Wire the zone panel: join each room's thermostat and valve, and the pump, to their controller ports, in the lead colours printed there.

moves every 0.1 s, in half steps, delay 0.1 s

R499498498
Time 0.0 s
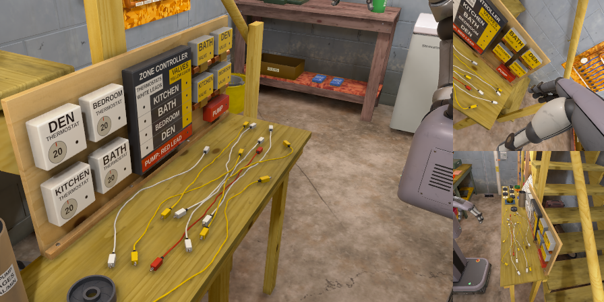C529 R587543539500600500418500558080t513490603i518589604m503590605r489590602e656554531

Rm500499500
Ri498500500m500484499r500491501
Ri496500500m500463488r500464495
Ri496500500m501452468r502446473
Ri497500500m502463463r502455456
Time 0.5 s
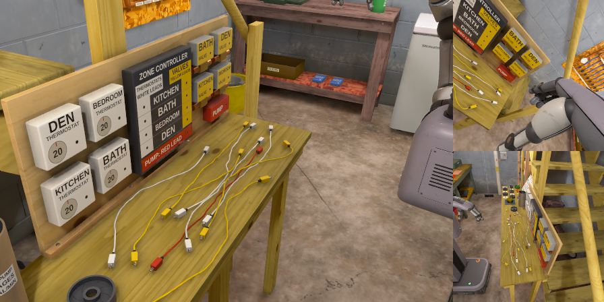C529 R587543539500600500418500558073t513490603i515589604m503563600r489567602e656554531

Rm502483472r502479460
Rr501496477
Rm500498494
Rm500500496r500500497
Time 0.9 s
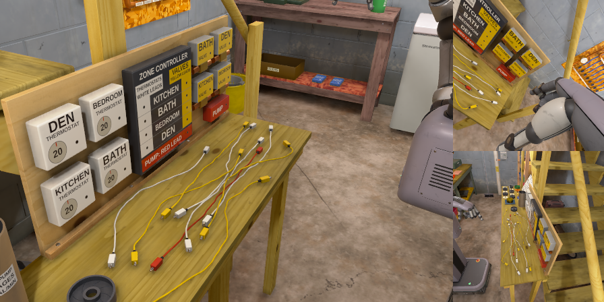C529 R587543539500600500418500558060t513490603i513589604m505537566r492534557e656554531

R497500495500498500500
R491504489500492500500
R477512477501480497500
R460522462501466497500e493498500
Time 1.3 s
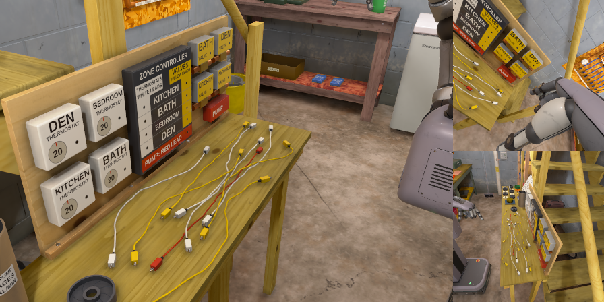C529 R586543539500600500417500556060t513489603i513589604m505537563r491534556e656554531

R445532443498450497500e490496499
R432544423494438499500e488496501
R424552404490426499500e484498501
R420562385483416504500e479498502
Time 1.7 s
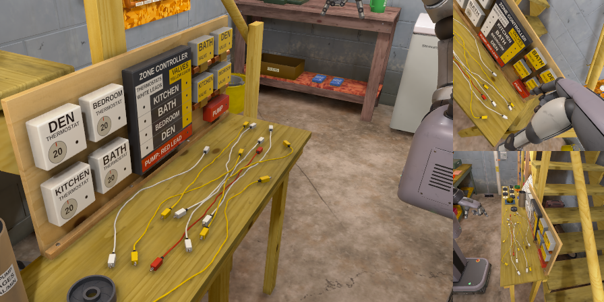C529 R577549529502600499404502529060t513489603i513589604m505537563r491534556e654554531

R421568368477410508500e478498503
R425570355467412515500e476498504
R431568347458416521500e473498503
R435564346447428526500e469500504
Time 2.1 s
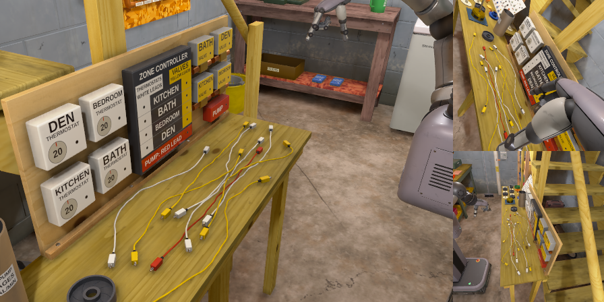C529 R564560507501599486402498479060t513489603i513589604m505537563r491534556e651553531

R438556354440442528500e468500502
R436552369436462531500e466502503
R433550393435484529500e466504503
R429558420439508524500e467504505
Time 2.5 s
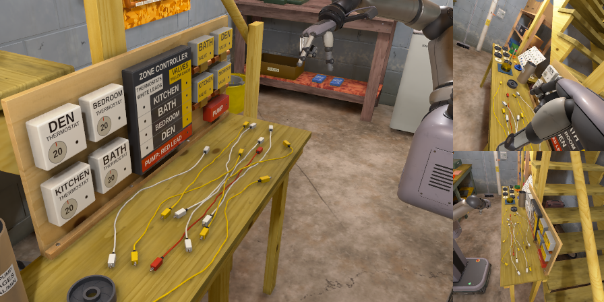C529 R553569483495589454416471454060t513489603i513589604m505537563r491534556e645552531

R425572449448528516500e466504503
R426592480459546503500e466504503
R434618506474556491500e468506502
R452640525490562478500e471506503
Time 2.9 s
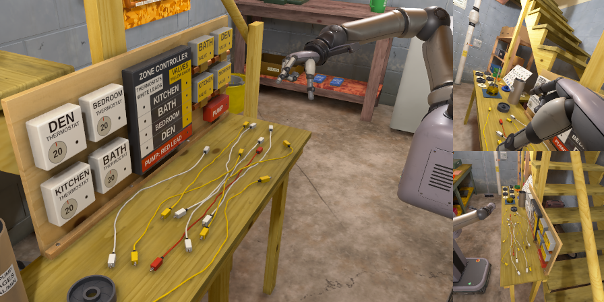C529 R541581474479571432414454478060t513489603i513589604m505537563r491534556e639553531

R474658537504560466500e472506502
R500668543511556456500e474504501
R525666544518548452500e476504500
R546656539522540447500e479502497
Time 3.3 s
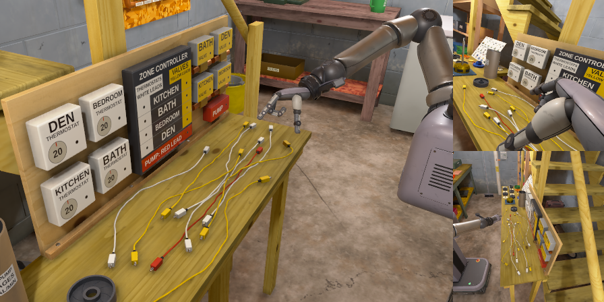C529 R536607480472576441405471509060t513489603i513589604m505537563r491534556e634554532

R558640533523530448500e482502498
R563616525521522452500e483500497
R558590519518514459500e486498497
R547564512513508469500e489498498
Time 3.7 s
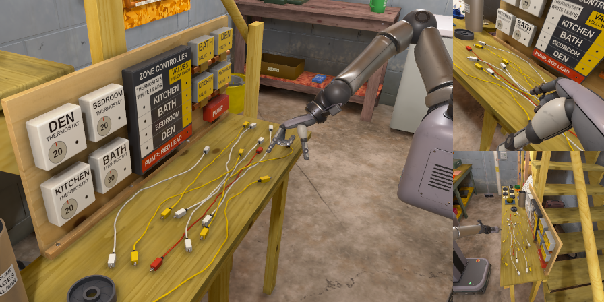C529 R545628486484587454403494523060t513489603i513589604m505537563r491534556e631555532

R531538506508504480500e493498497
hold
hold
hold
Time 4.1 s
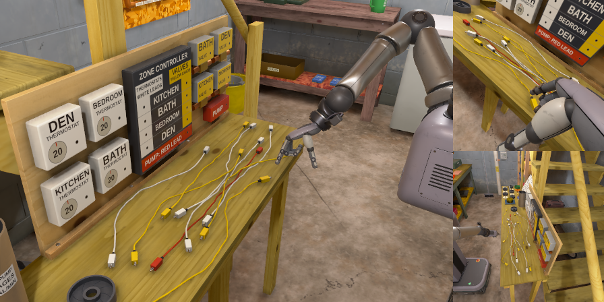C529 R551637488495591459404507527060t513489603i513589604m505537563r491534556e630555532

R499498498
hold
hold
hold
hold
R498498497
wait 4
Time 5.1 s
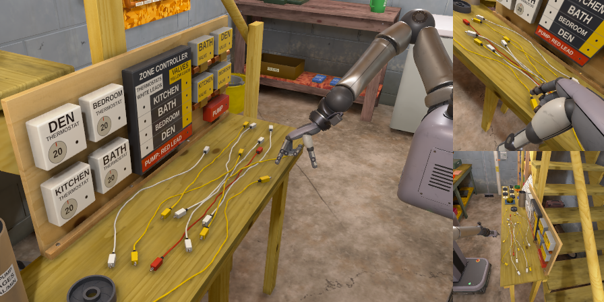C529 R551637488495591460404507527060t513489603i513589604m505537563r491534556e630555532

B506501505
B520502517
B536505531
R489504502 B547506540
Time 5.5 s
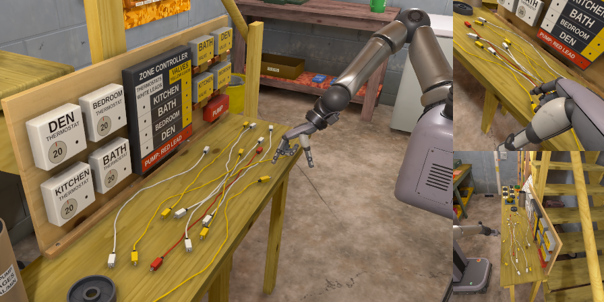C529 R546636487496591460403506524060t513489603i513589604m505537563r491534556e625555533

B548507541
B541505535
B526504522
hold
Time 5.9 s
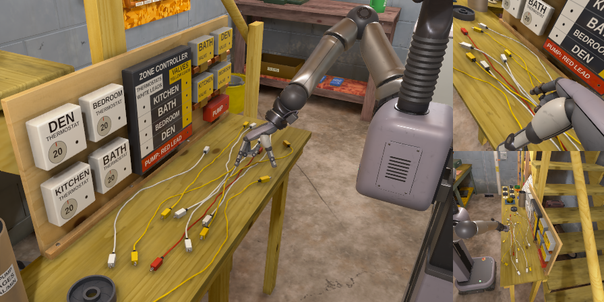C529 R522638486502591459401508513060t513489603i513589604m505537563r491534556e597555540

hold
hold
hold
hold
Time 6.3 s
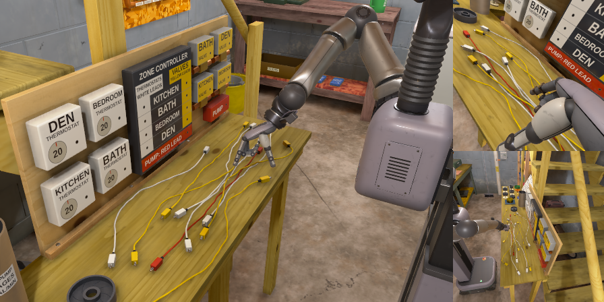C529 R523637485501591459401507513060t513489603i513589604m505537563r491534556e594555541

hold
hold
hold
R501496497
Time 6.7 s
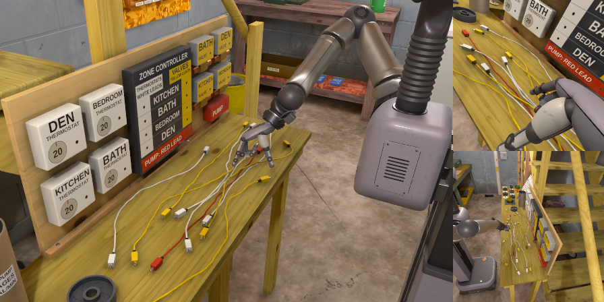C529 R522637486501591459401507513060t513489603i513589604m505537563r491534556e593555541

R499488498e500488500
R499472498e500472500
R499454498e502456499
R501438497e506440494
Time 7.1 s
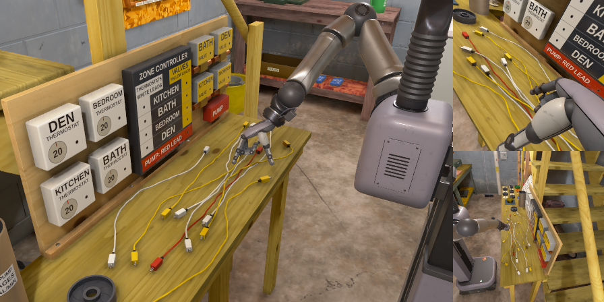C529 R522634486501591459401507513060t513489603i513589604m505537563r491534556e594553540

R501436497e506436494
R501440497e502440496
R499444498e501444497
R500448500e500448500
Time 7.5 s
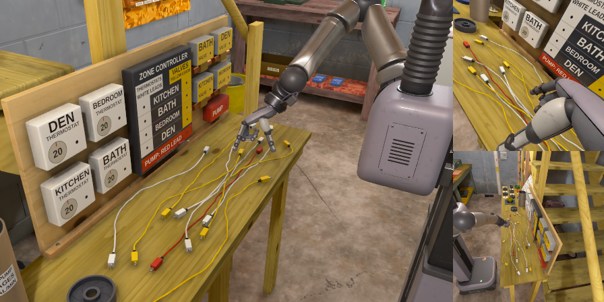C529 R522624486501591459401507513060t513489603i513589604m505537563r491534556e594543539

R500448500e500448500
R501446497e500448500
R501448497e500448500
R499452498e498454504
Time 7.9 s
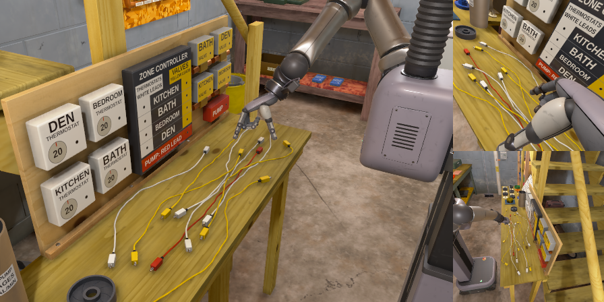C529 R522615486501591459401507513060t513489603i513589604m505537563r491534556e594534539

R499464498e492464510
hold
hold
hold
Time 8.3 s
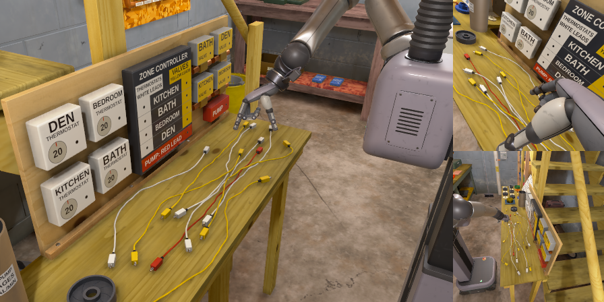C529 R522610486501591459401507513060t513489603i513589604m505537563r491534556e593528540

hold
R498502487498498501500t500505501i500495501
R495506472495498503500t500512501i500489501
R488520453492496506500t500512501i500487501
R476532436487494506500t500513500i500487500
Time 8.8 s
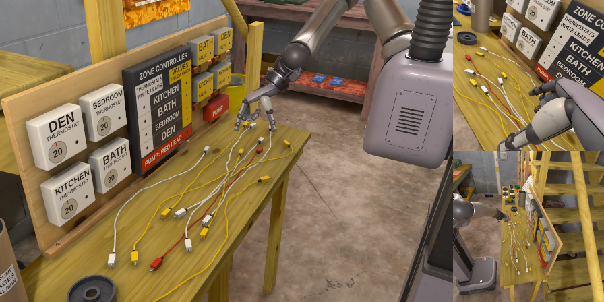C529 R522610484501591458401507512053t513494604i513583605m505537563r491534556e592529541

R461546420486492507500t500512500i500487500
R449556409484490506500t500512500i500487500
R439560401484488506500t500513500i500488500
R433562400484488506500t500510500i500495500e402600472
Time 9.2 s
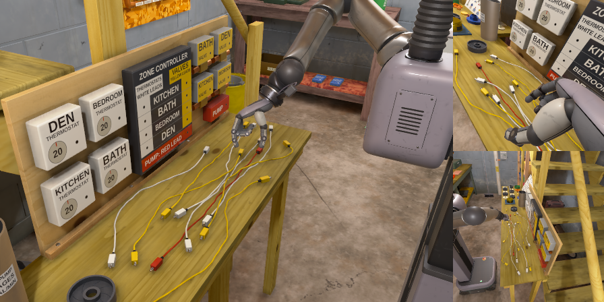C529 R516617472500588452400504507029t513510605i513567605m505537563r491534556e580540543

R430562403483486507500t500503500
R428562407483486504500t501506499i501490498m500500499r500500499
R423564410483486504500t500501500i500498500r501500500
R420566414485484503500t501511498i501490498r500500499
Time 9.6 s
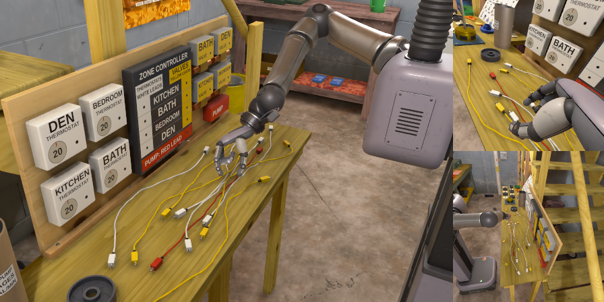C529 R505627456502583444400502499017t513518604i513560605m505537563r491534555e564556536

R422570420484484501500t501523493i502481493m500500497r500500498
R428570428484482501500t499499501i499503501m500500501r500500501
R440568444483482500500t499492502m500500501r500500501
R454562456483480500500
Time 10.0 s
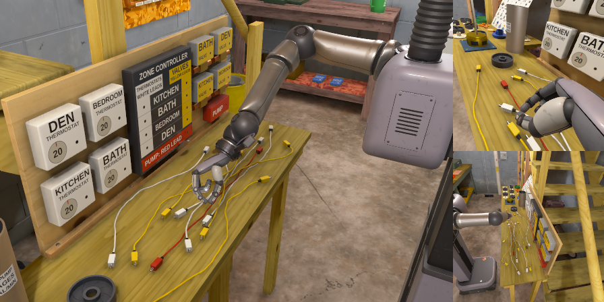C529 R492639443507577437401501490000t513533601i514545601m505537561r492534554e552567523

R469550472486484500500
R483536482490488499500
R493520490
R498508497497496499500
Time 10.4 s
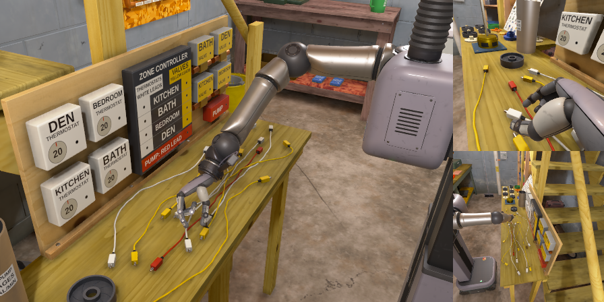C529 R486648436514572432402500480015t512520605i513559606m505537562r492534555e547575513

hold
hold
hold
hold
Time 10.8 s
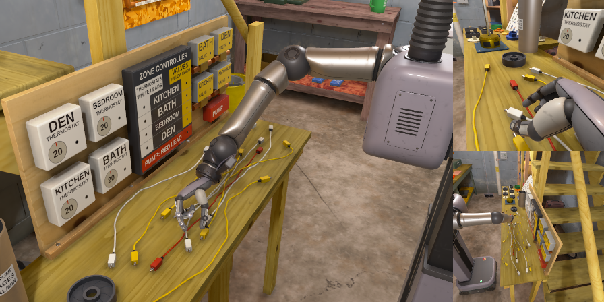C529 R486649436516571431402500478015t512520605i513559606m505537562r492534555e547576511

hold
hold
R503498498
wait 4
R496506493
R491514487501502502500
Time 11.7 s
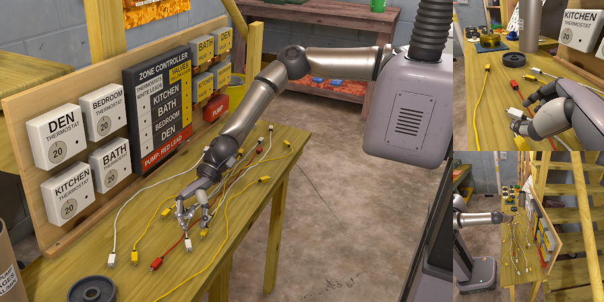C529 R486649436516571431402500478015t512520605i513559606m505537562r492534555e547576511

R487528480
R486538476504502502500
R489540481
R494532487503502501500
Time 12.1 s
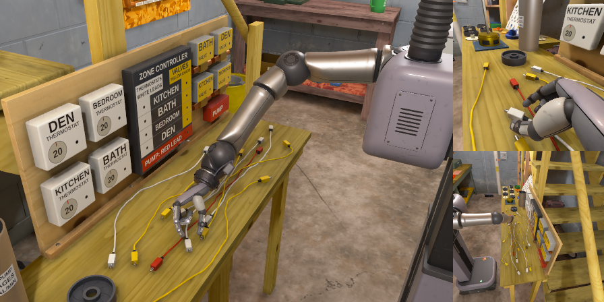C529 R484652434515571431402500479015t512520605i513559606m505537562r492534555e546579508

hold
R502508499
hold
hold
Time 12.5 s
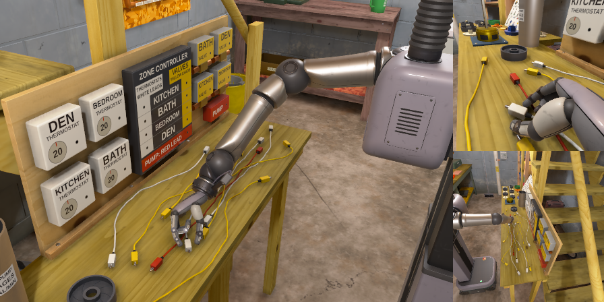C529 R483657432514572432402500480015t512520605i513559606m505537562r492534555e546583505

hold
Rt500503500i500497500
Rt500506500i500494500
Rt500506500i500494500
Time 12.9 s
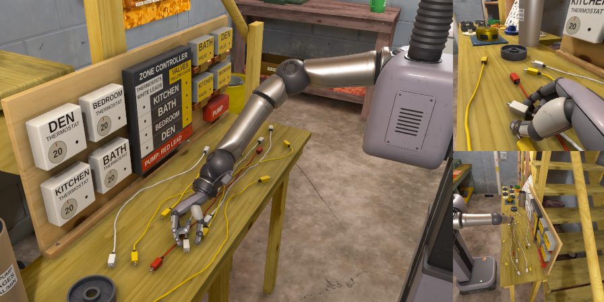C529 R483657432514572432402500480015t513520605i513559606m505537562r492534555e546583505

Rt500506500i500493500
Rt500505500i501493500
Rt500505500i501493500
Rt500502499i501496499
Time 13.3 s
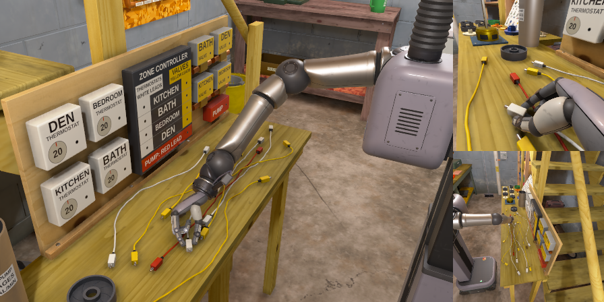C529 R483657432514572432402500480004t513527605i513552606m505537562r492534555e546583505

Rt501511496i502488495m500500499r500500499
Rt502519492i503481491m500500497r500500497
Rt503524490i504478490
Rm500500497
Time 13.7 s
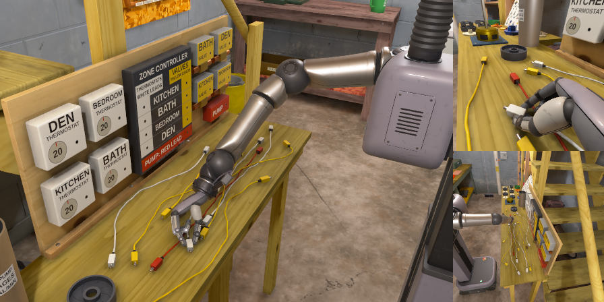C529 R483657432514572432402500480002t513528604i513549605m505537561r492534554e546583505

Rm500500497r500500498
Rr500500498
Ri504478490m500500497r500500498
hold
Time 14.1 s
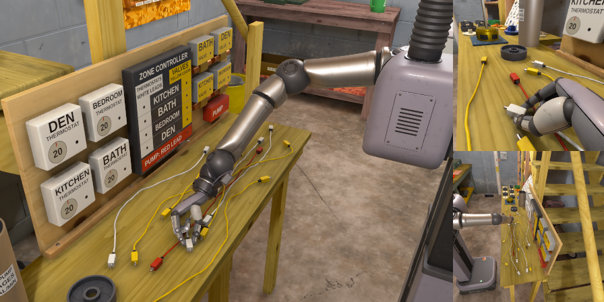C529 R483657432514572432402500480002t513529604i513549605m505537558r492534552e546583505

Rm500500498r500500498
Rm500500498
R500498500
R500492500m500500498r500501498
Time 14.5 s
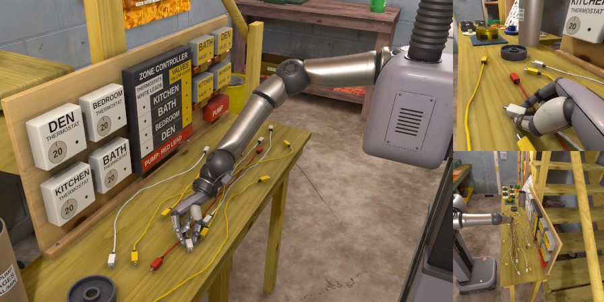C529 R483657432514572432402500480002t513529604i514549606m506537555r492534549e546583505

R500484500501502502500
R497472499501508502500
R494464502503518501500
R489458502502528499500t503522491m500501499r500501499
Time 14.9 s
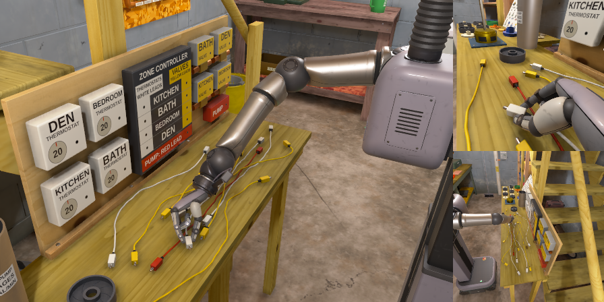C529 R483655432513572432402500481002t513529604i514549606m506537553r492535548e546582506

R482456505502536499500
R471462507503540501500e512524525
R462472511504542499500e511534512
R457490512504542499500
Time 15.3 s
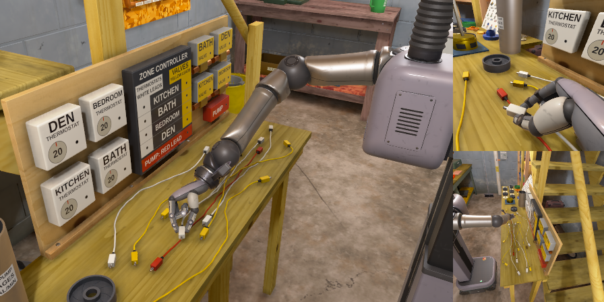C529 R478648433498573432400500502002t513529604i514549606m506538552r492536547e548582511

R459508511504542499500
R465526509503542501500
R473536506503544501500
R483538504503544501500
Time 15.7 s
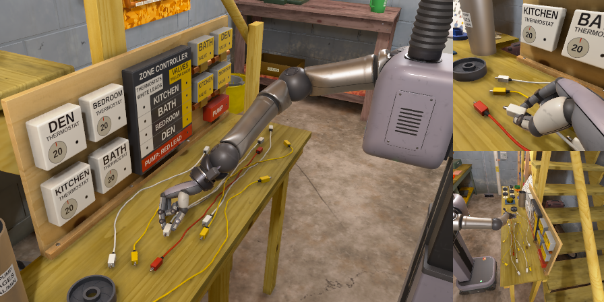C529 R471650435483575436404500526002t513529604i514549606m506538552r492536547e549590510

R493534500503542501500
R499526498503534501500
R502518499503524501500
hold
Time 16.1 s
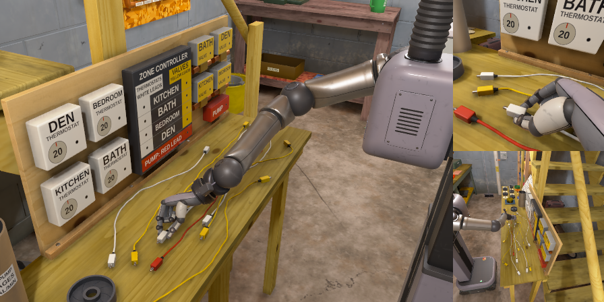C529 R469655436469576443412500547002t513529604i514549606m506538552r492536547e550598504

R500502500500506500500
R502500499
hold
Rt504522491r500501500
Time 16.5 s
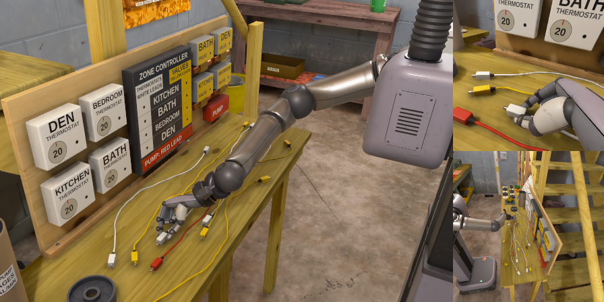C529 R469656436467576444414500551002t513529604i514549606m506538552r492536547e550599503

hold
hold
hold
Rt502513496i501487495
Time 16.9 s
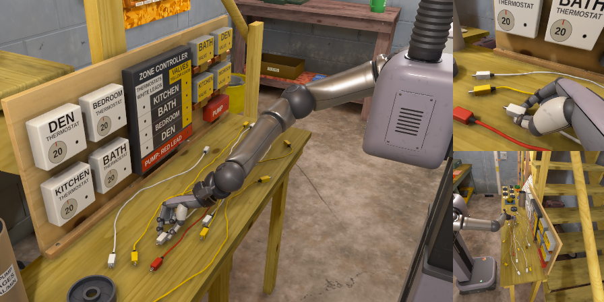C529 R469656436467576444414500551002t513529604i514549606m506538552r492537547e550599503

Rt500501500i500499500
Rt500499500i500501500
Rt500498500i501503500
Rt500497499i500503499
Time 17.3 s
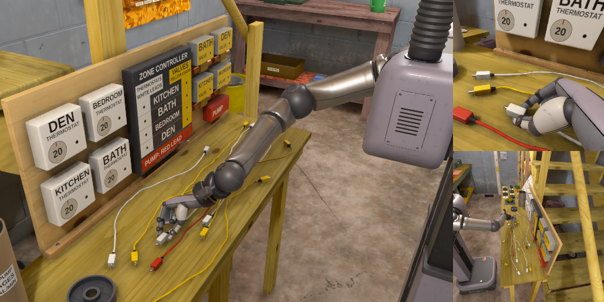C529 R469656436467576444414500551005t513527605i514551606m506538552r492537547e550599503

Rt500493500i500507500m500500502r500499502
Ri499507500m500499505r500498505
Rm500498506r500498505
Rm500499506r500498505
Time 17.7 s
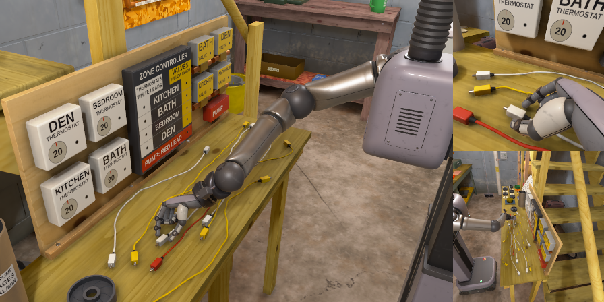C529 R469656436467576444414500551014t513521605i513558606m506537556r492535550e550599503

Rm500500505r500499504
Rr500500503
Rr500500502
R502494499m500500501
R502482499
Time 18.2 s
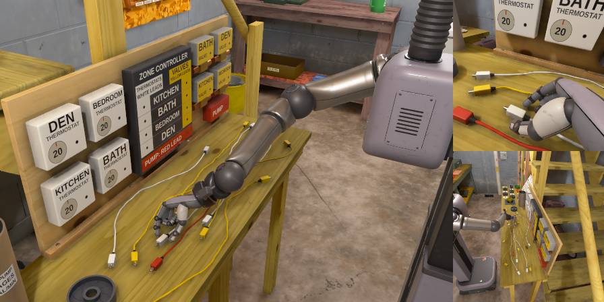C529 R469656436467576444414500551016t513519605i513559606m506537561r492534555e550599503

R502464506
R504442517e499474534
R507430536498498501500
R514432563497494502500
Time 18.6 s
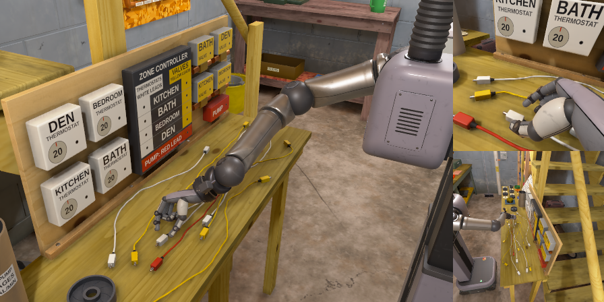C529 R469651437467576444414500551016t513519605i513559606m506537562r492534555e550597505

R516450588495492503500
R517476604493492504500
R514504604492492503500e545496585
R510526590492492503500e543510565
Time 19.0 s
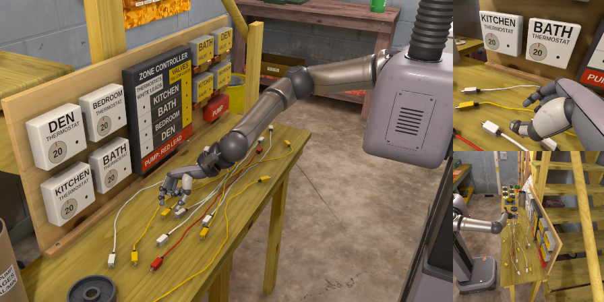C529 R471642450467574441412499548016t513519605i513559606m506537562r492534555e553591519

R505536564494492502500e534518540
R498536537495492503500
R497528517
R496516505
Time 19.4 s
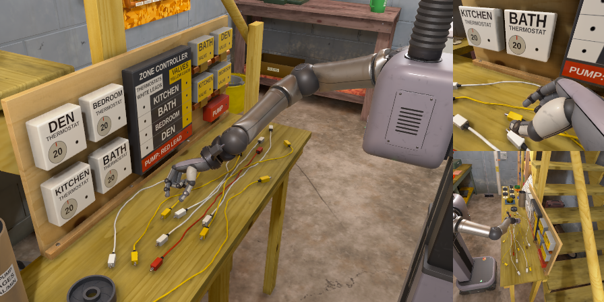C529 R472647462469571437410500544016t513519605i513559606m506537562r492534555e559593528

hold
hold
hold
R494504494
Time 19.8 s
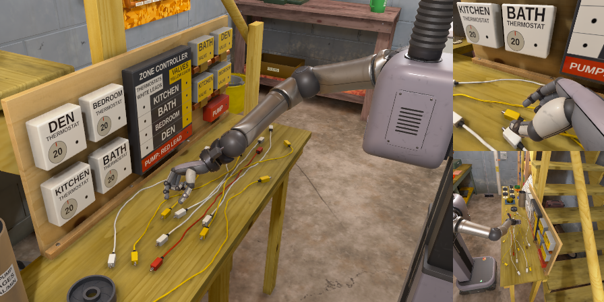C529 R472649463469570436410500543016t513519605i513559606m506537562r492534555e560594528

R484512491
R477528487
R474538486
R479540490501502497500
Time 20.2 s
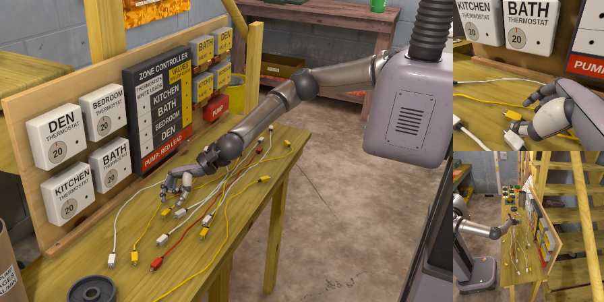C529 R470651462469570436410500543016t513519605i513559606m506537562r492534555e559595525

R488532493
R495518496
hold
hold
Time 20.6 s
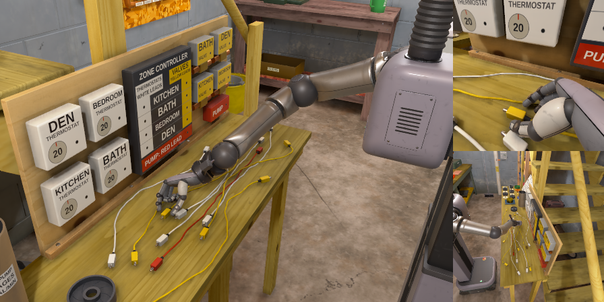C529 R467657461470571436410501543016t513519605i513559606m506537562r492534555e557598520

hold
hold
Rt500505500i500494500
hold
Rt500505500i500494500
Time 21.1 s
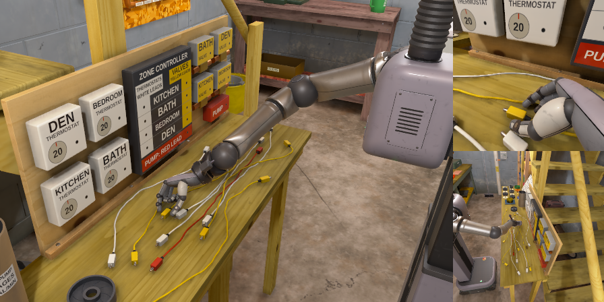C529 R467657461470571436410501544012t513521605i513557606m506537562r492534555e557598520

Rt499505500i500494500
Rt499505500i500494500
Rt500505500i501494500
Rt500502499i501496499
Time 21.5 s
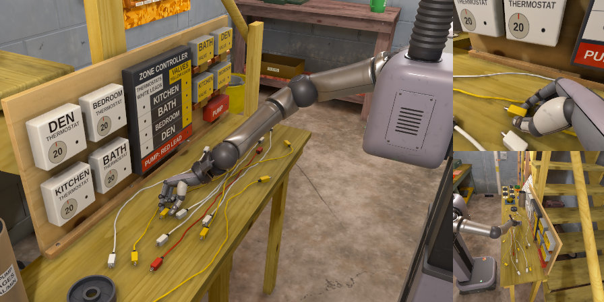C529 R467657461470571436410501544004t513526605i513551606m506537562r492534555e557598520

R502500499t501510497i502489496m500500499r500500499
Rt502518493i503481492m500500497r500500498
Rt503524490i504478489
Ri504479490m500500497r500500498
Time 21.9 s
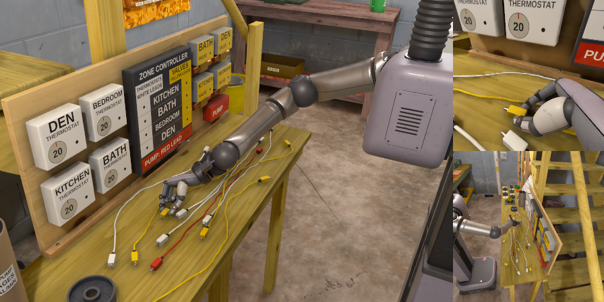C529 R467657461470571436410501544003t513527605i513548606m506537561r492534554e557598520

Ri504478490m500500497r500500498
Rr500500498
Rt502522491m500500497r500500498
hold
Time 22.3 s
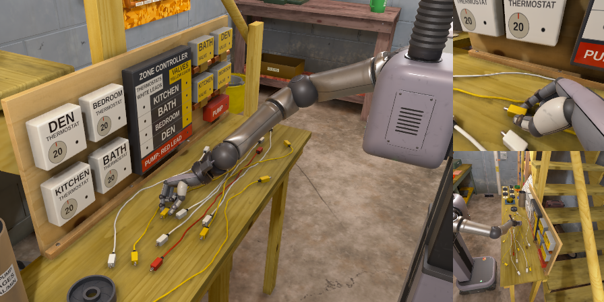C529 R467657461470571436410501544002t513528604i514549606m506537557r492534552e557598520

Ri504477489m500500498r500500498
Rm500500498r500500498
R500486500
R497470502
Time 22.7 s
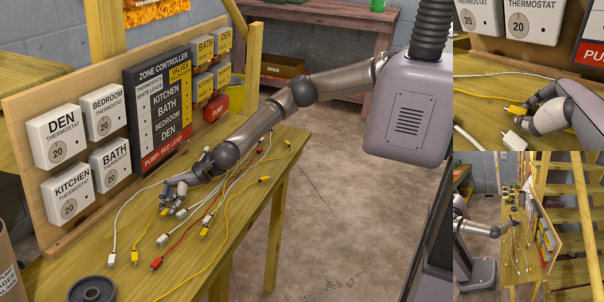C529 R467657461470571436410501544002t513528604i513549606m506537555r492534550e557598520

R480450513501504502500t503522491m500501498r500501499
R459438525501508502500
R446462534502518499500
R444504535503524498500e483506463
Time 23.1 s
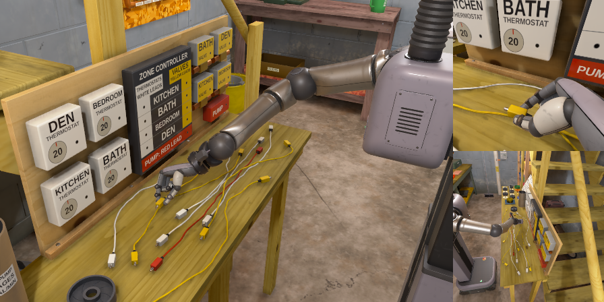C529 R464651463468571437411500545002t513528604i513549606m506538553r492534548e555593521

R457538526503526498500r500501499
R477548516502522499500
R492536506502516499500
hold
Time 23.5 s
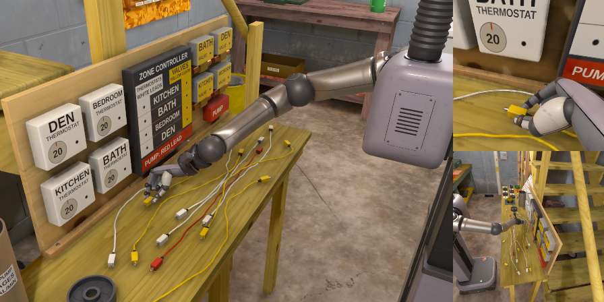C529 R456655468461572443418501558002t513528604i513549606m506538552r492536547e553596515

R500506500501504502500
hold
hold
hold
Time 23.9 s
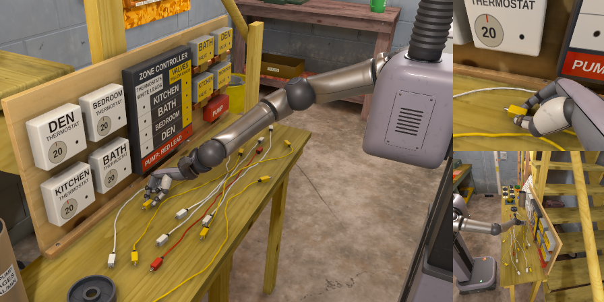C529 R456657468459572445420500560002t513528604i513549606m506538552r492536547e553598513

Rt502515495i503485494
Rt501503499i501496499
Rt500499500i500501500
Rt500498500i499502500
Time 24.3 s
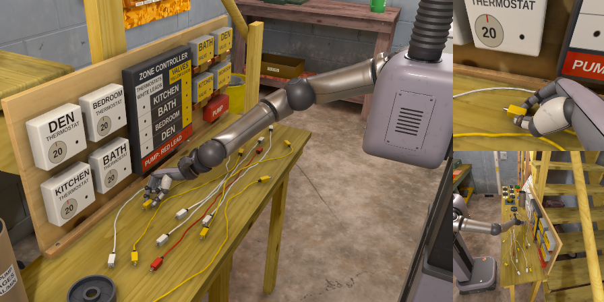C529 R456657468459572444420500560004t513527604i514549606m506538552r492536547e553598513

Rt500497500i499503500
Rt500495500i499506500m500500501r500500501
Rt500492500i499509499m500499504r500499504
Rt500495500i500507499m500499507
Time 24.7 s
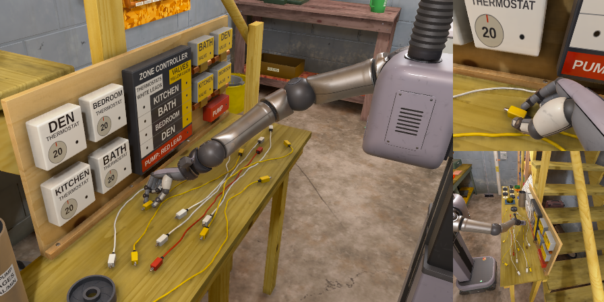C529 R456657468459572444420500560010t513523604i513554606m506538553r492536548e553598513

Rm500499504r500499505
Ri500501500m499500505r500499504
Rm499500504r500499504
hold
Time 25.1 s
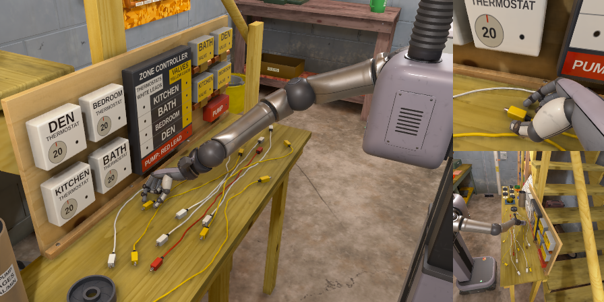C529 R456657468459572444420500560016t513519604i513560605m505537559r492534553e553598513

R502496499m500500502
R504488499
R509478503502500499500i500499500m500500501
R519466514503500498500
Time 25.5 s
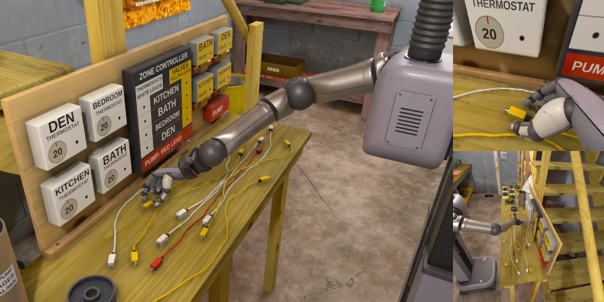C529 R456656468459572444420500560016t513519604i513560605m505536562r492533555e553598514

R528458532511500495500
R541454550520500491500
R552454566530500487500
R564458585535500484500e527432573
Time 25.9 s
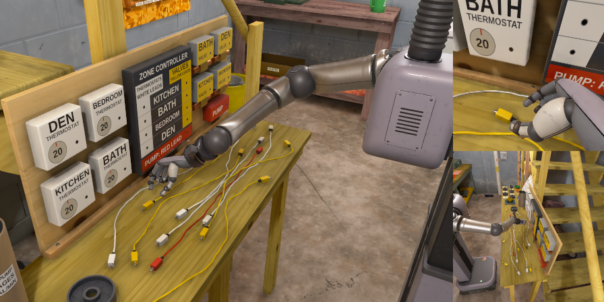C529 R461649474461577450420498560016t512519604i513559605m505536562r492533555e554592521

R570462597538500482500e539432575
R574468607537500480500e544436572
R573470612537498480500e547436567
R573476615537498480500e550440560
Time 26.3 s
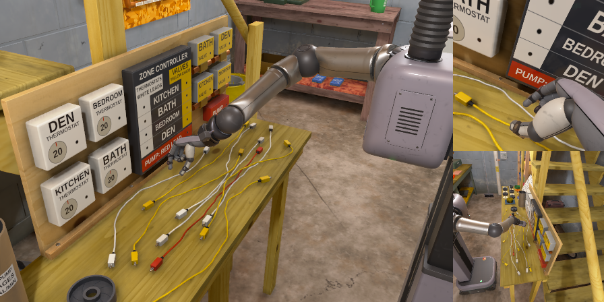C529 R472644491469590468420494559016t512519604i513559605m505536562r492533555e560581533

R571478616537498480500e550442553
R570482615537500480500
R568482616536500478500
R566486617536498478500e554458538
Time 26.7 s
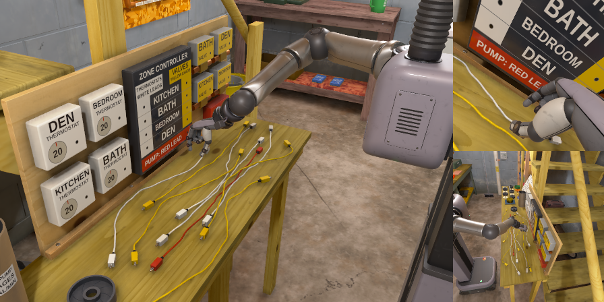C529 R485641511480597487418490557016t513519604i513559605m505536562r492533555e568571543

R566488617535498477500e555470535
R565490618535498477500
R563492619535498477500
R560492619536498478500
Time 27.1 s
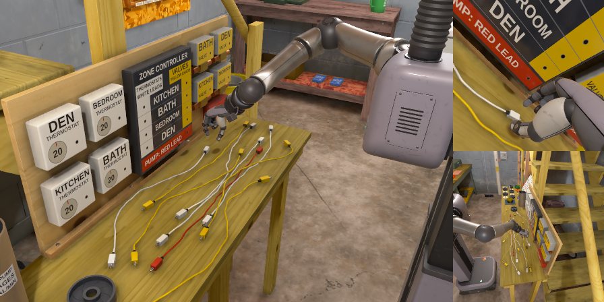C529 R496639532493599507416490554016t512519604i513559605m505536562r492533555e578565549

R560494619536496478500
R559498620535496477500e547488519
R560502621535496477500
R558506622535496477500
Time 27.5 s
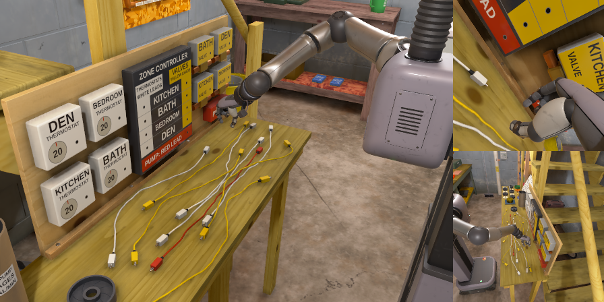C529 R506638553505596527414490550016t513519604i513559605m505536562r492533555e586561553

R556508619535496477500
R551512615535494477500
R545520607534494475500e513510506
R538526593534494475500
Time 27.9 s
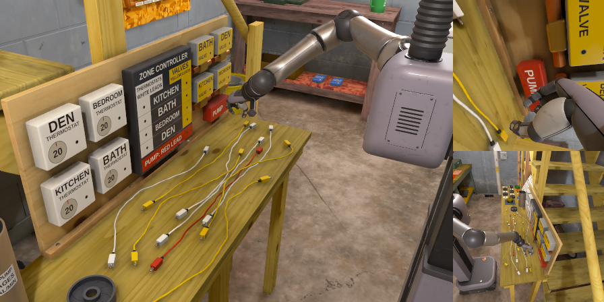C529 R516640574516587546411493546016t512519604i513559605m505536562r492533555e591560555

R531534575534494475500
R521540553535492477500
R513540534532492479500
R507536517527492482500
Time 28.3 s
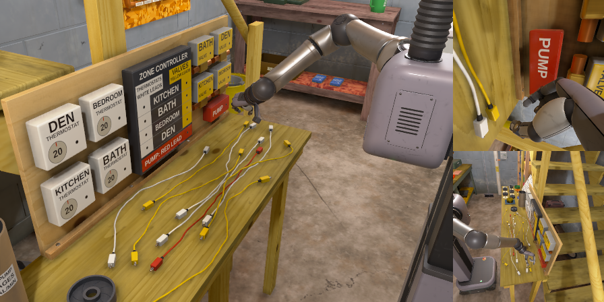C529 R521645586525576560409497542016t512519604i513559605m505536562r492533555e590563554

R502526506518494488500
R500514500512496492500
hold
R501500497502500499500
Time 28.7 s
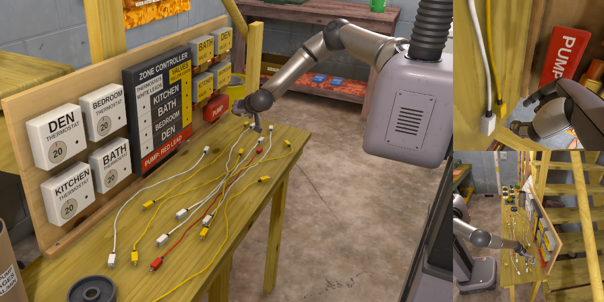C529 R522650589529565570407500538016t513519604i513559605m505536562r492533555e585567553

hold
hold
R501506497
R502514496
R502528496
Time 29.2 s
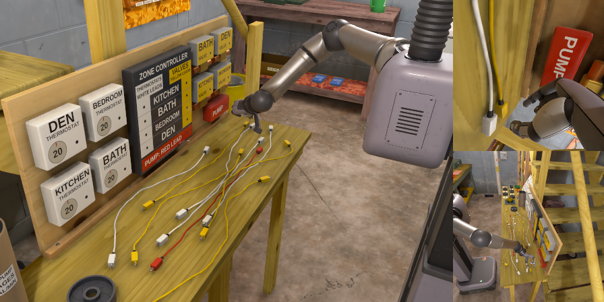C529 R522650589529565570408500538016t513519604i513559605m505536562r492533555e584567552

R502536496
R501534497498500501500
R501526497
R501516497
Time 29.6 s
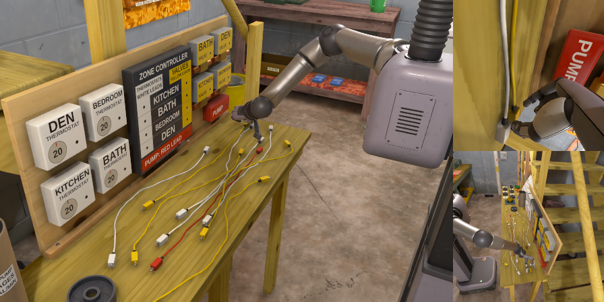C529 R522656589529565570408500538015t510520604i513559605m505536562r492533555e582570552

Rt504499501
hold
Rt503499500
Rt503499500
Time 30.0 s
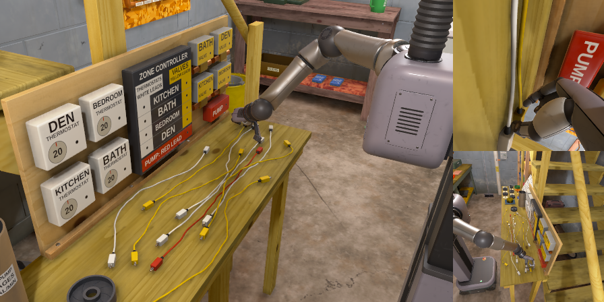C529 R522657589529565570408500538015t511520605i513559605m505536562r492533555e581571551

hold
Rt502501500i500498500
Rt501504500i500495500
hold
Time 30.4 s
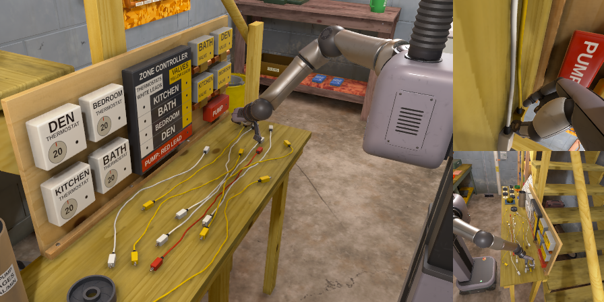C529 R522657589529566570408500538014t512521604i513559605m505536562r492533555e581571551

Rt501504500i500495500
Rt500503500i500495500
Rt500503500i500495500
Rt500503500i500495500
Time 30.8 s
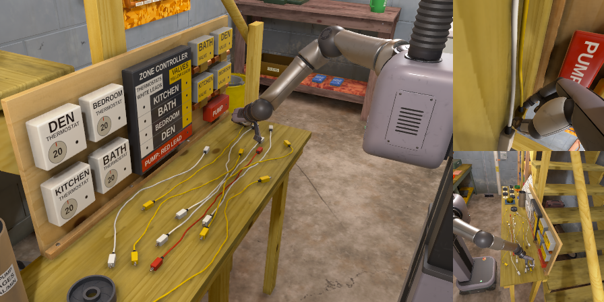C529 R522658589529566570408500538007t513525604i513553605m505536562r492533555e581571551

Rt500504500i501495500
Rt500501500i500498499
Rt501508497i502491496m500500499r500500499
Rt502516494i503484493m500500497r500500497
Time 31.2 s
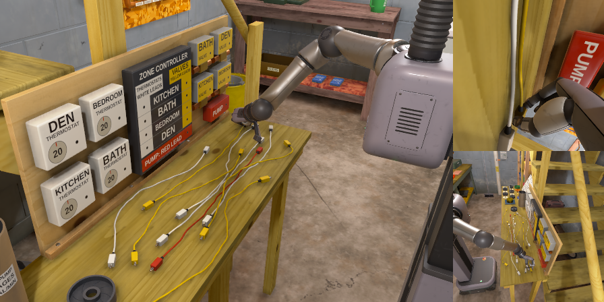C529 R522657589529566570408500538004t513526605i513550606m505537562r492533555e581571551

Rt502519492i503482492
Rm500500497
Rt502518494m500500497r500500498
Rt503517494r500500498
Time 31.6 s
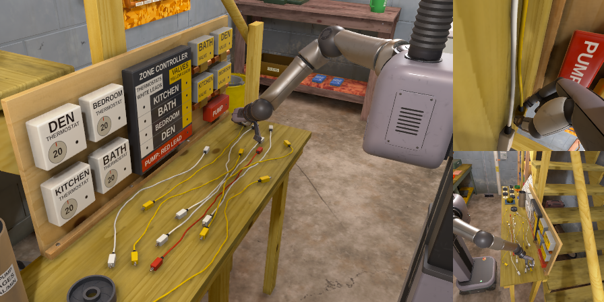C529 R522657589529565570408500538002t512528603i515549605m505537559r492534552e581571551

Rm500500497r500500498
hold
Rm500500498r500500498
Rm500500498
R502496499
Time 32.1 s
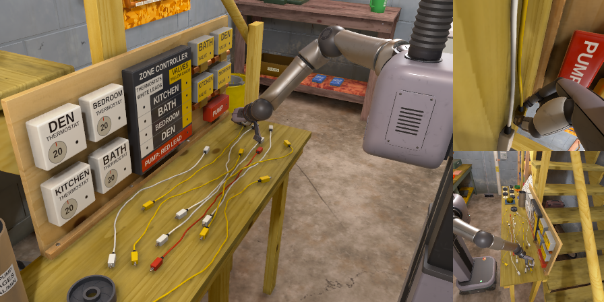C529 R522657589529565570408500538002t512528604i515549605m505537555r492534550e581571551

R502492499m500501498r500501498
R503484498502496499500e514492507
R506474494503490498500e524486510
R509464492505480497500
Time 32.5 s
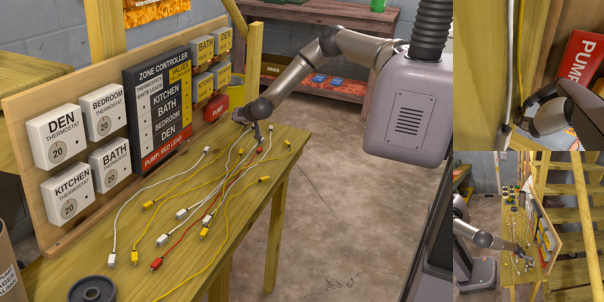C529 R522657589528565570407500538002t513528604i515549605m505538553r492534548e582571552

R509454489508470494500t504517494m500500499r500501500
R509444484509462492500
R506436477509458489500
R504430471511456488500
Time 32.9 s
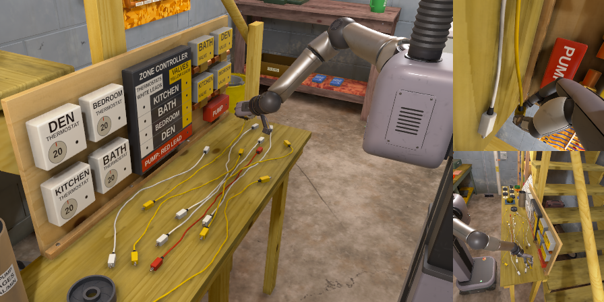C529 R523649587518561577402502520002t514528604i515549605m505538553r492535547e588566554

R500430464511454488500
R498430461509454489500e555458506
R493432457508456487500e550460503
R489436455508456487500
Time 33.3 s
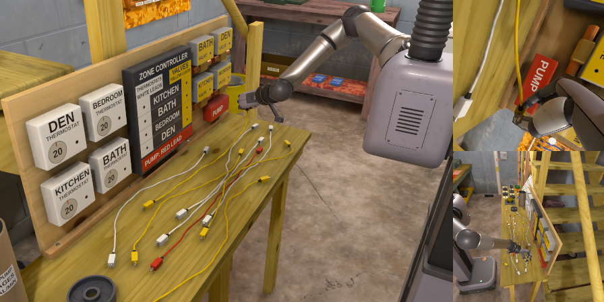C529 R523638583503557582400508498002t514528604i515549605m505538552r492535547e597557556

R485440450507456486500
R482444447506456487500
R480446446506456487500
R476448446506458487500
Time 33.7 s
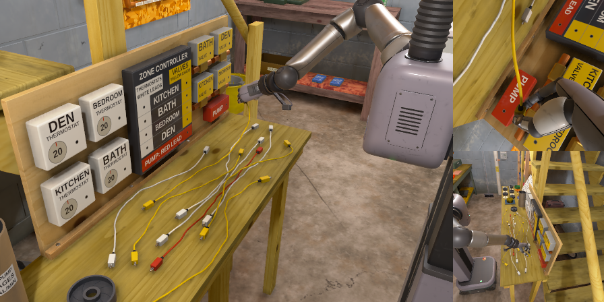C529 R519627574483553583406517470002t514528604i515549605m505538552r492535547e604550555

R472452444504458485500
R466458446503458486500
R461464449502456484500e469440465
R457470461500456486500e464448464
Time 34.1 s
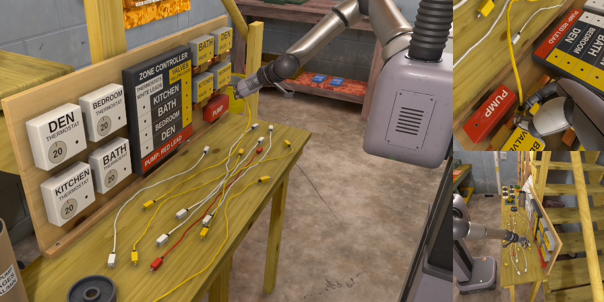C529 R514619565467553578418525448002t514528604i515549605m505538552r492535547e603541551

R456478474500456486500e459458467
R457488490500458486500e462476475
R462494501500458486500
R471500507498460487500
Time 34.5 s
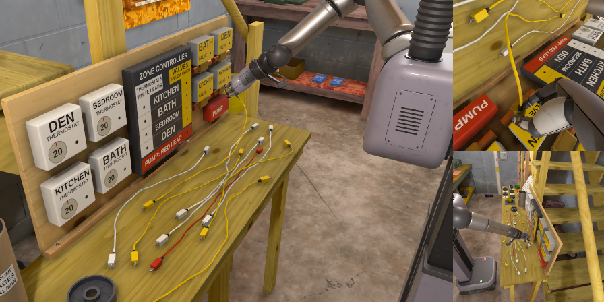C529 R506616561453557568436531430002t514528604i515549605m505538552r492535547e597533546

R481500508498466489500
R488500508497476492500
hold
hold
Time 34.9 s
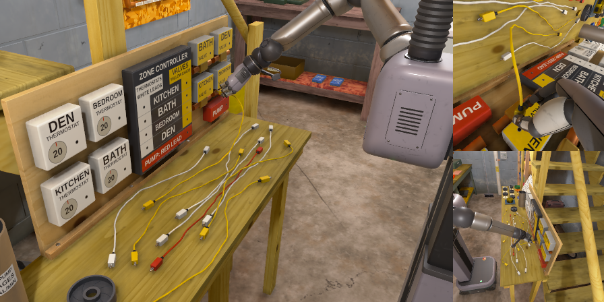C529 R503617562445561558452534419002t514528604i515549605m505538552r492535547e594534546

hold
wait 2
R497498499500498500500
R492496503
R484496506500496500500
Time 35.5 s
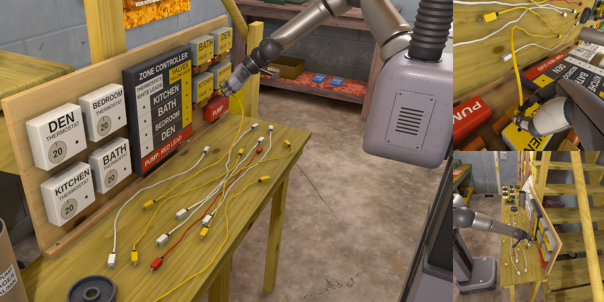C529 R502617562445561557453534418002t514528604i515549605m505538552r492535547e593535546

R480496509500496500500
R481496508502496499500
R486496507
R489496505501498502500
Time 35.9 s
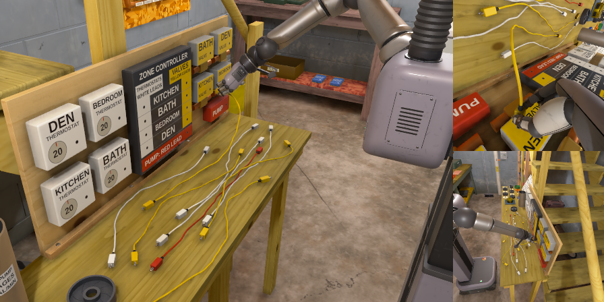C529 R500617564444561556455534417002t514528604i515549605m505538552r492535547e591536546

R492498503
R492498503
R492498503495500503500
R491498504486500507500t503518493r499501499
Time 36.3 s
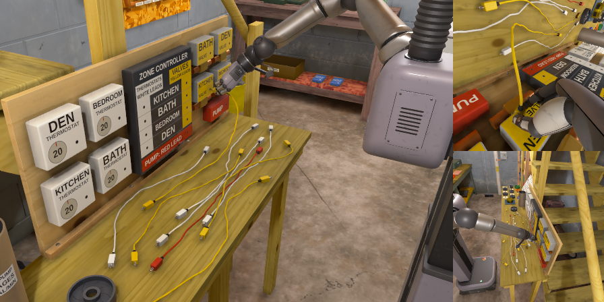C529 R498616565443561555456534417002t514528604i515549605m505538552r492535547e590537546

R492498506476500511500
R494498506478500510500
hold
hold
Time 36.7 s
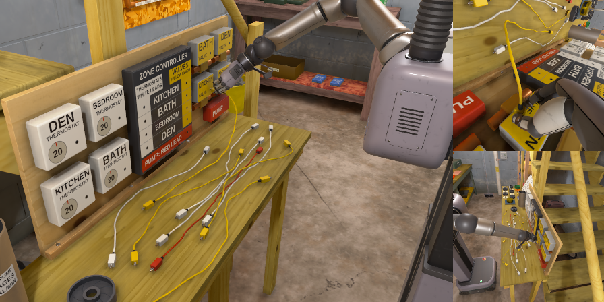C529 R497616565440563549454523414002t515528604i515549605m505538552r491536547e592542549

hold
hold
hold
R495498503488500508500
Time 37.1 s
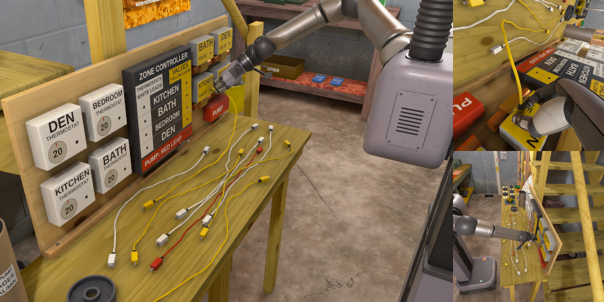C529 R497616565439564547454521414002t516528604i515549605m505538552r491536547e593543550

R494498509474500515500
R492498513463500520500
R491498518463500520500
R490500517482500509500t499517494
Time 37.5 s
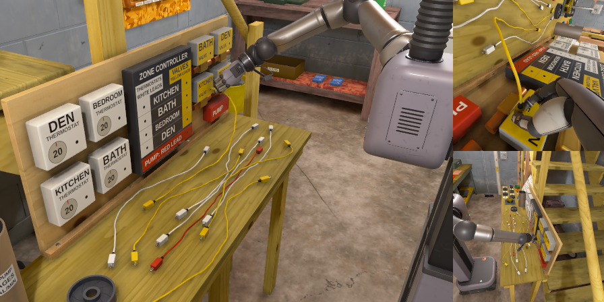C529 R496616566435565540454508412002t517528604i515549605m505538552r491536547e596549553

R487500513508502497500
R485500510528502488500
R482500509537502483500
R481500511538502482500
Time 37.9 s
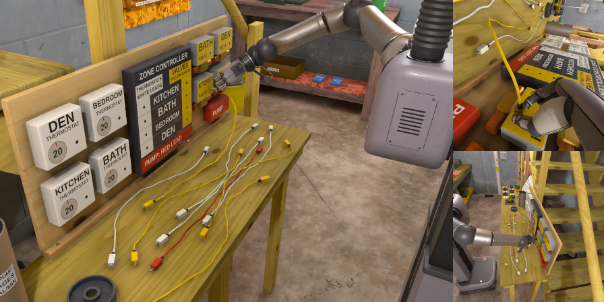C529 R496616567434565537454504411002t516528604i515549605m505538552r491536547e596551554

R481500511537502483500
R478498510532502486500
R478498510527502489500
R481500511519502492500
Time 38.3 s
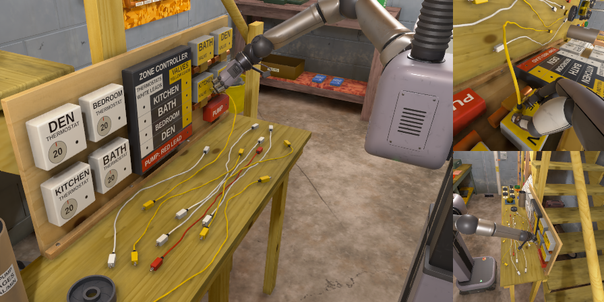C529 R495616567441563550455526414002t516528604i515549605m505538552r491536547e590543549

hold
R494500506
R499500503
R501500502
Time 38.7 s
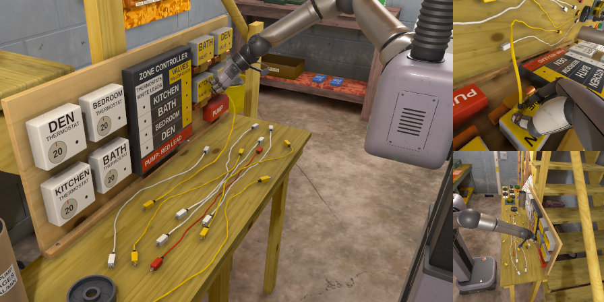C529 R495616567443562555456534417002t517528604i515549605m505538552r491536547e587539546

hold
hold
hold
R493498504492500506500
R492500506481500511500
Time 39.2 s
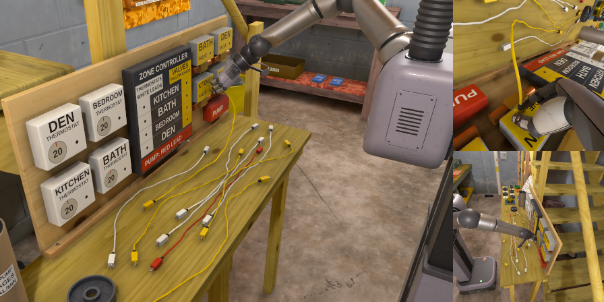C529 R495616566443561555456534417002t516528604i515549605m505538552r491536547e588539546

R491500508470500516500
R491500508468500517500
R488500508481500511500
R484500506499500503500
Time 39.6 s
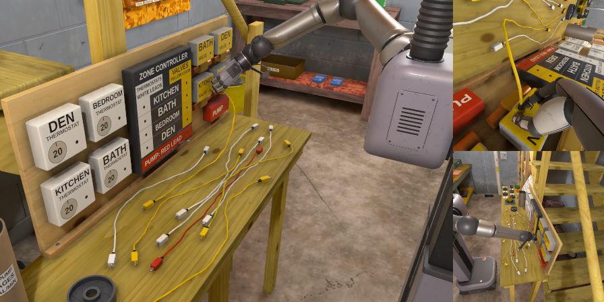C529 R495616567439564546454519413002t515528604i515549605m505538552r491536547e592545551

R482500505516500494500
R480500506527500489500
R480502506527500487500
R480502506525502488500
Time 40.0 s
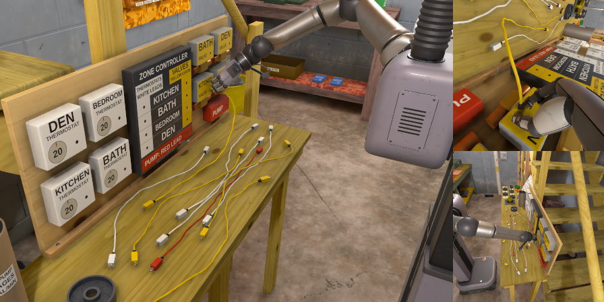C529 R495616567439564547455520413002t516528604i515549605m505538552r491536547e591544550

R483502507517502493500
hold
R492500506
R498500504
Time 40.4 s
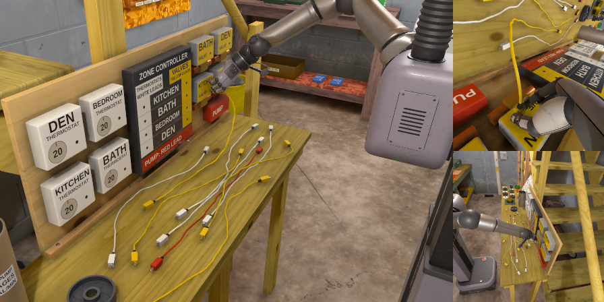C529 R494616566443561555456533417002t517528604i515548604m505538552r491536547e587540546

R497500502
R497500502
hold
hold
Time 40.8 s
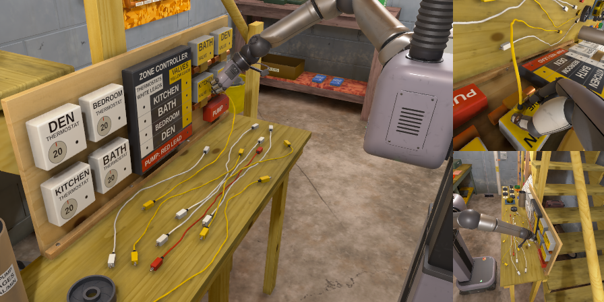C529 R495616566443561555456534417003t517527604i515548604m505538552r491536547e587539546

hold
R497498499t499509497i500491497
R499498498t501500500i500499500
R501498497500500500500t500498500i500501500
Rt500498500i501503500
R504496495t500497500i501504500
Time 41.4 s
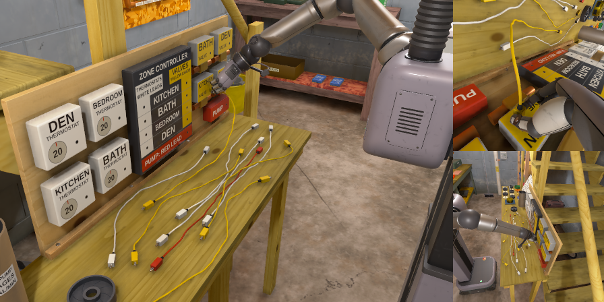C529 R495616566443561555456534417005t517526604i514549605m505538552r491536547e588539546

R509492492t499495500i500507500m500499502r500499502
R517488486501504502500t498495500i499507500m500499506r500499504
R524482479502508503500t497496500i498505500m500498506
R530474470503520508500t497498500m500499506r501499505
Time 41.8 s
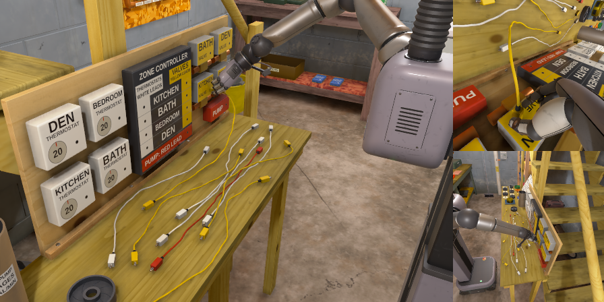C529 R496615565443561556455534417013t516521604i514557605m505536556r491535549e589538546

R536466461503530512500m500500505r501499504
R544462454503538515500r500499504
R548460446501542516500t499500500i499501500r500499503e533446470
R552468441501542516500e529456475
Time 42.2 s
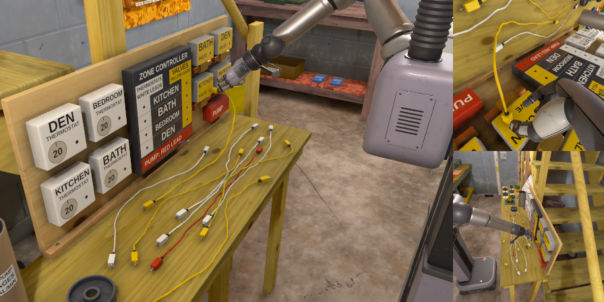C529 R502611560448557564442532425015t513519604i513558605m505536561r492534553e594530543

R555482439501542516500e521470481
R555506442500544514500e507490493
R554528447498544516500
R550546457497544514500
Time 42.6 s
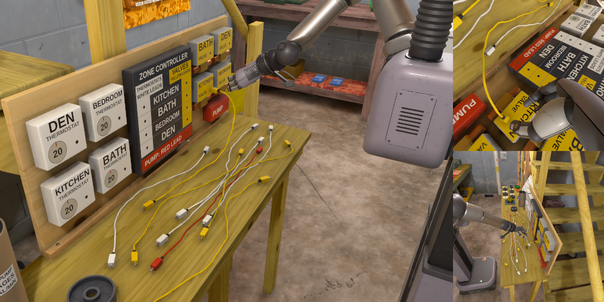C529 R512608550462552577421524444015t513519604i513559605m505536562r492534555e598524540

R546558464497544514500
R540566470497544514500
R537570475496544515500
R534574479496544515500e431570515
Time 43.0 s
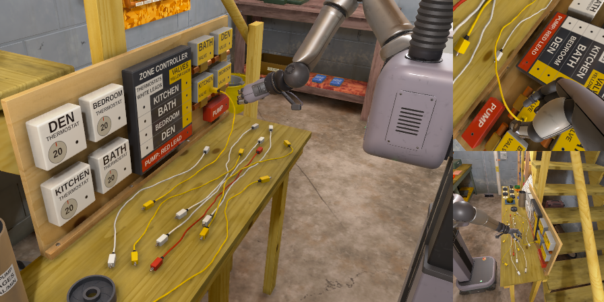C529 R520617544479551583407517466015t513519604i513559605m505536562r492534555e592530542

R532574483494544513500e433576511
R532576486493544512500
R528576488493544512500
R525574488493544512500
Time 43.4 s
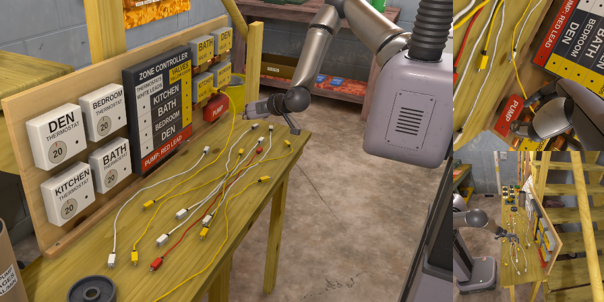C529 R526629542494553585401509487015t513519604i513559605m505536562r492534555e580542544

R522572490492546510500
R516564492491546508500
R513556494489546509500e469566494
R507546496489546509500e478558496
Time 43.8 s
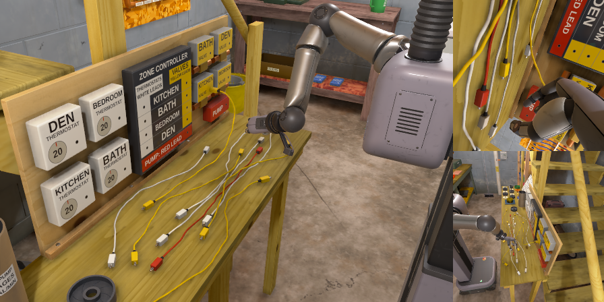C529 R530642541515558580401503517015t513519604i513559605m505536562r492534555e571555543

R505538497490546507500e487552499
R502526499492540506500e492540498
R501518497493530504500e494528499
Re497514499
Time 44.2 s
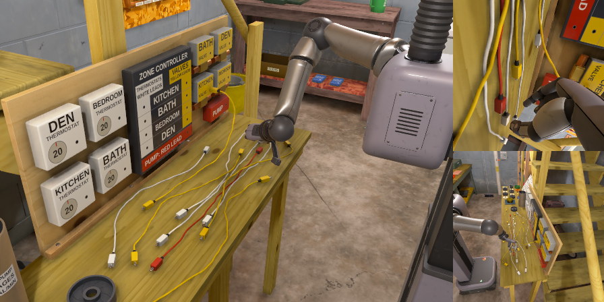C529 R532649540532563571409500541015t513519604i513559605m505536562r492534555e568564542

R501504497498508501500
R501500497
hold
hold
R500506500
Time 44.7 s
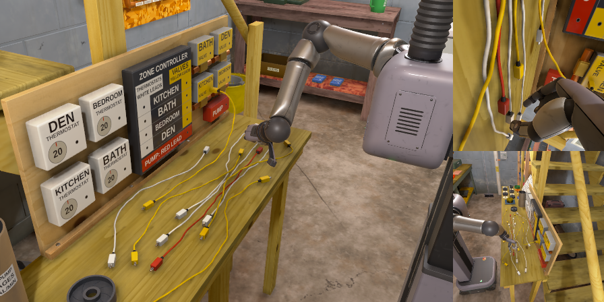C529 R532650540535564568411500546015t513519604i513559605m505536562r492534555e568566542

R500516500
R498528501
R497536499498500501500
R499534498
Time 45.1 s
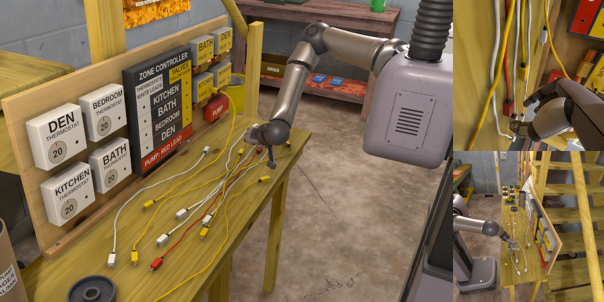C529 R532653540535564568411500546015t513519604i513559605m505536562r492534555e567567541

R501528497
hold
hold
hold
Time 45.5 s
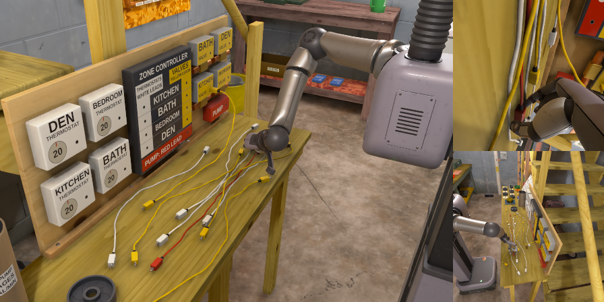C529 R531657540535565568411500546015t513519604i513559605m505536562r492534555e566571541

hold
Rt500505500i500497500
hold
Rt501505500
Rt501504500i500497500
Rt501504500i500497500
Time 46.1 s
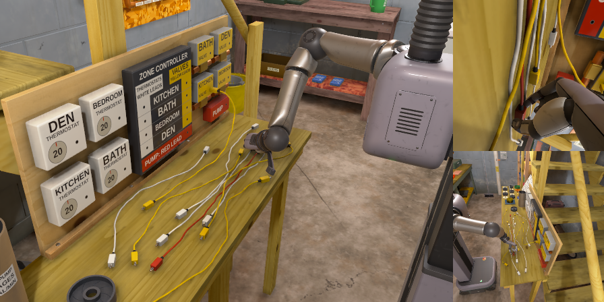C529 R532657540535565568411500546011t512523604i513557605m505536562r492534555e566571541

Rt501504500i500497500
Rt500505500i500497500
Rt500505500i500497500
Rt500505500i500497501
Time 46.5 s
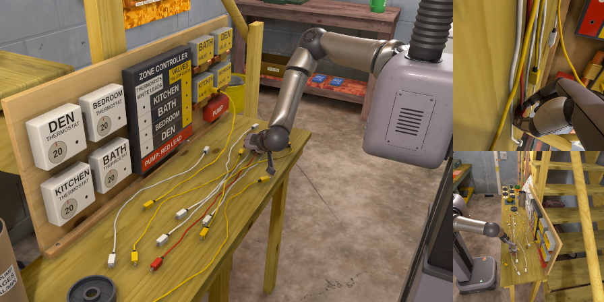C529 R532657540535565568411500546006t512527605i513554605m505536562r492534555e566571541

Rt501505500i500496501
Rt501508498i501493498
R500500500t503517494i503484494m500500498r500500498
Rt503524490i504477490m500500497
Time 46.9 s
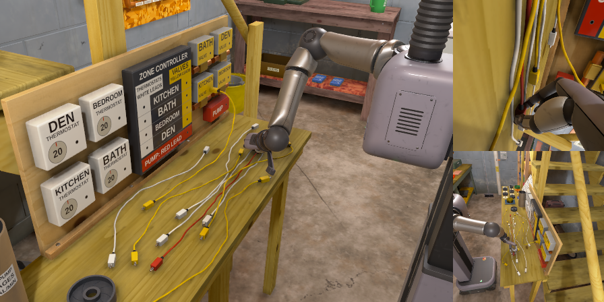C529 R531657540535565568411500546002t512529605i513552606m505536562r492534555e566571541

Ri504478491r500500497
Rm500500497
Rm500500497r500500498
Rr500500498
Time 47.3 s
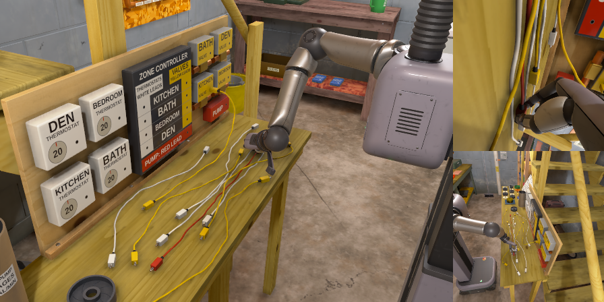C529 R531657540535565568411500546000t511531605i513551606m505536558r492534552e566571541

hold
Rm500500497r500500498
hold
Rr500500498
R502490499
R503482501500498500500m500501499r500501498
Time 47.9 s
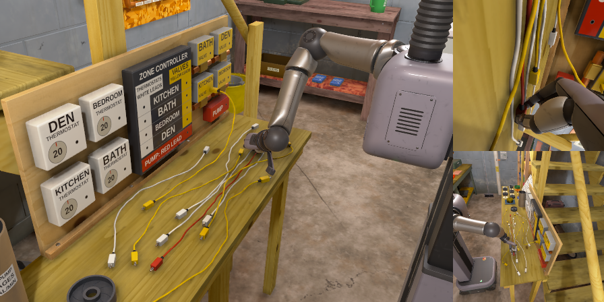C529 R531657540535565568411500546000t511531605i513551606m505536554r492534549e566571541

R509466506501492497500
R516454513501484494500
R530446530503474491500
R544444548504464488500m500500499r500501499
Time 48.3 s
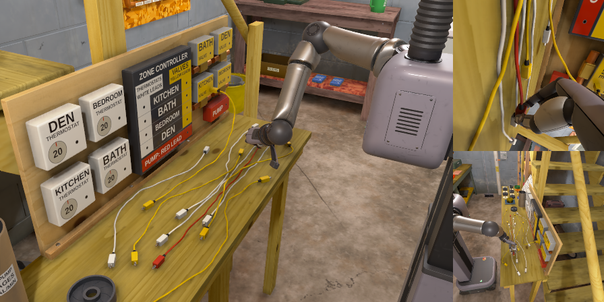C529 R533652542532564570409502541001t511531605i513551606m505537553r492535548e568566542

R560448568506460484500e594428547
R569456581506458484500e618430551
R576464591506456484500e635438544
R577472597506456484500
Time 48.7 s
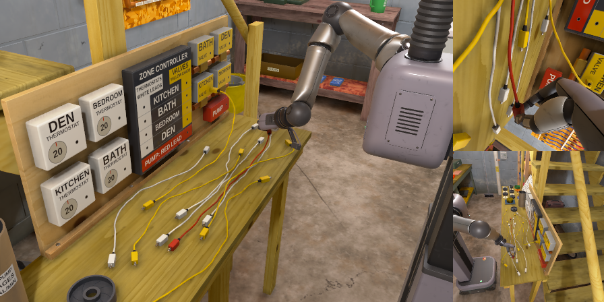C529 R542644554520560578402509519001t511531605i513551606m505537553r492536547e582555549

R574478600505456482500
R571484602505456482500
R564488609506456484500
R557488614506458484500e593466491
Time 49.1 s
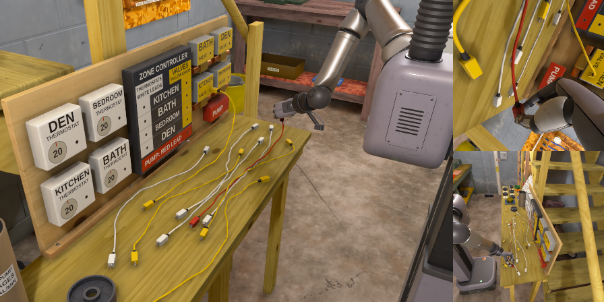C529 R552640569507557582401516497001t511531605i513551606m505537553r492536547e604545553

R535486616505458482500
R508484613505456482500
R463486578505456482500
R425490536505456482500
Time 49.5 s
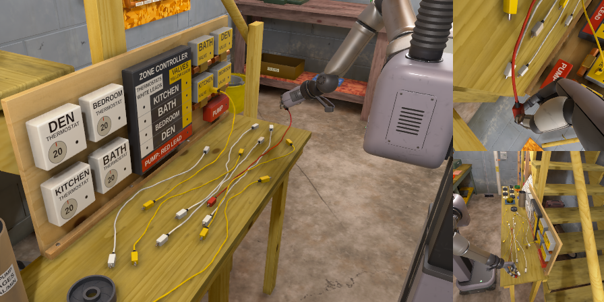C529 R558638589490554583407525473001t511531605i513551606m505537553r492536547e617541552

R396498493505456482500
R385504469505456482500
R385512462506456484500
R391516467504456485500
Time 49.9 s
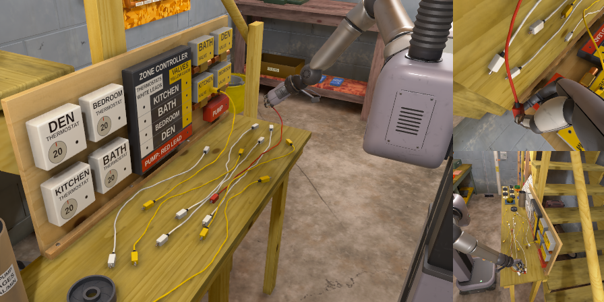C529 R541638591473554580422537449001t511531605i513551606m505537553r492536547e611542553

R402516479504456485500
R413514493504454485500
R430510504504454485500
R448508513504458485500
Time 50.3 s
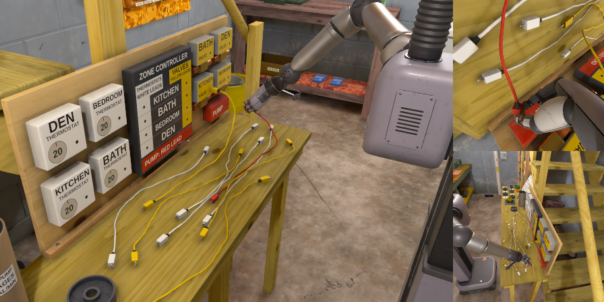C529 R524641588458555572442545432001t511531605i513551606m505537553r492536547e603549555

R466504518506466487500
R477500513504474492500
R486498504502484496500
hold
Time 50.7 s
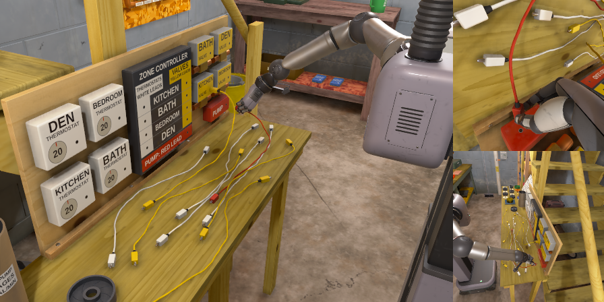C529 R518642590449556565458550424001t511531605i513551606m505537553r492536547e605562558

R499496498500496500500
hold
hold
hold
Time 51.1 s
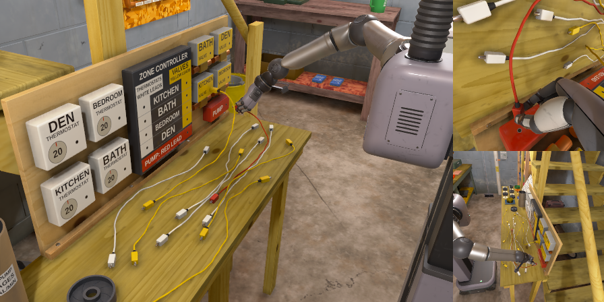C529 R517642590447557563462550423001t511531605i513551606m505537553r492536547e606564558

R494496499498504497500
R487494502496508491500
R477490506492514484500
R471488507491518480500
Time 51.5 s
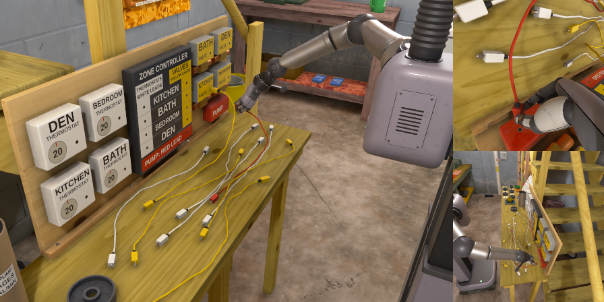C529 R516642590449558563461550423001t511531605i513551606m505537553r492536547e604563558

R473488506489516481500
R479488505492514484500
R486492504
R491496504
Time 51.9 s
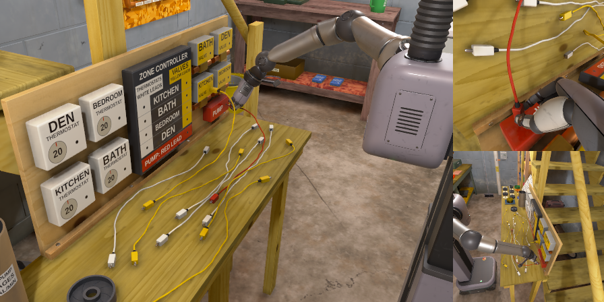C529 R512640592463567564459550423001t511531605i513551606m505537553r492536547e594561556

R491498504
R492498503497500502500
R491496504486500507500
R492496506476500511500
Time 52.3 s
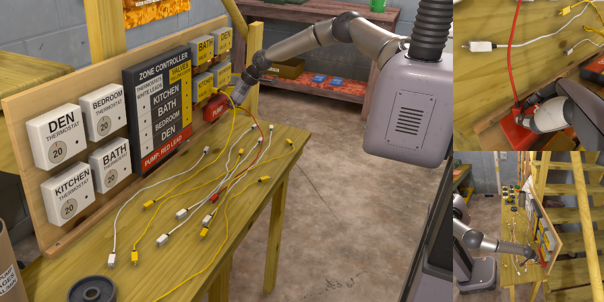C529 R511640593464568563459549423001t511531605i513551606m505537553r492536547e592562555

R494496506479500512500
hold
hold
hold
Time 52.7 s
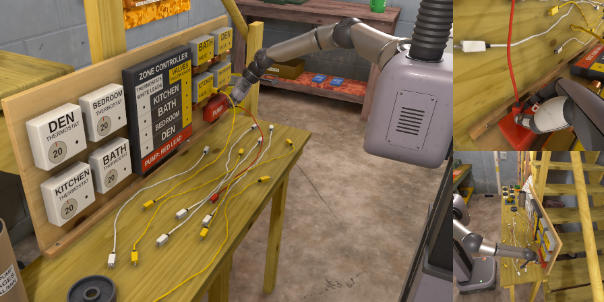C529 R510640593460573555457538418001t512531605i513551606m505537553r492536547e593566556

hold
R496500508486500507500
R494502513473500513500
R492502517460500520500
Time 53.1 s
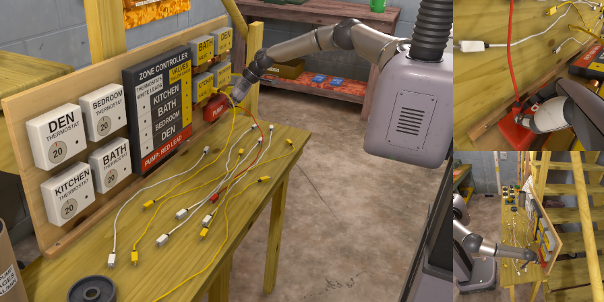C529 R510640593459575552456534417001t512531605i513551606m505537553r492536547e593567556

R489502519463500520500
R487504516483500511500
R483504514509500499500
R482504509528502488500
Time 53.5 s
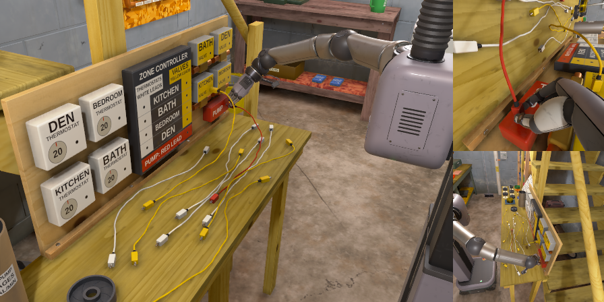C529 R510640595452579539454515412001t512531605i514551606m505537553r492536547e591575555

R481504508538502484500
R480504509538502484500
R477502508535502484500
R477502508532502486500
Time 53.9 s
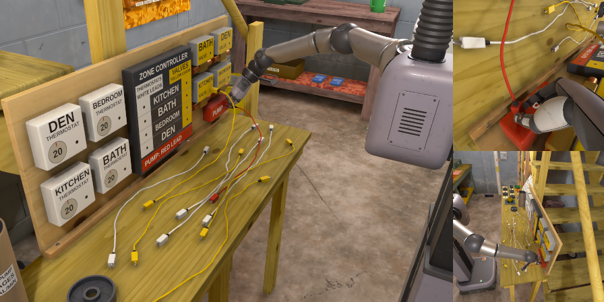C529 R509640595459574553457535417001t513531605i514551606m505537553r492536547e591570555

R475502510528502488500
hold
hold
R488500511
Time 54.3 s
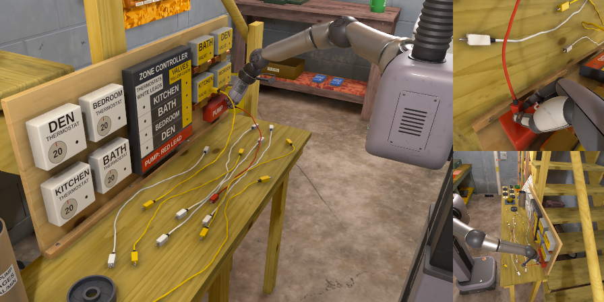C529 R508640594464569562459549423001t514531605i514551606m505537553r492536547e588565554

R499502503
R501502502
R499502503503500501500
hold
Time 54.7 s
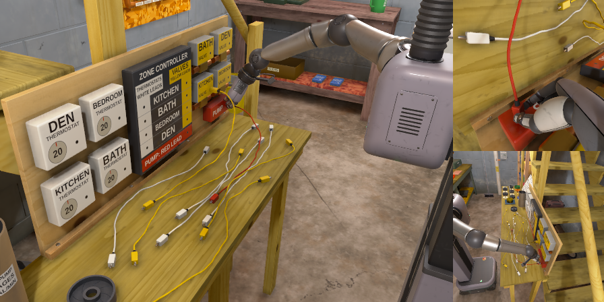C529 R508640594464569563459549423001t513531605i513551605m505537553r492536547e588564554

hold
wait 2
Re486488493
Re478480488
Re473474485
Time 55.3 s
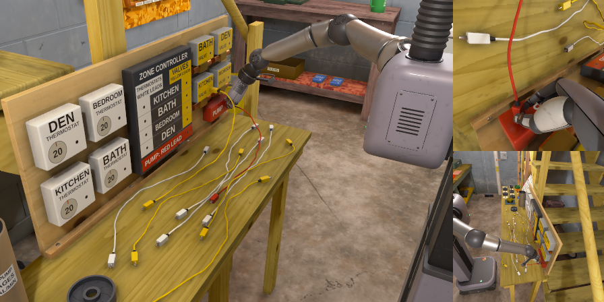C529 R508640594464569563460550423001t513531605i513551606m505537553r492536547e588563554

Re473476485
Rt503522491r500501500e474478483
R498500504t502513496i502488496
R497498499t500501500i500499500r500499500
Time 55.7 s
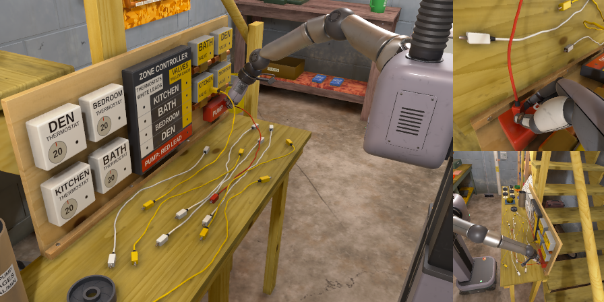C529 R508640594464569563460550423001t513531605i513551605m505537553r492536547e584559552

R499498498t500499500i500501500r500499500e494490494
R501498497500500500500t500498500i500502500e495492496
Rt500497499i500503499
R504496495t500491499i500507499m500500502r500500502
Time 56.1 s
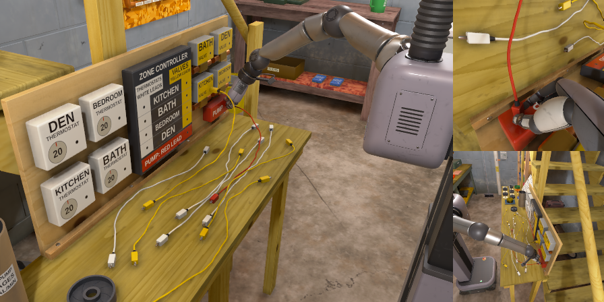C529 R508640594464568563459550423003t513529605i513553606m505537553r492535547e583557550

R509496492t499490499i499508499m500500505r500499504
R514494488t499493500i499504500m500499507r500499506
R519492482t500497500m500499506r500498505
R523490477m500500505r500499505
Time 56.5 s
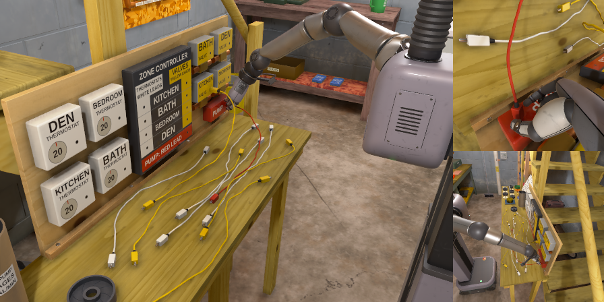C529 R509640593464569563460550423016t512520604i513561605m505537557r492534550e584555550

R529488471m500500502r500500503
R533486466497502499500i500499500m500500502
R535486462493506497500
R534486461487512494500
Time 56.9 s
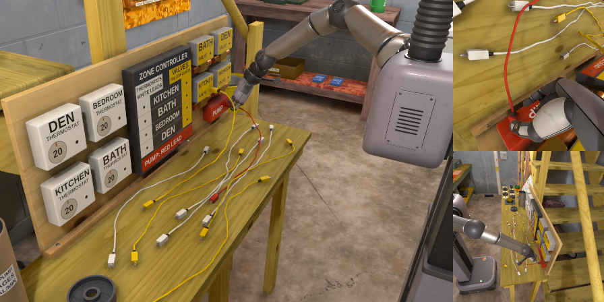C529 R513638589464569563459549423016t513519604i512560605m505536561r492534555e587550551

R531488460483516492500
R531488460482520491500
R530488458483522492500
R529488457484522491500
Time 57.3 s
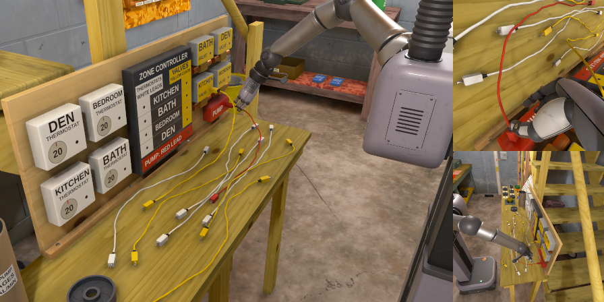C529 R518637584470574560456545423016t513519604i513559605m505536562r492534555e590544549

R528490455487522492500
R525490454488522493500
R523492451489522495500
R521494449492524496500
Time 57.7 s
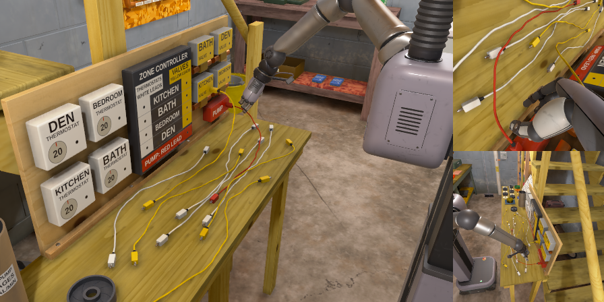C529 R524635576482581556447540425016t513519604i513559605m505536562r492534555e589538546

R519494449495524496500
R517494450496524498500
R516496448499524498500
R513496448499526498500
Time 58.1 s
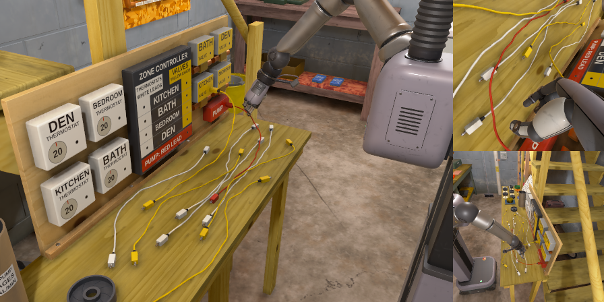C529 R527635569491583555439539431016t513519604i513559605m505536562r492534555e588532541

R512498446500526500500
R506498445501526502500
R504502445504526502500
R499504445505528504500
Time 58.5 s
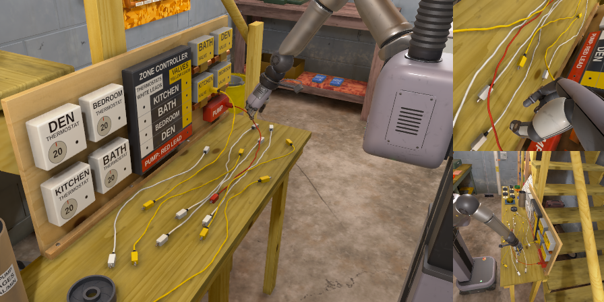C529 R530634560499583555430539440016t513519604i513559605m505536562r492534555e583526535

R495506446506528506500
R489508445507528507500
R484510448510528508500
R480512448511528509500
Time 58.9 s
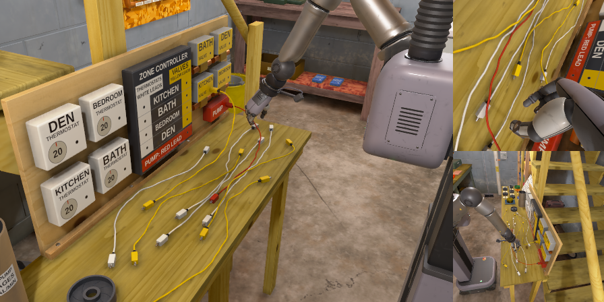C529 R529635550507582557419538455016t513519604i513559605m505536562r492534555e576524526

R476514453512528511500e444512439
R473518456514530514500e445518440
R469522461516530516500e443528440
R467526465516530516500
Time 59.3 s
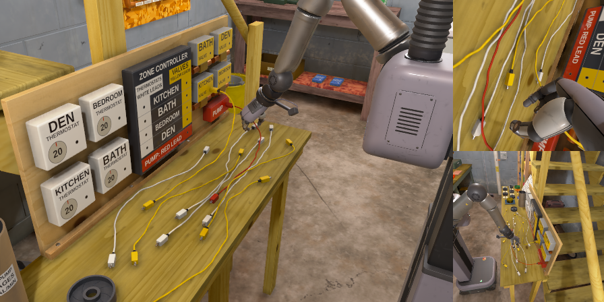C529 R526638543512578561411535472016t513519604i513559605m505536562r492534555e566525515

R466528470515530519500
R469532475516530520500
R472532480518532524500e456552470
R478532486518532524500e463556491
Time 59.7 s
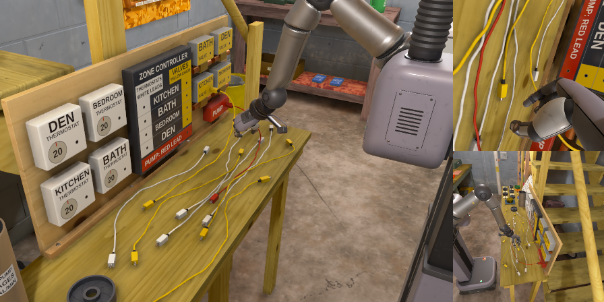C529 R521642538515574565405529489016t513519604i513559605m505536562r492534555e557531505

R483528490520532525500e472558512
R491526494521532527500e473558511
R497520495521530527500e476556504
R499514496517524522500e481544501
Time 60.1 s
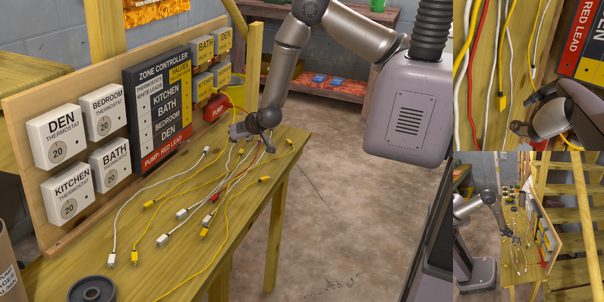C529 R517648536518569570402513513016t513519604i513559605m505536562r492534555e551541505

R499510496513516515500e488534503
R501504497507508510500
hold
hold
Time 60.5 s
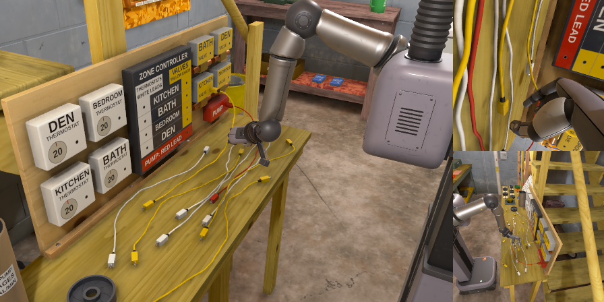C529 R517650536519565574403501524016t513519604i513559605m505536562r492534555e549547505

hold
R500508500
R500516500
R499530503
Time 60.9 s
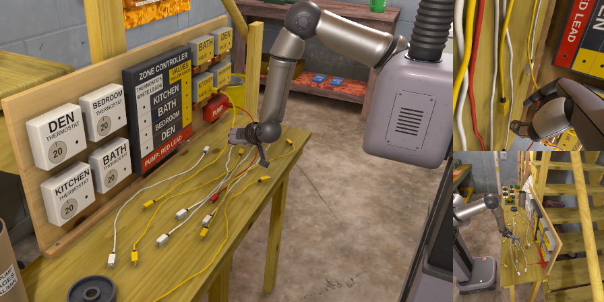C529 R517650536519565574403500525016t513519604i513559605m505536562r492534555e549547505

R499538503
R500536500
R500528500
R501516497
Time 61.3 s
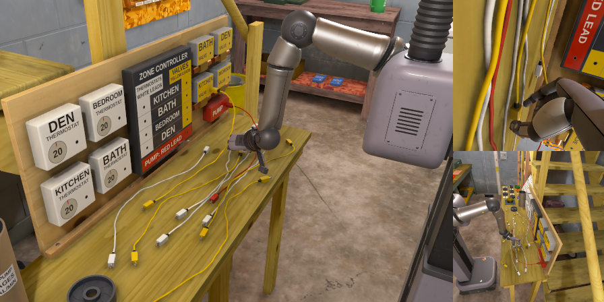C529 R517656536519565574403500525016t513519604i513559605m505536562r492534555e547553506

R501508497497500499500
hold
R502500499
R502500499500500500500
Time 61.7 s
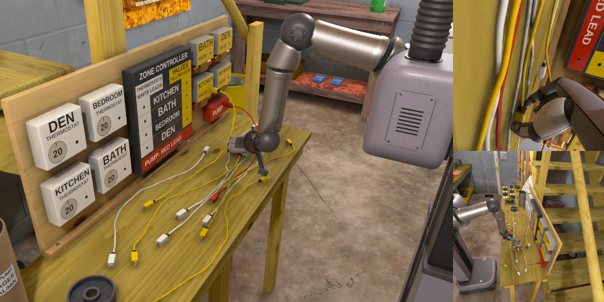C529 R517658536519565573403501525015t511519604i513559605m505536562r492534555e547555506

hold
Rt502504500i500496500
hold
Ri500496500
Rt501505500i500496500
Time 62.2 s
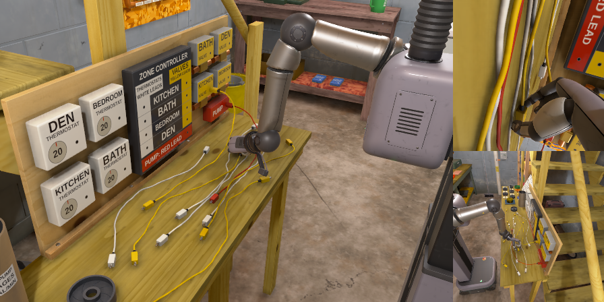C529 R517658536519565573403501525013t511521604i513557605m505536562r492534555e547555506

Ri500496500
Ri500496500
Rt502505500i501495500
Rt502505500
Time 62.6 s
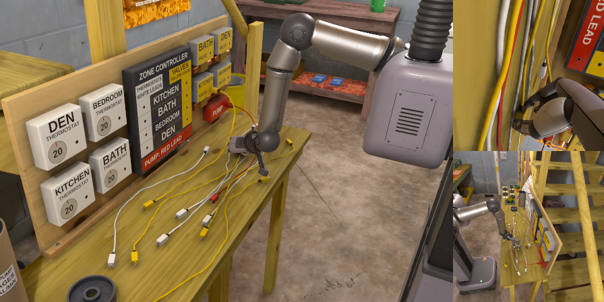C529 R517658536519565573403501525008t511524604i513552605m505536562r492534555e547555506

Rt502506500i501495500
Rt502506500i500495500
Rt502506499i500495499
R500500500t503515495i502487495m500500498r500500498
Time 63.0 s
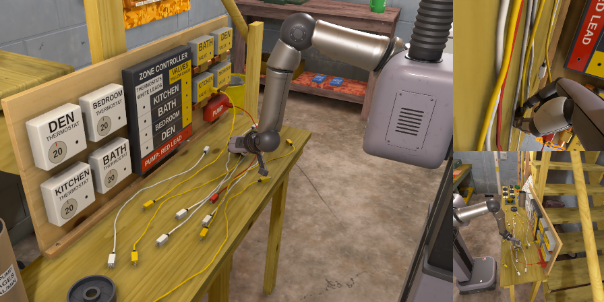C529 R517658536519565573403501525004t511526605i513549606m505536562r492534555e547555506

Rt504523492i504480491m500500497
Rt504524491i504479491r500500497
Rt504522492i504481492m500500497
Rt504523492i504479491m500500497r500500498
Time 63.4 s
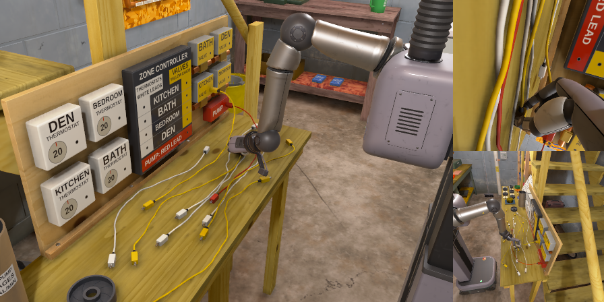C529 R517658536519565573403501525002t510527605i513548606m505536559r492534553e547555506

Rt504517494i503485494r500500498
Rt503512497i502490497m500500497r500500498
Rt504514496i502487496r500500498
Rt504516495i502485494m500500497r500500498
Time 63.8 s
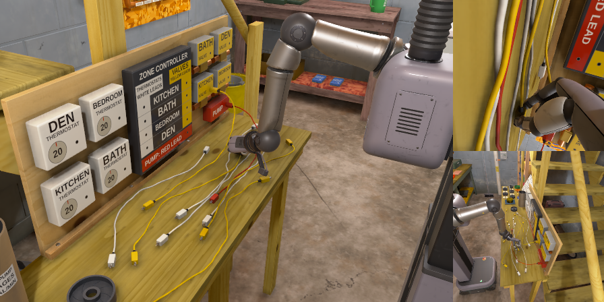C529 R517658536519565573403500525002t511527605i514548606m506536556r492534550e547554506

R500500500t504519493i503482492r500501498
R500494500t504521492i503480491m500501498
R503488501500498500500t504523491i504479490r500501499
R506478501498494494500t504517494i503485494m500501499r500501499
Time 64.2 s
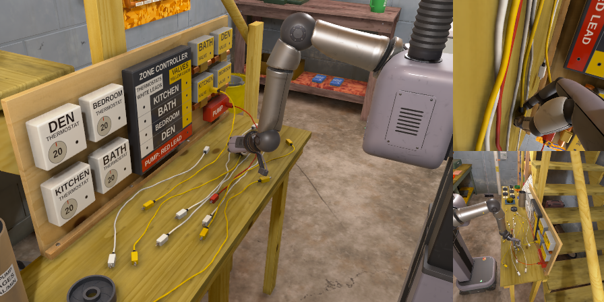C529 R517657536519565573403501525002t511527605i514548606m506537553r492535548e547554506

R508468502497488488500t503512496i501490496
R516458506494480480500t503512497r500501499
R522450512490472475500i501489496
R531444518488468472500
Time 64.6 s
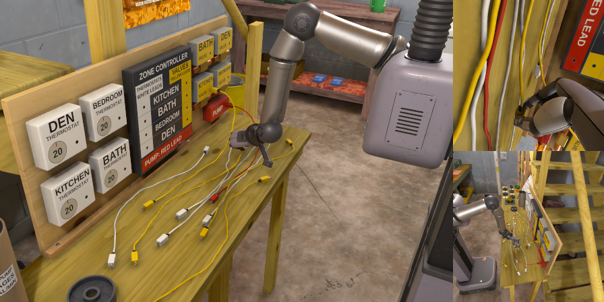C529 R518652537518566573402508517003t511527605i514549606m506538553r492536547e549548506

R538440525488466472500
R543438531489466473500
R543440536489466476500e568424541
R542442541488468479500e576432548
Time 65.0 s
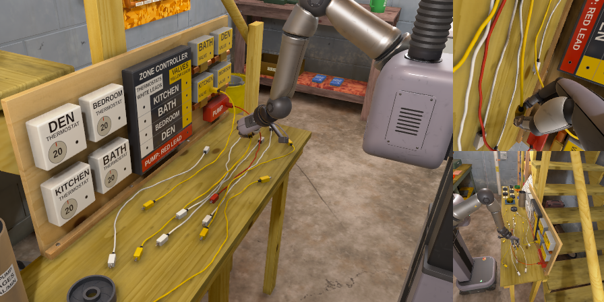C529 R524643541514568572403524496003t511528605i514549606m506538553r492536547e557535510

R540446545489468481500e581440552
R536448550491468482500
R531450554491466487500
R526452560492466488500
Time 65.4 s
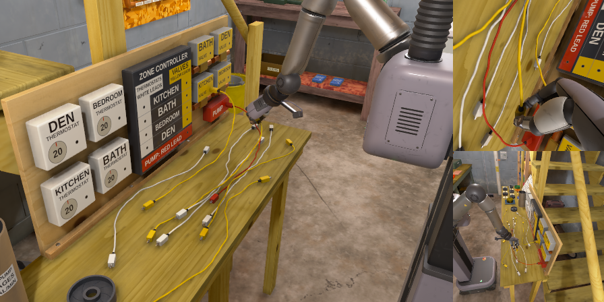C529 R530634549508571570409534476003t511528605i514549606m506538553r492536547e570524518

R521454563492468491500
R514456568493468493500
R507458568494468494500
R499462570496468498500
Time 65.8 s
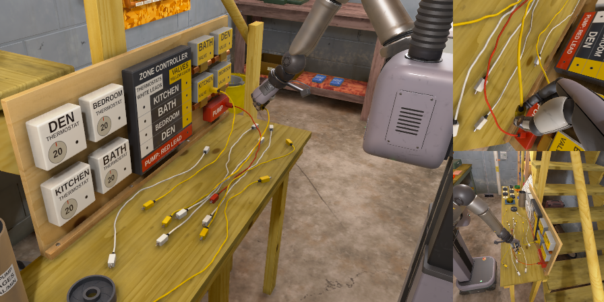C529 R533626560499574567417537458003t511528605i514549606m506538553r492536547e584519527

R493464572497468499500
R487468571498468501500
R482472570501468504500
R475476570502468506500
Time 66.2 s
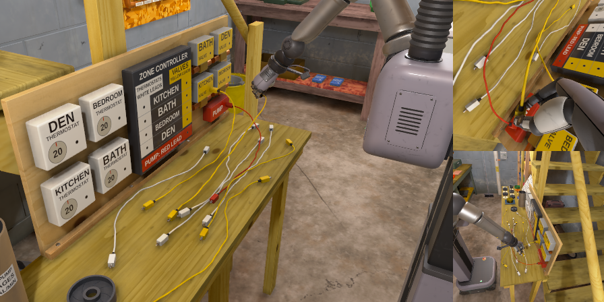C529 R532621572486576564427536442003t511528605i514549606m506538553r492536547e597522537

R469480569503468508500
R466484564504468509500t503512496i501487495
R464488558506470513500t503514495i501485494
R465492548509470513500t503512496i501487495
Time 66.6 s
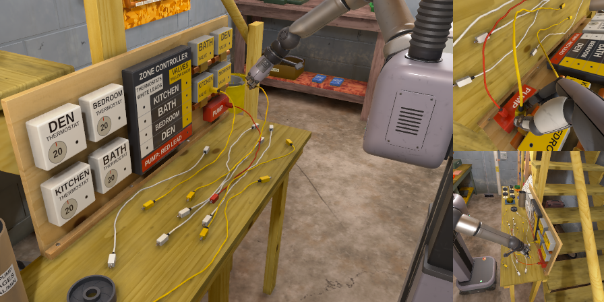C529 R526618584471574561437534430003t511528605i514549606m506538553r492536547e604531546

R466496539510470515500i502489496
R470498530513470515500t502512497
R477500523514470517500
R481500515514476517500
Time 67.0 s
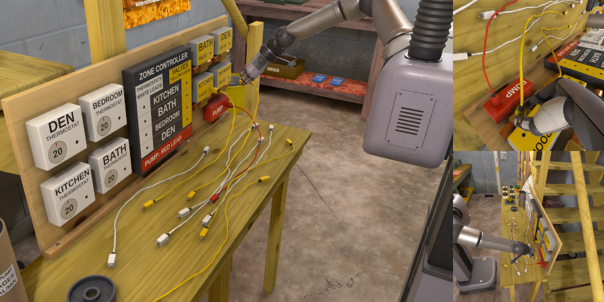C529 R520617590457568559447533422003t512527605i513549606m506538553r492536547e607542553

R488502508512482514500
R492500503
R497498499503494505500
R499498498
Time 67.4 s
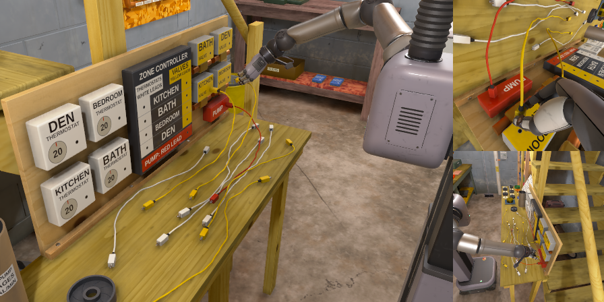C529 R517617592444560557453535419003t511528605i513549606m506538553r492536547e610549555

hold
hold
hold
hold
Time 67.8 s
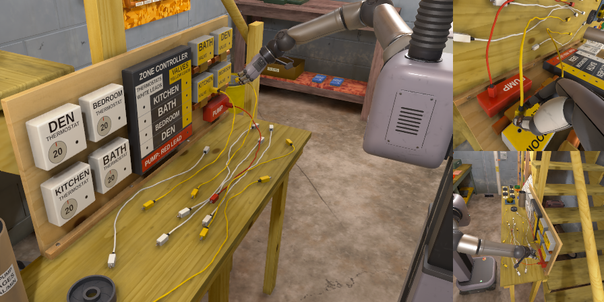C529 R517617592443560557454534418003t511528605i513549606m506538553r492536547e610550556

hold
R499498496
Rt501512496i502488496
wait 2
R492494503499498496500
R487492509497494492500
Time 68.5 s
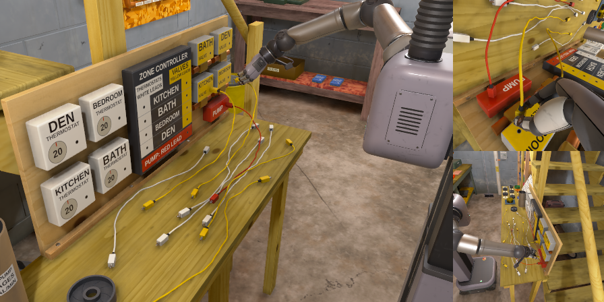C529 R517617592443560557454534418003t511528605i514549606m506538553r492536547e610550556

R482492512496492491500
R482494512496492493500
R484494508498494497500
R487496506
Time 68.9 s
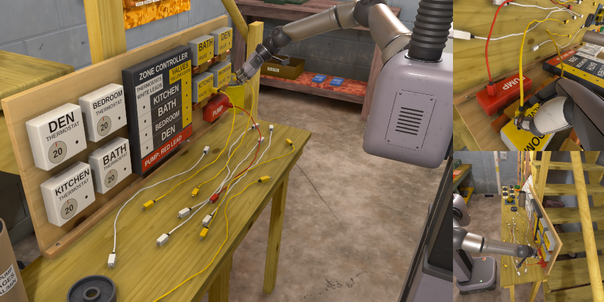C529 R515617594444563554458534416003t511528605i514549606m506538553r492536547e605550555

R489498502
R491498504497500502500
R492498503486500507500
R493498504476500511500
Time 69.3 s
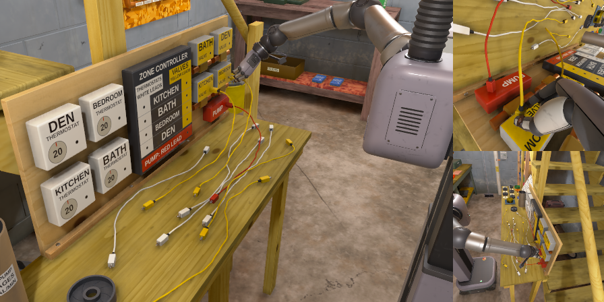C529 R513616595443564552460534415003t511528605i514549606m506538553r492536547e603552555

R493496504479500512500i502487495
Rt501514496i502485495
R496498501495500503500t501516495i503483494
Rt501518494i503481493
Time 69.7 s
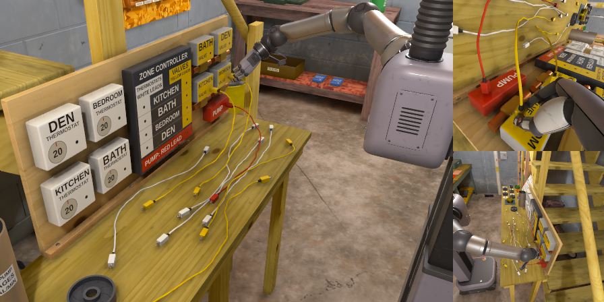C529 R512616596440566545458522412003t511528605i514549606m506538553r492536547e602556556

Rt501520492i502480491
Rt502522492i501479490
hold
R494498499
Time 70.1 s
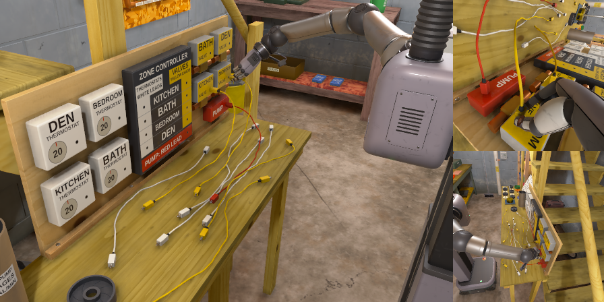C529 R512616596440566544458521412002t510528605i513548606m506538553r492536547e602556556

R494498502491500504500
R492498506476500511500
R489500509465500519500
R487500513461500521500
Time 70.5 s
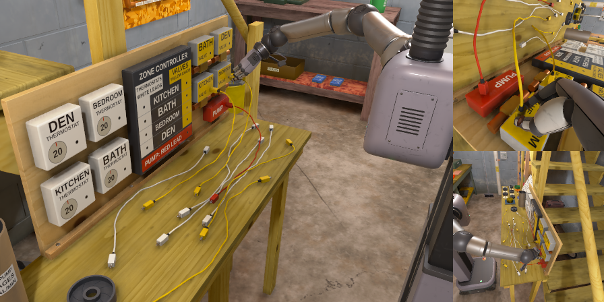C529 R512616596439567541458516411002t510528605i514548606m506538553r492536547e602558557

R486500512476500514500
R484500508501500502500
R482498505522500490500
R480500506535500484500
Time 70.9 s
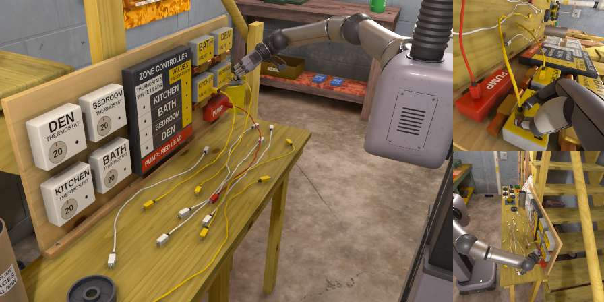C529 R512617597433568530457498410002t510528605i514548606m506538553r492536547e599563557

R477498506537500483500
R477498506537502483500
R475498505533502485500t504523491
R475498505530502487500
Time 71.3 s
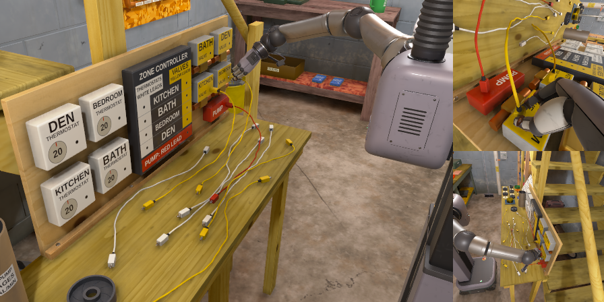C529 R511617597439567541458517411002t511527605i515547606m506538553r492536547e599558556

R476498507522500493500
hold
R484500506
R494502502
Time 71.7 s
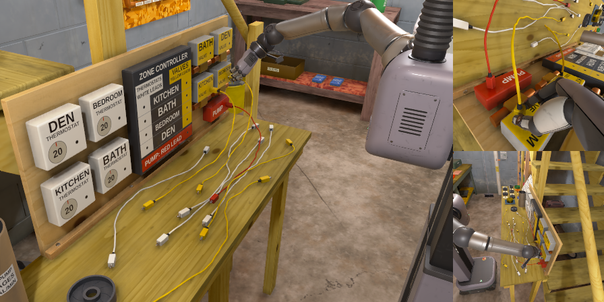C529 R510616597443564551460533414002t514528605i514548606m506538553r492536547e598554555

R500500500
hold
hold
hold
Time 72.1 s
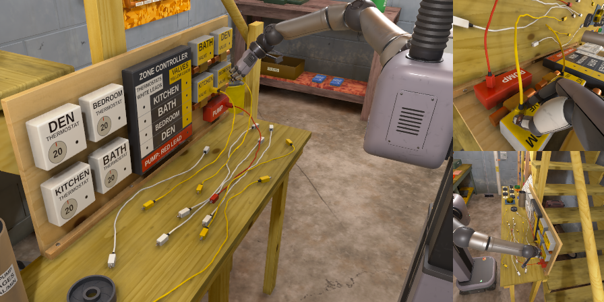C529 R510616597443564552460534415002t513528605i514549606m506538553r492536547e599553555

hold
R497498499t502517494i503483493
R498498497500500500500t501506498i501494498
Rt500499500i499501500
R502500496t499498500i496502500
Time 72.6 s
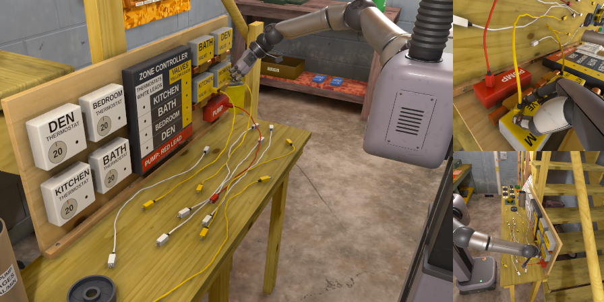C529 R510616597443564552460534415003t514528605i518549606m506538553r492536547e599553555

R506496494t500497500i499503500
R511490491t500496500i499504500
R519482482499504498500t500491500i498509499m500499504r500499504
R525472473493508497500t500494500i498507499m500500505r500498505
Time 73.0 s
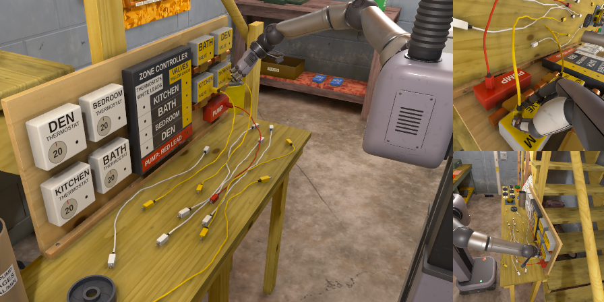C529 R511616596444564552460534415009t513524605i515553606m506538553r492536547e600552555

R530464458485518496500t500497500m500500505r500498506e533450488
R531460446478528496500m500500505r500499504
R526458427474534493500m500500504r500500503
R521460413471536493500m500499504r500500502
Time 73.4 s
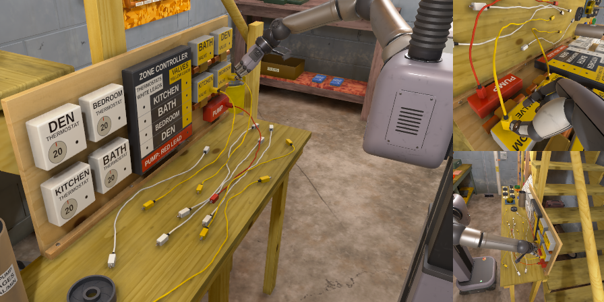C529 R515611591449569552453529416016t513519605i513559605m506537558r492534553e606545554

R514466402469538494500
R510474397468538495500r500500501
R504484394468536495500
R499490395466536496500
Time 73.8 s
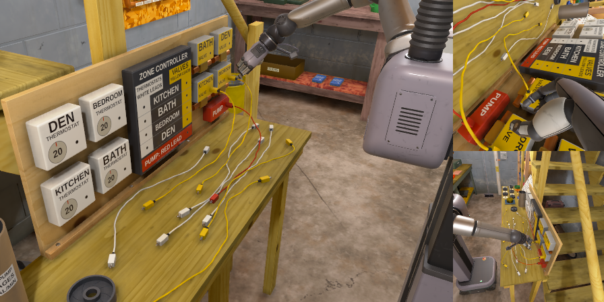C529 R519606575462579549437517424015t513519605i513559605m506536562r492534555e609533548

R494498394467536498500
R490504396467536498500
R487508395467534498500
R486514396466534499500
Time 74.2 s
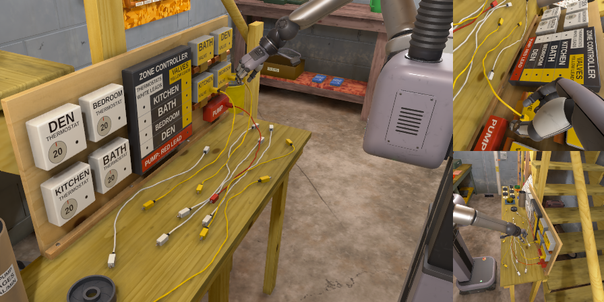C529 R518606556474589539421503439015t513519605i513559605m506536562r492534555e607524541

R486518396466534499500
R485524399464534500500
R484528400464532500500
R485532402465532502500
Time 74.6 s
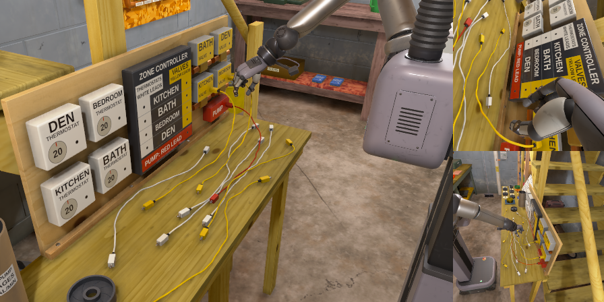C529 R516608540481594526411495454015t513519605i513559605m506536562r492534555e601520536

R483534403465532502500
R484538405462532501500
R482540406462530501500
R484544407462530501500e462560537
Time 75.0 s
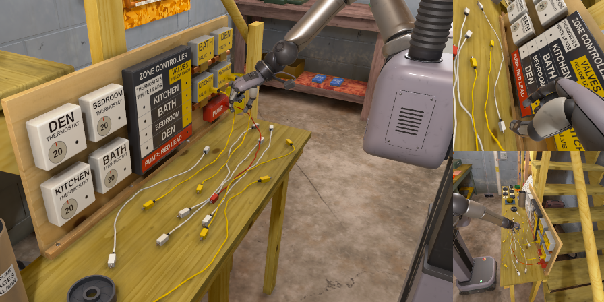C529 R513615522483598507404486476015t513519605i513559605m506536562r492534555e595523537

R482548409462530501500
R483550410461530502500
R483554413461530502500
R484556415461528502500
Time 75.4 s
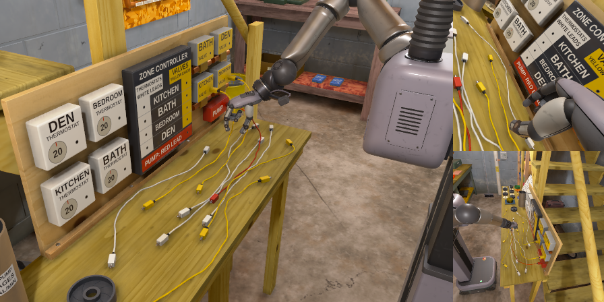C529 R510624506482598488402482497015t513519605i513559605m506536562r492534555e588534543

R483560417460528501500
R483564420458526502500
R481566426458526502500
R483566432458526502500
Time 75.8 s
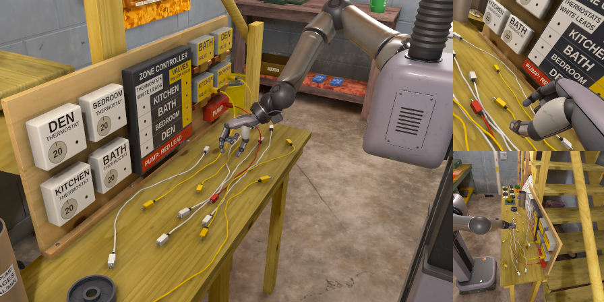C529 R507634492479593469403483517015t513519605i513559605m506536562r492534555e580551547

R485562442457526500500
R488556453457526500500
R488550467456526498500
R489542476458524499500
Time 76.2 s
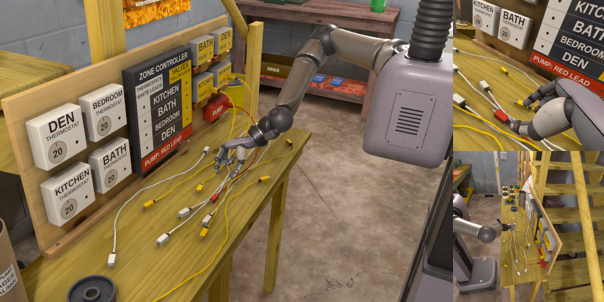C529 R504644482472583451407490535015t513519605i513559605m506536562r492534555e575569548

R492532484463520498500
R495524489473514499500
R497514495483508500500
hold
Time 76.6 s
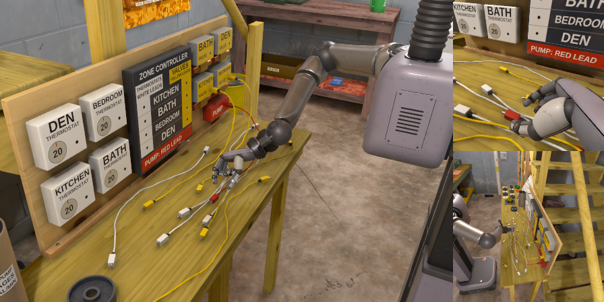C529 R502649479467572438411499546015t513519605i513559605m506536562r492534555e577582548

hold
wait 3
R492504496
R486510493
R476524490
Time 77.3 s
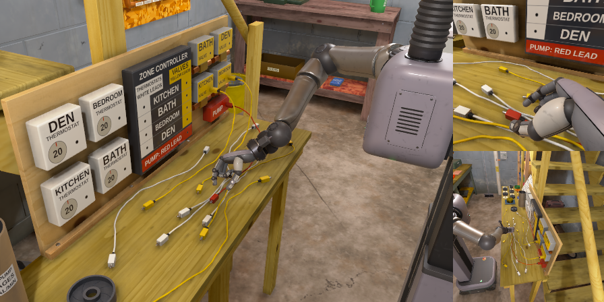C529 R502649479466570437412500547015t513519605i513559605m506536562r492534555e577584548

R473536489503500501500
R479538490
R488530493
R495518496e501520494
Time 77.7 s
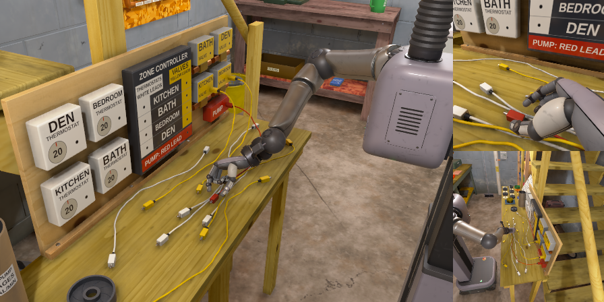C529 R498655478466571438412500547015t513519605i513559605m506536562r492534555e574587544

hold
hold
hold
hold
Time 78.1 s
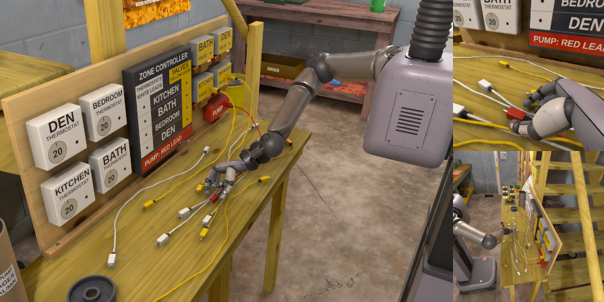C529 R497657478466571438412500547016t514519605i513559605m506536562r492534555e574589544

Rt499506500i500495500
hold
Rt499506500
Rt500506500i500495500
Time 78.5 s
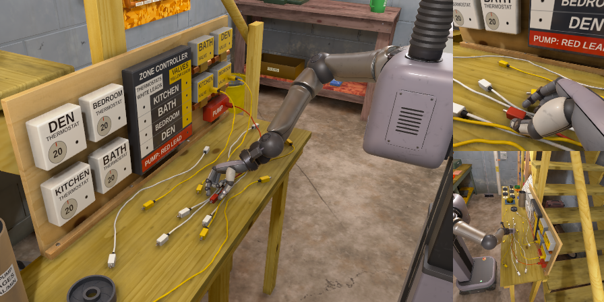C529 R497657478466571438412500547012t514521605i513557605m506536562r492534555e574589544

Rt500505500i500495500
Rt500506500i500495500
Rt499502500i500495500
Rt500510497i501491497m500500499
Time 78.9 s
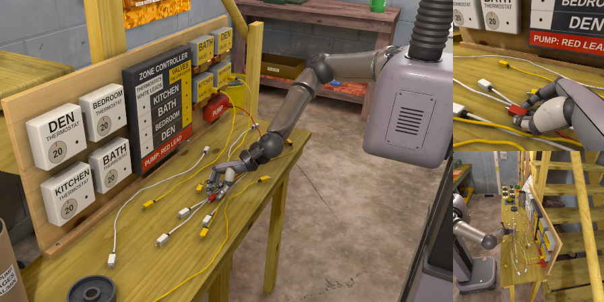C529 R497657478466571438412500547004t513528605i513552606m506536562r492534555e574589544

Rt501519493i503482493m500500498r500500498
Rt503526489i505475489m500500497
Ri505476489r500500497
Rm500500497
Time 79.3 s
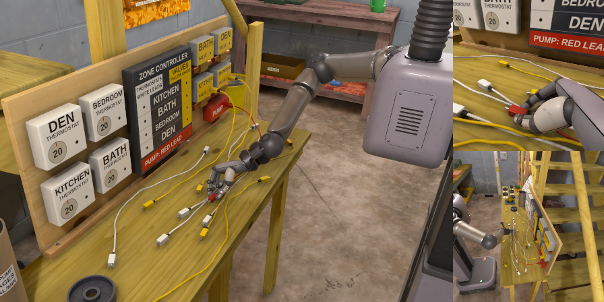C529 R497657478466571438412500547001t513529605i513550606m506536561r492534554e574589544

Rr500500498
Rm500500497r500500498
hold
Rm500500497r500500498
R502498499
R502494499m500500498r500500498
R500486500
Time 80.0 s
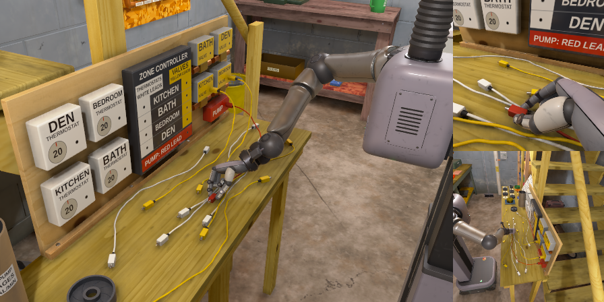C529 R497657478466571438412500547001t513530605i513550606m506537556r492534550e574589544

R501476502499506498500m500501498r500501498
R503468505496516498500
R506458516493530497500
R506452527491540497500
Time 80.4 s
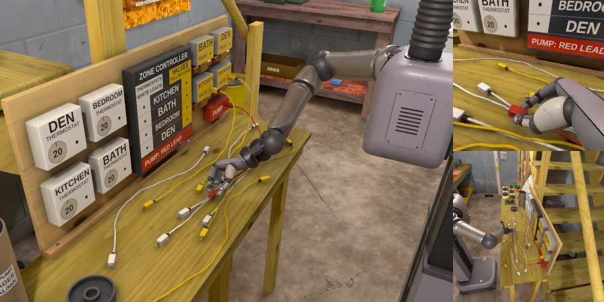C529 R497654478465570438413500550001t513530605i513550606m506537553r492535548e574587544

R508450540491546497500r500501499
R508450552488546496500
R507456565488548496500
R506462570488548496500
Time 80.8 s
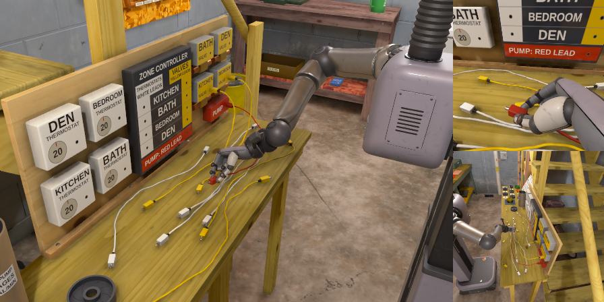C529 R498646485452568445428505569001t513530605i513550606m506538553r492536547e577585547

R504470574491548497500e528494517
R501474577491548497500
R499480578489548495500
R497484579489548495500
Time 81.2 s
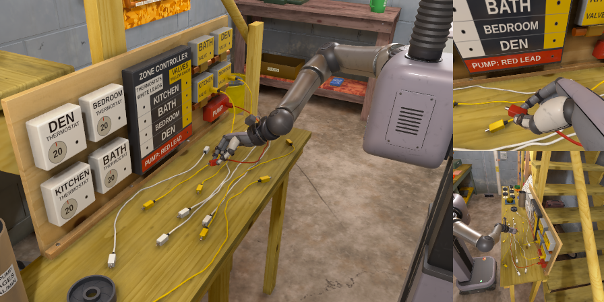C529 R499641496441566454447511584001t513530605i513550606m506538553r492536547e581583550

R492486578489548495500
R489490577491548497500
R484494576489548498500
R478496575489550498500
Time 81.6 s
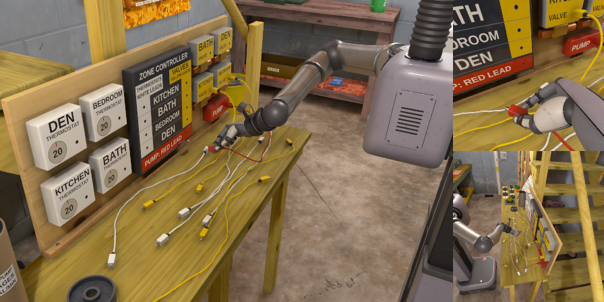C529 R497638511430565469476519595001t513530605i513550606m506538553r492536547e583582551

R472500569488550496500e481508489
R469500562489548495500e473508485
R467504551489548495500e468512481
R466504539489548495500
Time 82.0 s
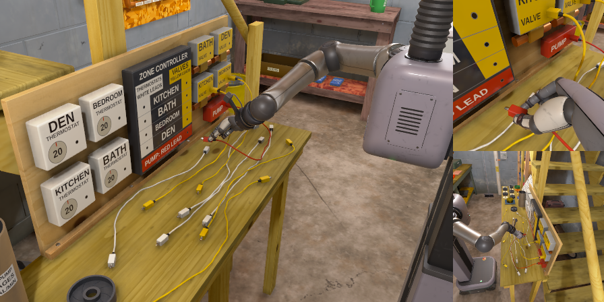C529 R494638523426565483500525597001t513530605i513550606m506538553r492536547e581582550

R467504530489548495500
R470504520489546495500
R477502513491540497500
R484500506494530499500
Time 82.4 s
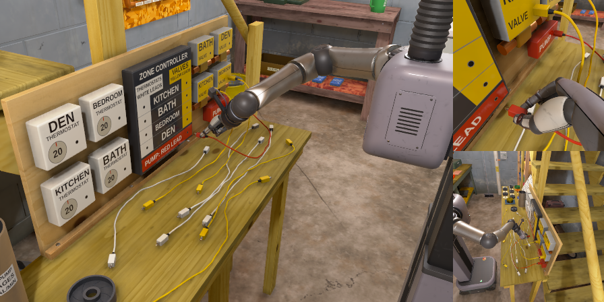C529 R487639531425567502530532590001t513530605i513550606m506538553r492536547e574584545

R491498501497518499500
hold
R499498498
hold
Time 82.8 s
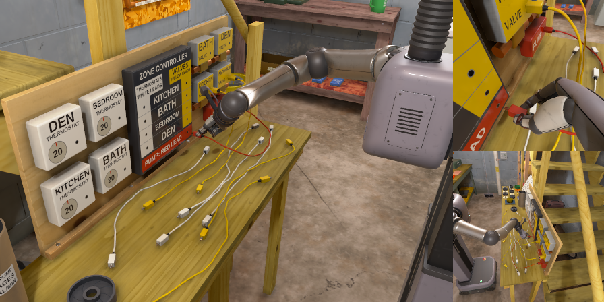C529 R485639532427567510543534584001t513530605i513550606m506538553r492536547e570585542

hold
R494500499
R488500501500502500500
R485500503
R488500503
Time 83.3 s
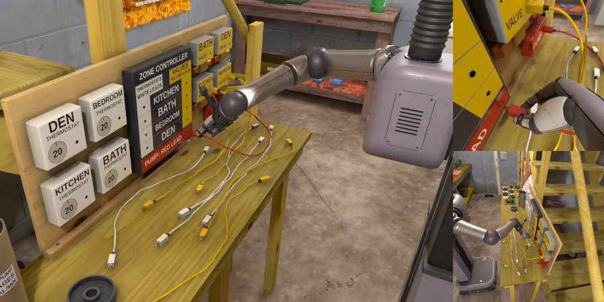C529 R484639533427567510543534584001t513530605i513550606m506538553r492536547e569585541

R489498502
R492498503506500498500
R491498501516500494500
R490498499524500489500
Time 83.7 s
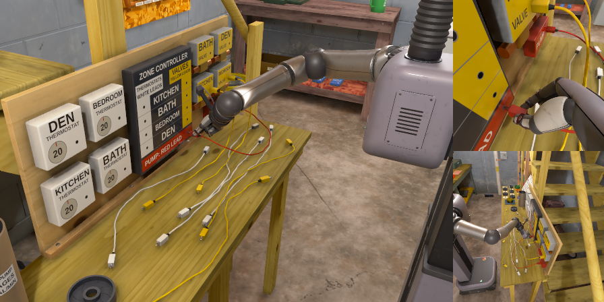C529 R482639533427568511544533584001t513530605i513550606m506538553r492536547e568585540

R489498498522500490500
R492498498
hold
hold
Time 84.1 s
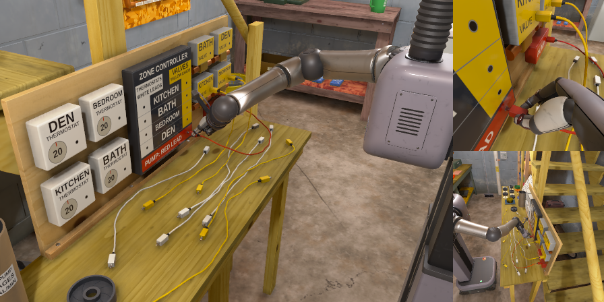C529 R481639534431570519545521587001t512530605i513550606m506538553r492536547e564584537

hold
R492500498514500493500
R486500497529500485500
R481502496540500480500
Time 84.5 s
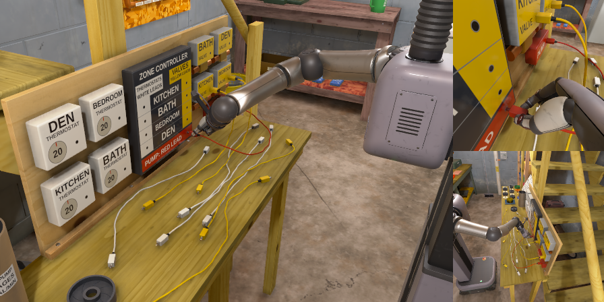C529 R481639534431570519545521587001t512530605i513550606m506538553r492536547e563584536

R478502496538500482500
R477502498517500493500
R481500501493500504500
R482502505473498513500e520506523
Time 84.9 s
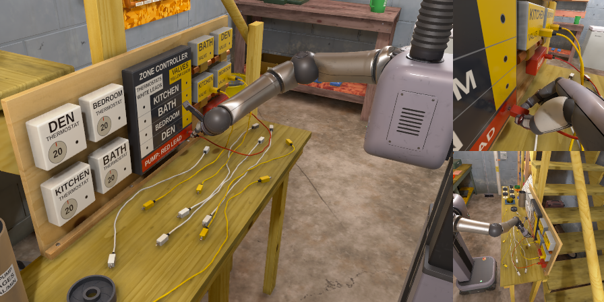C529 R480640533438571534546498589001t511530604i513551606m506538553r492536547e557585529

R480502506465498519500
R480502509463498520500
R480500509466498518500
R478500510471498517500
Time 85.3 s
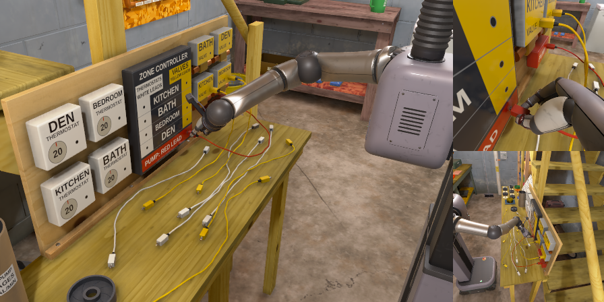C529 R480639533434571524546513588001t510531604i513551606m506538553r492536547e561585533

R478502510476498514500
R482504505482498509500
R485502503
R491502501
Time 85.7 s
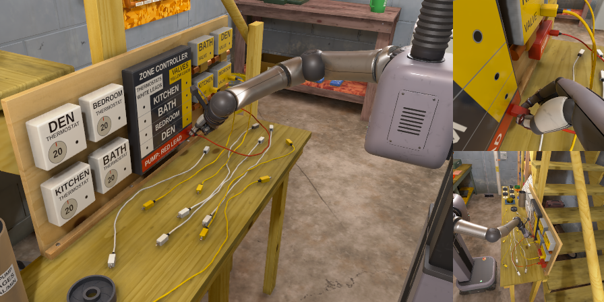C529 R479639534428568512544532584000t509532604i513552606m506538553r492536547e565585537

R497502499
R499502498
hold
hold
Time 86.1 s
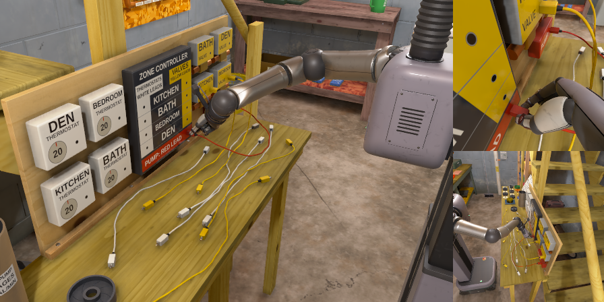C529 R479639534427568511544534583001t511531604i513551606m506538553r492536547e566585539

hold
R496500498t502518493i503481493
R499500498t501506498i501493498
R501500497500500500500t500499500i500501500
Rt500498500i500502500
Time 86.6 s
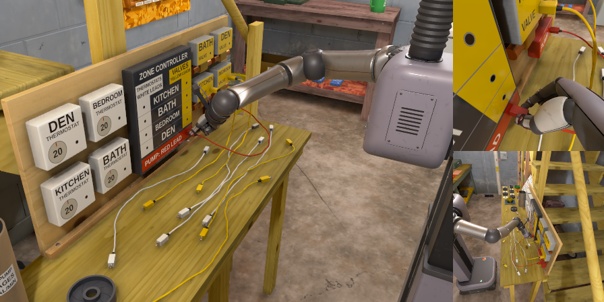C529 R480639534427568511544534583002t511530605i513552606m506538553r492536547e566585539

R503498498t500497500i499503500
R507494496t500496500i499504500
R514490496503498498500t501491500i500508500m500501503r500499504
R519486492508496494500t502492500i500505500m500499504r500498505
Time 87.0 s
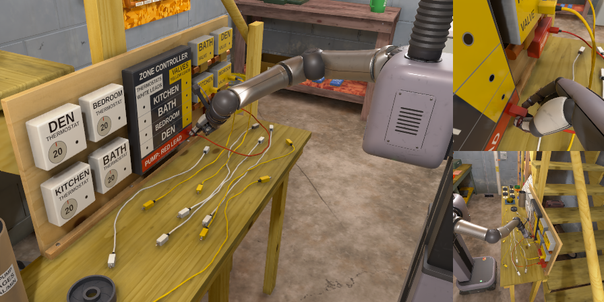C529 R480639534427568511544534583008t510526605i512556606m506538553r492536547e567585539

R525482490520492487500m500498507r500498506
R531476489529486478500t501498500m499499506r500499505
R537472490534484472500m499500505r500500504
R542470491536482471500m500500502
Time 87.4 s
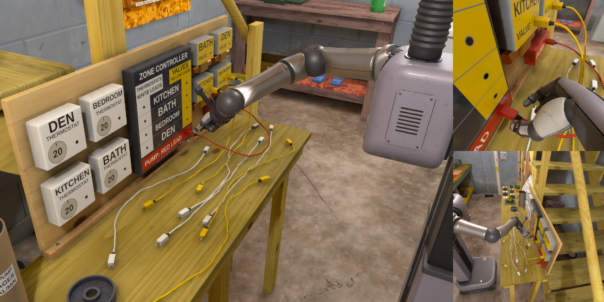C529 R485636533432572515541520589016t512519605i512560606m505536560r492534554e567583540

R544468494535482469500m500500502
R545468496533482470500
R546470500532480469500i500499500e511478512
R548474504531480467500e514478514
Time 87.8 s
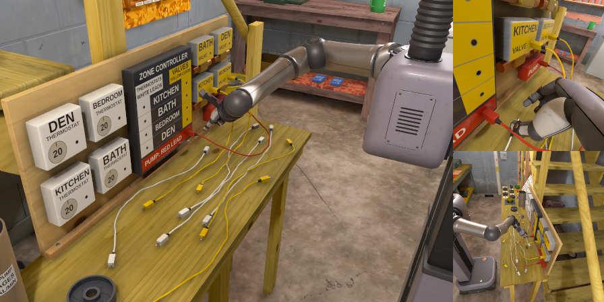C529 R492631533443579523533496594016t512519605i513560606m505536562r492534555e567578541

R549476508529480468500
R550478510528480467500
R549480513528480467500
R549484513527480468500
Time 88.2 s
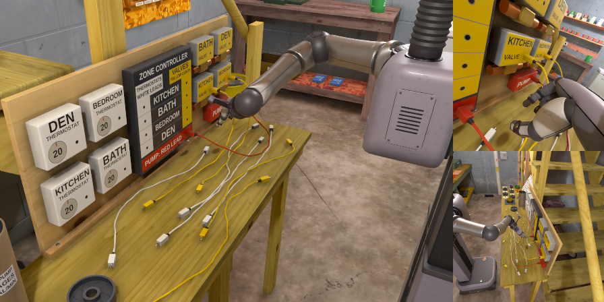C529 R500628534454583530520477595015t512519605i513559606m505536562r492534555e569574543

R549486515525480466500
R550488517524478467500
R548492518523478466500
R549494520523478466500
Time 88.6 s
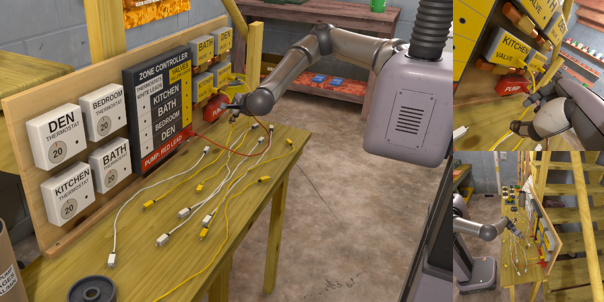C529 R509626538467586539500459591015t512519605i513559606m505536562r492534555e573569546

R548496518521478467500
R548498518519478468500
R534500511513484477500
hold
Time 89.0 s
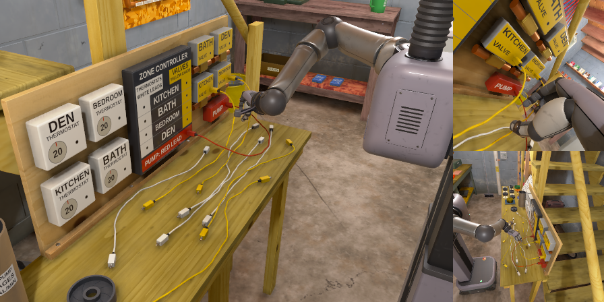C529 R517625541477586545482451585015t512519605i513559606m505536562r492534555e577564549

hold
hold
hold
R518500505506492491500
R532502512513484479500
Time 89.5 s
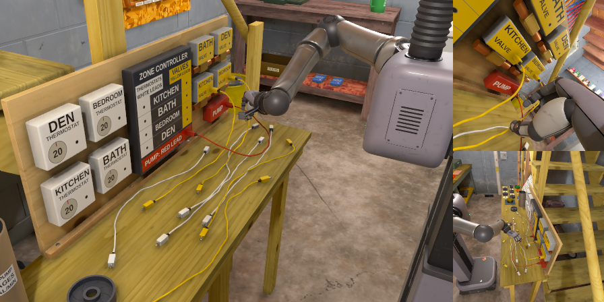C529 R519625542480586547476450583015t512519605i513559606m505536562r492534555e579563550

R546506518517476472500
R548506518518474469500e540486517
R550508517517474467500
R550510517517472467500
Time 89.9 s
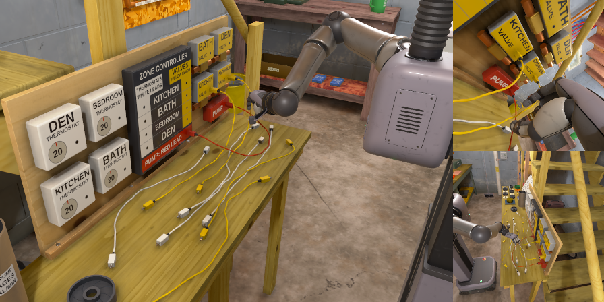C529 R525626545486585552460448575015t512519605i513559606m505536562r492534555e583561552

R550512517517472467500
R552514516515472468500
R550516517515472468500
R549516515513470469500
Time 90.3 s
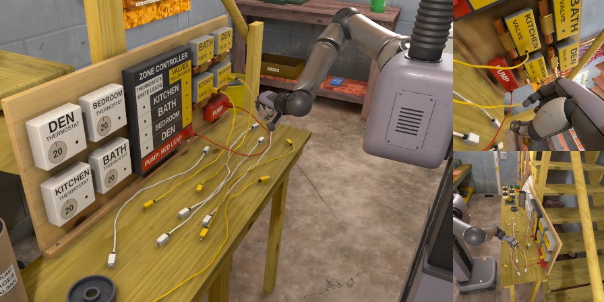C529 R533628548492582557442450564015t512519605i513559606m505536562r492534555e591558554

R548520514513468469500
R549522513513468469500e553490510
R549524513513468472500
R548526511513468472500
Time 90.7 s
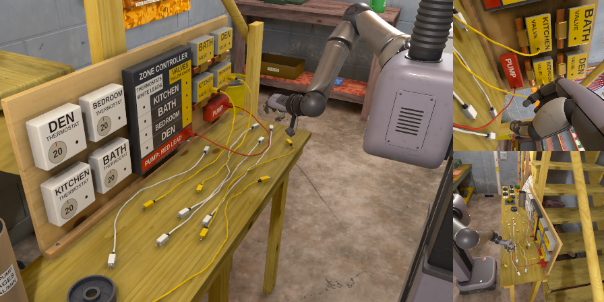C529 R542631551496577563421459546015t512519605i513559606m505536562r492534555e599556556

R546528510513466472500
R544530509513466472500
R543534507512464475500
R542538505512464475500e516486499
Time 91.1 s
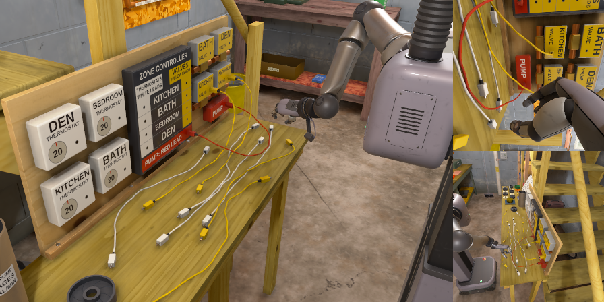C529 R550636553496573568408470527015t512519605i513559606m505536562r492534555e606554556

R537540504510462476500e508488497
R531540503510462476500e498488497
R526538502512460478500
R519534499512460478500
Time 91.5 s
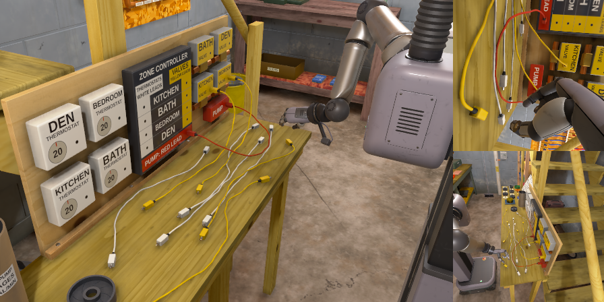C529 R556642555491570571402480507015t512519605i513559606m505536562r492534555e608552556

R515530497511460481500
R509524496511460481500
R505518497509466484500
R503512498507474488500
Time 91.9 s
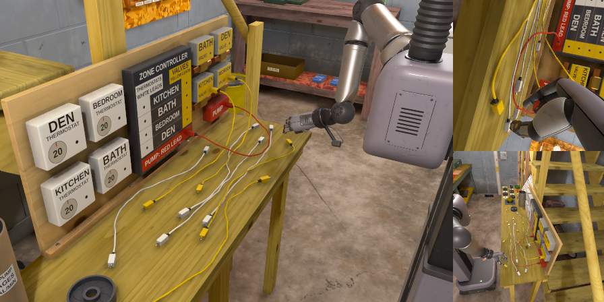C529 R559648555481566572402494480015t512519605i513559606m505536562r492534555e604550555

R502506499503484493500
R501502497
hold
hold
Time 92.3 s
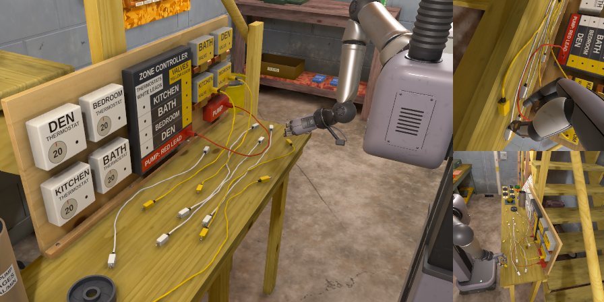C529 R560650555476566572405500468015t512519605i513559606m505536562r492534555e601549554

hold
hold
hold
R497500499
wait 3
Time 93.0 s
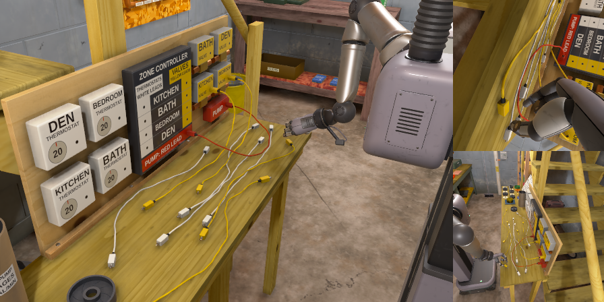C529 R559650555476566571405500468015t512519605i513559606m505536562r492534555e601549554

hold
R500506500
R500516500
R500528500e505534511
R500538500503498501500
R502536499
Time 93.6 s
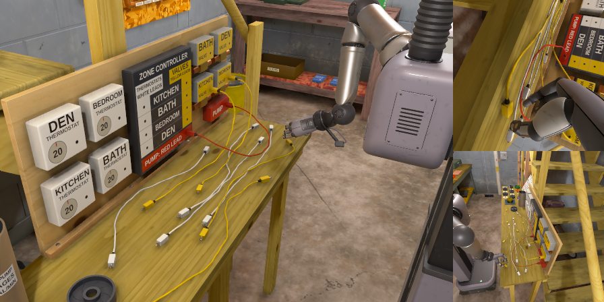C529 R559652555476566571405500468015t512519605i513559606m505536562r492534555e601551555

R502528499
hold
R499506498
hold
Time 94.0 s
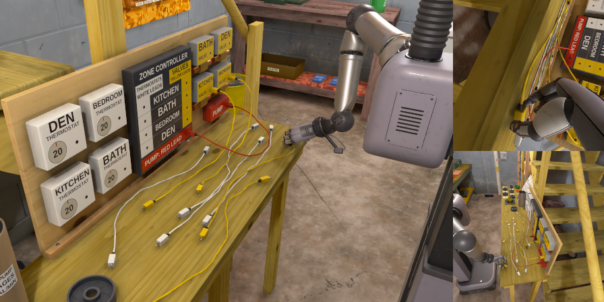C529 R559657555475565572405500468015t512519605i513559606m505536562r492534555e601557556

R499500498
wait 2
Rt500506500i500492500
hold
Rt500506500i500492500
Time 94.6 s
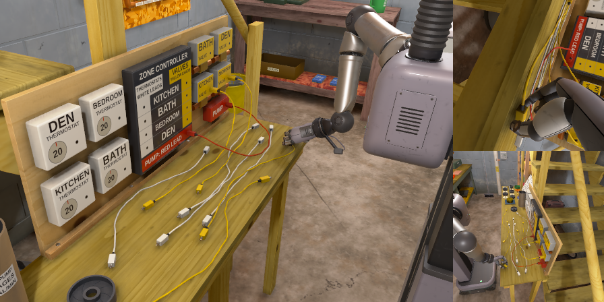C529 R559658555475565572405500468014t512520605i513558606m505536562r492534555e601558556

Rt500505499i501492499
Rt500505500i501492500
Rt500501500
Rt501508498i502491497m500500499
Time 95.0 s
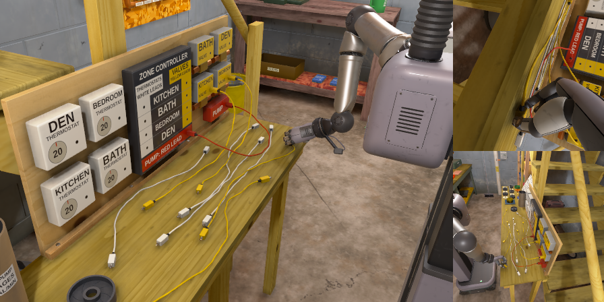C529 R559658555475565572405500468004t512526605i513550606m505536562r492534555e601558556

Rt502516494i503484493m500500497r500500497
Rt503522491i504481490
Rm500500497
Rt502521492i504479491m500500497r500500498
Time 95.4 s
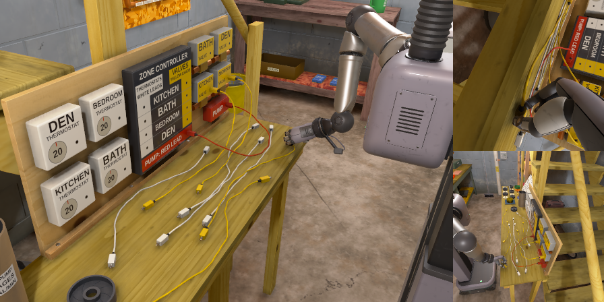C529 R559658555475565572405500468002t513527604i513548606m505536560r492534553e601558556

Rr500500498
Rm500500497r500500498
hold
Rm500500497r500500498
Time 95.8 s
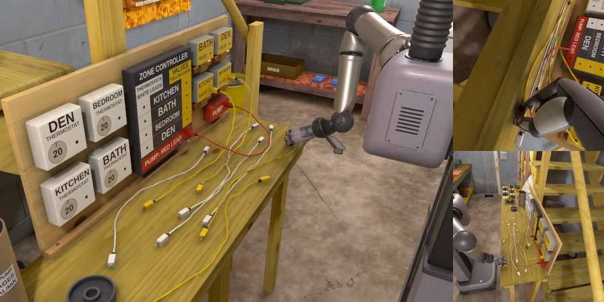C529 R559658555475565572405500468002t512527604i513548606m505536557r492534551e601558556

hold
hold
R499490498m500501498r500501498
R500478500
R503460501502496499500
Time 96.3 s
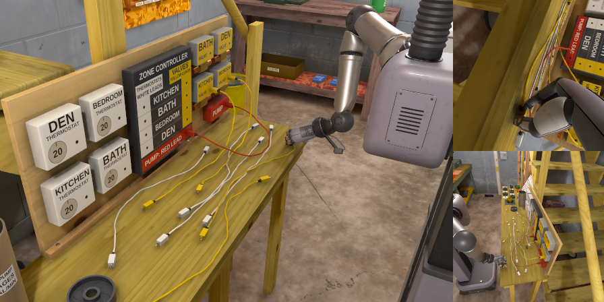C529 R559657555475565572405500468002t512527604i513548606m505537554r492535548e601557556

R505444504502492496500
R511424509504484495500t503520492r500501499
R517408518506480494500e510386454
R522392529507476493500e517370436
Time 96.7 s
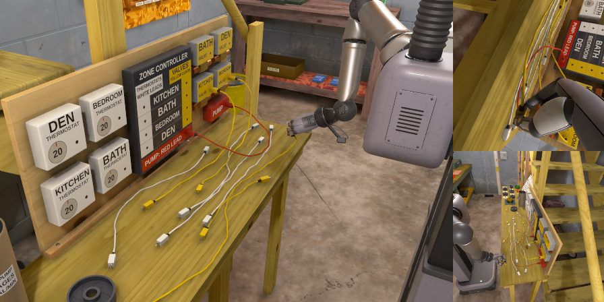C529 R560647556472565571408502462002t512527604i513548606m505538553r492536547e601547554

R527380540509476492500e523364419
R528374553509476492500e509370402
R526372560509478492500e477388390
R513374566509478492500e439414387
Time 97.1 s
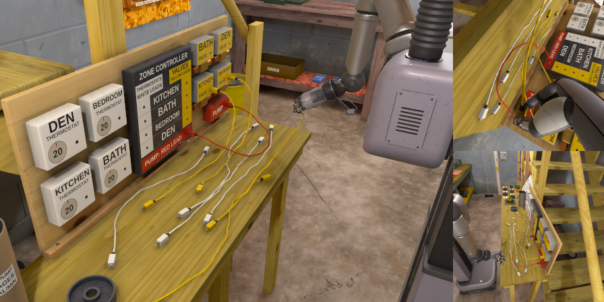C529 R564628563465563569414508449002t512528604i513548606m505538553r492536546e604525542

R496376565509476492500e430438395
R472382562509476492500e427462409
R451388560509476492500e433480425
R428396551509476492500
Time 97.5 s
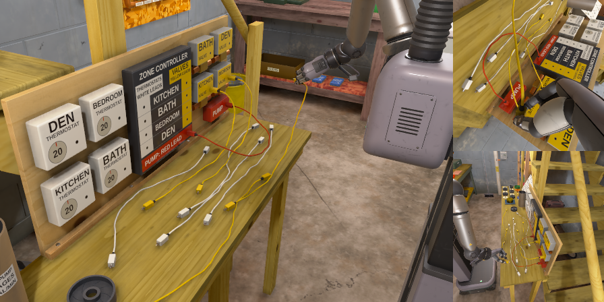C529 R564610573459561568421514440002t512528604i513548606m505538553r492536546e594513524

R408406542507474493500
R394418535507474493500t504520493
R385432534507474493500
R383450533509476492500
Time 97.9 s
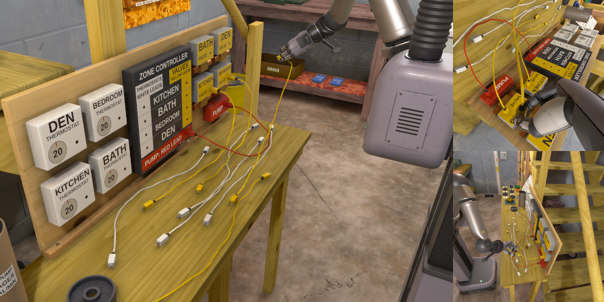C529 R550594581452560564432520430002t512528604i513548606m505538553r492536546e585512515

R384464532509476492500
R395480530509476492500
R407488531507476493500
R425496529508476494500
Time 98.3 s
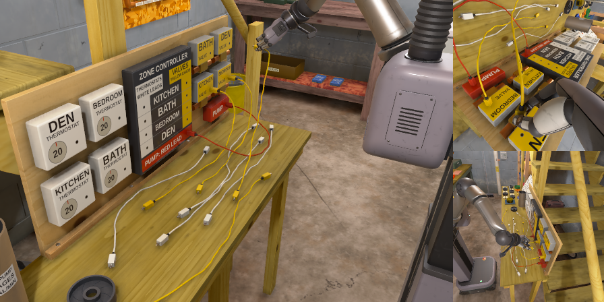C529 R529587588446560559445528421003t513527604i513548606m505538553r492536546e577517516

R442502525508476494500
R458502516508478494500
R472502509507484496500
R484500506
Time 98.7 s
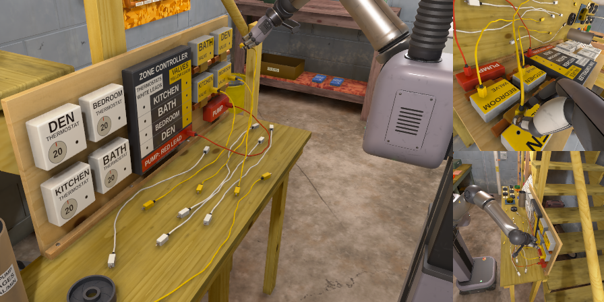C529 R519587592441560553458533416003t513527604i513548606m505538553r492536546e572524522

hold
R499498498
hold
hold
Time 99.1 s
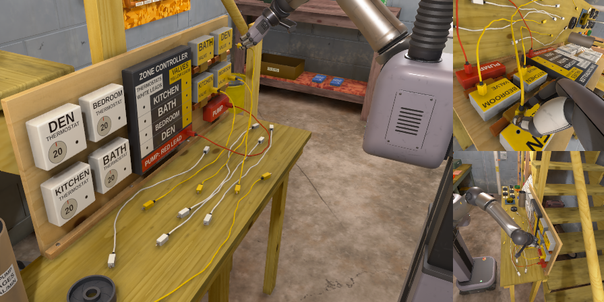C529 R517587592440560553460534415003t513527604i513548606m505538553r492536546e571526523

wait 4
R503496498
hold
hold
R501498497
hold
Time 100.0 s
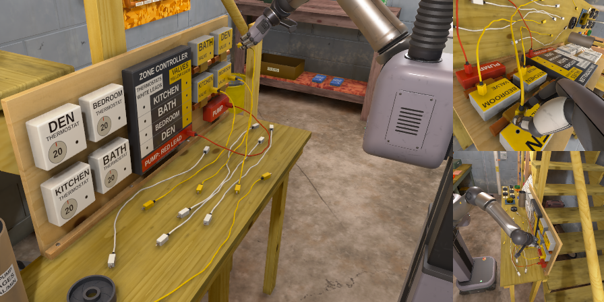C529 R518587592440560553460534415003t513527604i513548606m505538553r492536546e571525523

hold
R496498501499498498500
R492496503
R486496507498498497500
R481496508497498495500
R481496508497498495500
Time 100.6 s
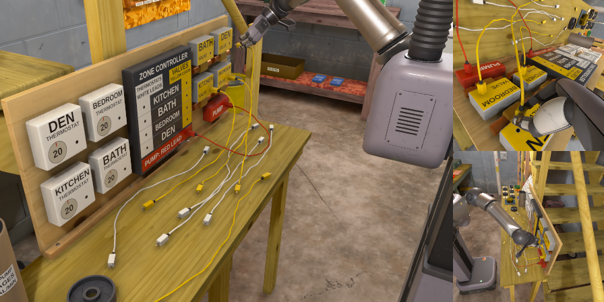C529 R516587593440561552461534415003t513527604i513548606m505538553r492536546e571527524

R484496506
R488496503501498497500
R491498501
R491498501498500501500
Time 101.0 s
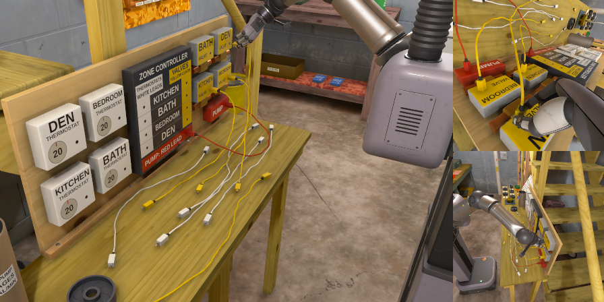C529 R514587595441563550463534414003t513527604i513548606m505538553r492536546e570530526

R492498503495500503500
R491498504484500508500
R493496504476500511500
R493496504479500512500
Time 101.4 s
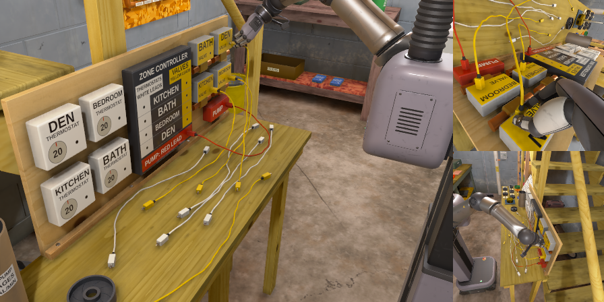C529 R512587595440564549463532413003t513527604i513548606m505538553r492536546e570532528

hold
hold
hold
hold
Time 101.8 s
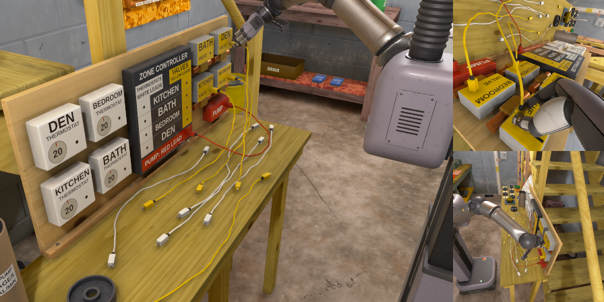C529 R512587596437565542461521410002t514527604i513548606m505538553r492536546e572534532

Rt501520493i504478490
R494500502492500503500
R492500506480500509500
R489500509468500517500
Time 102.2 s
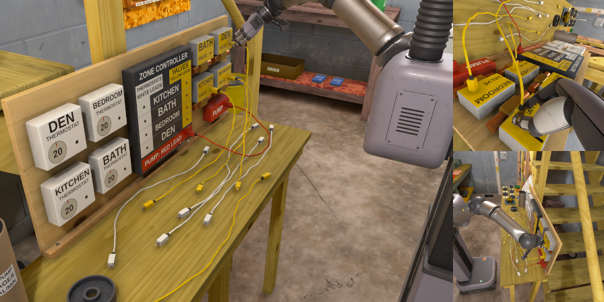C529 R512586596437565542461520410002t514527605i514548606m505538553r492536546e572534532

R487500513461500521500
R487500513
R485500510495500503500
R483500507519500492500
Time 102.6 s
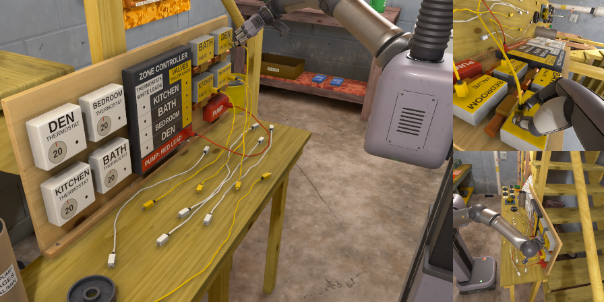C529 R511587596431566530460501408002t514528605i514548606m505538553r492536546e575541540

R480500506533500485500
R478500507537502483500
R478502507537502483500
R476502507533502485500
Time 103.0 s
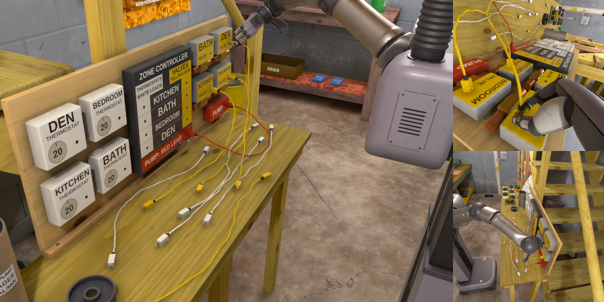C529 R511586597435566537461513409002t514528605i514548606m505538553r492536546e573539537

R476502507530500487500
R476502507524500489500
hold
R487502506
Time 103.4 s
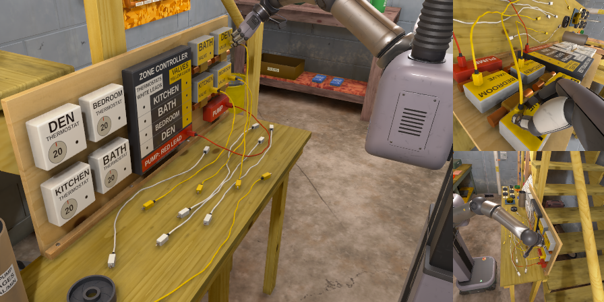C529 R510586597440564548463531412002t515528605i514548606m505538553r492536546e569536531

R496502501
R497502499
R497502499
hold
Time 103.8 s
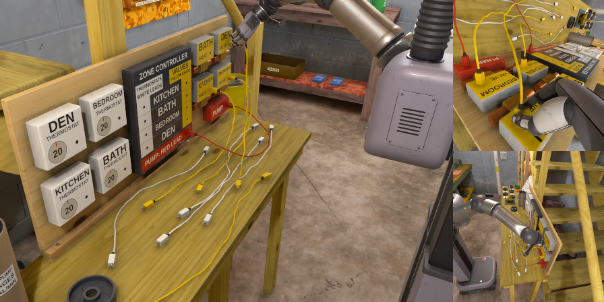C529 R510586597441564550463533413002t515528605i514548606m505538553r492536546e568534529

hold
hold
R497500499t501515494i503483493
R499498498500500500500t500505498i501494498
Rt500499500i499501500
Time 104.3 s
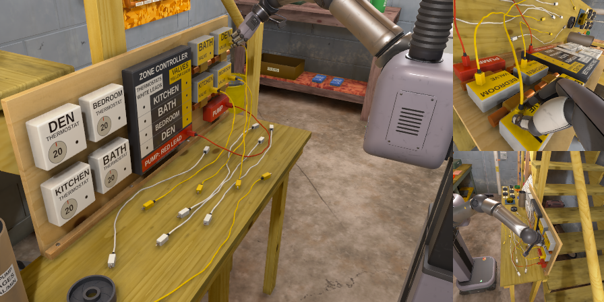C529 R510586597441564550463534413002t515528605i514548606m505538553r492536546e568534529

R502500496t499498500i496502500
R506496494t500497500i499503499
R511490491t500496500i499503499
R519484482497502499500t499491500i498511499m500500502r500499504
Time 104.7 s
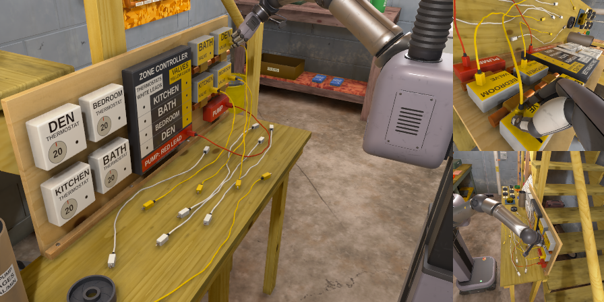C529 R510587597441564550463533413006t514525605i514551606m505538553r492536546e569533528

R530478473493506497500t499495500i499508500m500499506
R537474458486514493500m500499504r500499504e512458468
R541472443478520488500t499500500m500500505r500499505e510452454
R541478424471526486500m500500505
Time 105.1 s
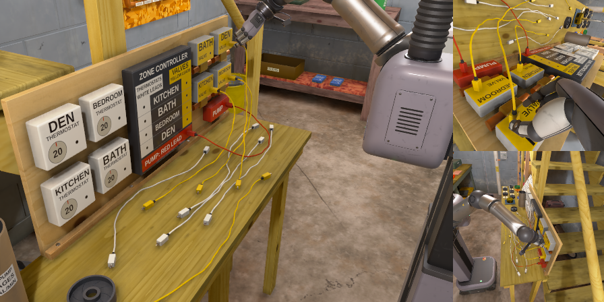C529 R514584593444566549461531413016t514519605i513560606m505537557r492535550e570528524

R536488411468528485500r500499504
R527502400468528485500m500500502
R517512397467528486500m500500501
R510524397467528486500
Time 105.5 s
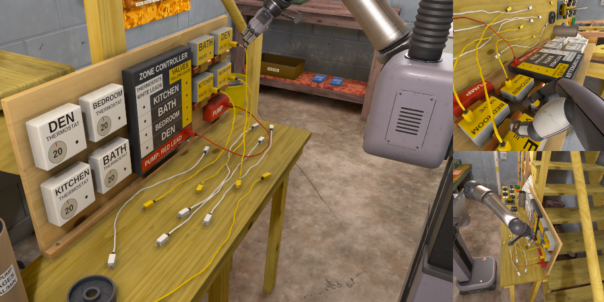C529 R521582580456578545450520416016t513519605i513560606m505536562r492534555e570520513

R507532399467528486500
R504540401467528486500e494490444
R500544403465528487500e504486459
R498548407465530487500e509486470
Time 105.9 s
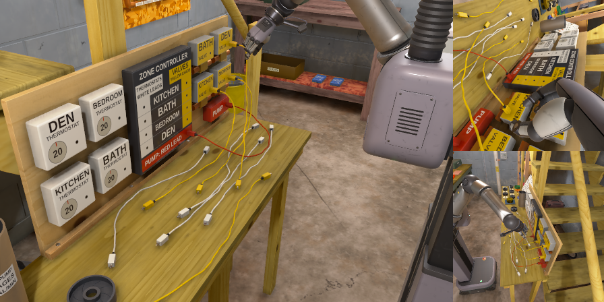C529 R523587562469589535437509423016t513519605i513560606m505536562r492534555e568518502

R497552410465530487500e514486481
R496556411465528487500e512488489
R496560411465528487500e514490503
R495562414465528487500e505496504
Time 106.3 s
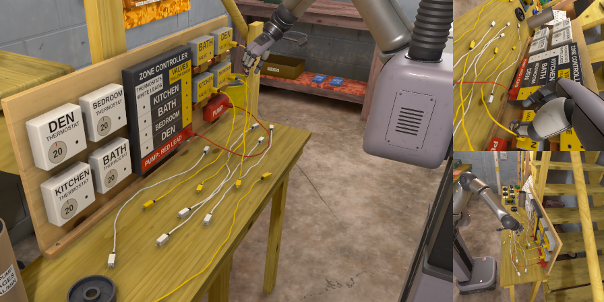C529 R523595549480595522426500432016t513519605i513560606m505536562r492534555e570515498

R495566417463528488500
R494568420464528490500
R495570421464530490500
R495572424463530488500
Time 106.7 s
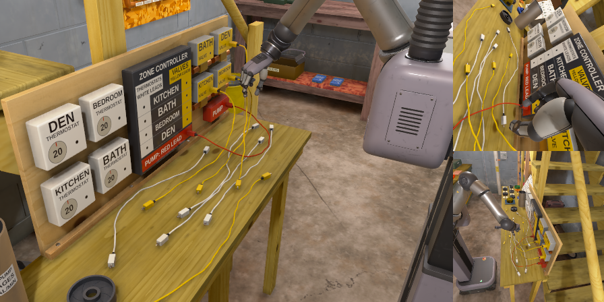C529 R522607533489599502415492448016t513519605i513560606m505536562r492534555e570516498

R496574426463528488500
R496576426462528490500
R495578428462528490500
R496580430462528490500
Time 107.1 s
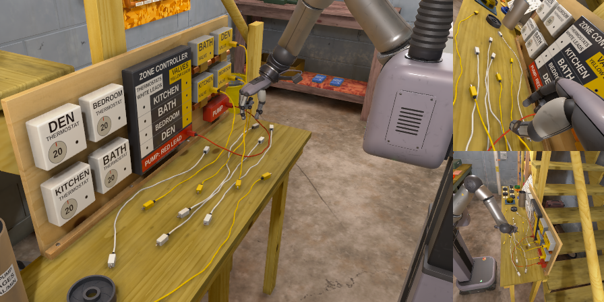C529 R521620520495598482407489465016t513519605i513560606m505536562r492534555e565520501

R496582433462528490500
R495582438462528490500
R494578444462528490500
R492572452462528490500
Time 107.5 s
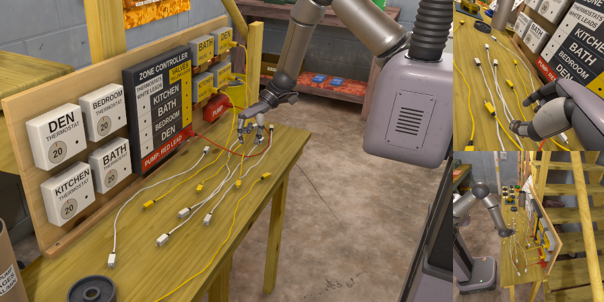C529 R521634508496592461402489484016t513519605i513560606m505536562r492534555e559529507

R493564461462528490500
R494554470461528488500
R495546479461528488500
R496534486466524492500
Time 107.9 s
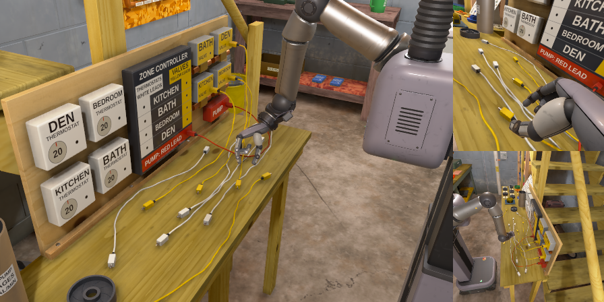C529 R519645500494582442400494502016t513519605i513560606m505536562r492534555e555540515

R496524491475518495500
R498512494486510497500
hold
hold
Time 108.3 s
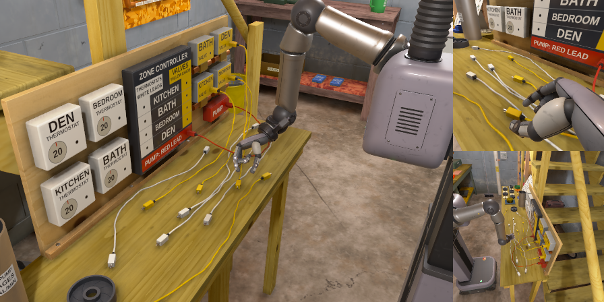C529 R518649498490571430401499514016t513519605i513560606m505536562r492534555e555548520

hold
R493504493
R487512487
R479526483502500499500
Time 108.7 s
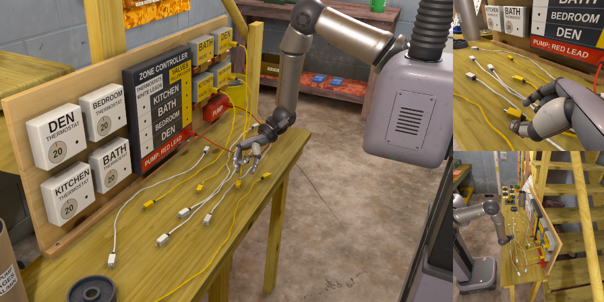C529 R518650498489571430401500515016t513519605i513560606m505536562r492534555e554548520

R478536481502502499500
R483536485
R491530489502502499500
hold
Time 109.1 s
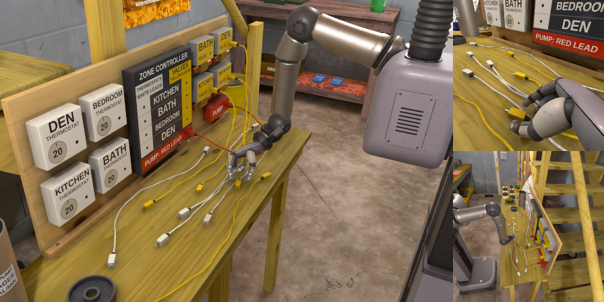C529 R515655495490571430401500515016t513519605i513560606m505536562r492534555e552553519

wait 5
R500500500
hold
hold
hold
Rt500505500i500495500
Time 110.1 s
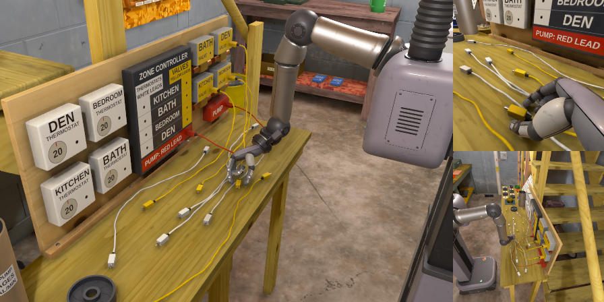C529 R514657495489572431401500516016t513519605i513560606m505536562r492534555e552555519

Ri500494500
Rt500505500i500493500
Rt499505500i500493500
Ri500493500
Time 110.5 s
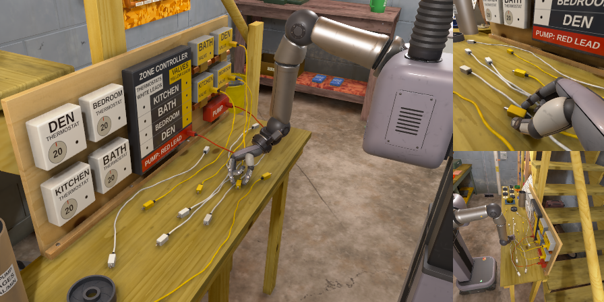C529 R514657495489572431401500516009t513524605i513555606m505536562r492534555e552555519

Rt500505500i501493500
Rt500500499i501492499
Rt500505499i501492498
Rt501515496i502484494m500500498r500500498
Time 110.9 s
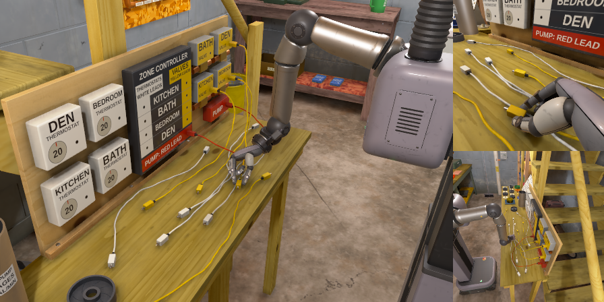C529 R514657495489572431401500516005t513525605i513549607m505536562r492534555e552555519

Rt502524492i504477490m500500497
Rt503526490i505476488r500500497
Ri505476488m500500497
Rm500500497r500500498
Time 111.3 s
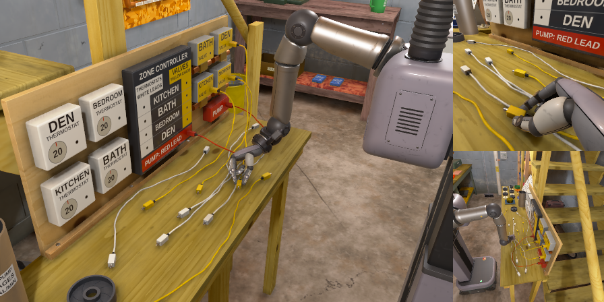C529 R514657495489572431401500516002t513526605i513547606m505536560r492534553e552555519

Ri505476488r500500498
Rm500500497r500500498
hold
Rt503525490m500500497r500500498
Re506502513
R501500497e520502537
Rm500501499r500501498e535506563
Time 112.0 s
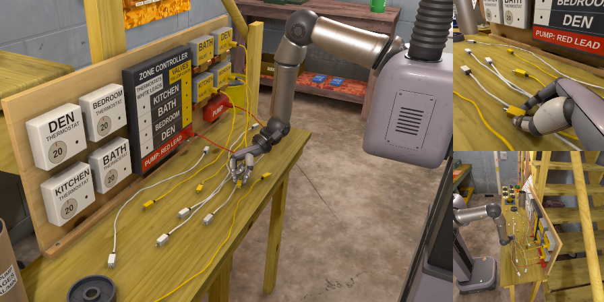C529 R514657495489572431401500516002t513526605i513547606m505537554r492534549e552555519

Re547510577
Re554516580
Re557524577
Rm500500499r499501500e558528572
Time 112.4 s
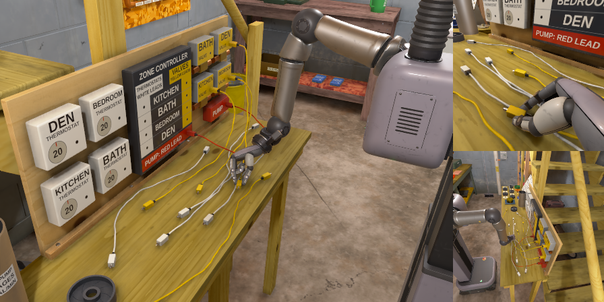C529 R514657495489572431401501516003t513526605i513547606m505538553r492535547e558556530

R500496500e550522556
R500492500
R500484500500506500500
R500476500499514498500
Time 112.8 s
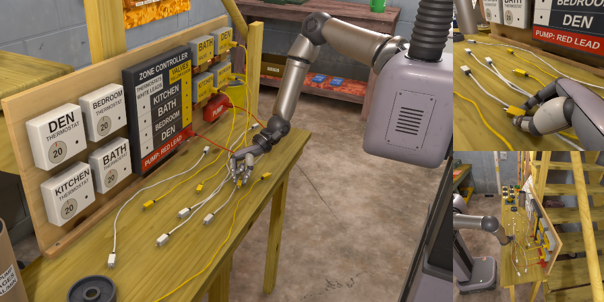C529 R514657495489572431401501516003t513527605i513547606m506538553r491535547e567560540

R499466503496526498500
R500458507493536497500
R499452513491544497500
R496448519491548497500
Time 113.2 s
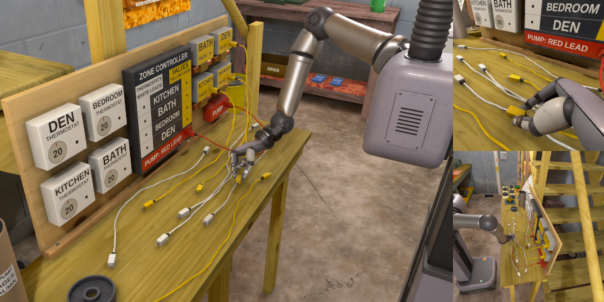C529 R514652496482570431404502528003t513527605i513547606m506538553r491536547e568556541

R493448526489550495500
R490448531491550494500
R486452536491550494500
R483454540492550496500
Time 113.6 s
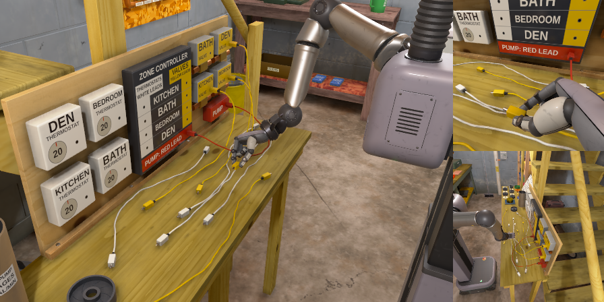C529 R512643500464567435415507553003t513527605i513547606m506538553r491536547e570548539

R482458541491550497500
R480462542491550497500
R476466543489550495500
R474468544491548494500
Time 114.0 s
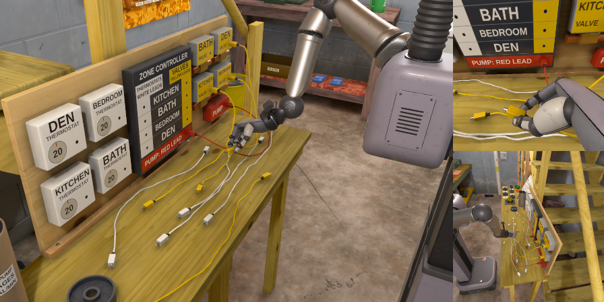C529 R509636508448565444434512574003t513527605i513547606m506538553r491536547e571541537

R470470544492548496500
R470474544492550496500
R467478544491550497500
R464480543489550495500
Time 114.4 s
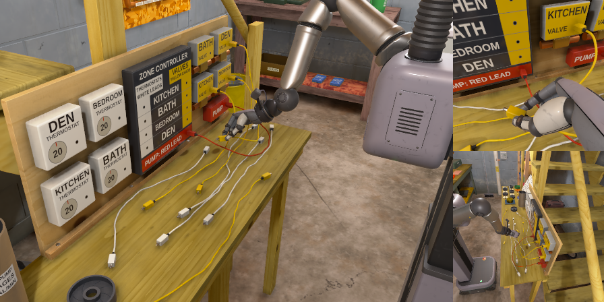C529 R504631516436564457458518589003t513527605i513547606m506538553r491536547e570535532

R461484543489550495500
R459488542491550494500
R459490540492550496500
R459492535492550496500
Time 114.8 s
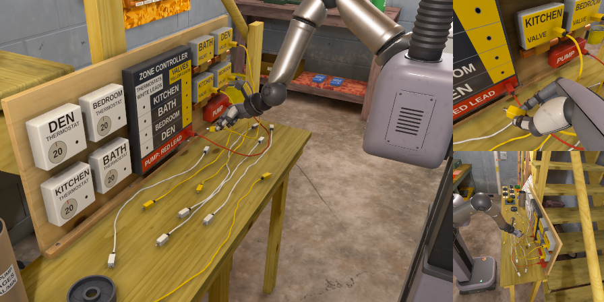C529 R497629524428564473486525596003t513527605i513547606m506538553r491536547e567532525

R461496528491550497500
R462498523491550497500
R468500517489550495500
R472502512489550495500
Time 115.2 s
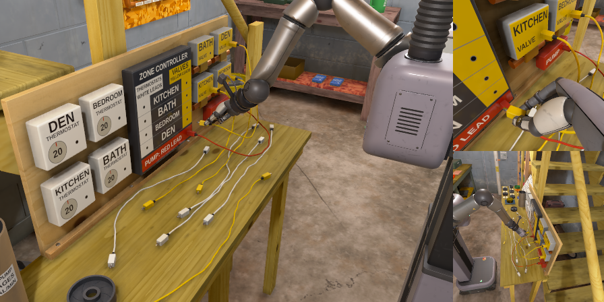C529 R490628530424564491514530594003t513527605i513547606m506538553r491536547e561532516

R480502506492544496500
R487502502493534497500
R493500500496522498500
hold
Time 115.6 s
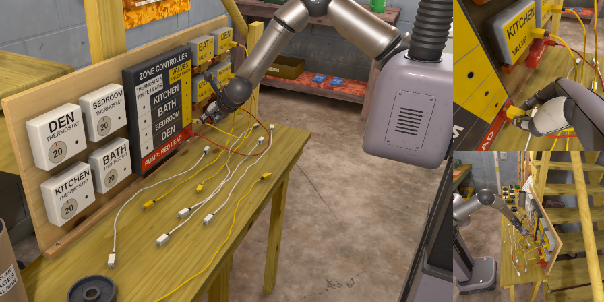C529 R486629533425566507538534586003t513527605i513547606m506538553r491536547e556535511

hold
hold
hold
R496500498499502498500
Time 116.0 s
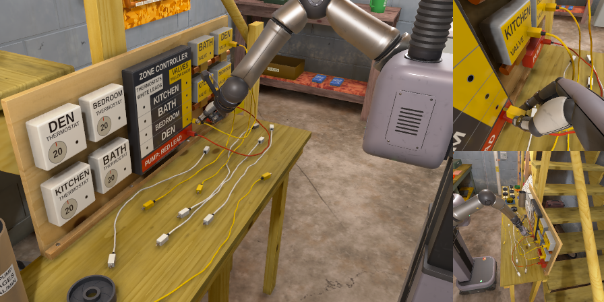C529 R485629533426567510542534584003t513527605i513547606m506538553r491536547e556536511

R490500499
R488498501499502498500
R489498502
R491498504502502499500
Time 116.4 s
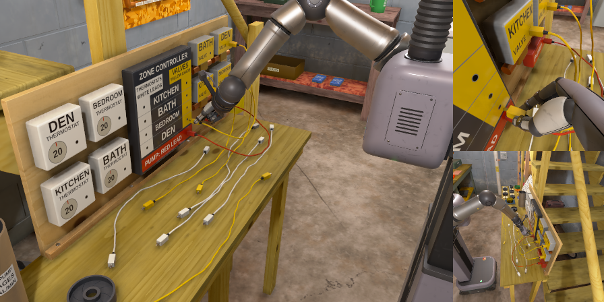C529 R484629533427567510543534583003t513527605i513547606m506538553r491536547e555537511

R491498504505500497500
R489496502516500492500
R490498499524500489500
R492498498522500490500
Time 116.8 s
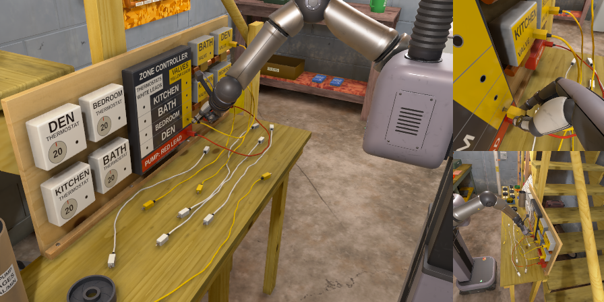C529 R482629534429569514545529585003t512527605i513547606m506538553r491536547e554539511

hold
hold
hold
hold
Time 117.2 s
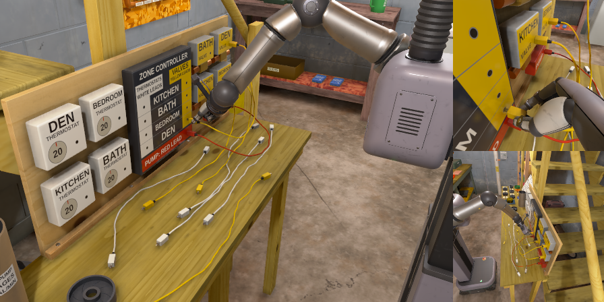C529 R482629534431570519546521586003t511527605i513547606m506538553r491536547e552541507

R492498498514500493500
R486498497529500485500
R482498495540500480500
R479500495538500482500e474546469
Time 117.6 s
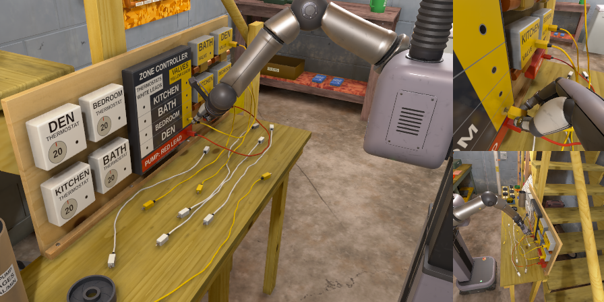C529 R482629534434571523546514588002t511527605i513547606m506538553r491536547e551542505

R479502497517500493500
R481502501492500506500
R482500505474498515500
R480500506466498518500t507524491r500501499
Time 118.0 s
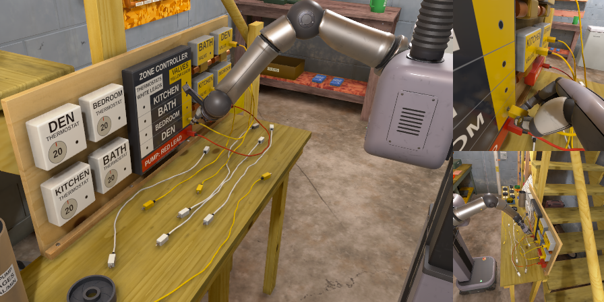C529 R481629534438572532547502588002t510528604i513548606m506538553r491536547e548547503

R480500506465498519500
R478500507466498518500
R478500510471498517500t505523490
R481502508474498515500
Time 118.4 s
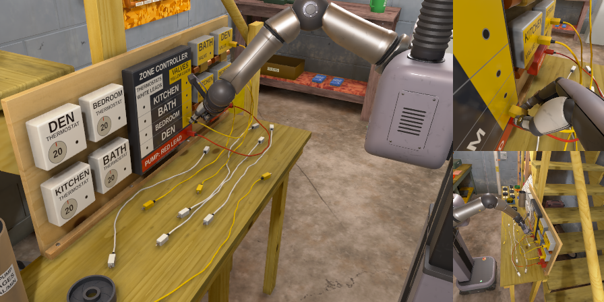C529 R480628534431570518546524586002t511529604i513549606m506538553r491536546e552543509

R482500505
R483502504
R491502501
R499502498
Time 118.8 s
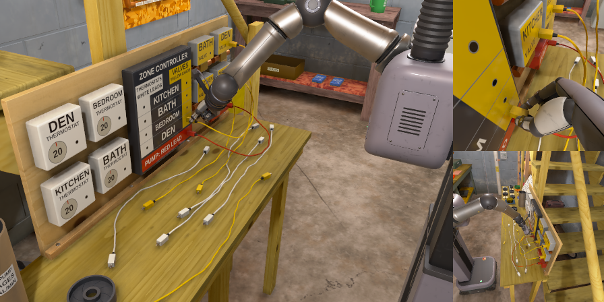C529 R480628535427568511544534583002t510529604i513549606m506538553r491537546e554542514

R499502498498500501500
hold
hold
hold
R499500498t502512496i502486495
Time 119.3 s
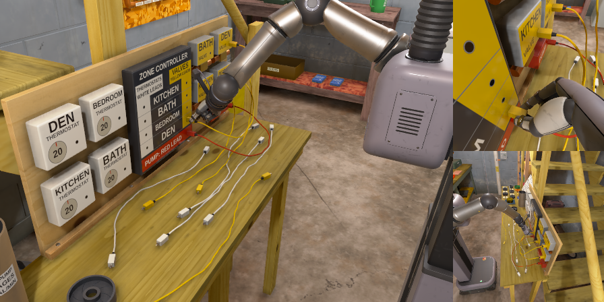C529 R480628535427568511544534583002t511528604i513548606m506538552r491537546e555541514

R501500497500500500500t499500500i500499500
Rt500499500i500502500
R501500497t500498500i500503500
R505498497t500497499i499504499
R511494495t501493500i499509499m500500502r500499502
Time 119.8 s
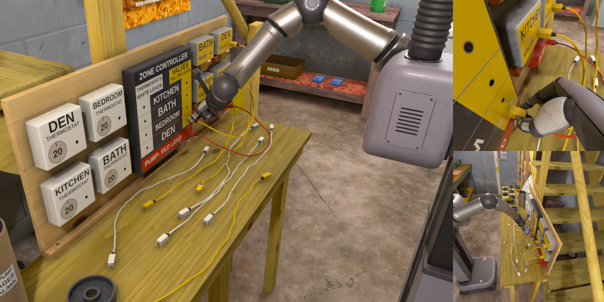C529 R480628535427568511545534583006t511526605i513551606m506538552r491537546e555541514

R519488492500498500500t501492500i499510499m500497504r501498505
R527484489503496501500t502496500i500507499m500499506r501498506
R534476489507486500500t501499500i500502500m500500503r500498506
R542470487513474498500m500501505r500499504
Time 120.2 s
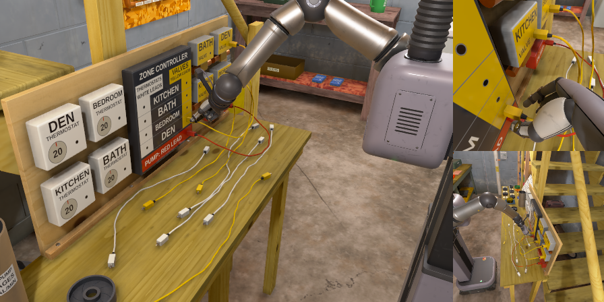C529 R482627534427568511544534583016t512519604i512560605m506536556r492535551e556538514

R548462485516464499500m500500505r500500503
R553456482518458498500m500500502
R552450480517456496500m500500502
R548448475517454496500
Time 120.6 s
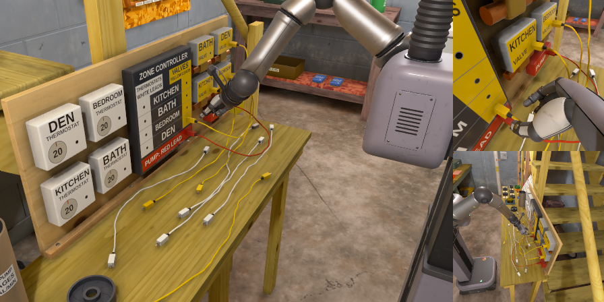C529 R490622531426568503528527592016t512519604i512560606m506536561r492534555e561529513

R540452463515454497500
R534464453515454497500
R520486443512454497500
R508508437512454497500
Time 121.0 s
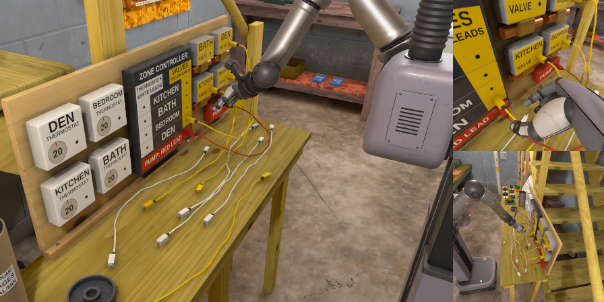C529 R497614526429569490503517598016t512519604i512560606m506536562r492534555e570520513

R498526436509454496500
R495538438508452497500
R493546442508452497500
R493550447506452498500
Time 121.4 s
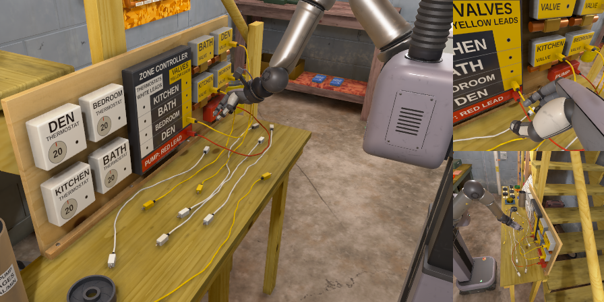C529 R498617515435572476477511597016t512519604i512560606m506536562r492534555e570521515

R492552448507452500500
R491554451504452499500
R489556452503452501500
R489556455503452501500
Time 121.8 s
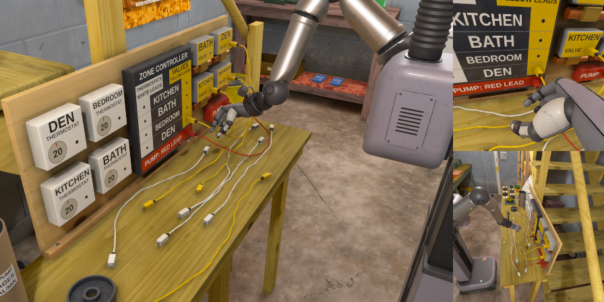C529 R497626506444574462451508587016t512519604i512560606m506536562r492534555e566529520

R489558455503452501500
R488558457502452503500
R488558460501452504500
R487556463499452506500
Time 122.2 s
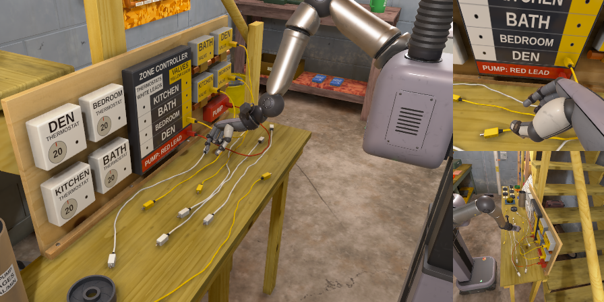C529 R495636498456574449429507570016t512519604i512560606m506536562r492534555e562539526

R487550470499452506500
R488544475499452506500
R489536481498452508500
R490530485497452509500
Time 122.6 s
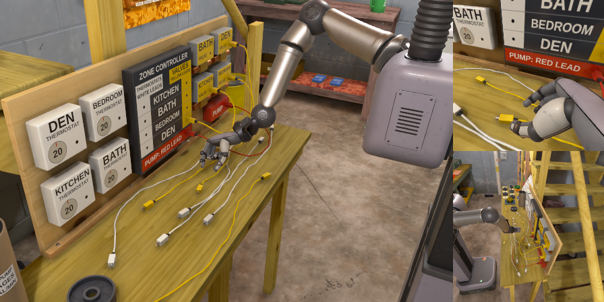C529 R493644493468573439414505551016t512519604i512560606m506536562r492534555e562553534

R493522490498460508500
R494516499500470507500
hold
R498502501
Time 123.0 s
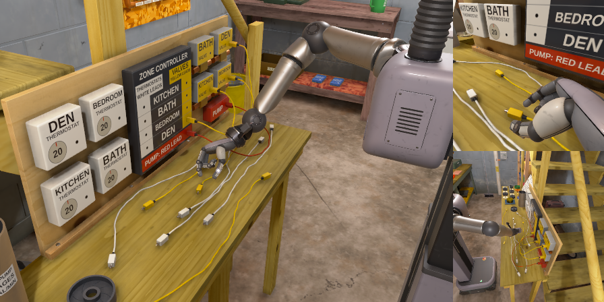C529 R492649490483571431403501525016t512519604i512560606m506536562r492534555e568568543

hold
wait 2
R501500497
hold
R497502495
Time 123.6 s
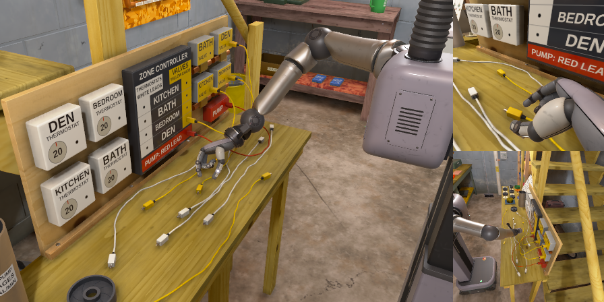C529 R492649491484570431403500522016t512519604i512560606m506536562r492534555e570571544

R492506491502500499500
R484518487504502499500
R479532483506502498500
R479536483506504498500
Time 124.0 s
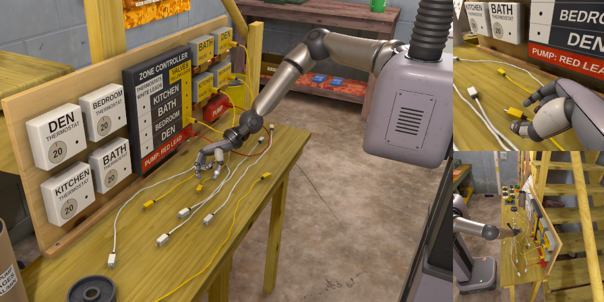C529 R491651490484571431403500523016t512519604i512560606m506536562r492534555e569572543

R485534488
R494522494504502499500
hold
R502504499
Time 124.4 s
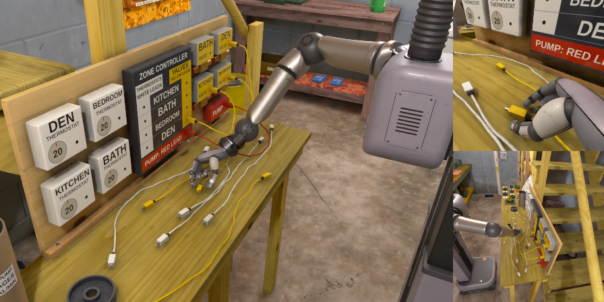C529 R488656488484573433403500524016t512519604i512560606m506536562r492534555e564574538

hold
hold
Rt500504500i500495500
Rt500505500i500494500
Ri500494500
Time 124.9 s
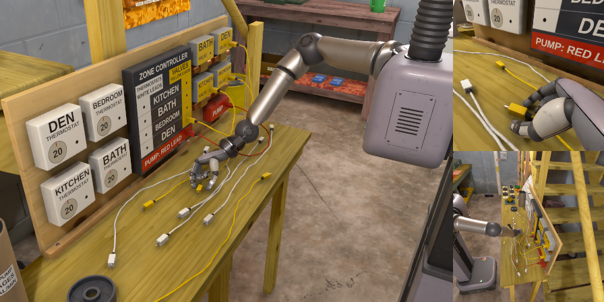C529 R488657488484574434403500524015t512519604i512560606m506536562r492534555e563574538

Rt500504500i501494500
Rt500504500i501494500
Rt500504500i501494500
Rt500504500i500494500
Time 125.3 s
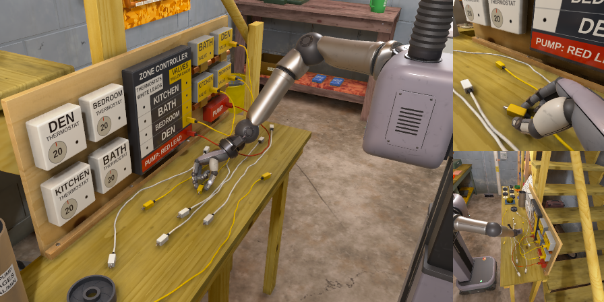C529 R488657488484574434403500524006t512525604i513552606m506536562r492534555e563574538

Rt501504499i501494498
Rt501512496i502487495m500500498r500500498
R501500497t502520492i504480490m500500497
Rt502523491i504479490r500500497
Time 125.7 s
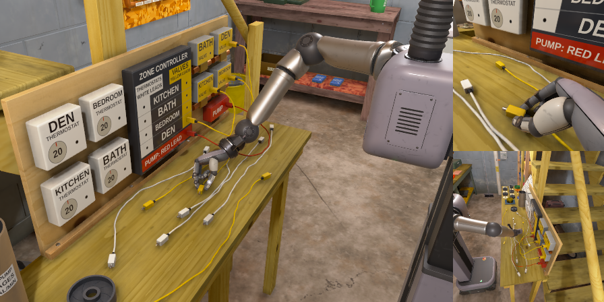C529 R488657488484574434403500524004t513526605i513549606m506536562r492534555e563574538

Ri504478490m500500497
Rt503523491m500500497r500500498
Rr500500498
Rm500500497r500500498
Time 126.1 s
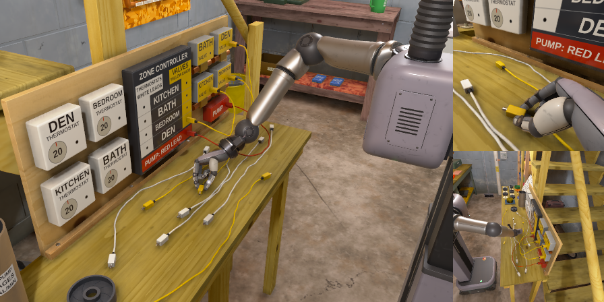C529 R488657488484574434403500524002t512527604i514548606m506536558r492534552e563574538

hold
Rm500500497r500500498
R501496497
R501492497
R502484499500504500500m500501499r500501498
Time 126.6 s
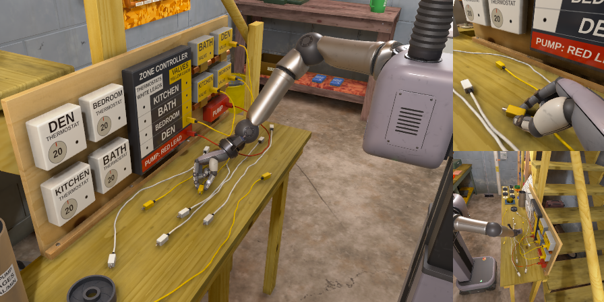C529 R488657488484574434403500524002t512528604i514548606m506536554r492534549e563574538

R503476501497512499500
R505466504496524498500
R507458507492536496500
R510450515492544496500t504522491r500501499
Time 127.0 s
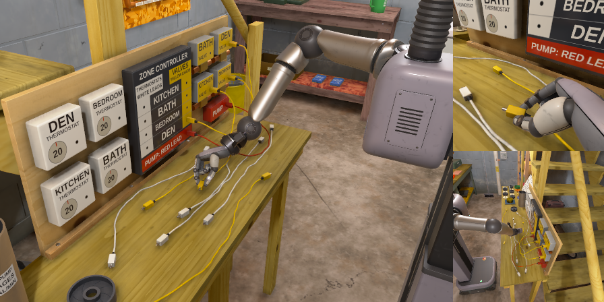C529 R488653488479572434405501532002t512528604i514548606m506537553r492535547e562568537

R513446523491548494500
R517444529491550494500
R518444534491550494500
R520444537491550494500
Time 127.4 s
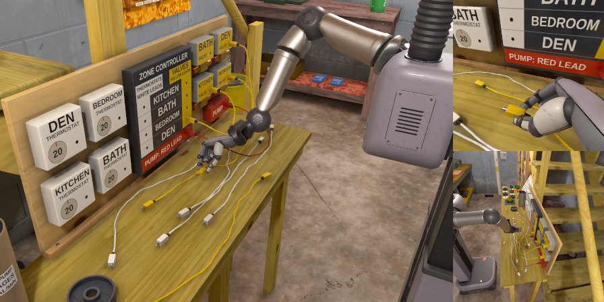C529 R490644492464570438418507556002t513528604i514548606m506537553r492536546e560555532

R520446540493550493500
R518448541493550493500
R517452544491550494500
R514452546491550494500
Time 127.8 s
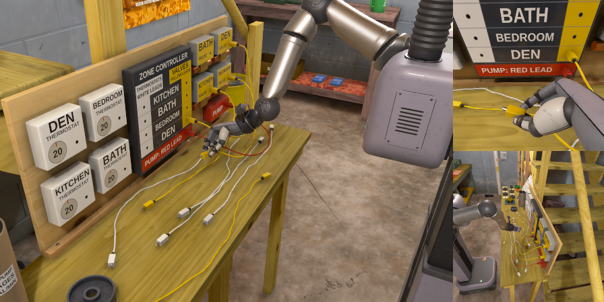C529 R492635500449569448438513577002t513528604i514548606m506537553r492536546e562543528

R515456548491550494500
R512456550491550494500
R510460551491550494500
R507460553492550496500
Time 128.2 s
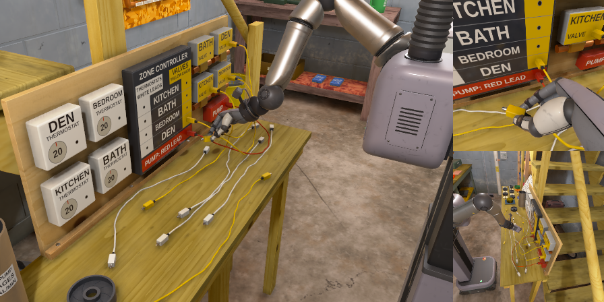C529 R494628508438568460463519591002t513528604i514548606m506537553r492536546e565534525

R504464553492550496500e508458458
R498466554491550494500e504464456
R494468555491550494500
R486472555491550494500
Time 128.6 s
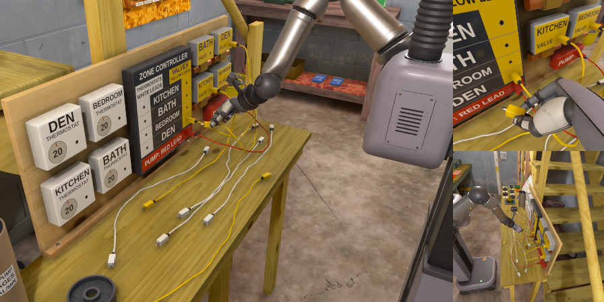C529 R494622518431568476491525596002t513528604i514548606m506537553r492536546e567527519

R480478552491550494500
R475486546491550494500
R471490536491550494500
R472496526491550494500
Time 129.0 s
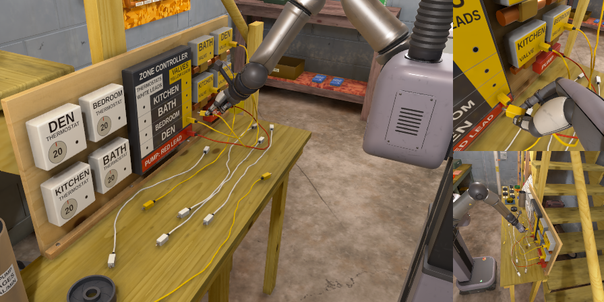C529 R491619528429570492519530594002t513528604i514548606m506537553r492536546e565525512

R473498518491550494500
R478500510492546496500
R484502506493536497500
R491502501496524498500
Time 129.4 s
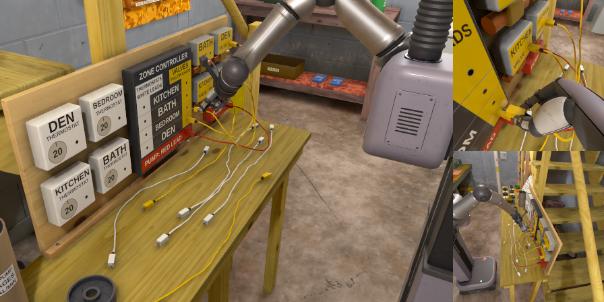C529 R486619532431572509545533583002t513528604i514548606m506537553r492536546e561529511

R497500499497514499500
hold
hold
R500498500500500500500t505522491
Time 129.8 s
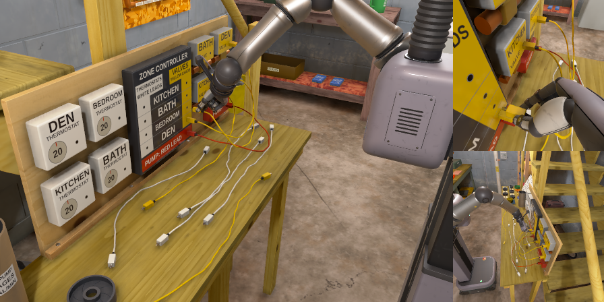C529 R486619532433573513552534578002t513528604i514548606m506537553r492536546e559532511

hold
hold
hold
hold
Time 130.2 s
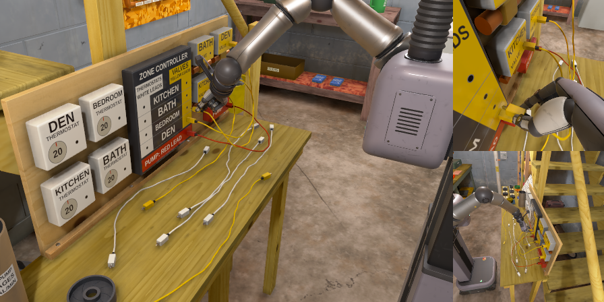C529 R485619532433573513552534578002t514528604i514548606m506537553r492536546e559532511

R496496498500492500500
R491496501500486500500
R489496502501486502500
R488498503
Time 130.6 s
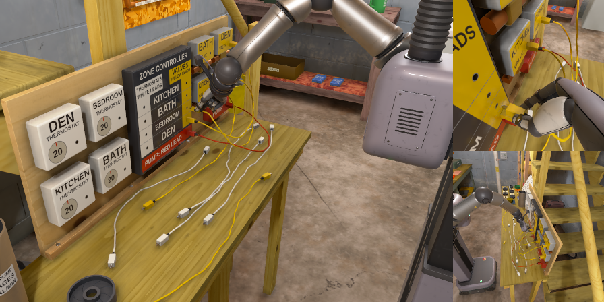C529 R485619532432573510548534581002t515528604i514548606m506537553r492536546e559532512

R489498502503496501500
R489498502505498497500
R491498501516500492500t502522491
R490498499524500489500
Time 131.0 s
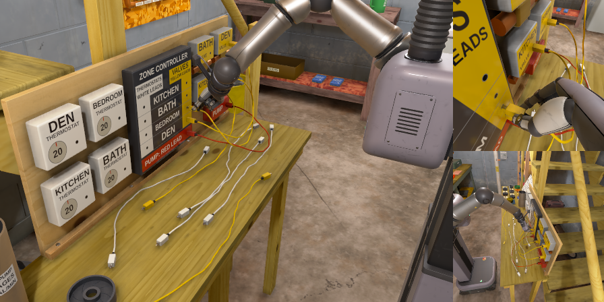C529 R483619533432573509546533582002t515528604i514548606m506537553r492536546e559532512

R492498498522500490500
hold
hold
hold
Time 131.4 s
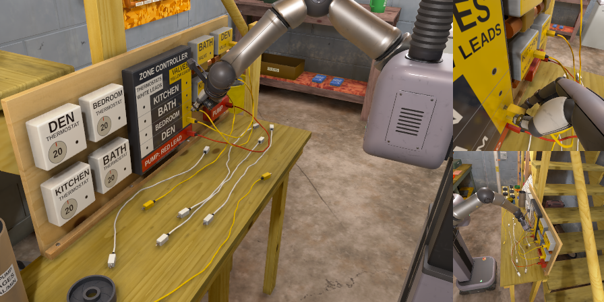C529 R482619533436575517547521585002t514528604i514548606m506537553r492536546e556534508

hold
R497500499
R494500499507500496500
R490500499519500489500
R486500497532500483500
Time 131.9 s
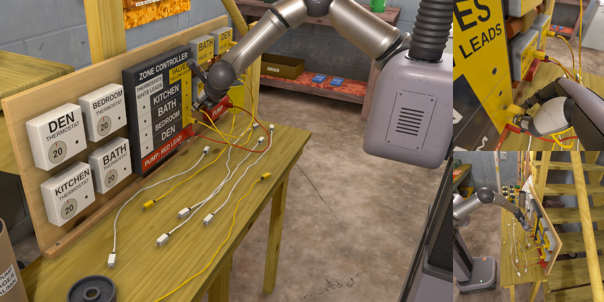C529 R482619533437575518548520586002t513528604i514548606m506537553r492536546e555535507

R482502495540500480500
R481502496530500487500e474538476
R482502498506500498500e492520510
R482500502482500509500
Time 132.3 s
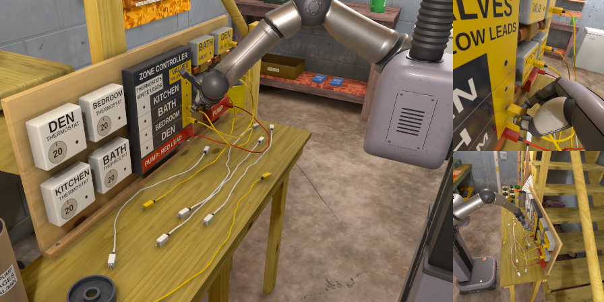C529 R481619533443577531549501587002t513528604i514549606m506537553r492536546e551540501

R483500507468500517500
R481500508465498519500
R481500508465498519500
R481500508467498520500
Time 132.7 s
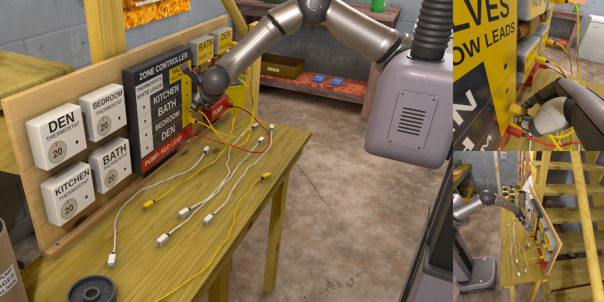C529 R480619533440576523549513586002t512529604i513549606m506537553r492536546e553539508

R482500509471500517500
R483500507479498512500
R482500505487498506500
R487502502
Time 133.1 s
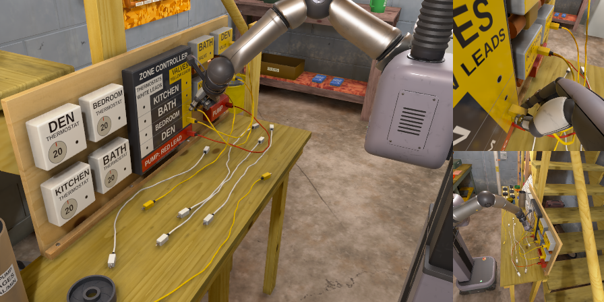C529 R480619534433573511547531583001t511529604i513550606m506537553r492536546e557537515

R496502498
R499502496
hold
hold
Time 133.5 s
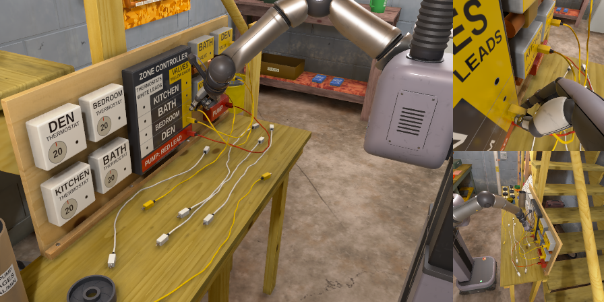C529 R480619534432573509546533582001t512529604i514549606m506537553r492536546e558536516

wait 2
R496498498t502510497i502487496
R499498498t499500500i500499500
R499498498500498500500t500499500i500501500
R501498497t500497500i499502500
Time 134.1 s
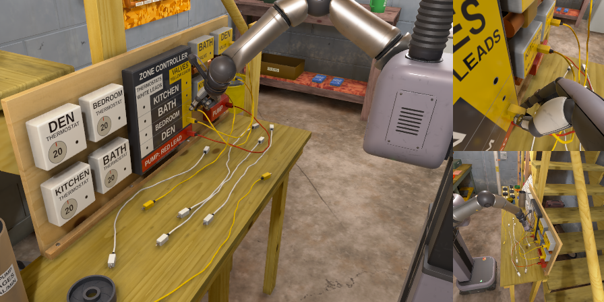C529 R480619534432573508546533582003t513528604i514550606m506537553r492536546e558536516

R503496498t501497499i500503499
R509494496t500492500i499509499m500500502r500499502
R517488493502498496500t500494500i499510498m500499504r500498505
R525484490504494492500i499506500m500500505r500498507
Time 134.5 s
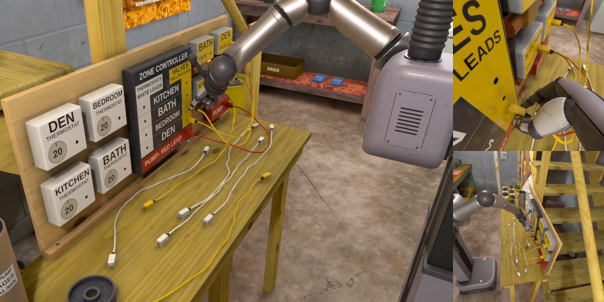C529 R480619534432573508545533583007t513525604i513553606m506537553r492536546e559535516

R533476488509488482500i500501500m500500505
R540474485514480474500m499500505r500500504
R548470482517476467500
R554468480519474463500i500499500r500500502
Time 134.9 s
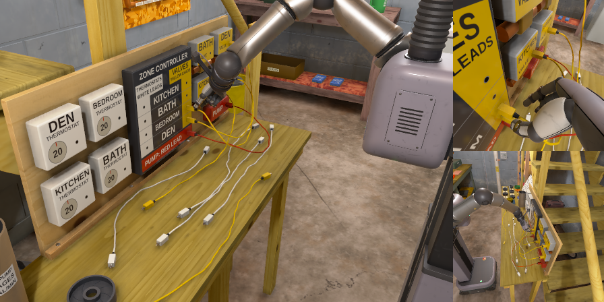C529 R486616533438578507543526586015t513520604i513560605m506537560r492534554e561531515

R560470479519474463500m500500501
R563474475519474463500m500500501
R564478474516476463500
R563482472516476463500
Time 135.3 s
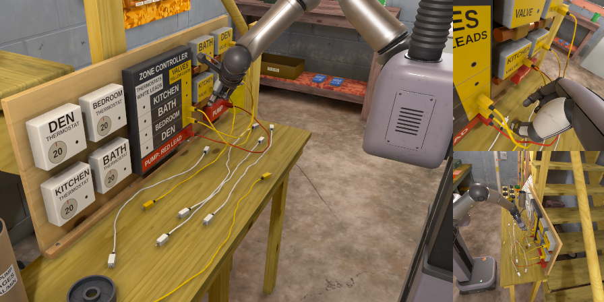C529 R496611529454588508533509594015t512520604i513560605m505536562r492534555e566525514

R562490470516476463500
R563496468515476461500
R561504466515476461500e505482472
R559510463515476461500
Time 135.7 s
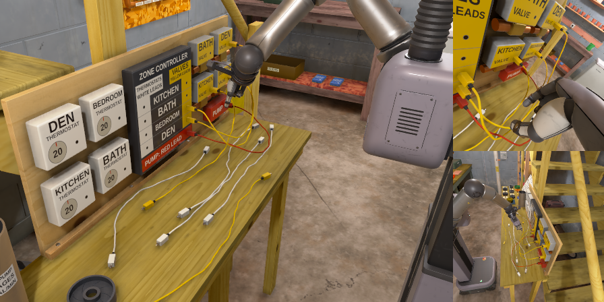C529 R505609525470595511521496598015t512520604i513559605m505536562r492534556e569520511

R556518462513476462500
R554524462513478462500
R549532462510478462500
R545538463512478461500
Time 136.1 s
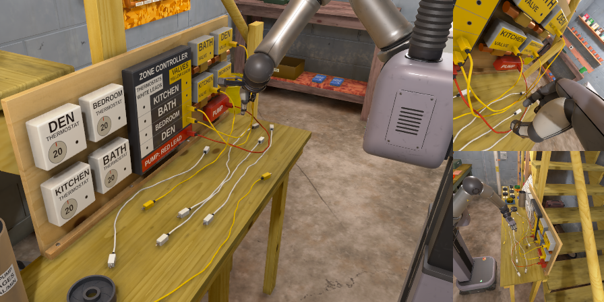C529 R516611520490598516505485599015t512520604i513559605m505536562r492534556e569519506

R539544462510476462500
R538550463510476462500
R533554463509476463500
R529558464509478463500
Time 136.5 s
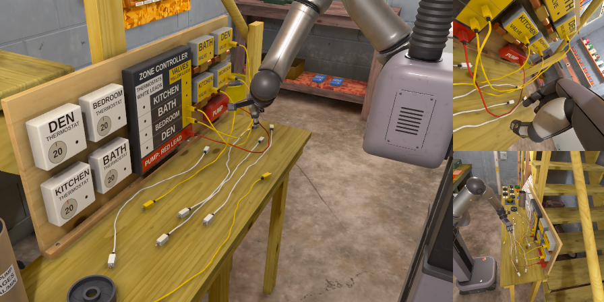C529 R525619513511597523485478597015t512520604i513559605m505536562r492534556e564522502

R523560466509478463500e455552480
R521562467509478463500e452564494
R518566469506476462500e454572507
R514566471506476462500e456578513
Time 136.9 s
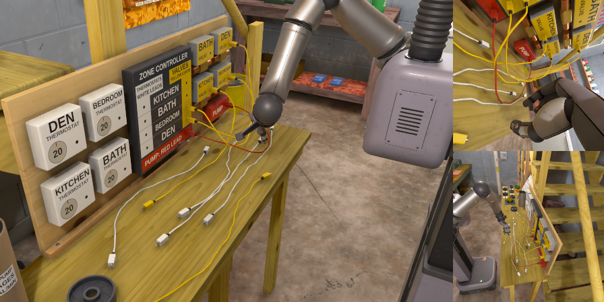C529 R530629508529591531468479592015t512520604i513559605m505536562r492534556e556530498

R509566474504476463500e459582511
R507564478505476465500e465580509
R505558482505476465500e471580510
R504552485504474463500e477576513
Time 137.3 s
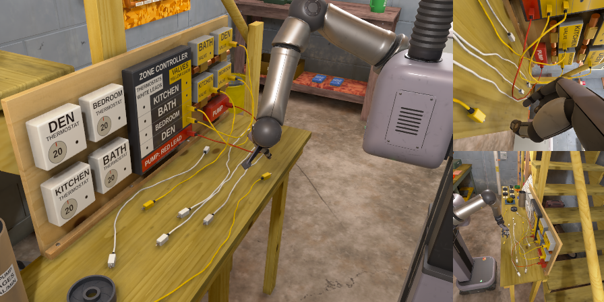C529 R532640504543582539452485586015t512520604i513559605m505536562r492534556e549544500

R501542487503474464500e483562507
R501536490503474464500e487556506
R500526493503480472500e492542506
R501518494501484480500e494534506
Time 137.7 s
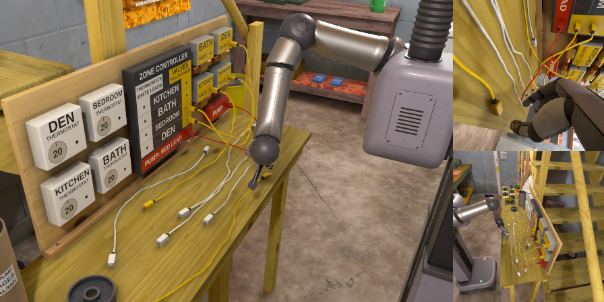C529 R533647502551572546439493579015t512520604i513559605m505536562r492534556e546555501

R501508497499490488500e498518508
hold
hold
R500500500
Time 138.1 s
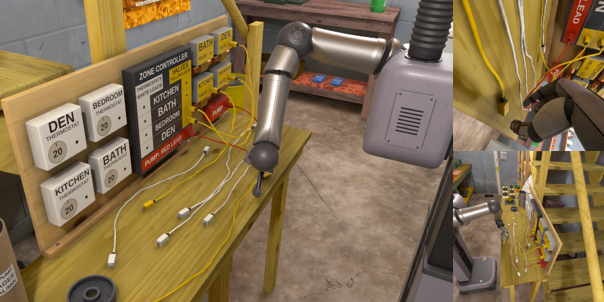C529 R533650501555566551432500573015t512520604i513559605m505536562r492534556e545559502

hold
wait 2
R503506501503502501500
R502516503
R502530503
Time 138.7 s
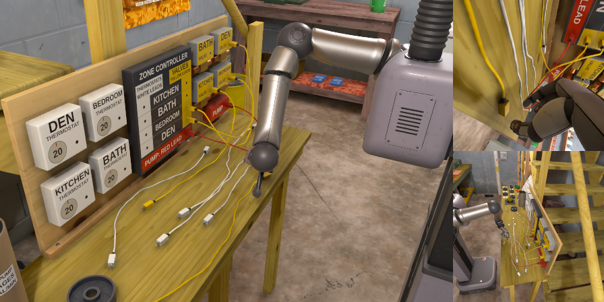C529 R533650502555565552432500573015t512520604i513559605m505536562r492534556e545560502

R502538503500504500500
R503538501500504500500
R501530502
hold
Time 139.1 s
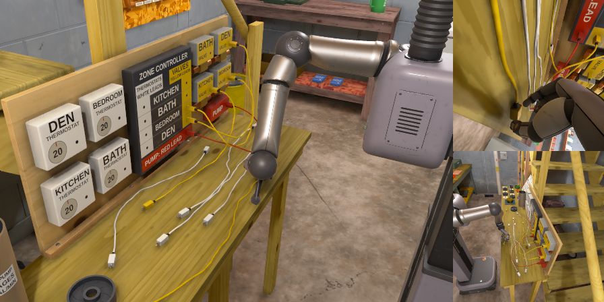C529 R533655502556565551433500574015t512520604i513559605m505536562r492534556e544564501

hold
hold
R502500499
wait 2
Rt500504501i500495500
hold
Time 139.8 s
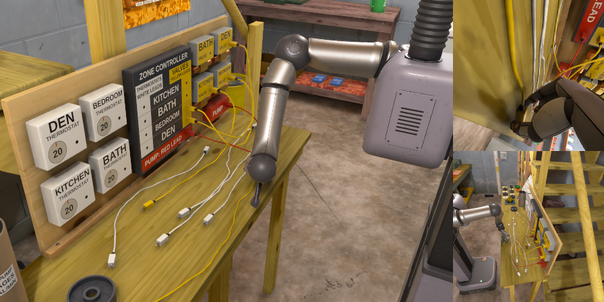C529 R533658502556565551433500574015t512520604i513559605m505536562r492534556e544566501

Ri500494500
Rt500505500i500494500
Rt500506500i500494500
Rt500506500i500494500
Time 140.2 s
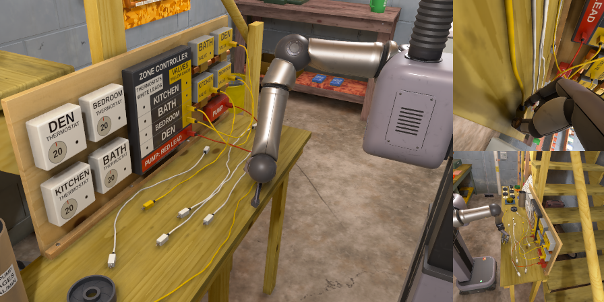C529 R533658502556565551433500574007t512525605i513553606m505536562r492534556e544566501

Rt500506500i501493500
Rt501505498i501494498
Rt501512495i502487494m500500498r500500498
Rt502515494i503485493m500500497
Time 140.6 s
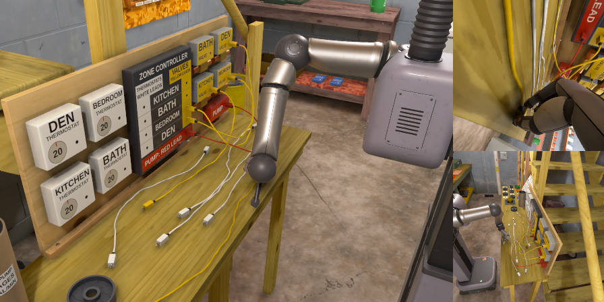C529 R533658502556565551433500574003t512527605i513550606m505537562r492534555e544566501

Rt501510497i501491497r500500497
Rm500500497
Rr500500498
Rm500500497r500500498
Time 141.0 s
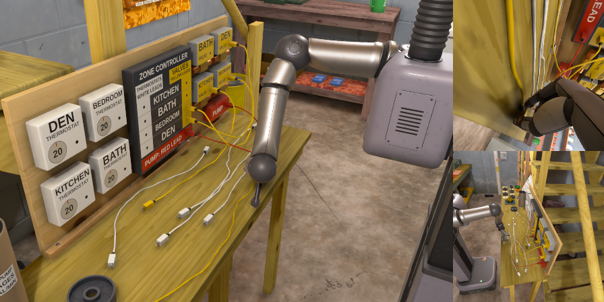C529 R533658502556565551433500574003t512528604i513550606m505537559r492534553e544566501

hold
Rm500500497r500500498
R500498500
R501492502m500500498r500500498
R503482505m500500498r500501498
R507472514
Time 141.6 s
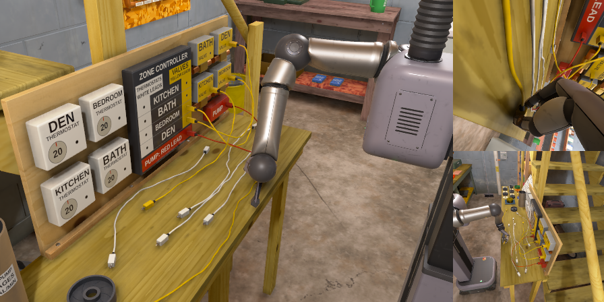C529 R533657503556565551433500574003t512528604i513550606m505537555r492534549e544566501

R513464527
R521460546m500501499r500501499
R530458562502498499500
R539458580500492493500
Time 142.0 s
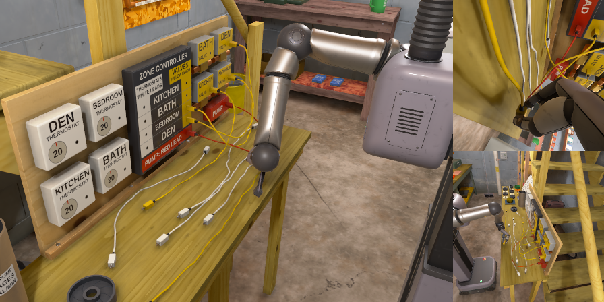C529 R535652508556565551433500574003t512528604i513550606m505538553r492535548e545561505

R549458590497482485500
R555460596494474477500
R557462599492468474500r500501499
R558462601492464474500t502512496i502489496
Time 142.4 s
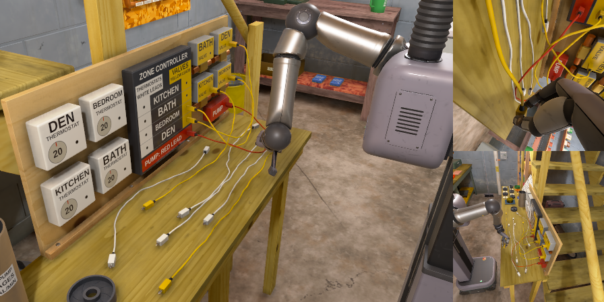C529 R542646521556562555427505568003t512528604i513550606m505538553r492536547e551550514

R559462598492462474500t502514496i502487495
R560458597492460477500t502515495i503485494
R559456595490460478500t502517494i503484493
R556452595489462481500t502519492i503482492
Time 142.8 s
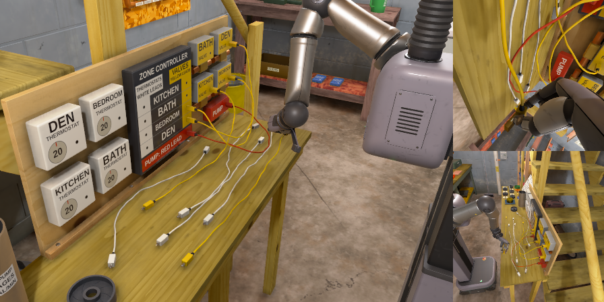C529 R552638540551557565415522548003t513528605i514549605m505538553r492537547e561539524

R554448594488462482500t503520492i503481492
R548442593489460483500e627422528
R541434590488460486500
R525426584489460488500
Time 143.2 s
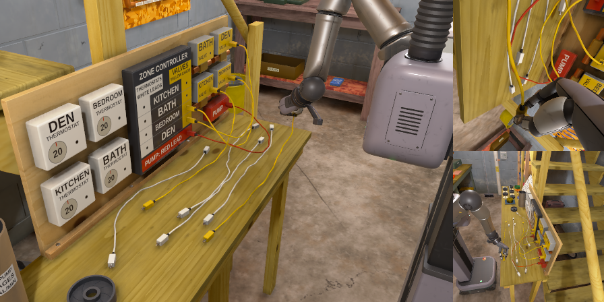C529 R561630557541557572409533526002t513529604i513549605m505538553r492537547e579525531

R506418580491460489500
R475414567492458491500
R449412553490458492500
R427416535489458495500
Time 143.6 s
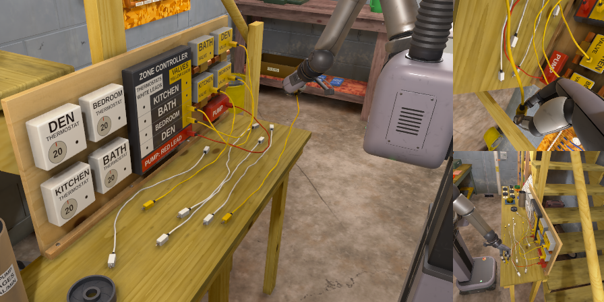C529 R560617570527559576408540501002t513529604i513550606m505538553r492537547e598514527

R412422516489458495500
R404430497491456497500
R401434485492456498500
R400438473493456500500
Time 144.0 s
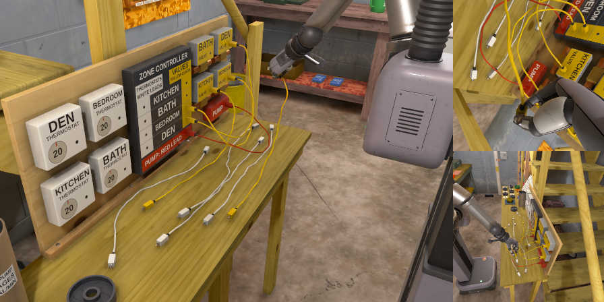C529 R546604573509563577412542477002t513529604i513550606m505538553r492537547e598508517

R402440465494454502500
R403444459495454503500t502517494i503482492
R403448457494454506500t503519493i504480491
R404454458496454508500
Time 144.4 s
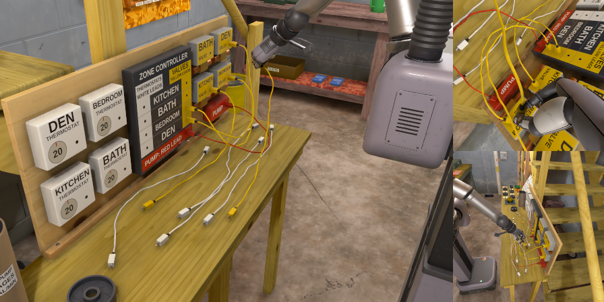C529 R528594568489566575421540453002t513529604i513549605m505538553r492537547e596507514

R408460463498454508500
R416468472501452509500t502519493e496522544
R424478481501452509500
R437486492502452511500
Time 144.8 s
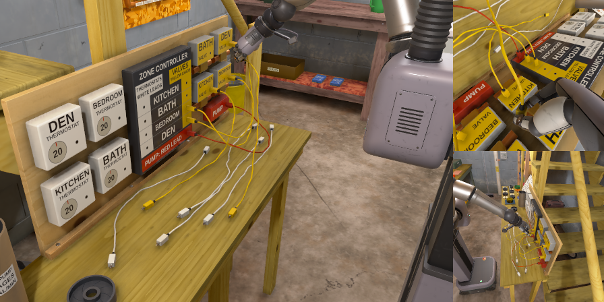C529 R514589563469566569433536435002t513528604i513549605m505538553r492537547e596509519

R450494500503452512500
R463498506505460511500
R476500507504470509500
R488500503503482505500t502517494i503484493
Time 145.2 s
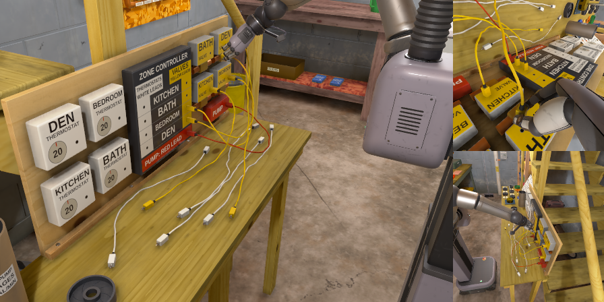C529 R504587562446562558452534419002t513528604i513549605m505538553r492537547e597516530

Rt501511497i502489496
Rt501509497i502491497
hold
Ri501491497
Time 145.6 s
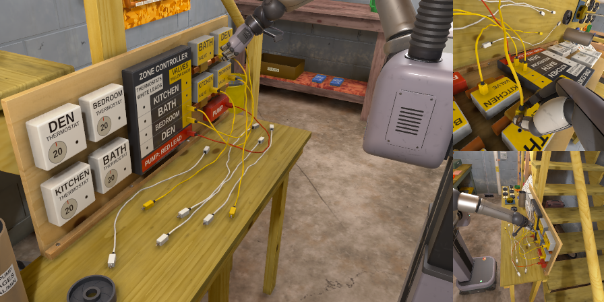C529 R502587563442560555456534417003t513528604i514550605m505538553r492537547e598519533

hold
R496498501499500498500
R486496504498500497500
R480494509496498493500
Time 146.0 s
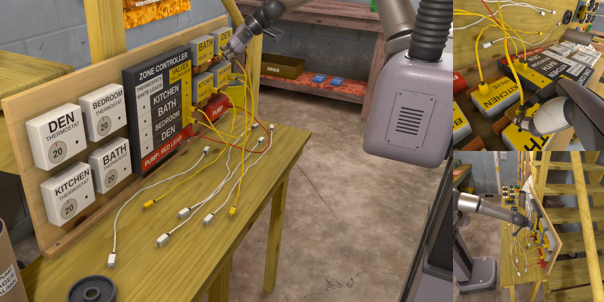C529 R502587563443561555456534417003t513528604i513550605m505538553r492537547e597519533

R477494508496498493500
R481494508496498493500
R484494506
R491496504
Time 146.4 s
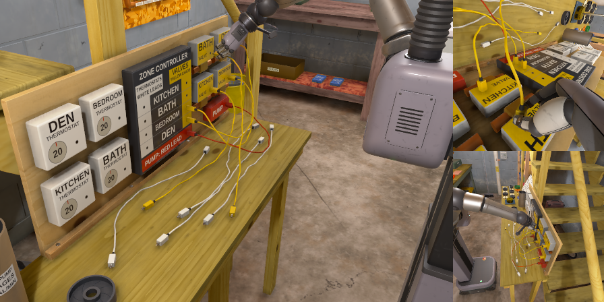C529 R499587565444564553459533415003t513528604i513550605m505538553r492537547e593520533

R492498503498500501500
R492498503492500506500
R491498504481500511500
R492498506476500511500
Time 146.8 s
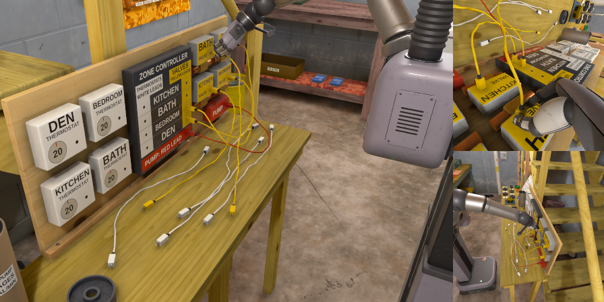C529 R497587565444565551458531414003t513528604i513550605m505538553r492537547e591521533

R493498504482500509500t500510497i502490496
Rt500512496i502488495
Rt500514496i502486495
Rt500516495i502484494
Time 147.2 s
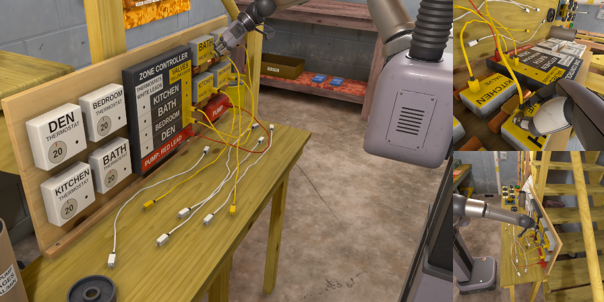C529 R497587566440567544457520412003t514528604i513549605m505538553r492537547e593525538

Rt500518494i503482493
Rt501519493i504480492
R497498502497500502500t500519493
R494498506484500508500
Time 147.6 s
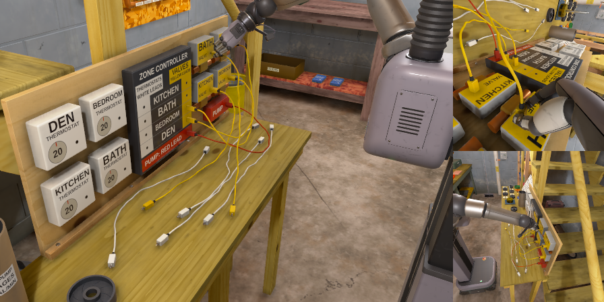C529 R497587566440567544457520412002t514529604i513549605m505538553r492537547e593525538

R492498510470500516500i504480491e511536534
R490500514460500520500
R488500518468500517500
R486500514492500506500
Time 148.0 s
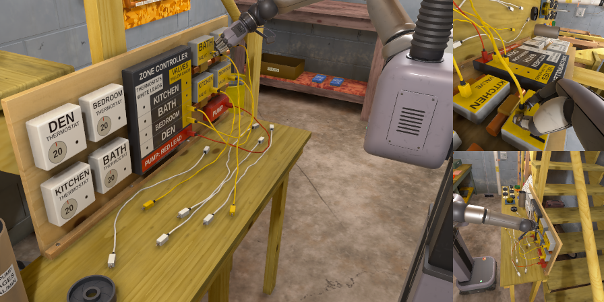C529 R496586566435569533457501410002t514529604i513549605m505538553r492537547e595529542

R483500511516502494500
R482500509532502486500
R481500511537502483500
R481500511538502482500
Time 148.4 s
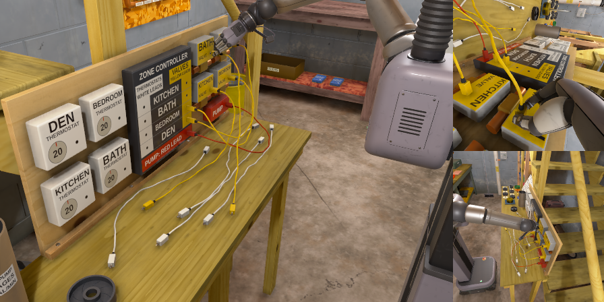C529 R496586567437568537457508410002t514528605i513549605m505538553r492537547e593530542

R478500510535502484500
R478500510532502486500t501520492i504481492
R478502510525502490500
hold
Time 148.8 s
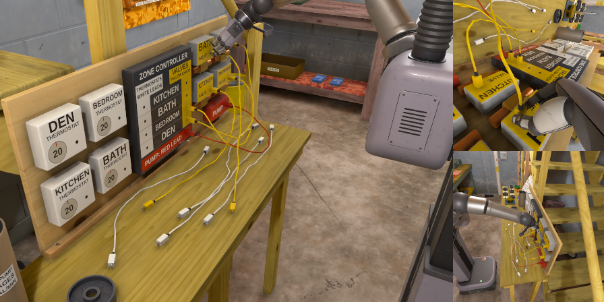C529 R495586567443566549459528413002t515528605i513548605m505538553r492537547e589524536

R483502511
R490502507
R499500503
R501500502503500501500
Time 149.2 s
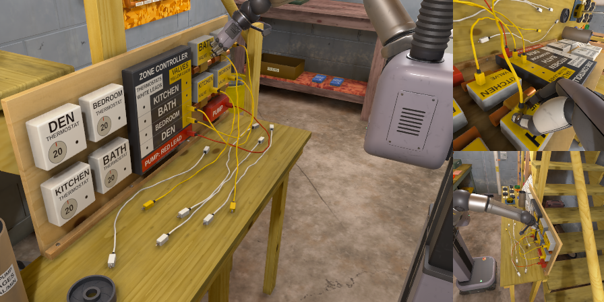C529 R495586567444565552459533415002t516529604i513549605m505538553r492537547e587523533

R499500503
hold
hold
hold
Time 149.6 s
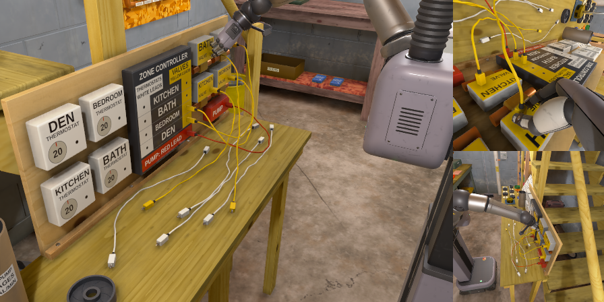C529 R495586567444565552459533415002t515529604i513549605m505538553r492537547e588522533

Rt500518493i504481492
R498498501t500509497i502491497
R499498498500500500500t500499500i500501500
Rt500498500i500501500
R501498497t500497500i500502500
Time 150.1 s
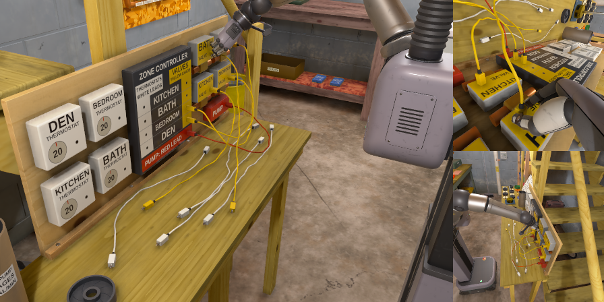C529 R495586567444565552459533415004t515528605i513551606m505538553r492537547e588522533

R504494495t500497500i500503500
R511488491498500501500t499493500i499508500m500499502r500499502
R519480482496502501500t498494500m500499503r500498505
R528474469491506497500m500499506r500498506
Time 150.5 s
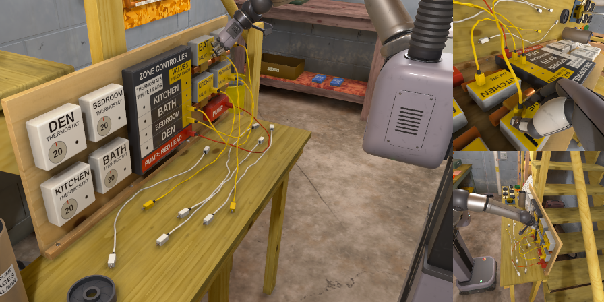C529 R496585566444565552459532415011t515523605i513556606m505537554r492536547e589522533

R534470453483512492500i500501500m500500504r500498506
R537472437472520487500t499499500r500499504
R535482419464524486500m500500502e514458449
R532494404461526485500m500500502r500500502e510462447
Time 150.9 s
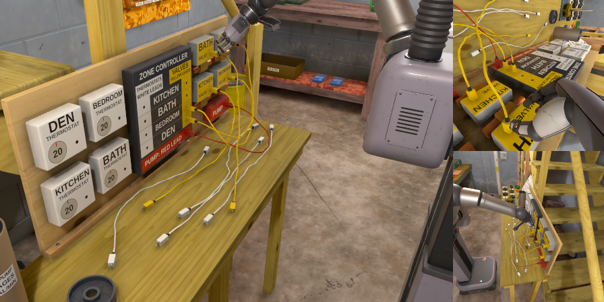C529 R501581558451573548454525415015t513520605i512559606m505537558r492534554e593517529

R526508396460526483500r500500501
R522518393460526483500m500500502
R518530394460526483500m500500502
R515538396463528484500
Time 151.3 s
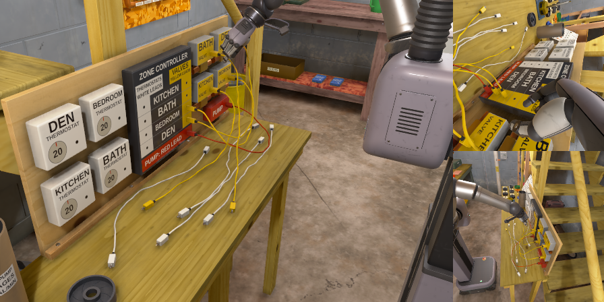C529 R506583541464586536442510419015t513520605i513559606m505536560r492534555e595511521

R513546397463528484500m500500502
R512550400463528484500m500500501
R510556404461526485500
R510560407461526485500
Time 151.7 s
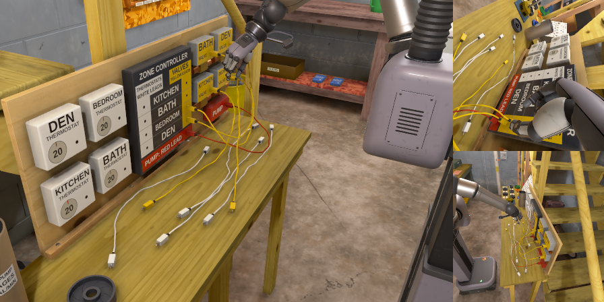C529 R509591524478595521430499428015t513520605i513559606m505536562r492534555e593509517

R509564410461528485500
R509568412463528484500e472524523
R510570414463528484500e470534537
R508574415463528484500e469546554
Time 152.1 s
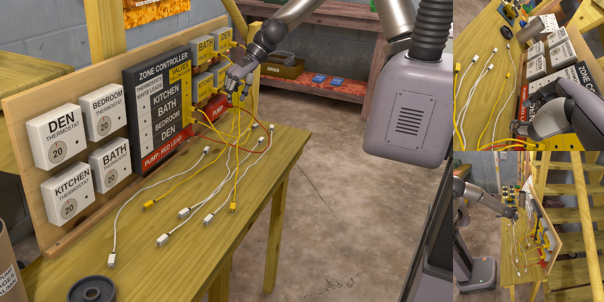C529 R510602509488599502419491442015t513520605i513559606m505536562r492534555e590512520

R507576418462528487500e472566577
R509580420462528487500e474594597
R511582423462528487500e482630616
R510584426463528484500e489664620
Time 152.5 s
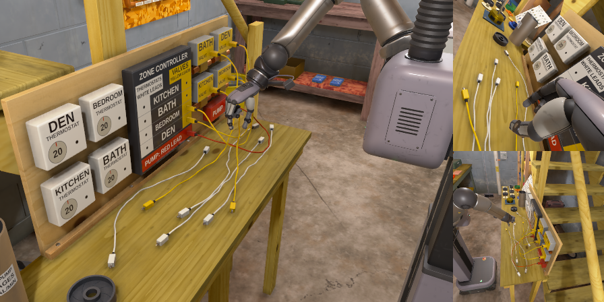C529 R512614496494599484411488456015t513520605i513559606m505536562r492534555e584522530

R508584430462530487500e496690609
R507586435464530486500e500698582
R506588441464532486500e506694556
R505586446462532487500
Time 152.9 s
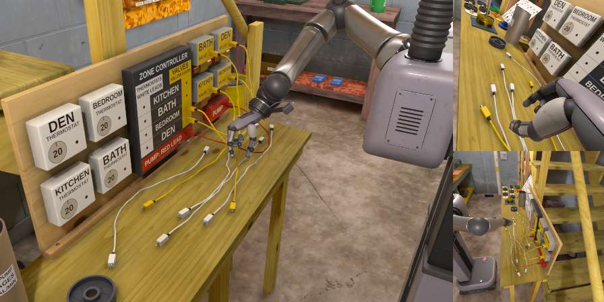C529 R514630482499592462404489476015t513520605i513559606m505536562r492534555e582550548

R503580455462532487500
R503572462463532488500
R502562470463530488500
R500552478463530488500
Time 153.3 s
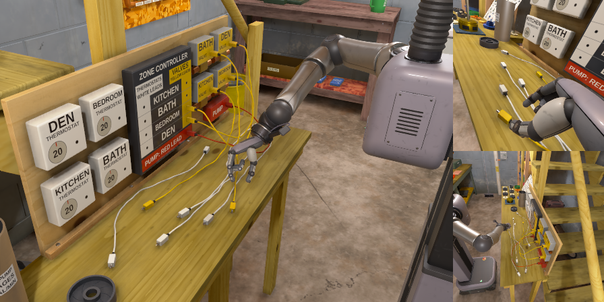C529 R514643474497582443400493496015t513520605i513559606m505536562r492534555e584578552

R500538486469524490500
R501528490477518491500
R500514493488512496500
R499508496494506499500
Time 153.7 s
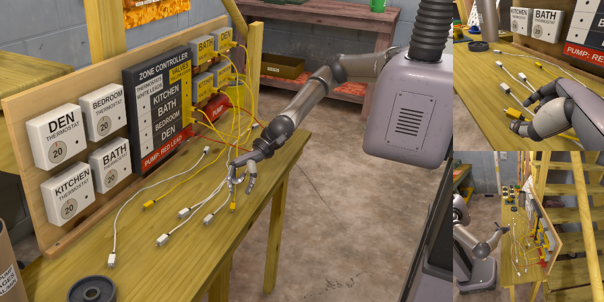C529 R514649471493572431401500510015t513520605i513559606m505536562r492534555e588592551

hold
hold
hold
R494504492
R489512488
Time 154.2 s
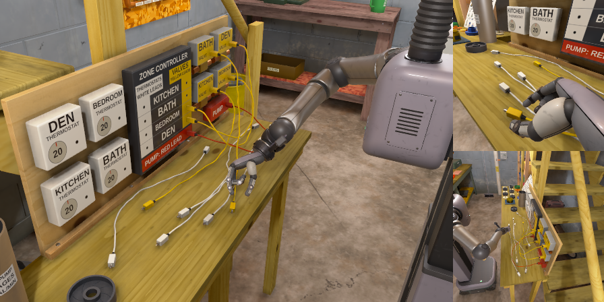C529 R513650471492571430401500512015t513520605i513559606m505536562r492534555e589594550

R482526483502502499500
R481536482
R484536484503502501500
R491530489503502501500
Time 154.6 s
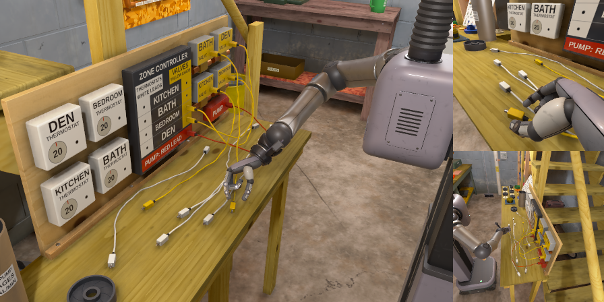C529 R511653469491571430401500513015t513520605i513559606m505536562r492534555e586597548

R497518495
hold
hold
hold
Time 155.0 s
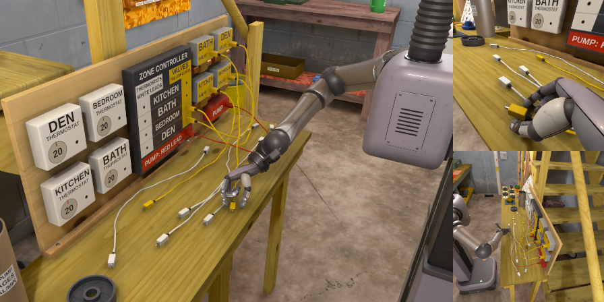C529 R510657468491572431401500513015t513520605i513559606m505536562r492534555e586600546

Rt499504500i500495500
Rt499505500i500494500
Rt500505500i500494500
Rt500505500i500494500
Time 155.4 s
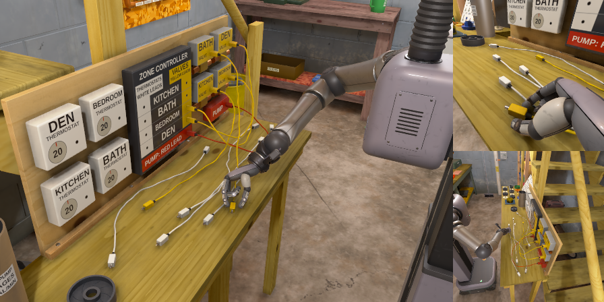C529 R510657468491572431401500513010t512523605i513555606m505536562r492534555e586600546

Rt500505500i501494500
Ri501493500
Rt500501500
Rt501508497i502490496m500500499r500500499
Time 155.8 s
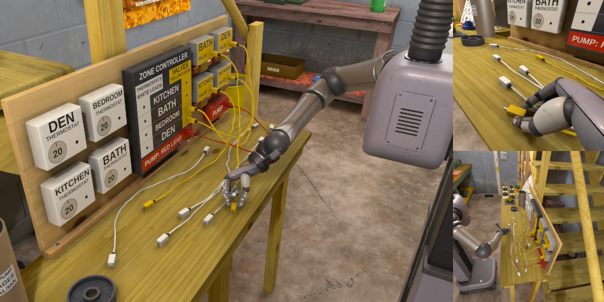C529 R510657468491572431401500513004t512526605i513550606m505536562r492534555e586600546

Rt502517493i503483492m500500497r500500498
Rt503524490i504479489r500500497
Rm500500497
Rm500500497r500500498
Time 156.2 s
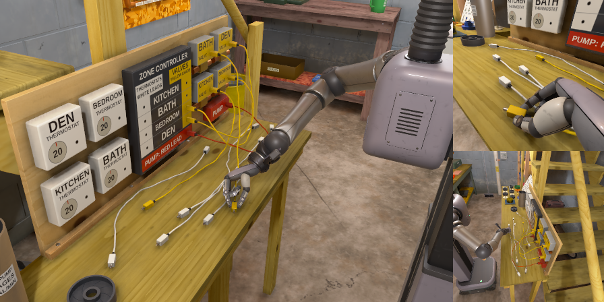C529 R510657468491572431401500513002t513527604i513548605m505536560r492534554e586600546

Rr500500498
Rm500500497r500500498
hold
Rm500500497r500500498
hold
R499496498
R499492498m500501498r500501498
R498482501500504500500
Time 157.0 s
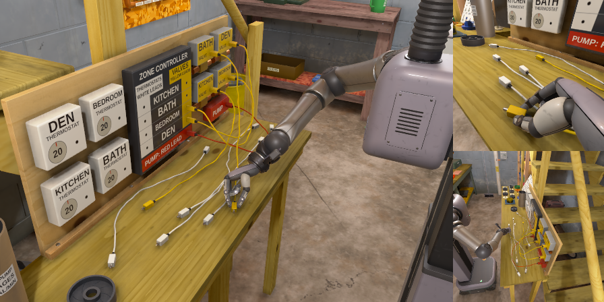C529 R510657468491572431401500513002t512528604i513548605m505537554r492534549e586600546

R501472504499512498500
R501460512496522498500
R502452518495534496500r500501499
R499442527492542496500e539512508
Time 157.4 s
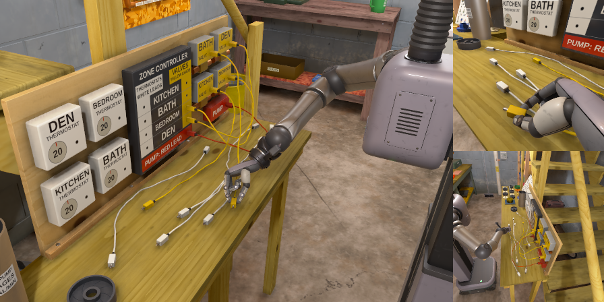C529 R510653469487571431402501519002t512528604i513548605m505538553r492535548e587599547

R498436537491546494500e537506509
R497434545491548494500e533500509
R497436553491548494500
R494438555492548496500
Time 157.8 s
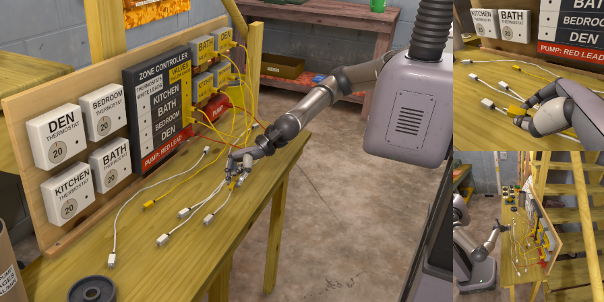C529 R509643475472569433410505543002t512528604i513548605m505538553r492536547e593600549

R493442558492548496500
R490444560492548496500
R489444563491548494500
R488446561491548494500
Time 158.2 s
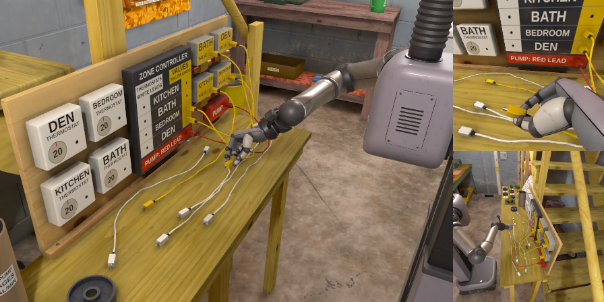C529 R507633485456567440425510566002t513528604i513548605m505538553r492536547e596598551

R487448564491548494500e495488503
R485452563493548493500e491492501
R483452564494550494500
R481454566494550494500
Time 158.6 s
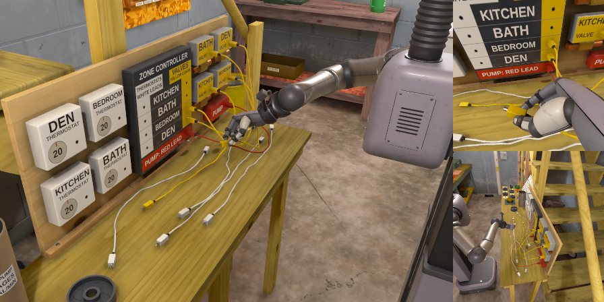C529 R505625495445566449444516581002t513528604i513548605m505538553r492536547e596596552

R480456567492548496500
R477458566491548494500
R474460566491548494500
R471462565491548494500
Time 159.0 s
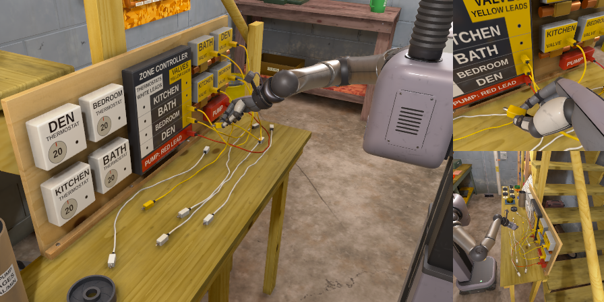C529 R501617509433566465472522593002t513528604i513548605m505538553r492536547e592593552

R469464564492548496500e459492486
R466468564492548496500
R462474559492548496500
R461480553493548493500
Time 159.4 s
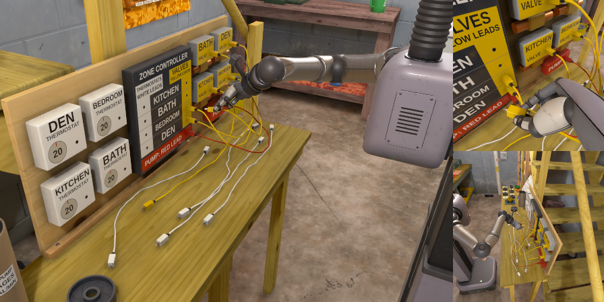C529 R496611520428566481500528596002t513528604i513548605m505538553r492536547e586591550

R460484544493548493500
R463490532493548493500
R467494522492550496500
R473498513492544496500
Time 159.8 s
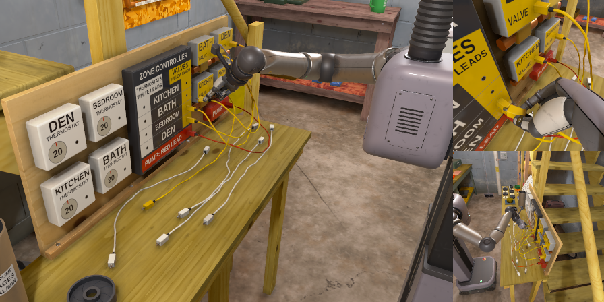C529 R490609529427568496524531592002t513528604i513548605m505538553r492536547e577589546

R480500509495536496500
R486500504498524497500
Rt504522491i504480491r499501500e486504486
hold
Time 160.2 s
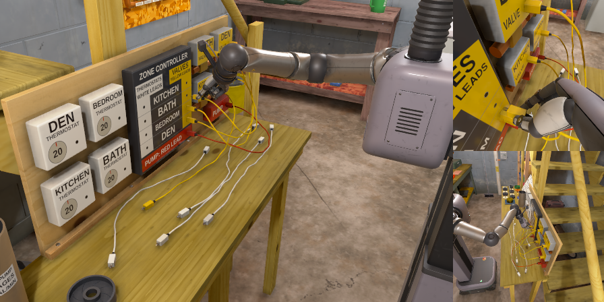C529 R485609532430571511547534581002t513528604i513548605m505538553r492536547e569588540

hold
hold
hold
R496498501499496503500
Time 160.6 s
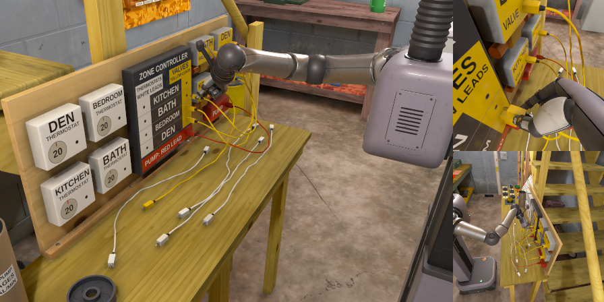C529 R485609532431571513549534580002t513528604i513548605m505538553r491537547e568589539

R489500502501494504500
R488500503
R489500502
R491498501503498501500
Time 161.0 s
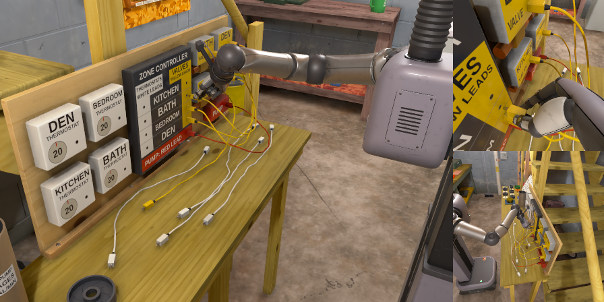C529 R484609533429570511547535581002t513528604i513548605m505538553r491537547e568589540

R491498501506498498500
R490496499516500492500
R490496499524500489500
R492496498522500490500
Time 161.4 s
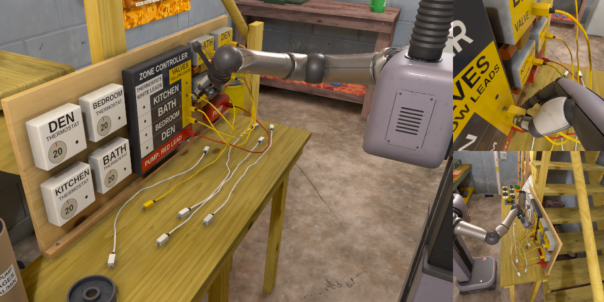C529 R482609534430570513547531583002t513528604i513548605m505538553r491537547e567588539

hold
hold
hold
R492502498514500493500
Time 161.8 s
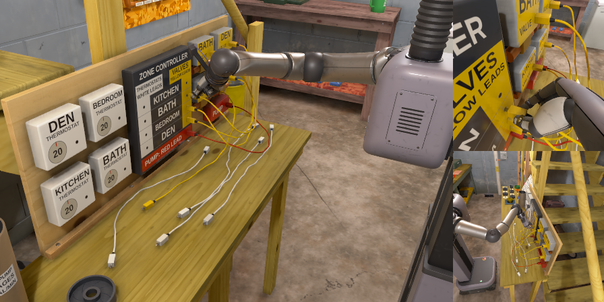C529 R482609534433572520548521585002t512528604i513548605m505538553r491537547e565586537

R486504497527500487500
R482504495540500480500
R479502495538500482500
R480502499518500491500
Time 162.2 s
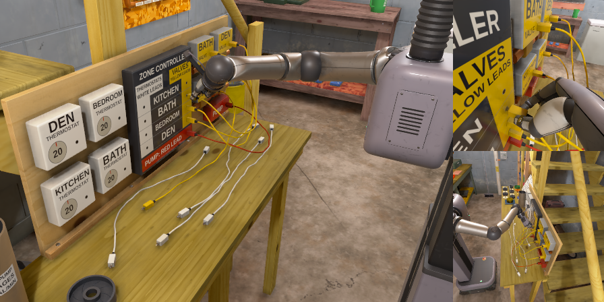C529 R481609534439573530549504587002t512528604i513549605m505538553r491537547e562585534

R479502502493500504500
R482502505473500513500e510512508
R482504505465500519500
R481504508465500519500
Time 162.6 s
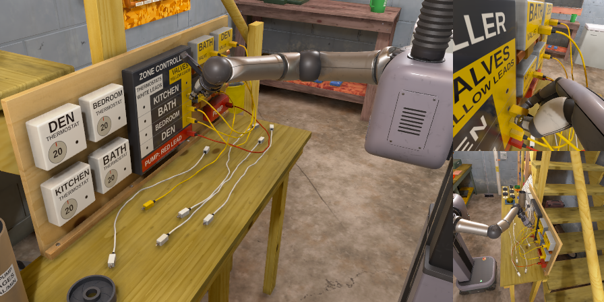C529 R480609533438573529549508587002t512529603i513550606m505538553r491537547e560584533

R480504509466498518500t503520492i504477489
R482504509470498516500
R484502508473498513500
hold
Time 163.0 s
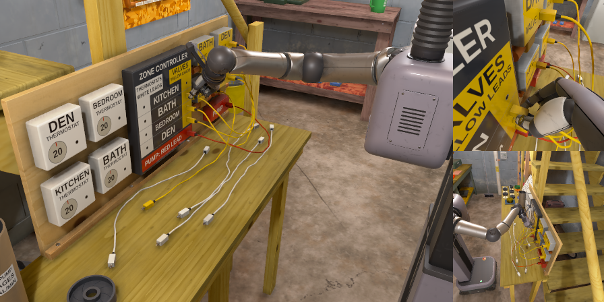C529 R479609534432571515548528583001t510530603i514550606m505538553r491537547e564586536

hold
R491502501
R499502498
R499502498499498503500
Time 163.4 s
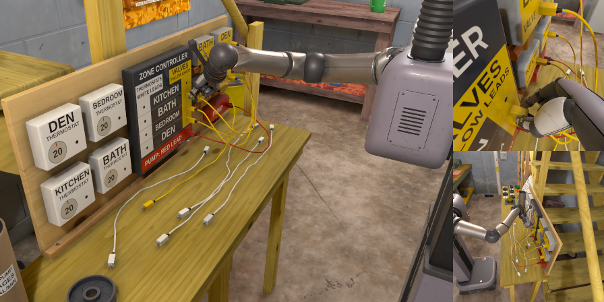C529 R480609534430570512547534582001t510530603i514550605m505538553r491537547e565587537

hold
hold
hold
hold
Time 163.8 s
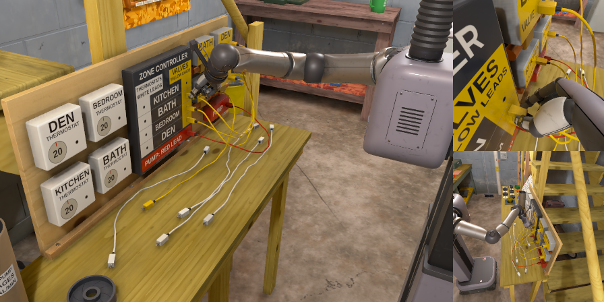C529 R480609534429570511547534582002t511529604i515549605m505538553r491537547e566587538

R498500497t502513496i501486495
R501498497t500502499i500498499
Rt500499500i500501500
R501498497t500498500i500502500
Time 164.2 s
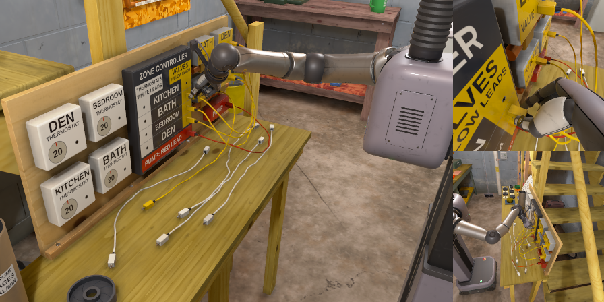C529 R480609534429570511546534582003t511528604i514550605m505538553r491537547e566587538

R507496496t500497500i500503500
R516492494t500494500i500506500m500500501r500499501
R526484492503496501500t501493500i499508500m500499505r500499504
R539476490507492500500i499506500m500498506
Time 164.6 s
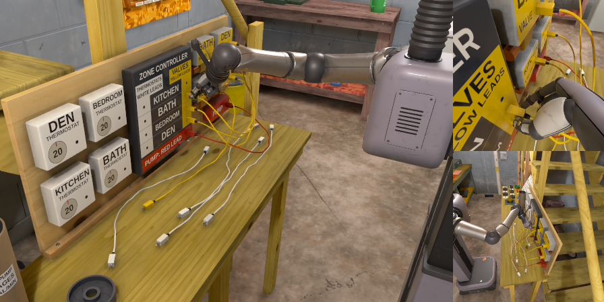C529 R481608534429570511546534582010t511523604i514555605m505538553r491536547e567587539

R552466487513480498500i499503500m500499506r501499504e538498532
R559460477519470497500t501499501m500500505r501499504
R560462457524462496500r500499504
R553468435524458496500t501500500r500499504
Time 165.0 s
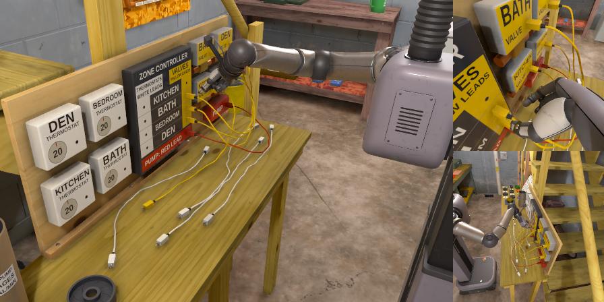C529 R489603532428569508536527589016t512519604i513559606m506536560r492535553e572587543

R528490416524458496500m500500501e503476508
R501512405521458495500
R479534404518458495500
R466544407516458494500
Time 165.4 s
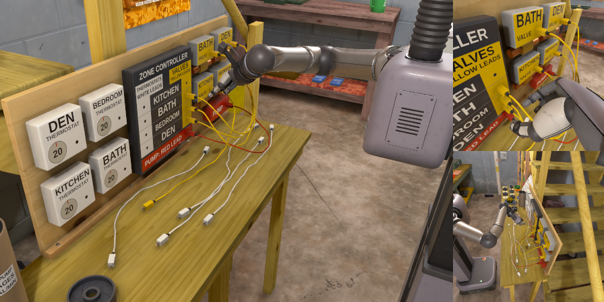C529 R494602518429571500514514598015t512519604i513559606m506536562r492534556e574584546

R460550411514458496500
R458554415514458496500
R456556416512456497500e473522470
R455560419509458496500
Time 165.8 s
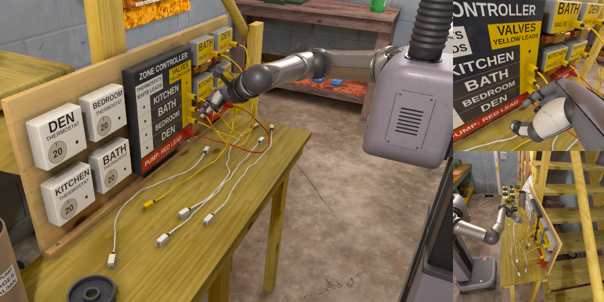C529 R487611503433573489490505599016t513519604i513559606m506536562r492534556e569585541

R453562423508458497500
R453562426506458498500
R451564427504458499500
R452566429503458501500
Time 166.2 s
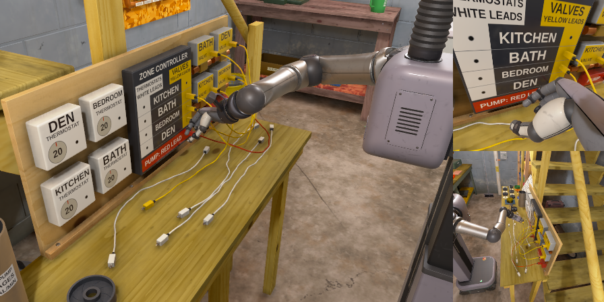C529 R479621490438575477466501594016t513519604i513559606m506536562r492534556e564588536

R452570431501458502500e482528466
R451570434499458503500e485530467
R453570440497458502500e488530467
R454568446495458503500
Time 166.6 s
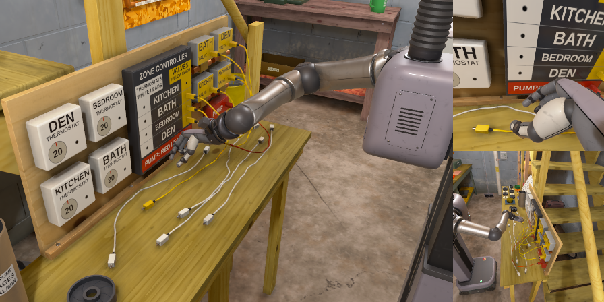C529 R471633478445575463444500583016t513519604i513559606m506536562r492534556e561592530

R458564456494458506500
R465558466494460506500
R472550476494466506500
R477542484494474506500
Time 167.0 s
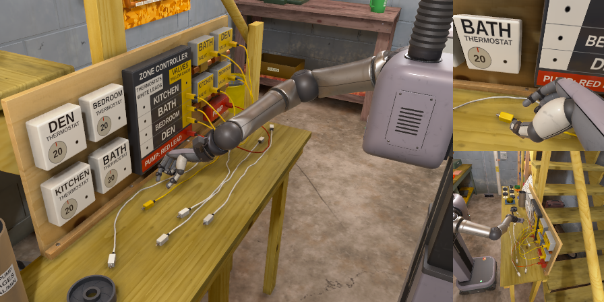C529 R464644471454572449426501567016t513519604i513559606m506536562r492534556e559596525

R483530490
R488520493
R494510494
hold
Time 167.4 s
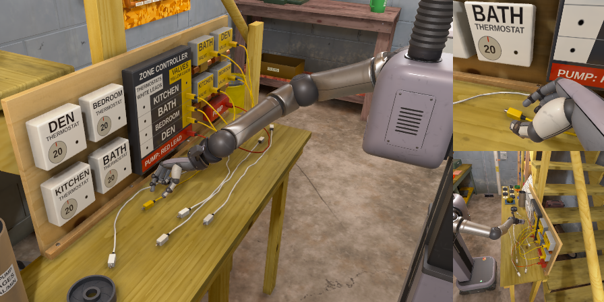C529 R461649469457570443420500561016t513519604i513559606m506536562r492534556e558598522

hold
hold
R494504499
R484512498
R476528497500498500500
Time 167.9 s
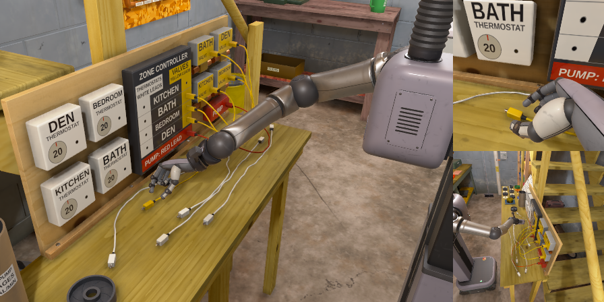C529 R461650469457570443421500561016t513519604i513559606m506536562r492534556e558599521

R472538495
R479538497
R487532499
hold
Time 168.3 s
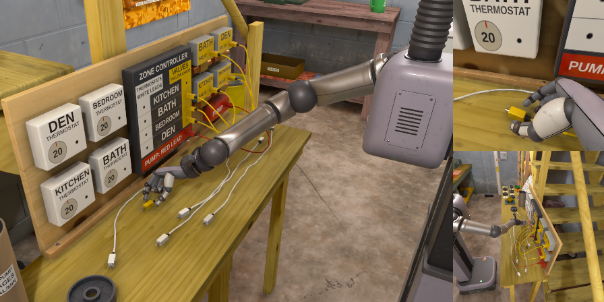C529 R456656468458570443420500560016t513519604i513559606m506536562r492534556e555600515

R501508497
hold
hold
hold
Rt500504500i500495500
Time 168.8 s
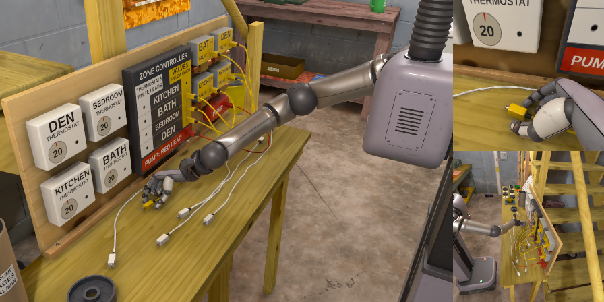C529 R456658468457570443420500560015t513519604i513559606m506536562r492534556e555601514

hold
Ri500494500
Rt500503501i500494500
Rt500503501i500494500
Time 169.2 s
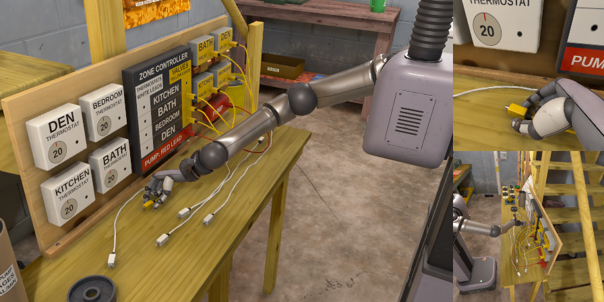C529 R456658468457570443420500560010t513523604i513555606m506536562r492534556e555601514

Rt500504500i500494500
R500500500t500506500i501494500
Rt500503499i501497499
Rt500510497i501490496r500500499
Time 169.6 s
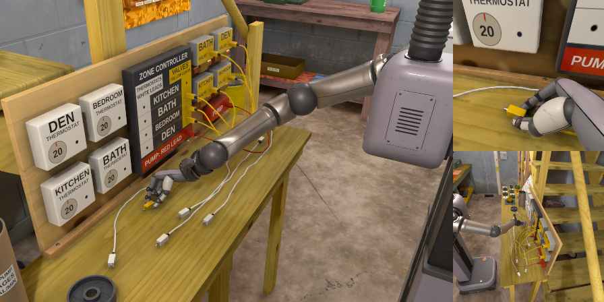C529 R456657468457570443420500560004t513525605i513549606m506536562r492534556e555601514

Rt501518493i503483492m500500498r500500497
Rt502524490i504478489m500500497
hold
Rm500500497r500500498
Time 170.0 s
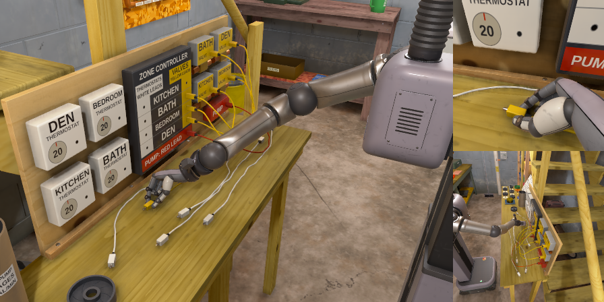C529 R456658468457570443420500560002t513527604i515548605m506536560r492534553e555601514

Rt501516495i502484494m500500497r500500498
Rt501510497i501490496r500500498
Rm500500497r500500498
Ri501489496r500500498
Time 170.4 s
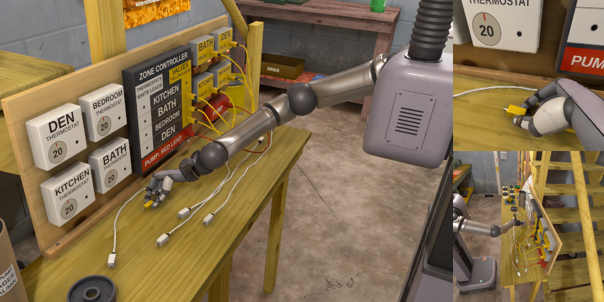C529 R456658468457570443420500560002t513527604i514549606m506536557r492534551e555601514

Rm500500498r500500498
R502498499
R507492496m500501498r500501498
R513484494e507502514
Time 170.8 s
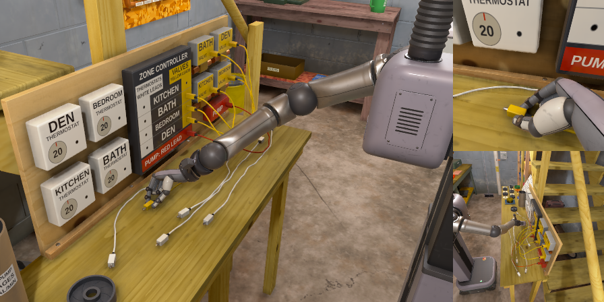C529 R456658468457570443420500560003t513527604i514549606m506537554r492534549e555601514

R523472494499506498500
R534460497496514498500
R547444505493528497500r500501499
R556432515492536498500
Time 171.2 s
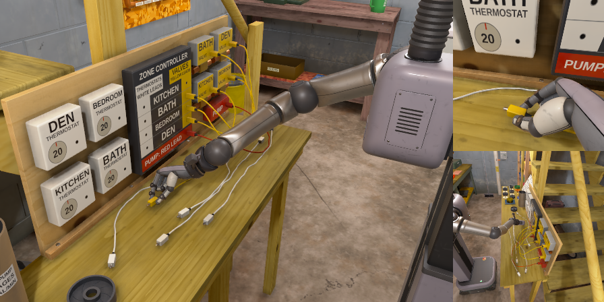C529 R459654468456570444422501562003t513527604i514549606m506537553r492535548e557601517

R563420530489542498500t501511497i501487496e531496554
R568414544489544498500t502513496i502485494r500501500e535492556
R570410557489546498500t502516495i502483493e535488556
R567412568489546498500t503519494i504482492e534482554
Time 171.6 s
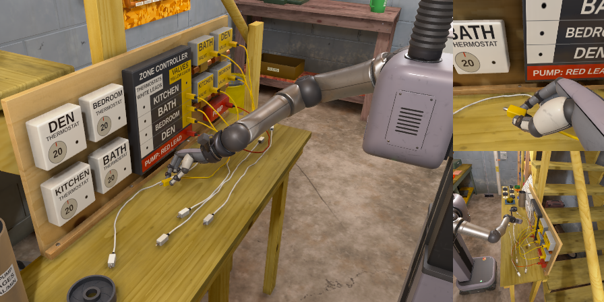C529 R469642472445568451438506578003t513527604i513548606m506537553r492536547e562601526

R562414574488546496500t503521492i504480491e533480550
R558418579488544496500t503523491i505478490e533480545
R556420583489544495500
R552422588489546495500i504478489
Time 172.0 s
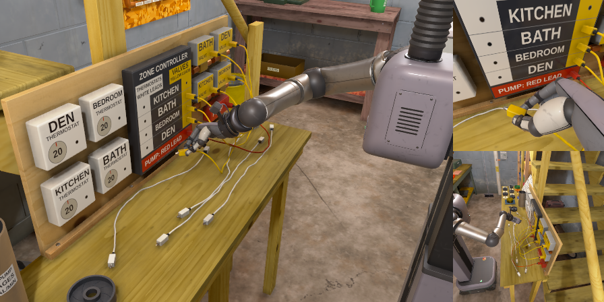C529 R479627485435566462460513591003t514527605i513548606m506537553r492536547e568598535

R547424591489546495500
R542426595488546496500
R535430599488546496500e525472529
R529432601488546496500e521474524
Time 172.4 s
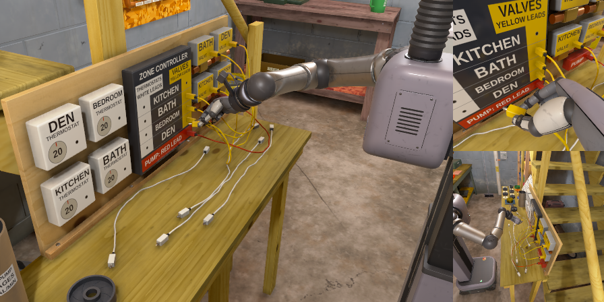C529 R487615500428565476485520597002t514527605i514548606m506537553r492536547e573593541

R521438599489544495500e518480519
R511442596491544497500t502516494i502485493
R500454587491544497500t501510497i501490496
R488464575491546497500
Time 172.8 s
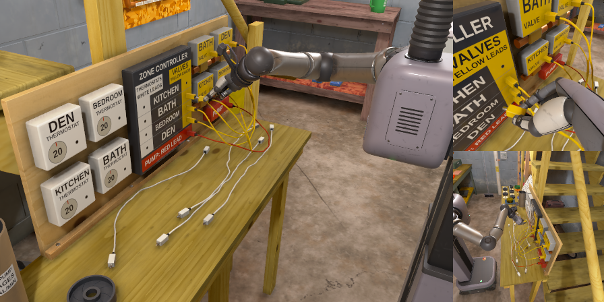C529 R491604518425566490511527596003t514527605i515548606m506537553r492536547e576589545

R477476559488546496500e469472487
R471486543488544496500e459468479
R475494527491538497500e465472480
R481498515494528499500e472476483
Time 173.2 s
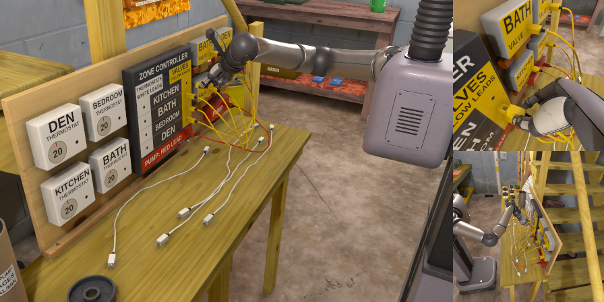C529 R488600530426567505536533587003t513527605i514548606m506537553r492536547e572584544

R489498505497516499500
hold
R499498498
hold
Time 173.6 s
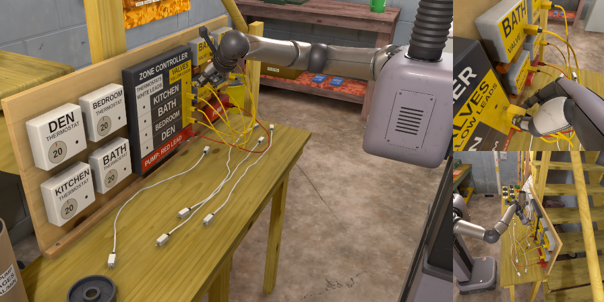C529 R485599532428568513547535581003t513527605i514548606m506537553r492536547e568581542

hold
R493498500499498496500
R488500503498496494500e493486497
R485500503e494480499
R488498503e496476501
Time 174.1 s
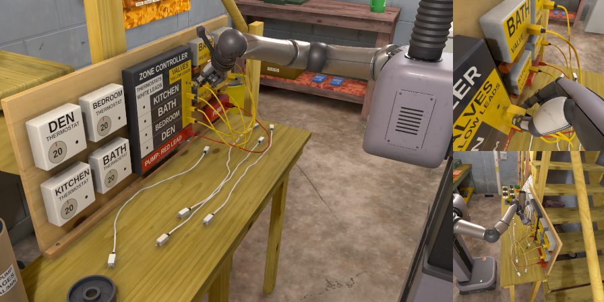C529 R484600533429569512547534582003t513527605i514548606m506537553r492536547e568580541

R489498502501500497500e492486496
R492496503505500497500
R491498501514500493500t503511497
R490496499524500489500
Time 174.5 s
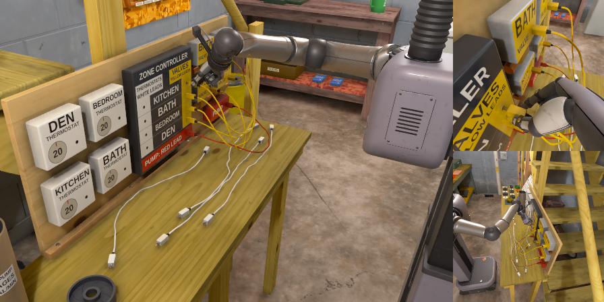C529 R482600534431571512547532582003t513527605i514548606m506537553r492536547e567578541

R490498499522500490500t503512497i501488496
Rt503514495i501486494
Rt503516494i502484493
Rt504518493i503482492
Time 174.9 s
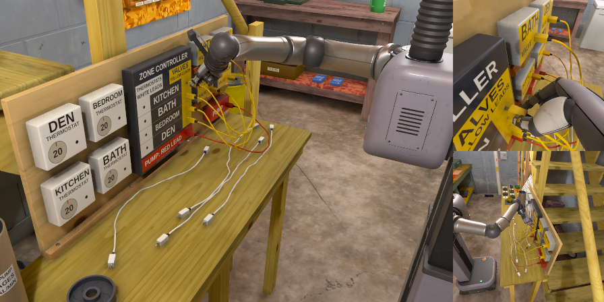C529 R482599534434573519548521585003t513527604i513548605m506537553r492536547e564576538

Rt504520492i504480491
Rt505522491i504478489
R494500499500500500500i500477488
Ri503477489
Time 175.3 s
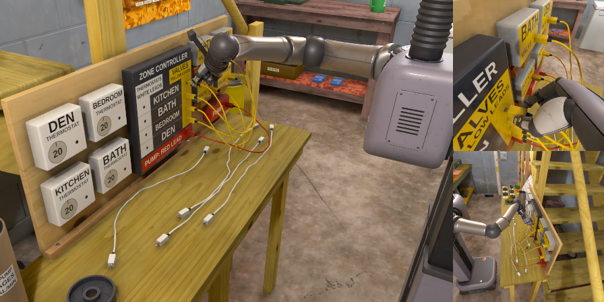C529 R482599534434573520548521585002t512528604i514548605m506537553r492536547e564576538

Ri504479490
hold
R497500499
hold
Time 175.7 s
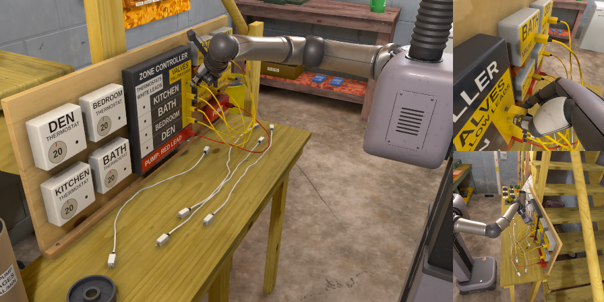C529 R481599534434573520548521585002t513528604i514548605m506537553r492536547e564576538

R494500499509500496500
R489502495522500490500
R484502494534500482500e469476468
R481502493542500479500e462462461
R480500499527500487500
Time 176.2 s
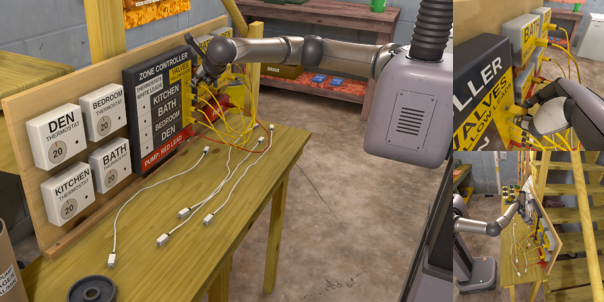C529 R481600534438574526549510587002t513528604i514548605m506537553r492536547e561574536

R482500502503500501500
R483502507479500512500e507490510
R481502508468500517500
R482504509465500519500
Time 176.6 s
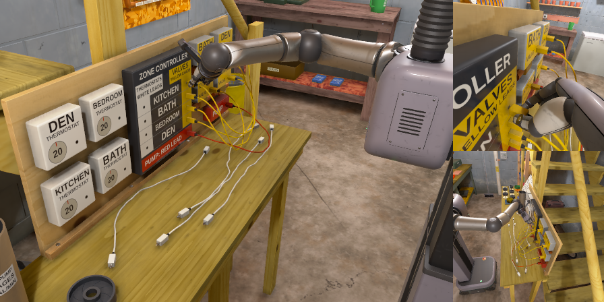C529 R480599533441574533549500587002t514528604i513549605m506537553r492536547e559570533

R481504511465500519500t502521491i505477489
R481506511468500517500
R479506512471498515500
R481506511479498512500
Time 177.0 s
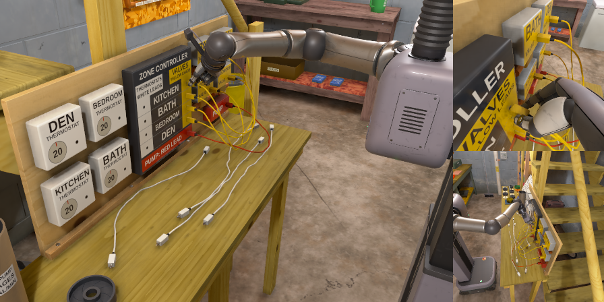C529 R480599534434573518549524584002t512529604i513549605m506537553r492536547e563571537

hold
R485504503
R496502498
R498504497
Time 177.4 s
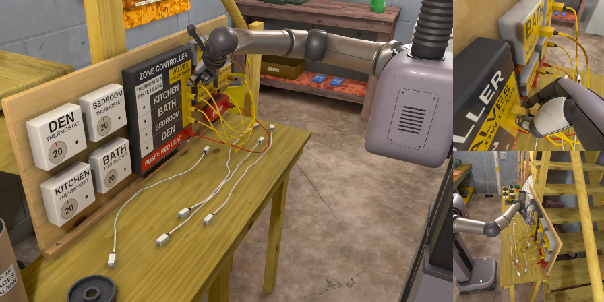C529 R479599535430571511547533582001t510530603i513550606m506537553r492536547e565572540

R498502497
hold
hold
Rt502519492i504478490
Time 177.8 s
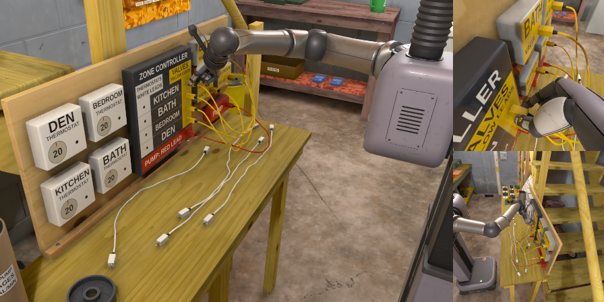C529 R480599535430570511547534582002t511529603i513550606m506537553r492536547e565572540

R496500498500500500500t501510497i502489496
R499498498t500499500i500501500
Rt500498500i499502500
R502498499t500497500i499502500
R506496498t500497500i499503500
R514492496t501492500i500508499m500500502r500499502
R524484493502498499500i500507500m500500504r500498505
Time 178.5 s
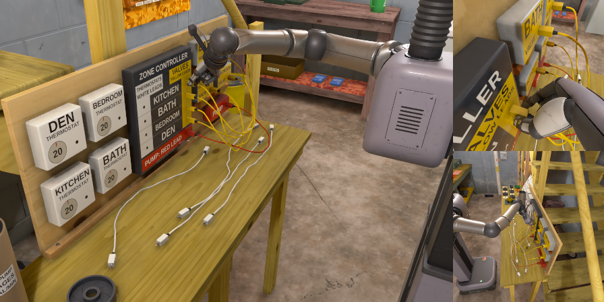C529 R479599535430571511547534582006t511526604i513552606m506537553r492536547e566571541

R535476491503494501500t501496501m500499503r500498505
R547468488506484501500i500501500m500499506r500498505
R557462481507472503500t501500501m500499506r500499504
R568456471509462503500
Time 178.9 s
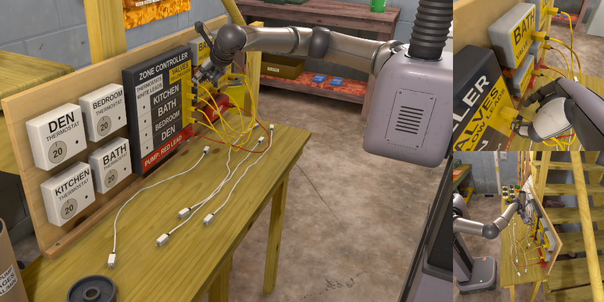C529 R484596534429570510544533584015t512520604i513559606m506537557r492534552e569570544

R571452462509454503500r500500502e569488542
R567458445509452503500e558496533
R554470430509452503500e546498525
R532492416509452503500e523504513
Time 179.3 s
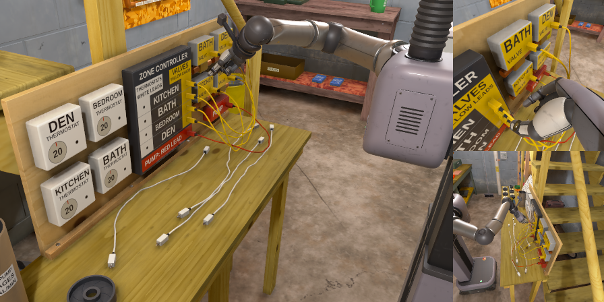C529 R496589528427568496522529593015t513520605i513559605m506536562r492533555e580568551

R510514411508452504500
R490532410507450503500
R476544415507450503500
R468554420505450504500
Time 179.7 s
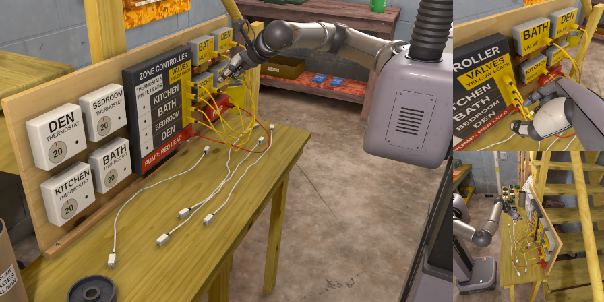C529 R499589513429567479495524597015t513520605i513559605m506536562r492534555e582569552

R464558425506450506500
R460562430504452507500
R457564432504452507500e482538488
R455566436504452507500e480538485
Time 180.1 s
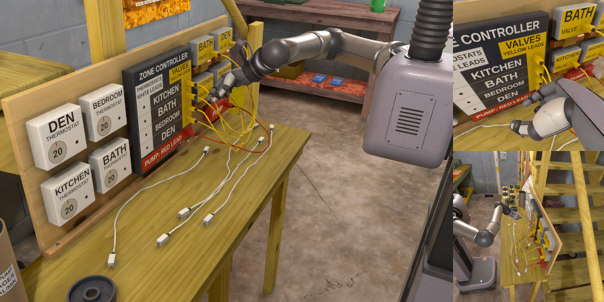C529 R494599500436567462467521592015t513520605i513559605m506536562r492534555e580573550

R454566439504450507500e483540485
R455564444504450507500
R455560448503450508500
R458556456503452508500
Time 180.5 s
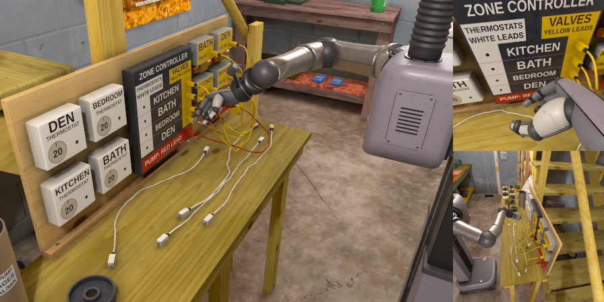C529 R486610490447566447441517579015t513520605i513559605m506536562r492534555e576580548

R463548462501452509500
R467542469501452509500
R472532476501454509500
R479522483501460509500
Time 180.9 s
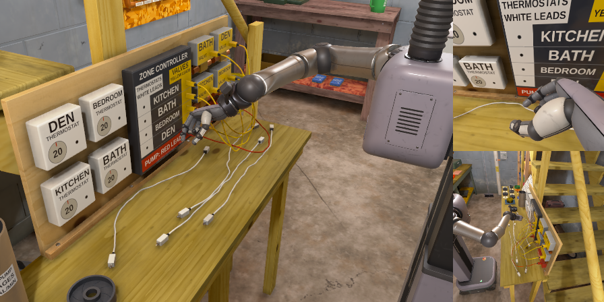C529 R480619483461564434421513560015t513520605i513559605m506536562r492534555e574582545

R485514488502470506500e492494496
R493506493501482504500e496496498
hold
hold
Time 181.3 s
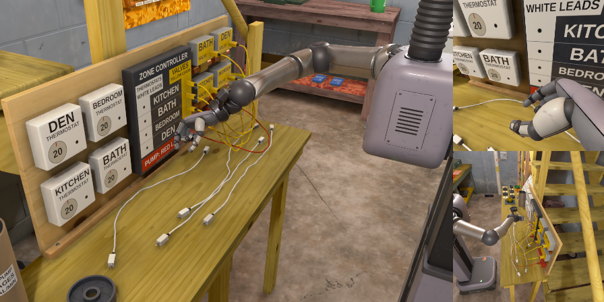C529 R477622480472564428410509543015t513520605i513559605m506536562r492534555e572581544

hold
hold
B500503500
B500511500
B500523500
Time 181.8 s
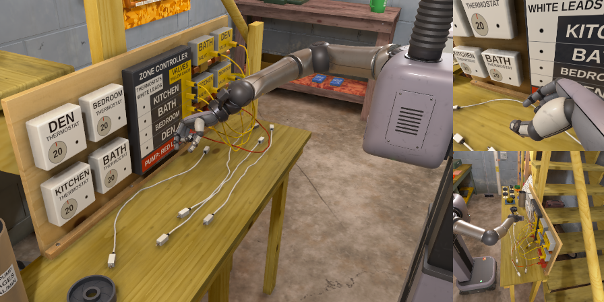C529 R477622480472563428410509542015t513520605i513559605m506536562r492534555e571581544

R497500492 B500535500
B500546500
B499555500
B499561500
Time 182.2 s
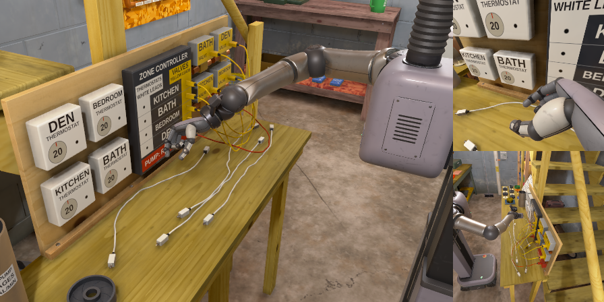C529 R471622468472563428410509542015t513520605i513559605m506536562r492534555e565581532

B500565501
B500567501
B500567500
B500563500
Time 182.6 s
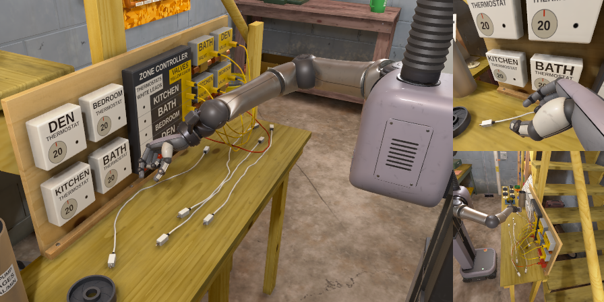C529 R459622443473563428410509542015t513520605i513559605m506536562r492534555e553581508

B500558500
B500550500
B500541500
B500530500
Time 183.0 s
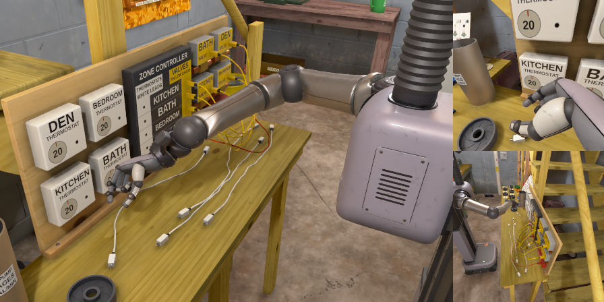C529 R448622421473564428410509542015t513520605i513559605m506536562r492534555e542581485

B500518500
hold
hold
hold
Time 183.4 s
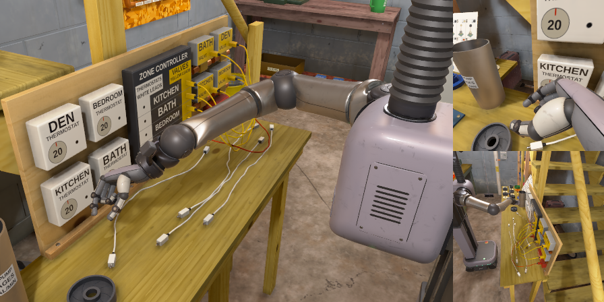C529 R443622413473564428410509542015t513520605i513559605m506536562r492534555e538581477

hold
hold
hold
hold
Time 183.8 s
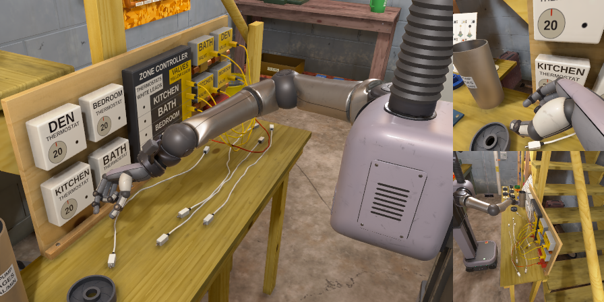C529 R444622414473563428410509542015t513520605i513559605m506536562r492534555e538581478

hold
R502502499501502504500
R503504501501504512500
R505510504502504521500
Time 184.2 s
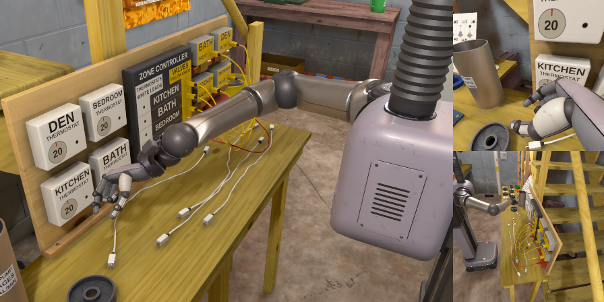C529 R444622414472563428410509542015t513520605i513559605m506536562r492534555e538581478

R507514507501506526500
R507520510502504528500
R508524512502504525500
R509530513505502521500
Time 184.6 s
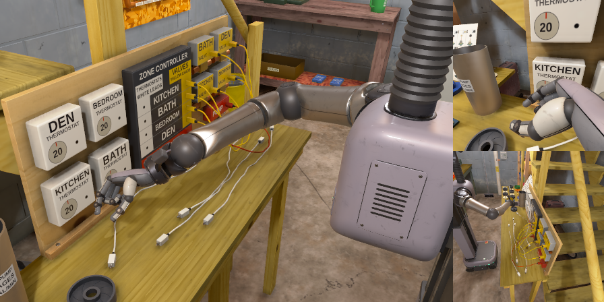C529 R444625415462560429411497545015t513520605i513559605m506536562r492534555e543590478

R509532513505500518500
R508534516507496517500
R506534516507494514500
R506536516507490510500
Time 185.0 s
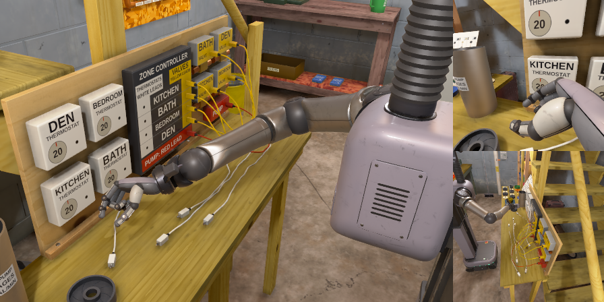C529 R445630418455557431412485545015t513520605i513559605m506536562r492534555e548599478

R503536515507488507500
R503536515507486503500
R502536513507484500500
R501536512508482497500
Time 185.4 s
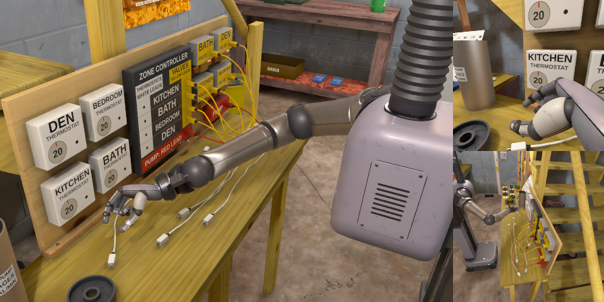C529 R446636420457557430410479538015t513520605i513559605m506536562r492534555e550601478

R501536509508478494500
R500534507509476492500
R497532507509474489500
R495530503509472484500
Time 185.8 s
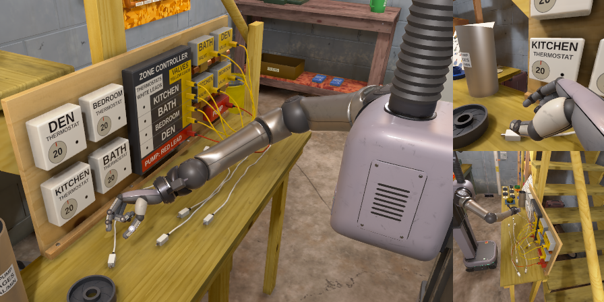C529 R447642422467561428406480526015t513520605i513559605m506536562r492534555e546596478

R494526502509468482500
R493522500510464479500
R491516501510464476500
R493510500509468477500
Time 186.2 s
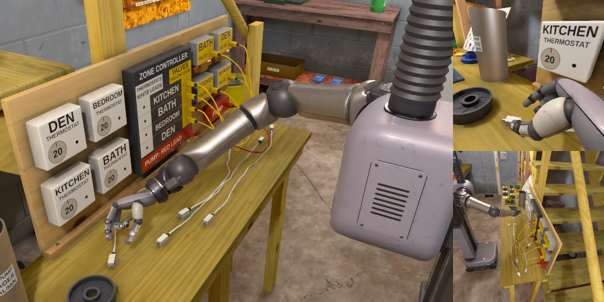C529 R446648423486567427401488508015t513520605i513559605m506536562r492534555e535585475

R494506499508476483500
R498502497505486489500
hold
hold
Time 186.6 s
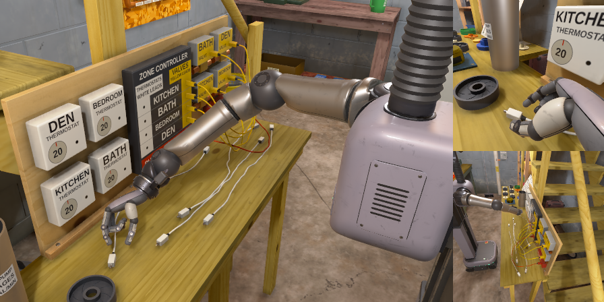C529 R446649423505570429400499492015t513520605i513559605m506536562r492534555e527578467

R502498499500498500500
hold
hold
R501500497
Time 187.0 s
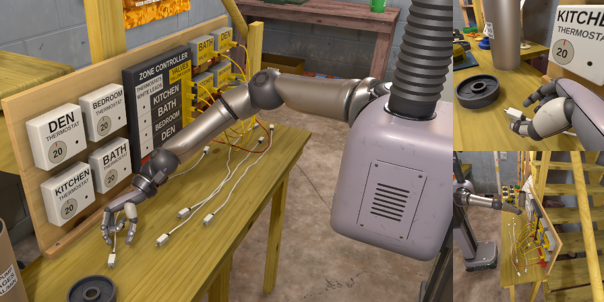C529 R446649423506570429400500491015t513520605i513559605m506536562r492534555e526577467

hold
R498502494
R492508488
R488520482
R483534478
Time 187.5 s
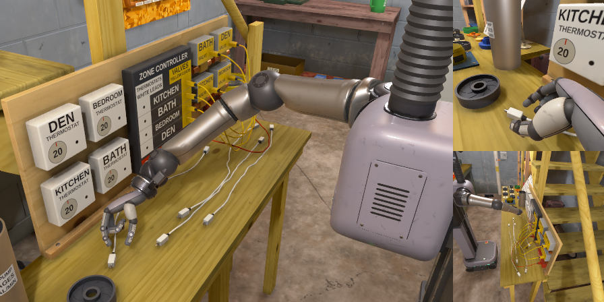C529 R446650423506570429400500491015t513520605i513559605m506536562r492534555e526578466

R486540478502500499500
R490536485
R496524491
R499514496
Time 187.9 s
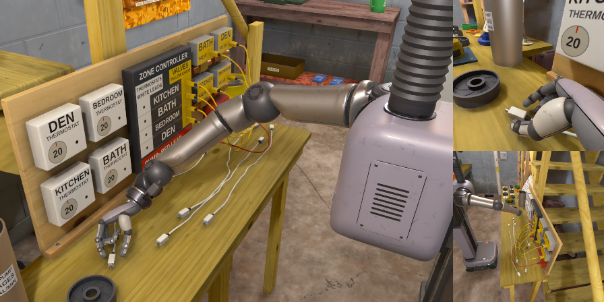C529 R443656419507571430400500491015t513520605i513559605m506536562r492534555e523584461

hold
hold
hold
Rt499506499i500496500
Ri500495500
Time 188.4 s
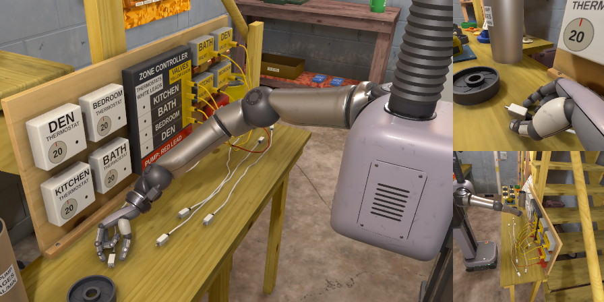C529 R443658419507571430400500491015t513520605i513559605m506536562r492534555e523585460

Rt499506500
Rt499504500i500495500
Ri500495500
Rt499505500i500495500
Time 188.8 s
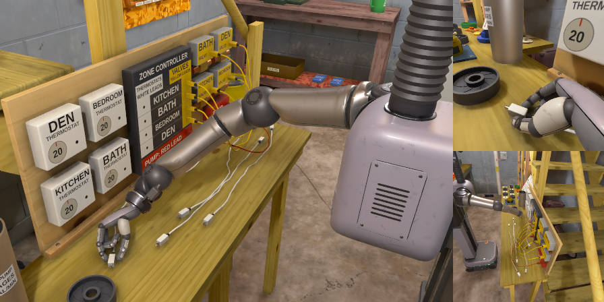C529 R443658419507571430400500491007t513525605i513554605m506536562r492534555e523585460

Ri500494500
Rt500505500i501494500
Rt500508497i501491497
Rt501516494i503484493m500500498r500500498
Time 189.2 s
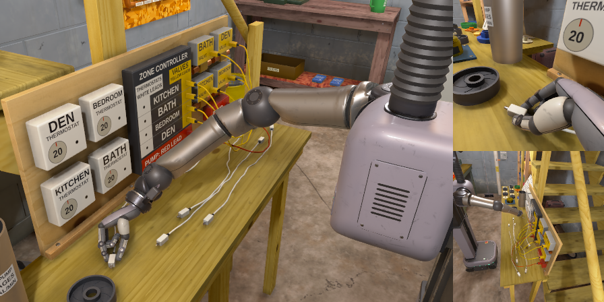C529 R443657419507571430400500491003t513527605i513550606m506536562r492534555e523585460

Rt502523490i504478489m500500497
Rr500500497
Rt500516494i502486494m500500497
Rt500509497i501491497m500500497r500500498
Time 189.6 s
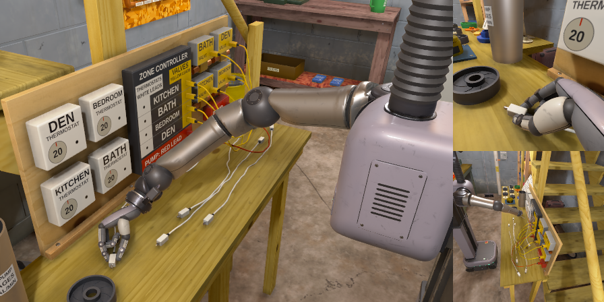C529 R443658419507571430400500491001t514528604i514549605m506536559r492534553e523585460

Rr500500498
Rm500500497r500500498
Rr500500498
R501496497
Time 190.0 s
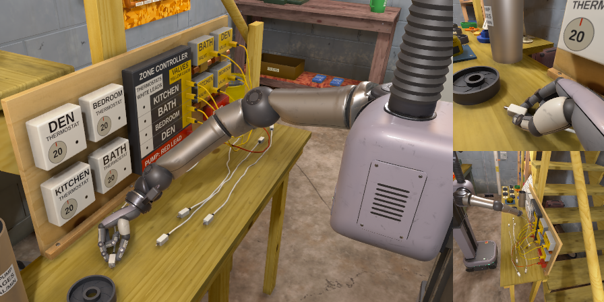C529 R443658419507571430400500491002t514528604i514550606m506536556r492534550e523585460

R503492498m500500498r500501498
R505486497500504500500
R509478496499512498500
R511470495496524498500m500501499r500501499
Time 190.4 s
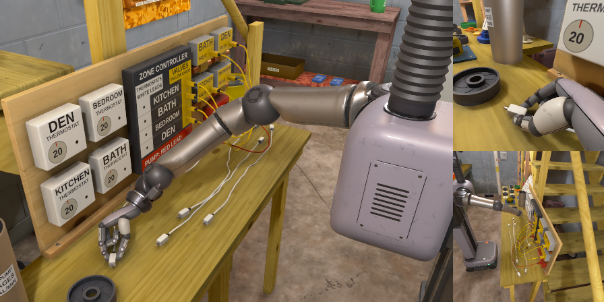C529 R443657419506571430400500492002t513528604i514550606m506536554r492534548e523584461

R516462494495536496500
R517452496492544496500
R521444498492546496500
R521438498492548496500t501510497r500501499
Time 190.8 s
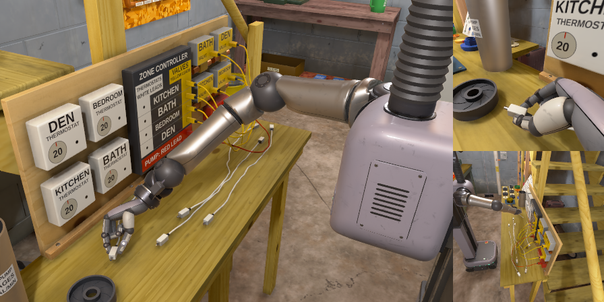C529 R445650418493568427401503512003t513528604i514550606m506537553r492535548e527579468

R519438499491548494500
R517436500491548494500e542496537
R516438502493548493500
R517438503493548493500
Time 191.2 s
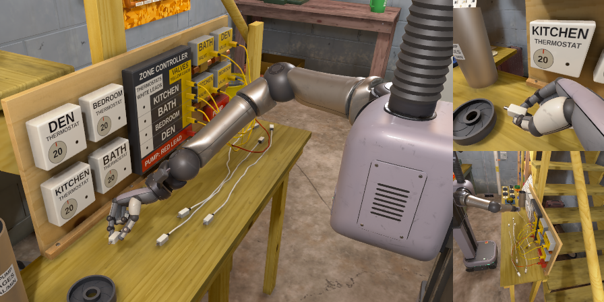C529 R447640419475565429408507539003t513528604i514550606m506537553r492536547e535576476

R513438506494550494500
R512436507492550496500
R509436506492550496500
R507436507491548494500
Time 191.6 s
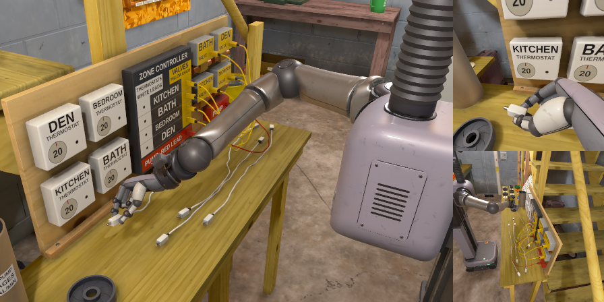C529 R449629420457564436423512563003t513528604i514550606m506537553r492536547e539575479

R507438507493548493500
R506438508493548493500t502509497e486482490
R502438511494550494500
R501440512494550494500
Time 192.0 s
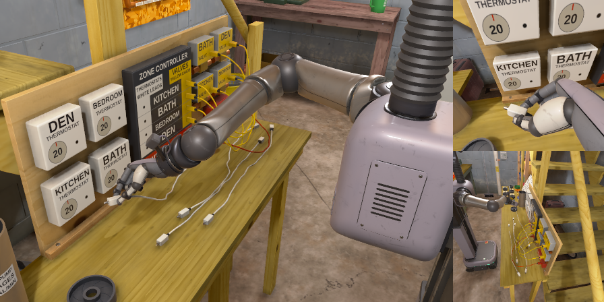C529 R449619422443563447445518581003t514528604i514550606m506537553r492536547e538572479

R496440512494548494500
R493440514494548494500
R488440515491548494500
R485442517491550494500
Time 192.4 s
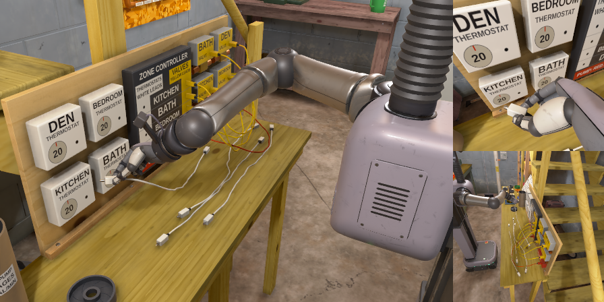C529 R448610425433563460467523592003t514528604i514550606m506537553r492536547e535568476

R480446521491550494500
R474452522494550494500
R468460521494548494500
R467470520494548494500
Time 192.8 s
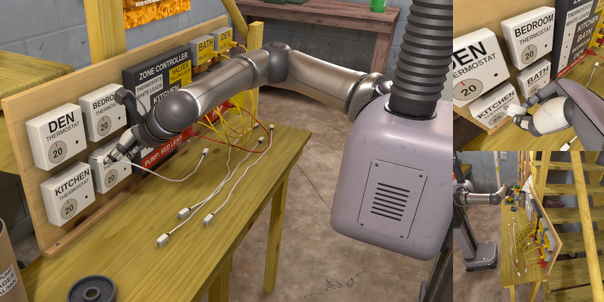C529 R445601429426564477495528596003t514528604i514550606m506537553r492536547e529563470

R466480518491548494500e456500445
R468488514491550494500
R473494511493550493500
R480498506494544494500
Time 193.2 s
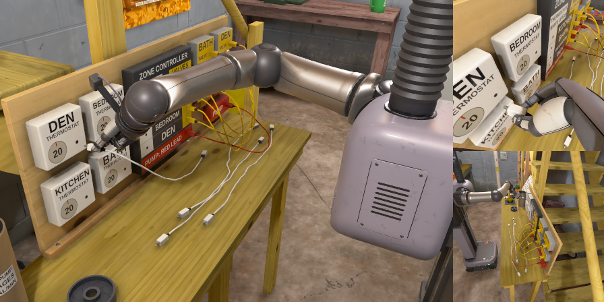C529 R439598433425566495523532592003t514528604i514550606m506537553r492536547e522562462

R485498503495536496500
R491500501497524499500
hold
hold
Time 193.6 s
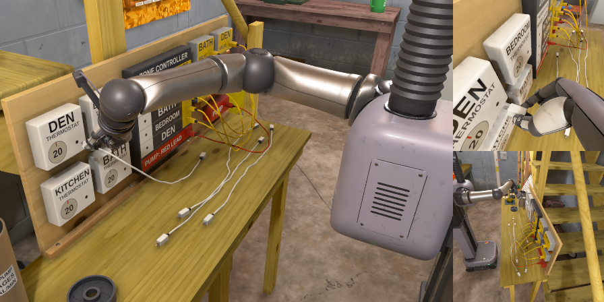C529 R436598435427568511544534583003t514528604i514550606m506537553r492536547e517562453

hold
hold
hold
hold
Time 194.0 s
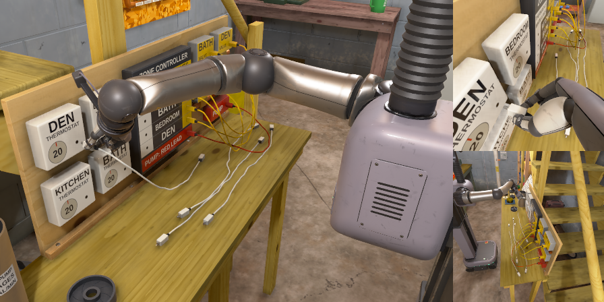C529 R436598435427568511545534582003t514528604i514550606m506537553r492536547e517563453

hold
hold
hold
hold
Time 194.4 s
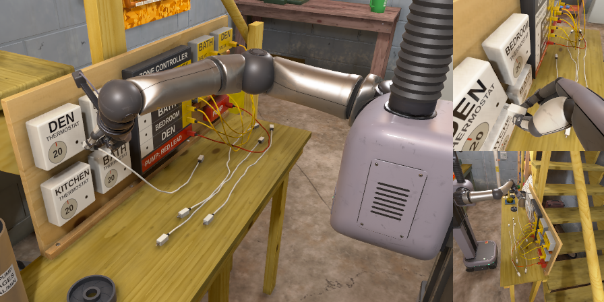C529 R436598435427568511545534583003t514528604i514550606m506537553r492536547e517563453

hold
hold
hold
R496498501499502496500
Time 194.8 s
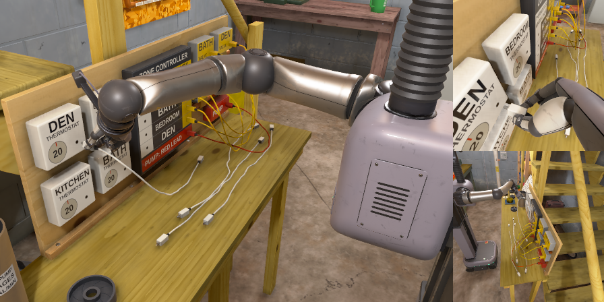C529 R436598435427568511545534583003t514528604i514550606m506537553r492536547e517563453

R489498502497502492500
R486496504
R488496503
R491496504501500497500
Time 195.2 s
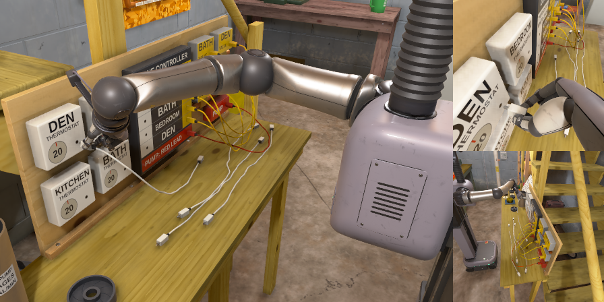C529 R434598436430570511547534582003t514528604i514550606m506537553r492536547e516562451

R492498503505500497500
R491498501514500493500
R490498499524500489500
R492498498522500490500t503509497i501490496
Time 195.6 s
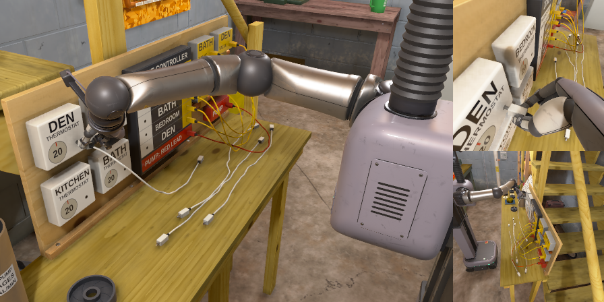C529 R433598436431572513547531582003t514528604i514550606m506537553r492536547e515562449

Rt503510497i501489496
Rt503512496i501487495
Rt503515495i503485494
Rt503517494i503483493
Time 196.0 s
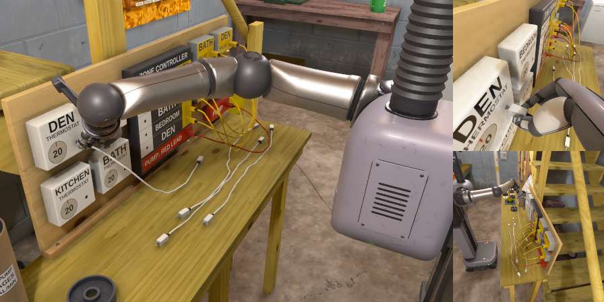C529 R432597436435573520549521585002t514528604i513550605m506537553r492536547e514562444

Rt503519493i503481492
Rt503521492i503479490
hold
Rt501521491
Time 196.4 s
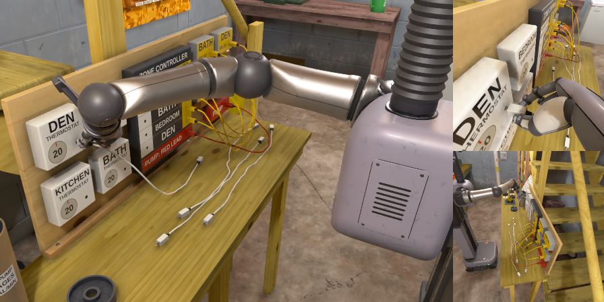C529 R433597437435573520549520585001t514529604i518549606m506537553r492536547e514562444

Ri500478490
hold
hold
R496500498509500496500
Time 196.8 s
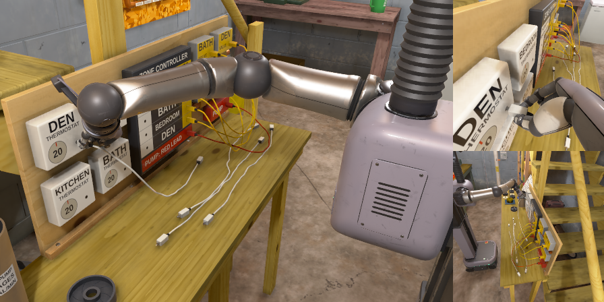C529 R432597437435573520549520585001t512530604i515550606m506537553r492536547e514562444

R492500498522500490500
R488500496534500482500
R484502494540498480500
R482502495527498487500
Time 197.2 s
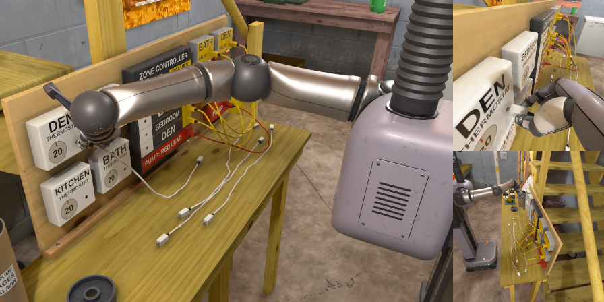C529 R432597437438574527550510586001t511530604i515550606m506537553r492536547e512562439

R483502500502498499500
R483502504481500511500
R483504507468500517500t504518493i503476489
R483504507465498519500
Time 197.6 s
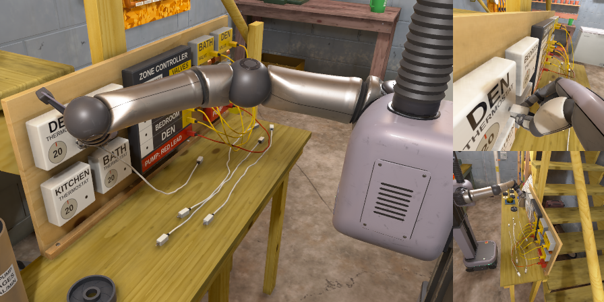C529 R431597437440574531550505586001t511531603i515551606m506537553r492536547e511562434

R483502507465498519500
R484502508466498518500
R484502508471498515500
R484504508479498512500
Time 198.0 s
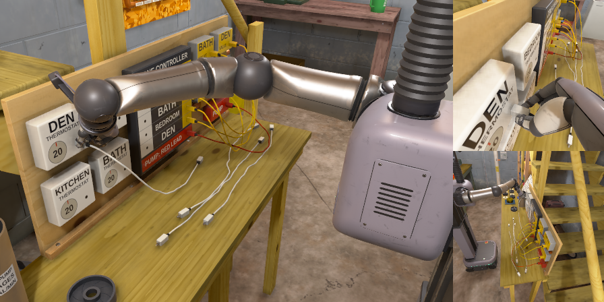C529 R430597437434573518549524584001t511531603i513551606m506537553r492536547e513562442

hold
R489504502t505519492
R497504499
R499504498
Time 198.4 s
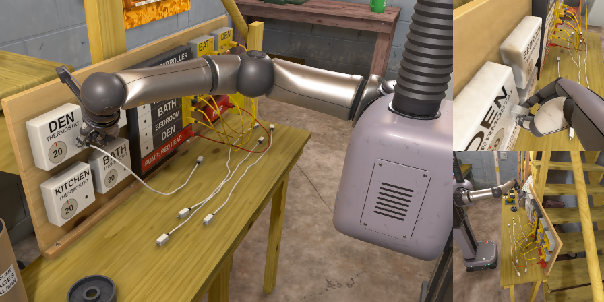C529 R430597438430571511547533582001t510531603i513551606m506537553r492536547e514562446

R499502498
hold
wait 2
R499500498500500500500t502514495i503483494
R499498498t501504499i501495499
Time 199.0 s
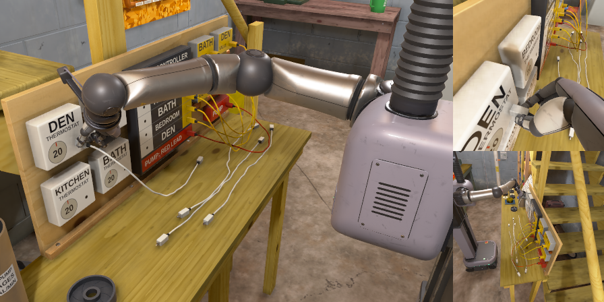C529 R431597437430571511547533582001t511530604i513551606m506537553r492536547e515562448

Rt500499500i500501500
R502498499t500498500i500502500
R508494497t500497500i499503500
R514490496t501496500i500504500
R529482493502496499500t501492500i500506499m500498503r500499504e511498524
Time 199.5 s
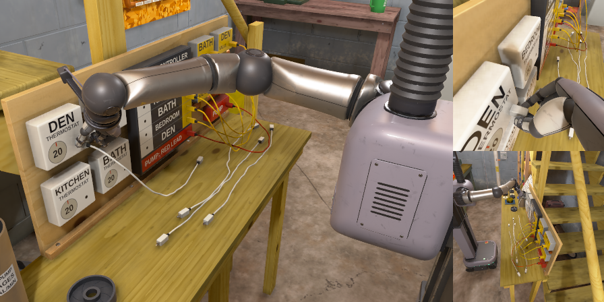C529 R431597437430571511547533582006t511527604i512554606m506537553r492536547e515561448

R542476491501490497500m500499506r500498505
R560470496504478495500t501495500m499501506r500498506
R574468503504468495500i500501500m499500505r500499504
R592476515507460496500m500500504r500499504
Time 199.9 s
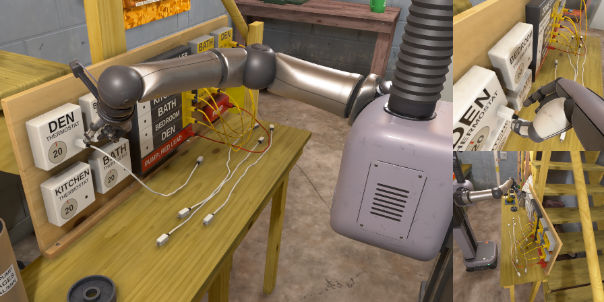C529 R438593436431572507541532586015t512520604i513559605m505537559r492534552e518560454

R602492526507456496500
R606514535507454496500
R603534542505454497500
R598552542505454497500
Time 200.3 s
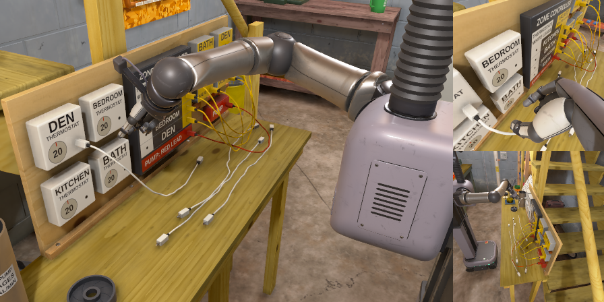C529 R454592441432573492519528594015t512520604i513560605m506536562r492533555e530558471

R593562541504454499500
R589570539504454499500e624542571
R585574537504454502500e631544559
R583578534504454502500e635546547
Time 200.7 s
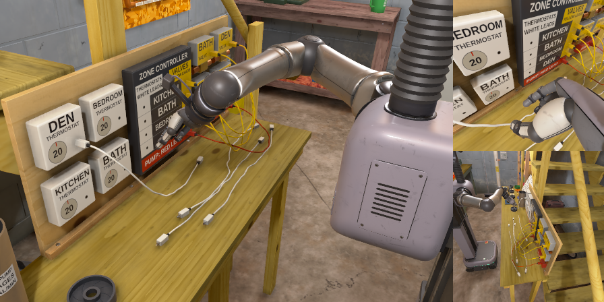C529 R470603448436573476493525597015t512520604i513560605m506536562r492533555e550563485

R579580531505454504500
R578584527506454506500
R574586525506454508500
R572590521506454508500
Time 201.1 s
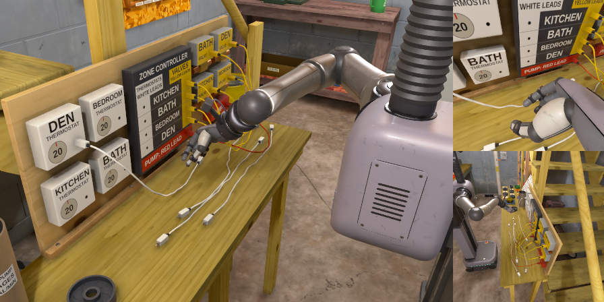C529 R483617453443573462467522592015t512520604i513559605m506536562r492533555e573570492

R569592521506454508500
R562592516507454510500
R553590515508454512500
R542584508509454513500
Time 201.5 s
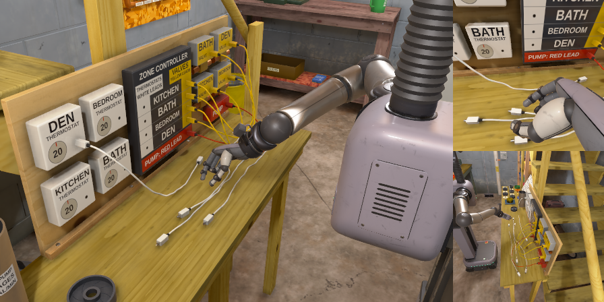C529 R495632456450571451443516581015t512520604i513559605m506536562r492533555e592575491

R531576506509454513500
R520566501509454513500
R511554498509456513500
R502540496507462514500
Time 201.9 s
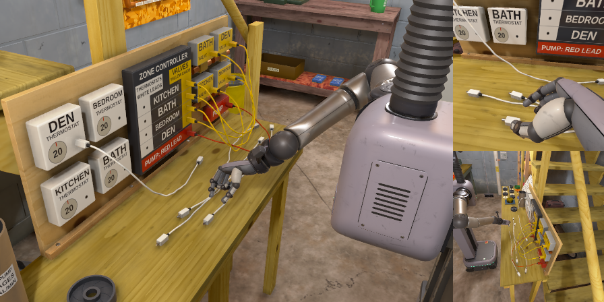C529 R500644457459571442423506563015t512520604i513559605m506536562r492533555e598577490

R499528496507472510500
R498516497504484507500
hold
hold
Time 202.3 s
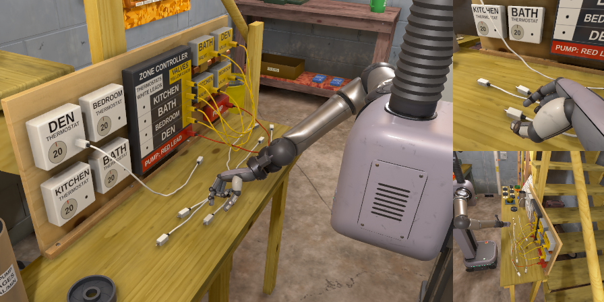C529 R500649456464570439414500550015t512520604i513559605m506536562r492533555e596579490

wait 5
R499498498
hold
hold
R489504495
R481512493500498500500
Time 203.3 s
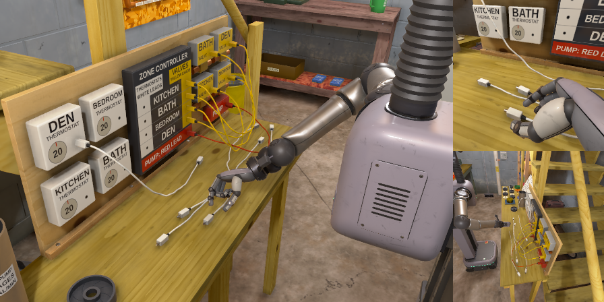C529 R500649456464570439414499550015t512520604i513559605m506536562r492533555e596579490

R473528492
R471538493499498498500
R478540493
R487532494
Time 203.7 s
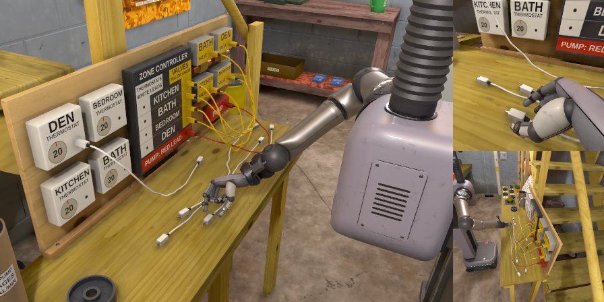C529 R496654455465570438413500549015t512520604i513559605m506536562r492533555e592582490

R495520496
hold
hold
hold
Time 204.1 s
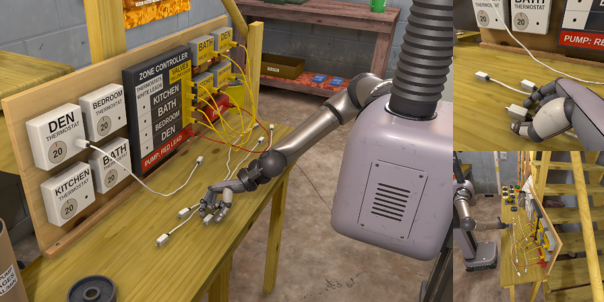C529 R495657455465570438413500549015t512520604i513559605m506536562r492533555e589586490

Rt500503501i500496500
Rt500504501i500495500
hold
Rt500505500i500495500
Rt500506500i500495500
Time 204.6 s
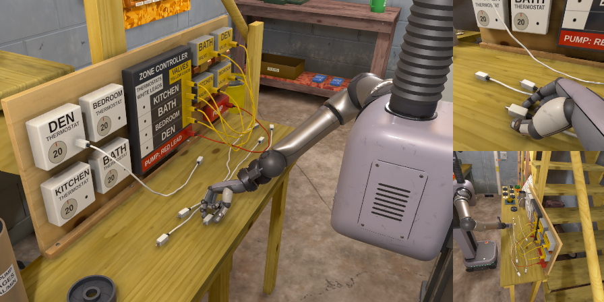C529 R495657455465570438413500549010t513522605i513555605m506536562r492533555e589586490

Rt500506500i501495500
Rt500506500i501495500
Rt499502499i500499499
Rt500510497i501491497r500501499
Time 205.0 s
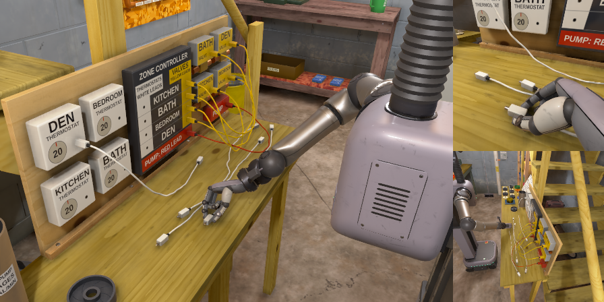C529 R495657455465570438413500549004t513527605i513551606m506536562r492533555e589586490

Rt501518493i503483493m500500498r500500498
Rt502516494i503484494m500500497r500500497
Rt501510497i501490497
Rm500500497r500500498
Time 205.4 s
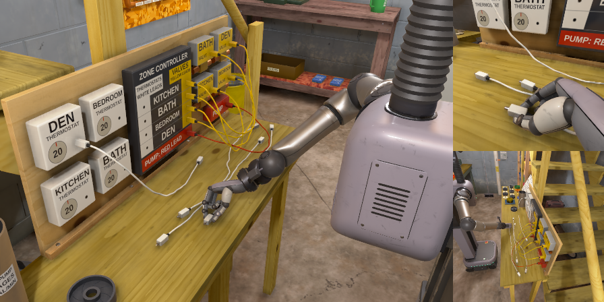C529 R495657455465570438413500549001t513529605i514550605m506536561r492534554e589586490

Rm500500497r500500498
Rr500500498
hold
Rm500500497r500500498
R497494499
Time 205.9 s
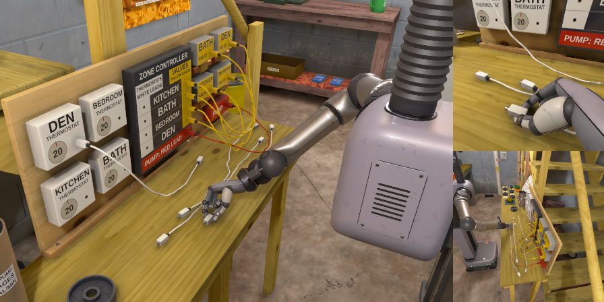C529 R495657455465570438413500549002t513529605i513551605m506536556r492534550e589586490

R493486497
R487474492499500498500m500501498r500501498
R481460482498504497500
R475450463494510494500
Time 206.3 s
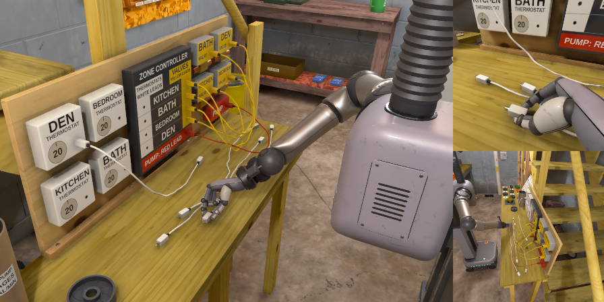C529 R494655454465570438413501549002t513529605i513551605m506537553r492534548e588584490

R474440443491518489500e468472507
R471436421488522486500r500501499e456478506
R472432401487524485500e445488504
R474432385489524483500t502512496i502488496
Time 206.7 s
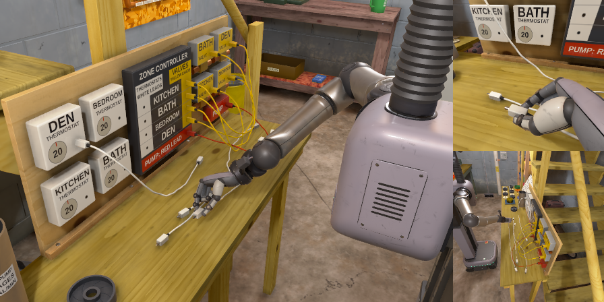C529 R489645445463569438419509558002t513529605i513551605m506538553r492535547e583580492

R476432379490526485500t502514495i503486495r500501500
R480434374491526487500t502516494i503484493
R485436373491526487500t502518493i503481492
R486436372492528488500t503520492i503479491
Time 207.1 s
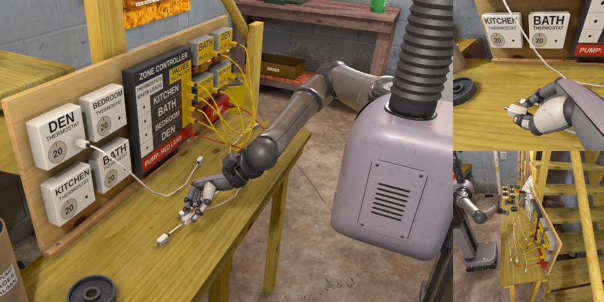C529 R485635428460568439428518567002t513529604i514550605m506538553r492536547e568579491

R486436372492528488500t503521491i504479491e353506439
R488436371493528490500
R488438371493530490500
R486436372494530492500
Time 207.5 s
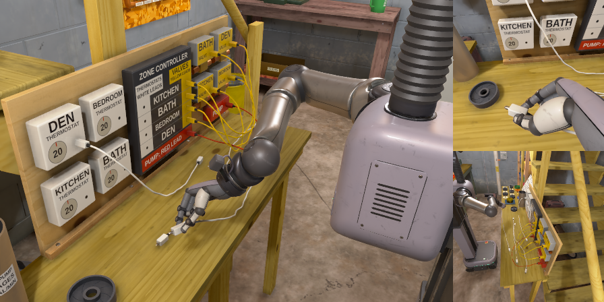C529 R482624404455568443443527577001t513530604i513550605m506537553r492536547e544579482

R483436371494530492500e373494368
R471434378494530492500e393492362
R452434390494530492500e413472363
R426448422497532492500e437454388
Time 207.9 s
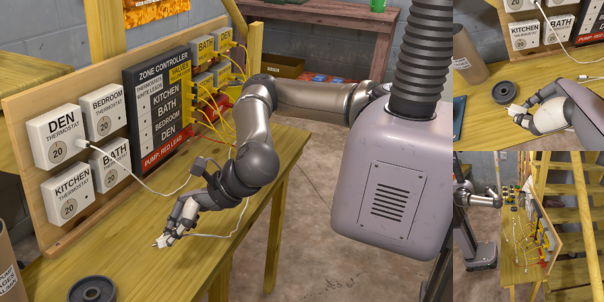C529 R478613384448569449459532585001t513530604i513550605m506537553r492536547e522578462

R402472465497532495500e462466422
R386502509497532495500
R385526544495532496500
R392544565498532497500
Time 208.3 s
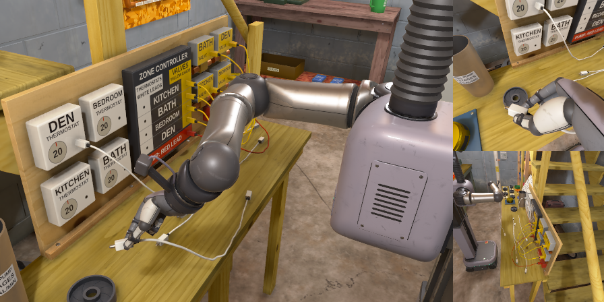C529 R462609378443570458477535591001t513530604i513550605m506537553r492536547e514573446

R401556579499532498500
R412562588499534498500
R424564599497534499500
R439560606498534501500
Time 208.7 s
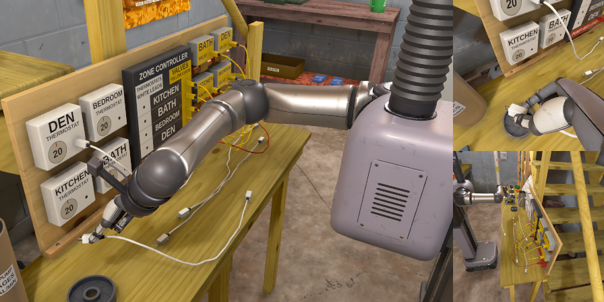C529 R445618391437571469495537593001t513530604i513550605m506537553r492536547e514576445

R452558614498534501500e513534523
R465550617499536503500
R478544618499536503500t501514495i503485494
R488532612499538503500t501508497i502490496
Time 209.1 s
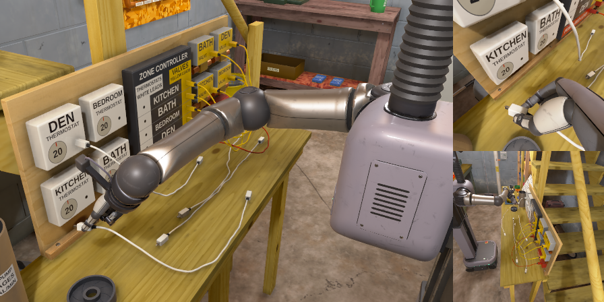C529 R437628411431570481514538591001t514530604i513550605m506537553r492536547e515581448

R495524600499538503500
R499514585499538506500
R502508568500538507500t501510497
R503502551500534507500
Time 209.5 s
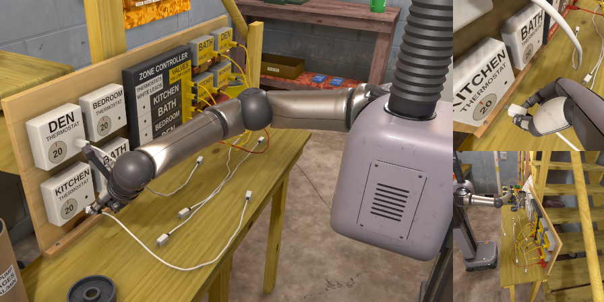C529 R435632426428569494530539587003t514528604i513550605m506537553r492536547e518583452

R503500537499528506500
R500498522499520503500
R502498511
hold
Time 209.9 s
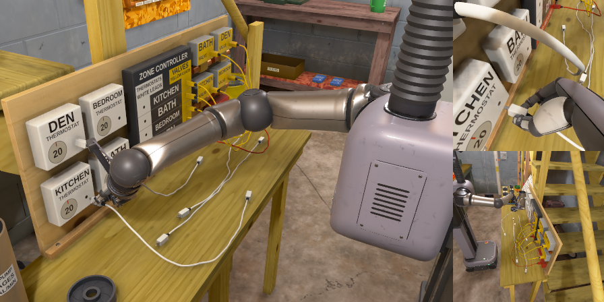C529 R435632435426566507544541580003t513528604i513550605m506537553r492536547e518584453

hold
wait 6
R497500502500496500500
R492502506499492498500
R490502507
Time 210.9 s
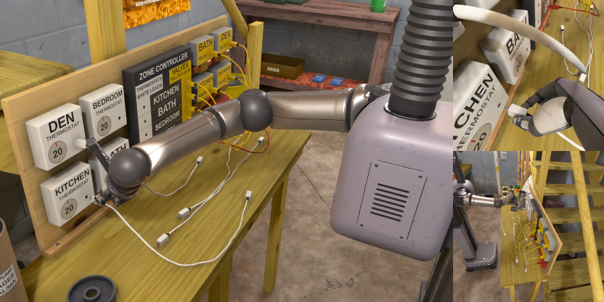C529 R435632435426567507544541580003t513528604i513550605m506537553r492536547e518584453

R491500504
R491498504
R491498501504500499500
R491498501514500493500
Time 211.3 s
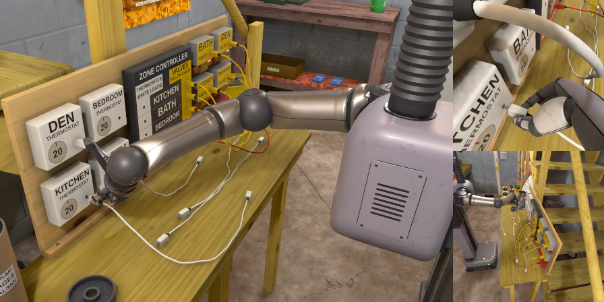C529 R434633436426567505543541581003t513528604i513550605m506537553r492536547e518584452

R491498501524500489500
R493496500522500490500
Rt502511497
R496498501t503514496i502488496
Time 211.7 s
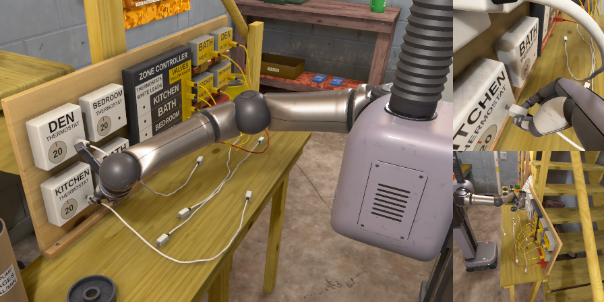C529 R432633436430570513544529585003t513528604i513550605m506537553r492536547e516583448

Rt503516495i503485495
Rt503517494i503483494
Rt503519493i503480492
Rt504520492i503478490
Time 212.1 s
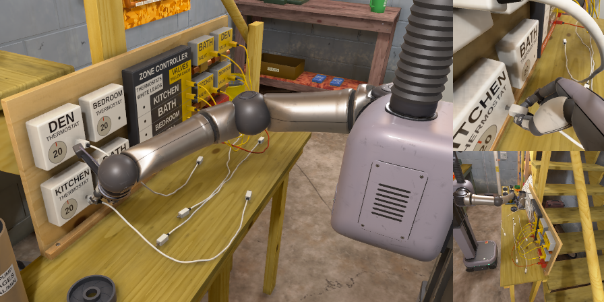C529 R432633437430570514545528585001t513530604i515550605m506537553r492536547e515583446

R493500500511500495500
R489498498524500489500
R484498498537500483500
R482498498540500480500
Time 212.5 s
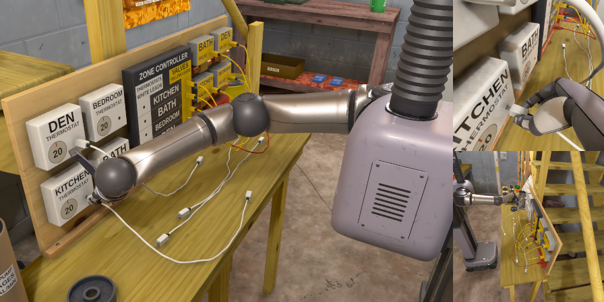C529 R432633437433572519546520587001t512529604i513550605m506537553r492536547e514583444

R481498501525500488500
R482498502500500500500
R483500507479500512500
R482500509466500518500
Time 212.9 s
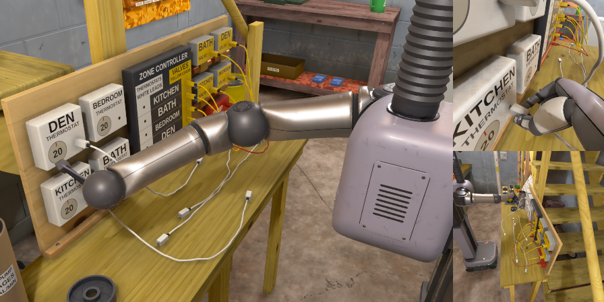C529 R431632436438573528547506588001t513530604i513550605m506537553r492536547e512583434

R482500509463500520500
R482500512466500521500t502521491
R480502513469498518500
R480502513472498516500e515510540
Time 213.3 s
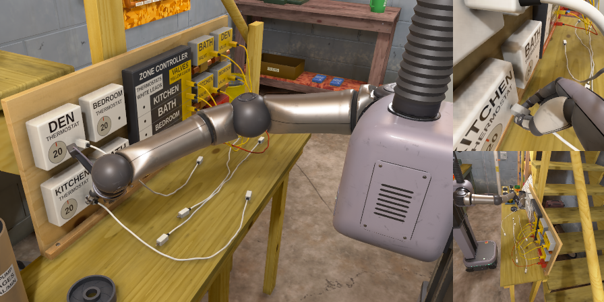C529 R431632436430570513545529584001t512530604i513551605m506537553r492536547e514582442

R481502511481498511500
hold
R491502501
R499502498
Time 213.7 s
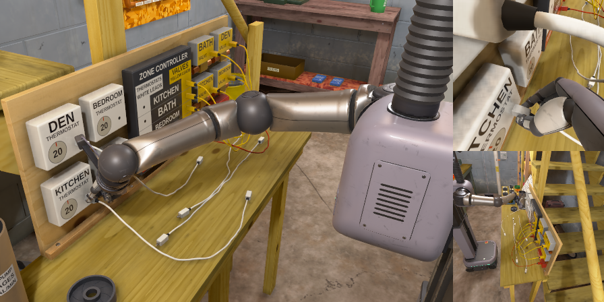C529 R430632438427568506543540581001t510531603i513552605m506537553r492536547e516583448

R501502497
hold
hold
hold
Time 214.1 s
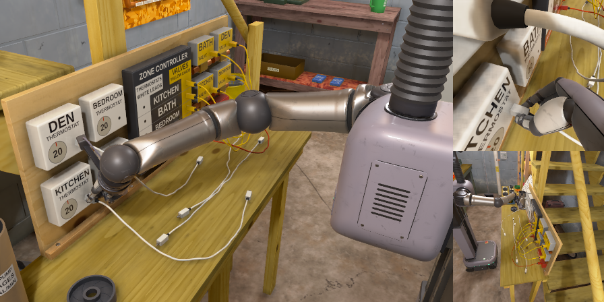C529 R430632437426567506543540581001t512531604i513551605m506537553r492536547e516584450

R499500498t503518493i504480492
R501498497t501508497i502491497
Rt500499500i500501500
R502498496t500498500i500502500
R507498496t500497500i500503500
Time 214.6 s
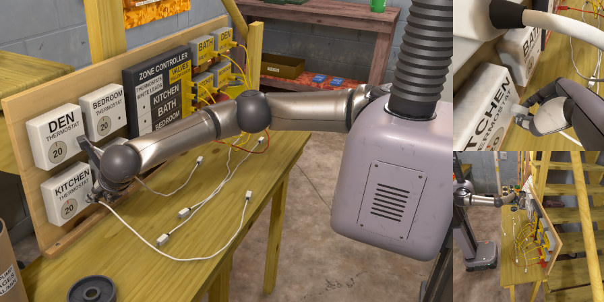C529 R430632437426567506543540581003t512529604i513553606m506537553r492536547e517583450

R516500492t500496500i500503500
R527500487503496501500t500492500i499506500m500499503r500499503
R543502481506492501500i500504500m500500505r500498505
R556502477512482504500t501494501m499500506r500498506
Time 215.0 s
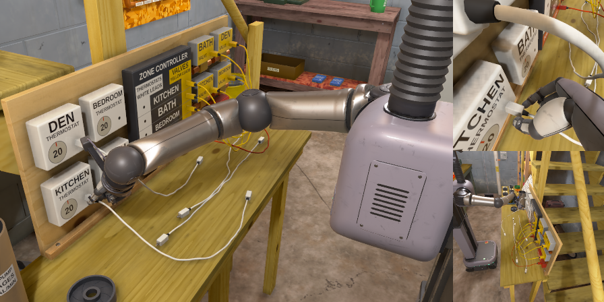C529 R432632436426567505542540581009t512525604i513557606m506537553r492536547e517584452

R570504472518474505500m499500505r500499505
R583506466522466504500m500500505r500500504
R594506461524462503500m500500502r500500502e533502550
R600508459523462502500m500500502e533502545
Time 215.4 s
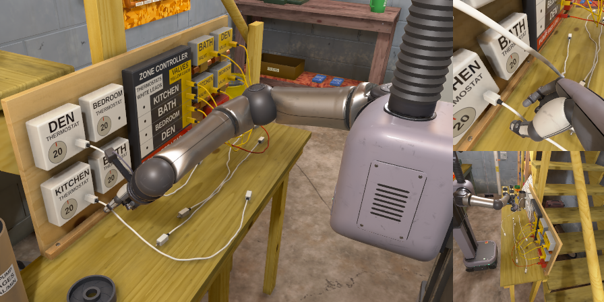C529 R443633432424565501530533589016t512519605i513559606m505537560r492534554e521583459

R603510460520462501500r500500501
R604510461520460501500
R602510462519460499500m500500501
R602512465517458500500
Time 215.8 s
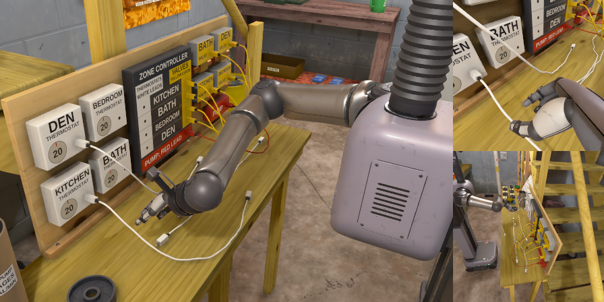C529 R462635424424565491506520598016t512519605i513559606m505537562r492534556e527583466

R604514469516458499500
R606516475516458499500
R605516480513458498500
R600522498513458498500
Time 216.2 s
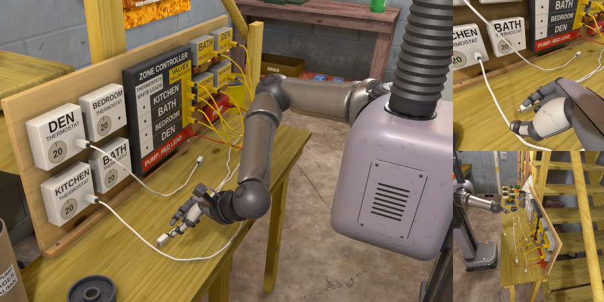C529 R479637419428566479482511598016t512519605i513559606m505537562r492534556e531581471

R585526520512456499500e558484550
R544528548511456498500
R498526569509456499500
R459524576506454498500
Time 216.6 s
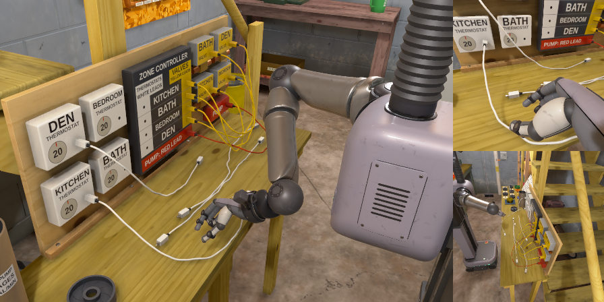C529 R492642423435568466458505591016t512519605i513559606m505537562r492534556e539578479

R439522570506454498500
R434520556506452498500
R435518543504452499500
R445518530503450501500
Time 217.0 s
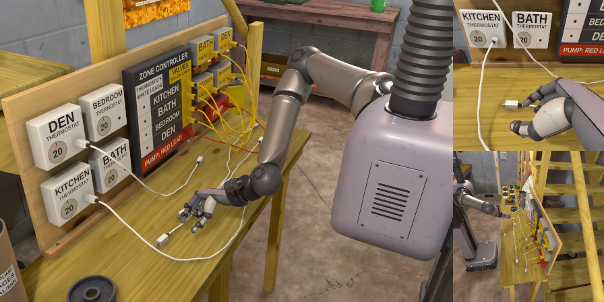C529 R482646434446570453435502576016t512519605i513559606m505537562r492534556e550569486

R455518518501452502500
R467516508501460502500
R478512503501470502500
R487508499500482500500
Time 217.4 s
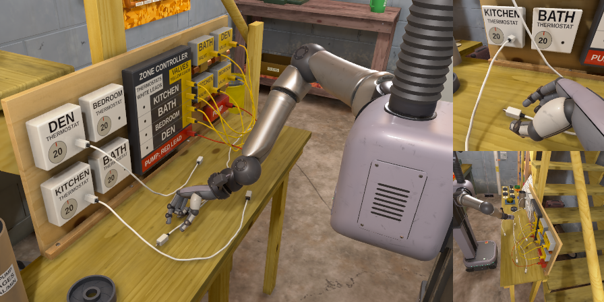C529 R475649437460570441418500557016t512519605i513559606m505537562r492534556e552568487

hold
hold
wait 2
R492504496
R484512494
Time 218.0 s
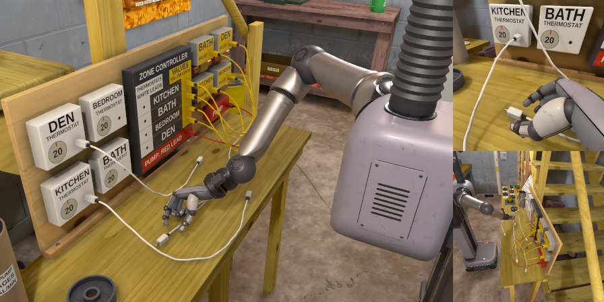C529 R474649437463570439415501552016t512519605i513559606m505537562r492534556e552569487

R473526492503500501500
R470536491
R477538494
R487532494
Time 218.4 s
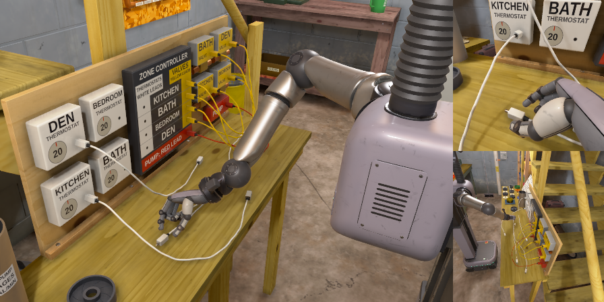C529 R471653436463570439415500552016t512519605i513559606m505537562r492534556e548572485

R495518496
hold
R501502497
hold
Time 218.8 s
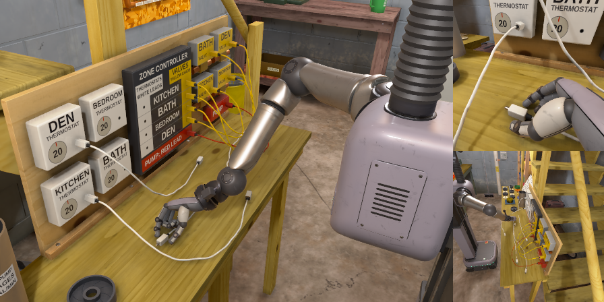C529 R469657436463570439415500552016t512519605i513559606m505537562r492534556e546575484

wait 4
R499502498t500500499
hold
hold
Rt499500500
Ri499500500
hold
Rt499504500i499495500
Ri500495500
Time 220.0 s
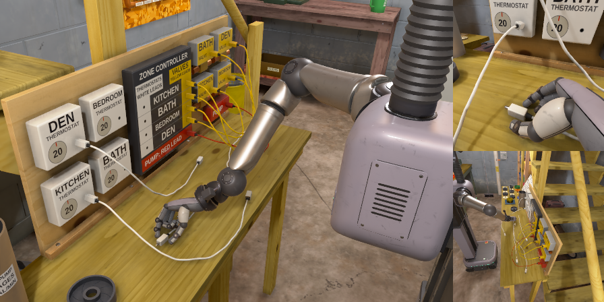C529 R469658436463570439415500552015t513519604i513559605m505537562r492534556e546576484

Ri500494500
Rt500504500i501493499
Ri501494499
R501500497i500494500
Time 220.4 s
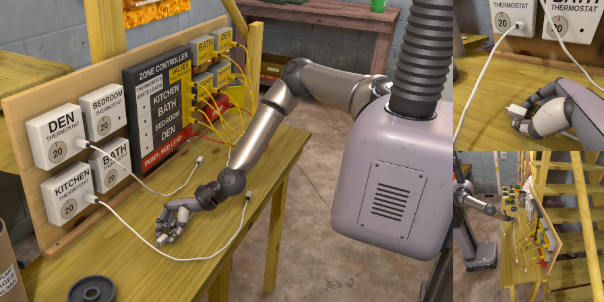C529 R469658436463570439415500552008t513524604i513552605m505537562r492534556e546576484

Rt499504500
Ri500496500
Ri501496498
Rt500511496i502488495m500500498r500500498
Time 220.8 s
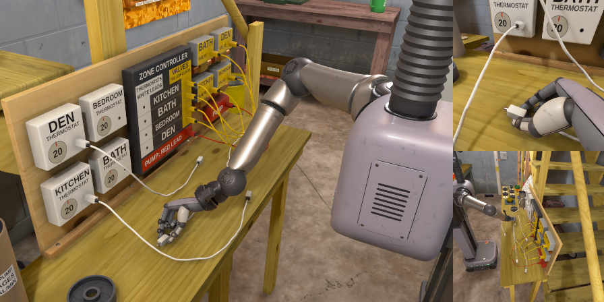C529 R469658436463570439415500552005t513525605i513549606m505537562r492534556e546576484

Rt502519493i504481491m500500497
Rt502522491i504480491r500500497
Rt501515495i503486495m500500497
Rt500508497i502492497m500500497r500500498
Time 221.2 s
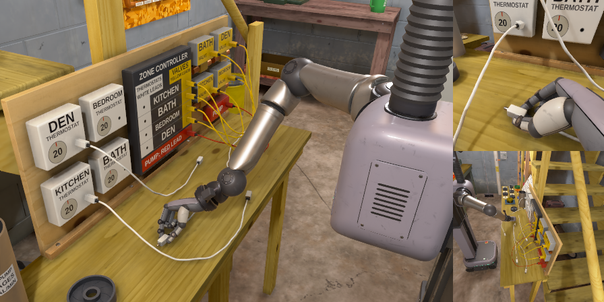C529 R469658436463570439415500552003t514527604i513547605m505537560r492534553e546576484

Rr500500498
Rt500508498m500500497r500500498
Ri500491497r500500498
hold
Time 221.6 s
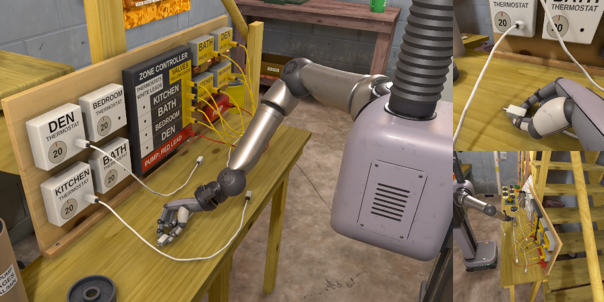C529 R469658436463570439415500552003t514526604i515548605m505537557r492534551e546576484

R501498497m500500498r500500498
R501490497
R501480497
R504462495500504500500m500501498r500501498
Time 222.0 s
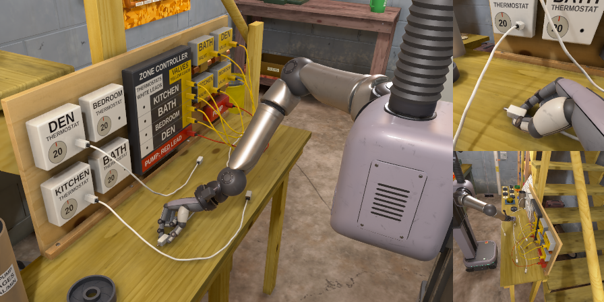C529 R469657436463570439415500552004t513526604i513548605m505537554r492534549e546575484

R508444490497508499500
R513426477496518501500
R518414462493526500500
R520408436491532501500e485446488
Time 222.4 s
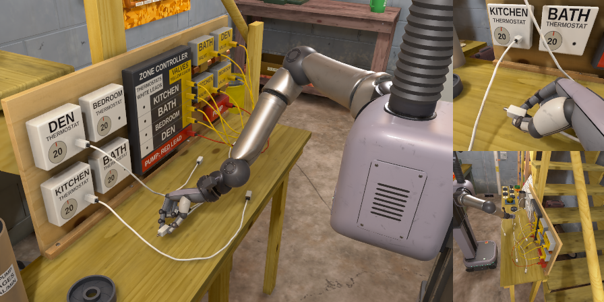C529 R470648434459569441418501557004t513526604i513548605m505538553r492535547e547569484

R518408416488534501500
R509418395488534501500
R496430382488534501500
R481444375488534501500
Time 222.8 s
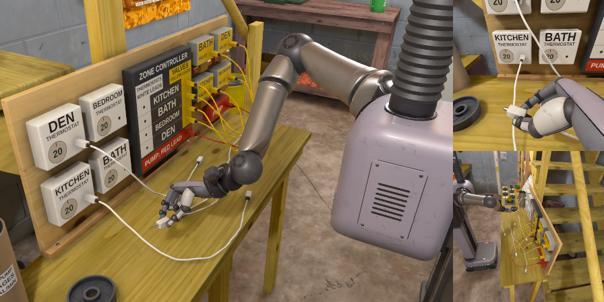C529 R472633420447565445431505572004t513526604i513548605m505538553r492535547e542561481

R467456373487534499500t502511497i502489496r500501500
R454460374487534499500t502514496i502487495
R445460385486534500500t503516494i503485493
R450448437484534498500t502518493i503483492e455508436
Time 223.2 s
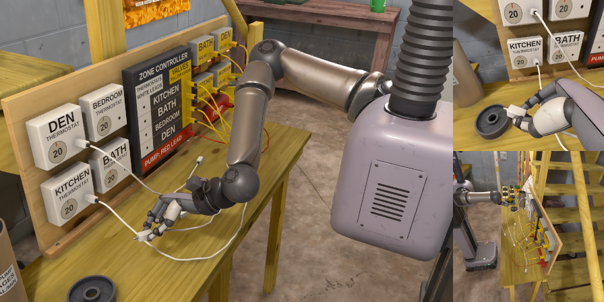C529 R466625400438562452446510584004t513526604i513548605m505538553r492536547e525561466

R464440500484534498500t503520492i504481491
R491444566484534498500t501513496i500487495
R517458604484534498500t502507498i498491497
R532476623484534498500
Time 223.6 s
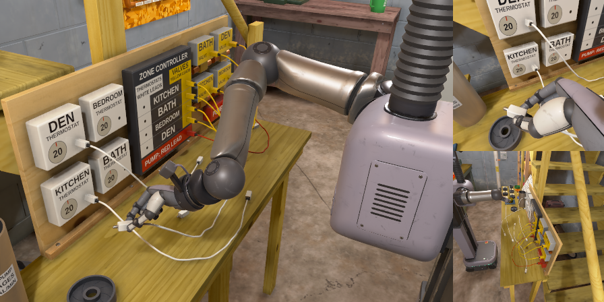C529 R460617398430559459462518591003t513527604i514548605m505538552r492536547e521561460

R538488629486534497500
R538500631485534496500e582504580
R533508632485534496500e586510575
R526518632485534496500e586516567
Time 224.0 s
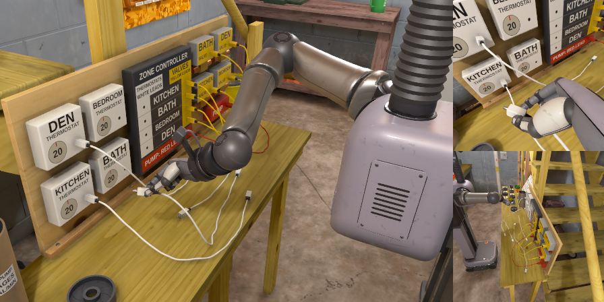C529 R466614423424557470483527595004t514526604i514548605m505538552r492536547e533559473

R518524630485534496500e581518556
R504534628486536493500e564522541
R489544623486536493500
R471552611486536493500
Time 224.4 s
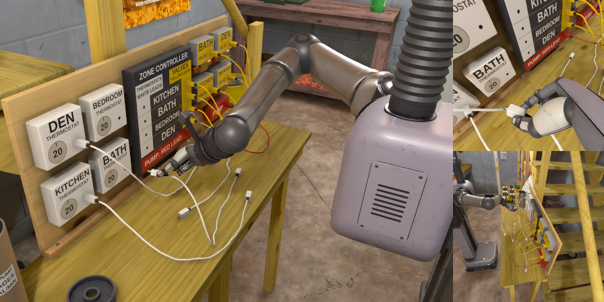C529 R468619445420557480503536593004t514526604i514548605m505538552r492536547e547562483

R457556597486536493500
R445550573484536491500
R440544550484534491500t501511497i502489496
R441534530484534491500t501513496i502486495
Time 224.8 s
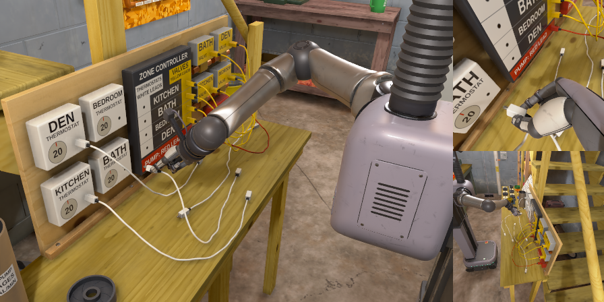C529 R461628462420559492523544587004t514526604i514548605m505538552r492536547e548566484

R447528518484534491500t501515495i502484493
R460518508488530493500t501513496i501486494
R472510502491522494500t501508498i501491497
R484504498
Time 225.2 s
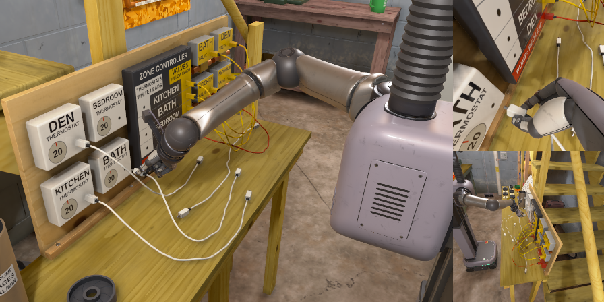C529 R453633466422563501541549577003t514526604i513548605m505538552r492536547e539569479

hold
R498500497500502500500t500509497
R501498497
hold
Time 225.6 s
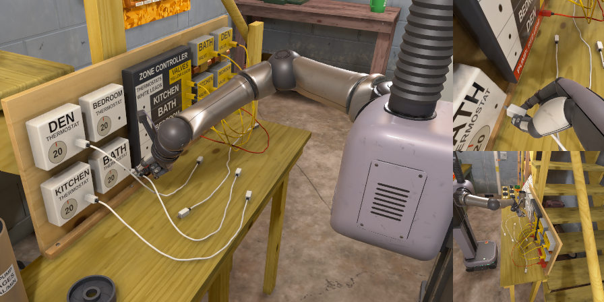C529 R451633466423564503544550574004t515526604i513548605m505538552r492536547e536569477

hold
hold
hold
R502496499
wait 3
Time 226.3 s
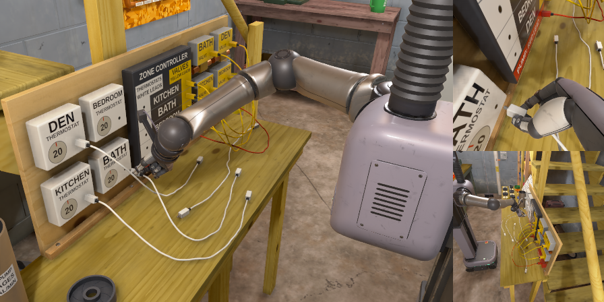C529 R451633466423564503544550574004t514526604i513548606m505538552r492536547e536569477

R496498501499490498500
R489496505499484498500
R487496506499484498500
R489498505
R489498502502496499500
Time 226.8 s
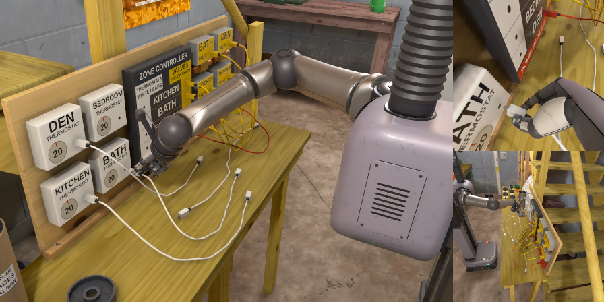C529 R450633466423564499541550576004t514526604i513548606m505538552r492536547e537569478

R491498501505498497500
R490496499516500492500
R490496499524500489500
R492496498522500490500
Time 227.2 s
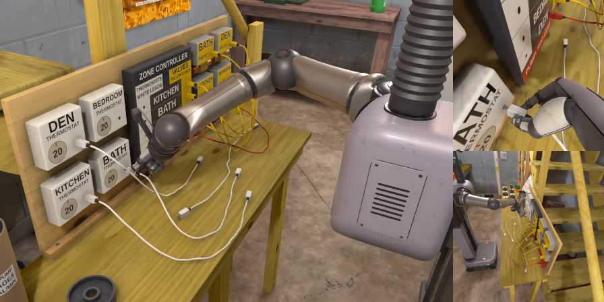C529 R449633467425566498539547579004t514526604i513548606m505538552r492536547e536569477

Rt501511497i502488495
Rt501513496i502486494
Rt501515495i503484493
R496498501t502517494i504482492
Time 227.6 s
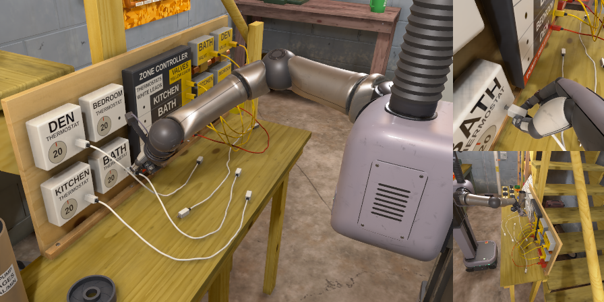C529 R448633467428569504541538583004t513526604i513548605m505538552r492536547e532568474

Rt503519493i504481491
Rt503520492i504480490
R494498499508500497500
R490498499522500490500
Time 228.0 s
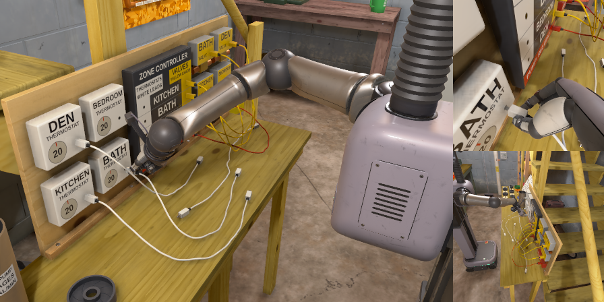C529 R448633467428569505541537583003t513527604i513547605m505538552r492536547e532568474

R484496498533500485500
R481496496540500480500
R481496496
R480498499506500498500e489512488
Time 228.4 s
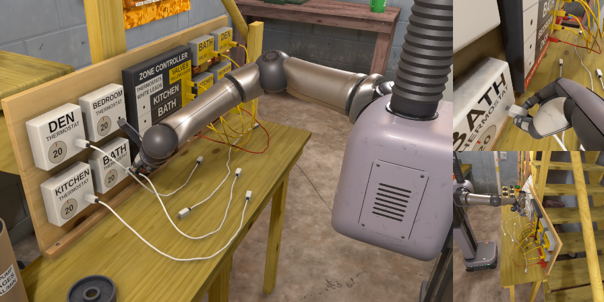C529 R447633467432573513543525587003t513528603i513548605m505538552r492536547e527568469

R482498502483500511500e512508514
R482498505469500518500e525510529
R481498508465500519500
R481500508465500519500t504518494
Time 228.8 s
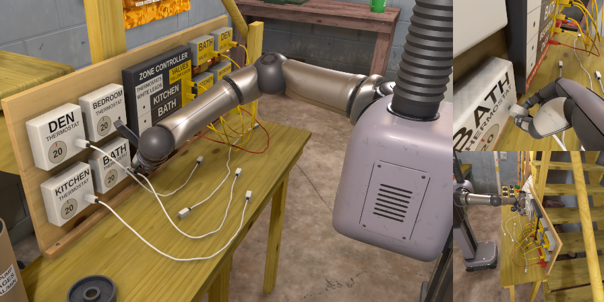C529 R446632467433573514544524587002t512528603i513549605m505538552r492536547e527569469

R480500509468500517500t502518493
R480502509472498516500
R480500509480498513500
R482500505487498509500
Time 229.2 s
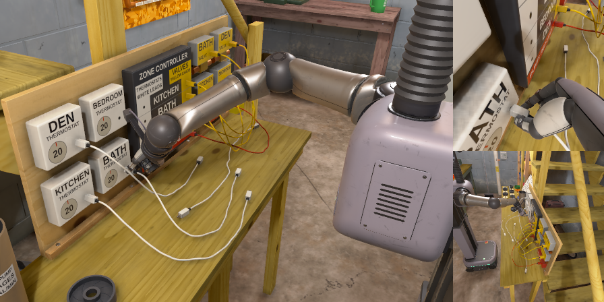C529 R446632468426568501541544580002t511528603i513549605m505538552r492536547e532570474

R488498501
R496500498
R499500496
hold
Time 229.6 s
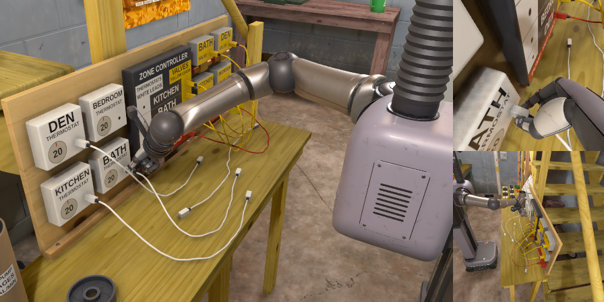C529 R446632468424565497539550577002t511528603i513549605m505538552r492536547e535570476

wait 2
R498498497500500500500t502514495i503484493
R499498498t501505498i501494498
Rt500499500i500501500
R501498497t500498500i500502500
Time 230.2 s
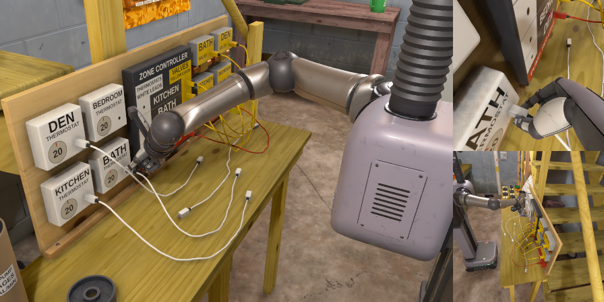C529 R446633468424565497539550578003t512527603i513549605m505538552r492536547e535570476

R505494497t500497500i500503500
R511490495500498500500t500496500i500504500
R523484494503496501500t500494501i499508500m500499504r500499504
R535478495506490501500r500498505
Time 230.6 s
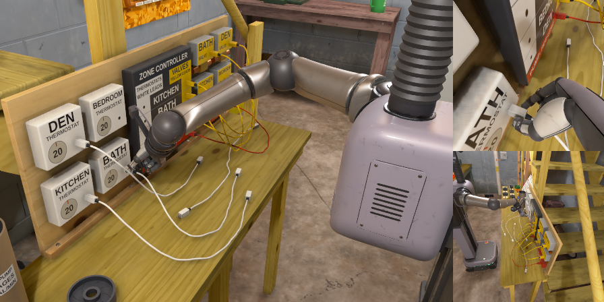C529 R447632468424565496539550578009t512523603i513553605m505538553r492536547e536570477

R551472497511478505500t501497501m500499507r500498506
R563466501517468508500m500499506r500499504
R574464503520460508500m500500505r500500503
R583462505523456509500m500500502r500500502
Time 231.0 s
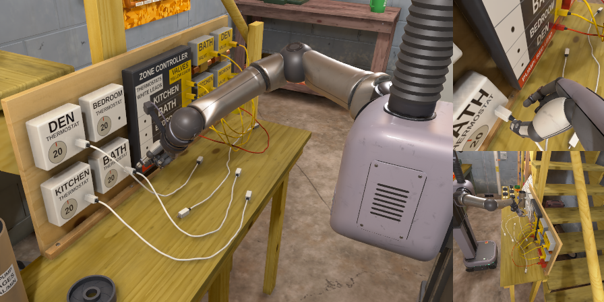C529 R455627468423563491527545585015t512519605i512559605m505536560r492534554e543566482

R588468509522456507500m500500502
R590472509522456507500m500500501
R592482511522454507500
R590492509522454507500
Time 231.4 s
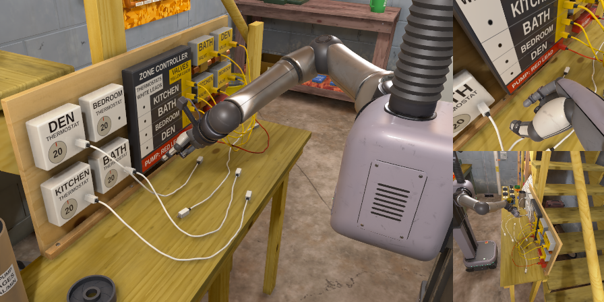C529 R470622469424562479502534594015t512519605i512560605m505536562r492534555e561563489

R584514504521454505500
R576534495521454505500
R555556485521454505500
R538572477519454504500
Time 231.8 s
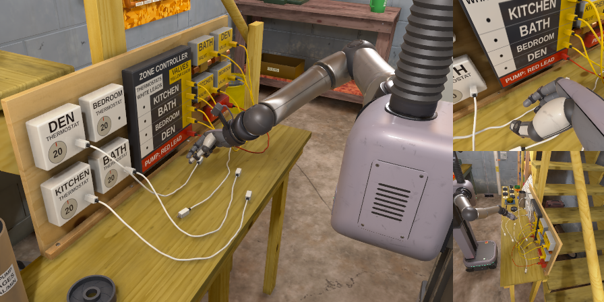C529 R484625470429562467475522594015t512519605i512560605m505536562r492534555e582567492

R517582472519454504500
R503582472517454503500e490530499
R493574471517454503500
R489564476517454503500
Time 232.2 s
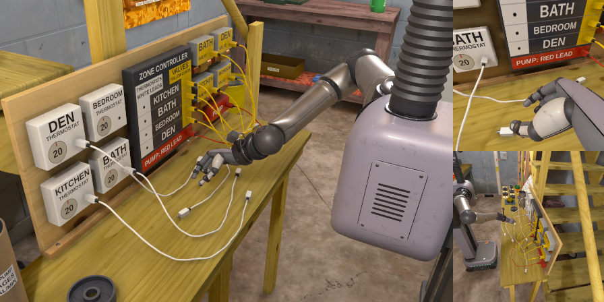C529 R487638465438565456451511586015t512519605i512560605m505536562r492534555e585571492

R488552479517452503500
R487542485517454503500
R491530489513460501500
R493520493510470501500
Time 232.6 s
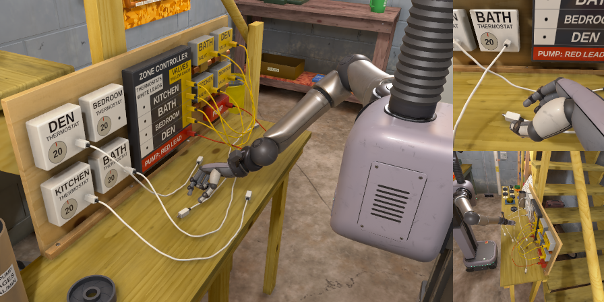C529 R485647462450568447429502570015t512519605i512560605m505536562r492534555e581575492

R497512495
hold
hold
hold
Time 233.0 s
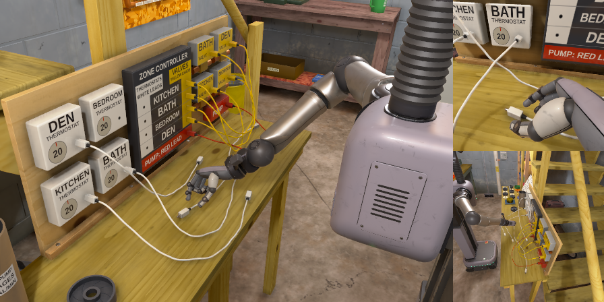C529 R485649461455570444422500563015t512519605i512560605m505536562r492534555e579576492

hold
hold
hold
R497498499
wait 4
R492506498
R483514497503500501500
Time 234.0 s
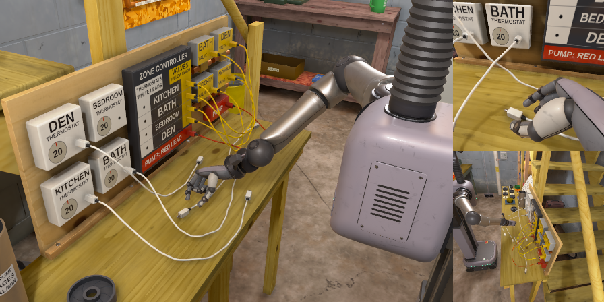C529 R485649461455570444422500563015t512519605i512560605m505536562r492534555e579576492

R475528495
R472538495502502499500
R478540496
R486532497
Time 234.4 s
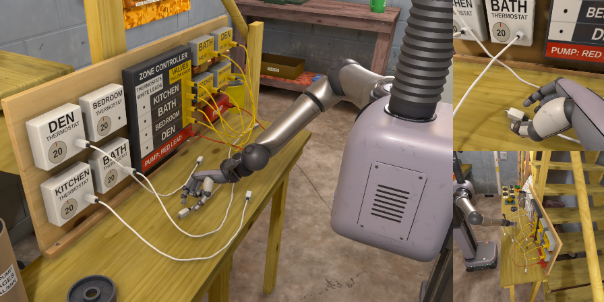C529 R482652461455571445422500563015t512519605i512560605m505536562r492534555e575579492

R494518499
R499508498
hold
hold
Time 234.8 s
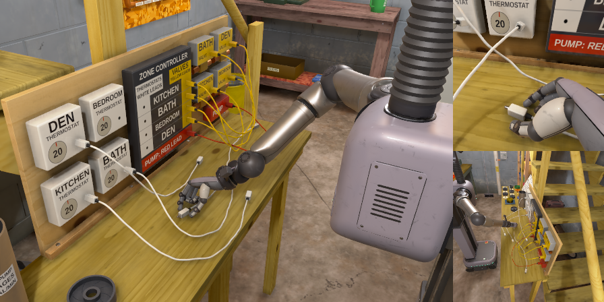C529 R480657461455571446423500564015t513519605i512560605m505536562r492534555e572581491

Rt499504500i500496500
Rt499505500i500495500
hold
Rt499505500i500495500
Rt499505500i500495500
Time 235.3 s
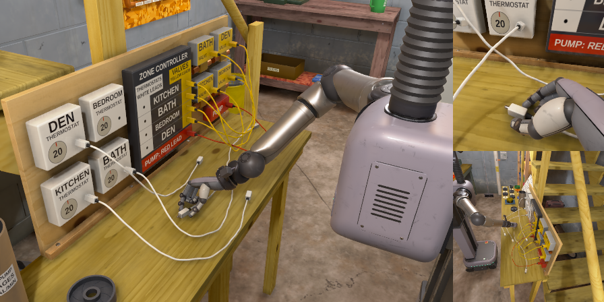C529 R480657461455571446423500564010t513523605i512556605m505536562r492534555e572581491

Rt499505500i500495500
Rt499506500i501495500
Rt499506500i501494500
Rt500506498i501495498
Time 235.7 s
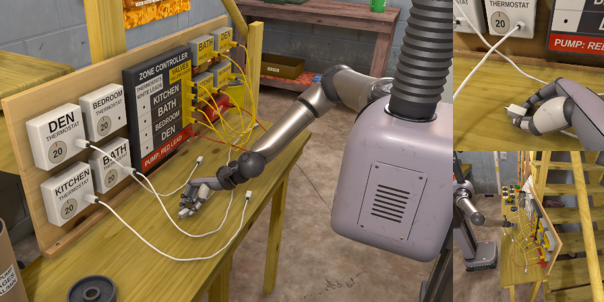C529 R480657461455571446423500564004t514527605i513551606m505536562r492534555e572581491

Rt500514495i502487495m500500498r500500498
Rt501522490i503480490m500500497
Rt500517494i502485494r500500497
Rt500510497i500490497m500500497
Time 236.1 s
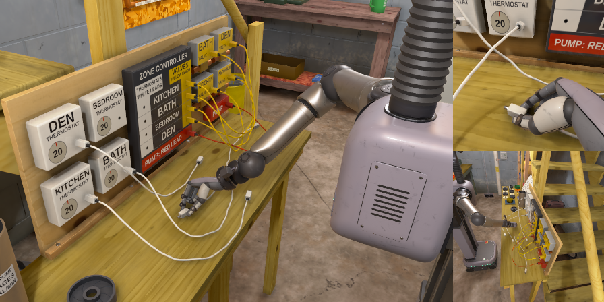C529 R480658461455571446423500564001t514529605i515550605m505536561r492534554e572582491

Rt501509497i497490496m500500497r500500498
Rr500500498
Rm500500497r500500498
hold
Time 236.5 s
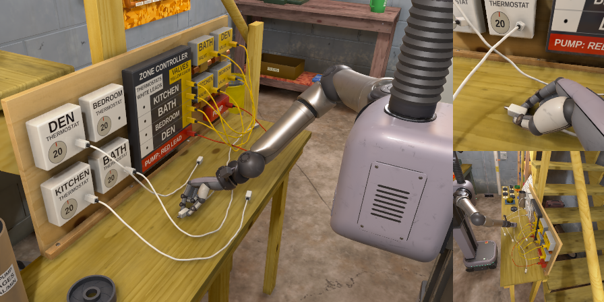C529 R480658461455571446423500564002t514529605i513550605m506536557r492534551e572582491

Ri502490497m500500497r500500498
hold
R502494499
R504486499m500501499r500501498
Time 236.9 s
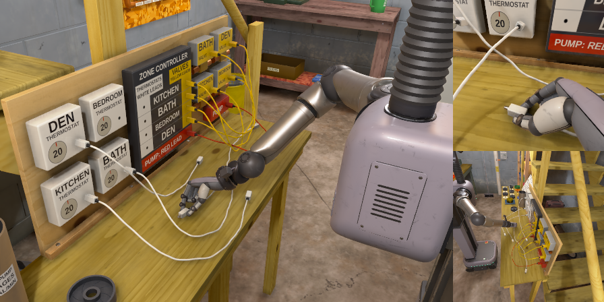C529 R480658461455571446423500564002t514529604i514550606m506536554r492534549e572582491

R506470498500502500500
R507454493500506500500
R506434484497512499500
R505418472496520501500r499501500e521458505
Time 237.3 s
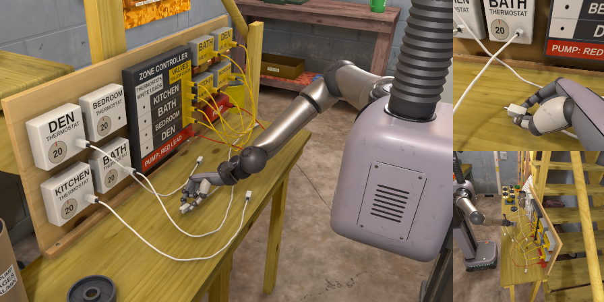C529 R481653461454571446424500565002t514529604i514550606m506537553r492535547e573579492

R501402458493524500500e512456504
R496390445493526500500
R490384432492526498500
R484384422492526498500
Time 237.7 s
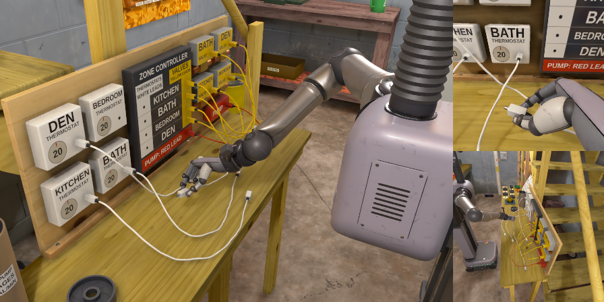C529 R480636454446568450434503575002t513529604i514550606m506537553r491536547e575571492

R479386418492528498500t502512496i502487495
R475388416492528498500t502514495i502485494
R469390415492528498500t502516494i502483493
R465392415492528498500t503519493i503482492e402438458
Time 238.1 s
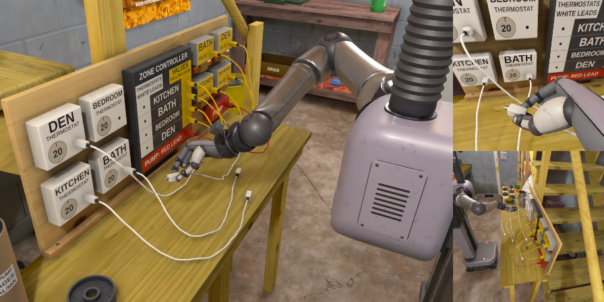C529 R476617441440567456447507584002t514529604i514550605m506537553r491536547e566562491

R459392414492528498500t503521492i504480491e399438447
R455392415492530498500t503521491i502479490
R451392417492530498500t505521491i497479489
R448392422492530498500i502479490
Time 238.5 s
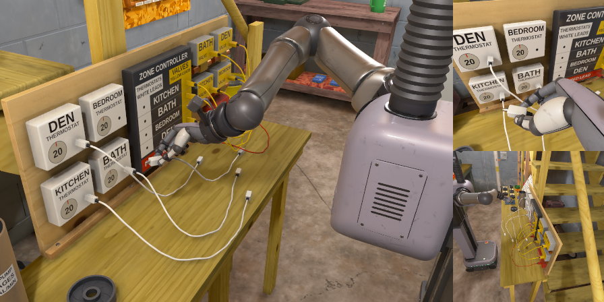C529 R469599428433565464462512592001t512529604i515549605m506537553r491536547e550551483

R442392435492530498500
R434390455492530498500
R443406497492530498500
R466434549492530498500e503488493
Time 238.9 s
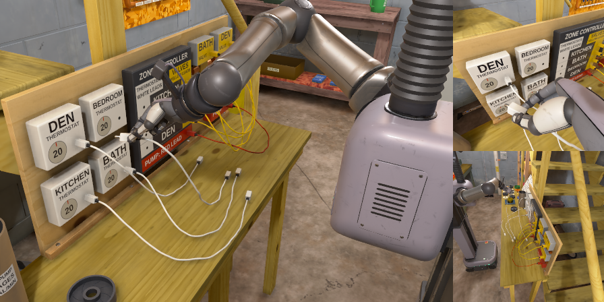C529 R459581418429565473479517596001t516529604i513549605m506537553r491536547e537540469

R496474594492532498500
R520512616490532499500t500515495i503486495m500501499
R531542621489532498500t499509497i501491497r500501499
R530562617491532497500
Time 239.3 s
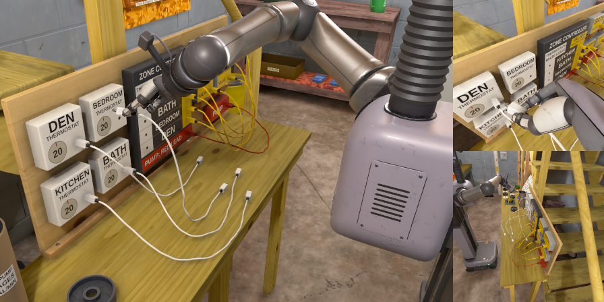C529 R458577433425564483497522597002t516529604i514550605m506538553r491536547e540540471

R519570610491534497500
R506572602492534496500
R489568592491534497500
R474558576492534496500
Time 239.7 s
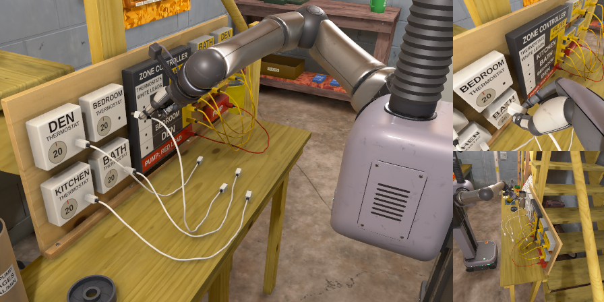C529 R460588452424565493515528595003t516528604i513550605m506538552r491537546e546546479

R464546558492534496500
R459532542492534496500e455524480
R461520528493532497500
R471512517494526499500
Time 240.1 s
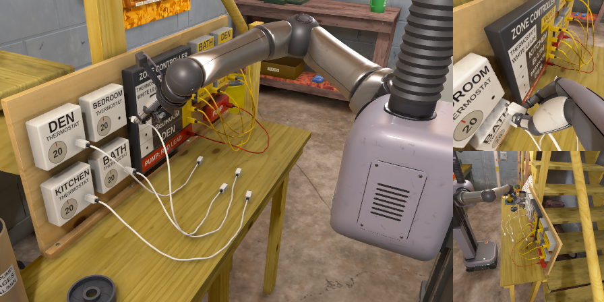C529 R455596463426567505534532588003t516528604i513550605m506538552r491537546e542550478

R481504508496518501500t498510497
R489500502
R497498499
hold
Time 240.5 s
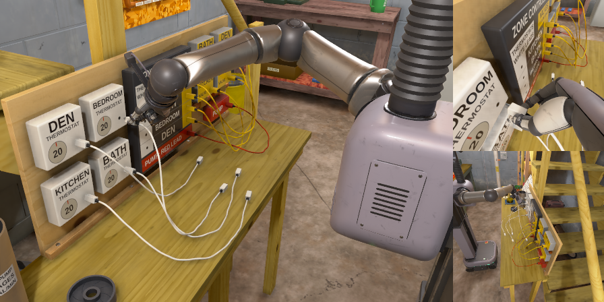C529 R451598465427567511543534584003t514528604i513550605m506538552r491537546e538552475

hold
hold
R493498500497496492500
R488498503495494489500
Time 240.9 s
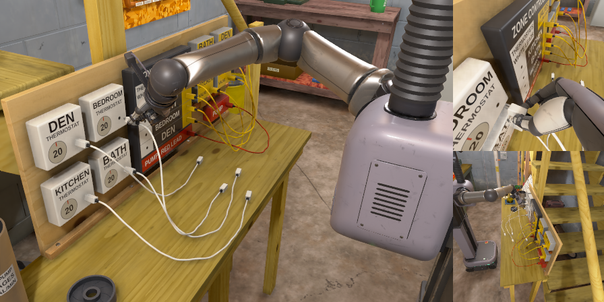C529 R451598465427567511543534583003t513528604i513550605m506538552r491537546e537552475

R486498504495494489500
R488498503
R489498502501498497500
R491498501505500497500
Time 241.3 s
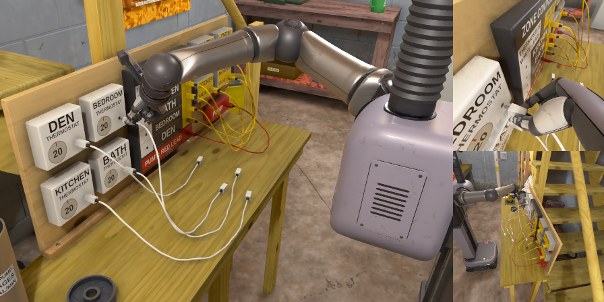C529 R449598466430571507543534584003t513528604i513550605m506538552r491537546e536552474

R490498499516500492500
R490496499524500489500
R492496498522500490500
Rt503512496i502488495
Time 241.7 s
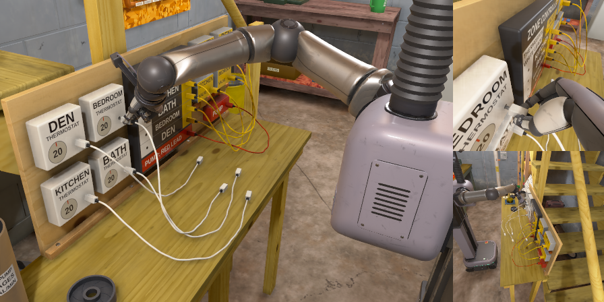C529 R448598467434574513544525586003t512528604i513550605m506538552r491537546e534551472

Rt503514495i502485494
Rt504516494i503483493
Rt504518493i504482492
Rt504520492i504480491
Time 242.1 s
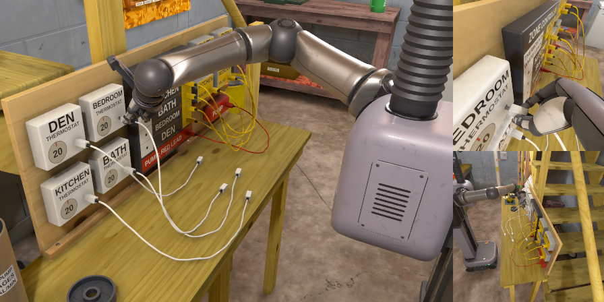C529 R448597467435574516544520587002t513529604i513550605m506538552r491537546e532551470

R492498498508500497500t504521492i502478490
R484500494520500491500t502521491i496480491
R483500492533500485500
R481500493540500480500
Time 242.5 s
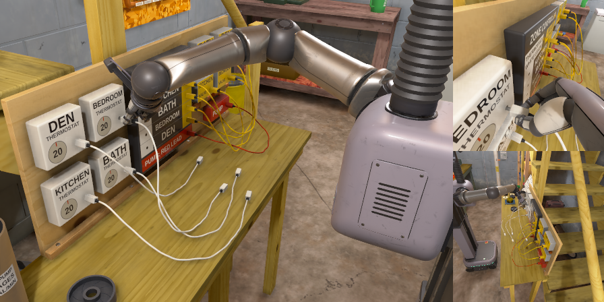C529 R447598467437575521545514588002t510530604i513550605m506538552r491537546e531551468

R479498497
R480500499506500498500
R479500502482498509500
R481500503468498517500
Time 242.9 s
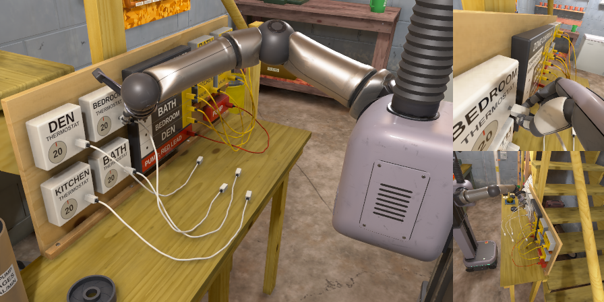C529 R446597467443576531546498589001t510531603i513551605m506538552r491537546e526550462

R482500505465498519500
R480502506465498519500
R478504507468498517500t505518493i504477490
R478504507472498516500
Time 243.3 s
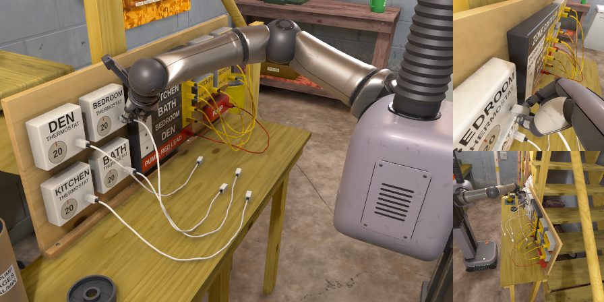C529 R446597467435574516545521587001t510532603i513552606m506538552r491537546e530551467

R477504506479498512500
R478506503487498509500
R481504501
R491504497
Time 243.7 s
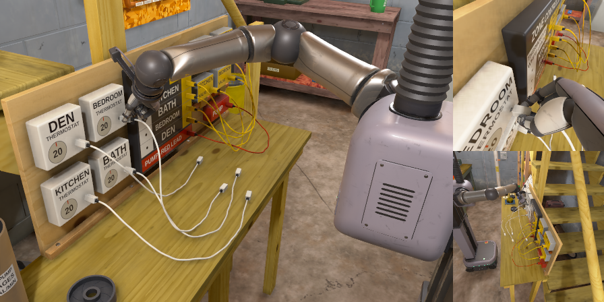C529 R446597468431572508544533584000t508532603i514552606m506538552r491537546e533552471

R495504496
hold
Rt506518492
hold
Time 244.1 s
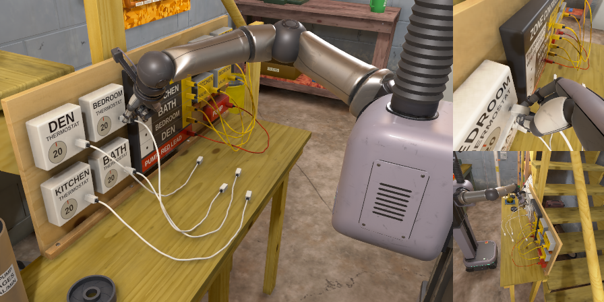C529 R446597468431572507543534584001t510532603i515552606m506538552r491537546e534552472

hold
R485500496511498495500
R480500492522498490500
R478500488532500486500
R475500488532500486500
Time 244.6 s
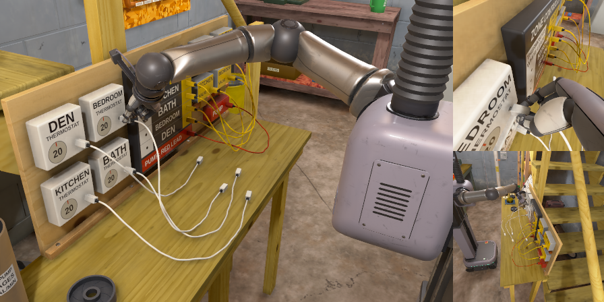C529 R446597468432572509544531585000t510532603i515552606m506538552r491537546e532551471

R474500493t504517493
R474500498503498501500
R476502504487498509500e505514511
R476504507476496514500
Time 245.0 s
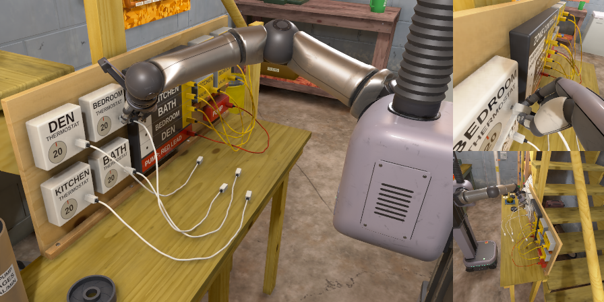C529 R445597467437575520546515587000t510534602i514554606m506538552r491537546e528551466

R476504507474496515500
R475504505476496514500
R478504503
R482502502490498507500
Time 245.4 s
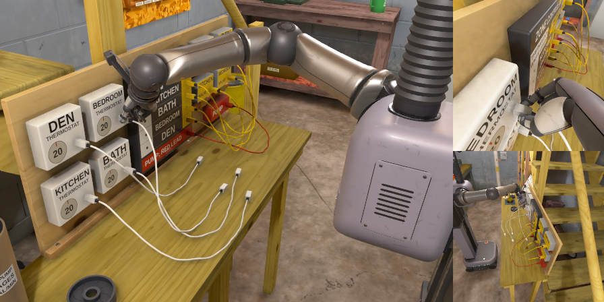C529 R445597467432573510544529585000t509534602i514554606m506538552r491537546e531553470

R487502499
R494502494
R494502494
hold
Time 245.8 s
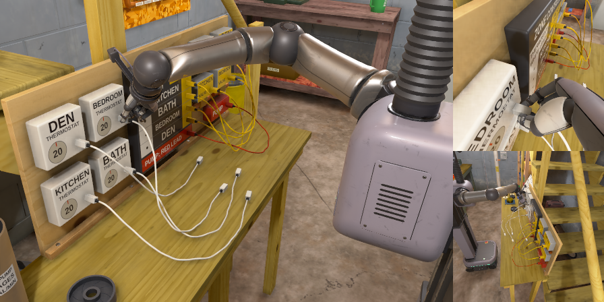C529 R445597467431572507544534583000t509533602i514554606m506538552r491537546e533553471

hold
hold
R495500496500500500500t502509497i501487496
R499498498t499500500i500499500
R499498498t500499500i500501500
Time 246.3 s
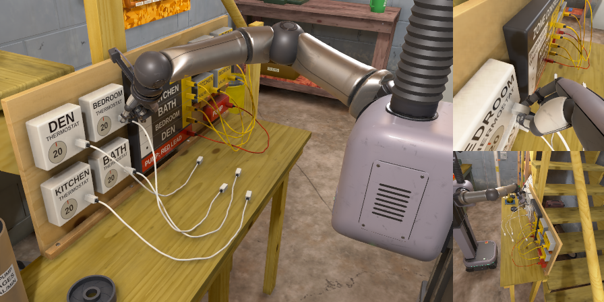C529 R445597467431572507544534583001t510532603i514554606m506538552r491537546e533553471

R501498497t500498500i500503500
R505496497t500497500i500503500
R511492495502500499500t501491500i500506499m500499502r500499502
R522488493502496496500t502491501i499505499m500498506r501498505
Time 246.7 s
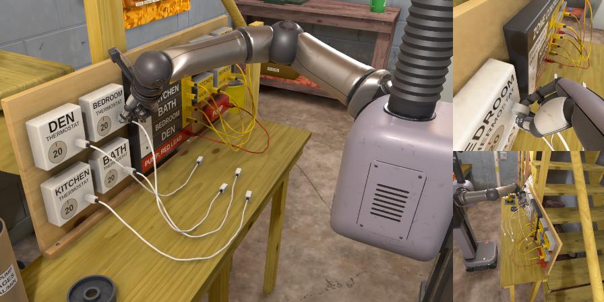C529 R445597467431572507544534583005t510530603i514557606m506538552r491537546e534552472

R532482493504492492500t502492501i499502499m500499507r501498506
R543476495508484483500i499499500m500499506r501498506
R551470497512476475500m500500505r500499504
R562466502515472468500t501498500i499499500r500499503
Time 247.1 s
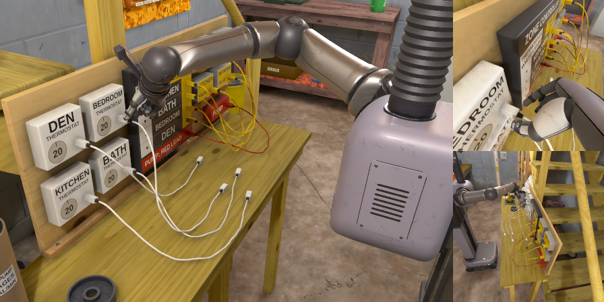C529 R451594466435576506541529587014t512521604i513560605m506536559r492534553e536550474

R569466509517468467500
R574468520518468466500r500500501
R573474530518466466500
R568486541518466466500
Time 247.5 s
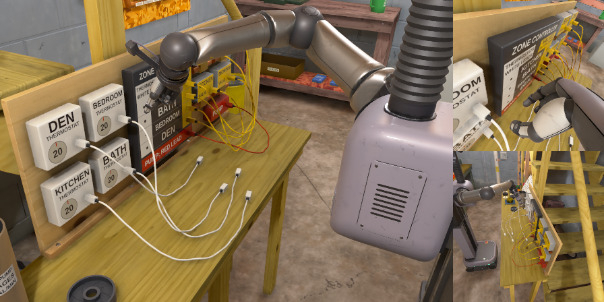C529 R462589469449586503528513595016t513519604i513559605m506536562r492533555e544546477

R562498550518466466500
R553510558518466469500
R547522563518466469500
R540532563518466469500e544520526
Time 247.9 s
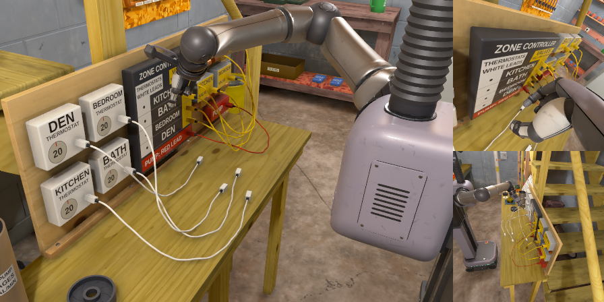C529 R473590477466594504509500600016t513519604i513559605m506536562r492534555e554544482

R534540561519466468500e537524523
R527546561519466468500
R523550559519466468500
R519554560519466471500
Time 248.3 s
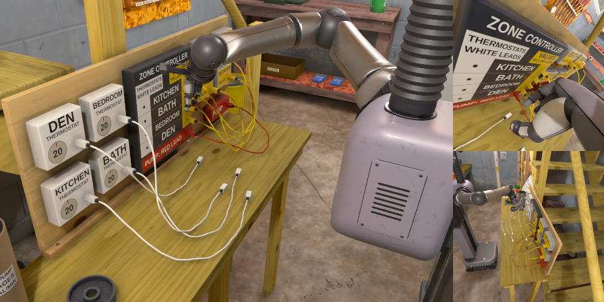C529 R479595487480598508491490599016t513519604i512559605m506536562r492534555e561548486

R516556557519464471500
R514560556519464471500
R511562553520464469500
R509566549520466469500
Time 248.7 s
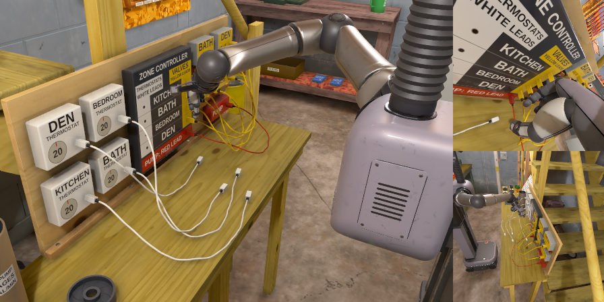C529 R482606499497598517466483593016t513519604i512559605m506536562r492534555e564551488

R506566549520466469500
R505568547520466472500
R504570545520464472500
R505572543522464471500
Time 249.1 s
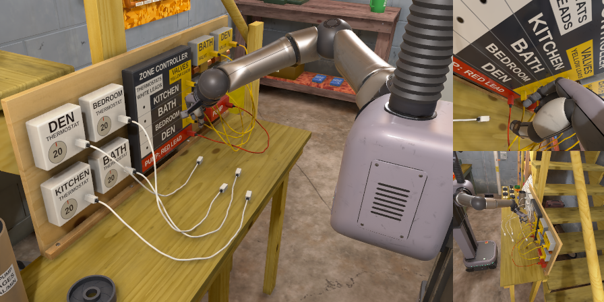C529 R484618508509595529445480581016t513519604i512559605m506536562r492534555e564554488

R503574541522464471500e487526502
R501574538522464471500e481530501
R500576536522466471500
R500574532522466471500
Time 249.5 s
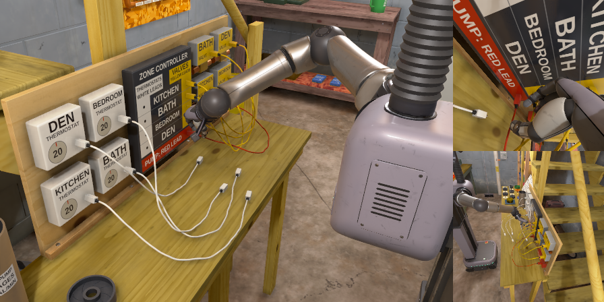C529 R485630515518588543427483566016t513519604i512559605m506536562r492534555e561558489

R500574524523466473500
R501566519523464473500
R499558513523464473500
R498548508524466472500
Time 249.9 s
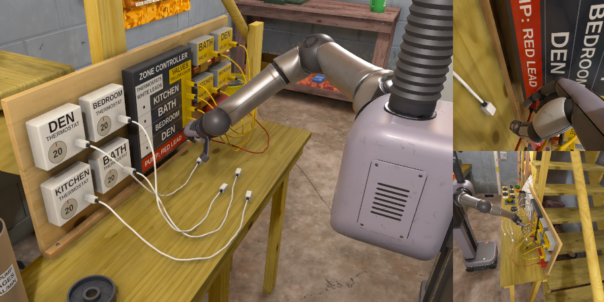C529 R485642521521579558413489548016t513519604i512559605m506536562r492534555e556562488

R499540503523468473500
R500530500520472477500
R500520500515478483500
R501510497
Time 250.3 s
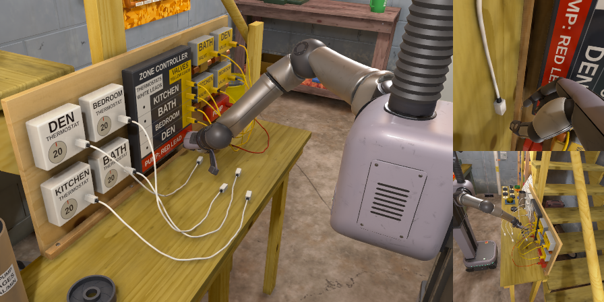C529 R484649522521567571405498530016t513519604i512559605m506536562r492534555e551565486

R501504497504494495500e501510502
hold
hold
hold
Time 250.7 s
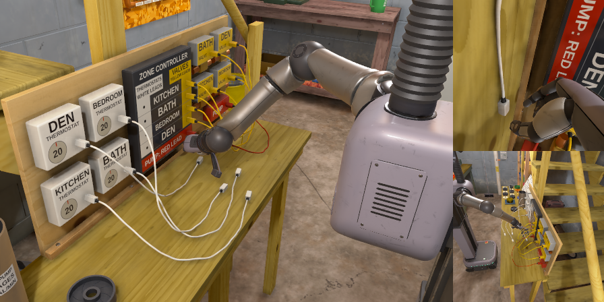C529 R484650522520565574403500526016t513519604i512559605m506536562r492534555e551566486

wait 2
R499506498
R500514500
R500528500498500501500
R502536499
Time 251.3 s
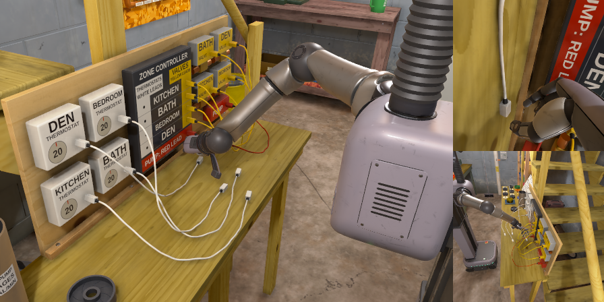C529 R484651522520565574403500526016t513519604i512559605m506536562r492534555e551567486

R501536497
R501528497
hold
hold
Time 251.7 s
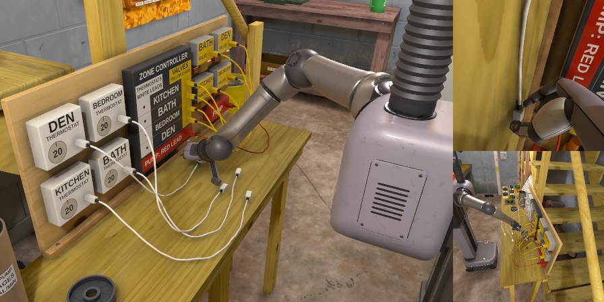C529 R484657522520565573403500526016t513519604i512559605m506536562r492534555e549571485

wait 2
Rt500504500i500495500
hold
Rt500504500i500495500
Rt500503500i501495500
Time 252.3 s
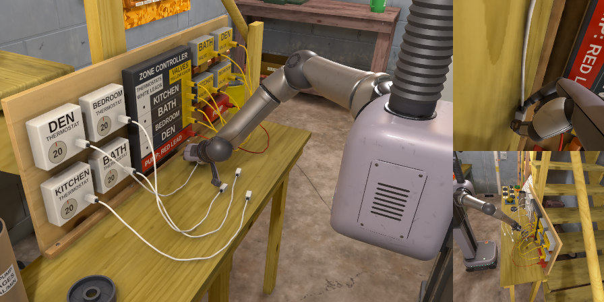C529 R484658522520565573403500526012t513522604i513556605m506536562r492534555e548571485

Rt500503500i501495500
Rt500503500i501495500
Rt500503500i500495500
Rt500503500i500495500
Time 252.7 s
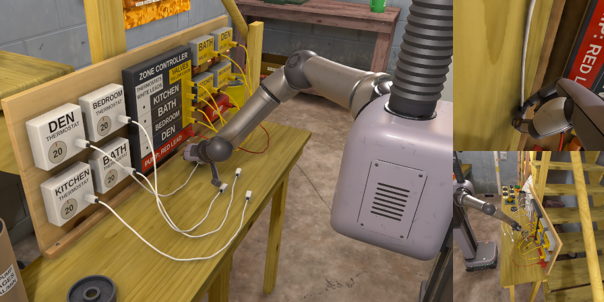C529 R484658522520565573403500526006t513525604i513552605m506536562r492534555e548571485

Ri500496499
Rt501510497i502490496m500500498r500500498
Rt501518494i503483492m500500497
Rt502519493i503483492r500500497
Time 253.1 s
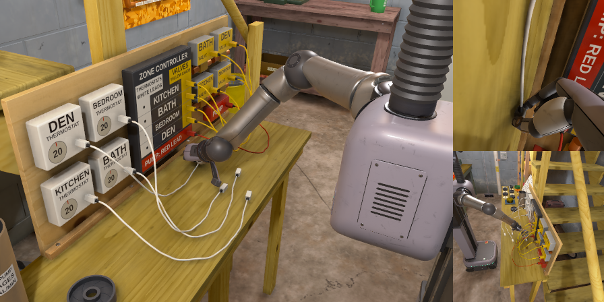C529 R484658522520565573403500526004t513526605i513548605m506537562r492534555e548571485

Rt502520493i504482492m500500497
Rm500500497r500500498
Rr500500498
Rm500500497r500500498
hold
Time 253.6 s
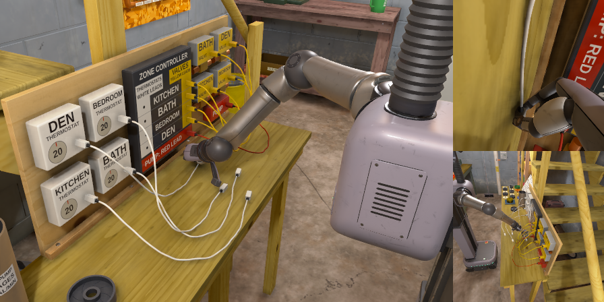C529 R484658522520565573403500526002t513527604i513548605m506537557r492534551e548571485

Rm500500498r500500498
Rm500500498r500500498
R505494497
R510488493
R515478487502494499500m500501499r500501499
R521468481502484496500
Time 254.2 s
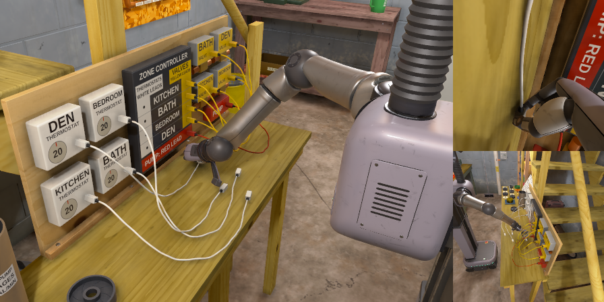C529 R485657522520565573403500526003t513527604i513548605m506537554r492534548e549571485

R525456469503472493500
R528448459503462491500
R525442444505458489500t502520492r500501499e568456519
R520440436507454488500e568456515
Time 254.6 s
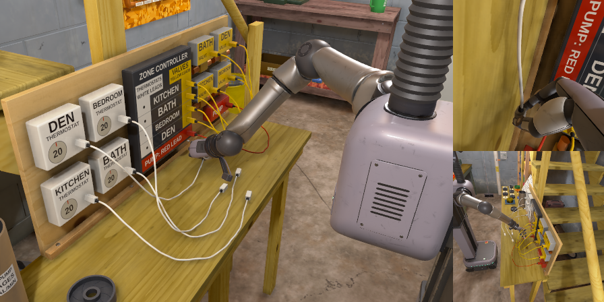C529 R488651518512564576401503513003t513527604i513548605m506538553r492535548e556565488

R510442428507454488500
R499444423506454487500
R491448422504454488500
R482452423504454488500
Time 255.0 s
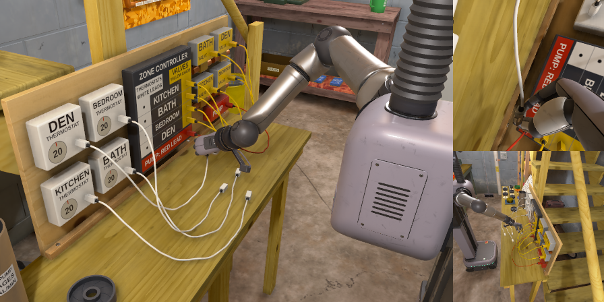C529 R490642509497561579401508490003t513527604i513548605m506538553r492536547e565557490

R473456424507454488500
R466460424507454488500e487460485
R455466426507454488500e476462482
R447470432504454488500e466464477
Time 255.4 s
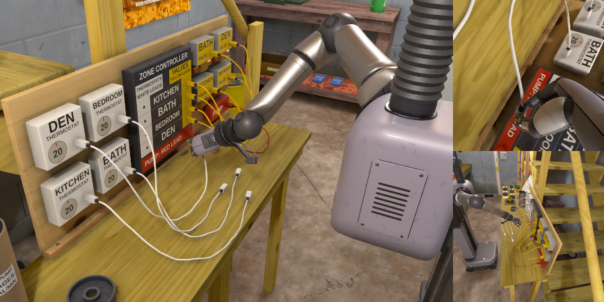C529 R485634495478559577409517461003t513527604i513548605m506538553r492536547e566550488

R439474442504454488500e456464474
R434480453504454488500
R436486469507454488500
R438492484507454488500
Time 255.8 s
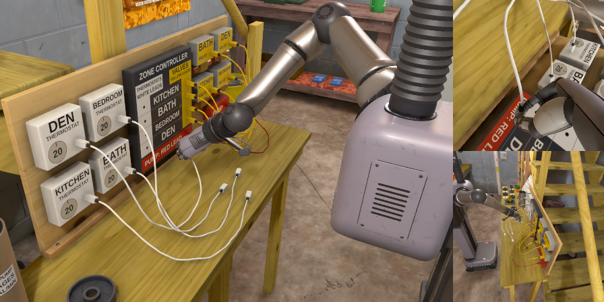C529 R476630484462560571424524440003t513527604i513548605m506538553r492536547e559544484

R447498497507454488500
R457502505505456489500
R471502507503462491500
R483502507503472493500
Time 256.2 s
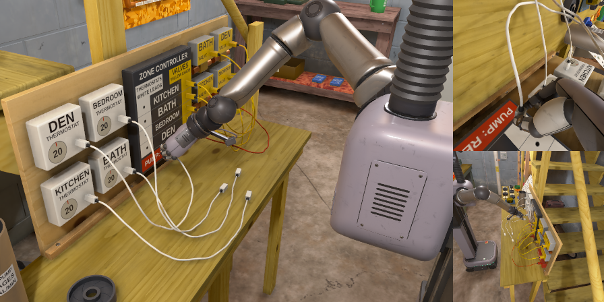C529 R466629483449560561444531423003t513527604i513548605m506538553r492536547e552542480

R491500504502482496500
hold
R499498498
hold
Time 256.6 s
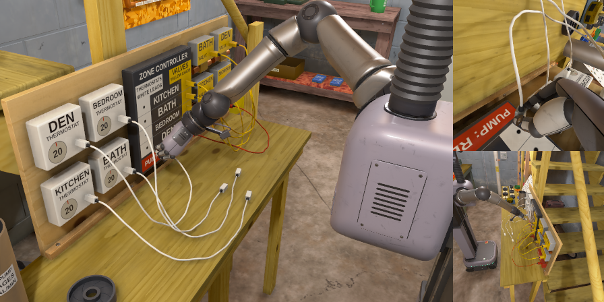C529 R463629484443561555456534417003t513527604i513548605m506538553r492536547e551543480

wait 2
R492496503499500498500
R484496508498500497500
R479496512498500494500
R479496512
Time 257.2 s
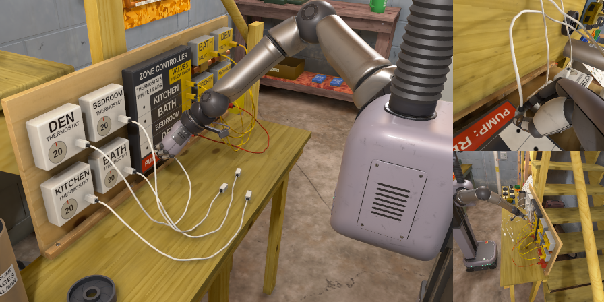C529 R462629484443562554456534416003t513527604i513548605m506538553r492536547e550543480

R482494509
R487496506
R491498504498500501500
R491498504494500502500
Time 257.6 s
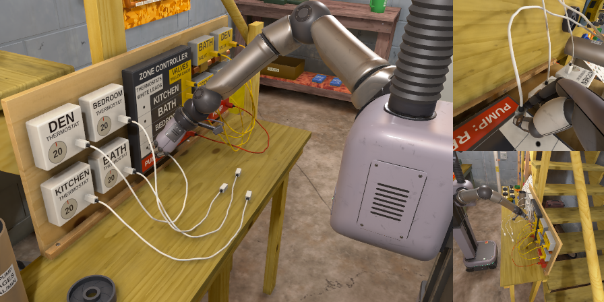C529 R459629486445563554457534416003t513527604i513548605m506538553r492536547e547543478

R491498504486500507500
R492496506476500511500
R494496506479500512500
hold
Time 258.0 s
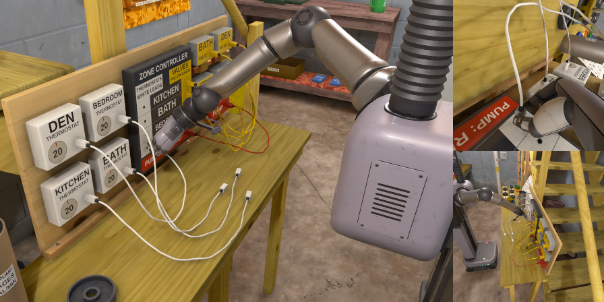C529 R457629487443565550456527414003t513527604i513548605m506538553r492536547e549547481

hold
hold
hold
hold
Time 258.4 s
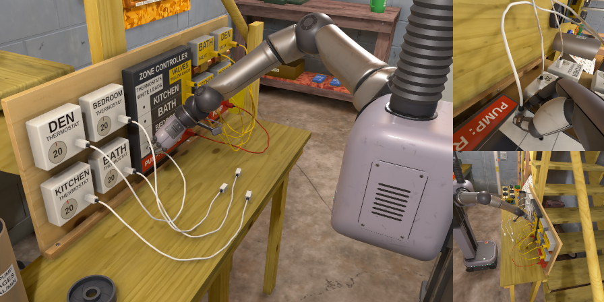C529 R457629487441566546456521413003t513527604i513548605m506538553r492536547e551550483

R494500502487500506500
R492502506473500513500
R491502511462500518500
R491500516463500520500
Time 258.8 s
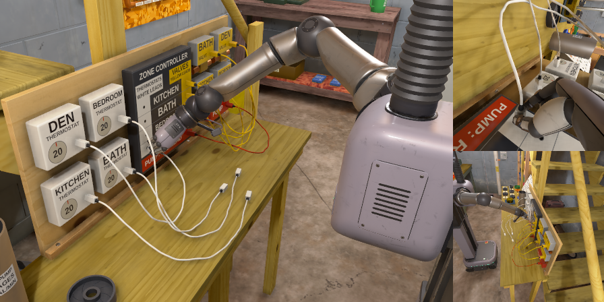C529 R457629487439567542455514412003t514528604i513548605m506538553r492536547e553553485

R488500515483500511500
R486500512509502499500
R485500510528502488500
R483500511537502483500t499518494r500501500
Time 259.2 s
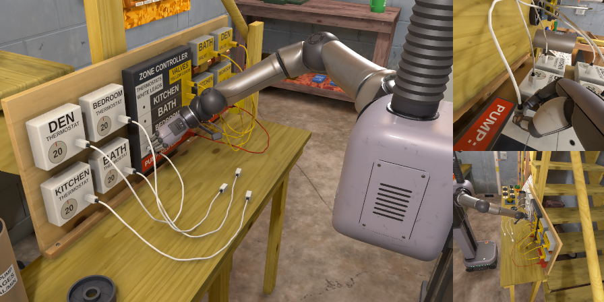C529 R457629488434568533455499411002t514528604i514549605m506538553r492536547e557561488

R482500509537500483500
R482500509535502484500
R481500508532502486500
R481500508527502487500
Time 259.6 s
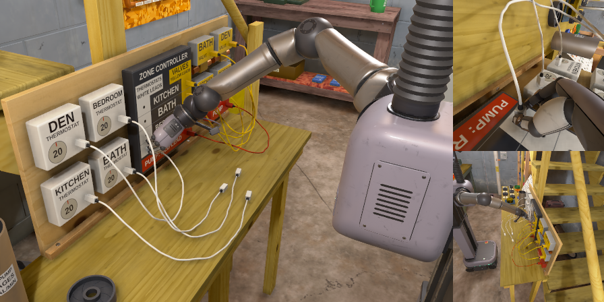C529 R456629488441566545456521412002t514528604i514549605m506538553r492536547e550552483

R482500509519502492500
hold
R493502507
R498502504
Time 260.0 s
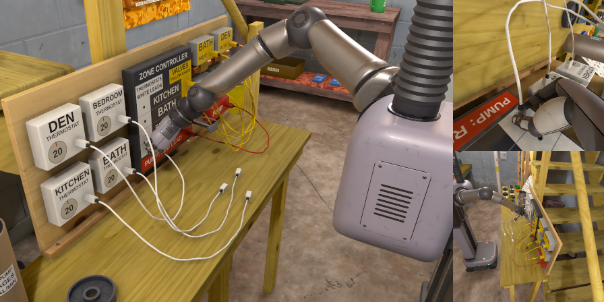C529 R455629488445564553458533416003t515527604i514548605m506538553r492537547e544546478

R499500503
hold
hold
R495500503
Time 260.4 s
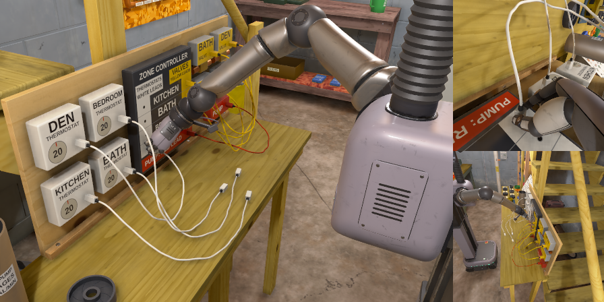C529 R456629488445564554457533416003t514527604i514548605m506538553r492537547e545545478

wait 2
R498500501t499510497i501490497
R499498498500500500500t500501500i500500501
Rt500499500i500501500
R499498498t500497500i500502500
R502496496t500496500i500503499
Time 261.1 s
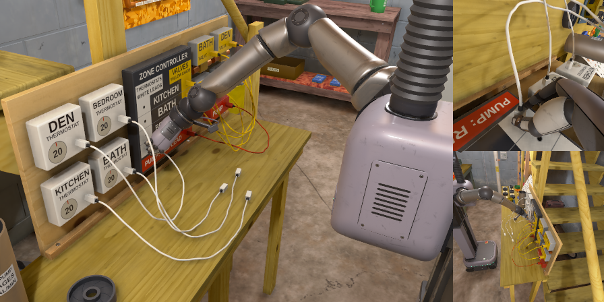C529 R456629488445564553457533416005t514526605i513550606m506538553r492537547e545545478

R509492492500502500500t500493500i500509500m500500502r500499502
R517486486500506500500t499495500i499509500m500500503r500499504
R524480479498510501500i499506500m499500504r500499504
R533472473498522504500m499500505r500499505
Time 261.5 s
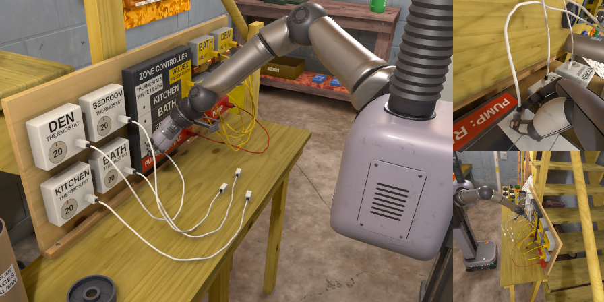C529 R457628487445564554456533416014t514520605i513557605m506538555r492536549e546543478

R539468469496534508500m499500505r500499504
R550462467495542511500m500500503r500499504e528446481
R559458465495546511500m500500502e533444480
R567458467496546508500e538446482
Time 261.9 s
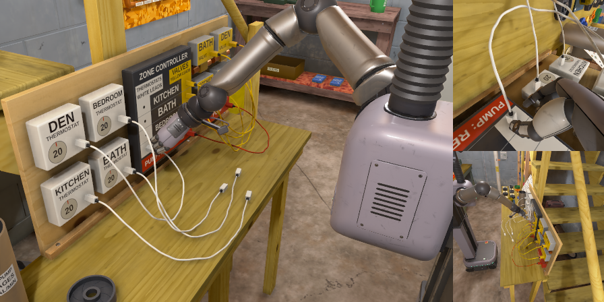C529 R462624484451563560445530422016t513519605i512559605m505537559r492535553e550536475

R572460471496546508500m500500501e538452482
R574470477496546508500m500500501
R576480485497546509500m500500501
R578496494497546509500m500500501
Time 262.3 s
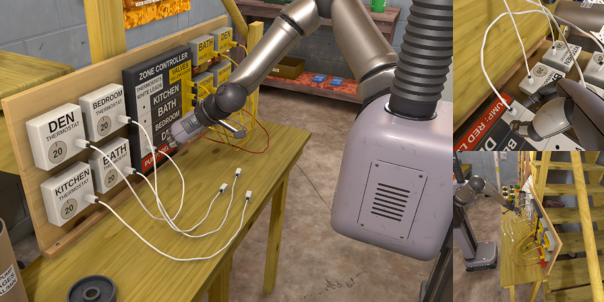C529 R473617479464563569425524439016t513519605i512559605m505537561r492534555e556527472

R576514502498546508500
R569532509498546508500m500500501e507526524
R561548515498546508500
R550560517498546508500
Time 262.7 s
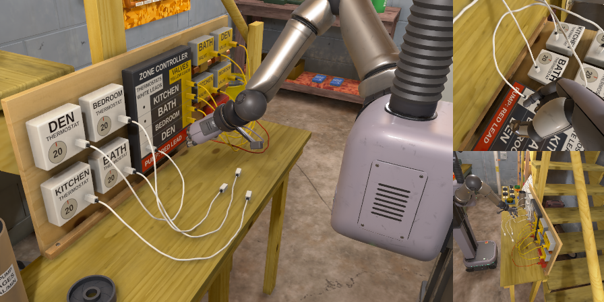C529 R488618479483563576409518464016t513519605i512559605m505537562r492534555e560527474

R544568519498544508500
R536572517499544510500
R529574519499544510500e452572518
R523574516499544510500e451574513
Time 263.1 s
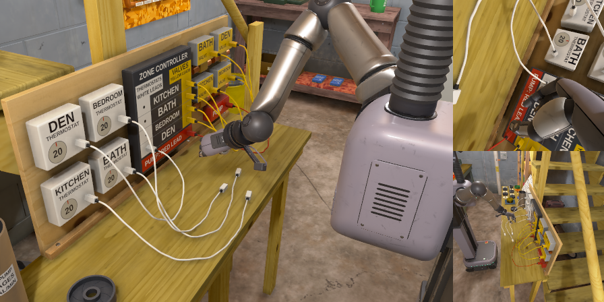C529 R497629482500563577402513489016t513519605i512559605m505537562r492534555e555536478

R519570514499544510500e452574508
R515564512499544510500e453568502
R512556507501544509500e456564498
R508548504502544511500
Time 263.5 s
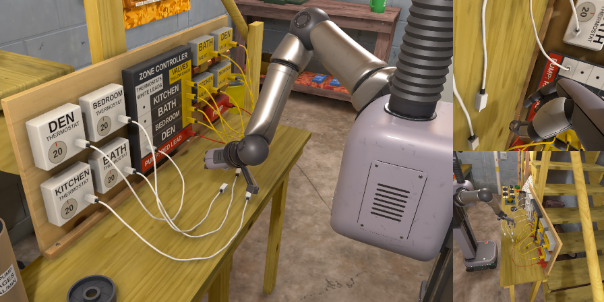C529 R501641485516564575401507514016t513519605i512559605m505537562r492534555e547548480

R506538501502542511500
R504528499501534509500
R502518499502526506500
R501510497501516504500
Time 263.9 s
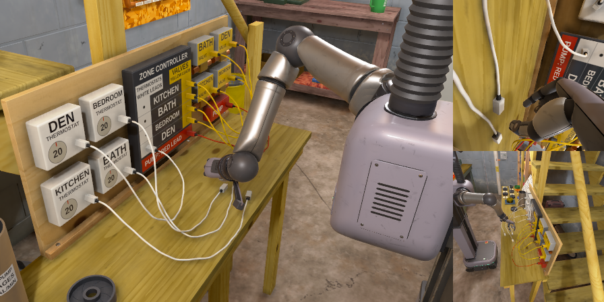C529 R502648486530565570407502538016t513519605i512559605m505537562r492534555e541557479

hold
hold
hold
R502506499
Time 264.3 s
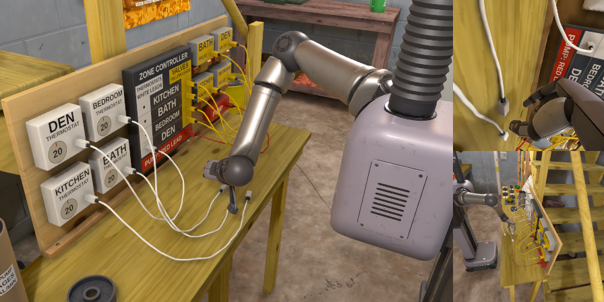C529 R502650486533565568410500544016t513519605i512559605m505537562r492534555e539559479

R502516499
R500528500
R499536498
R499536498
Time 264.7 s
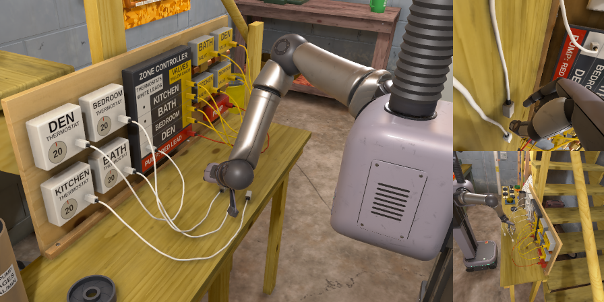C529 R502653486533565568410500544016t513519605i512559605m505537562r492534555e539561478

R501528497
hold
hold
hold
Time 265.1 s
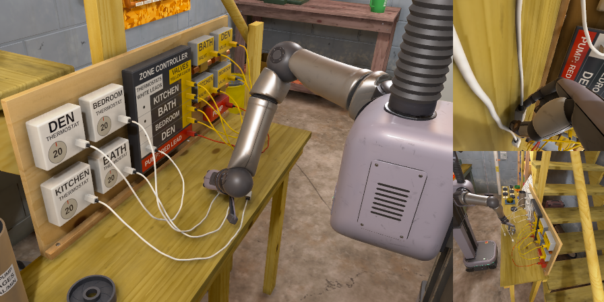C529 R502657486533565568410500544016t513519605i512559605m505537562r492534555e537565477

hold
Rt499506500i500495500
hold
Ri500495500
Rt500505500i500495500
Rt500505500i500495500
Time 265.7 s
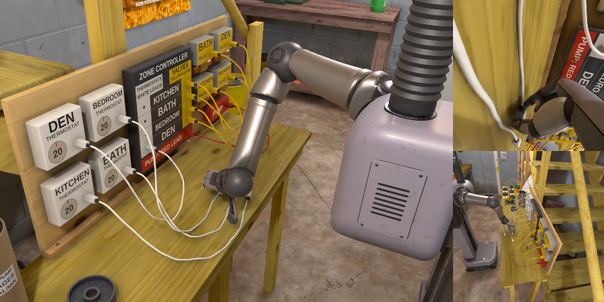C529 R502658486533565568410500544010t512524605i513555605m505537562r492534555e537565477

Rt501505500i501495500
Rt500506500i501494500
Rt501507498i501493498
Rt501514494i502486494m500500497r500500498
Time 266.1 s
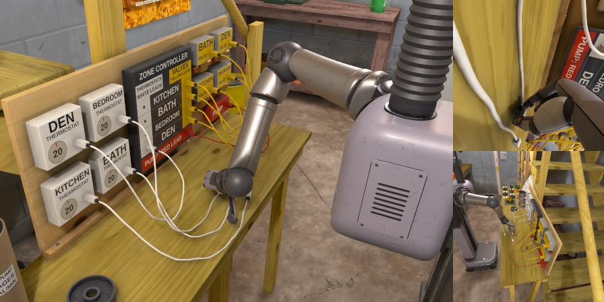C529 R502658486533565568410500544004t512528605i513551606m505537562r492534555e537565477

Rt502520491i503480491
Rr500500498
Rt502520492m500500497r500500498
Rr500500498
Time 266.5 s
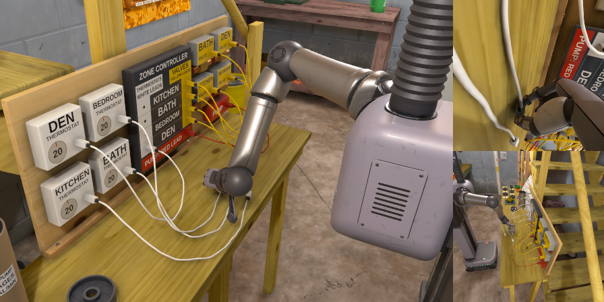C529 R502656486533565569410498544000t510530604i522547605m505537559r492534553e537564477

Rt508517494i493488494m500500497r500500498
hold
R506510498498500497500m500500498r500500498
R501504502i499484492m500500498r500500498
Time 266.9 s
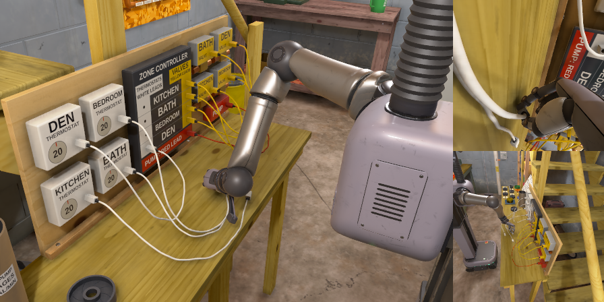C529 R502657485533565568410499544000t501534601i518546604m505537556r492534551e537565477

hold
Rt513517494m500500498r500500498
hold
hold
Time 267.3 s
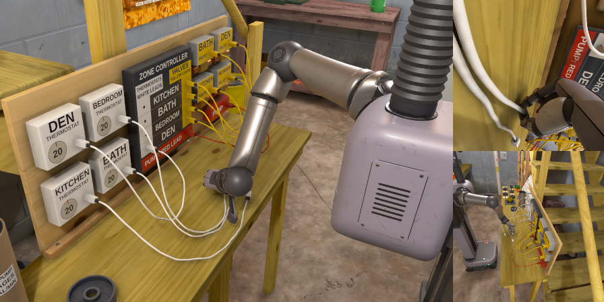C529 R502657486533565568410500544000t502532602i517547605m505537554r492534549e537564477

Rt507511497i499488495
Rt502503499i500497499
Rt500499500i500501500m500500501r500500501
Rt501498500i501503500
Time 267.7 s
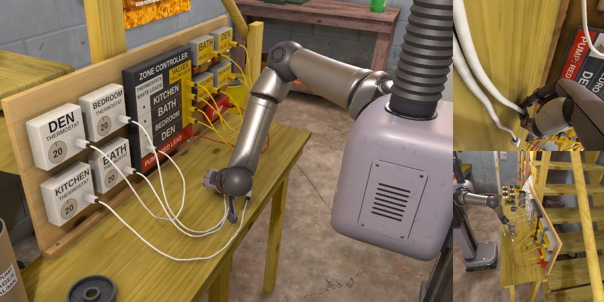C529 R502657486533565568410500544000t501531602i516547605m505537553r492534548e537565477

Rt501497500i501504500
Rt503495500i501507500m500500501r500500501
Rt507490501i499513501m500499504r500500503
Rt509491502i498515502m500500505r500499505
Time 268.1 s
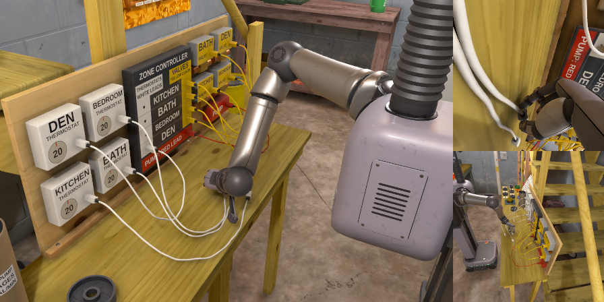C529 R503657486534565568410500544003t502527602i517548604m505537554r492534549e537565477

Rt507494502i495516502m500500505
Rt505498501i496512501m500500504r500500504
Ri496508500m500500503
Ri499497500m500500502
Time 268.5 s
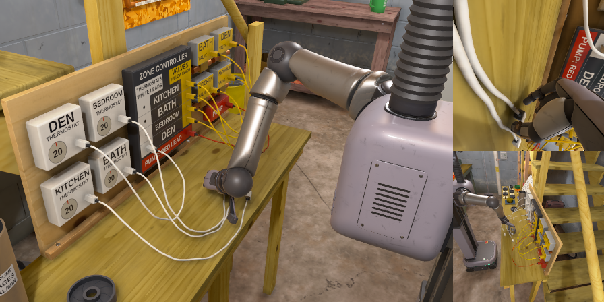C529 R502658486534565568410500544019t511519604i513565606m505537560r492533554e537565477

R501492497i500493500
R501474497i501493500m500500501
R501454497i501496500
R501436497e524456510
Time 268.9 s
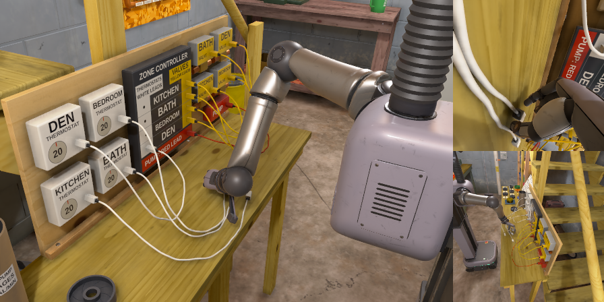C529 R502657486534565568410500544017t512519604i512561606m505537562r492534555e537564477

R499436496e527458511
R499468496i500499500
R501502497
R499516498
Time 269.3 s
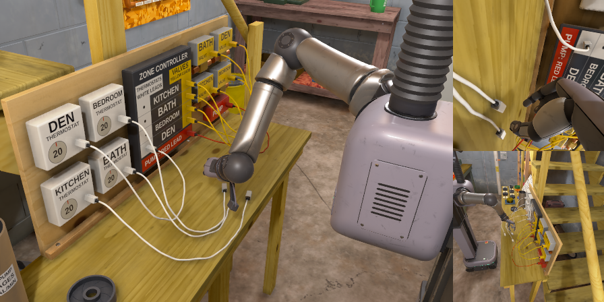C529 R502648486533566568410500544016t512519604i513560606m505537562r492534555e541557479

hold
hold
hold
R502498496500494500500
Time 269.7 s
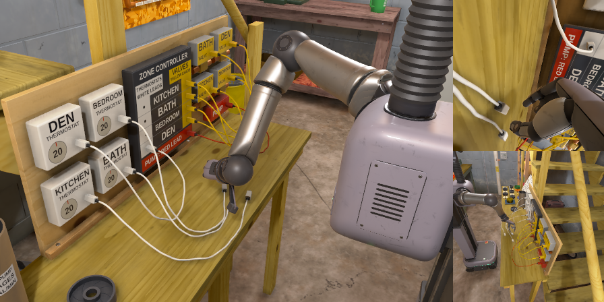C529 R502650486534565568410500544016t512519604i513559606m505537562r492534555e540559479

R502498496500486500500
R505496497501476502500
R508496497501466502500
R508496497501462502500
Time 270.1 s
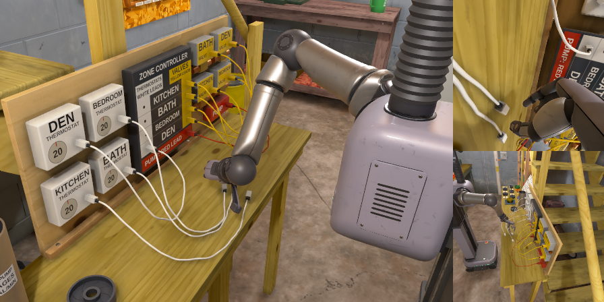C529 R502650486529565570408500538016t512519604i513559606m505537562r492534555e541558479

R509500496500460500500
R509500496500460500500
R508500497500462500500e529488514
R506500498500468500500e525490512
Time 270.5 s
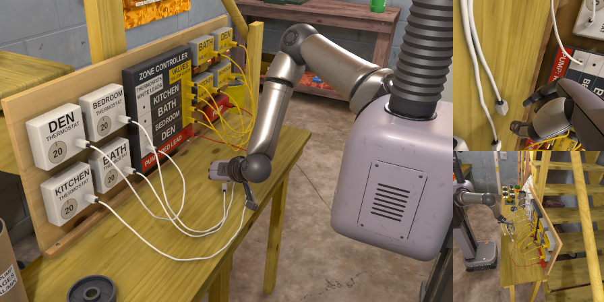C529 R503650486512565575401500517016t512519604i513559606m505537562r492534555e544555481

R505500497502476499500
R502500496502486499500
hold
R501498497500498500500
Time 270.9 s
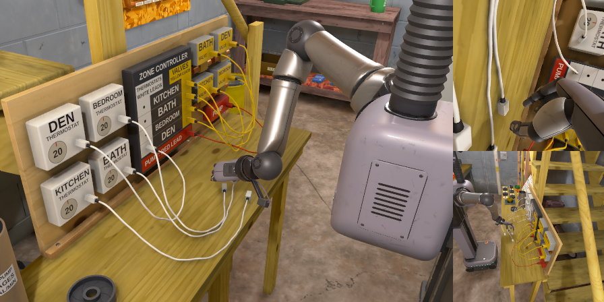C529 R504650486501565576400500501016t512519604i513559606m505537562r492534555e547554482

hold
hold
hold
R500508500
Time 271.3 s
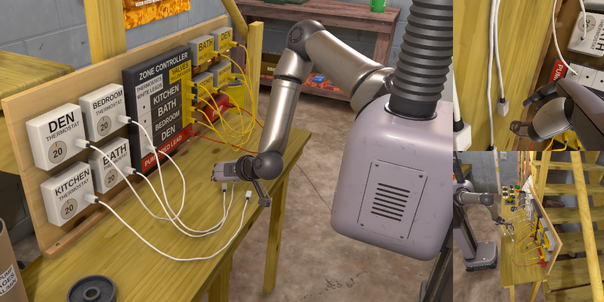C529 R504650485500565576400500500016t512519604i513559606m505537562r492534555e547554482

R499518503
R499532503500498500500
R499538503
R500536500
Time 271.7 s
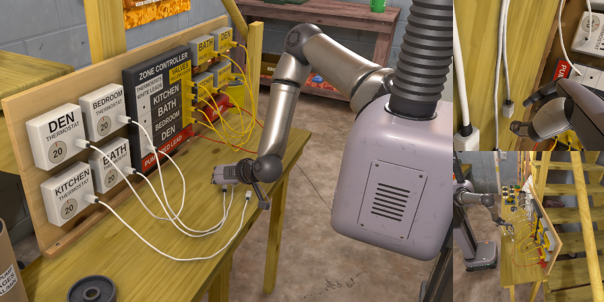C529 R504653486500565576400500500016t512519604i513559606m505537562r492534555e546556482

R500528500
Re499516503
hold
R501502497t501501500
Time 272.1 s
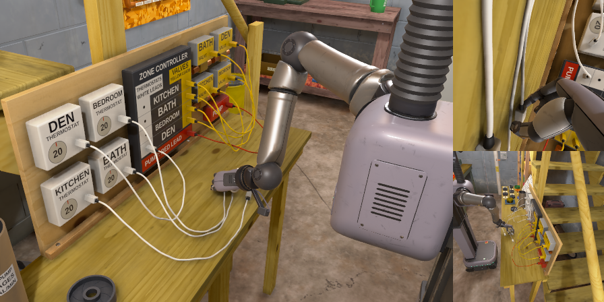C529 R504658486499565576400500499016t511519604i513559606m505537562r492534555e545560482

hold
Rt502501500
hold
Rt502505500i500494500
hold
Ri500494500
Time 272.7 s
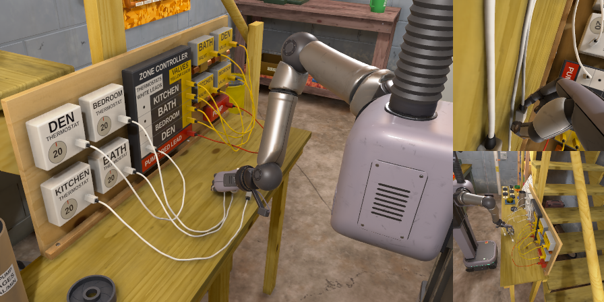C529 R504658486499565576400500499016t511519604i513559606m505537562r492534555e545561482

Rt502505500i500494500
Rt502505500i500494500
Rt502506500i501494500
Rt502506500i501493500
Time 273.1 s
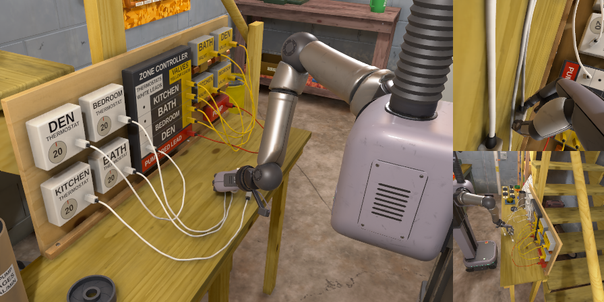C529 R504658486499565576400500499009t510522605i513551606m505537562r492534555e545561482

Rt502507499i501493499
Rt503504499i501495499
Rt503513497i502488496m500500499r500500499
Rt504520494i504481492m500500497r500500497
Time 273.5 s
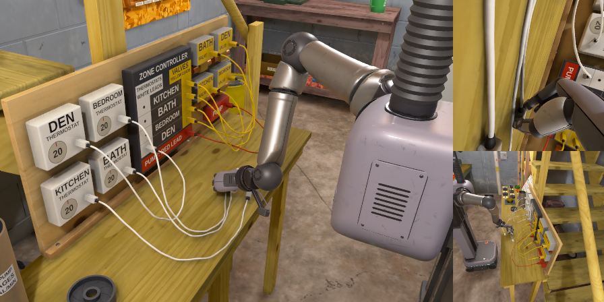C529 R504658486499565576400500499005t510524605i513547606m505537562r492534555e545561482

Rt504524491i504477489
Rt504523492m500500497
Rm500500497r500500498
Rr500500498
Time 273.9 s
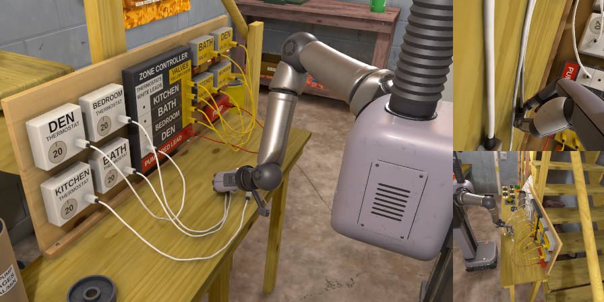C529 R504658486499565576400500499003t510526605i514546606m505537560r492534553e545561482

Rm500500497r500500498
hold
Rm500500497r500500498
R502500499
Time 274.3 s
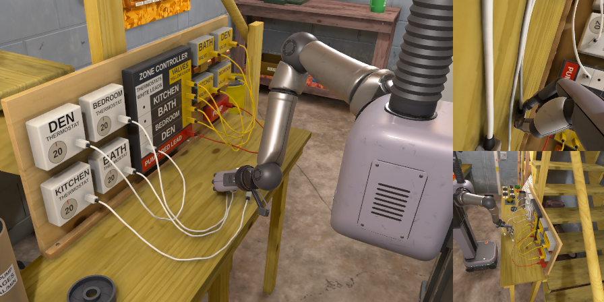C529 R504658486499565576400500499003t509526605i514546606m505537556r492534551e545561482

R501492497
R501482497499498498500m500501498r500501498
R497464495501492497500t506520494i503481492
R493448493502486496500t505514496i501487495
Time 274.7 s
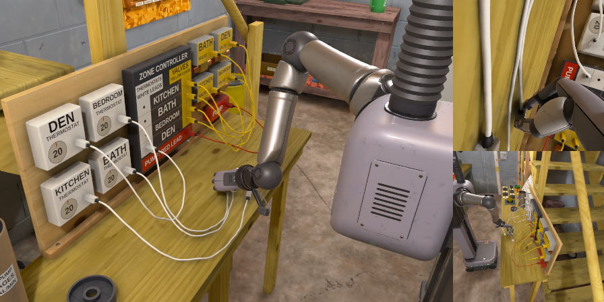C529 R504657486499565576400500499002t508526605i515545606m505537554r492534549e545560482

R483430490506476494500t505512497i501489496r499501499
R474416486508466490500e527418487
R463412481509460489500e527410479
R455412480510458486500r500501500e524412472
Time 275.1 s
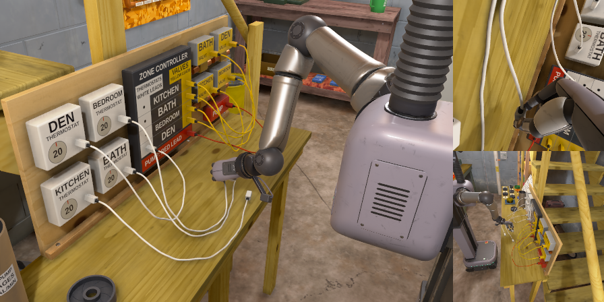C529 R502648485494564576401502490004t509525605i513546606m505538553r492535547e548549481

R447418478510458486500
R438422479510458486500
R432430481510458486500
R424436484509458489500
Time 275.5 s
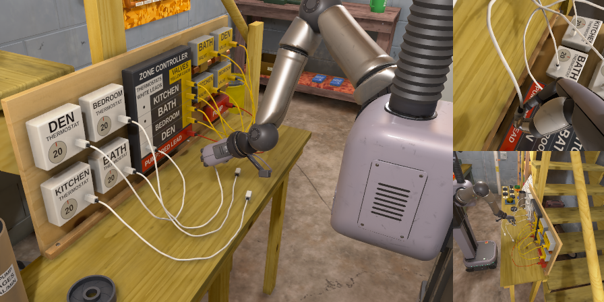C529 R492633482478561576408512464004t510525605i513546606m505538553r491536547e551535476

R418444490509456489500t502512497
R413452496509456489500
R415464502510456486500t502513496i503487495
R419476509510458486500t503516495i503485494
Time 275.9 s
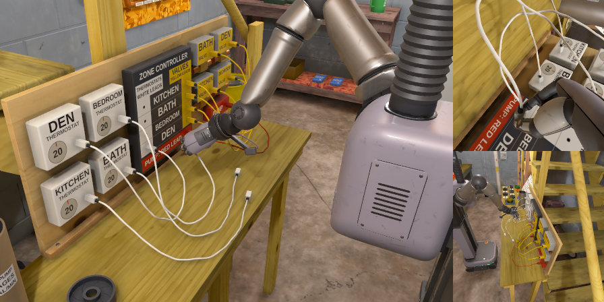C529 R479623480463559572421521443004t510525605i513546606m505538553r491536547e551527470

R431488512508458487500t503518494i503483493
R445494515509458489500t504519494i501482492
R462498516508464490500t505520493i502480491
R475500512506474494500t506522492i504478489
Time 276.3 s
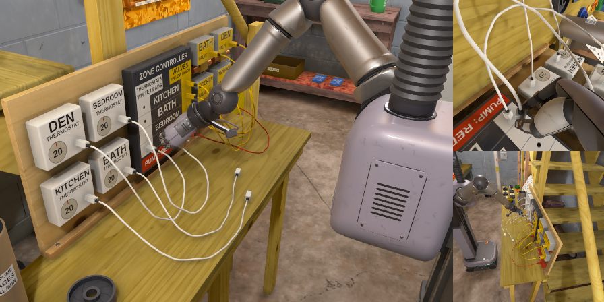C529 R466620482451558565439530427003t507526604i513546606m505538553r491536547e549530471

R487500506502484496500
Rt506516495i503484493
R499498498502498499500t507511497i501489496
hold
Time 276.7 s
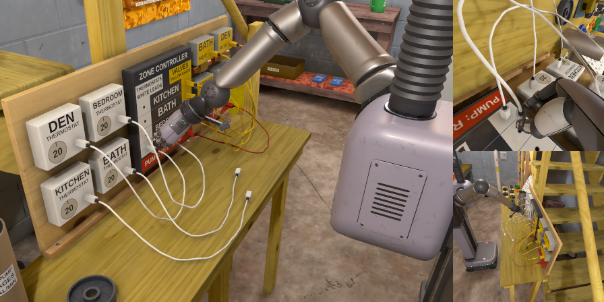C529 R462620484445558560449533421002t506526604i515545606m505538553r491536547e550534475

Rt507512497
hold
hold
Rt502512497
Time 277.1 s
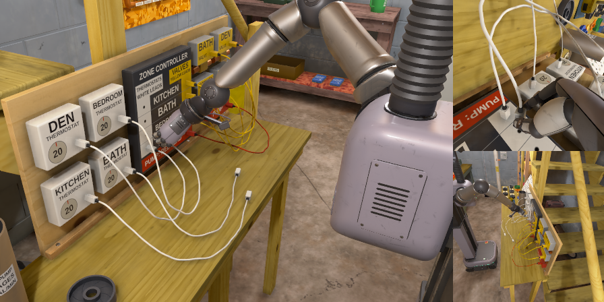C529 R462620483445558560449534421004t510525605i513547606m505538553r491536547e550534474

hold
hold
hold
hold
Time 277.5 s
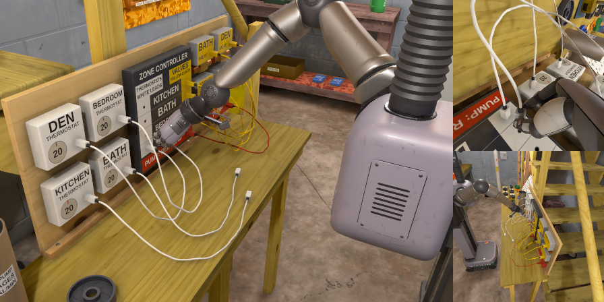C529 R462620483445558560449534421004t510525605i513546606m505538553r491536547e550534474

hold
hold
hold
hold
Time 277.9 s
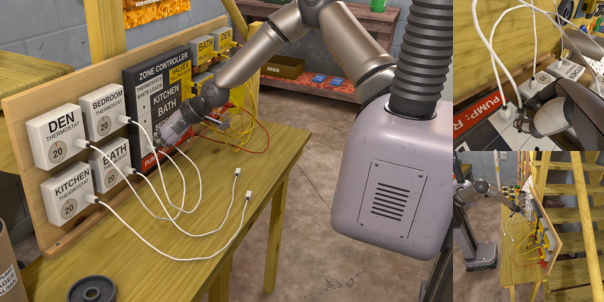C529 R462620483445558560449534421004t510525605i513546606m505538553r491536547e550534474

R492496503498498497500
R486494507497494492500
R481492511495492489500t501512497
R481494511495492489500
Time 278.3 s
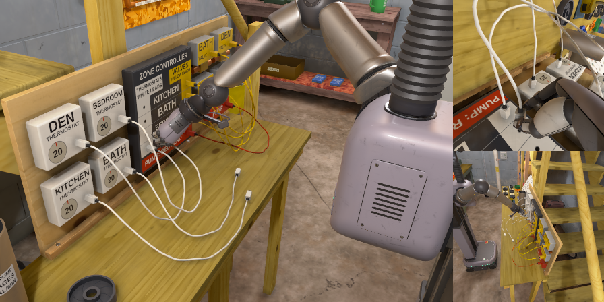C529 R461620484446560559451534420004t510525605i513546606m505538553r491536547e550534475

R484494508
R487496506498498497500
R491498504497500499500
R492498503494500502500
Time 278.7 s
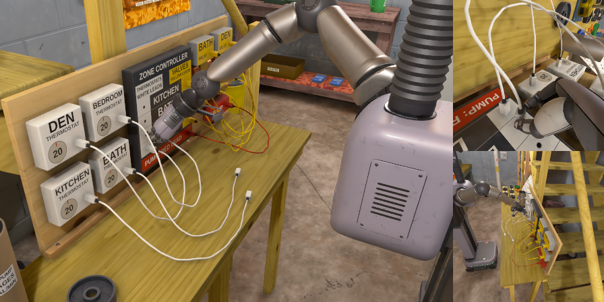C529 R458620486447564556455534418004t508525605i513546606m505538553r491536547e549537476

R492498503486500507500
R492496506477500513500
R492496506479500512500t503514496i503486494
Rt502517495i503484493
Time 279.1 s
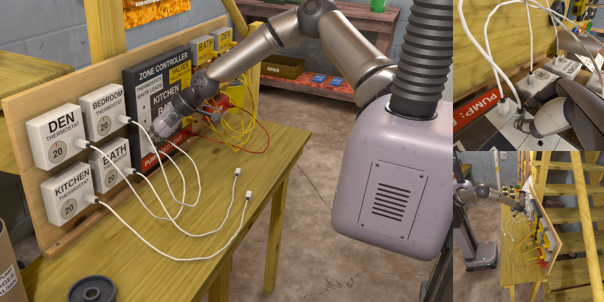C529 R457620486445566551454527415004t509525605i514546606m505538553r491536547e551541479

Rt503519494i503483492
Rt503521493i501482492
Rt504523492i503480491
Ri504480490
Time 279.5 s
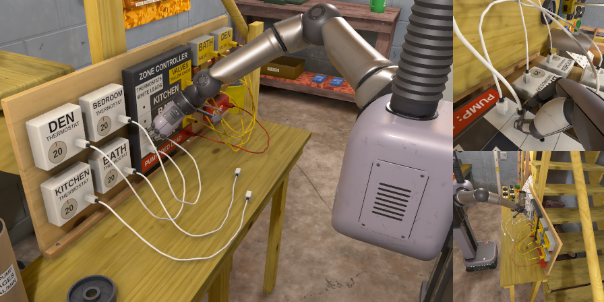C529 R457619487443567547453521414004t508525605i514545605m505538553r491536547e554545482

hold
hold
hold
hold
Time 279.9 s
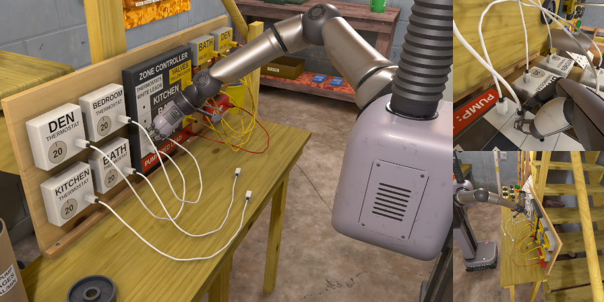C529 R457619487443567547453521414003t508524605i514544605m505538553r491536547e554545482

hold
R490500499487500506500
R488500503473500513500
R487500509463500520500
R486500514463500520500t504525492i503482492
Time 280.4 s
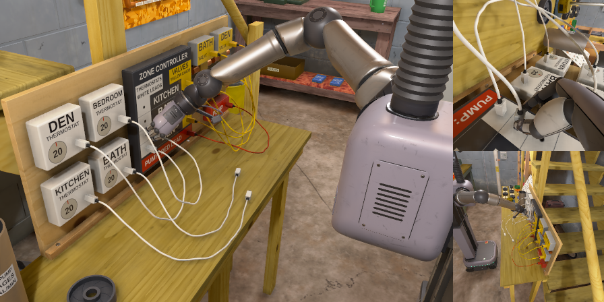C529 R457619486441568543453514413004t509524605i514543605m505538553r491536547e556548484

R483500514483500511500
R481500511508500497500
R480500506527500487500
R479500505535500484500
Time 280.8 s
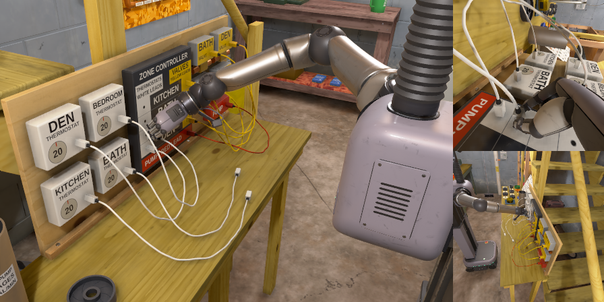C529 R456620488437569534452500412004t510524605i515544606m505538553r491536547e560557488

R477500506537500483500
R476500507536500485500t504525491i503480490
R476498507532500486500
R477498508527500489500
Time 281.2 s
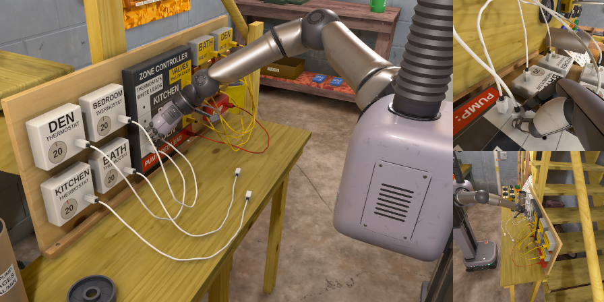C529 R456620488444568547454521414004t512524605i515544606m505538553r491536547e552547482

R478498510519500492500
R481498511
R487498506
R492498503
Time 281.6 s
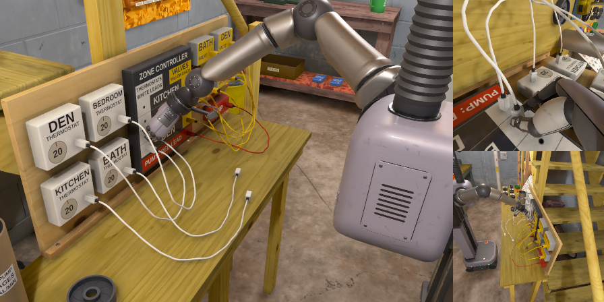C529 R455620487448565555456534417004t515524605i515544606m505538553r491536547e547541477

R494498502
hold
hold
hold
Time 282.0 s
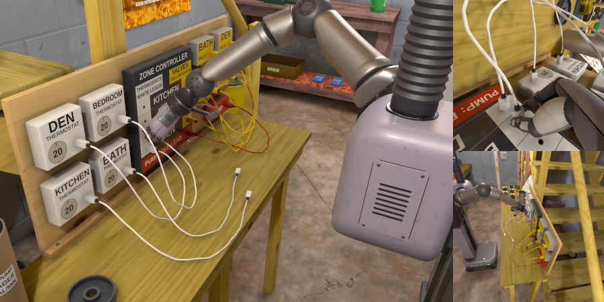C529 R456620487447565555456534417004t514524605i514545606m505538553r491536547e547539476

R488494503490500507500
R486492504480500513500
R484488506471500517500
R484488508469500518500
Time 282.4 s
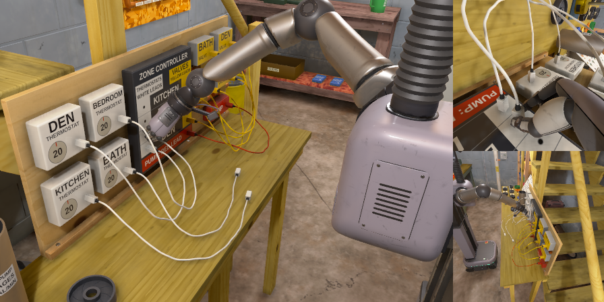C529 R456620487447566553455531416004t514524605i514545606m505538553r491536547e549542479

R480490509481500511500
R478494510498500504500
R475498510516500494500
R474500508527500489500
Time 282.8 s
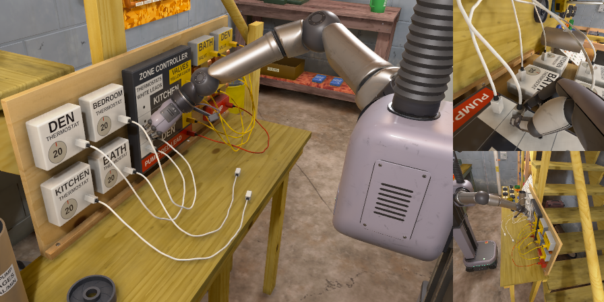C529 R455618487442569543453515413004t515525605i514545606m505538553r491536547e554549484

R475502510528500488500
R476502511527500489500
R477502513518502495500
R479500512
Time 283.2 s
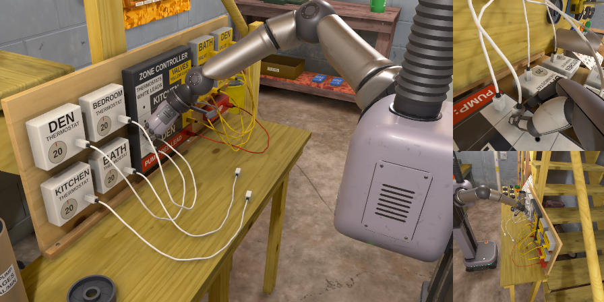C529 R454619487446566552455530416004t518524605i515544606m505538553r491536547e548542478

R488500508
R496500505
R495500503
hold
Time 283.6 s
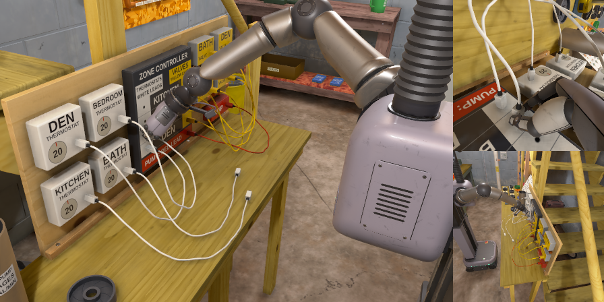C529 R454619487448565555455534417004t517524605i514545606m505538553r491536547e546540476

hold
hold
R493498507492500506500
R492498510481500511500t500524491
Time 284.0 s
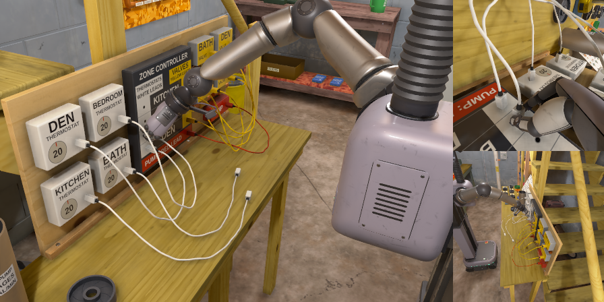C529 R454619487447565555455534417004t516524605i514545606m505538553r491536547e546539476

R493498514471500517500
R491498518469500518500e542570549
R488498518482500512500
R486500514498500504500
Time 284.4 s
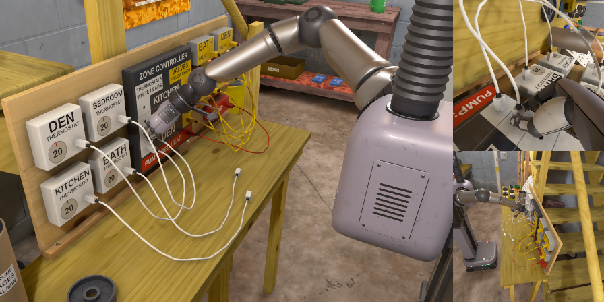C529 R455619488443568546454519414004t516525605i514545606m505538553r491536547e553547483

R483500511516500494500
R480502509525502490500
R480502509528502488500
R480502509527502489500
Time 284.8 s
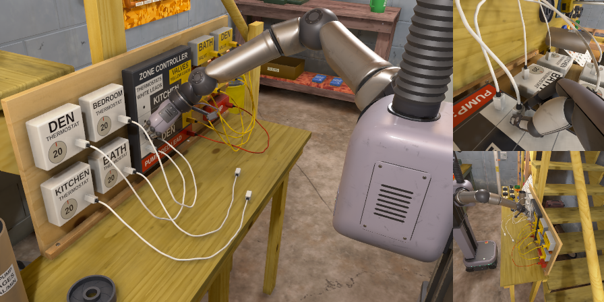C529 R454619488443568547454522414004t516525605i514545606m505538553r491536547e551546482

hold
hold
R491500508
R496500505
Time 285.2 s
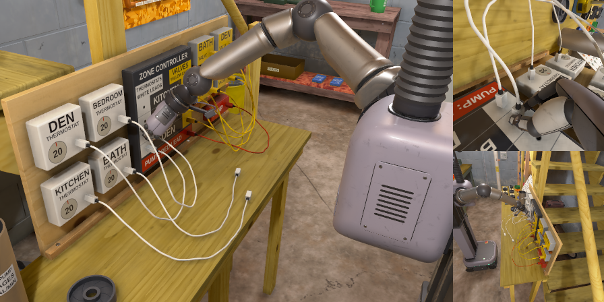C529 R454619488447565554456533417004t518525605i514545606m505538553r491536547e546541476

R496500505
R496500505
hold
hold
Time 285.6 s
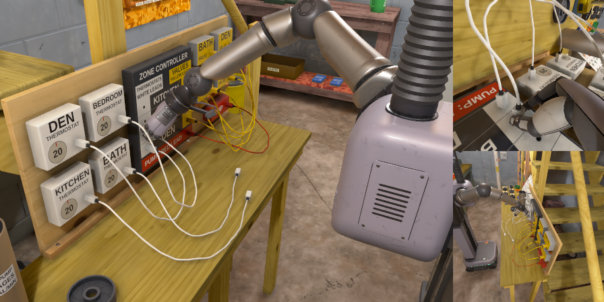C529 R454619488447565555455534417004t517525605i514545606m505538553r491536547e547540476

hold
R497500502t499513497i501489496
R499498498500500500500t501500500i500499500
R499498498t500499500i500501500
R499498498t501498500i501503500
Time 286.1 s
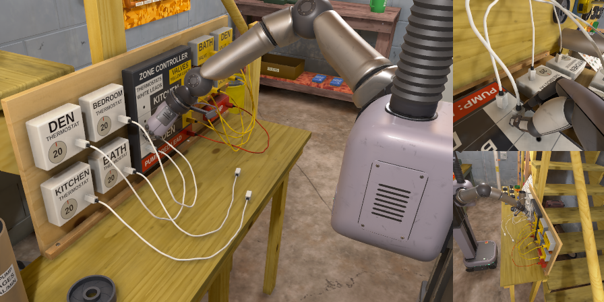C529 R455619488447565555455534417006t516523605i514546606m505538553r491536547e547540476

R504496495t500497499i500504499
R512492489t499493499i499511499m500500502r500499502
R523484480503504501500t498494499i499513499m500497504r500498505
R534476472504510502500t497498500i499509500m500500504r500498506
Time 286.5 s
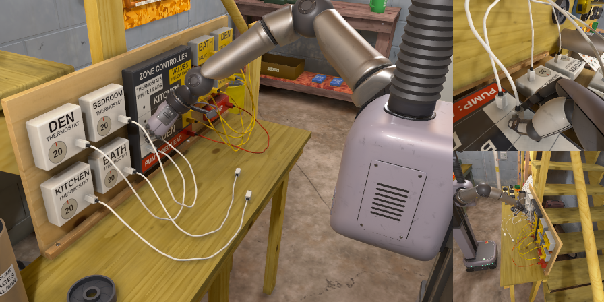C529 R455618487447565555455533417014t516519605i514553605m505538554r491536548e548539476

R547466466505522504500t497502500m500500505r500499505
R559460465506534508500m500500505r500499504
R577454475507542510500m500500505
R590456487508544512500
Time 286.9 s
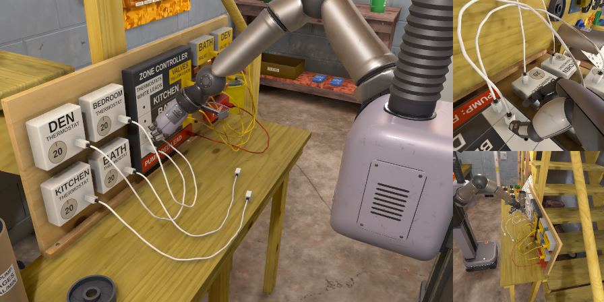C529 R463613482453562563444534424016t513519605i513560605m505536560r491534554e549528469

R602468509508544512500
R605486523506544513500e531454453
R601510538504542514500e523478484
R593528546503542515500e513498508
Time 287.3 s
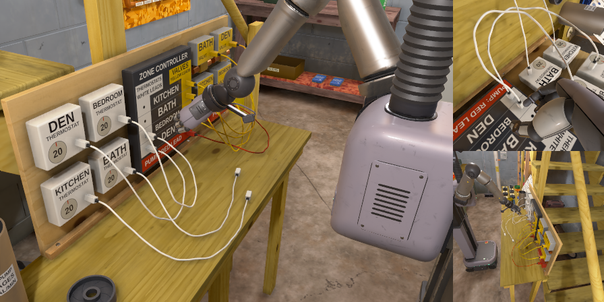C529 R480608484466556575425531442016t513519605i513560605m505537562r491533555e553515455

R585546551502542513500e499516527
R578558551502540513500
R571568551500540514500
R567576549498538516500
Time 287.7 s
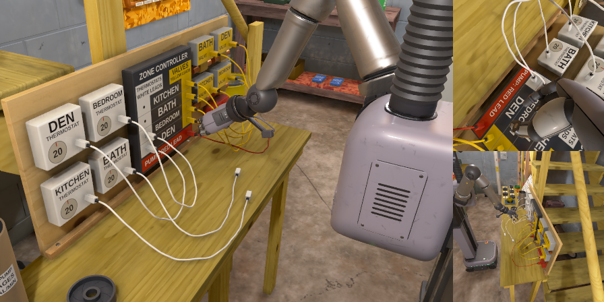C529 R495616493480553582411525462016t513519605i513560605m505537562r491533555e554516459

R561582548496540515500
R557586546496538515500
R550586541496538515500e487584564
R544584533493538514500
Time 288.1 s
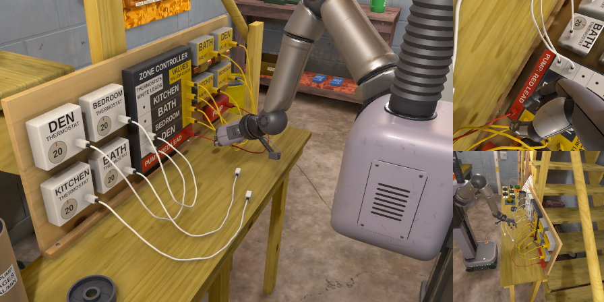C529 R506630501494554584403516483016t513519605i513560605m505537562r491533555e551527469

R534578525491538516500
R527570518490536517500
R519558511488536515500
R512548507487534513500
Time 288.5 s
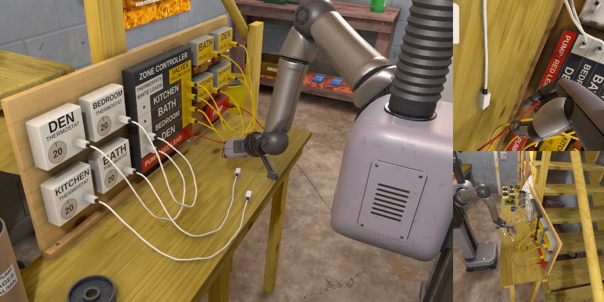C529 R512643506507558581400506504016t513519605i513560605m505537562r491533555e549541478

R507534503489528512500
R503524498491522508500
R501512497
R501504497497506502500
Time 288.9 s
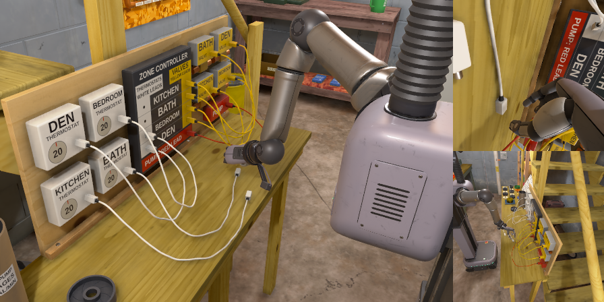C529 R513649506516564575402501520016t513519605i513560605m505537562r491533555e548548481

hold
hold
hold
R499508498
R500516500e500520507
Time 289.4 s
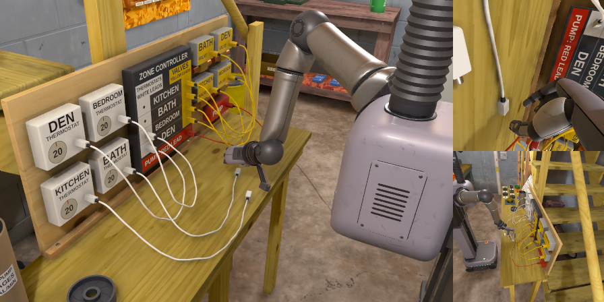C529 R513650506516565574402500521016t513519605i513560605m505537562r491533555e548548481

R500530500
R500538500
R499536498499500503500
R501528497
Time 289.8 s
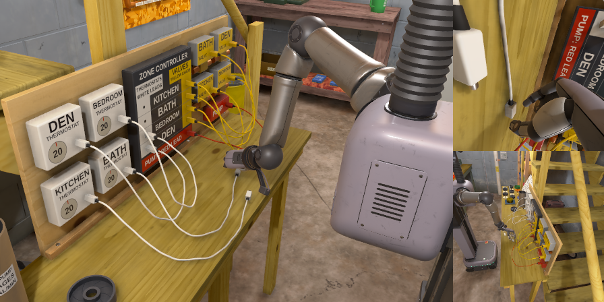C529 R514653507517565574402501521016t513519605i513560605m505537562r491533555e548552482

R501514497
R501506497
hold
hold
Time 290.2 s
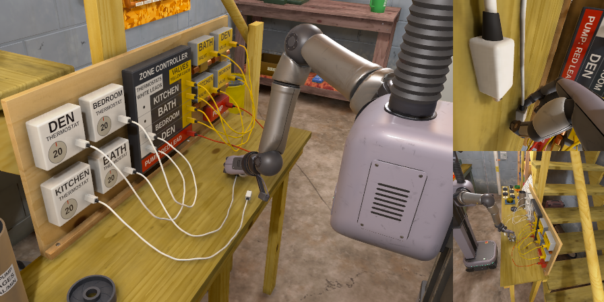C529 R513658507516565574402499521016t513519605i513560605m505537562r491533555e546556482

Rt500504500i499496500
Rt500505500
Ri500495500
Rt501505500i501494500
Rt501505500i501494500
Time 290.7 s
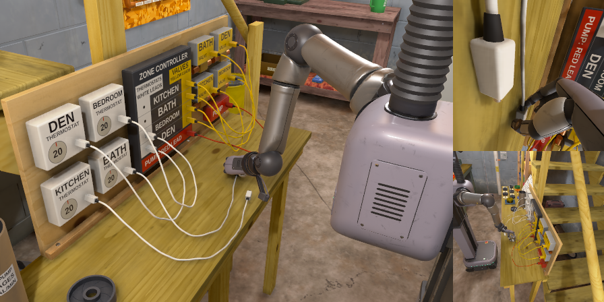C529 R513658507516565574402499521011t512523605i512556605m505537562r491533555e546556482

Rt501505500i501494500
Rt500505500i500494500
Rt500503500i500494500
Rt501507498i501492497
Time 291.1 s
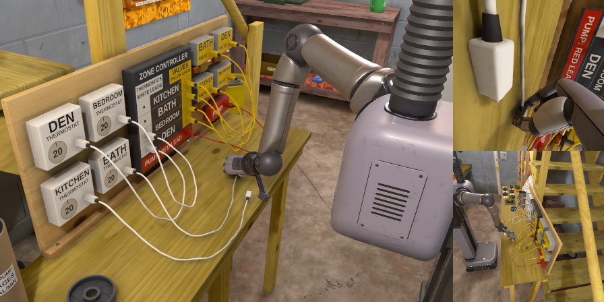C529 R513658506516565574402499521004t512527605i513551606m505537562r491533555e546556482

Rt502514495i503486494m500500497r500500498
Rt502517493i503484492
Rt501510496i501490496r500500497
Rt501511496i502488496m500500497
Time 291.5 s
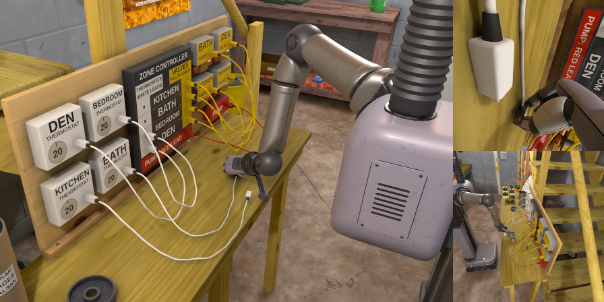C529 R513658507516565574402499521002t513529604i513550605m505537560r491534554e546556482

Rt501508497i501492497r500500498
Rm500500497r500500498
Rr500500498
Rt501509498m500500498r500500498
hold
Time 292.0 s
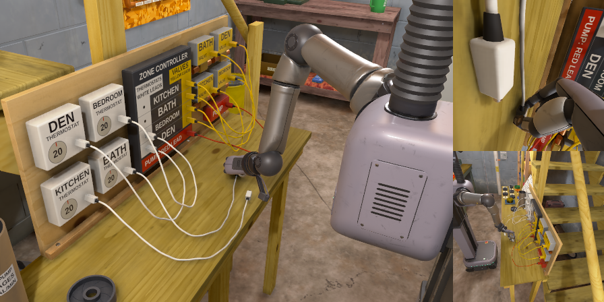C529 R513658507516565574402499521003t512528604i513550605m506537556r491534551e546556482

Rm500500498r500501498
R501494497
R499488498
R498474497501496497500m500501498r500501499
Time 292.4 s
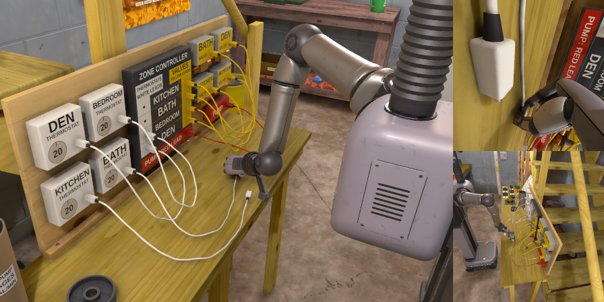C529 R513658506516565574402499521003t512528604i513550605m506537554r491534548e546556482

R496460493502488496500
R490446485503478493500
R483434478504468492500e520436487
R474424469505462489500e519426478
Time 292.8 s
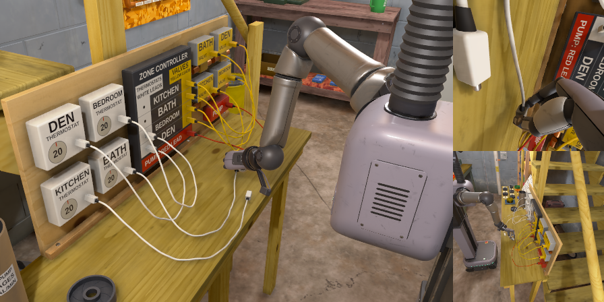C529 R512652506513565575401501516003t512528604i513550605m506538553r491535548e548550481

R464416461507458488500e519418471
R455414455507456488500
R449416452507454488500
R443420451507454488500
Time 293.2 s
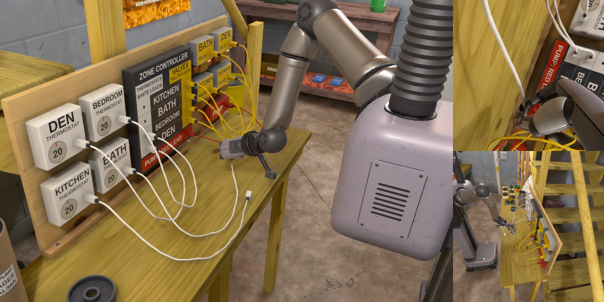C529 R507639500499562579401507493003t512528604i513550605m506538553r491535548e551537477

R442424452507454488500
R436428451507456488500
R432430452505456489500
R428434454505456489500
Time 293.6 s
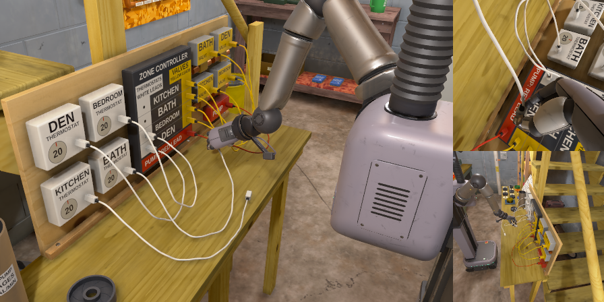C529 R496626492482560578407514467003t512528604i513550605m506538553r491535548e552525469

R423438458505454489500
R419444463507454488500
R416450468507454488500r500501499
R417460476507454488500t502511497i502489497
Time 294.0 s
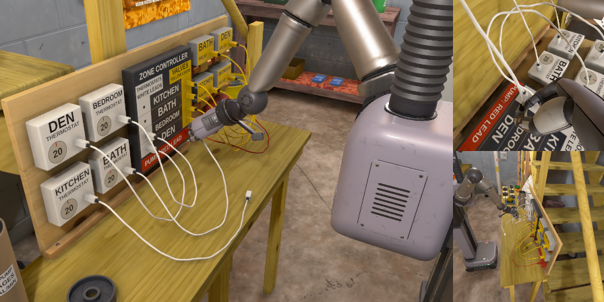C529 R483616485466559573419521445003t512528604i513550605m506538553r491535548e553519463

R422470485505456489500t502513496i502488496
R433480497505456489500t502515495i503486495
R444490506505456489500t502516494i503483494
R457494512505460489500t502518493i503482492
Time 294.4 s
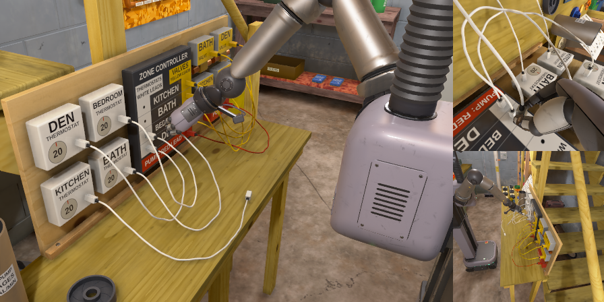C529 R469611482452560564438529427003t513529604i514550605m506538552r491536547e554522466

R472498512504468492500t502519493i502481492
R484498508504478495500
Rt503518493
R497498499t504513495i501487495
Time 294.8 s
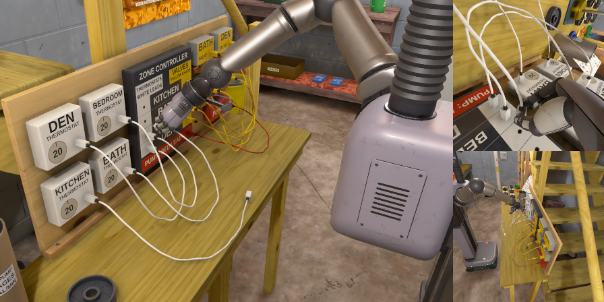C529 R463610484443561556454533417002t512529604i515550605m506538552r491536547e557532476

R501500497500498500500t503508497i500492497
hold
R501498497
hold
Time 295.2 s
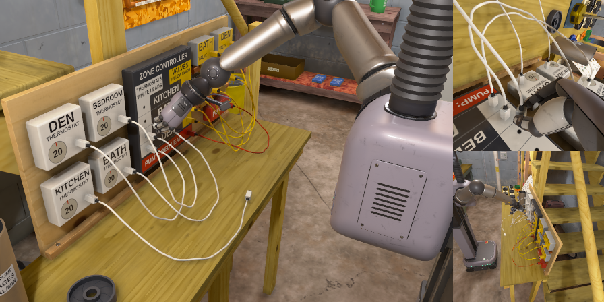C529 R463610484442561554458534416003t513528604i514550605m506538552r491536547e558533478

R499498498
R492496503499500496500
R484494508496500491500
R479492512494500487500
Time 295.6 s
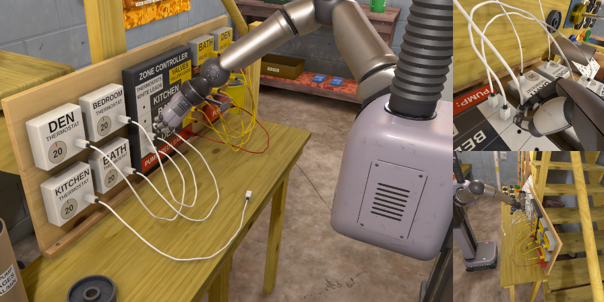C529 R463610484442561554458534416003t513528604i513550605m506538552r491536547e558533478

R479492512494500487500
R484494508
R489496505
R489496502
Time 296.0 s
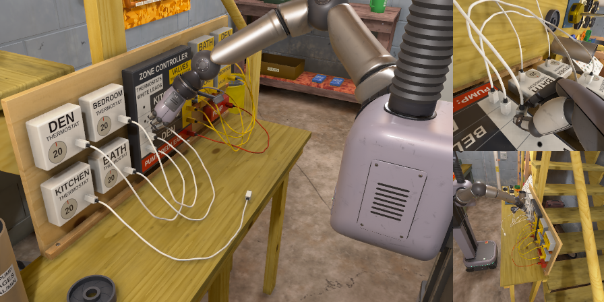C529 R459610487446567552460534415003t513528604i513550605m506538552r491536547e555536478

R491498501495500503500
R491498504486500507500
R492498506476500511500
R494498506479500512500t500509498i502490497
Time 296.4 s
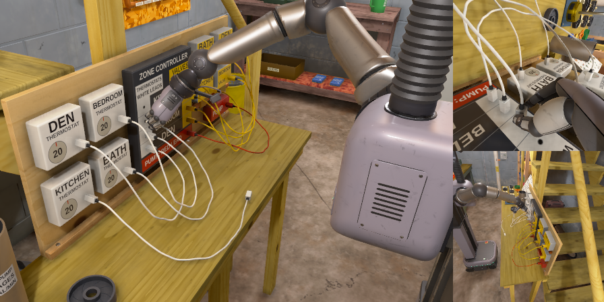C529 R458609487446567551460532414003t514528604i513550605m506538552r491536547e555538479

Rt499511497i502488496
Rt499513496i502486495
Rt499515495i502484494
Rt500517494i503482493
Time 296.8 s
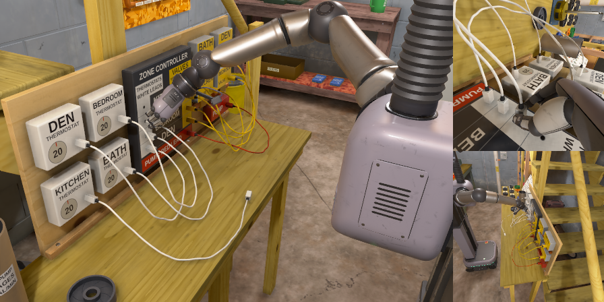C529 R457609488442569543459521411003t514529604i513550605m506538552r491536547e558544483

Rt500519493i503481492
hold
R495498503491500504500
R493500504478500510500
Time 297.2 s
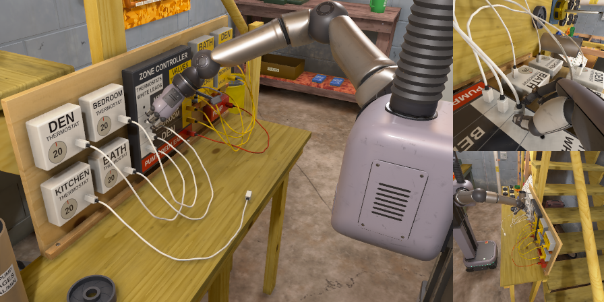C529 R457609488442569543459521411002t514529604i520549606m506538552r491536547e558544483

R494498509465500516500t508510497i491489495
R496498512460500520500t507503499i490496498
R496498512476500514500i491494498
R491496511499502503500t509507498i497489496
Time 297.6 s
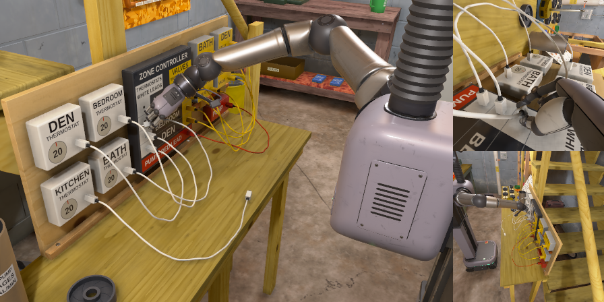C529 R456610488437571531458503409000t504533602i519548605m506538552r491536547e561553488

R486498507520502491500t509512497i500486495
R488498503533500485500t505515495i502483493
R489496502537500483500t502517494i502481492
R489496502537500483500t501519493i503479491
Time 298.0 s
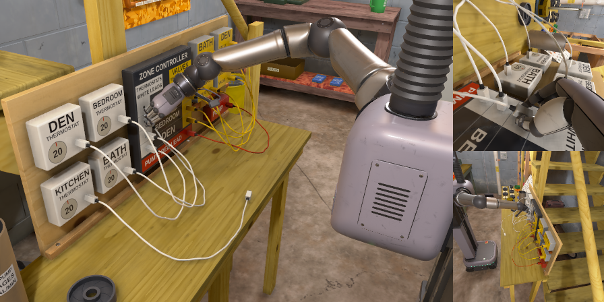C529 R455610490438571535458508410002t510529604i514550606m506538552r491536547e559552487

R486496500533502485500i503478491
R486496500530502487500t501519493
R486496500522500490500t499519493
hold
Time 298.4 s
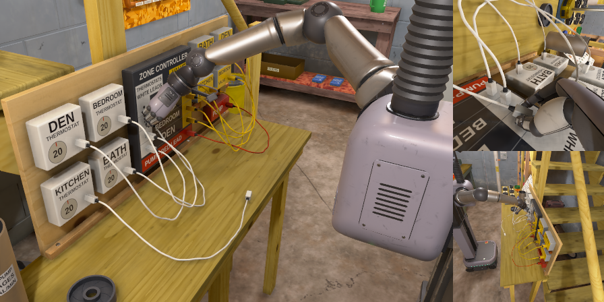C529 R455609490445568548460528413002t510529604i515549606m506538552r491536547e553543481

R493498500508500497500t496519492i501480490
R499498496
R503498493
Ri499483492
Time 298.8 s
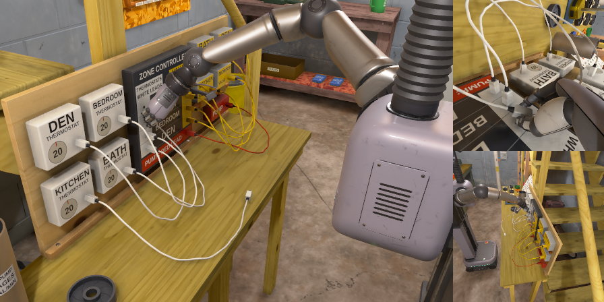C529 R455609490447567551460534415001t508530604i518548606m506538552r491536547e552540479

hold
Rt505515495i498486494
Rt513516495i499484492
hold
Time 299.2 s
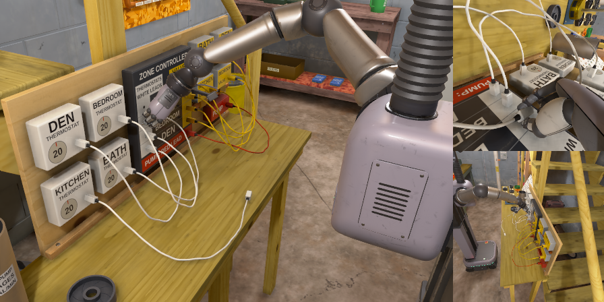C529 R456609489447567552460534415000t501533601i517546605m506538552r491536547e552539479

R494496499
hold
Rt511517494i504480491
hold
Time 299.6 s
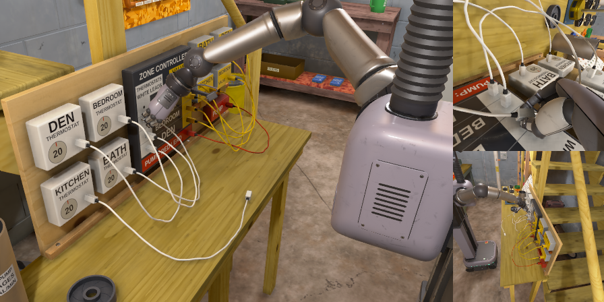C529 R456609489446567552460534415000t503531603i513548605m506538552r491536547e552539479

hold
R504500499t509518494
R511500495500502500500
R520500491496508501500
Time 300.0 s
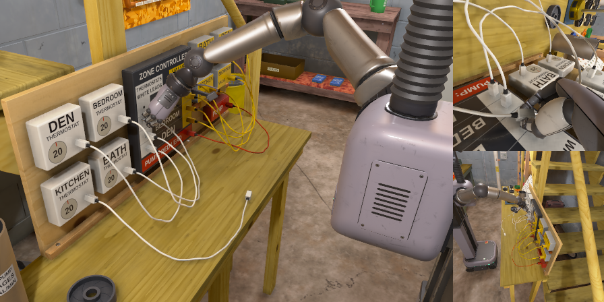C529 R456609489446567552460534415000t502531603i513548605m506538552r491536547e553539479

R527500487488514501500t508515495i503484493
R538500484481524501500t508510498i502490496
R545502482474532501500t507508499i501492498
R555506482471538500500i501492497
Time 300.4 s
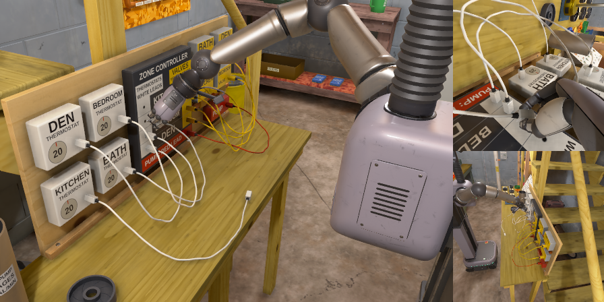C529 R461610487451570551453528417000t502529603i514547605m506538552r491536547e555536478

R562512485469540501500t505512497i501490496
R565516490469540501500t504514496i502488495
R566520494469540501500t504517494i502486494
R565524500469540501500t505518494i502485494
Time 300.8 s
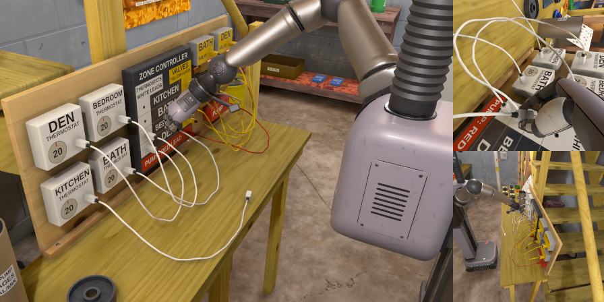C529 R471612485462579548434513426001t502529603i514547605m506538552r491536547e561531477

R563528504469540501500t506515495i502487494
R562532509469540501500t508512497i502489496
R560534510469540501500t510510498i502492497
R558536514469540501500t511509499i501495498
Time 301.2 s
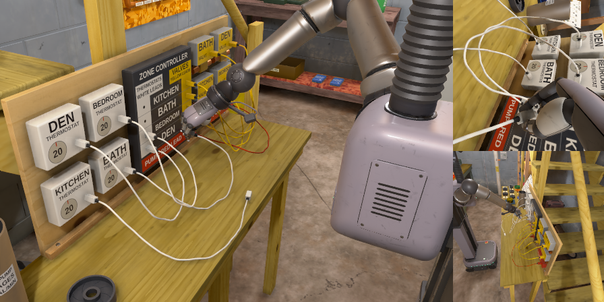C529 R482618486471586541419501442000t499530602i514545604m506538552r491536547e568530478

R557538517469540501500
R554540519469538501500
R553542522469538501500t507509498
R550544524471540503500
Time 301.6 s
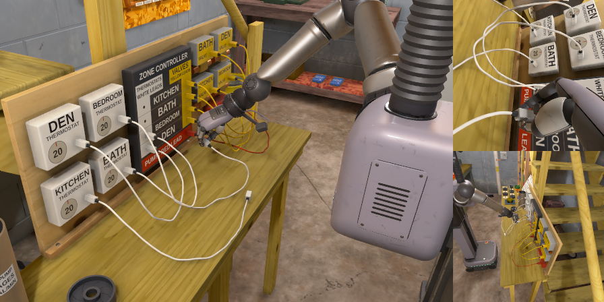C529 R492624489479593531408491463001t504529603i514548605m506538552r491536547e575533482

R548546525471540503500
R546548525469540501500
R544548526469540501500
R542550527469540501500
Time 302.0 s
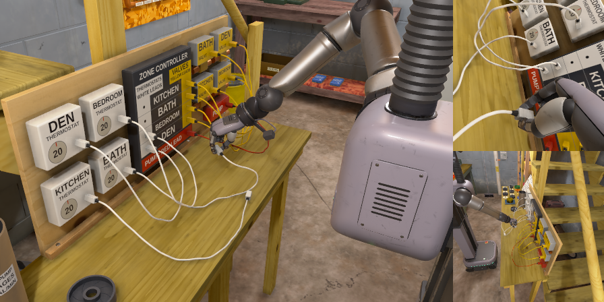C529 R500632493483597518402485487001t504529603i514548605m506538552r491536547e582540485

R541552528471540503500
R539554529469540501500
R536556529469540501500
R532556527469540501500
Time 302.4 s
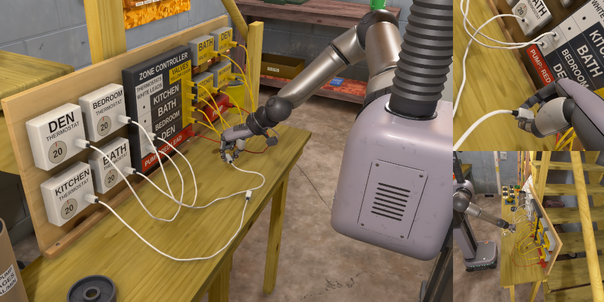C529 R507641498485599504402484513001t504529603i514548605m506538552r491536547e588548488

R527554523471540503500
R522550519471540503500
R518544517469540501500
R512538511469538501500
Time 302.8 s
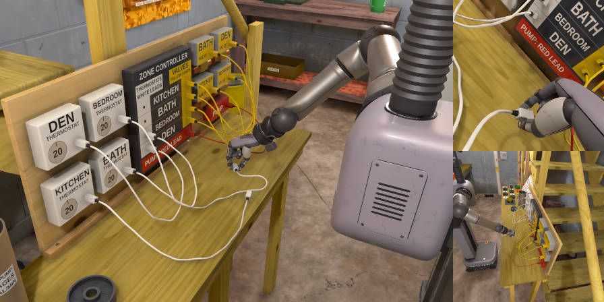C529 R511651501483598490408487538001t504529603i514548605m506538552r491536547e592557490

R508532509469538501500
R505524504475532502500
R504516502482526502500
hold
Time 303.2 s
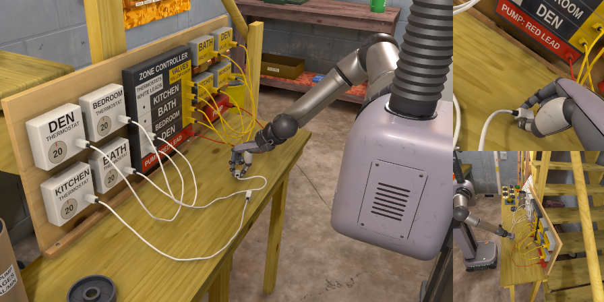C529 R513656502479595479417494556001t504529603i514548605m506538552r491536547e593562491

R500502500496506501500
R499500498
hold
hold
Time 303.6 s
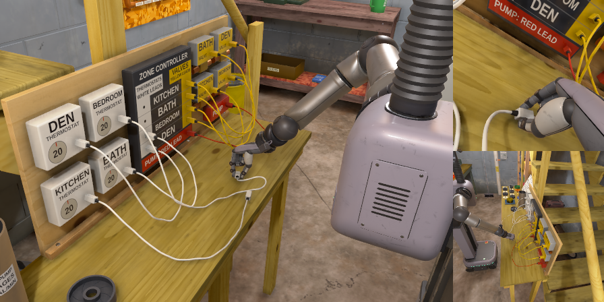C529 R513657502477594476421496561001t504529603i514548605m506538552r491536547e593563491

hold
R503494498503508505500e528518495
R509488499507514510500
R517482500510522515500
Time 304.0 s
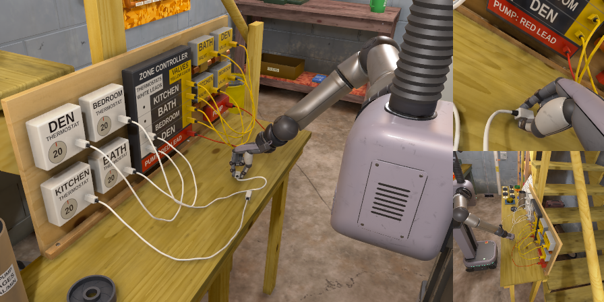C529 R513656503475594477422495562001t504529603i514548605m506538552r491536547e593564491

R519478497513524515500
R519476492512524518500
R524466493512526518500
R536458500511526519500
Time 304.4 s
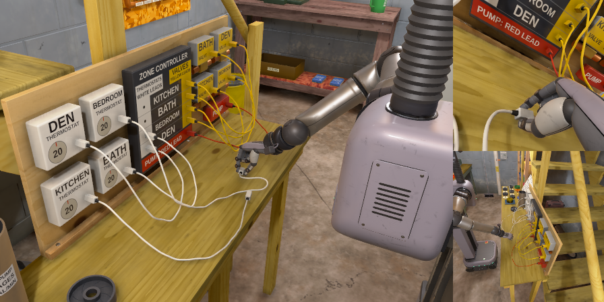C529 R516653503464593488432483572001t504529603i514548605m506538552r491536547e604568488

R548454506509524518500
R551458511507522514500
R554466519505518511500i501491497
R551478529502514506500e480442492
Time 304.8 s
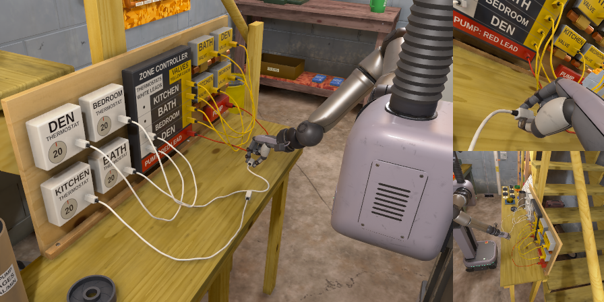C529 R523646504455589498445473579001t504529603i514548605m506538552r491536547e604557487

R545496538499508503500e481462496
R537514545497504499500e479482502
R528530546494502494500e483504507
R518538545492498491500e487516509
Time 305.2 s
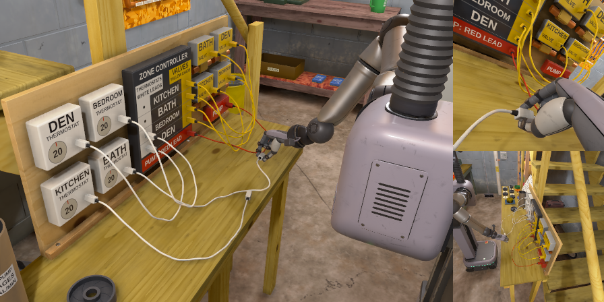C529 R531646511453588500449473582001t504529603i514548605m506538552r491536547e601550486

R511542541488494486500e483524511
R506540537487490485500e485522510
R503534529484486480500e488518508
R500528522484484477500e494518506
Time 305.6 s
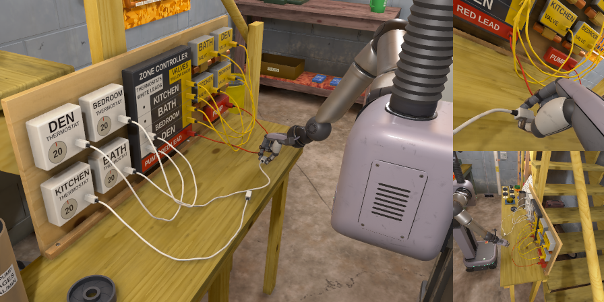C529 R533653518460591492444482581001t504529603i514548605m506538552r491536547e598553488

R500522514486484478500e501518504
R501514509489488483500e504514502
hold
R501502502
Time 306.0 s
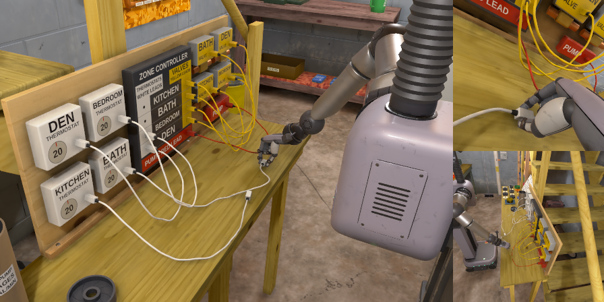C529 R534657520471594482436495577001t504529603i514548605m506538552r491536547e598556489

hold
hold
hold
Rt503506499i501494498
Rt501501500i500499500
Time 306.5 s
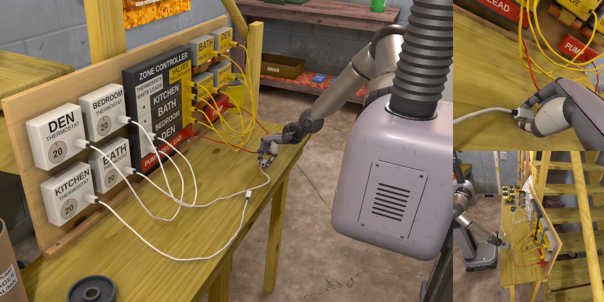C529 R534657520472594481436497577001t504529604i514548605m506538552r491536547e598556489

Rt500499500i500501500e496498501
Rt500498500i499502500
R499498498500498500500t500496500i499503500
Rt501495500i499506500m500500501r500500501
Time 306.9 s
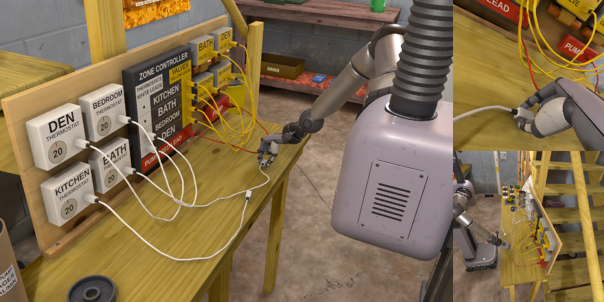C529 R534657520472594481436496577004t504527604i514550606m506538552r491536547e597556489

Rt505491500i500509499m500499504r500499504
Rt507493501i500507500m500499506r500497505
Rt506496501m500499507r500498506
Rt504500500m500499506r500499505
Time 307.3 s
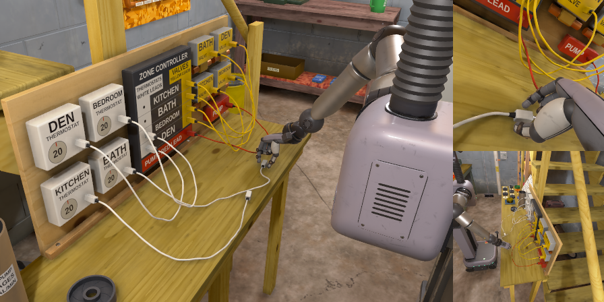C529 R534657520472594481435496576013t507521604i513556605m506537555r491536549e598556489

Rt502501500
Rr500500502
Rt501500500e487492502
hold
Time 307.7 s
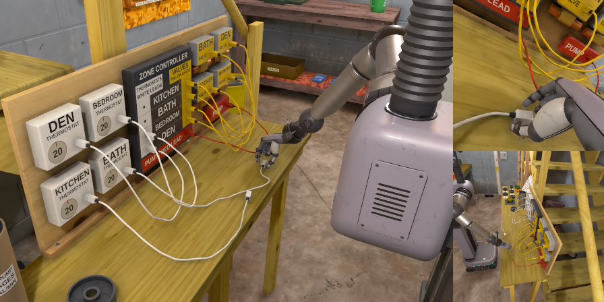C529 R534657521472594481435496576016t512519604i513559606m506536562r491534555e598556488

R498494497502500499500
R499490496505498497500
R498486497510494493500
R498482494521488488500
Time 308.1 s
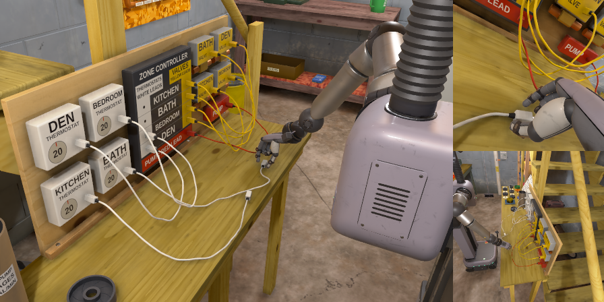C529 R534656521473594482435496576016t512519604i513559606m506536562r491534555e595554489

R497478495529484483500
R496476493534480479500
R496474493536480478500
R496474493538480477500
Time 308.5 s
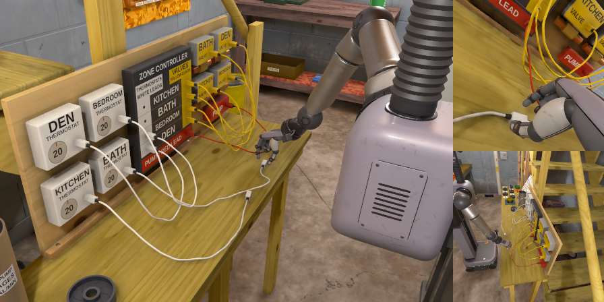C529 R534653520482598493429491569016t512519604i513559606m506536562r491534555e583545488

R498472494538480477500
R498472494538478477500
R497472495536478478500
R498474494536478478500
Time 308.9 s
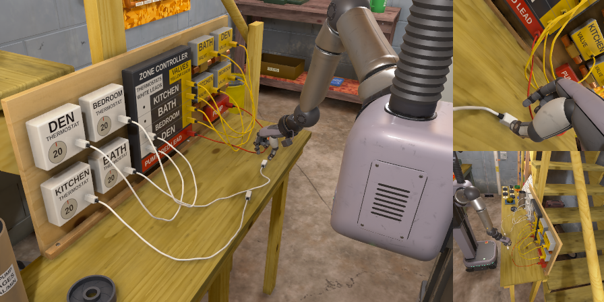C529 R534649520494599513419488558016t512519604i513559606m506536562r491534555e567538483

R498476494536478478500
R498478497538478477500
R499482498538480477500
R502498499538480477500
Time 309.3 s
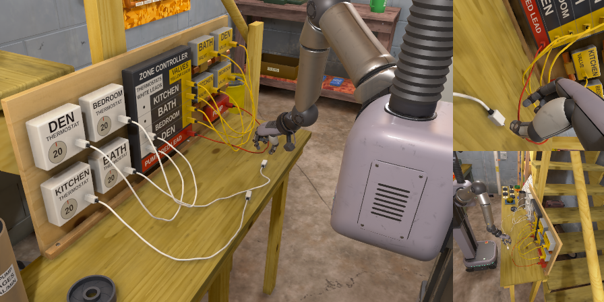C529 R534644520503594534411487544016t512519604i513559606m506536562r491534555e554534477

R502510499538480477500
R501520497536478478500
R499520496536478478500
R498518494537478480500
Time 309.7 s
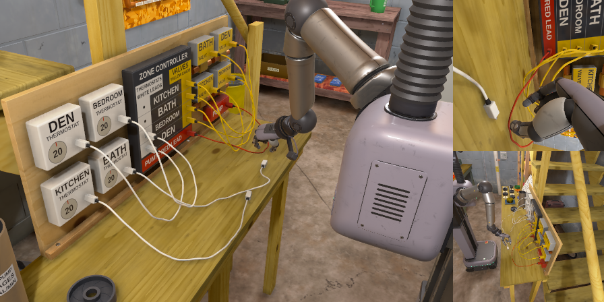C529 R534645521510584554405492531016t512519604i513559606m506536562r491534555e542539472

R498514494537480480500
R499510496529484483500
R499506496521488488500
R501502497512494492500
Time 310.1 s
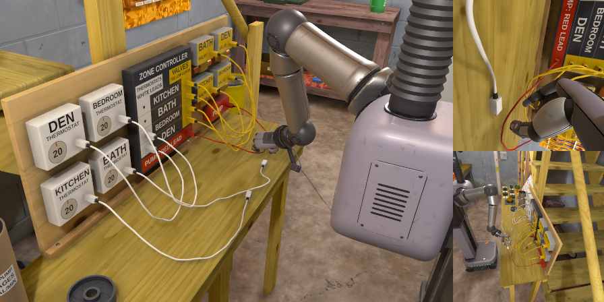C529 R534647521512570571402498518016t512519604i513559606m506536562r491534555e533547469

hold
hold
hold
R501508494500506500500
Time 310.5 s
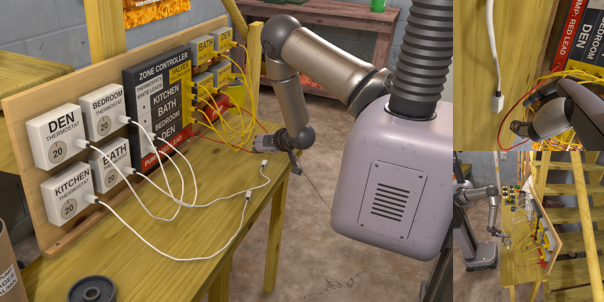C529 R534648521512566574401500516016t512519604i513559606m506536562r491534555e531549468

R499520491501512502500
R498536489501520502500
R497548488501526502500
R499546491502526499500
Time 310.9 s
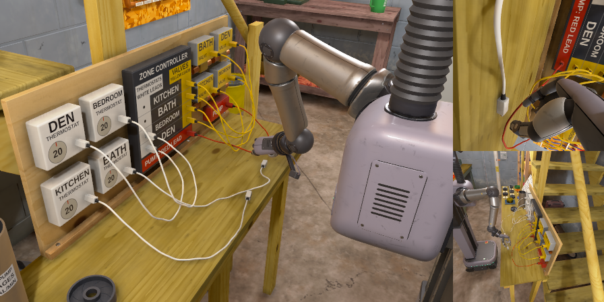C529 R534650521515566574402500520016t512519604i513559606m506536562r491534555e530551468

R500536493500522500500
R499520496
R501508497500506500500
hold
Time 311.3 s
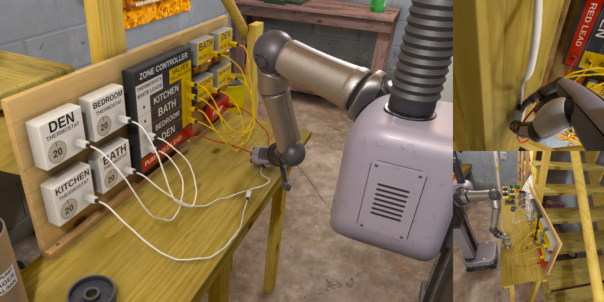C529 R534657519525565571406500534016t512519604i513559606m506536562r491534555e528557467

hold
hold
Rt500505500i500494499
hold
Ri500494500
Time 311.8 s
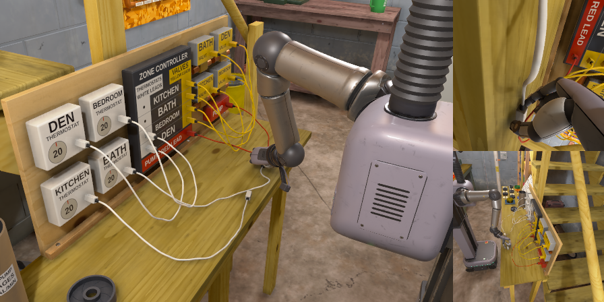C529 R534658519526565571406500534015t512520604i513559606m506536562r491534555e527557467

Rt500504500i500496500
Rt500504500i500496500
Ri500495500
Rt500504500i500495500
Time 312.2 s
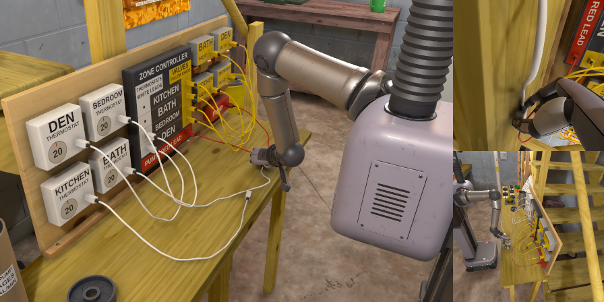C529 R534658519526565571406500534006t513526604i513552605m506536562r491534555e527557467

Rt500501500i500499500
Rt501508498i501492497r500500499
Rt502515495i503485494m500500498r500500497
Rt501514495i502487495m500500497
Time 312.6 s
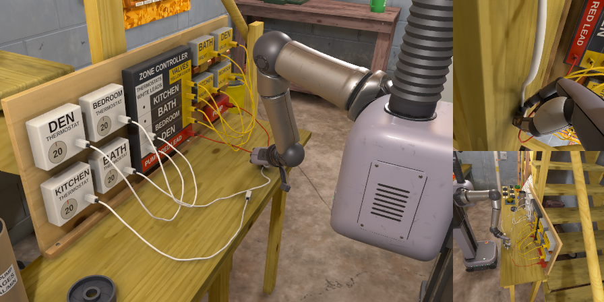C529 R534658519526565571406500534004t513527605i513550606m506536562r491534555e527557467

Rt501508497i501493497
Rm500500497r500500498
Rm500500497r500500498
Rr500500498
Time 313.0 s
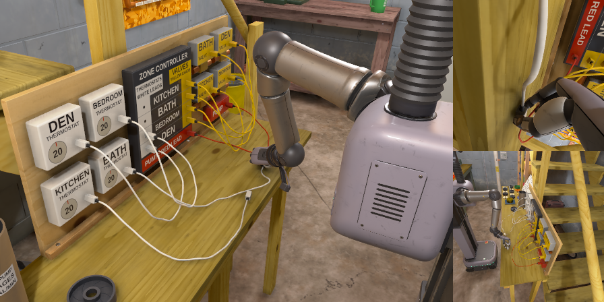C529 R534658519526565571406500534002t513528604i513550605m506536559r491534552e527557467

hold
Rm500500497r500501498
hold
R499496498
R498488497m500501498r500501498e508488504
R497478495e503478498
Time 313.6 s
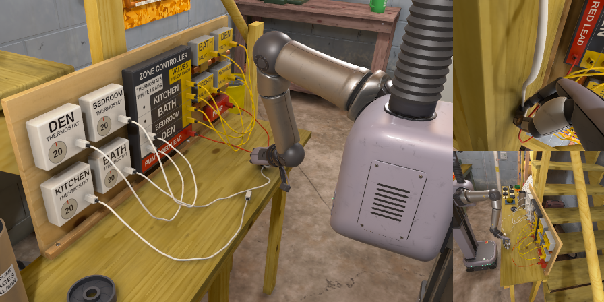C529 R534658519526565571406500534003t513528604i513550605m506536554r491535549e527557467

R492462488502492499500e504464492
R483446482502482496500e498452479
R470432470504470492500
R456422460505460489500
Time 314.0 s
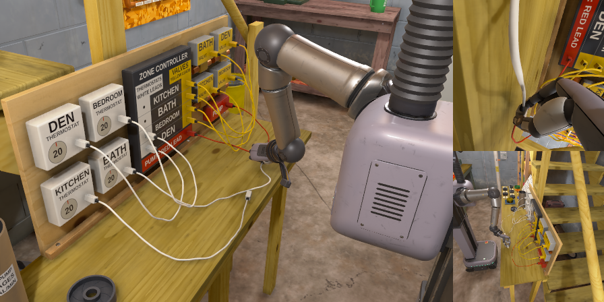C529 R533653518524565572405500531003t513528604i513550605m506537553r491536547e528552466

R443418447507454488500
R431414440507452488500
R422418434507452488500
R417420433505452489500
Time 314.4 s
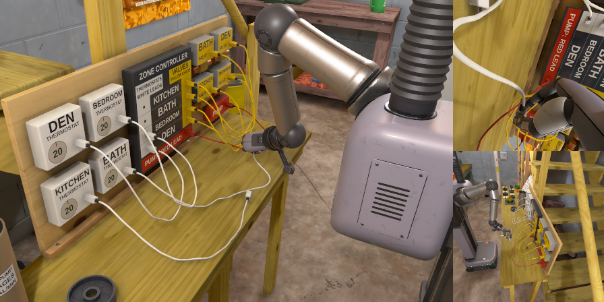C529 R523640511509561578400506507003t513528604i513550605m506537553r491536547e526540456

R411426432504452488500
R409430433506450487500
R405434434506450487500
R403438435507450488500e535444452
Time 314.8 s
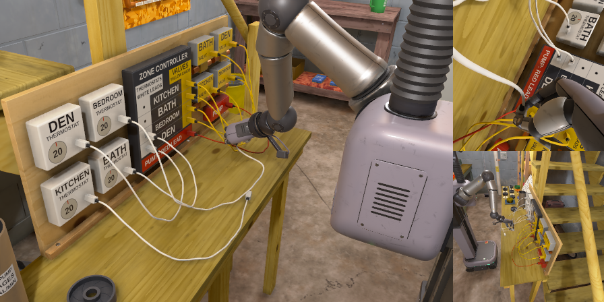C529 R508627500491559580403513479003t513528604i513550605m506537553r491536547e527528442

R398440438505452489500e547446476
R396444442505450489500i501492498r500501500e547454490
R393448449505450489500t501510497i502490497e538466499
R393454456507450488500t501512496i502488495
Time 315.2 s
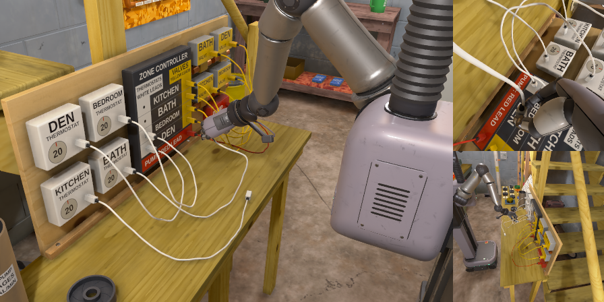C529 R493618491475558577412520456003t513528604i513550605m506537553r491536547e533519436

R398464467504450488500t501514495i502486494
R409474479504450488500t502516494i503484493
R425484492505450489500t502518493i503483493
R439490502505452489500
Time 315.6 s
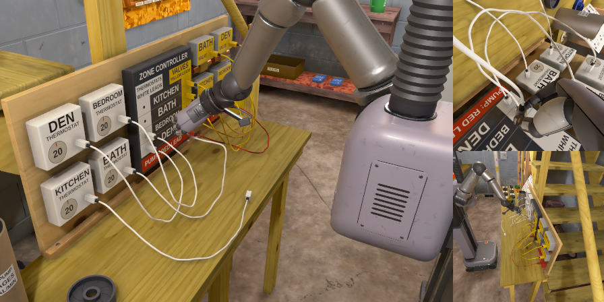C529 R475611483457559569430527434002t513528604i513549605m506537553r491536547e538517440

R455494508506460491500
R471498510504470492500t502517494
R484500506504482495500
Rt501511497i502488496
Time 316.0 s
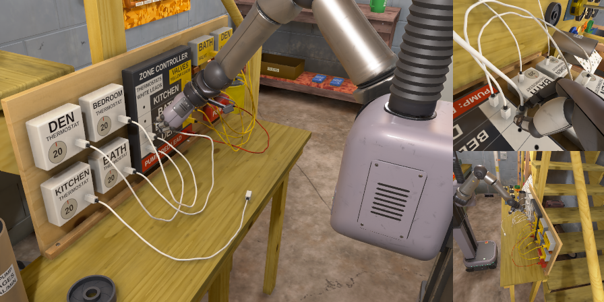C529 R464610484444560558451532419002t513529604i513549605m506537553r491536547e540520450

Rt501506498i501493498
hold
Rt501507498
hold
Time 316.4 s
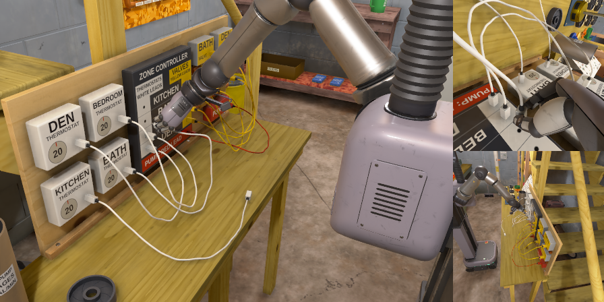C529 R463610484442560555456534417003t513528604i513550605m506537553r491536547e539521451

R496498501499500498500
R489496505497502495500
R482494509495502489500
R478496510494504487500
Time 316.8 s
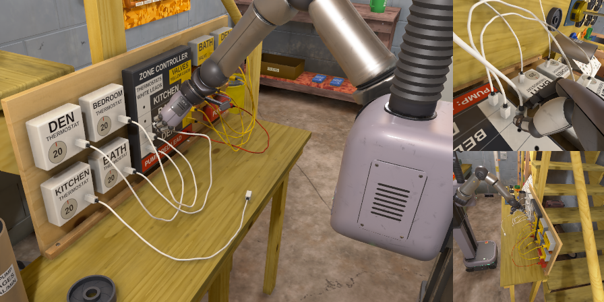C529 R462610485443561555456534417003t513528604i513550605m506537553r491536547e538521450

R480496509495502489500
R484496506e484512494
R491496504e494508502
R492498503497500499500
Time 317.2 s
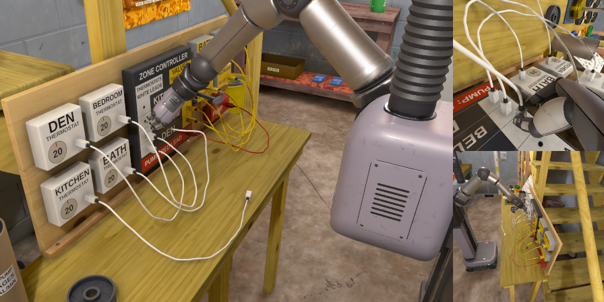C529 R459610486447566554457534416003t513528604i513550605m506537553r491536547e534523447

R492498503491500504500
R492498506481502511500
R492496506477500513500
R494496506482500509500t500508498i501492497
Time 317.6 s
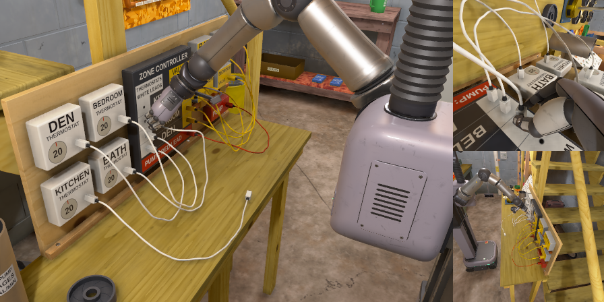C529 R458610487446568550457529415003t513528604i513550605m506537553r491536547e533525449

Rt500510497i502490496
Rt500512496i502488495
Rt500515495i502487495
R497500499t500517494i502485494
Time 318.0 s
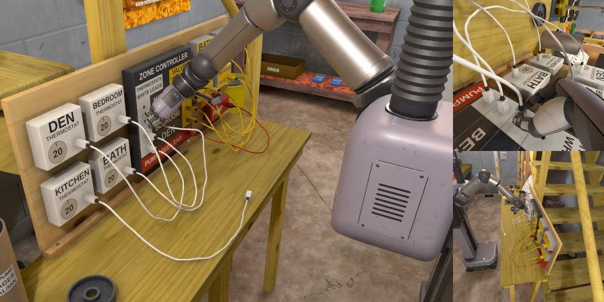C529 R457609488444569545456521413003t514527604i514549604m506537553r491536547e535526452

Rt501518493i503484493
R496500501498500501500
R494500502487500509500
R492498506474500515500i503483493
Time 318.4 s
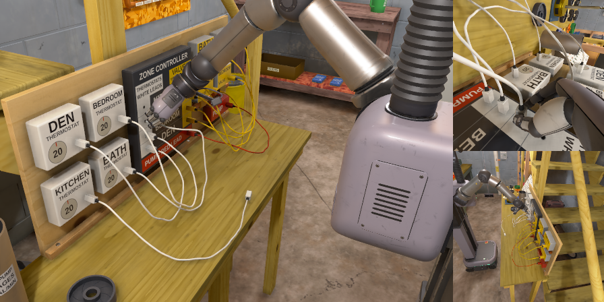C529 R457610488444569545456520413002t513528604i513549604m506537553r491536547e535526453

R491498511463500520500
R488498515462500518500
R487500513482500509500
R487500509504502499500
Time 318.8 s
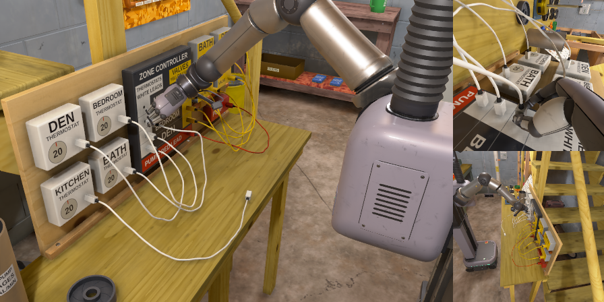C529 R457609488437571532455501411002t515529604i513549605m506537553r491536547e537530460

R486500504514502496500t499517494
hold
hold
hold
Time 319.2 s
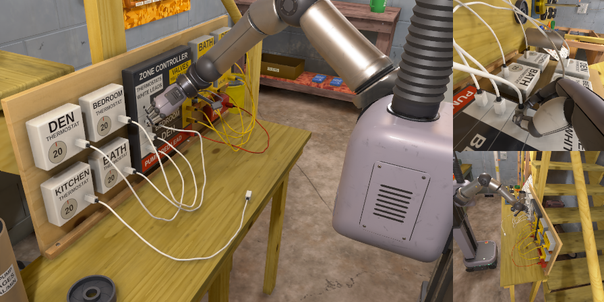C529 R456609488438571534455503411002t515529604i514549605m506537553r491536547e536530459

hold
hold
hold
Rt498517494
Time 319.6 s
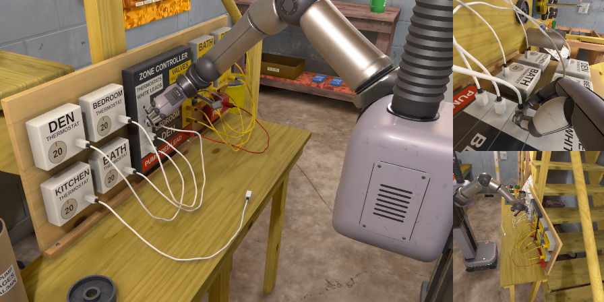C529 R456609488438571534455503411002t515528604i514549605m506537553r491536547e536530459

hold
R487500506504500499500
R484500506516500492500
R482500505529500485500
R480500506537500483500
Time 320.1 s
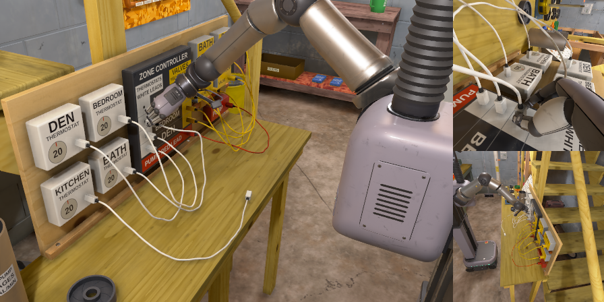C529 R456609488439571535455506411002t515528604i514549605m506537553r491536547e536529458

R478500507535502484500t497517493
R477500508532502486500
R478500510527502489500t500517493
R480502509
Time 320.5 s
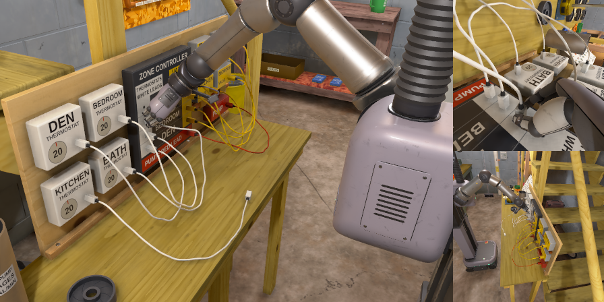C529 R455609489446568550456528414002t514529604i514549605m506537553r491536547e532528450

R487500506509500496500
R495502503e504498502
R500502500e508492504
R500502500
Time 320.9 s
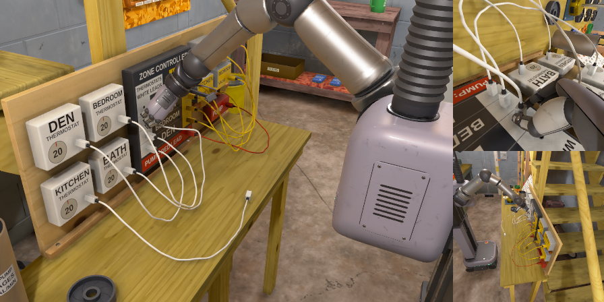C529 R455609489448567553458534416002t516528604i514549605m506537553r491536547e530527447

hold
R498500501
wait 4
Re513498520
Re523498535
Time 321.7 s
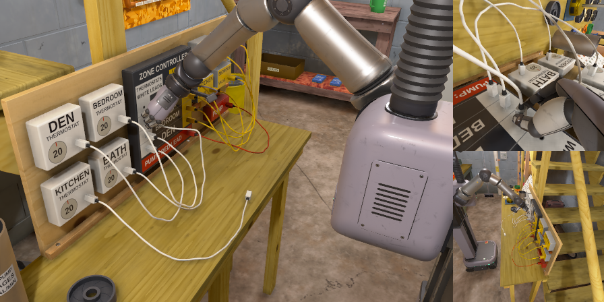C529 R455609488448567553457534416002t515528604i514549604m506537553r491536547e531526447

Re530498545
Rt500511497i502490497e527500540
R499498498t500502500i500498500
R501498497t500499500i500501500
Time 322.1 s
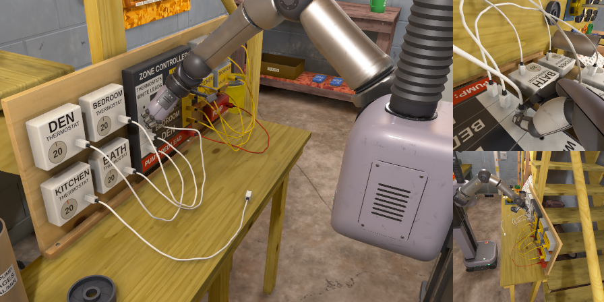C529 R455609488448567553457534416002t515528604i514549605m506537553r491536547e535526453

Rt500498500i499502500
R502498496t500496499i500503499
R506494494t500494500i500506500m500500501r500499501
R511486488t499494500i500506500m500498503r500499504
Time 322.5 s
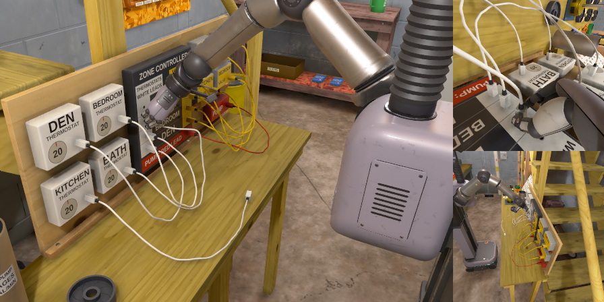C529 R455609488448567553457534416006t515526604i513552605m506537553r491536547e537525455

R520478479498506501500i499505501m500500505r500498505
R529470471496514501500m500500505r500498506
R538464460493528500500t499499500m499500505r500499504
R547464452491538501500i500501500m499500505r500500503
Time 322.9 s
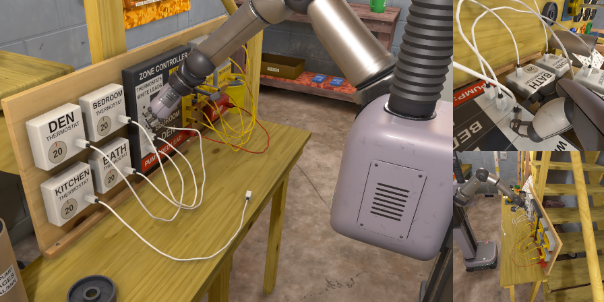C529 R457607487449567554456533417014t514520604i513558605m506537556r491535551e539522453

R560472443491546501500t499500501m500499503r500500502e567450484
R572488442491548501500m500500502e593470541
R581508448491546501500e613510607
R583524459494542502500e606544633
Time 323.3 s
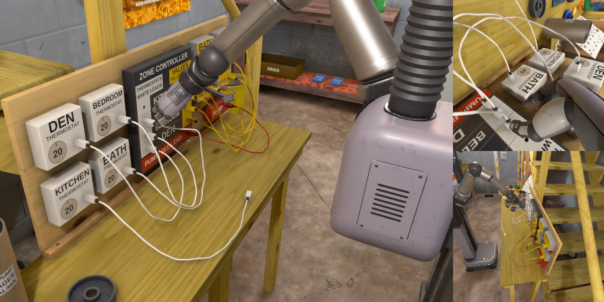C529 R468602478463569562436529429015t513520605i513559605m505536561r491534555e550514451

R584538475497542502500e586564621
R581548484498542504500
R578556491499542506500
R577562496499542506500
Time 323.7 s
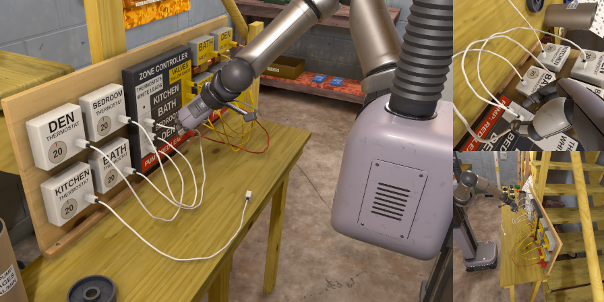C529 R482608473478571566420526446015t513520605i513560605m505536562r491534555e565522471

R577566504501542504500
R575568508502540506500
R573570509503538508500
R572572510504538509500
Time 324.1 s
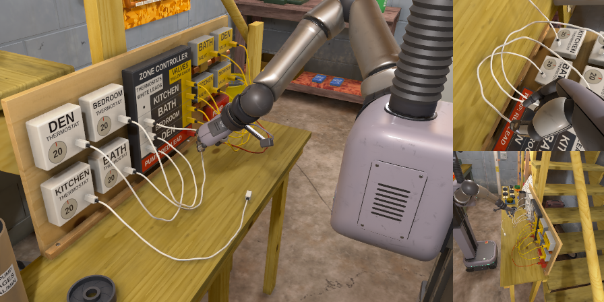C529 R496619473492571570409523466015t513520605i513560605m505536562r491534555e568532480

R572574510506538508500
R568576512507536510500
R563576511507534510500
R557574510506534513500e433538497
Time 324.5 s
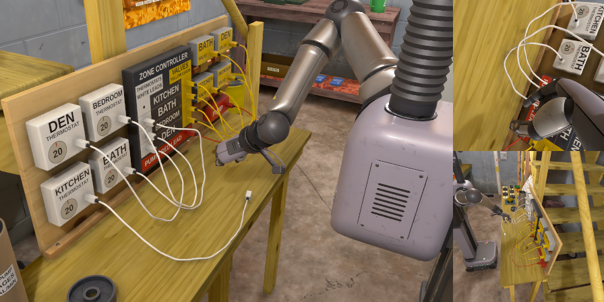C529 R506630475502570572403519485015t513520605i513560605m505536562r491534555e567543485

R549568508506532513500e391510467
R538558506508530516500e384514460
R527550501509530518500e409540472
R521542498509528518500e433552482
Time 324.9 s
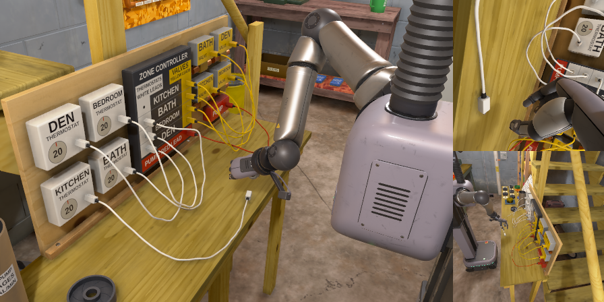C529 R516642477512567573401512505015t513520605i513560605m505536562r491534555e553548483

R513532498507524514500e448546484
R508522497505516511500e460532483
hold
R501504497502504503500
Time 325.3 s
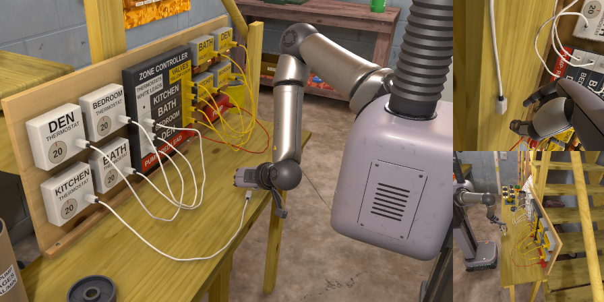C529 R520649477517565574402501521015t513520605i513560605m505536562r491534555e543556480

hold
hold
hold
hold
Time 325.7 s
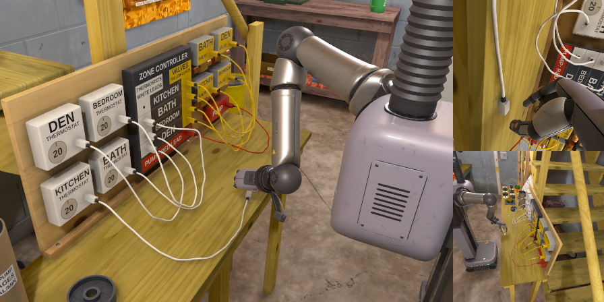C529 R520650477517565574403500523015t513520605i513560605m505536562r491534555e541557479

R498506497e489500495
R498516497e482508491
R498528497499500498500e467512479
R499536498497500499500e459516472
R501534497e462518472
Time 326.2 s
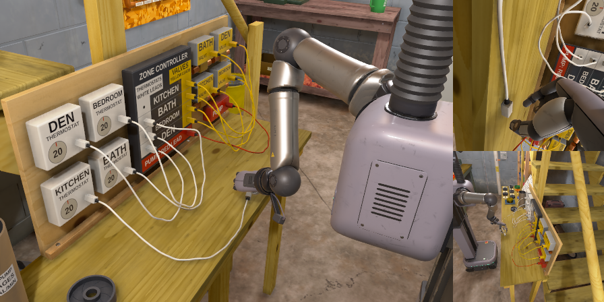C529 R520652477517565574403500523015t513520605i513560605m505536562r491534555e539558478

R501526497e471514478
R501516497e485512488
R499506498500498500500e490502492
Re495498496
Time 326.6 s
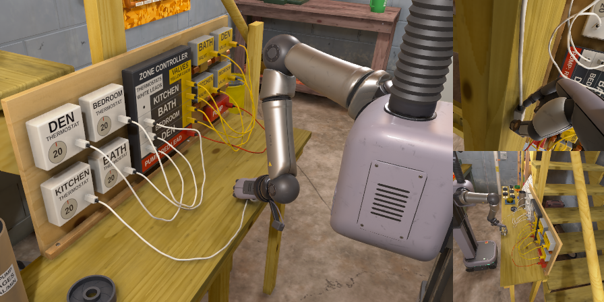C529 R520657477517565574403500523015t513520605i513560605m505536562r491534555e534560474

hold
hold
hold
Rt500506500i500495500
hold
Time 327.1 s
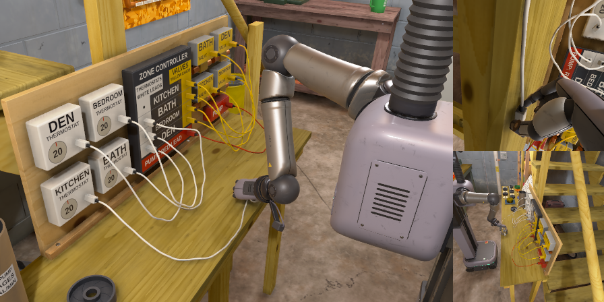C529 R520658477517566574402500522015t513520605i513560605m505536562r491534555e533560473

Rt500506500i500494500
Rt500506500i501494500
Rt500506500i501494500
Rt500506500i501494500
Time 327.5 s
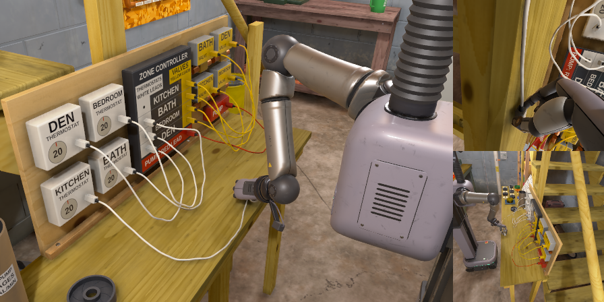C529 R520658477517566574402500522006t513526605i513553606m505536562r491534555e533560473

Rt500504499i500496499
Rt501511496i501489496m500500499r500500498
Rt502518492i503482492m500500497
Rt502520491i503480491r500500497
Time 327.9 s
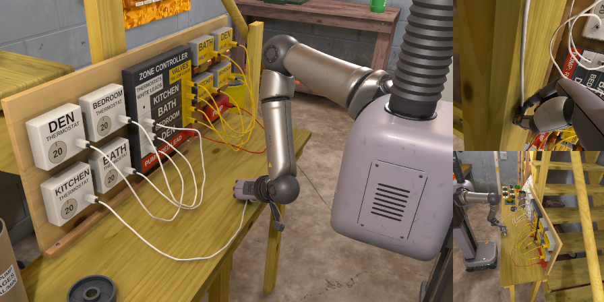C529 R520658477517566574402500522002t513529605i513551606m505536562r491534555e533560473

Rt502521491m500500497
Rm500500497r500500498
Ri495484493r500500498
Rt508518494i493488495m500500497r500500498
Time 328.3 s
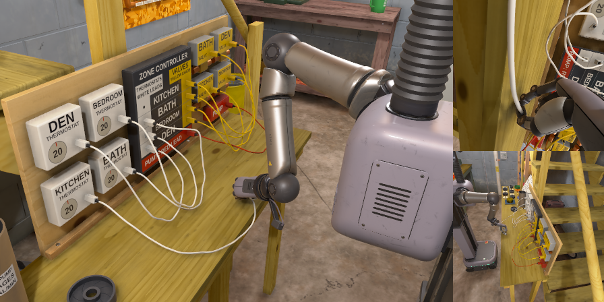C529 R519656477516565574402499522000t506532603i523544604m505536558r491534552e533559473

hold
Rt511514495m500500498r500501498
Rt513516494i499484492m500500498r500501498
Rt513515496i501485494r500501498
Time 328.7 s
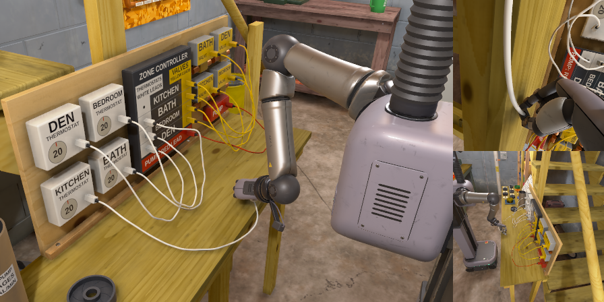C529 R520657477517566574402500522000t500533602i515547605m505536555r491534550e533560473

Rt513517495i501484493m500501498r500501498
Rt513518494i501482492
Rm500501499r500501499
Rt512518494
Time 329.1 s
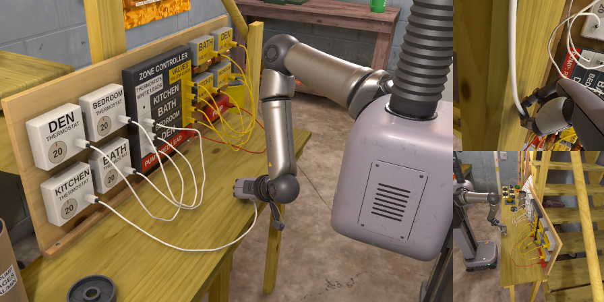C529 R519657477516565574402500522000t502533602i518546605m505537553r491536548e533560473

hold
R502502499t510513496i500487494
R502500499t503504499i500496499
Rt500499500i500501500e492496491
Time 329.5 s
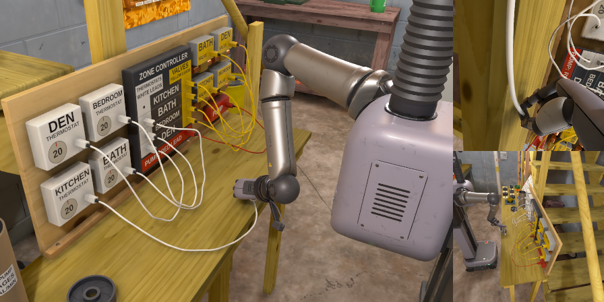C529 R520657477517565574402500522000t501533602i516546605m505538553r491536547e533560473

R502498499t501499500i501502500e484490484
R500494500t501498500i501504500e486488483
R497482499t502496500i501505500m500500501e495478489
R496464501t507489501i499512500m500499504r500499504e507462496
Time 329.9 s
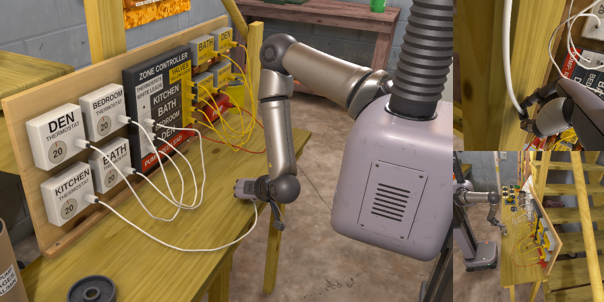C529 R520657477517566574402500522001t500530603i517549605m505538553r491536547e531559472

R495438503t509490501i497510500m500498506r500498505e519434497
R491414508t508493501i496506500m500499506r500498506
R484394516t505497501m500500505r500499504
R477382523t503499501m500501504r500500503
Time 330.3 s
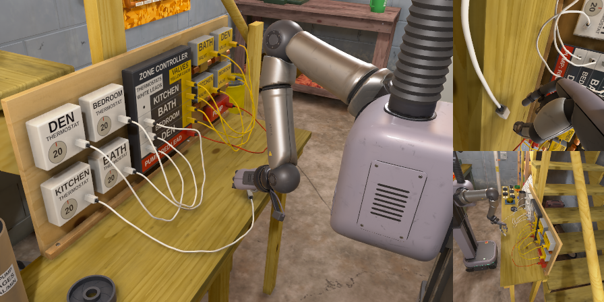C529 R519651478517566574402500522014t508521604i515559605m505536557r491534551e534550471

R471376532t502500501r500500502
R467378534
R468392531
R470410527t501500500e574434481
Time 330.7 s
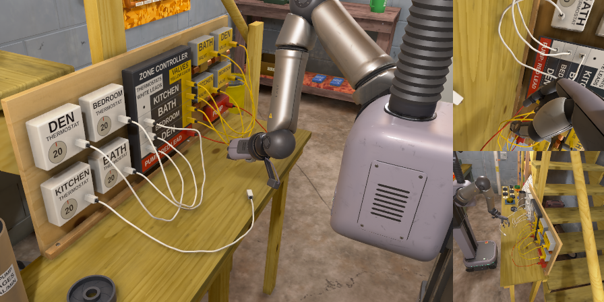C529 R515631482517566574402500522016t512519605i513559605m505537562r491534555e547529468

R476434521e557458491
R482454517
hold
hold
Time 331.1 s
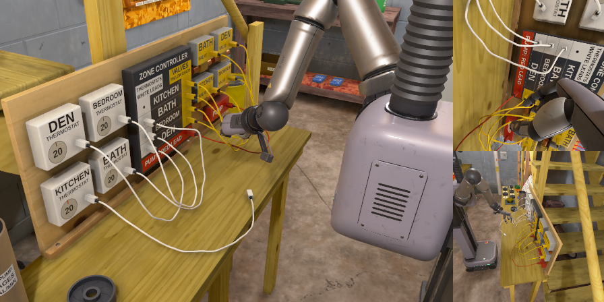C529 R511617487517566574402500522016t512519605i513559605m505537562r491534555e557519465

hold
R499498498
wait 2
R501500497
R507506496497500495500
R514518493492500488500e503504505
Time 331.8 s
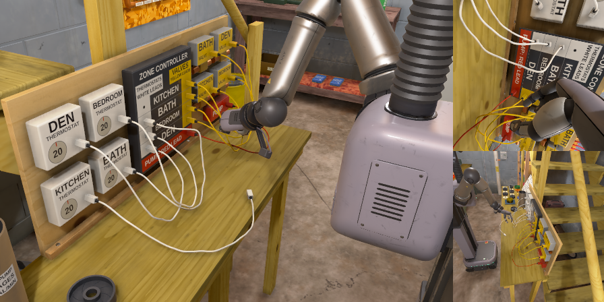C529 R510615488517566574402500522016t512519605i513559605m505537562r491534555e558519465

R525530488487498477500e504506509
R534544479482496469500e506510516
R545556470474492462500e508514519
R554566459464490457500e510518522
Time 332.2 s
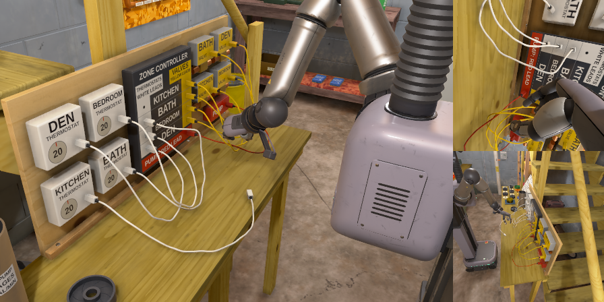C529 R513620486523568570403512521016t512519605i513559605m505537562r491534555e559520466

R561572444454484454500e514518524
R565572428445480455500e515522529
R563570412438474457500e517526532
R556564397429468466500e518530534
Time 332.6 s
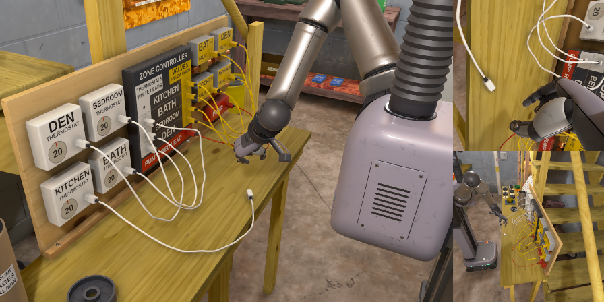C529 R524632478537575555408540507016t512519605i513559605m505537562r491534555e561523470

R546554385423464479500e521532534
R528540377419464494500e523536535
R510526375418466511500e526538535
R487510381422470531500e528542534
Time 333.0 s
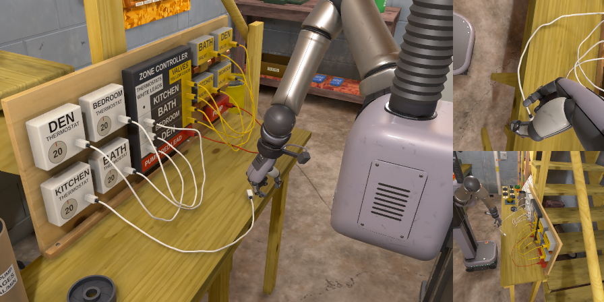C529 R532642459541587528418549470016t513519605i513559605m505537562r491534555e564528476

R465496394430478547500e528542534
R446482416443488562500e530544533
R430474443459498571500e528544532
R422472478476510576500e530546530
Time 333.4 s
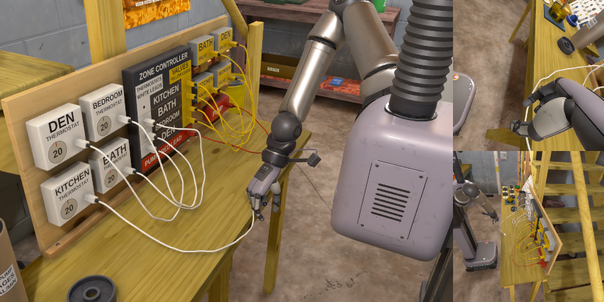C529 R529643441523597498418518445016t513519605i513559605m505537562r491534555e568535481

R418474511497520574500e531548528
R425478543515530569500e531546525
R438486568531538561500e532544522
R455494591544544548500e529542519
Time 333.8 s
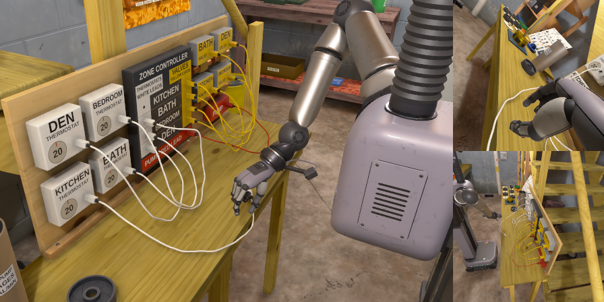C529 R513638439476596487417472452016t512519605i513559605m505537562r491534555e573542486

R477504605552548535500e528536517
R497510613558548519500e525534512
R518518613561546505500e524532510
R534520607560544493500e523530509
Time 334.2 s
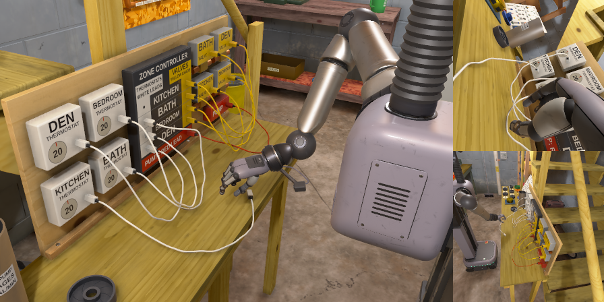C529 R507638456455587521414463465016t512519605i513559605m505537562r491534555e578549489

R546522597557540484500e520528508
R554520584552536477500e519524507
R557518570544530473500e517522503
R554516555537524473500e514518503
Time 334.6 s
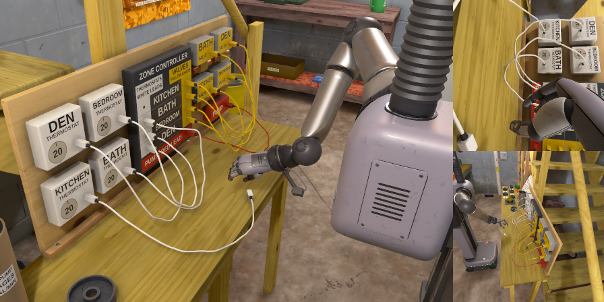C529 R514641475469576557405479477016t512519605i513559605m505537562r491534555e582553490

R548512543529520475500e511516502
R537508530523514480500e506512501
R525504519514510486500e506506501
R513502508e500502500
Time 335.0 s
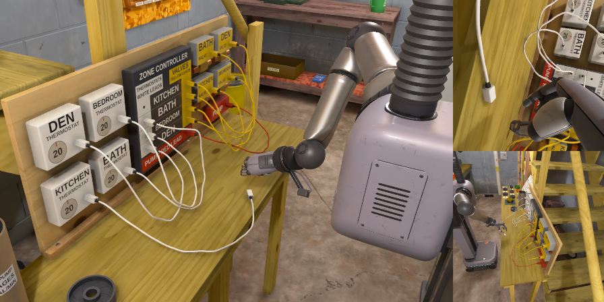C529 R523643484488567573401496487016t513519605i513559605m505537562r491534555e584556491

hold
R500500500502500499500
hold
hold
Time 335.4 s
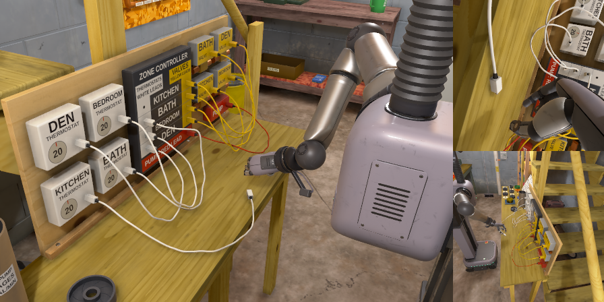C529 R525644485492565576401500489016t513519605i513559605m505537562r491534555e584556491

R499498498
R498498494
R494498487
R489502476
R482516466
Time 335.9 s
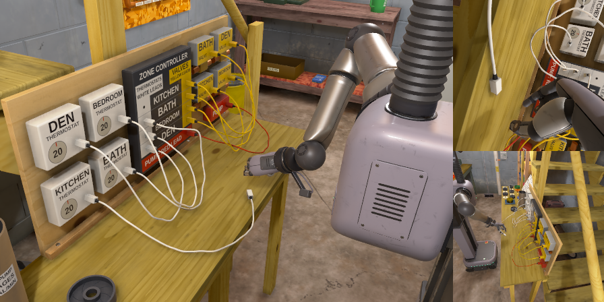C529 R524644484492565576401500489016t513519605i513559605m505537562r491534555e583556491

R480530463e454546507
R484534470
R490528478
R495516489
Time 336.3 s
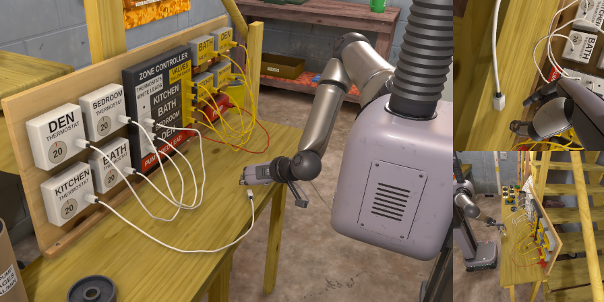C529 R522648479492565576401500489016t513519605i513559605m505537562r491534555e577562492

hold
hold
hold
R501508497
R500516500
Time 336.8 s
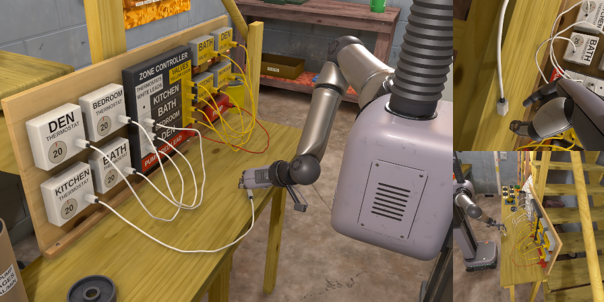C529 R521650478492565576401500489016t513519605i513559605m505537562r491534555e574564492

R500530500498498501500
R498538501
R500538500
R500530500
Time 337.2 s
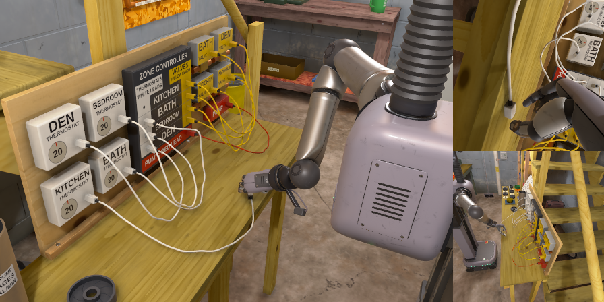C529 R521654479491565575401500489016t513519605i513559605m505537562r491534555e571567492

hold
R501506497
hold
hold
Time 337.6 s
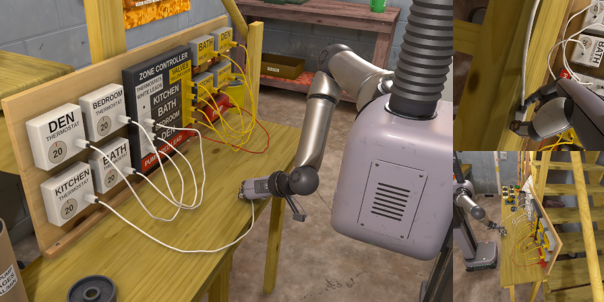C529 R521658479491565575401499488016t512519605i513559605m505537562r491534555e569569492

hold
Rt500506500i499495500
hold
Ri500495500
Rt501506500i501494500
Rt501505500i501495500
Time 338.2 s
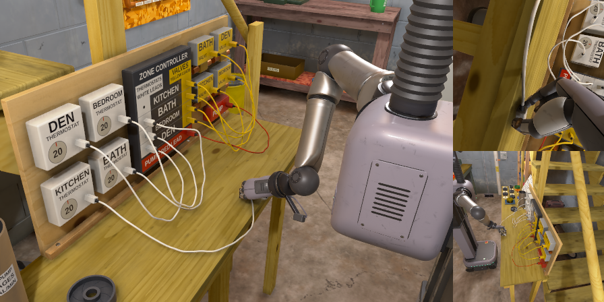C529 R521658479491565575401500488009t512524605i512555605m505537562r491534555e569569492

Rt500505500i500494500
hold
Rt501508497i501492497
Rt502514495i503487495m500500497r500500497
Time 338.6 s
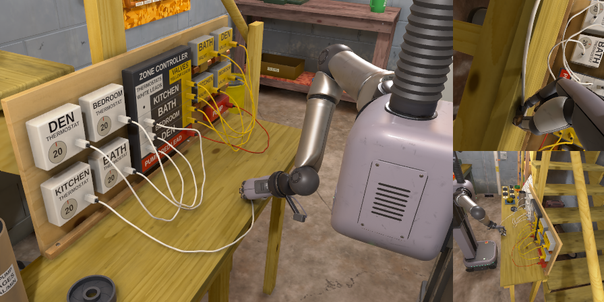C529 R521658479491565575401499488004t512528605i513551606m505537562r491534555e569569492

Rt501510496i501491496
Rt501509497
Rt501510496i501489496m500500497r500500498
Rt501509497i501492497r500500498
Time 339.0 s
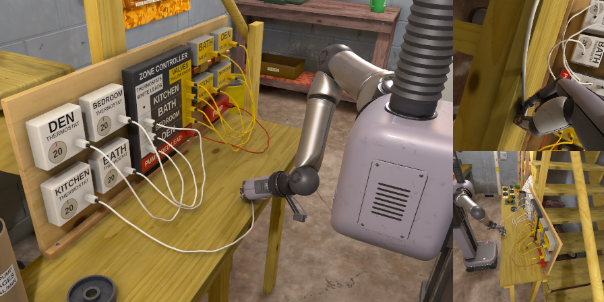C529 R521658479491565575401500488002t512529604i513550605m505537559r491534552e569569492

Rm500500497r500500498
Rr500500498
Rm500500498r500501498
R499498498
R498490501m500500498r500501498
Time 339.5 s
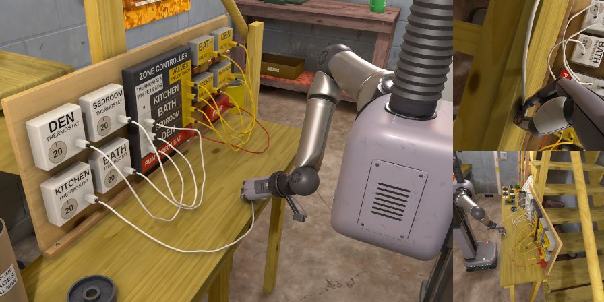C529 R521658479491565575401500488002t512529604i513551605m505537556r491534549e569569492

R498476504e527484504
R495458511503494498500
R488440515507486496500m500501498r500501499
R478422524511476491500
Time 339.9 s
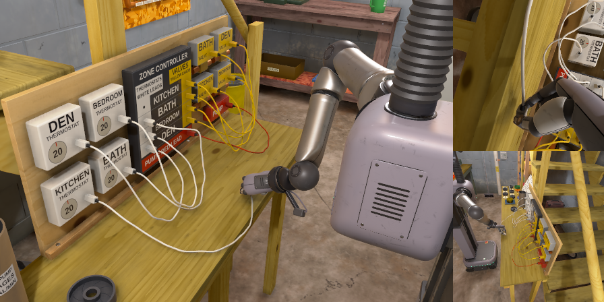C529 R521655480490565575401500488002t512529604i513551605m506537554r491535548e572567492

R465408531514468488500
R450398533515464487500
R440392533517462486500e509374460
R431390530516464484500e497374449
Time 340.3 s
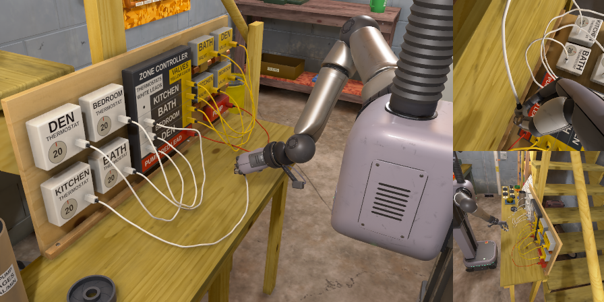C529 R514639485480560577405508469003t512529604i513551605m506538552r491536547e579552490

R423390525514464486500
R417394517513464487500
R412396509510464486500
R407402498510462486500
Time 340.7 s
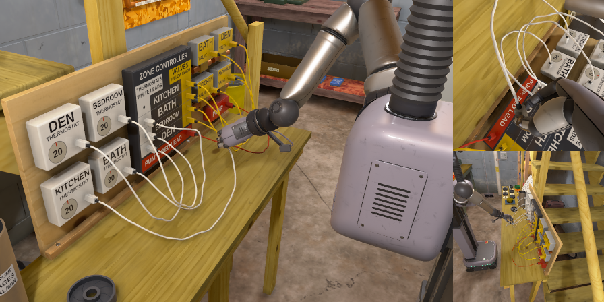C529 R503623489470556577414518453003t512529604i513551605m506538552r491536547e578532481

R403408488507462486500
R397416480506462487500t501510497i502490497
R395424472504464488500t501509498i501491498
R397442473503464486500t501510497
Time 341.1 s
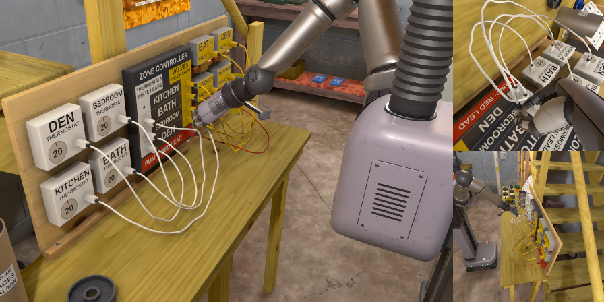C529 R485606488457556571429528435003t512529604i513551605m506538552r491536547e571520470

R404458473501464487500t501508497
R418478483499464488500t501510497i502489496
R431492491499464491500t501512496i502486495
R451502499498470494500t502514495i503485494
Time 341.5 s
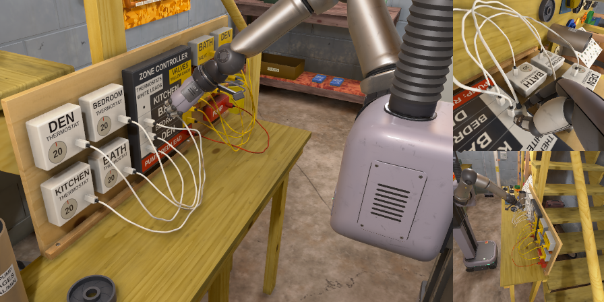C529 R470600484449559562444533424003t512529604i513551606m506538552r491536547e562519467

R468506502499476496500t502516494i503484493
R483504504t502518493i503482492
Rt501512496i501488496
R499498498500498500500t501508498i501492498
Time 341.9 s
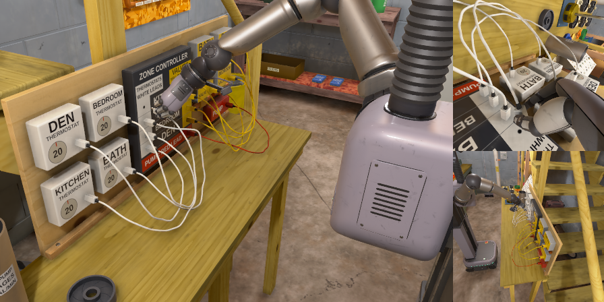C529 R463600484442561554458534416002t512529604i513550605m506538552r491536547e559525472

hold
hold
hold
R499498498498502494500
R494496499495504489500
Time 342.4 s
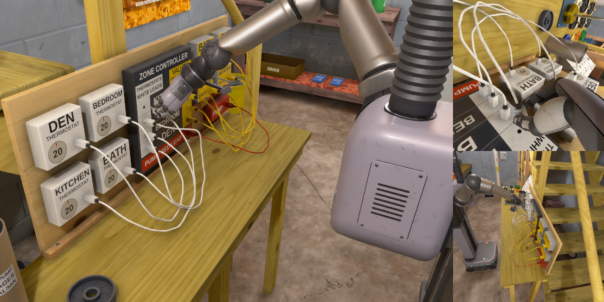C529 R463600484442561553458534416003t512529604i513551606m506538552r491536547e559526472

R489494502491506480500
R488494503488508475500e455488465
R484492506487510470500e447492464
R483492507487510470500e445500465
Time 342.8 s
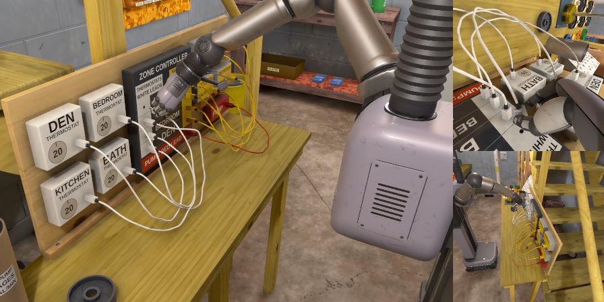C529 R462600485449569552459534415003t513529604i513551606m506538552r491536547e555524469

R483492507487510470500
R484492506487510470500
R488494503488508475500
R491496501492506481500
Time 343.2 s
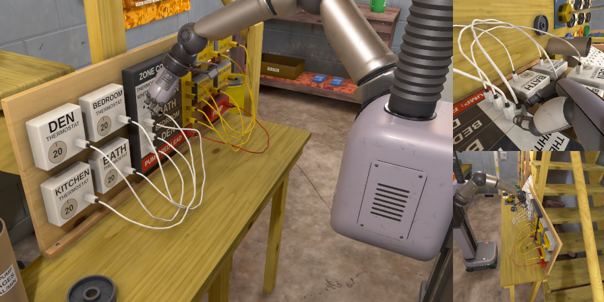C529 R460600486465580549460534415003t513529604i513551606m506538552r491536547e546525464

R493496500495504489500
R493496500
R494498502
R492498503495500503500
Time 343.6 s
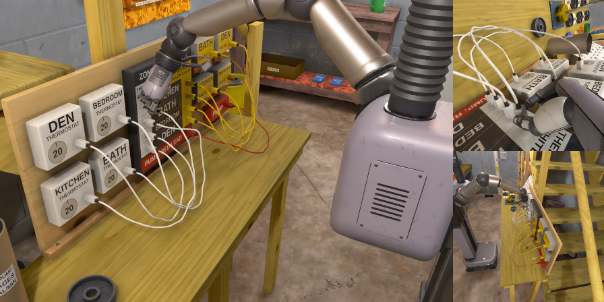C529 R458599487474585546461534415003t512529604i513551606m506538552r491536547e541528462

R493498504486500507500
R492496506477500513500
R494498506479500512500
Rt500510497i502489496
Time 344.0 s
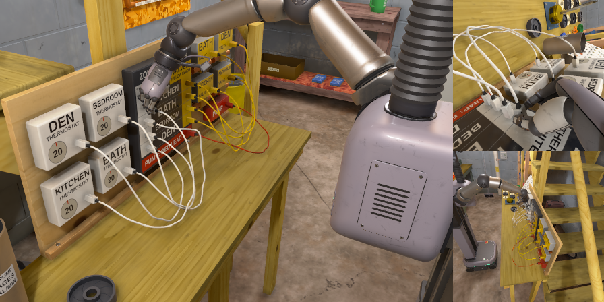C529 R457599487471587540460527413003t513529604i513551606m506538552r491536547e541530465

Rt499512496i502487495
Rt499514495i502485494
Rt500516494i503484493
Rt500518493i503482492
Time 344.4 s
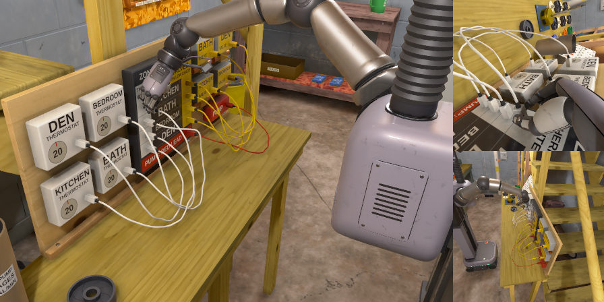C529 R457599488469588535459521411002t514529604i513550605m506538552r491536547e542532468

Rt500519493i504481492
R493500500512500497500
R490500499528500491500
R486502500539498490500
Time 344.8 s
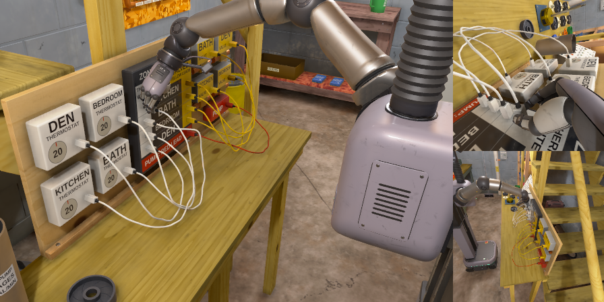C529 R457599488469588535459521411002t514529604i513550605m506538552r491536547e542532467

R484502501547496490500
R485502503548494492500
R488502503547492495500
R489500505537492497500
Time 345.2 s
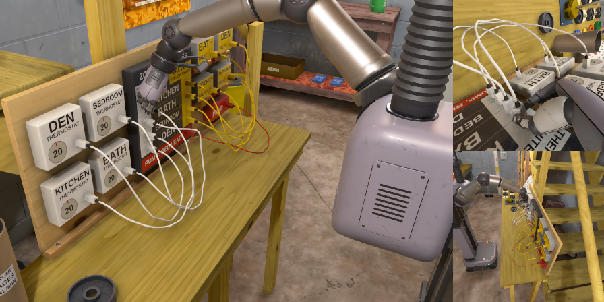C529 R456599488473581552462541417002t515529604i513550605m506538552r491536547e538528459

Rt497518493
R490498507
hold
hold
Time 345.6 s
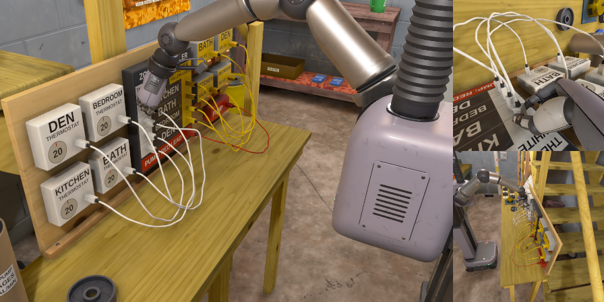C529 R456600488473571565467557425002t515529604i514550605m506538552r491536547e536525453

hold
hold
hold
R488498503513500498500
R485496503523498494500
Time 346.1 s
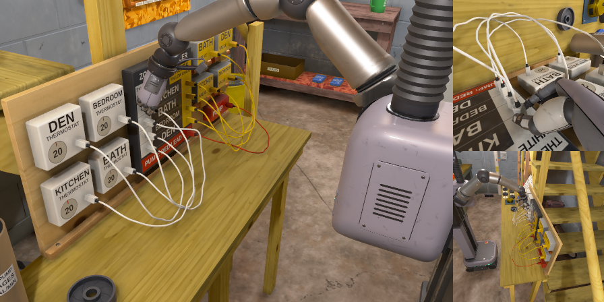C529 R456600488473570566467557425002t515529604i514550605m506538552r491536547e536525453

R482496502524498493500
R482496505
R481496508501500504500t496518493
R483496514485500510500
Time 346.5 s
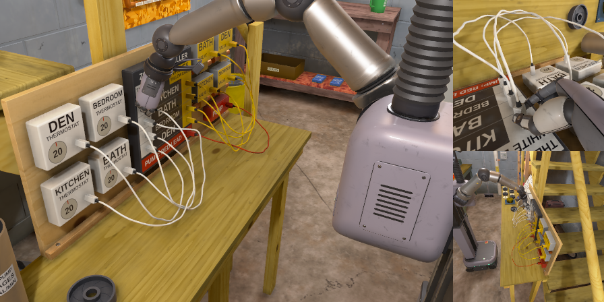C529 R456599488475564572470566431002t515529604i514550605m506538552r491536547e533525448

R483496514477500516500
R482498517475500517500t500519492i503482492
R483500514482500512500
hold
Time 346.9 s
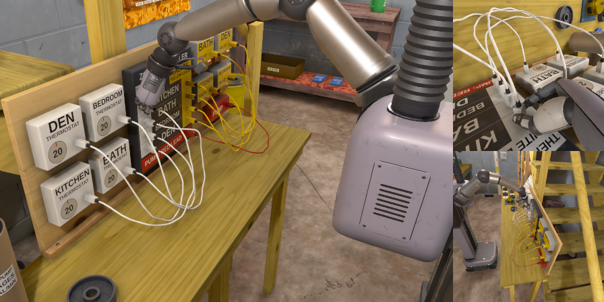C529 R455599489470571564465554424002t516530604i517550605m506538552r491536547e536526454

R497500502
R503502498
R505502497
hold
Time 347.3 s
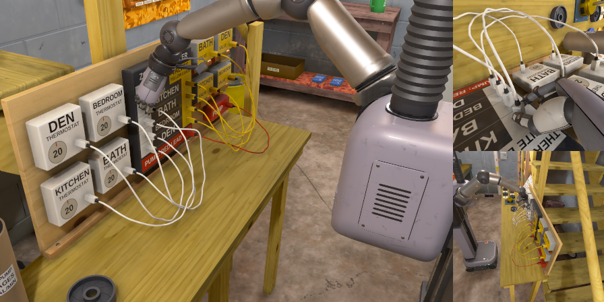C529 R455599489469572562464551422001t516530604i519551605m506538552r491536547e537526457

Ri498480491
Rt500518493
hold
Rt503517493i504481492
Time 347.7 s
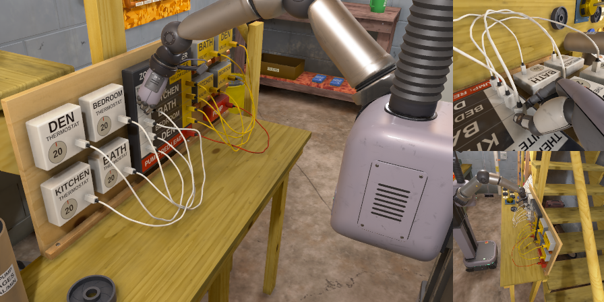C529 R455599488469572562464552422001t514530604i513551605m506538552r491536547e538525456

Ri503482493
R497498499t501508497i501491497
R499500498500500500500t499500500i500501500
R501500497t500498500i500502500
Rt500497500i500503500
R506494491t500497500i500503500
R513486484t500492500i500506500m500499502r500499502
R525468466498502497500t499493500m500499505r500498505
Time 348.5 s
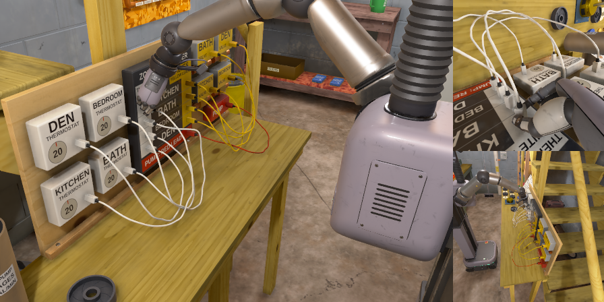C529 R455599488469572562465552422007t514526604i513554605m506538552r491536547e538525456

R535448448496504491500r500498506
R546428435492508481500m500500505r500499505
R554412430489510473500m500500505r500500504e528448438
R575412440489510473500m500500505
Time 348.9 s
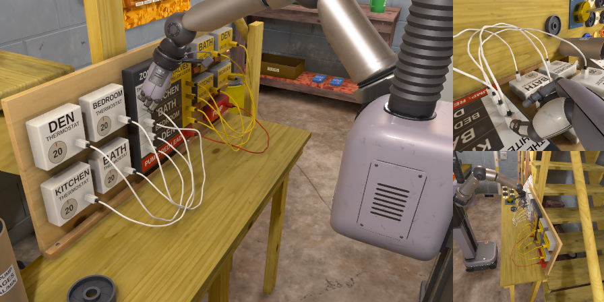C529 R459594483472574561465551422015t513520604i513559605m506537557r491534552e542519452

R600426455492508481500m500499503
R615446474498502497500m500500502
R614466484505496511500
R595482487508492519500e632472527
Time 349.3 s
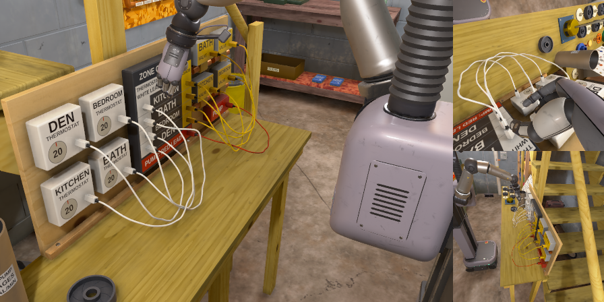C529 R475580473484580558467552421015t513520604i513559605m506536562r491534555e553509444

R568492486509490520500e629512592
R540494488509490520500e613546629
R517492496506494516500e574546602
Re535530556
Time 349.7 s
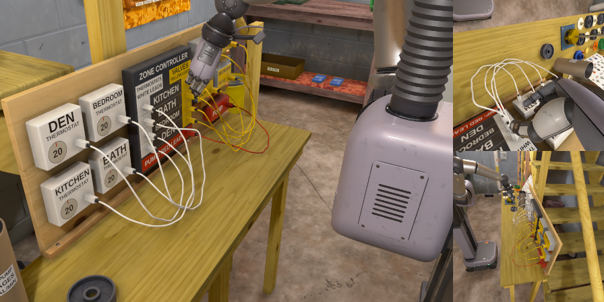C529 R488578471473575561466552421015t513520604i513559605m506537563r491534555e574508454

R499496498502500503500
hold
hold
R500498500
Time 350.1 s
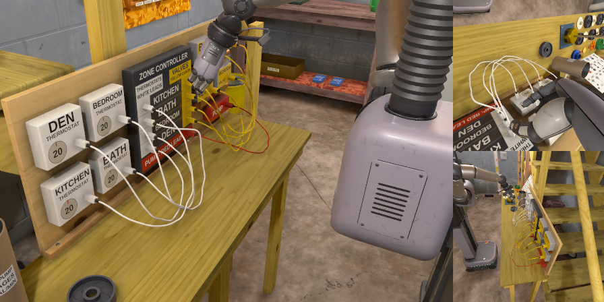C529 R489577471469572562464551422015t513520604i513559605m506537563r491534555e579512461

hold
hold
hold
hold
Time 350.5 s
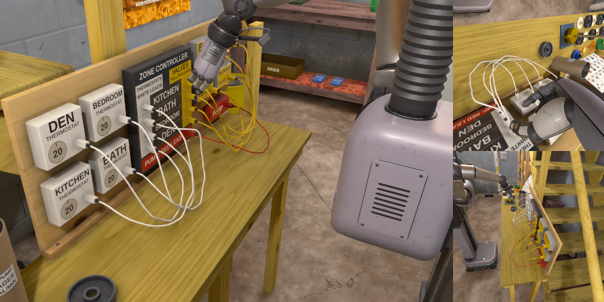C529 R489577472469572562464551422015t513520604i513559605m506537563r491534555e579512461

hold
hold
hold
hold
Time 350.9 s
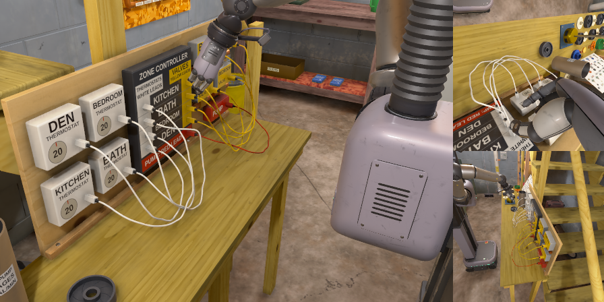C529 R489577471469572562464551422015t513520604i513559605m506537563r491534555e579512461

hold
hold
hold
hold
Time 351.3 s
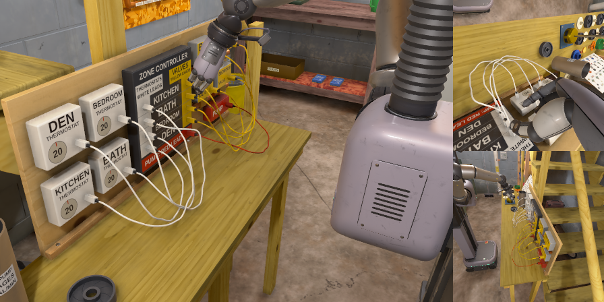C529 R489577471469572562464551422015t513520604i513559605m506537563r491534555e579512461

done
